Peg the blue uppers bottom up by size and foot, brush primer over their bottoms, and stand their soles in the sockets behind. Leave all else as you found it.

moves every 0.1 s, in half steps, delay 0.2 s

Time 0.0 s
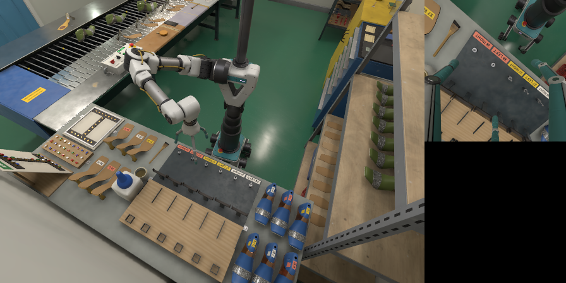C554 R485723404500600500595500470175t500404700i583548700m417548700e423639466

R503498501
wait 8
Rt500502500i498499500m502499500
Rt500503499i495497500m505497500
Rt500504500i481489506m519489506
Rt500506500i481489505m519489505
Rt500508501i481489504m519489504
Rt500508501i481489503m519489503
Rt500508501i481489502m519489502
Rt500508500i481489501m519489501
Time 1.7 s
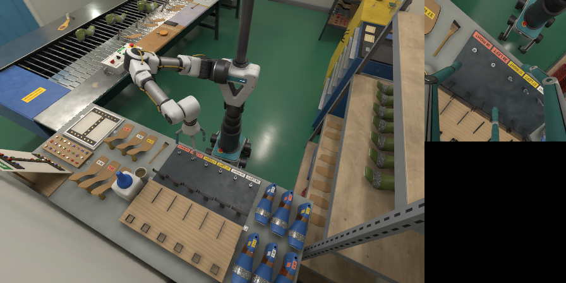C554 R485723404500600500595500470135t500414700i559534705m441534705e423639466

Rt500507500i481489500m519489500
Rt500507499i481489498m519489498
Rt500507499i485491497m515491497
Ri490494497m510494497
Ri492496497m508496497
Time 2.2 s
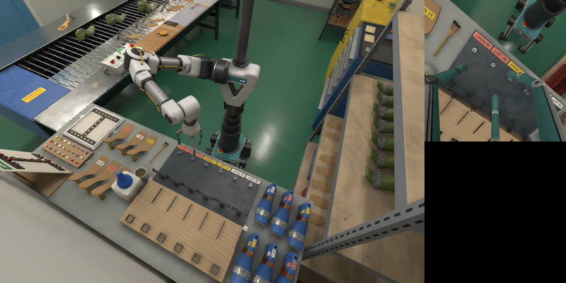C554 R485723404500600500595500470077t500427700i527515706m473515706e423639466

Ri493496496m507496496
Ri494497496m506497496
hold
hold
R505496502
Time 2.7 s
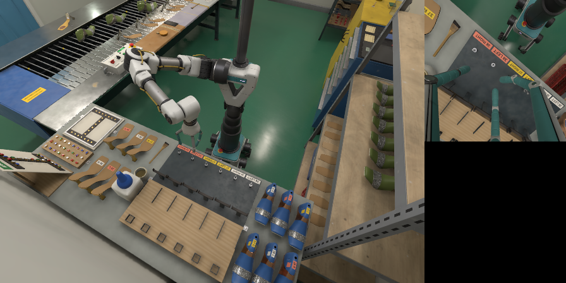C554 R485723404500600500595500470055t500430699i514508699m486508699e423639466

hold
hold
R504496503
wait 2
R504492503
R504478503e489514501
R504460503498500501500e487514500
R504442503e487510500
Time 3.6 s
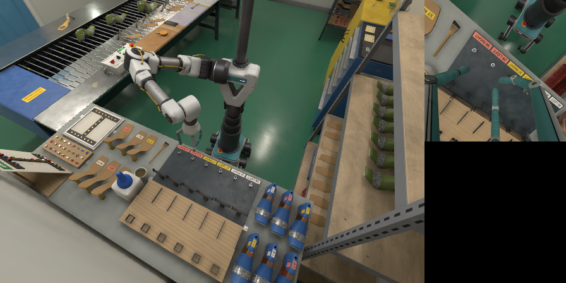C554 R486722404500600500595500470055t500430699i514508699m486508699e423639466

R502436504e491502500
R503442501e494494501
R502448499e496490500
R502448499e497490499
R503450501e496494497
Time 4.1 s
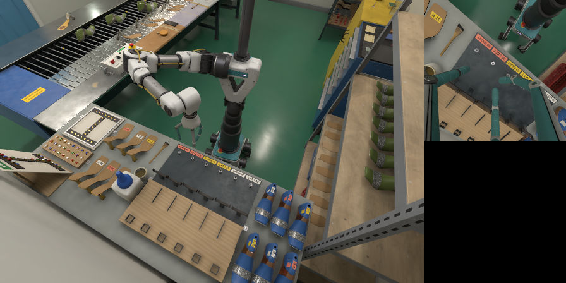C554 R486710404500600499595500470055t500430699i514508699m486508699e421638465

R503460501e496498497
Re496514495
R503490501
hold
hold
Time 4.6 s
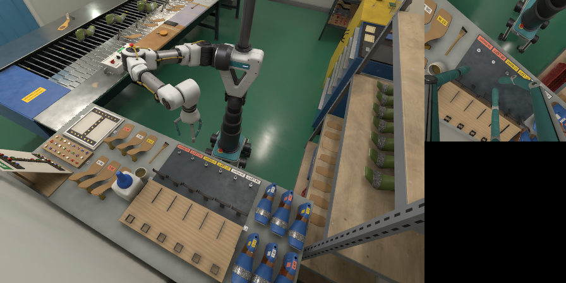C554 R486702404500600500595500470055t500430699i514508699m486508699e421639464

hold
hold
B500500502
R503498501 B500500506
B499501511
B499501516
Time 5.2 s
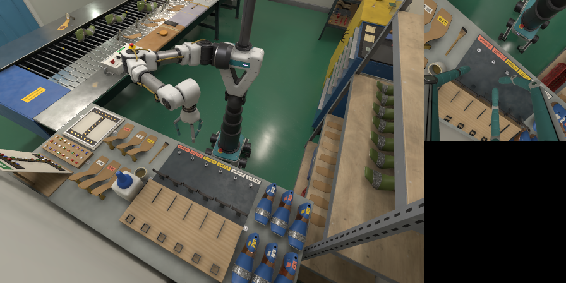C554 R486702404500600499595500470055t500430699i514508699m486508699e421639463

B499501522
B499501527
B498501531
B498501536
B498502541
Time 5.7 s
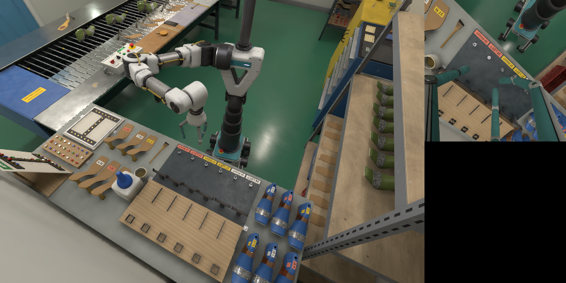C554 R495702399500600500597500478055t500430699i514508699m486508699e427639452

B498502545
B497502549
B497502553
B497503557
B497503561
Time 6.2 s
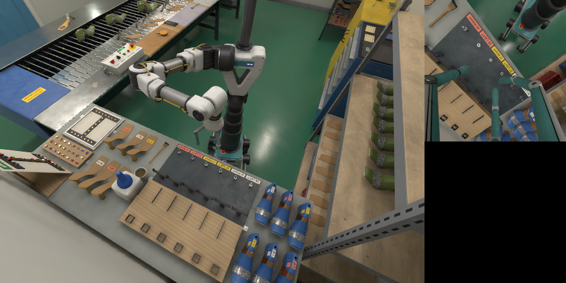C554 R516702392500600500600500495055t500430699i514508699m486508699e440639432

B496503564
B496503568
B496503571
B496503573
B496503576
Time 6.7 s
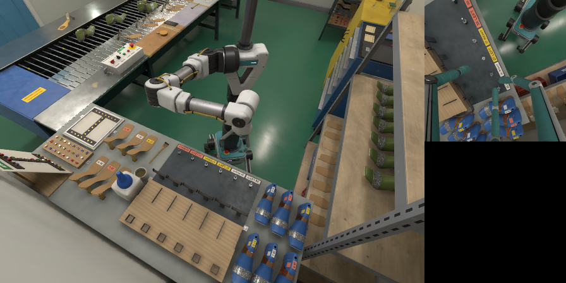C554 R548702389500600500598500519055t500430699i514508699m486508699e465639408

B496503578
B495503580
B495503582
R502496504500500500500 B495504583
B496504584
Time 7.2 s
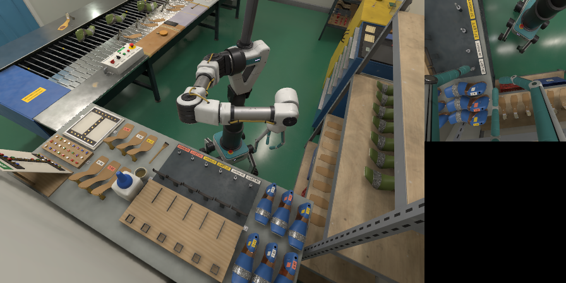C554 R585702395500600500588500547055t500430699i514508699m486508699e501639389

R502498504 B496503584
B495503585
R497498504500500500500 B495504585
B495504585
B495503585
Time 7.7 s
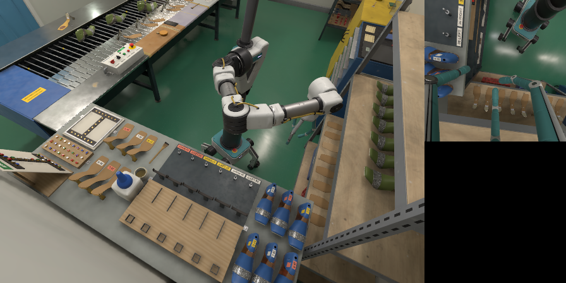C554 R622702415500600500568500573055t500430699i514508699m486508699e545639382

B495503584
B495503582
B496504581
B496504580
B496503577
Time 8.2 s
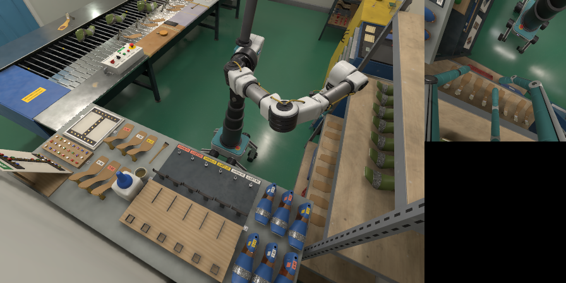C554 R650702444500600500542500591055t500430699i514508699m486508699e587639389

B495503575
B496503573
B496503570
B496503566
B496503563
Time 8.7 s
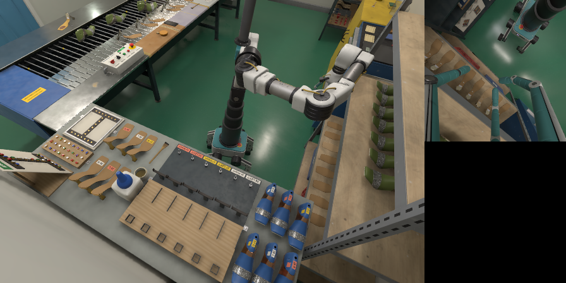C554 R667702478500600500514500599055t500430699i514508699m486508699e622639406

B497502560
B497502556
B497502552
B497502548
B498502543
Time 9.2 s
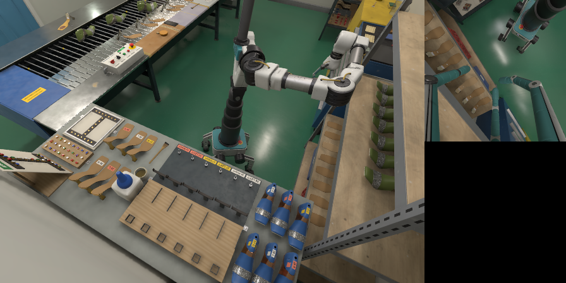C554 R673702507500600500490500600055t500430699i514508699m486508699e645639426

B498502539
B498501534
B498501530
B499501525
R498498501 B499501520
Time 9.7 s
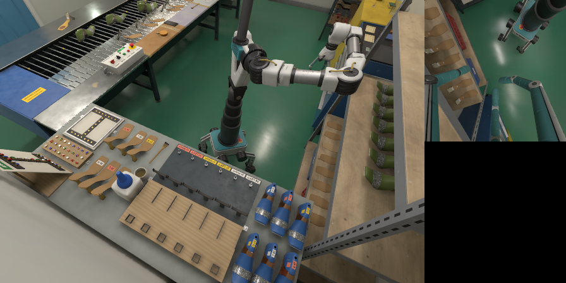C554 R673702527500600500475500597055t500430699i514508699m486508699e657639441

B499501514
B500500509
B500500505
hold
hold
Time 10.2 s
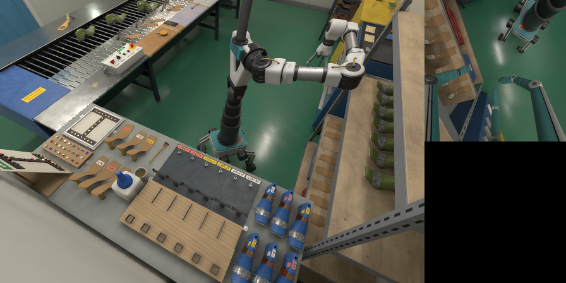C554 R672702534500600500469500595055t500430699i514508699m486508699e661639447

hold
hold
R507498486499496494500
R516496464499488485500
R532494427500478471500
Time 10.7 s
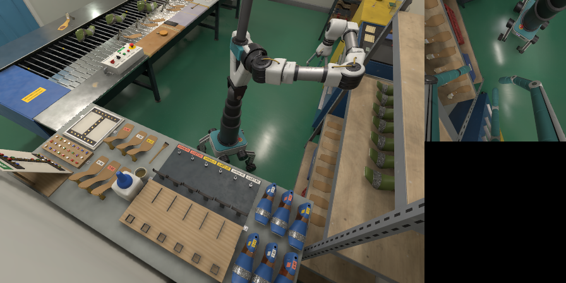C554 R672702534501600500469500595055t500430699i514508699m486508699e660639446

R546492396499470461500
R556492371496464455500
R559494359493462452500
R555496352488464452500e393530360
R549496348484466452500e381538366
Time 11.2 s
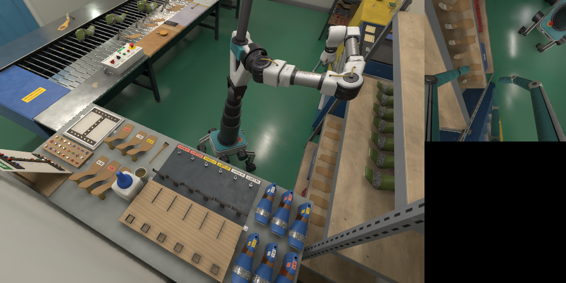C554 R684701512527596502451512586055t500430699i514508699m486508699e649641424

R539496346479470457500e368542372
R532498345477472460500
R524500342475476466500
R515502340475478472500
R503502339474482477500
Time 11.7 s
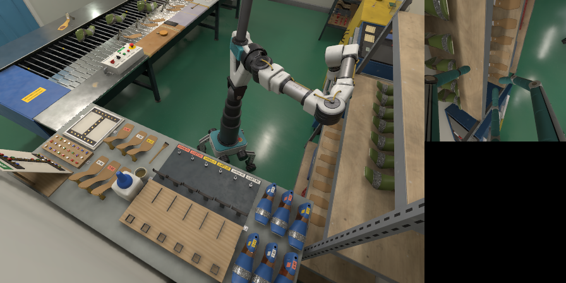C554 R696701479555584499441540570055t500430699i514508699m486508699e622650398

R492502340473486484500
R478502342472490491500e350554459
R465502344472492498500e356550473
R450504349474494506500e365550482
R438506352475498512500
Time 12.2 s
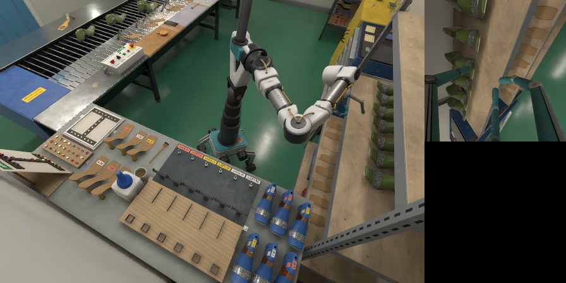C554 R695701443564576491439558554055t500430699i514508699m486508699e589662386

R426506358476500518500
R416506365476502525500e404518504
R404506373477504531500e413510504
R395508382477506535500e428502508
R387508390476508538500e432494506
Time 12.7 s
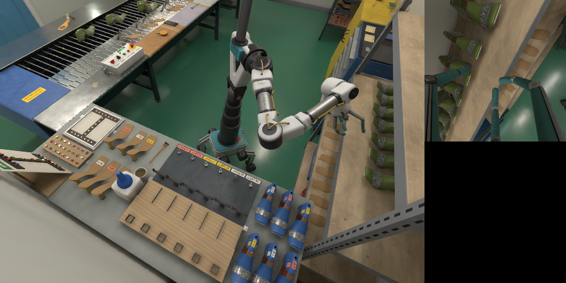C554 R679703412553582477430557543055t500430699i514508699m486508699e566668385

R384510396478510542500e440484504
R377512406477512544500
R375510411475514545500e439440507
R369512416473514546500e437400512
R367512422474514548500e439380516
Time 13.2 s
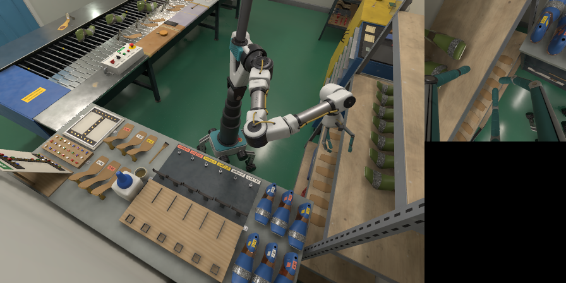C554 R652707388525588461418541540055t500430699i514508699m486508699e552663386

R365514427474514548500e451372523
R365514431471514547500e463388524
R361516436469514546500
R358518439467514547500e488406526
R355520443465514548500e498412523
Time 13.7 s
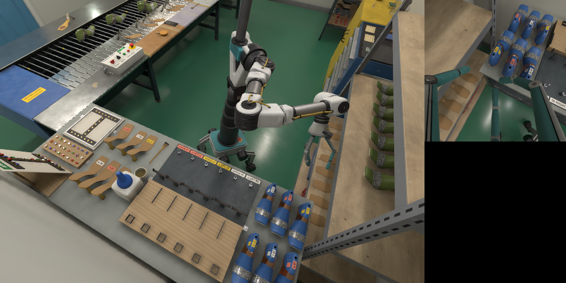C554 R621710370491581442412520543055t500430699i514508699m486508699e541639391

R355522447464512546500e520410524
R366534456467510542500e539426512
R380552467471508536500e567442501
R410580483479506526500e590478484
R441602497487504515500
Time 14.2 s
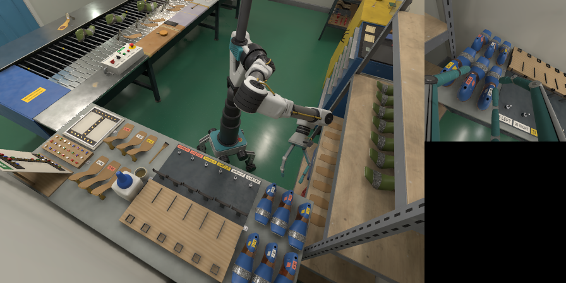C554 R590715358463557427412503547055t500430699i514508699m486508699e545622395

R468596507
R482576509
R491544509500500500500
hold
hold
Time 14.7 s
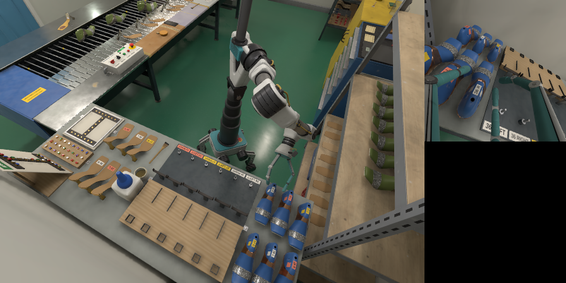C554 R581733358458550424412500548055t500430699i514508699m486508699e560626390

hold
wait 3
R504498503
hold
hold
hold
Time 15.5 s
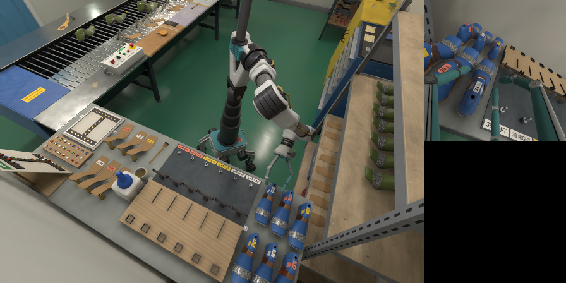C554 R581734358458550424412500548055t500430699i514508699m486508699e560626390

hold
R497508499
R495524494
R490550485
R487572477e539544484
R485584474e545552483
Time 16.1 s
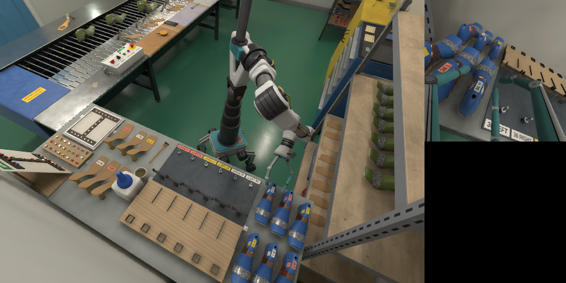C554 R581736357458550424412500548055t500430699i514508699m486508699e563628389

R487584473500500500500e548552484
R486572476e543546488
R488558479
R489540485
R493526490
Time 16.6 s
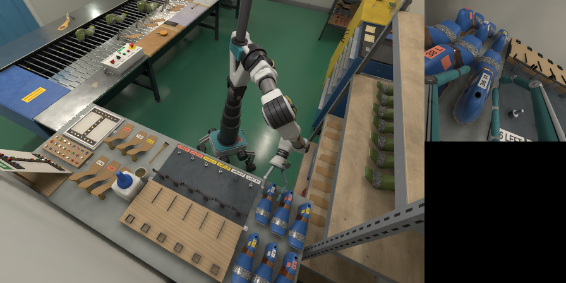C554 R579752352458550424413500548055t500430699i514508699m486508699e570637387

R496512495
hold
hold
hold
R499498503
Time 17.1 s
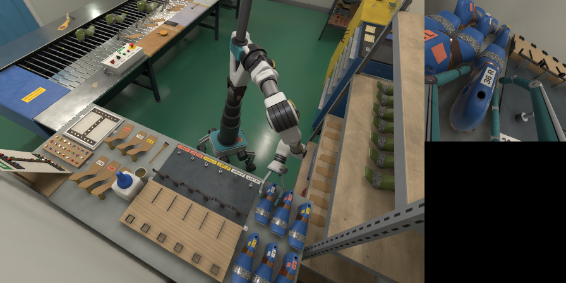C554 R577758349458550424412500548055t500430699i514508699m486508699e574640386

hold
Rt500521500
hold
Rt500521499
Rt500521499i500499500m501497500
Rt500521498i499497500m501493500
Rt500521498i499494500m502487499
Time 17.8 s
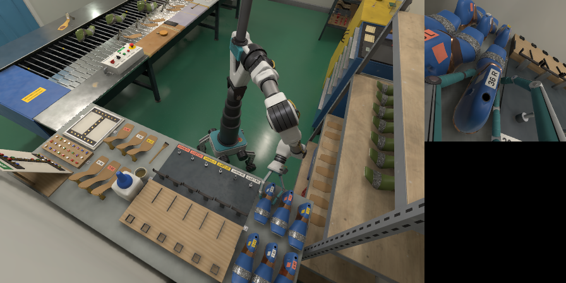C554 R578758349458550424412500548047t500446699i514511700m486513700e574640386

Rt500521498i498490500m503482498
Ri497486499m506480497
Ri496483497m509479494
Ri495481495m509479494
hold
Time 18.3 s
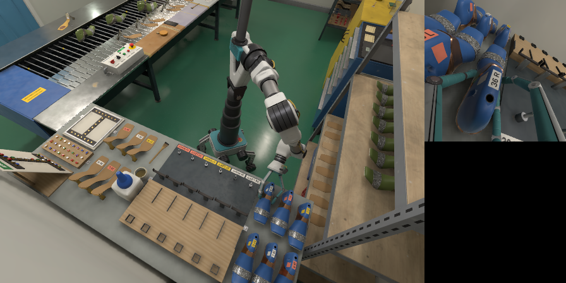C554 R577758350458550424413500549046t500447699i515510701m486512701e574640386

hold
hold
R500492500
R500482500
R499456503498498505500
R497428504495498509500
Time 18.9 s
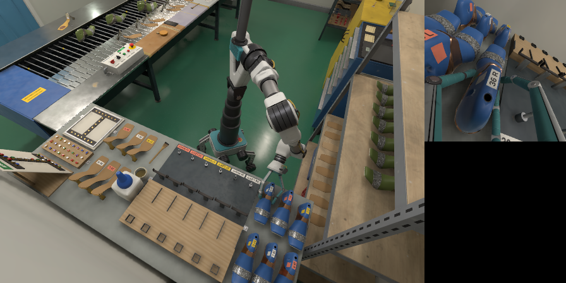C554 R577758349458550424412500548046t500446699i514507700m486510701e573639386

R498400505493496514500e463454511
R500382504493494517500e457448516
R500388504493494517500e463452515
R500410504493494514500
R500444504
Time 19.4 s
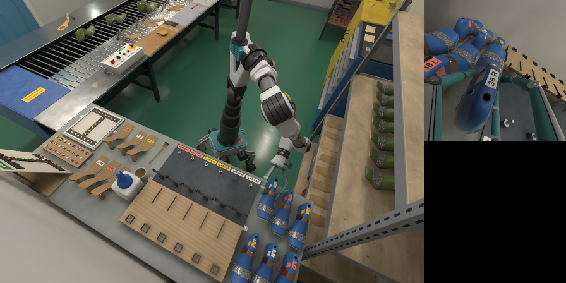C554 R577739349456544421411493546046t500445699i514507700m486510701e565629389

hold
hold
R501494502
hold
hold
R496486502501498506500
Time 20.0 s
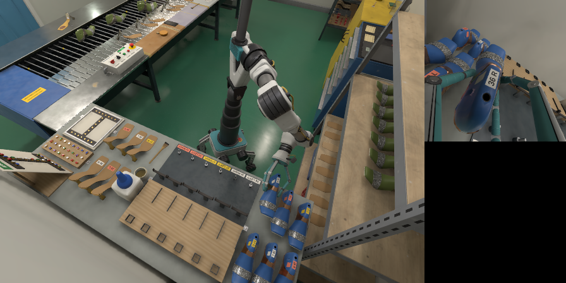C554 R577732349456541420411490544046t500445699i514507700m486510701e564626390

R493476499502496514500
R485456496506490531500
R480440494507486543500
R474430492510482553500
R472428493510480557500e513458518
R471436494511480561500e519464516
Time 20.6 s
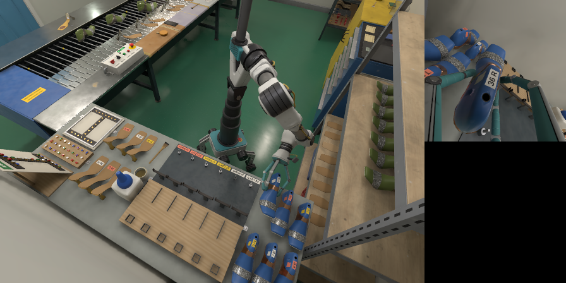C554 R575726348454537419411475539046t500445699i514507700m485510701e564622391

R467448496514482562500
R467468500516484561500
R467484500518486560500
R465494501519488562500
R463498502519488562500
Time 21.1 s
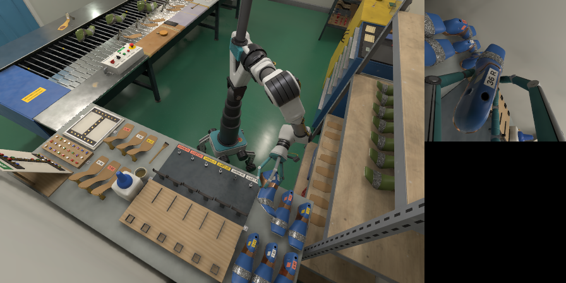C554 R568713346452523415430432521046t500444699i514506700m486509701e571613395

R463498502519488562500e549520492
R464498504518488560500e545522492
R462498505518490560500e545524492
R462498505519490562500e546526494
R463498506520490561500
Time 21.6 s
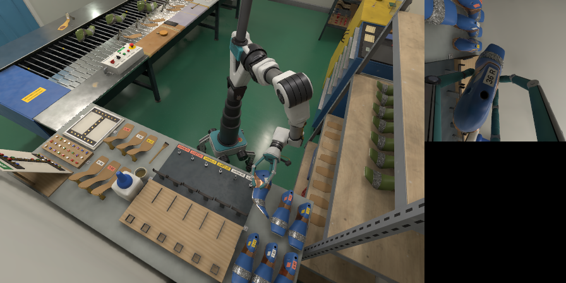C554 R561713346452513413467406505046t500443699i515505700m487508700e581616394

R464498508520490561500
R467498514522494560500
R467498520523498562500
R472498525523500562500
R472496529521500563500
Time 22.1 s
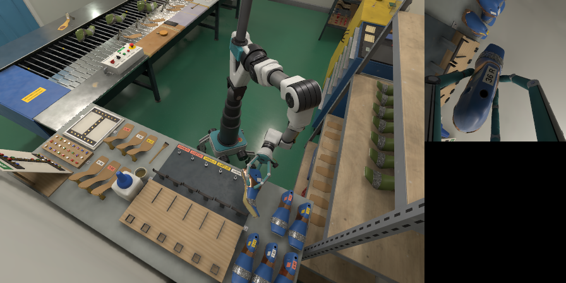C554 R553713347454505411512401489046t500442699i516504700m488507700e590622393

R472496529521500563500e524542491
R472498529523502562500
R472498529522502560500
R472498529523502562500
R474500528521502563500
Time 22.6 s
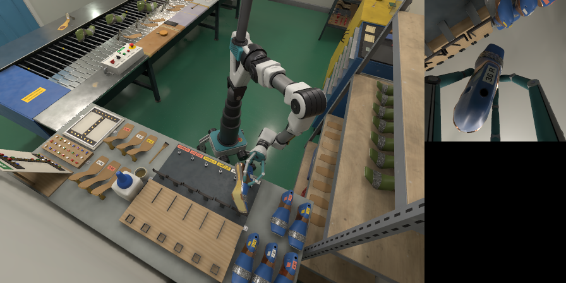C554 R547713352453498412554421473046t500442699i516504700m489507700e596630391

R474502528521502563500
R476512525521502563500
R480524523523502562500
R485534520522502560500
R488540517522502556500
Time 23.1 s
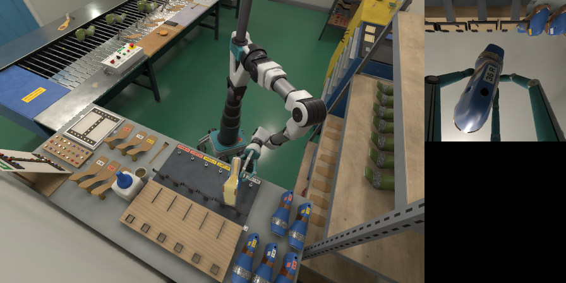C554 R542714357455491411583459462046t500442699i517504700m489508700e600642390

R493534512517502545500
R494524510514500533500
R497512508507500519500
hold
hold
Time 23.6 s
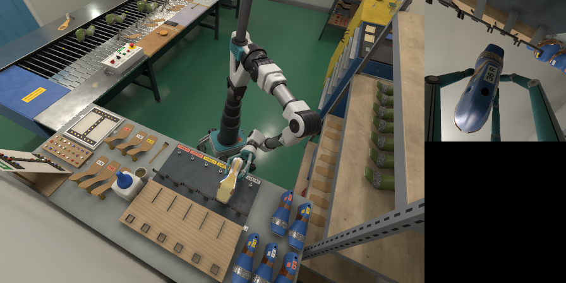C554 R541722360458488410591494458046t500443699i517504700m489508700e601655389

hold
R498504501
R499516498499498498500
R499534494496496497500
R500546491496496497500
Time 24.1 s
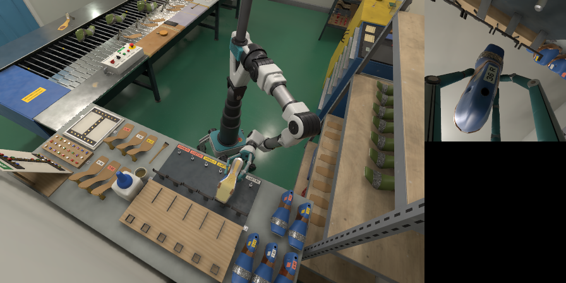C554 R541723360458488410591496458046t500443699i517504700m489508700e601656389

R500552491498496496500
R502550495503498496500
R499544498506498495500
R500534500507498497500
R499526503507500497500
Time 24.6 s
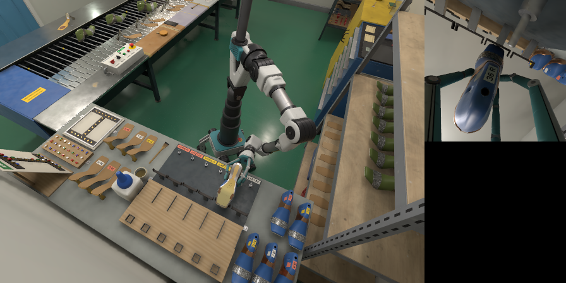C554 R541733358460488409592493461046t500443699i517504700m489508700e601666389

R499518503505500497500
hold
R499502503504500500500
hold
hold
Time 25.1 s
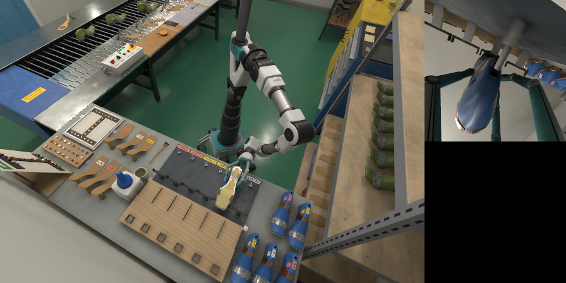C554 R541739358460492409592492461046t500443699i518504701m491508699e601668389

hold
R500496504
R501498506
R502500508502500499500
R503502510
R503504512505498497500
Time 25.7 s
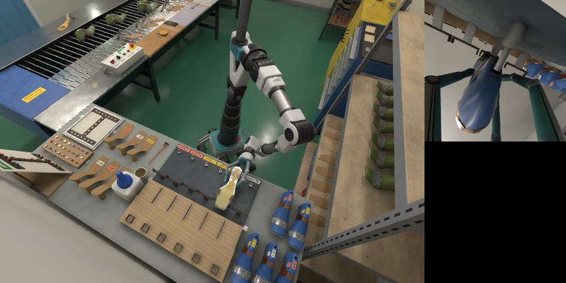C554 R541739358460494408592493461046t500443699i518504701m491508699e601668389

R503506512512498497500
R503510512515498495500
R503514512519498493500
R502514508515498495500
R500510504512498497500
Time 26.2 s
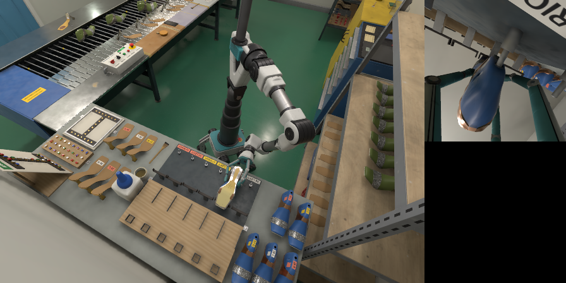C554 R542742360461501408592494461046t500443699i517504701m490508699e601666389

R499506503507500497500
hold
hold
hold
Rt500482499i493508498m496502500
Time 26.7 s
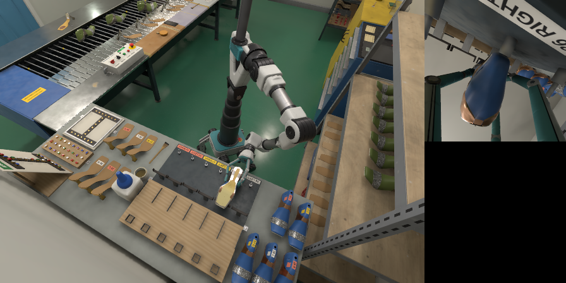C554 R542743361462507408592494461046t500443699i517503701m490508699e601664389

Rt500479498i490511496m495503500
Rt500479498i491511496m494504500
Rt500493499i500501500m498502500
Rt500504501i505495502m501498500
Rt500508501i505494502m503497500
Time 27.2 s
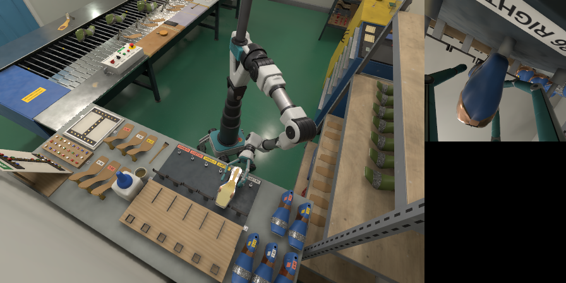C554 R543744361462507408592494461063t500421698i508514697m484511699e601664389

Rt500507501i503497501
Rt500504501
hold
Rm500499500
hold
hold
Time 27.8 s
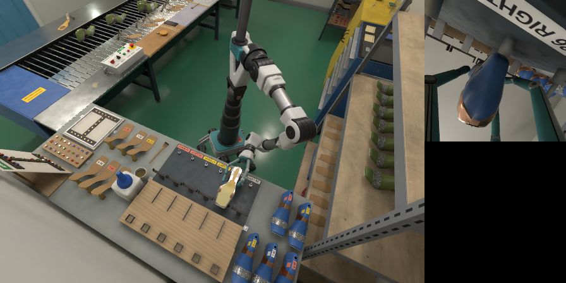C554 R542744361462507408592494461054t500431700i513508699m487508699e601664389

hold
hold
R496500502
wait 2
Rm501498500
hold
Rm502497500
Rm502496500
hold
R501496502m502496499
R503492501m503495499
R504482503m503496498
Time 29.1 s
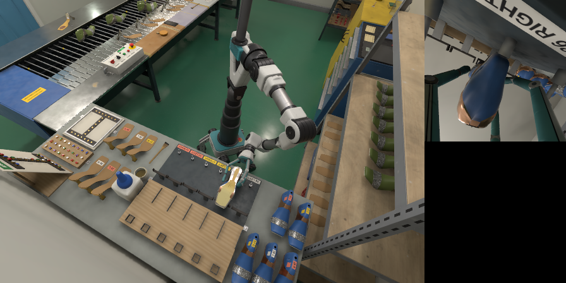C554 R542744361462507408592494461054t500431700i513508699m487508700e601664389

R507466505m502497498
R508442507497502499500m499500499
R508418507495506498500m498503500
R508402503490510494500m498503501e495400504
R512398497484512485500e491394509
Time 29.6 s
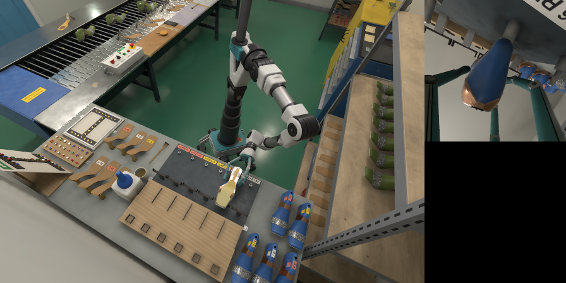C554 R544735361461507408592493460053t500431700i513508699m488505698e601655389

R515406489478512473500m499501501e483392510
R519422480474508459500
R523440474471506448500
R528456471471504443500
R533468471470502441500
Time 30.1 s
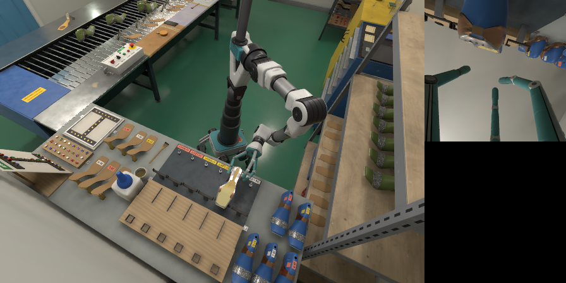C554 R547717358455503411584468457054t500431700i513508699m487507699e598633391

R535478472472502440500
R538488473471502439500
R541494474472504438500
R541496474472504438500
R542496476473502440500e469482499
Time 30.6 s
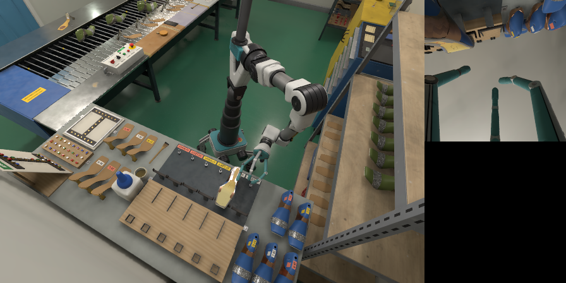C554 R555713352454504411559426466054t500431700i513508699m487507699e594623393

R541496474473502440500e466486498
R541496474473502440500
R542496476472504438500
R542496478472504438500e487492502
R542498482475506439500e497490504
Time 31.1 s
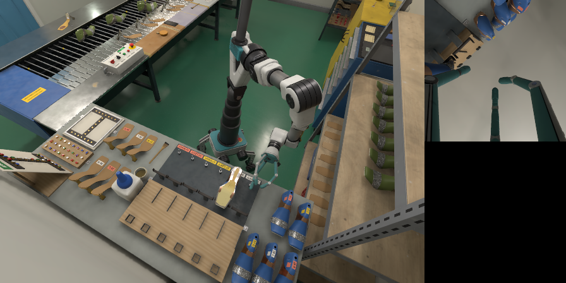C554 R564713346454507411519403483054t500431700i513508699m487507699e587620393

R545496487477508438500e490490503
R548494493479510437500e479492501
R547496497479510437500e468496498
R547496497481512438500
R548494499481512438500
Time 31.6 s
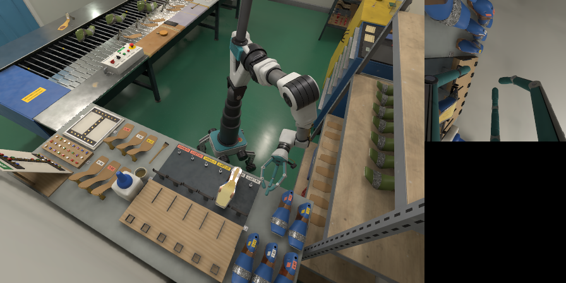C554 R574713343453514413472404500054t500431700i513508699m487508699e583617394

R550494498481512436500
R549494501481512436500
R548496499481512438500
R548496499481512438500
R545504501481514438500e474524488
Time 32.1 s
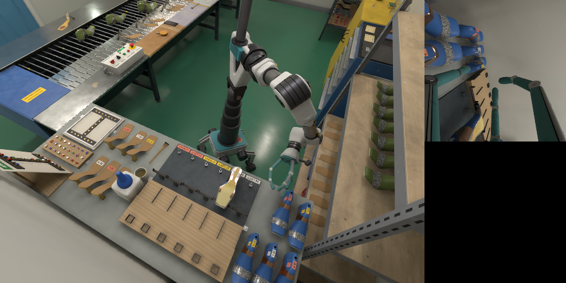C554 R585713343454523414433428517054t500431700i513508699m487508699e576617393

R544516503484518439500e477532484
R539536508489520439500
R536554511493524439500
R532566516496526440500
R527570516497526442500
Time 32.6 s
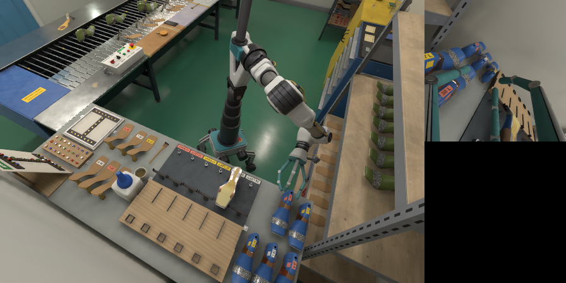C554 R594719344456535418412467533054t500431700i513508699m487508699e572623391

R524562513498522450500
R517548512499518461500
R511528510500512473500
R505514506
hold
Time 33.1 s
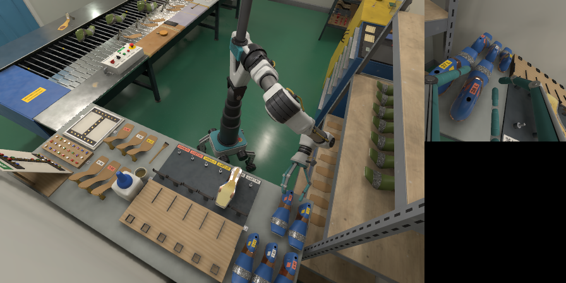C554 R600733346458549424412498548054t500431700i513508699m487508699e571630388

hold
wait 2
R496508497e505514496
R495524494e513520494
R492550484e527532492
R491572477e542542491
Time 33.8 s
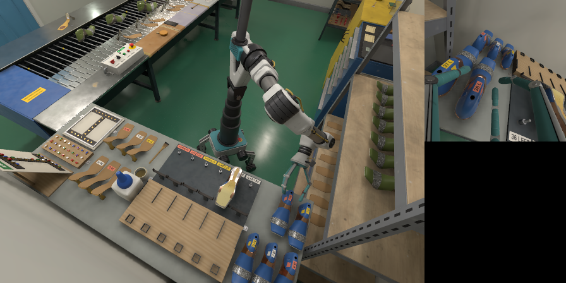C554 R600734346458550424413500548054t500431700i513508699m487508699e571631388

R488584475498500501500e548550490
R487584473
R488574475
R488560479
R490542485
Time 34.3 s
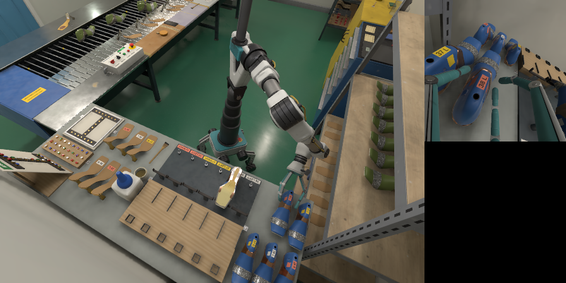C554 R598750341458549424413500548054t500431700i513508699m487508699e580640386

R491526491
R496512495
hold
hold
hold
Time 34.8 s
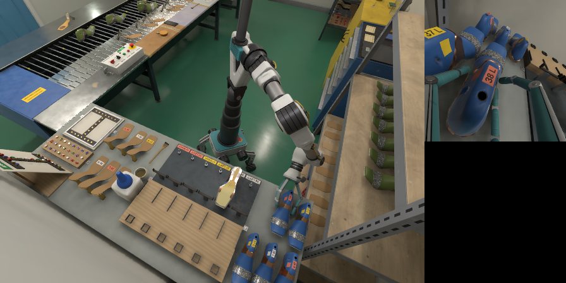C554 R596758338458549424412500548054t500431700i513508699m487508699e584643386

Rt500513500
Rt500521500
Rt500520500
Rt500521499
Rt500521499i500494500m500498500
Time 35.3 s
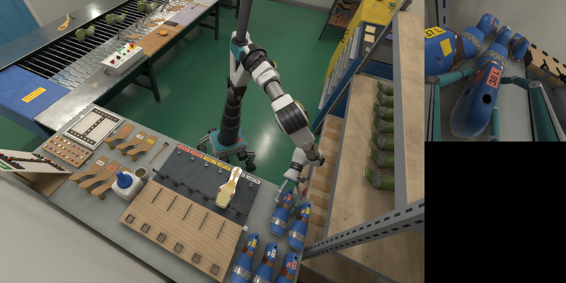C554 R597758338458550424412500548049t500441700i514511700m486509700e584643386

Rt500521499i500489500m501495499
Rt500521499i499483499m501490499
Ri495481497m501486497
Ri492480495m502483496
Rt500521498i492479494m504482495
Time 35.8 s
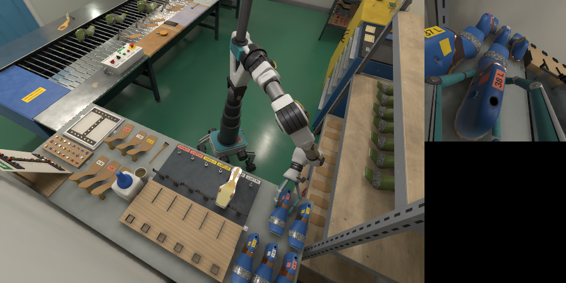C554 R596758338458550424412500548049t500445700i514513701m486511700e584643386

Rm505481495
hold
hold
R497490504
R497480504
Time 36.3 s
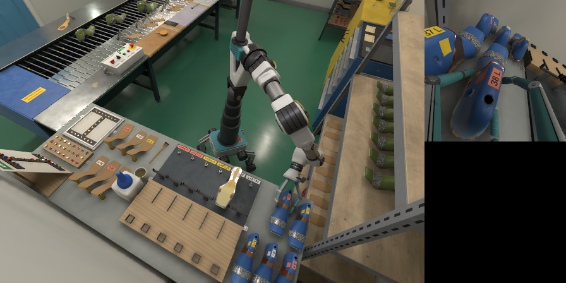C554 R596758338458549424412500548048t500441699i513509700m485506700e584643386

R496456502499498503500
R498428501497496508500
R499400503493494514500e464462504
R501382506493494517500e461458507
R501388506492494515500e466462507
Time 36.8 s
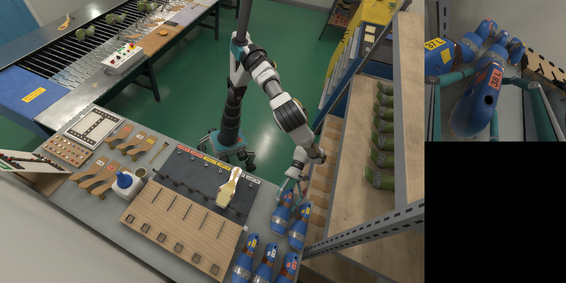C554 R596749338457547423412496546048t500441699i511509700m483506700e579637387

R500408504493496512500
R499442503
hold
R499488503
R499494503498500501500
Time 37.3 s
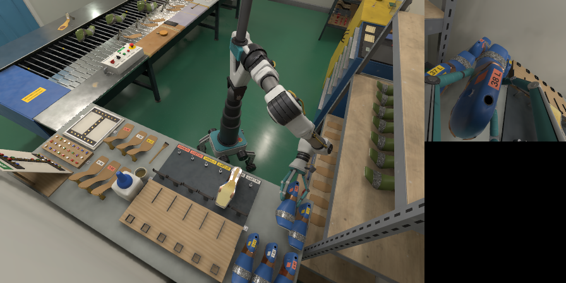C554 R596732338456541420411490544048t500441699i511509700m483506700e573630388

hold
hold
R489486505501498506500
R479474508502494514500
R459454511506490531500
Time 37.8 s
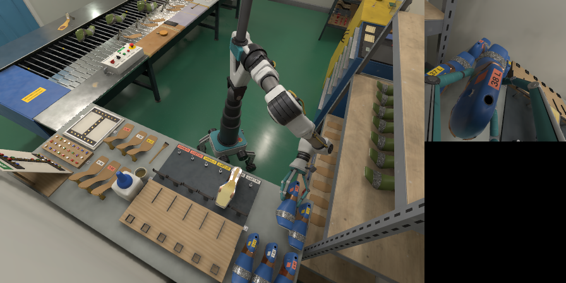C554 R596732338456540420411490544048t500441699i511509700m483506700e574631388

R444440513507484543500
R432428515510482553500
R424424517510480557500e484444523
R416434520511482561500
R410448525513484560500
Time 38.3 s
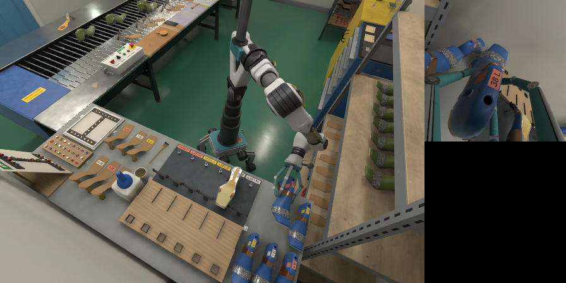C554 R585720340454531417415459532048t500440699i511508700m483505700e571620392

R404468530516486561500
R399482535518488560500
R394492537519488562500e535496503
R392496538519488562500e541508498
R393498540519488562500e545520492
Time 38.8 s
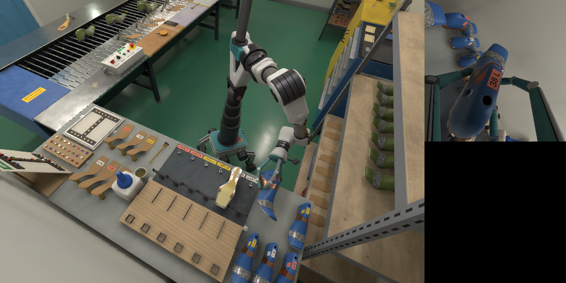C554 R564713345452520414439422516048t500440699i511508699m483504700e574612395

R393498540519490562500e552532488
R393498540519490562500e554544483
R391498541519490562500e555558480
R392498543520492561500e554574479
R394496546520494561500e550588479
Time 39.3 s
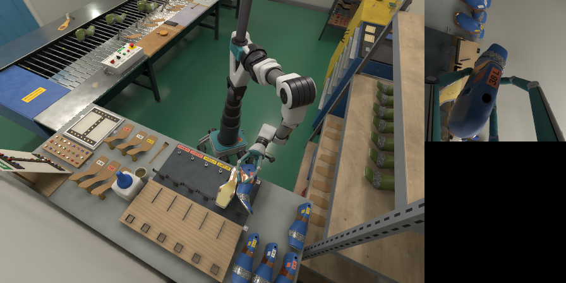C554 R541713353453510412480402500048t500439699i511507699m484504699e584619393

R397496549520496561500e557606480
R398496555521498563500e558624481
R400496561521500563500
R400496565521502563500
R401496567520504561500
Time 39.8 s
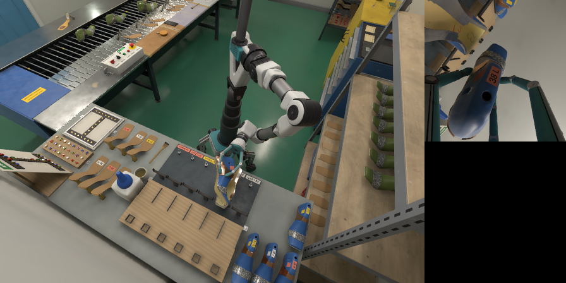C554 R519713363455502411527405484048t500438699i512506700m485503699e596644388

R403496566520504561500
R403496566523504562500
R402498564523502562500
R402498564521502563500
R408502562521502563500
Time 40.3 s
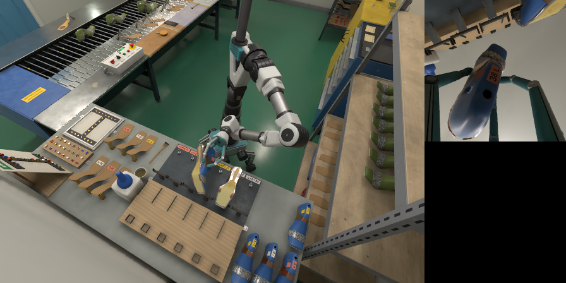C554 R499713376454496411565430470048t500438699i513506700m486503699e596681390

R420512556521504563500
R437522548523504562500
R452534538522504560500
R464538531520502557500
R475534523517502545500
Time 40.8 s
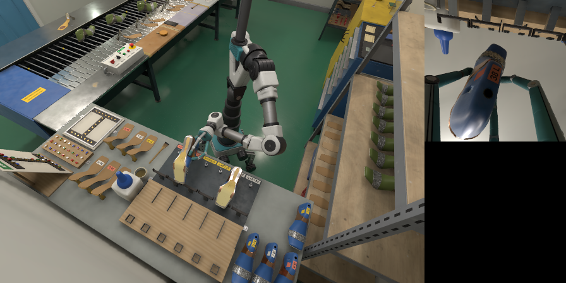C554 R482716387457490410588472461048t500439699i514506700m486504699e585710401

R485522516512502534500
R494510510507502519500
hold
R500498504502500504500
hold
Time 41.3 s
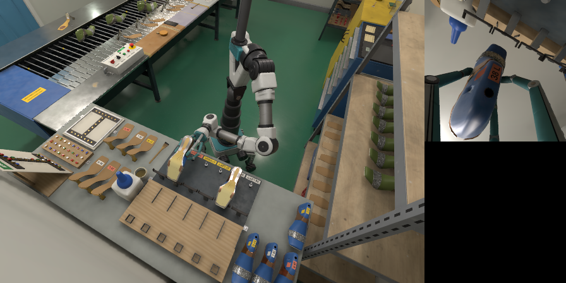C554 R479722389458487410591496459048t500439699i514507700m487504699e582718406

hold
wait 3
R504494503
hold
hold
hold
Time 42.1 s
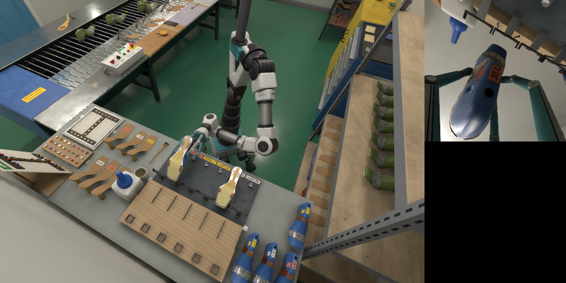C554 R479722390459488410591496459048t500439699i514507700m487504699e582718406

R502494504
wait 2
R503502501501500502500
R501514497
R501530493502500504500
R502542490504502503500
R502546490
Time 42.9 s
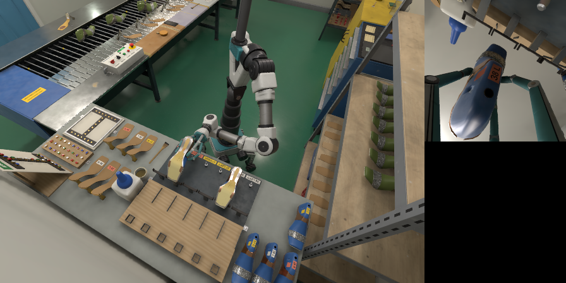C554 R479724389459488410591497459048t500439699i514507700m487504699e582718406

R502544495505500502500
R501538497506500499500
R501534502506500499500
R501524502
R502516504504500500500
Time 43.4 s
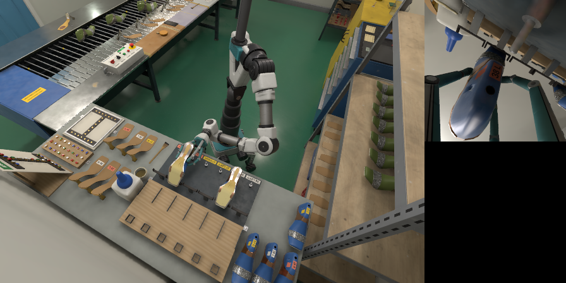C554 R479735387458491410591499458048t500439699i515507700m487504699e583720408

R501506502
hold
hold
hold
R502498504
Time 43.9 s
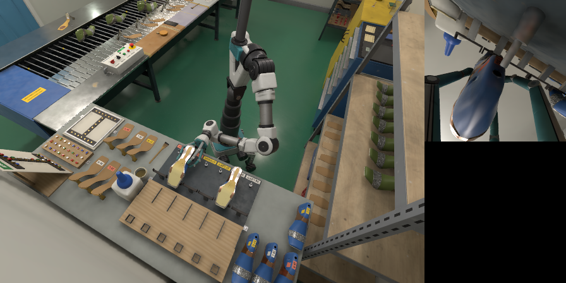C554 R479737387458493409591499458048t500440699i516507701m487504698e583720408

R503500505
R503502507502500499500
R504502509
R504502509504500498500
R505500511504500500500
R505502511508500498500
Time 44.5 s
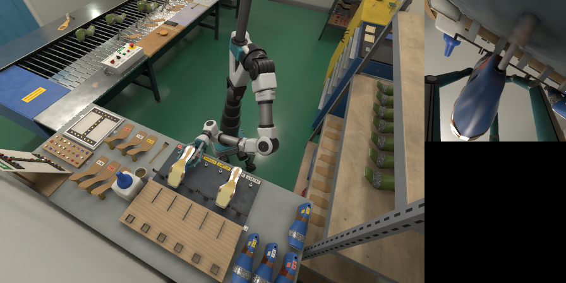C554 R480739388458494409591499458048t500440699i516507701m487504698e584721409

R505506511512500497500
R505510511514500493500
R504510509516500492500
R503510507514500493500
R503508505512500497500
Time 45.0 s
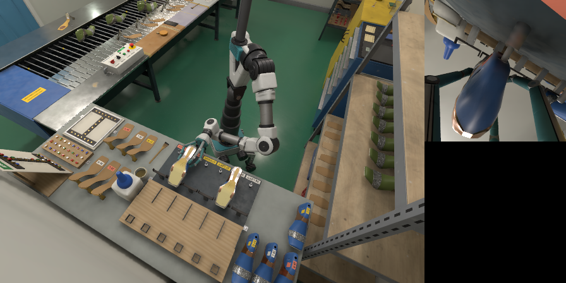C554 R480741389458501409591499458048t500440699i516507701m487504698e585721409

hold
hold
hold
Rt500487500i497501498m501506502
Rt500482499i495501497m501510503
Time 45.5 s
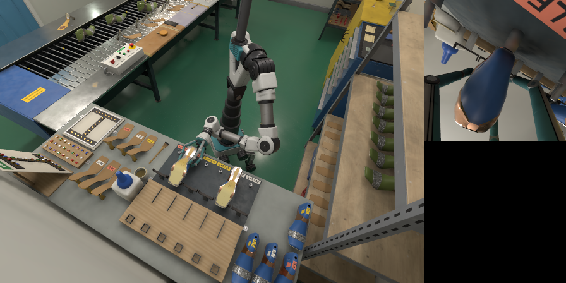C554 R481742390458507410591500458048t500440699i515507701m486504698e585721409

Rt500479498i495502497m502513503
R499500503499500498500t500490498i499501499m500503500
Rt500504501i502500501m500496499
Rt500510502m499493499
Rt500509501i502499501
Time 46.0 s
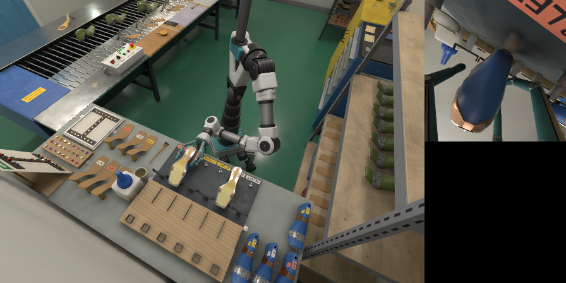C554 R481743390458507410591500458062t500420697i510508698m487513701e585721409

Rm500498499
Rt500502500
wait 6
R503494501
R505488502
R509472505
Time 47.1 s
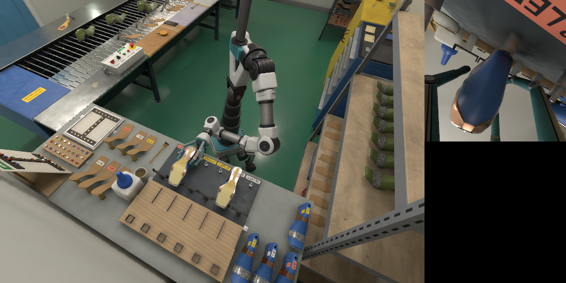C554 R481743390458507410591499458054t500431699i513508699m487508699e585721409

R511452508497500499500
R512426506494502496500
R512404503489504490500
R524398491482506480500
R538402477474508468500
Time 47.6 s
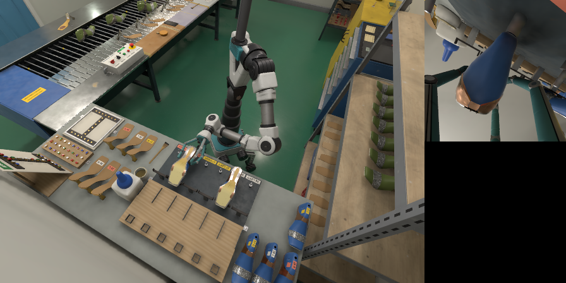C554 R483734391457506410590497457054t500431699i513508699m487508699e586716406

R558420459470506455500
R573436448467504445500
R585452442467502440500
R595466439468502438500
R603480437470502437500
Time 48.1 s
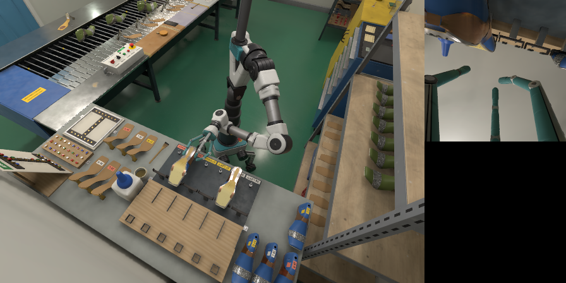C554 R493716383454502411582463457054t500431699i513508699m487508699e595690393

R609488435472502436500
R612492433472502436500e491292495
R614494432471502434500e480314509
R616494431472500436500e471340518
R617496433472500436500e464366522
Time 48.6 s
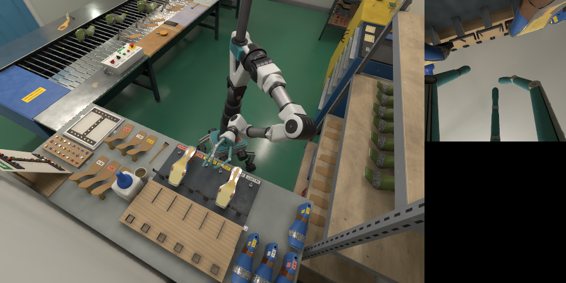C554 R513714371453504412557425466054t500431699i513508699m487508699e597653388

R615496434472502436500e458388522
R616496436472502436500e457410521
R617496438473504435500e454428520
R619496443475506434500e452444516
R620494449475508434500e452460512
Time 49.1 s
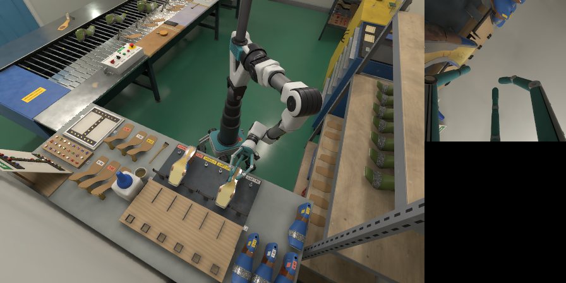C554 R541713355453508412510401486054t500431699i513508699m487508699e588622393

R622494455478510435500e454474506
R623494457480510434500e459490502
R624494458480512434500e465502497
R622494459479512433500e472514491
R622496459479512433500e481524487
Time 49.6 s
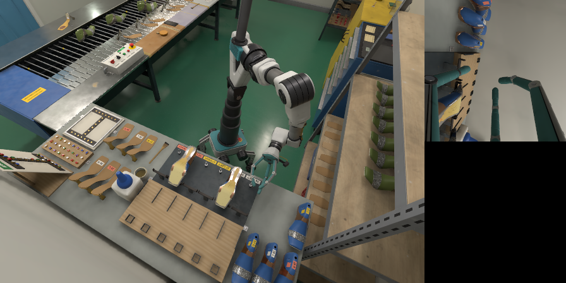C554 R567713344452516413462408504054t500431699i513508699m487508699e578615394

R622496459480512434500e490532485
R621498460480512434500e499540483
R616506465482514433500e504548480
R608520471484514434500e510554480
R594540479489518434500e515558480
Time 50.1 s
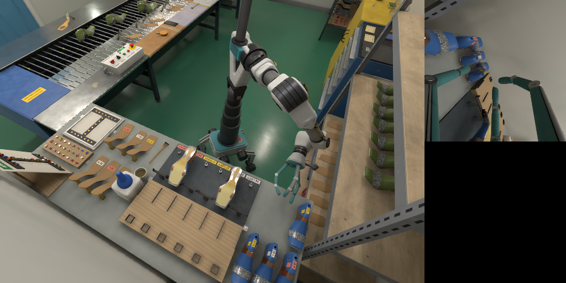C554 R593714335454526415425438522054t500431699i513508699m487508699e575622391

R581560488493520435500e520562482
R573570494496520436500
R563572497498520439500
R548560499499516452500
R534544502499512465500
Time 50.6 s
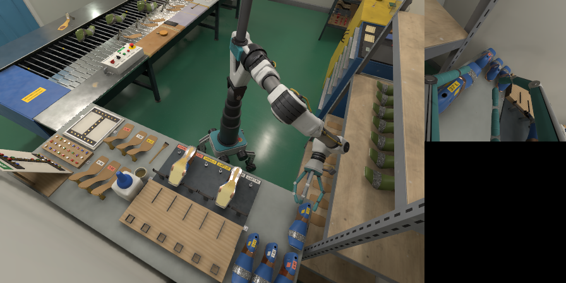C554 R611724331457540419410477536054t500431699i513507699m487508699e578631388

R518522500499506480500
hold
R499500503
hold
hold
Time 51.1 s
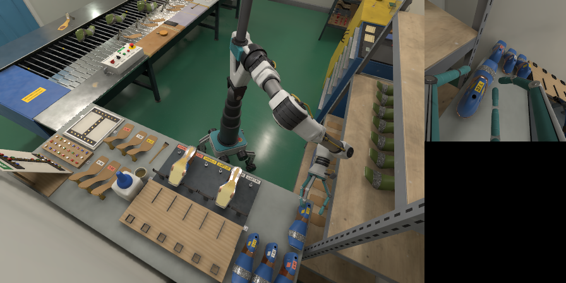C554 R619734331461550422410499544054t500431699i513507699m487508699e580637387

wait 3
R496496502
hold
hold
R495510498
R494524492500502500500
R490550485499506498500
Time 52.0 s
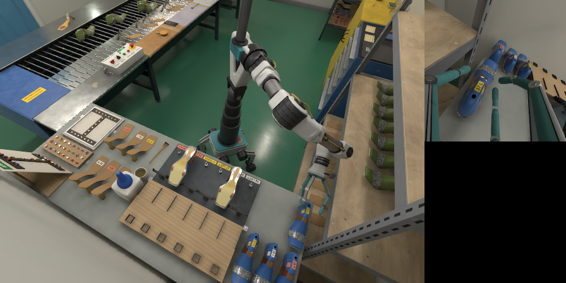C554 R619735331462550422410499544054t500431699i513507699m487508699e580636387

R489570477501508497500
R485582474501508497500
R485582474502506499500
R486570476500504500500
R488556479
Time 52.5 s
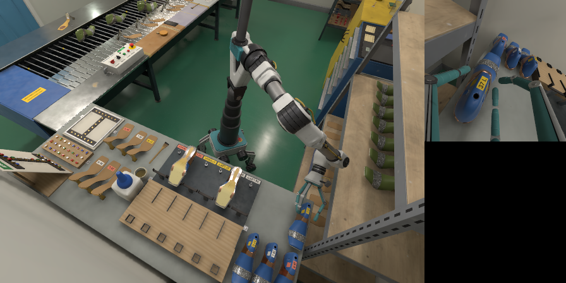C554 R616749326458550424413500548054t500431699i513507699m487508699e588643387

R489540485
R491526491
hold
hold
hold
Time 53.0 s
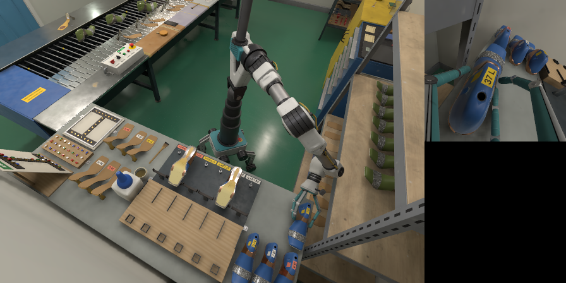C554 R614758323457550425413500549054t500431699i513507699m487508699e592648387

hold
Rt500521500
hold
Rt500521500
Rt500521499i500497500
Rt500521499i500494500m500496500
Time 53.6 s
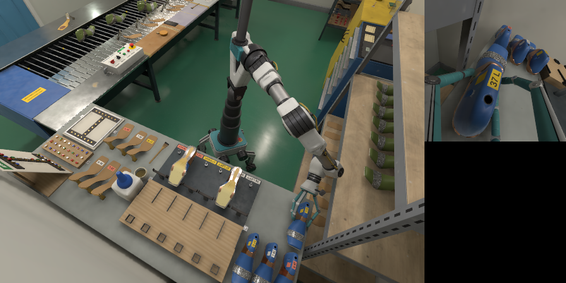C554 R615758323458550425413500549048t500444699i513511700m487510700e592648387

Rt500521498i500489499m500492499
Rt500521498i499483498m501487498
Ri496482497m502483497
Ri493480495m504482496
Ri491479494m506480495
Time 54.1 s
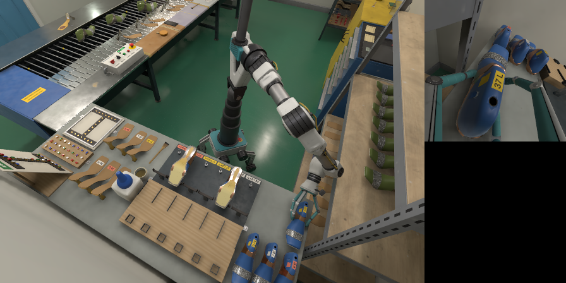C554 R614758323457550425413500549047t500447699i514513701m486512700e592648387

hold
hold
hold
R498492501
R498482501
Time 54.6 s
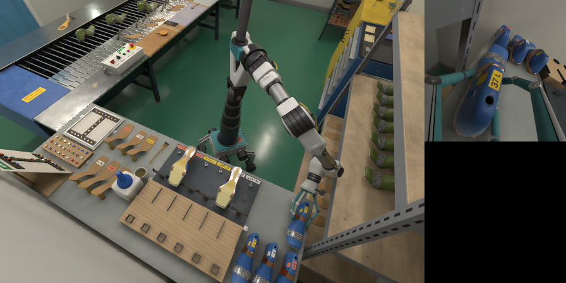C554 R614758323457550425413500549046t500445699i513510700m485509700e592648387

R498458501499500503500e483492497
R496428502497498508500
R495398504493496512500
R496380506493494517500
R498388505493494517500
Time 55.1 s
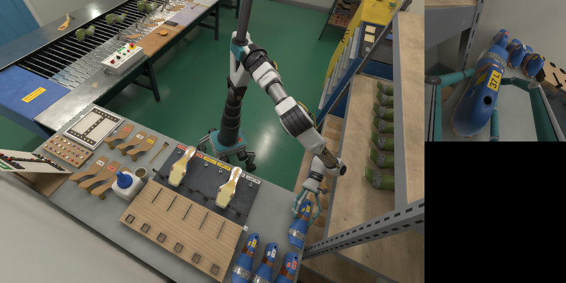C554 R615749322457548424412497548046t500444699i511509700m483507700e588644386

R499408503493496514500
R499444503
R499470503
hold
hold
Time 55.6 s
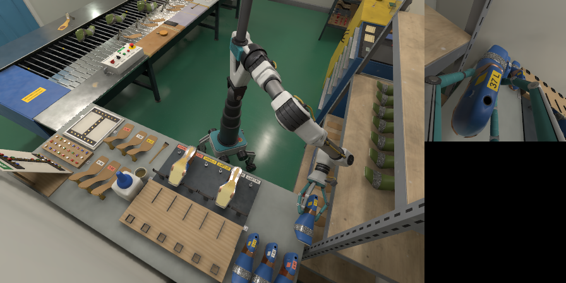C554 R614732323455541421412491546046t500444699i511509700m483507700e583638387

hold
R491486504501496506500
R481476507503494516500
R466456507506490531500e486486502
R452440512507486543500
R442428512509482551500
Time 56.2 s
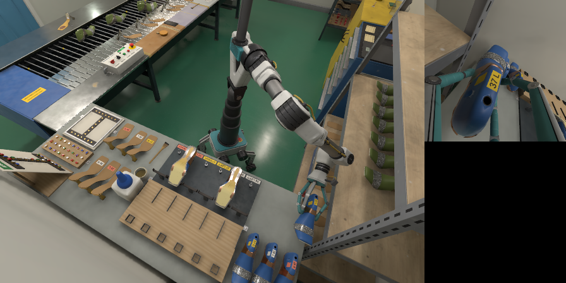C554 R613730323454540420411485543046t500443699i510509699m483507700e582636387

R435424513512480557500
R431434518513480560500
R426448522516482561500
R420468527516484561500
R417484531518486560500e506478508
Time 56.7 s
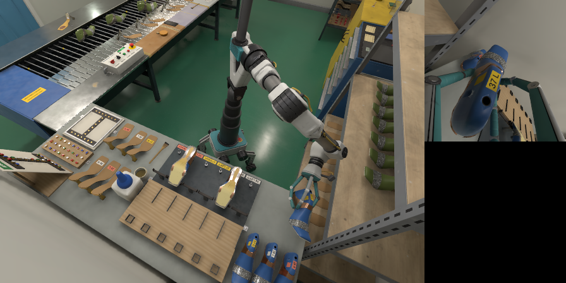C554 R600716325452528417420447528046t500443699i510508699m483506700e577624390

R414494534519488562500e512486506
R413496535519488562500
R411498536519490562500
R411498536519490562500
R411498536520490561500
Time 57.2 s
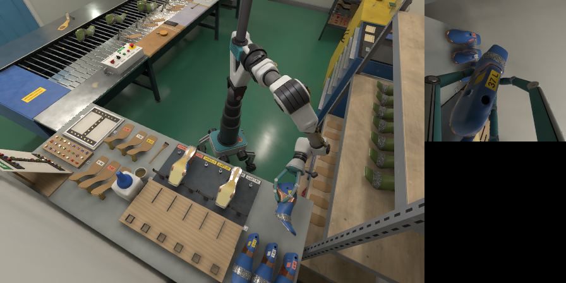C554 R582713331451517414450414511046t500442699i511507699m483505700e579619393

R411498536520488561500
R412498538520488561500e530510499
R413498541520490561500e531518496
R415498545520494561500e535526494
R419498552522498560500e535532494
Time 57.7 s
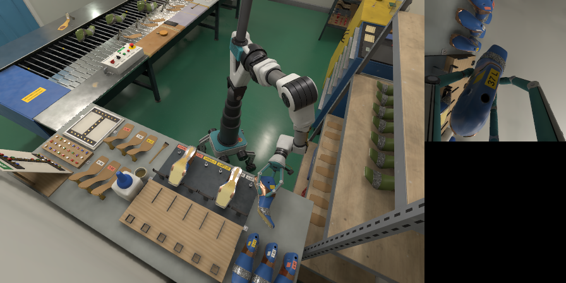C554 R564713338454507412494400495046t500441699i511506699m484505700e585619393

R420496556523500562500e534540493
R422496559523502562500
R420496560521502563500
R423498561521502563500
R421498562521502563500
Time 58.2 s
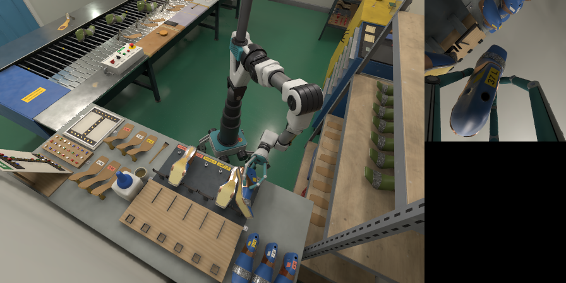C554 R547713348454501411538410479046t500441699i512506699m485504699e593627392

R423498561523504562500
R423498561523504562500
R426502558523502562500
R436512553523502562500
R448524545522502560500
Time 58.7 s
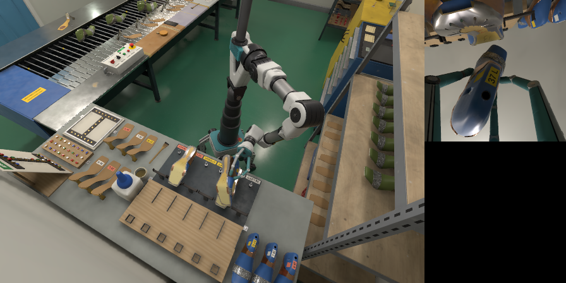C554 R530713361454494411573441466046t500441699i513506700m486505699e599646389

R460534537521502559500
R470538530520502557500
R478534524516502548500
R485524516512502534500
R492512511507502519500
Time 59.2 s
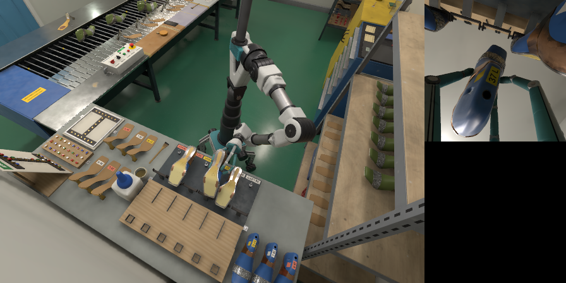C554 R521720369457489410590484459046t500441699i513507700m486505699e599668389

hold
R499498503502500504500
hold
hold
hold
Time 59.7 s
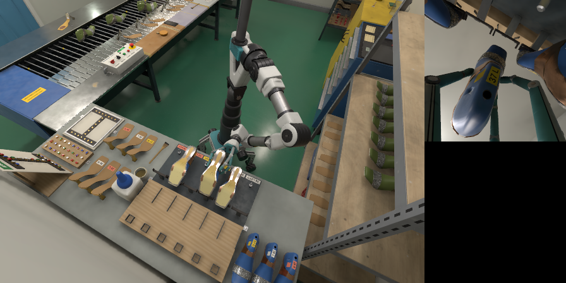C554 R520723370458488410591496458046t500441699i514507700m486505699e599672389

hold
hold
R502496504
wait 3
R500504500
R501514497499500503500
R501530493
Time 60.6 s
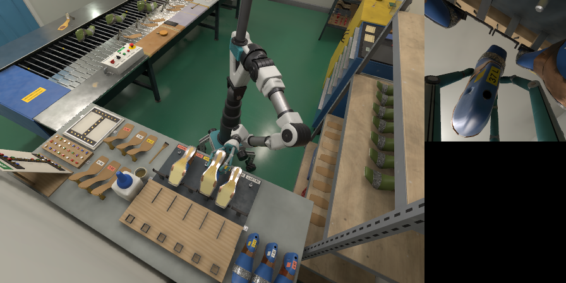C554 R520723370458488410591496458046t500441699i514507700m486505699e599672389

R499544489499500503500
R500550491
R499548494503498501500
R501540497506498499500
R500532500510500497500
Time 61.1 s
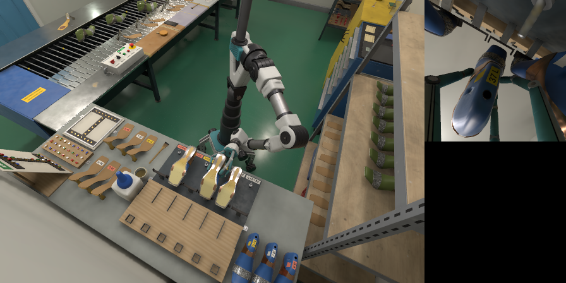C554 R520731368458487410591497458046t500441699i514507700m486505699e598679390

R501524502
R499516503505500497500
R499508503504500498500
hold
hold
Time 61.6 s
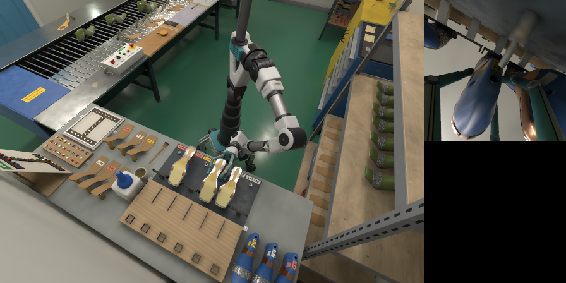C554 R520738367458492409591497458046t500442699i515507700m487505699e598681391

hold
R502498504
R503500505502500499500
R503502507
R503504510504498500500
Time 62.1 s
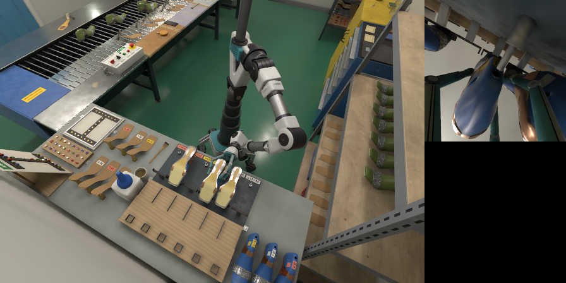C554 R520739367458493410591497458046t500442699i515507700m487505699e598681391

R503504512508498498500
R503504512512498497500
R505508511514500493500
R503514512516500492500
R502512508515500495500
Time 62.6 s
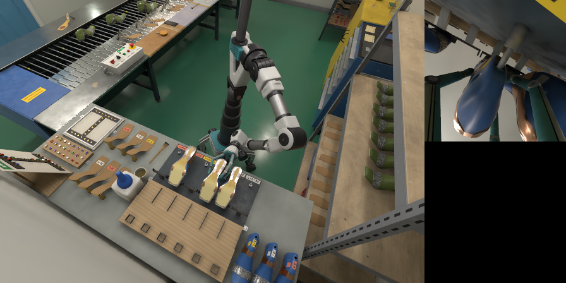C554 R521741369459499409591498459046t500442699i515507700m487505699e599680391

R501510506513498496500
hold
R501502502
hold
hold
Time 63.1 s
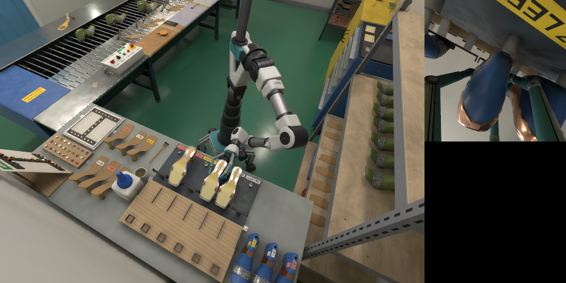C554 R522743370459507409591499459046t500442699i514506700m486505699e599678390

Rt500484500i498503499m501505502
Rt500480498i498504497m501508502
Rt500479497i497505497m502510502
R498498501499500498500t500493499i501502500m500502500
Rt500505501i502498501m499496499
R499498503t500509502i502497502m499495499
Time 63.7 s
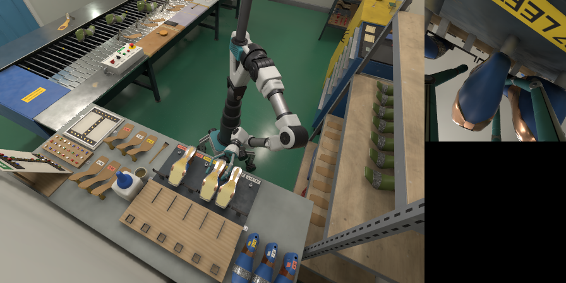C554 R522744370459508409591498459062t500421697i511511697m488514701e599678390

hold
Rt500503501m500499500
hold
hold
R501496502
R504490503
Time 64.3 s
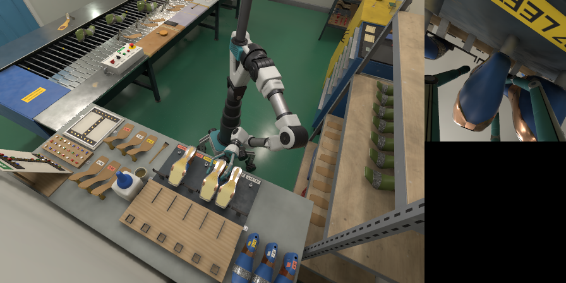C554 R522744370459507409591498459055t500430700i513508700m487508700e599678390

R507474505
R510456506
R508430507495504498500
R507408505490506494500
R506398495484508485500
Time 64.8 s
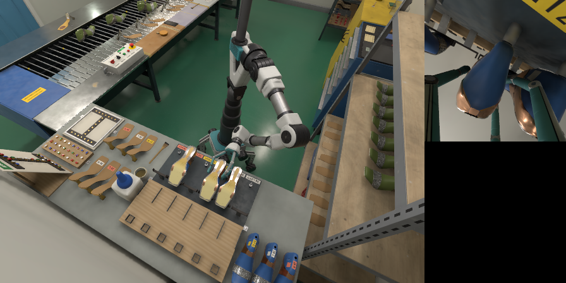C554 R523737371459507409591497459055t500430700i513508700m487508700e599672389

R505400482476508474500
R505414464473506462500e491386500
R507432450470504450500
R509448440469502444500
R511460435470502441500
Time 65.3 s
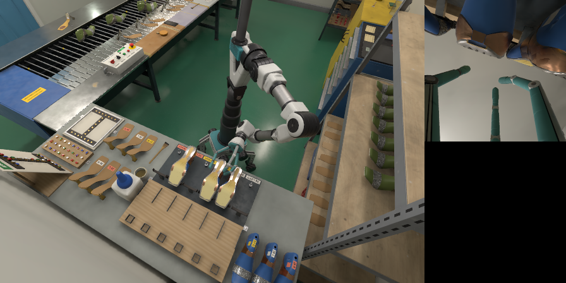C554 R525718366455502411585472456054t500430700i513508700m487508700e599649388

R515474433472502440500
R516484432473504440500
R518492431472504438500e473430513
R519494429472504438500e470438512
R518496431472502438500e467448509
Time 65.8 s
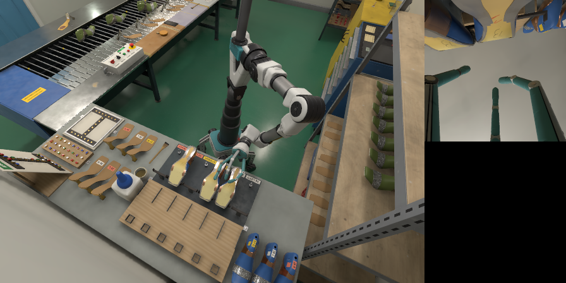C554 R528713351454503411562430465054t500430700i513508700m487508700e595631391

R518496431473502440500
R518496431475502439500
R518496431475502439500
R519496433475504439500
R520496435475504439500
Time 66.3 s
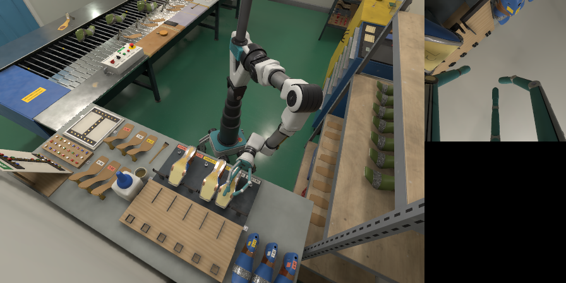C554 R532713336454507411523404481054t500430700i513508700m487508700e588621393

R522496439477508438500e452472507
R524496444477508438500e448472507
R525494450479510437500e444472509
R525494455481512436500e444476509
R528494456481512436500e443478510
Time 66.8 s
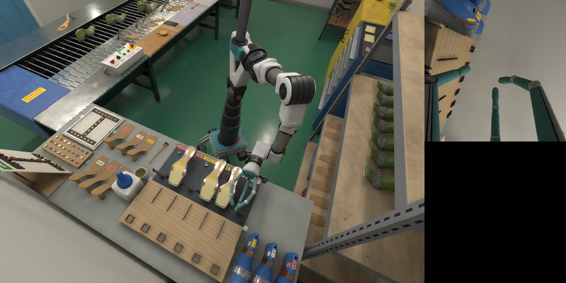C554 R537713322454512412477403499054t500430700i513508700m487508700e579614395

R528494456481512436500e442484508
R527494454481512438500e442490508
R528494456481512438500e441496506
R526496457481512438500e440502504
R526498457481512436500
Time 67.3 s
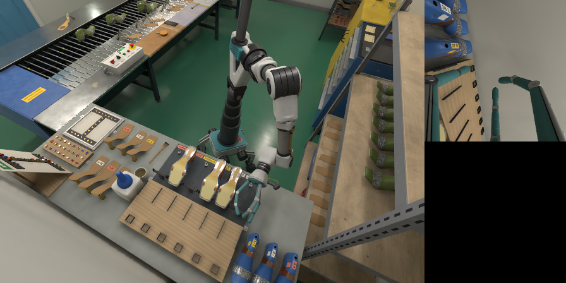C554 R542713313453521414440421514054t500430700i513508700m487508700e568610397

R521508457483514437500
R520524459486518438500e465526492
R517542461490522438500e486534485
R513558463495524438500
R512566465498524441500
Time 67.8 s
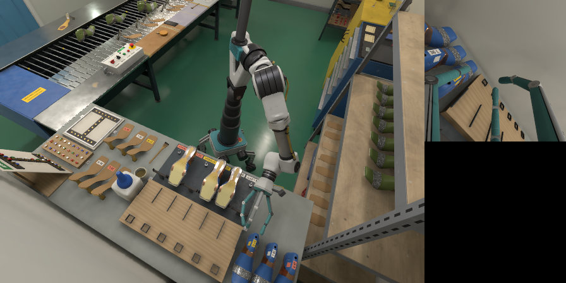C554 R547718303455533417413463532054t500430700i513508700m487508700e556612397

R510566469498524445500
R508554476499520456500
R506538484498514468500
R503520492499508480500
hold
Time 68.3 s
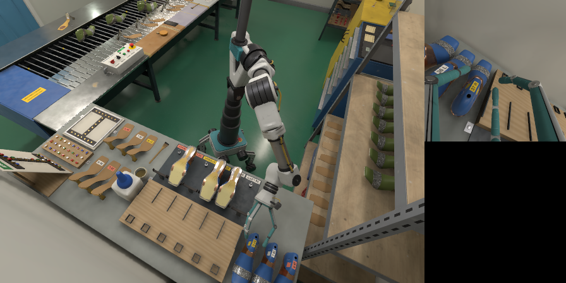C554 R550732297457548423412497547054t500430700i513508700m487508700e551621394

hold
hold
R500508500
R497524495
R494552487
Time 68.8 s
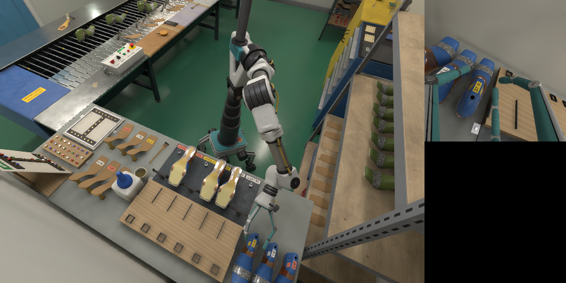C554 R550733296458550424412500548054t500430700i513508700m487508700e549622394

R491572480e527572469
R488586475e531586467
R487586473e535586470
R489574477e534580475
R491558480e531566481
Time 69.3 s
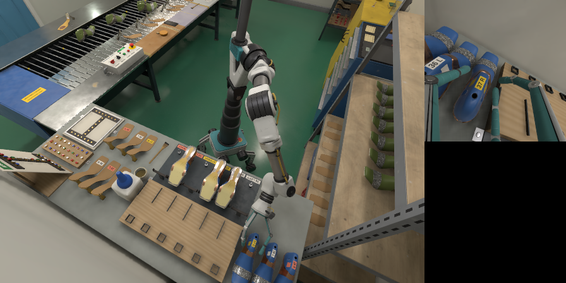C554 R547749291458550424412500548054t500430700i513508700m487508700e554634389

R493540486e523552487
R492524493m499501500
R495512498
Rm498502500
Rm498503499
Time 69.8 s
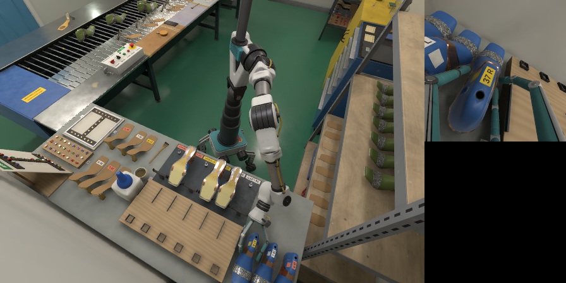C554 R546758288458550424413500549054t500430700i513508700m487507700e558643386

Rm498504499
hold
Rm498505501
Rt500521501m499505502
Rm500502501
Rt500521500m502500500
Rt500521499m503496499
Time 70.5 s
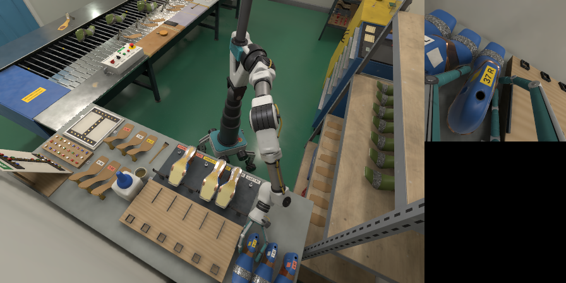C554 R546758287458550424413500549050t500439701i513508700m485510700e558643386

Rt500521499i499495499m504493499
Ri498491499m506489498
Ri497487497m507485496
Ri496484497m507482495
Ri495482495m506480494
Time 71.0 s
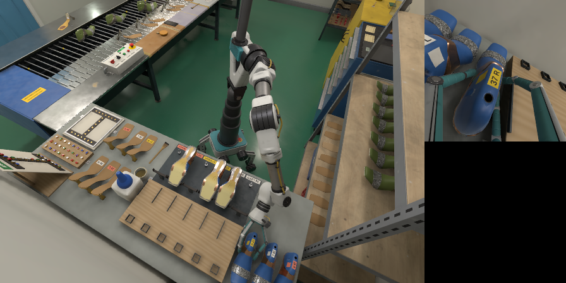C554 R546758288458550424413500549048t500445701i515511700m486511701e558643386

Ri494481495
hold
hold
hold
R497488504
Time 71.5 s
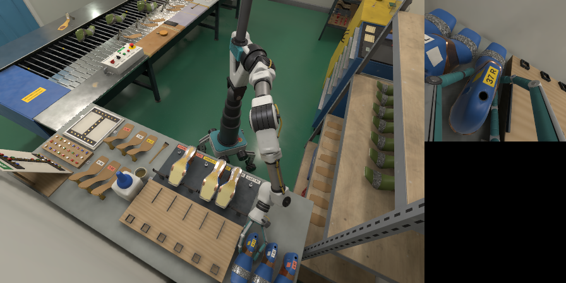C554 R546758288458550425413500549048t500441701i514506699m485506700e558643386

R497478504
R497452504498498505500
R498424505495496509500
R499396507493494514500e493446512
R501382506493492517500e493438517
R503388505493492517500e496446515
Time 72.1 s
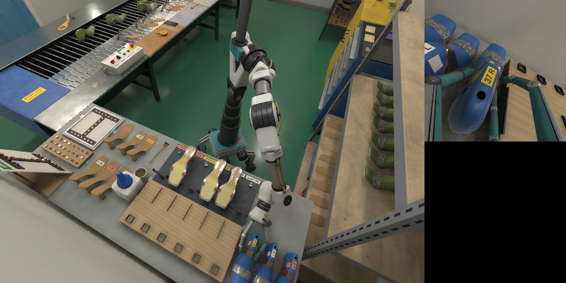C554 R546753287457549424412498548048t500440701i513505699m484506700e557639387

R503408505493494514500
R503442505
hold
R504488503
hold
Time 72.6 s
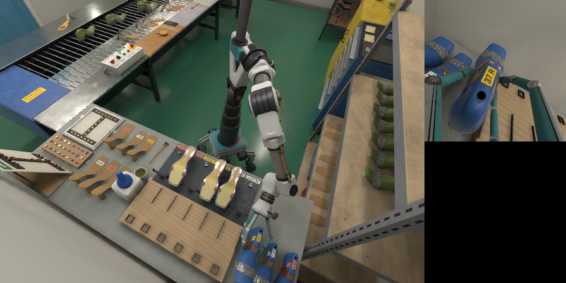C554 R545732288456541420411490544048t500440701i513505699m484506700e555626391

hold
hold
R495484509501498506500
R492474515501494515500
R483456524503490530500
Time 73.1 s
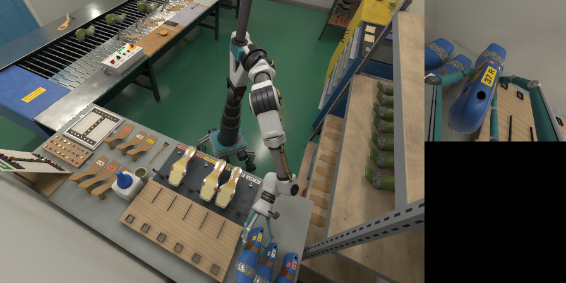C554 R546732288456541420411489544048t500440701i513505699m484506700e555625391

R477440531507486543500
R472428538510482553500
R468424544512480558500e531458514
R466434549513482560500
R462448556513484560500
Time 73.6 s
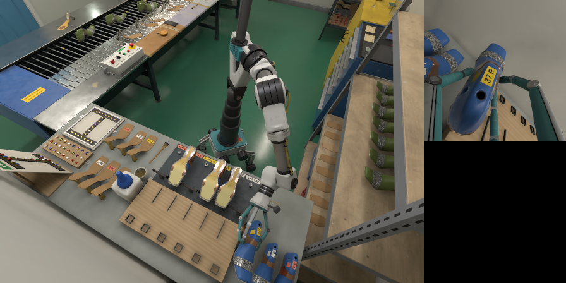C554 R541720293454531417415459532048t500440701i513505699m484506700e560616395

R461468563516484561500
R459482568517486563500
R457492572519488562500
R456496574519490562500e556526487
R457496576519488562500i500504501m503503500e555532485
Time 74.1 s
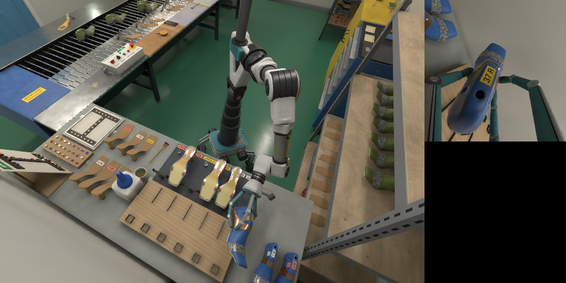C554 R532713305452520415439422516048t500439701i513504699m484505699e570611396

R457498576519488562500i500508501m505506500e553540481
R455496577519488562500i500509501m507507500e555548480
R457498576518490560500i500502499m508498498e552556479
R456496579519490562500i498493498m507489497e552562479
R458496580519492562500i495485496m506480495e561574480
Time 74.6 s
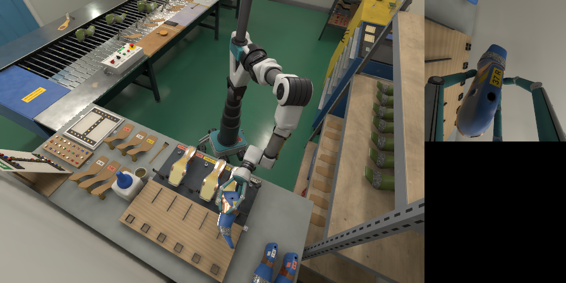C554 R522713321453510412480402499050t500449701i516516701m488517701e581618393

R459496586519494562500e567584482
R462498591520498561500
R464496597521500563500i496499500m497496500
R463496600521502563500i493499500m495495501
R464496601521502563500i490497500m494492501
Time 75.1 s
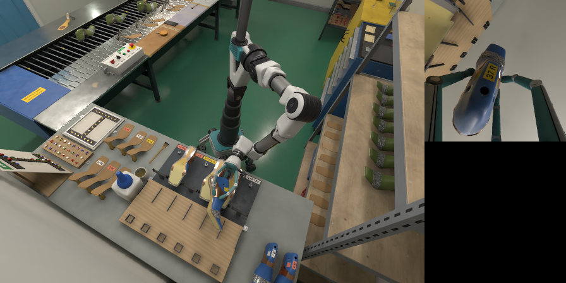C554 R514713338454503411526405484048t500443701i517509700m489511699e593634389

R466496600521502563500i490493499m496487500
R466496600521502563500i491488497m499484498
R464498601521502563500i494485495m505483496
R463500600521502563500
R465502594521502563500
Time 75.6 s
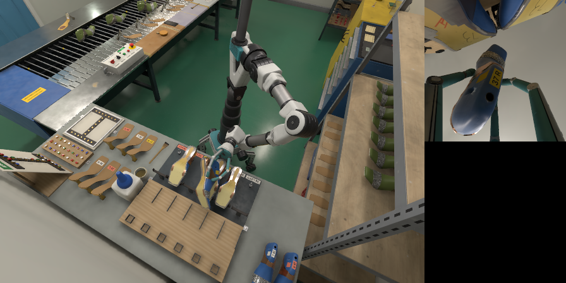C554 R507713359454496411565430470048t500443701i510510700m481508701e597658388

R471512583521502563500
R476522571523502562500
R483534557522502560500
R488538544520502557500
R491534533515502546500
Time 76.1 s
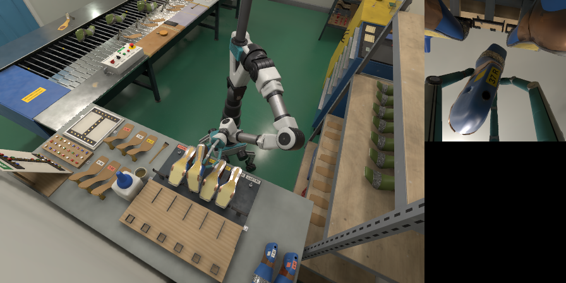C554 R501716376457490410588472461048t500442701i511508700m482507701e596687392

R493524523512502534500
R498512514
hold
R500498504502500504500
hold
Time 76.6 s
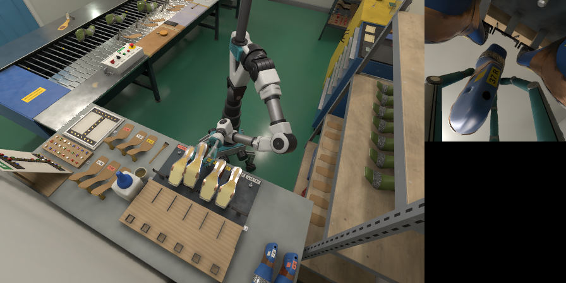C554 R500722380458488410591496459048t500442701i511508700m482507701e595697396

hold
hold
R500504500499500503500
R500516496500502504500
R502534490500502509500
R503546488502502513500
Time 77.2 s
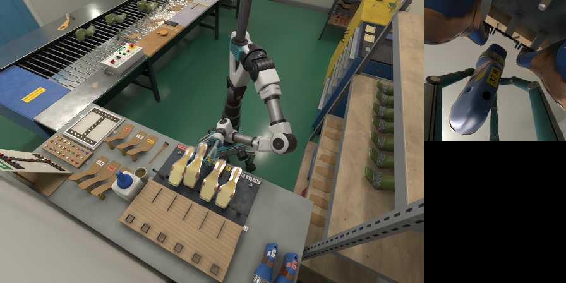C554 R500723380459488410591497459048t500442701i511508700m482507701e595698396

R501552488503502512500
R500550491507502505500
R500542496509502500500
R500534500510502497500
R501526502510500497500
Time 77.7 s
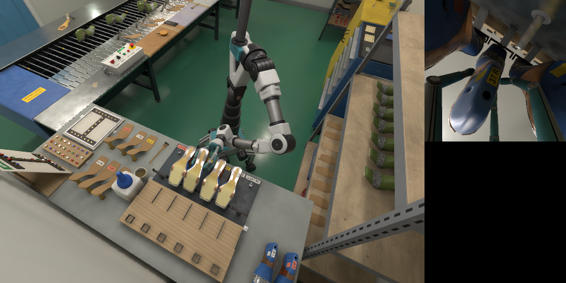C554 R500733377458487410590503457048t500442701i511508700m482507701e596702398

R502518504508500498500
hold
hold
hold
hold
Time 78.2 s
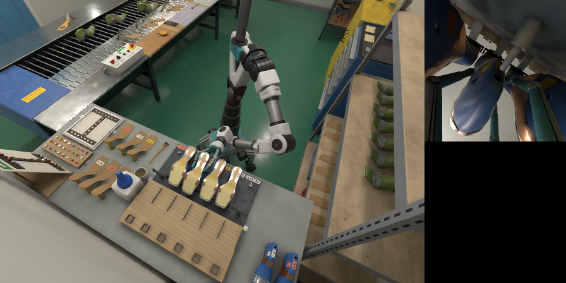C554 R500739377457493410590504457047t500442701i511508700m483507700e596702399

R500496504
R498496505
R499498507
R499498507
hold
hold
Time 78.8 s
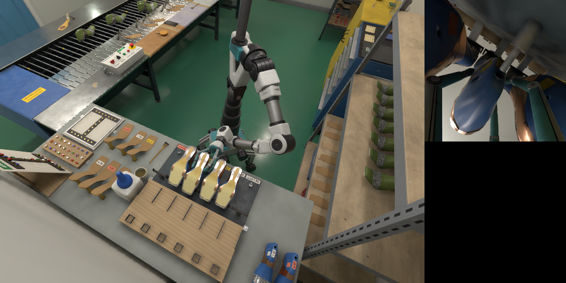C554 R500739378457493410590504457047t500442701i512508700m483506700e596703399

hold
R500496504502500499500
R501498506
R503500510
R503502512502502499500
R505502511505502497500
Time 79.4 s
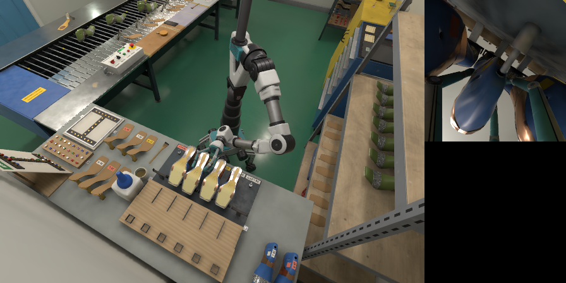C554 R500739378457494410590504457047t500442701i512508700m483506700e596703399

R505504511512502497500
R505510511515502495500
R505514511516502492500
R504518509516502492500i504500499m507503499
R501512506512502492500i506499499m511504498
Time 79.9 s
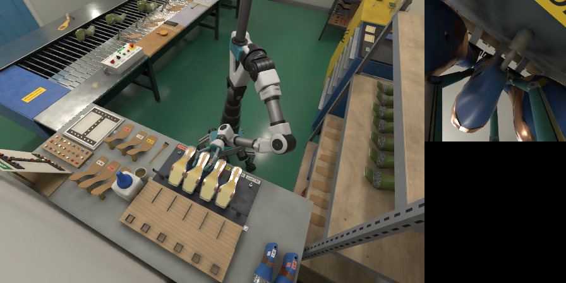C554 R501741380457500410590505457047t500443701i511508700m482506700e597702399

Ri506497498m512503498
Ri501491497m510494497
Ri496486497m509487497
Ri493483497m506480496
hold
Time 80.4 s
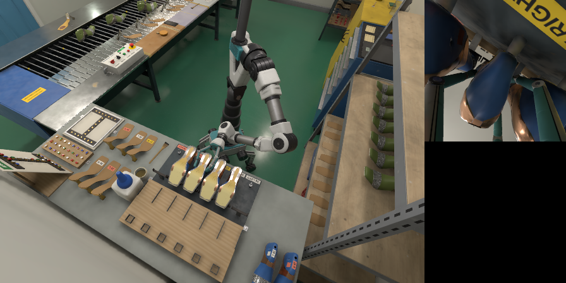C554 R501743381456507411590505456049t500448701i518512699m489515700e597700398

Ri496497500m499494499
Rt500487500i495497500m500494499
Rt500484500i493495500m501491499
R500502500t500482499i493492499m504489498
R498500501500500500500t500496500i495493499m508491497
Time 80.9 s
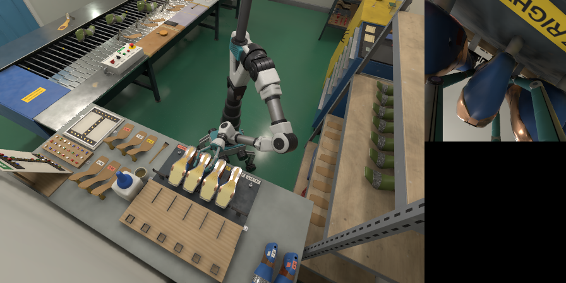C554 R501743381456507411590505456051t500439701i513509700m484508700e598700398

Rt500506500i498495498m511492496
Rt500509501i500497498m514494496
hold
hold
hold
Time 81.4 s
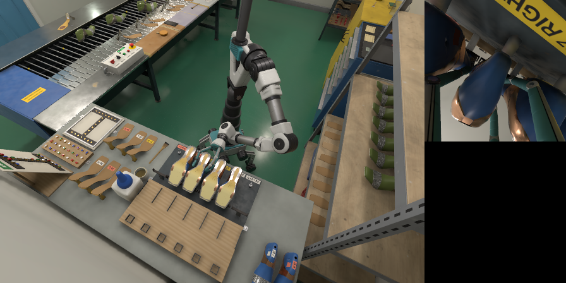C554 R502744381456507410590505456050t500436701i512506699m485506700e598700398

hold
R498498505
R501492506
R505476506
R506456508
R506428508496502495500
R505406506488502488500i500504500m488508503
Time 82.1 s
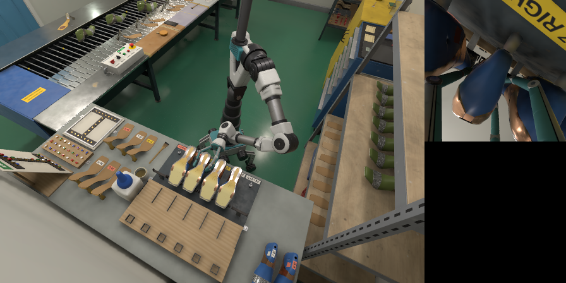C554 R502742381456507411590505456047t500437701i513506699m490505699e598699397

R508398494478502477500t500501500i501507501m488508504
R514402478471502467500t500498499i502504501m492505502
R521416457468502456500t500496499i501499501m501500500
R531432439468502447500t500496499i500497500m501499500
R536448427468502442500t500497499i500498500m501500500
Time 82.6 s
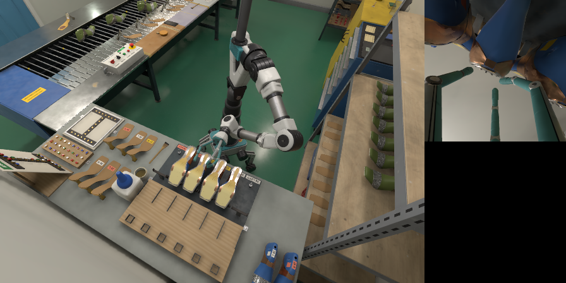C554 R504725380455504411589490455052t500437701i513510700m485508700e598686392

R540460421469502440500
R544472417471502439500t500498500i500501500
R550482414473502440500t500499500
R552490413473502440500
R553494412473502440500
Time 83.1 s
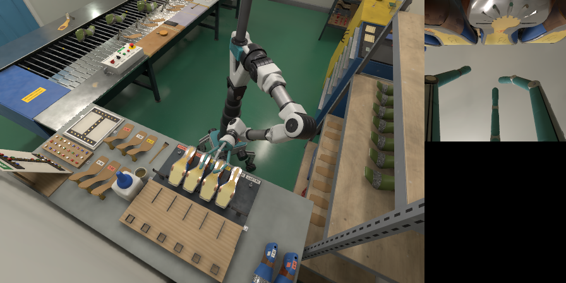C554 R511714365454502411574445461054t500431700i514507700m487508700e597653388

R553496412472502438500e468400517
R553496412472502438500e464412517
R553496412472502438500e461426516
R553496412473502440500e465438515
R554496414475502439500e462448514
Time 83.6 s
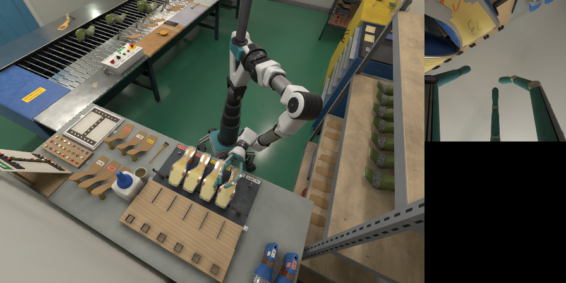C554 R524713344454505412536410476054t500431700i514508700m487508700e590625392

R555496416475504439500e461456512
R556494422477506438500e457462512
R560494427477508438500e453468509
R561494433479510437500e451474508
R562494435481510436500e450482506
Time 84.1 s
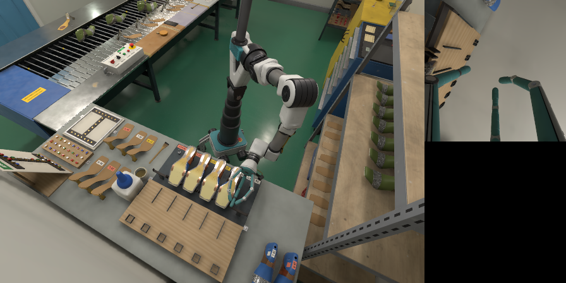C554 R536713326454510412491401494054t500431700i514508700m487508700e581615394

R561494438481512436500e452488505
R563494437481512438500e454496502
R561494438481512438500e457506498
R561494438481510436500e458512496
R559496438481512436500e461518492
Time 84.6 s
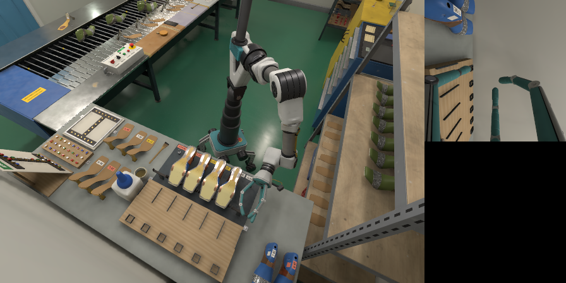C554 R549713311452519414448416511054t500431700i514508700m487508700e570612396

R559498438481512436500e464526489
R556510440483514437500e468538484
R548524444486516438500e474548479
R542544449490520438500e482560476
R533558453496524440500e487568473
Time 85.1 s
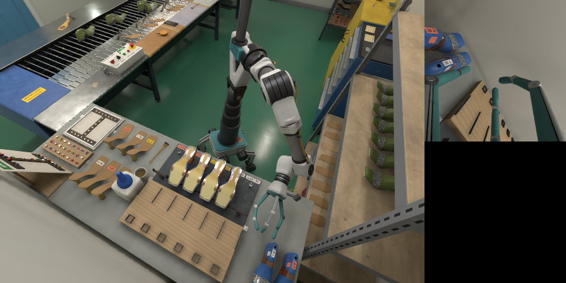C554 R562715298455529416417451527054t500431700i514508700m487508700e562616394

R528566456497524442500e490572474
R525566459498524445500
R520554468498520454500
R515538480500514467500
R509520491499508480500
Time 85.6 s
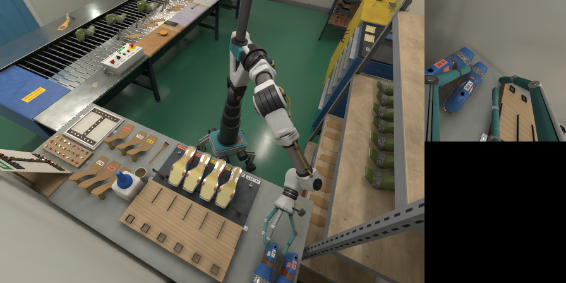C554 R568727289456544421410486542054t500431700i514508700m487508700e559627390

hold
hold
hold
hold
R497508499
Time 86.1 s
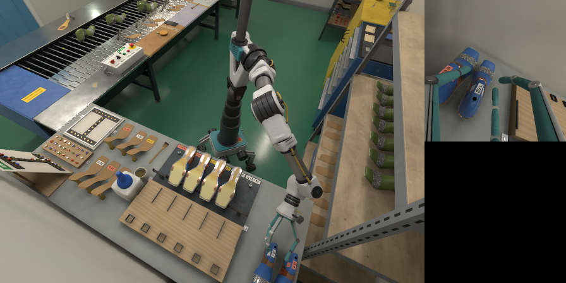C554 R571733286458550424412500548054t500431700i514508700m487508700e559631389

R494524496
R490552489
R490574483e537570480
R487584477
R487584477
R488572479
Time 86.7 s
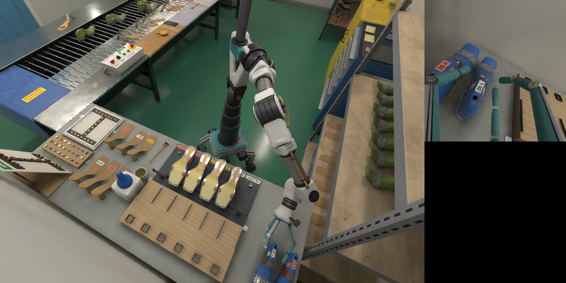C554 R569743283458550424413500548054t500431700i514508700m487508700e563640386

R490558483
R492540488
R494524492
hold
R496502502
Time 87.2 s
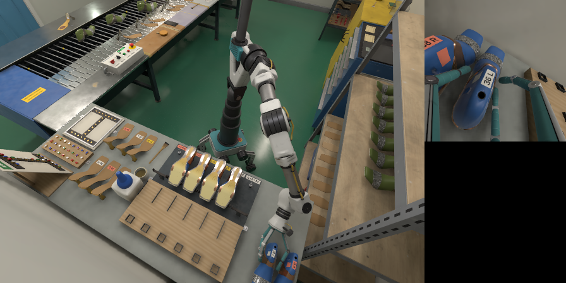C554 R567757278458550424412500548054t500431700i514508700m487508700e571650385

hold
hold
hold
Rt500513500
Rt500521501
Rt500520501
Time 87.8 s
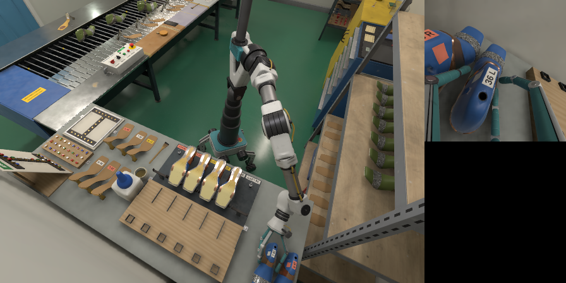C554 R566758278458550424412500548054t500432700i514508700m487508700e571651385

Rt500521499
Rt500521499i499496499m500498500
Rt500521498i498492498m501495499
Rt500521498i498487497m501490498
R498496505i496482496m502486497
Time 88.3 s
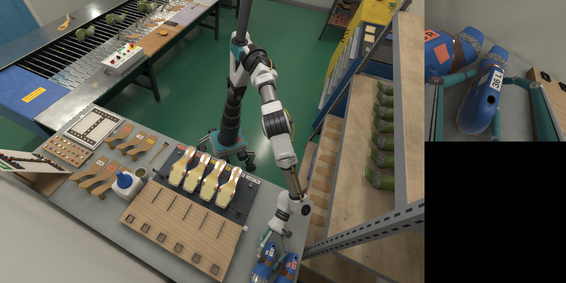C554 R567758278458550424412500548047t500448700i514513700m486512700e571651385

Rt500520498i494480495m503482495
Ri491479494m506481494
Ri490479494m507480494
hold
hold
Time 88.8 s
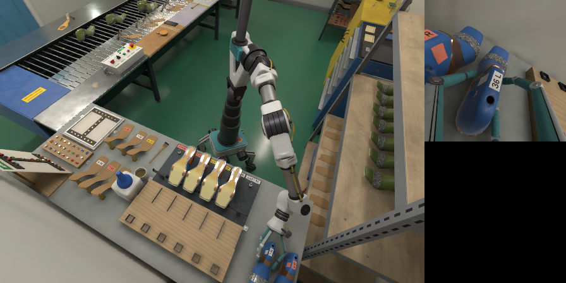C554 R566758278458550424412500548046t500448700i513511700m485510700e571651385

R500490504
R500480504
R498456505500498504500
R496426506495498509500e482468504
R496396506493496514500e477454507
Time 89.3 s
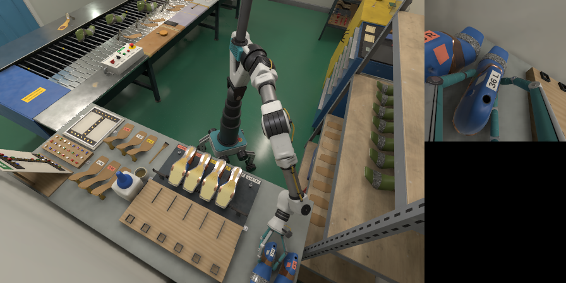C554 R567757278458550424412500548045t500445700i511509699m483506699e570649385

R499380507493494517500e477446509
R501386506493494517500e485450510
R503408505493494514500
R502442504
hold
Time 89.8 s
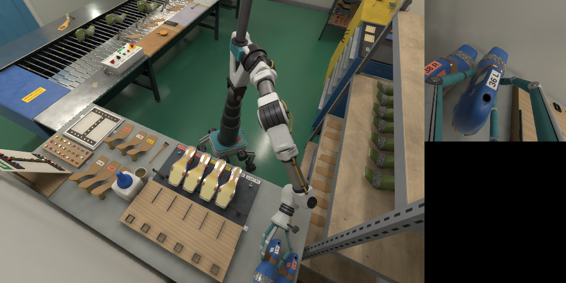C554 R566737278456543421411492545045t500445700i511509699m483506699e564636387

hold
hold
hold
R497486508499498507500
R497474512501496515500
R495456518506490531500
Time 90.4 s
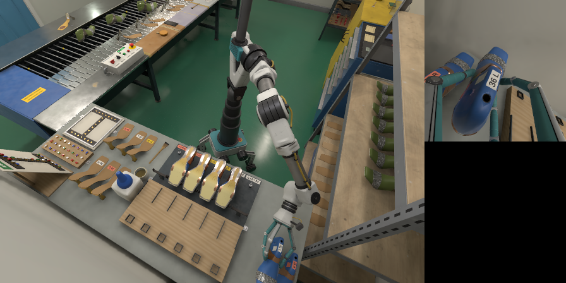C554 R566732278456541420411490544045t500445700i510509699m483506699e564634388

R493438523507486543500
R493428528510482553500e518466509
R492426530512480558500
R492434535513482560500
R490448540514482562500
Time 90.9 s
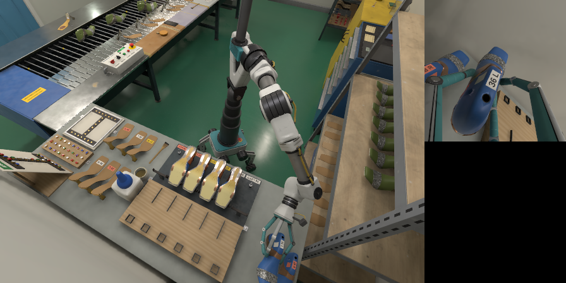C554 R565722281453532418414464535046t500444700i510508699m483506699e566626390

R491468546516484561500
R492484553518486560500
R493492554519488562500e543504497
R492496557519488562500
R491496555519488562500
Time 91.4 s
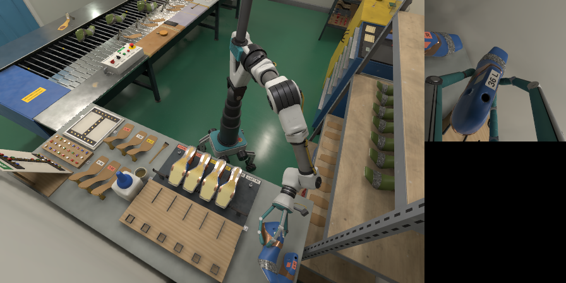C554 R563713289452521415436425518046t500443700i510507699m483505699e573619392

R490498558519488562500
R490498558519488562500
R490498558519488562500
R490496558519490562500e539518497
R492498562519492562500e534520497
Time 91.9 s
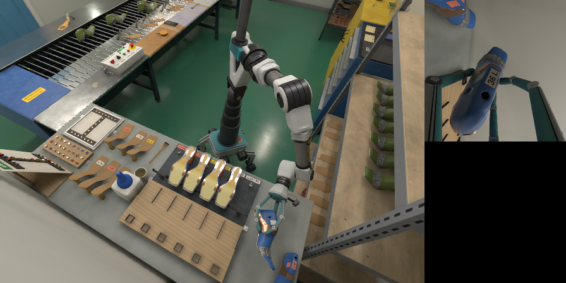C554 R562713300453512413471404502046t500443700i511507699m483504699e580619393

R494498567520494561500
R497496572520498561500
R498496579520500561500
R499496582520502561500
R499498582521502563500
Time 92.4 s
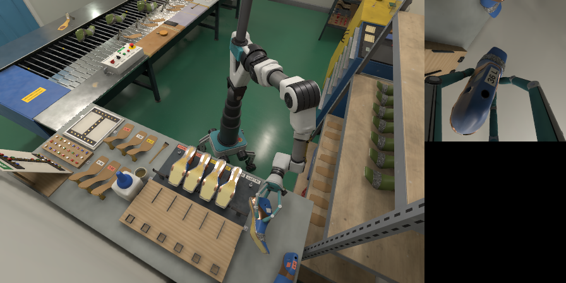C554 R560713314454503411521403485046t500442700i512506699m484504699e589621393

R499496582521502563500
R499498582521502563500e526532494
R499498580521502563500e521534492
R498500579523502562500
R499502576523502562500
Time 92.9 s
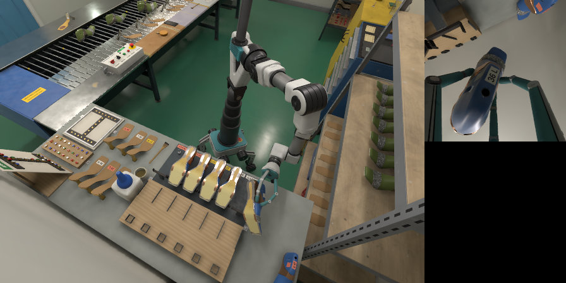C554 R560713331454496411562427471046t500442700i512506699m485504698e595625393

R500512569523502562500
R499524558521500563500
R497534546520500561500
R498540537520502557500
R498534528517502545500
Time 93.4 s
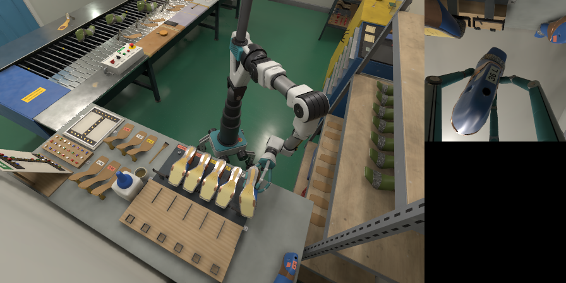C554 R561716345456490411586468461045t500442700i513506699m485504698e600636391

R499524521511502532500
R497510512507500519500
hold
R499498503
hold
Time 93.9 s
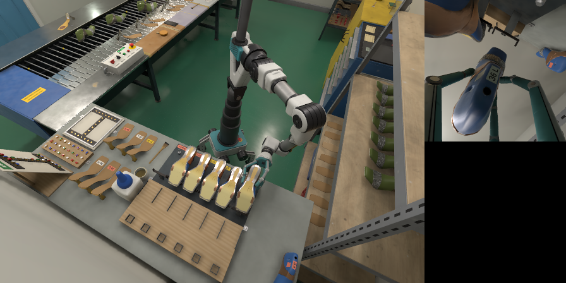C554 R561722350458488410591495459045t500443700i513506699m486505698e602645390

hold
hold
R498504501501502502500
R498514496
R499532489503504501500
R499546485504506500500
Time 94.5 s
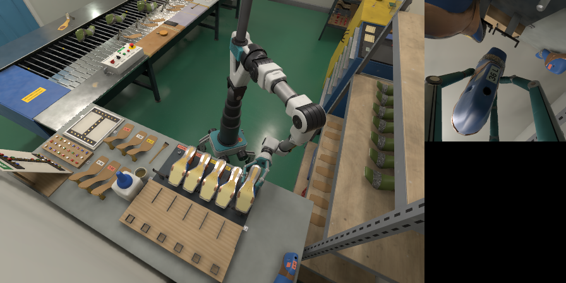C554 R561722350459488410591497459045t500443700i513506699m486505698e602645390

R500552487
R500550491504504500500
R498544496506502499500
R497536499
R498526501504500498500
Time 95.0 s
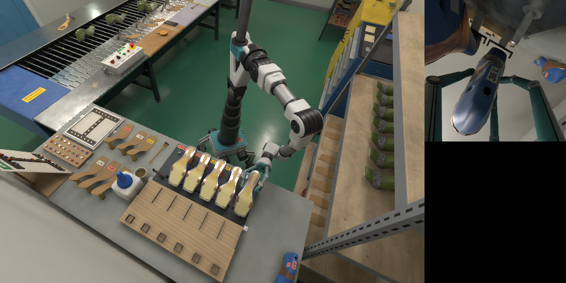C554 R561733347455490411589498455045t500443700i513506699m486505698e602654389

R499518503
R499510503
R499502503502500499500
hold
hold
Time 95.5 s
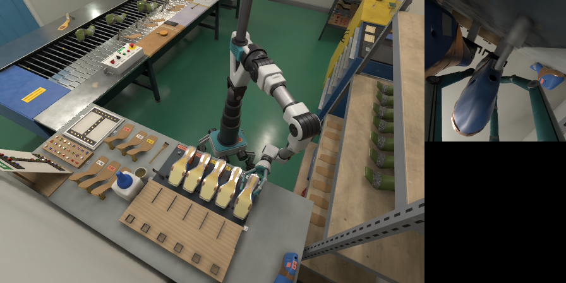C554 R561739347455492411589498455045t500443700i514506700m487504698e602658389

hold
R497498504
R498502505
R500504509502500499500
R501504511504500498500
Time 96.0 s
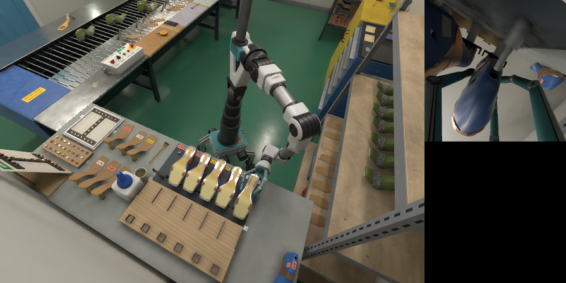C554 R561739347455493411589498455045t500443700i514506700m487504698e602658389

R502504513507500497500
R502504513509500496500
R503508512514500493500
R503514512518498491500
R503514510516498492500
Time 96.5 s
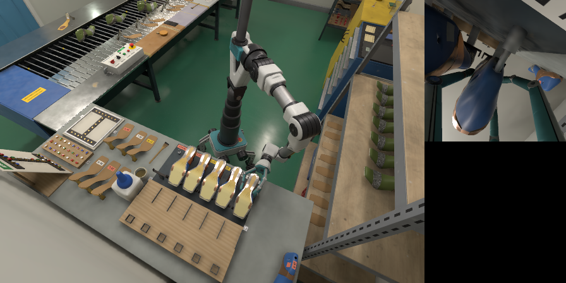C554 R561741349455498411589498455045t500443700i514506700m486504698e603656389

R501510506513500494500
R499506503
hold
hold
hold
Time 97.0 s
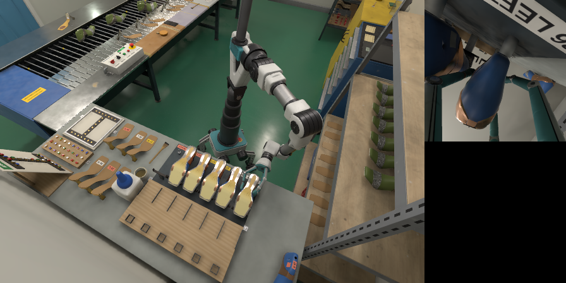C554 R562744350455506411589498455045t500443700i513506700m486504698e603653389

Rt500486500i500503500m502507504
Rt500482499i501505499m505509503
Rt500479498i501506499m507511503
R499498503t500493499i501502500m501501500
R499498503t500504500i500498500m497495499
Rt500507500
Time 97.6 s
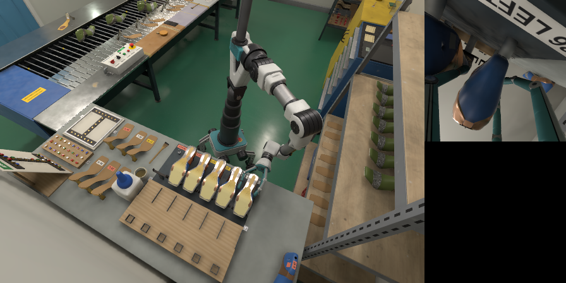C554 R562744350455507411589498455062t500423699i513511699m491515701e603653389

Rt500505500i500498500m498497499
hold
hold
Rm499500500
hold
hold
R496498502
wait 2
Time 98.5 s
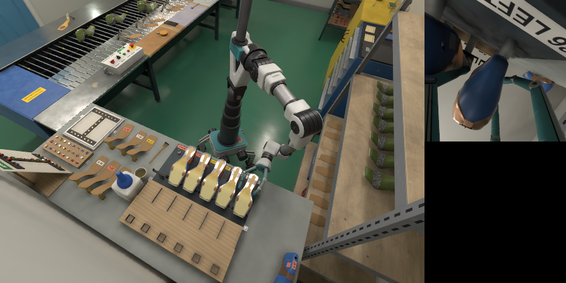C554 R562744350455507411589498455055t500431699i514508699m486508700e603653389

R498498501
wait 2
R501494502
R504488503
R507474505
R510456506
R508428507495500498500
R504408505490500494500e487422506
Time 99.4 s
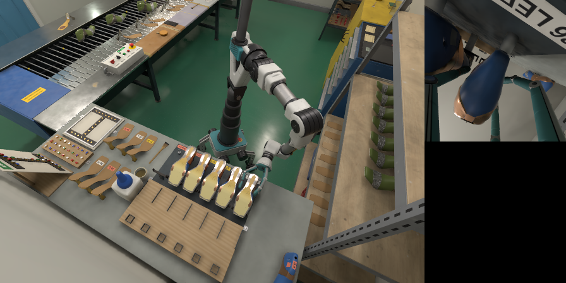C554 R563741350455507411589498455055t500431699i514508699m486508700e602650390

R504398494484502485500
R502398481477502475500
R503412465473504462500
R505430451470502452500
R509448440469502444500
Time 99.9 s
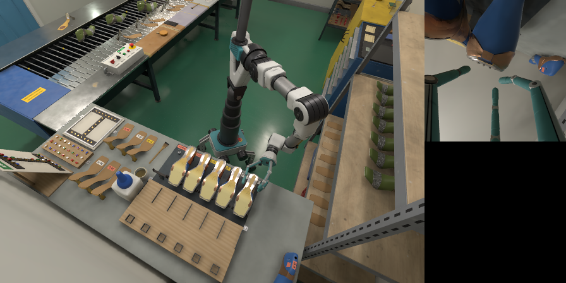C554 R564721348455503411587481455055t500431699i514508699m486508700e600631392

R511460435470502441500
R512472432472502440500e469468506
R514482431472504440500
R516490431472504438500
R516494431472504438500
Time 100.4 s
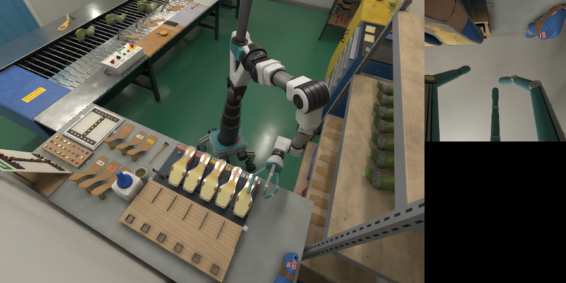C554 R566714335454502411572442462055t500431699i514508699m486508700e596622394

R517496430472502438500
R516496431473502440500
R516496431473502440500e473508491
R516496431473502440500e471510490
R516496431474504437500
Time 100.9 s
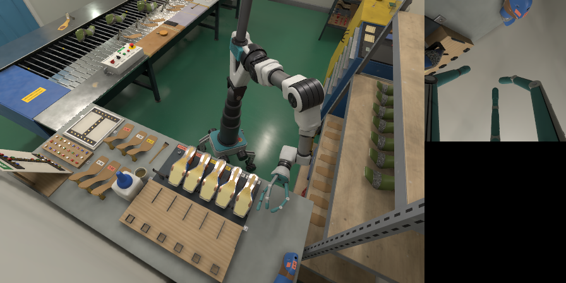C554 R571713318454506412532408477055t500431699i514508699m486508700e589620394

R517496434474504437500
R520496440475506439500
R522496445477508438500
R524494449479510437500
R524494453481510436500e472516491
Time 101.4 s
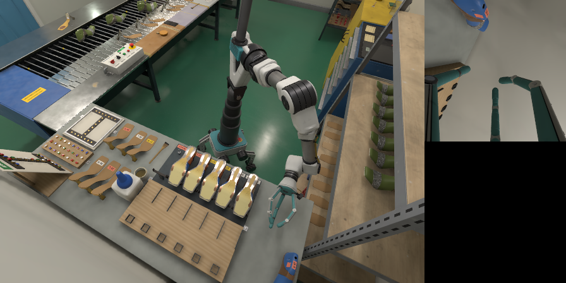C554 R574713305454510412491401494055t500431699i514508699m486508700e584621392

R525494455481512436500e471518490
R525494455481512438500e471520490
R525494455481512438500
R525494455481512438500
R523494456481512436500
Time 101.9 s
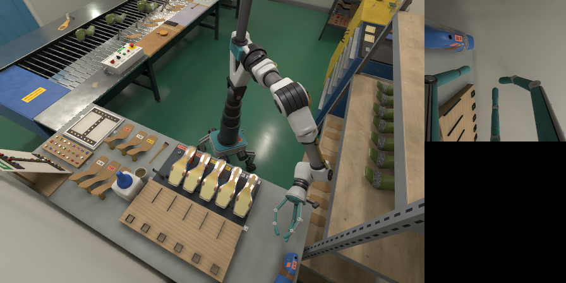C554 R580713294452520414444418512055t500431699i514508699m486508700e576623391

R523498456481512436500
R520508457481514438500
R518524458486518438500e489548485
R515544462490520438500
R511558464495524438500
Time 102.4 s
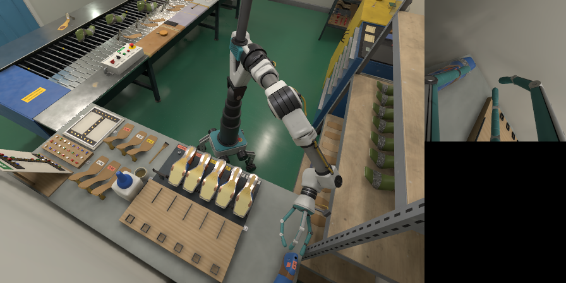C554 R585716284455530416416454529055t500431699i514508699m486508700e572628389

R510566464497524442500
R509566467498524445500
R506554475498520454500
R504538485498514468500
R501518493499508480500
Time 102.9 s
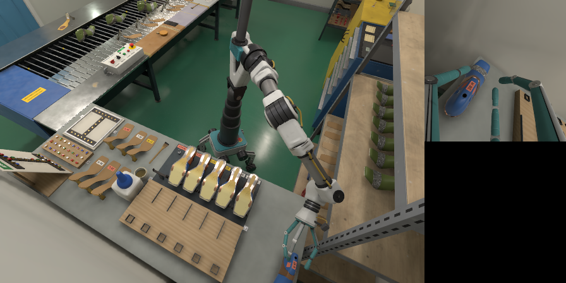C554 R588730276457547423411492545055t500431699i514508699m486508700e572639386

R500506500500502491500
hold
hold
hold
hold
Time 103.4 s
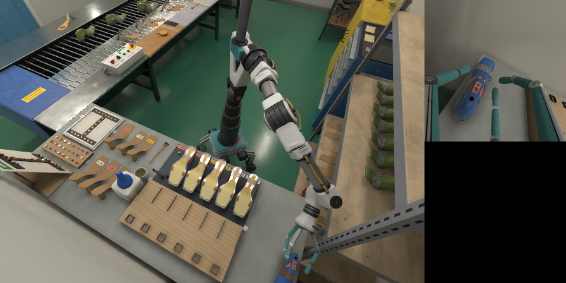C554 R588733275458550424412500548055t500431699i514508699m486508700e572640386

hold
hold
R498496505
hold
hold
R500496504
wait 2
R499498507 B499499500
R502498513 B498497500
R502498519e503512496 B496494500
R506498522 B495492500
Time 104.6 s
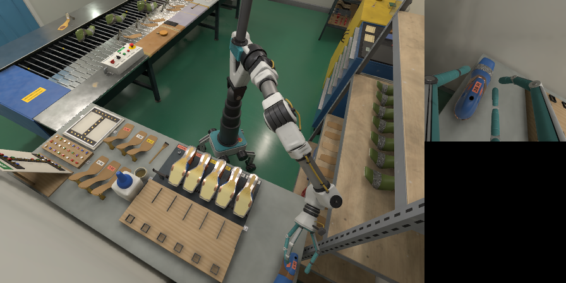C554 R588733275458550424412500548055t500431699i514508699m486508700e572640385

R507500523 B494491500
R505498520 B495493500
R503496516 B497496500
hold
hold
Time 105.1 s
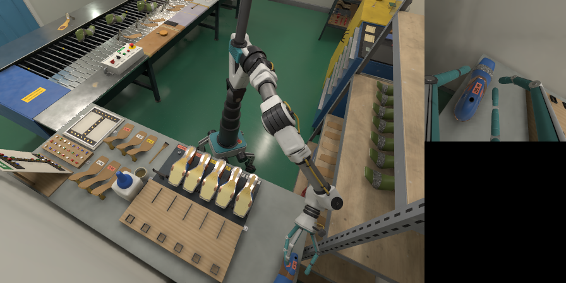C554 R588734274458550424412500548055t500431699i514508699m486508700e569639381

R497494508
hold
hold
hold
hold
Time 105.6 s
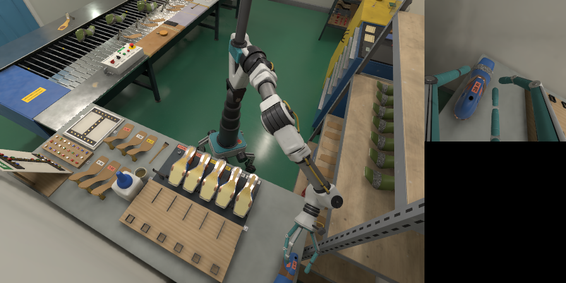C554 R588733275458550424412500548055t500431699i514508699m486508700e568638381

hold
hold
R497508499
R496524495
R494552487
R491572482
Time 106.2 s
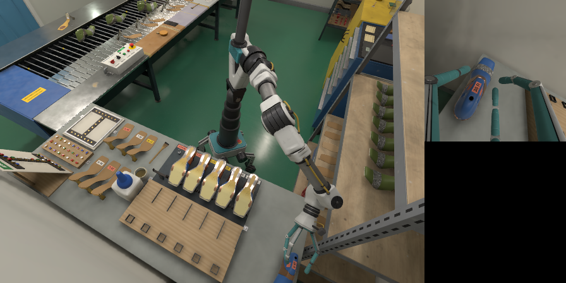C554 R588734275458550424412500548055t500431699i514508699m486508700e570640381

R490586478
R488584479500502500500
R487572482e569576500
R490556483e563566506
R492536488
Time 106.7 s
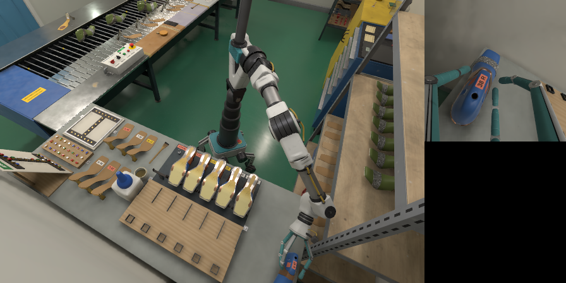C554 R586751270458550424413500549055t500431699i514508699m486508700e581652380

R493520495
hold
hold
R497496508
hold
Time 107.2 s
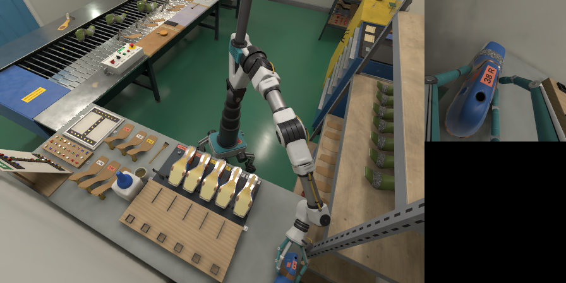C554 R585758267458550424413500549055t500431699i514508699m486508700e587658381

hold
hold
Rt500521501
hold
Rt500521500
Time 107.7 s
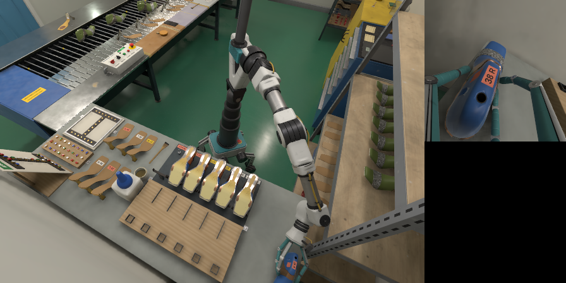C554 R585758267458550424413500549054t500432699i514508699m486508700e587658381

Rt500521499i499497500m500496499
Rt500521499i498493500m501492498
Rt500521499i498488500m501487498
Ri497483499m502483497
Ri495481497m505481496
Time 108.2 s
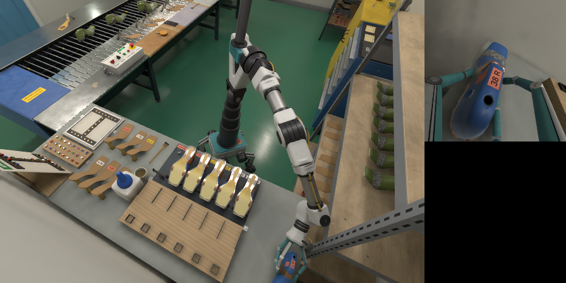C554 R585759267458550424413500549050t500444700i514513700m486513700e588658381

Ri493480495m506480495
Ri495481494m507480494
hold
hold
hold
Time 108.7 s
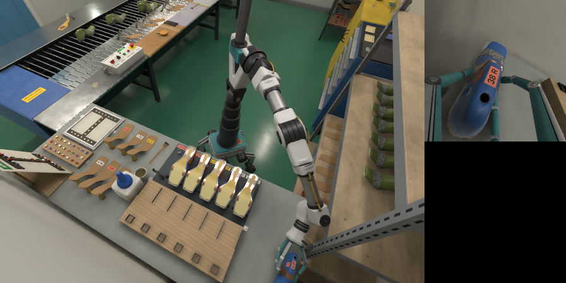C554 R585759267458550424413499549049t500439700i514507700m486507700e588658381

hold
R496492511
R494490512
hold
R494490512
hold
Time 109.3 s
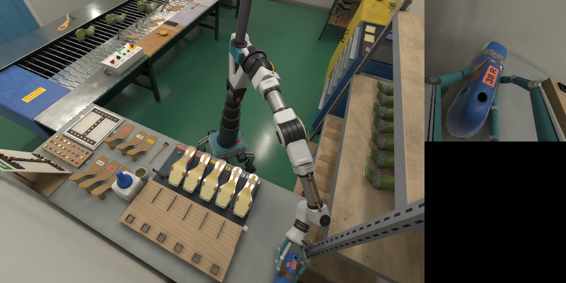C554 R585758267458550424413500549049t500439700i514507700m486507700e587658381

R496490511
hold
R496490511499500498500
R496488511
R496482511
R496466511498500501500
R495442509498498505500
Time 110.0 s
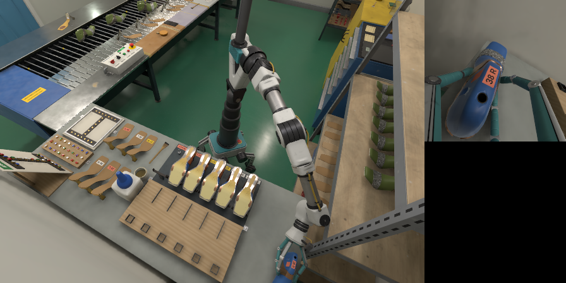C554 R585758267458550425413500549049t500439700i514507700m485507700e586657381

R495414509496496511500
R497386508493494514500
R499380507493494517500
R501392506492494515500
R501422506494496512500
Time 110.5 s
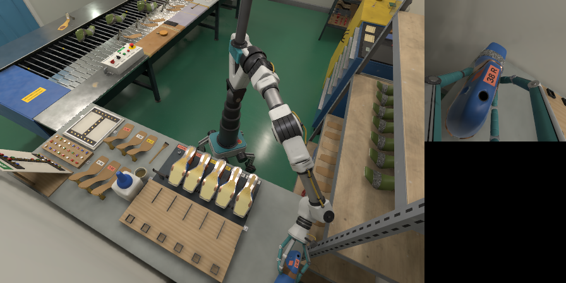C554 R584744267457546423412495547049t500439700i513507700m485506700e578646380

R500454504
R500478504
Re507518497
R500492504497500499500
hold
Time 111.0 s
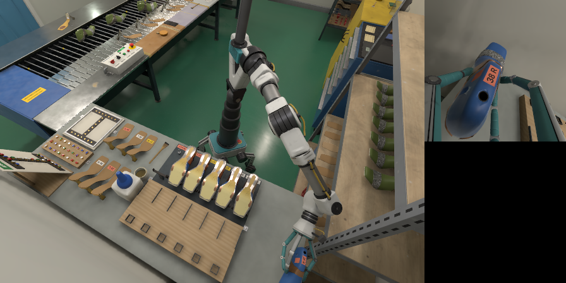C554 R584732267455541421411490545049t500439700i513507700m485506700e575641381

hold
R489486514501498506500
R477474522503494516500
R456454537506488531500
R436436553508484545500
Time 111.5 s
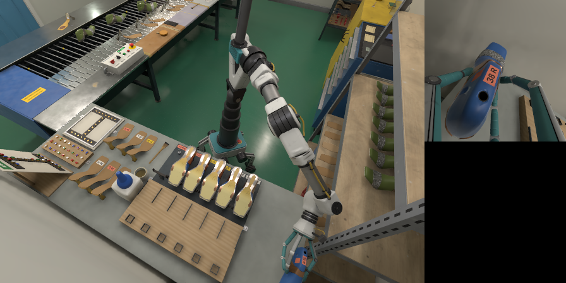C554 R584731268455541420411489544049t500439700i513507699m485506700e574641381

R422424564511482555500e473432517
R415422572511480559500e475430521
R409434579512482563500e483434524
R401452589515482564500e493442523
R394470599517486563500e507454519
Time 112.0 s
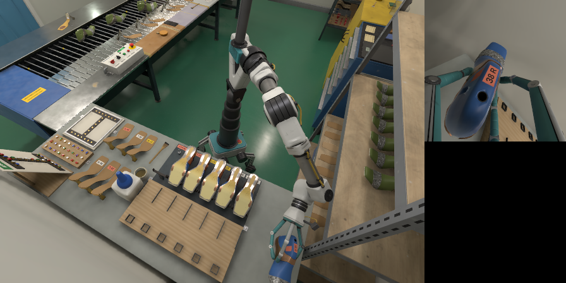C554 R571719277453531417415458532049t500438700i513506699m485506700e568626385

R387484607519488562500e516466515
R384494611519490562500e527478509
R383496613519490564500e533492504
R383498613519490564500e540506496
R384498615519490564500e544520490
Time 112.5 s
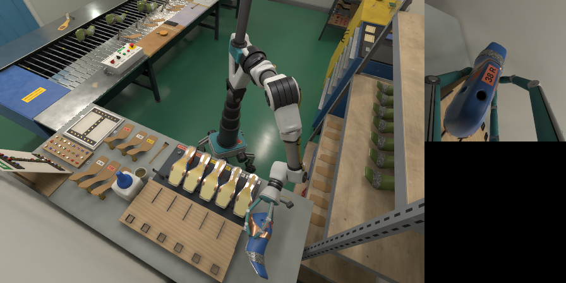C554 R546713300452518414445418514049t500437700i513505699m485505699e569613390

R382498614519490564500e550538483
R384498615519490564500e570564475
R387496616520490561500e603602471
R390496617520492561500e620644469
R392494622520496561500e607672473
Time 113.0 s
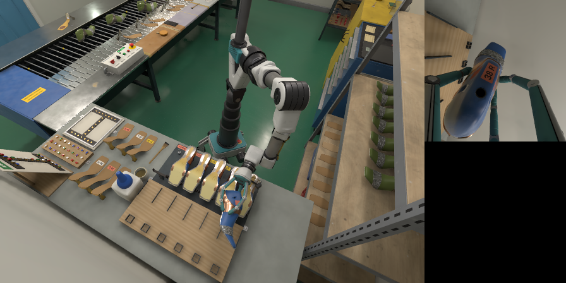C554 R523713321453509412484401498049t500436700i514504699m486504699e577618388

R392496627520502561500e566682480
R394494630520504559500e525690488
R397494631520504559500
R398494631520502559500
R400496630520502559500
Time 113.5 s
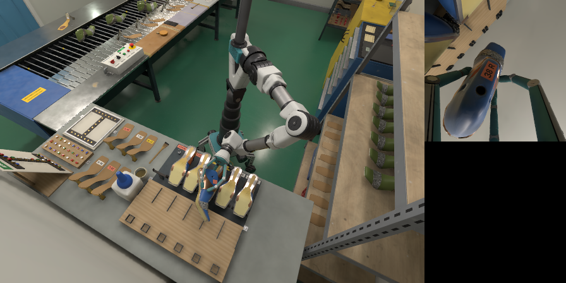C554 R499713348454502411532407481049t500436700i515504699m487504698e596661383

R400498630520502559500
R402498629520504559500
R404498628522504560500
R407500624522504560500e406656587
R417510613522502560500
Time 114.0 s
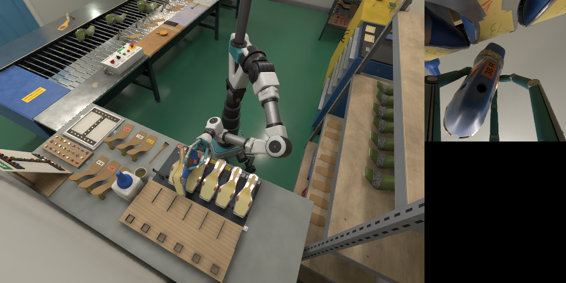C554 R479713373454496411565430470049t500436700i516504699m488504698e585698389

R431522597522502560500
R449534575522502560500
R462540560521502559500
R474534543517502550500
R483524530513502536500
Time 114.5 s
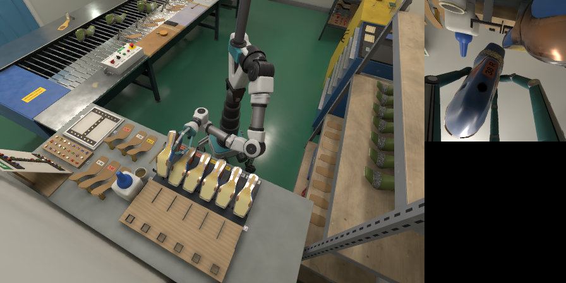C554 R461717396457490410588475460049t500437700i516504700m488504698e564729411

R493512517508502521500
hold
hold
R501496502
hold
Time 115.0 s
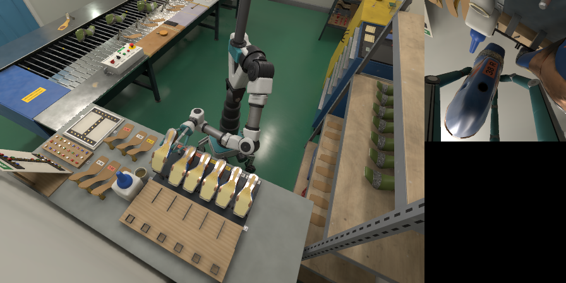C554 R458722401458488410591496458049t500437700i517504700m489504698e562733416

hold
R502494504501500502500
R501496502
R502502499
R504510494501500502500
R507524486503500501500
R508534480503502501500
R507540483504502500500
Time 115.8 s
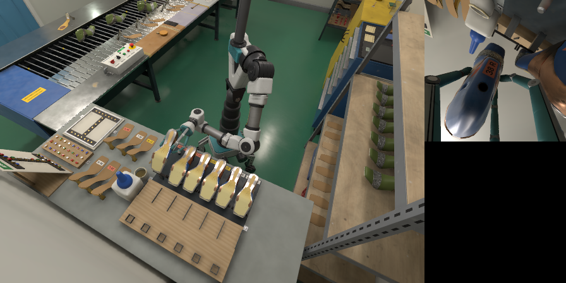C554 R459724400458488410591496458049t500437700i517504700m489504698e563733416

R506540488
R505536496504500500500
R502532499504500498500
R501524502504500498500
R501516502
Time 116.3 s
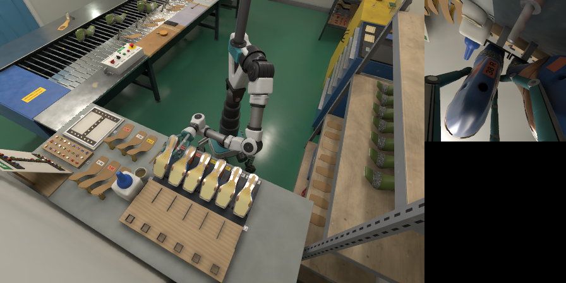C554 R460733396457491410590497457049t500437700i517504700m489505698e566733416

R502508504503500501500
R502500504503500501500
R502496504
hold
hold
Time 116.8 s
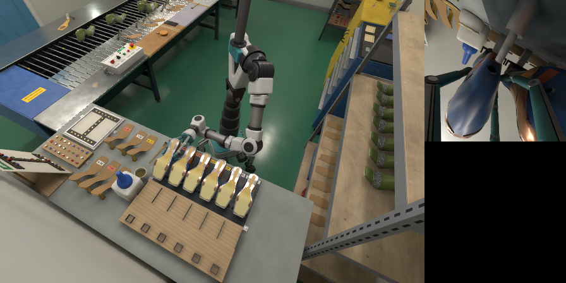C554 R460737396457493410590497457049t500437700i518504700m490504697e567733416

hold
hold
R504496500
R504498500
R504498500
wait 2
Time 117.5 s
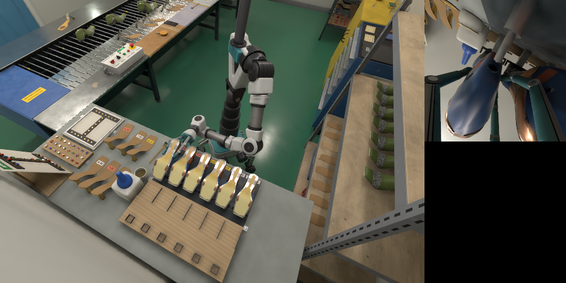C554 R460737396457493410590497457046t500441700i519505700m490501697e567733416

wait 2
R501494502502500499500
R501492502
R501492502504500498500
R501492502
R501492502
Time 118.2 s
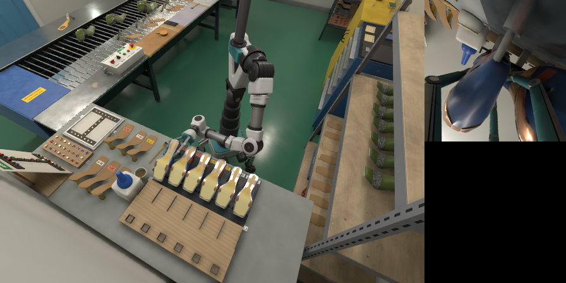C554 R460737396457494410590496457046t500441700i519505701m491501697e567733416

hold
hold
Rt500521499i489505498m492505499
R502494504i484507496m493504498
Ri481505495m493504498
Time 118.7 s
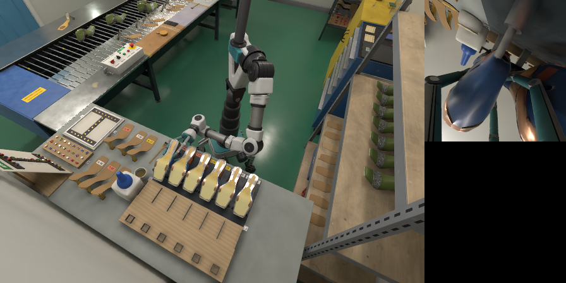C554 R460737396457495410590496457046t500441700i519505701m491501697e567733416

Rt500507499i488497496m490506500
Rt500502500i504496501m491505501
Ri517494505m494503502
R501500502i517496504
Ri511499503m500500501
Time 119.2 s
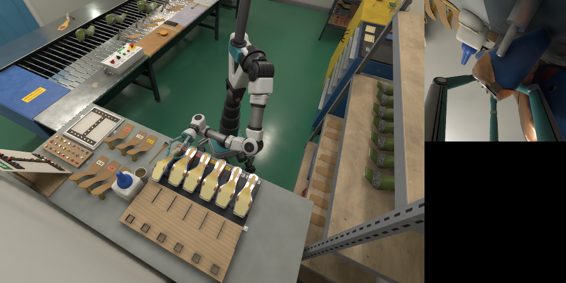C554 R460736396457495410590497457036t500463699i506508697m476509696e567733416

Ri500502500m501501501
Ri496504499
Ri492505498
Ri496502499m501501501
Ri500499500m501502501
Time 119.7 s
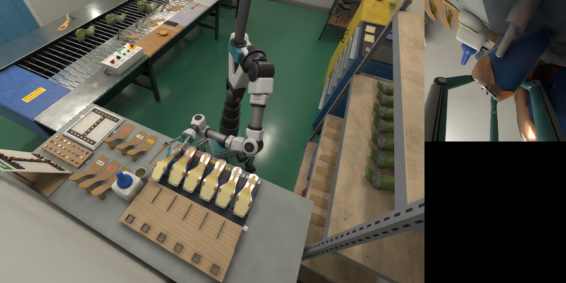C554 R460736396457495410590497457041t500463699i514509700m476511698e567733416

Ri502497500
hold
Ri501498500
Ri502498500
Rt500479501i502498501m484510502
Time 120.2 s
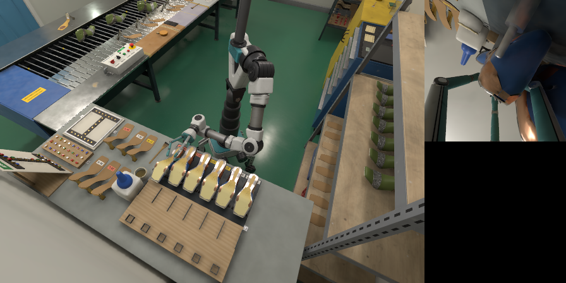C554 R460736396457495410590497457040t500463699i513508699m477513699e567733416

Ri502498501m483511502
Rt500479500m482511502
Rt500481499m482511500
Rt500485499i501499500m482510499
Ri501500499m485509499
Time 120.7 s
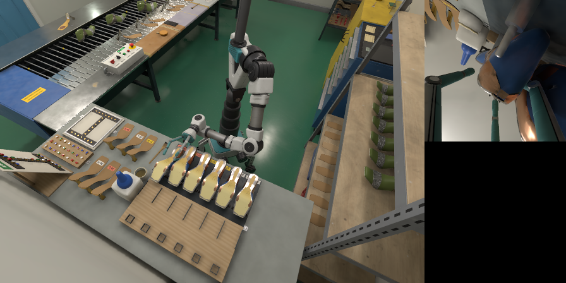C554 R460736396457495410590497457077t500434700i514507700m454527701e567733416

Ri500500499m490506500
Ri500501499m493504501
Ri499501499m494503500
Ri499501500m494503500
Ri500500501m494504500
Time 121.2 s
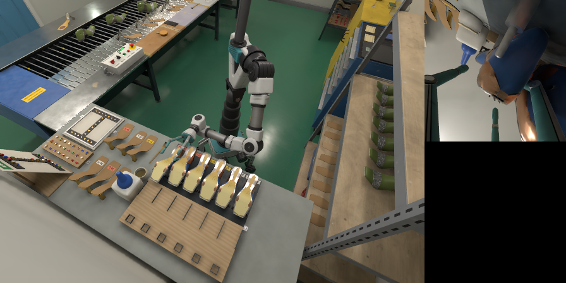C554 R460736396457495410590497457097t500426699i513508699m435537701e567733416

Rm495503500
Rm495503500
Rm494503500
Rm494503500
Rm494503499
Rm494504499
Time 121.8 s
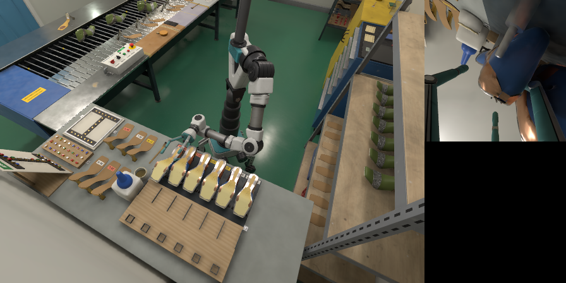C554 R460736396457495410590497457106t500426699i513509700m424544701e567733416

R501498502m495503499
hold
hold
R503500505502500499500
R506504508504498498500i500498500
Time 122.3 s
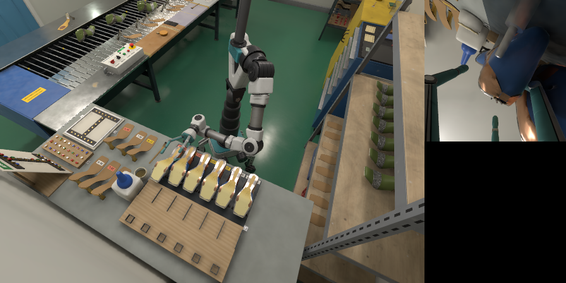C554 R460736396457495410590497457111t500426699i513509700m416548700e567733416

R511506513505498497500
R514508515507498497500i500497499
R517510516509498496500i501497499
R517510516509498496500i502498499
R514512515511498495500i503500500
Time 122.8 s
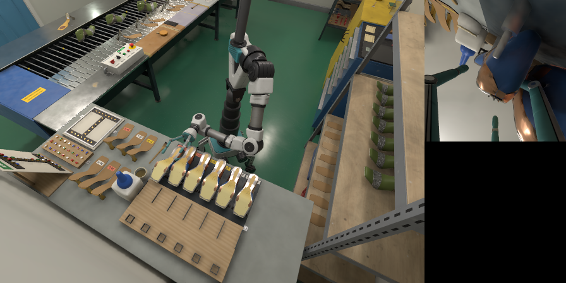C554 R462738397458499409591497458110t500426699i512507699m416548700e568734417

R511516513511498495500i503502501
R510518511513498494500i502503502
R506520508513500494500i501503502
R504520503513500494500i499501501
R499520498513502494500i498498499
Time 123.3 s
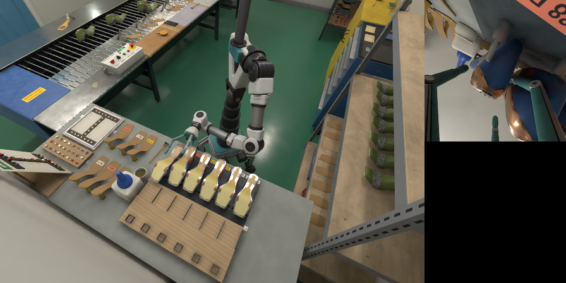C554 R464742400459509409591496459113t500426699i515509700m416548700e569735419

R495518494511502495500i497495498
R493516490509504496500i497493497
R492512488507504497500i498492497
R491510486505506497500
R492506488502506499500i502498501
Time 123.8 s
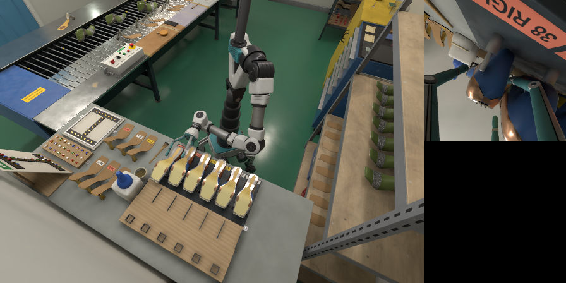C554 R464747399459518411590496457110t500426699i512506698m416548700e571735418

R493504490i504502503
Ri504506504
Ri502506502
Ri499502500
Ri498499499
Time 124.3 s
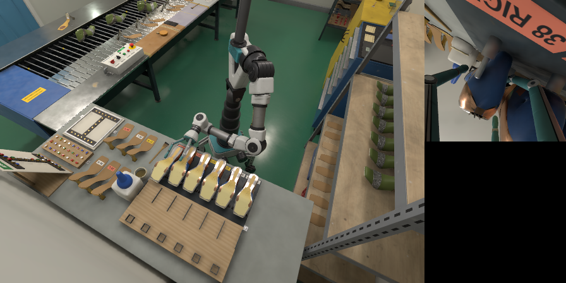C554 R462749396456519412589496455112t500426699i515506700m416548700e572734416

hold
Ri499499499
R499498503500502500500
R500498504
R499498507500504500500
R498498510
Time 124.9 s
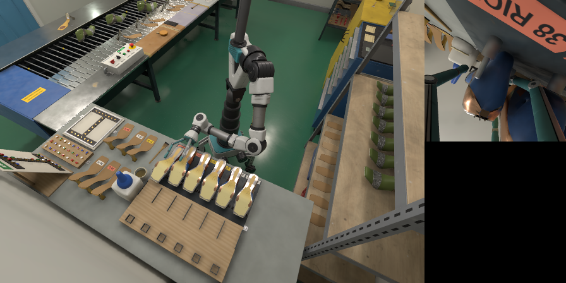C554 R462749396455519413589496454111t500426699i513508700m416548700e572733416

hold
Ri500498500
Ri500497499
Ri499496499
hold
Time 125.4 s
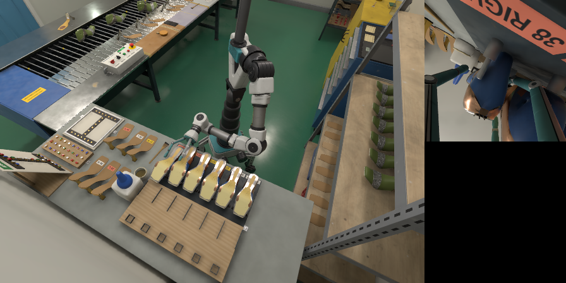C554 R462749397454519413588496453112t500426699i514508700m416548700e572733416

Ri498497499
Ri498498499
Ri497499499
Ri498501500
Rt500513500i498502500
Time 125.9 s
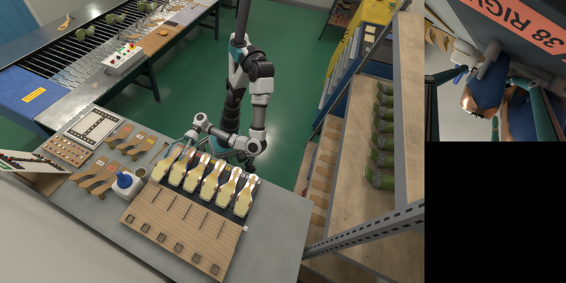C554 R462749397454519413588496453111t500426699i513506699m416548700e572733416

Rt500521502i499503501
Rt500520501i501501500
Rt500521499i502499500
Rt500521499
R501498502t500521498i501496500
Rt500521497i501492499
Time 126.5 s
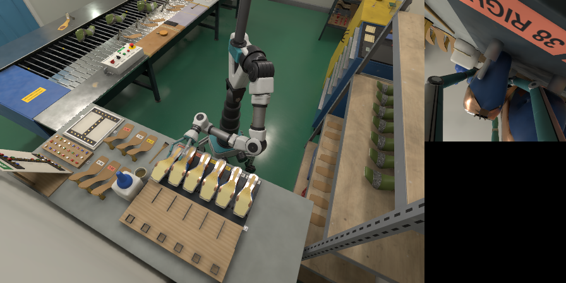C554 R461749397454519413588496453096t500450700i513511700m416548700e572733416

R502498499500500500500t500520497i499485498
Rt500520497i496481496
Rt500520497i491479494
Ri490478494
hold
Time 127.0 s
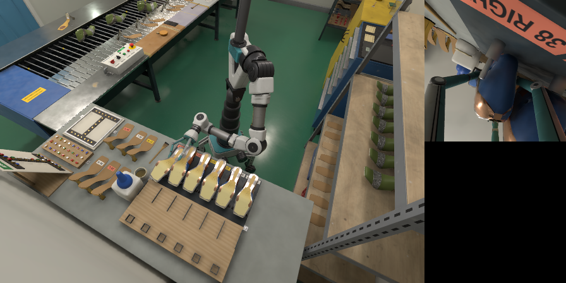C554 R461749398453519414588496452095t500457699i516515701m416548700e572733416

hold
R502498499
R497498499498496501500
R494496501497492499500
R489496501496490497500
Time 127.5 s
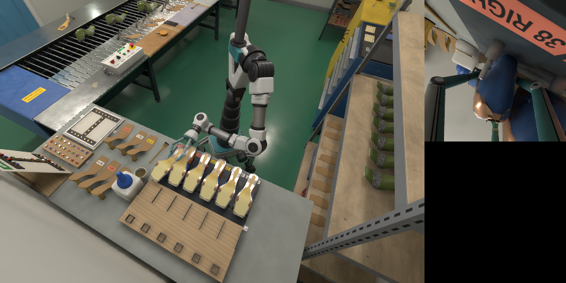C554 R461749398453519414588496452095t500457699i515514701m416548700e572733416

R487496504497488495500
R485496505497486495500
R485496510497486495500
R483496510496486495500i498492498
R485496511496488497500i496486496
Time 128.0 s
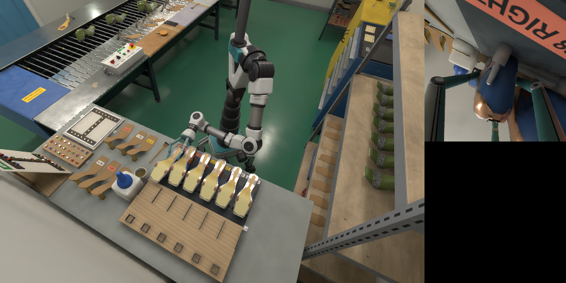C554 R459749398460519410591493458094t500457699i515515701m416548700e567736419

R489496510497490499500i494480495
R495498507499494498500i490478495
hold
hold
R501496502
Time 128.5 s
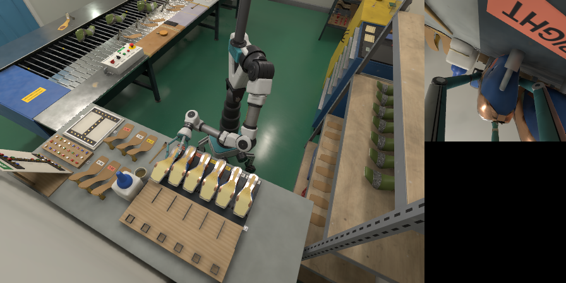C554 R457749399467518407593489465094t500461699i517519701m416548700e559739425

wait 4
R503496501
hold
hold
Rt500479501i507504500m503498500
Ri510506500m517490506
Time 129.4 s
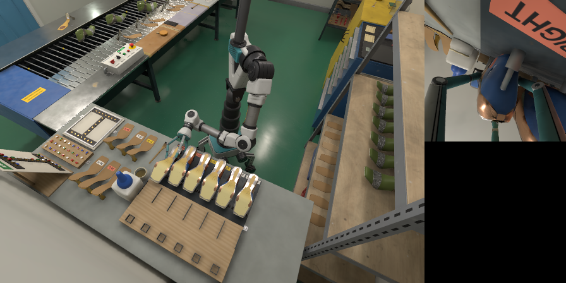C554 R457748399467518407593490465095t500461699i517518701m416548700e559739425

Rt500479500i511508500m519489506
R501498502t500479498i505501499m517490504
Rt500489499i500495499m509495501
Rt500497500i499493499m507496500
Rm507496500
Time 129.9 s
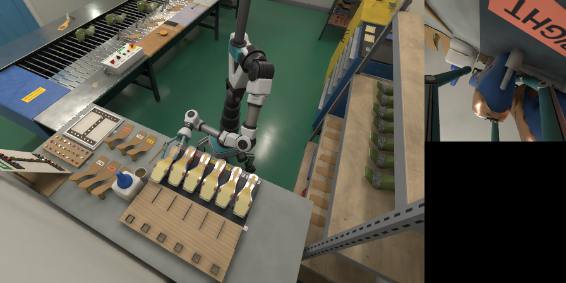C554 R457748399467518407593490465106t500427699i527521700m439535705e559738425

Ri500497499m507496499
Rm506497499
Rm506497499
Rm506497499
Rm506496498
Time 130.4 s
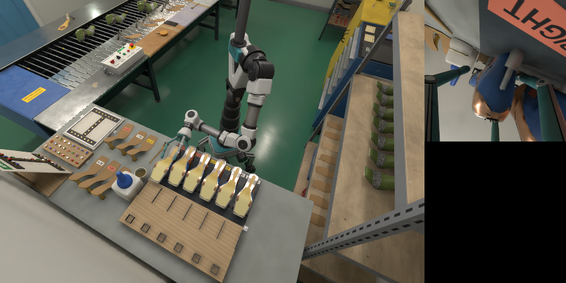C554 R457748399467518407593490465094t500430699i527515699m449530704e559738425

Rm506497498
Rm506497498
Rm506496498
Rm506496498
hold
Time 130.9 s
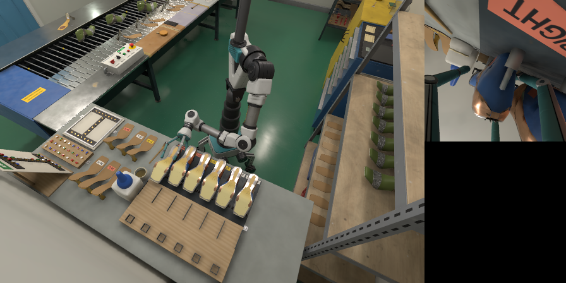C554 R457748399467518407593490465086t500430699i527515699m459524701e559738425

R500498504
hold
hold
hold
R504498500501502502500
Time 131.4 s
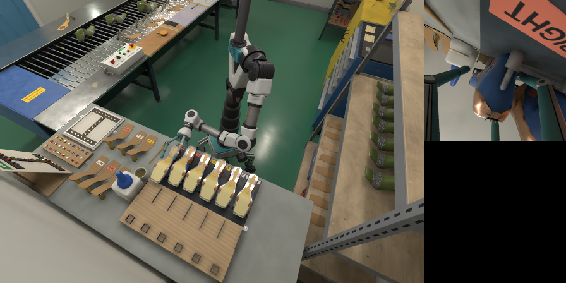C554 R457748399467518407593490465083t500430699i527515699m463521700e559739425

R508498498502506504500
R515500495503510507500
R520500495504514509500
R518500496504514509500
R514498498503512507500
hold
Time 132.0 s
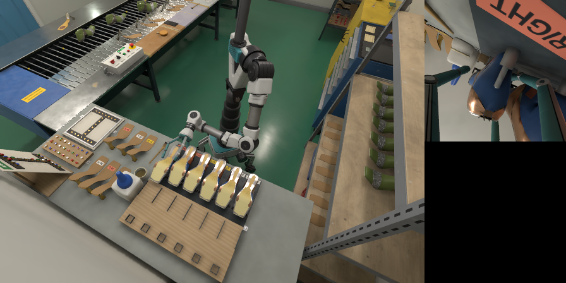C554 R459749398461518410591494460083t500430699i527515699m463521700e566736420

hold
hold
Ri489494500m510494500
Ri490494500m512493500
Ri490494500m512493500
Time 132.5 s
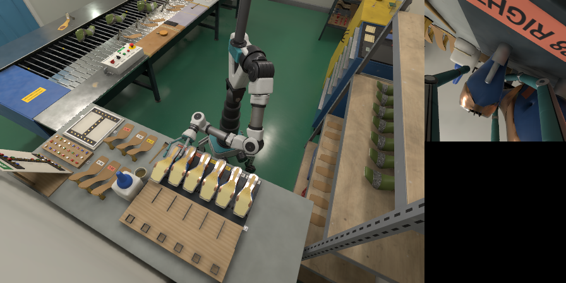C554 R460749398457519412590497456082t500430699i526515699m464521700e569735419

Ri495497500m511494500
Rm511494500
Rm509495499
Rm511493498
Rm513491497
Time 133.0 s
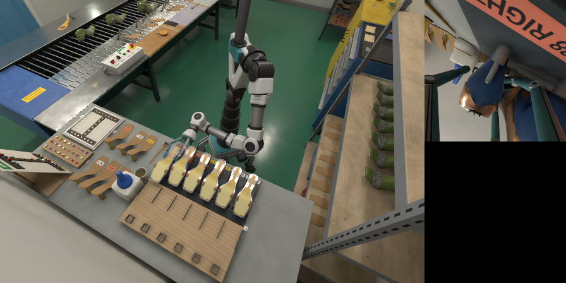C554 R460749398457518412590497456059t500430699i514508699m482511701e569735419

Rm513490496
Rm513488495
Rm508489496
Rm501492498
Rm495495499
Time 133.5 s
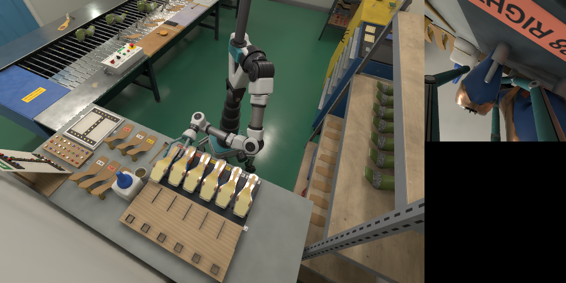C554 R460749398457518411590497456050t500430699i514508699m493505698e569735419

Rm490500501
R499498503m485505503
Rm484509504
Rt500521501m490511504
Rm503504501
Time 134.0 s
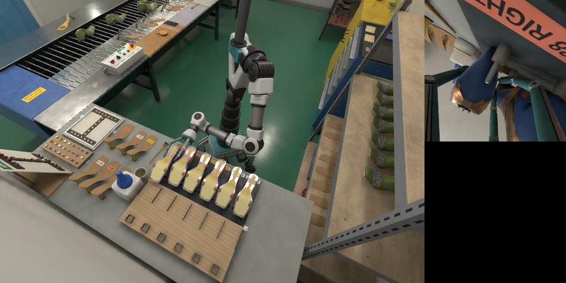C554 R460749398457519412590497456060t500430699i514508699m478508700e569735419

Rt500521500m510497498
Rt500521499m511494497
Rt500521498m509494497
Rt500521498m513490496
Rt500521498i499499500
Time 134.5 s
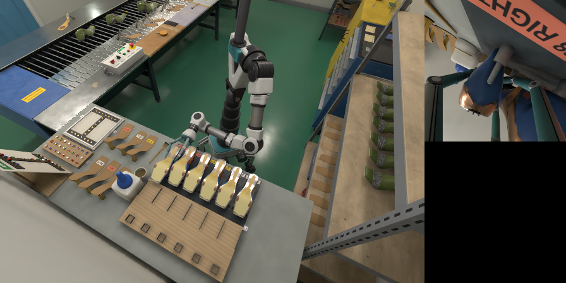C554 R459749398457519412590497456049t500448700i514509700m481514701e568735419

Rt500521498i498496500
Ri497494499
Ri496492498m511486496
Rt500519498i495489497
hold
hold
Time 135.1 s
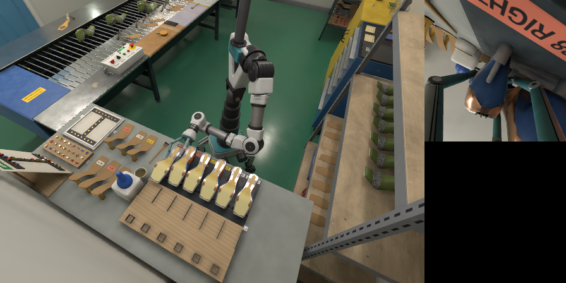C554 R459749398457519412589497455048t500450700i514509700m483516701e569735419

R502496499499498498500
R500492500498496496500i498497498
R499488498499494494500i497496498
R497482499497492495500i496495497m510486496
R497476499496492495500i494492496m509486496
R496468497492494497500i491490495
R499464498491496500500i490488495m508486496
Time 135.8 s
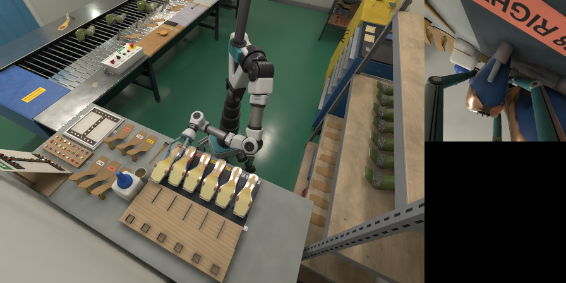C554 R459748398459520411590493457048t500451700i516510700m484516701e566736420

R500462500488500503500
R500460500489502505500
R501462502489502505500
R501464502489502505500i497497501
R502472504491500504500i496496501
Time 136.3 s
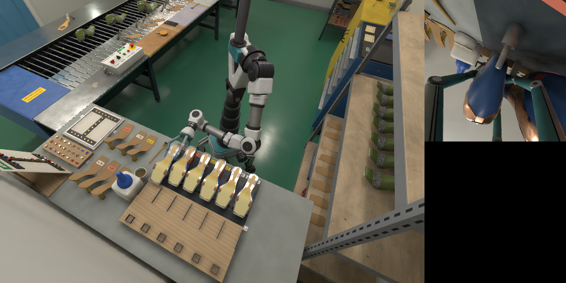C554 R459741397460514410590490458046t500451700i515509699m485515701e565735418

Ri494494501m506487497
R502488504i491490499m504486497
R501492502497500504500i489487496
R501494502i490486495
hold
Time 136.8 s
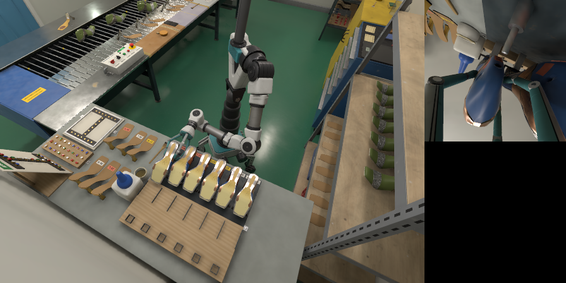C554 R458737397459510409590490458046t500451700i515510702m486515701e565734418

R502496504
R501496506498500501500
R502496508496500500500
R504496513493500499500
R504498518489500501500
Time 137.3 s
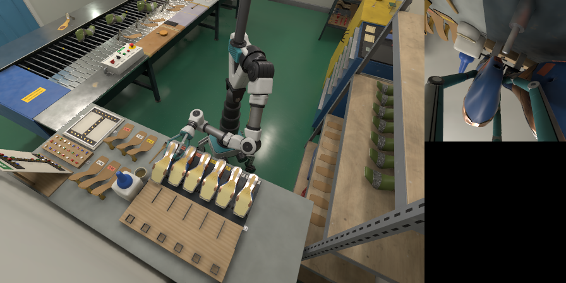C554 R458737397459509409590490458046t500451700i514510701m486515701e565734418

R507498523487500500500e496500502
R508500527485500501500e496502502
R508500525486500502500
R508502521
R507498514493500503500
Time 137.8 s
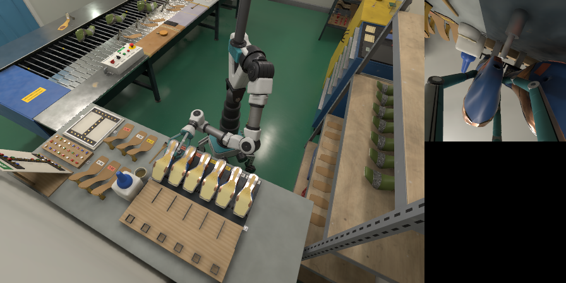C554 R459738401459502409590486459046t500451700i514510701m486515701e564735419

hold
hold
hold
R502498504
R502502504
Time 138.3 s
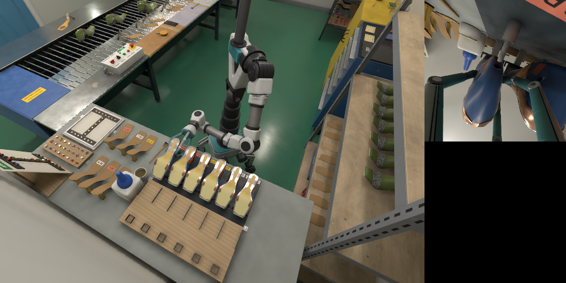C554 R460738403459498409590485460046t500450700i514510701m486515701e564736419

R501504506
R502504508499498503500
R505502511
R505504511
R505506511503498501500
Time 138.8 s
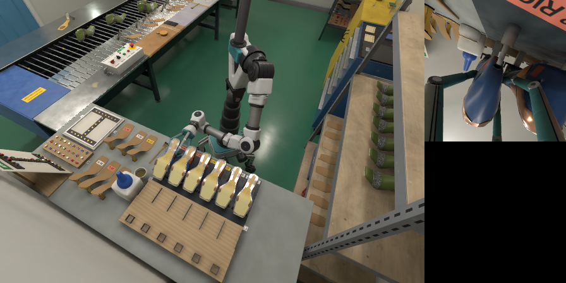C554 R460739404459498409591486460046t500450700i514510701m486515701e563736421

R504510509504498500500
R504512509508496498500
R504514509510496497500
R503512507510496497500
R503508505507498497500
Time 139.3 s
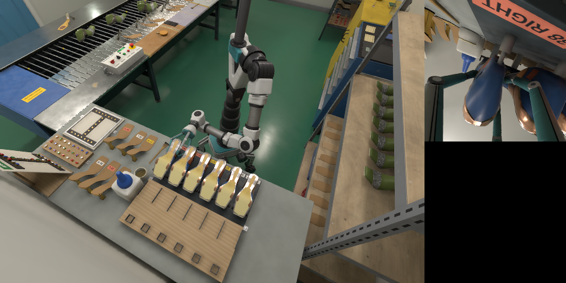C554 R461742405461501408591487461046t500451700i514510701m486515701e563738423

R502504504505498497500
hold
hold
hold
Rt500479499i499497497m502488498
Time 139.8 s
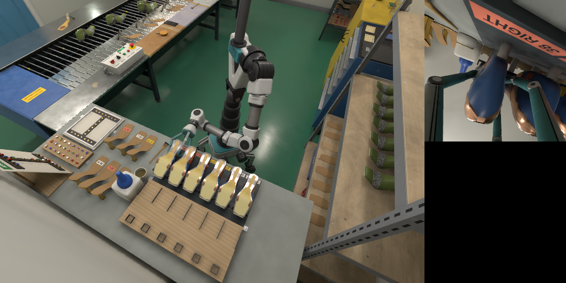C554 R462744406463506407592487462046t500451700i514509702m485515700e563739424

Ri501498497m503482497
R499498503t500479498i503499497m507480495
Rt500488500i502500499m510481495
R495502503t500498501i499500501m511483495
Rt500504501i498501501m512484494
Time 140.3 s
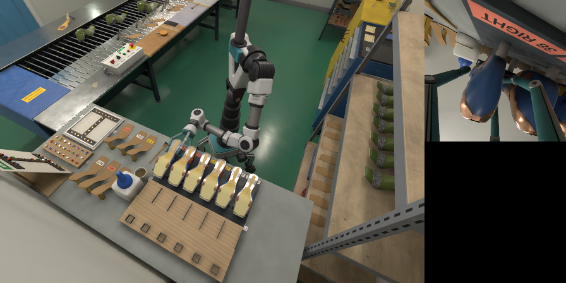C554 R462744406463506407592487463058t500429699i515507698m483508700e563739424

Rm514486494
Rt500503500m516488493
Rm517490493
Rm516491494
Rm515489494
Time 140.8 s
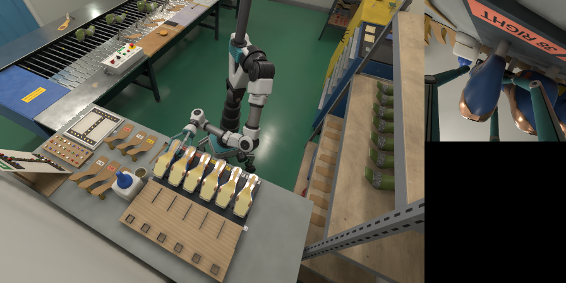C554 R462744406463506407592487463056t500430700i514508699m485508700e563739424

hold
Rm513486494
Rm512485494
R498502505m511483495
R500502504m510482495
R504496505m509482495
R509488505
R510472506m510485494
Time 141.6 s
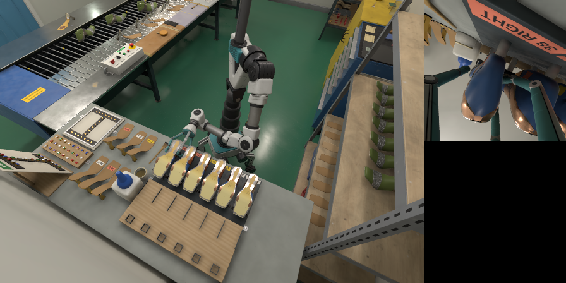C554 R463744405463506407592487463055t500430700i514508699m486507700e563739424

R508454507m510490494
R505432506500504500500m507498496
R501410502498506501500m499508501
R499392494496508500500m491515505
R496382487494510501500m491509504
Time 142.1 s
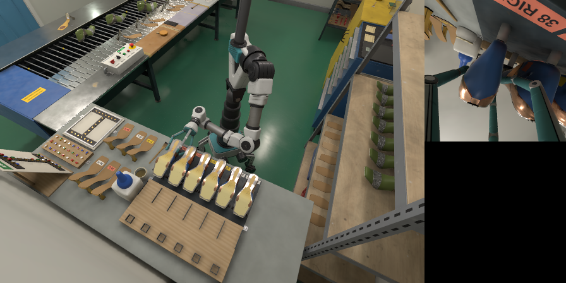C554 R464735406462507408591487461048t500430700i514508699m496497694e564737421

R495390485494510501500m495502502e495460452
R497412488496510502500
R497442495
R499468498498504501500
hold
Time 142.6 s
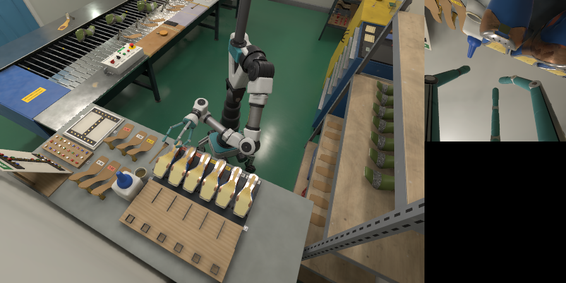C554 R463714403455504411588486455055t500430700i514508699m487508699e562730413

R501494502
hold
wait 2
R501492502e506496504
R501478502e508486507
R501460502e510474511
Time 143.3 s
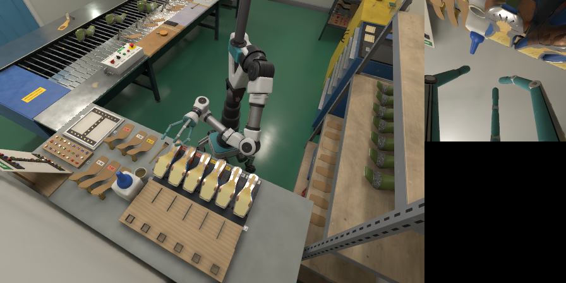C554 R463711403454503411588486454055t500430700i514508699m487508699e562730412

R500442504e507464510
R500436504e505460511
R502438504500500500500e506458508
R502444504e507456505
R503448501e509454505
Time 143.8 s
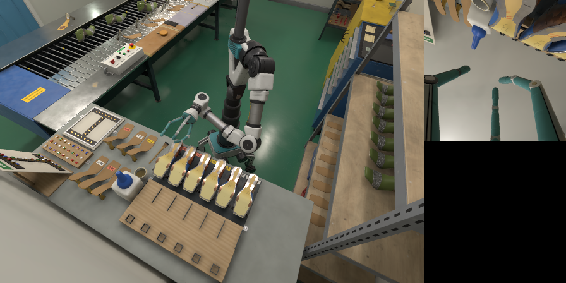C554 R462702403454504411588486454055t500430700i514508699m487508699e563723415

R501448502e509454505
R502448504e510454506
R502444504e509454509
R502448504e511456510
R502460504e516460510
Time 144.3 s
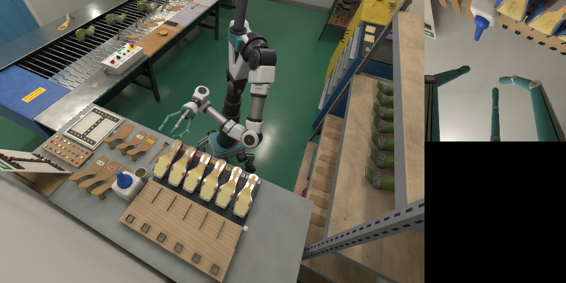C554 R463691403455504411588486454055t500430700i514508699m487508699e563714417

Re515476508
hold
hold
hold
B500500498
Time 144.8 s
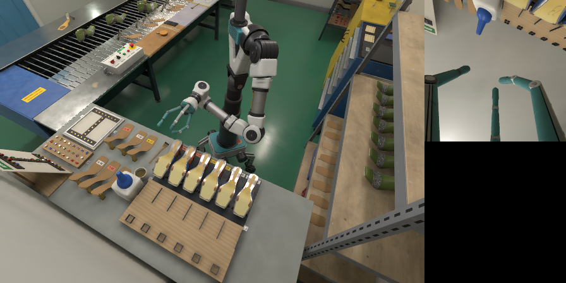C554 R463685403455504411588486454055t500430700i514508699m487508699e565709419

B500500487
B499499471
B499498455
B498497443
B498497438
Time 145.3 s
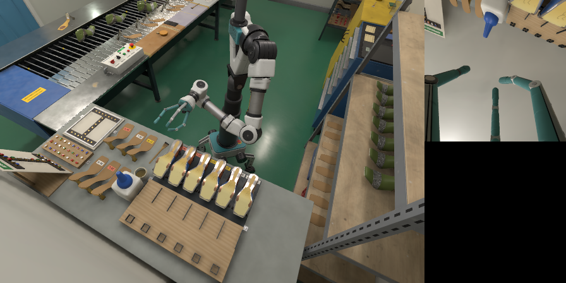C554 R453685410447504415584486447055t500430700i514508699m487508699e557709418

B498497439
B498498446
B499498458
B499499475
R504496503 B500499489
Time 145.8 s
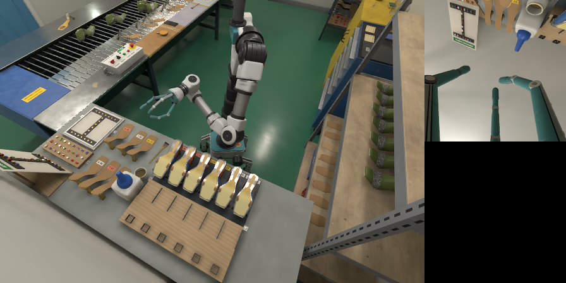C554 R431685430431504428571486431055t500430700i514508699m487508699e534710417

B500499488
B500499474
B499498457
B499497445
B499496437
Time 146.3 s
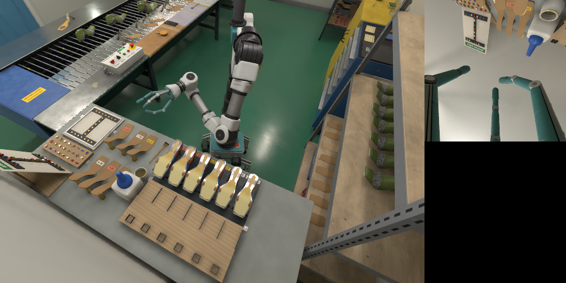C554 R423685441424504435564486425055t500430700i514508699m487508699e524709417

B500496432
B500496431
B499497436
B499497444
B499498456
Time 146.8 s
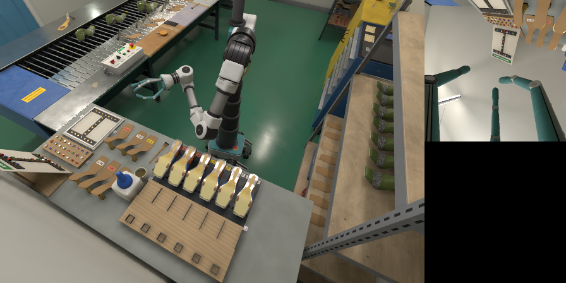C554 R407685472411504455544486411055t500430700i514508699m487508699e499709424

B500498470
B500499486
B500500492
B500500486
B501499473
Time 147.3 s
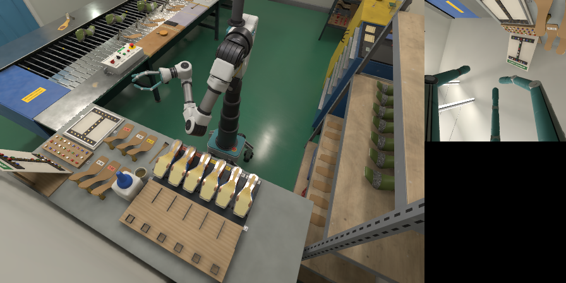C554 R403685486406504465534486407055t500430700i514508699m487508699e490709429

B501498461
B501498450
B501497441
B501497434
B501497429
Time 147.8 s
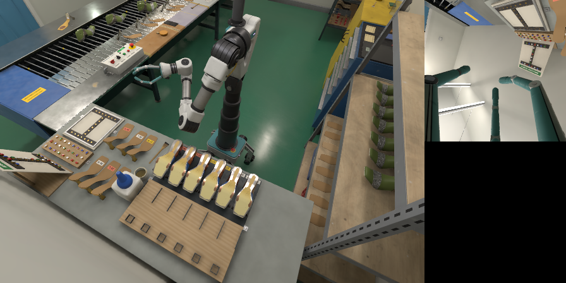C554 R400685508402504480519486403055t500430700i514508699m487508699e476709438

B501497425
B501497424
B501497426
B500497430
B500498435
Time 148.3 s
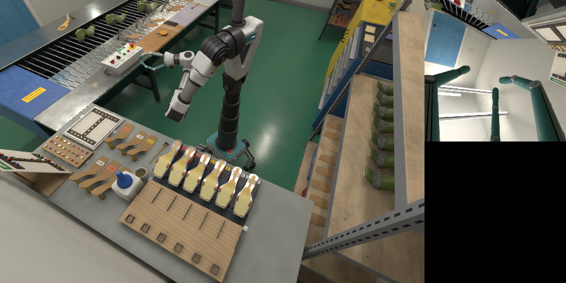C554 R403685547400504508491486401055t500430700i514508699m487508699e457710459

B501498443
B501498452
B501498463
B500499475
B500500487
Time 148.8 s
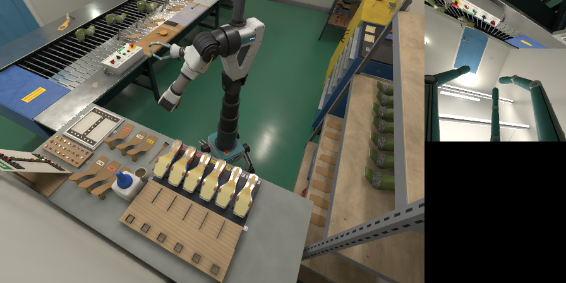C554 R412685574404504528471486405055t500430700i514508699m487508699e447710477

B500500494
B501500489
B502499478
B502499466
B503498455
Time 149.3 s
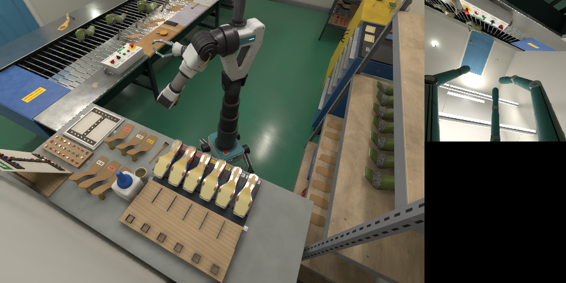C554 R416685581406504534466486407055t500430700i514508699m487508699e445709482

B503498446
B504498438
B504498432
B504498427
B504497424
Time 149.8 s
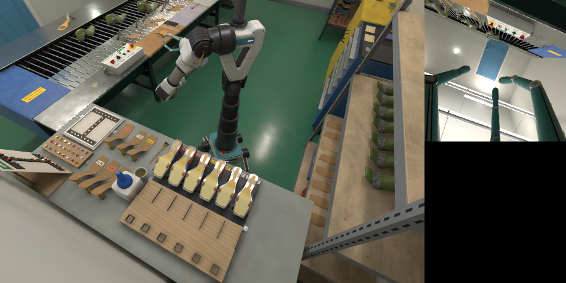C554 R431685602414504551449486415055t500430700i514508699m487508699e441709496

B505497423
B505497424
B504498426
B504498430
B504498436
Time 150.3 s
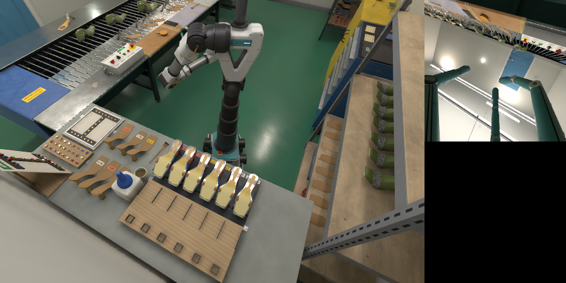C554 R464685630434504575425486435055t500430700i514508699m487508699e442709529

B503498444
B503498453
B502499463
B501499473
B501499484
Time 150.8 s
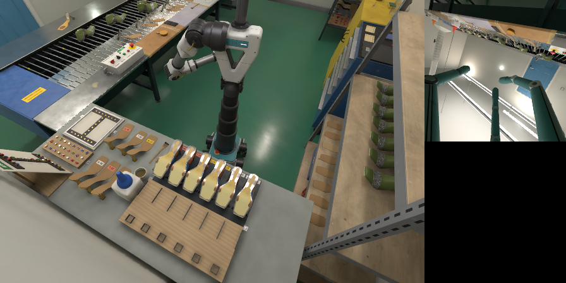C554 R490685642451504587414486452055t500430700i514508699m487508699e447709547

hold
hold
hold
hold
R502502486502504508500t500502500i512507499m488507499
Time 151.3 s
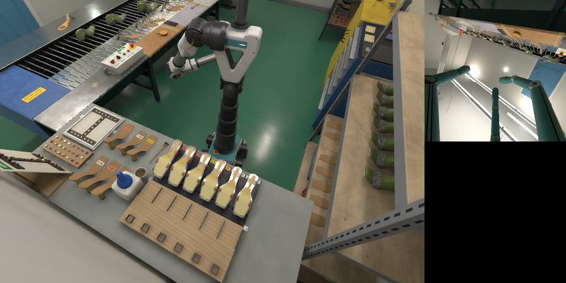C554 R493685643453504588412486454055t500430700i514508699m487508699e448709550

R501510471503510516500t500507500i517510481m483509481
R498522445506520531500t500512500i510506469m490506468
R497532424509528542500t500512500i502501474m497501474
R494540403511534555500t500512500i495497488m505497488
R491544389510534562500t500512500i492495497m507496497
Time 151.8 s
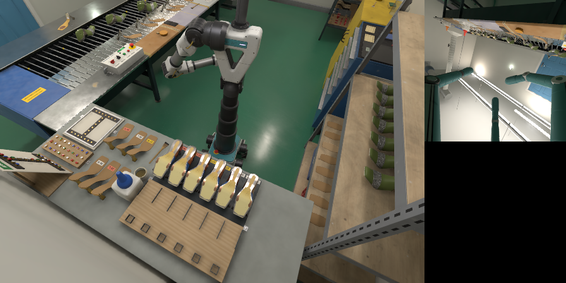C554 R494688636462495592411474462064t500442700i525515670m475514670e437705544

R487546375507532565500t500512500i495497500m505497500
R484546364505528566500t500512488i497498500m503498500
R480544352503522567500t500512477i499499500
R474542344502518564500t500512472
R470538339497512559500t500511481
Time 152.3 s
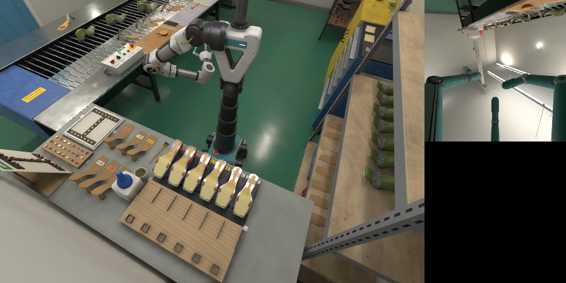C554 R492697610491479597426436479039t500464686i518510668m482510668e415686534

R466534337493506554500t500511492
R464530336489500547500t500498501i499500500m501499500
R462528336486494540500t500501498i495497498m505497498
R458524338481490534500t500504499i499500500m501500500e483482426
R456520339475488527500t500506498i498499499m502499499e485476399
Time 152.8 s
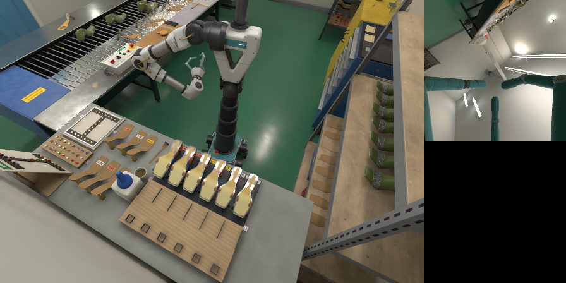C554 R486705575504485599455411488030t500473669i516509667m484509667e407676524

R454516338473486522500t500507497i496498497m504498497e483460375
R450514340468484517500t500501501i502501501m498501501e485446363
R448512341464482513500e492432362
R447510343461480507500t500499502e496422371
R446506344457478503500e497414393
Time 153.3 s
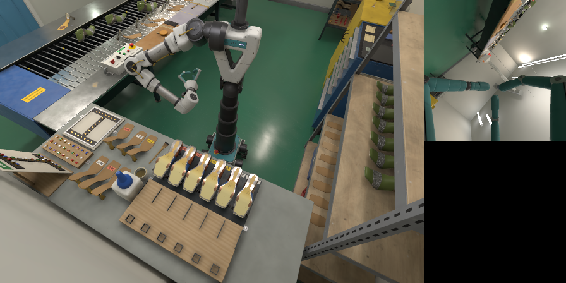C554 R475711541495506600471405505025t500480668i516509667m484509667e404668499

R445504347455476499500e496406409
R441502349451476495500e497398428
R439500350449474491500e495394447
R436498351447474486500e491396476
R435496354445472482500e488398497
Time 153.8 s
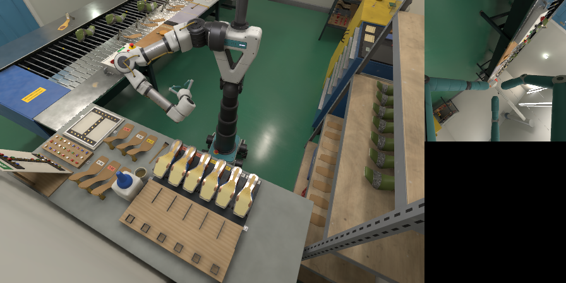C554 R461714507480539590466411531027t500480668i517510668m483510668e404649478

R432496357441472479500e484400521
R430494358440470476500
R429494361441470473500
R427492366439470469500
R425492372441470469500
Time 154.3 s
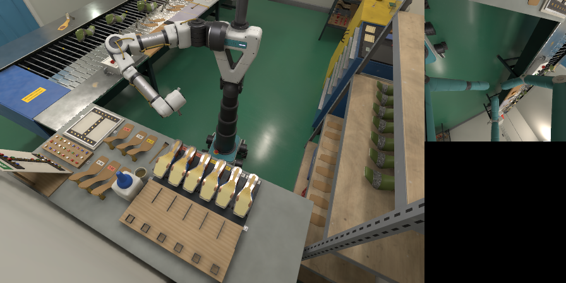C554 R446717473475575560444437555027t500480668i517510668m483510668e401630483

R425494376442468466500
R427496380443468465500
R429500383443470465500
R439522396450474470500
R456550408460478477500
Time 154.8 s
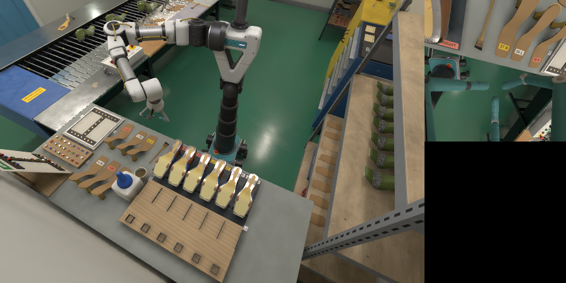C554 R431718444489598519421480558027t500480668i517510668m483510668e396627505

R481590423474486483500
R500624436
R514642447e508540429
R518642454e513542421
R517616465e513534434
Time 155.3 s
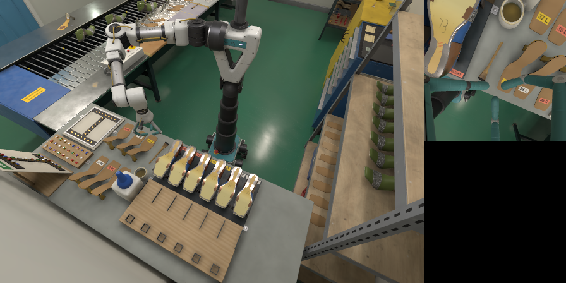C554 R426738426500600501414500551027t500480668i517510668m483510668e396634502

R514582478
R508546489
hold
hold
R503498501498498501500
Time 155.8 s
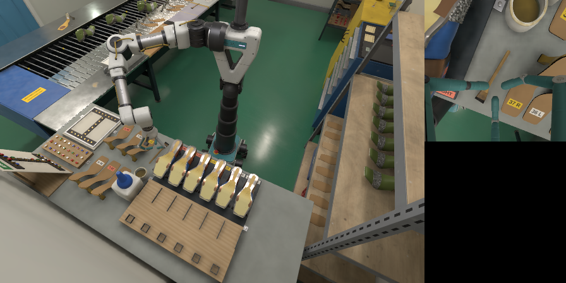C554 R428755420500600501414500551027t500480668i517510668m483510668e398639492

hold
hold
R500510504
R499526507
R500550509500502500500
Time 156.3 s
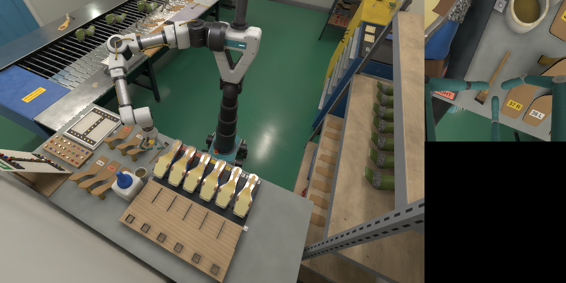C554 R428755420500600500414500551027t500480668i517510668m483510668e398639492

R501564506
R504566503
R507560501
R508546498
R506532499
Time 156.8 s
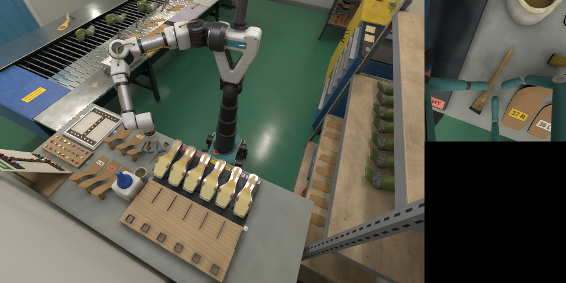C554 R428768421500600500414500551027t500480668i517510668m483510668e400645489

R504520500
R503514501
Rt500498501
hold
Rt500497502i501500501
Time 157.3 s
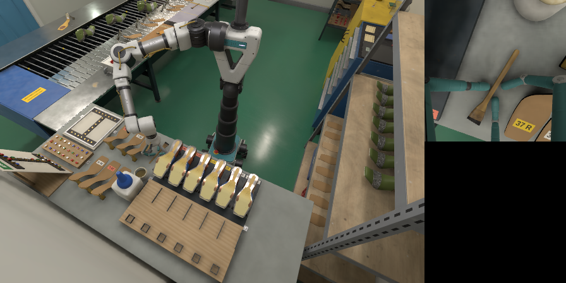C554 R429772421500600500414500551025t500482666i517510667m483510667e401647487

Rt500497503m499500501
hold
Rt500496504m499501502
Rt500502502i497498501m503498501
Rt500503502
Ri496498501m503498501
Rt500503502i497498501m503498501
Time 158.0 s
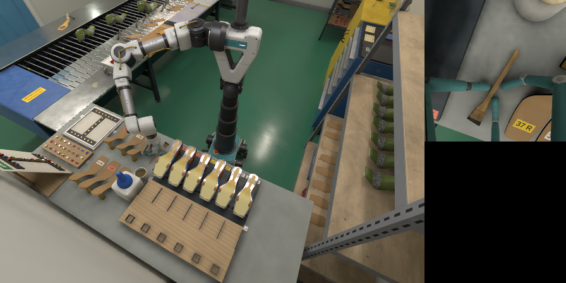C554 R429772420500600499414501551020t500484666i514509667m486508666e401647487

Rt500503502i497498501m503498501
Ri497498501m503498501
Rt500497502i497498501m504498501
Ri496497501m504497501
hold
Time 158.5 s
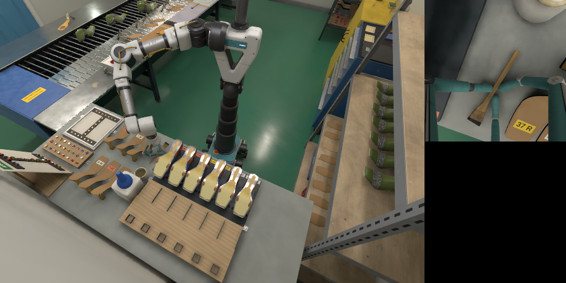C554 R429772420500600500414500551012t500487666i510506667m489507667e401647487

Ri496498501m503497501
Ri496498501m504498501
Ri496497501m504497501
Ri496497501m504497501
hold
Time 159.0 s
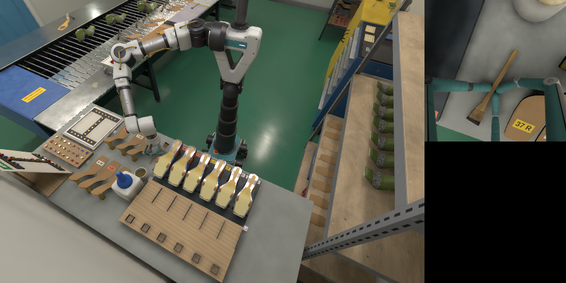C554 R429772420500600500414500551007t500485666i505504667m494504667e401647487

Rt500500501i499499499m501499499
Rt500503499i496497497m504497497
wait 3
R503506505
R503502505
R501496506
R501490506
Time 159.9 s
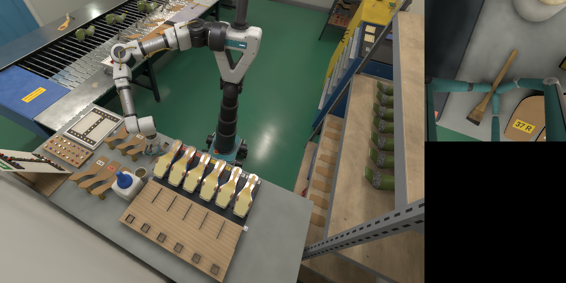C554 R429772420500600500414500551006t500485665i505504666m494504666e401647487

R500482504
R499474503
R499460503
R498450505
R497438504
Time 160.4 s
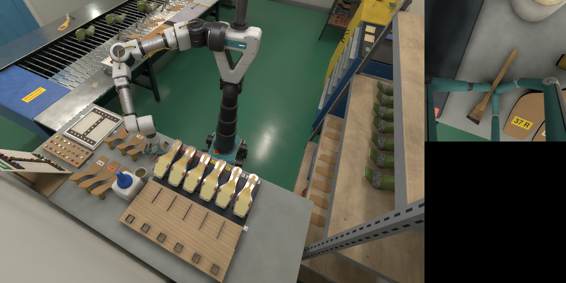C554 R428769421500600500414500551006t500485666i505504667m494504667e400645489

R500434504e491468522
R503438501e492474521
R504450503e494480516
R503470501
R503484501
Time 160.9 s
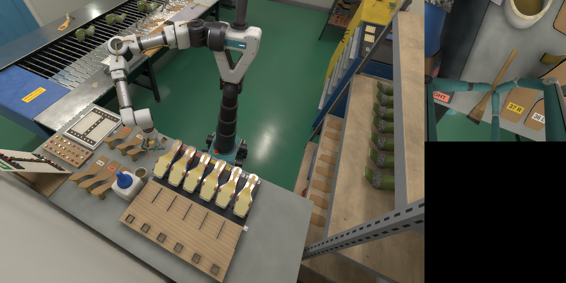C554 R427757421500600500414500551006t500485666i505504667m494504667e398640493

hold
hold
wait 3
R503500505
hold
hold
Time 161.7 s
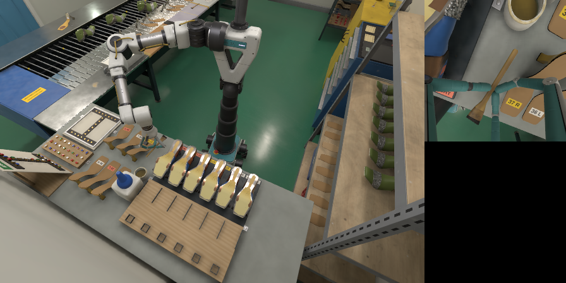C554 R427755421500600500414500551006t500485666i505504667m494504667e398639494

hold
hold
R503482501500502500500
R503462501498506501500
R503434501498516501500
R505416502498528501500
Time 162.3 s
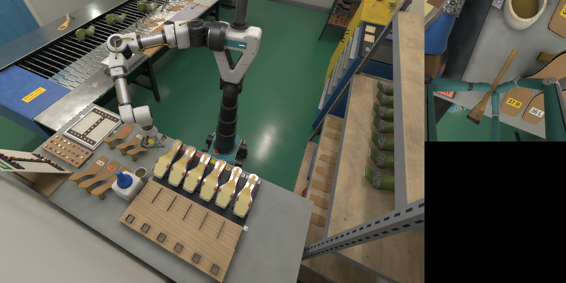C554 R427754422500600500414500552006t500485666i505504667m494504667e398639494

R507412501498544501500
R512424501500558500500
R516442501498570501500
R518458500498578501500e498484505
R523472502498582501500
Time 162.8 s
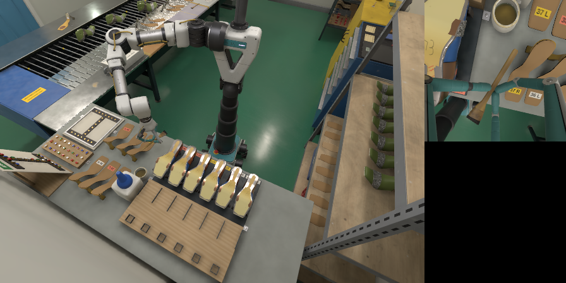C554 R428739422499600499429501570006t500485666i505504667m494504667e396634499

R527482500499582503500
R531488501499582503500
R531490501499582503500
R531492501499582503500
R534494502499582503500
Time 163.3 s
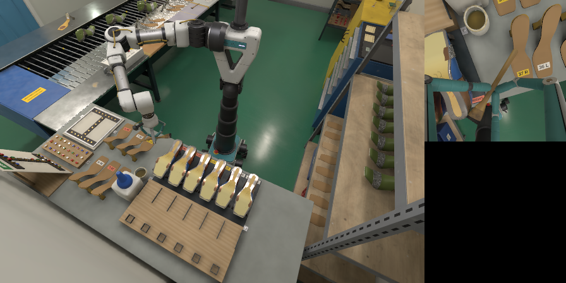C554 R433733422497600498486501599006t500485666i505504667m494504667e397632497

R538496500499584503500e503498479
R539496499501584502500
R541496498501582502500
R542496500501582502500
R542498500501582502500
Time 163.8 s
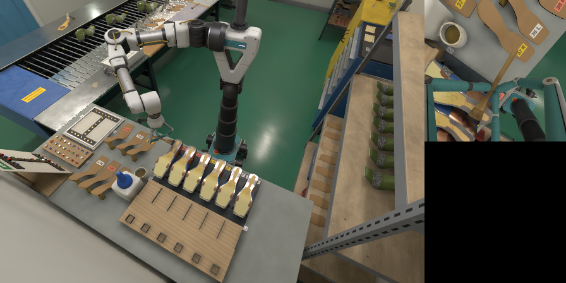C554 R440733422495600501545502589006t500485666i505504667m494504667e398632491

R542498500501584502500
R544500499501584502500e509504472
R544500499501584502500e511500468
R545500501504582503500e511504468
R547502500503582501500e509506473
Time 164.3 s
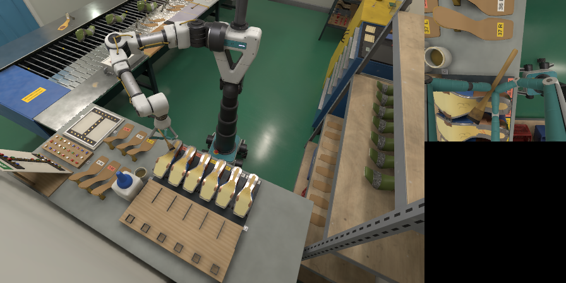C554 R448733422495600504588502547006t500485666i505504667m494504667e400633484

R546502498503582501500e510514475
R546504498503582501500e509514478
R548508499503580501500e509516478
R549512501503576501500e509512478
R542510500502560499500e507512486
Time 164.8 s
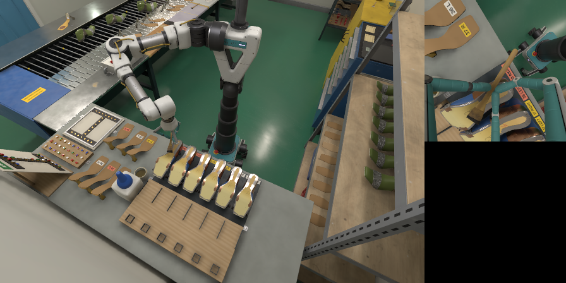C554 R457733421497600508600503495006t500485666i505503667m494504667e402635478

R533508500500544500500
R521504501500526500500
hold
R505500502
hold
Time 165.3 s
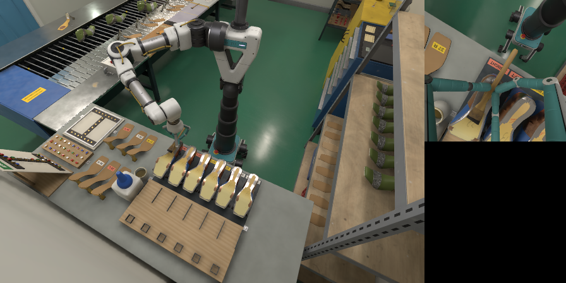C554 R465736421501600510589504454006t500485666i505503667m494504667e404637474

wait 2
R503504501499500503500
R504510498500500504500
R504516498499500507500
R504518498
R503516501
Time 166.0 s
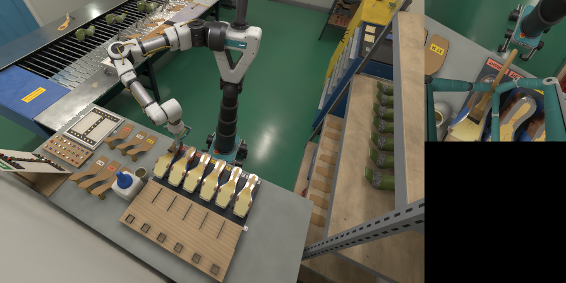C554 R465737421500600510588505453006t500485666i505503667m494504667e405638473

R503510501499500503500
hold
hold
hold
hold
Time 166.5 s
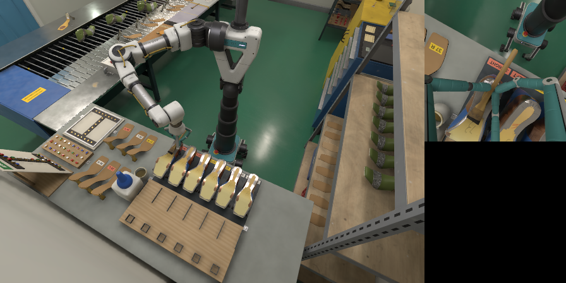C554 R465740421497600509588507453006t500485666i505503667m494504667e406639471

Rt500502499i498498498m502498498
Rt500497500i506503500m495503500
Rt500491501i514508501m486508501
Rt500490501i517509501m484509501
hold
hold
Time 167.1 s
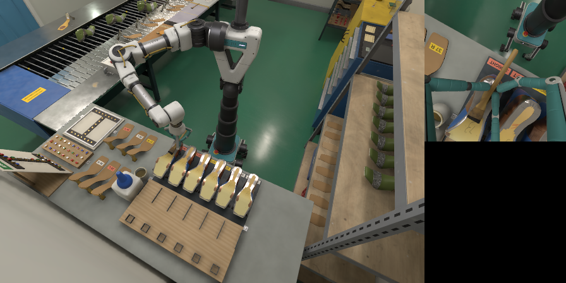C554 R465740421497600509588507453025t500478667i515509668m485509667e406639471

Ri501501500
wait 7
R503490501
R503478501
R503460501
R504442503
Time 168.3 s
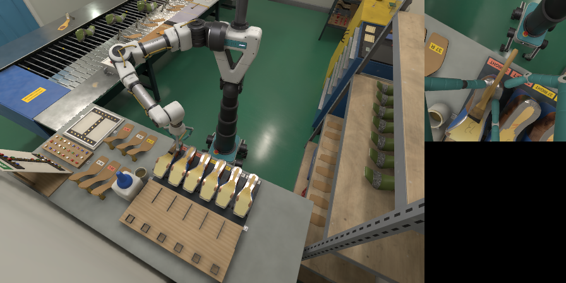C554 R465740421497600509588507453040t500474667i523513668m478513668e406638472

R504436503
R504440503
R503456501
R501474502
hold
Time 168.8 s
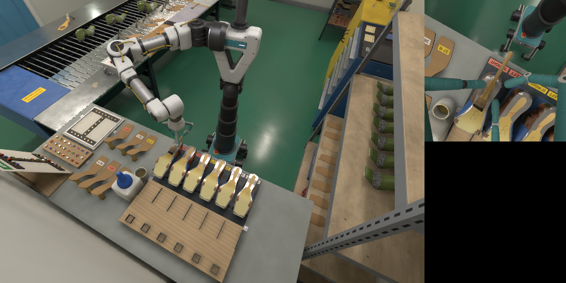C554 R465729421497600509588507453040t500474667i523513668m478513667e405634473

R503494501
hold
hold
Rt500497504i502501504m497501504
Rt500482518i514508518m485508518
Rt500457529i536521529m463521529
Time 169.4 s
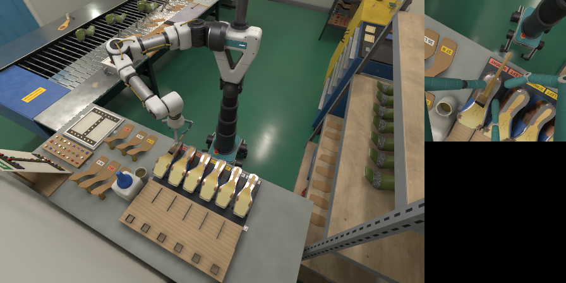C554 R465727421497600509588507453040t500474668i523513668m478513668e405633473

Rt500444524i544525525m456525525
Rt500456511i536521512m465521512
Ri519511503m481511503
Rt500492499i512507499m489507499
Rt500497500
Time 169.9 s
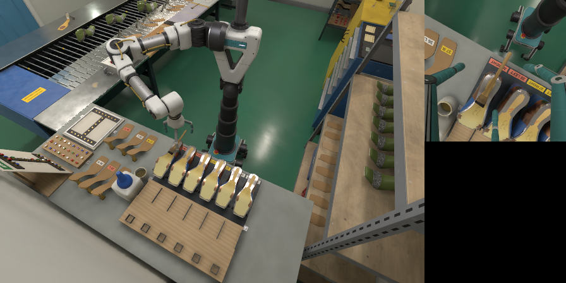C554 R465727421497600509588507453164t500408700i575544700m425544700e405633473

Rt500498500
Rt500505501i495497501m506496501
Rt500521506i481489506m518489506
Rt500521505i481489505m518489505
Rt500522504i481489504m519489504
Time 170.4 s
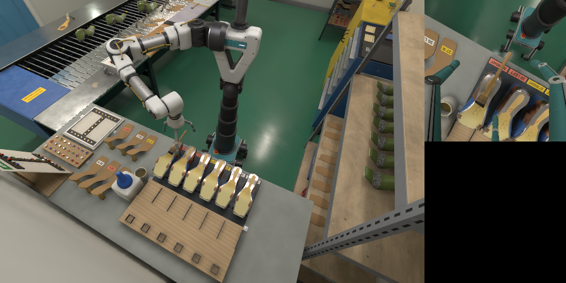C554 R465727421497600509588507453162t500413702i576544702m425543702e405633473

Rt500522503i481489503m519489503
Rt500522502i481489502m519489502
Rt500517500i481489501m519489501
Rt500511499i485492500m515492500
Rt500509498i489494498m511494498
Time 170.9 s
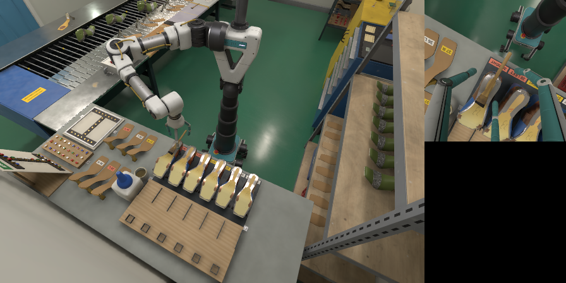C554 R465727421497600509588507453088t500450707i543525707m457525707e405633473

Rt500508498i493496498m507496498
Rt500508498i494496498m506496498
Rt500508497i494496497m506496497
Rt500508497i494496497m505497497
Rt500507497i495497497m505497497
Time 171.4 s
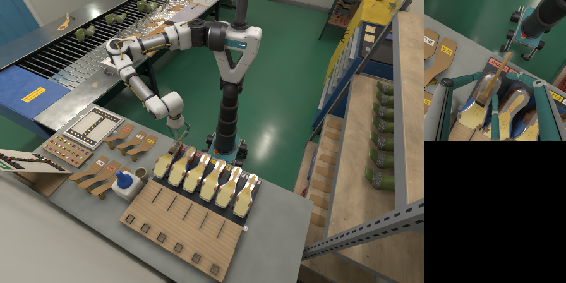C554 R465727421497600509588507453055t500464704i529517704m472516704e405633473

R503498501499500498500t500506497i495497497m505497497
R500500504497500493500
R497502508491502486500
R493504517485504474500
R487508524478506464500
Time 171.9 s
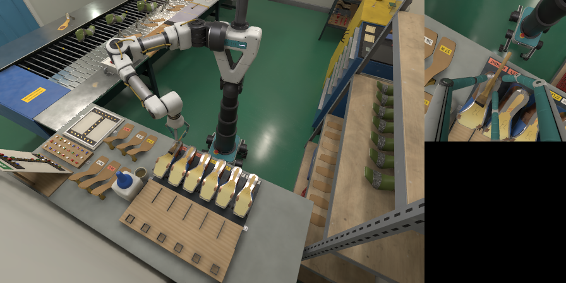C554 R465727421501600508588503453038t500473699i521512700m479512700e403634477

R483510530471506454500
R482510531469508448500
R482508531468508447500
R482506528468508447500
R483504526466508448500
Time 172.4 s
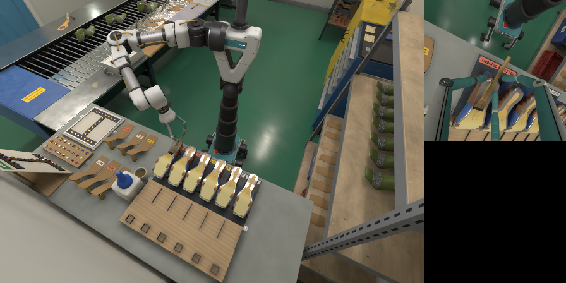C554 R464729426533594489581466452038t500473699i521512700m479512699e396638507

R483504526466510448500
R481508525466510448500
R480512523466510448500
R479518521466510448500
R481520520466510448500
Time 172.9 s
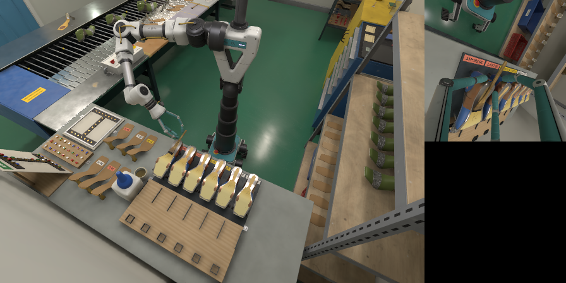C554 R463729430565568467556427460038t500473699i521512700m479512699e397639531

R486522518466510448500
R489524514466510448500
R494524510467510449500
R495522507469510453500e503562454
R497516504473510462500e503556456
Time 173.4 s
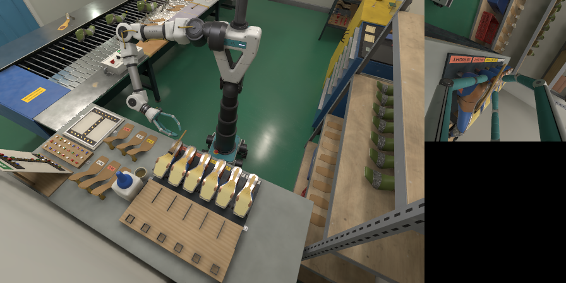C554 R461732433582530451521405477038t500473699i521512700m479512699e398645532

R499510503480508472500
hold
hold
hold
hold
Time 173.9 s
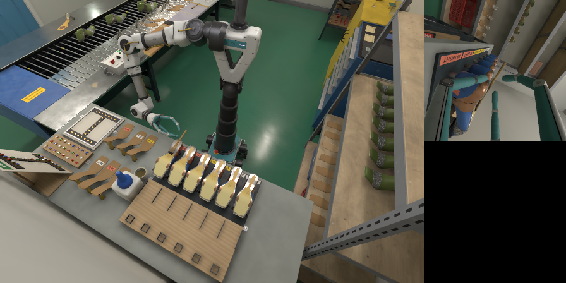C554 R460733433583506445501401490038t500473699i521512700m479512699e398653526

R507498497
R513498494
R519498489
R523498487500500500500
R525498483
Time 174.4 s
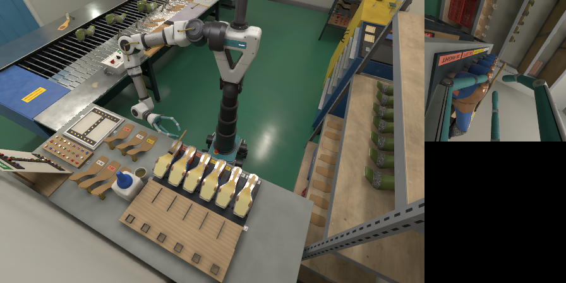C554 R461733432583506445501401490038t500473699i521512700m479512699e398653525

R525496483
R523496487
R517498490
R513498494
hold
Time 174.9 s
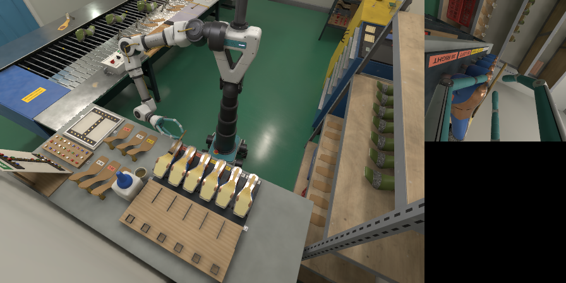C554 R466733429583506445500401490038t500473699i521512700m479512699e398655523

hold
hold
Rt500502500i497499500m502499500
Rt500504500i496497500m504498500
Rt500504500i496497500m504498500
Rt500504500i496497500m504498500
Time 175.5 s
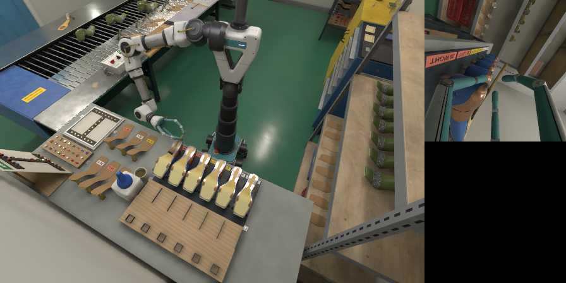C554 R466733428583506445500401490033t500475699i519511700m481511699e399655523

Rt500504500i495498500m504498500
Rt500504500i495498500m504498500
Rt500504500i495498500m504497500
Rt500504500i496497500m504497500
Rt500504500i496497500m504498500
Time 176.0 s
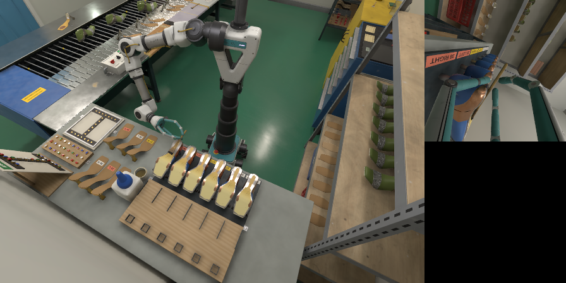C554 R466733428583506445501401490019t500482699i512507700m487508699e399655523

Rt500504500i496497500m504498500
Rt500504500i495498500m504498500
Rt500504500i495498500m504498500
Rt500499500i499499500m504497500
Rt500499500m504497500
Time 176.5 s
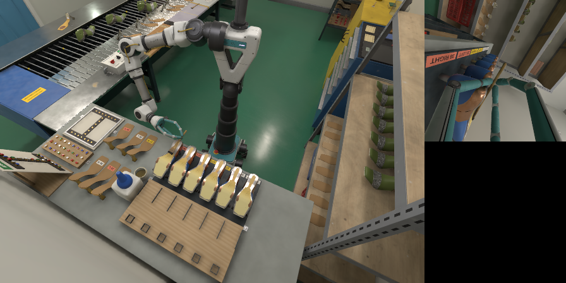C554 R466733428583506445501401490006t500488700i505504700m493505700e399655523

Rt500503499i497497498m502498499
Rt500508498i491495496m507496496
Rt500512496i485492494m512493494
Rt500513495i484491493m514492493
Rt500512496
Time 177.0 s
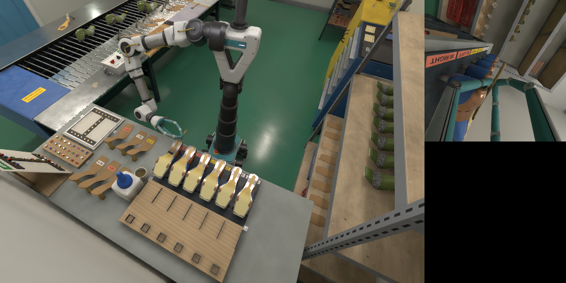C554 R466733428583506445501401490002t500488699i504503699m495503699e399655523

hold
hold
R503490501502500499500
R500482500504500498500
R496464495513500496500
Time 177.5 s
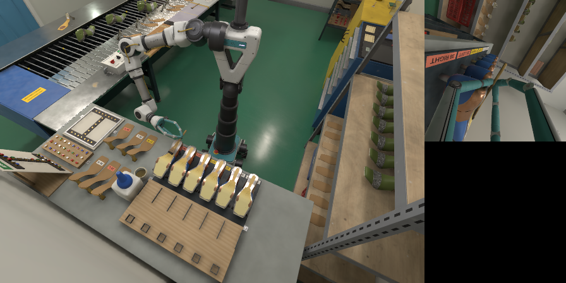C554 R466733428583506445500401489002t500489699i504503699m495503699e398655523

R490446489525498492500
R483428479540498487500
R475418472553498481500
R464414462561498480500
R449418453563500479500
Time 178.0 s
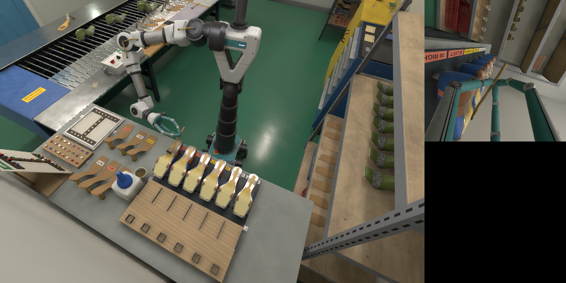C554 R463722425584512448494405469002t500489699i504503699m495503699e397648527

R429426439562506481500
R407438427559510485500
R388452414558512486500
R381466408556512487500e495504420
R379486405554510488500e500508394
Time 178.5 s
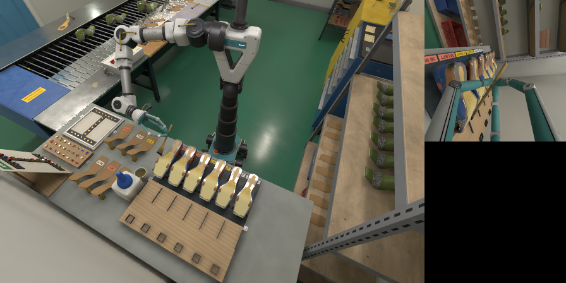C554 R447708412585524452481430432002t500489699i504503699m495503699e396643523

R387504408551510491500
R415534414551510496500
R444558425547510502500
R475564443538508506500
R493554461528506507500
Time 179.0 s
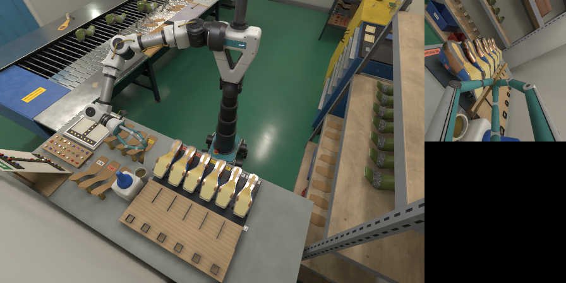C554 R425713393583536458472462412002t500489699i504503699m495503699e398647499

R501534479516504506500
hold
hold
hold
hold
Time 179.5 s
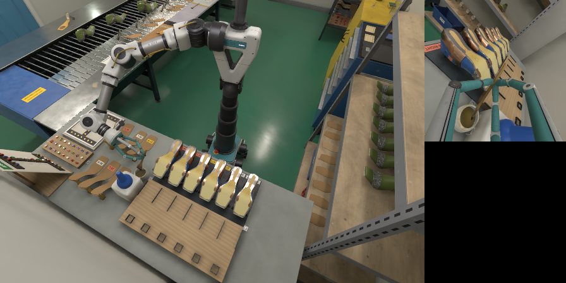C554 R423721388581544461471472408002t500489699i504503699m495503699e400649491

hold
hold
R504496503
R504496505
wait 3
R504506498503502501500
R503518496504504503500
R503540492504504503500
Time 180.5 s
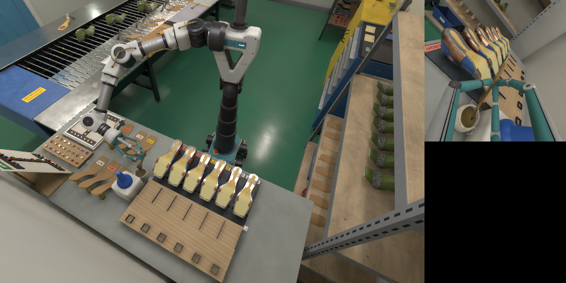C554 R423721388581544461471472409002t500489699i504503699m495503699e400649491

R502558490506506504500
R501564488
R501556488505504502500
R503536492
R503518496503502501500
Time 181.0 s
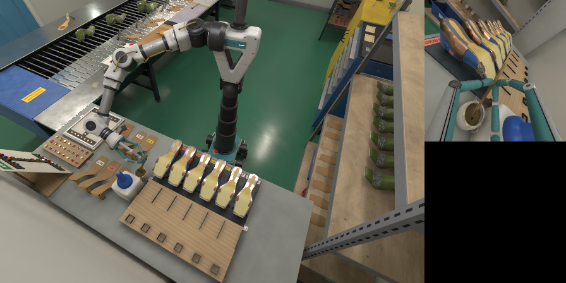C554 R423732386579547460468475408002t500489699i504503699m495503699e403654486

hold
hold
R504498503501500502500
R504494503
R504482505
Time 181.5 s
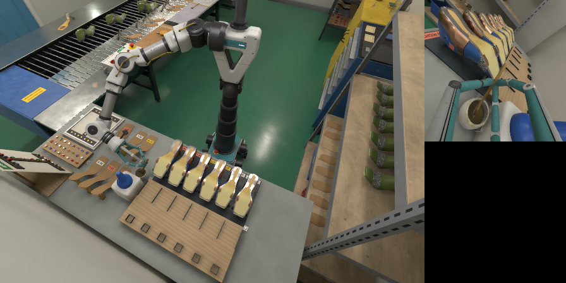C554 R423736385578547460467476408002t500489699i504503699m495503699e403656485

R504464509497500499500
R505434515493498499500
R505408524488496499500
R508388536480494496500e475452563
R516382543472494493500e476456576
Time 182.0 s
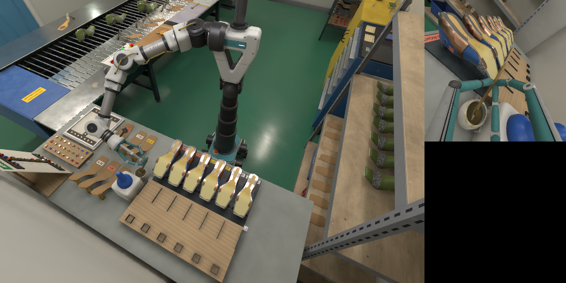C554 R423729386579547459468474409002t500489699i504503699m495503699e400651490

R545394543468494493500
R579414535466494494500
R621442522470494497500
R652466512473496500500
R668478504476498500500
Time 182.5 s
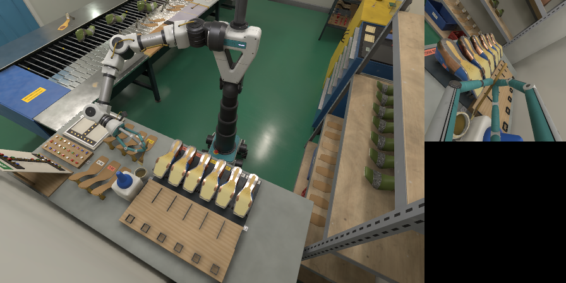C554 R431707393582535454470457415002t500489699i504503699m495503699e396643508

R674482503478498500500
R675486500480498501500
R674490499482498500500e504522489
R675494496483498501500e506528475
R675498496485498501500e510540464
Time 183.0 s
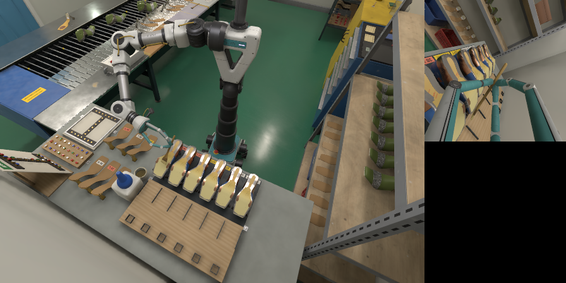C554 R467703394582527450472443422002t500489699i504503699m495503699e396646511

R675500496485500501500e515556457
R675502494486500502500e522572454
R674502492489500501500
R672502489492500502500
R673504486
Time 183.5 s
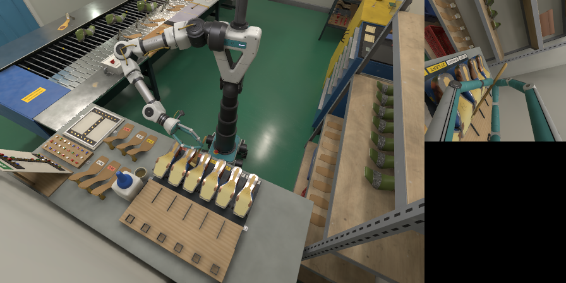C554 R504702392583522448473435429002t500489699i504503699m495503699e400658501

R674504483
R673506482500500500500
R673508482500498500500
R668512480501494502500
R660520481502492504500
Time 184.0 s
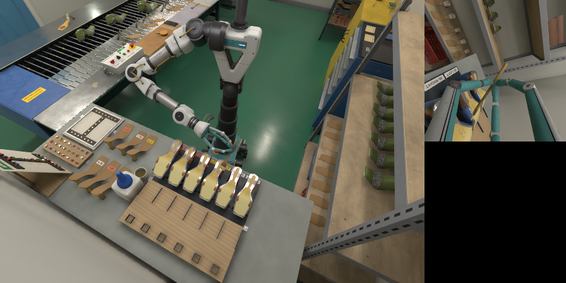C554 R541704388583521448474433431002t500489699i504503699m495503699e416681484

R633532485504494503500
R601540489506496499500
R562538495510498497500
R532530498511500495500
R513518500
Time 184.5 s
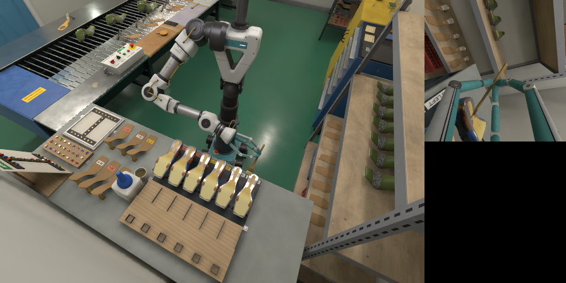C554 R570710385585523453477435428002t500489699i504503699m495503699e434693470

hold
R503502501503500501500
hold
hold
hold
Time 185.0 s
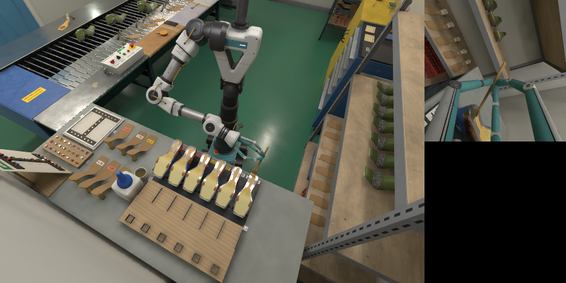C554 R572713385586523454476438425002t500489699i504503699m496503699e435695470

R504500509502500499500
R505500515504500498500
R508502521507500497500
R507502519509500496500
R503500501511502495500
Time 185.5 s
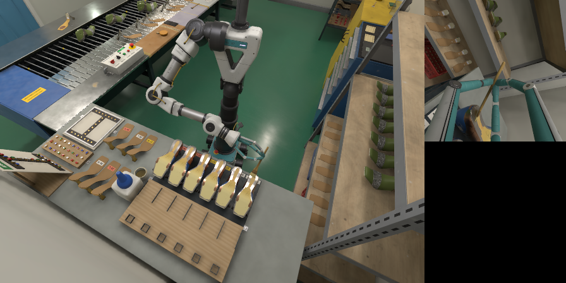C554 R572714386586524454476440424002t500489699i504503699m496504699e435695470

R497496479513502494500
R487498455511502495500
R478506440
R472518442493500503500
R472526451482498509500
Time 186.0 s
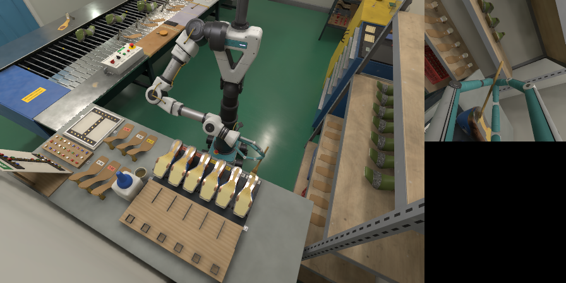C554 R571714383586524455473447420002t500489699i504502699m496504699e435692467

R479524466478498510500
R489514477482498509500
R499502498
R506488522
R516476548505500497500
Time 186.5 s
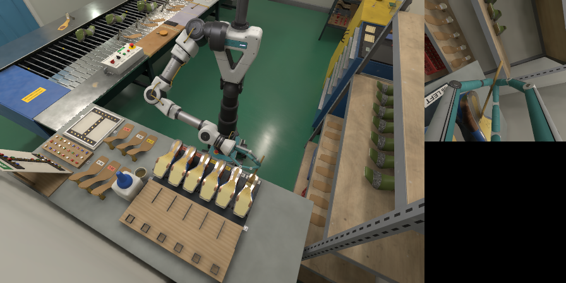C554 R566718374586523454476437426002t500489699i504502699m496504699e435690465

R526468568513502494500e487508524
R530476572514502493500e493516528
R528490564e499522529
R516496532509500496500e499510516
R500498500511500495500
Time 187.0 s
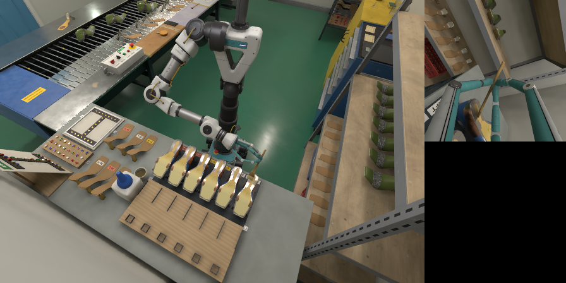C554 R570714385586523454474442423002t500489699i504503699m496504699e433693470

R481500465511500495500
R470506446
R464516444495500503500
R467524454482498509500
R474524468479498512500
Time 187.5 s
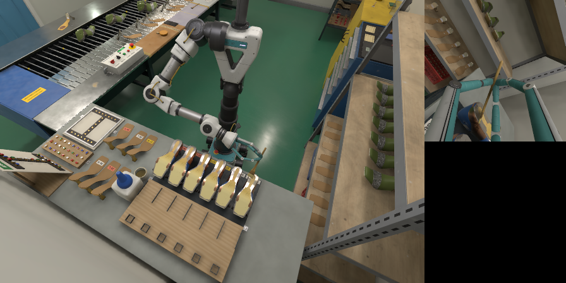C554 R567715381586523455473448419002t500489699i504502699m496504699e432689467

R483516479483498510500
R502502495487500506500
R519490513495500503500
R541476536505500497500
R554466554514502493500
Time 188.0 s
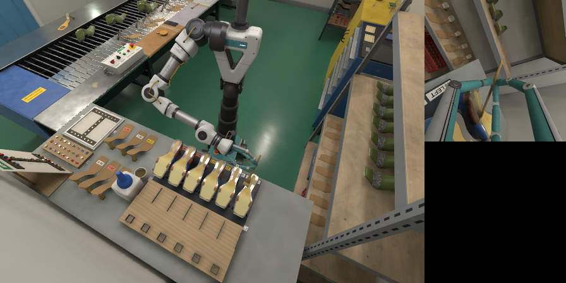C554 R563718376586523454477437426002t500489699i504502699m496504699e432689466

R552476562514502493500
R541488562
R525498543504500498500
hold
hold
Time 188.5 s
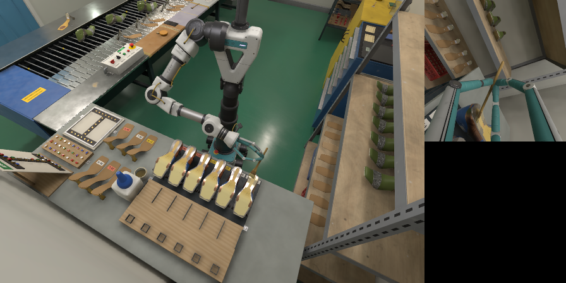C554 R572714387586523454474443422002t500489699i504503699m496504699e435695471

hold
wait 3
R501500502
R501502502
hold
hold
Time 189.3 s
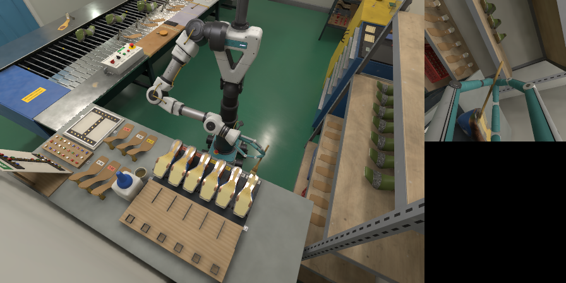C554 R573714388586523455474443422002t500489699i504502699m496504699e435696471

hold
R500496487505500497500
R495496471509502496500
R486498451509502496500
R478506440
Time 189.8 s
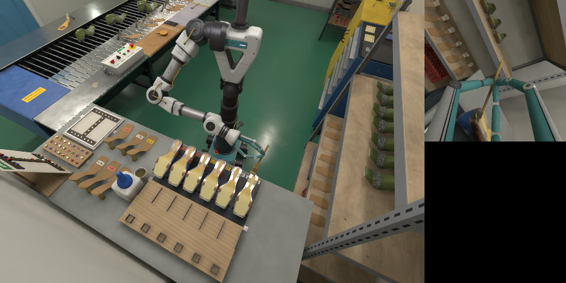C554 R573714387586523455474444421002t500489699i504502699m496504699e435694470

R472514442495500504500
R472526451485498510500
R481524465478498510500
R489516477482498509500
R497502499487498506500
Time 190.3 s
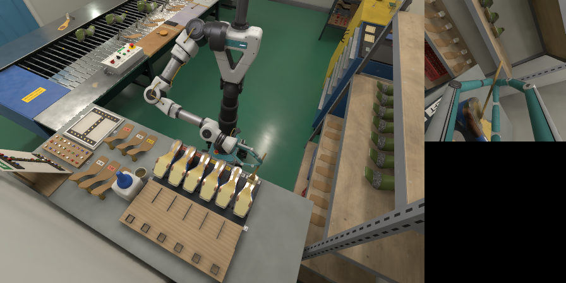C554 R567717376586524454474442422002t500489699i504502699m496504699e434690464

R505488520495500503500
R516476548505500497500
R526468568514502493500
R530476572514502493500
R528490564511502495500
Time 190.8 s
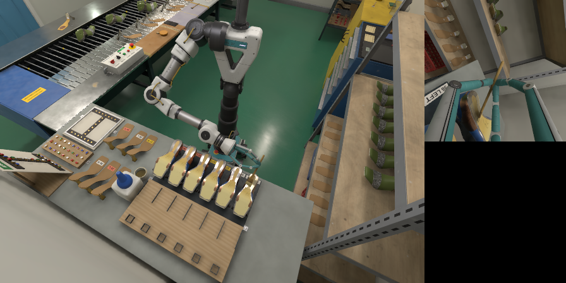C554 R567716378586523454476438425002t500489699i504503699m496504699e434691467

R516496532509500496500
R499496498509500496500
R481498465509500496500
R470506446
R464518444495500503500
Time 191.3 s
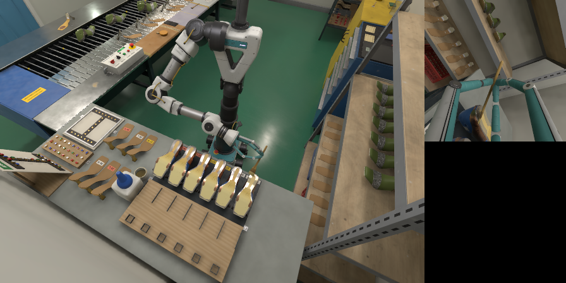C554 R570714386586523455473446420002t500489699i504502699m496504699e433693470

R469526453485498510500
R476524467479498512500
R486514480484498508500
R512494506496500502500
R537474531509502496500
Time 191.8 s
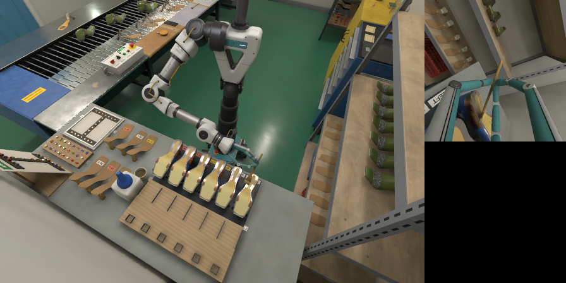C554 R564718376586523454476439424002t500489699i504502699m496504699e432689466

R556470562511502495500e513528518
R559478578509502496500
R543490557507500497500
R520492519509500496500
R499494480511500495500
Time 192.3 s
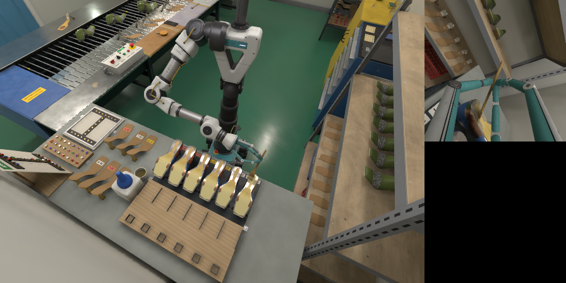C554 R571715385586524454474443422002t500489699i504502699m496504699e435694470

R491496462511502495500
R488498461511502495500
R491498476
R496498502493500503500
R503500530482498509500
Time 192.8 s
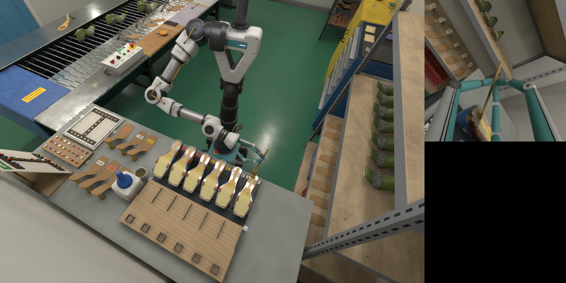C554 R571714381586524455471450418002t500489699i504502699m496504699e434691465

R509500547
R513502549
R510502535
hold
hold
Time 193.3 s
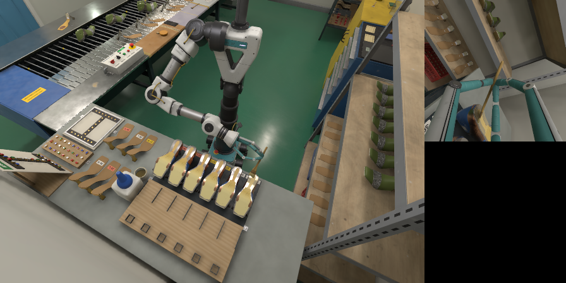C554 R571714387586523454474443422002t500489699i504502699m496504699e434694470

R504498503
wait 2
R500498496504500500500
R494496487508500498500
R488494475511502495500
R482496467511502495500
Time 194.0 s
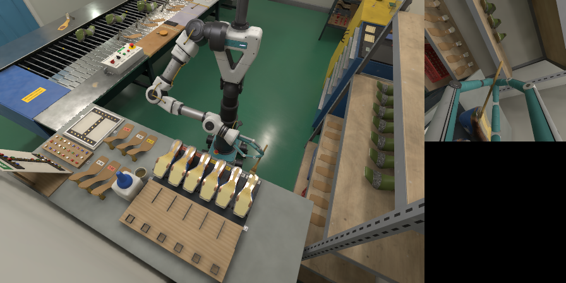C554 R571714388586524455474444421002t500489699i504502699m496504699e434694471

R482498467511502495500
R486498471
R492496484498500501500
R497492495487498506500
R494478501478498510500
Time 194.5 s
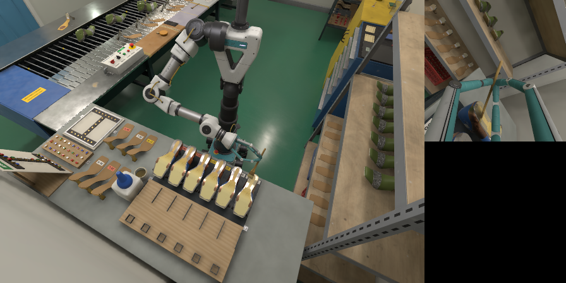C554 R568714382586524455471450418002t500489699i504502699m496504699e432690467

R481462502473498513500
R448452507478502510500
R411452514485506505500
R376462519
R355472525495506498500
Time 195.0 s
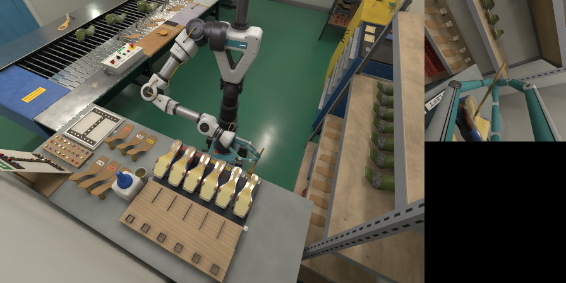C554 R562708382585523452475437426002t500489699i504503699m496503699e426686471

R342480527
R338488527
R337488525500502500500
R336490523502502499500e433388578
R335492521504500500500e446392572
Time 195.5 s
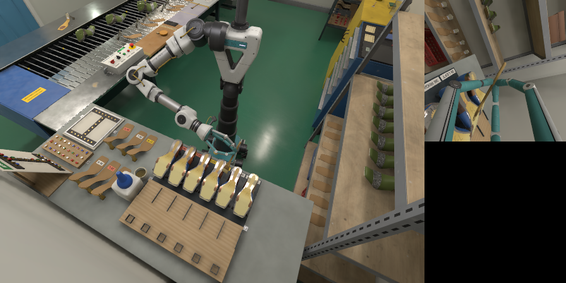C554 R530703386583521449473435429002t500489699i504503699m496503699e406668490

R335492521509500500500
R336494519511500499500
R335496517513500498500
R336498514513500500500
R335498512515500499500
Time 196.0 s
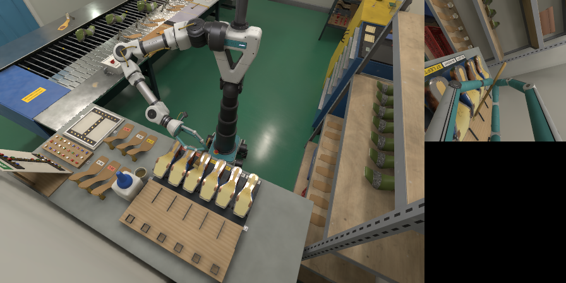C554 R497702390583523449472438427002t500489699i504503699m496503699e398651502

R335502512516500501500
R334506510518500500500
R334508510518500500500
R335510508518500500500
R342518504521502501500e502496468
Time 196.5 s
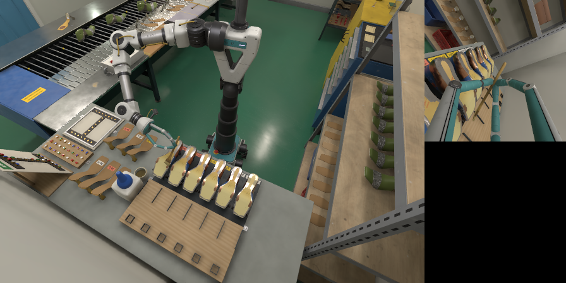C554 R457703392583529451471448420002t500489699i504503699m496503699e396642509

R358526499523502502500e505502445
R391546486529504504500
R427564473532506507500
R466570470530506508500
R491558471523506507500
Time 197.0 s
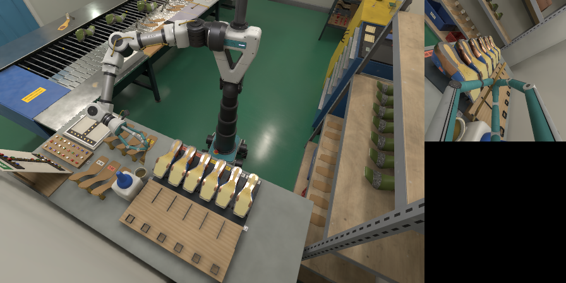C554 R428709393582536455470460413002t500489699i504503699m496503699e397641502

R502536481514504507500
hold
hold
hold
R504496503500500500500
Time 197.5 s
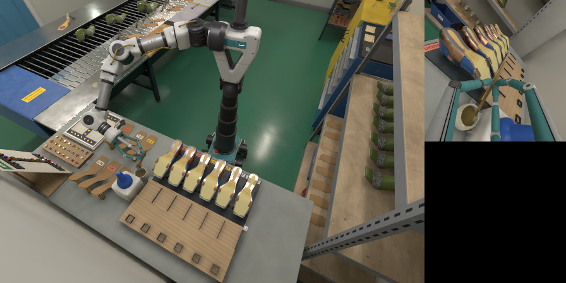C554 R423721387579546459469473409002t500489699i504503699m496503699e399644492

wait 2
R503508501504500498500
R502520499505500497500
R501542493510500497500
R501560488510502497500
R501564488510502497500
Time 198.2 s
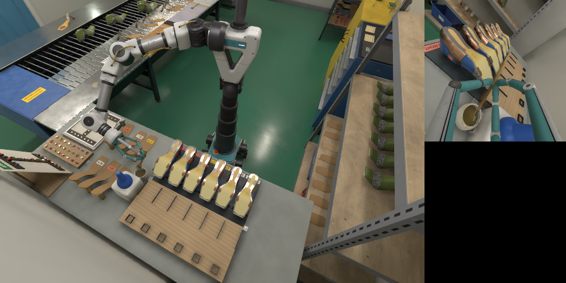C554 R423724387579546461469476408002t500489699i504503699m496503699e400646489

R502558490506502499500
R504538494505502502500
R503520496
hold
hold
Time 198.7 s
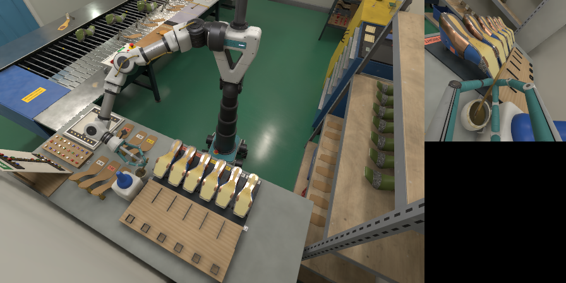C554 R423735385579548462467481407002t500489699i504503699m496503699e404654482

hold
R504494503
R504482505
R506464508497498499500
R505436515493498499500
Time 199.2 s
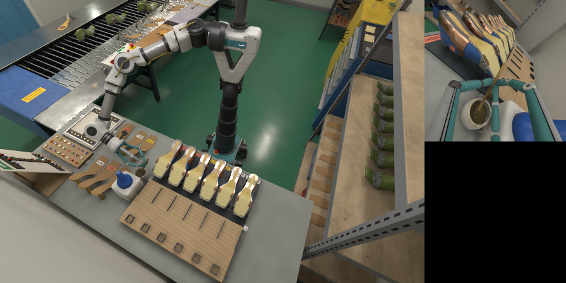C554 R423735385579548462467481407002t500489699i504503699m496503699e404653482

R505412524488498499500
R507390534480496496500
R516382543472494493500
R544392541466492494500
R577414532463492496500
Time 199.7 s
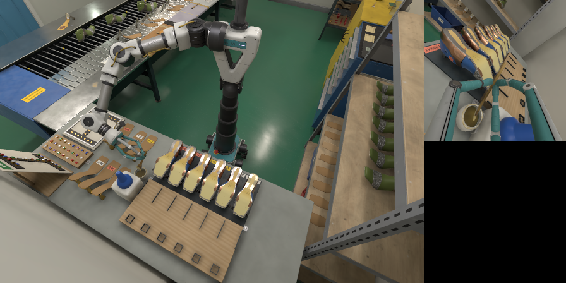C554 R424717390581543459469472409002t500489699i504503699m496503699e398644494

R620444516464492499500
R650468504468494502500
R668482495470496503500
R674486492471498505500
R675492492473498504500
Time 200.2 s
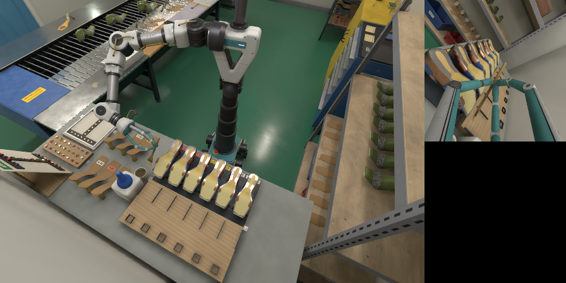C554 R448705392583532454473450418002t500489699i504503699m496503699e396642508

R676496489473498504500
R676500487476498505500
R675504485478498504500
R674504483479498503500
R673506482482498504500
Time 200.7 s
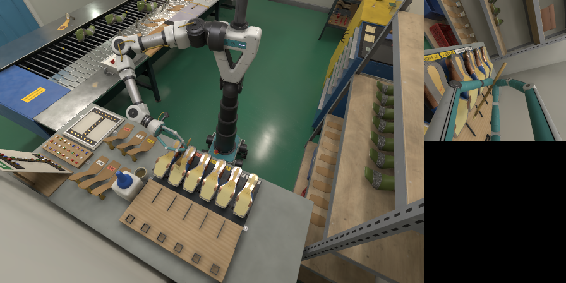C554 R485704389583525450476435428002t500489699i504503699m496503699e398650504

R673506477486498502500
R671506474490500503500
R672506471
R671506467
R670508465500498500500
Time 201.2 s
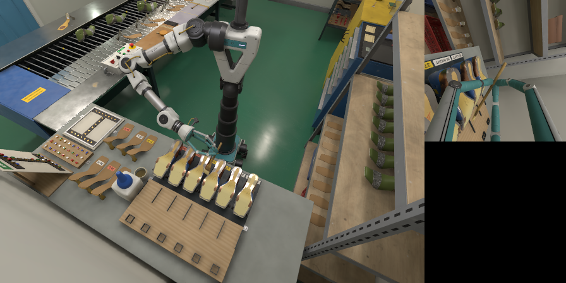C554 R522706384583522449478428434002t500489699i504503699m496503699e406668489

R667512465501496502500
R659522466501494502500
R644532471501494502500
R610544479506494499500
R575548486512496497500
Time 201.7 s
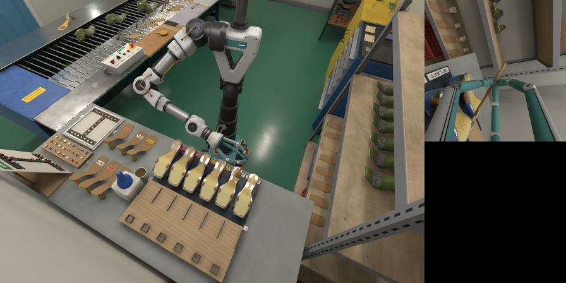C554 R556710376585522451481428434002t500489699i504503699m496503699e426684469

R541542494515500495500
R521528497517502494500
hold
hold
R503502501502500499500
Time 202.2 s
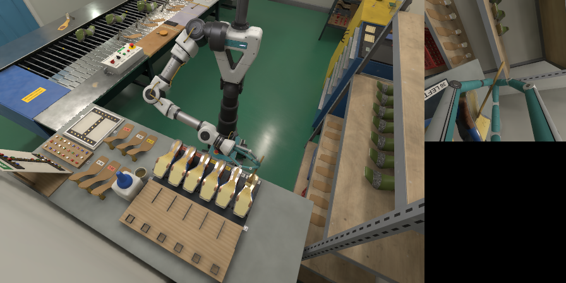C554 R566718374586524454479435427002t500489699i504503699m496504699e434688464

R503500501
hold
hold
R499502494496500502500
R497506484493500503500
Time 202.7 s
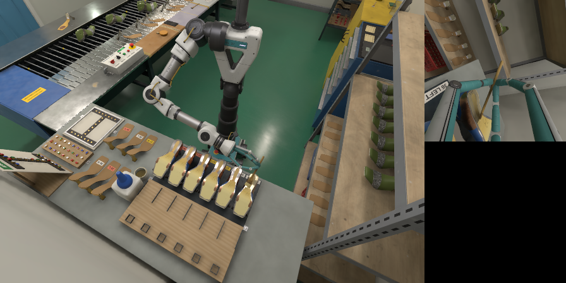C554 R566718374586524455479436426002t500489699i504502699m496504699e434688463

R495504467491500504500
R491498449
R485482423513500494500
R478468407535502485500
R473464411542504482500
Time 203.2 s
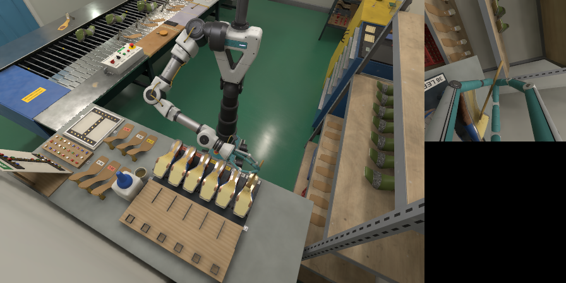C554 R565719368586523454480433429002t500489699i504502699m496504698e435687461

R475476439533504486500
R489506519491500504500
R507530594449496524500
R516532627453496522500
R517512614484500508500
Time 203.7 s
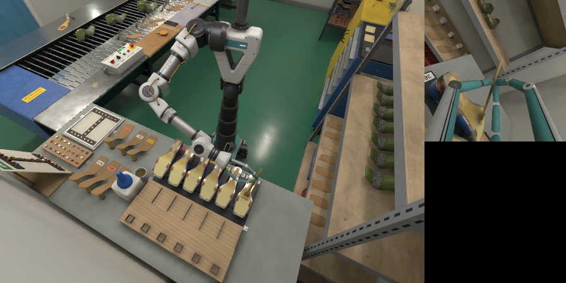C554 R561717361586524456477440423002t500489699i505502699m497504698e434678454

R509500569
R500504527504500498500
R483504493496498502500
R469500468493498503500
R459486442509500496500
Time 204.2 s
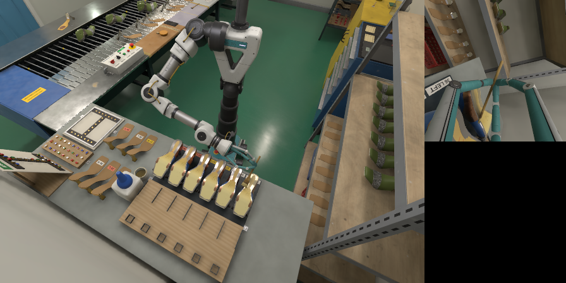C554 R561719375586524454480433428002t500489699i504502699m496504698e431687466

R457470419532504484500
R459462415543506479500
R471470430539504484500
R507498486503500501500
R551524547458496520500
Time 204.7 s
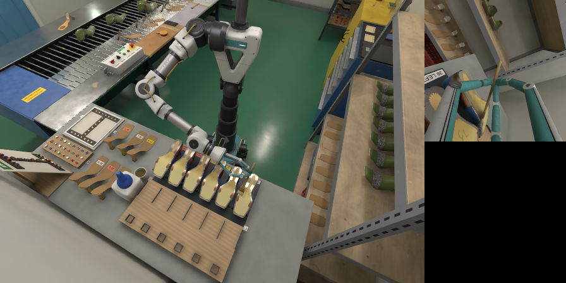C554 R553715360587524457473449418002t500489699i505502699m497504698e429671454

R577536587446494526500
R574518589473498513500
R554502563500502500500
R531500527507502497500
R513504494500500500500
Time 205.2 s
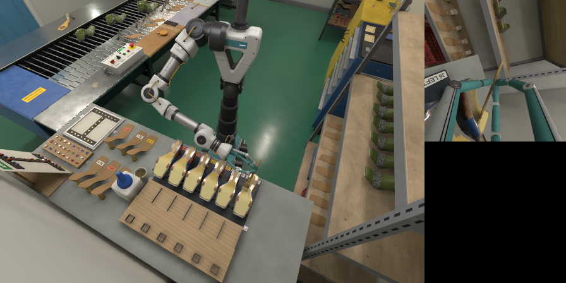C554 R563719371586524454481432429002t500489699i504502699m496504698e432685461

R499502465493500503500
R491494440500500500500
R482476416523502489500
R474464408540504481500
R471464416542504480500
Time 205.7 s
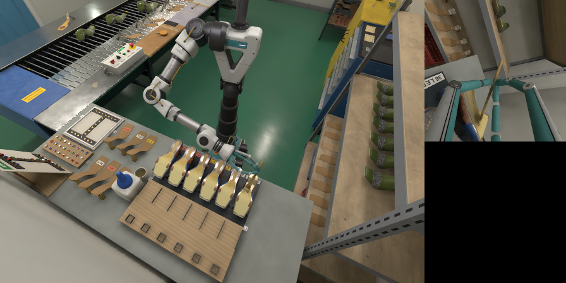C554 R564718365586524455479436426002t500489699i505502699m497504698e435683457

R479486466519502493500
R497514546476498514500
R511534610446494526500
R516526626462498518500
R514508600493502503500
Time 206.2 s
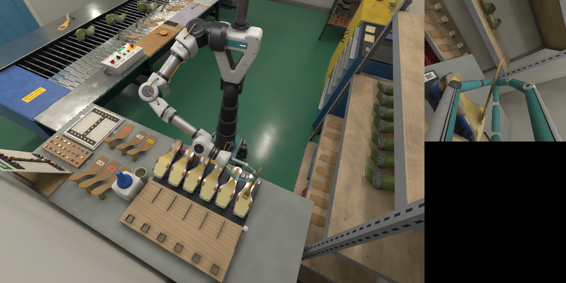C554 R561717363586524456479438425002t500489699i505502699m497504698e433679455

R508500554505502497500
R496504515502500499500
R479504484495498503500
R464500462496498502500
R457480434516500492500
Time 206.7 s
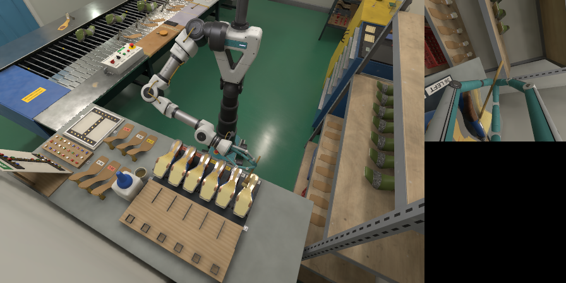C554 R561719374585524454480433428002t500489699i504502699m496504698e431687466

R458466416536504483500
R462462416542506480500
R471474434537504485500
R483484464523502491500
hold
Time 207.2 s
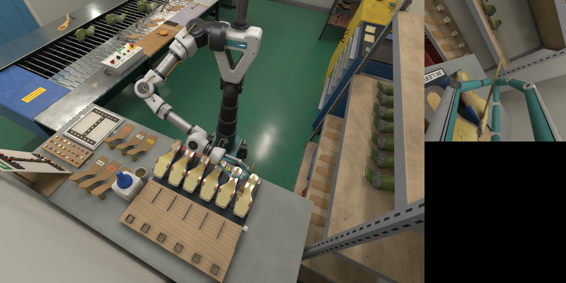C554 R552714359587524457473451417002t500489699i505502699m497504698e429669452

hold
R503498501
hold
hold
R526506521482498509500
R559520549452494521500
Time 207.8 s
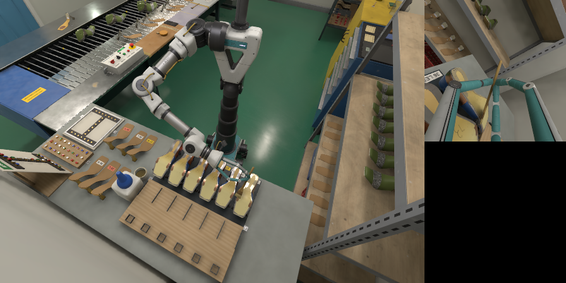C554 R551714357587525458472455415002t500489699i505502699m497504698e429665450

R577532569444494527500
R575532568457498521500
R554522543
R528508509494500501500
R503488470512502492500
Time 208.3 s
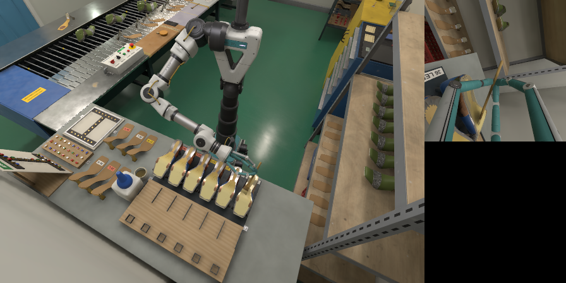C554 R563719368585524453482430431002t500489699i504502699m496504698e434686460

R486470434534504484500
R477464420545504478500
R475468424544504481500
R479488475513502496500
R490510545469496515500
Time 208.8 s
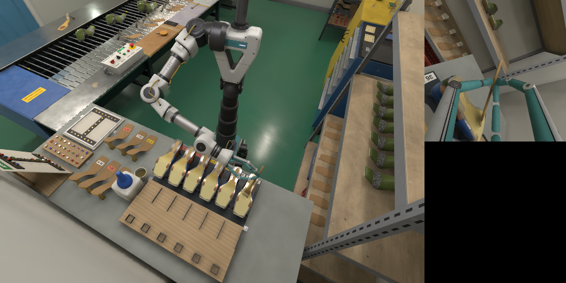C554 R562715356587524457474448419002t500489699i505502699m497504698e435673449

R496528597449494524500
R494532609458496520500
R489522579
R486508531495500503500
R480488481513502494500
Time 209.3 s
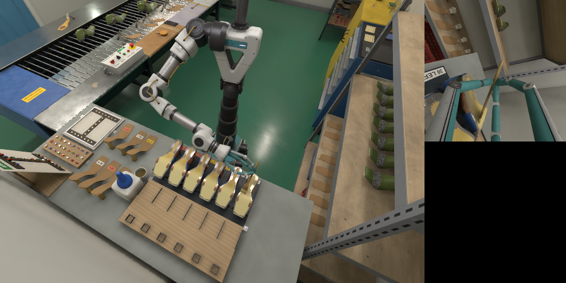C554 R559719370585524454482430431002t500489699i504502699m496504698e430685463

R472470440534504484500
R468464424545504478500
R469468426543504479500
R477476447
R489482472506502499500
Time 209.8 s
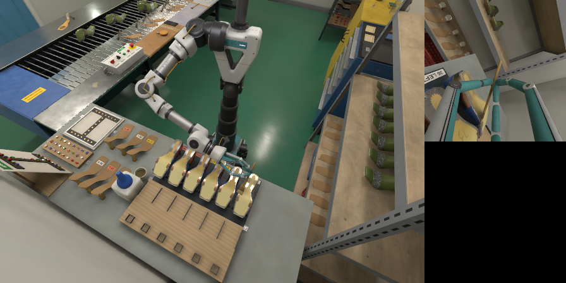C554 R553715361587524457474448419002t500489699i505502699m497504698e428670453

R497476490488500508500
R497464499478500510500
R475454508479502508500
R440452522485506505500
R397458536492508502500
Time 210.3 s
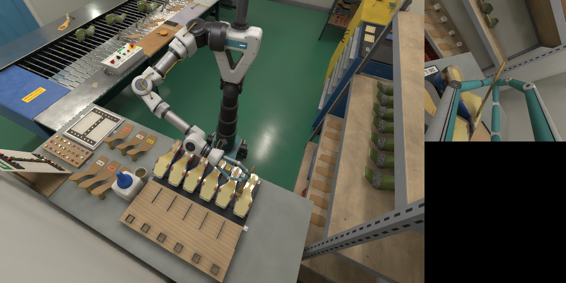C554 R550709357586524455475444421002t500489699i504503699m496503698e427665452

R367470550496506500500e414456590
R348478557497504499500e412436595
R341484561
R340488559502500499500
R339490557504500498500
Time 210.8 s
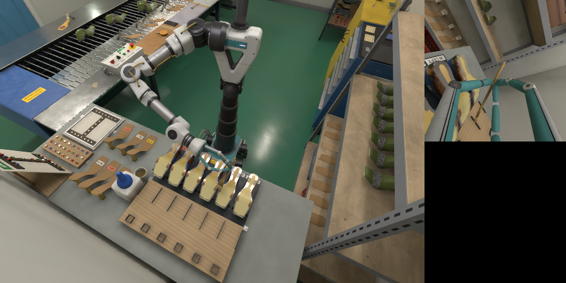C554 R526703365584523450472440425002t500489699i504503699m496504698e413660467

R338492555506500499500
R337494553509500500500
R336494552513500500500e471448574
R335496548513500500500e477470577
R335500548515500499500e483486566
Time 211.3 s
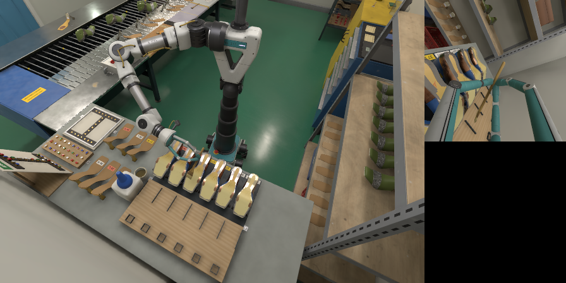C554 R486701377583525451470444422002t500489699i504503699m496503698e399640489

R335504548516500501500e487498557
R335508545518500500500e493498545
R335512544518500500500e497510530
R338518542521500501500e499512507
R345524537523500502500
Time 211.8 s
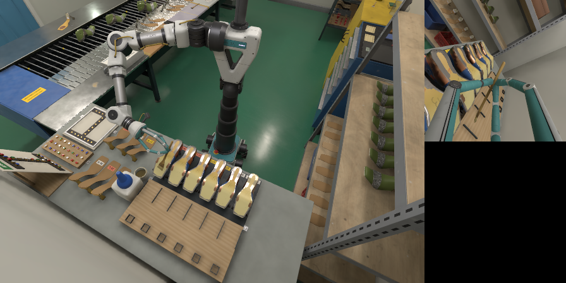C554 R450703387583530453470454417002t500489699i504503699m496503698e396639502

R373540521526502503500
R408560497531504505500
R449570482532504507500e518538431
R481566474528504509500e519534438
R498548481519504507500
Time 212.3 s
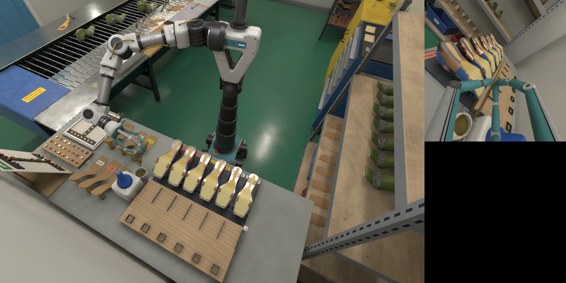C554 R424714390582541459469471409002t500489699i504503699m496504698e398642494

R504524489
R503506496504502503500
hold
hold
hold
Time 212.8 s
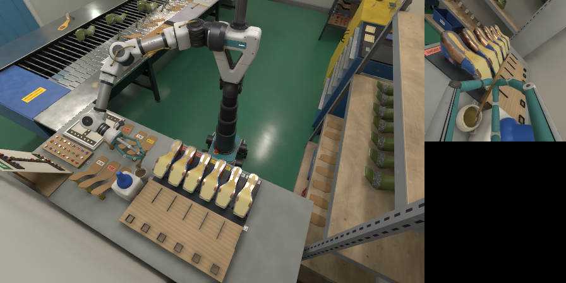C554 R423721387580546462468478408002t500489699i504503699m496504698e400645490

hold
hold
R505496502
R506494504
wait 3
R503498501
R503508501502502499500
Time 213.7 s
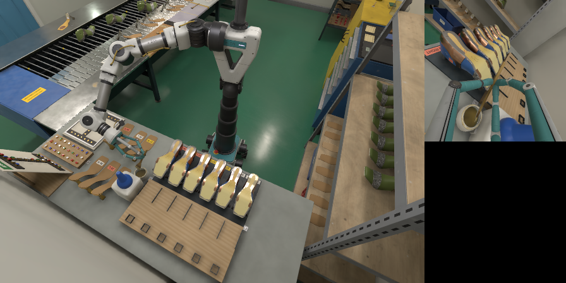C554 R423720388580547461468478408002t500489699i504503699m496504698e399644490

R502520499503502496500
R500542496506504495500
R500558491506506495500
R501564488507506497500
R501560488506504499500
R503540492504502500500
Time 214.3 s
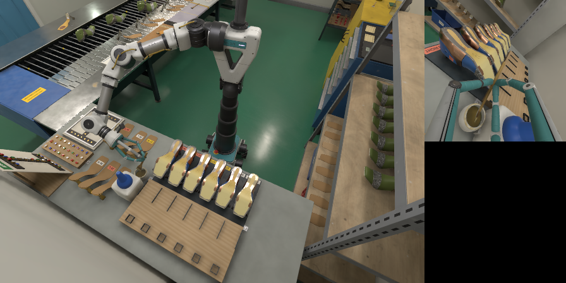C554 R423728386580546461466482408002t500489699i504503699m496504698e402651485

R503524496
hold
hold
hold
hold
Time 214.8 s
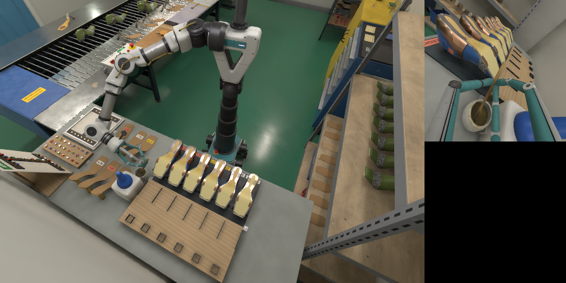C554 R423736385580546461464484408002t500489699i504503699m496504698e404655482

R504486503
R505472506
R505446511496498500500
R505422520493498499500
R503398530485496496500
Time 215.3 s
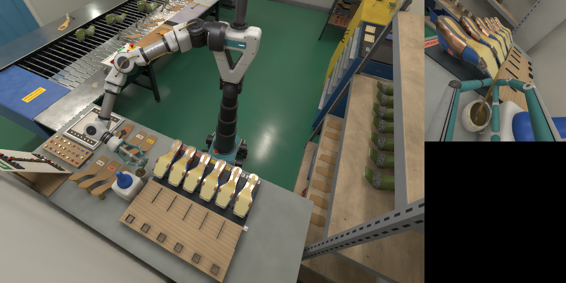C554 R423732385580546461465484408002t500489699i504503699m496504698e403652484

R509384538478494495500e474452566
R527386534472494491500
R554398521471494490500
R593424495478496491500
R627446473487500491500
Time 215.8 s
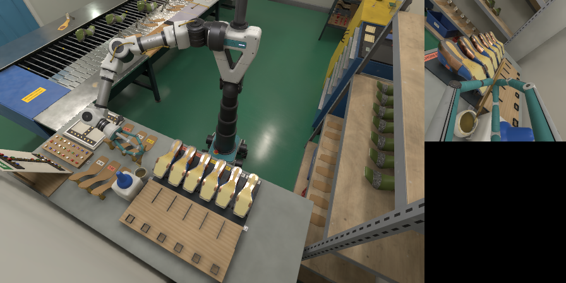C554 R427710391583536457466471410002t500489699i504503699m496504698e397643498

R649460455493502490500
R657468449496502491500e504504480
R661474447496502491500e507508463
R660478446497502493500
R662484445497502493500
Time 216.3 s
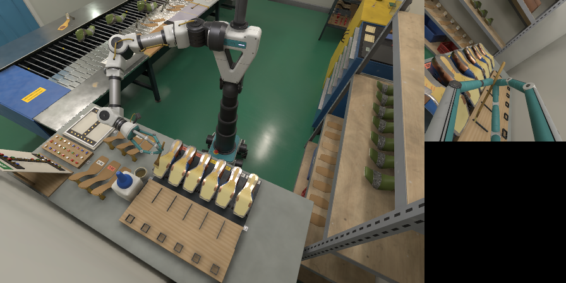C554 R456701382585528455464467413002t500489699i504503699m496504698e397642498

R660488446497500493500
R661490447
R660490446497500495500
R663494447
R663498447498502496500
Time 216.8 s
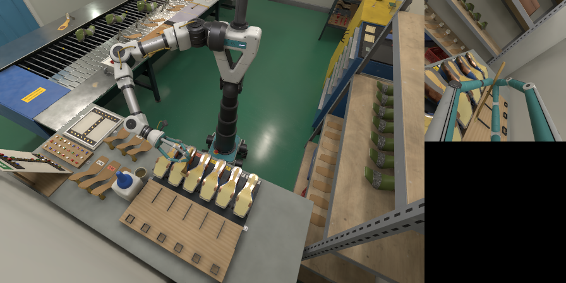C554 R490698370586523454463467413002t500489699i504503699m496504698e402648484

R663502447
R660506446
R660508446500500500500
R660512446500496500500
R654516446500494500500
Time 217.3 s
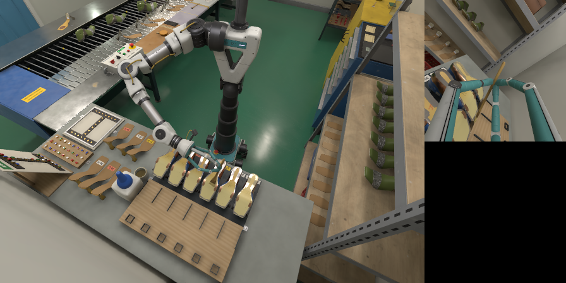C554 R521699359586521454462467414002t500489699i504503699m496504698e411656468

R645526451500494500500
R618536459504494498500
R589544469507496497500
R555540480512500497500
R531530490513502496500
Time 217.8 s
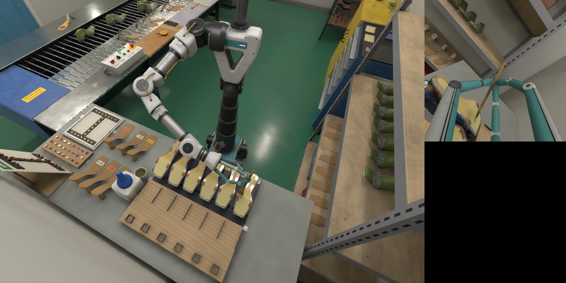C554 R552705348589521459466469411002t500489699i504503699m496504698e433665446

hold
hold
hold
hold
R494506487507500497500
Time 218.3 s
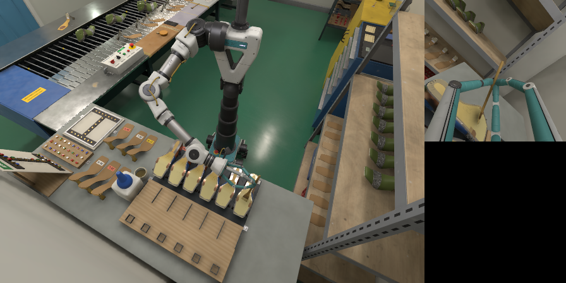C554 R556709346589522459465475410002t500489699i504502699m496504698e437667444

R484514470514500493500
R470524446520502491500
R462532430522502490500
R463530431518502491500
R470522450513502496500
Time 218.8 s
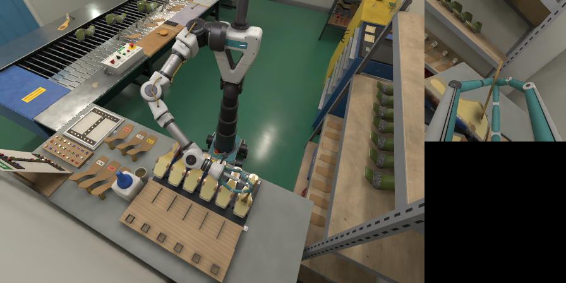C554 R552713339590521461463486408002t500489699i505502699m497504698e442665440

R487500504494500505500
R499478558475500512500
R504462598471498514500
R502458606
R495474564496500502500
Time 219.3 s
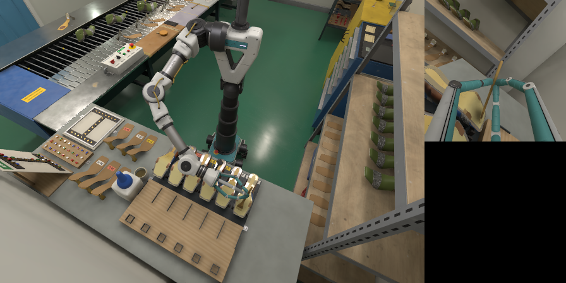C554 R548714338589521460463483409002t500489699i504502699m497504698e442664439

R488496508509500496500
R481518456518500491500
R475530425522500490500
R474532426520500491500
R482524444513502494500
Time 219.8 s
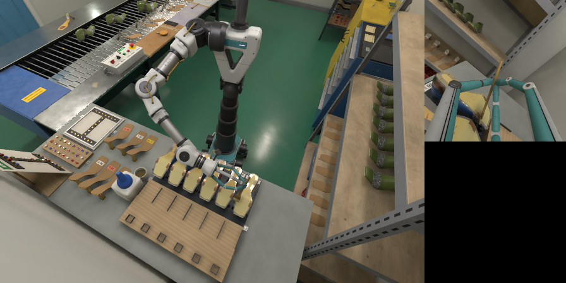C554 R545713342590521461463486408002t500489699i505502699m497504698e436663443

R513500489493500503500
R549478534475498512500
R577462563471498514500
R579460564
R551476533496500502500
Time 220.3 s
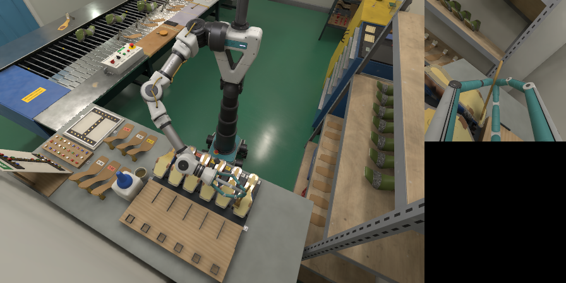C554 R549713341589521461464480409002t500489699i504502699m496504698e439665442

R514496493509502496500
R482518453518502491500
R465530432522502490500
R463530431520500491500
R470522450
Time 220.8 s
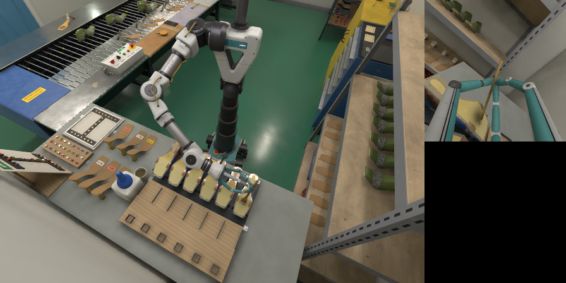C554 R552713339590521461463486408002t500489699i505502699m497504698e442664439

R486498502493500503500
R499478558475500512500
R504462600471500514500
R500458606
R494474563496500502500
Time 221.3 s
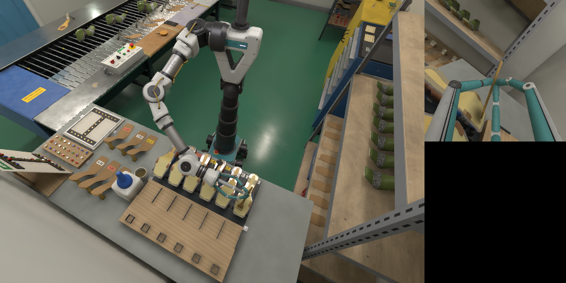C554 R548713341589521460464480409002t500489699i504502699m496504698e438665442

R490496507509500496500
R482518453518500491500
R476532427522500490500
R474530426520500491500
R476524441517500494500
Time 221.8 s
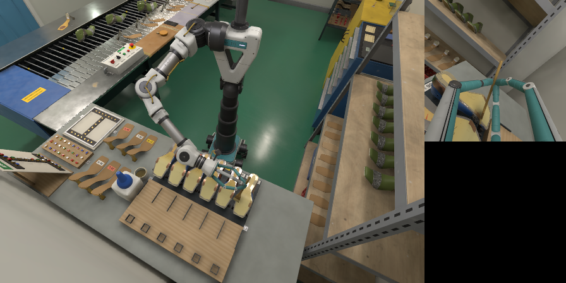C554 R545712344589521460463484408002t500489699i505502699m497504698e433664445

R485512465510502497500
R495506485
hold
hold
hold
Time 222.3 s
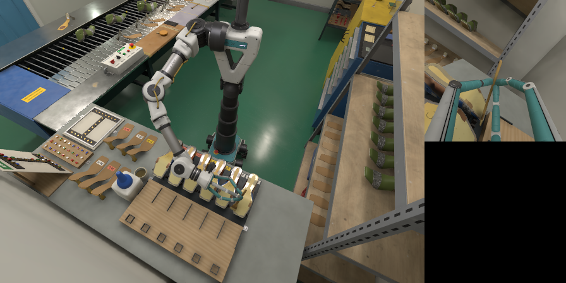C554 R541717334590521462462494408002t500489699i505502699m497504698e443662438

R528484526484498508500
R555468551469498515500
R579458569469498515500
R583458567479498508500
R554476534496498500500
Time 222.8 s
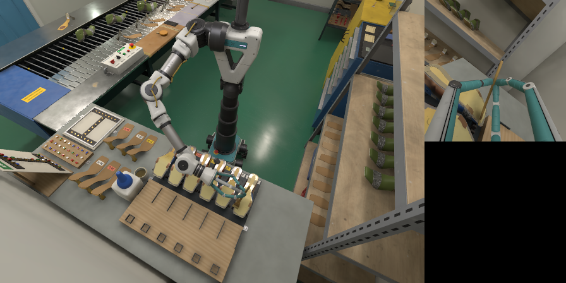C554 R548713341589522460464480409002t500489699i504502699m496504698e438664442

R514498493509500496500
R480518454518500491500
R463530431522502490500
R463530431520502491500
R471522449
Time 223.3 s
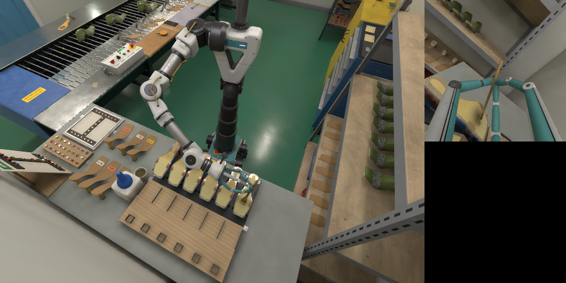C554 R552712340590521461463484408002t500489699i505502699m497504698e439664441

R487500504494500505500
R500478560475498512500
R503462598471498514500
R500458606
R494474563496500502500
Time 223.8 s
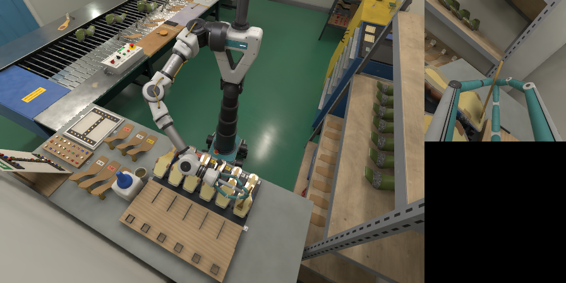C554 R548713341589521460464480409002t500489699i504502699m496504698e438664442

R490496507511500495500
R482518453518500491500
R475530425522500490500
R474532426520500491500
R481524442513502494500
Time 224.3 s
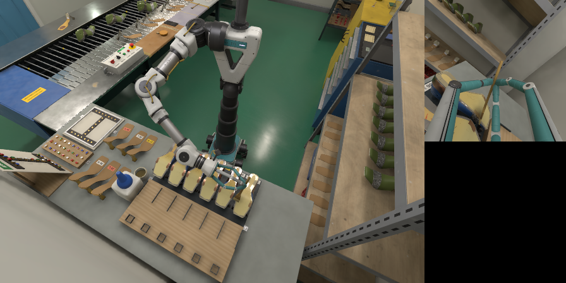C554 R545713342590521461463486408002t500489699i505502699m497504698e436662443

R505508473496500502500
R530492499482500509500
R550482516483500510500
R554480521492500506500
R536488510504502498500
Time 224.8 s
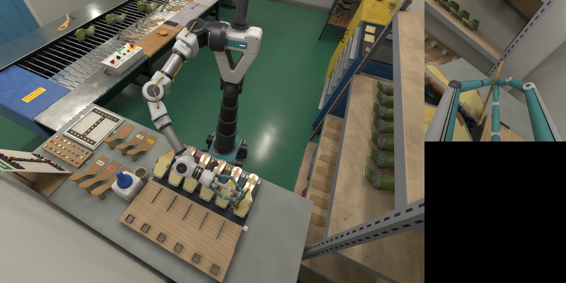C554 R546715336590521461464484408002t500489699i504502699m496504698e442663439

R515498495509502496500
R495508480513502494500
R486512471513500494500
R486514471511500495500
R488510479
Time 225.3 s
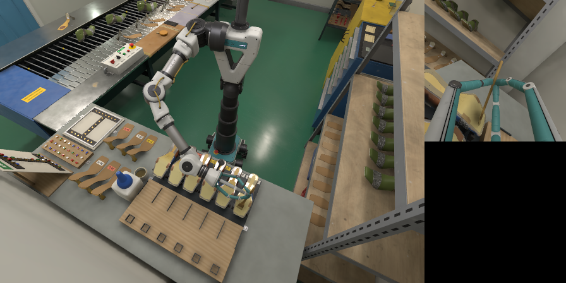C554 R549715334590521461462490408002t500489699i505502699m497504698e445662437

R489500505491500504500
R489488532478498510500
R486480553
R484478559491500504500
R489484543
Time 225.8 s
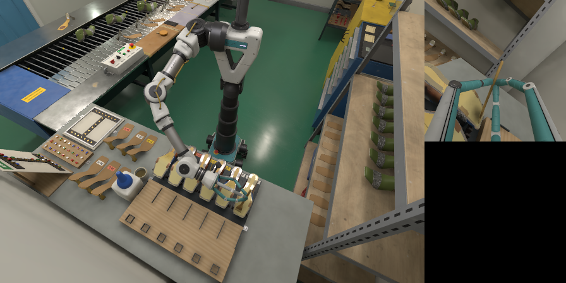C554 R546715336589521461463484408002t500489699i504502699m496504698e442663439

hold
R501496506502498499500
R504498503
hold
R504498503500500500500
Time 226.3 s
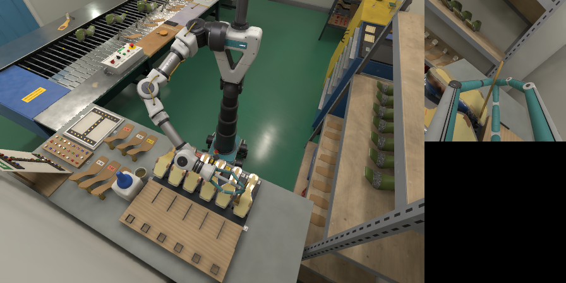C554 R544713341590521461464483408002t500489699i504502699m496504698e436662442

R502500499502500499500
R500504491505502497500
R496508482511502495500
R491512471512502497500
R487514468512502497500
R491512471509500496500
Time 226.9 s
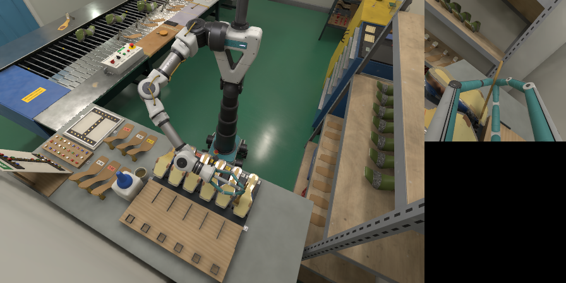C554 R543714339590521461463488408002t500489699i504502699m497504698e439662441

R493506481504500498500
R497494490495500503500
R501472497486500507500
R506444499482500509500
R495422504482500509500
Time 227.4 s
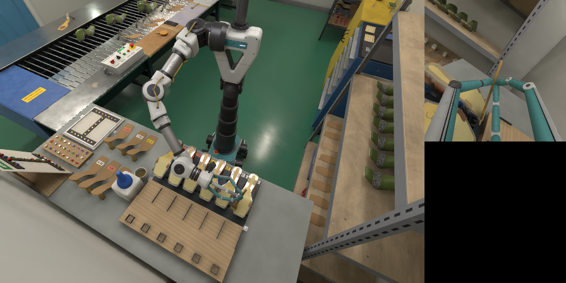C554 R541716334590521461463491408002t500489699i504502699m496504698e442661438

R474414515489502505500
R438424532495506503500
R402444551498506501500
R374464565500506500500
R360478569500504500500
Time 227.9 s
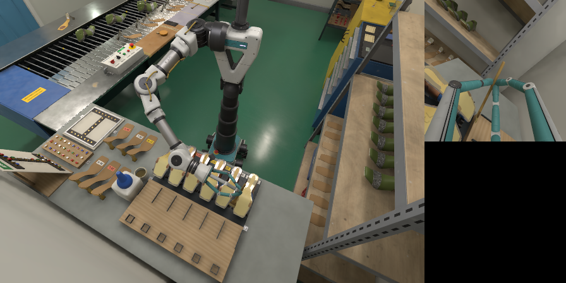C554 R535701337588521458461481410002t500489699i504503699m496504698e429653445

R357486573
R357488573
R357492573
R356494573499500503500
R356498575498498505500
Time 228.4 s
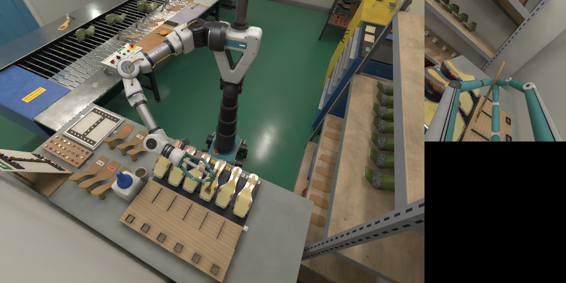C554 R508697350587521455459480411002t500489699i504503699m496504698e413647461

R357502577497498508500
R360504578495498509500
R360508578496498511500e469476575
R361512580496498511500
R360514578496496511500
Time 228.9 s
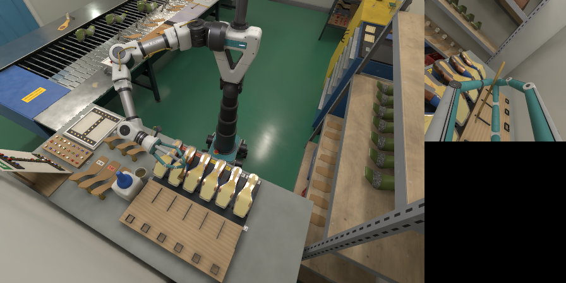C554 R473698367586524455460477411002t500489699i504503699m496504698e401641484

R362518577496496511500e485508562
R362522577496496511500e489512552
R365528575497496512500
R372534570500496513500
R394548548506498513500
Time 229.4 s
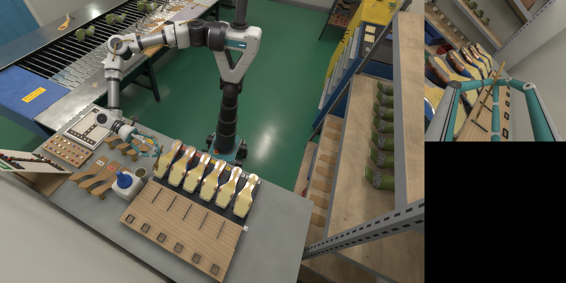C554 R442702383584530455463471412002t500489699i504503699m496504698e397640497

R427568519517500512500
R462576494523502511500e516534450
R486568480525504510500
R498546481519504507500
hold
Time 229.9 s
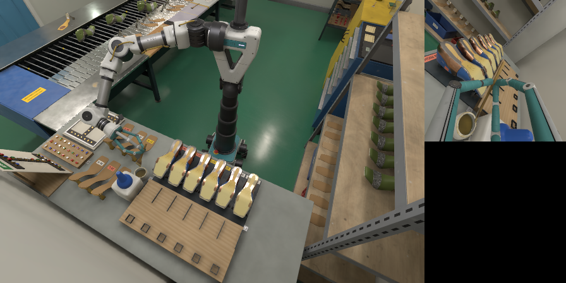C554 R424716389582540459466476409002t500489699i504503699m496504698e399644492

R504508498
hold
R504498503501500502500
hold
hold
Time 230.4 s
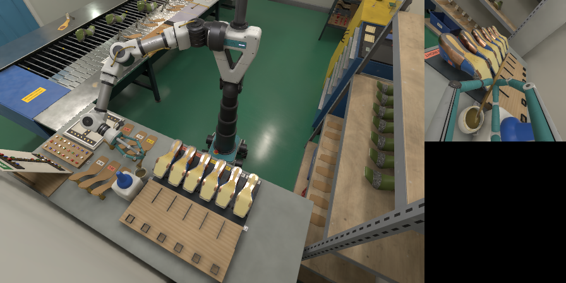C554 R423721388580544461465481408002t500489699i504503699m496504698e400646490

R503506501
R504518498500502500500
R503540492502502499500
R501558488504504498500
R501564488504502500500
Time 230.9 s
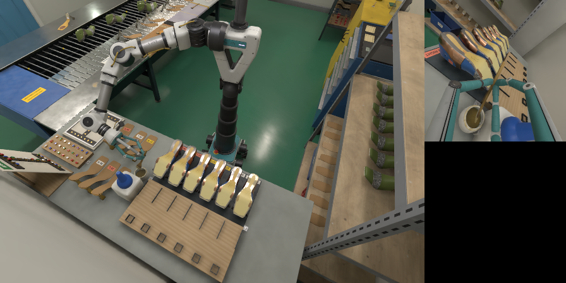C554 R423723387580545461465481408002t500489699i504503699m496504698e400647488

R502558490504502500500
R503538492504502500500
R503520496503502501500
hold
R503500501
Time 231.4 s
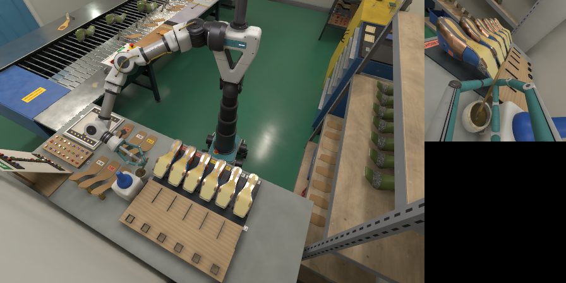C554 R423735385580545461464485408002t500489699i504503699m496504698e404655482

hold
R505496502
R504486505
R505472506498500501500
R503446512496498500500
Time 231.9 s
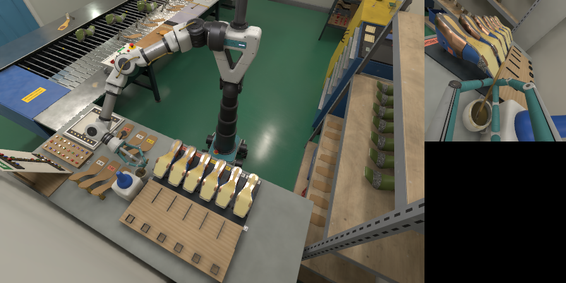C554 R423736385580546461463485408002t500489699i504503699m496504698e404655482

R507422519493498499500
R506398531485496496500
R508384540476494496500
R529388546469492495500
R556402544466492494500e481468580
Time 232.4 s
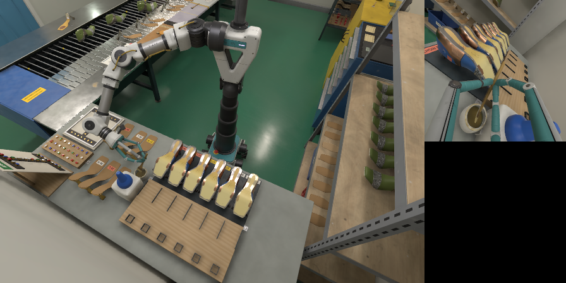C554 R423722388581543459464480409002t500489699i504503699m496504698e399646493

R599428535469494495500
R633452523472496498500
R658470515477498498500
R668478513478498500500
R670484512479498501500
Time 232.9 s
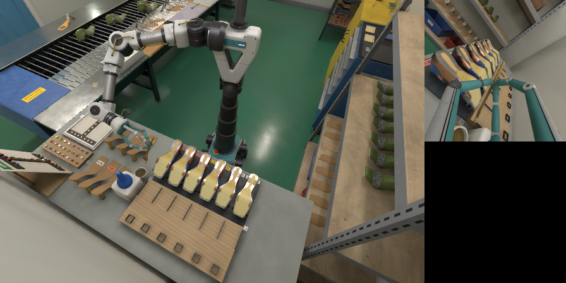C554 R437705394583532455467462413002t500489699i504503699m496504698e396641507

R670490512479498501500
R670496512480498501500e503520492
R671500509480498501500
R670502508481498502500
R670504508483498501500
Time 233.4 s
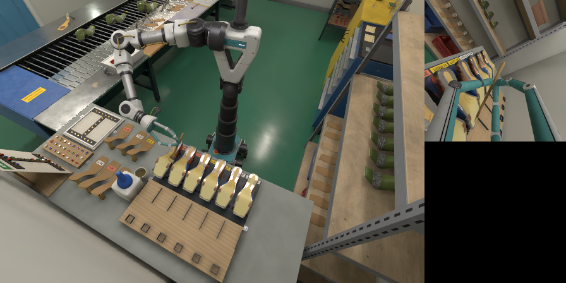C554 R476702397584524451469448421002t500489699i504503699m496504698e396645510

R670504503
R670506499494500501500
R670506494
R668510495498498501500
R666514494500496500500
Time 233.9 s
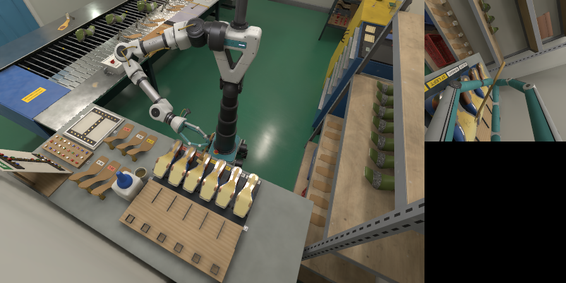C554 R512704397584520450470440426002t500489699i504503699m496504698e401661500

R658520493500494500500
R634530493500494500500
R605540497500494500500
R565540498
R536534501
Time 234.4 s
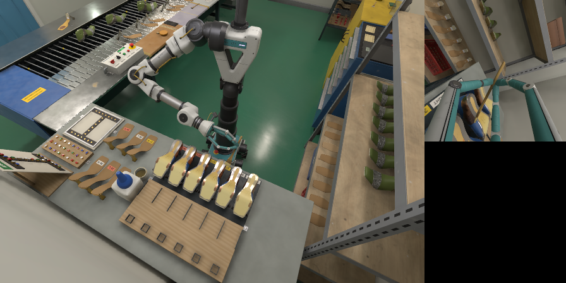C554 R545708395586520453473440425002t500489699i504503699m496504698e416683487

R514520502
R505510502
hold
hold
hold
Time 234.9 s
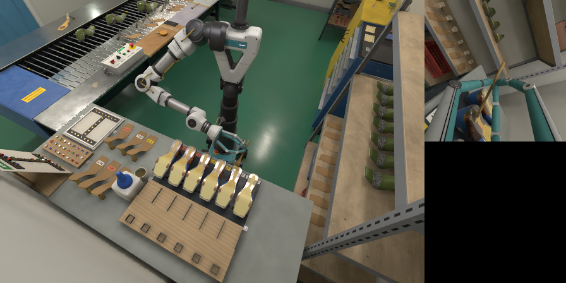C554 R551714395587520454473440424002t500489699i504503699m496504698e419688486

hold
hold
R503500501
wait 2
R504500509
R505500515504500498500
R508500521507500497500
R509500518509500496500
R504500503511500495500
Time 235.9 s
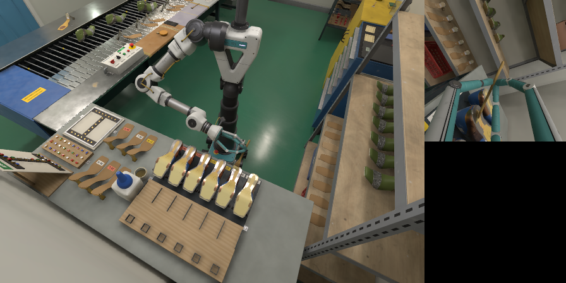C554 R551714396587520454473441424002t500489699i504502699m496504698e419688487

R498498481513500494500
R487500455511502495500
R481504438
R479516437493500503500
R479524448483498510500
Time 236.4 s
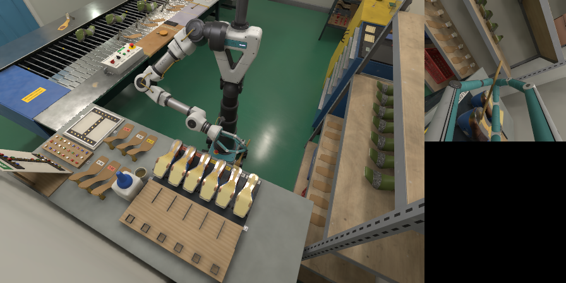C554 R550715393587520455470448420002t500489699i505502699m497504698e419685482

R484524461479498512500
R491516476482498509500
R497502499
R504488522495500503500
R513474549505502497500
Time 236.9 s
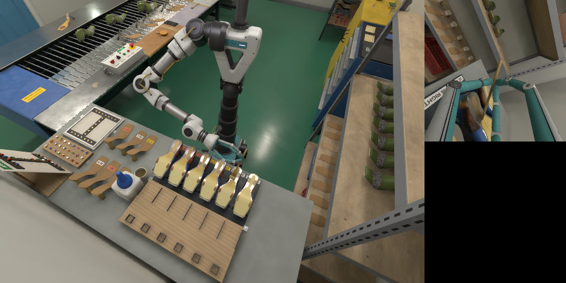C554 R546719384587519454474439425002t500489699i505502699m497504698e420683478

R518468571514502493500
R525476575514502493500
R525488566511500495500
R514498533509500496500
R499498498509500496500
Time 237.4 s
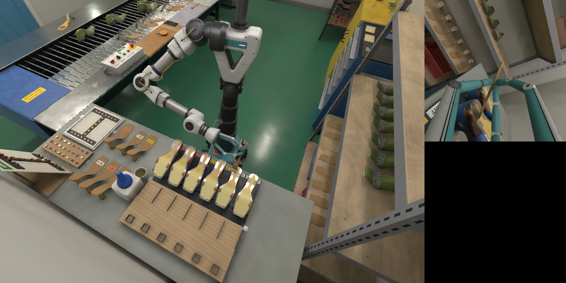C554 R549714395587520455472444422002t500489699i504502699m496504698e418687487

R483500464509500496500
R473504444
R472516442495500503500
R474524450482498509500
R479524466479498512500
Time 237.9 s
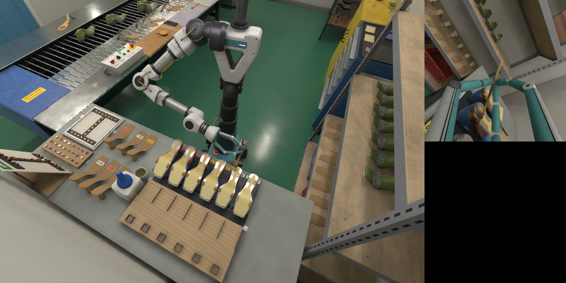C554 R547715392587519456471448420002t500489699i505502699m497504698e417682482

R485516478483498510500
R500502496490500507500
R518488514
R536474538505502497500
R547468557513502494500
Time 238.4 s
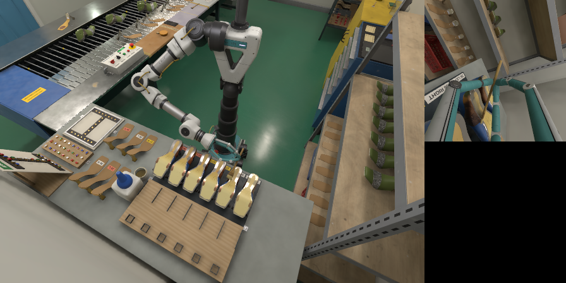C554 R543718386587520454475438426002t500489699i505502699m497504698e417682480

R545476567514502493500
R536490562
R522498542
R513500523
hold
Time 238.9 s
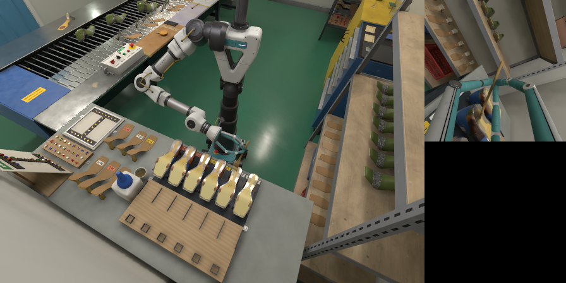C554 R551714397587520455472444422002t500489699i504502699m496504698e419688488

hold
hold
R499498489505500497500
R494496474509500496500
R488498452511500495500
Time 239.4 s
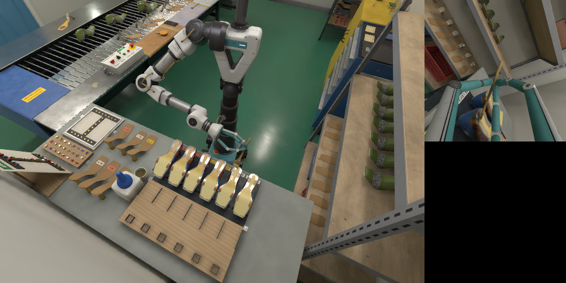C554 R552715398587520455472445421002t500489699i504502699m497504698e419689488

R481504438
R480516439495500503500
R479524448482498509500
R485524463478498510500
R491516476482498509500
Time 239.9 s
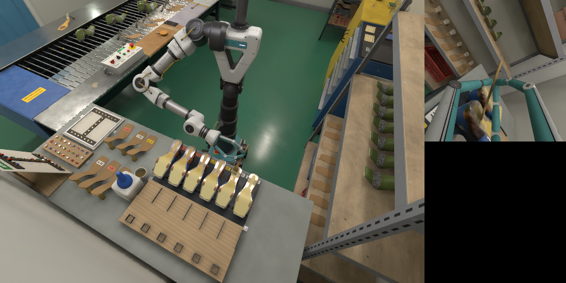C554 R548717387587520455472445421002t500489699i505502699m497504698e419683479

R496502497487500506500
R504488522495500503500
R511476550505502497500
R518468571514502493500
R525478576514502493500
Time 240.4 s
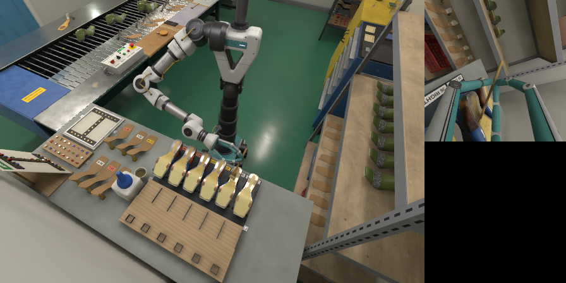C554 R547717387587519454474438426002t500489699i504502699m496504698e419684481

R527488567511500495500
R514496533509500496500
R499498498509500496500
R483500464509500496500
R473506444
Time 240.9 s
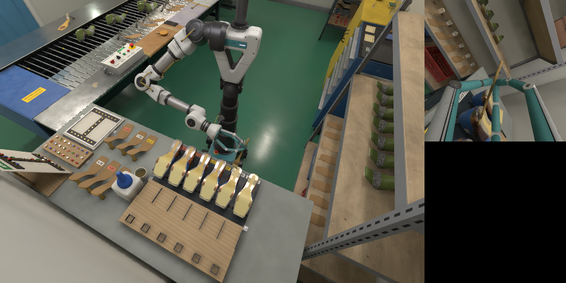C554 R550714398587519455471447421002t500489699i504502699m497504698e418687488

R472516440495498503500
R474524450483498510500
R479524466479498512500
R486514480485500510500
R509492505496500502500
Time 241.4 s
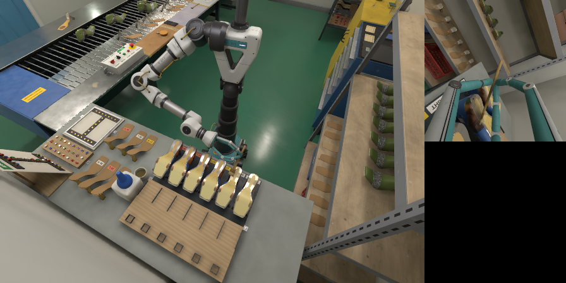C554 R544718387587520455473442423002t500489699i505502699m497504698e417681480

R533474531509502496500
R551472564511502495500
R555480582509502496500
R537490560507500497500
R517492521509500496500
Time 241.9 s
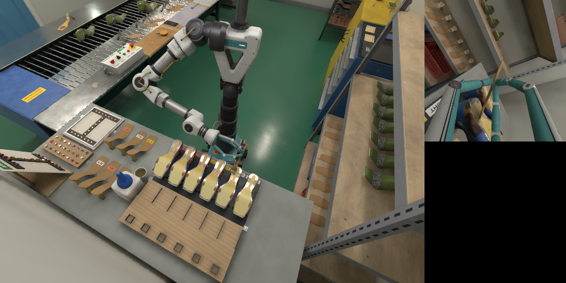C554 R548715392587520455473443422002t500489699i504502699m496504698e418684482

R499494480511500495500
R493496461513500494500
R491496462511500495500
R492496469509502496500
hold
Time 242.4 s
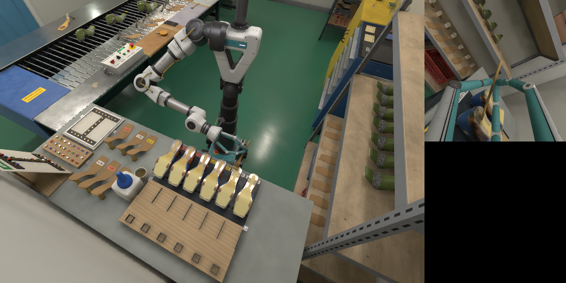C554 R550714393588520456470451418002t500489699i505502699m497504698e418684482

hold
R502498499
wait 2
R505500520487498506500
R506500539478498510500
R510502553
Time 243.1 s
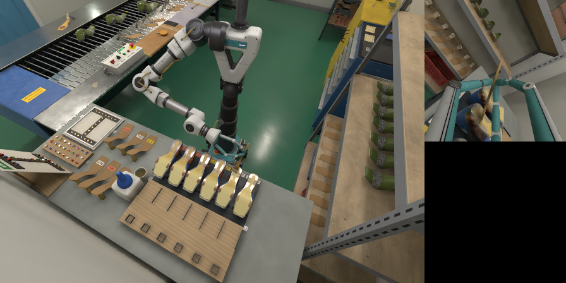C554 R549714390588520456469453417002t500489699i505502699m497504698e418683481

R512502552
R507500528502500499500
R498498501507500497500
R489496477511500495500
R484496466511500495500
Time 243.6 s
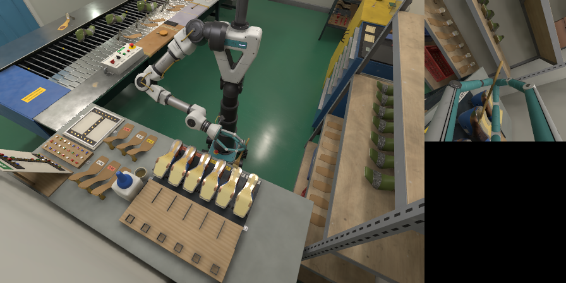C554 R550714398587520455472445421002t500489699i504502699m497504698e418687488

R484496466511500495500
R489496472
R494492483501500502500
R497482493492500506500
R484466499486502507500
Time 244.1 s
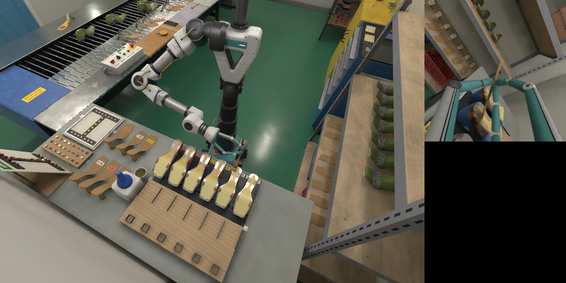C554 R547714392588520456470452418002t500489699i505502699m497504698e416681482

R461452503484504508500
R421452507487506506500
R383456510493506503500
R353468513496506502500e428388568
R339476515e433376569
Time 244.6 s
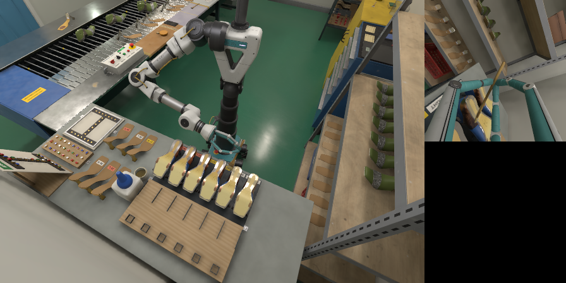C554 R538707392586520453470444423002t500489699i504503699m496504698e409673488

R335484517500502500500e445378566
R332486516502502499500e459390562
R333490511506502499500
R331492508511500499500
R332494505515500499500
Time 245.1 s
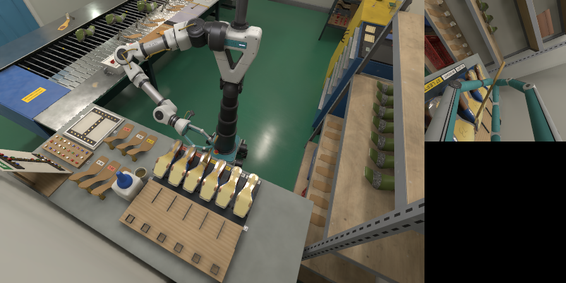C554 R503702394584520450468443424002t500489699i504503699m496504698e398649502

R330494501518500500500
R332498501520500499500
R331502499520500499500
R333506498520500499500
R333512498521500501500
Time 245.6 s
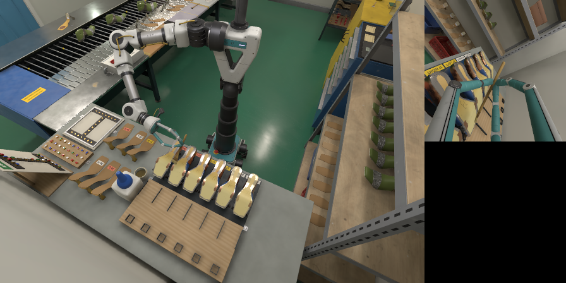C554 R466702394584525452467452418002t500489699i504503699m496504698e396640509

R341520496521502501500
R352530491523502502500
R386550479529504504500
R425566467532506507500e518538416
R464570466530506508500e520536426
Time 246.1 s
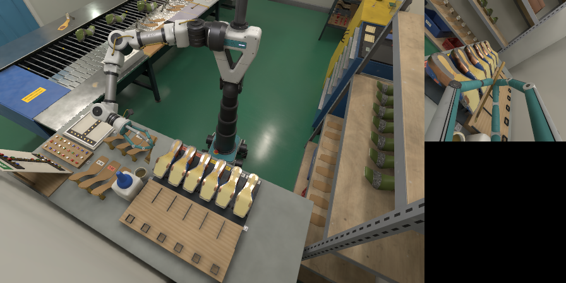C554 R434707394584532455467464413002t500489699i504503699m496504698e396640503

R489560472526506508500e517532443
R501536484
R504516494
hold
hold
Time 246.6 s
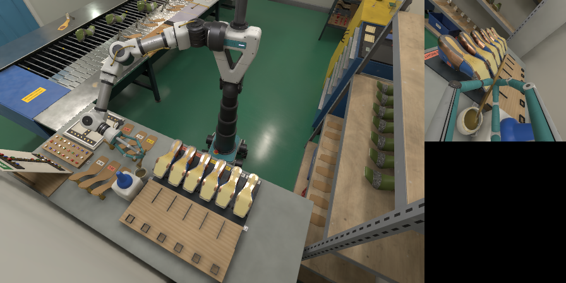C554 R423721387581544460465481408002t500489699i504503699m496504698e400645490

hold
R503506501
R502518499501500502500
R502542495503502501500
R502558490
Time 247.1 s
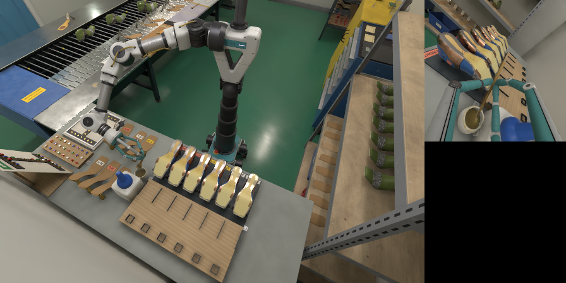C554 R423723387580544460465481408002t500489699i504503699m496504698e400646489

R501564488504502500500
R501558488505502502500
R504540494
R505520497503502501500
R503506501
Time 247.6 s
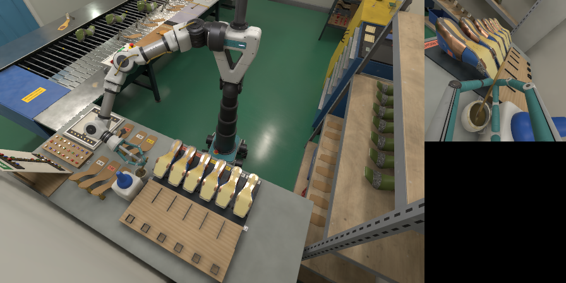C554 R423735385580546461464484408002t500489699i504503699m496504698e404654482

hold
hold
hold
R504486505
R505472506498500501500
R505446511496498500500
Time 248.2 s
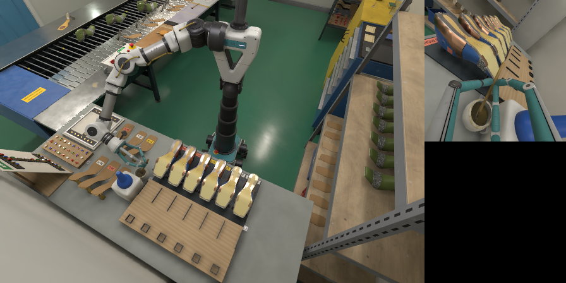C554 R423736385579546460463485408002t500489699i504503699m496504698e404654482

R505420520491498500500
R503396530483496497500
R508384540476494496500
R530388543468492493500
R558404539464492495500e482470579
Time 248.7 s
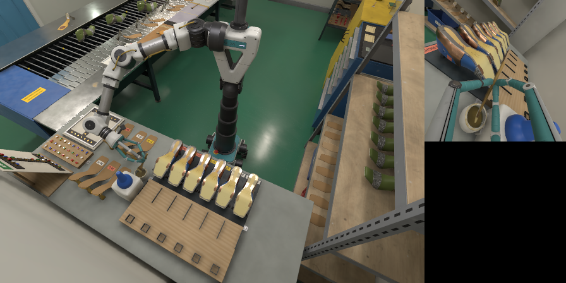C554 R423722388580543458464479409002t500489699i504503699m496504698e399646493

R601432527465494497500e488480568
R636454515467496500500
R658472506470496503500
R667484502471496505500
R670490499471496505500
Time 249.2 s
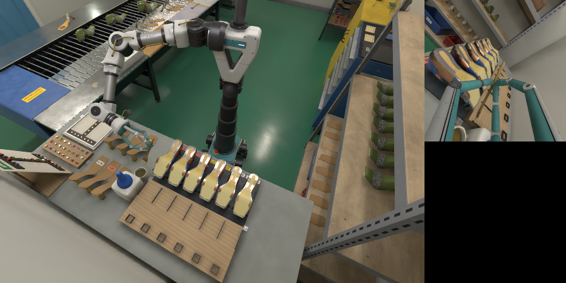C554 R441705393583531453467458415002t500489699i504503699m496504698e396641508

R670498499471498505500
R670504499471498505500
R670508499473498504500e508544476
R671510496476496505500
R671510491480498505500
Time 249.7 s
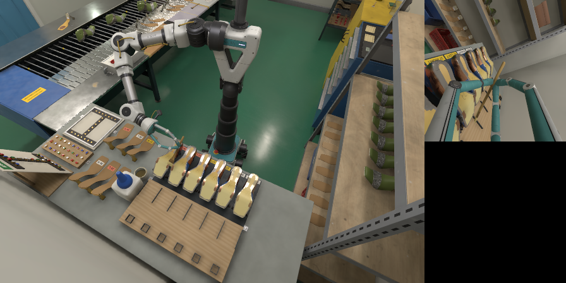C554 R476704393583523449471440426002t500489699i504503699m496504698e397648508

R670510485486498502500
R669510482
R667510478496498502500
R666512476498498501500
R657520476498494501500
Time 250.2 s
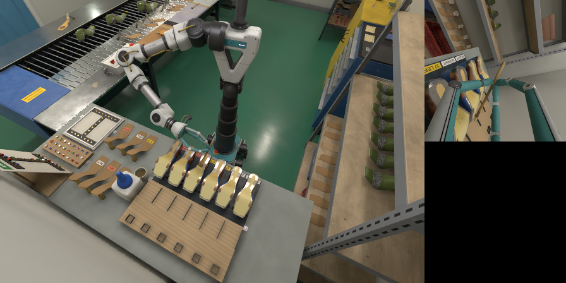C554 R512707389584519448474431433002t500489699i504503699m496504698e404665495

R645530479500492500500
R613542481504494498500
R580552486507496497500
R546544494511500495500
R523534498513500496500
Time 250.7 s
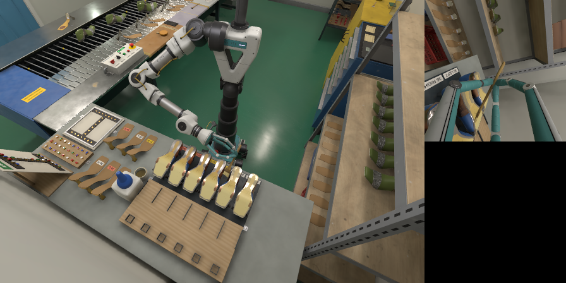C554 R542713385586518452476432431002t500489699i504503699m496504698e418682481

R508520494506500499500
R499512485496500502500
R492508469491500504500
R484500452
R471482430513500494500
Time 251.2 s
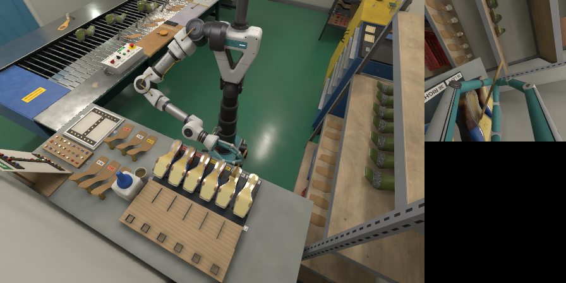C554 R546719382586519453475435429002t500489699i505502699m497504698e421685478

R464466415534502484500
R462462416544504481500
R470470432539504484500
R481482460526504490500
hold
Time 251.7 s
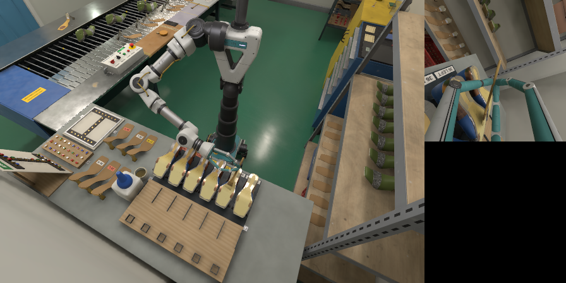C554 R540715367587519455470449419002t500489699i505502699m497504698e420669463

hold
hold
hold
R515516550469496515500
R525534599440494528500
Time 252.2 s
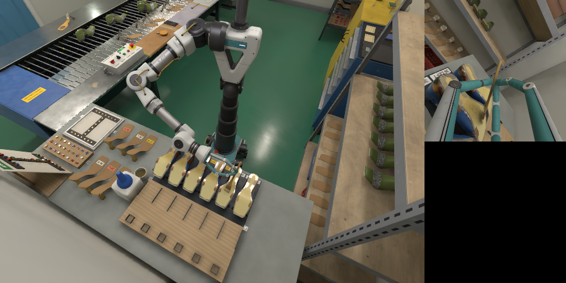C554 R538714364587520456467457416002t500489699i505502699m497504698e420666461

R528536624442494528500
R527518611477498511500
R522504574502500499500
R510502535505500497500
R490504503497500499500
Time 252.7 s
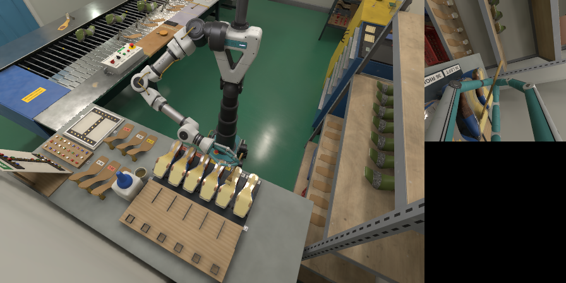C554 R542719382586519453477433429002t500489699i504502699m497504698e418682480

R467502478492500502500
R452492456504500498500
R443472432525502488500
R447462421541504483500
R458466425542504482500
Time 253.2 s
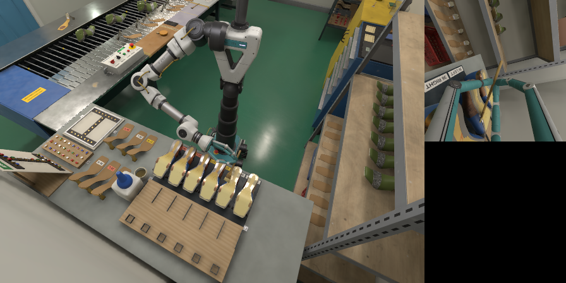C554 R537719380586519453475435428002t500489699i505502699m497504698e415676477

R492488464517502494500
R539514521477498511500
R577534568446494526500
R584528582458496520500
R577510572491500504500
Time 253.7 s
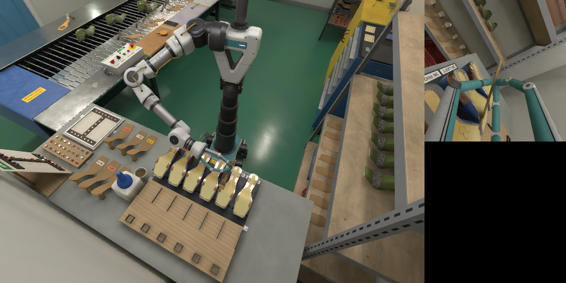C554 R534716373587519455472443422002t500489699i505502699m497504698e416673472

R552500544
R527502514504502498500
R503504483495500503500
R489502459493500503500
R477484433509500496500
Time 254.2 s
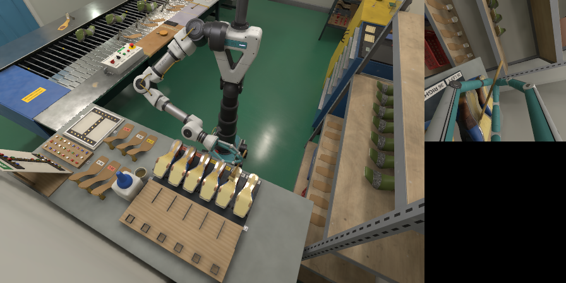C554 R546719383586519453476434429002t500489699i504502699m497504698e420684478

R466468414532502484500
R461462414542504482500
R467470431539504484500
R487496495504500500500
R509522565462496518500
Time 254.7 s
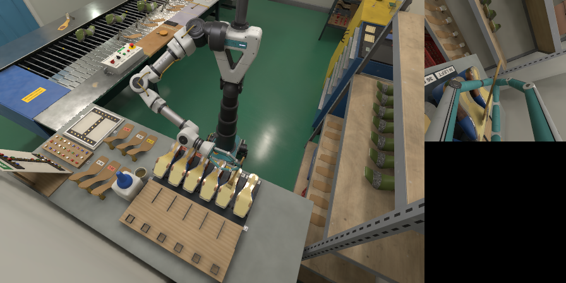C554 R540715368587519455471447420002t500489699i505502699m497504698e419668463

R524536610446496526500
R527522613471500514500
R523506584498502501500
R512500543507500497500
R495504507500498500500
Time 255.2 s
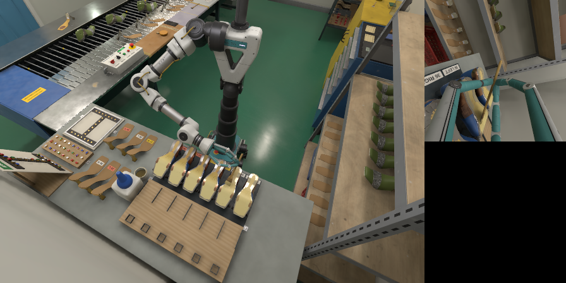C554 R542719382586519453476433430002t500489699i504502699m497504698e418682480

R471504481493498503500
R454494460498500501500
R446476437520502491500
R445462422538504482500
R455464424544504481500
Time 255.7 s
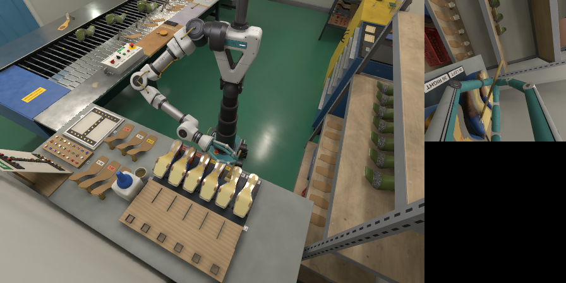C554 R538719382586519453476433430002t500489699i505502699m497504698e416679479

R483480450524502491500
R533506504481498511500
R571524546453496522500
R586534565455496522500
R572528554472500511500
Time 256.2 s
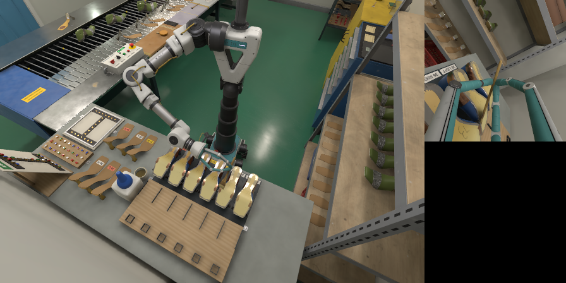C554 R534716371587520455473444422002t500489699i505502699m497504698e416670470

R547518533
hold
R507500505498500501500
hold
hold
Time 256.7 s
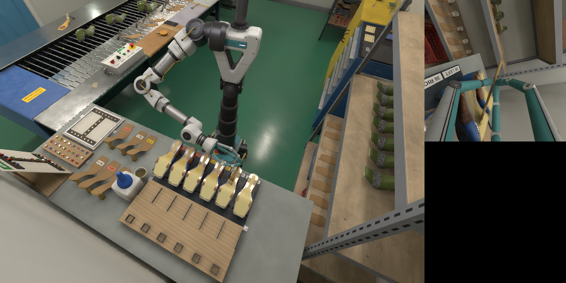C554 R545720380586518452477430432002t500489699i505502699m497504698e421684477

R497494490502500499500
R492488475505500497500
R480474450523502489500
R471464430541504483500
R466464425546504480500
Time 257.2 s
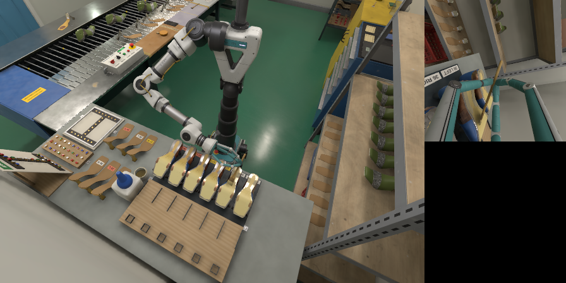C554 R543719376586519453476433430002t500489699i505502699m497504698e420680473

R470474441535502485500
R486498502495500503500
R498518565457496521500
R506532601451496523500
R504528598468498516500
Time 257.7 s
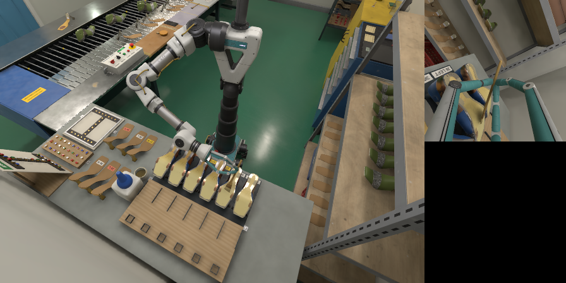C554 R538716370587520455473442423002t500489699i505502699m497504698e418670467

R495518555
R484502512500500500500
R468480466522502490500
R459466438540502481500
R458464427545504478500
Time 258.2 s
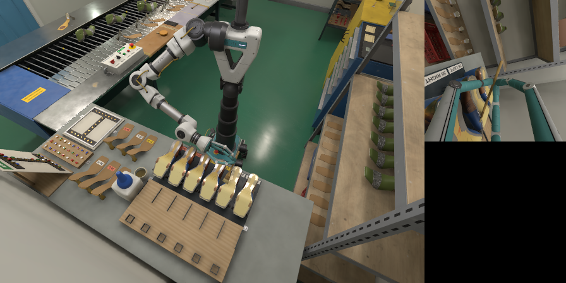C554 R536719380586519453476433429002t500489699i505502699m497504698e415676477

R467470436539504484500
R483478459521502492500
R495478480501500502500
R499470494488500508500
R493456499480502509500
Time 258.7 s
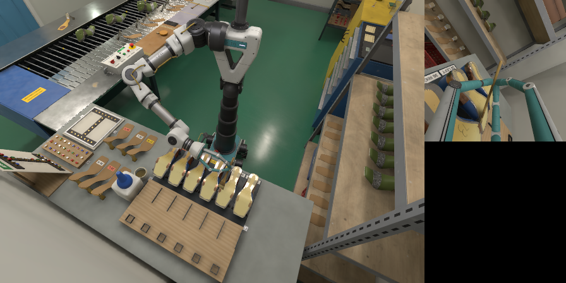C554 R530713368587520456469453417002t500489699i504502699m497504698e414660465

R463450511486504507500
R426452522491508504500
R388462536496508502500
R364474545500506500500
R352480548
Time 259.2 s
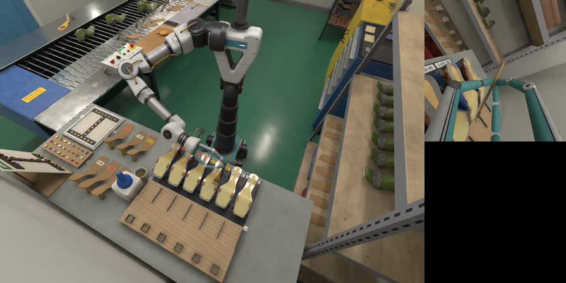C554 R519704370585520451469444423001t500489699i504503699m496504698e407655475

R348484548504502500500
R347488546506500499500
R346490545511500499500
R346492540513500500500e481470567
R345494538516500501500e485486562
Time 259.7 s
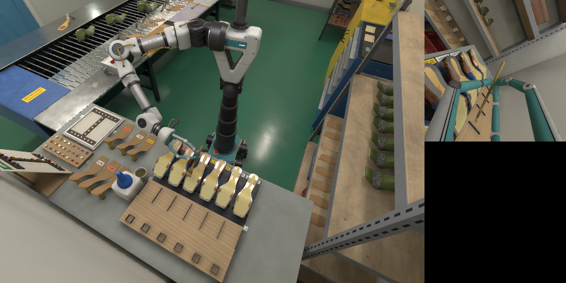C554 R485701380584522450467447422001t500489699i504503699m496504698e399641491

R345500538518500500500e490500558
R343504537518500500500e494502543
R345510537518500500500e497500521
R346514534518500500500e500508509
R353522530521500501500
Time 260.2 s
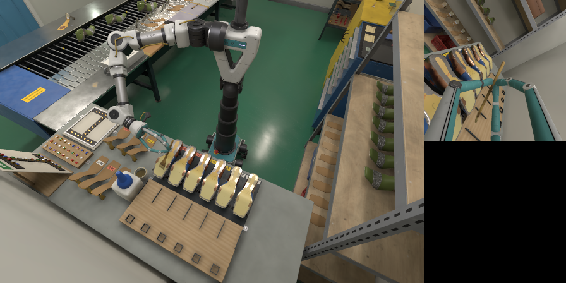C554 R451702387583528452466457416001t500489699i504503699m496504698e396639503

R365532524523502502500
R398552504527504505500
R436568486530504508500e515536435
R472570474530504508500
R492558475525506506500
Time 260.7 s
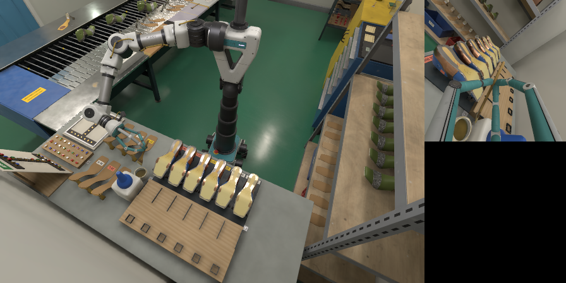C554 R426710391582536456466470411001t500489699i504503699m496504698e397641500

R501536484
hold
hold
R504498500501500502500
hold
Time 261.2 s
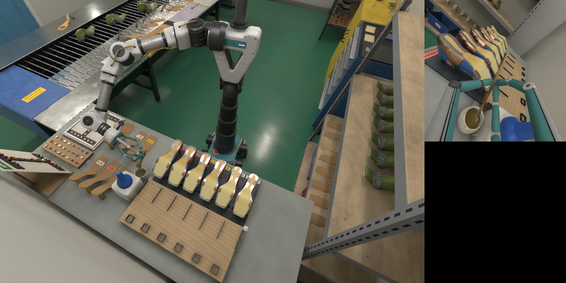C554 R423721387580544459464481409001t500489699i504503699m496504698e399645491

hold
R503506501
R502518499
R502542495503502501500
R502558490506502499500
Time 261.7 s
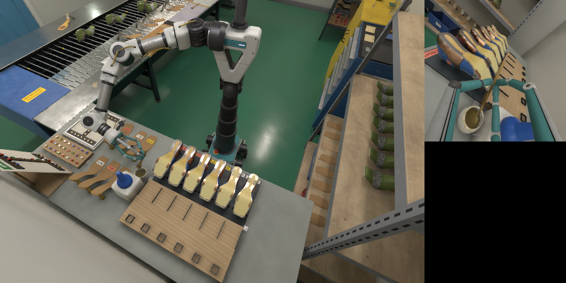C554 R423722387580545460464481408001t500489699i504503699m496504698e400646490

R502566490506502499500
R502558490506502499500
R503540492
R503520496503502501500
R502506499501502502500
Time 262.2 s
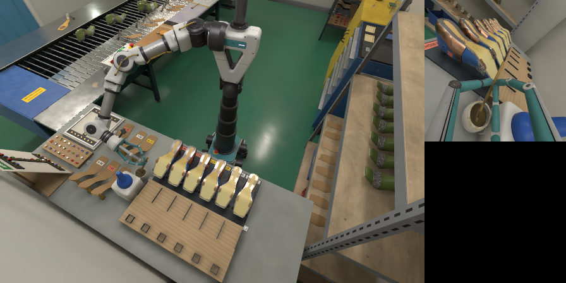C554 R423735385580545461463485408001t500489699i504503699m496504698e404654483

hold
hold
R504494503
R504482505
R504466509498500501500
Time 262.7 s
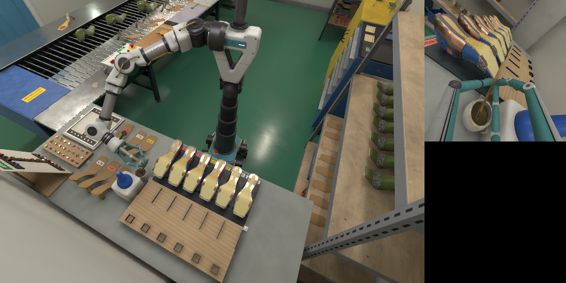C554 R423736384579546460462485408001t500489699i504503699m496504698e404655482

R505438515494498501500
R505414524488496499500
R508390531480494496500
R514382540474494492500e475454568
R539388530472494491500e480464569
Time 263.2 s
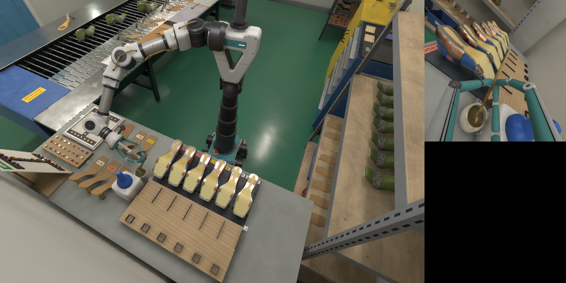C554 R423723387580543459464480409001t500489699i504503699m496504698e400647491

R571404515475496490500e486474553
R609428488481498489500
R639446467489500490500
R658464455493502490500
R665472450496502491500
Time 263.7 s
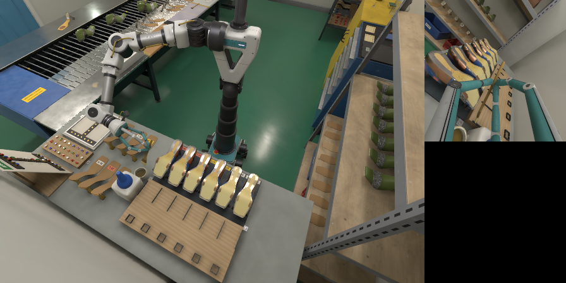C554 R439703388583531454464468412001t500489699i504503699m496504698e397641502

R665478450497502490500
R665482450497500490500
R666488449497500493500e516524441
R666492449497500493500e521528432
R667498451
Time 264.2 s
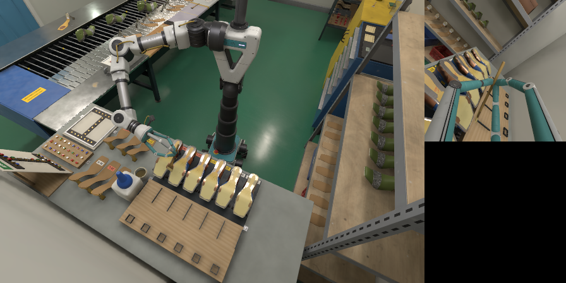C554 R474699377585524453461468413001t500489699i504503699m496504698e399645493

R667502451498502496500
R666506449499500498500
R665512450499498498500
R658518451499494498500
R648526452500494500500
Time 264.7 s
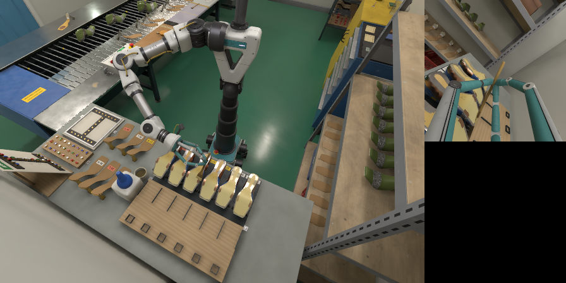C554 R509700366586521454461469413001t500489699i504503699m496504698e407654475

R622538459504494498500
R594546469507496497500
R558542481511498495500
R531530492513500494500
hold
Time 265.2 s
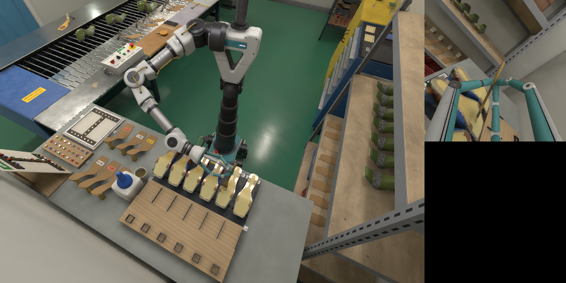C554 R534708358588521458464473411001t500489699i504503699m496504698e420663459

hold
R503500501
hold
hold
R493504486507502497500
R484510468514502493500
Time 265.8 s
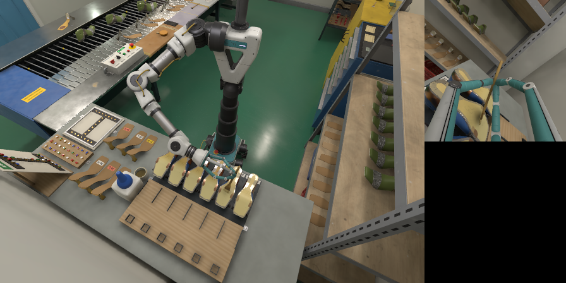C554 R535710357589521459464477410002t500489699i505502699m497504698e421664458

R469520444521502492500
R460530430523502491500
R460528430518502491500
R468522451513502494500
R486500502493500503500
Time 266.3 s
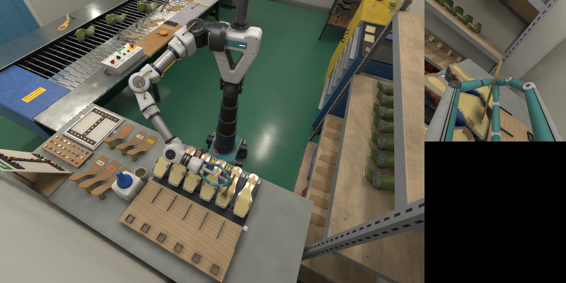C554 R528715346589521460462491408002t500489699i505502699m497504698e427661450

R501478557475500512500
R507462599471498514500
R502460606
R494476563496500502500
R490496507509500496500
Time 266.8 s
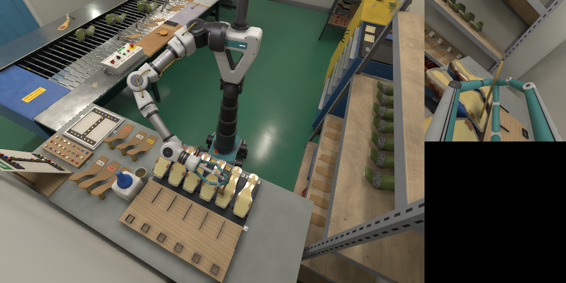C554 R527711356588521458462479410002t500489699i504502699m497504698e419662459

R480516454518500491500
R474530426522500490500
R472532427520502491500
R481522447513502496500
R514500491494500505500
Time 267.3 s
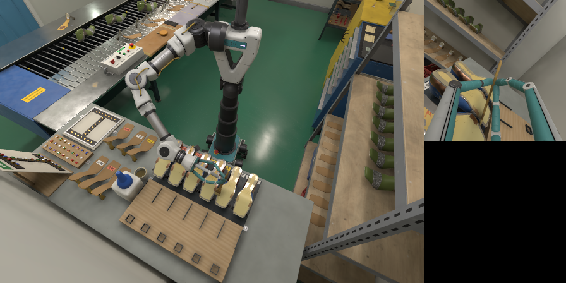C554 R522714351589520460462489408002t500489699i505502699m497504698e421660456

R549478534473498513500
R578464560471498514500
R582462565
R553476532498500501500
R516496492509500496500
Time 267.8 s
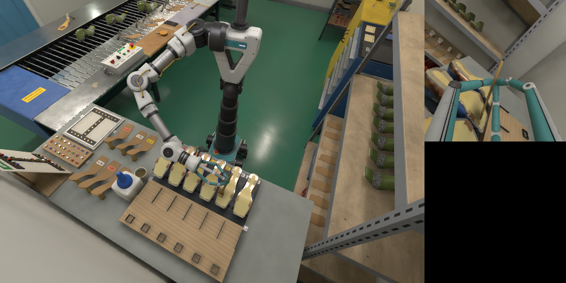C554 R531711354589521458463479410002t500489699i504502699m497504698e422663456

R482516453518500491500
R463528431522502490500
R462530434520502491500
R468522451
R487502504493500503500
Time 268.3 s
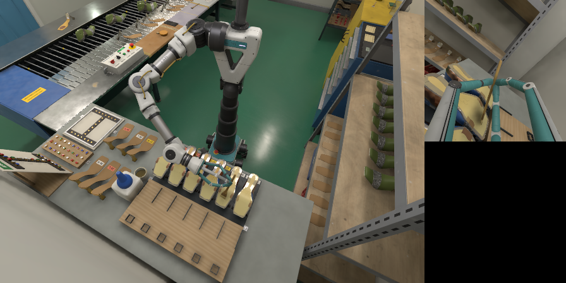C554 R528715346589521460461491408002t500489699i505502699m497504698e427661450

R501478557475498512500
R505464599471498514500
R503458607
R500470580491500504500
hold
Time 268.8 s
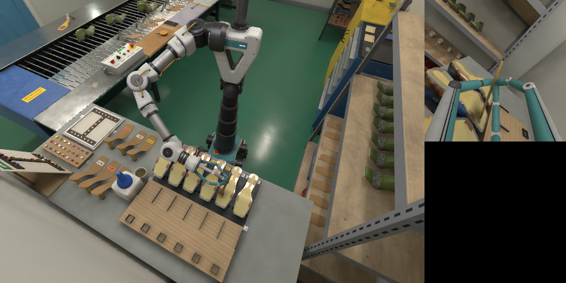C554 R526712356588521458462479410002t500489699i504502699m497504698e419662459

R504494513
hold
R504498503500498500500
hold
hold
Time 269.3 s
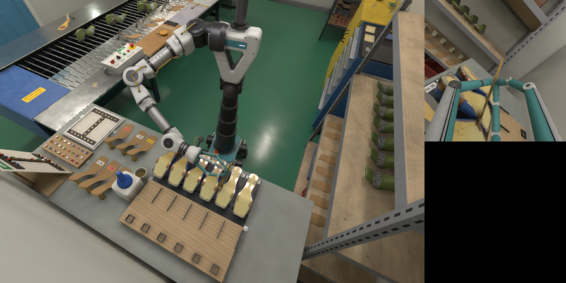C554 R526710361588521458463477410002t500489699i504502699m497504698e416661463

hold
R497502484505500497500
R490510465513502494500
R480522439518502491500
R474532426523502491500
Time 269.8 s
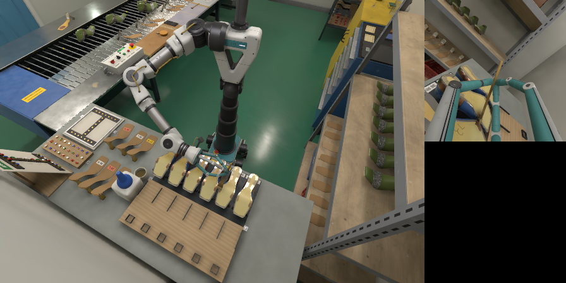C554 R525710359589520459463480409002t500489699i504502699m497504698e417661461

R470530428521502492500
R480520445
R514500491493500503500
R551478533475498512500
R578464560471498514500
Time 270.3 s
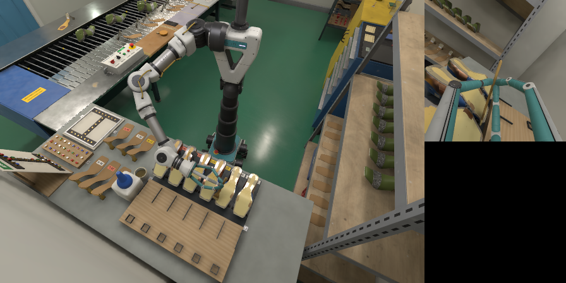C554 R521716347590521461461491408002t500489699i505502699m497504698e425660451

R582460565
R553476532496500502500
R517496494509502496500
R480516454518502491500
R463530431522502490500
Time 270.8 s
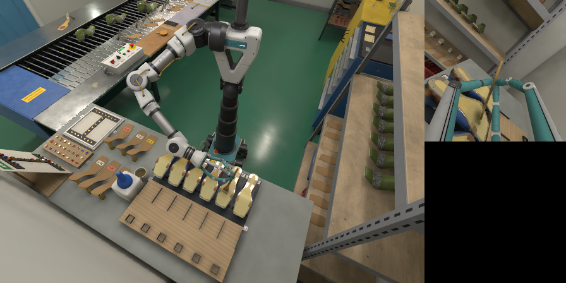C554 R533711355589521459463480409002t500489699i504502699m497504698e422662456

R461530432520502491500
R468522451
R487500504493500503500
R501478557475498512500
R504464598473498513500
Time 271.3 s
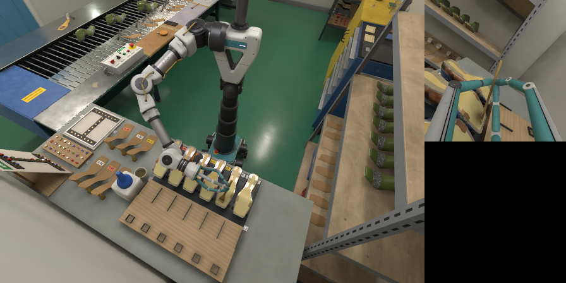C554 R526716344589521460461491408002t500489699i505502699m497504698e428661449

R502460606482498509500
R494476563496500502500
R490496507509500496500
R481518456518500491500
R474530428522500490500
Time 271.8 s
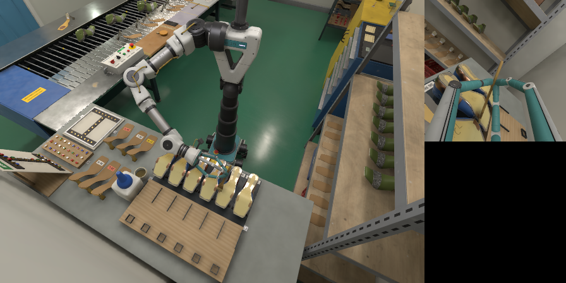C554 R525710359588521458462480410002t500489699i504502699m497504698e417660461

R472530427520500491500
R479522441513502494500
R504508471496500502500
R532492498483500510500
R552484515
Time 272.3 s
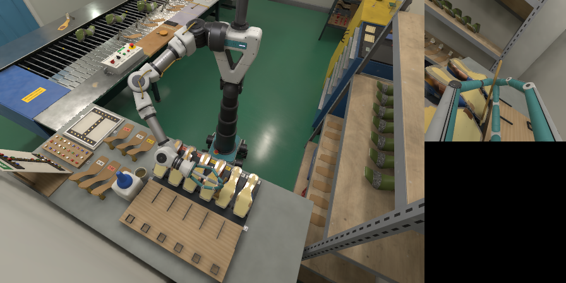C554 R521716346590520461461492408002t500489699i505502699m497504698e426660451

R556482520
R537488509502502499500
R515498495509502496500
R495506480513500494500
R484512472513500494500
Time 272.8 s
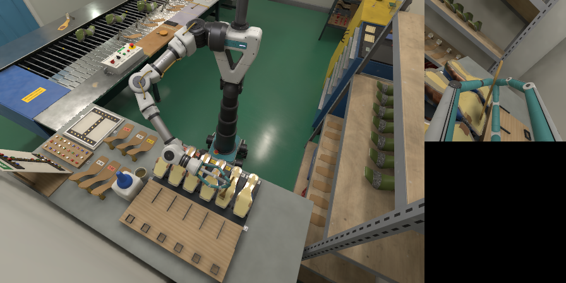C554 R529714348589521459461487409002t500489699i504502699m497504698e426661451

R484512472511500495500
R487510477507502497500
R492504488505502497500
hold
hold
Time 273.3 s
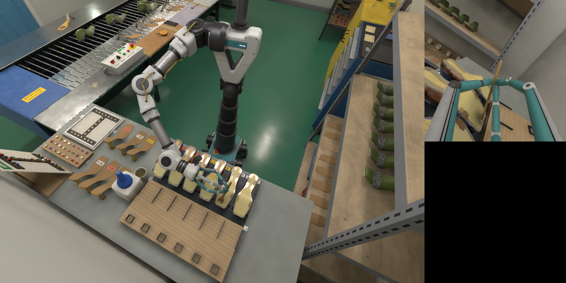C554 R526716342589521460461495408002t500489699i505502699m497504698e430660447

R503498501
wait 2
R499494521487498506500
R497486539477498511500
R488482554478498510500
R486480555491498504500
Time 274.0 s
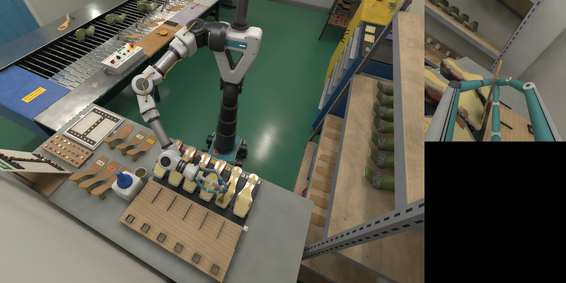C554 R525716344589521460461489409002t500489699i504502699m497504698e427661450

R488488535504500498500
R490496507509500496500
R490508483513500494500
R488514470513500494500
R490514469511500495500
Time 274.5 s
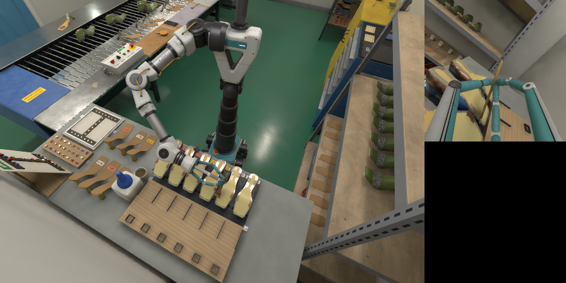C554 R522714350589521460461489409002t500489699i505502699m497504698e423660454

R491508476
R496498487499500503500
R499486494490500507500
R504458498484500508500
R503430501482500509500
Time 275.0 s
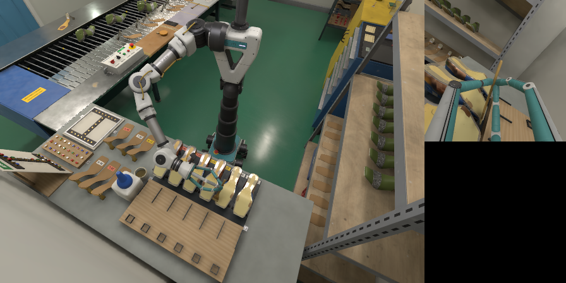C554 R520716345589521460461492408002t500489699i504502699m497504698e426659450

R481412511486502507500
R455412526491504504500
R412432544496508502500
R382454559498508501500e428452585
R360474569
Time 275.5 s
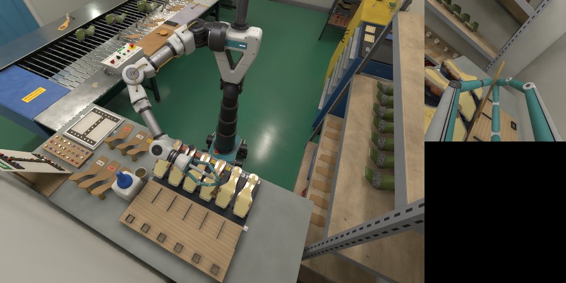C554 R513700348587521456460482410001t500489699i504502699m496504698e416651458

R353480572498502501500
R353490577500500504500
R355494576498498505500
R355500578497498508500
R356504580496498511500
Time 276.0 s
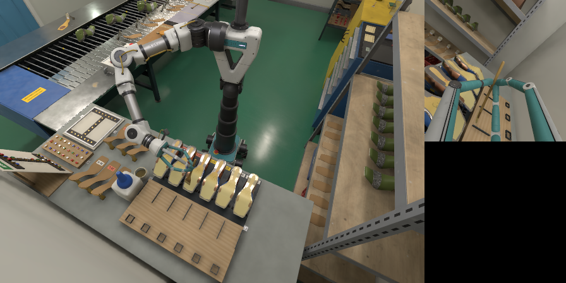C554 R481697363586522454457480412001t500489699i504502699m496504698e403643478

R355510581495498513500
R357512582495496513500
R356520580495496513500e486492555
R358526579495494513500e491504542
R364534572497494512500e498516532
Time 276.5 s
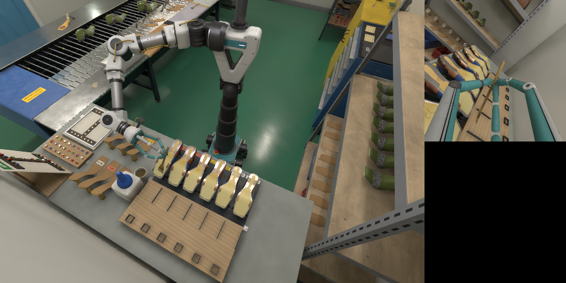C554 R449700379584528454461474412001t500489699i504502699m496504698e398639495

R377544563502496513500e500518509
R406562536512500512500e506520480
R439574507521502512500e512524456
R472574487525502510500e517530448
R491560480522504509500e514530451
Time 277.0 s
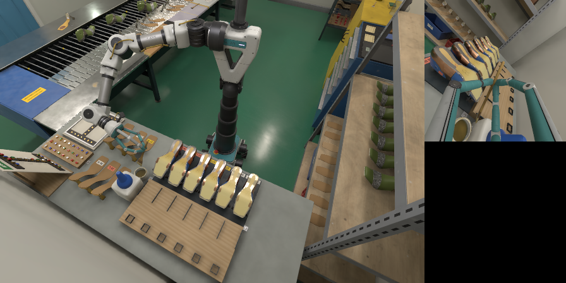C554 R425712390582537457464474410001t500489699i504502699m496504698e398642496

R502536486e510524471
R504516494e507516486
R504504500
R503498501501500502500
hold
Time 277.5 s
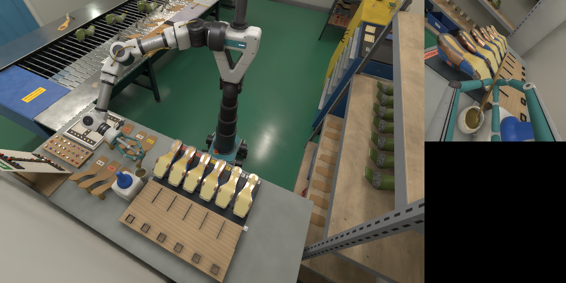C554 R423721387580544459464481409001t500489699i504502699m496504698e399646491

hold
R504506500
R504518498502502499500
R502542495504502498500
R500560491506502499500
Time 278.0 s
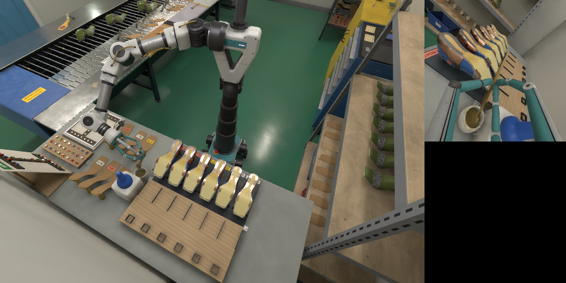C554 R423722387580545460464482409001t500489699i504502699m496504698e399646491

R501566488506502499500
R504558489507502501500
R504538494
R504520498
hold
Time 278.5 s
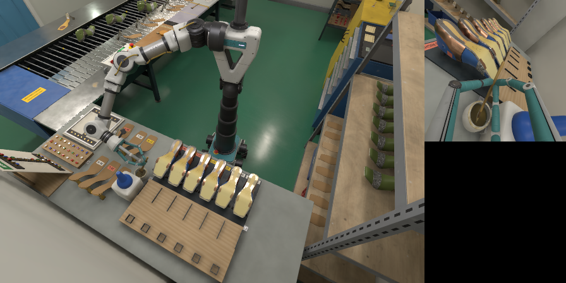C554 R423735385580546461463486408001t500489699i504502699m496504698e404654483

hold
hold
R503492501
R504480505498500501500
R504462509497500499500
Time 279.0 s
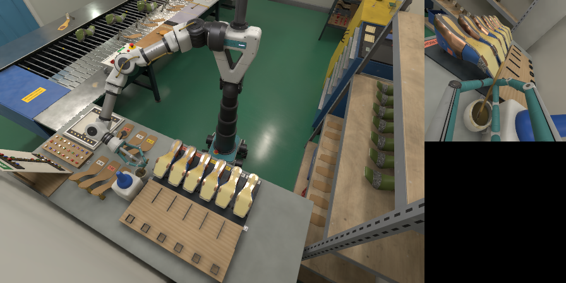C554 R423736385579546461462486408001t500489699i504502699m496504698e404655482

R505434515493498499500
R505410524488498499500
R508388536480496496500
R518380547472494493500
R548390550468492493500
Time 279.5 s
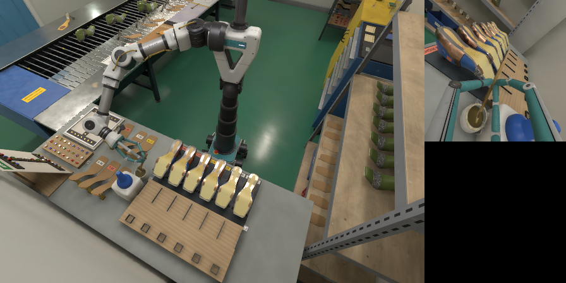C554 R423722388580543458463481409001t500489699i504503699m496504698e399647492

R581410545466494494500
R623438539470496497500e489480579
R651458532473496500500
R669472528476498500500
R674482526478498500500
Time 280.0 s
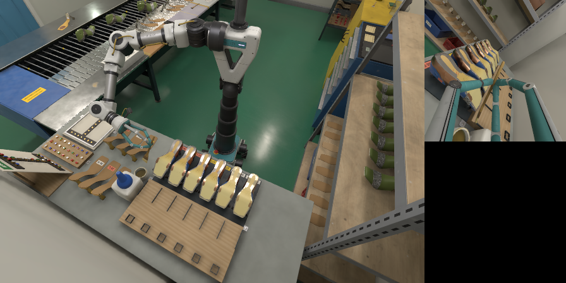C554 R441704396583531453466462414001t500489699i504503699m496504698e396641511

R675490527478498500500
R675496527479496501500
R676502525481498502500
R675504523483498501500
R676510520485498501500
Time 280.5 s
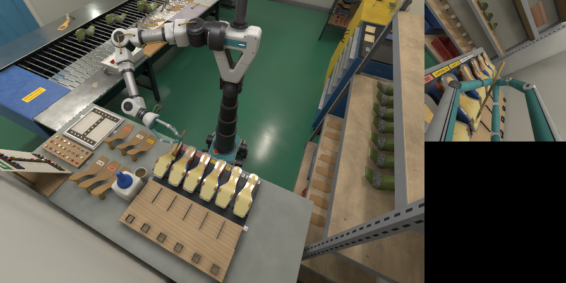C554 R478702401583524450467448421001t500489699i504503699m496504698e396644516

R674514517489498501500
R673518515492496502500
R666522514494494501500
R645532511496492500500
R616542507498492501500
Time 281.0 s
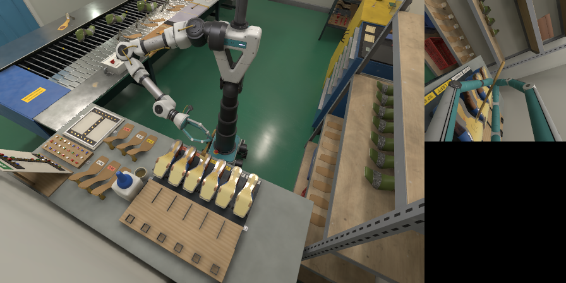C554 R515705404585520451470442425001t500489699i504503699m496504698e400660507

R575542504500494500500
R541534503
R517520503
hold
R503502501
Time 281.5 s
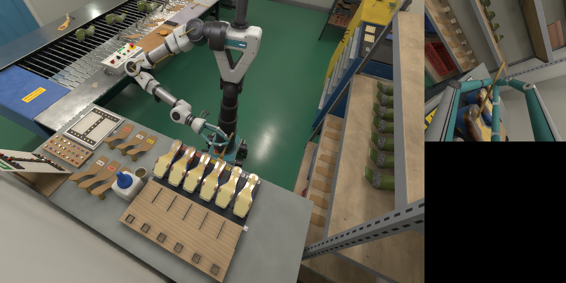C554 R530713405587519454472441424001t500489699i504503699m496504698e406673501

hold
hold
hold
R504498509502500499500
R508498516504500498500
R509500523507500497500
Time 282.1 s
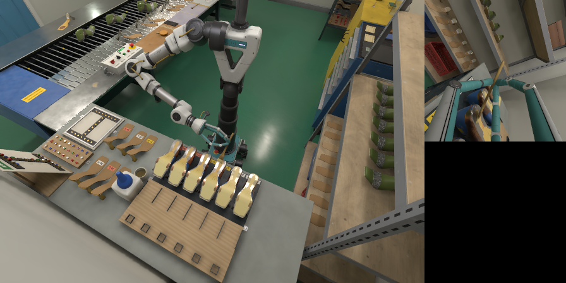C554 R530713406587519454472442424002t500489699i504502699m496504698e407674501

R509500520509500496500
R504500503511502495500
R497498479513502494500
R485500454512502497500
R477504438
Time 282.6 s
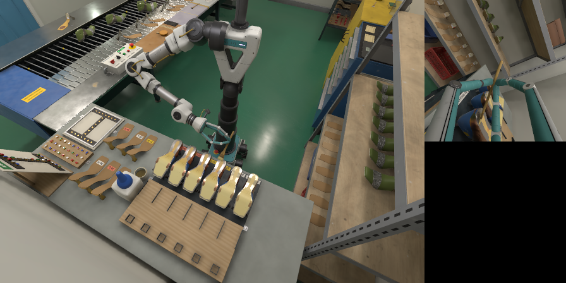C554 R531714407587519454470448420002t500489699i505502699m497504698e406673501

R472516438495498503500
R473524449482498509500
R480524463478498510500
R489516477482498509500
R497502499489500505500
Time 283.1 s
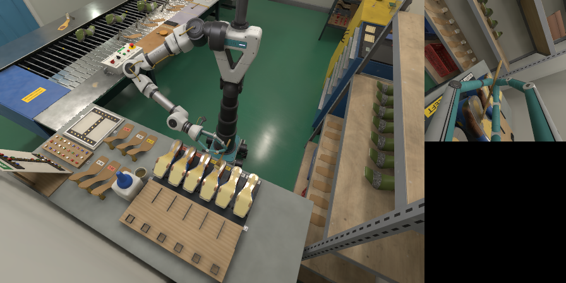C554 R526717396587519454471445422002t500489699i505502699m497504698e406670493

R504488522
R515474550505502497500
R525468570513502494500
R532476576514500493500
R530488568511500495500
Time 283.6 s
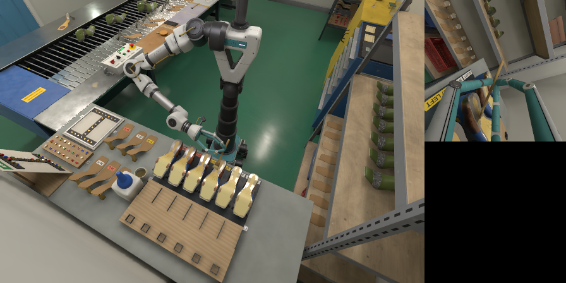C554 R526715401587519454472442424002t500489699i504502699m497504698e406671498

R516496534509500496500
R499498498509500496500
R482500462509500496500
R471506443
R465516441495500503500
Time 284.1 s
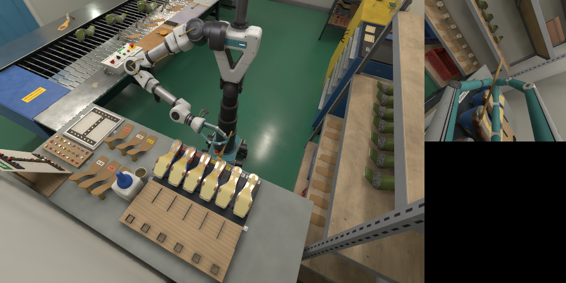C554 R528714406587519455470449419002t500489699i505502699m497504698e405670500

R466524452483498510500
R473524466479498512500
R483516477482498509500
R502502495489500505500
R520488515
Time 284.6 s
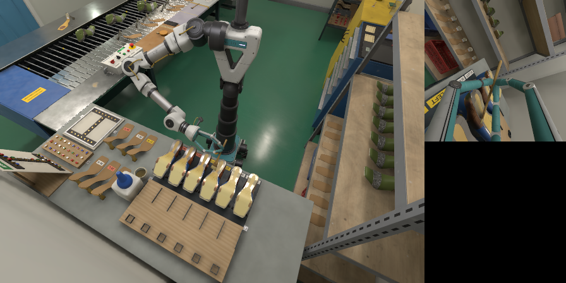C554 R521718396587519454473441424002t500489699i505502699m497504698e405669494

R540474538505502497500
R554468556514502493500
R553476565514502493500
R543488562
R528498544504500498500
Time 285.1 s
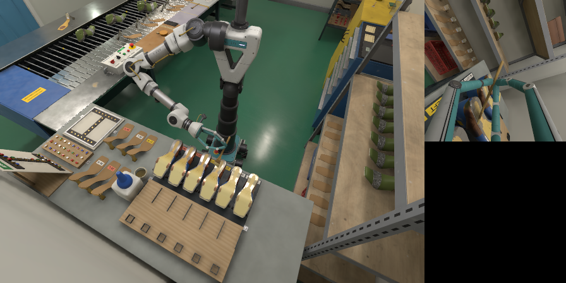C554 R529714404587519454471444422002t500489699i504502699m497504698e406672499

hold
hold
hold
hold
R499496489505500497500
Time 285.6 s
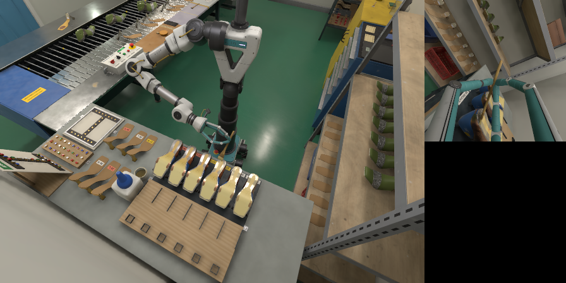C554 R532714409587519454471446421002t500489699i505502699m497504698e406674503

R494496474509500496500
R484498452509500496500
R475504439
R472516438495500504500
R473524449485500510500
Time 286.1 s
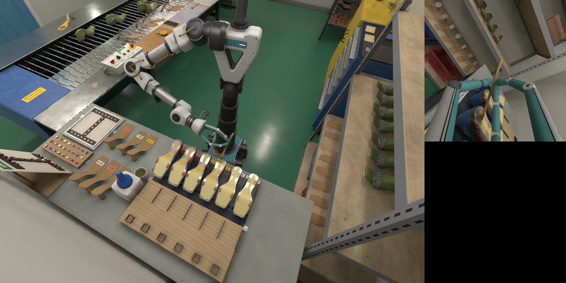C554 R529714402587519455469450419002t500489699i505502699m497504698e406670496

R479524461478498510500
R487516477482498509500
R496502497487500506500
R506488522
R517474550505502497500
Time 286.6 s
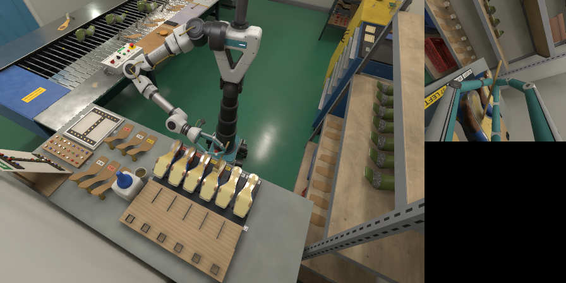C554 R525718394587519454473440424002t500489699i505502699m497504698e407670492

R526468572514502493500
R532476576514500493500
R529488566511500495500
R516496534509500496500
R499496498509500496500
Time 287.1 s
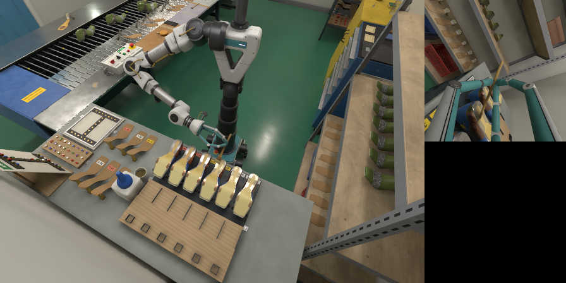C554 R529714407587519454471445421002t500489699i504502699m497504698e405671501

R481500465509500496500
R469506444
R466516443495500503500
R468524451484498508500
R475524466480498509500
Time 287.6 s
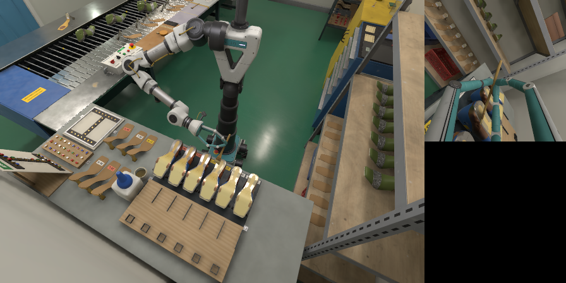C554 R525715401587519455470449419002t500489699i505502699m497504698e405668496

R485514478484498508500
R511492504497500504500
R538474533508502498500
R558470565511502495500
R561480582509502496500
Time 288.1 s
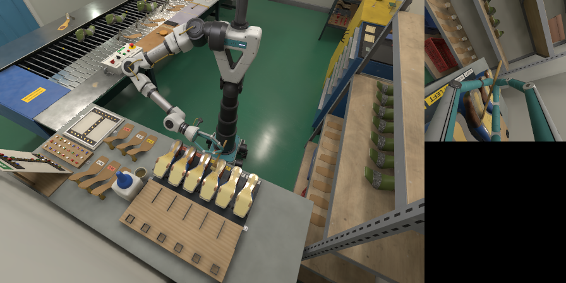C554 R524716398587519454472443423002t500489699i504502699m497504698e405668495

R544488559507502497500
R518492520509500496500
R500494482511500495500
R490496460511500495500
R490498460511500495500
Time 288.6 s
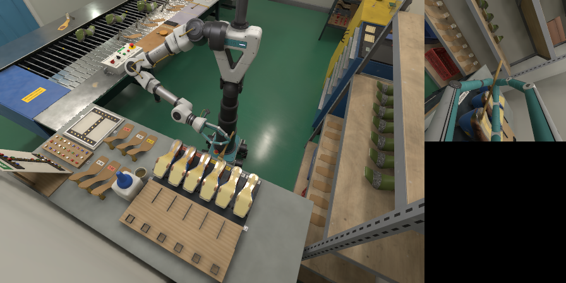C554 R531713407587520455470449419002t500489699i505502699m497504698e406672500

R492498470509500496500
R496498482
hold
hold
hold
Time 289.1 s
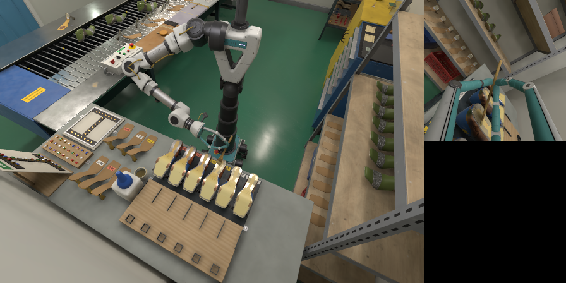C554 R529713401588520456468455417002t500489699i505502699m497504698e405668494

R503500521487500506500
R507500539478500510500
R510502553
R513500551
R507500528502500499500
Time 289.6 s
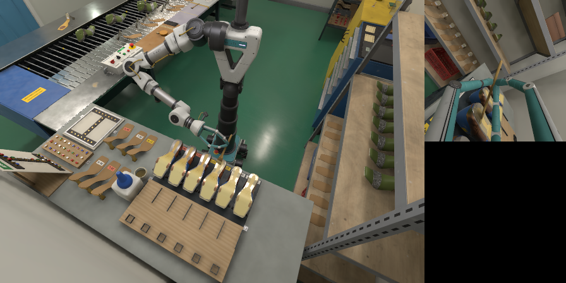C554 R529713405587519454470447421002t500489699i504502699m497504698e405671500

R499498503507500497500
R490496478511500495500
R484496466511500495500
R483496464511500495500
R486496471
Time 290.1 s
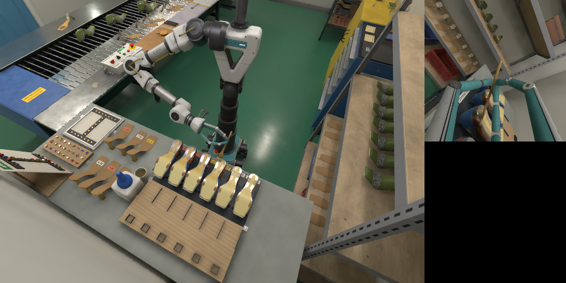C554 R528713406587519455469451419002t500489699i505502699m497504698e405669499

R491492482501500502500
R495484494492500506500
R484468499486502507500
R464454499484504508500
R426452498487506506500
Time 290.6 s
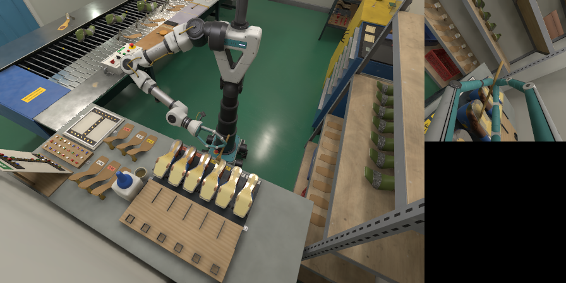C554 R525712402587520455469451419002t500489699i504502699m496504698e404666496

R390456497495508504500
R361464496501506502500
R347472495504504500500
R340480494508502498500
R340484494511502499500
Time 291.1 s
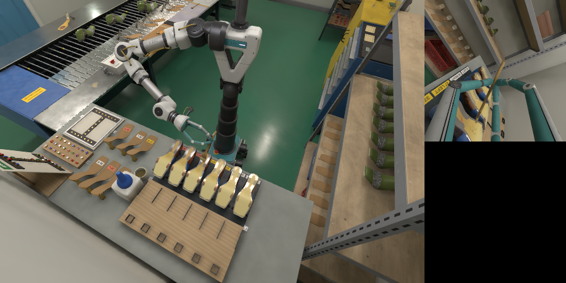C554 R501703400584521450467446423001t500489699i504503699m496504698e397650507

R339488493515502499500
R340492490518502500500e494460516
R339498488518502500500
R338502486518502500500
R340508485518500500500
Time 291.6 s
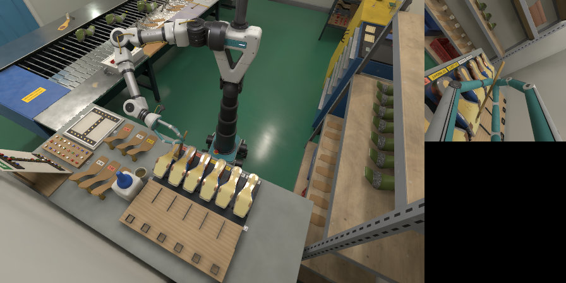C554 R466701398583525451466454418001t500489699i504503699m496504698e395639513

R342514485520500499500
R349522481520500499500
R364532479522502500500
R396552472527504505500
R432570464532506507500e518538418
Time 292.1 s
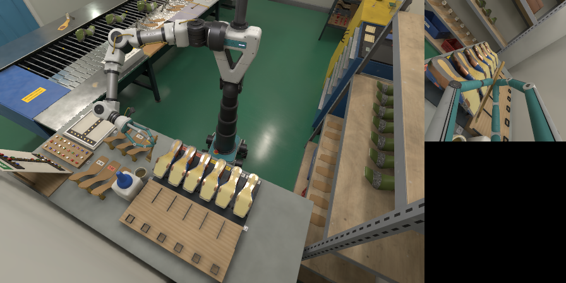C554 R432706394583532455465467412001t500489699i504503699m496504698e396639504

R468570465530506508500e519542429
R490560469524506508500
R500534482514504507500
hold
R504502500
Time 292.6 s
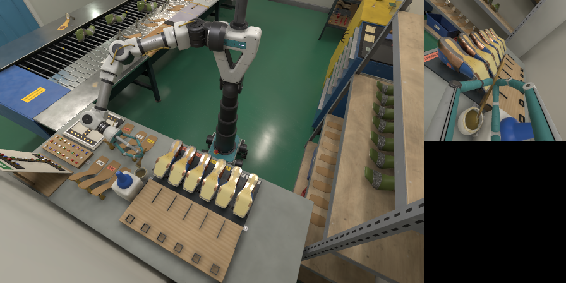C554 R423720388580544459463482409001t500489699i504503699m496504698e399645491

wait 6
R504496503
hold
hold
R504506500
R504520498
R504542494502500499500
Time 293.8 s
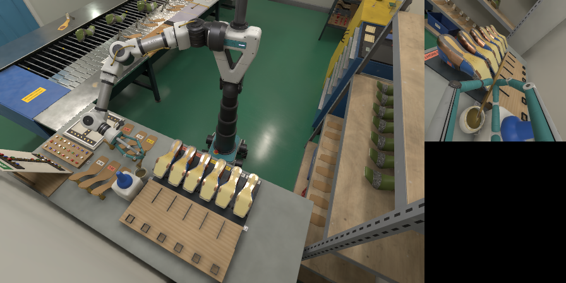C554 R423721388580545459463483409001t500489699i504503699m496504698e399645491

R502558490504500500500
R501564488504502500500
R501558488505502502500
R503538492
R503520496
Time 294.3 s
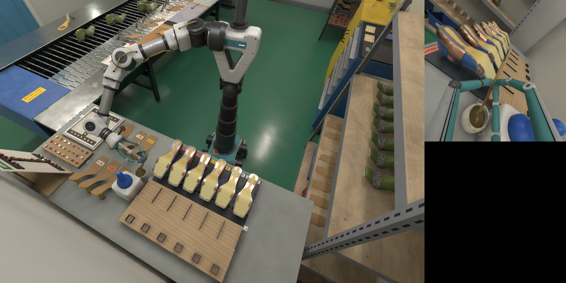C554 R423730386580545460463485408001t500489699i504503699m496504698e402651486

hold
hold
hold
R504494503
R504482505
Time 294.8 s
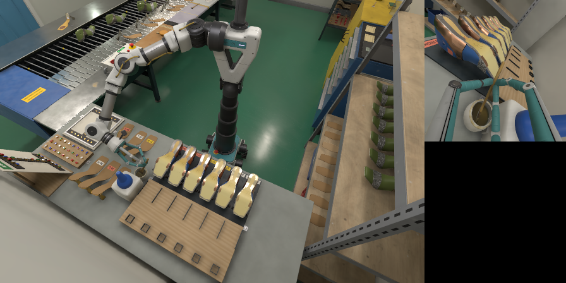C554 R423736385579546460462486408001t500489699i504503699m496504698e404655482

R504466509497500499500
R505438515495498498500
R505412524490498498500
R507388534480496496500
R514382544471494496500
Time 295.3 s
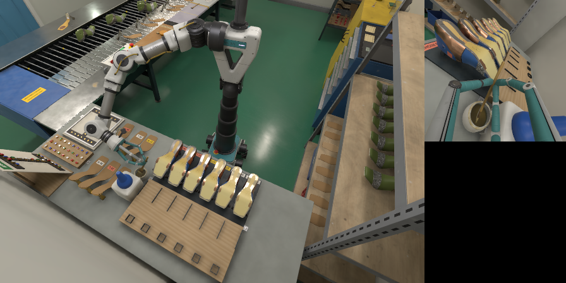C554 R423729386580545460463484409001t500489699i504503699m496504698e401650488

R542390546464492495500
R577410541463492496500
R618436530466494498500e490482576
R649458520470496501500e494488556
R668474513470496503500
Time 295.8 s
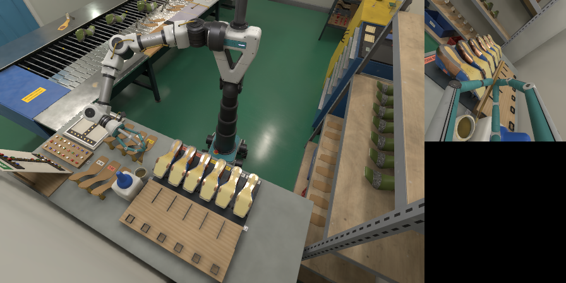C554 R431707394583533454466466413001t500489699i504503699m496504698e396642507

R674486512471496505500
R676496511471496505500
R675502509471496505500
R674508508473498504500
R673512506476498505500
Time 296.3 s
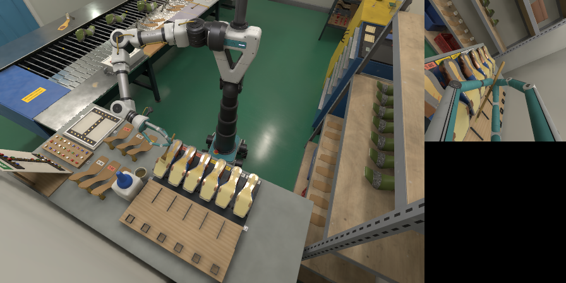C554 R466703396583525450469447421001t500489699i504503699m496504698e396644512

R674518503480498505500
R673522500484496503500
R666528496487494502500
R652536494492492502500
R623544492499492498500
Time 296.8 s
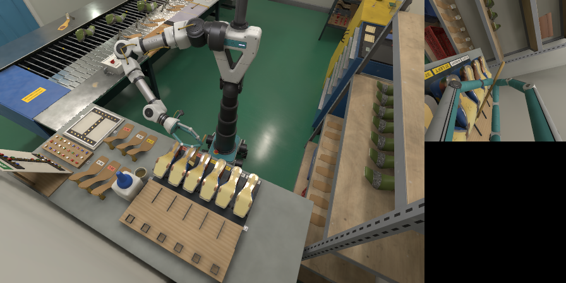C554 R503706396584520449473434430001t500489699i504503699m496504698e400659503

R590552493505494497500
R553546495511498495500
R528534498512500497500
R510520493506500499500
R504512485498500501500
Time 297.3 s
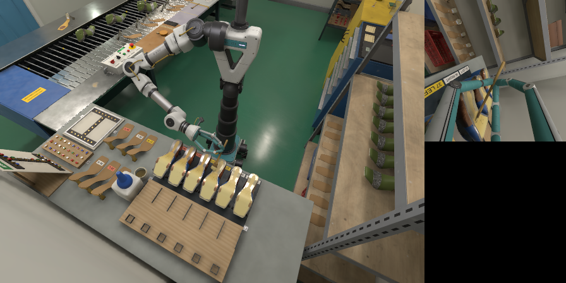C554 R524716395586519453474436428001t500489699i504503699m496504698e407672494

R497506466491500504500
R491500444493500503500
R483480422513500494500
R477464405534502484500
R472462409544504481500e501416409
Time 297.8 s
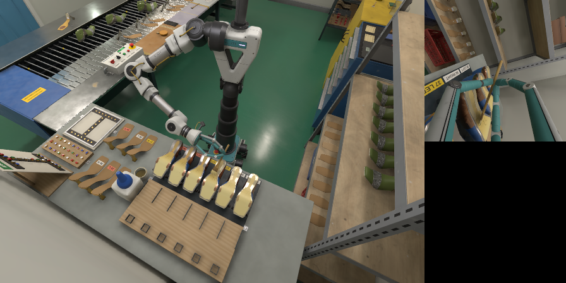C554 R524718388586518453475435429002t500489699i505502699m497504698e409671487

R473472429539504484500e502428430
R483482459524502491500e501452460
R492490484e500476482
Re499488494
hold
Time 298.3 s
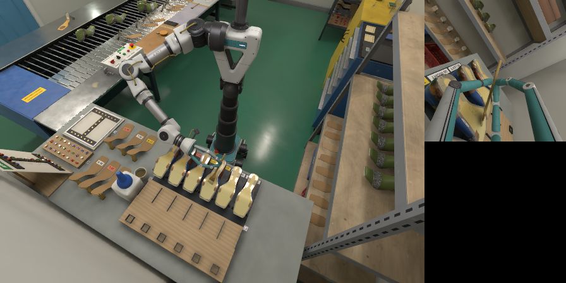C554 R518713373588520456468457416002t500489699i505502699m497504698e409659473

hold
R503498501
R507508528484500508500
R512528576457498521500
R517542618439496529500
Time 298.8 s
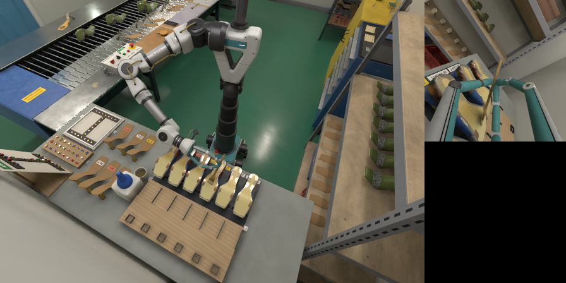C554 R518712373588520456468457416002t500489699i505502699m497504698e409659474

R518530626460496519500
R517510605493500503500
R511502559507500497500
R499504521504500498500
R480504485495498503500
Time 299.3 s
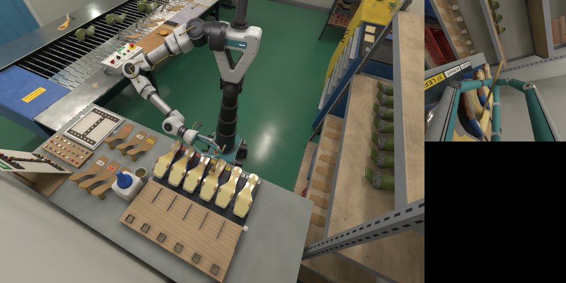C554 R521718394586519453475435428002t500489699i505502699m497504698e406669494

R464498462
R456480435513500494500
R455464415534504484500
R462464416543504479500
R476474436534504484500e504444438
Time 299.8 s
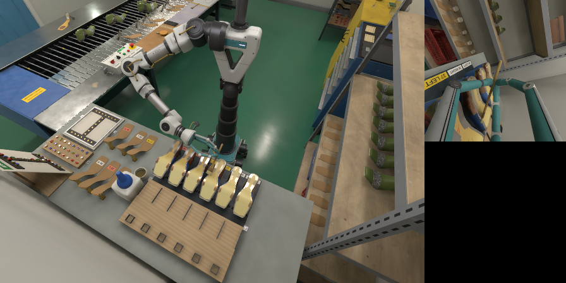C554 R515717388586519453474438426002t500489699i505502699m497504698e405663487

R514500493498500501500
R551524547460496519500
R574536585446496526500
R571520588471498514500
R559506572500502500500
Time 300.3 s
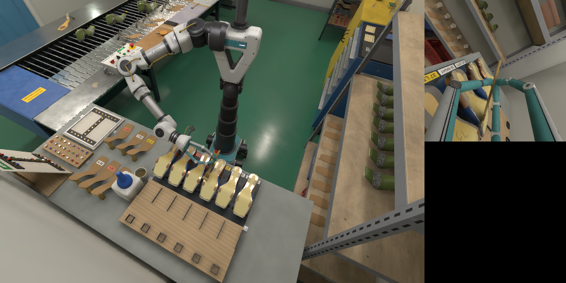C554 R514715381587519455471445421002t500489699i505502699m497504698e406661482

R537500536507500497500
R516504501502500499500
R501502469493500503500
R492496442496500502500
R485476417518502491500
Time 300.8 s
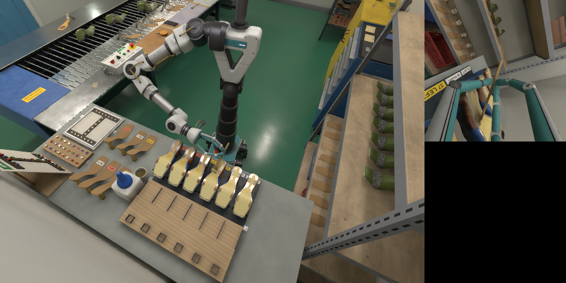C554 R524719392586519453474436428002t500489699i505502699m497504698e408671491

R476464403539502484500
R472464414544504481500
R476478449528502489500
R492506524487500506500
R507528590449496524500
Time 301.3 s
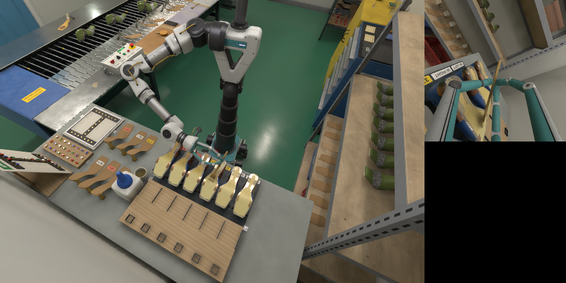C554 R520714376587520455469451418002t500489699i505502699m497504698e409660475

R516532621451496523500
R518514616482498509500
R513504578505500497500
R504502536505500497500
R488504497498500501500
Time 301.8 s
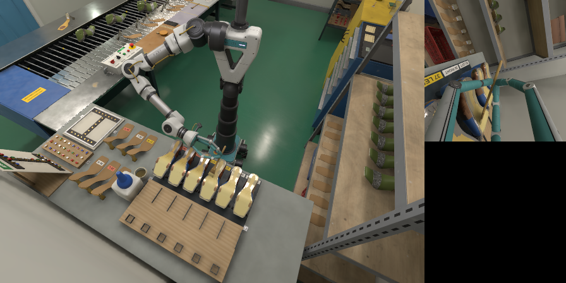C554 R521718393586519453475434429002t500489699i505502699m497504698e406668493

R471502472493498503500
R459488446505500497500
R456470421527502487500
R459462413540504481500
R467468422542504482500
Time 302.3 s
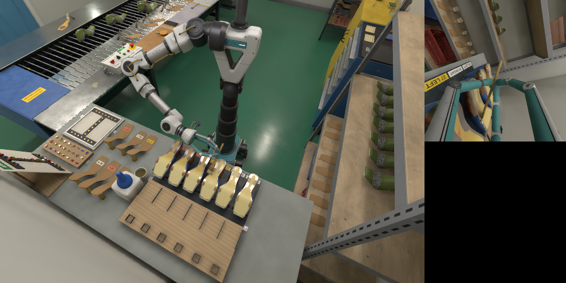C554 R516718389586519453474436427002t500489699i505502699m497504698e405664488

R478480449532504487500
R488488475
hold
hold
hold
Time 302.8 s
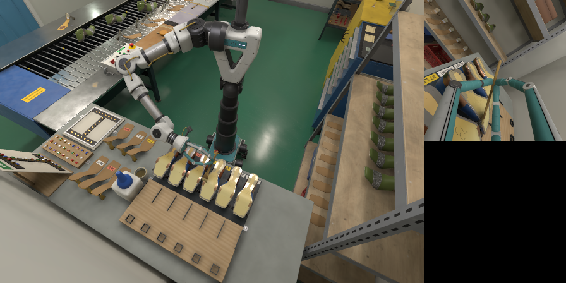C554 R510713377587520456467458416002t500489699i505502699m497504698e406655478

R539512530469496515500
R571526557442494528500
R585534575444494527500
R572530568466498516500
R544516532
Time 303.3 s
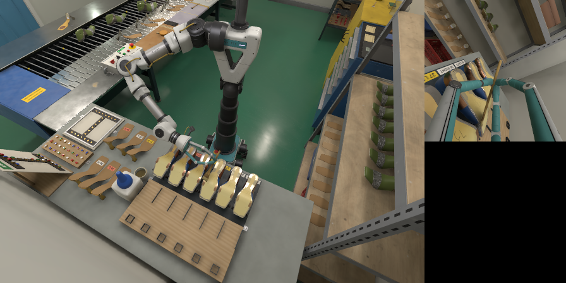C554 R515715380587520455472445422002t500489699i505502699m497504698e406661482

R519502493502500499500
R496480451522502490500
R483466422540504481500
R476462418545504478500
R475474439535504485500
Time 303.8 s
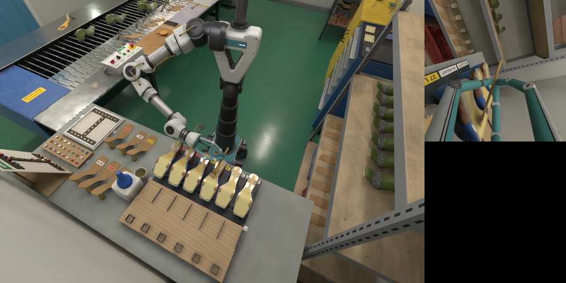C554 R523718385586519453475435428002t500489699i505502699m497504698e408669485

R483498506495500503500
R493518570457496521500
R496532608451496523500
R493530605468498516500
R488518563
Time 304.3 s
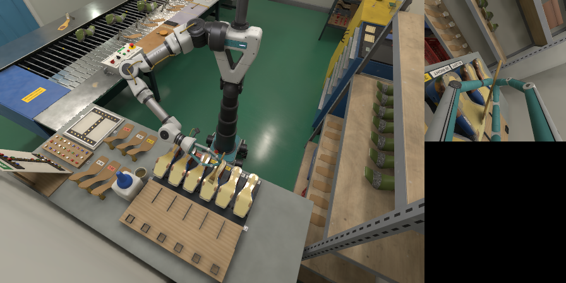C554 R519715379587519454472444422002t500489699i505502699m497504698e408662480

R484500512500500500500
R477480462522500490500
R470464428540502481500
R467462421545504478500
R472470432539504484500
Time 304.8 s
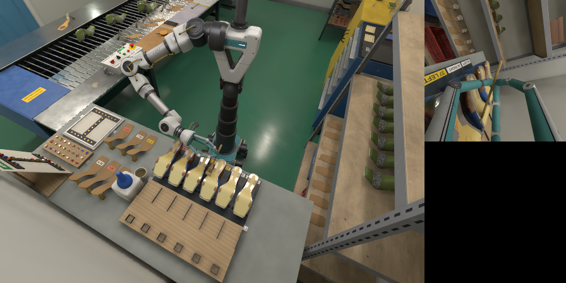C554 R515717388586519453474437427002t500489699i505502699m497504698e405662487

R485478459521502492500
R495478480500500500500
R497470493486500507500
R487456500482502509500
R452450510486506509500
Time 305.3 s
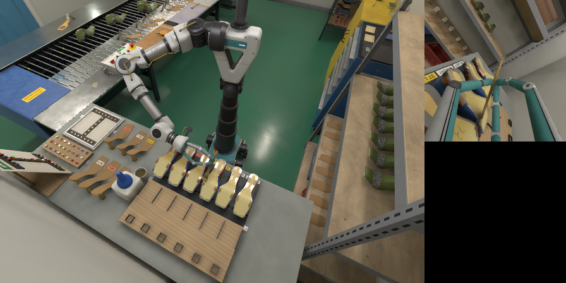C554 R510712377587520455468453417002t500489699i504502699m497504698e405655479

R411452523495508504500
R374462534503508501500
R352470538509506500500e467432575
R341478538513504500500e475436568
R336484536515502499500e482452560
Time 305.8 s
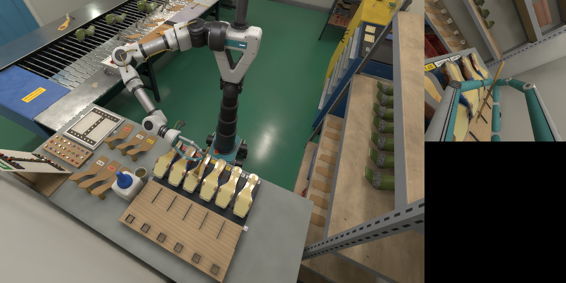C554 R493703379584521450467448421001t500489699i504502699m497504698e399646492

R336492536515500499500e488472554
R334498537518500500500e492488544
R335506535518500500500e496498529
R337514534521500501500
R344524530521500501500
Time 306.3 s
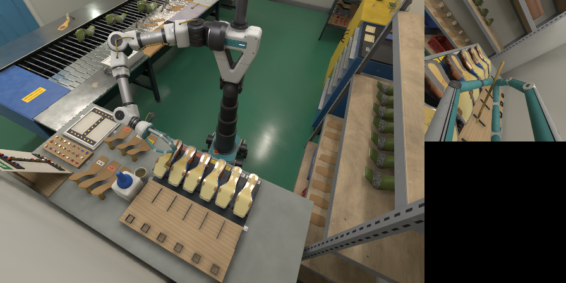C554 R458701387583526451465457417001t500489699i504502699m497504698e396639503

R356536522523502502500e506520475
R389556504529502504500
R425572487532504507500
R464574475530504508500
R488560475524506508500
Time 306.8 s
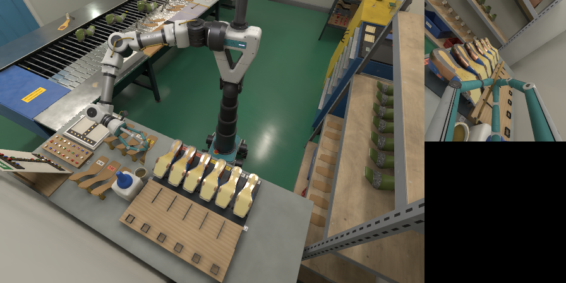C554 R427710391583535456465472411001t500489699i504502699m497504698e397642497

R501536484
hold
R504504500503502501500
hold
hold
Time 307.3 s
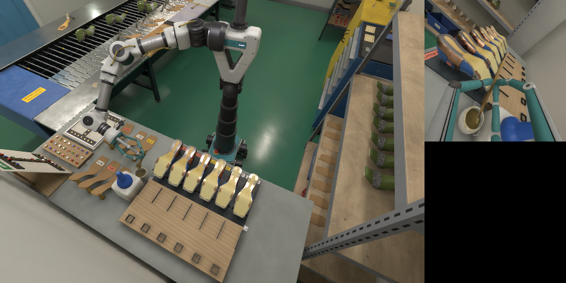C554 R423721388580544459463482409001t500489699i504502699m497504698e399645490

hold
R503506501
R502518499502500499500
R502540495504500498500e516542468
R502558490505502497500e522556463
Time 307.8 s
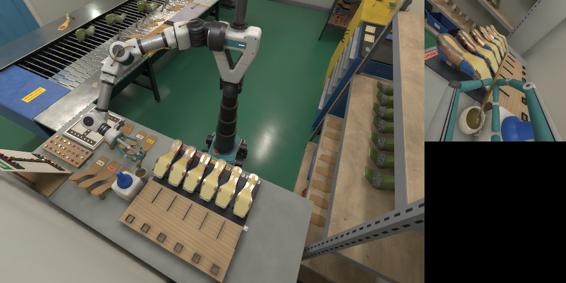C554 R423722387580544459463483409001t500489699i504502699m497504698e400645490

R501564488506502499500e528560460
R501558488506504499500e526554461
R503540492
R505522496
hold
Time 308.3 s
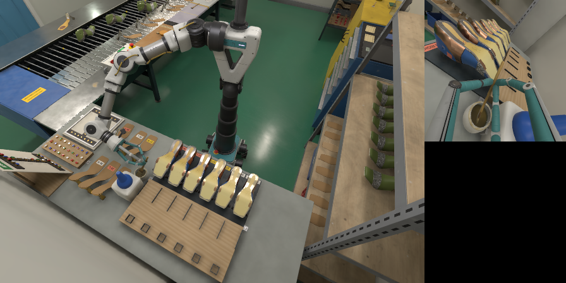C554 R423734385580545460462487409001t500489699i504502699m497504698e403654484

R504500503501500502500
hold
R504496503
R504488503498500501500
R503474507
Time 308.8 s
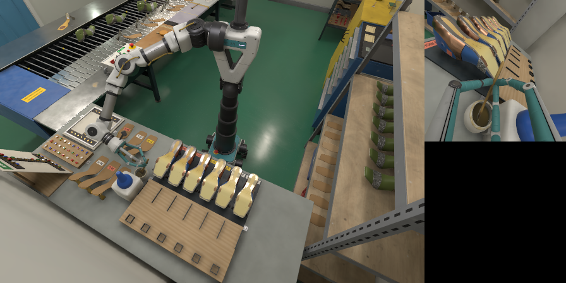C554 R423736385580545460461488409001t500489699i504502699m497504698e404656482

R503448512496498500500
R504424518493498499500
R505400529486496498500
R508384536478494495500
R526384536472494491500
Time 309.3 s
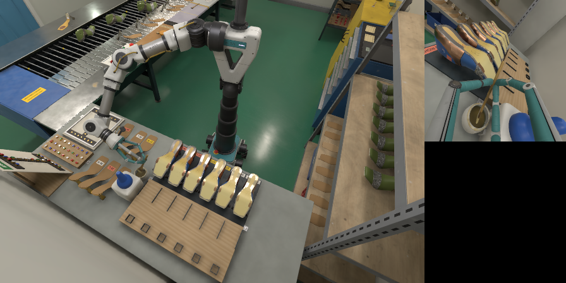C554 R423725387580543459462484409001t500489699i504502699m497504698e400649489

R551394527471494490500
R588414502477498489500
R621434480487500491500e495486527
R647454465493502490500e498492501
R657466458496502491500
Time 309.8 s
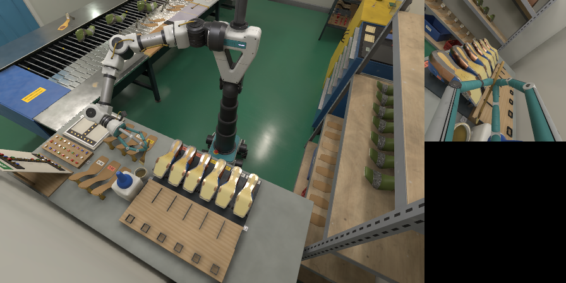C554 R435704390584531454463471412001t500489699i504502699m497504698e397643503

R661474456496502491500
R661480456496500491500
R663488456497500493500
R662496454497500493500
R663504456498500492500
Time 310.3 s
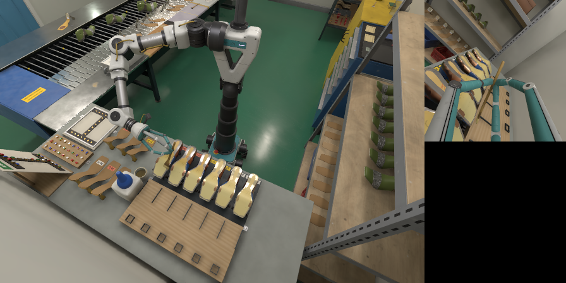C554 R469698380585524453460470413001t500489699i504502699m497504698e398645497

R661510456497498495500
R656518456498496496500
R646528457498494496500
R622538464502494495500
R593544471508496494500
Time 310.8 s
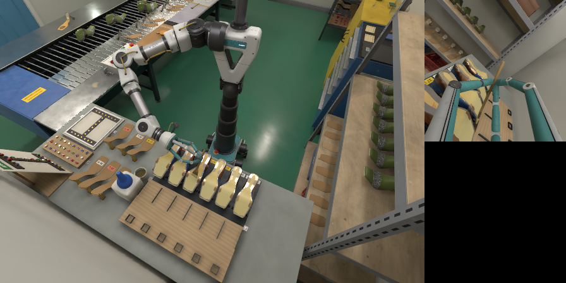C554 R502701370587520455462471412001t500489699i504502699m497504698e405655480

R558538481511498495500
R531528492513500494500
R513514496
hold
R503500501
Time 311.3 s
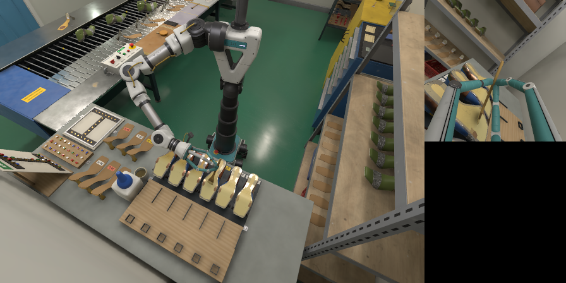C554 R515709366589518458462479410002t500489699i505502699m497504698e411661471

hold
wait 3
R501500502
hold
hold
R503498501
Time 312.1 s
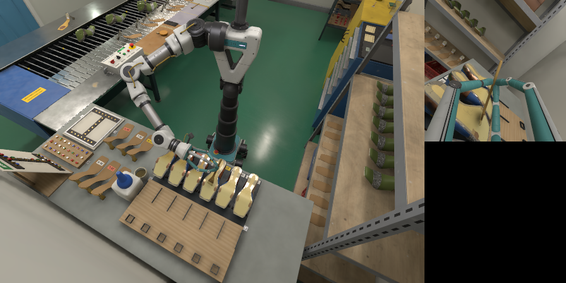C554 R515709366589519458462479410002t500489699i505502699m497504698e411661471

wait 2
R493502486508500498500
R484508468515500495500
R471520443520502491500
R464532429522502490500e538496440
R462532430518502491500e540498441
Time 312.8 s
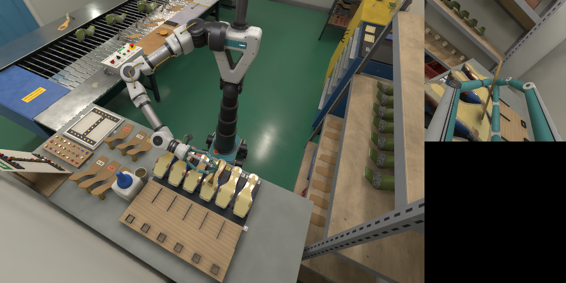C554 R513710363589519459462484409002t500489699i505502699m497504698e413660467

R469522448513502494500
R487500504493500503500
R500476560475498512500
R504462602471498514500
R501460608
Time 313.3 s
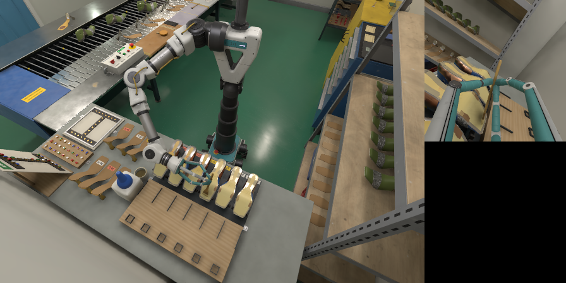C554 R507715354590518460461492408002t500489699i505502699m497504698e416660463

R493476565496500502500
R488494508509500496500
R480518454518500491500
R475530424522500490500
R475532424521500492500
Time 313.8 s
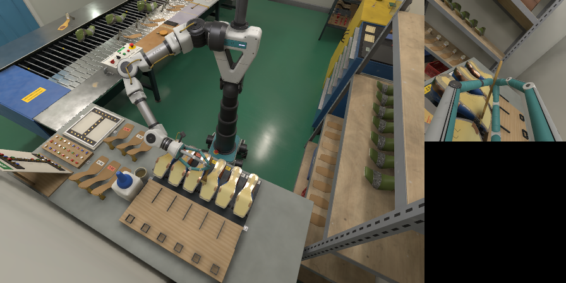C554 R505710367589519459461484409002t500489699i505502699m497504698e410658471

R483524442513502496500
R515500489494500505500
R549476534475500512500
R577460563471498514500
R584460569
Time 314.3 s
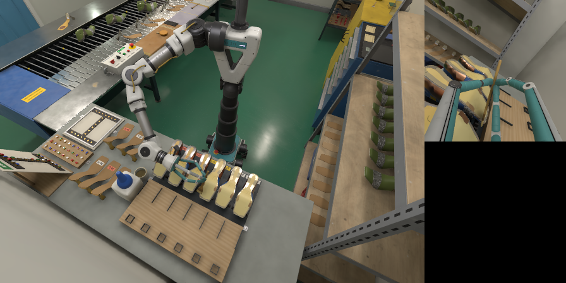C554 R503715356590519460461492408002t500489699i505502699m497504698e415659464

R554476534496500502500
R515496495509500496500
R481518451518502491500
R464530429522502490500
R462532430520502491500
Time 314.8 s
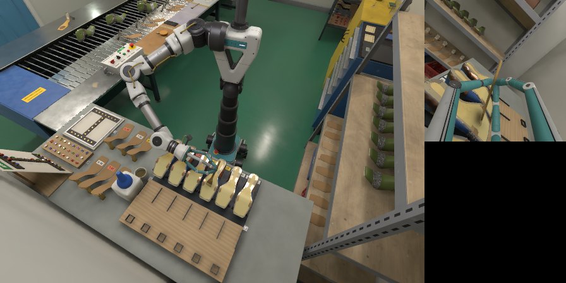C554 R513710363589519459461484409002t500489699i505502699m497504698e413659466

R470524450
R487500504493500503500
R500476560475498512500
R504462602473498513500
R501458613480500509500
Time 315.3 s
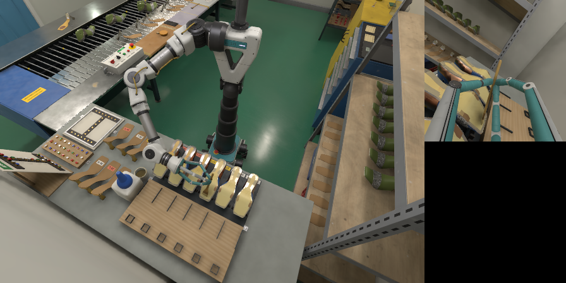C554 R507715354590519460461492408002t500489699i505502699m497504698e416660463

R501470581
R502482541
hold
R504498503500498500500
R504498503
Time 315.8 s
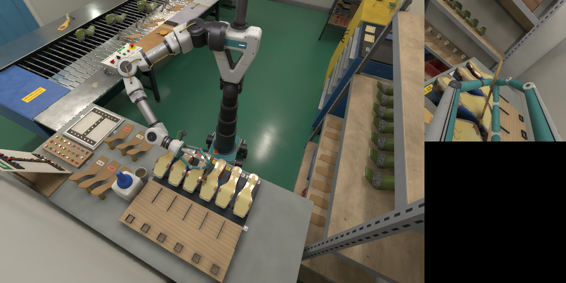C554 R506709370589519458461480410002t500489699i505502699m497504698e407658476

hold
R499500494504500498500
R493506477509500496500
R485518454516500492500
R475528430520502491500
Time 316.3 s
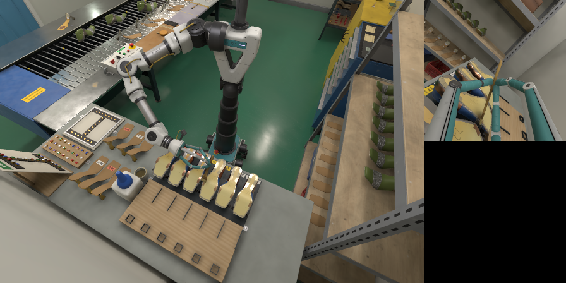C554 R506709370589519458462481410002t500489699i505502699m497504698e408658475

R471532421520502491500
R475530430519502493500e542504435
R497512466504502500500e521500465
R533486513482500509500
R564468551471498514500
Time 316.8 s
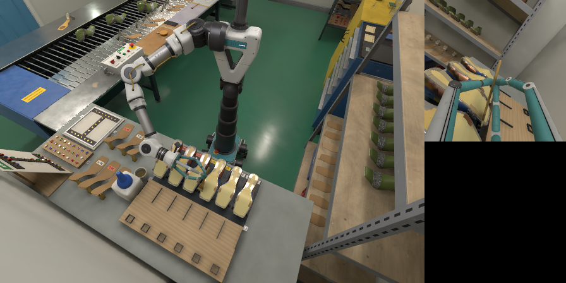C554 R501715356590519461461495408002t500489699i505502699m497504698e416659462

R585458570475498512500
R572466552489500505500
R536486516504500498500
R498508472514500493500
R471526439520500491500
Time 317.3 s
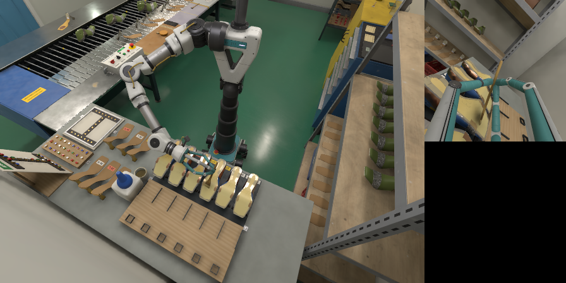C554 R512710364589519458462481410002t500489699i505502699m497504698e412659469

R461532428520502491500
R464530435518502491500
R477512475504500498500
R493486532482500509500
R502466583471500514500
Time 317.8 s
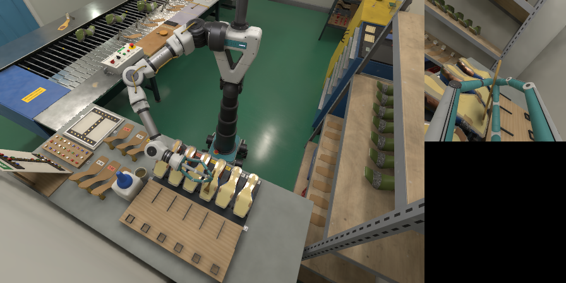C554 R507715353590518460461495408002t500489699i505502699m497504698e418659459

R502456612475500512500
R497466590489500505500
R493486537504498498500
R484508476514500493500
R477526433520500491500
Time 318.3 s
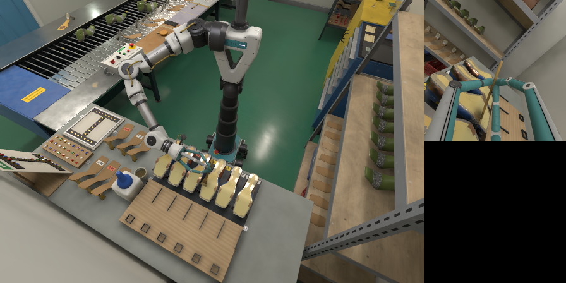C554 R506710368589519458461481410002t500489699i505502699m497504698e408657474

R474534422523500491500
R475530430519500493500
R494516454505500497500
R520498486487500506500
R543488511480500509500
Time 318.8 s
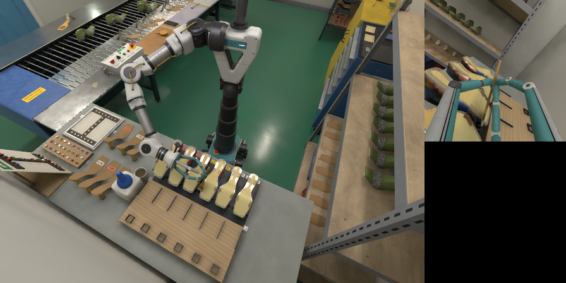C554 R501715356590519461461495408002t500489699i505502699m497504698e416658462

R555480522487500506500
R547484515498502501500
R527492500507502497500
R505502487511502495500
R490510474513500494500
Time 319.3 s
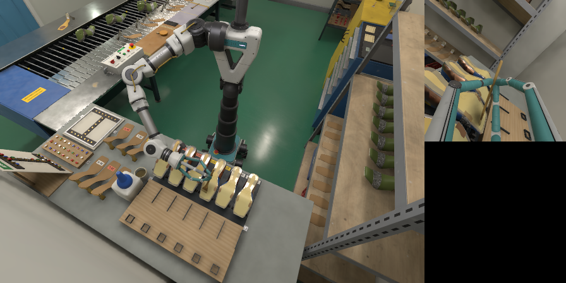C554 R509713357589519459461488409002t500489699i505502699m497504698e416660463

R485514469511500495500
R487512473509500496500
R491508482
R496502491504500500500
hold
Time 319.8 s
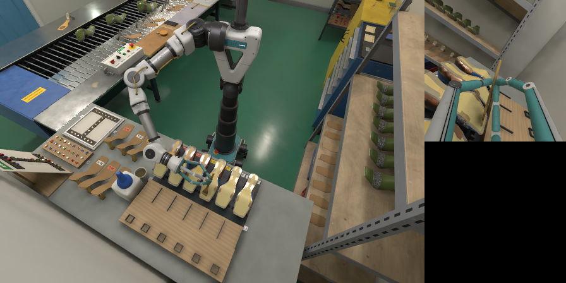C554 R507716352590518460460496408002t500489699i505502699m497504698e419660459

hold
hold
R499492521487500506500
R493486541477500511500
R487480557
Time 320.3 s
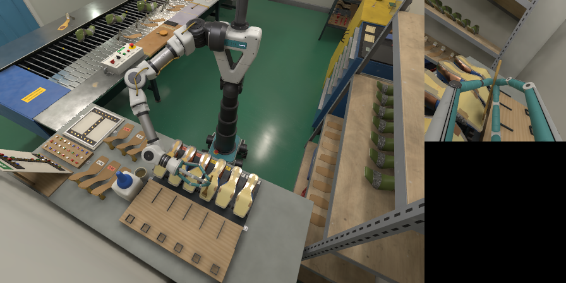C554 R506716351590519461460498408002t500489699i505502699m497504698e420660457

R484480559490500503500
R486488536503500496500
R491498509509498496500
R491508482513498494500
R489512468513500494500
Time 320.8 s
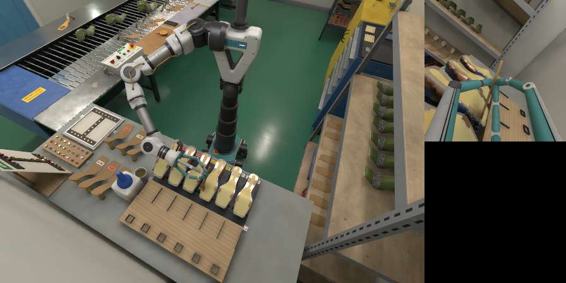C554 R503713359589519458460488409002t500489699i505502699m497504698e413659467

R492514469511500495500
R492508475
R498500486499500503500
R499488494492500506500e499492498
R505460497484500508500e489480505
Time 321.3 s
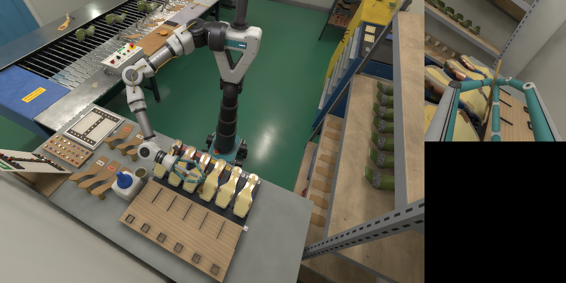C554 R500716354590518461461496408002t500489699i505502699m497504698e417659461

R504434500482500509500
R488416508486502507500
R461412521492506506500
R424430541495508504500
R392450558498508505500
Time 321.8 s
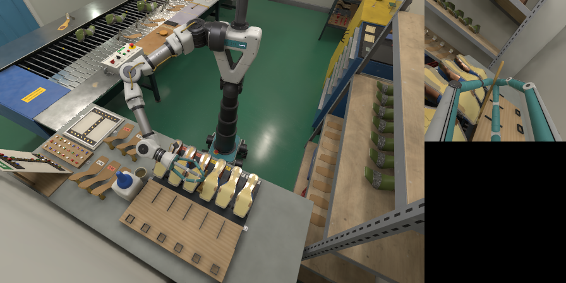C554 R499706354589519458460485409001t500489699i504502699m497504698e412652465

R372472570496504506500
R365484575497502508500
R364494576495498509500
R364500576496498511500
R364506576496498511500
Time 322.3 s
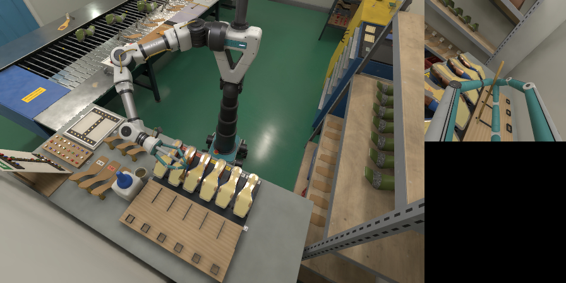C554 R474698366586522454457481412001t500489699i504502699m497504698e401644484

R364512578497498512500e483482561
R364520578495496513500e488488550
R367526575495494513500e493496532
R374536569499494512500
R385546557503496512500
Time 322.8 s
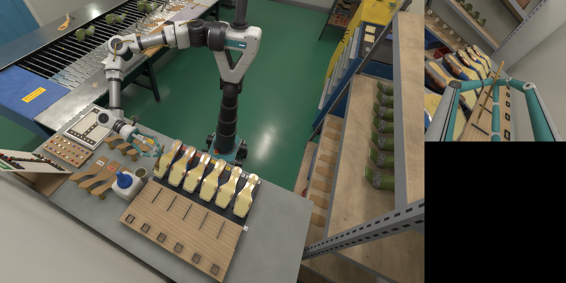C554 R444701382584528454460475412001t500489699i504502699m497504698e397641498

R415564532512500512500
R448578503521502512500
R478576486525504510500
R494558478521504508500
R502534486
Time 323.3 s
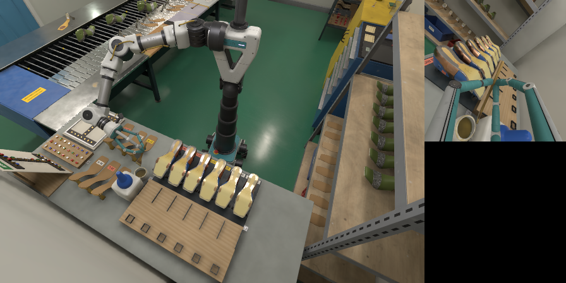C554 R424714390582538457463478410001t500489699i504502699m497504698e398644493

R504514494506502504500
hold
R503498501
hold
hold
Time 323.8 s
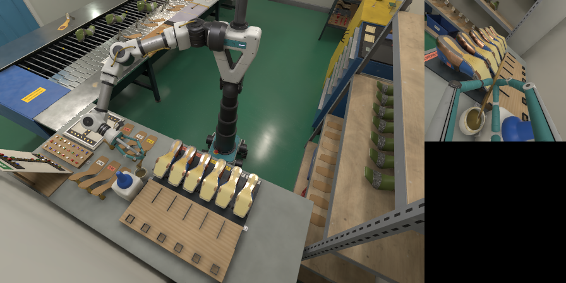C554 R423721387580543459462484409001t500489699i504502699m497504698e400645490

R503506501
R502520499502500499500
R502542495504502500500
R502558490504502500500
R503564488506502499500
R502558490504502500500
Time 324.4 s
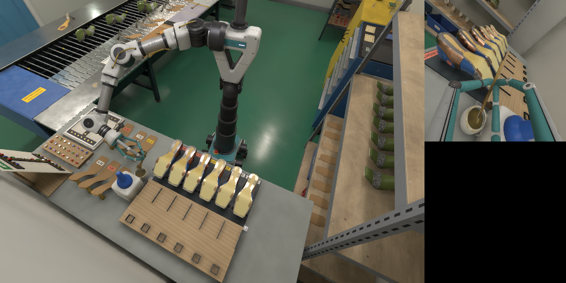C554 R423726387580544459462485409001t500489699i504502699m497504698e401649487

R503538492504502500500
R503520496
R503506501501502502500
hold
hold
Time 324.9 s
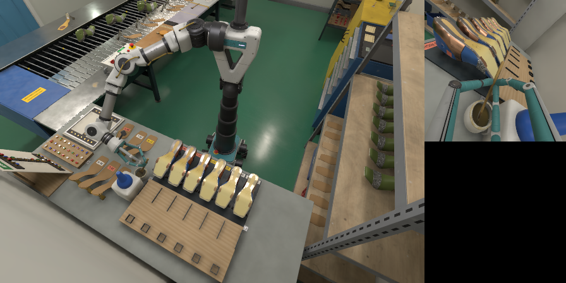C554 R423736385580545460461488409001t500489699i504502699m497504698e404655482

R504494503
R504482505
R505466506497498499500
R506438513495498498500
R506414522490496498500
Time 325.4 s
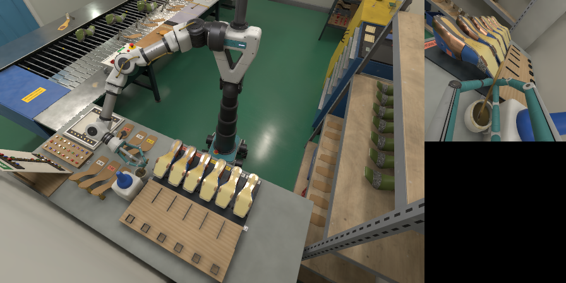C554 R423736385580545460460488409001t500489699i504502699m497504698e404654482

R506390535481496498500
R513380547473494495500
R537388553468494493500
R571404555466494494500
R609430552470496497500
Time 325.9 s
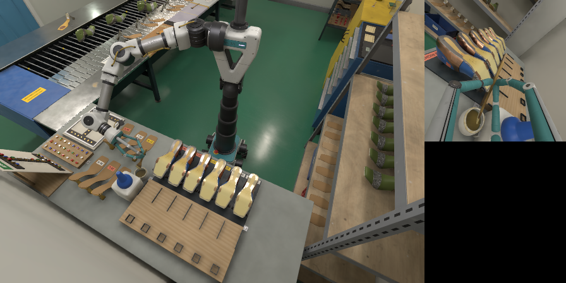C554 R424715390581539457463478410001t500489699i504502699m497504698e397644499

R641450550474496497500
R660468548478496500500e497486572
R668478546478498500500
R668488546479498501500
R669496548479498501500
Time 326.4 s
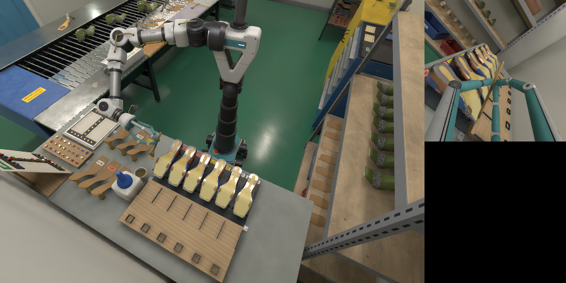C554 R449702401583528452465460415001t500489699i504502699m497504698e396640517

R668506546479496501500
R667514544480496501500
R665522543482494500500
R659528540487492500500
R638538534489490501500
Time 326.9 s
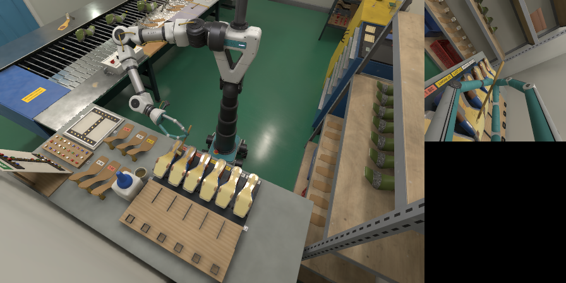C554 R485703410584521450466447422001t500489699i504502699m497504698e396645520

R611546524494492501500
R573544514497494499500
R541534507
R517520503
hold
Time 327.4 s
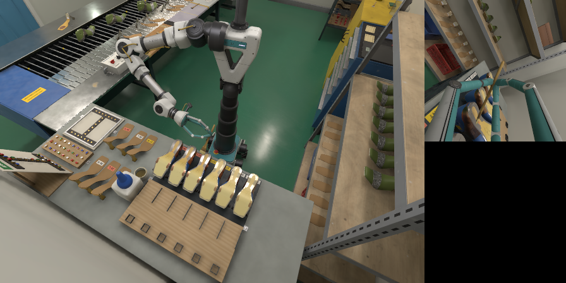C554 R508710416587517453470443423001t500489699i504502699m497504698e398654513

hold
hold
R508500507503500501500
R511500513504500498500
R511502519507500497500
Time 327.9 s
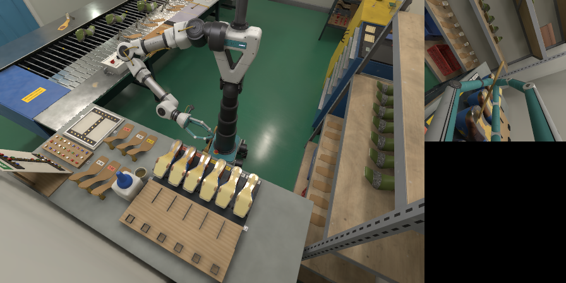C554 R510713416587517454470444423001t500489699i504502699m497504698e399657512

R510502517509500496500e497490504
R504500503511500495500e497488495
R495496480511502495500
R486500456511502495500
R477504438
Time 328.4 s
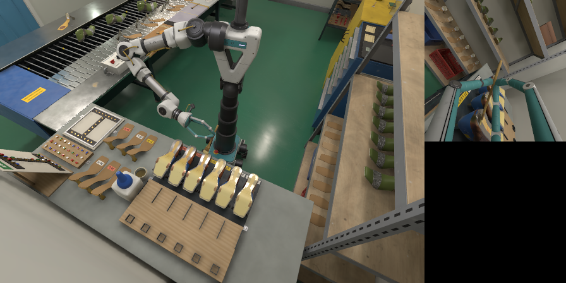C554 R511714417587517455468450420002t500489699i505502699m497504698e398656511

R476516436495500504500
R478526444483498510500
R483524459478498510500
R491516476482498509500
R497502499487500506500
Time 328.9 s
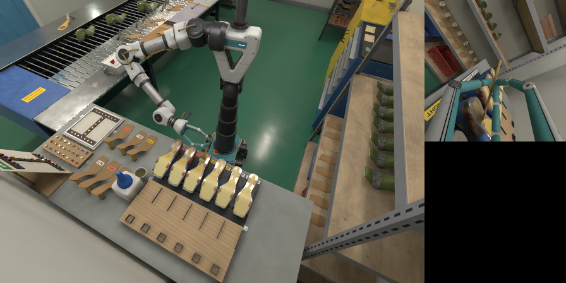C554 R506717405587517455470445422002t500489699i505502699m497504698e400658503

R504488522495500503500
R512474554505502497500
R519468573514502493500
R526476578514502493500
R528488568511500495500
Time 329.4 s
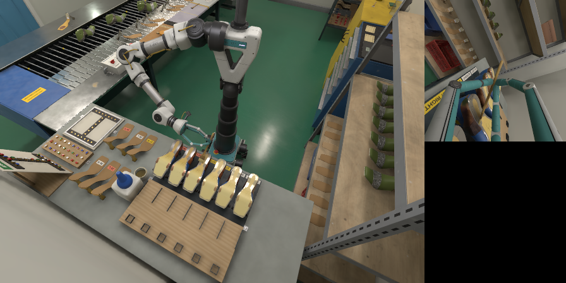C554 R506715411587517454470444423002t500489699i505502699m497504698e399656509

R515496535509500496500
R499496498509500496500
R482500462509500496500
R472506442e500490453
R471516439495498503500e503500454
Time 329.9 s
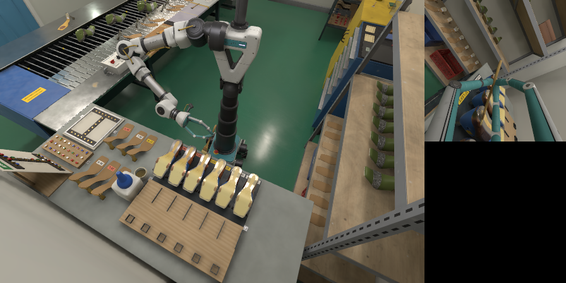C554 R508714416587517455468451419002t500489699i505502699m497504698e398655512

R474524446482498509500e505510464
R477524462479498512500
R484516476482500509500
R501502497489500505500
R520488515
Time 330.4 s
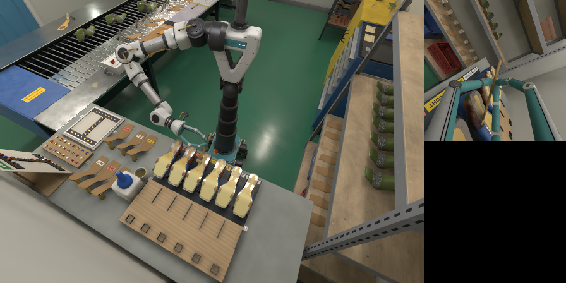C554 R502718406587517454471443423002t500489699i505502699m497504698e399656505

R539474539506502499500
R550468558515502495500
R550476567514502493500
R543488562511500495500
R522496532509500496500
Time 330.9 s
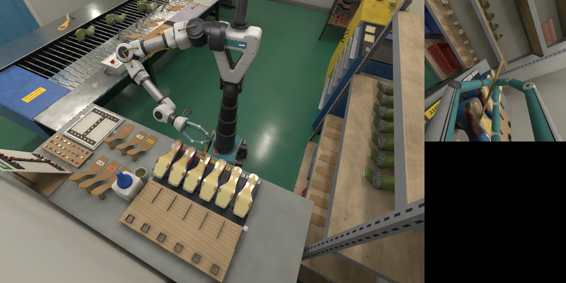C554 R509714414587518454470446421002t500489699i505502699m497504698e399656510

R505496496509500496500
R487500460509500496500
R480506439
R476516436495500503500
R479526446482498509500
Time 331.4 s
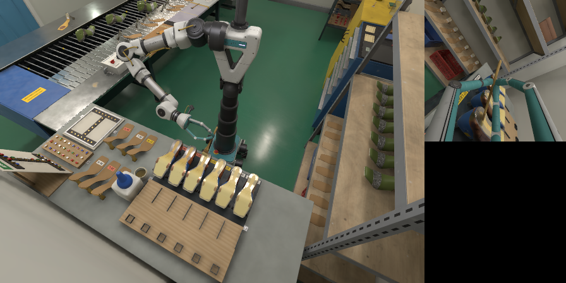C554 R509714412588518455468452418002t500489699i505502699m497504698e399656508

R483524459478498510500
R490516474482500509500
R496500497489500505500
R504488522
R512474554505502497500
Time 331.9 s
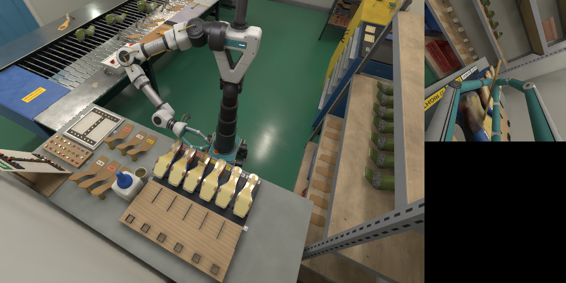C554 R505718404587517454471442424002t500489699i505502699m497504698e400658503

R520468575514502493500
R526476578514502493500
R527488571
R522498545
R513500523502498499500
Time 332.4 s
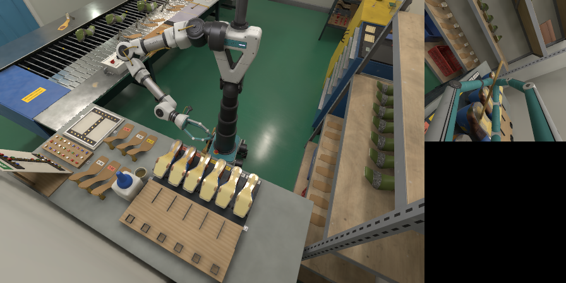C554 R509714417587517454469447421002t500489699i505502699m497504698e398655513

hold
R504498503
hold
hold
R496496491504502498500
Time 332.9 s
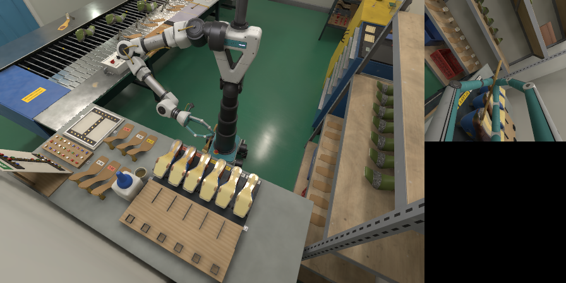C554 R510714420588517455469448420002t500489699i505502699m497504698e398655514

R488496475508502498500
R478500455510502497500
R472506440e499490456
R469516440495500503500
R473524449482498509500
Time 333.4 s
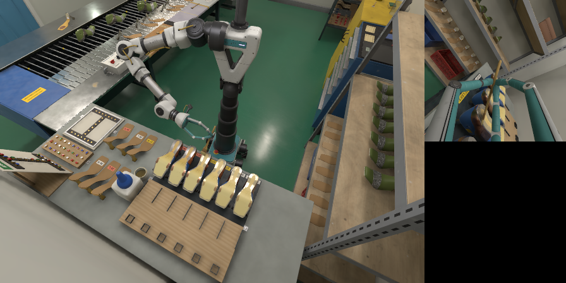C554 R506714414587518455468452418002t500489699i505502699m497504698e398654510

R478524464478498510500
R488514479484498508500
R509492505496500502500
R535472532507502497500
R555470565511502495500
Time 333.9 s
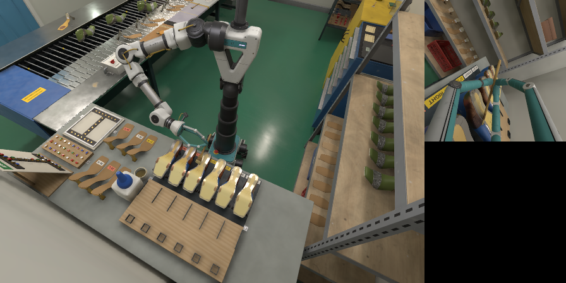C554 R502718406587517454471443423002t500489699i505502699m497504698e399656505

R559480582509502496500
R542488560509500496500
R518492520509500496500
R499494483511500495500
R490496465511500495500
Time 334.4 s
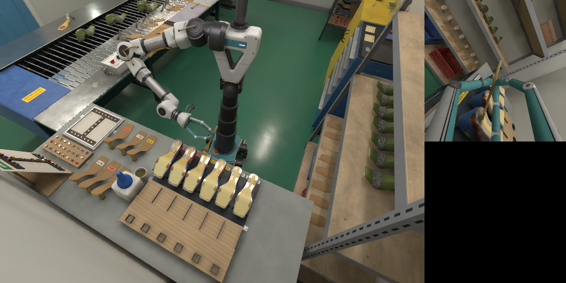C554 R511714418587518454468449420002t500489699i505502699m497504698e398656512

R489496463511500495500
R492498473
R496498502495500503500
R503498530482500509500
R508500549482500509500
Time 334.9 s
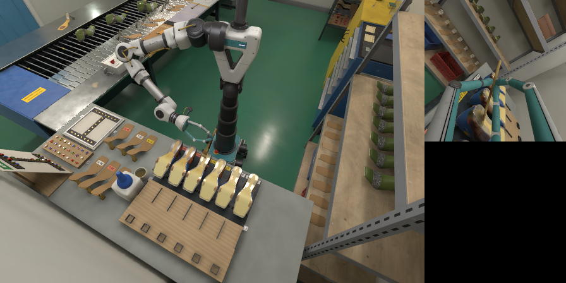C554 R509713412588518456467455417002t500489699i505502699m497504698e398655507

R511502550491500504500
R507500528502500499500
R499498503507500497500
R490496478511500495500
R484496466512500497500
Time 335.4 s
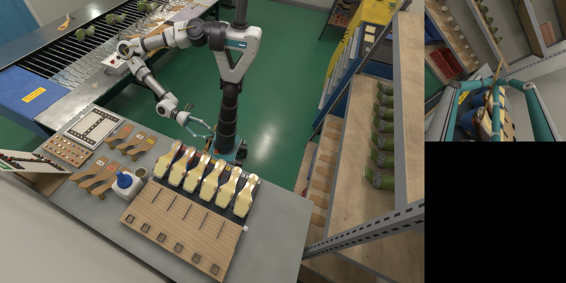C554 R509714419587517454468449420002t500489699i505502699m497504698e398655514

R483496464511500495500
R486496471
R494492483500500500500
R498484492491500504500
R488468493486502509500
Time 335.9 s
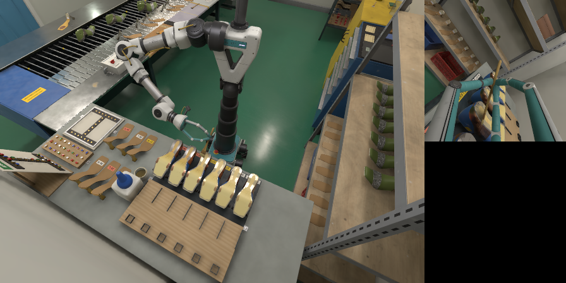C554 R506713413588518456467455417002t500489699i505502699m497504698e398654509

R469454490485504510500
R432448484493506508500
R397452480500508504500
R371460475508508503500
R358468472513506500500
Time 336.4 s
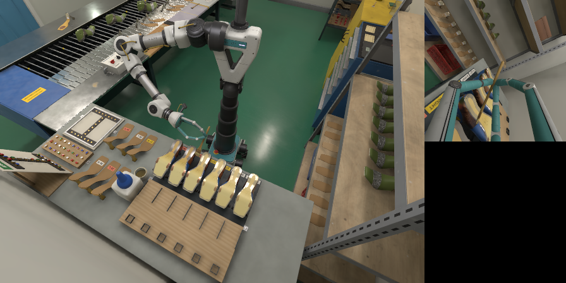C554 R495705409585519452467448421001t500489699i504502699m497504698e397647515

R350478470515504499500
R348486469517502499500e496470497
R348492469517502499500
R348498469518502500500
R348506469518502500500
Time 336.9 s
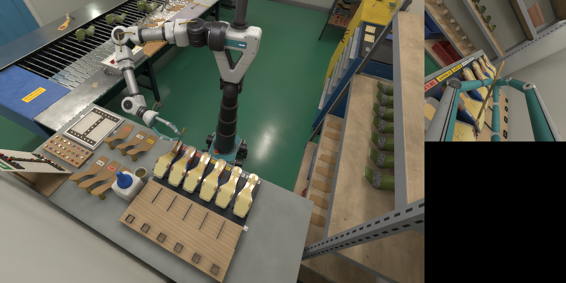C554 R463701403584524451465457417001t500489699i504502699m497504698e396640518

R350514470518500500500
R357524466520500499500
R374536463521502503500
R405556459527504505500
R439572456530506508500
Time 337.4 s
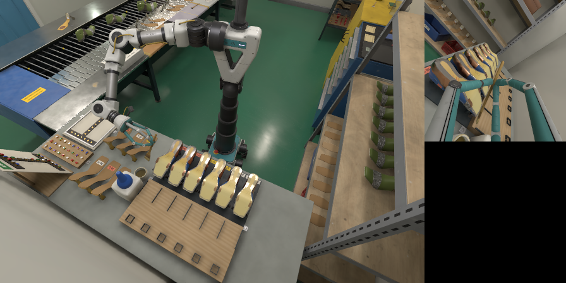C554 R434705396584530455464468412001t500489699i504502699m497504698e396640509

R472570460530506508500
R492556469523506507500
R501534484514504507500
R504516494
hold
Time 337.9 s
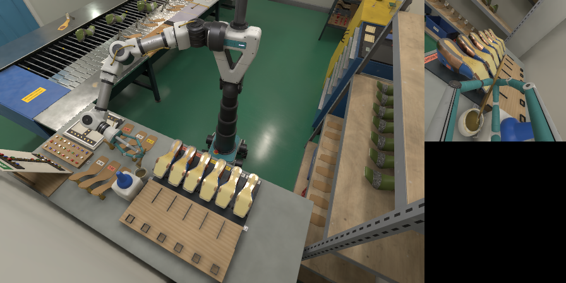C554 R423720388581542459462484409001t500489699i504502699m497504698e399645491

hold
hold
R504496503
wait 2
R504496503
hold
R504496505
hold
R504496503
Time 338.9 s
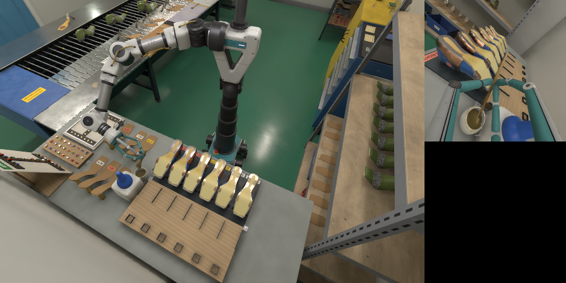C554 R423721388580544459462484409001t500489699i504502699m497504698e399645491

hold
hold
R504506500
R504518498
R504542494502500499500
R501558488504502498500
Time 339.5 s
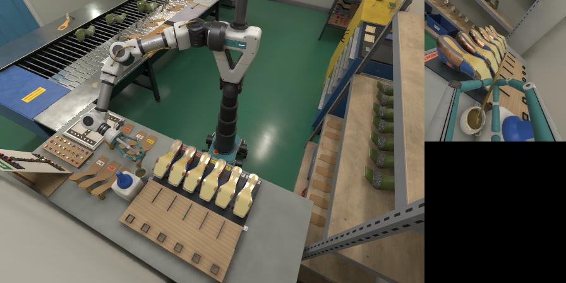C554 R423722388580544459462484409001t500489699i504502699m497504698e399645491

R501564488506502499500
R501558488
R501540493503502501500
R503522496503502501500
hold
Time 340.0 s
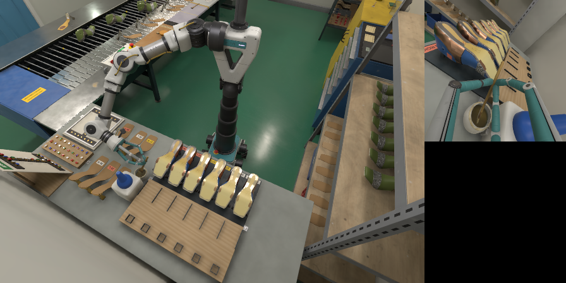C554 R423734385580544460461488409001t500489699i504502699m497504698e403653484

hold
hold
R504494503
R504484505498500501500
R506470508
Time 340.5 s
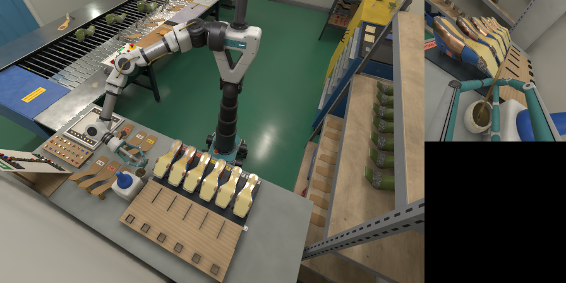C554 R423736385580545460461488409001t500489699i504502699m497504698e404655482

R506444513496498500500
R506420522491498500500
R504394531483496497500
R509382542473494495500
R534386548466492494500
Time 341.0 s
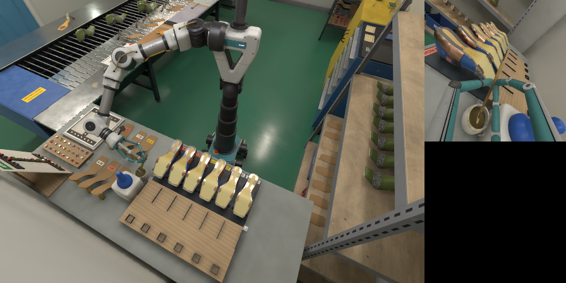C554 R423724387580542458461484409001t500489699i504502699m497504698e400648490

R565402549464492495500
R607428542466494498500
R638450534470496501500
R660472530470496503500
R669484528470496503500
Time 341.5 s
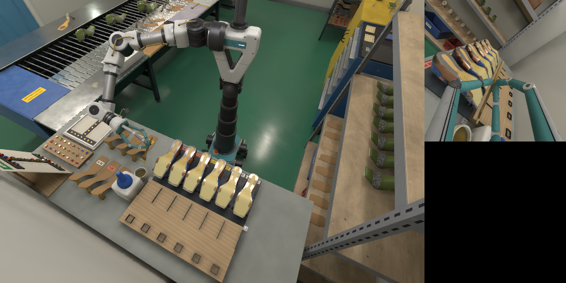C554 R435705395583531454465465413001t500489699i504502699m497504698e396642506

R670496527471496505500
R670504525473496504500e502512513
R670514525473496504500
R669524524473496504500
R662534523475492503500
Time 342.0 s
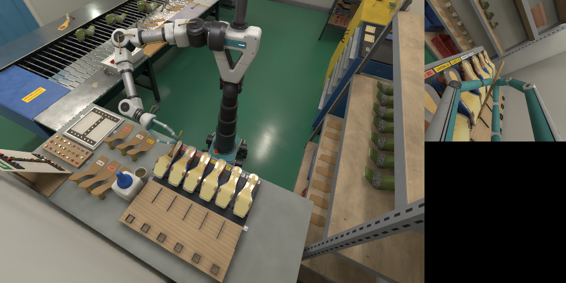C554 R474703401584522450468445423001t500489699i504502699m497504698e396644516

R649544520479490503500
R617554513489490501500
R585558506498494496500
R550548503506496495500
R527534500509498496500
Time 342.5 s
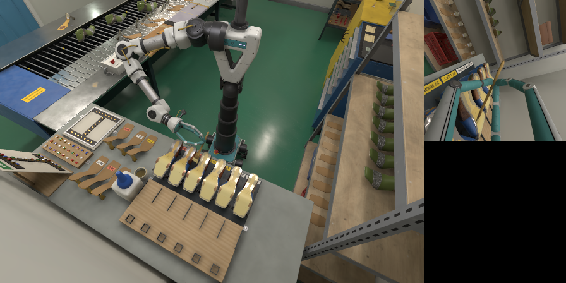C554 R502713404586517452473436428001t500489699i504502699m497504698e399657507

R510520493504500498500
R501514484498500501500
R492506469493500503500
R483498450
R470480428513502496500
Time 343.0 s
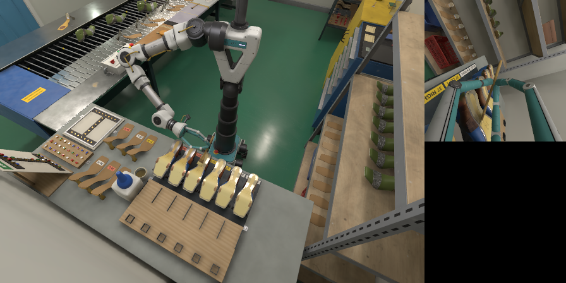C554 R505718402587516453473437427002t500489699i505502699m497504698e401661503

R462464412535504485500
R462462416542504482500
R470472432539502484500
R481484460523502489500
hold
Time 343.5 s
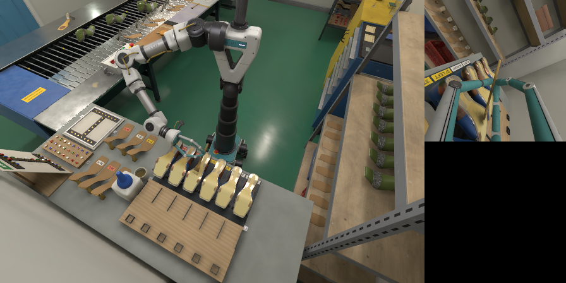C554 R497714386588518455467455417002t500489699i505502699m497504698e402655491

R498496496504502498500
hold
hold
hold
hold
hold
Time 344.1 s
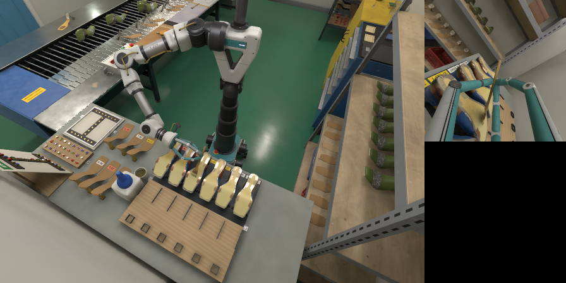C554 R496713384588518456465460415002t500489699i505502699m497504698e402654489

R504500500
hold
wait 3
R515522564464496517500e492518553
R527540618435494531500
R533536639449496524500
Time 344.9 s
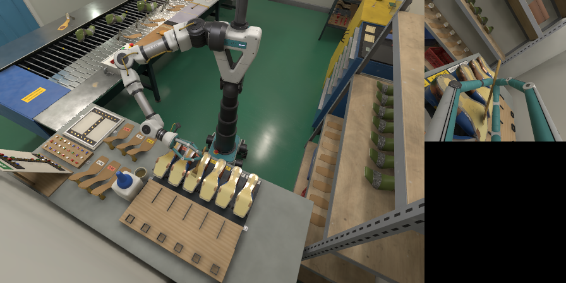C554 R496713383588518456465460415002t500489699i505502699m497504698e402654489

R532512613486498507500
R519502562
R501504517504500498500
R478504486495498503500
R458498467
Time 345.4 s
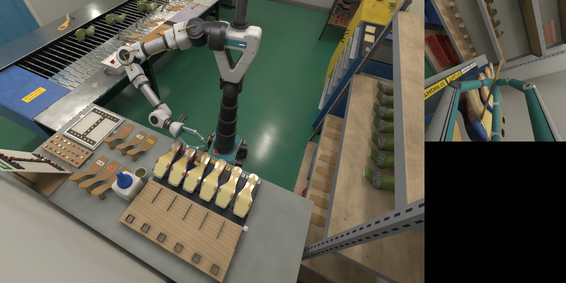C554 R501718405587517453473438427002t500489699i505502699m497504698e400658506

R445480440513500494500
R441464422534504484500
R451462421543504479500
R472474440533502486500
R524504500491500504500
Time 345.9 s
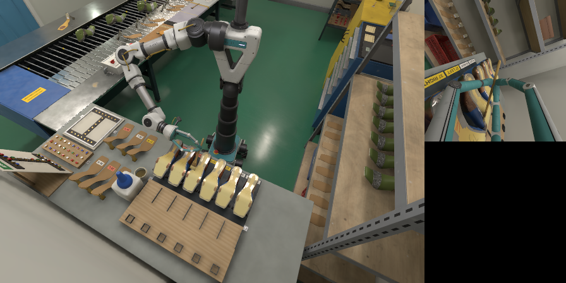C554 R492716397587517454471443423002t500489699i505502699m497504698e400656501

R574530558449496524500
R596532589
R589514584486500507500
R559504549
R529504515504500498500
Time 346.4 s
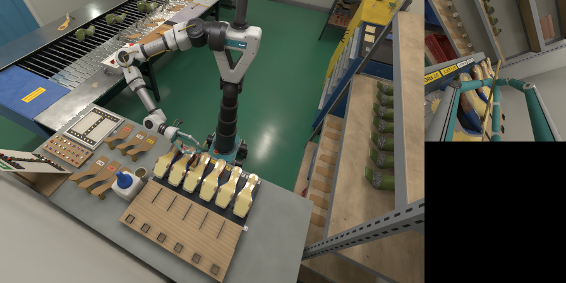C554 R500718399587516454474436428002t500489699i505502699m497504698e400660503

R502504481496500502500e501500484
R488498457493500503500
R474484432509500496500
R463466413532502487500
R461462414542502482500
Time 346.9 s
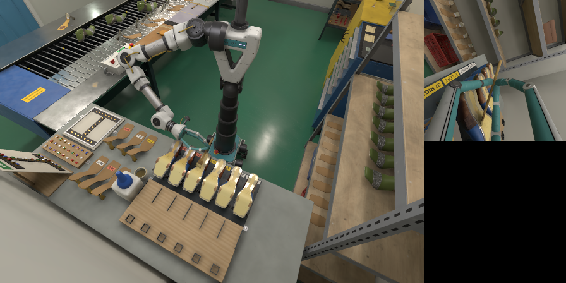C554 R503719399587516453473436428002t500489699i505502699m497504698e401661500

R467470431539504484500
R491500504498500501500
R514530584451496523500
R529534626
R532516618482500509500
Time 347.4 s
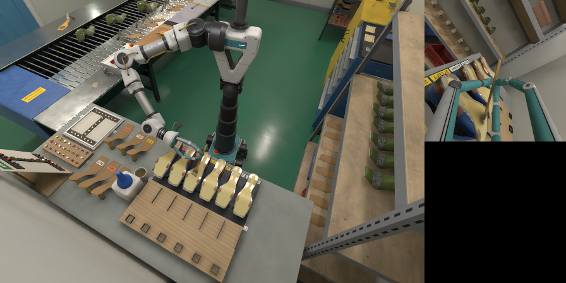C554 R497715388588517455469450419002t500489699i505502699m497504698e401657495

R522502569
R506502526504500498500
R482502491496498502500
R462500472493498503500
R446484446509500496500
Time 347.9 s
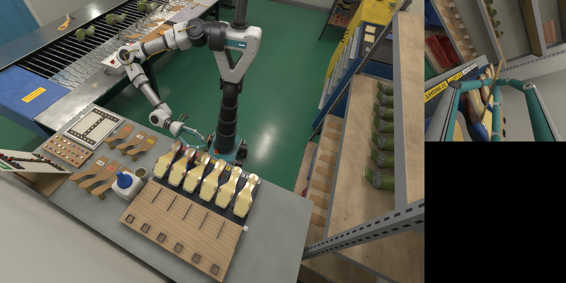C554 R501719405587517453473437427002t500489699i505502699m497504698e400659506

R440468425531502485500e497464448
R449462420542504480500e499460438
R462468430541504483500
R478482455528502489500
hold
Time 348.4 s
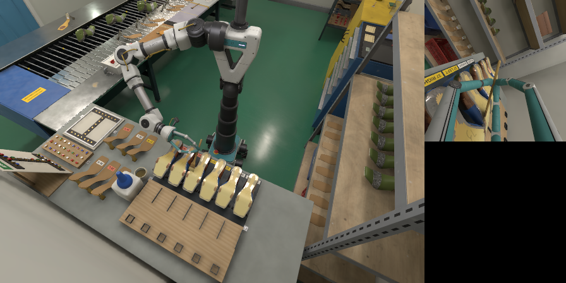C554 R490714392588517455468451419002t500489699i505502699m497504698e400653496

R499496494
R503496501502502499500
hold
hold
R541512529469498515500
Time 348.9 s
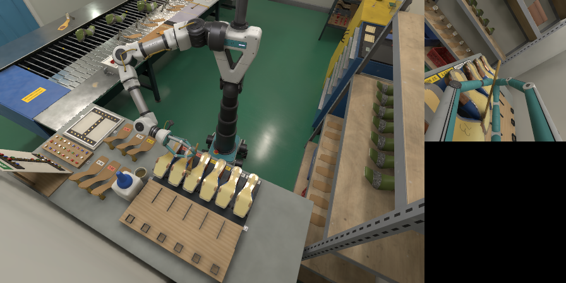C554 R488713388588518456466460415002t500489699i505502699m497504698e400652494

R575526555442494528500
R594536571444496527500
R585532561466498516500
R554518530
R520500495502500499500
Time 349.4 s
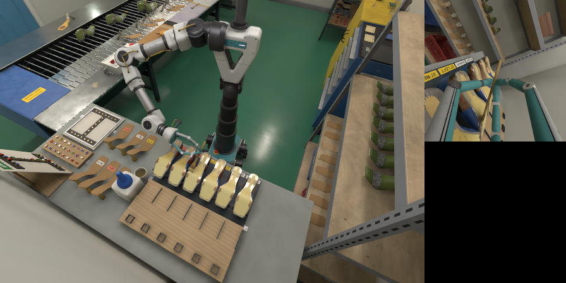C554 R499717396587517453473436428002t500489699i505502699m497504698e401660501

R488480457522500490500
R471464430538502482500
R466464423545504478500
R470474441535502485500
R484496503495500503500
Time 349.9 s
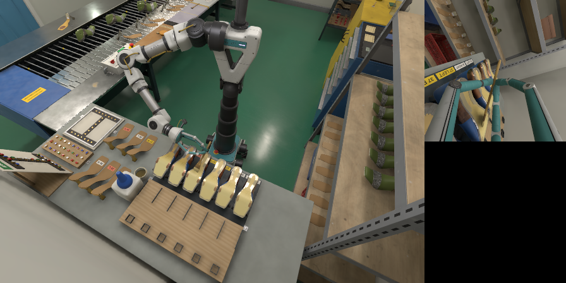C554 R500715391587517454470445422002t500489699i505502699m497504698e401657493

R498518565457496521500
R507532603451498523500
R505530599468498516500
R497518559
R484502512502500499500
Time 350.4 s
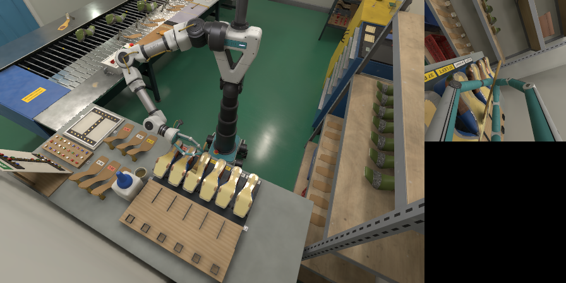C554 R497717397587516453473436428002t500489699i505502699m497504698e400659503

R468480465522502490500
R456464437540502481500e496460446
R458462427546502480500
R468470433539502484500
R482478458521502492500
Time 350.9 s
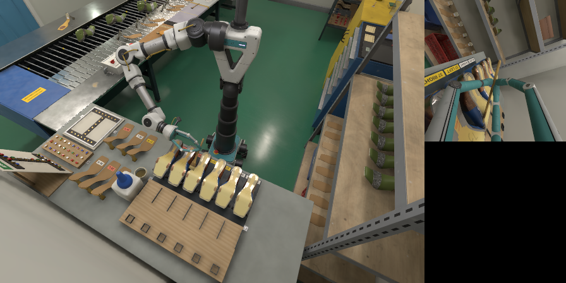C554 R491716395587517454470445422002t500489699i505502699m497504698e399654498

R495480480500502500500
R498470492487502506500
R495456494485504510500
R463448496494506510500
R428448501505508506500
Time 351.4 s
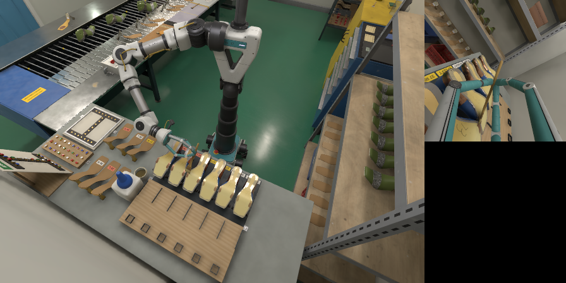C554 R488711388588518455467454417002t500489699i505502699m497504698e400652495

R387458510512508503500
R365470518516506501500
R350480521518504500500
R347490522518502500500
R346500520518502500500
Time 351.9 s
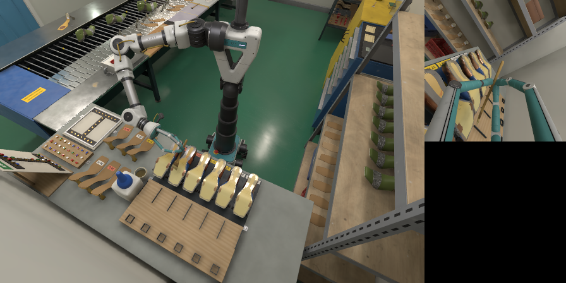C554 R467702388584523451464456418001t500489699i504502699m497504698e396642504

R348512521518500500500e500490487
R355524516519500502500
R369536509521500503500
R402556494527502505500e514530440
R438574481532504507500
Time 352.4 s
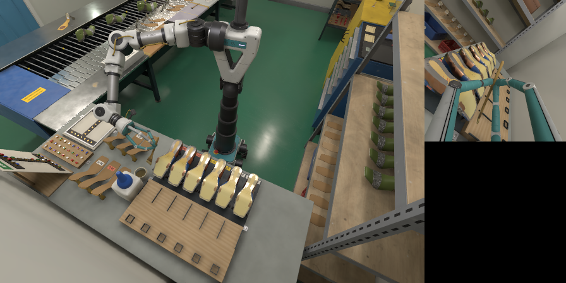C554 R434705392584530454464467413001t500489699i504502699m497504698e396640502

R472572474530506508500
R494558474523506507500
R503534483513504505500
hold
hold
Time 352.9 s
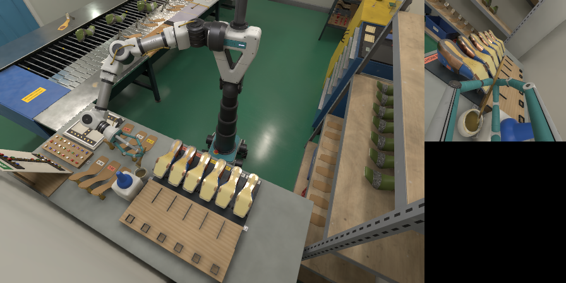C554 R423720388581542459462484409001t500489699i504502699m497504698e399646491

hold
R504496503501500502500
hold
hold
hold
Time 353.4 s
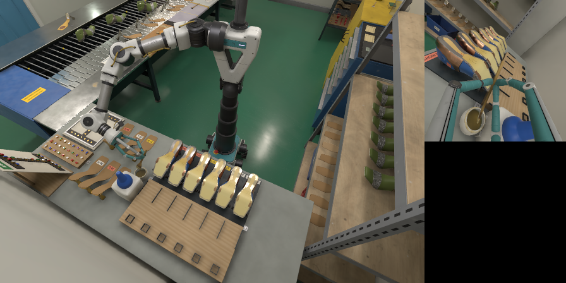C554 R423721388581543459462485409001t500489699i504502699m497504698e400646490

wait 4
R503506501
R502518499502502499500
R502540495504502500500
R502558490504504500500
R501566488504502500500
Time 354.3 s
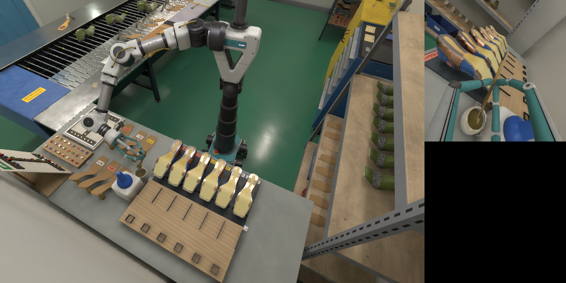C554 R423724387580544459462486409001t500489699i504502699m497504698e400647489

R501558488505502502500
R503540492
R503520496503502501500
R503508501
hold
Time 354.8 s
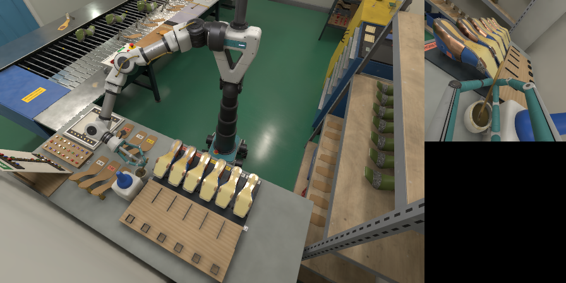C554 R422736385580545460460489409001t500489699i504502699m497504698e404655482

hold
R504494503
R504482505
R504466509498500501500
R507440514496498500500
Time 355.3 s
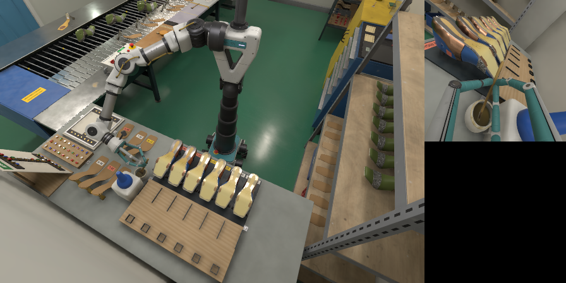C554 R422736385580545460460489409001t500489699i504502699m497504698e404655483

R506416522491498500500
R506392531482496495500e475450559
R512380539474494492500
R537384536472494491500
R566396522473496491500
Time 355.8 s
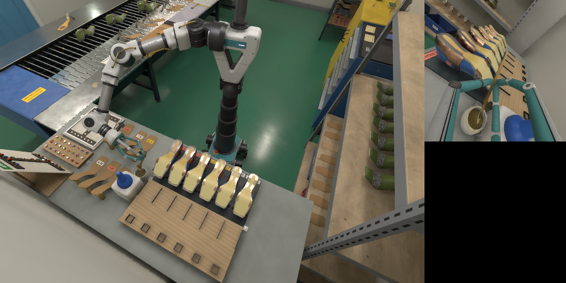C554 R423718389581540457461481410001t500489699i504502699m497504698e398645494

R606420500480498490500
R637442481489500490500
R658462469493500490500
R667474465496500491500e503506483
R669486464496500491500e506512471
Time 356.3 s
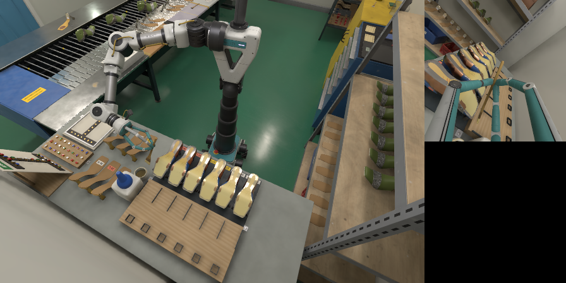C554 R445701389584529454461472412001t500489699i504502699m497504698e396641504

R669496464497500490500e510522455
R663510466497496490500e515534439
R653524467497494490500
R628536470500494491500
R599544475505494491500
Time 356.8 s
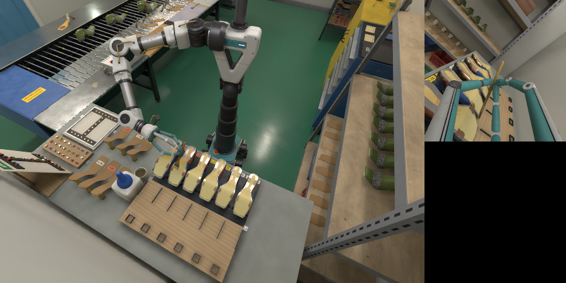C554 R480701381587521455461473412001t500489699i504502699m497504698e399646493

R563538483510496493500
R533528491513500494500
R514516498
hold
R503500501502500499500
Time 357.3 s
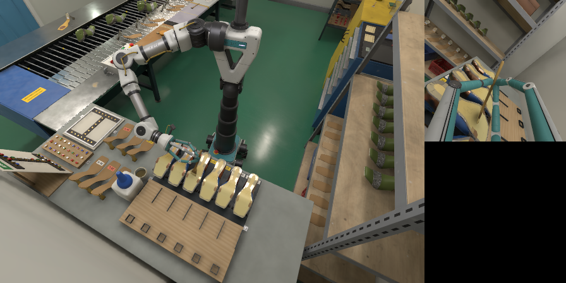C554 R493708377589519458461480410002t500489699i505502699m497504698e403652484

R503498501
hold
hold
R495504485505500497500
R486512467513502494500
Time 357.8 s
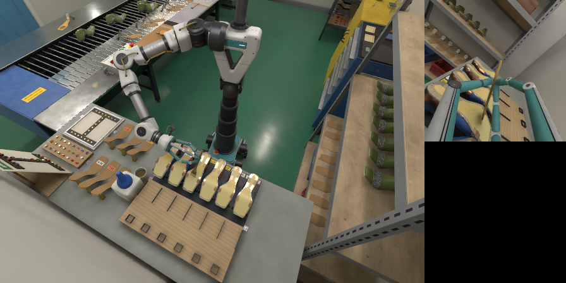C554 R493709377589519458461481410002t500489699i505502699m497504698e403653484

R471524443520502491500
R459532429522502490500
R460532430520502491500
R470522450
R487500504494500505500
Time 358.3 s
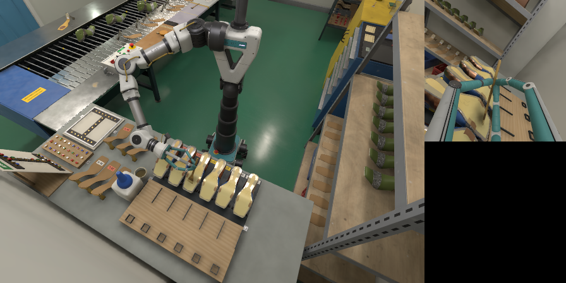C554 R487714366590518460460495409002t500489699i505502699m497504698e408655473

R500476560476498514500
R504460600471498514500
R503458609
R495476564496500502500
R490496507509500496500e498490496
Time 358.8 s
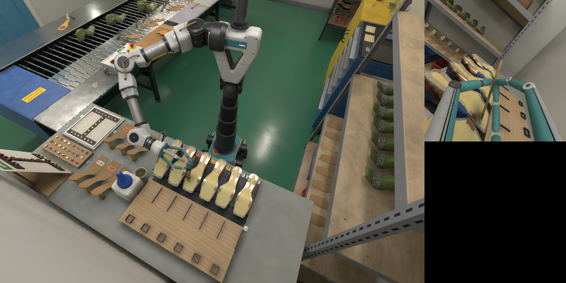C554 R485711376589519458461483410002t500489699i505502699m497504698e403652484

R482518453518500491500
R473532424522500490500
R471532425520502491500
R480524445
R515500490493500503500
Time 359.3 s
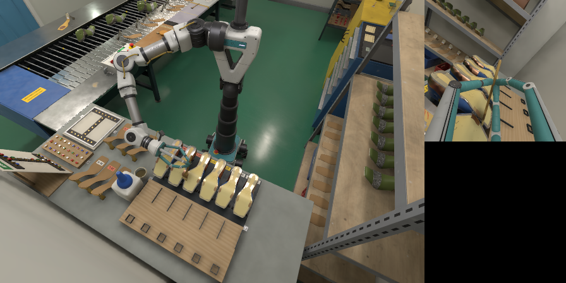C554 R480714369590519460460495408002t500489699i505502699m497504698e406653476

R551476533475498512500
R578460562471498514500
R585458566
R556474533496500502500
R519496493509502496500
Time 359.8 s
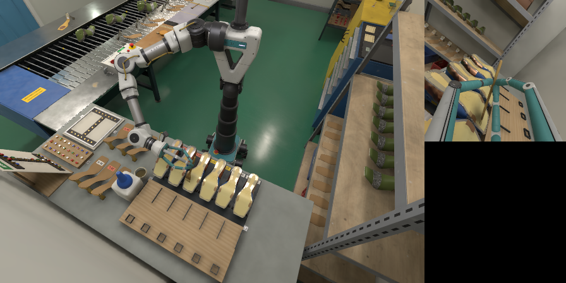C554 R489711374589519458461483410002t500489699i505502699m497504698e404653481

R481518451518502491500
R463532431522502490500
R460532430520500491500
R468522451
R487498504494500505500
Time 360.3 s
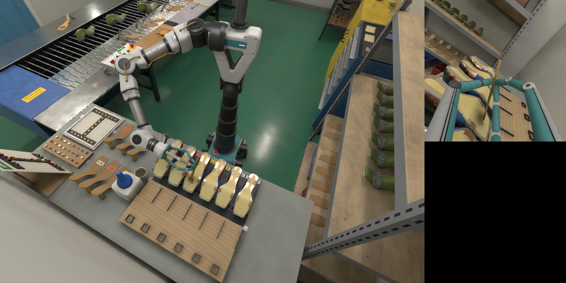C554 R487714366590518460460495409002t500489699i505502699m497504698e408655473

R502476559475500512500e467484560
R505462599473500513500e451474597
R501460608482498509500
R495476564496498502500
R490496507509500496500
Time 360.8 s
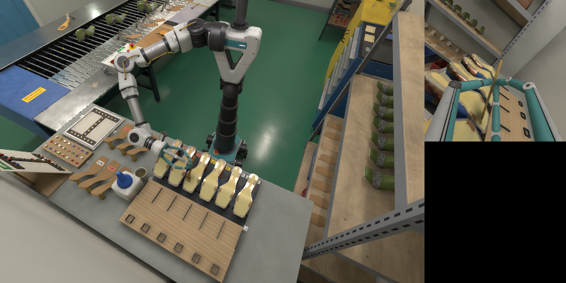C554 R485711376589519458460483410002t500489699i505502699m497504698e403652484

R482518453518500491500
R473530424522500490500
R471532425520500491500
R480522443
R515500490494500505500
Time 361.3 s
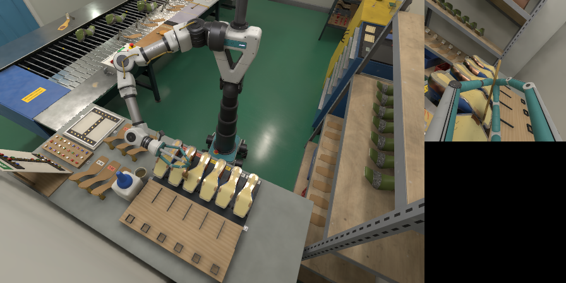C554 R480714369590518460460495408002t500489699i505502699m497504698e406653476

R551478533475500512500
R579462564471500514500
R583458567
R556474533496500502500
R519496493509500496500
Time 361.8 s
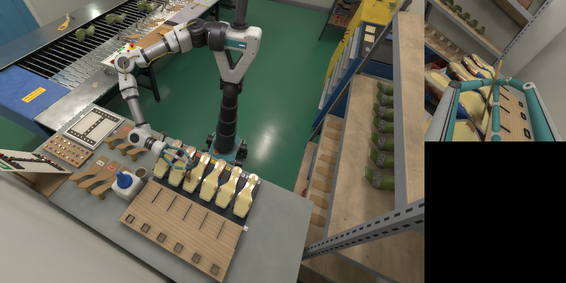C554 R489711374589519458461483410002t500489699i505502699m497504698e404653481

R481518451518500491500
R462530430522500490500
R460532430520502491500
R467524445516502492500
R480514467
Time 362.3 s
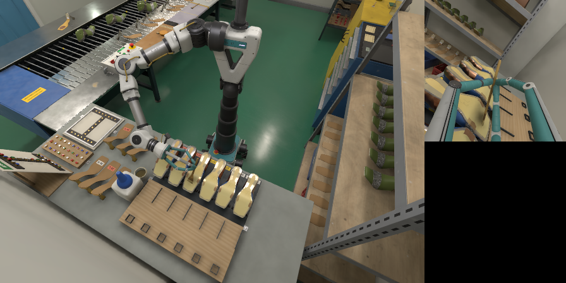C554 R487714366590518460460495408002t500489699i505502699m497504698e408655473

hold
hold
hold
hold
hold
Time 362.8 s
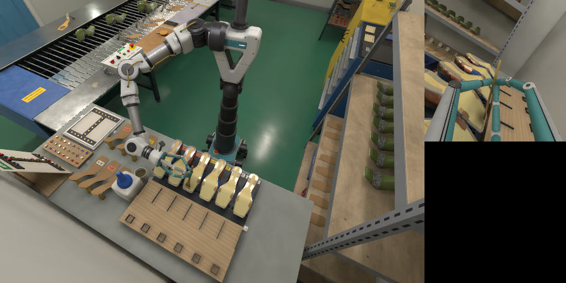C554 R484716361590518460459499409002t500489699i505502699m497504698e411656469

R503498501501500502500
R503500501
hold
hold
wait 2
R508482540484498508500
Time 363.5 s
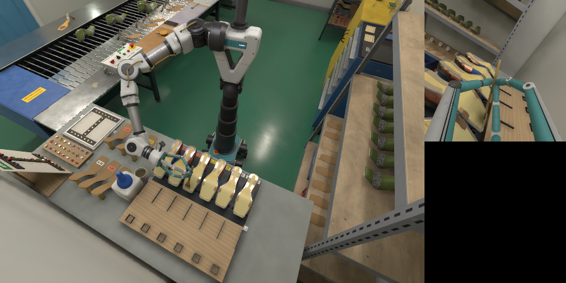C554 R484716361590519460459499409002t500489699i505502699m497504698e411656469

R513466578469498515500
R508456609469498515500e445474608
R502458612479498508500e453470602
R495476564496498500500
R489498505509500496500
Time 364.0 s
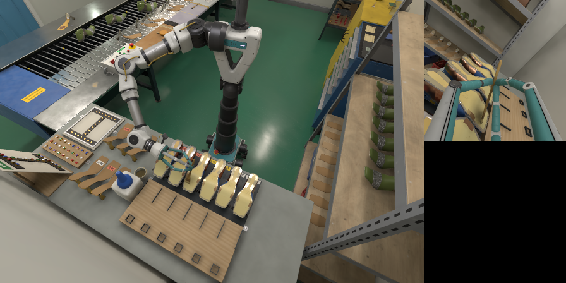C554 R485712374589519458461484410002t500489699i505502699m497504698e403652484

R481516451518500491500
R473530424522500490500
R471532425520500491500
R480524441514502493500
R507510472497500504500
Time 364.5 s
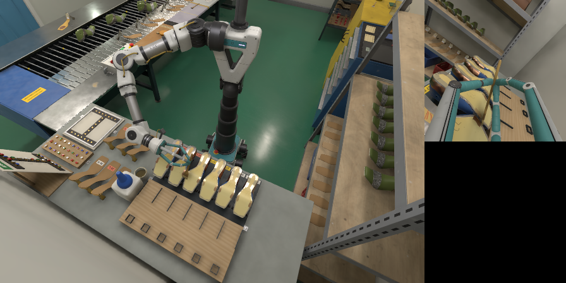C554 R481713371590519460460493409002t500489699i505502699m497504698e406653476

R533494500482500509500
R552482517482500509500
R556480520493500503500
R539486508504502498500
R516496492509502496500
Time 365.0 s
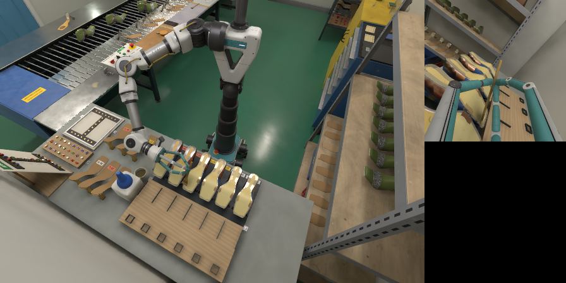C554 R485714367589519459460489409002t500489699i505502699m497504698e407654475

R497506479511500495500
R484512472511500495500
R483514473511500495500
R486510480
R489498505494500505500
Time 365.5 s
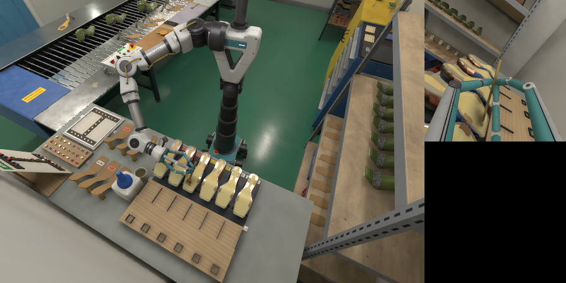C554 R486715364590518460460496409002t500489699i505502699m497504698e409655471

R490488531481500511500
R486480553
R486480558
R486488536504500498500
R490496507508500494500
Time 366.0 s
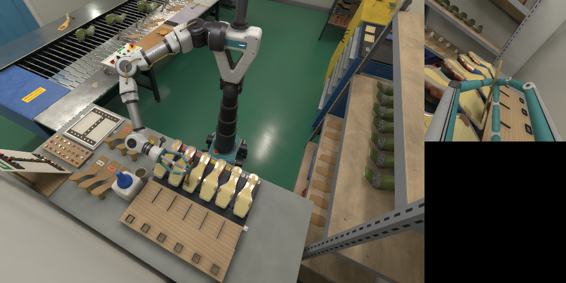C554 R483714368589519458460489409002t500489699i505502699m497504698e406654477

R491506482513500494500
R490514469513500494500
R490514469511500495500
R491510476
R495500485498500501500
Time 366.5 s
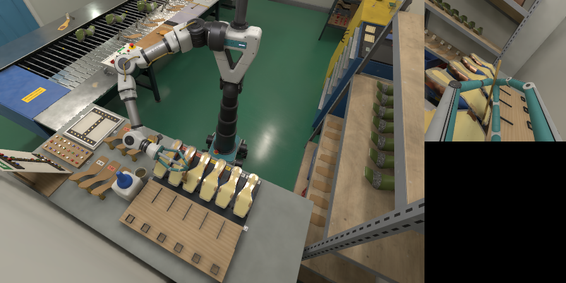C554 R480715368589519459460496409002t500489699i505502699m497504698e407654476

R499486494489500505500
R504458498485500510500e488478512
R504430503481500511500e479464521
R485414511485502511500e471448541
R459416526489506510500
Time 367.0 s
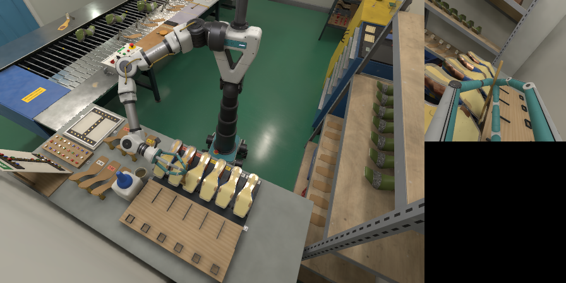C554 R478712364589519459460492409002t500489699i505502699m497504698e407652474

R420436547494508510500
R390460566494506512500
R368482576495502513500
R360498578495500513500
R360512578495498513500
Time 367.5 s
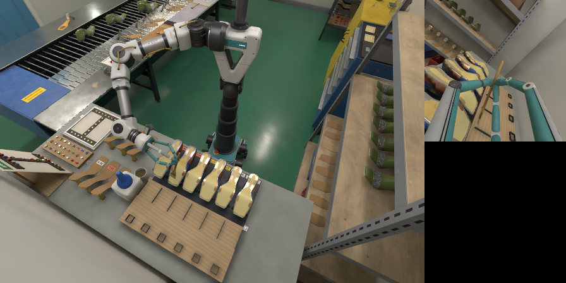C554 R464699372586523454457482412002t500489699i505502699m497504698e399642490

R362520577495496513500e491492542
R370532571497496512500
R380546560502496513500
R412566533513498514500
R443580505522500514500
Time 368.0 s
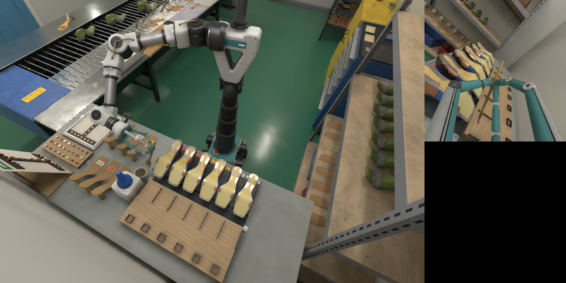C554 R433704388584530454460475412002t500489699i505502699m497504698e397641499

R475576485525502510500e517534443
R495562480521502508500e518532454
R502536486513504505500
R504514494506502504500
hold
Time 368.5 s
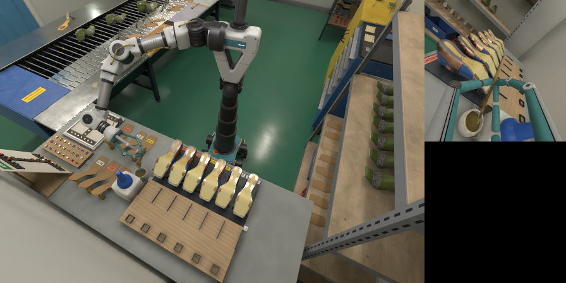C554 R423720388581542459462485409002t500489699i505502699m497504698e399646491

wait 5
R504496503
hold
hold
R503506501
R504518498502500499500
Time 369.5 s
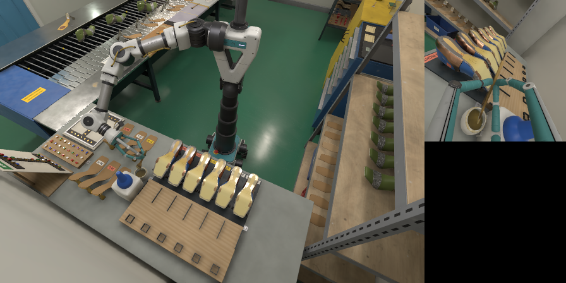C554 R423721388580543459461486409002t500489699i505502699m497504698e399646491

R502540495504500500500
R502558490506502499500
R501564488506502499500
R502558490504502500500
R503540492503502501500
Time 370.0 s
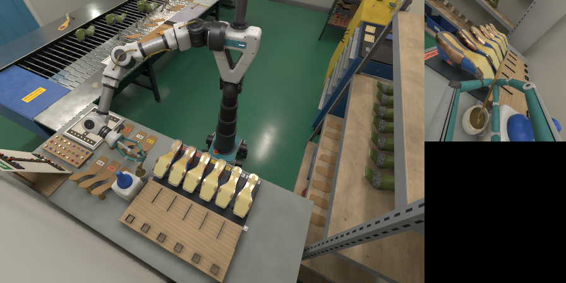C554 R423729386580544460461488409002t500489699i505502699m497504698e402652485

R503522496
R504506500501502502500
hold
hold
hold
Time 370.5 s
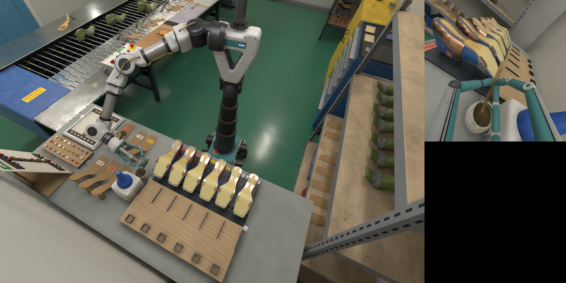C554 R423736385580545460460490409002t500489699i505502699m497504698e404656483

R504486503
R503472507498498501500
R504446513496498500500
R505420520493498499500
R506396531485496496500
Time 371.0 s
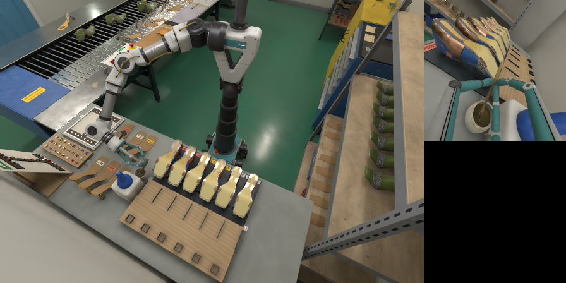C554 R423734385580545460460489409002t500489699i505502699m497504698e403653485

R508384540475494494500
R530388543468492493500e478460579
R558402543466492494500
R601428531470494497500
R635452522473496500500
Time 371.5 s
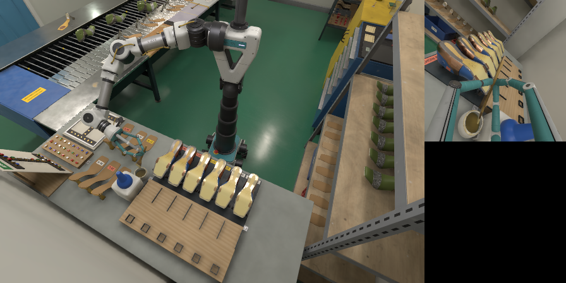C554 R425712392582536456463477410002t500489699i505502699m497504698e397643501

R658470515478498500500
R668478513479498501500
R672484511480498501500
R672490511481498502500e502514508
R671496509481498502500e503518492
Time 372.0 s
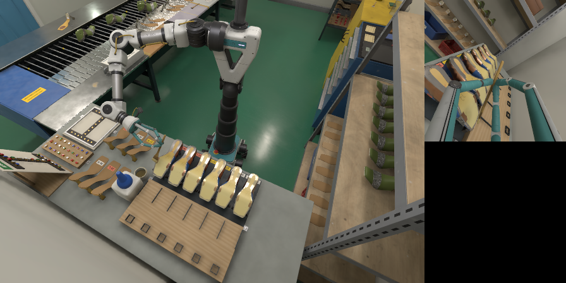C554 R451704395583528453465462415002t500489699i504502699m497504698e396642511

R671500509481498502500
R671502509481498502500
R670502508484498503500
R670504503487498502500
R670506499
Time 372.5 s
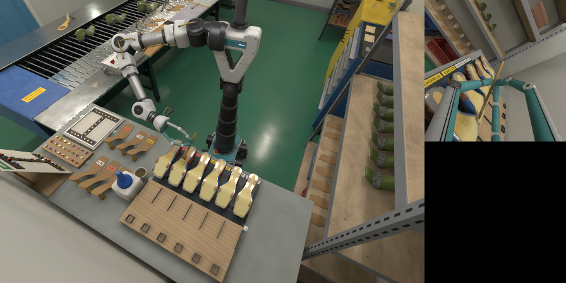C554 R491703397584522450467448421001t500489699i504502699m497504698e397649507

R670508494
R670508494
R667512493500496500500
R658520493500494500500
R636532493499492498500
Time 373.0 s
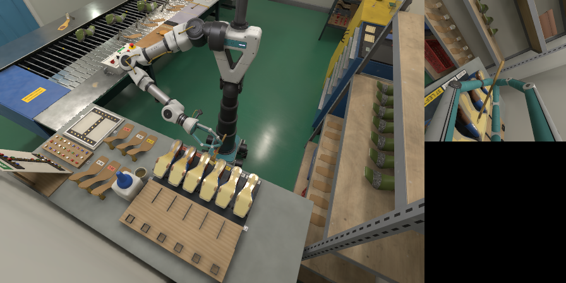C554 R527705396584520450468445423001t500489699i504502699m497504698e407672494

R609542492
R571540495502496499500
R539532497502498499500
R517518499
R507510501
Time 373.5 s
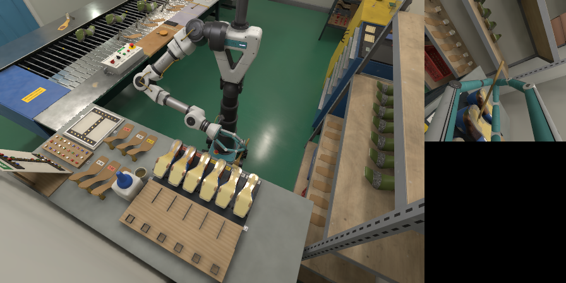C554 R551712395587520454471446421001t500489699i504502699m497504698e419687485

hold
hold
hold
hold
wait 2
R502500499
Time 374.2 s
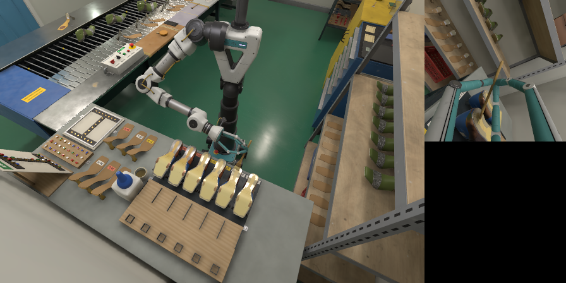C554 R552714394587519455471446421002t500489699i505502699m497504698e420688485

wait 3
R504500509502500499500
R506500517505500497500
R509502523507502497500
R509502520509502496500
R507500510511502495500
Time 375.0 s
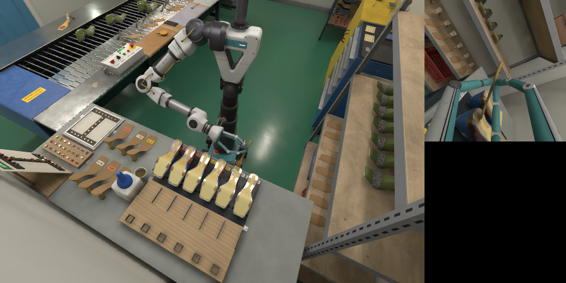C554 R553714396587519455470448420002t500489699i505502699m497504698e420689486

R502498495511500495500
R495496480509500496500
R493496472510500497500
R493496472510500497500
R497496479
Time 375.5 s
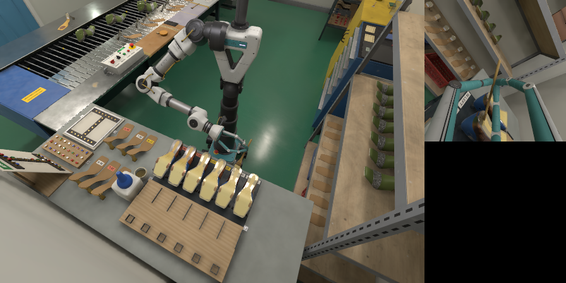C554 R553714395587520455468455417002t500489699i505502699m497504698e420687484

R502500499493500503500
R507498519482500509500
R512500534
R513502536495500503500
R509500520504500498500
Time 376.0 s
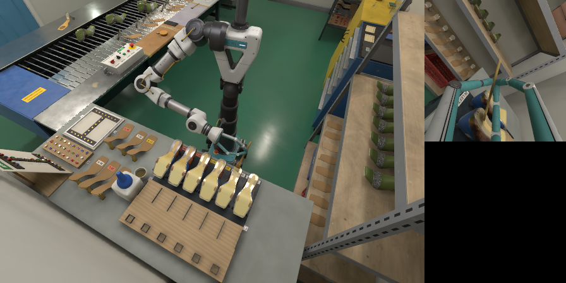C554 R552714394587520455469452418002t500489699i505502699m497504698e420688485

R503498501507500497500
R498496481509500496500
R493496472509500496500
R495496471509500496500
R497498479
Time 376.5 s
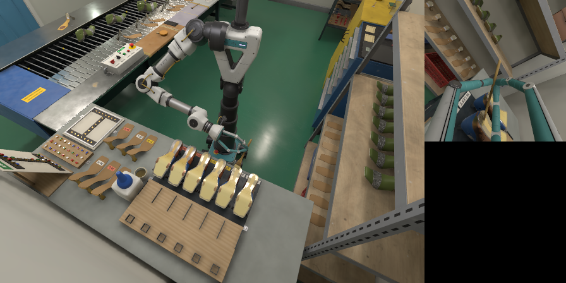C554 R553714396587520455468454417002t500489699i505502699m497504698e420688485

R502500499495500503500
R507500519484500508500
R512500534
R513502536495500503500
R509500520502500499500
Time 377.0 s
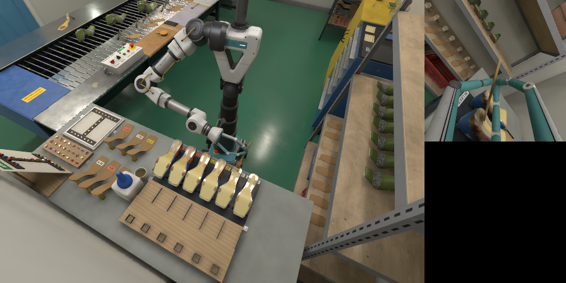C554 R552714394587520455469452418002t500489699i505502699m497504698e420688485

R502498499507500497500
R496496482509500496500
R493496472509500496500
R495496471509502496500
R496496478
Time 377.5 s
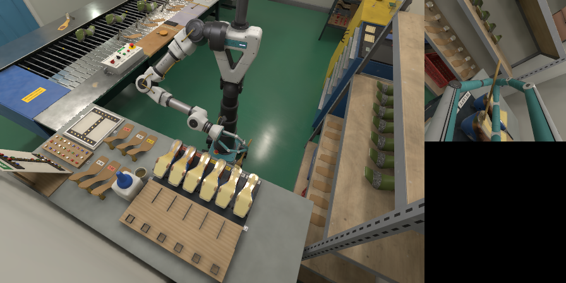C554 R553714395587520456468455417002t500489699i505502699m497504698e420687484

R498492487499500503500
R495486498492498506500
R482480513484498508500
R463478529480498509500
R438480547482498509500
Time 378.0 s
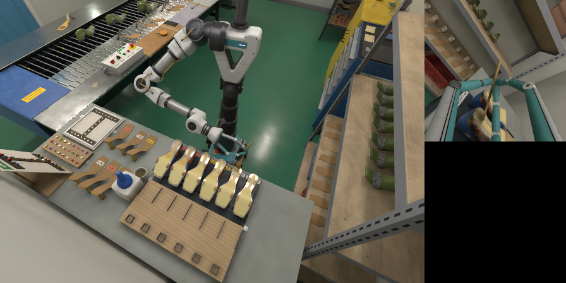C554 R551713392587520456468455417002t500489699i505502699m497504698e418684482

R419486558
R419500558
R431510551
R456516532
R480516518
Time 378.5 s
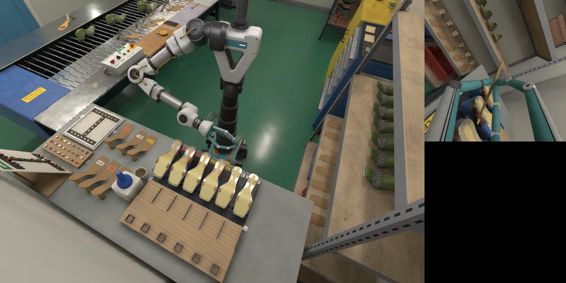C554 R536711402587520454471446421002t500489699i505502699m497504698e408675496

R495510507
R501506502502500499500
hold
hold
hold
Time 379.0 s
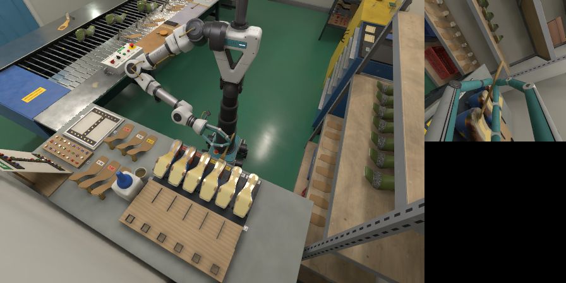C554 R532713405587520455471446421002t500489699i505502699m497504698e407674498

R504500509
R508500516504500498500
R510500522507502497500
R509500520509502496500
R507500510509502496500
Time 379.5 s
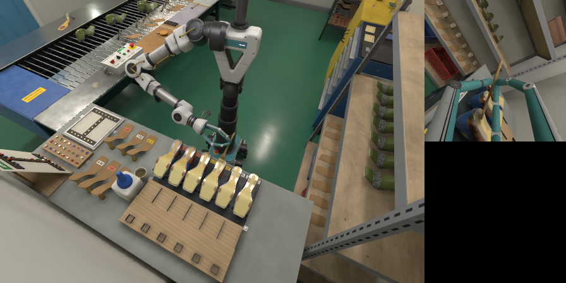C554 R532714406587520455470448420002t500489699i505502699m497504698e407674500

R502498495509500496500
R498496481509500496500
R492496470511500495500
R493496472509500496500
R494496478
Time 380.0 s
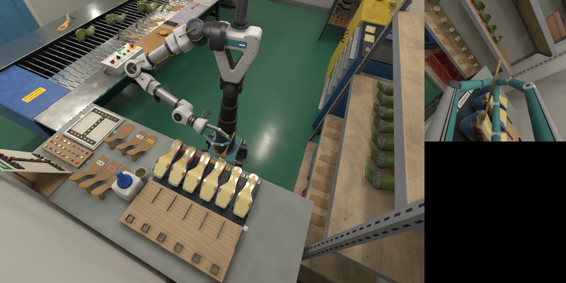C554 R532714405587520456468455417002t500489699i505502699m497504698e406673497

R502498499494500505500
R509500520485500510500
R515502535
R513502536495500503500
R508500521502500499500
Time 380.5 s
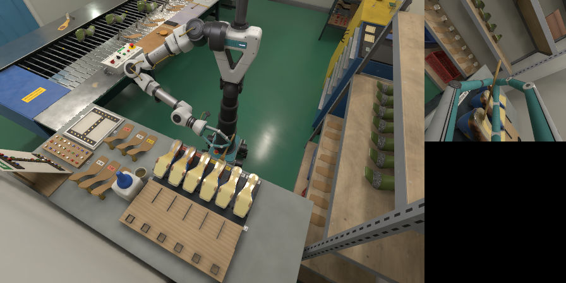C554 R532714405587520455469451418002t500489699i505502699m497504698e407673498

R502498499507500497500
R498496481509500496500
R495496471509500496500
R493496472509500496500
R495496480
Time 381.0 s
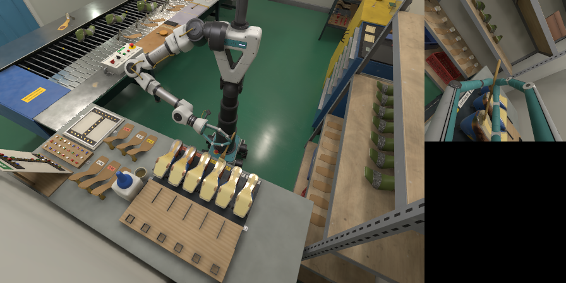C554 R532714405587520456468455417002t500489699i505502699m497504698e406672497

R502498499493500503500
R509500520482500509500
R514500533
R513500536495500503500
R508500521504500498500
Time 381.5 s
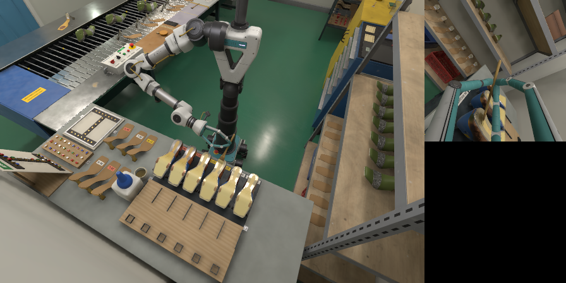C554 R532714405587520455469451419002t500489699i505502699m497504698e407673498

R502498499507500497500
R498496481509500496500
R495496471509500496500
R493496472509502496500
R494496478
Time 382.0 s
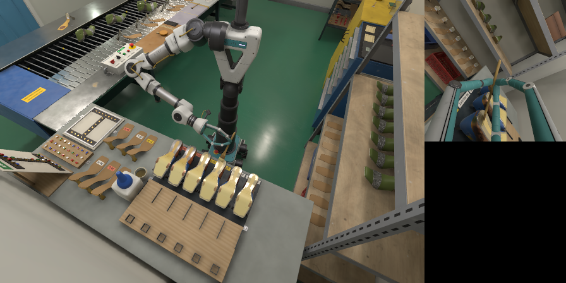C554 R532713406587520456468454417002t500489699i505502699m497504698e406673499

R497492488500500500500
R496486497491498504500
R484482512484498508500
R465478528480498509500
R437482548482498509500e469454570
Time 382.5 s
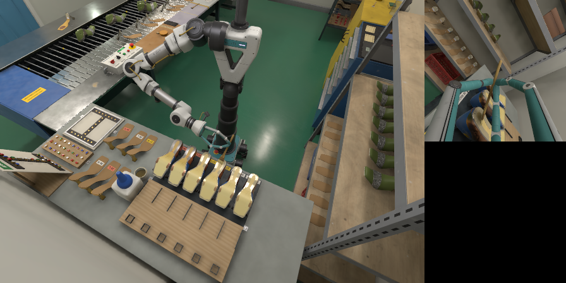C554 R530712402587520455468453418002t500489699i505502699m497504698e406670496

R418490559
R418502559
R433512550498500501500
R457518531500500500500
R479518517
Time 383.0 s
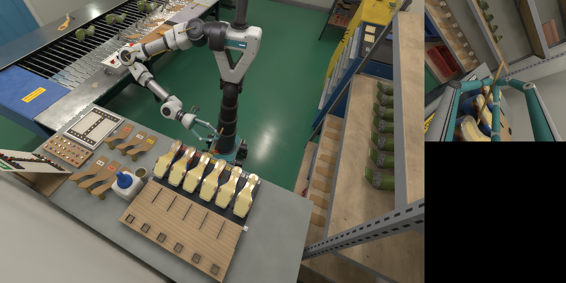C554 R514711413587519454471446421002t500489699i505502699m497504698e400660510

R495512507
hold
hold
hold
R506500508504500498500
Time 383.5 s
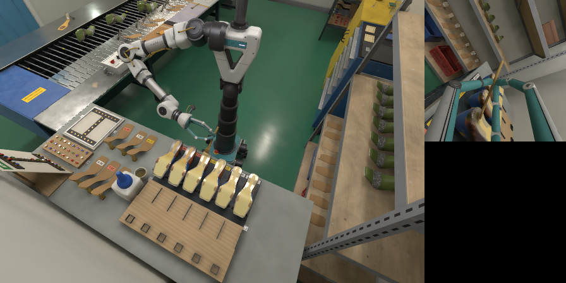C554 R512713415587519454471446421002t500489699i505502699m497504698e399659513

R508500516505500497500
R510502522507500497500
R509502520509500496500
R506500508511502495500
R502498495512502497500
R497496479510502497500
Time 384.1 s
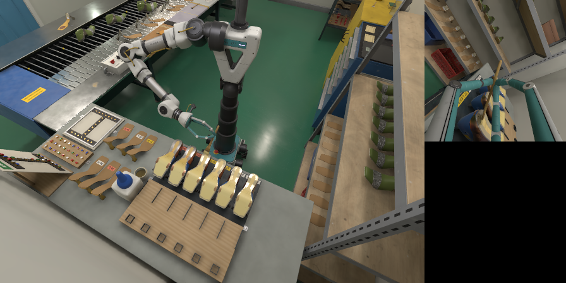C554 R513714418587519455469450419002t500489699i505502699m497504698e399659514

R495496471509500496500
R495496471509500496500
R496496478505500497500
R500498500493500503500
R508498521482498509500
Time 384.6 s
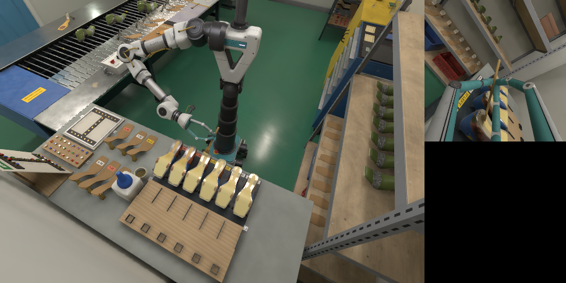C554 R511714413588520456467457416002t500489699i505502699m497504698e399658509

R512502534
R515500535495500503500
R509500520504500498500
R503498501507500497500
R496496482509500496500
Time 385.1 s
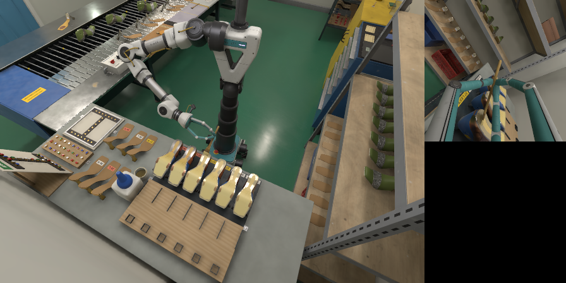C554 R512714417587520455469451419002t500489699i505502699m497504698e399659513

R493496472509502496500
R495496471509502496500
R497498479
R502498499494500505500
R507500519482498509500
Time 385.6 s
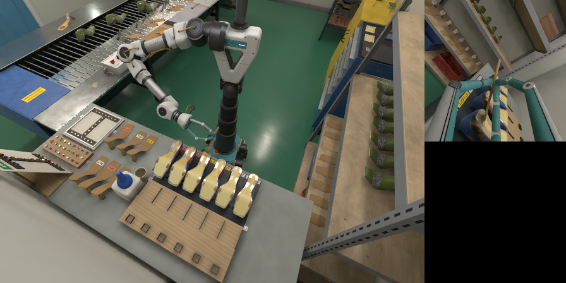C554 R511713413587520456467457416002t500489699i505502699m497504698e399658510

R512500534486498507500
R514502538495500503500
R510500526
R509500514502500499500
hold
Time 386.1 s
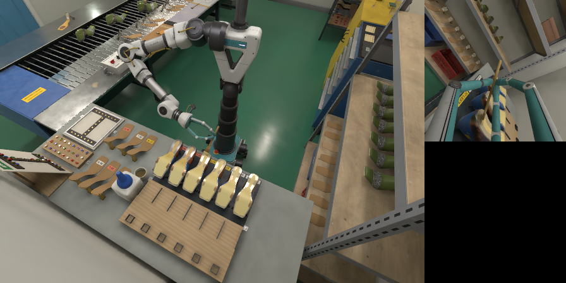C554 R512714418587520455469451419002t500489699i505502699m497504698e399659514

hold
hold
R500498496504500498500
R498496487505500497500
R496496478507500497500
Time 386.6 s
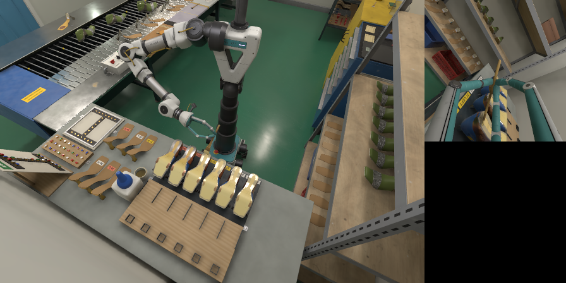C554 R513714419587520455469451418002t500489699i505502699m497504698e399659514

R495496471509500496500
R495496471510500497500
R495496476
R496492487498500501500
R494486496489500505500
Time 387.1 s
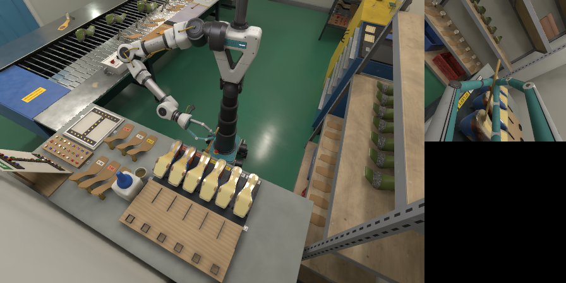C554 R511714413588520456468457416002t500489699i505502699m497504698e399658509

R477472502484502508500
R453458503483504510500
R416452496488506508500
R385452486496508506500
R362460475507508501500
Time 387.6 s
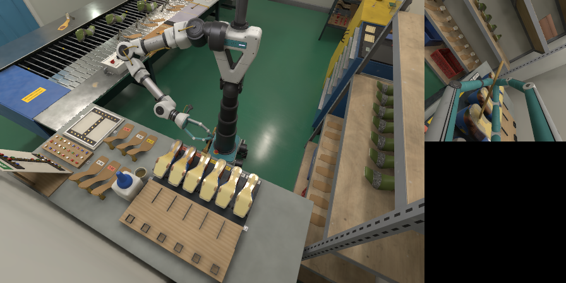C554 R505709412586520453469449420002t500489699i505502699m497504698e398653515

R350466470513506498500
R347476467517504499500
R344484466517502499500
R344492466519502498500
R343498464519502498500
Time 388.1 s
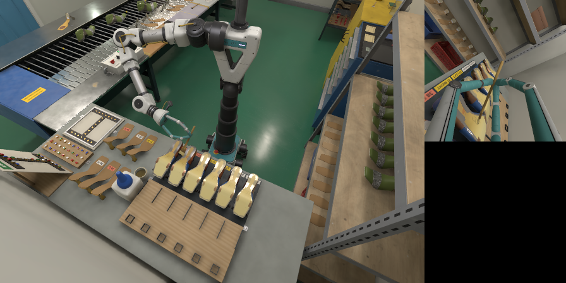C554 R475702406584524451465454418002t500489699i505502699m497504698e396643520

R345504463519502498500e498496454
R348512464517502499500
R354522463520502499500
R367536462521502501500
R399556455527504505500
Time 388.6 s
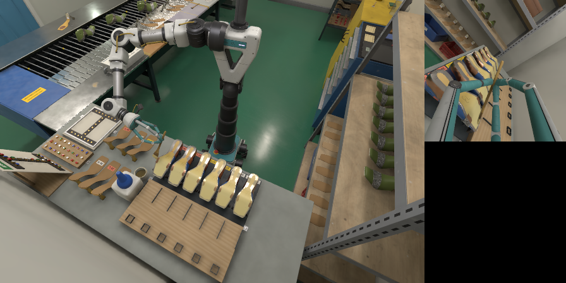C554 R441704398584529454464466413002t500489699i505502699m497504698e396643511

R436572453532506507500
R469572459530506508500
R492558469523506507500
R500536482513504505500
R504516494506502504500
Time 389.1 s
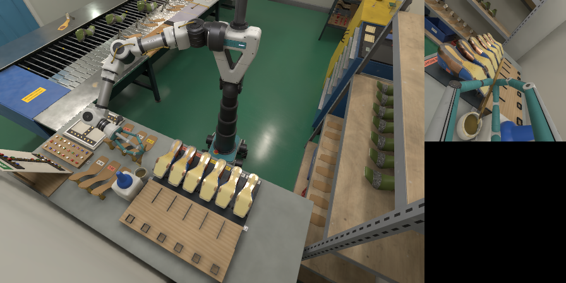C554 R423718389582540459462483409002t500489699i505502699m497504698e399648493

hold
hold
hold
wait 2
R505494502
hold
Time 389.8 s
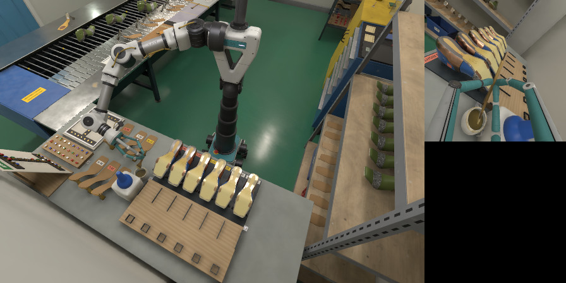C554 R423721388580543459461486409002t500489699i505502699m497504698e400649492

hold
hold
R503506501
R502520499502500499500
R502542495
R500560491504502498500
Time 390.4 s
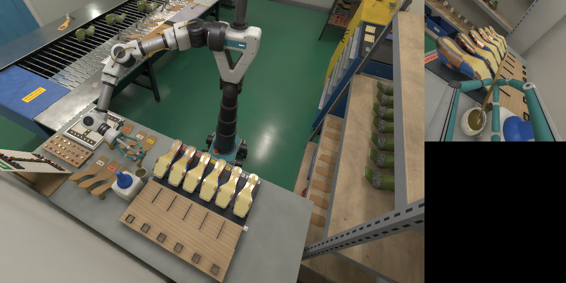C554 R423722388580543459461486409002t500489699i505502699m497504698e400649491

R501564488504502500500
R501558488504504500500
R503538492504502500500
R503522496503502501500
hold
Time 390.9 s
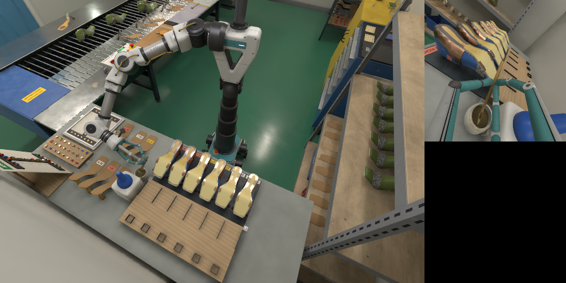C554 R423733385581544460460489409002t500489699i505502699m497504698e403656485

hold
hold
R504494503
R504482505
R504466509498498501500
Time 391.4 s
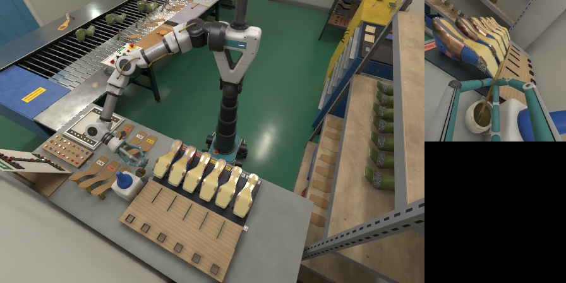C554 R423736385580544460460490409002t500489699i505502699m497504698e405658483

R505440515496498500500
R506414522490498498500e475454541
R507392534480496496500
R513380545472494493500
R535388559468494493500
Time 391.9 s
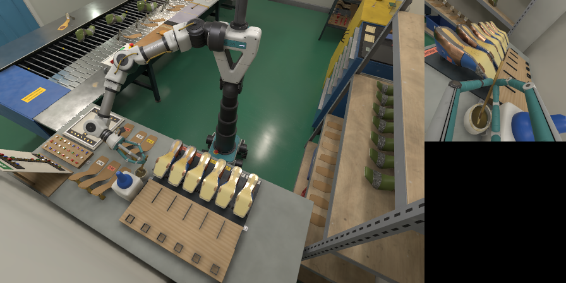C554 R423726387581543459460487409002t500489699i505502699m497504698e400650491

R563402567466494494500
R602428573470494497500
R631450575473496500500
R649470575476498500500
R656482576478498500500
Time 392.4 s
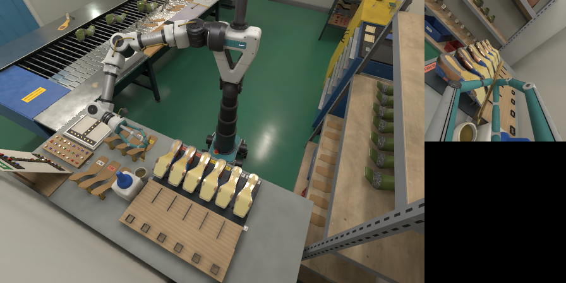C554 R434705399583530454463468413002t500489699i505502699m497504698e396642515

R659492577478496500500
R658502575478496500500
R655514574478494500500
R647524572479492499500
R626538560481490498500
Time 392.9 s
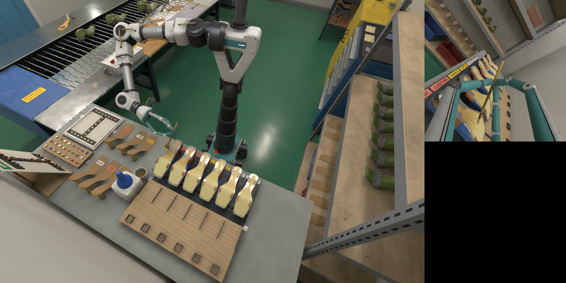C554 R467702415584522451465454419002t500489699i505502699m497504698e397641530

R601548545486488498500e499524474
R568546525491492500500
R539534512
R518520505498498501500
hold
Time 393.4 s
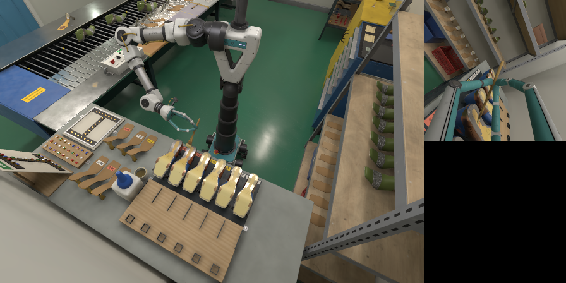C554 R489711425587516454469445422002t500489699i505502699m497504698e397646526

hold
hold
hold
R506500508502500499500
R509502514504500498500
R509502520507500497500
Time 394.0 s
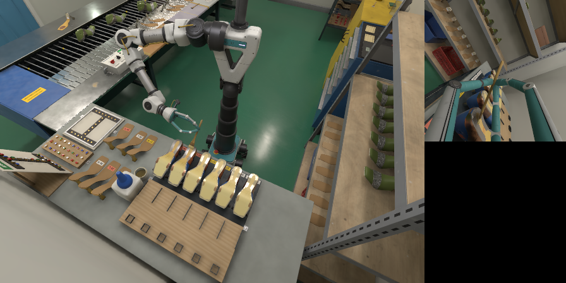C554 R491713426588516454469445422002t500489699i505502699m497504698e397646525

R509500518509500496500
R504498503511502495500
R495498480513502494500
R483500455511500495500
R471506439
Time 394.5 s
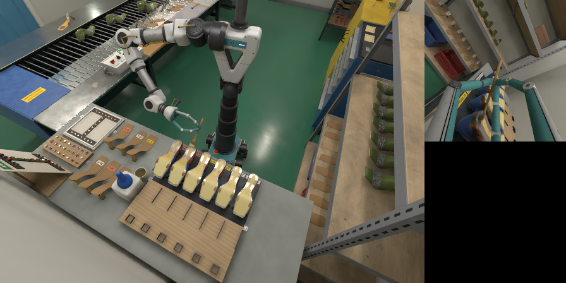C554 R492713428588516455467451419002t500489699i505502699m497504698e397646525

R466516439495500503500
R466524448482500509500
R476522463478500510500
R484516476483500510500
R495500498488500508500
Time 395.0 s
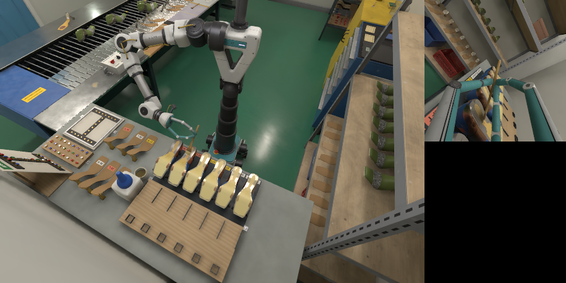C554 R485716416588515455468449420002t500489699i505502699m497504698e397650517

R504488522495500504500
R517474554505502497500
R526468574514502493500
R533476579514500493500
R531486569511500495500
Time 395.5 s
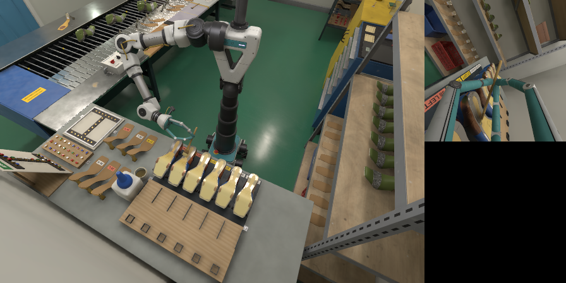C554 R485715419587516454469444423002t500489699i505502699m497504698e397648523

R516494534509500496500
R499496498509500496500
R480500463509498496500
R468506442
R464516439495498503500
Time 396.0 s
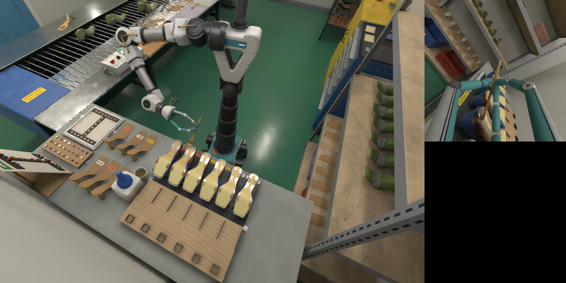C554 R488713428588516455467452419002t500489699i505502699m497504698e397646526

R466524448482500509500e500518458
R473524462478500510500
R482516476482500509500
R502502495489500505500
R525488515
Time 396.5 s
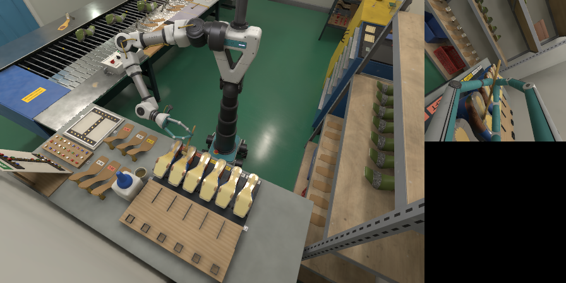C554 R481717417588516455469445422002t500489699i505502699m497504698e397649518

R549474538505502497500
R562466557514502493500
R560474565514502493500
R549488561509500496500
R531498543
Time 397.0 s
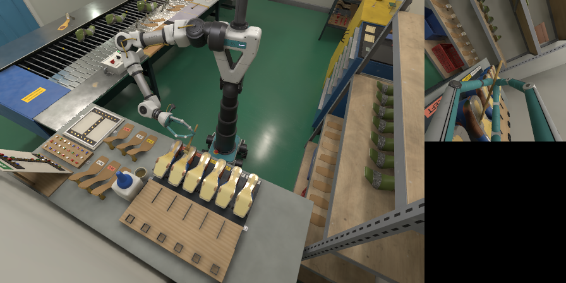C554 R487714422588516454468447421002t500489699i505502699m497504698e397647524

hold
hold
hold
hold
R497496490505500497500
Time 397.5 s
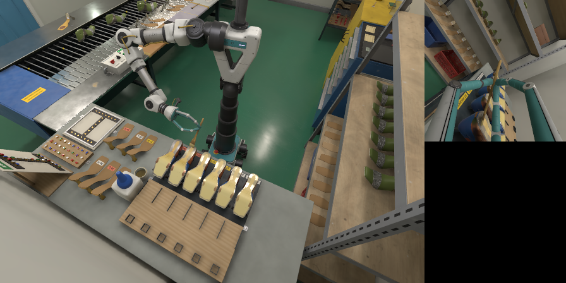C554 R492713429588516455468450420002t500489699i505502699m497504698e397646527

R492496473509500496500
R479500452510500497500
R468506438
R464516439495500503500
R467524449482500509500
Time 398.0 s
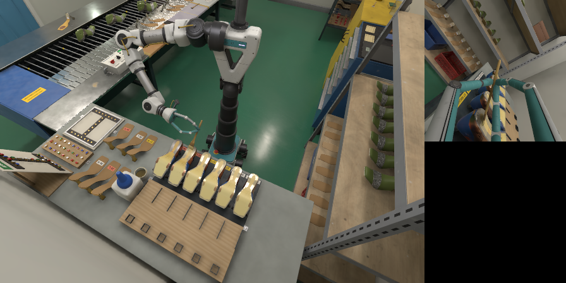C554 R489714422588516456467454418002t500489699i505502699m497504698e397648522

R476524463478500510500
R484516476482500509500
R496502500489500505500
R504488522
R516472552505500497500
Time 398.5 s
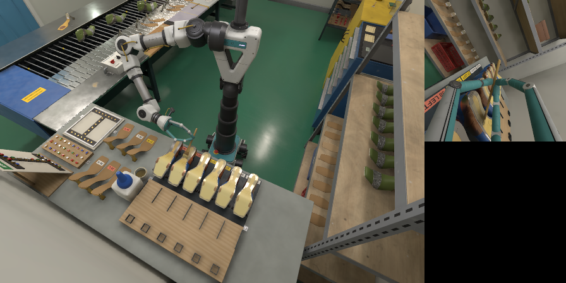C554 R484718415588515454470443423002t500489699i505502699m497504698e397651517

R527466571514502493500
R533474578514502493500
R533488569511500495500
R517496536509498496500
R499498498509498496500
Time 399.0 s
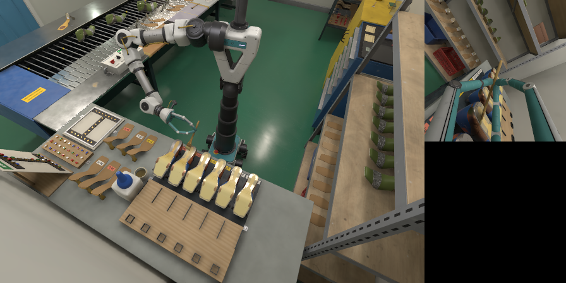C554 R488713428588516454467449420002t500489699i505502699m497504698e397646527

R480500463509500496500
R468506442e496506460
R464516439495500503500
R466524448482498509500
R473524462478498510500
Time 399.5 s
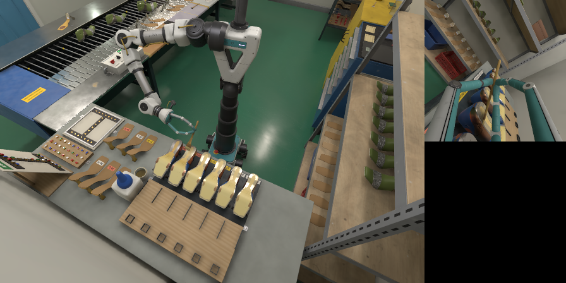C554 R484714422588516455467453418002t500489699i505502699m497504698e397647522

R485514478485500510500
R513492505497502504500
R544472532508502498500
R566470564511502495500
R571478579509500496500
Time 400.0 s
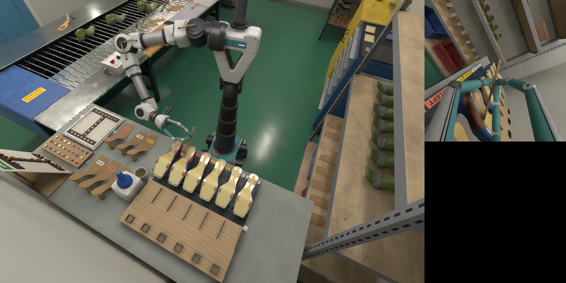C554 R483716418588516455469446422002t500489699i505502699m497504698e397649520

R550488558509500496500
R524492517509500496500
R499494480511500495500
R491496462511500495500
R488496461511500495500
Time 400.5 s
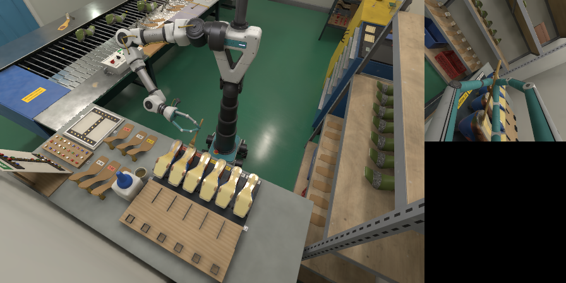C554 R491713427588516455467453418002t500489699i505502699m497504698e397647525

R491498471
R495498503495500503500
R498498532482500509500
R504500554482500509500
R505500557491500504500
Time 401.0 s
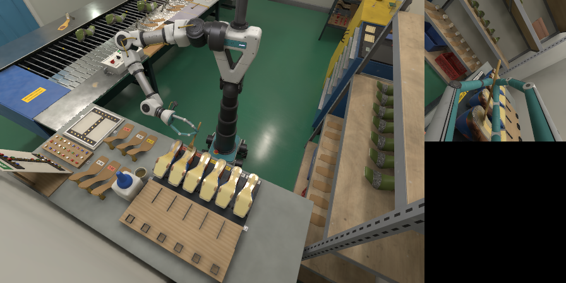C554 R489713423588516455467453418002t500489699i505502699m497504698e397647523

R506500539
R505500520
hold
hold
hold
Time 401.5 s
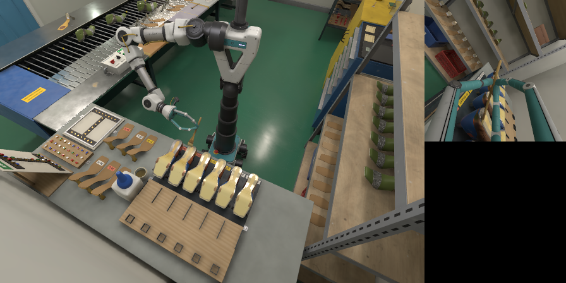C554 R489713431588516455468450420002t500489699i505502699m497504698e397645529

hold
hold
R503500501
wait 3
R498496492504500498500
R494494483507500497500
R486494471511500495500
R480494463511500495500
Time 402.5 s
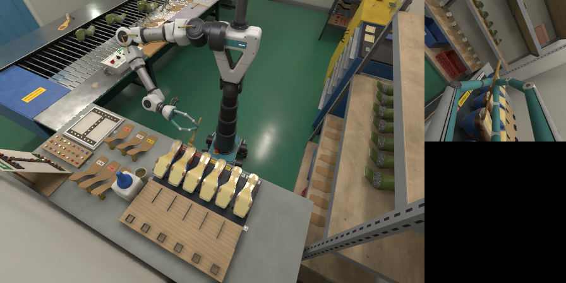C554 R489713430588516455467451419002t500489699i505502699m497504698e397645528

R481496465511500495500
R489498472
R509498496493500503500
R528498518482500509500
R541500536484500508500
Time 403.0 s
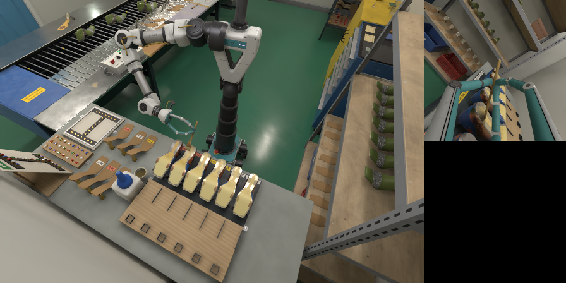C554 R485713423588516456466456417002t500489699i505502699m497504698e397647524

R542500537493500503500
R527500520503500501500
R511498499506500499500
R499496480509500496500
R492496469509500496500
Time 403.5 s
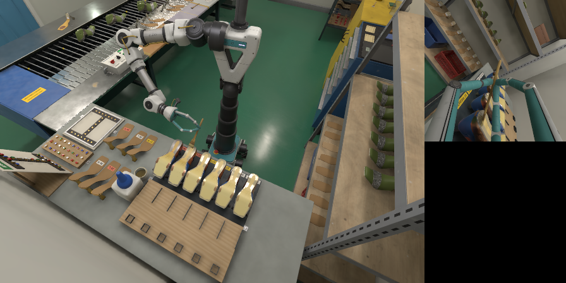C554 R492713428588516455468451419002t500489699i505502699m497504698e397647526

R492496469509502496500
R492496475507502497500
R496492487500500500500
R493486495491500504500
R476470496486502509500
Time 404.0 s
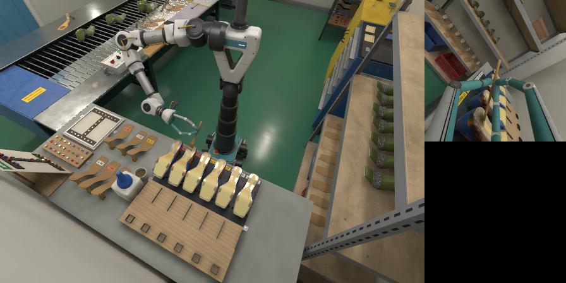C554 R490713422588516456466456417002t500489699i505502699m497504698e397648523

R455456490489504510500
R424450476498506510500
R397452461507508505500
R377462446515508504500
R365474440518506500500
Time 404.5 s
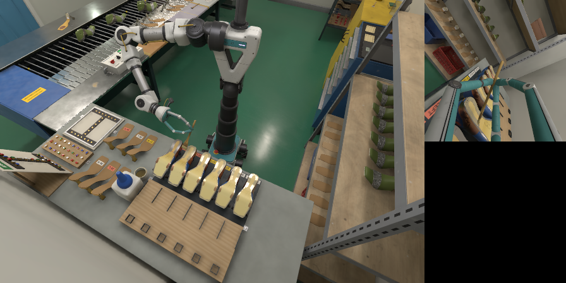C554 R478705418586519452466451420002t500489699i505502699m497504698e397643528

R362484438520504499500e495494462
R362492438520504499500e495498447
R360500438520502499500
R362508439520502499500
R369520439520502499500
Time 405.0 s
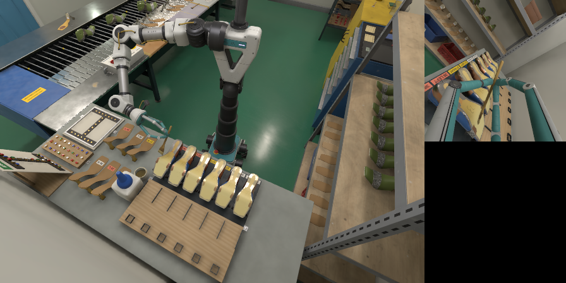C554 R451703406584525452464461415002t500489699i505502699m497504698e396641523

R384536438523502502500
R413556439529504504500
R446572442532506507500
R476570454528506509500
R493558468522506509500
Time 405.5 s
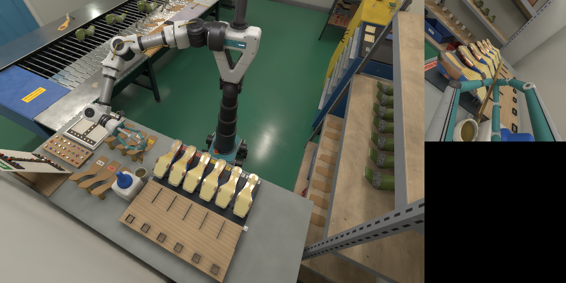C554 R424713392583535457463479410002t500489699i505502699m497504698e398647499

R501534484514504507500
R504514494
hold
hold
hold
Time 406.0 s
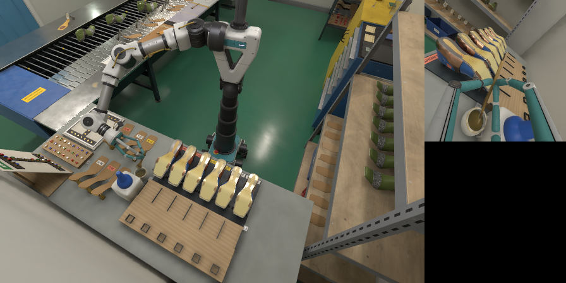C554 R423721388581543459461487409002t500489699i505502699m497504698e400650491

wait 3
R504496503
hold
hold
R503506501
R504518498
R502540495503500501500
R502556490505500502500
R501562488507502501500
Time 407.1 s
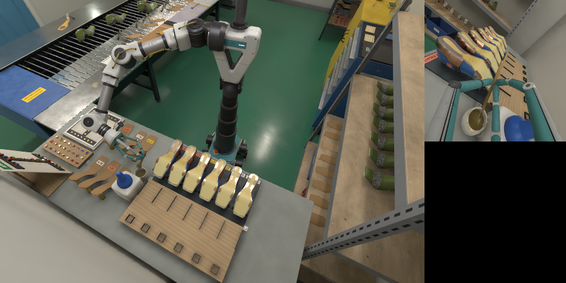C554 R423723387581543459461487409002t500489699i505502699m497504698e401651490

R503558488505502502500
R504540494
R503522496503502501500
hold
hold
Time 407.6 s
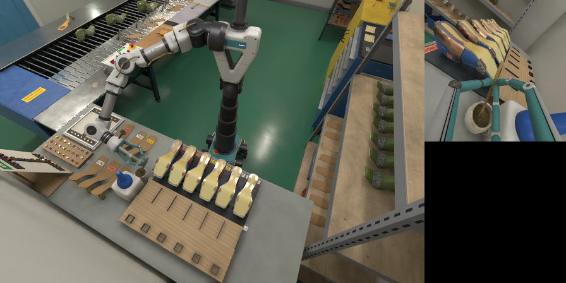C554 R423735385580545461461490409002t500489699i505502699m497504698e405658483

R504498503
R504496503
R504488505
R505476506498500501500e494486501
R505450511496498500500
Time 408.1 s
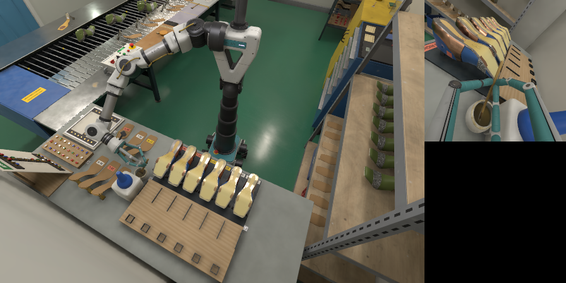C554 R423736385580545460460491409002t500489699i505502699m497504698e405658483

R506426517493498499500
R503402530486496498500
R506386539478494495500
R521386550469494495500
R547396557463492496500
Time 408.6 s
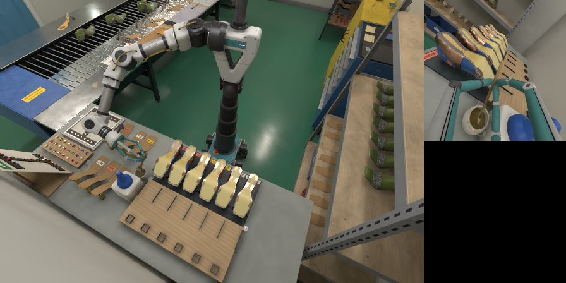C554 R423721389581541459462484409002t500489699i505502699m497504698e399649493

R585422561461494497500
R618446561464494499500
R644472560466496503500
R654486557467496505500
R658502557467494505500
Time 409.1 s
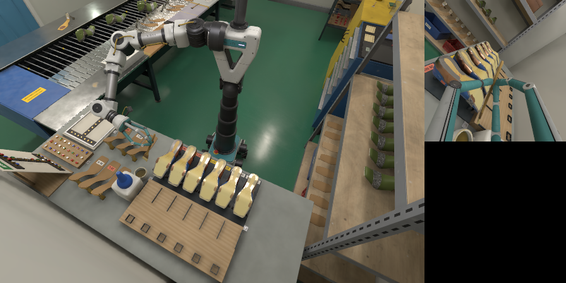C554 R437705399583530453465464414002t500489699i505502699m497504698e396644511

R658512557467494505500
R650526555469492504500
R637538550472490502500
R609552539480490501500e503530479
R581558526492490497500
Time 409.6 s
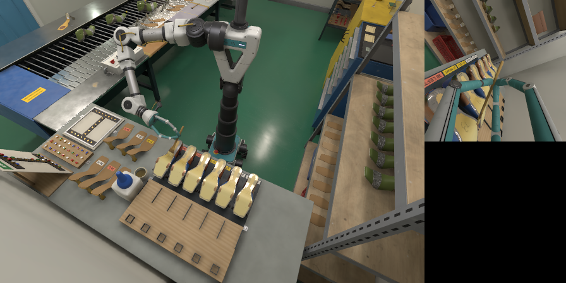C554 R473708412585520451470441425002t500489699i505502699m497504698e397645523

R550548512502494495500
R526534503507498497500
R511520495504500498500
R504512485496500502500
R496506464491498504500
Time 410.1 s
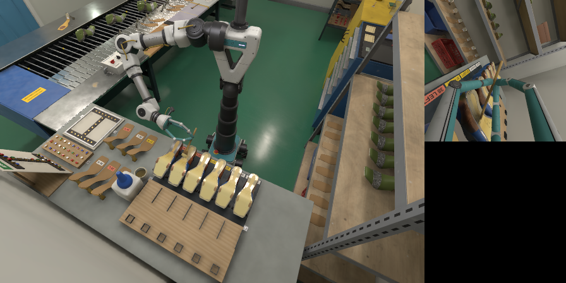C554 R483717415587517454471441425002t500489699i505502699m497504698e397651518

R490498443
R483480417513500496500
R476462403535504485500
R472462409544504481500
R475472430538504482500
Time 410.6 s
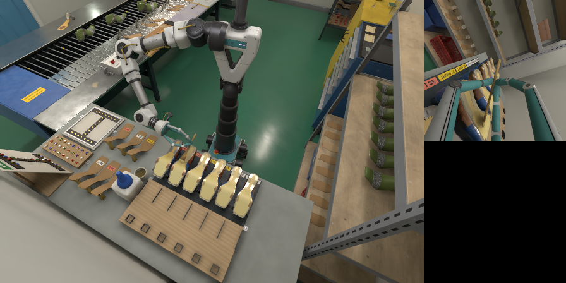C554 R481716402588517455471445422002t500489699i505502699m497504698e398653508

R485484459525502488500
hold
hold
hold
hold
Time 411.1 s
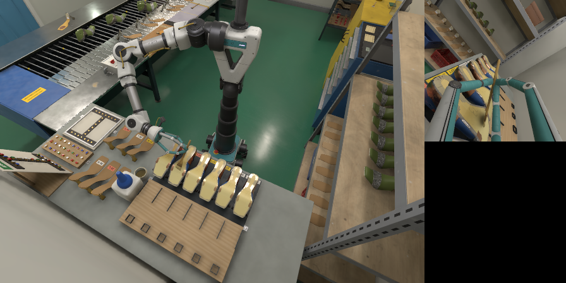C554 R477712392588518457466463414002t500489699i505502699m497504698e399652500

hold
hold
R503498501
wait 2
R510522562464498517500
R515540619435496531500
R518538644448496525500
R519514624484498508500
R511502570
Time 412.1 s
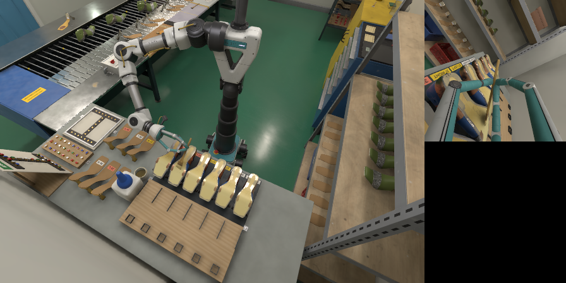C554 R478717404587517454471442424002t500489699i505502699m497504698e398653513

R500502524504500498500
R483502488496500502500e499498489
R467500463495498503500e500500471
R456482435511500495500
R452466414532502484500
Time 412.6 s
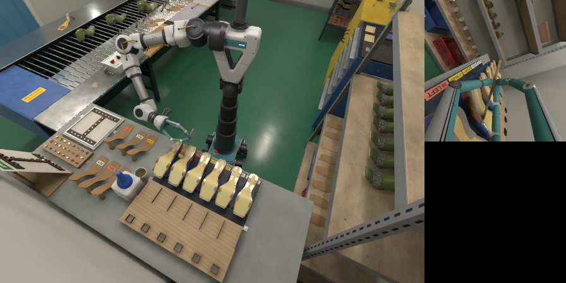C554 R478718414587517453472438426002t500489699i505502699m497504698e397651517

R459462415542504482500
R473472433537502485500
R517500494496500502500
R563528558451496523500
R586532596451498523500
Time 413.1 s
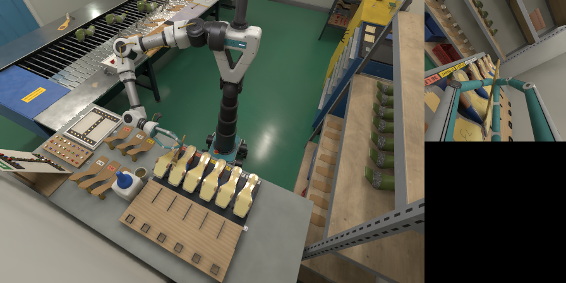C554 R469713399588518456467457416002t500489699i505502699m497504698e398650507

R581516596482500509500
R553504561504502498500
R527502520504500498500
R507502481496498502500
R495500453493498503500
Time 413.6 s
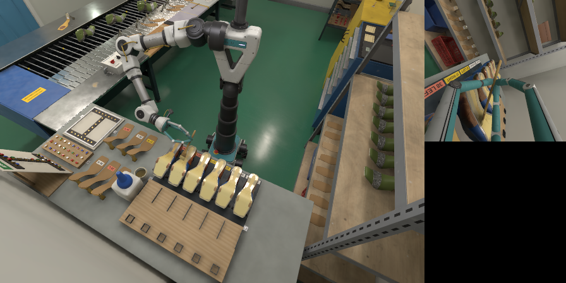C554 R483718413587517453472440425002t500489699i505502699m497504698e397652517

R487486426507500497500e502506444
R478468404529502486500e502494426
R472462405542504482500
R472468423541504483500
R487496495504500498500
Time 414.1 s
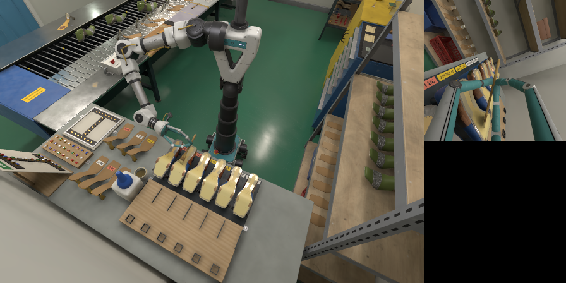C554 R480715401588517455470446421002t500489699i505502699m498504698e398652505

R503526581457498521500
R516534630448496525500
R520518630477500511500
R515504586502500499500
R505502538505500497500
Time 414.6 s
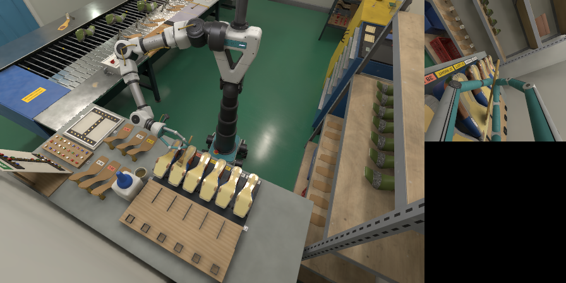C554 R479717408587517454473438426002t500489699i505502699m497504698e397652516

R486504498498498501500
R468502471493498503500
R457488443505500497500
R454468418527502487500
R458462412542502482500e500492436
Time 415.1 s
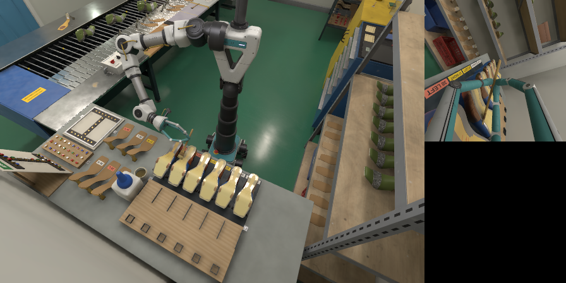C554 R476718412587517454473438426002t500489699i505502699m497504698e397651516

R467466422542504482500e501492437
R479478448530502488500e502492453
R491488476516502492500
hold
hold
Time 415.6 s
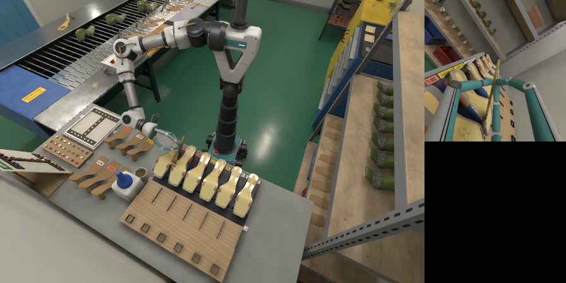C554 R469713398588518457466460415002t500489699i505502699m498504698e398650506

hold
R538512528469498515500
R571526557442496528500
R587534576444496527500
R577530568464498517500
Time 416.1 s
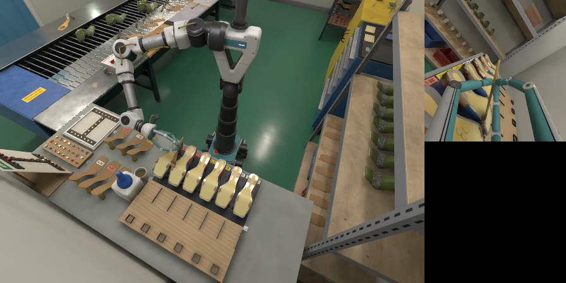C554 R471714398588518456468454417002t500489699i505502699m497504698e398651508

R547518533486500507500
R519502493502500499500
R496478451522500490500
R483464422540502481500
R474462417545504478500
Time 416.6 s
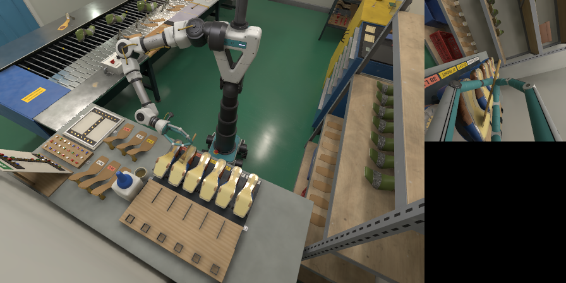C554 R482718406587517453473437428002t500489699i505502699m497504698e398654511

R474474437535502485500
R485498505495500504500
R494518571457496521500e494496561
R497530610451498523500
R494530609467498514500
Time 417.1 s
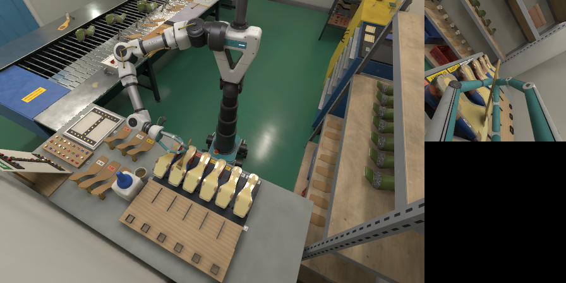C554 R477714396588518456468452418002t500489699i505502699m497504698e398653507

R490518562
R484502512502500499500
R474478459522500490500
R468464429541502483500
R467462421546502480500
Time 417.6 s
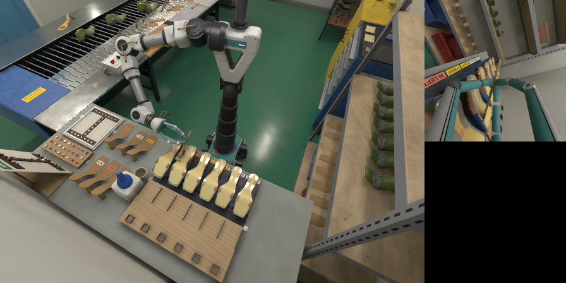C554 R474718410587516453473436428002t500489699i505502699m497504698e397651515

R472470432539504484500
R484478457520502491500
R497480479500500500500
R497470488490500507500
R486456489487502511500
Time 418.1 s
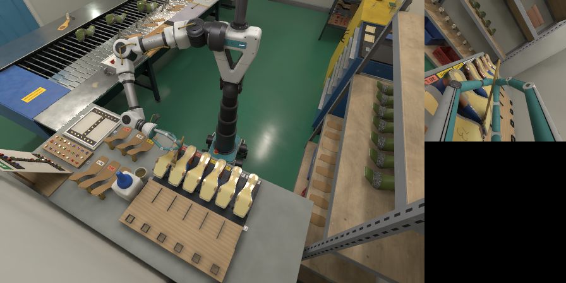C554 R468712397588518456466459415002t500489699i505502699m497504698e398651506

R448450489497506508500
R407456491512508506500
R369470494521510503500e494466505
R345488496526508503500
R342506498528506502500
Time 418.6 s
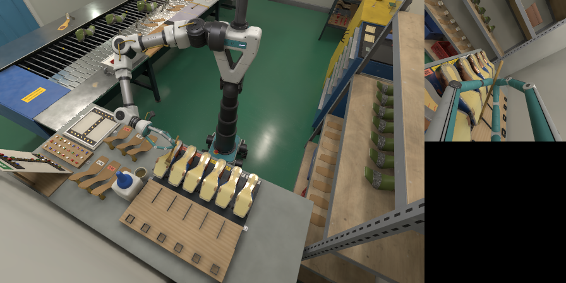C554 R461705394586521454466455417002t500489699i505502699m497504698e397647508

R351526494530504503500
R383550483533504504500
R422568471537506507500
R463572469533506509500
R487560473526506508500
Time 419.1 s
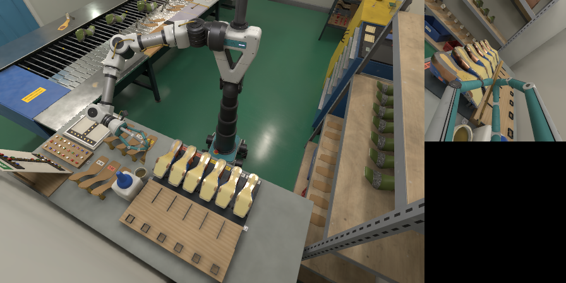C554 R427710392583534456463475410002t500489699i505502699m497504698e398646498

R499536485516504506500
R503516492
hold
hold
hold
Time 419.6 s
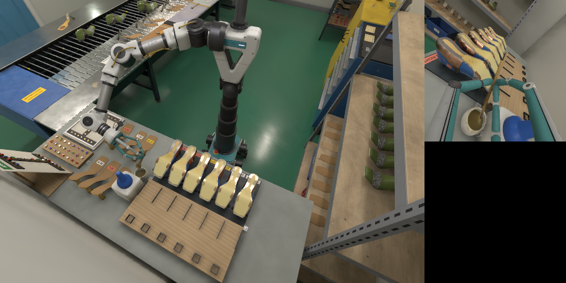C554 R423721387581543460461487409002t500489699i505502699m497504698e400648491

hold
R504506503
R503518501502500499500
R503540496504500498500
R500558491506500499500
R503564488506502499500
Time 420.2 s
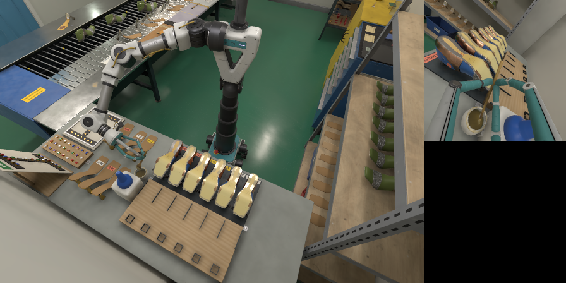C554 R423723387581543460461488409002t500489699i505502699m497504698e401650489

R501558488506502499500
R504540494504502500500
R504522498
R504508500
hold
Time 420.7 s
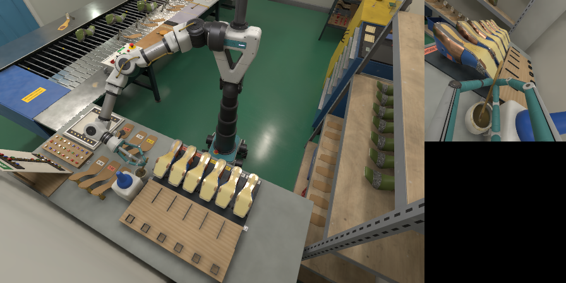C554 R423735385581544461460492409002t500489699i505502699m497504698e405658482

hold
R503494501
R504488503
R503476507
R505454511498498501500
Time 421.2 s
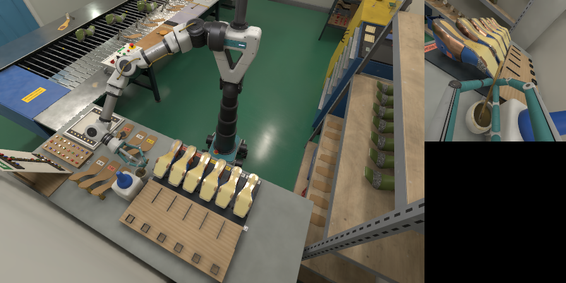C554 R423736385581545461460492409002t500489699i505502699m497504698e405658482

R504430518494498501500e478458533
R504402527486496498500e472450549
R506388537480496494500e471450565
R523384538473494491500
R546392536471494490500
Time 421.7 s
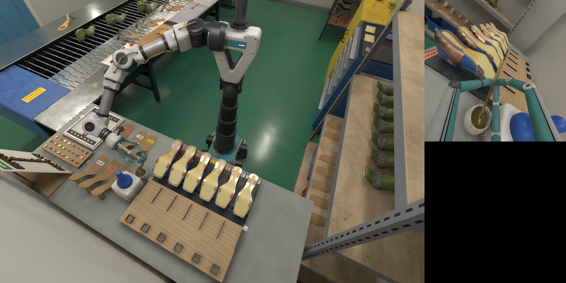C554 R423724388581542460461488409002t500489699i505502699m497504698e400648491

R585414519474496488500
R618434501482500486500
R645456488489500485500
R656474483493498486500
R657492480496494487500e506518480
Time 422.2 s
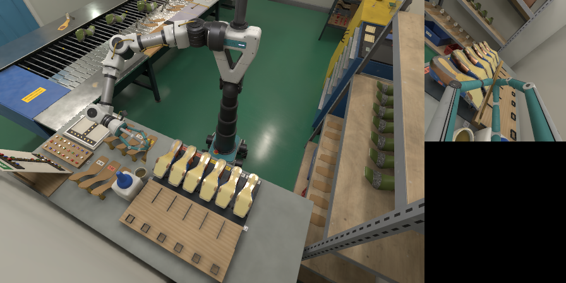C554 R438704391585528455462475411002t500489699i505502699m497504698e397644504

R650508479496492487500e510526460
R626526480500494487500e512530452
R598538482506496488500
R560534487509498491500
R534524493512500492500
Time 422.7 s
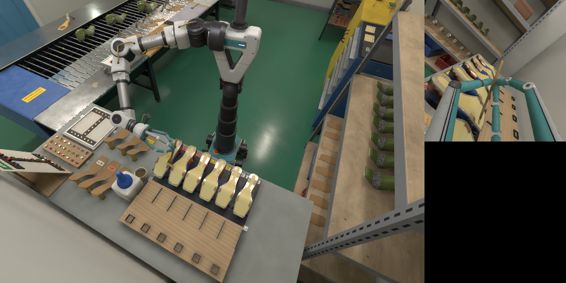C554 R468704387589519458463477410002t500489699i505502699m497504698e398649497

R514512498
hold
hold
hold
hold
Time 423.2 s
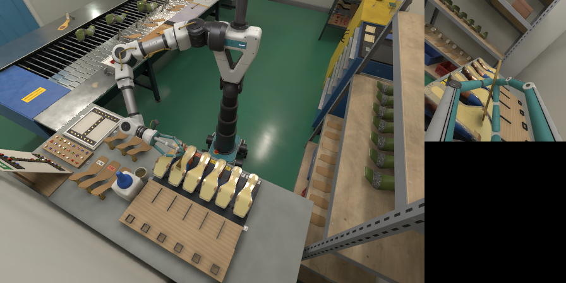C554 R474708386590517460462484409002t500489699i505502699m497504698e400651494

R493504486508500498500
R483512468513502496500
R468524442520502491500
R460532426522502490500
R463532427520502491500
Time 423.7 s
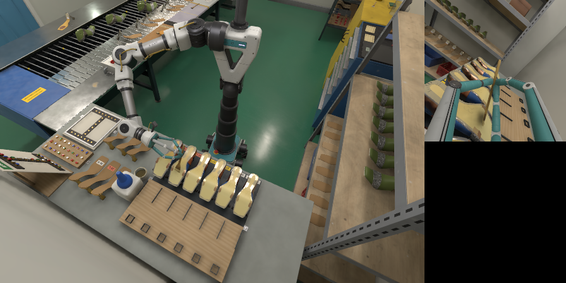C554 R471711381590518460461491408002t500489699i505502699m497504698e401652489

R471522448
R487500504493500503500
R499476563475498512500
R503460605471500514500
R501456613
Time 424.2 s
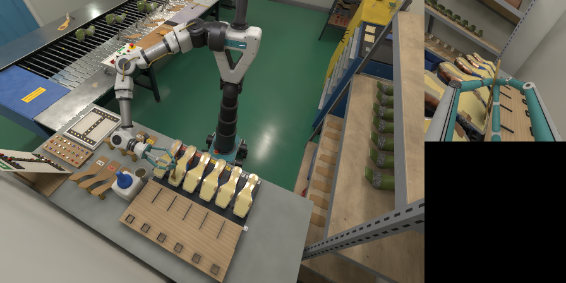C554 R465714375590517461461494408002t500489699i505502699m497504698e404655483

R494474567496500502500
R490496507509500496500
R480518450518498491500
R474532422522500490500e532528405
R474532422520500491500e538528402
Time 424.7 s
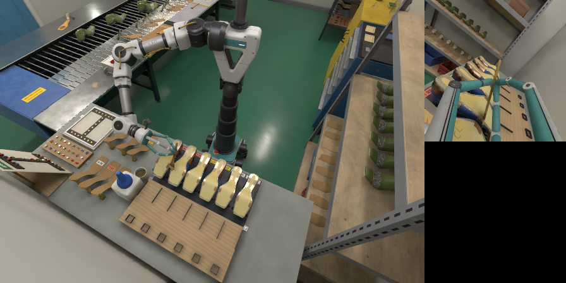C554 R463711385590517460461491408002t500489699i505502699m497504698e400652493

R483524442513500496500
R515500489494500505500
R551474533475500512500
R578460567471500514500
R586456570
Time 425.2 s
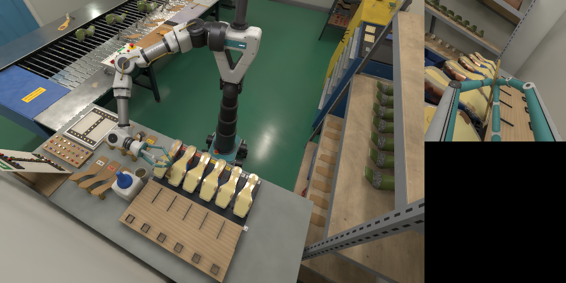C554 R461715375590517461461497408002t500489699i505502699m497504698e405655481

R557474535496500502500
R519496493509500496500
R481518451518500491500
R464532429522500490500
R461534428520500491500
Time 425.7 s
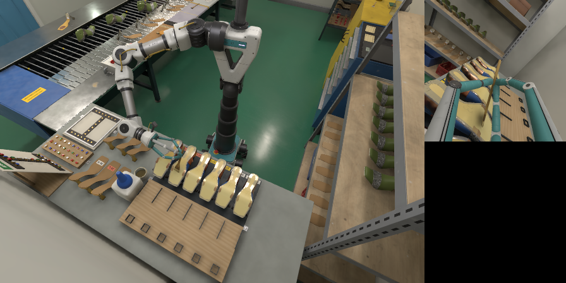C554 R471710381590517460461491408002t500489699i505502699m497504698e401652489

R471524448513502494500
R487500504493500503500
R499476563475500512500
R503460603471500514500
R501456613e460460610
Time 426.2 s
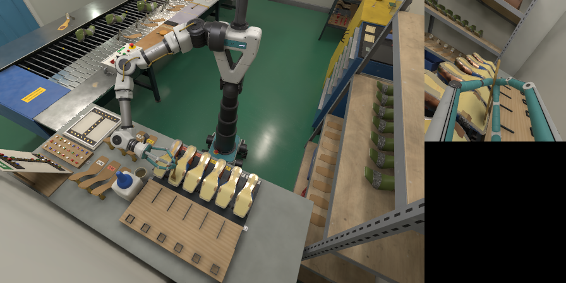C554 R465714375590517461461494408002t500489699i505502699m497504698e404655483

R494472567496500502500
R488494508509500496500
R481520451518500491500
R474532422522500490500
R474532422520500491500
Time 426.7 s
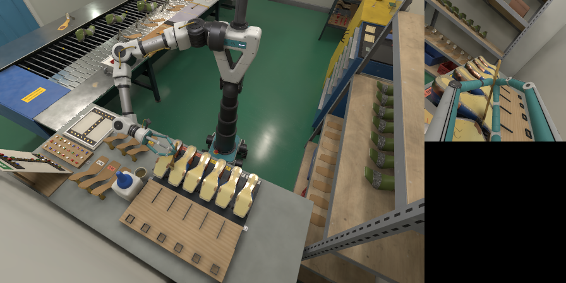C554 R463710385590517460461490409002t500489699i505502699m497504698e400651493

R483524442515500495500
R516500488494500505500
R551476533475500512500
R578460565471500514500
R585458570
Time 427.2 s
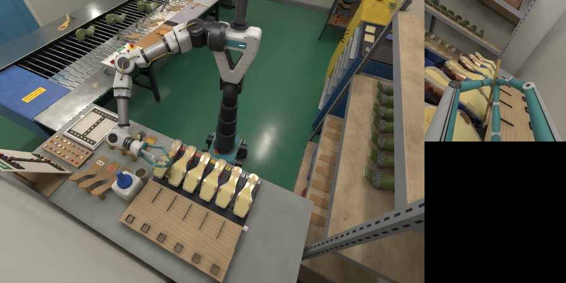C554 R462714376590517461461494408002t500489699i505502699m497504698e403654484

R557474535496500502500
R519496493509500496500
R481518451518500491500
R464532429522500490500
R461532428520500491500e537522411
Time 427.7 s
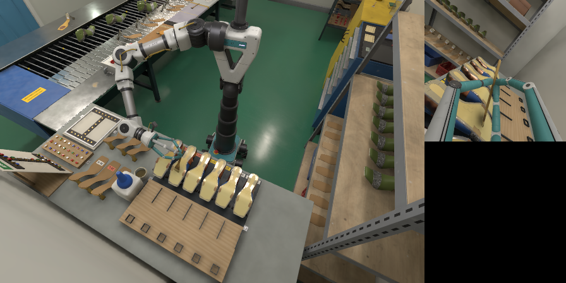C554 R471711381590518460461491408002t500489699i505502699m497504698e401653489

R470526441516500492500
R483514464
hold
hold
hold
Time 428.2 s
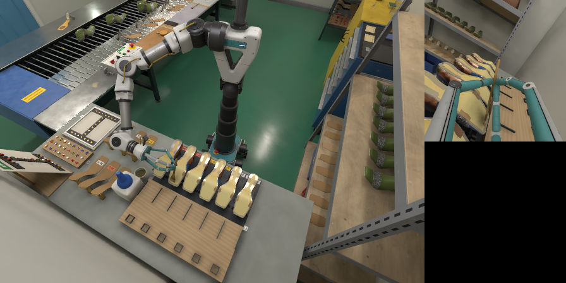C554 R465716370591517462461502408002t500489699i505502699m498504698e407656476

hold
R506482541484500508500
R509466580469500515500
R505454613469500515500
R502456615480498509500
R496474566496498502500
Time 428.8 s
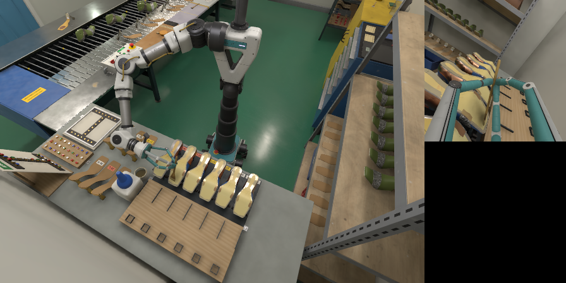C554 R465713377590517460461491408002t500489699i505502699m497504698e401653488

R490498507509500496500
R481518451518500491500
R472532423522500490500
R472532423520500491500
R481526438514500493500
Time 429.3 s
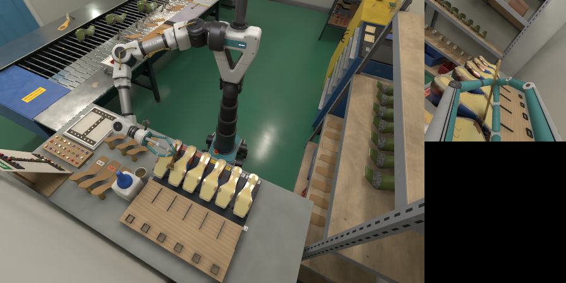C554 R462711383590517460461492408002t500489699i505502699m497504698e401653489

R508508470496500502500
R533492500483500510500
R552480517
R557478522e487484524
R540486510504502498500
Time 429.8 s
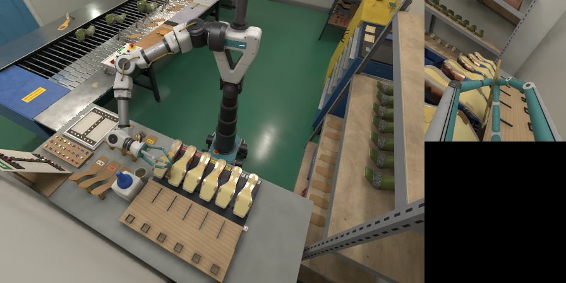C554 R462715374590517461461494408002t500489699i505502699m497504698e404655483

R516498492509502496500
R496508478513500494500
R485514469511500495500
R485514469511500495500
R488510479
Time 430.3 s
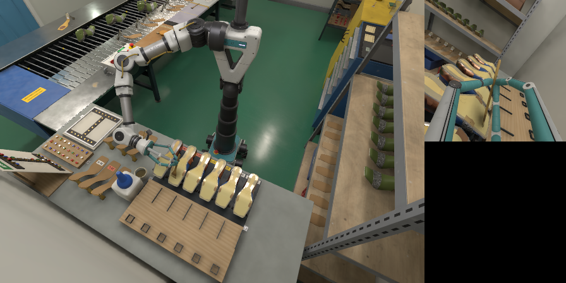C554 R467714374590518461461497408002t500489699i505502699m497504698e405655480

R490498507493500503500
R489486536480500509500
R485480556480500509500
R482478560491500504500
R484488536504500498500
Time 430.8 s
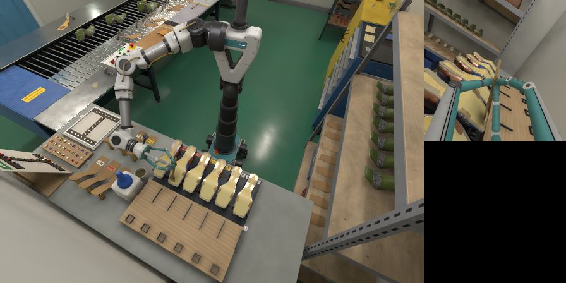C554 R464715374590517460461494408002t500489699i505502699m497504698e404655483

R490496507511500495500
R491508480513500494500
R491512467513500494500
R489514468511500495500
R492510475
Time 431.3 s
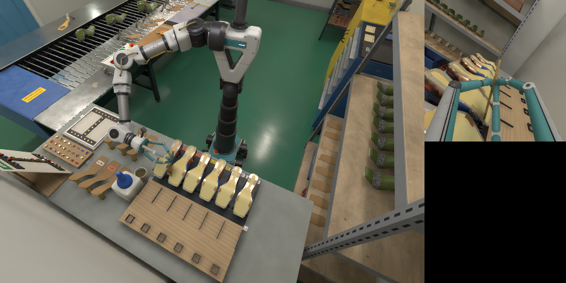C554 R460714377590517461460497408002t500489699i505502699m497504698e404654483

R498502486498500501500
R500488496492500506500
R505464497485500510500
R506438499481500511500
R495422507483502510500
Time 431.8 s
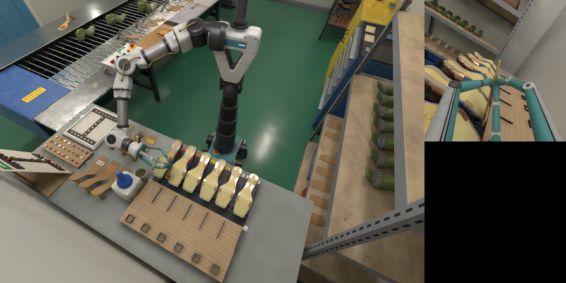C554 R458715373590517461461498408002t500489699i505502699m497504698e405655480

R473420522488502512500
R438440543493504514500
R408466562494506516500e473458564
R388494571493504519500e480472565
R381512575493500519500e487484546
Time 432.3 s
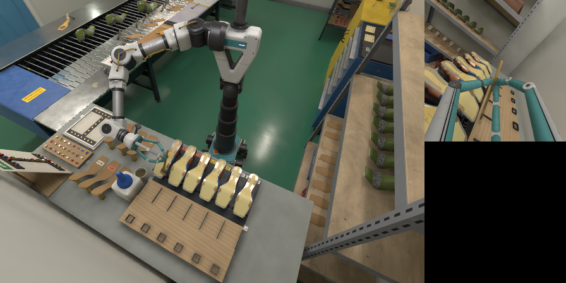C554 R454702375588521458460486409002t500489699i505502699m497504698e401648488

R386528568497498517500
R398542555501496517500
R425562529512498516500
R456576501520500515500
R483572484523504511500
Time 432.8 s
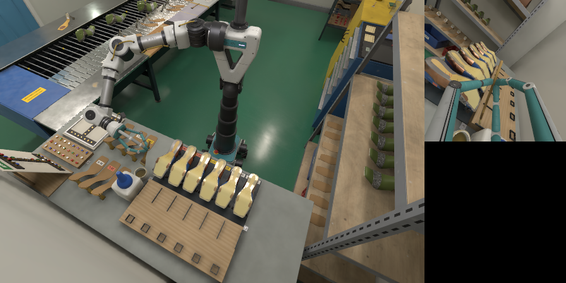C554 R427707390584532456462479410002t500489699i505502699m497504698e398644498

R497558479521504508500
R503532488
R504514494
hold
R503498501501502502500
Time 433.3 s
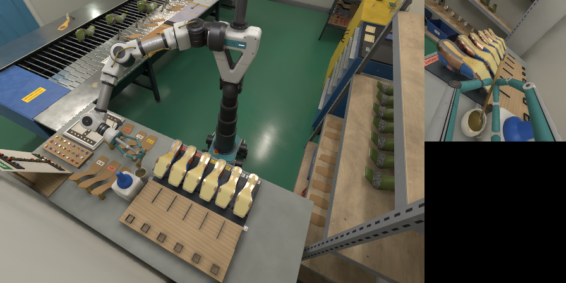C554 R423720388581542460461488409002t500489699i505502699m497504698e400647490

hold
hold
hold
R503506501
R502520499502500499500
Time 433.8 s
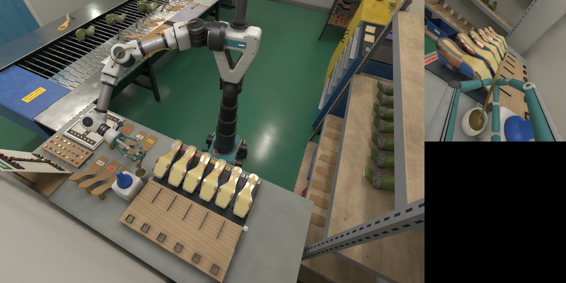C554 R423721387581543460461489409002t500489699i505502699m497504698e400647490

R502542495504500498500
R503560492506500499500
R503564488506502499500
R504556489505502502500
R504538494
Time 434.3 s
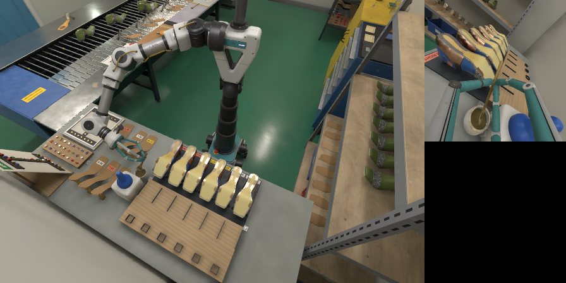C554 R423729386581543461461491408002t500489699i505502699m497504698e403654484

R503520496503502501500
hold
hold
hold
R504494503
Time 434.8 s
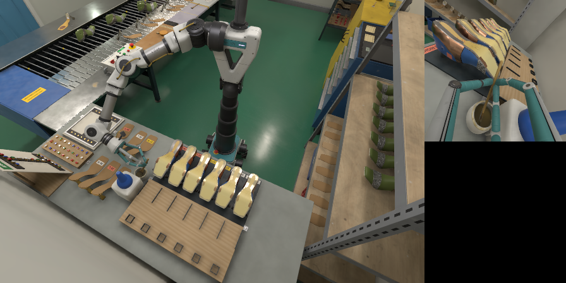C554 R423736385581544461460493409002t500489699i505502699m497504698e405657481

R503484505498500501500
R504470509
R505442515496498500500
R506416522491498500500
R506394531483496497500e471448556
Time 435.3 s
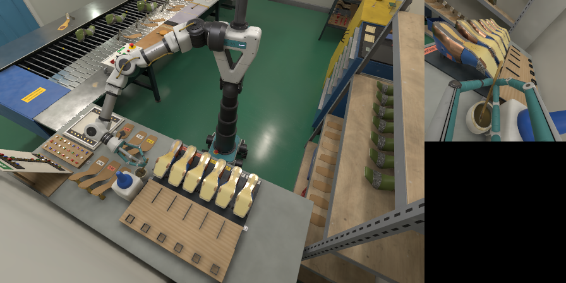C554 R423734385581544461460493409002t500489699i505502699m497504698e403654484

R511382537475494494500
R533388531472494491500
R562402515472494489500
R601428489480496490500
R631448468487500491500
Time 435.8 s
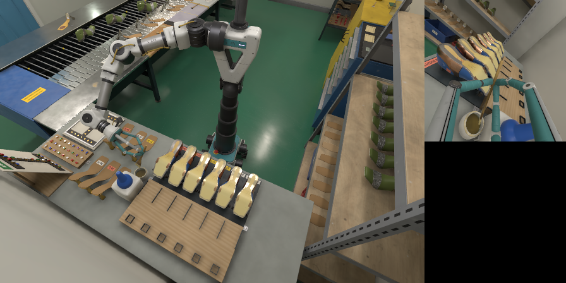C554 R426711391583536457462481410002t500489699i505502699m497504698e397644499

R651464454493502490500
R659470448496502491500e505506478
R660476446496502491500e508510461
R662480445497502493500
R662486445498502492500
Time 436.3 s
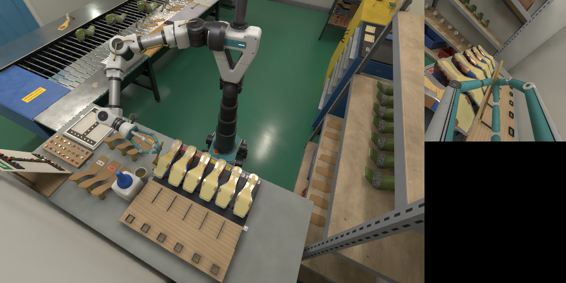C554 R454701383585526455460476411002t500489699i505502699m497504698e398644497

R663488447498500492500
R663490447497500495500
R663492447497500495500
R662494445
R663500447
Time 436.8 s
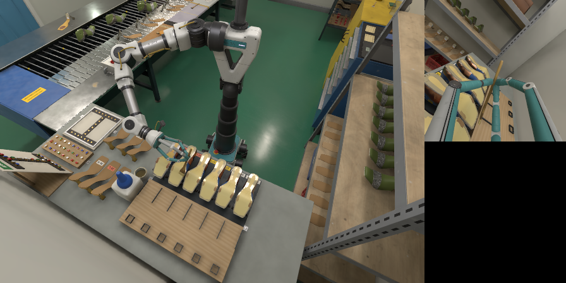C554 R488699371586521454459477412002t500489699i505502699m497504698e403650483

R662502445
R663506447
R662508445499500498500
R660514446499496498500
R652522447499494498500
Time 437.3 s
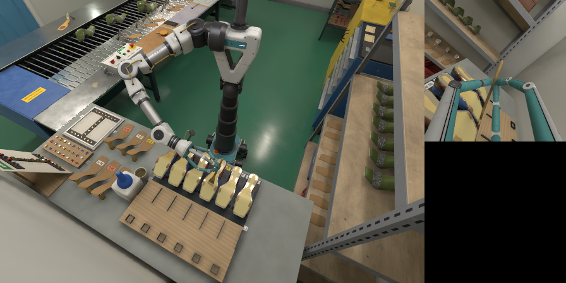C554 R523699358587520455459477412002t500489699i505502699m497504698e416660463

R640530451499494498500
R613540459503496496500
R586542470508498494500
R551536482513500494500
R527524492514500493500
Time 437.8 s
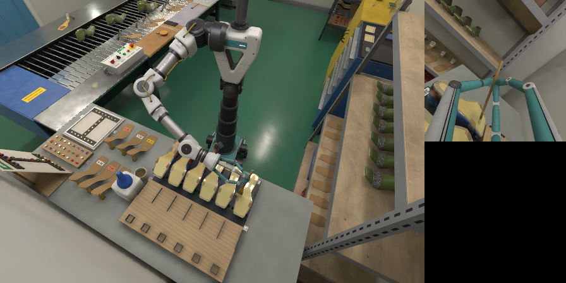C554 R552705348589518459462478410002t500489699i505502699m497504698e435669447

R512512497511502495500
hold
hold
hold
R497500495504500498500
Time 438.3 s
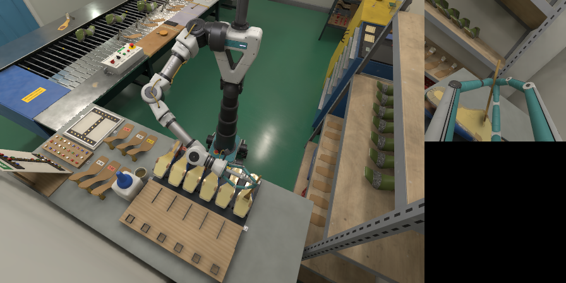C554 R557710346590517459461487409002t500489699i505502699m497504698e439671445

R494502487505500497500
R487506477509500496500
R484510470511500495500
R484512470511500495500
R490510478
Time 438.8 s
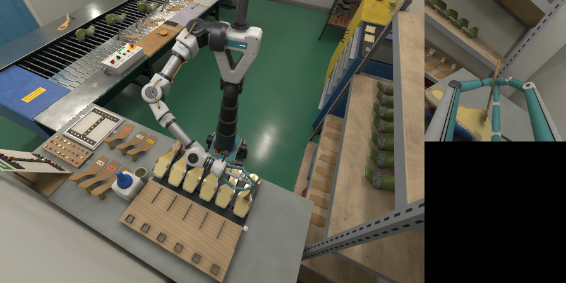C554 R555711343590517460461491408002t500489699i505502699m498504698e440669443

R502500499494500505500
R514488520483500510500
R522482536484500508500
R523484538493500503500
R515490522502500499500
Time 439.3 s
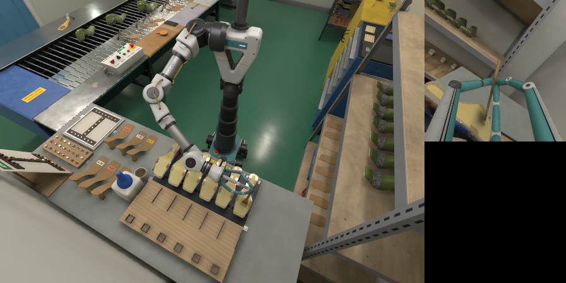C554 R555711342590517460461489408002t500489699i505502699m497504698e440670443

R504498500507500497500
R491506482509500496500
R484512470511500495500
R484512470511500495500
R489508477
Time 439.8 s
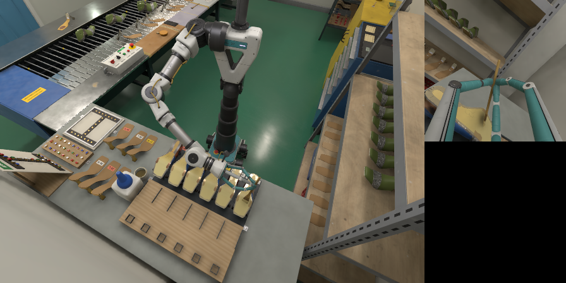C554 R556711344590517460461490408002t500489699i505502699m498504698e440670443

R492498488500500500500
R492486502489500505500
R480478523482500509500
R462470545477500511500
R437470568478498510500
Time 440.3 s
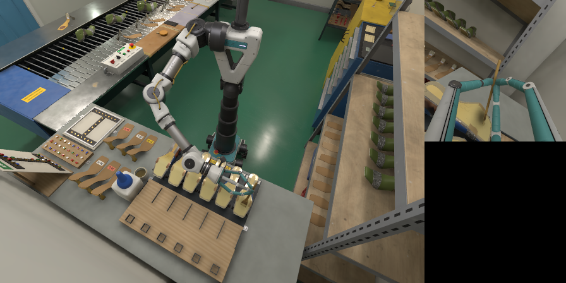C554 R552711340590517460461491408002t500489699i505502699m497504698e440668442

R422476584484498508500
R428492577495498503500
R445506562504500498500
R471514536511500495500
R488516517514500493500
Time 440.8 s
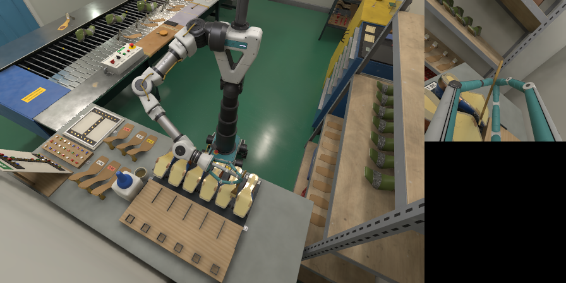C554 R538707354589517459462479410002t500489699i505502699m497504698e424667456

hold
R503504501
hold
hold
hold
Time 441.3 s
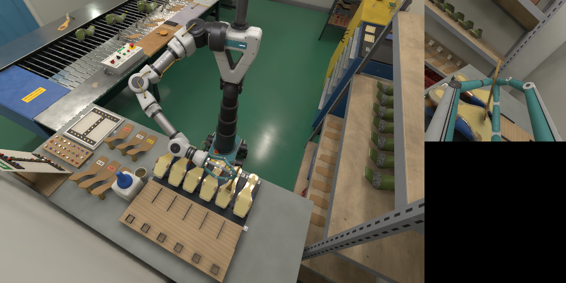C554 R536710357590517460461487409002t500489699i505502699m497504698e423667457

R499500494504500498500
R495502485507500497500
R489508477509500496500
R485512469511500495500
R484512472511500495500
R490508478
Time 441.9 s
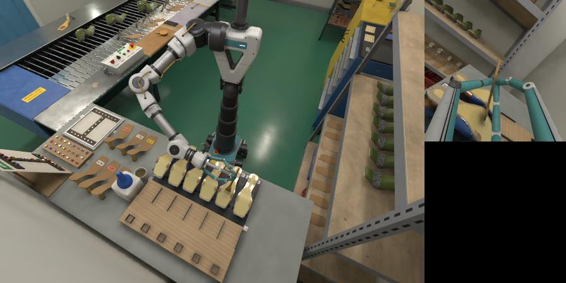C554 R534711354590517460461491408002t500489699i505502699m498504698e425665455

R502500499494500505500
R514490520482500509500
R522484536484500508500
R523484538493500503500
R512488521502500499500
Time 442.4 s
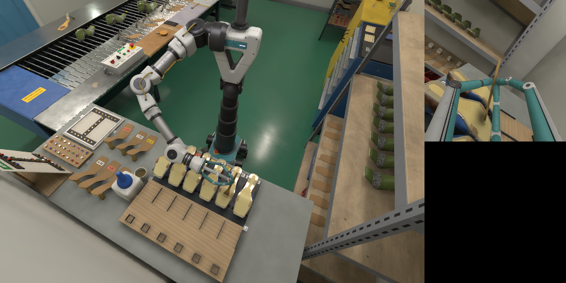C554 R533712352590517460461489408002t500489699i505502699m497504698e424666455

R503498501507500497500
R491506482511500495500
R486512471511500495500
R486512471511500495500
R485508478
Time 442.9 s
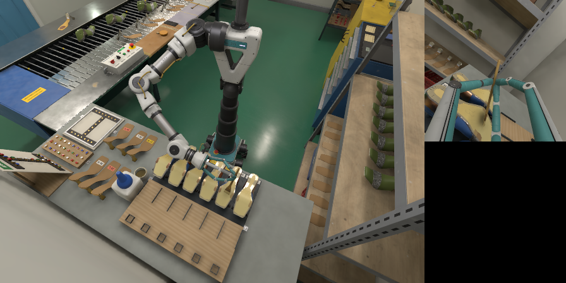C554 R534711354590517460461491408002t500489699i505502699m498504698e425665455

R484498508494500505500
R477488540482500509500
R467482565484500508500
R460484570493500503500
R468488544502500499500
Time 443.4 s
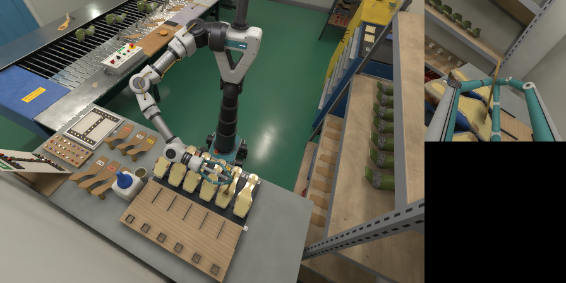C554 R530712354590517460461489408002t500489699i505502699m497504698e421665459

R481498511507500497500
R491506482511500495500
R493512466511500495500
R493512466509500496500
R493508477
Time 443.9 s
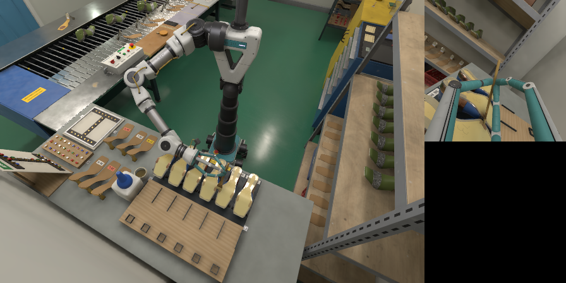C554 R524711359590517460461491408002t500489699i505502699m498504698e418663461

R500498500493500503500
R509490523483500510500
R514484540
R515482541493500503500
R509490524504500498500
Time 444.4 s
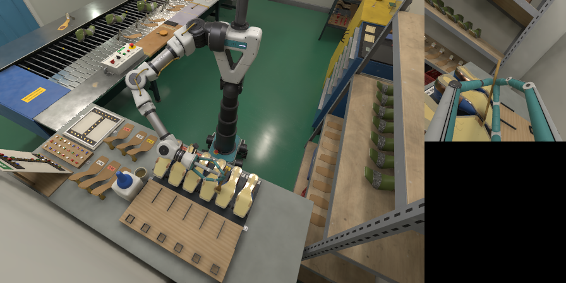C554 R523712358590517460461488409002t500489699i505502699m497504698e418663462

R504498500507500497500
R496506478511500495500
R493512466511500495500
R491512467511500495500
R492508475
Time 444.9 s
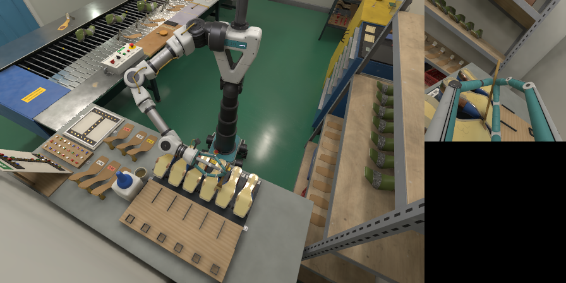C554 R524711359590517460461491408002t500489699i505502699m498504698e418663461

R497498488498500501500
R496486502489500505500
R487472524480500509500
R477466544475498512500
R472474558
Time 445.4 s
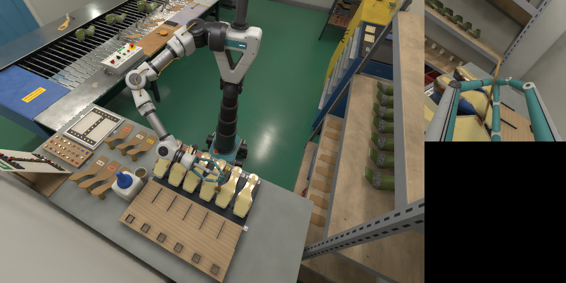C554 R522711355590517460461491408002t500489699i505502699m497504698e418662460

R473488555493500503500
R485502538505500497500
R493508519511500495500
R501508506
hold
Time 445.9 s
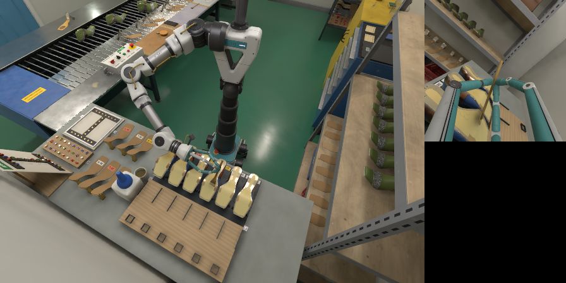C554 R516708365590517459462483409002t500489699i505502699m497504698e412661469

hold
hold
hold
R500500496504500498500
R494502487507500497500
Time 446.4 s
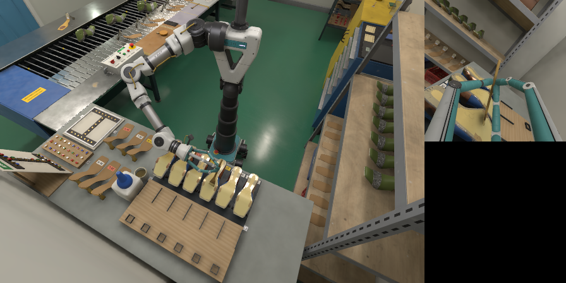C554 R516709365590517460462487409002t500489699i505502699m497504698e412661469

R487506477511500495500
R483510468511502495500
R485512469512502497500
R490510478
R500498500493500503500
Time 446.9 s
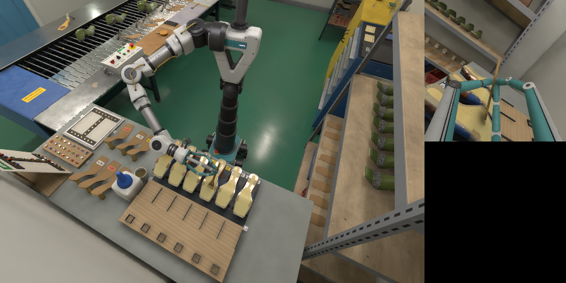C554 R514711360590517460461494408002t500489699i505502699m498504698e415660465

R512488521482498509500
R522482536
R524482537493500503500
R517490521502500499500
R503498501507500497500
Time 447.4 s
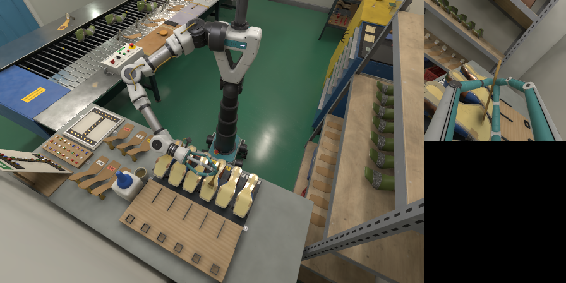C554 R515710364590517460462487409002t500489699i505502699m497504698e413661468

R491506480511500495500
R484512470511500495500
R485512469511500495500
R489508477
R492498488498502501500
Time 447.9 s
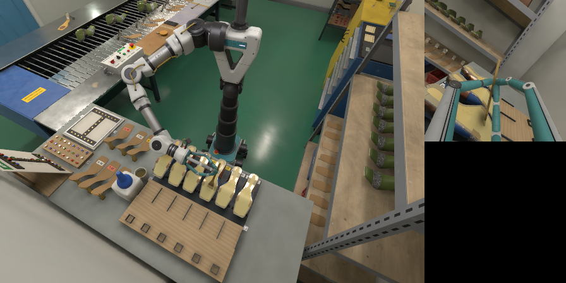C554 R514711361590517461461493408002t500489699i505502699m498504698e414660466

R492488502489500505500
R478476524482500509500
R462468545477498511500
R438470570478500510500
R423478585486498507500
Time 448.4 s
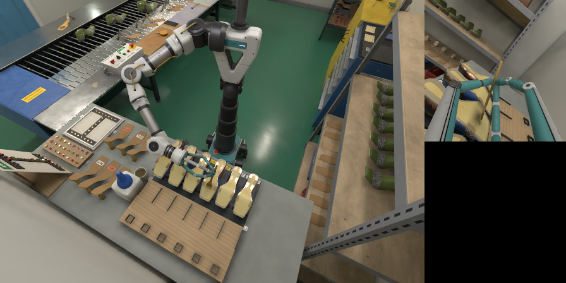C554 R509709362590517459462486409002t500489699i505502699m497504698e412659468

R427492579495500503500
R445504562504498498500
R470512534511500495500
R490514516513500494500
R498508505511500495500
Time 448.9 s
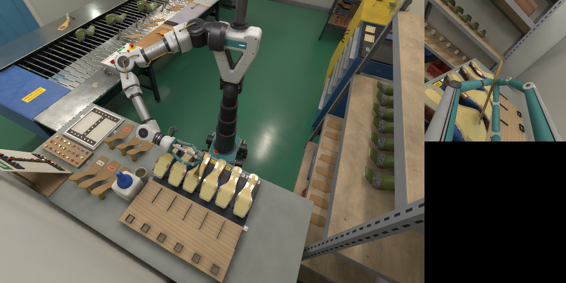C554 R495708376590517459462482409002t500489699i505502699m497504698e404655483

hold
hold
hold
R499502494504500498500
R495506485505500497500
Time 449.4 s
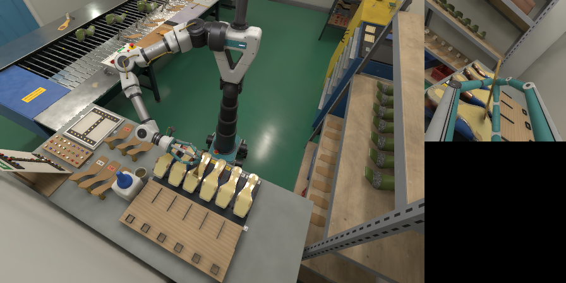C554 R495709376590517460461487409002t500489699i505502699m497504698e404655483

R490510474509500496500
R487512468511500495500
R485512469512502497500
R490510478
R500498500493500503500
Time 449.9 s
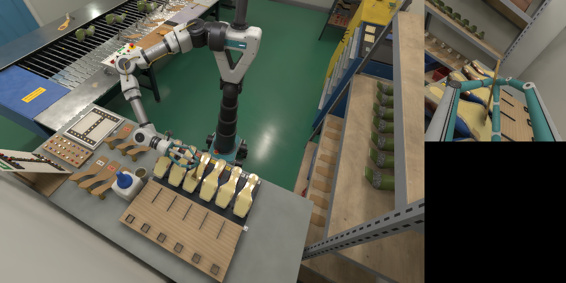C554 R492711371590517461461494408002t500489699i505502699m498504698e406656478

R513488523482500509500
R522482536
R523482540493500503500
R515488522502500499500
R503498501507500497500
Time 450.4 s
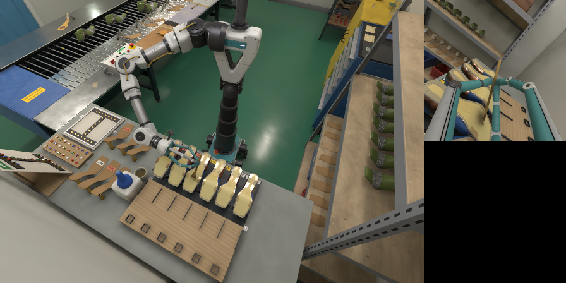C554 R494710374590517459461487409002t500489699i505502699m497504698e405656481

R492506479509500496500
R485512469511500495500
R485512469511500495500
R487510477
R492500488498500501500
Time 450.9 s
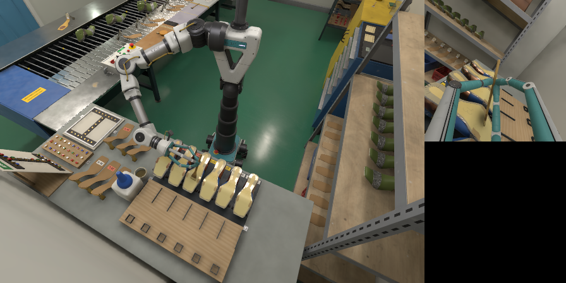C554 R492711371590517460461494408002t500489699i505502699m498504698e406656478

R496490502487500506500
R495484527471498514500e485494534
R489484556458498520500e474492561
R480492589448496525500e466496596
R476500616444496527500e466500618
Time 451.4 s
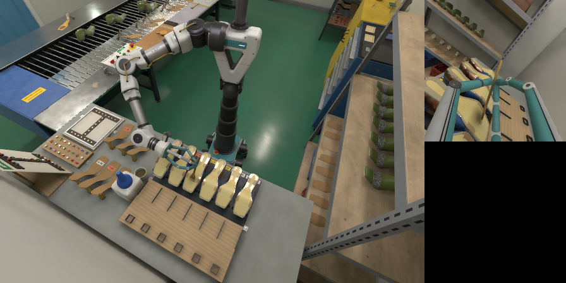C554 R490710373590517459462481409002t500489699i505502699m497504698e405656481

R473508628442496528500
R474514627446496526500
R479524605460496519500
R487528575
R494526543495498503500
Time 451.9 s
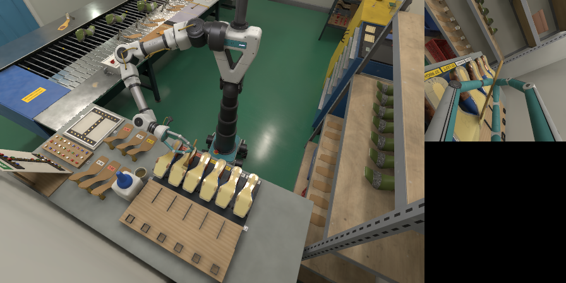C554 R484713397587517454471441424002t500489699i505502699m497504698e399655506

R500518518505500497500
hold
R503504501
R503500501
hold
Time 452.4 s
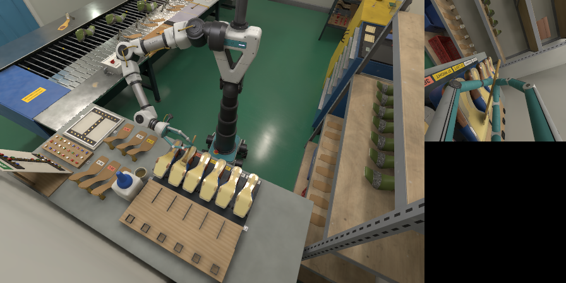C554 R483717403587517454472441424002t500489699i505502699m498504698e399656510

hold
R499492489509500496500
R495486476516500492500
R489478459525500488500
R484476448531502485500
R482478449531502485500
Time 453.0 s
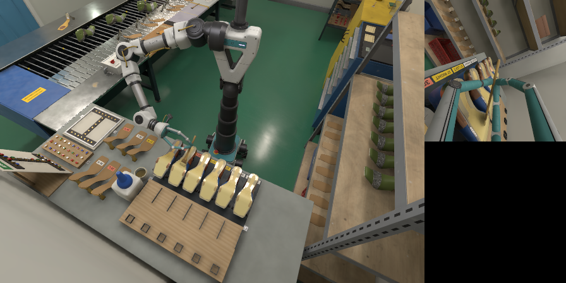C554 R482716400588517455470446421002t500489699i505502699m498504698e399655507

R485486463523502491500
R502496499496500502500
R516506534469498515500
R526518559462498518500
R523522562469498515500
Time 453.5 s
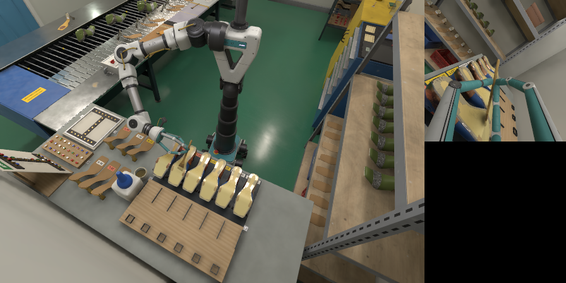C554 R479713393589517457466460415002t500489699i505502699m498504698e399655501

R515512535489500505500
R504498500507500497500
R493484466523502489500
R484478448531502485500e501484451
R482478449531502485500e502486453
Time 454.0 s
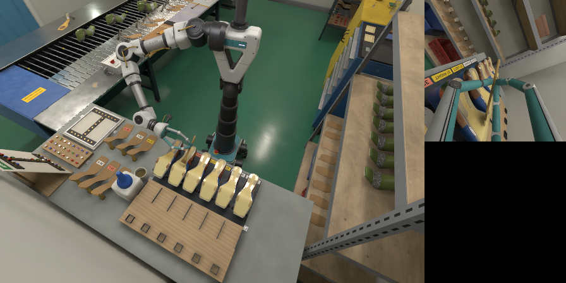C554 R482715400588516455470447421002t500489699i505502699m498504698e399656507

R483482459524502491500
R491486476512500497500
R494486487500500500500
R495478485498500501500
R491472477505500497500
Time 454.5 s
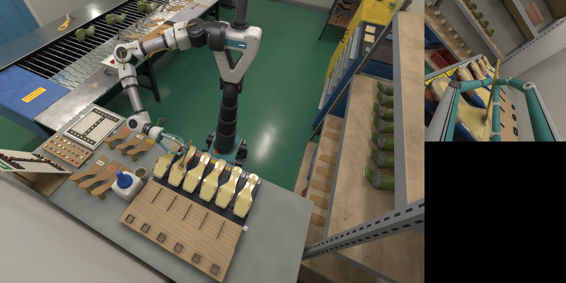C554 R478712392589517457466463414002t500489699i505502699m498504698e399654500

R490474469522502490500
R489482468534502484500
R492492475536502483500
R498498486529502486500
R502502495
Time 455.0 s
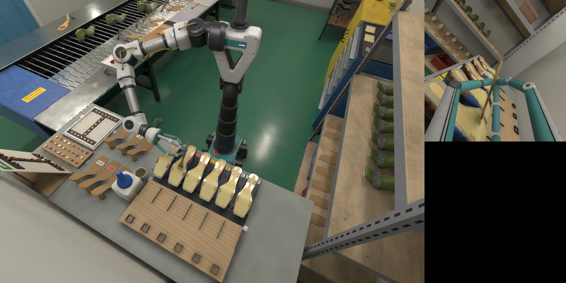C554 R476708386590517459463476410002t500489699i505502699m497504698e400652495

R502500499508502498500
hold
hold
hold
R498500496504500498500
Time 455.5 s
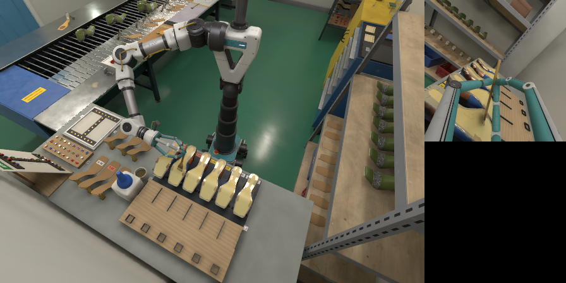C554 R476708385590517460461487409002t500489699i505502699m498504698e400652493

R494504487507500497500
R488508475511500495500
R484512468511500495500
R484512470509500496500
R490510478
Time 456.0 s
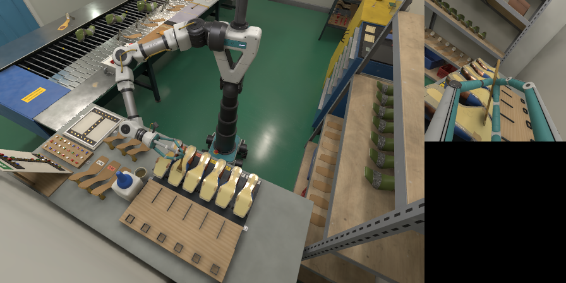C554 R473710381590517461461492408002t500489699i505502699m498504698e401652489

R500498500493500503500
R515488522482500509500
R523482538
R525482539493500503500
R515488522502500499500
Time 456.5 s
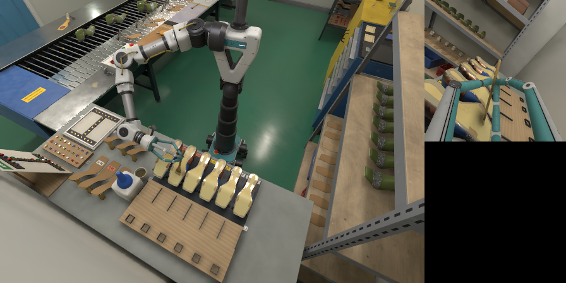C554 R473710381590517460462487409002t500489699i505502699m497504698e401653490

R503496501507500497500
R491506480511500495500
R485512469511500495500
R484512468511500495500
R488510475
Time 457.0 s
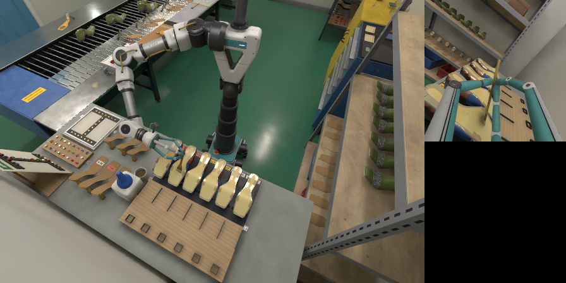C554 R473710381590517460461492408002t500489699i505502699m498504698e401653489

R491500486499500503500
R493488499492500506500
R477466511485502510500
R453448522481502511500
R417442535485504514500
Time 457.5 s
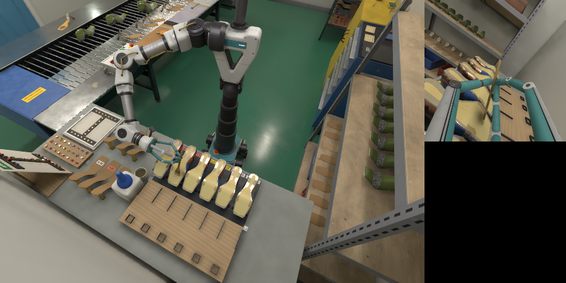C554 R470710378590518460461490408002t500489699i505502699m497504698e402653488

R386450544492504515500e478456561
R361470548497504517500e483460552
R351494551500504518500e489472541
R352516548501500517500e495490513
R364538540506498517500
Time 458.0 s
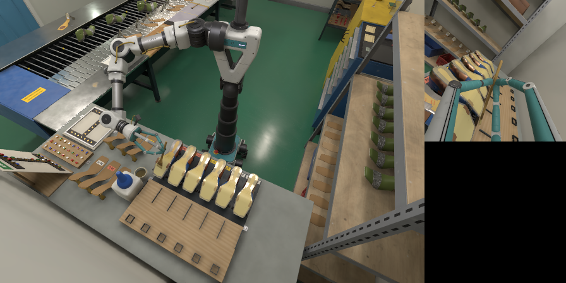C554 R449702385587524456460480410002t500489699i505502699m497504698e398646498

R393560518514500515500
R429578496522502514500
R466574481526504512500
R491562477522504509500
R501536484514502507500
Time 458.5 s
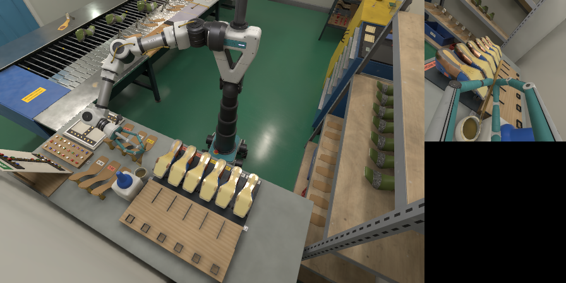C554 R423716390583538459462485409002t500489699i505502699m497504698e399647494

R504516494
hold
hold
hold
hold
hold
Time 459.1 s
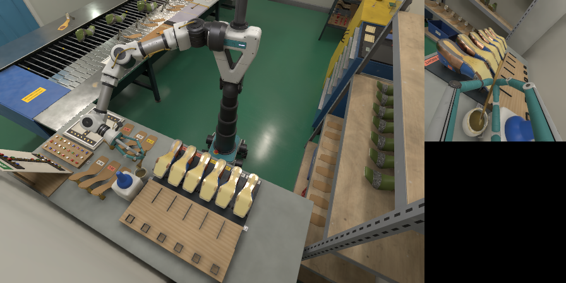C554 R423721388581543461461490408002t500489699i505502699m497504698e400648490

R503508501500504500500
R504520500
R503542496502506499500
R503558492502508499500
R502566490504506500500
R502558490504504500500
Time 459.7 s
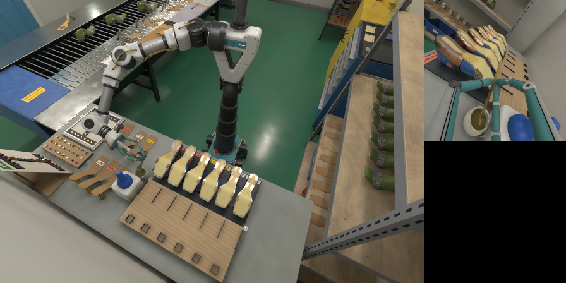C554 R423728387580543459458491410002t500489699i505502699m497504698e401652488

R503538492
R503520496503502501500
R504506500501502502500
hold
R504496503
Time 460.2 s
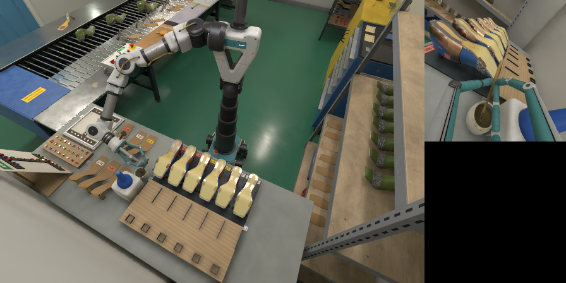C554 R423736385580544458456493410002t500489699i505502699m497504698e404657484

R504492503
R503480505
R504460509497500499500
R503432516493498499500
R505408524488496499500e477452544
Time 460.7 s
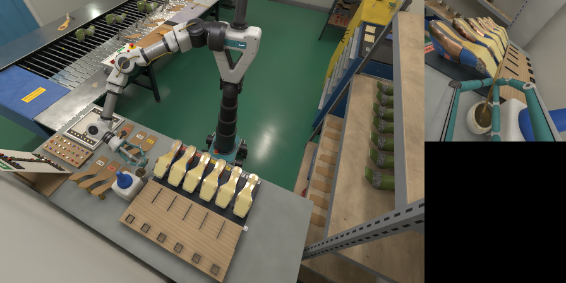C554 R423734385579544458456492410002t500489699i505502699m497504698e403655486

R507386539479494497500
R515380555471494494500
R538390575465494492500
R564410592464494495500
R595436605465494497500
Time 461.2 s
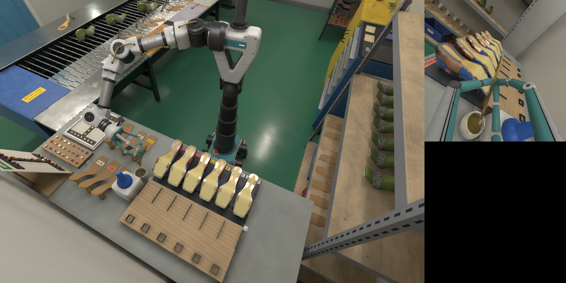C554 R425712394582535454459479411002t500489699i505502699m497504698e397645503

R616460613469496499500
R629480618473496500500
R631494617474496501500
R631508617474494501500
R624520611475492499500
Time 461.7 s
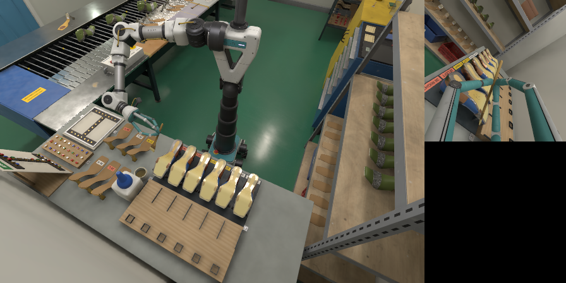C554 R448703417583523449461460417002t500489699i505502699m497504698e397639531

R607534593479488497500
R586544570483488497500
R557544539488490499500
R535534519
R517520507
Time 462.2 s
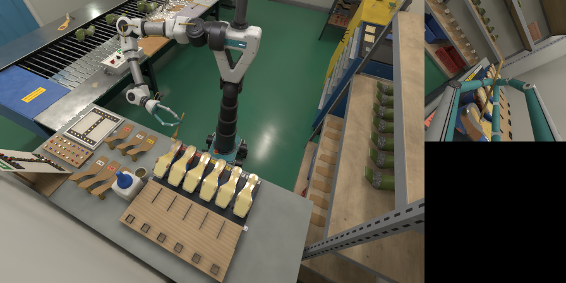C554 R469710435586515452465448422002t500489699i505502699m497504698e398638537

hold
hold
R503500501
hold
hold
R504498509502500499500
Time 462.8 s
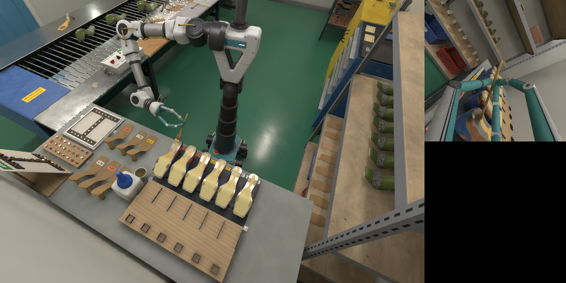C554 R471713436587515453466448422002t500489699i505502699m497504698e398640536

R507498514504500498500
R510500522507502497500
R511500519509502496500
R504498503512502497500
R495496480513500494500
R482498453511500495500
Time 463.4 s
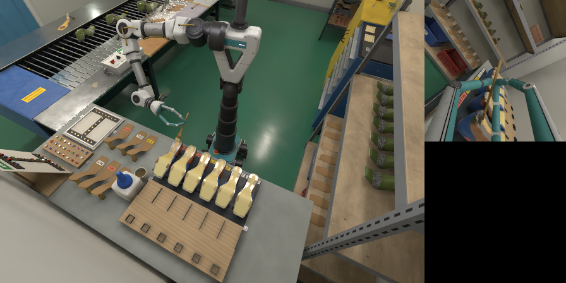C554 R472713439587515453465452420002t500489699i505502699m497504698e398639538

R474506437
R472516436495500503500e492524442
R474526446482500509500
R480524458479500512500
R486516476483500510500
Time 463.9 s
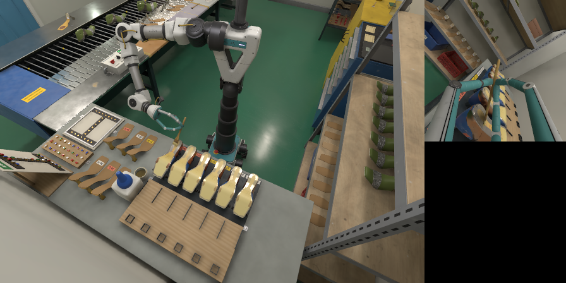C554 R467715428587515453464455418002t500489699i505502699m498504698e397643528

R496500500488500508500
R503488525495500503500
R512474554505500497500
R521468576514502493500
R528474582514500493500
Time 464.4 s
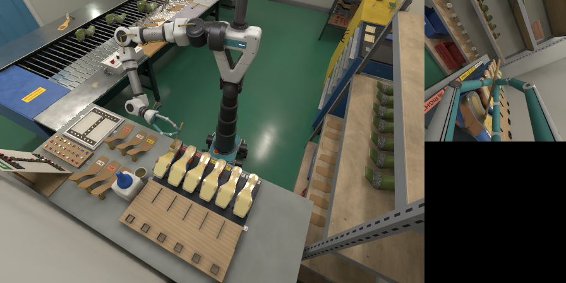C554 R465717426587515452467445423002t500489699i505502699m497504698e397643529

R527486571511500495500
R515494535509500496500
R498498496509500496500
R482500462509500496500
R472506440
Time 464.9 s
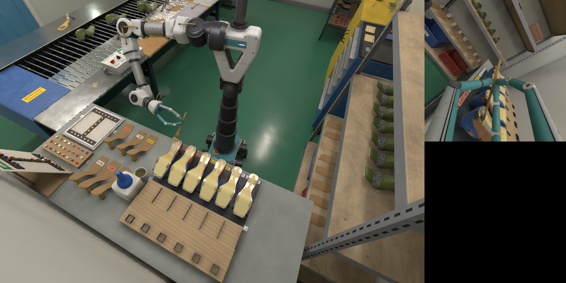C554 R468713439587515453464454419002t500489699i505502699m498504698e398638538

R470516437495498503500
R471524445482498509500
R478524459478498510500
R485516474482500509500
R502500495
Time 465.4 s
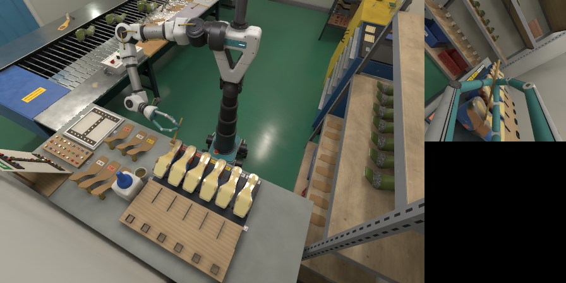C554 R463716429587515454465453419002t500489699i505502699m498504698e397642530

R520486515
R543474539506502499500
R557468559513502496500
R557474568514502493500
R546488564
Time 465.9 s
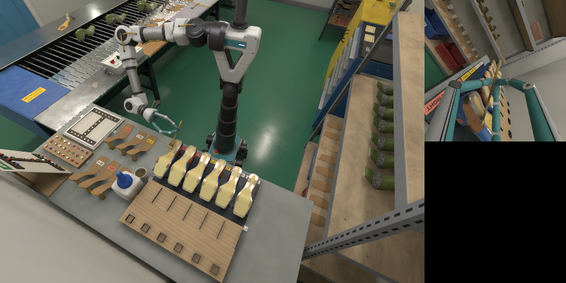C554 R465715429587515452466447422002t500489699i505502699m497504698e397641532

R530496543
hold
hold
R503498501500498500500
hold
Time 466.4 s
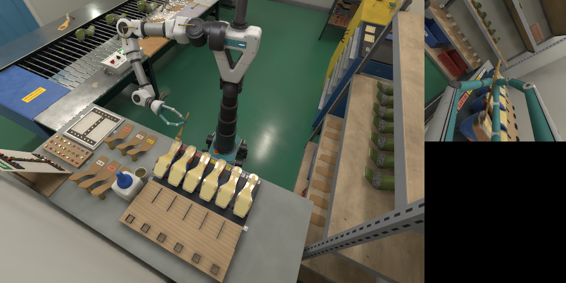C554 R472713439587515452464452420002t500489699i505502699m498504698e398638538

R503498501
R500496496504500498500
R494496483507500497500
R487496464509500496500
R478502444509500496500
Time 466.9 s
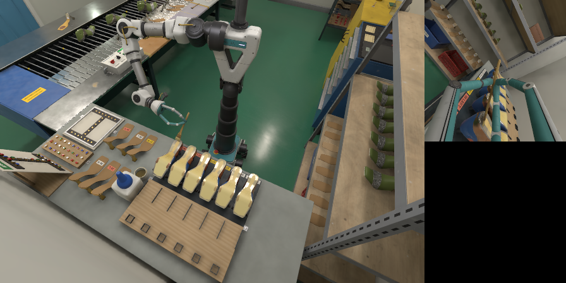C554 R472713439587515453464453419002t500489699i505502699m498504698e398639537

R472510436500500500500
R471522439487500506500e493524444
R475526452478500510500
R484520466481500511500
R491508486486500509500
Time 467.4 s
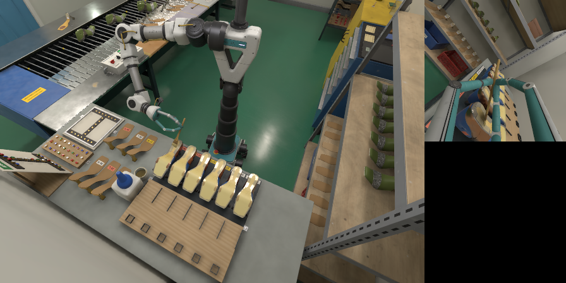C554 R466715427587515453465453419002t500489699i505502699m498504698e397644527

R499494512492500506500
R508480540500500500500
R518470569511502495500
R524470582514502493500
R529482579513500494500
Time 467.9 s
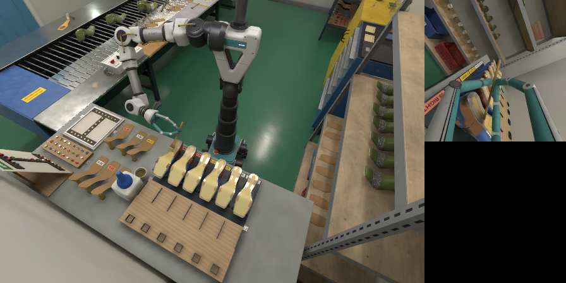C554 R465716428587515453467446423002t500489699i505502699m497504698e397642531

R521492554509500496500
R508496516509500496500
R490498478509500496500
R475500448509500496500
R470510437502500499500
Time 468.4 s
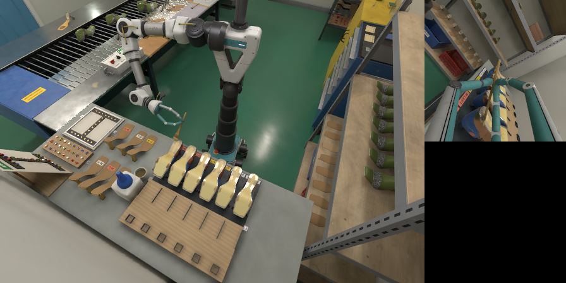C554 R468713439587516453464454419002t500489699i505502699m498504698e398638538

R471522439487498506500
R475526452480498509500
R480522467480500509500
R499502489
R528480518502502499500
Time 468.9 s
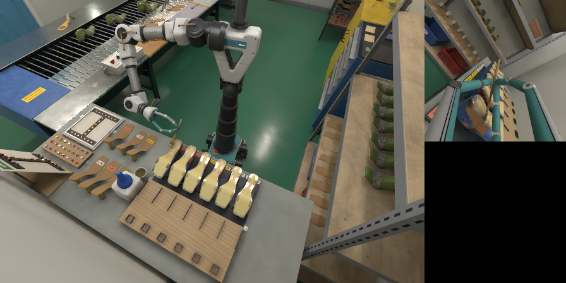C554 R462717427587515453466450420002t500489699i505502699m498504698e397644528

R553468550512502497500
R565474580512502497500
R556482575509500496500
R533490542509500496500
R510492497509500496500
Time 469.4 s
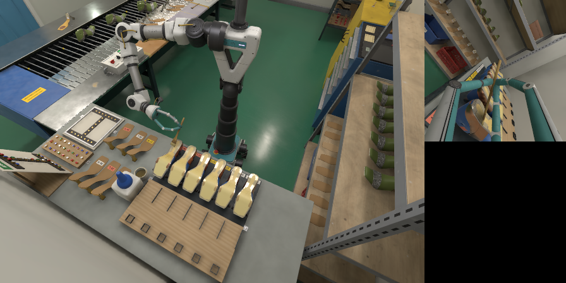C554 R469714435587516452465452420002t500489699i505502699m498504698e398639536

R496496469511498495500
R489496459511500495500
R489498463511500495500
R492498475
R498498487
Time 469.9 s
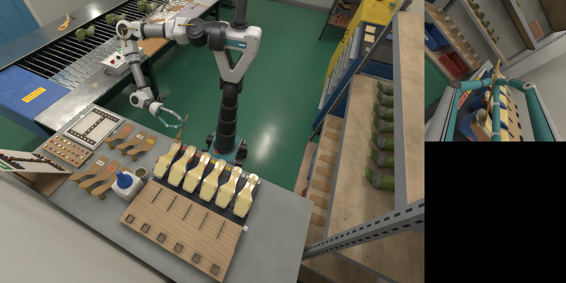C554 R470713433587516454463459417002t500489699i505502699m498504698e397641534

hold
hold
hold
R501496521489500505500
R500496542478498510500
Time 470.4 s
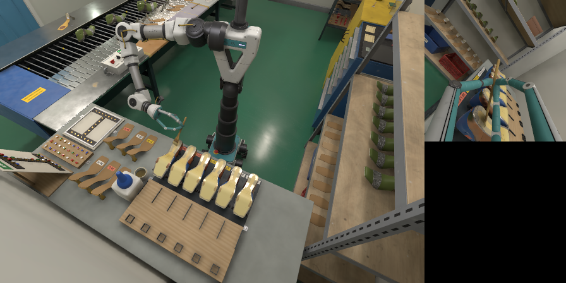C554 R469713431587516454463461416002t500489699i505502699m498504698e397641532

R503498556
R506500555491500504500
R502500532502500499500
R497498504507500497500
R488496479511500495500
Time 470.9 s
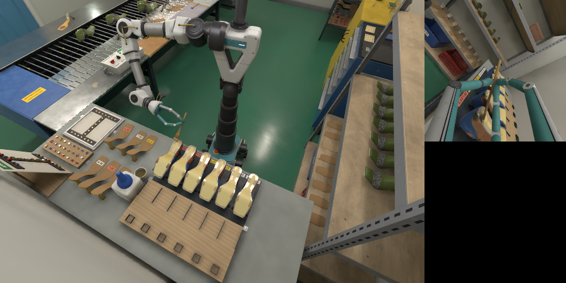C554 R469713439587515453464453419002t500489699i505502699m497504698e398638539

R483496464513500494500
R483496464511500495500
R491496471
R508498494493500503500
R527498518482500509500
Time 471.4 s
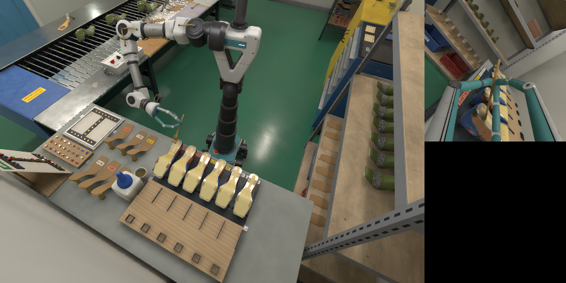C554 R465713434587516454463460416002t500489699i505502699m498504698e398640535

R539500535484500508500
R540502538493500503500
R528500522502500499500
R512498501507500497500
R499496479509500496500
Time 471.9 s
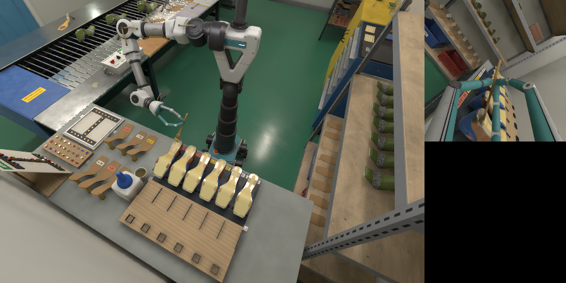C554 R471713439587515453464453419002t500489699i505502699m498504698e398639537

R493494468509500496500
R493496468509500496500
R494494474
R496492487498500501500
R493486495491500504500
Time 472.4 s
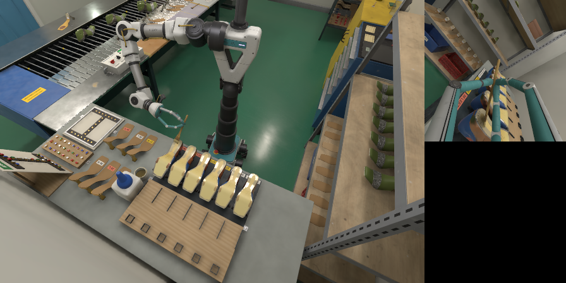C554 R470713433587515454463459416002t500489699i505502699m498504698e398641534

R479472492488500508500
R457458480491502509500
R430454456499506507500
R410456432511508504500
R396468412519508502500e491504458
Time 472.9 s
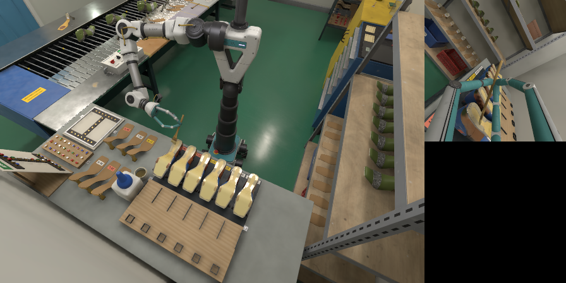C554 R463707429586517452464453419002t500489699i505502699m497504698e398639536

R390478400523508502500e490512432
R386490395523506502500e490516414
R386502395523506502500e492520395
R389516398525504501500
R400526402527504500500
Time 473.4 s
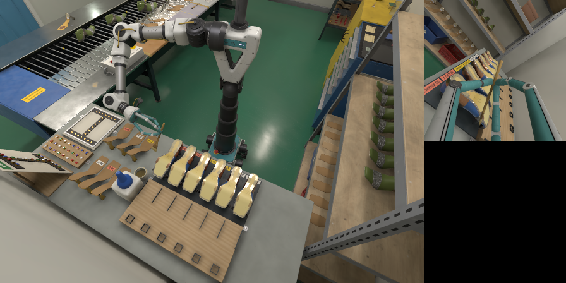C554 R439704408584526452461466415002t500489699i505502699m497504698e396641521

R426550411530506503500
R454568422534506506500
R480568443531506510500
R495556462524506508500
R500534482514506507500
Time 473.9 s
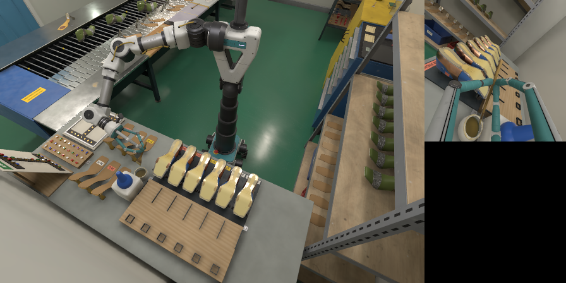C554 R423716390582537456459485410002t500489699i505502699m497504698e398647496

hold
hold
hold
hold
hold
hold
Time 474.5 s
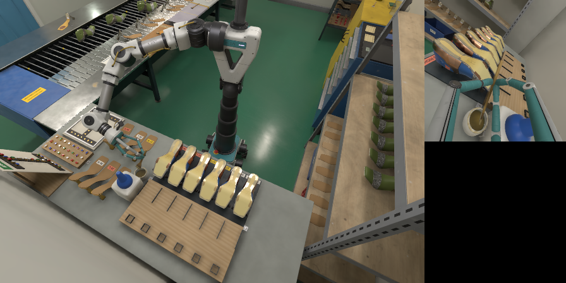C554 R423721388580542457457489410002t500489699i505502699m497504698e399648493

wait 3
R504504500500498500500
R504518498502498499500
R504540494504498500500
R502558490506500499500
R500562487506500499500
R501558488
R503540492503502501500
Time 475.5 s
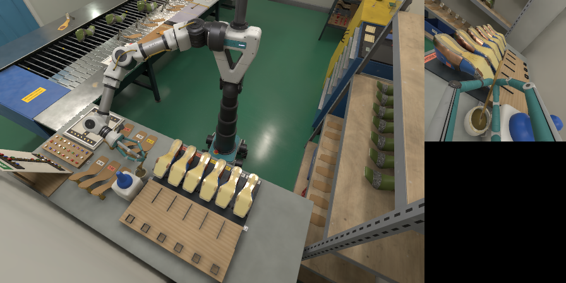C554 R423729386580543459458492410002t500489699i505502699m497504698e402654487

R503522496503502501500
hold
R503500501501500502500
hold
R505494502
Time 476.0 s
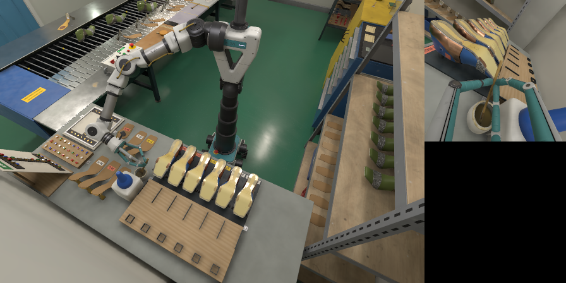C554 R422736385580544459457494410002t500489699i505502699m497504698e405658483

R504486505
R505474506498500501500
R505450511496498500500
R504424518493498499500
R503400530485496496500e475450554
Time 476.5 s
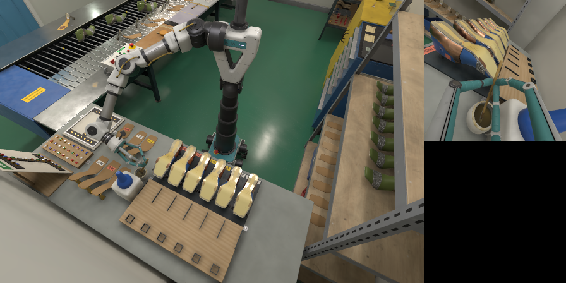C554 R423734385580544459458493410002t500489699i505502699m497504698e403656485

R507386543478494495500
R522388560466492494500
R544404574460492495500
R577432587457492498500
R606458596456494501500
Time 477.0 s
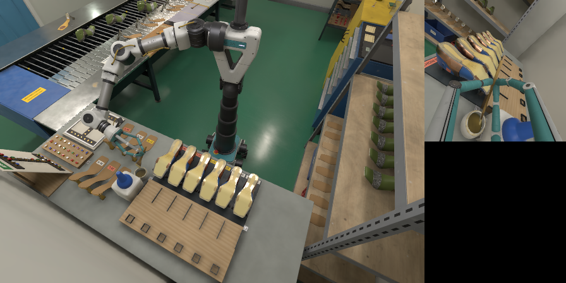C554 R425713393582536456461480410002t500489699i505502699m497504698e397645503

R623482601457492503500
R629500603458492505500
R627520599460490504500
R618534590463488502500
R597548569474490501500
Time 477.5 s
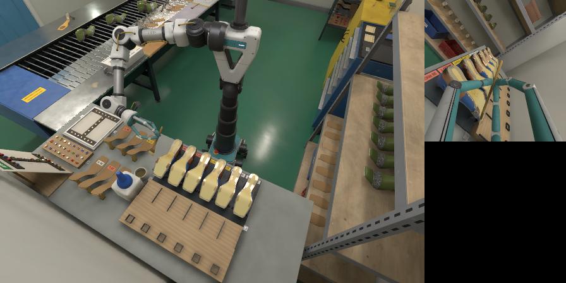C554 R447706413584522451466452419002t500489699i505502699m497504698e396642527

R573552545488492497500
R544546523500496496500
R526532508506498495500
R509520496504500498500
R501512484496500502500e499508474
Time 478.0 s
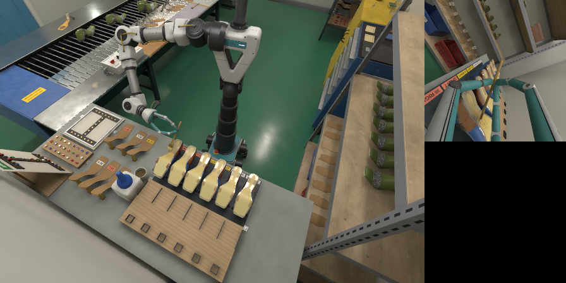C554 R464716424587515453469443424002t500489699i505502699m497504698e397645527

R493506466492498506500
R481498447
R471480425515500495500
R461464410536504483500
R461462414543504479500
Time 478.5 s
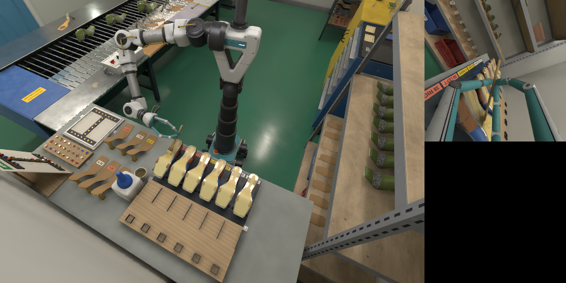C554 R462718418587515454470441425002t500489699i505502699m498504698e397647520

R470472432539504484500
R483482459524502491500
R494490483511502495500
hold
hold
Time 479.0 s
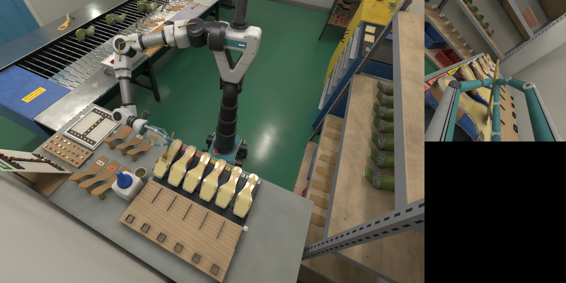C554 R455712403588517456464465414002t500489699i505502699m498504698e397648510

hold
R515520559466498516500
R527538616435496531500
R533536639448498525500
R534514617484500508500
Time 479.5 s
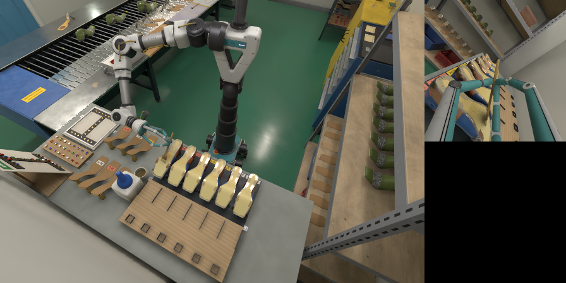C554 R456713405588516455464461415002t500489699i505502699m498505698e397648512

R520504566
R504504522504498498500
R480502490496498502500
R458498467493498503500
R443482441511500495500e497508453
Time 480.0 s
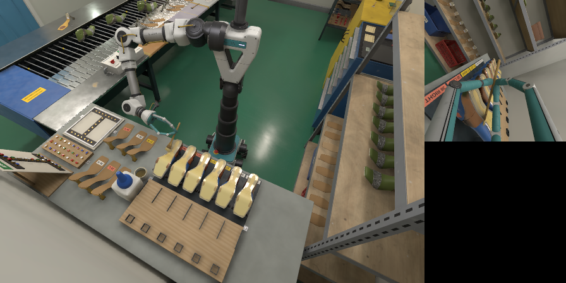C554 R460718425587515453469443424002t500489699i505502699m498504698e397646526

R438464421532502484500
R450462419544502481500
R470472437537502485500
R521502497495500503500
R574530558449498524500
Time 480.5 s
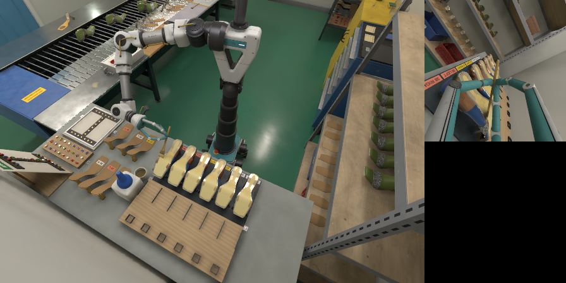C554 R448714412588516455465457417002t500489699i505502699m498504698e396647515

R599532590
R595514588484500508500
R563502552
R531502514504500498500
R504504480496498502500
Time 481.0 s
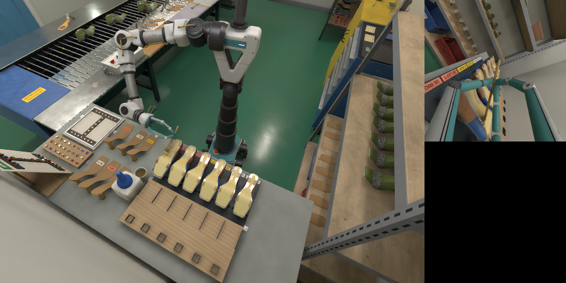C554 R462717422587515453469442425002t500489699i505502699m498504698e397646525

R487500455493498503500
R473484429509500496500
R461466410531502485500e498504436
R460460413542504482500
R467470431539504484500
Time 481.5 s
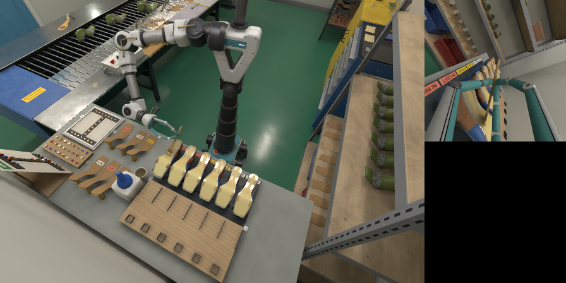C554 R461717415587515454469444423002t500489699i505502699m498504698e397648518

R490498503500500500500
R513528583453498522500
R528532624449498524500
R535518621480500509500
R525504576504500498500
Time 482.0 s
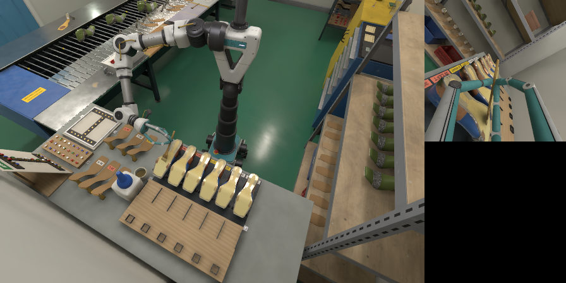C554 R457716413587515454468446422002t500489699i505502699m498505698e397647521

R508504531505498497500
R482502495496498502500
R460500472493498503500
R446484446507500497500
R440468425529502486500
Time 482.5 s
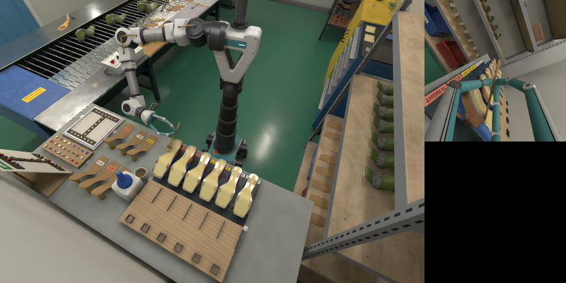C554 R458718424587515453470442425002t500489699i505502699m498504698e397646525

R448462419542504480500e498504439
R460468426541504483500
R477480451530502488500
R491488476
hold
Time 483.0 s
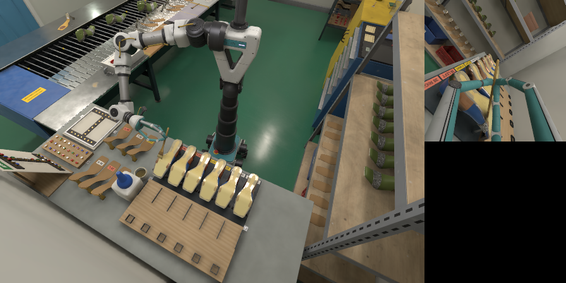C554 R447713409588516455464461415002t500489699i505502699m498504698e396647514

hold
hold
R542512528469498515500
R580526555441496526500
R600534570443496525500
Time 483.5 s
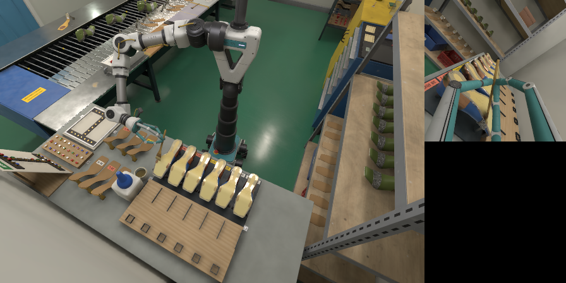C554 R446712407588516456463465414002t500489699i505502699m498504698e396647514

R591530561466498516500
R558518528
R523502493502500499500
R491478453522502490500
R474464426540502481500
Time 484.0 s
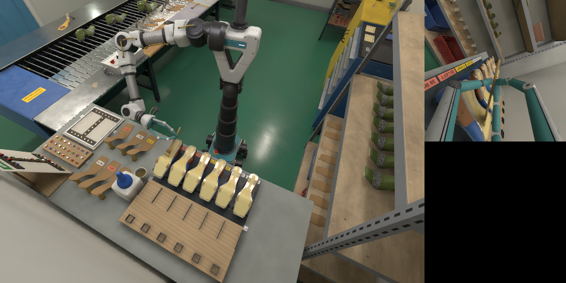C554 R462718418587514453471438427002t500489699i505502699m498504698e397648521

R468462420546502480500
R472474438535502485500e501500451
R482496504495500503500e499494498
R494518571457498521500
R499530609451498523500
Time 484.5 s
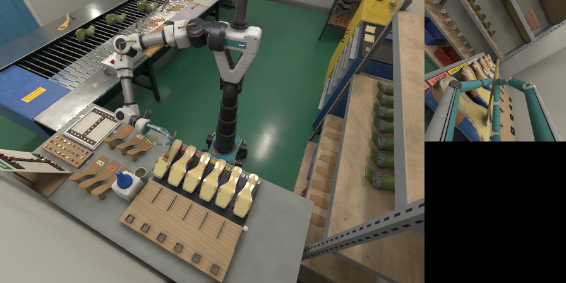C554 R457713404588516456465460415002t500489699i505502699m498504698e397649512

R499530605468498516500
R492518562
R480502514502500499500
R466478465522502490500
R456464435540502481500
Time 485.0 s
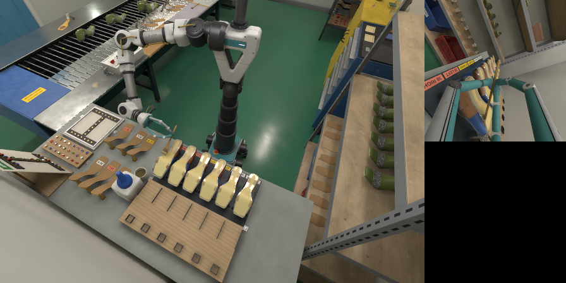C554 R456718421587515453471438427002t500489699i505502699m498504698e397647523

R458462427545502478500
R468470433540502481500
R485478459521502492500
R496480478501500502500
R501470484490502507500
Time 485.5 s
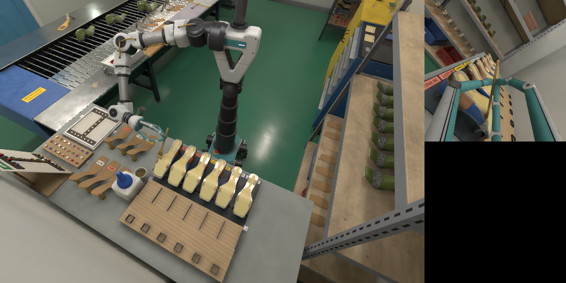C554 R447713409588516456464462415002t500489699i505502699m498504698e397648514

R496460478489504510500
R465456464503506510500
R430464451520510508500
R401486445534510506500e500488445
R391512443540508505500
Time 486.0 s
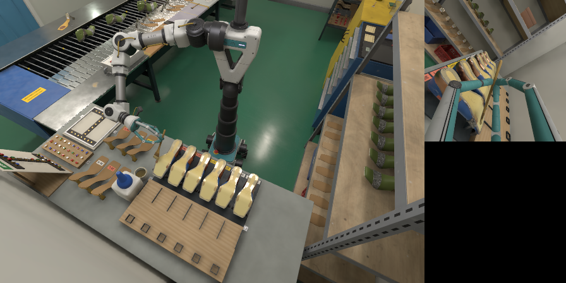C554 R443707403586519453464459416002t500489699i505502699m497504698e396645513

R410542441543508506500
R440564444542508509500
R471568454535506508500
R491556467526506508500
R500534482
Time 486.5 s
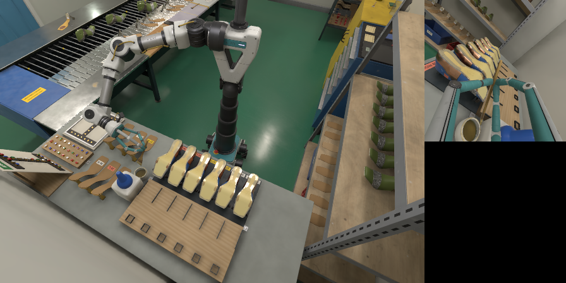C554 R424715391582536457460483410002t500489699i505502699m497504698e399647495

R504514494508502503500
hold
hold
hold
R503508501
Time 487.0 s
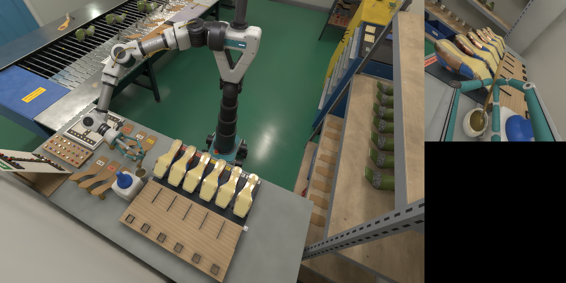C554 R423721387581542459459491409002t500489699i505502699m497504698e400648491

R502520499501500502500
R502542495504502500500
R502560490507502501500
R504564489507502501500
R502558490505502502500
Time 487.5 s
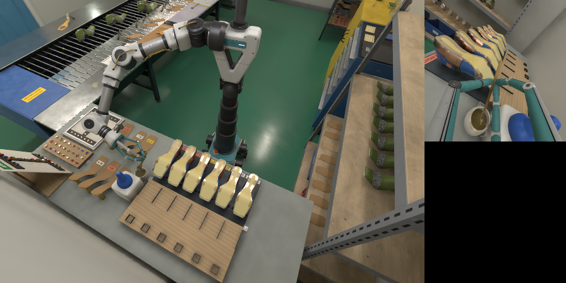C554 R423728386581543459458493409002t500489699i505502699m497504698e402652488

R501538493
R503520496
hold
hold
hold
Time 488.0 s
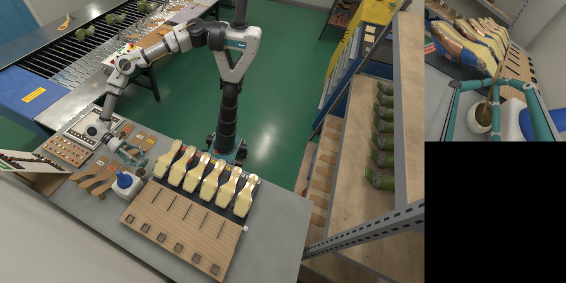C554 R423736385580545460458495410002t500489699i505502699m497504698e405658483

R504494503
R505480506
R504462509498498501500
R506432517496498500500
R505406524490498498500
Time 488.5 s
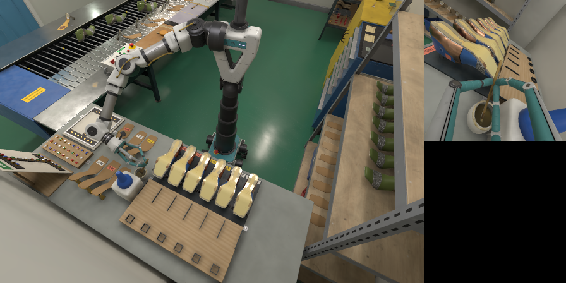C554 R423734385580545460458494410002t500489699i505502699m497504698e404656484

R508386536480496494500e471448569
R518378547472494491500e472454576
R546388551469494486500
R580404546472496482500
R615440536479494479500
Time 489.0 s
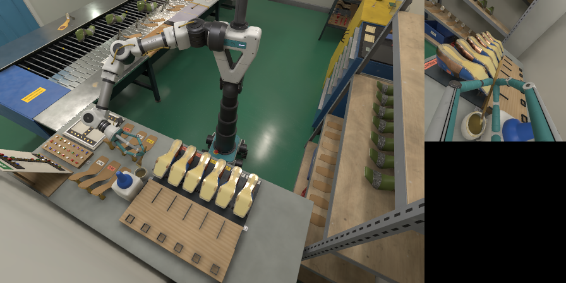C554 R426712392583535456460483410002t500489699i505502699m497504698e397645500

R632472526488494479500
R624504509497494479500
R601524498503494483500
R567528492507496488500
R539522493512498492500
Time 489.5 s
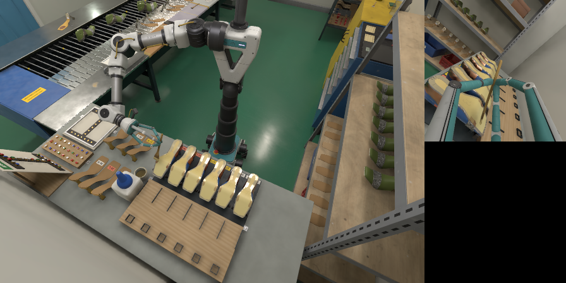C554 R448705397588520456460480410002t500489699i505502699m497504698e396645508

R519512498509500496500
R507504501
hold
hold
hold
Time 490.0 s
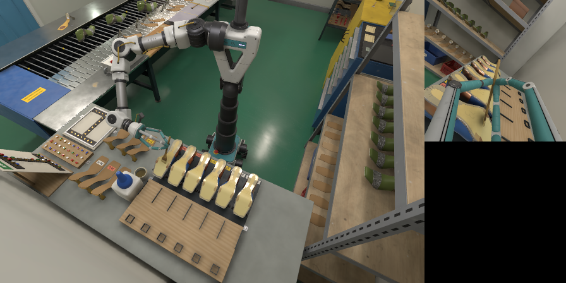C554 R454709396589518458460487409002t500489699i505502699m498504698e397648504

R499500494505500497500
R496502487509500496500
R490508474513502494500
R484512468513502494500
R485512469511502495500
R489508477
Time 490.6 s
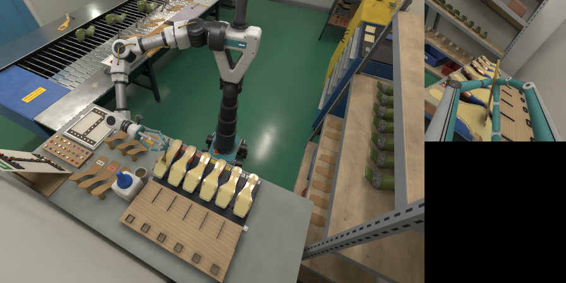C554 R453710393589518459460493409002t500489699i505502699m498504698e398650499

R503498501492500506500
R513488523479498512500
R521480539
R523480540493500503500e490482536
R515488522504500498500
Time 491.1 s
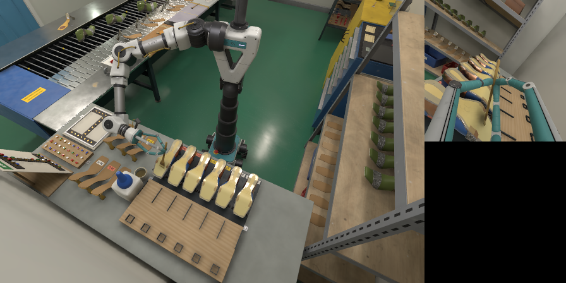C554 R452710391589519459460489409002t500489699i505502699m498504698e398650500

R504496500509500496500
R492506479513500494500
R484512468513500494500
R485512469511500495500
R490510478
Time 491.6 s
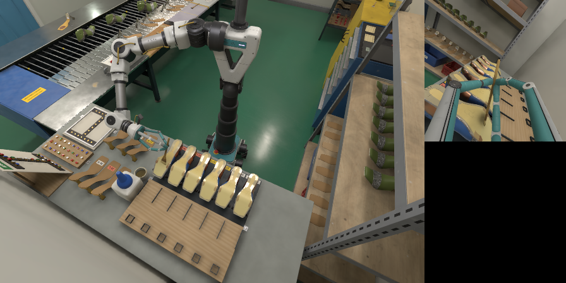C554 R453710393589518459460493409002t500489699i505502699m498504698e398649499

R499498503493500503500
R506488526478500510500
R514480542
R514482542491500504500
R503492516505500497500
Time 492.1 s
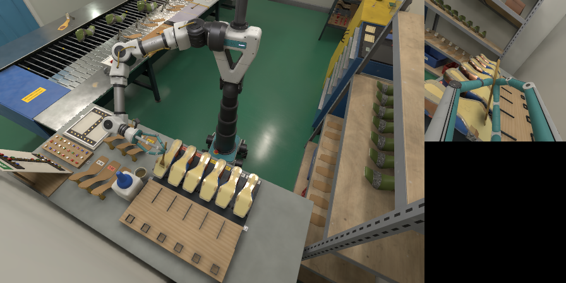C554 R451710392589518459460490409002t500489699i505502699m498504698e398649500

R490506483514500493500
R471522449520500491500
R461532428522502490500
R462532430520502491500
R469524448
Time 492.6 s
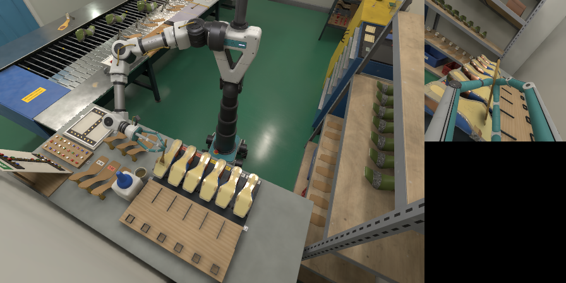C554 R449711390590518460460496409002t500489699i505502699m498504698e400651494

R485500505494500505500
R498474561476500514500
R502458606471500514500
R501456617480500509500
R498468585
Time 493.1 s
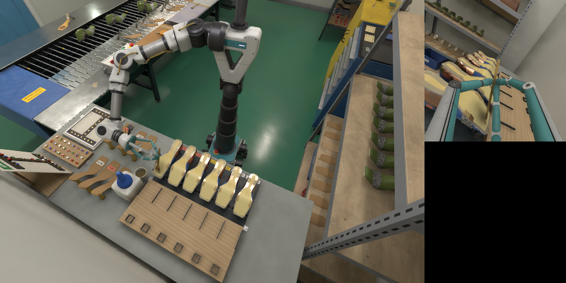C554 R444713388589518459459495409002t500489699i505502699m498504698e399651497

R501482544496498502500
Re498492501
hold
hold
hold
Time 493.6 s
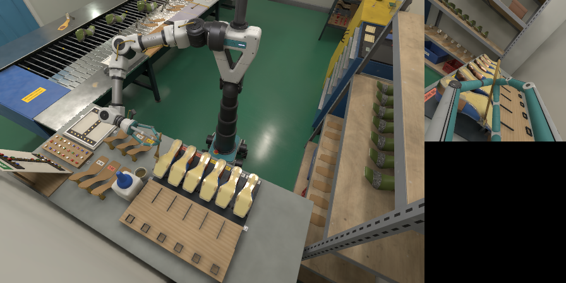C554 R443708401589518458460487409002t500489699i505502699m498504698e397647507

hold
R499504483507500497500
R492510464514500493500
R481524436520502491500
R473532420522502490500
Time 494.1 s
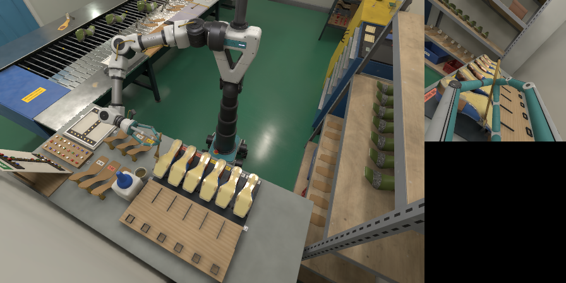C554 R443709400589518459460490409002t500489699i505502699m498504698e397647504

R474532422518502491500
R483524442513502494500
R516502488494500505500
R552476535476500514500
R582458565471500514500
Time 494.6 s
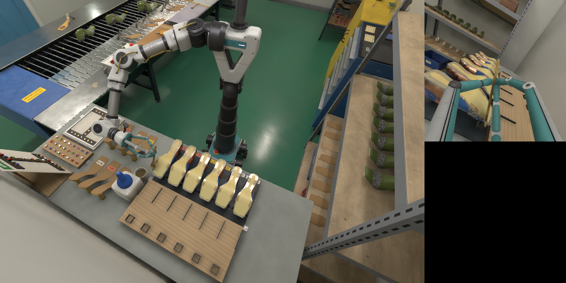C554 R438715385590518460459504409002t500489699i505502699m498504698e402654488

R586454570480500509500
R558472534496500502500
R518496491509500496500
R480518450518500491500
R462532430522500490500e527532399
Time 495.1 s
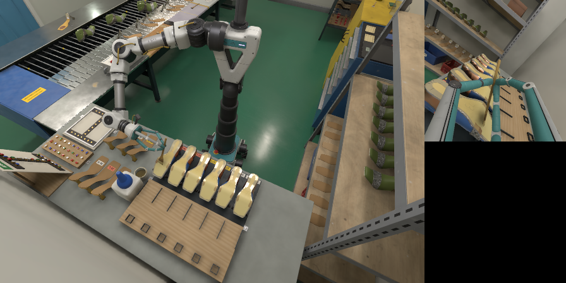C554 R451709395589518458459490409002t500489699i505502699m498504698e398649502

R460532430520500491500
R469524448
R487500504493500503500
R501476562475500512500
R502458606471500514500
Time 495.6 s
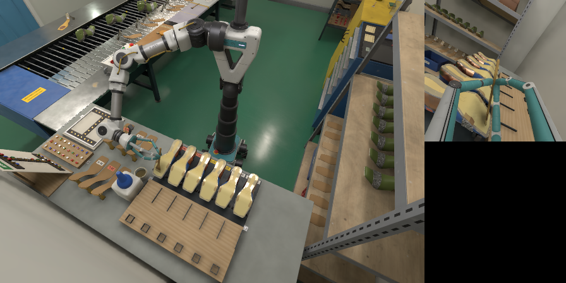C554 R444715382590518461459503409002t500489699i505502699m498504698e402654487

R499456614
R493474568498500501500
R490496507511500495500
R483518450518500491500
R475532421520500491500
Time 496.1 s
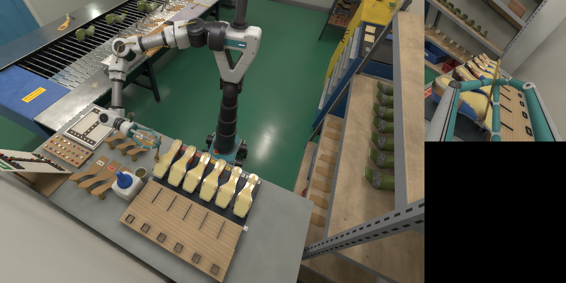C554 R443709399589518458459490409002t500489699i505502699m498504698e397648504

R474532422520500491500
R483524442
R516500488494500505500
R554476534475500512500e480474556
R580458566471500514500
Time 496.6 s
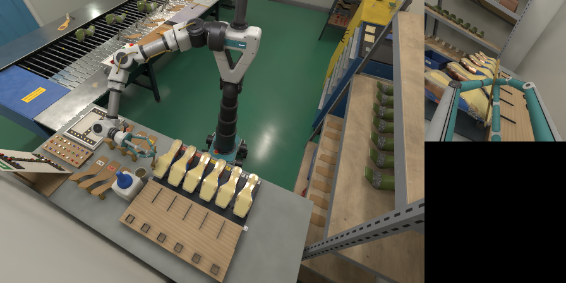C554 R438715385590518461459504409002t500489699i505502699m498504698e402655488

R588454573480500509500
R566466550
R537482527496498502500
hold
hold
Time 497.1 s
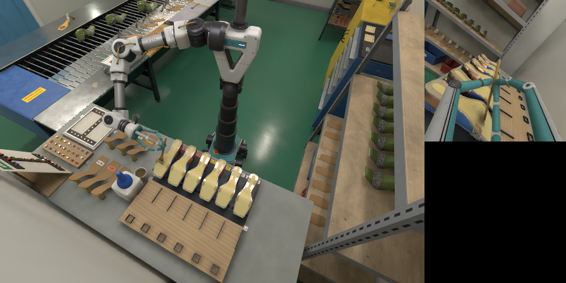C554 R452709396589518458459488409002t500489699i505502699m498504698e397648504

hold
R496504487507500497500
R486512467514500493500
R472524440520502491500
R460532426523502491500
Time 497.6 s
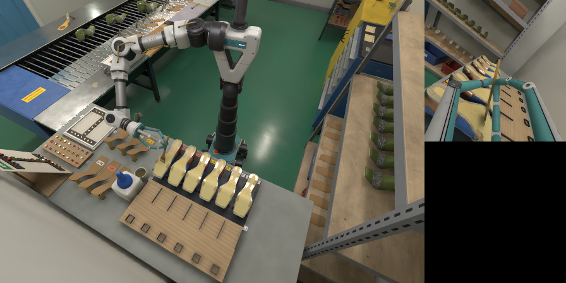C554 R452709396589518459460490409002t500489699i505502699m498504698e398649502

R459532429519502493500
R467524449513502494500
R485500505493500503500
R501476562473500513500
R502458606471500514500
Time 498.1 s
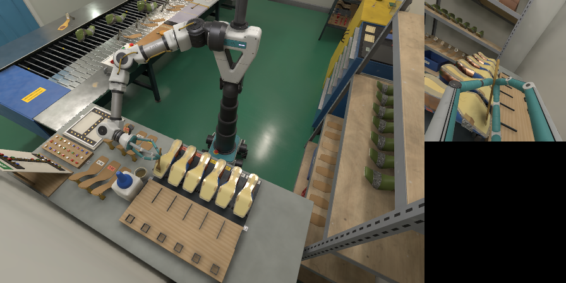C554 R444715383590518461459504409002t500489699i505502699m498505698e402655487

R500456615
R494474567498500501500
R489496505509500496500e500496487
R482518449518498491500
R474532422520500491500
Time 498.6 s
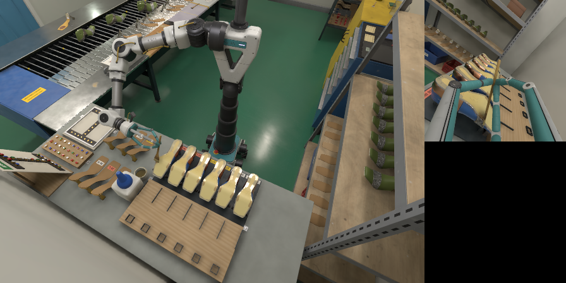C554 R443709399589518458459489409002t500489699i505502699m498504698e397648505

R474532422520500491500
R482526440
R508508470497500504500
R535492499483500510500
R555480518
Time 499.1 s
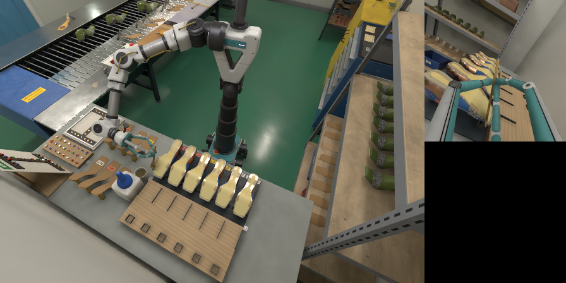C554 R438715385590517461459504409002t500489699i505502699m498504698e403655487

R559476521493502503500
R540486510504500498500
R516496492509500496500
R496508478511500495500
R485514469511500495500
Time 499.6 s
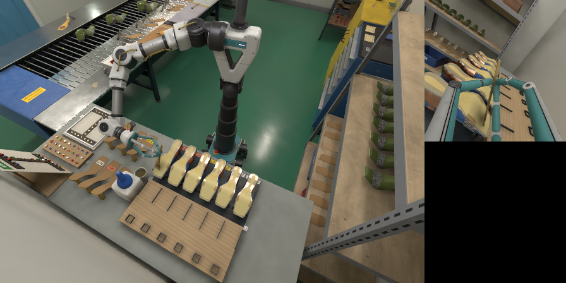C554 R446713387590518459459497409002t500489699i505502699m498504698e400652492

R484514472511500495500
R486508480
R490498507493500503500
R490486536480500509500
R486480555
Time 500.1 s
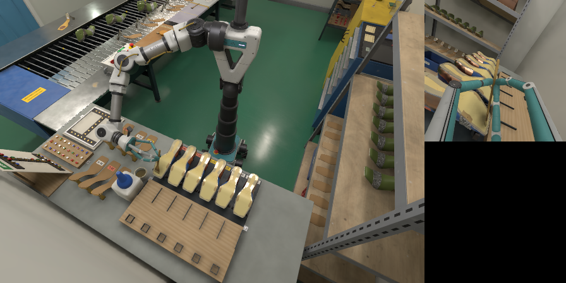C554 R443715382590518461459505409002t500489699i505502699m498504698e403655485

R484478559
R486488536502500499500
R490498507509500496500
R491508482513500494500
R487512468513500494500
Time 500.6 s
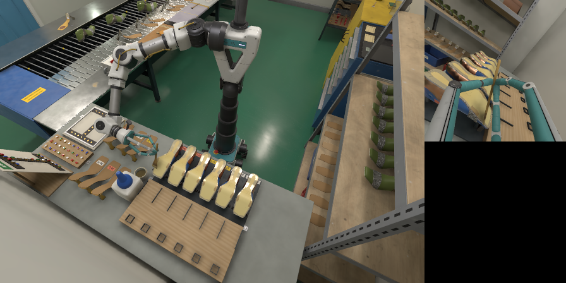C554 R440713390590518459459496409002t500489699i505502699m498504698e400652494

R489512468511500495500
R491510476510500497500
R496506487
hold
R502498499500502500500
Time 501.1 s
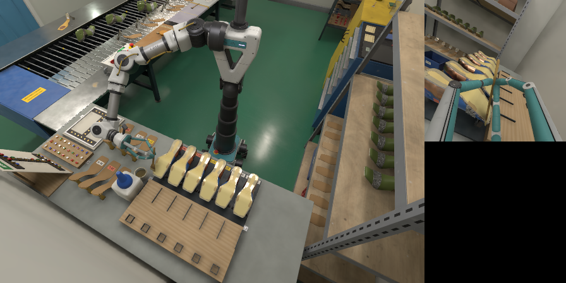C554 R437716385590518461459505409002t500489699i505502699m498504698e403656486

hold
hold
hold
R502484508497496508500
R499470512494490516500
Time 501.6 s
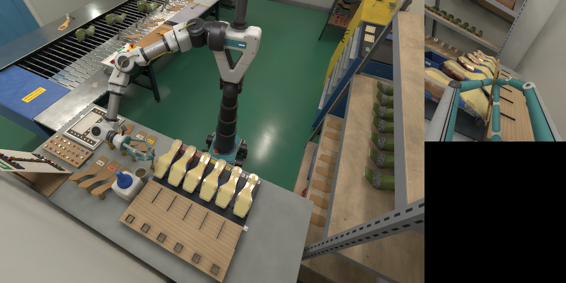C554 R437716384590518460459506409002t500489699i505502699m498504698e403656486

R494458520486478531500
R491456527480468543500e489444492
R491468528476460551500
R491482528473454555500
R491496528471452556500
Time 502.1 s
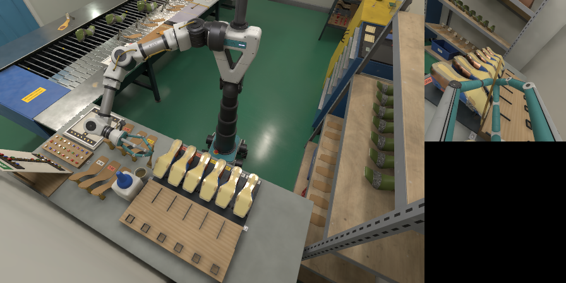C554 R435711388589535472474488404002t500489699i505502699m497504698e401646486

R491502528471450556500
R492504530471450556500
R495504531470450554500
R495504531470446548500
R496506529469442541500
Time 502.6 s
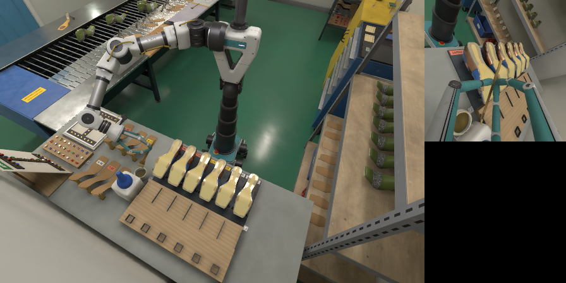C554 R432713396575565491519466408002t500489699i505502699m497504698e400636486

R496506524470438534500
R497506521470434530500
R498506523468432526500e502480490
R496506524469430524500
R497506526469430524500
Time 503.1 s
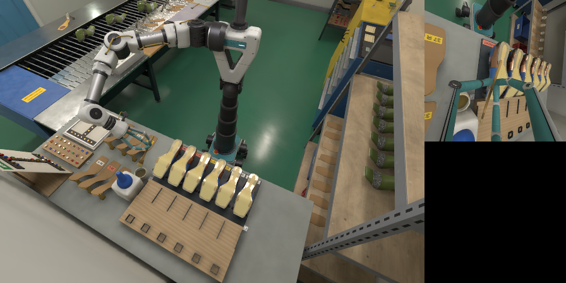C554 R429716402557582504565457437002t500489699i505502699m497504698e400631485

R497506526470430525500
R499506525469430524500
R499504525470430521500
R500506522475428517500
R498506519477426511500
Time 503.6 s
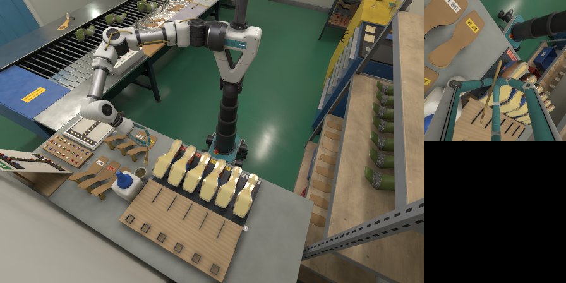C554 R427719407539592509592462489002t500489699i505502699m497504698e399627487

R499506516482424504500
R500506513487424500500e503500488
R501506511488422499500e505498482
R500506509488422499500e505500482
R501506511488422499500e506500484
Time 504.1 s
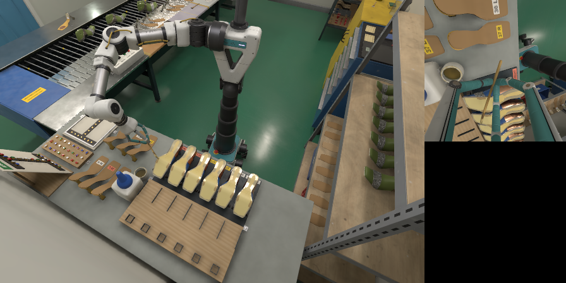C554 R425721411529595514584468544002t500489699i505502699m497504698e400626486

R501506511488422497500
R501506511490420498500
R501506511492420497500
R503510507493420499500
R505512506496422500500
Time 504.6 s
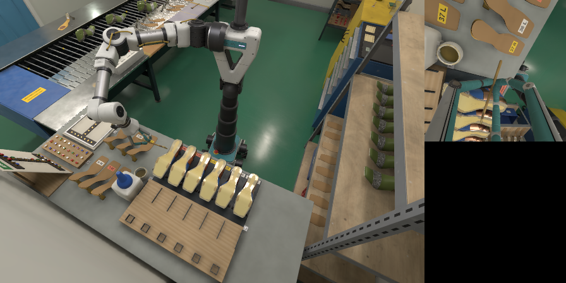C554 R424723413520596521544472585002t500489699i505502699m497504698e401626483

R505512506497422499500
R504512505500420500500
R506512504500420500500e510496475
R506512504500420500500e509494478
R507514505500420500500e507494483
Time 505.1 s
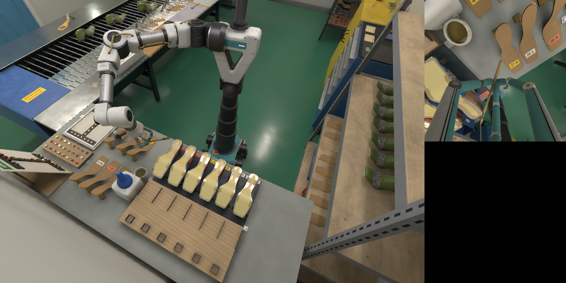C554 R423726414506596527489473596002t500489699i505502699m497504698e403627477

R507520505500422500500e507502483
R505542506500428500500e507508483
R504568505500436500500e507522481
R504602505500448500500
R504626503500460500500
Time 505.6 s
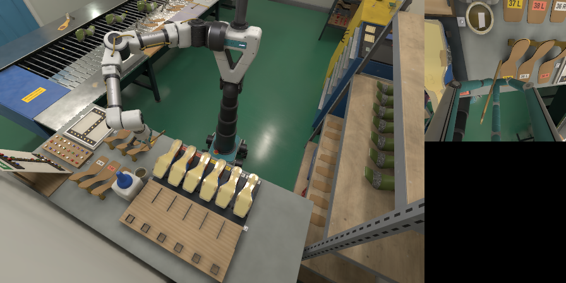C554 R423734415491596527440474575002t500489699i505502699m497504698e405627473

R504626503498474501500
R504610503498484501500
R504582503498492501500
R503558501
R503534501
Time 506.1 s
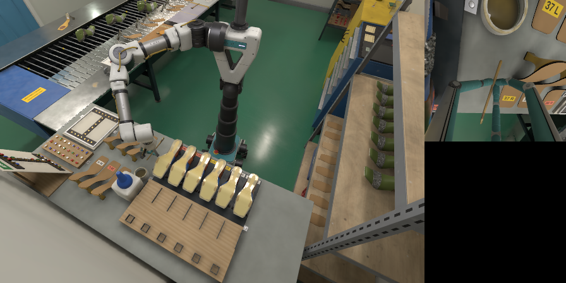C554 R423757415486596525426473562002t500489699i505502699m497504698e408636468

R503516501
hold
hold
Rt500508497i488494495m508493496
Rt500503499i496498498m503498499
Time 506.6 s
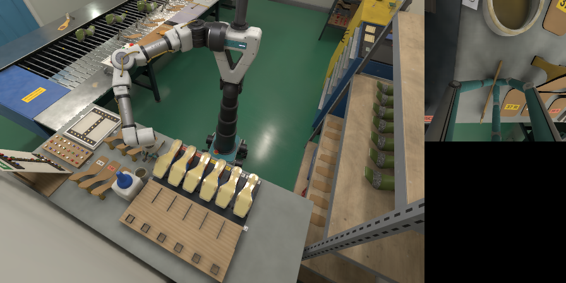C554 R423763415486596524426473561001t500489699i505502699m497504698e409641466

Rt500499500i501500500m499500500
Rt500498500i501500500m499500500
Rt500497501i501500500m498500500
Rt500496501i502500500
Rt500492501i506503499m493502500
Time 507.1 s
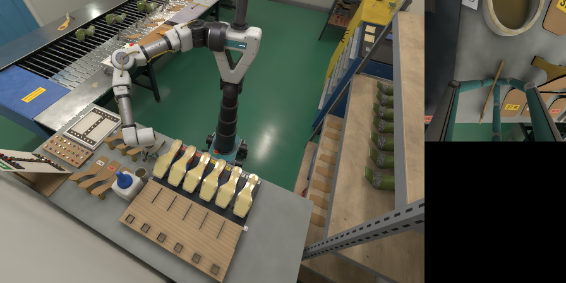C554 R423763415486596524426473561005t500489698i507504700m496507699e409641466

Rt500485501i513507499m486505500
Rt500483502i511506500m486504501
Rt500484502i505503500m493502501
Rt500486503m499500501
Rt500486503
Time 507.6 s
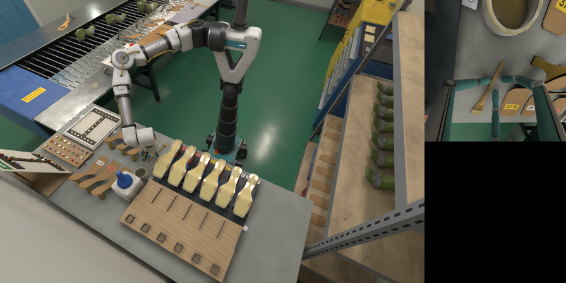C554 R423763415486596524426473562030t500480698i519511699m481511699e409641466

hold
Rt500486503
R504502500t500486504
hold
R504502500t500486504
R504500500
R504494503
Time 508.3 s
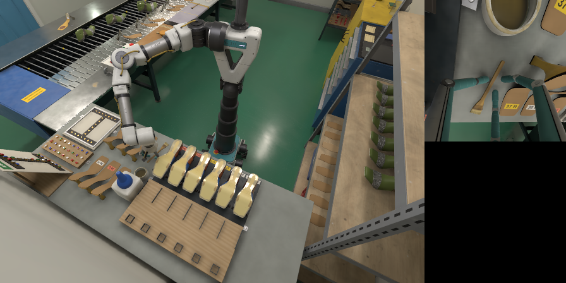C554 R423762415486596524426474562031t500477699i519511699m482511700e409640466

R502480504t500487503
R500462504
R500432504t500495501e488462517
R500404504t500509498
R499386503t500514498
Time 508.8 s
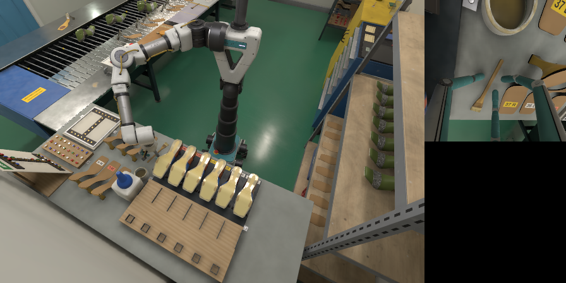C554 R423760415486596524426474562040t500464702i519511699m482511700e408639467

R500384504t500512498
R500402504t500506499
R502426504
R502458504
R503478501
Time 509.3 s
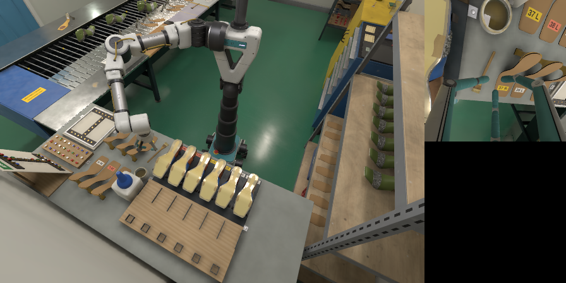C554 R422737416486596524426474562030t500478700i519511699m482511700e404627474

hold
hold
hold
R503498501t500488500i512507500m489506500
Rt500484502
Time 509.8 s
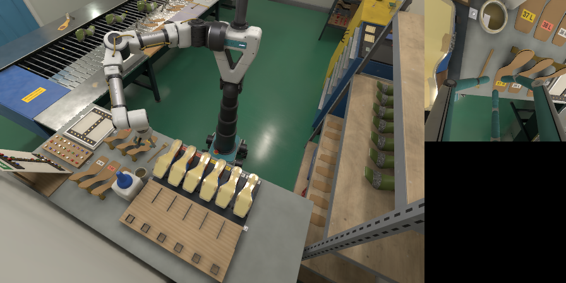C554 R422733416486596524426473562030t500479700i519511699m482511700e404626475

Rt500483501
Rt500484500
Rt500486499
Rt500487499
hold
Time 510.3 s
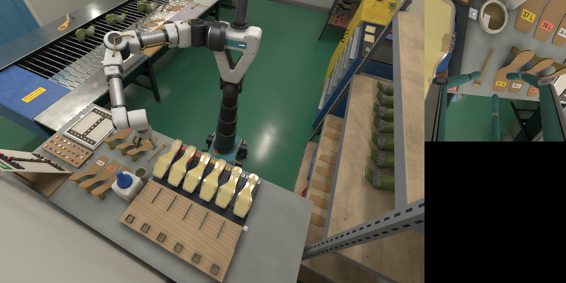C554 R422733416486596524426473562065t500452700i531517699m471517700e404626475

hold
hold
hold
R492480506493498499500
R479458512484494499500
R456422523471490499500
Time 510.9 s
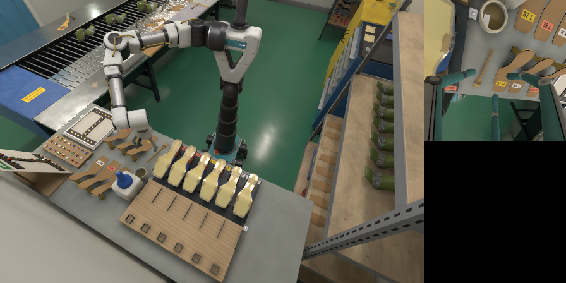C554 R422733416486596524426474561070t500444700i531517699m471517700e404626475

R438392536459488497500
R421368544452486496500
R415358549447484496500
R414354552447484496500
R412356553448486498500
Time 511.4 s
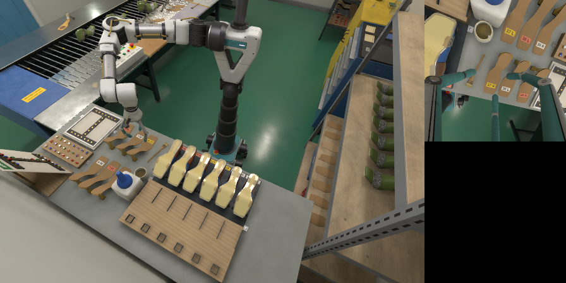C554 R410714420487599498421491560070t500444700i531518699m471517700e396623501

R412358557449486500500
R413360559449488500500e543578659
R413360564452490501500
R415362567453492500500
R415366572456494501500
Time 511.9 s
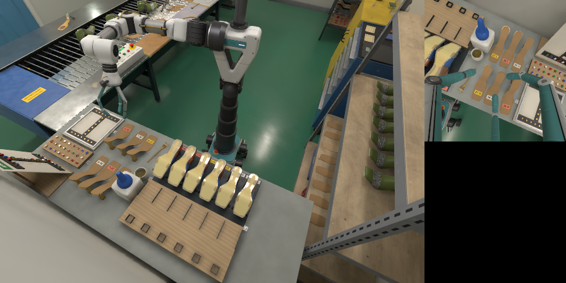C554 R389680430491589456414516549070t500444700i531518699m471517700e401637548

R416370580460498504500e540560565
R420374587463502506500e536558547
R424378596469506508500e530550535
R428386605477510511500
R436396617485514516500
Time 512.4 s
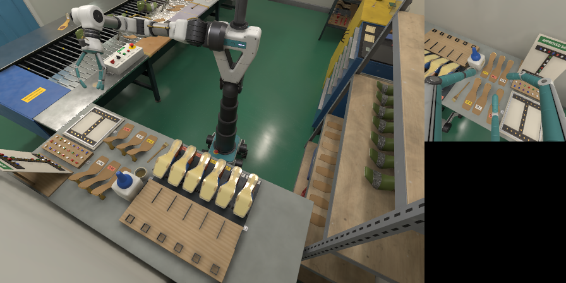C554 R370652445490572431413527541070t500444700i531518699m471517700e409649562

R449412626496520524500
R461430627507524528500e518512524
R476452607513522527500
R489470579514516520500
R495484545511510513500
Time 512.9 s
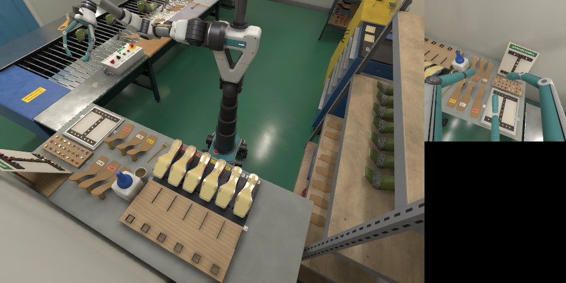C554 R357634471470567432416515552070t500444700i531518699m471517700e414653568

hold
hold
hold
hold
hold
hold
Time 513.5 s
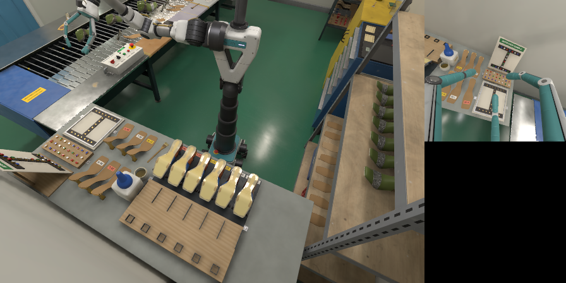C554 R356632477463568436417508556070t500444700i531518699m471517700e415652569

R503498496
R505500496
hold
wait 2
B500501501
B502509509
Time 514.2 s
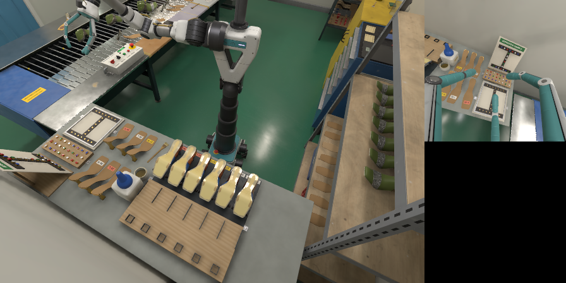C554 R356633477463568436417508556070t500444700i531518699m471517700e415652569

R504496498 B506524522
B509538534
B510544540
R523486489 B510541537
B507528526
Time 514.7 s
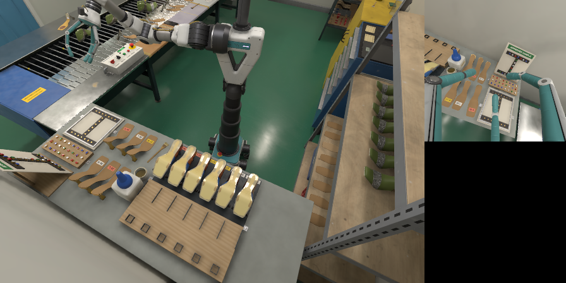C554 R371633452470568433413508548070t500444700i531518699m471517700e421652550

hold
hold
hold
hold
hold
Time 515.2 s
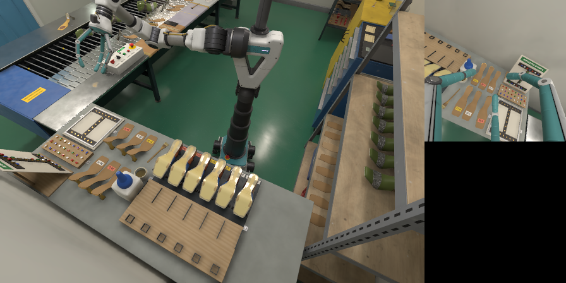C554 R381633441472568432411508544070t500444700i531518699m471517700e426653541

hold
hold
hold
hold
hold
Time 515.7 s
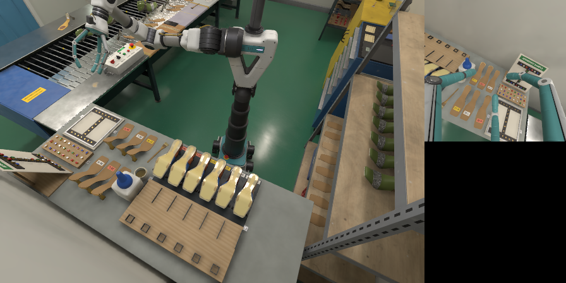C554 R381632441472568432410508544070t500444700i531518699m471517700e426652541

hold
B500500500
R503502501e505494515
R504510500e510490531
R506520499e514492540
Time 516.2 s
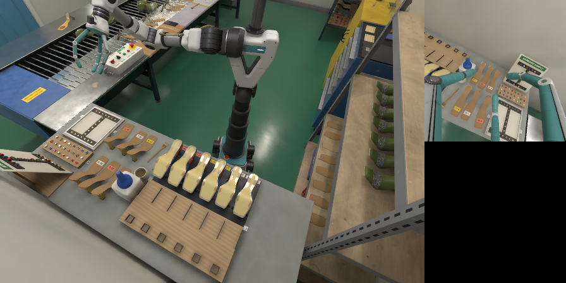C554 R381633441473568432410508544070t500444700i531518699m471517700e426652541

R504532500e516500539
R504542498e518506538
R502554499e522510541
R504554498e519516535
R504554500e515524526
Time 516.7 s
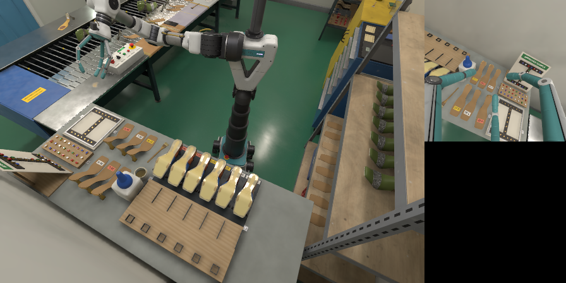C554 R381641441472568432410508544070t500444700i531518699m471517700e430652549

R502554499e511530519
R504556498e512534516
R502554499e511534513
R504552498e512534512
R502542499e510528506
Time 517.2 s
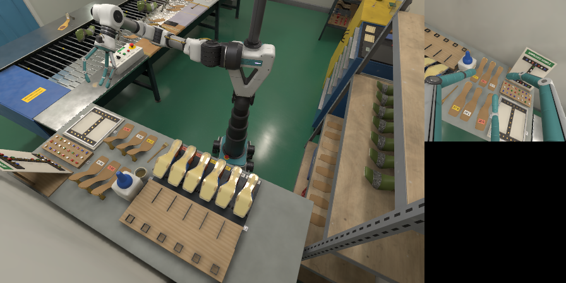C554 R381653441473568432410508544070t500444700i531518699m471517700e433657554

R504546498e510530506
R502550499e511532504
R502554499e512538506
R503554496500500500500e511538504
R504552498e510538502
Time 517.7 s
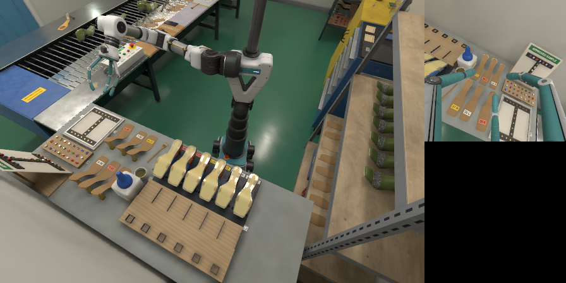C554 R381663441473568432410508544070t500444700i531518699m471517700e435662556

R504550498e510534502
R502544499e510530502
R502540499e509528500
R504540498e508530498
R504536498e508530498
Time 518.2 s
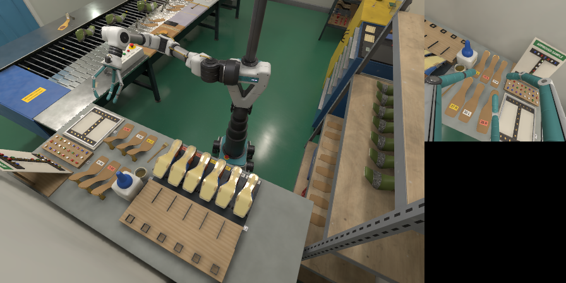C554 R381675440472568432411508544070t500444700i531518699m471517700e438671557

R504536498e507530497
R503536501e510530497
R503540501e512532497
R503546501503500501500e513536496
R502550499e513540496
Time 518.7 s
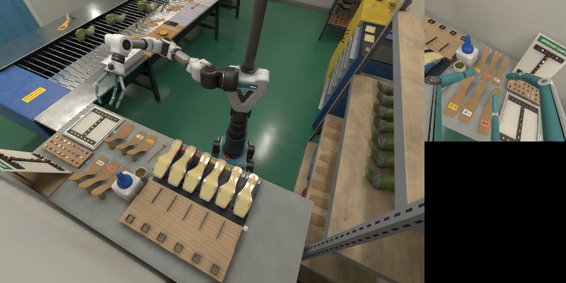C554 R381684440473568432411508544070t500444700i531518699m471517700e440677558

R503550501500500500500e515540495
R503548501e516540497
R504544503e518538496
R503540501e517538494
R504534503e516536492
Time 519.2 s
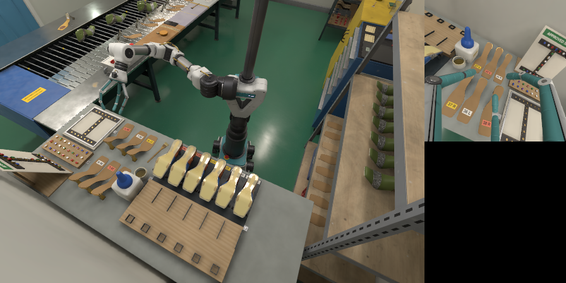C554 R381695440472568432411508544070t500444700i531518699m471517700e444685557

R504524503e513528494
R503512505498500501500e510516497
Re507506501
hold
hold
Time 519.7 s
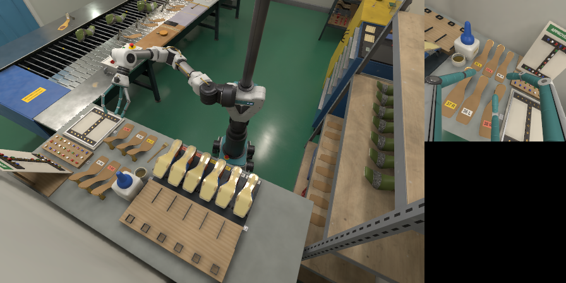C554 R381700441472568432411508544070t500444700i531518699m471517700e448689557

hold
R502512495502500499500
R501530488506500499500
R499560474511500499500
R496584464514500498500
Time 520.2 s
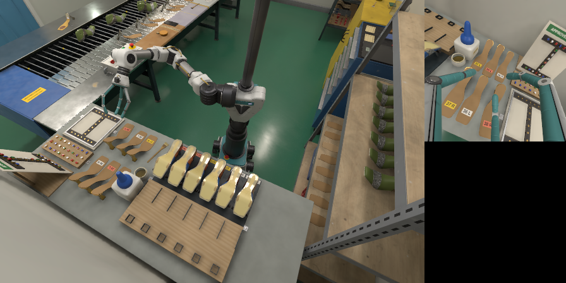C554 R381702440472569433411507544070t500444700i531518699m471517700e448688557

R495602456519500498500
R495612452521500497500
R495614452521500497500
R495608453519500498500e453494454
R496586464514500498500e460500459
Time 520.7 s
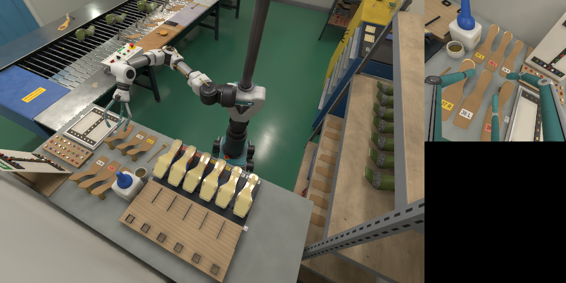C554 R379724431474577442411504545070t500444700i531518699m471517700e441685551

R499560474511500499500e469502468
R500532487
hold
R503502501
hold
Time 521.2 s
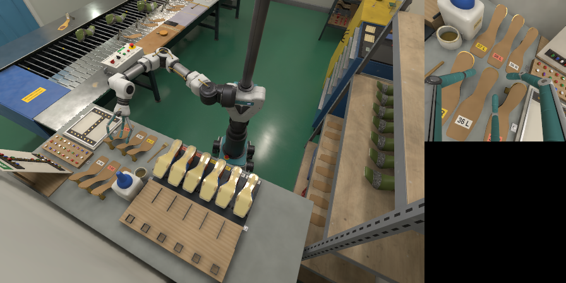C554 R379737426475582448411501545070t500444700i531518699m471517700e436685545

hold
R503496501
hold
hold
R503496501
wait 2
R500508500
R498520496
R495538494
R494548492502502499500
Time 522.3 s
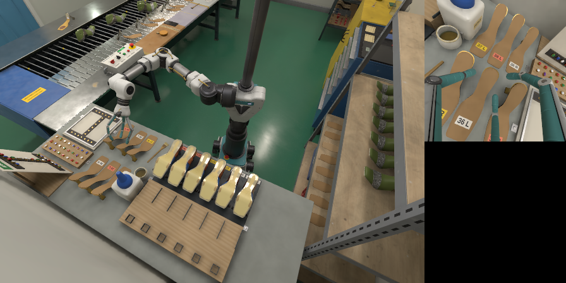C554 R378738426475582448411501545070t500444700i531518699m471517700e436685545

R494550492
R497544493
R498532496
R502520499
R502508499
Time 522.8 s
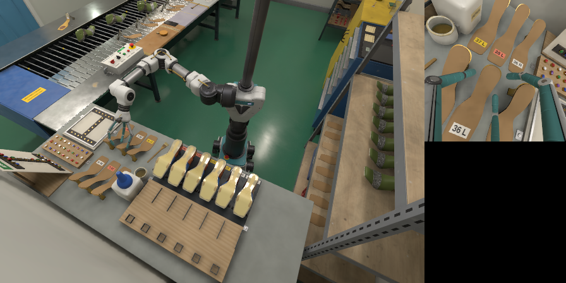C554 R377748424475582449411501546070t500444700i531518699m471517700e434686543

hold
R503500501
hold
hold
hold
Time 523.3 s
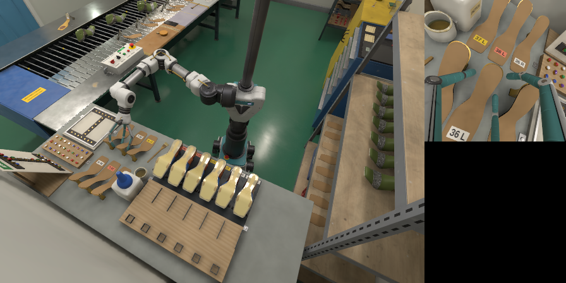C554 R377750424475582449411501546070t500444700i531518699m471517700e434686542

Rt500518500i491495500m510494500
hold
hold
Rt500505499i497498500m502499500
Rt500505499i496496500
Rt500506499i494495500
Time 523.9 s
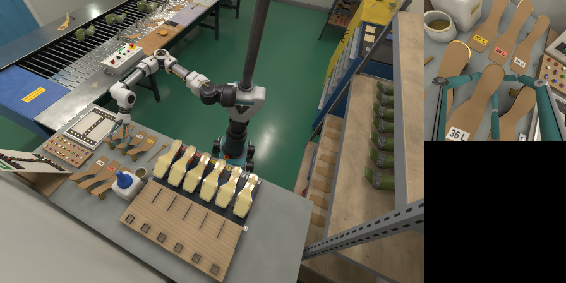C554 R377750424475582449411501546047t500460700i523514700m480511700e434686542

Rt500506499i493493499m502499499
Rt500506499i493492498m502498499
Ri493492496m503498498
Ri494491496
hold
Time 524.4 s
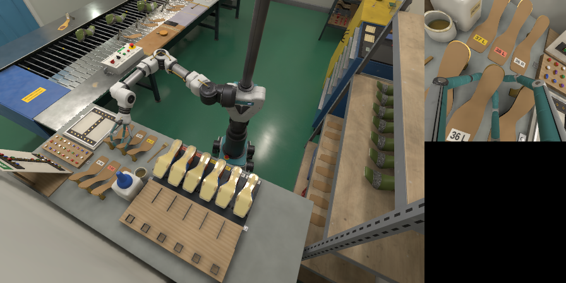C554 R377750424475582449411501546044t500462699i521513700m481511699e434686542

hold
R503490501
R503482501t500500501i502501501m497501502
R503460501i504502502m496502503
R503438501i505502503m497501502e496502497
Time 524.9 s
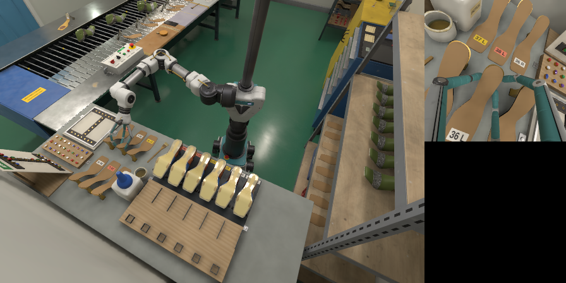C554 R377750424475582449411501546042t500462700i520512699m482511699e434686542

R503408501m501500500
R503392501t500501499i499499500m502499499
R503396501t500502498i497498498
R503416501t500501499i496498498
R503448501t500499500i498499499
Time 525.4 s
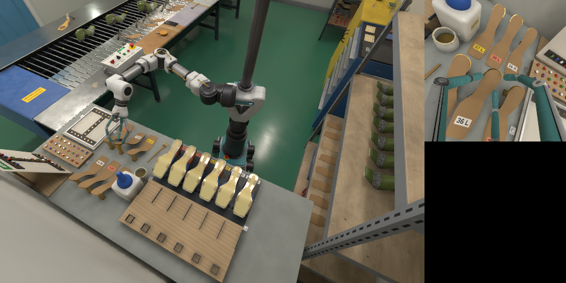C554 R377732424475582449411501546045t500463699i523513701m480511700e433684542

hold
hold
hold
hold
Rt500482500i513508500m488507500
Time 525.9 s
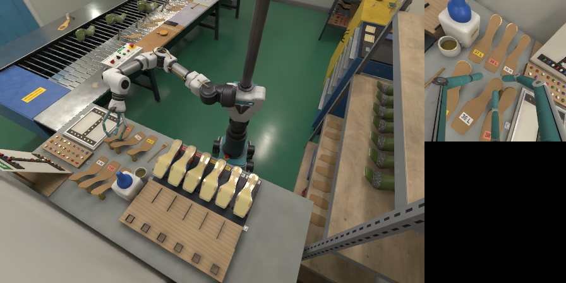C554 R377726424475582449411501546044t500462699i521512700m481511700e433682541

hold
Rt500487500i513507500m488507500
Ri510505499m490506499
Ri507504500
Rm496502500
Ri501501500
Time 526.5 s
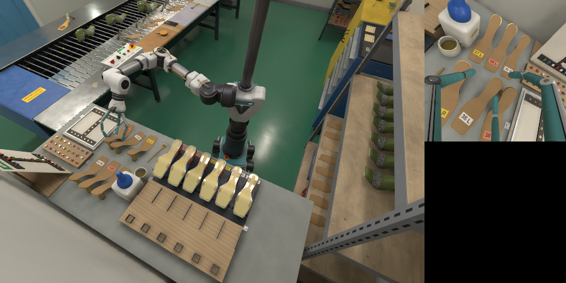C554 R377726424475582449411501546080t500444699i537521700m466520700e433682541

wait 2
R496512502502506504500
R488532503503514505500
R478556506505522511500e497496495
R474574506506526513500
R479580503503522512500
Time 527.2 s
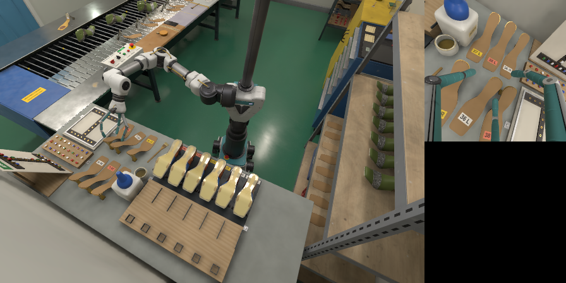C554 R375729424472582451412499548086t500444699i541523700m462522700e433681541

R488578503
R496564502
R501552502501502502500
R503536501
R503524501
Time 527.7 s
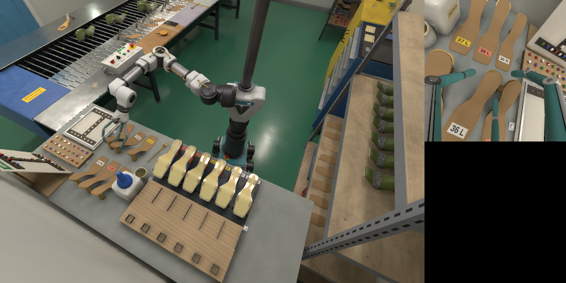C554 R370746425461581457420493559086t500444699i541523700m462522700e433680540

R504510503
hold
hold
hold
Rt500513500i490494500m511493500
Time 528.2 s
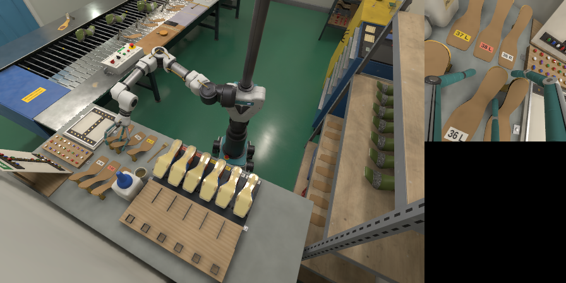C554 R370750425460581458420492560086t500444699i541523700m462522700e432680539

Rt500517500i487493500m513493500
Rt500514500i487493500m513493500
Rt500506500i488493500m510494500
Ri488493499
Ri488492499
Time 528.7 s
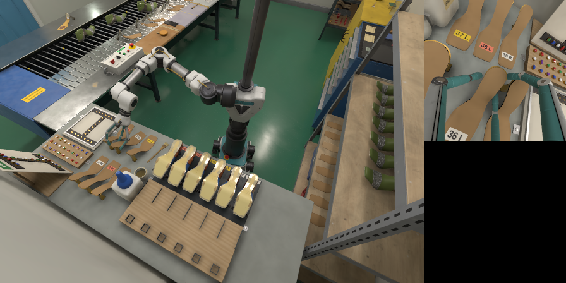C554 R370750426460581458420492560051t500461699i527516700m477513700e432680539

Ri487492498
hold
Rt500502500i496497499
Rt500503500i503499499
Rt500505500i509501499
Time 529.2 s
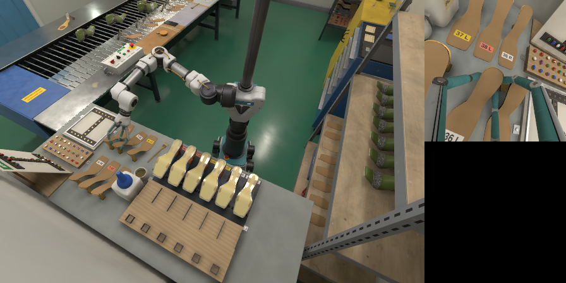C554 R370750426460581458420492560041t500461700i515510699m480511700e432680539

Rt500506500i511502499
Ri513503500
hold
Rt500496499i493499501
R504496498499496498500t500492499i491498501m502499499
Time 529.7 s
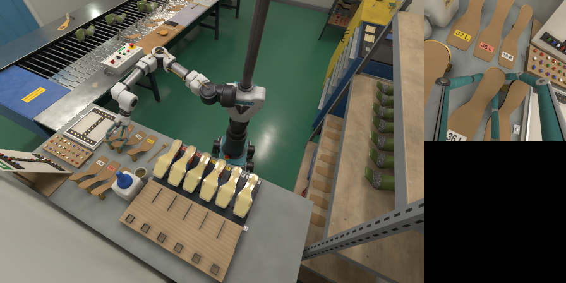C554 R370751426460581458420492560048t500466700i530514699m480511700e432680539

R507496497499492498500
R510496493496488497500t500498501i497499500m501500500
R512496492496484497500t500503501
R514496491496482497500
R513496494498484496500i500499500
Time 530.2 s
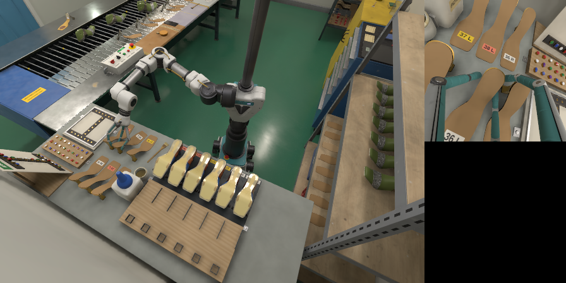C554 R372750424464581454416494555045t500460700i521513700m481511700e433682540

R511496495498486496500
Ri500499499
R506498499i499499499
Ri499498499
hold
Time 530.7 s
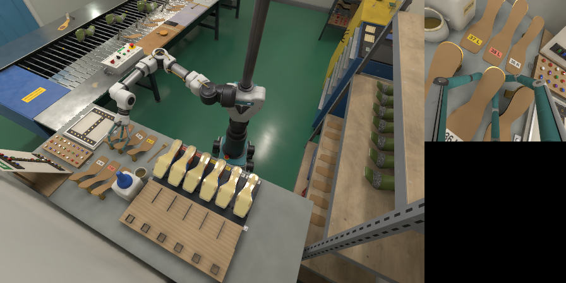C554 R374750423470582451412496547044t500461700i521512699m481511700e432684540

hold
Rt500487500i511506500m490506500
R503496501t500481501
Rt500483500i511507500
Rt500493499i503502500m497501500
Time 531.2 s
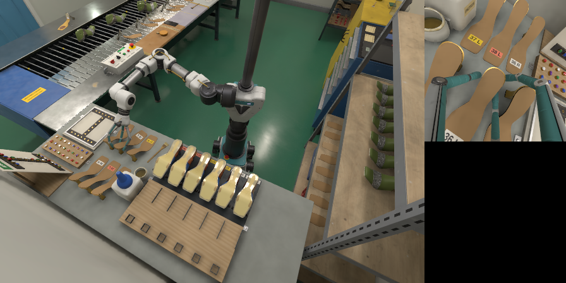C554 R374750423470582450412497547064t500449700i529516699m474516700e432684540

Rt500500499i499500500
hold
Rt500502500
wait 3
R503498505499502498500
R503498510499508498500e499508503
R501498515498514496500
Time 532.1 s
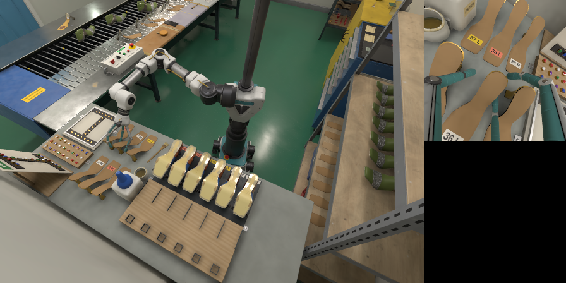C554 R374750423470582450412497547071t500444700i531518699m471517700e432684540

R500498518496518495500
R500498518496518495500
R501498515498516496500
hold
hold
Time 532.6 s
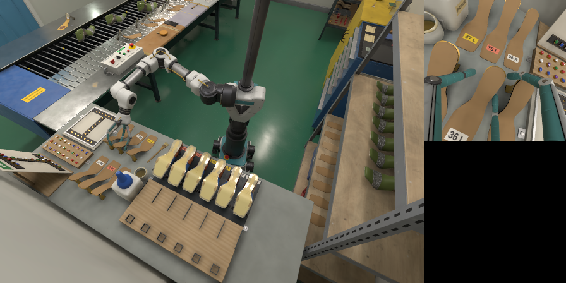C554 R373751426467582452418501557071t500444700i531518699m471517700e434683542

hold
hold
Rt500514500i490494501m510494500
Rt500517500
Rt500514500i492496500
hold
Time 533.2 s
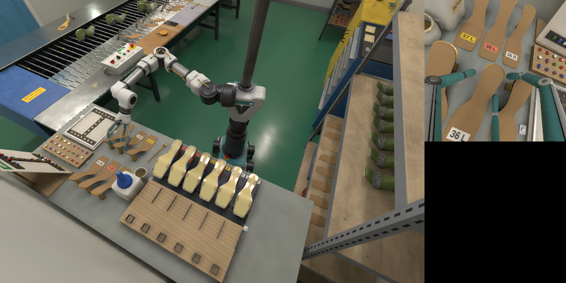C554 R373751426467582453419501559057t500453700i526515700m476514700e434683542

Rt500504500i497499499
Rt500505500i497497499
Rt500506499
Ri497495498
Rt500505498i496494498m501499499
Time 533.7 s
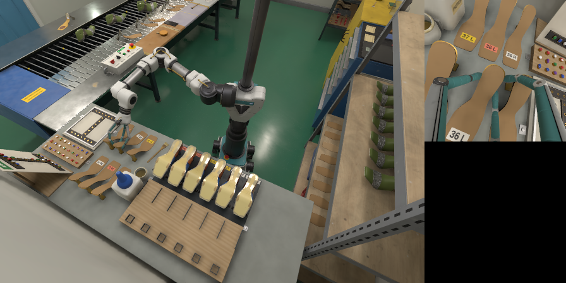C554 R373751426467582453419501559045t500462700i521514700m480511700e434683542

Ri496493498
hold
hold
R504494503
R504490503
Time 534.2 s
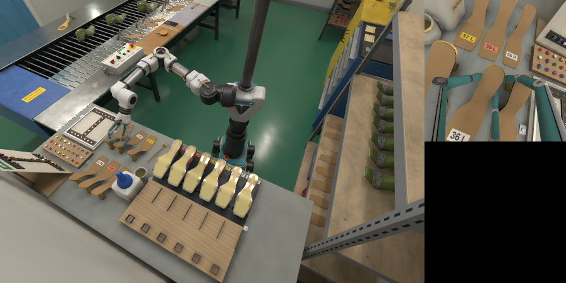C554 R373751426467582453419501559043t500463699i521512699m481511699e434683542

R504486503
R503482501
R503482501
R503484501
hold
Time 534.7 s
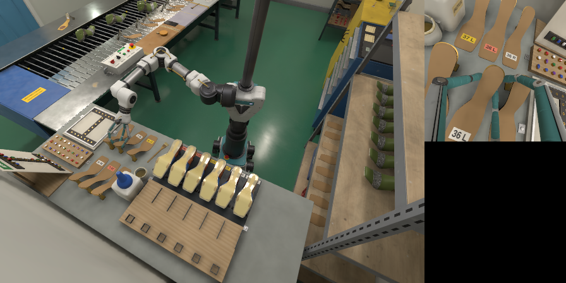C554 R373749427467582453419501559043t500463699i521512699m481511699e434682542

hold
hold
Rt500502501i501501501
Rt500503502i502501502m500500501
Rt500504502i502501502
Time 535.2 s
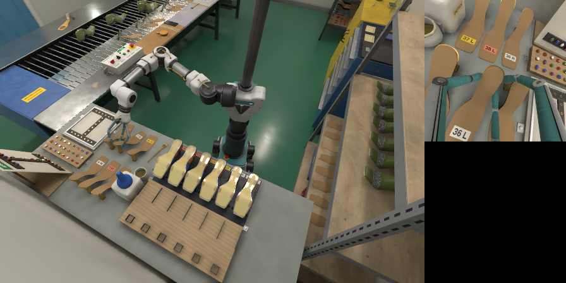C554 R373748427467582453419501559043t500463699i521512699m481511699e434682542

Rt500505501i501499501m500499501
Ri500498500m500497500
Rt500503498i498496498m501496499
hold
hold
hold
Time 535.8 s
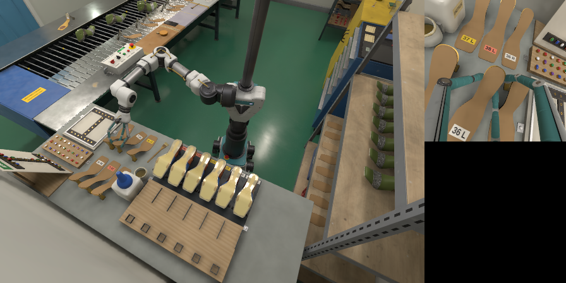C554 R373748427467582453419501559043t500465700i522513700m480511700e434682542

hold
R503492501
R503488501
R503484501
R503482501
R503484501
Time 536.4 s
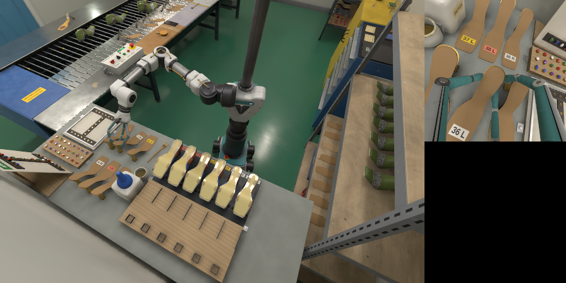C554 R373747427467582453419501559042t500465700i521512699m480511700e434682542

R503486501
hold
R502492504
hold
hold
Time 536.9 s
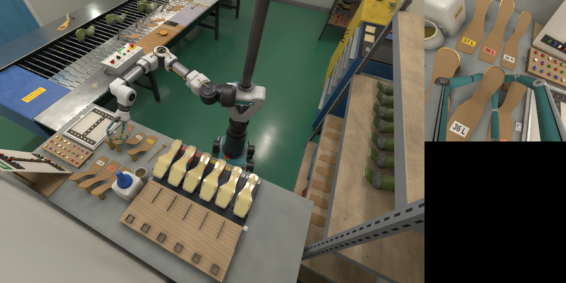C554 R373745426467582453419501559042t500465700i521512699m480511700e435681543

R503496501
hold
R503498501
R503502501
R503508501
R502514499
R502516499
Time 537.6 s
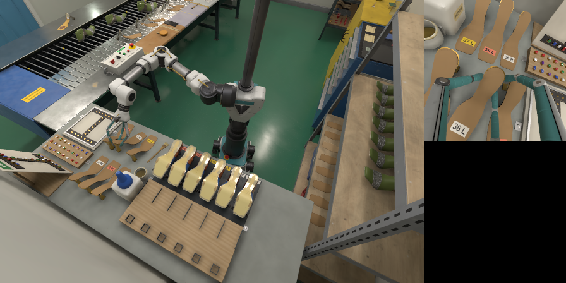C554 R373746427467582453419501559042t500465700i521512699m480511700e435681543

R502518499
R503518501
R503514501t500499500i500501500m501501500
R502508499t500498500m501502499
Rt500498500
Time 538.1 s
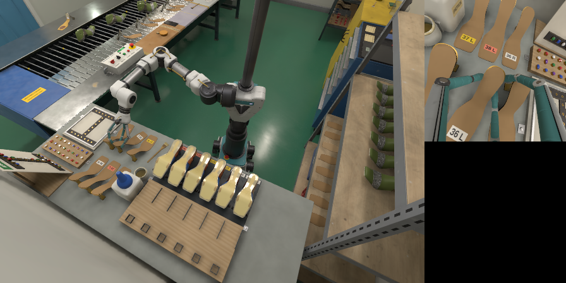C554 R373750426467582453419501559042t500465699i521512699m481510700e434682542

R503500501i499499501m499501500
Rt500501500m499500501
Ri499498501
Rt500502500i499497499m500499500
Rt500487500i509504500m490505500
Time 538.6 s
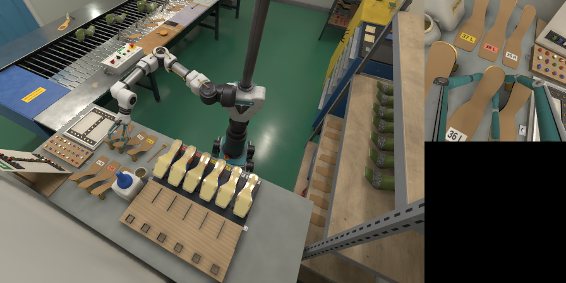C554 R373751426467582453419501559044t500463700i521513701m481512700e434682542

Rt500479501i512506500
Rt500480501i512507500m493504500
Rt500490499i504503499
Rt500500499i499500499
hold
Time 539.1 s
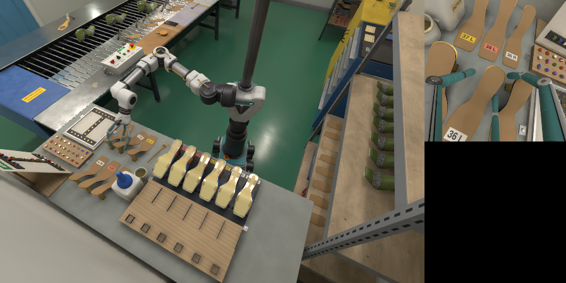C554 R373751426467582453419501559074t500441700i533519700m471517700e434682542

Rt500503500
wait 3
R504500505496502502500
R508502507495502503500
R511506515494504505500
R514508520492506506500e521510525
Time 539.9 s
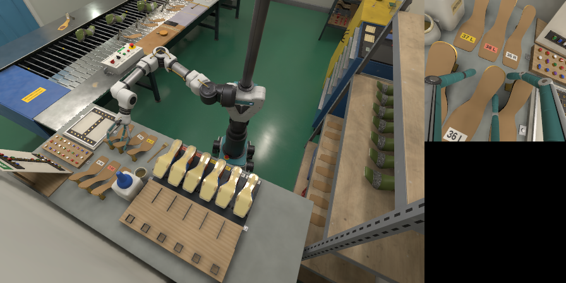C554 R373751426466581453419501559071t500444700i531518700m471517700e435682543

R515512522489508510500
R518512520489506510500
R517510516490506507500
R515508513494504505500
hold
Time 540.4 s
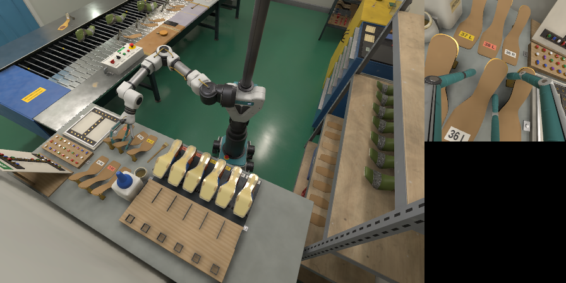C554 R375753430460576449422500562071t500444700i531518700m471517700e440683549

R506500504
hold
hold
Rt500517500i490494500m509495500
hold
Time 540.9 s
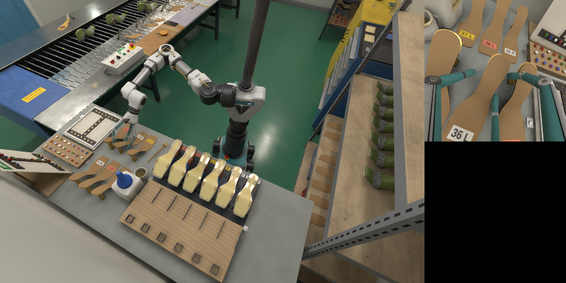C554 R376754431458574448423500563071t500444700i531518700m471517700e441683550

Rt500515500
hold
Rt500504500
Rt500504499m502498499
Rt500505499m503496499
Rt500506499i499499500m504495499
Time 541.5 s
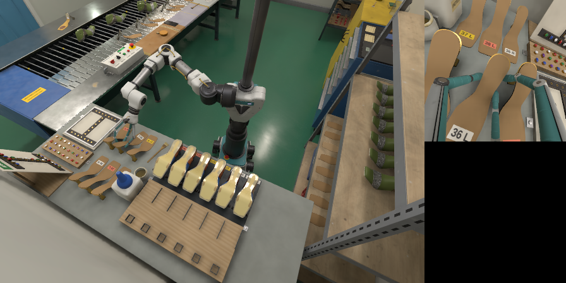C554 R376754431458574448423500563044t500463700i522513700m480512700e441683550

Ri499498500m504494499
Ri498497500
Rt500503500i498497499
Ri499496499
hold
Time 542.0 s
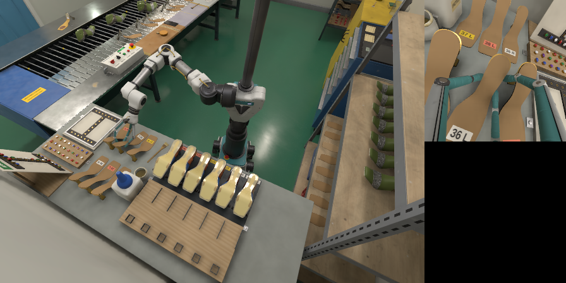C554 R376754431458574448423500563041t500465699i521512700m481511700e441683550

hold
R503492501
R503488501
R504484503
R504480503
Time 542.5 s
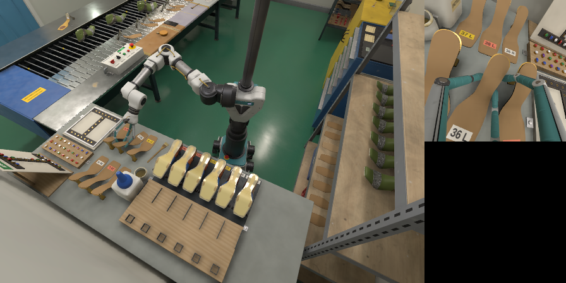C554 R376754431458574448423500563041t500464700i521511699m482510700e441682550

R503480501
R503482501
hold
R503492501
hold
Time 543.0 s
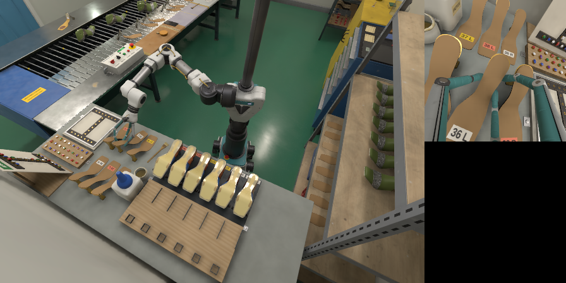C554 R376751431458574448423500563040t500464700i521510699m482510700e442682550

R503496501
hold
hold
Re496522502
Re495550507
Re493570508
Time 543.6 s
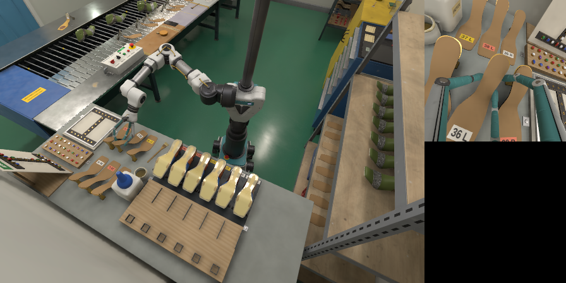C554 R376751431458574448423500563040t500465700i521510699m482509700e442682550

Re494580505
Re495582503
Re496582500
Re494582496
Re494582492
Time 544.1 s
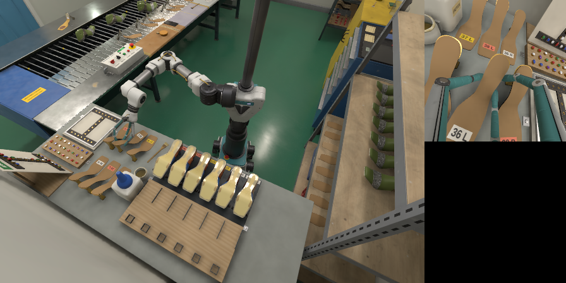C554 R376751431458574448423500563040t500465700i521510699m482509700e441698552

Re497584488
Re498580486
Re499580483
Re499580480
hold
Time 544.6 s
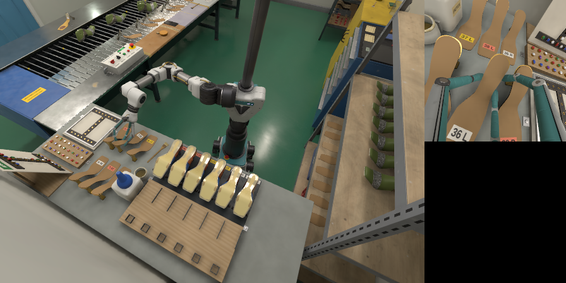C554 R376751431458574448423500563040t500465700i521510699m482509700e441715550

hold
hold
hold
hold
hold
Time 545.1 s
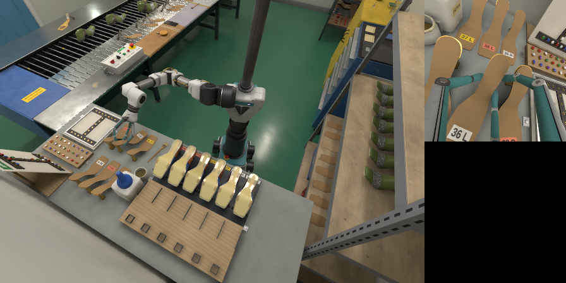C554 R376751431458574448423500563040t500465700i521510699m482509700e441722548

R503476501
R503452501
R503420501
R503400501
R503402501e466526456
R504420503e469534453
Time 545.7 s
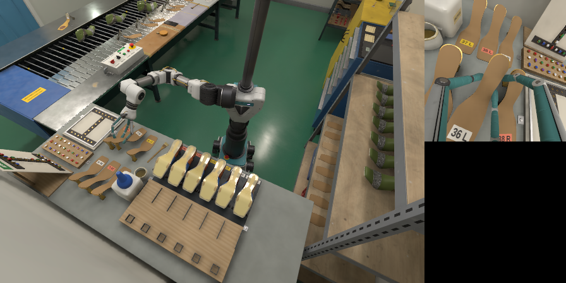C554 R376740431458574448423500563040t500465700i521510699m482509699e438718546

R503448501
hold
R503488501
hold
hold
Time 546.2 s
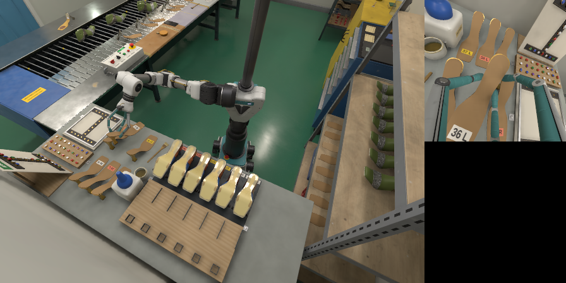C554 R376730431458574448423500563040t500465700i521510699m482509699e434722541

hold
R509482496
R518468487
R539448461498498501500
R560434436498496501500e456468450
R584430411500494500500e440456426
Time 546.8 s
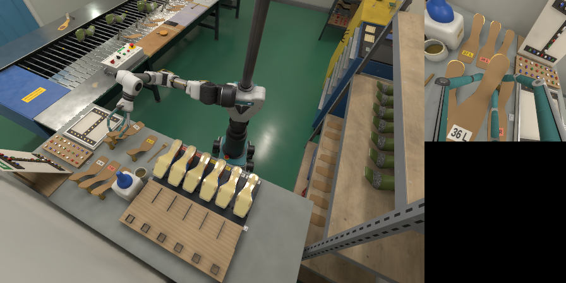C554 R378726429458574448423500563040t500465700i521510699m482509699e432719539

R599430395500492500500e436448408
R606432387500492500500e436440393
R609434384500492500500
R610434383500492500500
R611434385500492500500
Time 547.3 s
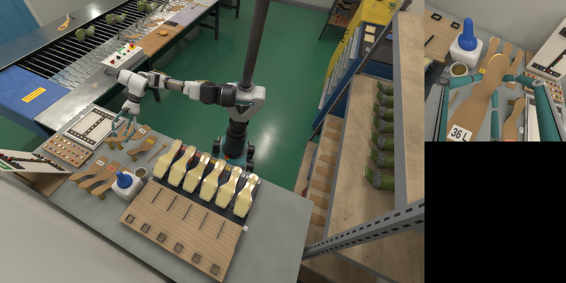C554 R398712407460574446420500559040t500465700i521510699m482509699e419708519

R611442385500492500500
R612456382500492500500
R613476379500492500500e490442363
R615492379e500446365
R615506379498494501500e510448367
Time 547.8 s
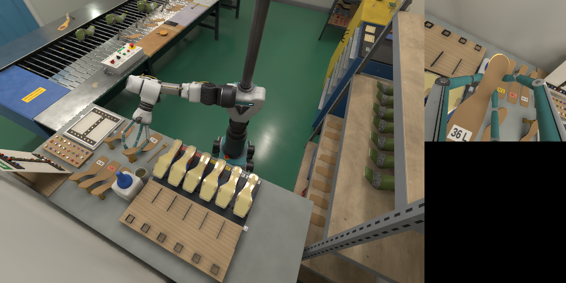C554 R421702381464575444416500555040t500465700i521510699m482509699e411693487

R616512376e518454365
R616516376498496501500t500499500i500503501m499503500e528458363
R616516376500496500500i501505501m498504500
R617516378500494500500i501505501m497505500
R617516378t500499499i501500500m499501500
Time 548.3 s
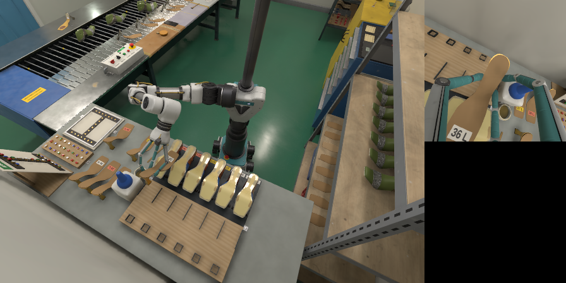C554 R446704354465575444415499552043t500464700i521513700m481512700e416682456

R617516378498494501500t500500499i500498499m500499500
R616518376i500497499m501497500
R616518376497494499500t500501501m501498500e583484381
R617516378
R617516378498494501500
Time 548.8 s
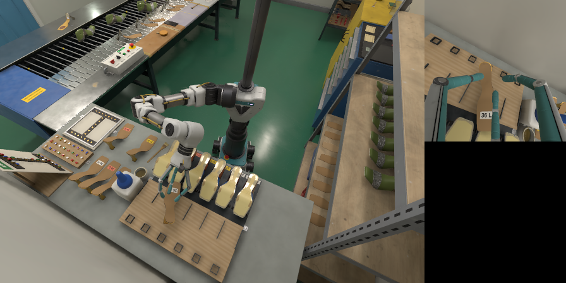C554 R470709327467575443413499549043t500464699i521512699m480511700e431677427

R617516378
R616518376498494501500
R614516377
R615516379497494499500
R610518383
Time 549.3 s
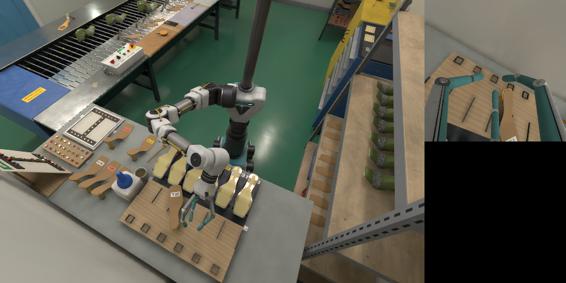C554 R495713300469575442412499547042t500464700i521512699m481511700e455675404

R596528399498496501500
R576540422498496501500
R547558451
R524572475
R507580492
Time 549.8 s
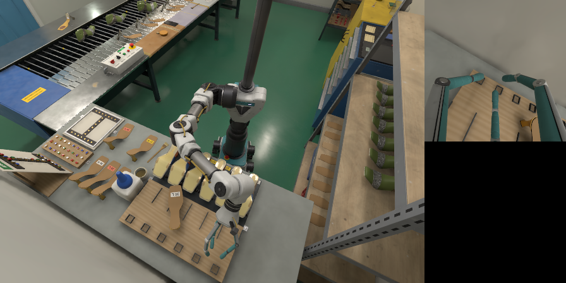C554 R514720280470575441410499544042t500464700i521512699m481511700e480678392

R502578499
R501564502
R504544503
R504524503
hold
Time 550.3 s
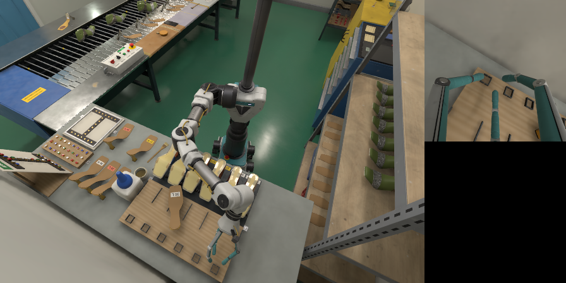C554 R514736278470575441410499544042t500464700i521512699m481511700e478686390

hold
hold
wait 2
Rt500486500i509506500m490506500
hold
Rm493504500
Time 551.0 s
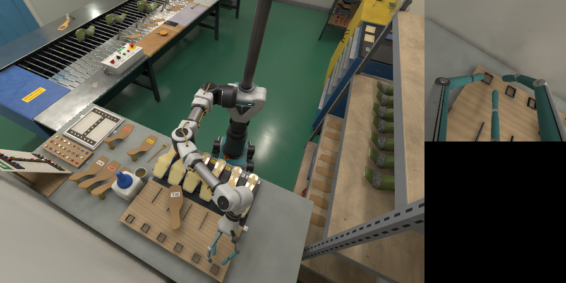C554 R514737278470575441410499544049t500460700i524513699m478513700e478687390

hold
Ri501500500
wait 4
R502484504
R500466504
R490444511500496500500
R478432524502492499500
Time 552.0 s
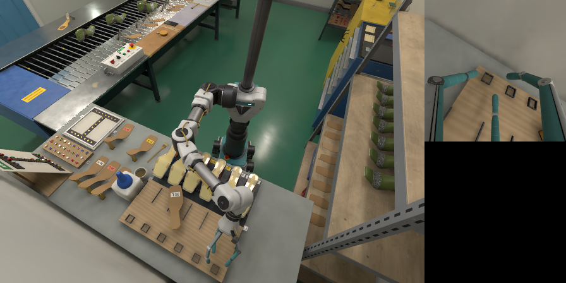C554 R514736278470575441410499544066t500451700i531518699m471517700e478686390

R454436542504484500500
R431448560506478499500
R413462573508472498500
R406472581510470497500
R403478584510468497500
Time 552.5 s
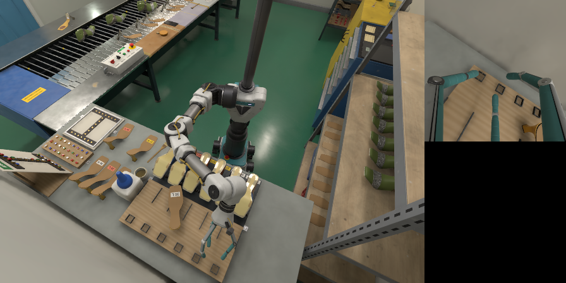C554 R506725285476576440406499535066t500451700i531518699m471517700e462681398

R404482586511468499500
R403492584511468499500
R405500583511468499500
R402508582511468499500
R404510581508468498500
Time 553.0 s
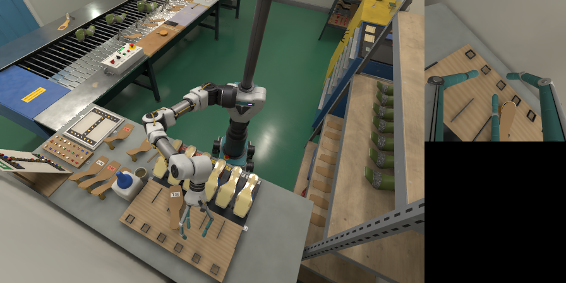C554 R486722303491580441401498512066t500451700i531518699m471517700e437685416

R410516576508470498500
R420520569508472498500
R443522552506480499500
R465520532504486500500
R485512516
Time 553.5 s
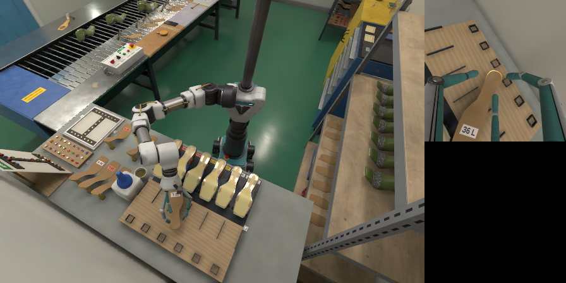C554 R467726319505584446401499490066t500451700i531518699m471517700e423692435

hold
hold
hold
R504512498
R504528494503502501500
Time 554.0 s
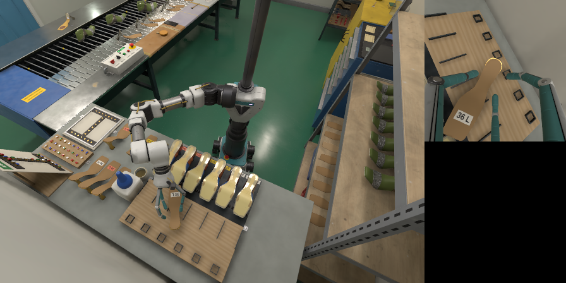C554 R464728322507585447401499485066t500451700i531518699m471517700e422693437

R506552488
R507564486
R508562489501500502500
R507550497501500502500
R508534503e500508500
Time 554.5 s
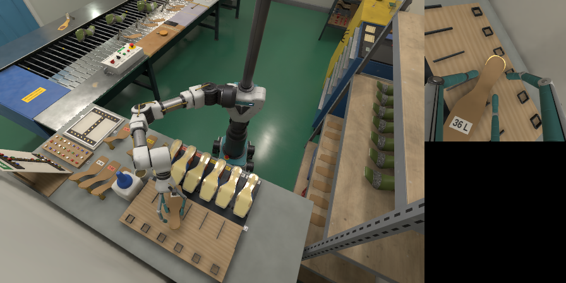C554 R464739320506585448401499486066t500451700i531518699m471517700e422696436

R506520504
R506506504
hold
hold
hold
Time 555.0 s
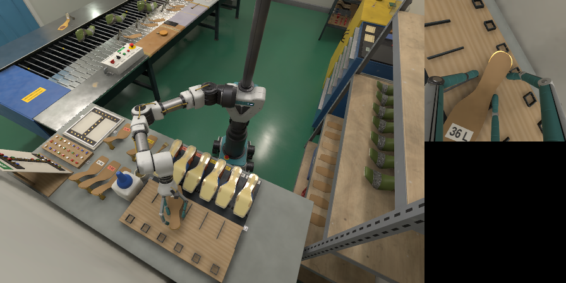C554 R465744320506586449401498486066t500451700i531518699m471517700e422697436

Rt500514500i490495500m509495500
Rt500516500
Rt500514500i493496500
Rm503498500
Rt500505499
Rt500507498i499499500m504496499
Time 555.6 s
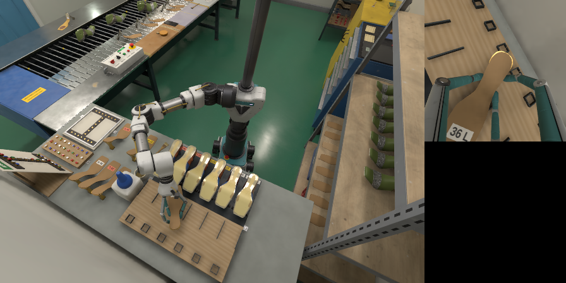C554 R465744320506586449401498486043t500466700i522513699m479513700e422697436

Rt500508498i499498500m505495499
Rt500508498i498496500m505494498
Ri498495500m505493498
Rt500505500
hold
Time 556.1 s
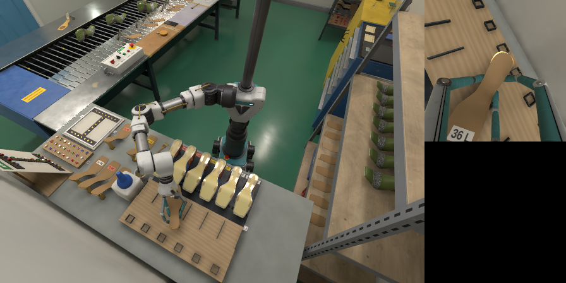C554 R465744320506586449401498486038t500470699i521513700m481512700e422697436

hold
hold
R501492502
R501486502
R502474499
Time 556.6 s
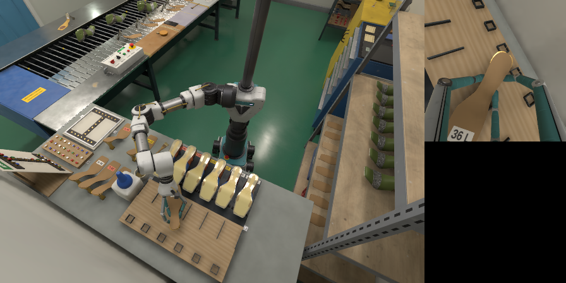C554 R465743320506586449401498486037t500470700i521511700m482510699e422697436

R503464496
R504462494
R504468494
R505478496
hold
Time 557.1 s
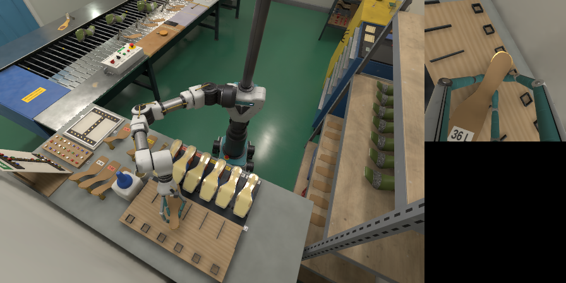C554 R465738319506586449401499486037t500470700i521511700m482510699e423695434

hold
hold
hold
R511494495498504501500
R522494485496508502500
R538492468495514503500
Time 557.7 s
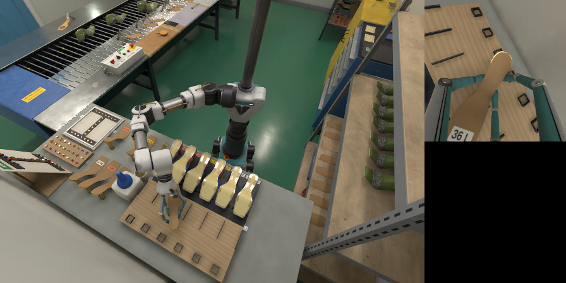C554 R465737318506586449401498486037t500470700i521511700m482510699e424695434

R553490453493522503500
R565488440492526506500
R572490437490530507500
R580490440488530508500
R583492442487530506500
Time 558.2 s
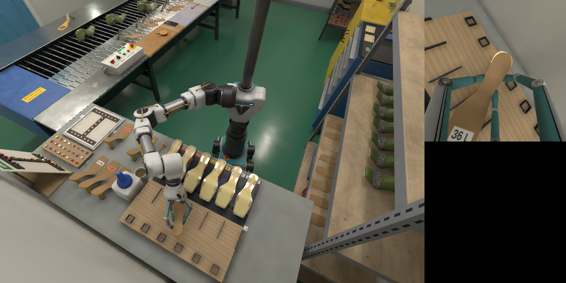C554 R474735309497583445400496500037t500470700i521511700m482510699e432692422

R586494448487530506500
R588494451489530505500
R590494452487532506500
R590496452487532506500e601482429
R589500451489530505500
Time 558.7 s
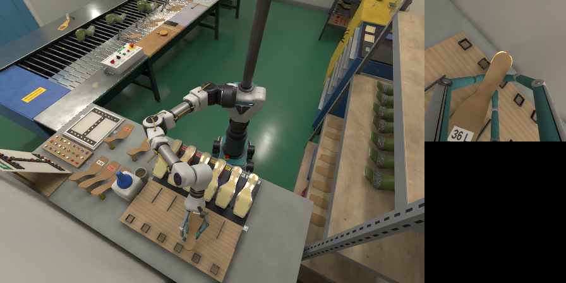C554 R490734297480578441403492522036t500470700i521511700m482510699e449688405

R587500450489526505500
R585504451491522504500
R581510450493518503500
R566516457495514503500
R551522467495510503500
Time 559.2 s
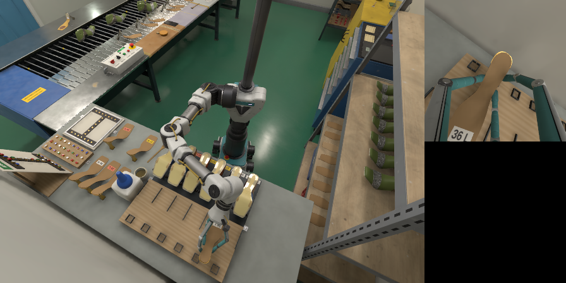C554 R507735285466573441410491542036t500471700i521511700m482510699e473686392

R531520481
R516514492
R506508499
hold
hold
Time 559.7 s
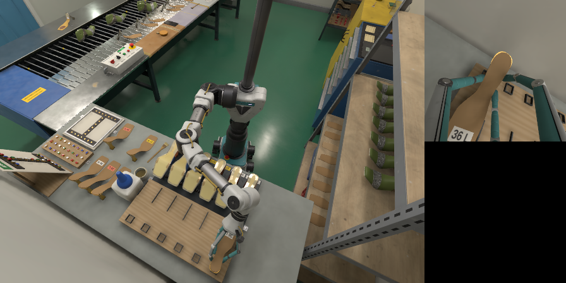C554 R515739280461571442412491548036t500471700i521511700m482510699e483688389

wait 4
R502498504
hold
hold
hold
R504500503
R504504503
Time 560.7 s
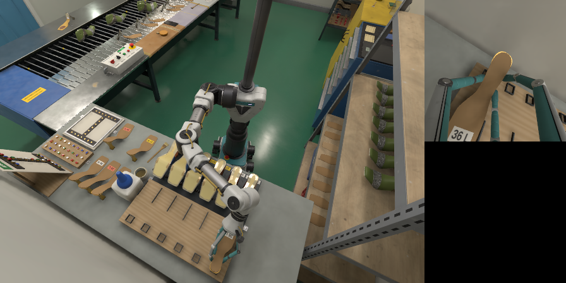C554 R515740280461571441412491547036t500471700i521511700m482510699e483688389

R504512505
R504516505
R504520503
R504520503
R504518503
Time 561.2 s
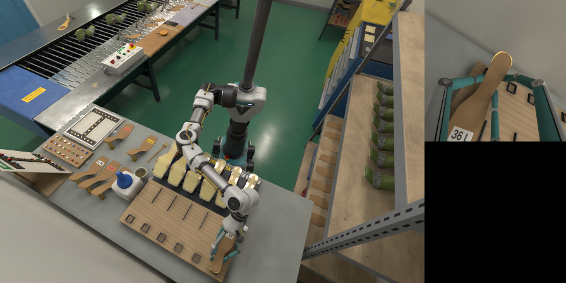C554 R516742280461571441412492547036t500471700i521511700m482510699e483689389

R504514503t500497500i501502499m498502500
Rt500495500i502505499m496504501
Rt500494500i502504499m494505501
Rt500499500i500501500m498502500
R501498502t500502500i499499501m501499500
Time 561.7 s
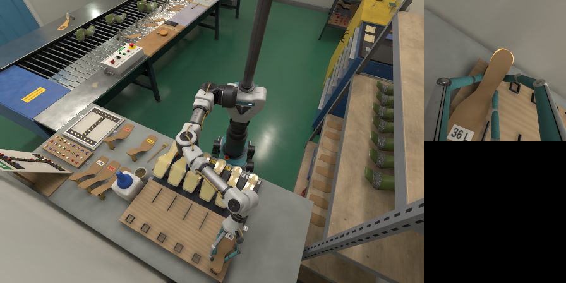C554 R516746280461571441412491547044t500466700i522514699m479513700e483691389

Rt500504500m502498500
Rt500503500i500499500m502498500
Rt500504500
Rt500486500i510505500m491505500
Rt500483501i512505500m489507500
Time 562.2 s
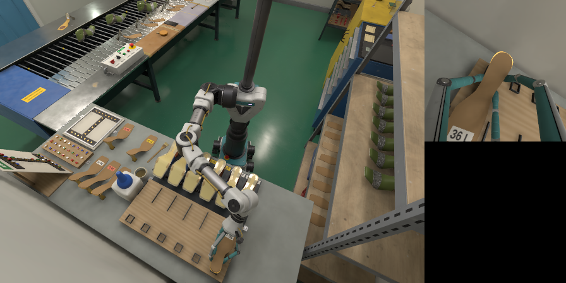C554 R516746280461571441412491547041t500468700i521513700m480512700e483691389

Rt500483500i512506499m489507499
Rt500491500i504502500m496502500
Rt500498499i499500500m501499500
Ri497499500m502498500
Rt500502500m502498500
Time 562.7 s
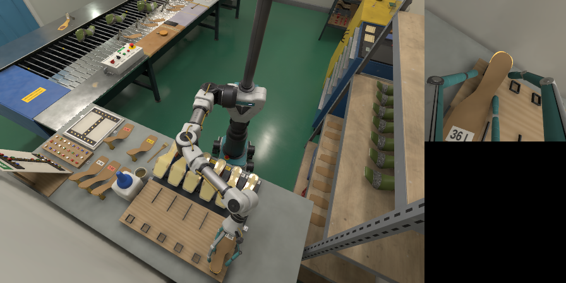C554 R516746280461571441412492547070t500449700i533519699m470518700e483691389

Ri499499500
Rt500501500
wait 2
R502492504
R500484504
R499464507
R499440507
R499406507
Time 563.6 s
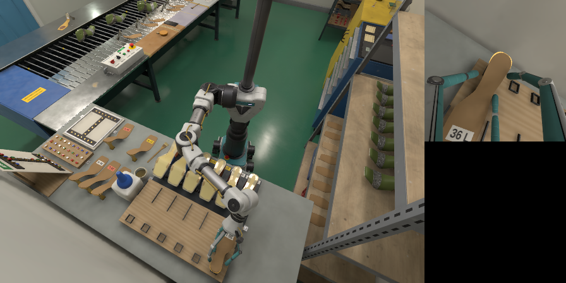C554 R515744280461571441412492547066t500451700i531518699m471517700e482690389

R495380509
R476376520
R449388533
R414418552499500498500
R384444569
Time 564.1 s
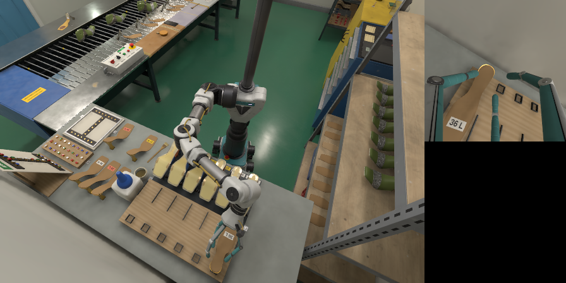C554 R513724282462571441412492547066t500451700i531518699m471517700e481681390

R365462580498500496500
R358470583
R357474586498500496500
R357474586
R357474586500502496500
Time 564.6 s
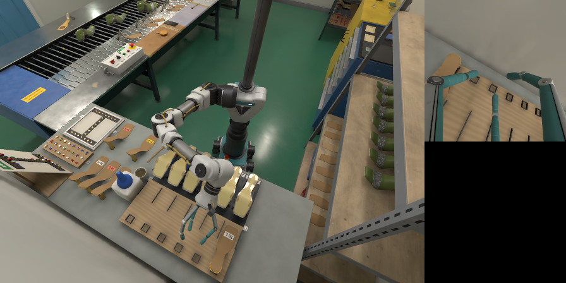C554 R487713297463571440412494547066t500451700i531518699m471517700e456677403

R357472586
R356472584500502496500
R356472584
R356472584498500496500
R359474585
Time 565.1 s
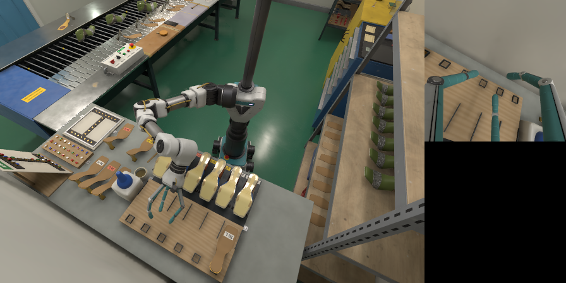C554 R452708316465572440412497548066t500451700i531518699m471517700e428680430

R357474586498500496500
R356474584
R356474584498500496500
R356474584
R356480584498502496500
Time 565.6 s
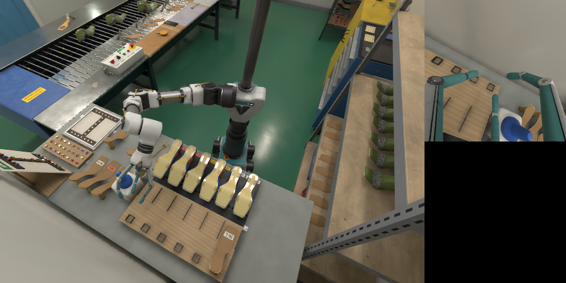C554 R421703334467572439412500547066t500451700i531518699m471517700e416686455

R357486586
R357502586498502496500
R358516583
R362536582498500496500
R365550580
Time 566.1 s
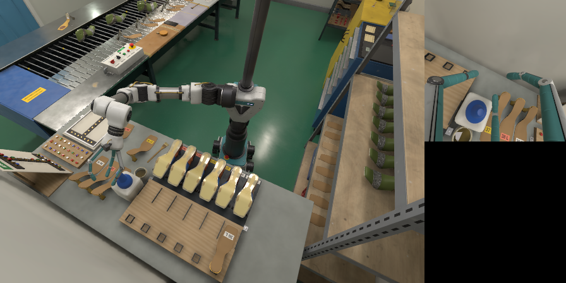C554 R393701350469572438412503548066t500451700i531518699m471517700e412690472

R365558580498500496500
R368560581
R367562579
R367562579499500498500
R371564577496502497500
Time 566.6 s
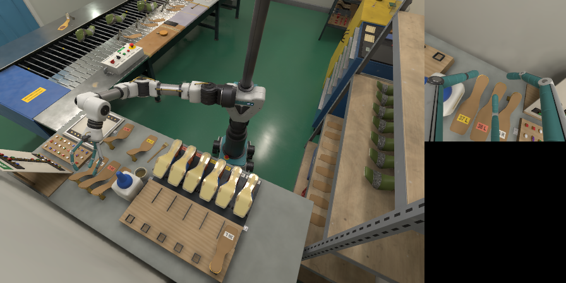C554 R361715368471572437412506547066t500451700i531518699m471517700e411696491

R376570575
R399582562497502499500
R427592546e500514504
R460586528500500500500
R483570515
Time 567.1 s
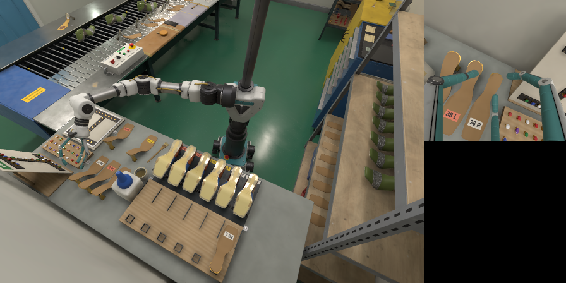C554 R336732382472572437412508548066t500451700i531518699m471517700e412698497

R496540506
R504516503
hold
hold
hold
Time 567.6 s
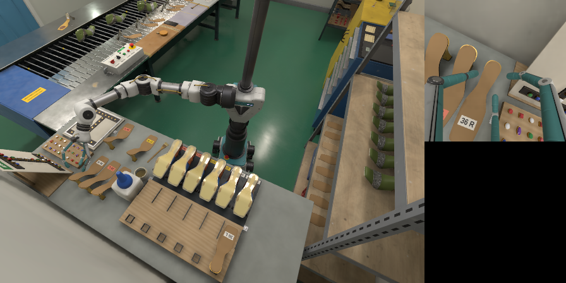C554 R333741383472572437412508548066t500451700i531518699m471517700e412699498

hold
hold
R504494500
R506494499
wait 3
R502510495
R500526491
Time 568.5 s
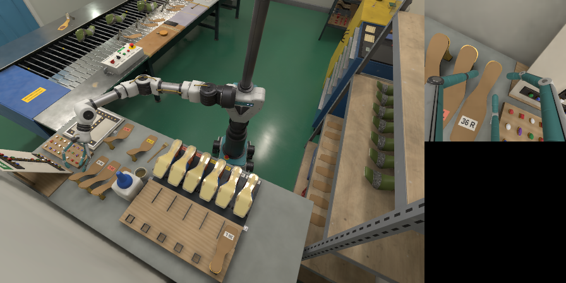C554 R334741383472572437412508548066t500451700i531518699m471517700e412699498

R497546484
R496556482
R498554486
R502544490
R506528495
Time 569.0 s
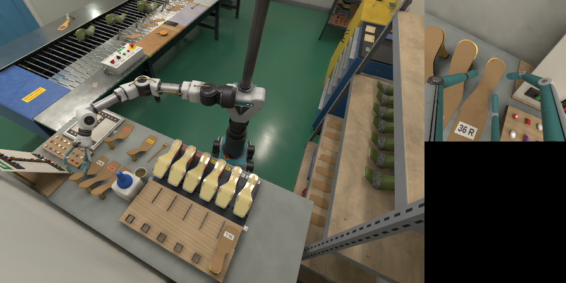C554 R333751380472572437412508548066t500451700i531518699m471517700e412700495

R507516497497500499500
hold
R504500500
hold
hold
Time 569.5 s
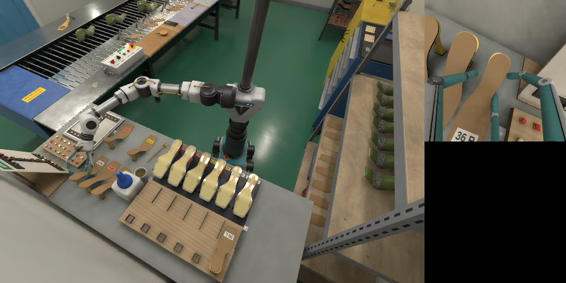C554 R333755379473572436413509548066t500451700i531518699m471517700e412700495

Rt500515500i490494500m510494500
hold
Rt500514500i492496500m507496500
hold
Rt500508499i498499500m503498499
Rt500509499i497497500m504497499
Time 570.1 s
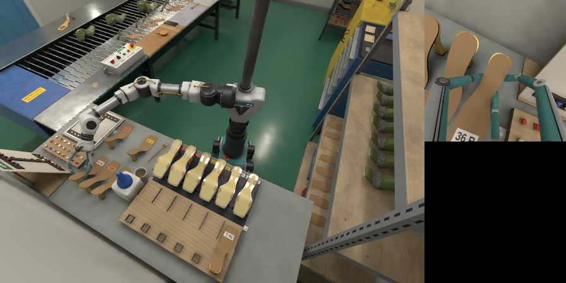C554 R333755379473572436412509548043t500466700i522513700m480512700e412700495

Rt500511498i497496500m504496499
Rt500510498i497494499m504494499
Ri496493498m504492499
Rt500507498i496491497m504491498
hold
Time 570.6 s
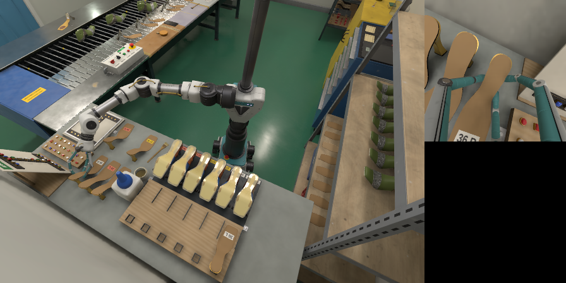C554 R333755379473572436412509548038t500470699i521513700m481512700e412700495

hold
hold
R505488502
R505478502
R505454502
R503430501
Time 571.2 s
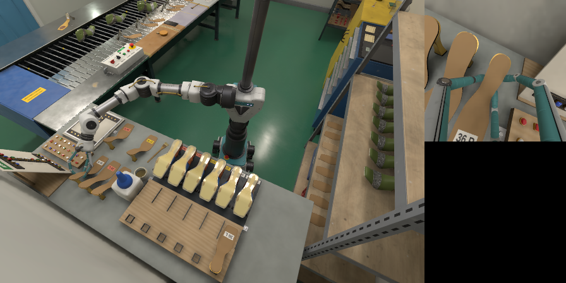C554 R333755379473572436412509548037t500470699i520510699m481509699e412700495

R503404501
R503392501
R505400502
R504418503
R504450503
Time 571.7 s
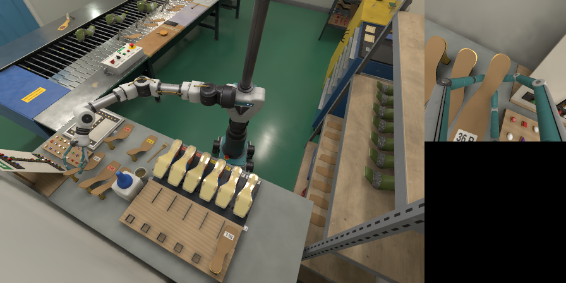C554 R333738379473572436412509547036t500470699i520510699m481509699e411699493

R504474503
hold
hold
hold
R506482499
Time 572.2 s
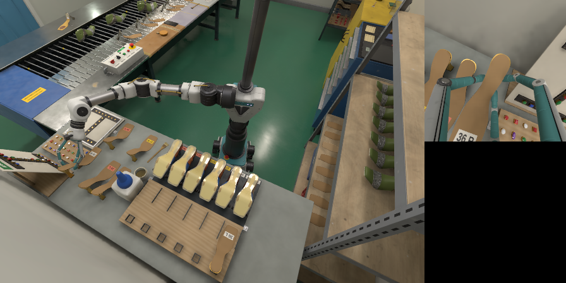C554 R333731379473572436413509548036t500470699i520510698m481509699e411698492

R515466495
R536444483
R559428470501500502500
R580422459
R596420450
R603420446
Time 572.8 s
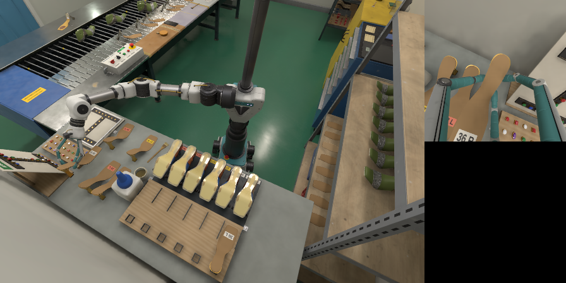C554 R339722375472572436412509547036t500471699i520510698m481509699e411698490

R607420445502498499500
R608422444
R608424444e498484445
R609430441501500502500e498478445
R612440442
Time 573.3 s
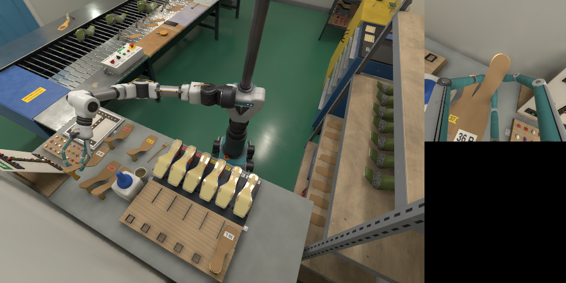C554 R361706363473572437412508547036t500471699i520509698m481509699e411695482

R617458438
R622474435
R624486434
R626492435
R626498433
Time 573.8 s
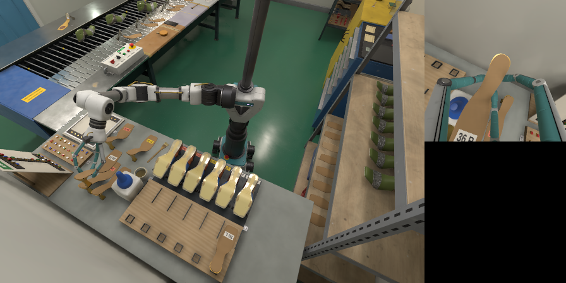C554 R385697350472572437412507547036t500471699i520509698m481509699e412691470

R626502433503500501500
R626508433e517484430
R624512434
R623518437
R623520437
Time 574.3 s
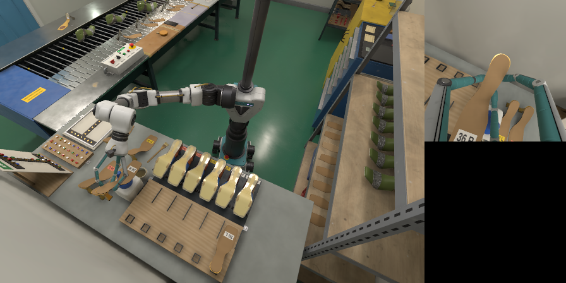C554 R411698335471573438412506548036t500471699i520509698m481509699e415688455

R624524434500498500500
R624524434
R624524434
R623524437
R623524437
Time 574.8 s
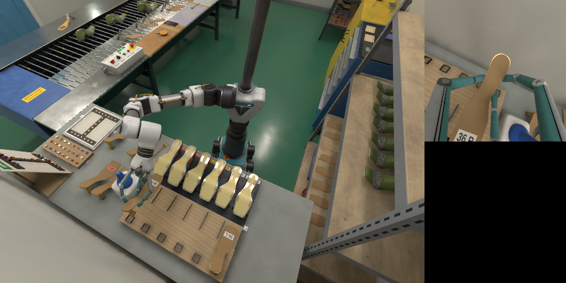C554 R437703321472573438412506547036t500471699i520509698m481509699e423686437

R622524435
R622524435e564492416
R622524435
R623524437
R623524437
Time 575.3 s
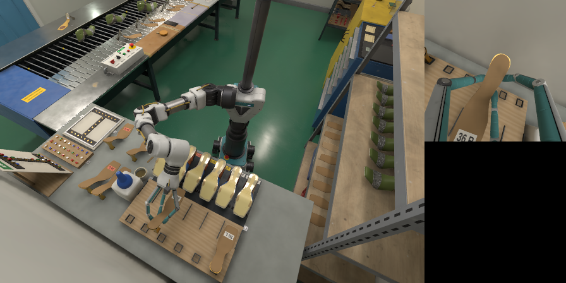C554 R462709307472573438412506547036t500471699i520509698m481508699e436684418

R622526435
R617528438
R602536449
R579546460499500503500
R549560477
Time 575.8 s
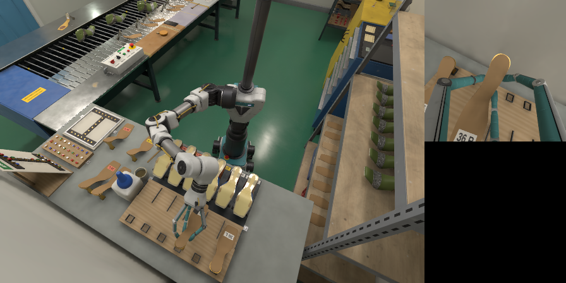C554 R488715293472573438412505547036t500471699i520509698m481508699e454684402

R524572491
R508580498
R503576501
R502562504
R504544503
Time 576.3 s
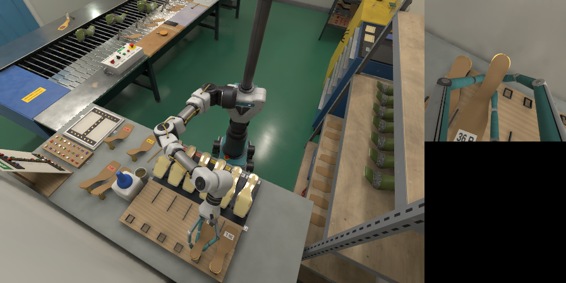C554 R496730288471573438412505547036t500471699i520509698m481508699e457691399

R504524503
hold
hold
hold
hold
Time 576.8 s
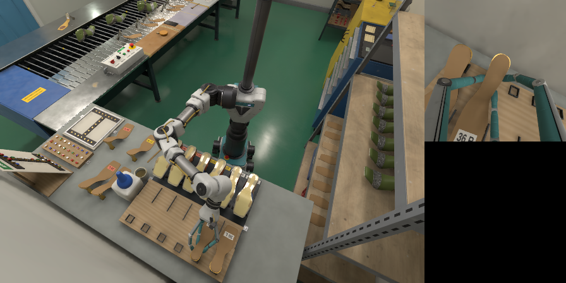C554 R496738288471573438412505547036t500471699i520509698m481508699e457694399

hold
hold
R502498504
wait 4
R502500504
R502502504502502499500
R504508503
R504512503501504497500
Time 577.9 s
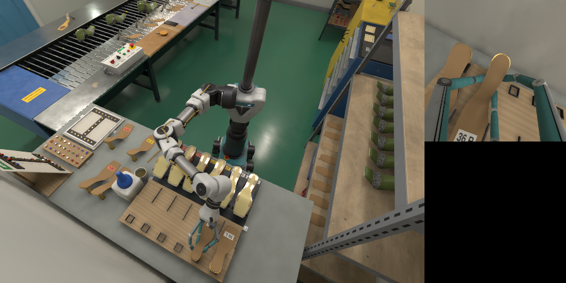C554 R496738289471573438412505547036t500471699i520509698m481508699e457694399

R504518503499502498500
R504518503
R503518501498500501500
R503518501
R502516504
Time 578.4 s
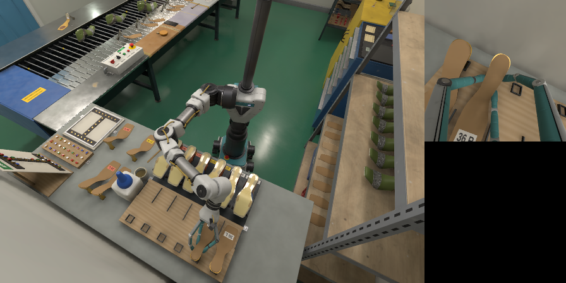C554 R496742289471574439413506549036t500471699i520509698m481508699e457696399

R502512504
hold
hold
hold
Rt500485500i511507500m489506500
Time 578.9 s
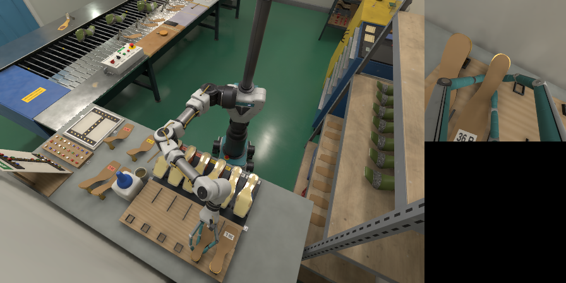C554 R496745289470573439413506549036t500471699i520509698m481508699e456698399

Rt500482502
Rt500480502i511507500m489507500
R503498501t500487500i506504500m495504500
Rt500495499i501502501m499502500
Rt500500499i499501501m502501500
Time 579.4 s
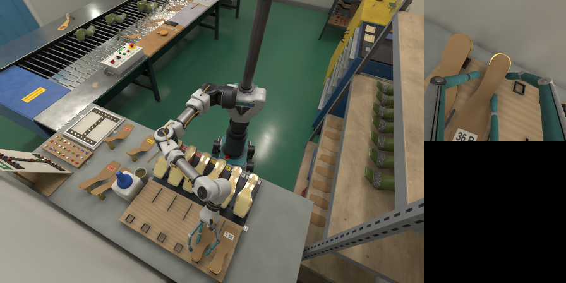C554 R496745289470573439413506549067t500450701i532517698m470515699e456698399

Rt500502500i498500501
hold
Rt500501500i499500500
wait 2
R500492504
R500484504
R499466507
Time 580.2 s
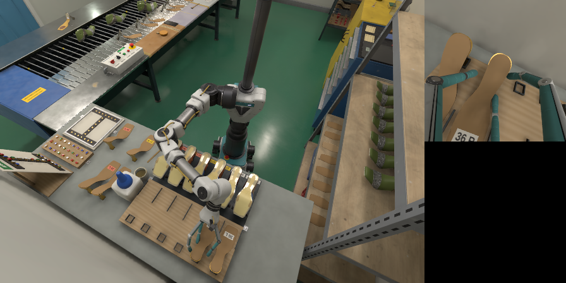C554 R496745289470573439413506549068t500449700i531518699m471517699e456698399

R497442508
R497410508
R494384510
R474380519
R448392531502500499500
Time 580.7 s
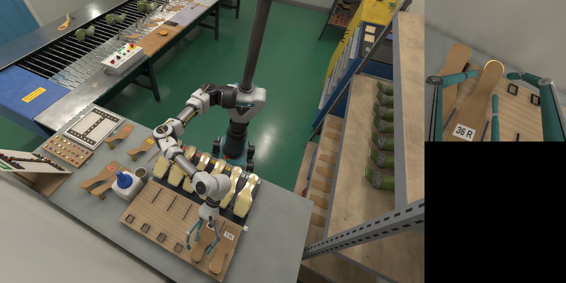C554 R495732290470573439413506549068t500449700i531518699m471517699e456691400

R410420548505500497500
R383444562508500498500
R365462571508498498500
R358468574508498498500
R357470577508498498500
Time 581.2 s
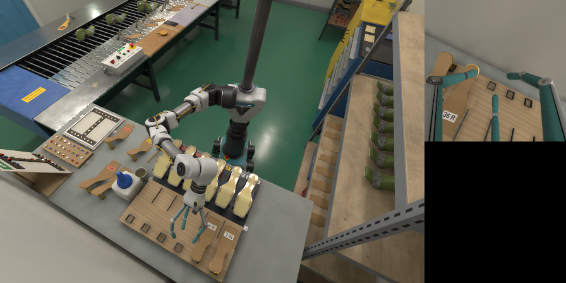C554 R476716300472576441413505548068t500449700i531518699m471517699e443685410

R357472577508500498500
R357472577510500497500
R357472577510500497500
R357470577510498497500
R357470577507498497500
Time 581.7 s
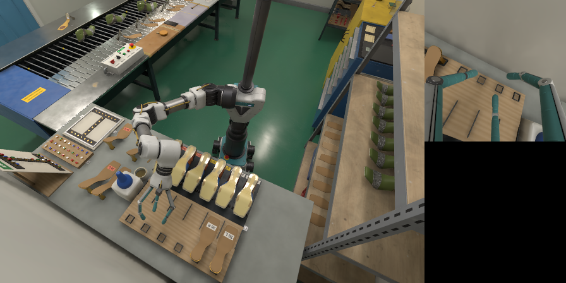C554 R445711316474580446412504548068t500449700i531518699m471517699e427686430

R357472577507500497500
R356472575508500498500
R356472575508500498500
R359476576508498498500
R359488576508498498500
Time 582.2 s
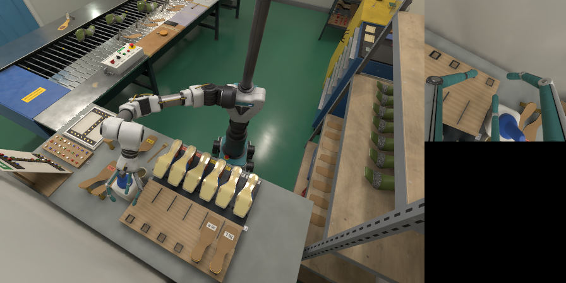C554 R413706332476583450412503547068t500449700i531518699m471517699e418688446

R361504575508500498500
R364530572508500498500e484510550
R369550569508500498500
R377570568508500498500
R390584562506500499500
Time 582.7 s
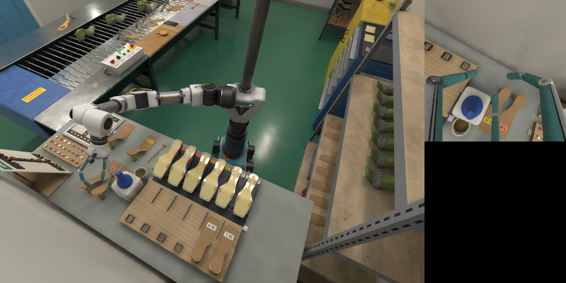C554 R386708346478586455411502546068t500449700i531518699m471517699e415689455

R414602548504500500500
R442610532
R471598518
R489574510500500500500
R500540504
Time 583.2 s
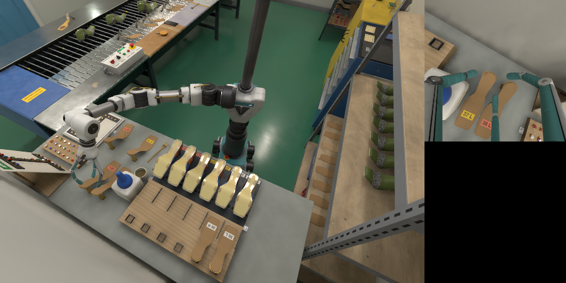C554 R366730357479588458411501546068t500449700i531518699m471517699e412696467

hold
hold
hold
hold
R503510501
R504522498
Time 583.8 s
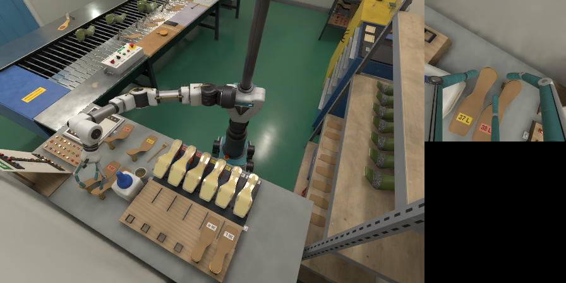C554 R365736357479588458411501546068t500449700i531518699m471517699e411697469

R504542498
R503552496501498502500
R503552496
R503544496
R502532499500500500500
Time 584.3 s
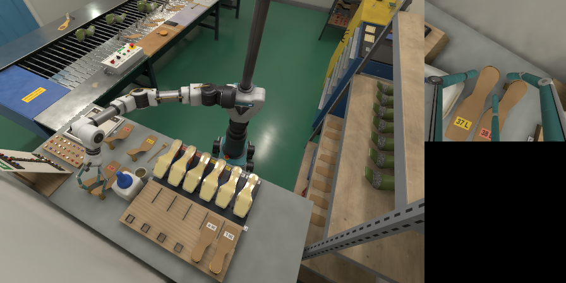C554 R365744357479588458411501546068t500449700i531518699m471517699e411699470

R502520499
hold
R503502501
hold
hold
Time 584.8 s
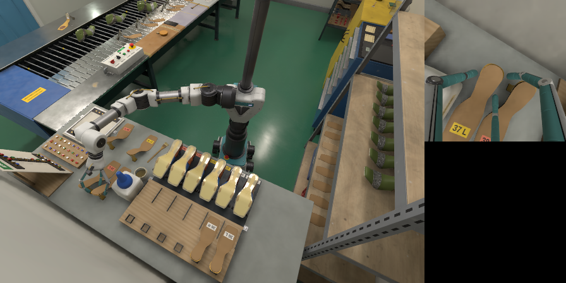C554 R365750356479588458411501546068t500449700i531518699m471517699e411701470

hold
Rt500513500i488493500m510494500
hold
Rt500510500
Rt500506500i496498500
Rt500508499i495497499m503498500
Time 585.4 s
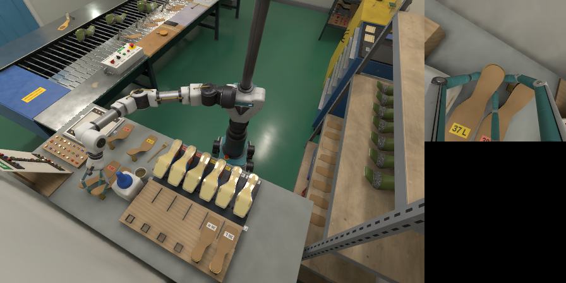C554 R365750356479588458411501546047t500459700i521513700m479512699e411701470

Rt500509499i494495499m504497500
Rt500509498i494493498m505495500
Ri494491498m505494500
Rt500507499i495490498m504494499
Rt500506499i495489497m503494498
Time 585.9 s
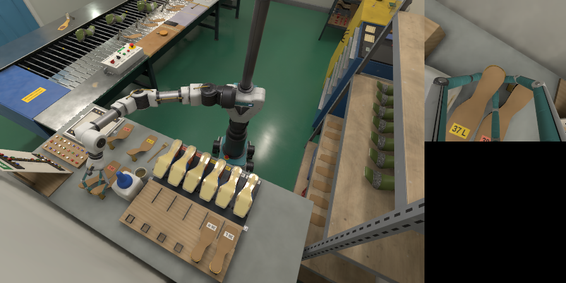C554 R365750356479588458411501546041t500463699i519512700m482511701e411701470

hold
hold
hold
R501494497
R498494492
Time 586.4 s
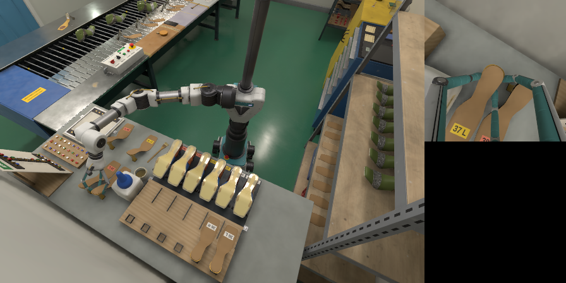C554 R365750356479588458411501546040t500462699i518509699m483509700e411701470

R496494482
R492494475
R490494469500498500500
R488496466
R486496462
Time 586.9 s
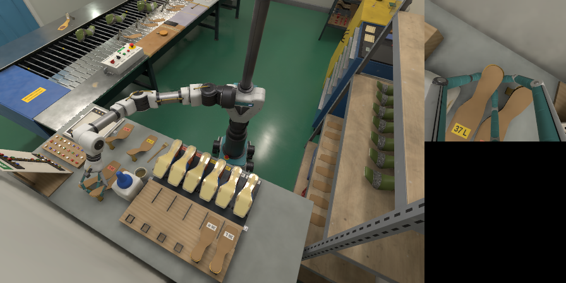C554 R363750352480589458411501545038t500462699i518508699m483509699e412701465

R486496462500498500500
R488496461
R489496463
R492496469499498503500
R493496477
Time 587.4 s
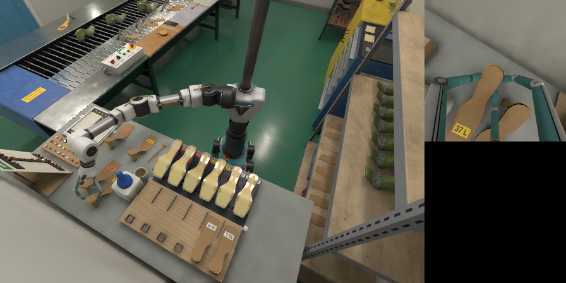C554 R360750343481589458410501544038t500462699i517507699m483508699e415700453

R497496488
hold
hold
hold
Rt500485500i511506500m489507500
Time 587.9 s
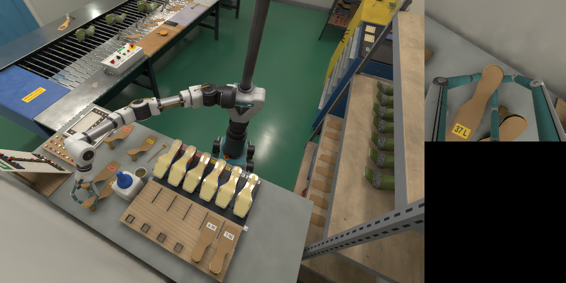C554 R359750340480589458410500543037t500463699i517507699m483508699e416700449

Rt500482501m490506500
Rt500480501i510507500m489506500
Rt500494500i509506500m494504500
R503496501t500503499i504504500m497502500
Rt500506499m500501500
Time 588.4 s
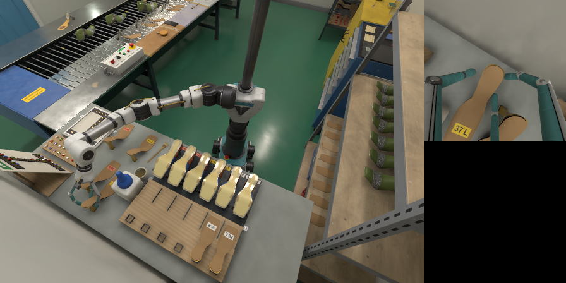C554 R359750340480588458410500543068t500442700i528514699m472515699e416700449

Rt500504500i499501501
hold
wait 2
R503502507495498503500
R507506514488498503500
R509514523479496508500
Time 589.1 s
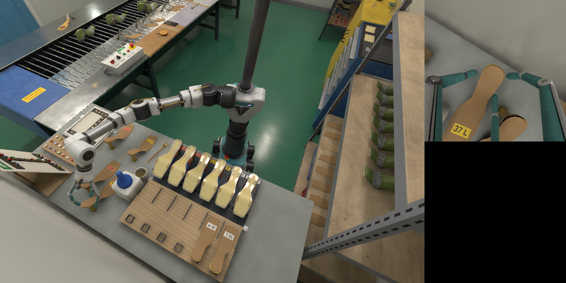C554 R359750340480588458410500543068t500448699i531517700m471516699e416700450

R513518527474494510500
R515520531472494511500
R516520530471494509500
R516516524477494507500
R513512518483496506500
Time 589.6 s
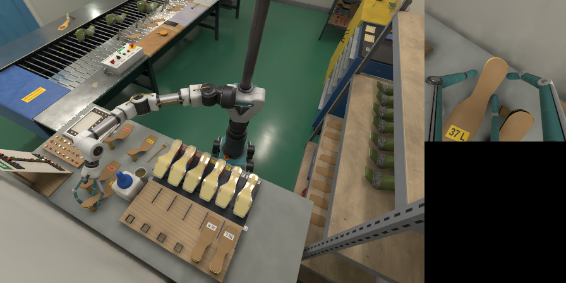C554 R360753343476579444408501540068t500448699i531517700m471516699e411704469

hold
R507500505495498503500
hold
hold
hold
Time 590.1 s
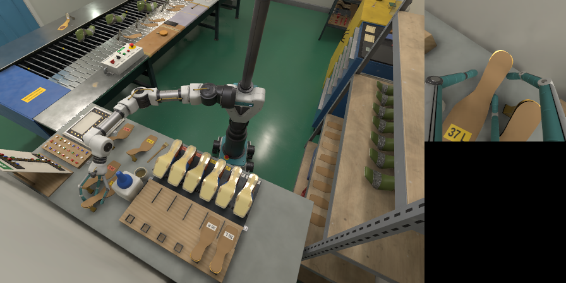C554 R361755346475572436408501538068t500448699i531517700m471516699e411704477

Rt500514500i490495500m510495500
Rt500516500
Rt500514500
Rt500506500
Rt500507500m503498500
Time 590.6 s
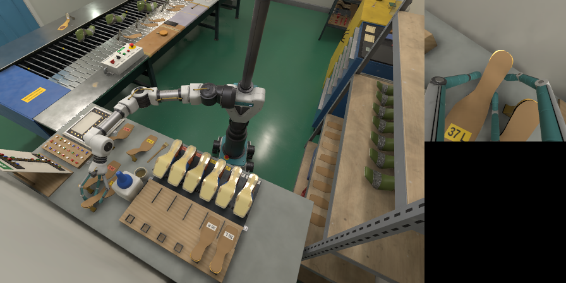C554 R361755346475572436407501538049t500460700i523514700m478513699e411704477

R503496501t500508499i499499500m504496500
Rt500510499i499497500m505494500
Rt500509498i499496499m505493499
Ri499494499m505491498
Rt500507498i498493499m504491497
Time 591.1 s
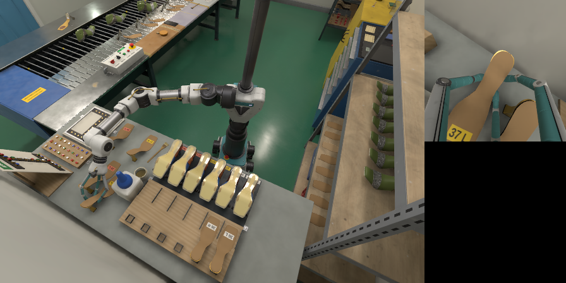C554 R361755346475572436407501538041t500468700i521513700m481512700e411704477

hold
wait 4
R504494503
hold
hold
R504488500
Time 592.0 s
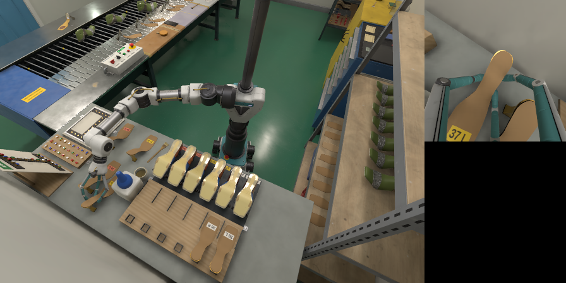C554 R361755346475572436407501538038t500467699i521510700m482509699e411704477

R504476500
R504450500
R504424503
R504398503
R504382503e500480478
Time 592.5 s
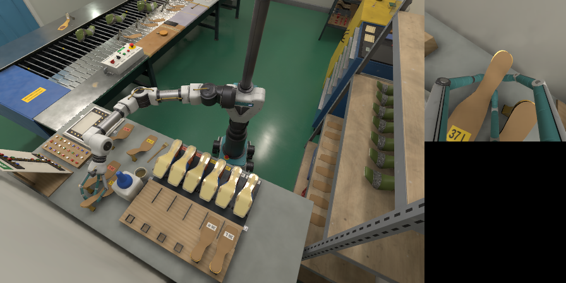C554 R361751345475572436407501538038t500468699i521510700m482509699e411703477

R504374503e501478471
R503370501e502476463
R504372503e503476461
R503376501
R502392504
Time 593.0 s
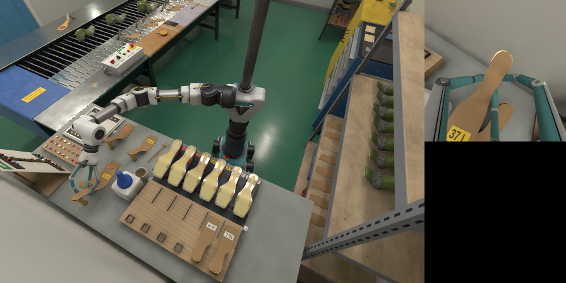C554 R361726345475572436407501538038t500468699i521510700m482509699e411698472

R504414503
R502448504
R504472503
hold
R504494503
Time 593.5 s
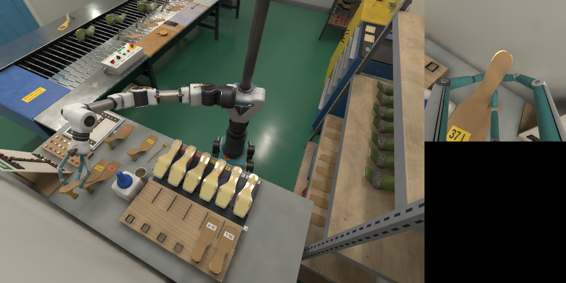C554 R361708346475572436407501538038t500468699i521510699m482509699e412694467

hold
hold
R504482500
R511468499
R525448492
R546438485
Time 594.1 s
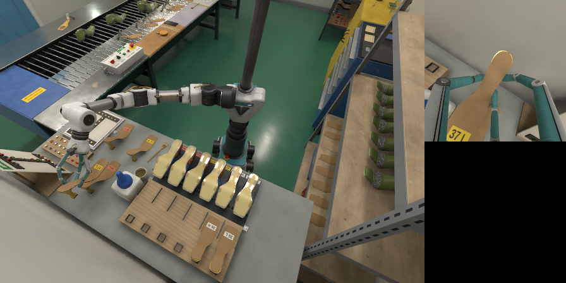C554 R361707346475572436407501538037t500468699i521510699m482509699e412694466

R572444474500502500500
R593458467
R608476462499502503500
R613486459499502503500
R617494457
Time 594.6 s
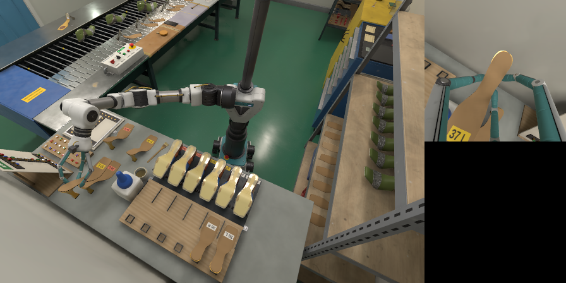C554 R374697341474572436408501539037t500468699i521510699m482509699e413691461

R617496457
R617500457e511492462
R617504457501502502500e512492461
R615510458e514494456
R615518458e515496457
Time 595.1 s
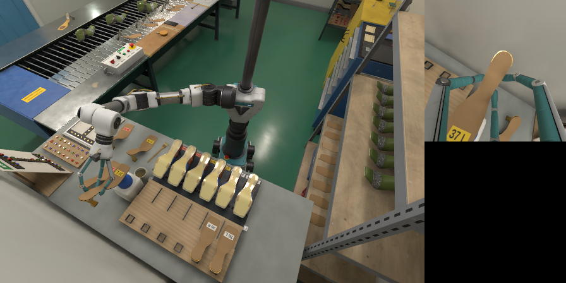C554 R397697331473572436408500540037t500468699i521510699m482509699e415690454

R613522459e516502455
R613526459e519500451
R613528459e520506448
R613528459498500501500e524502444
R613526459
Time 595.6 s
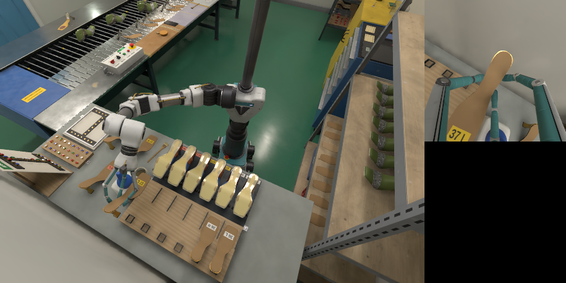C554 R421702322471572436409499540037t500468699i521510699m482509699e419689443

R613526459
R613526459500500500500
R613528457
R613528459
R612526460499502503500
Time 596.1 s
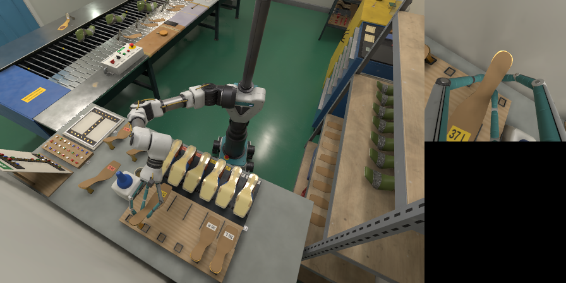C554 R445708313471571436409499541037t500468699i521510699m482509699e426688430

R612528460
R608530462
R591538468
R570548475
R542564486
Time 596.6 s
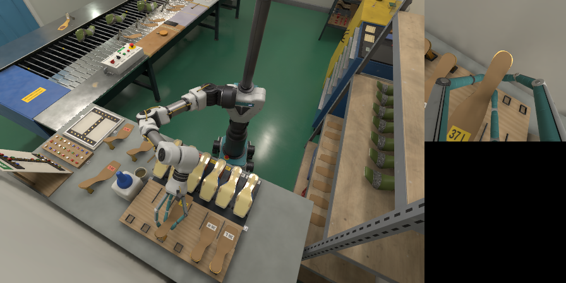C554 R466714304469571436409498542037t500468699i521510699m482509699e435689418

R522574496
R509578500
R504576503
R503562501
R501544502
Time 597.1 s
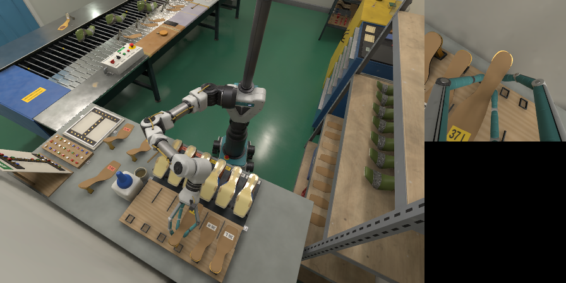C554 R475730301469571436409498542037t500468699i521510699m482509699e439696413

R502522504
R502508504
hold
hold
R503496501
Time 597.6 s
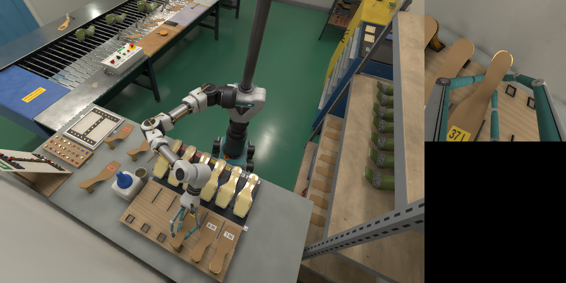C554 R475738301470571436409498541037t500468699i521510699m482509699e438698414

hold
R503498501
R503500501
R503506501502502499500
R503512501
R504516503
R504518503
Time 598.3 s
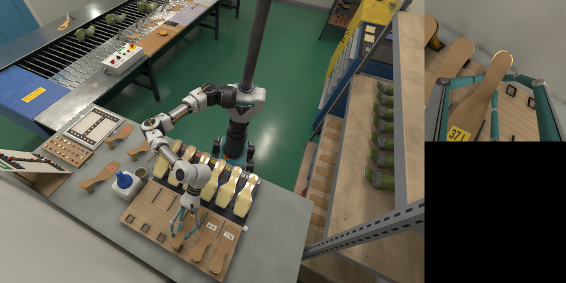C554 R475739301469571437409498542037t500468699i521510699m482509699e439699413

R504518503
R504520503498500501500
R501518502
R501514502
hold
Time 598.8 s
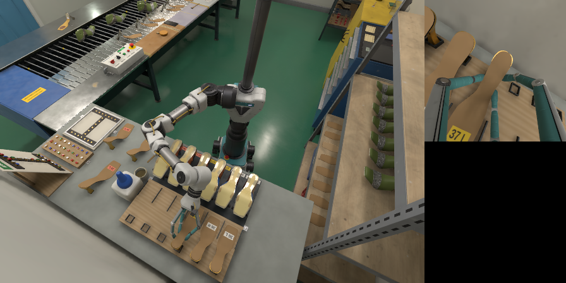C554 R475743301469571437409498542037t500468699i521510699m482509699e439701413

R504502503
hold
hold
hold
hold
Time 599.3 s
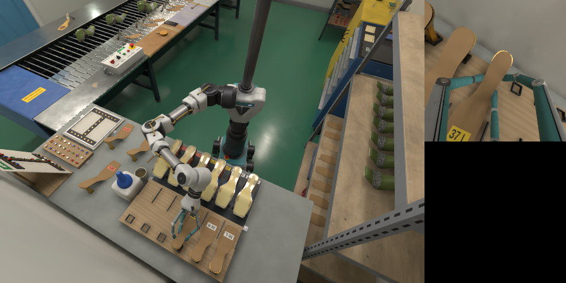C554 R475745301469571437409498542037t500468699i521510699m482509699e438702413

hold
R501498502
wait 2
Rt500484501i512507500m489506500
Rt500482501m490506499
Rt500481501i511507500m491506499
Rt500493500i504503500m493505500
Rt500500499i499501500m497503501
Rt500503499m500501501
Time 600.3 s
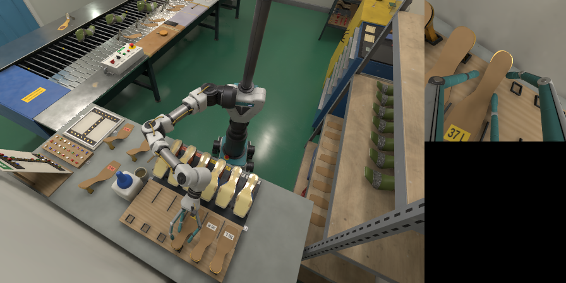C554 R475745301469571437409498542068t500448700i533517700m472515698e438702414

Ri498500500
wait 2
R502492504
R500484504
R499464507
R499440507
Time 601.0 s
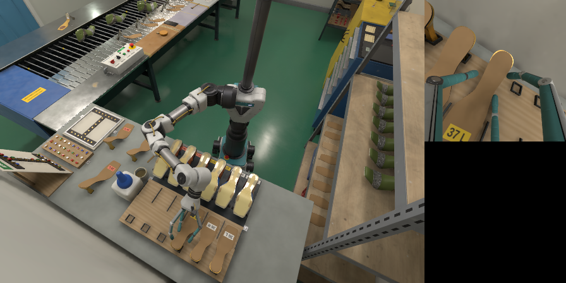C554 R475745301469571437409498542067t500450699i532517700m470516699e438701414

R499406507e502456499
R499380512
R487378528
R472396553500502500500
R448432587499502498500
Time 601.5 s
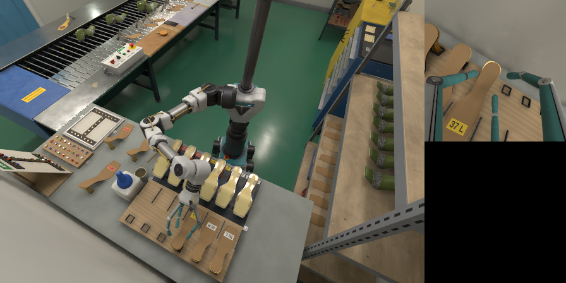C554 R474726303469571437409498542067t500450699i532517700m470516699e438693415

R431464615
R417488633498502496500
R412498642
R413502643500502496500
R414502645
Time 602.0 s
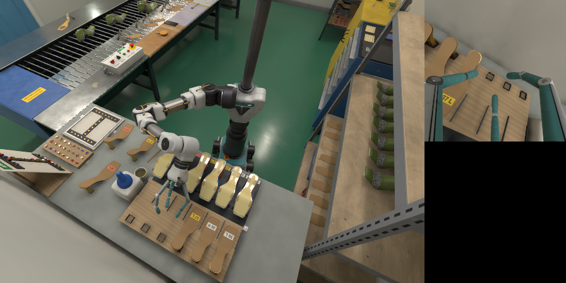C554 R459718326470571436410501543067t500450699i532517700m470516699e423692435

R414502645501504497500
R412504646501504497500
R412504646500502496500
R412504646500502496500
R414504645500502496500
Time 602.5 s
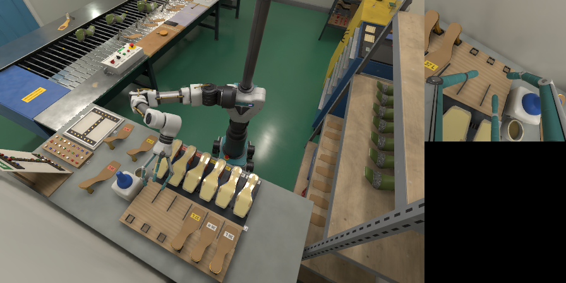C554 R441719354470571436411503545067t500450699i532517700m470516699e413695463

R413508643e524516704
R415512642500502496500e544518698
R415516642500502496500e560526695
R413520643500504496500e575528686
R413522643e587530669
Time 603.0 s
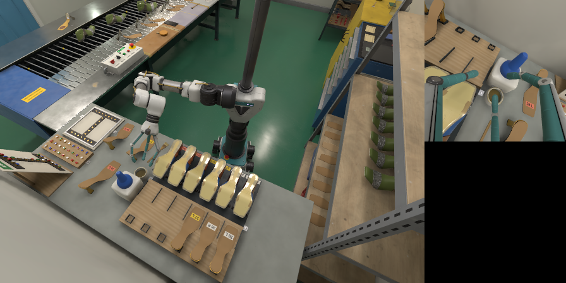C554 R420722387472571436411506546067t500450699i532517700m470516699e417699514

R416526640498502496500e596534649
R421534631498502496500e595538625
R435552609e585540599
R450570581e569538571
R474574548e548528544
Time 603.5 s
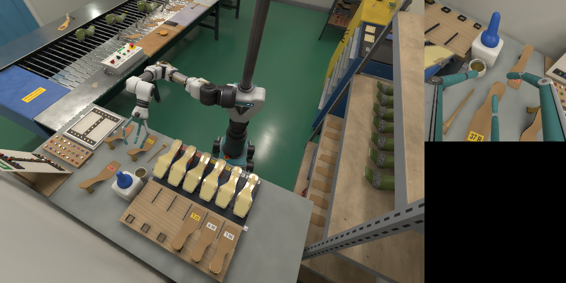C554 R402729416473572436412509547067t500450699i532517700m470516699e436707546

R489564523e528520522
R499540507
hold
hold
hold
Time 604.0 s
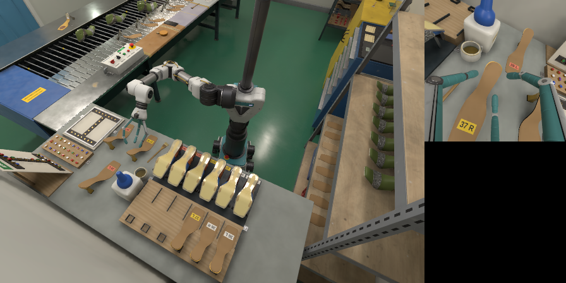C554 R399741422473572436412509547067t500450699i532517700m470516699e443711552

hold
R501512497
R498526492502500499500
R496546487
R495558485e490512489
R498556487
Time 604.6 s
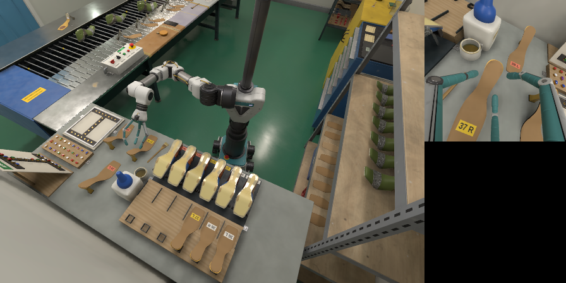C554 R398746420473572436412509547067t500450699i532517700m470516699e442710551

R500544491
R505528496
R507516497
hold
hold
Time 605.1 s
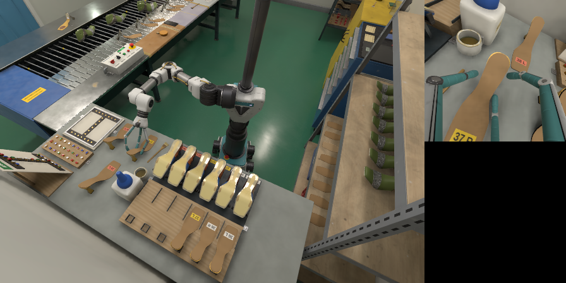C554 R398755418473572436412509547067t500450699i532517700m470516699e441712550

R503498501
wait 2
Rt500514500i489495500m510495500
hold
Rt500512500i492496500
hold
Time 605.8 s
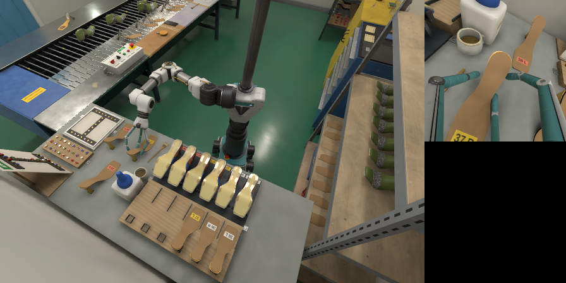C554 R398756418473572437412509547047t500462699i523514700m478512699e441712550

Rt500504500
Rt500505501m502499501
Rt500506501m502498501
Rt500505500i500499500m503496501
Ri500498499m503495499
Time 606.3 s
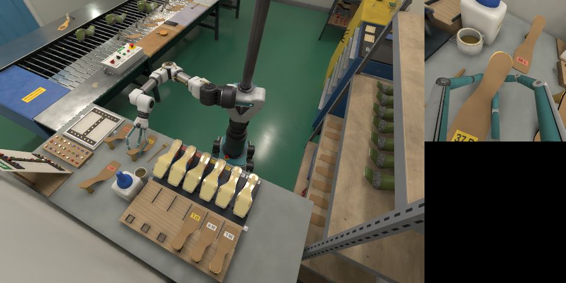C554 R398756418473572437412509547041t500468701i521513700m481512700e441712550

Rt500503497i500497499m503494498
Rt500501497i499496499m502494497
Rt500501497i499496500m501495497
hold
hold
R503488501
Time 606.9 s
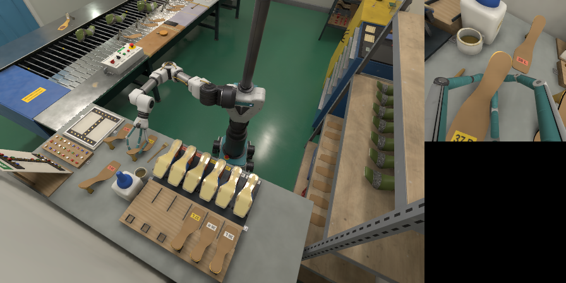C554 R398756418473572437412509547040t500466698i521510699m481509698e441712550

R503478501
R503454501
R503432501e489494492
R503422501e487494486
R503428501
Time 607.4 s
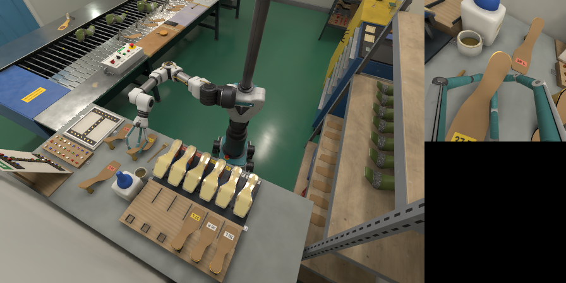C554 R398751418473572437412509547039t500466697i521510699m481508698e440711550

R503452501
hold
hold
hold
R503496501
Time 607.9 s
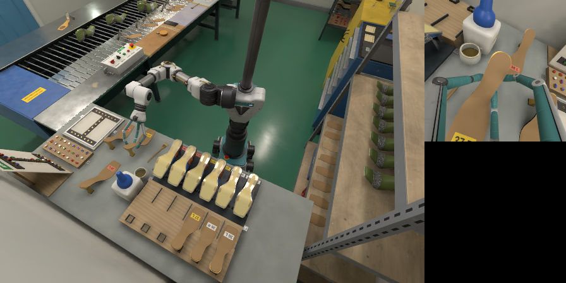C554 R398741418473572437412509547039t500466697i521510699m481508698e439709548

hold
R505490497
R508478489
R517458474
R526436457e457484456
R534416442e443478436
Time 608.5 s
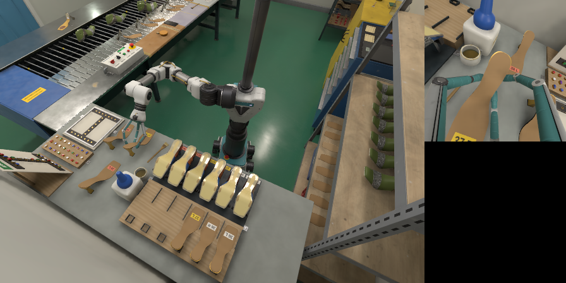C554 R399738416473572437412509547039t500466697i521510699m481508698e437708547

R538404431e434472418
R540400426499500503500e434472408
R543398422t500502503i501504500m499505503
R543398424t500506503i501506500m501507503
R543398424t500506503i502507500m502508503
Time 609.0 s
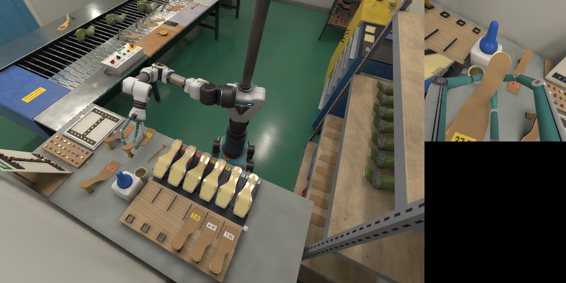C554 R406719402472572436412508547040t500466698i521511699m481510699e424702529

R546404420501500502500t500503502i501501500m502503501
R550414414t500498501i500497500m501497499
R553436406499502503500t500493499i499496500m500494498
R558460399499502503500t500494497i499495500m499493498
R560486394t500495496i499497500
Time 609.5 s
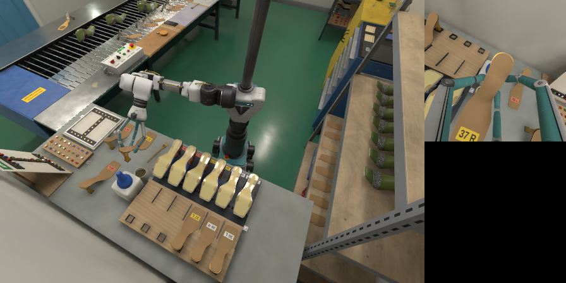C554 R415701384472572437412507547041t500467701i521514699m482514700e413696500

R563506390499500503500t500497496i500499500m499499499
R563522390t500501498e499490392
R563530390499500503500t500506500m500501500
R561530391t500506503
R563530390t500505503i501500500
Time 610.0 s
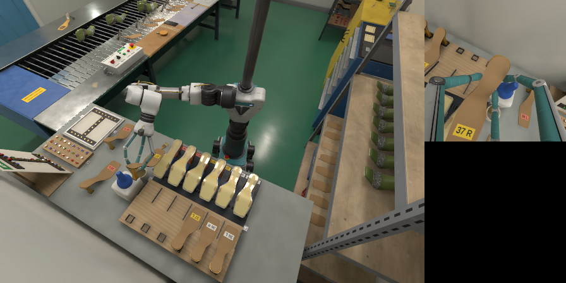C554 R427702363471572437412506548043t500463697i520512699m480511699e411694477

R562532388t500506503i502499500m501498500
R562530388t500507502i502498500m502497500
R563530390499500503500i501497500m502495500
R563530390t500507498i501495500m502494500
R561532391t500502497i500494500m502492499
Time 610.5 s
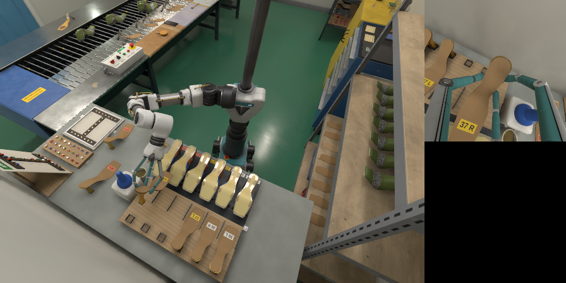C554 R441710336470572437412505548042t500467702i522513700m481513700e417693448

R561532391
R555536403
R548544419496498502500
R535558443e521518465
R520570468e507526488
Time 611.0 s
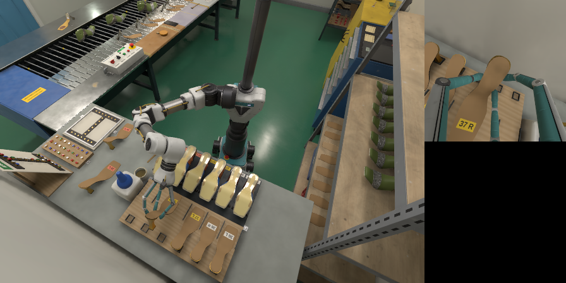C554 R452718314469572437412504548041t500464700i522510700m481509700e426695428

R510578489
R506582499500500500500
R504572503
R502554504
R504534503
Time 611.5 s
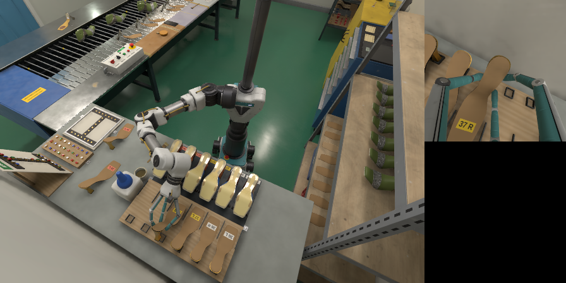C554 R455734309469571437412504548041t500464700i522510700m482509700e427701427

hold
hold
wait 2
R502498504502500499500
R503500505504500498500
R502504504505500497500
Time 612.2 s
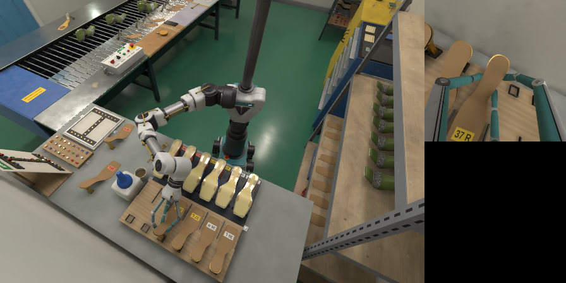C554 R455739309469571437412504548040t500465700i522510700m482508700e427703428

R501508502507500497500
R499514498511500495500
R500514496511500495500
R500512496509500496500t500504499i498504499m497506500
R501508497507500497500t500506498i497507498m496508499
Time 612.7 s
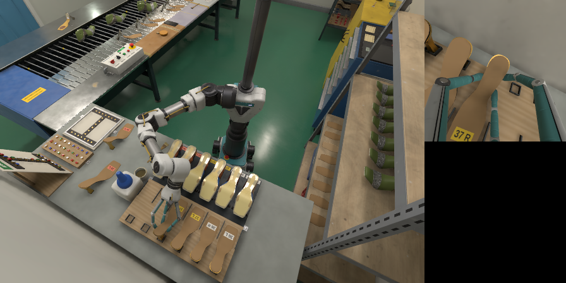C554 R455742310471575441412504548040t500465700i522510700m482508700e428703426

Rt500507498i497507498m495509499
Ri498503499m499501500
Rt500501500i501498500m502496500
Rt500498502i502494501m503495501
Rt500495503i504489502
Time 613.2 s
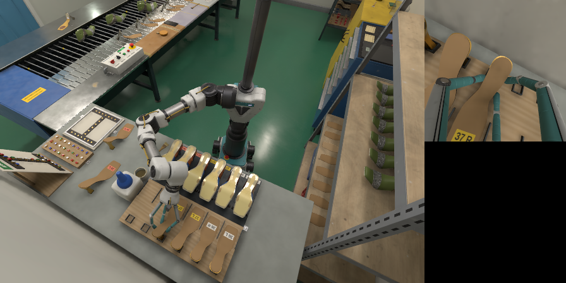C554 R455744309473578444412504548043t500470698i519518698m478516699e429703425

Rt500495502i503489502m502496500
Rt500484500i513506500m489506500
R503498501t500487499i504511498m490506500
Rt500489498i503513497
Ri501505499m499501500
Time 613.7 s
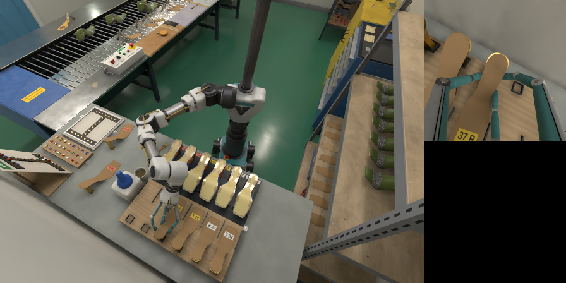C554 R454744309473578444412504548058t500455701i529513700m475515700e429703425

Rt500499500i502499501
hold
hold
hold
Ri501499500
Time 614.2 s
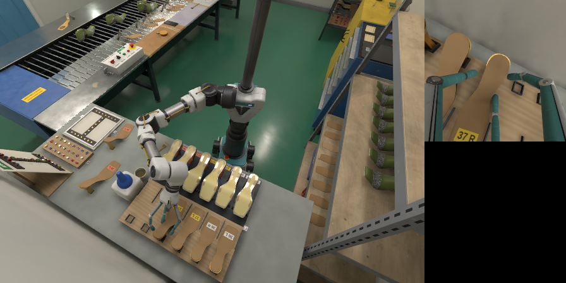C554 R454744309473578444412504548067t500449700i531518699m471517700e429703425

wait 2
R501492502
R500484504
R498464505
R497440508
R497406508
R493382512
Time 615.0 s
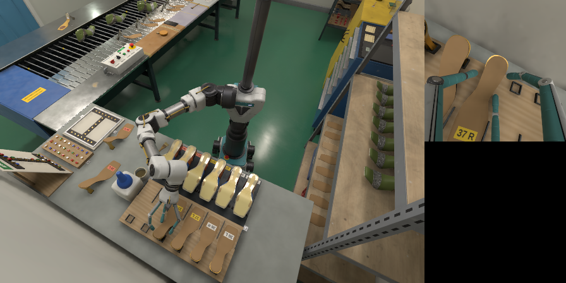C554 R454739310473578444412504548068t500449700i531518699m471517700e429701425

R471376523
R443386538500498500500
R409406559498498501500
R384424573496498502500
R371438582497498504500
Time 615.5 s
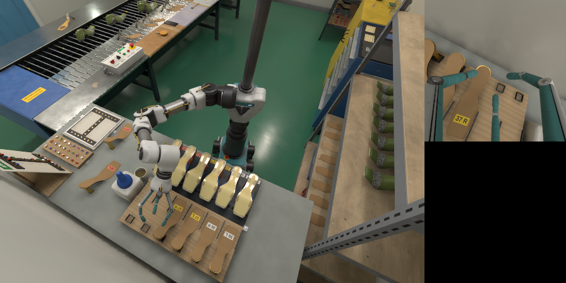C554 R445716315473578444412504547068t500449700i531518699m471517700e426693430

R368442585497496504500
R366448586
R364454587497496504500
R362464588
R361476589497498504500
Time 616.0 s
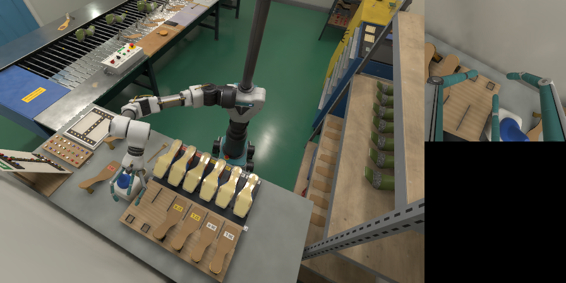C554 R416705333473577441411504545068t500449700i531518699m471517700e416692450

R362494588497498504500
R362514588497498504500
R364532587497498504500
R366548586496498502500
R371560584496496502500
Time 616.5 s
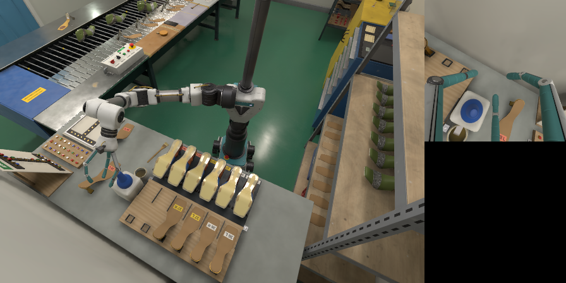C554 R386705351473575440410503543068t500449700i531518699m471517700e411695472

R375572582
R384584578497498504500
R392596571497498504500
R413606559
R435610544
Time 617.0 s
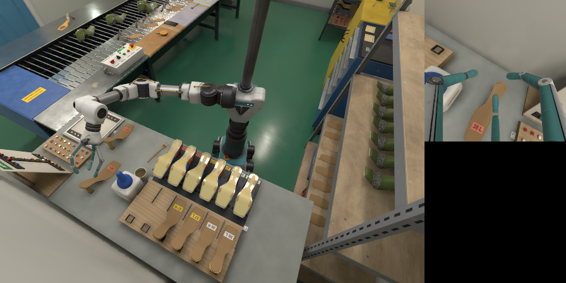C554 R360721367474573437409502541068t500449700i531518699m471517700e411697491

R464598526
R485576514e501508511
R498544505e499508503
Re496510497
R504500500
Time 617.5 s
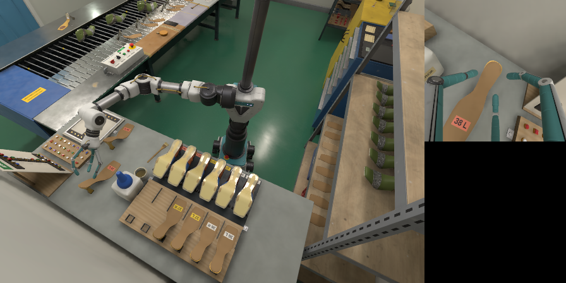C554 R350741373473573437409502541068t500449700i531518699m471517700e412698498

hold
hold
hold
R501510497
R499526494498500501500
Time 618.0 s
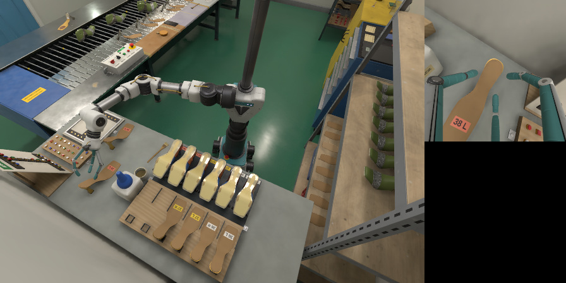C554 R350742373473573437409502541068t500449700i531518699m471517700e412698498

R497546488
R496556487499500503500
R499552489
R503542492
R505526496
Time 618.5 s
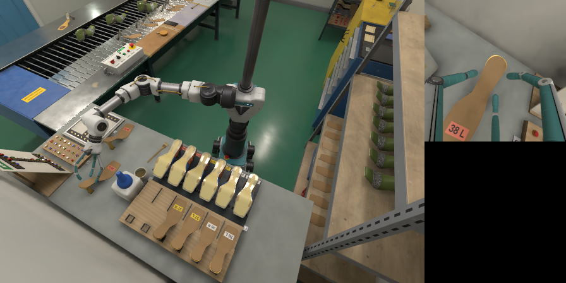C554 R349751370473572437409501541068t500449700i531518699m471517700e412699496

R507514497
hold
hold
hold
hold
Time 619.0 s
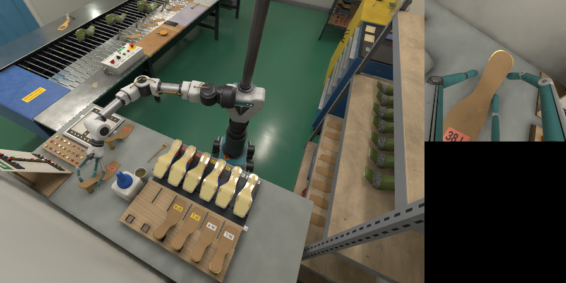C554 R350755369473572437409501541068t500449700i531518699m471517700e412699496

hold
hold
R504496500
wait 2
Rt500517499i490494500m509494499
hold
Rt500515500m507495500
Rt500507500m503498500
Rt500510500i497498500m504497500
Rt500512499i496496500m505495500
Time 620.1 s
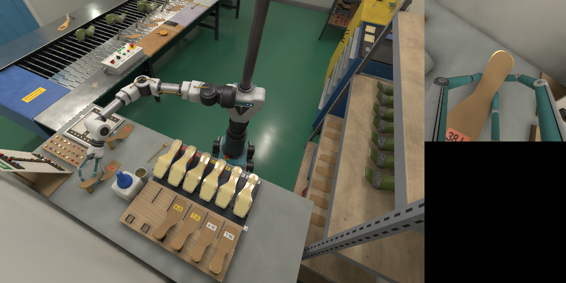C554 R350755369473572437409501541044t500465700i522513700m479513700e412699495

Rt500513498i495494499m506493499
Rt500513497i494492498m506491498
Ri494490497m505490497
Rt500510496i495489496m505489496
hold
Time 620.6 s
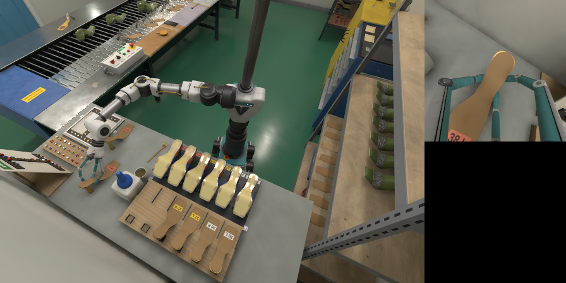C554 R350755369473572437409501541039t500470700i521514700m481512700e412699495

hold
R504488503t500486504i505511504m495509503
R504476503t500482504i507517504m492517504
R504448503t500480503i506512503m492514504
R504426503t500496501i501499500m499501501
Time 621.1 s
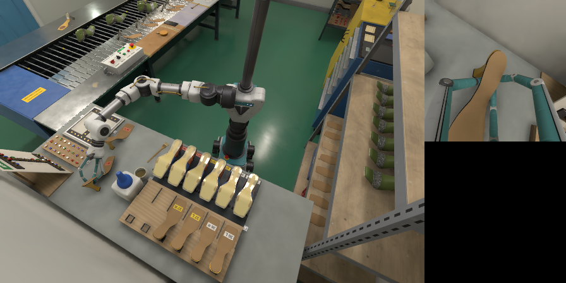C554 R350754369473572437409501541036t500470699i520511699m483509699e412699496

R504416500t500506500i499494499m502494499
R504424500t500512499i498495499
R504450500t500507499m502497499
hold
Ri499499500
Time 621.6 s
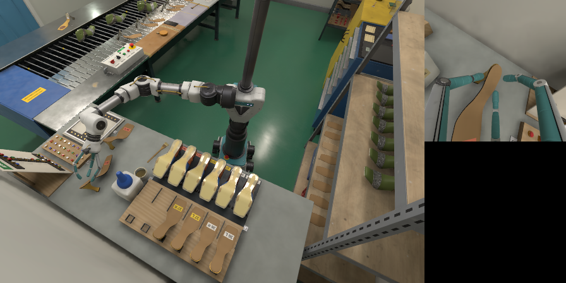C554 R350742369473572436409501541043t500466700i522514700m480512700e412698495

R504496503
hold
hold
hold
R492496511500496500500
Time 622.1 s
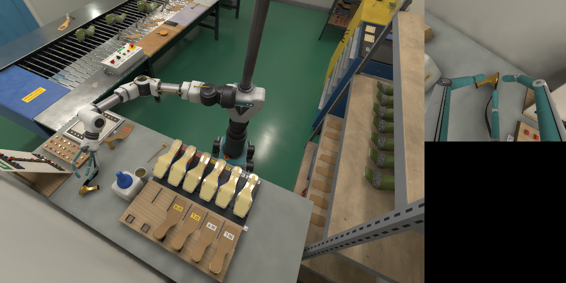C554 R350739369473572437409501541039t500469700i521512700m481511700e412698495

R480496523502490499500
R462496540504482498500
R448498554505476497500
R440498560505472497500
R438500561506472499500
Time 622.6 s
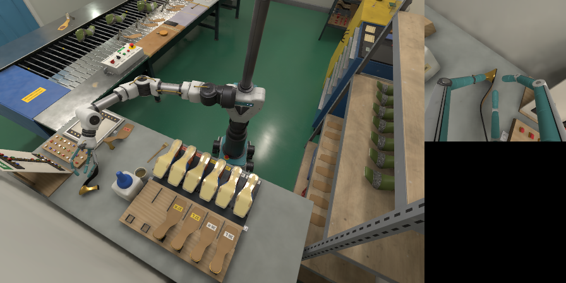C554 R345739375479574436406502533039t500469700i521512700m481511700e412698495

R448506554504474500500
R463516544504478500500
R482530528504482500500
R496538515503488501500
R505536506502492499500
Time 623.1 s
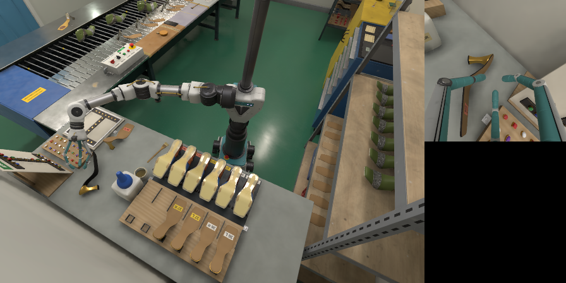C554 R335743385492576436401502515039t500469700i521512700m481511700e411700488

R507526505
hold
R505504502
hold
hold
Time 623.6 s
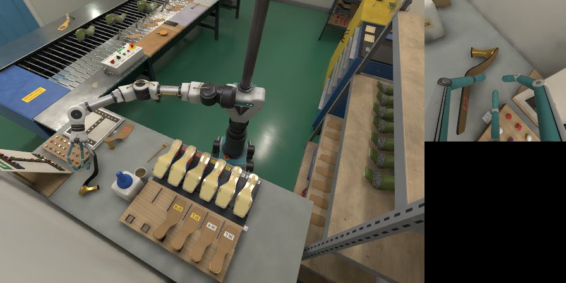C554 R336748386494577436401502512039t500469700i521512700m481511700e411701488

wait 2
R509496505
R516496506
R522494509
R528494509
R530494512
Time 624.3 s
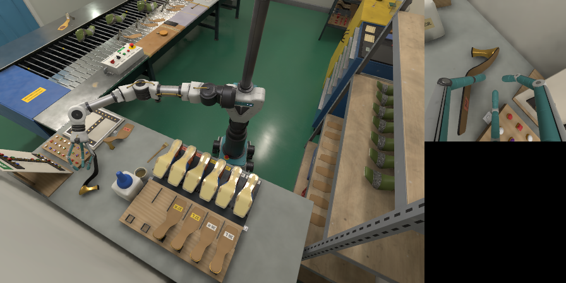C554 R337749386494577436401502512039t500469700i521512700m481511700e411700491

R532496511
R532498511
R534500510499500503500
R532502511498500505500
R535504512497500508500e506500535
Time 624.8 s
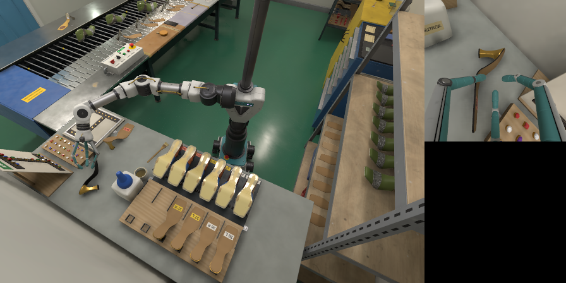C554 R342748388494577436401502512039t500469700i521512700m481511700e412698499

R532506511497500508500t500499499e507502534
R534506510495500509500e511496537
R532508511496498511500t500499500e508496531
R532512511496498511500e512492534
R531508510496498511500t500500501e510494531
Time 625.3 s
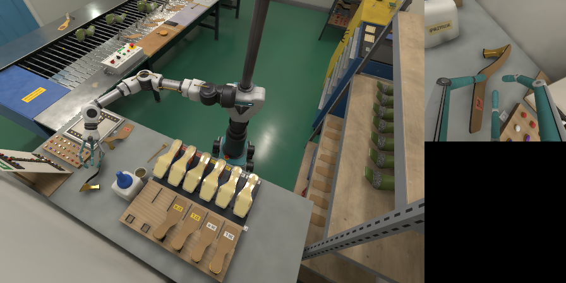C554 R348750390489575435401496512039t500469699i521512700m481511700e415696508

R530514512496500511500
R528516509496500511500
R527516509496500511500
R524514508497500508500
R519510507496500506500
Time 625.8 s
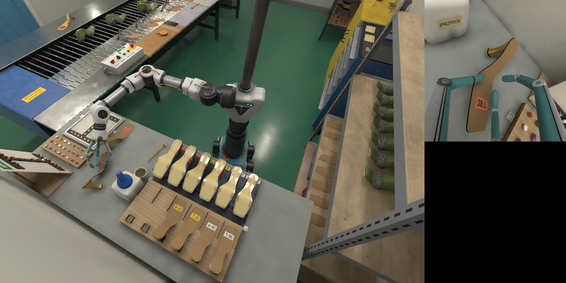C554 R354753392483572433401488512039t500468700i521512700m481511700e417694516

hold
R507500501499500503500
hold
hold
hold
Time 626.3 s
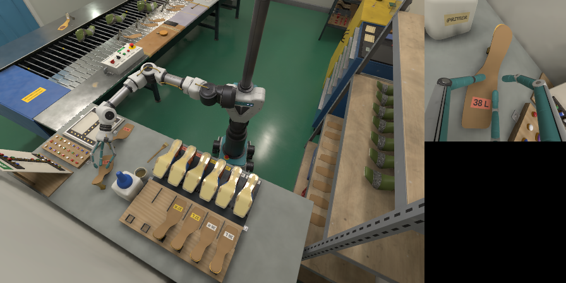C554 R356756392480570432402485512039t500468700i521512700m481511700e418693518

R503488501499496498500
R502478499501492497500
R500460496501486493500
R498444487502480490500
R499432470503474488500
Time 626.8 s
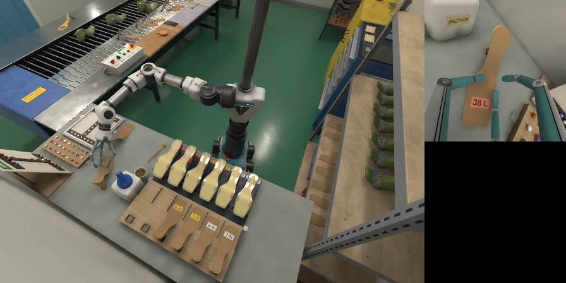C554 R356753392484571431401486508039t500468700i521512700m481511700e418694517

R499432452502468486500
R500444436501464484500
R499460429501466484500
R501478437500472487500
R503490454500480491500
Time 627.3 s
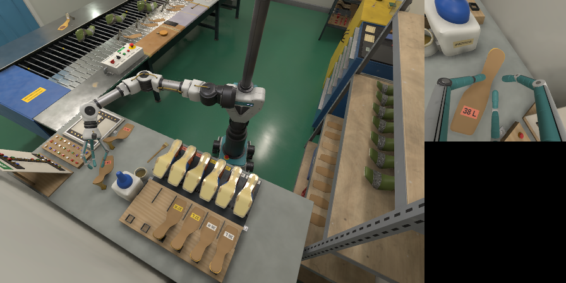C554 R357742384505572431401496488039t500468700i521512700m481511700e414697504

R504496476500488496500
hold
hold
hold
hold
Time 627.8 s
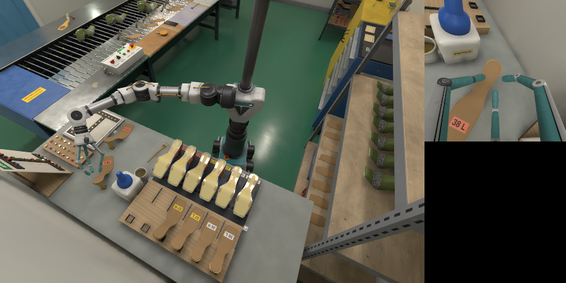C554 R357741376518572433403501476039t500468700i521512700m481511700e411701486

Rt500485500i510506500m490505500
hold
Rt500485500i508504500
Rt500493500
hold
hold
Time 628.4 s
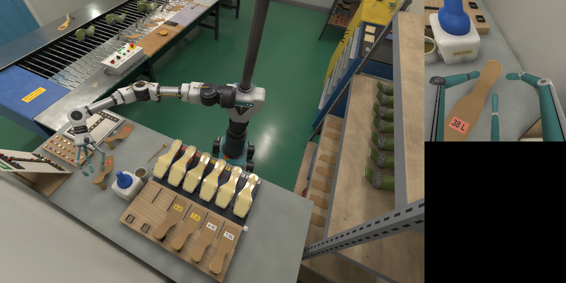C554 R357741376517572433403501476066t500451700i531518700m471516700e411701486

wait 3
R504512500
R505528497
R505548493502500499500
R505558491
R507554492
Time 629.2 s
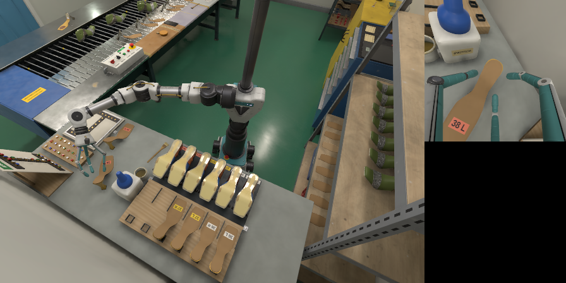C554 R357744375517572433403501476067t500449700i531518700m471516700e411701486

R507544497500502500500
R510528502
R510514502
hold
hold
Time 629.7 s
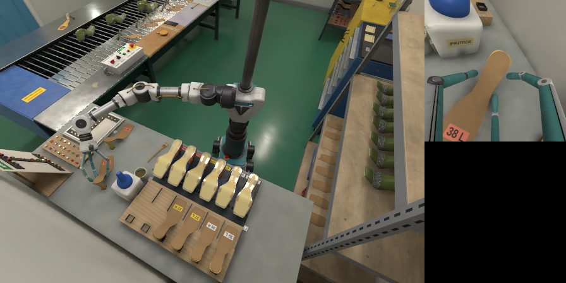C554 R358754374517572433403502477067t500449700i531518700m471516700e411702487

hold
hold
R504496503t500515500i490495500m510495500
hold
hold
Rt500504499m503498499
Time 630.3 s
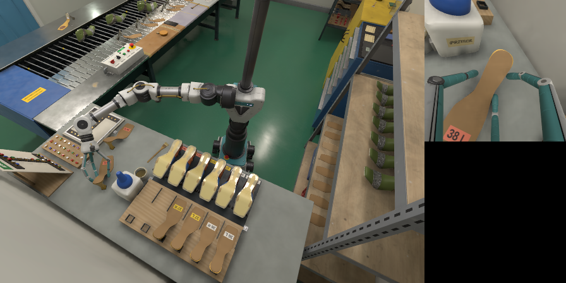C554 R359755374517572433403502477053t500458700i526515700m476514700e411702487

Rt500505499m504496499
Rt500506498i499498499m505494498
Rt500507498i499497499m506493498
Rt500507498i499496499m506493497
Ri499496499m505492498
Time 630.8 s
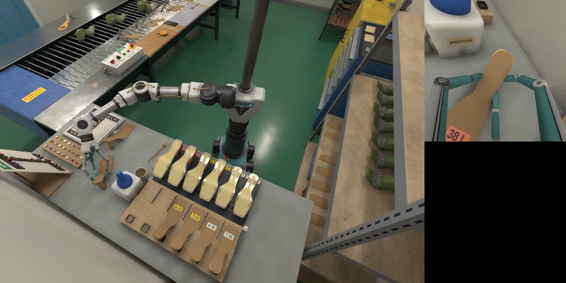C554 R359755374517572433403502477043t500464699i521513700m481512700e411702487

Rt500506500i499495499
hold
hold
Rt500504500i499502501m497502501
Rt500506500i499504501m496504501
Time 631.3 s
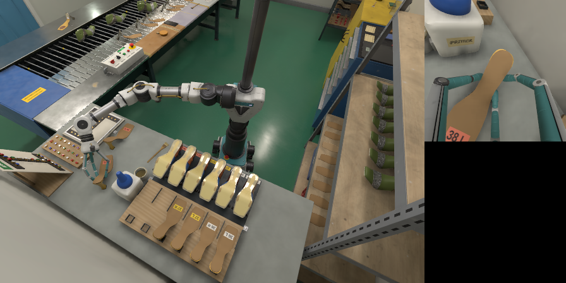C554 R359755374517572433403502477041t500464699i522511699m482510699e411702487

Rt500508500i498504501m496504501
Rt500507500i499501501m499501501
Ri499496500m501496500
Rt500501499i500491499m504492499
hold
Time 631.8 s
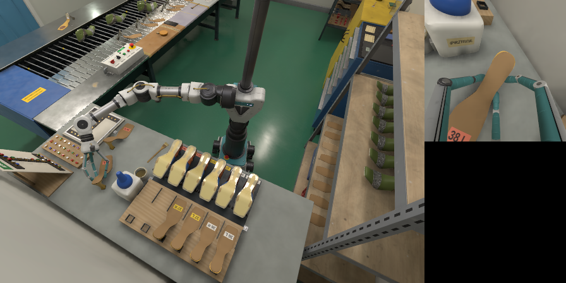C554 R359755374517572433403502477043t500469700i521517701m478515700e411702487

hold
hold
R504488503
R504478503
R504458503
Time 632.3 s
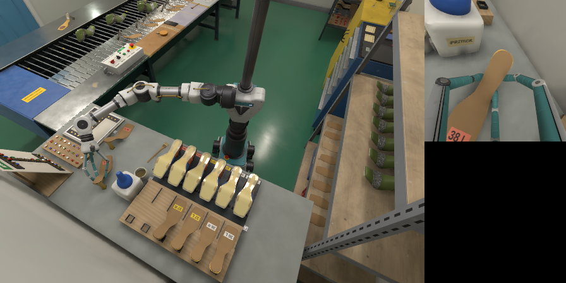C554 R359755374517572433403502477041t500466700i521511700m480511700e411702487

R503440501
R503434501
R505442502
R505460502
hold
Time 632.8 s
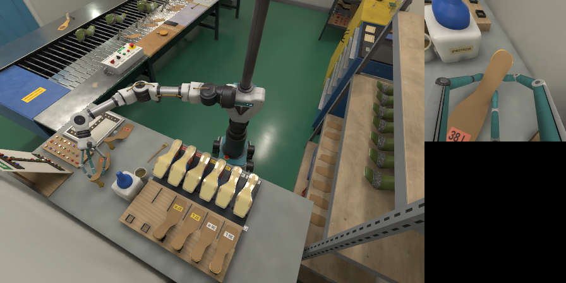C554 R359746374517572433403502477041t500466700i521511700m480511700e411701487

hold
hold
R503486501
R504472500
R510452497500502500500
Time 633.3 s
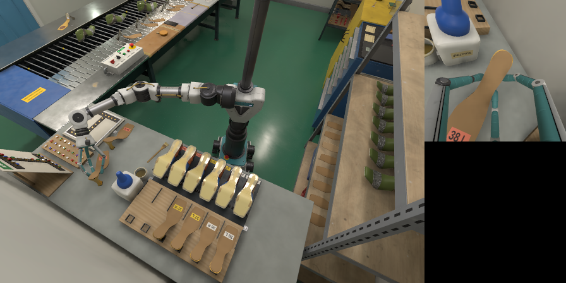C554 R359742374517572433403502477041t500466700i521511700m480510700e411701486

R517432494500504500500
R524412491500508500500
R531398485501510502500
R537392480501512502500
R542392476501514502500
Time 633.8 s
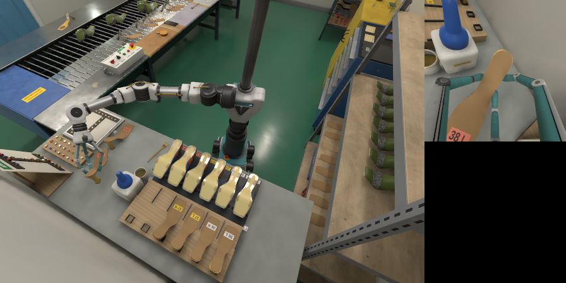C554 R362728372515573433402502481041t500466700i521511700m480510700e411699485

R545394474498514501500
R549396472498516501500e500482476
R554400470498518501500e500482476
R561410464500520500500e499480474
R571428457501524502500
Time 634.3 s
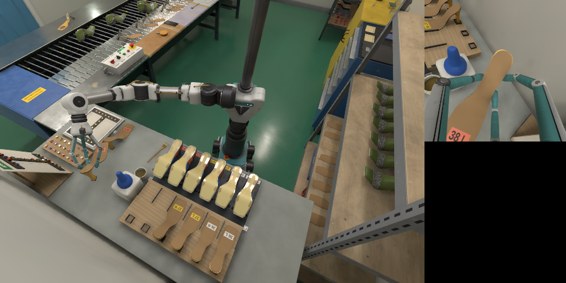C554 R370707366506573431400501492041t500466700i521511700m480510700e411696481

R581446450501528502500
R591466445499532503500
R599480442499534503500
R601490438498534501500
R600494437500534500500
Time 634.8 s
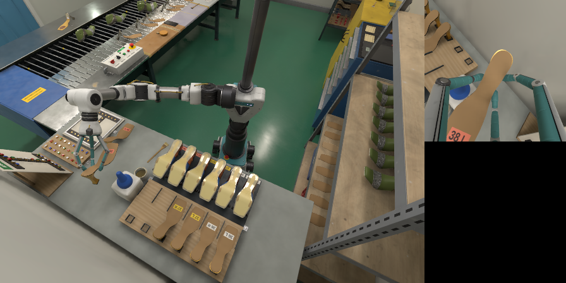C554 R386697355491573432401499513041t500466700i521511700m480510700e411693476

R600498437500534500500
R600502437501532502500
R597512438501528502500
R593522440499522503500
R589536444498514501500
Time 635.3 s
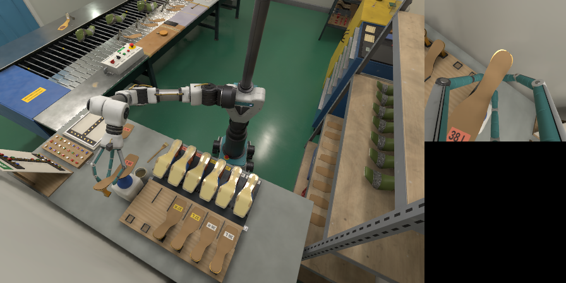C554 R405697342474573437407498536041t500466700i521511700m480510700e413690463

R585546446e514498447
R583554447
R581556448500502500500
R579558451
R571562455
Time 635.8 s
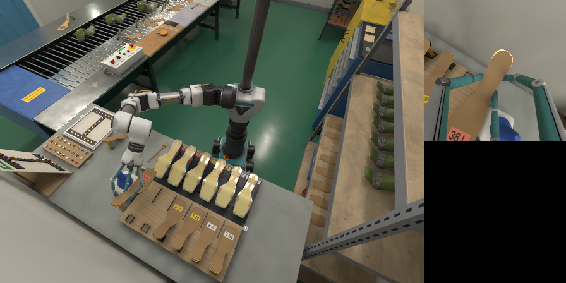C554 R423707329469573438409498542041t500466700i521511700m480510700e416690451

R558566463
R543572475
R529578486
R515582495
R506576499
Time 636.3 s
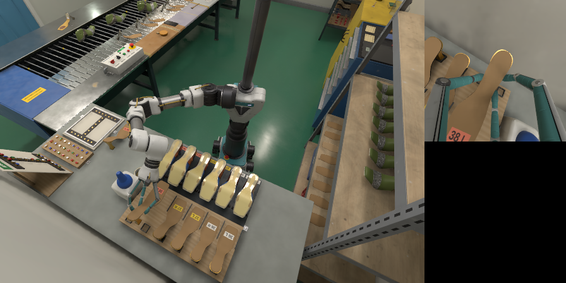C554 R434723322469573439410497543041t500466700i521510700m480510700e419694443

R503568501
R503552501
R504534503
R504518503
hold
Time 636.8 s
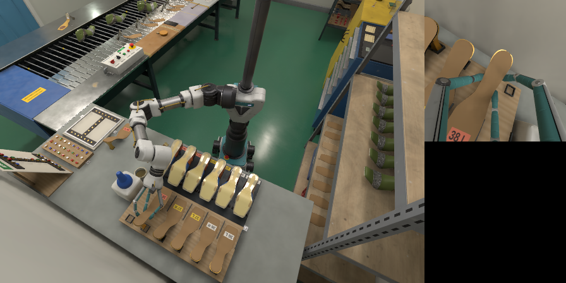C554 R435737321469573439410498543041t500466700i521510700m480510700e418699445

hold
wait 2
R502500504
R502504504500502500500
R502510504
R504516503500504500500
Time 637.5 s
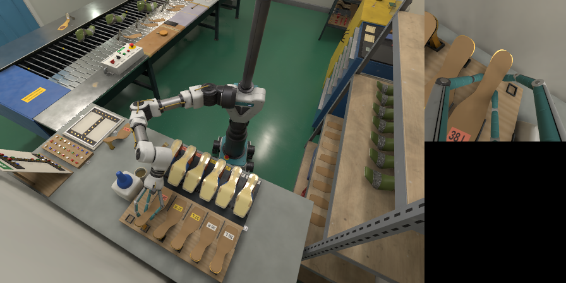C554 R435738321469573439410498543041t500466700i521510700m480510700e418699445

R504520503498502501500
R504520503
R504518503
R504512503
R504508503
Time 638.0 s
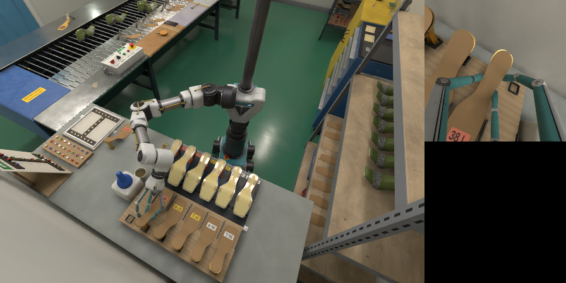C554 R435743322468572439410498544041t500466700i521510700m480510700e417701446

hold
hold
hold
Rt500486500i512507500m491505500
Rt500480501m489507500
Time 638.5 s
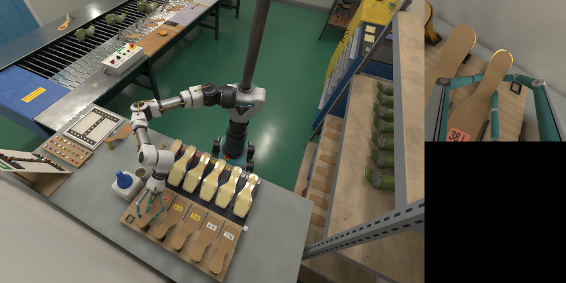C554 R435745322468572439410498544041t500466700i521510700m480510700e417701446

Rt500479501i512507500m488507500
Rt500489500i503503500m496503500
Rt500498499i499501499m501500499
Rt500503499i497500499
hold
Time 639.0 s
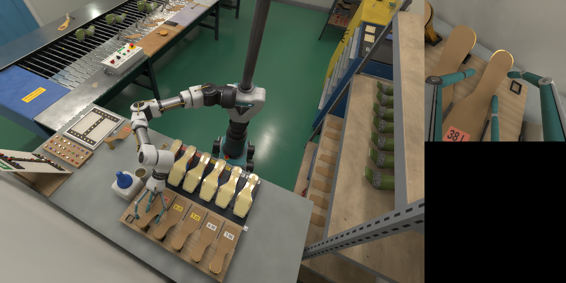C554 R435745322468572439410498544071t500445700i532518699m470517699e417701446

Ri499500500m501500500
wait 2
R501492502
R500484504e499490503
R498462505
R498436510
R498402510
R496376515
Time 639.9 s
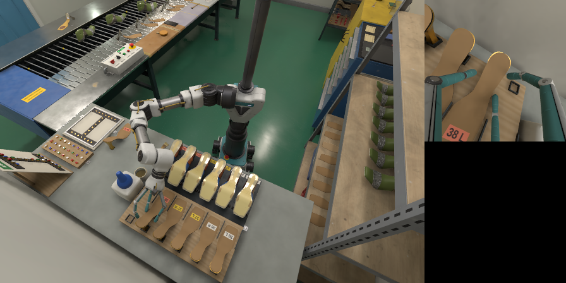C554 R434740322468572439410498544070t500446700i531518699m471517699e417699446

R484364532
R469368557499500498500
R447382588
R434398612499498498500
R423416627499498498500
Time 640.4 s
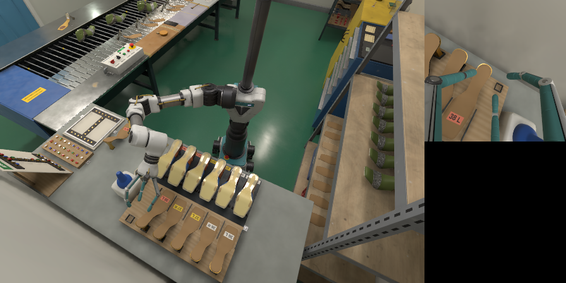C554 R429714331469572438410499544070t500446700i531518699m471517699e416692451

R419432636498498496500
R414454641498498496500
R414476645498498496500
R412500646500496496500
R412518646
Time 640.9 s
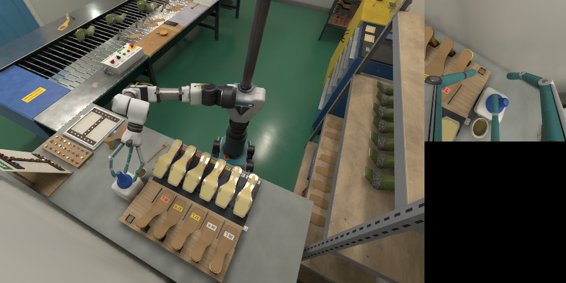C554 R411701359471572437409501542070t500446700i531518699m471517699e411694479

R414534645501498497500e523534660
R415542642498498496500e536540658
R415546642498498496500
R413548643498498496500
R413548643498498496500
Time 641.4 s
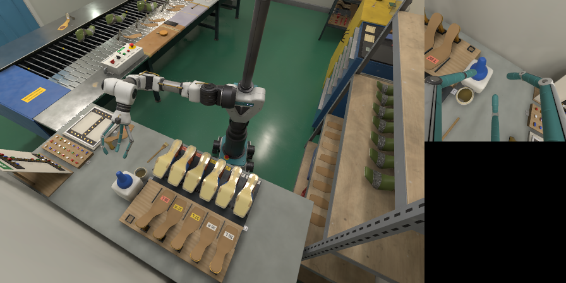C554 R394707386474572436409504541070t500446700i531518699m471517699e414699506

R413548643e558540608
R413550643500498496500e556542589
R415550642e553544574
R416554640500496496500e549542561
R420556634e543540548
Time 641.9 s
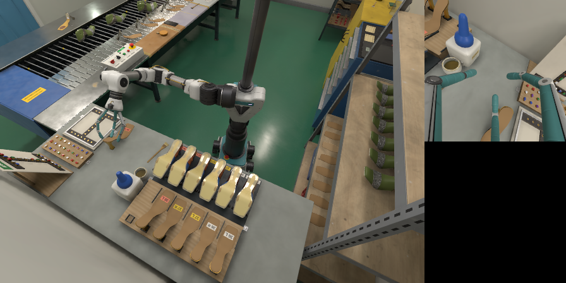C554 R373719420478572435408507539070t500446700i531518699m471517699e428709536

R434570613499498498500e534538535
R450584586e531540527
R472582549
R487568524
R499542507
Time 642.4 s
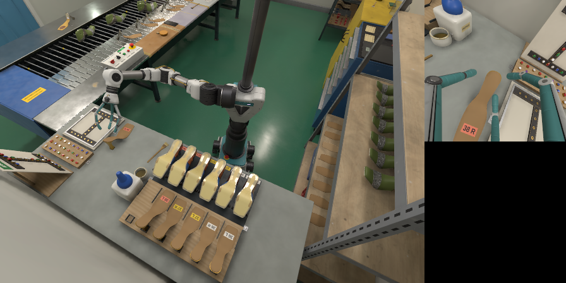C554 R359735442480572433408509537070t500446700i531518699m471517699e437718545

hold
R503502501500500500500
hold
hold
R502510499
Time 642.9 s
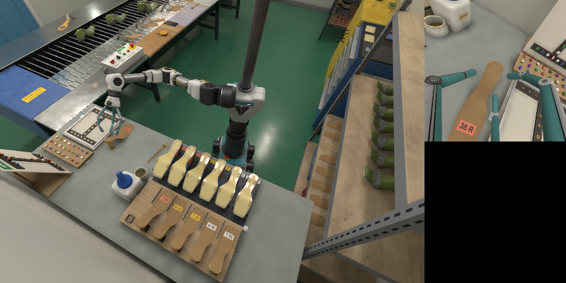C554 R359741443480572434408509537070t500446700i531518699m471517699e438719546

R498526496
R496548491
R495558489e497524488
R497556490e501528493
R501544493
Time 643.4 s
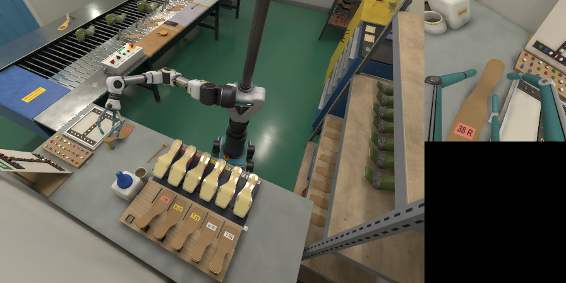C554 R358746441480572434408509537070t500446700i531518699m471517699e438720546

R506528495
R508514498
R506504499
hold
hold
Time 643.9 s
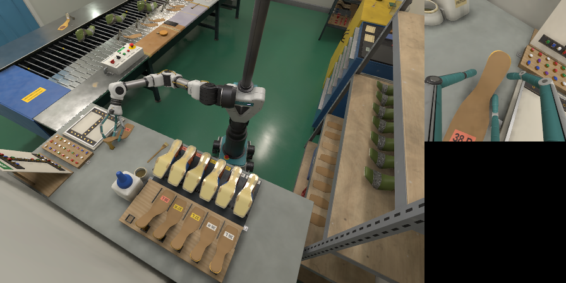C554 R358754440480572434408509538070t500446700i531518699m471517699e439724545

hold
R504498500
R504498498
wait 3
Rt500514500i490494500m510494500
Rt500517500
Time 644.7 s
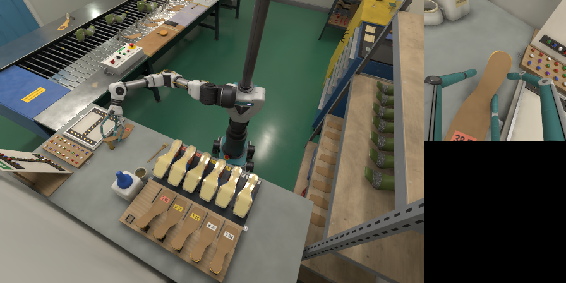C554 R358755439480572434408509537070t500446700i531518699m471517699e439724545

Rt500516500
Rt500508500
Rt500507500m502499500
Rt500509499i498498500m502498500
Rt500511498i497497500m503497499
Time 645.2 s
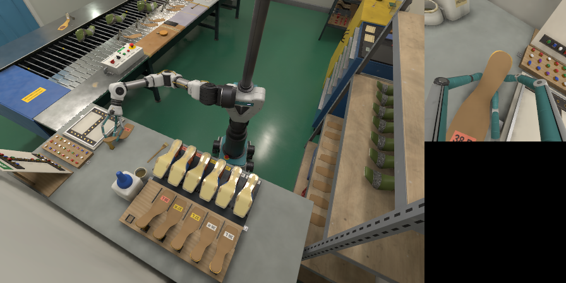C554 R358755439480572434408509537044t500464700i522513699m480512700e439724545

Rt500511498i497495500m503495499
Rt500510498i496493500m503493499
Rt500508498i497491499m503492498
hold
hold
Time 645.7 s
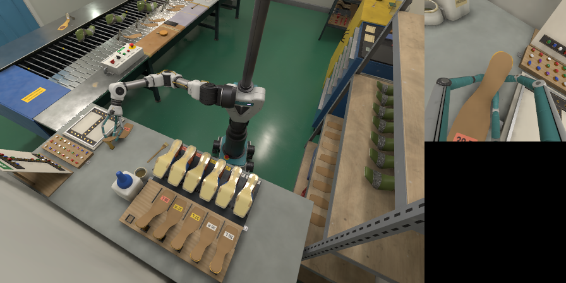C554 R358755439480572434408509537040t500468699i521513701m481512700e439724545

Rt500502501i500500498m499500500
Ri500501497
Rt500504501i500502497
Rt500506500
Rt500506499i500498501m501498501
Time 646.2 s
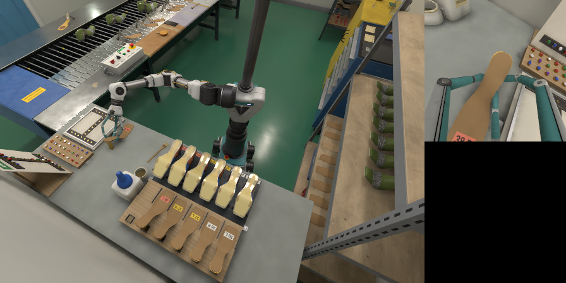C554 R358755439480572434408509537041t500468700i521514698m480512700e439724545

Rt500505498i500495503m502496500
hold
hold
hold
R503490501
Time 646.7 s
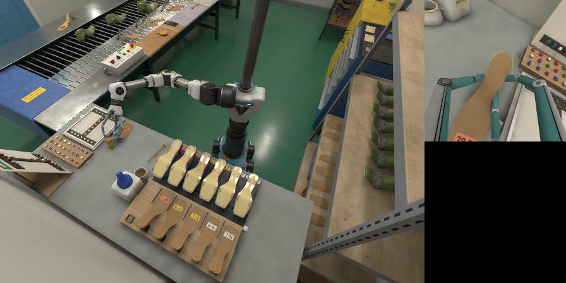C554 R358755439480572434408509537040t500469700i522513701m481512700e439724545

R503480501
R503458501
R503440501
R504434503e483480488
R503440501e486486489
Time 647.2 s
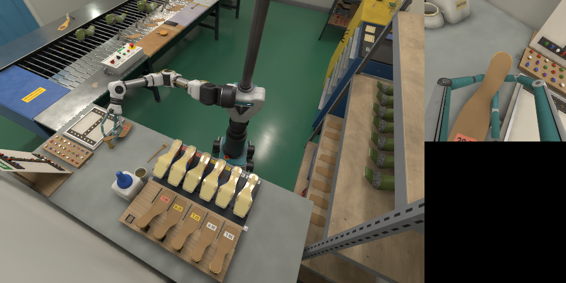C554 R358750439480572434408509537040t500470700i522513701m481512700e438722545

R503460501
hold
hold
hold
hold
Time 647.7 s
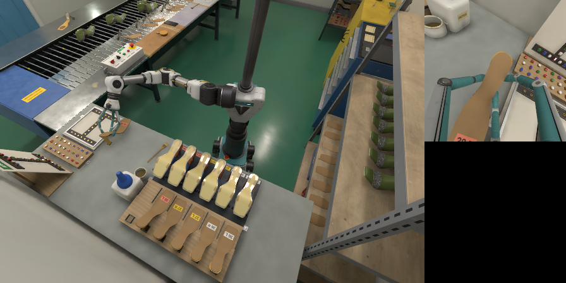C554 R358742439480572434408509537040t500470700i522513701m481512700e437720544

R507490497
R510480489
R518466472500502500500
R526456457
R536444441501504502500e475480476
R542438429
R545434423499504503500
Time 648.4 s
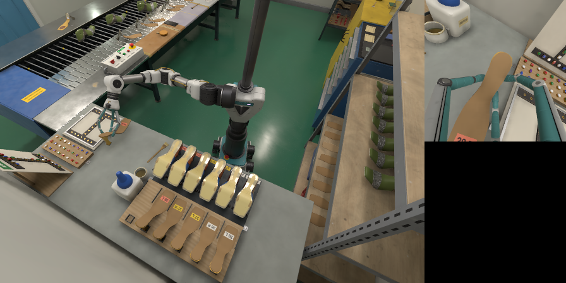C554 R361737434479572434408509538040t500470700i522513701m481512700e434716542

R545434419499504503500
R547434418
R547434418501504502500e459470446
R548432419501504502500e459474438
R548432419499504503500
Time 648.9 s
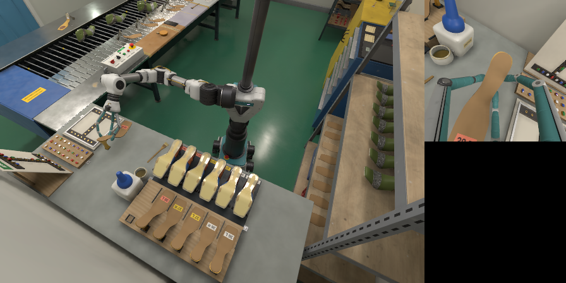C554 R370724417476572435409507541040t500470700i522513701m481512700e427709534

R548436419499504503500
R546432416499504503500
R547430422
R548432419501504502500
R547434418501504502500
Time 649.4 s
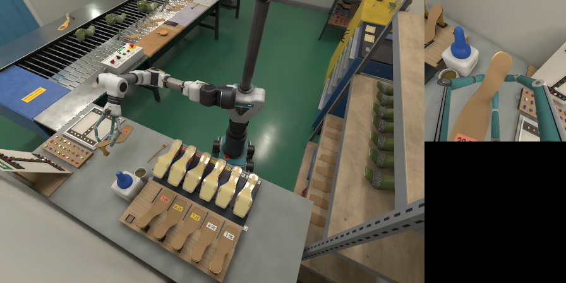C554 R379710399473572436410506544039t500470699i522513701m481512700e418703518

R547436418499504503500
R549440417499504503500
R550448414499504503500
R553462411499504503500e486472405
R554474408499504503500e491474407
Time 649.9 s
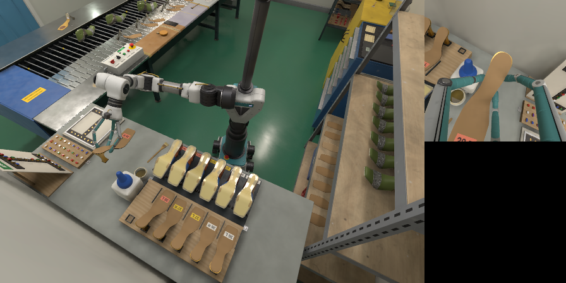C554 R389698382471572437411504546039t500470699i522513701m481512700e412698497

R555484407e494474410
R556492404e498478408
R555496401500502500500e502476411
R555496403
R556498404
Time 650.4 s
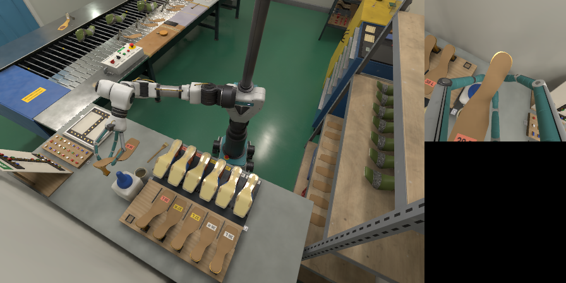C554 R399694361468572438412503548039t500470699i522513701m481512700e411692476

R554506405
R551518411
R547534418
R539554433
R533570449498500501500
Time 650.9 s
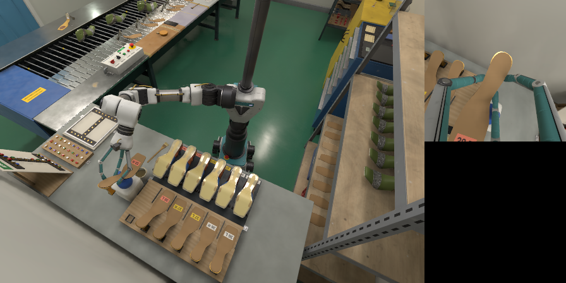C554 R410696341468572438413503549039t500470699i522513701m481512700e414689458

R522582467
R516586481
R509588491
R505588497
R503588501
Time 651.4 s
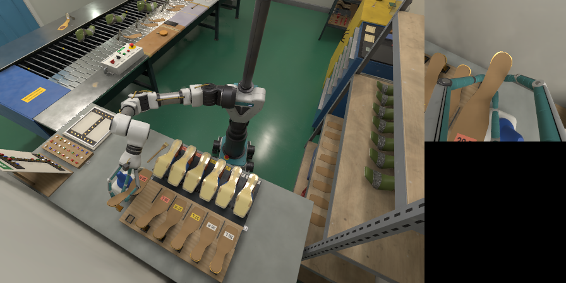C554 R415712331468571438413503549039t500470699i522513701m481512700e414694456

R504584503
R504578503
R504568503
R504550503
R504534503
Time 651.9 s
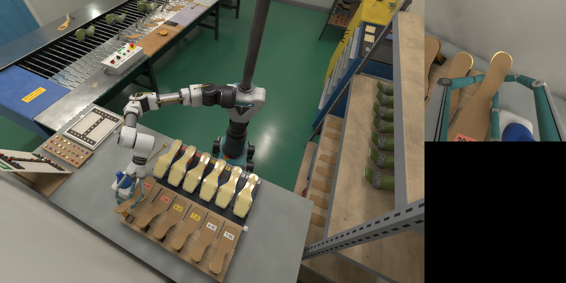C554 R416731331468571438413503549039t500470699i522513701m481512700e413699460

R504516503
hold
hold
hold
R503498501
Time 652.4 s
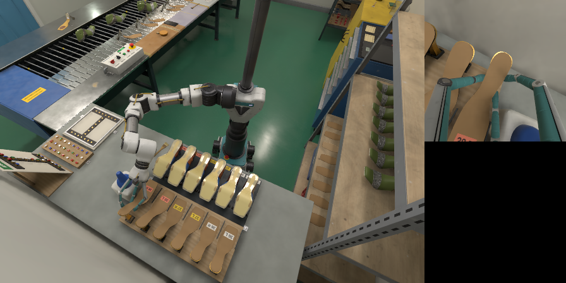C554 R416738331468571438413503549039t500470699i522513701m481512700e413700460

R500502500e501496497
R500508500502502499500
R502512499
R503516501
R503518501
R504518503498500501500
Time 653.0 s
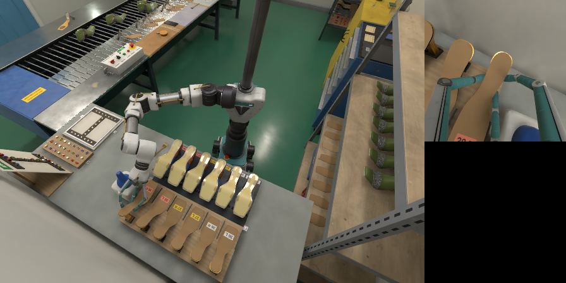C554 R415739331468572438413503550039t500470699i522513701m481512700e413700460

R504516503
R504514503
R501508502
R503504501
hold
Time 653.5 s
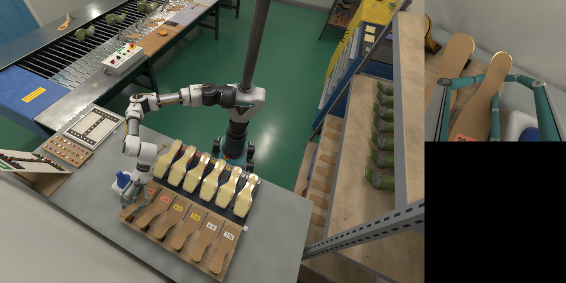C554 R415744331467571438413503550039t500470699i522513701m481512700e413701461

hold
hold
Rt500485500i510506500m491505500
Rt500482501i512507500m489507500
Rt500481501i512507500m488507500
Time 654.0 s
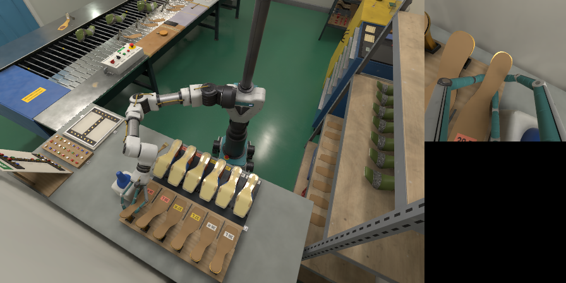C554 R415745330467571438413503550040t500469699i522513701m480512700e413701461

Rt500488499i503502499m495503499
Rt500496499i498499499m501499499
Rt500501499
Rt500502500
hold
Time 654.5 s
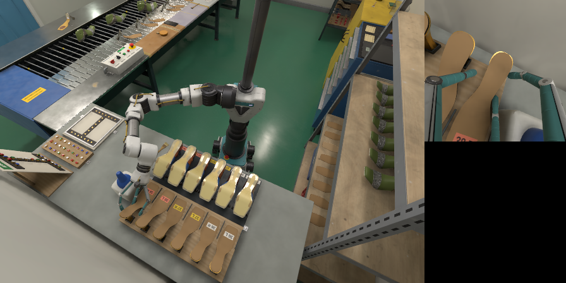C554 R415745330467571438413503550069t500448699i531518700m470517699e413701461

hold
R500496504
R498494505
R496488506
R498478505
R501460506
R506438508
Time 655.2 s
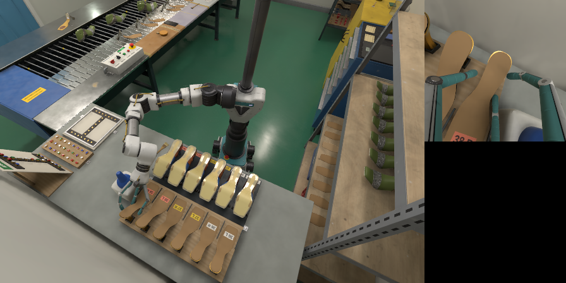C554 R415743331467571438413503550069t500448699i531518700m471517699e413701461

R514410511
R524390513
R534376515
R541374520
R555384536e504468489
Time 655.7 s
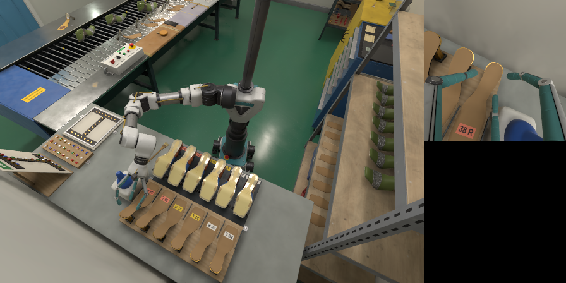C554 R417728333467571438413503549069t500448699i531518700m471517699e413698461

R569398551e503468496
R582410565e503468501
R586416568
R575430560
R558446548
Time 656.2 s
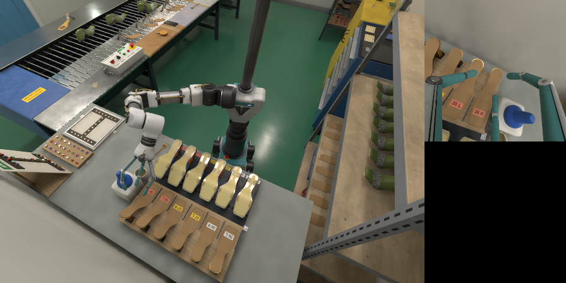C554 R431704343467571438413504550069t500448699i531518700m471517699e414690458

R536468529
hold
hold
hold
hold
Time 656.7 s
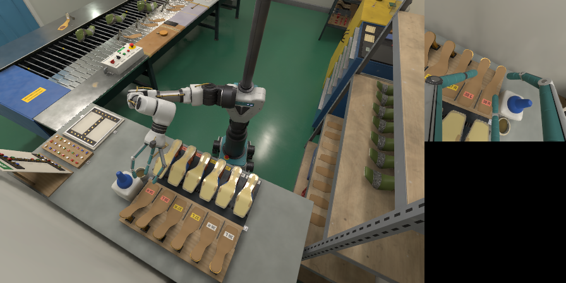C554 R439697349467571438413503550069t500448699i531518700m471517699e415687456

hold
hold
hold
hold
hold
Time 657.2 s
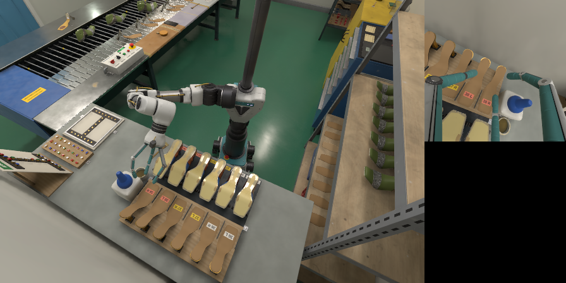C554 R439697349467571438413503550069t500448699i531518700m471517699e415687456

hold
hold
hold
hold
hold
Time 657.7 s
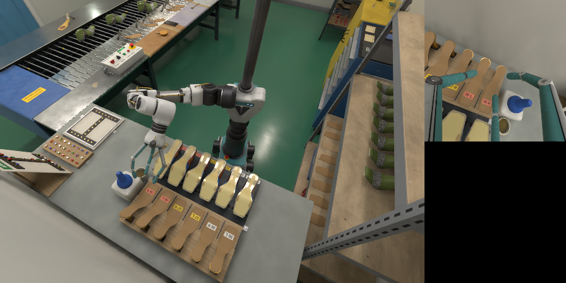C554 R439697349467571438413503550069t500448699i531518700m471517699e415687456

done
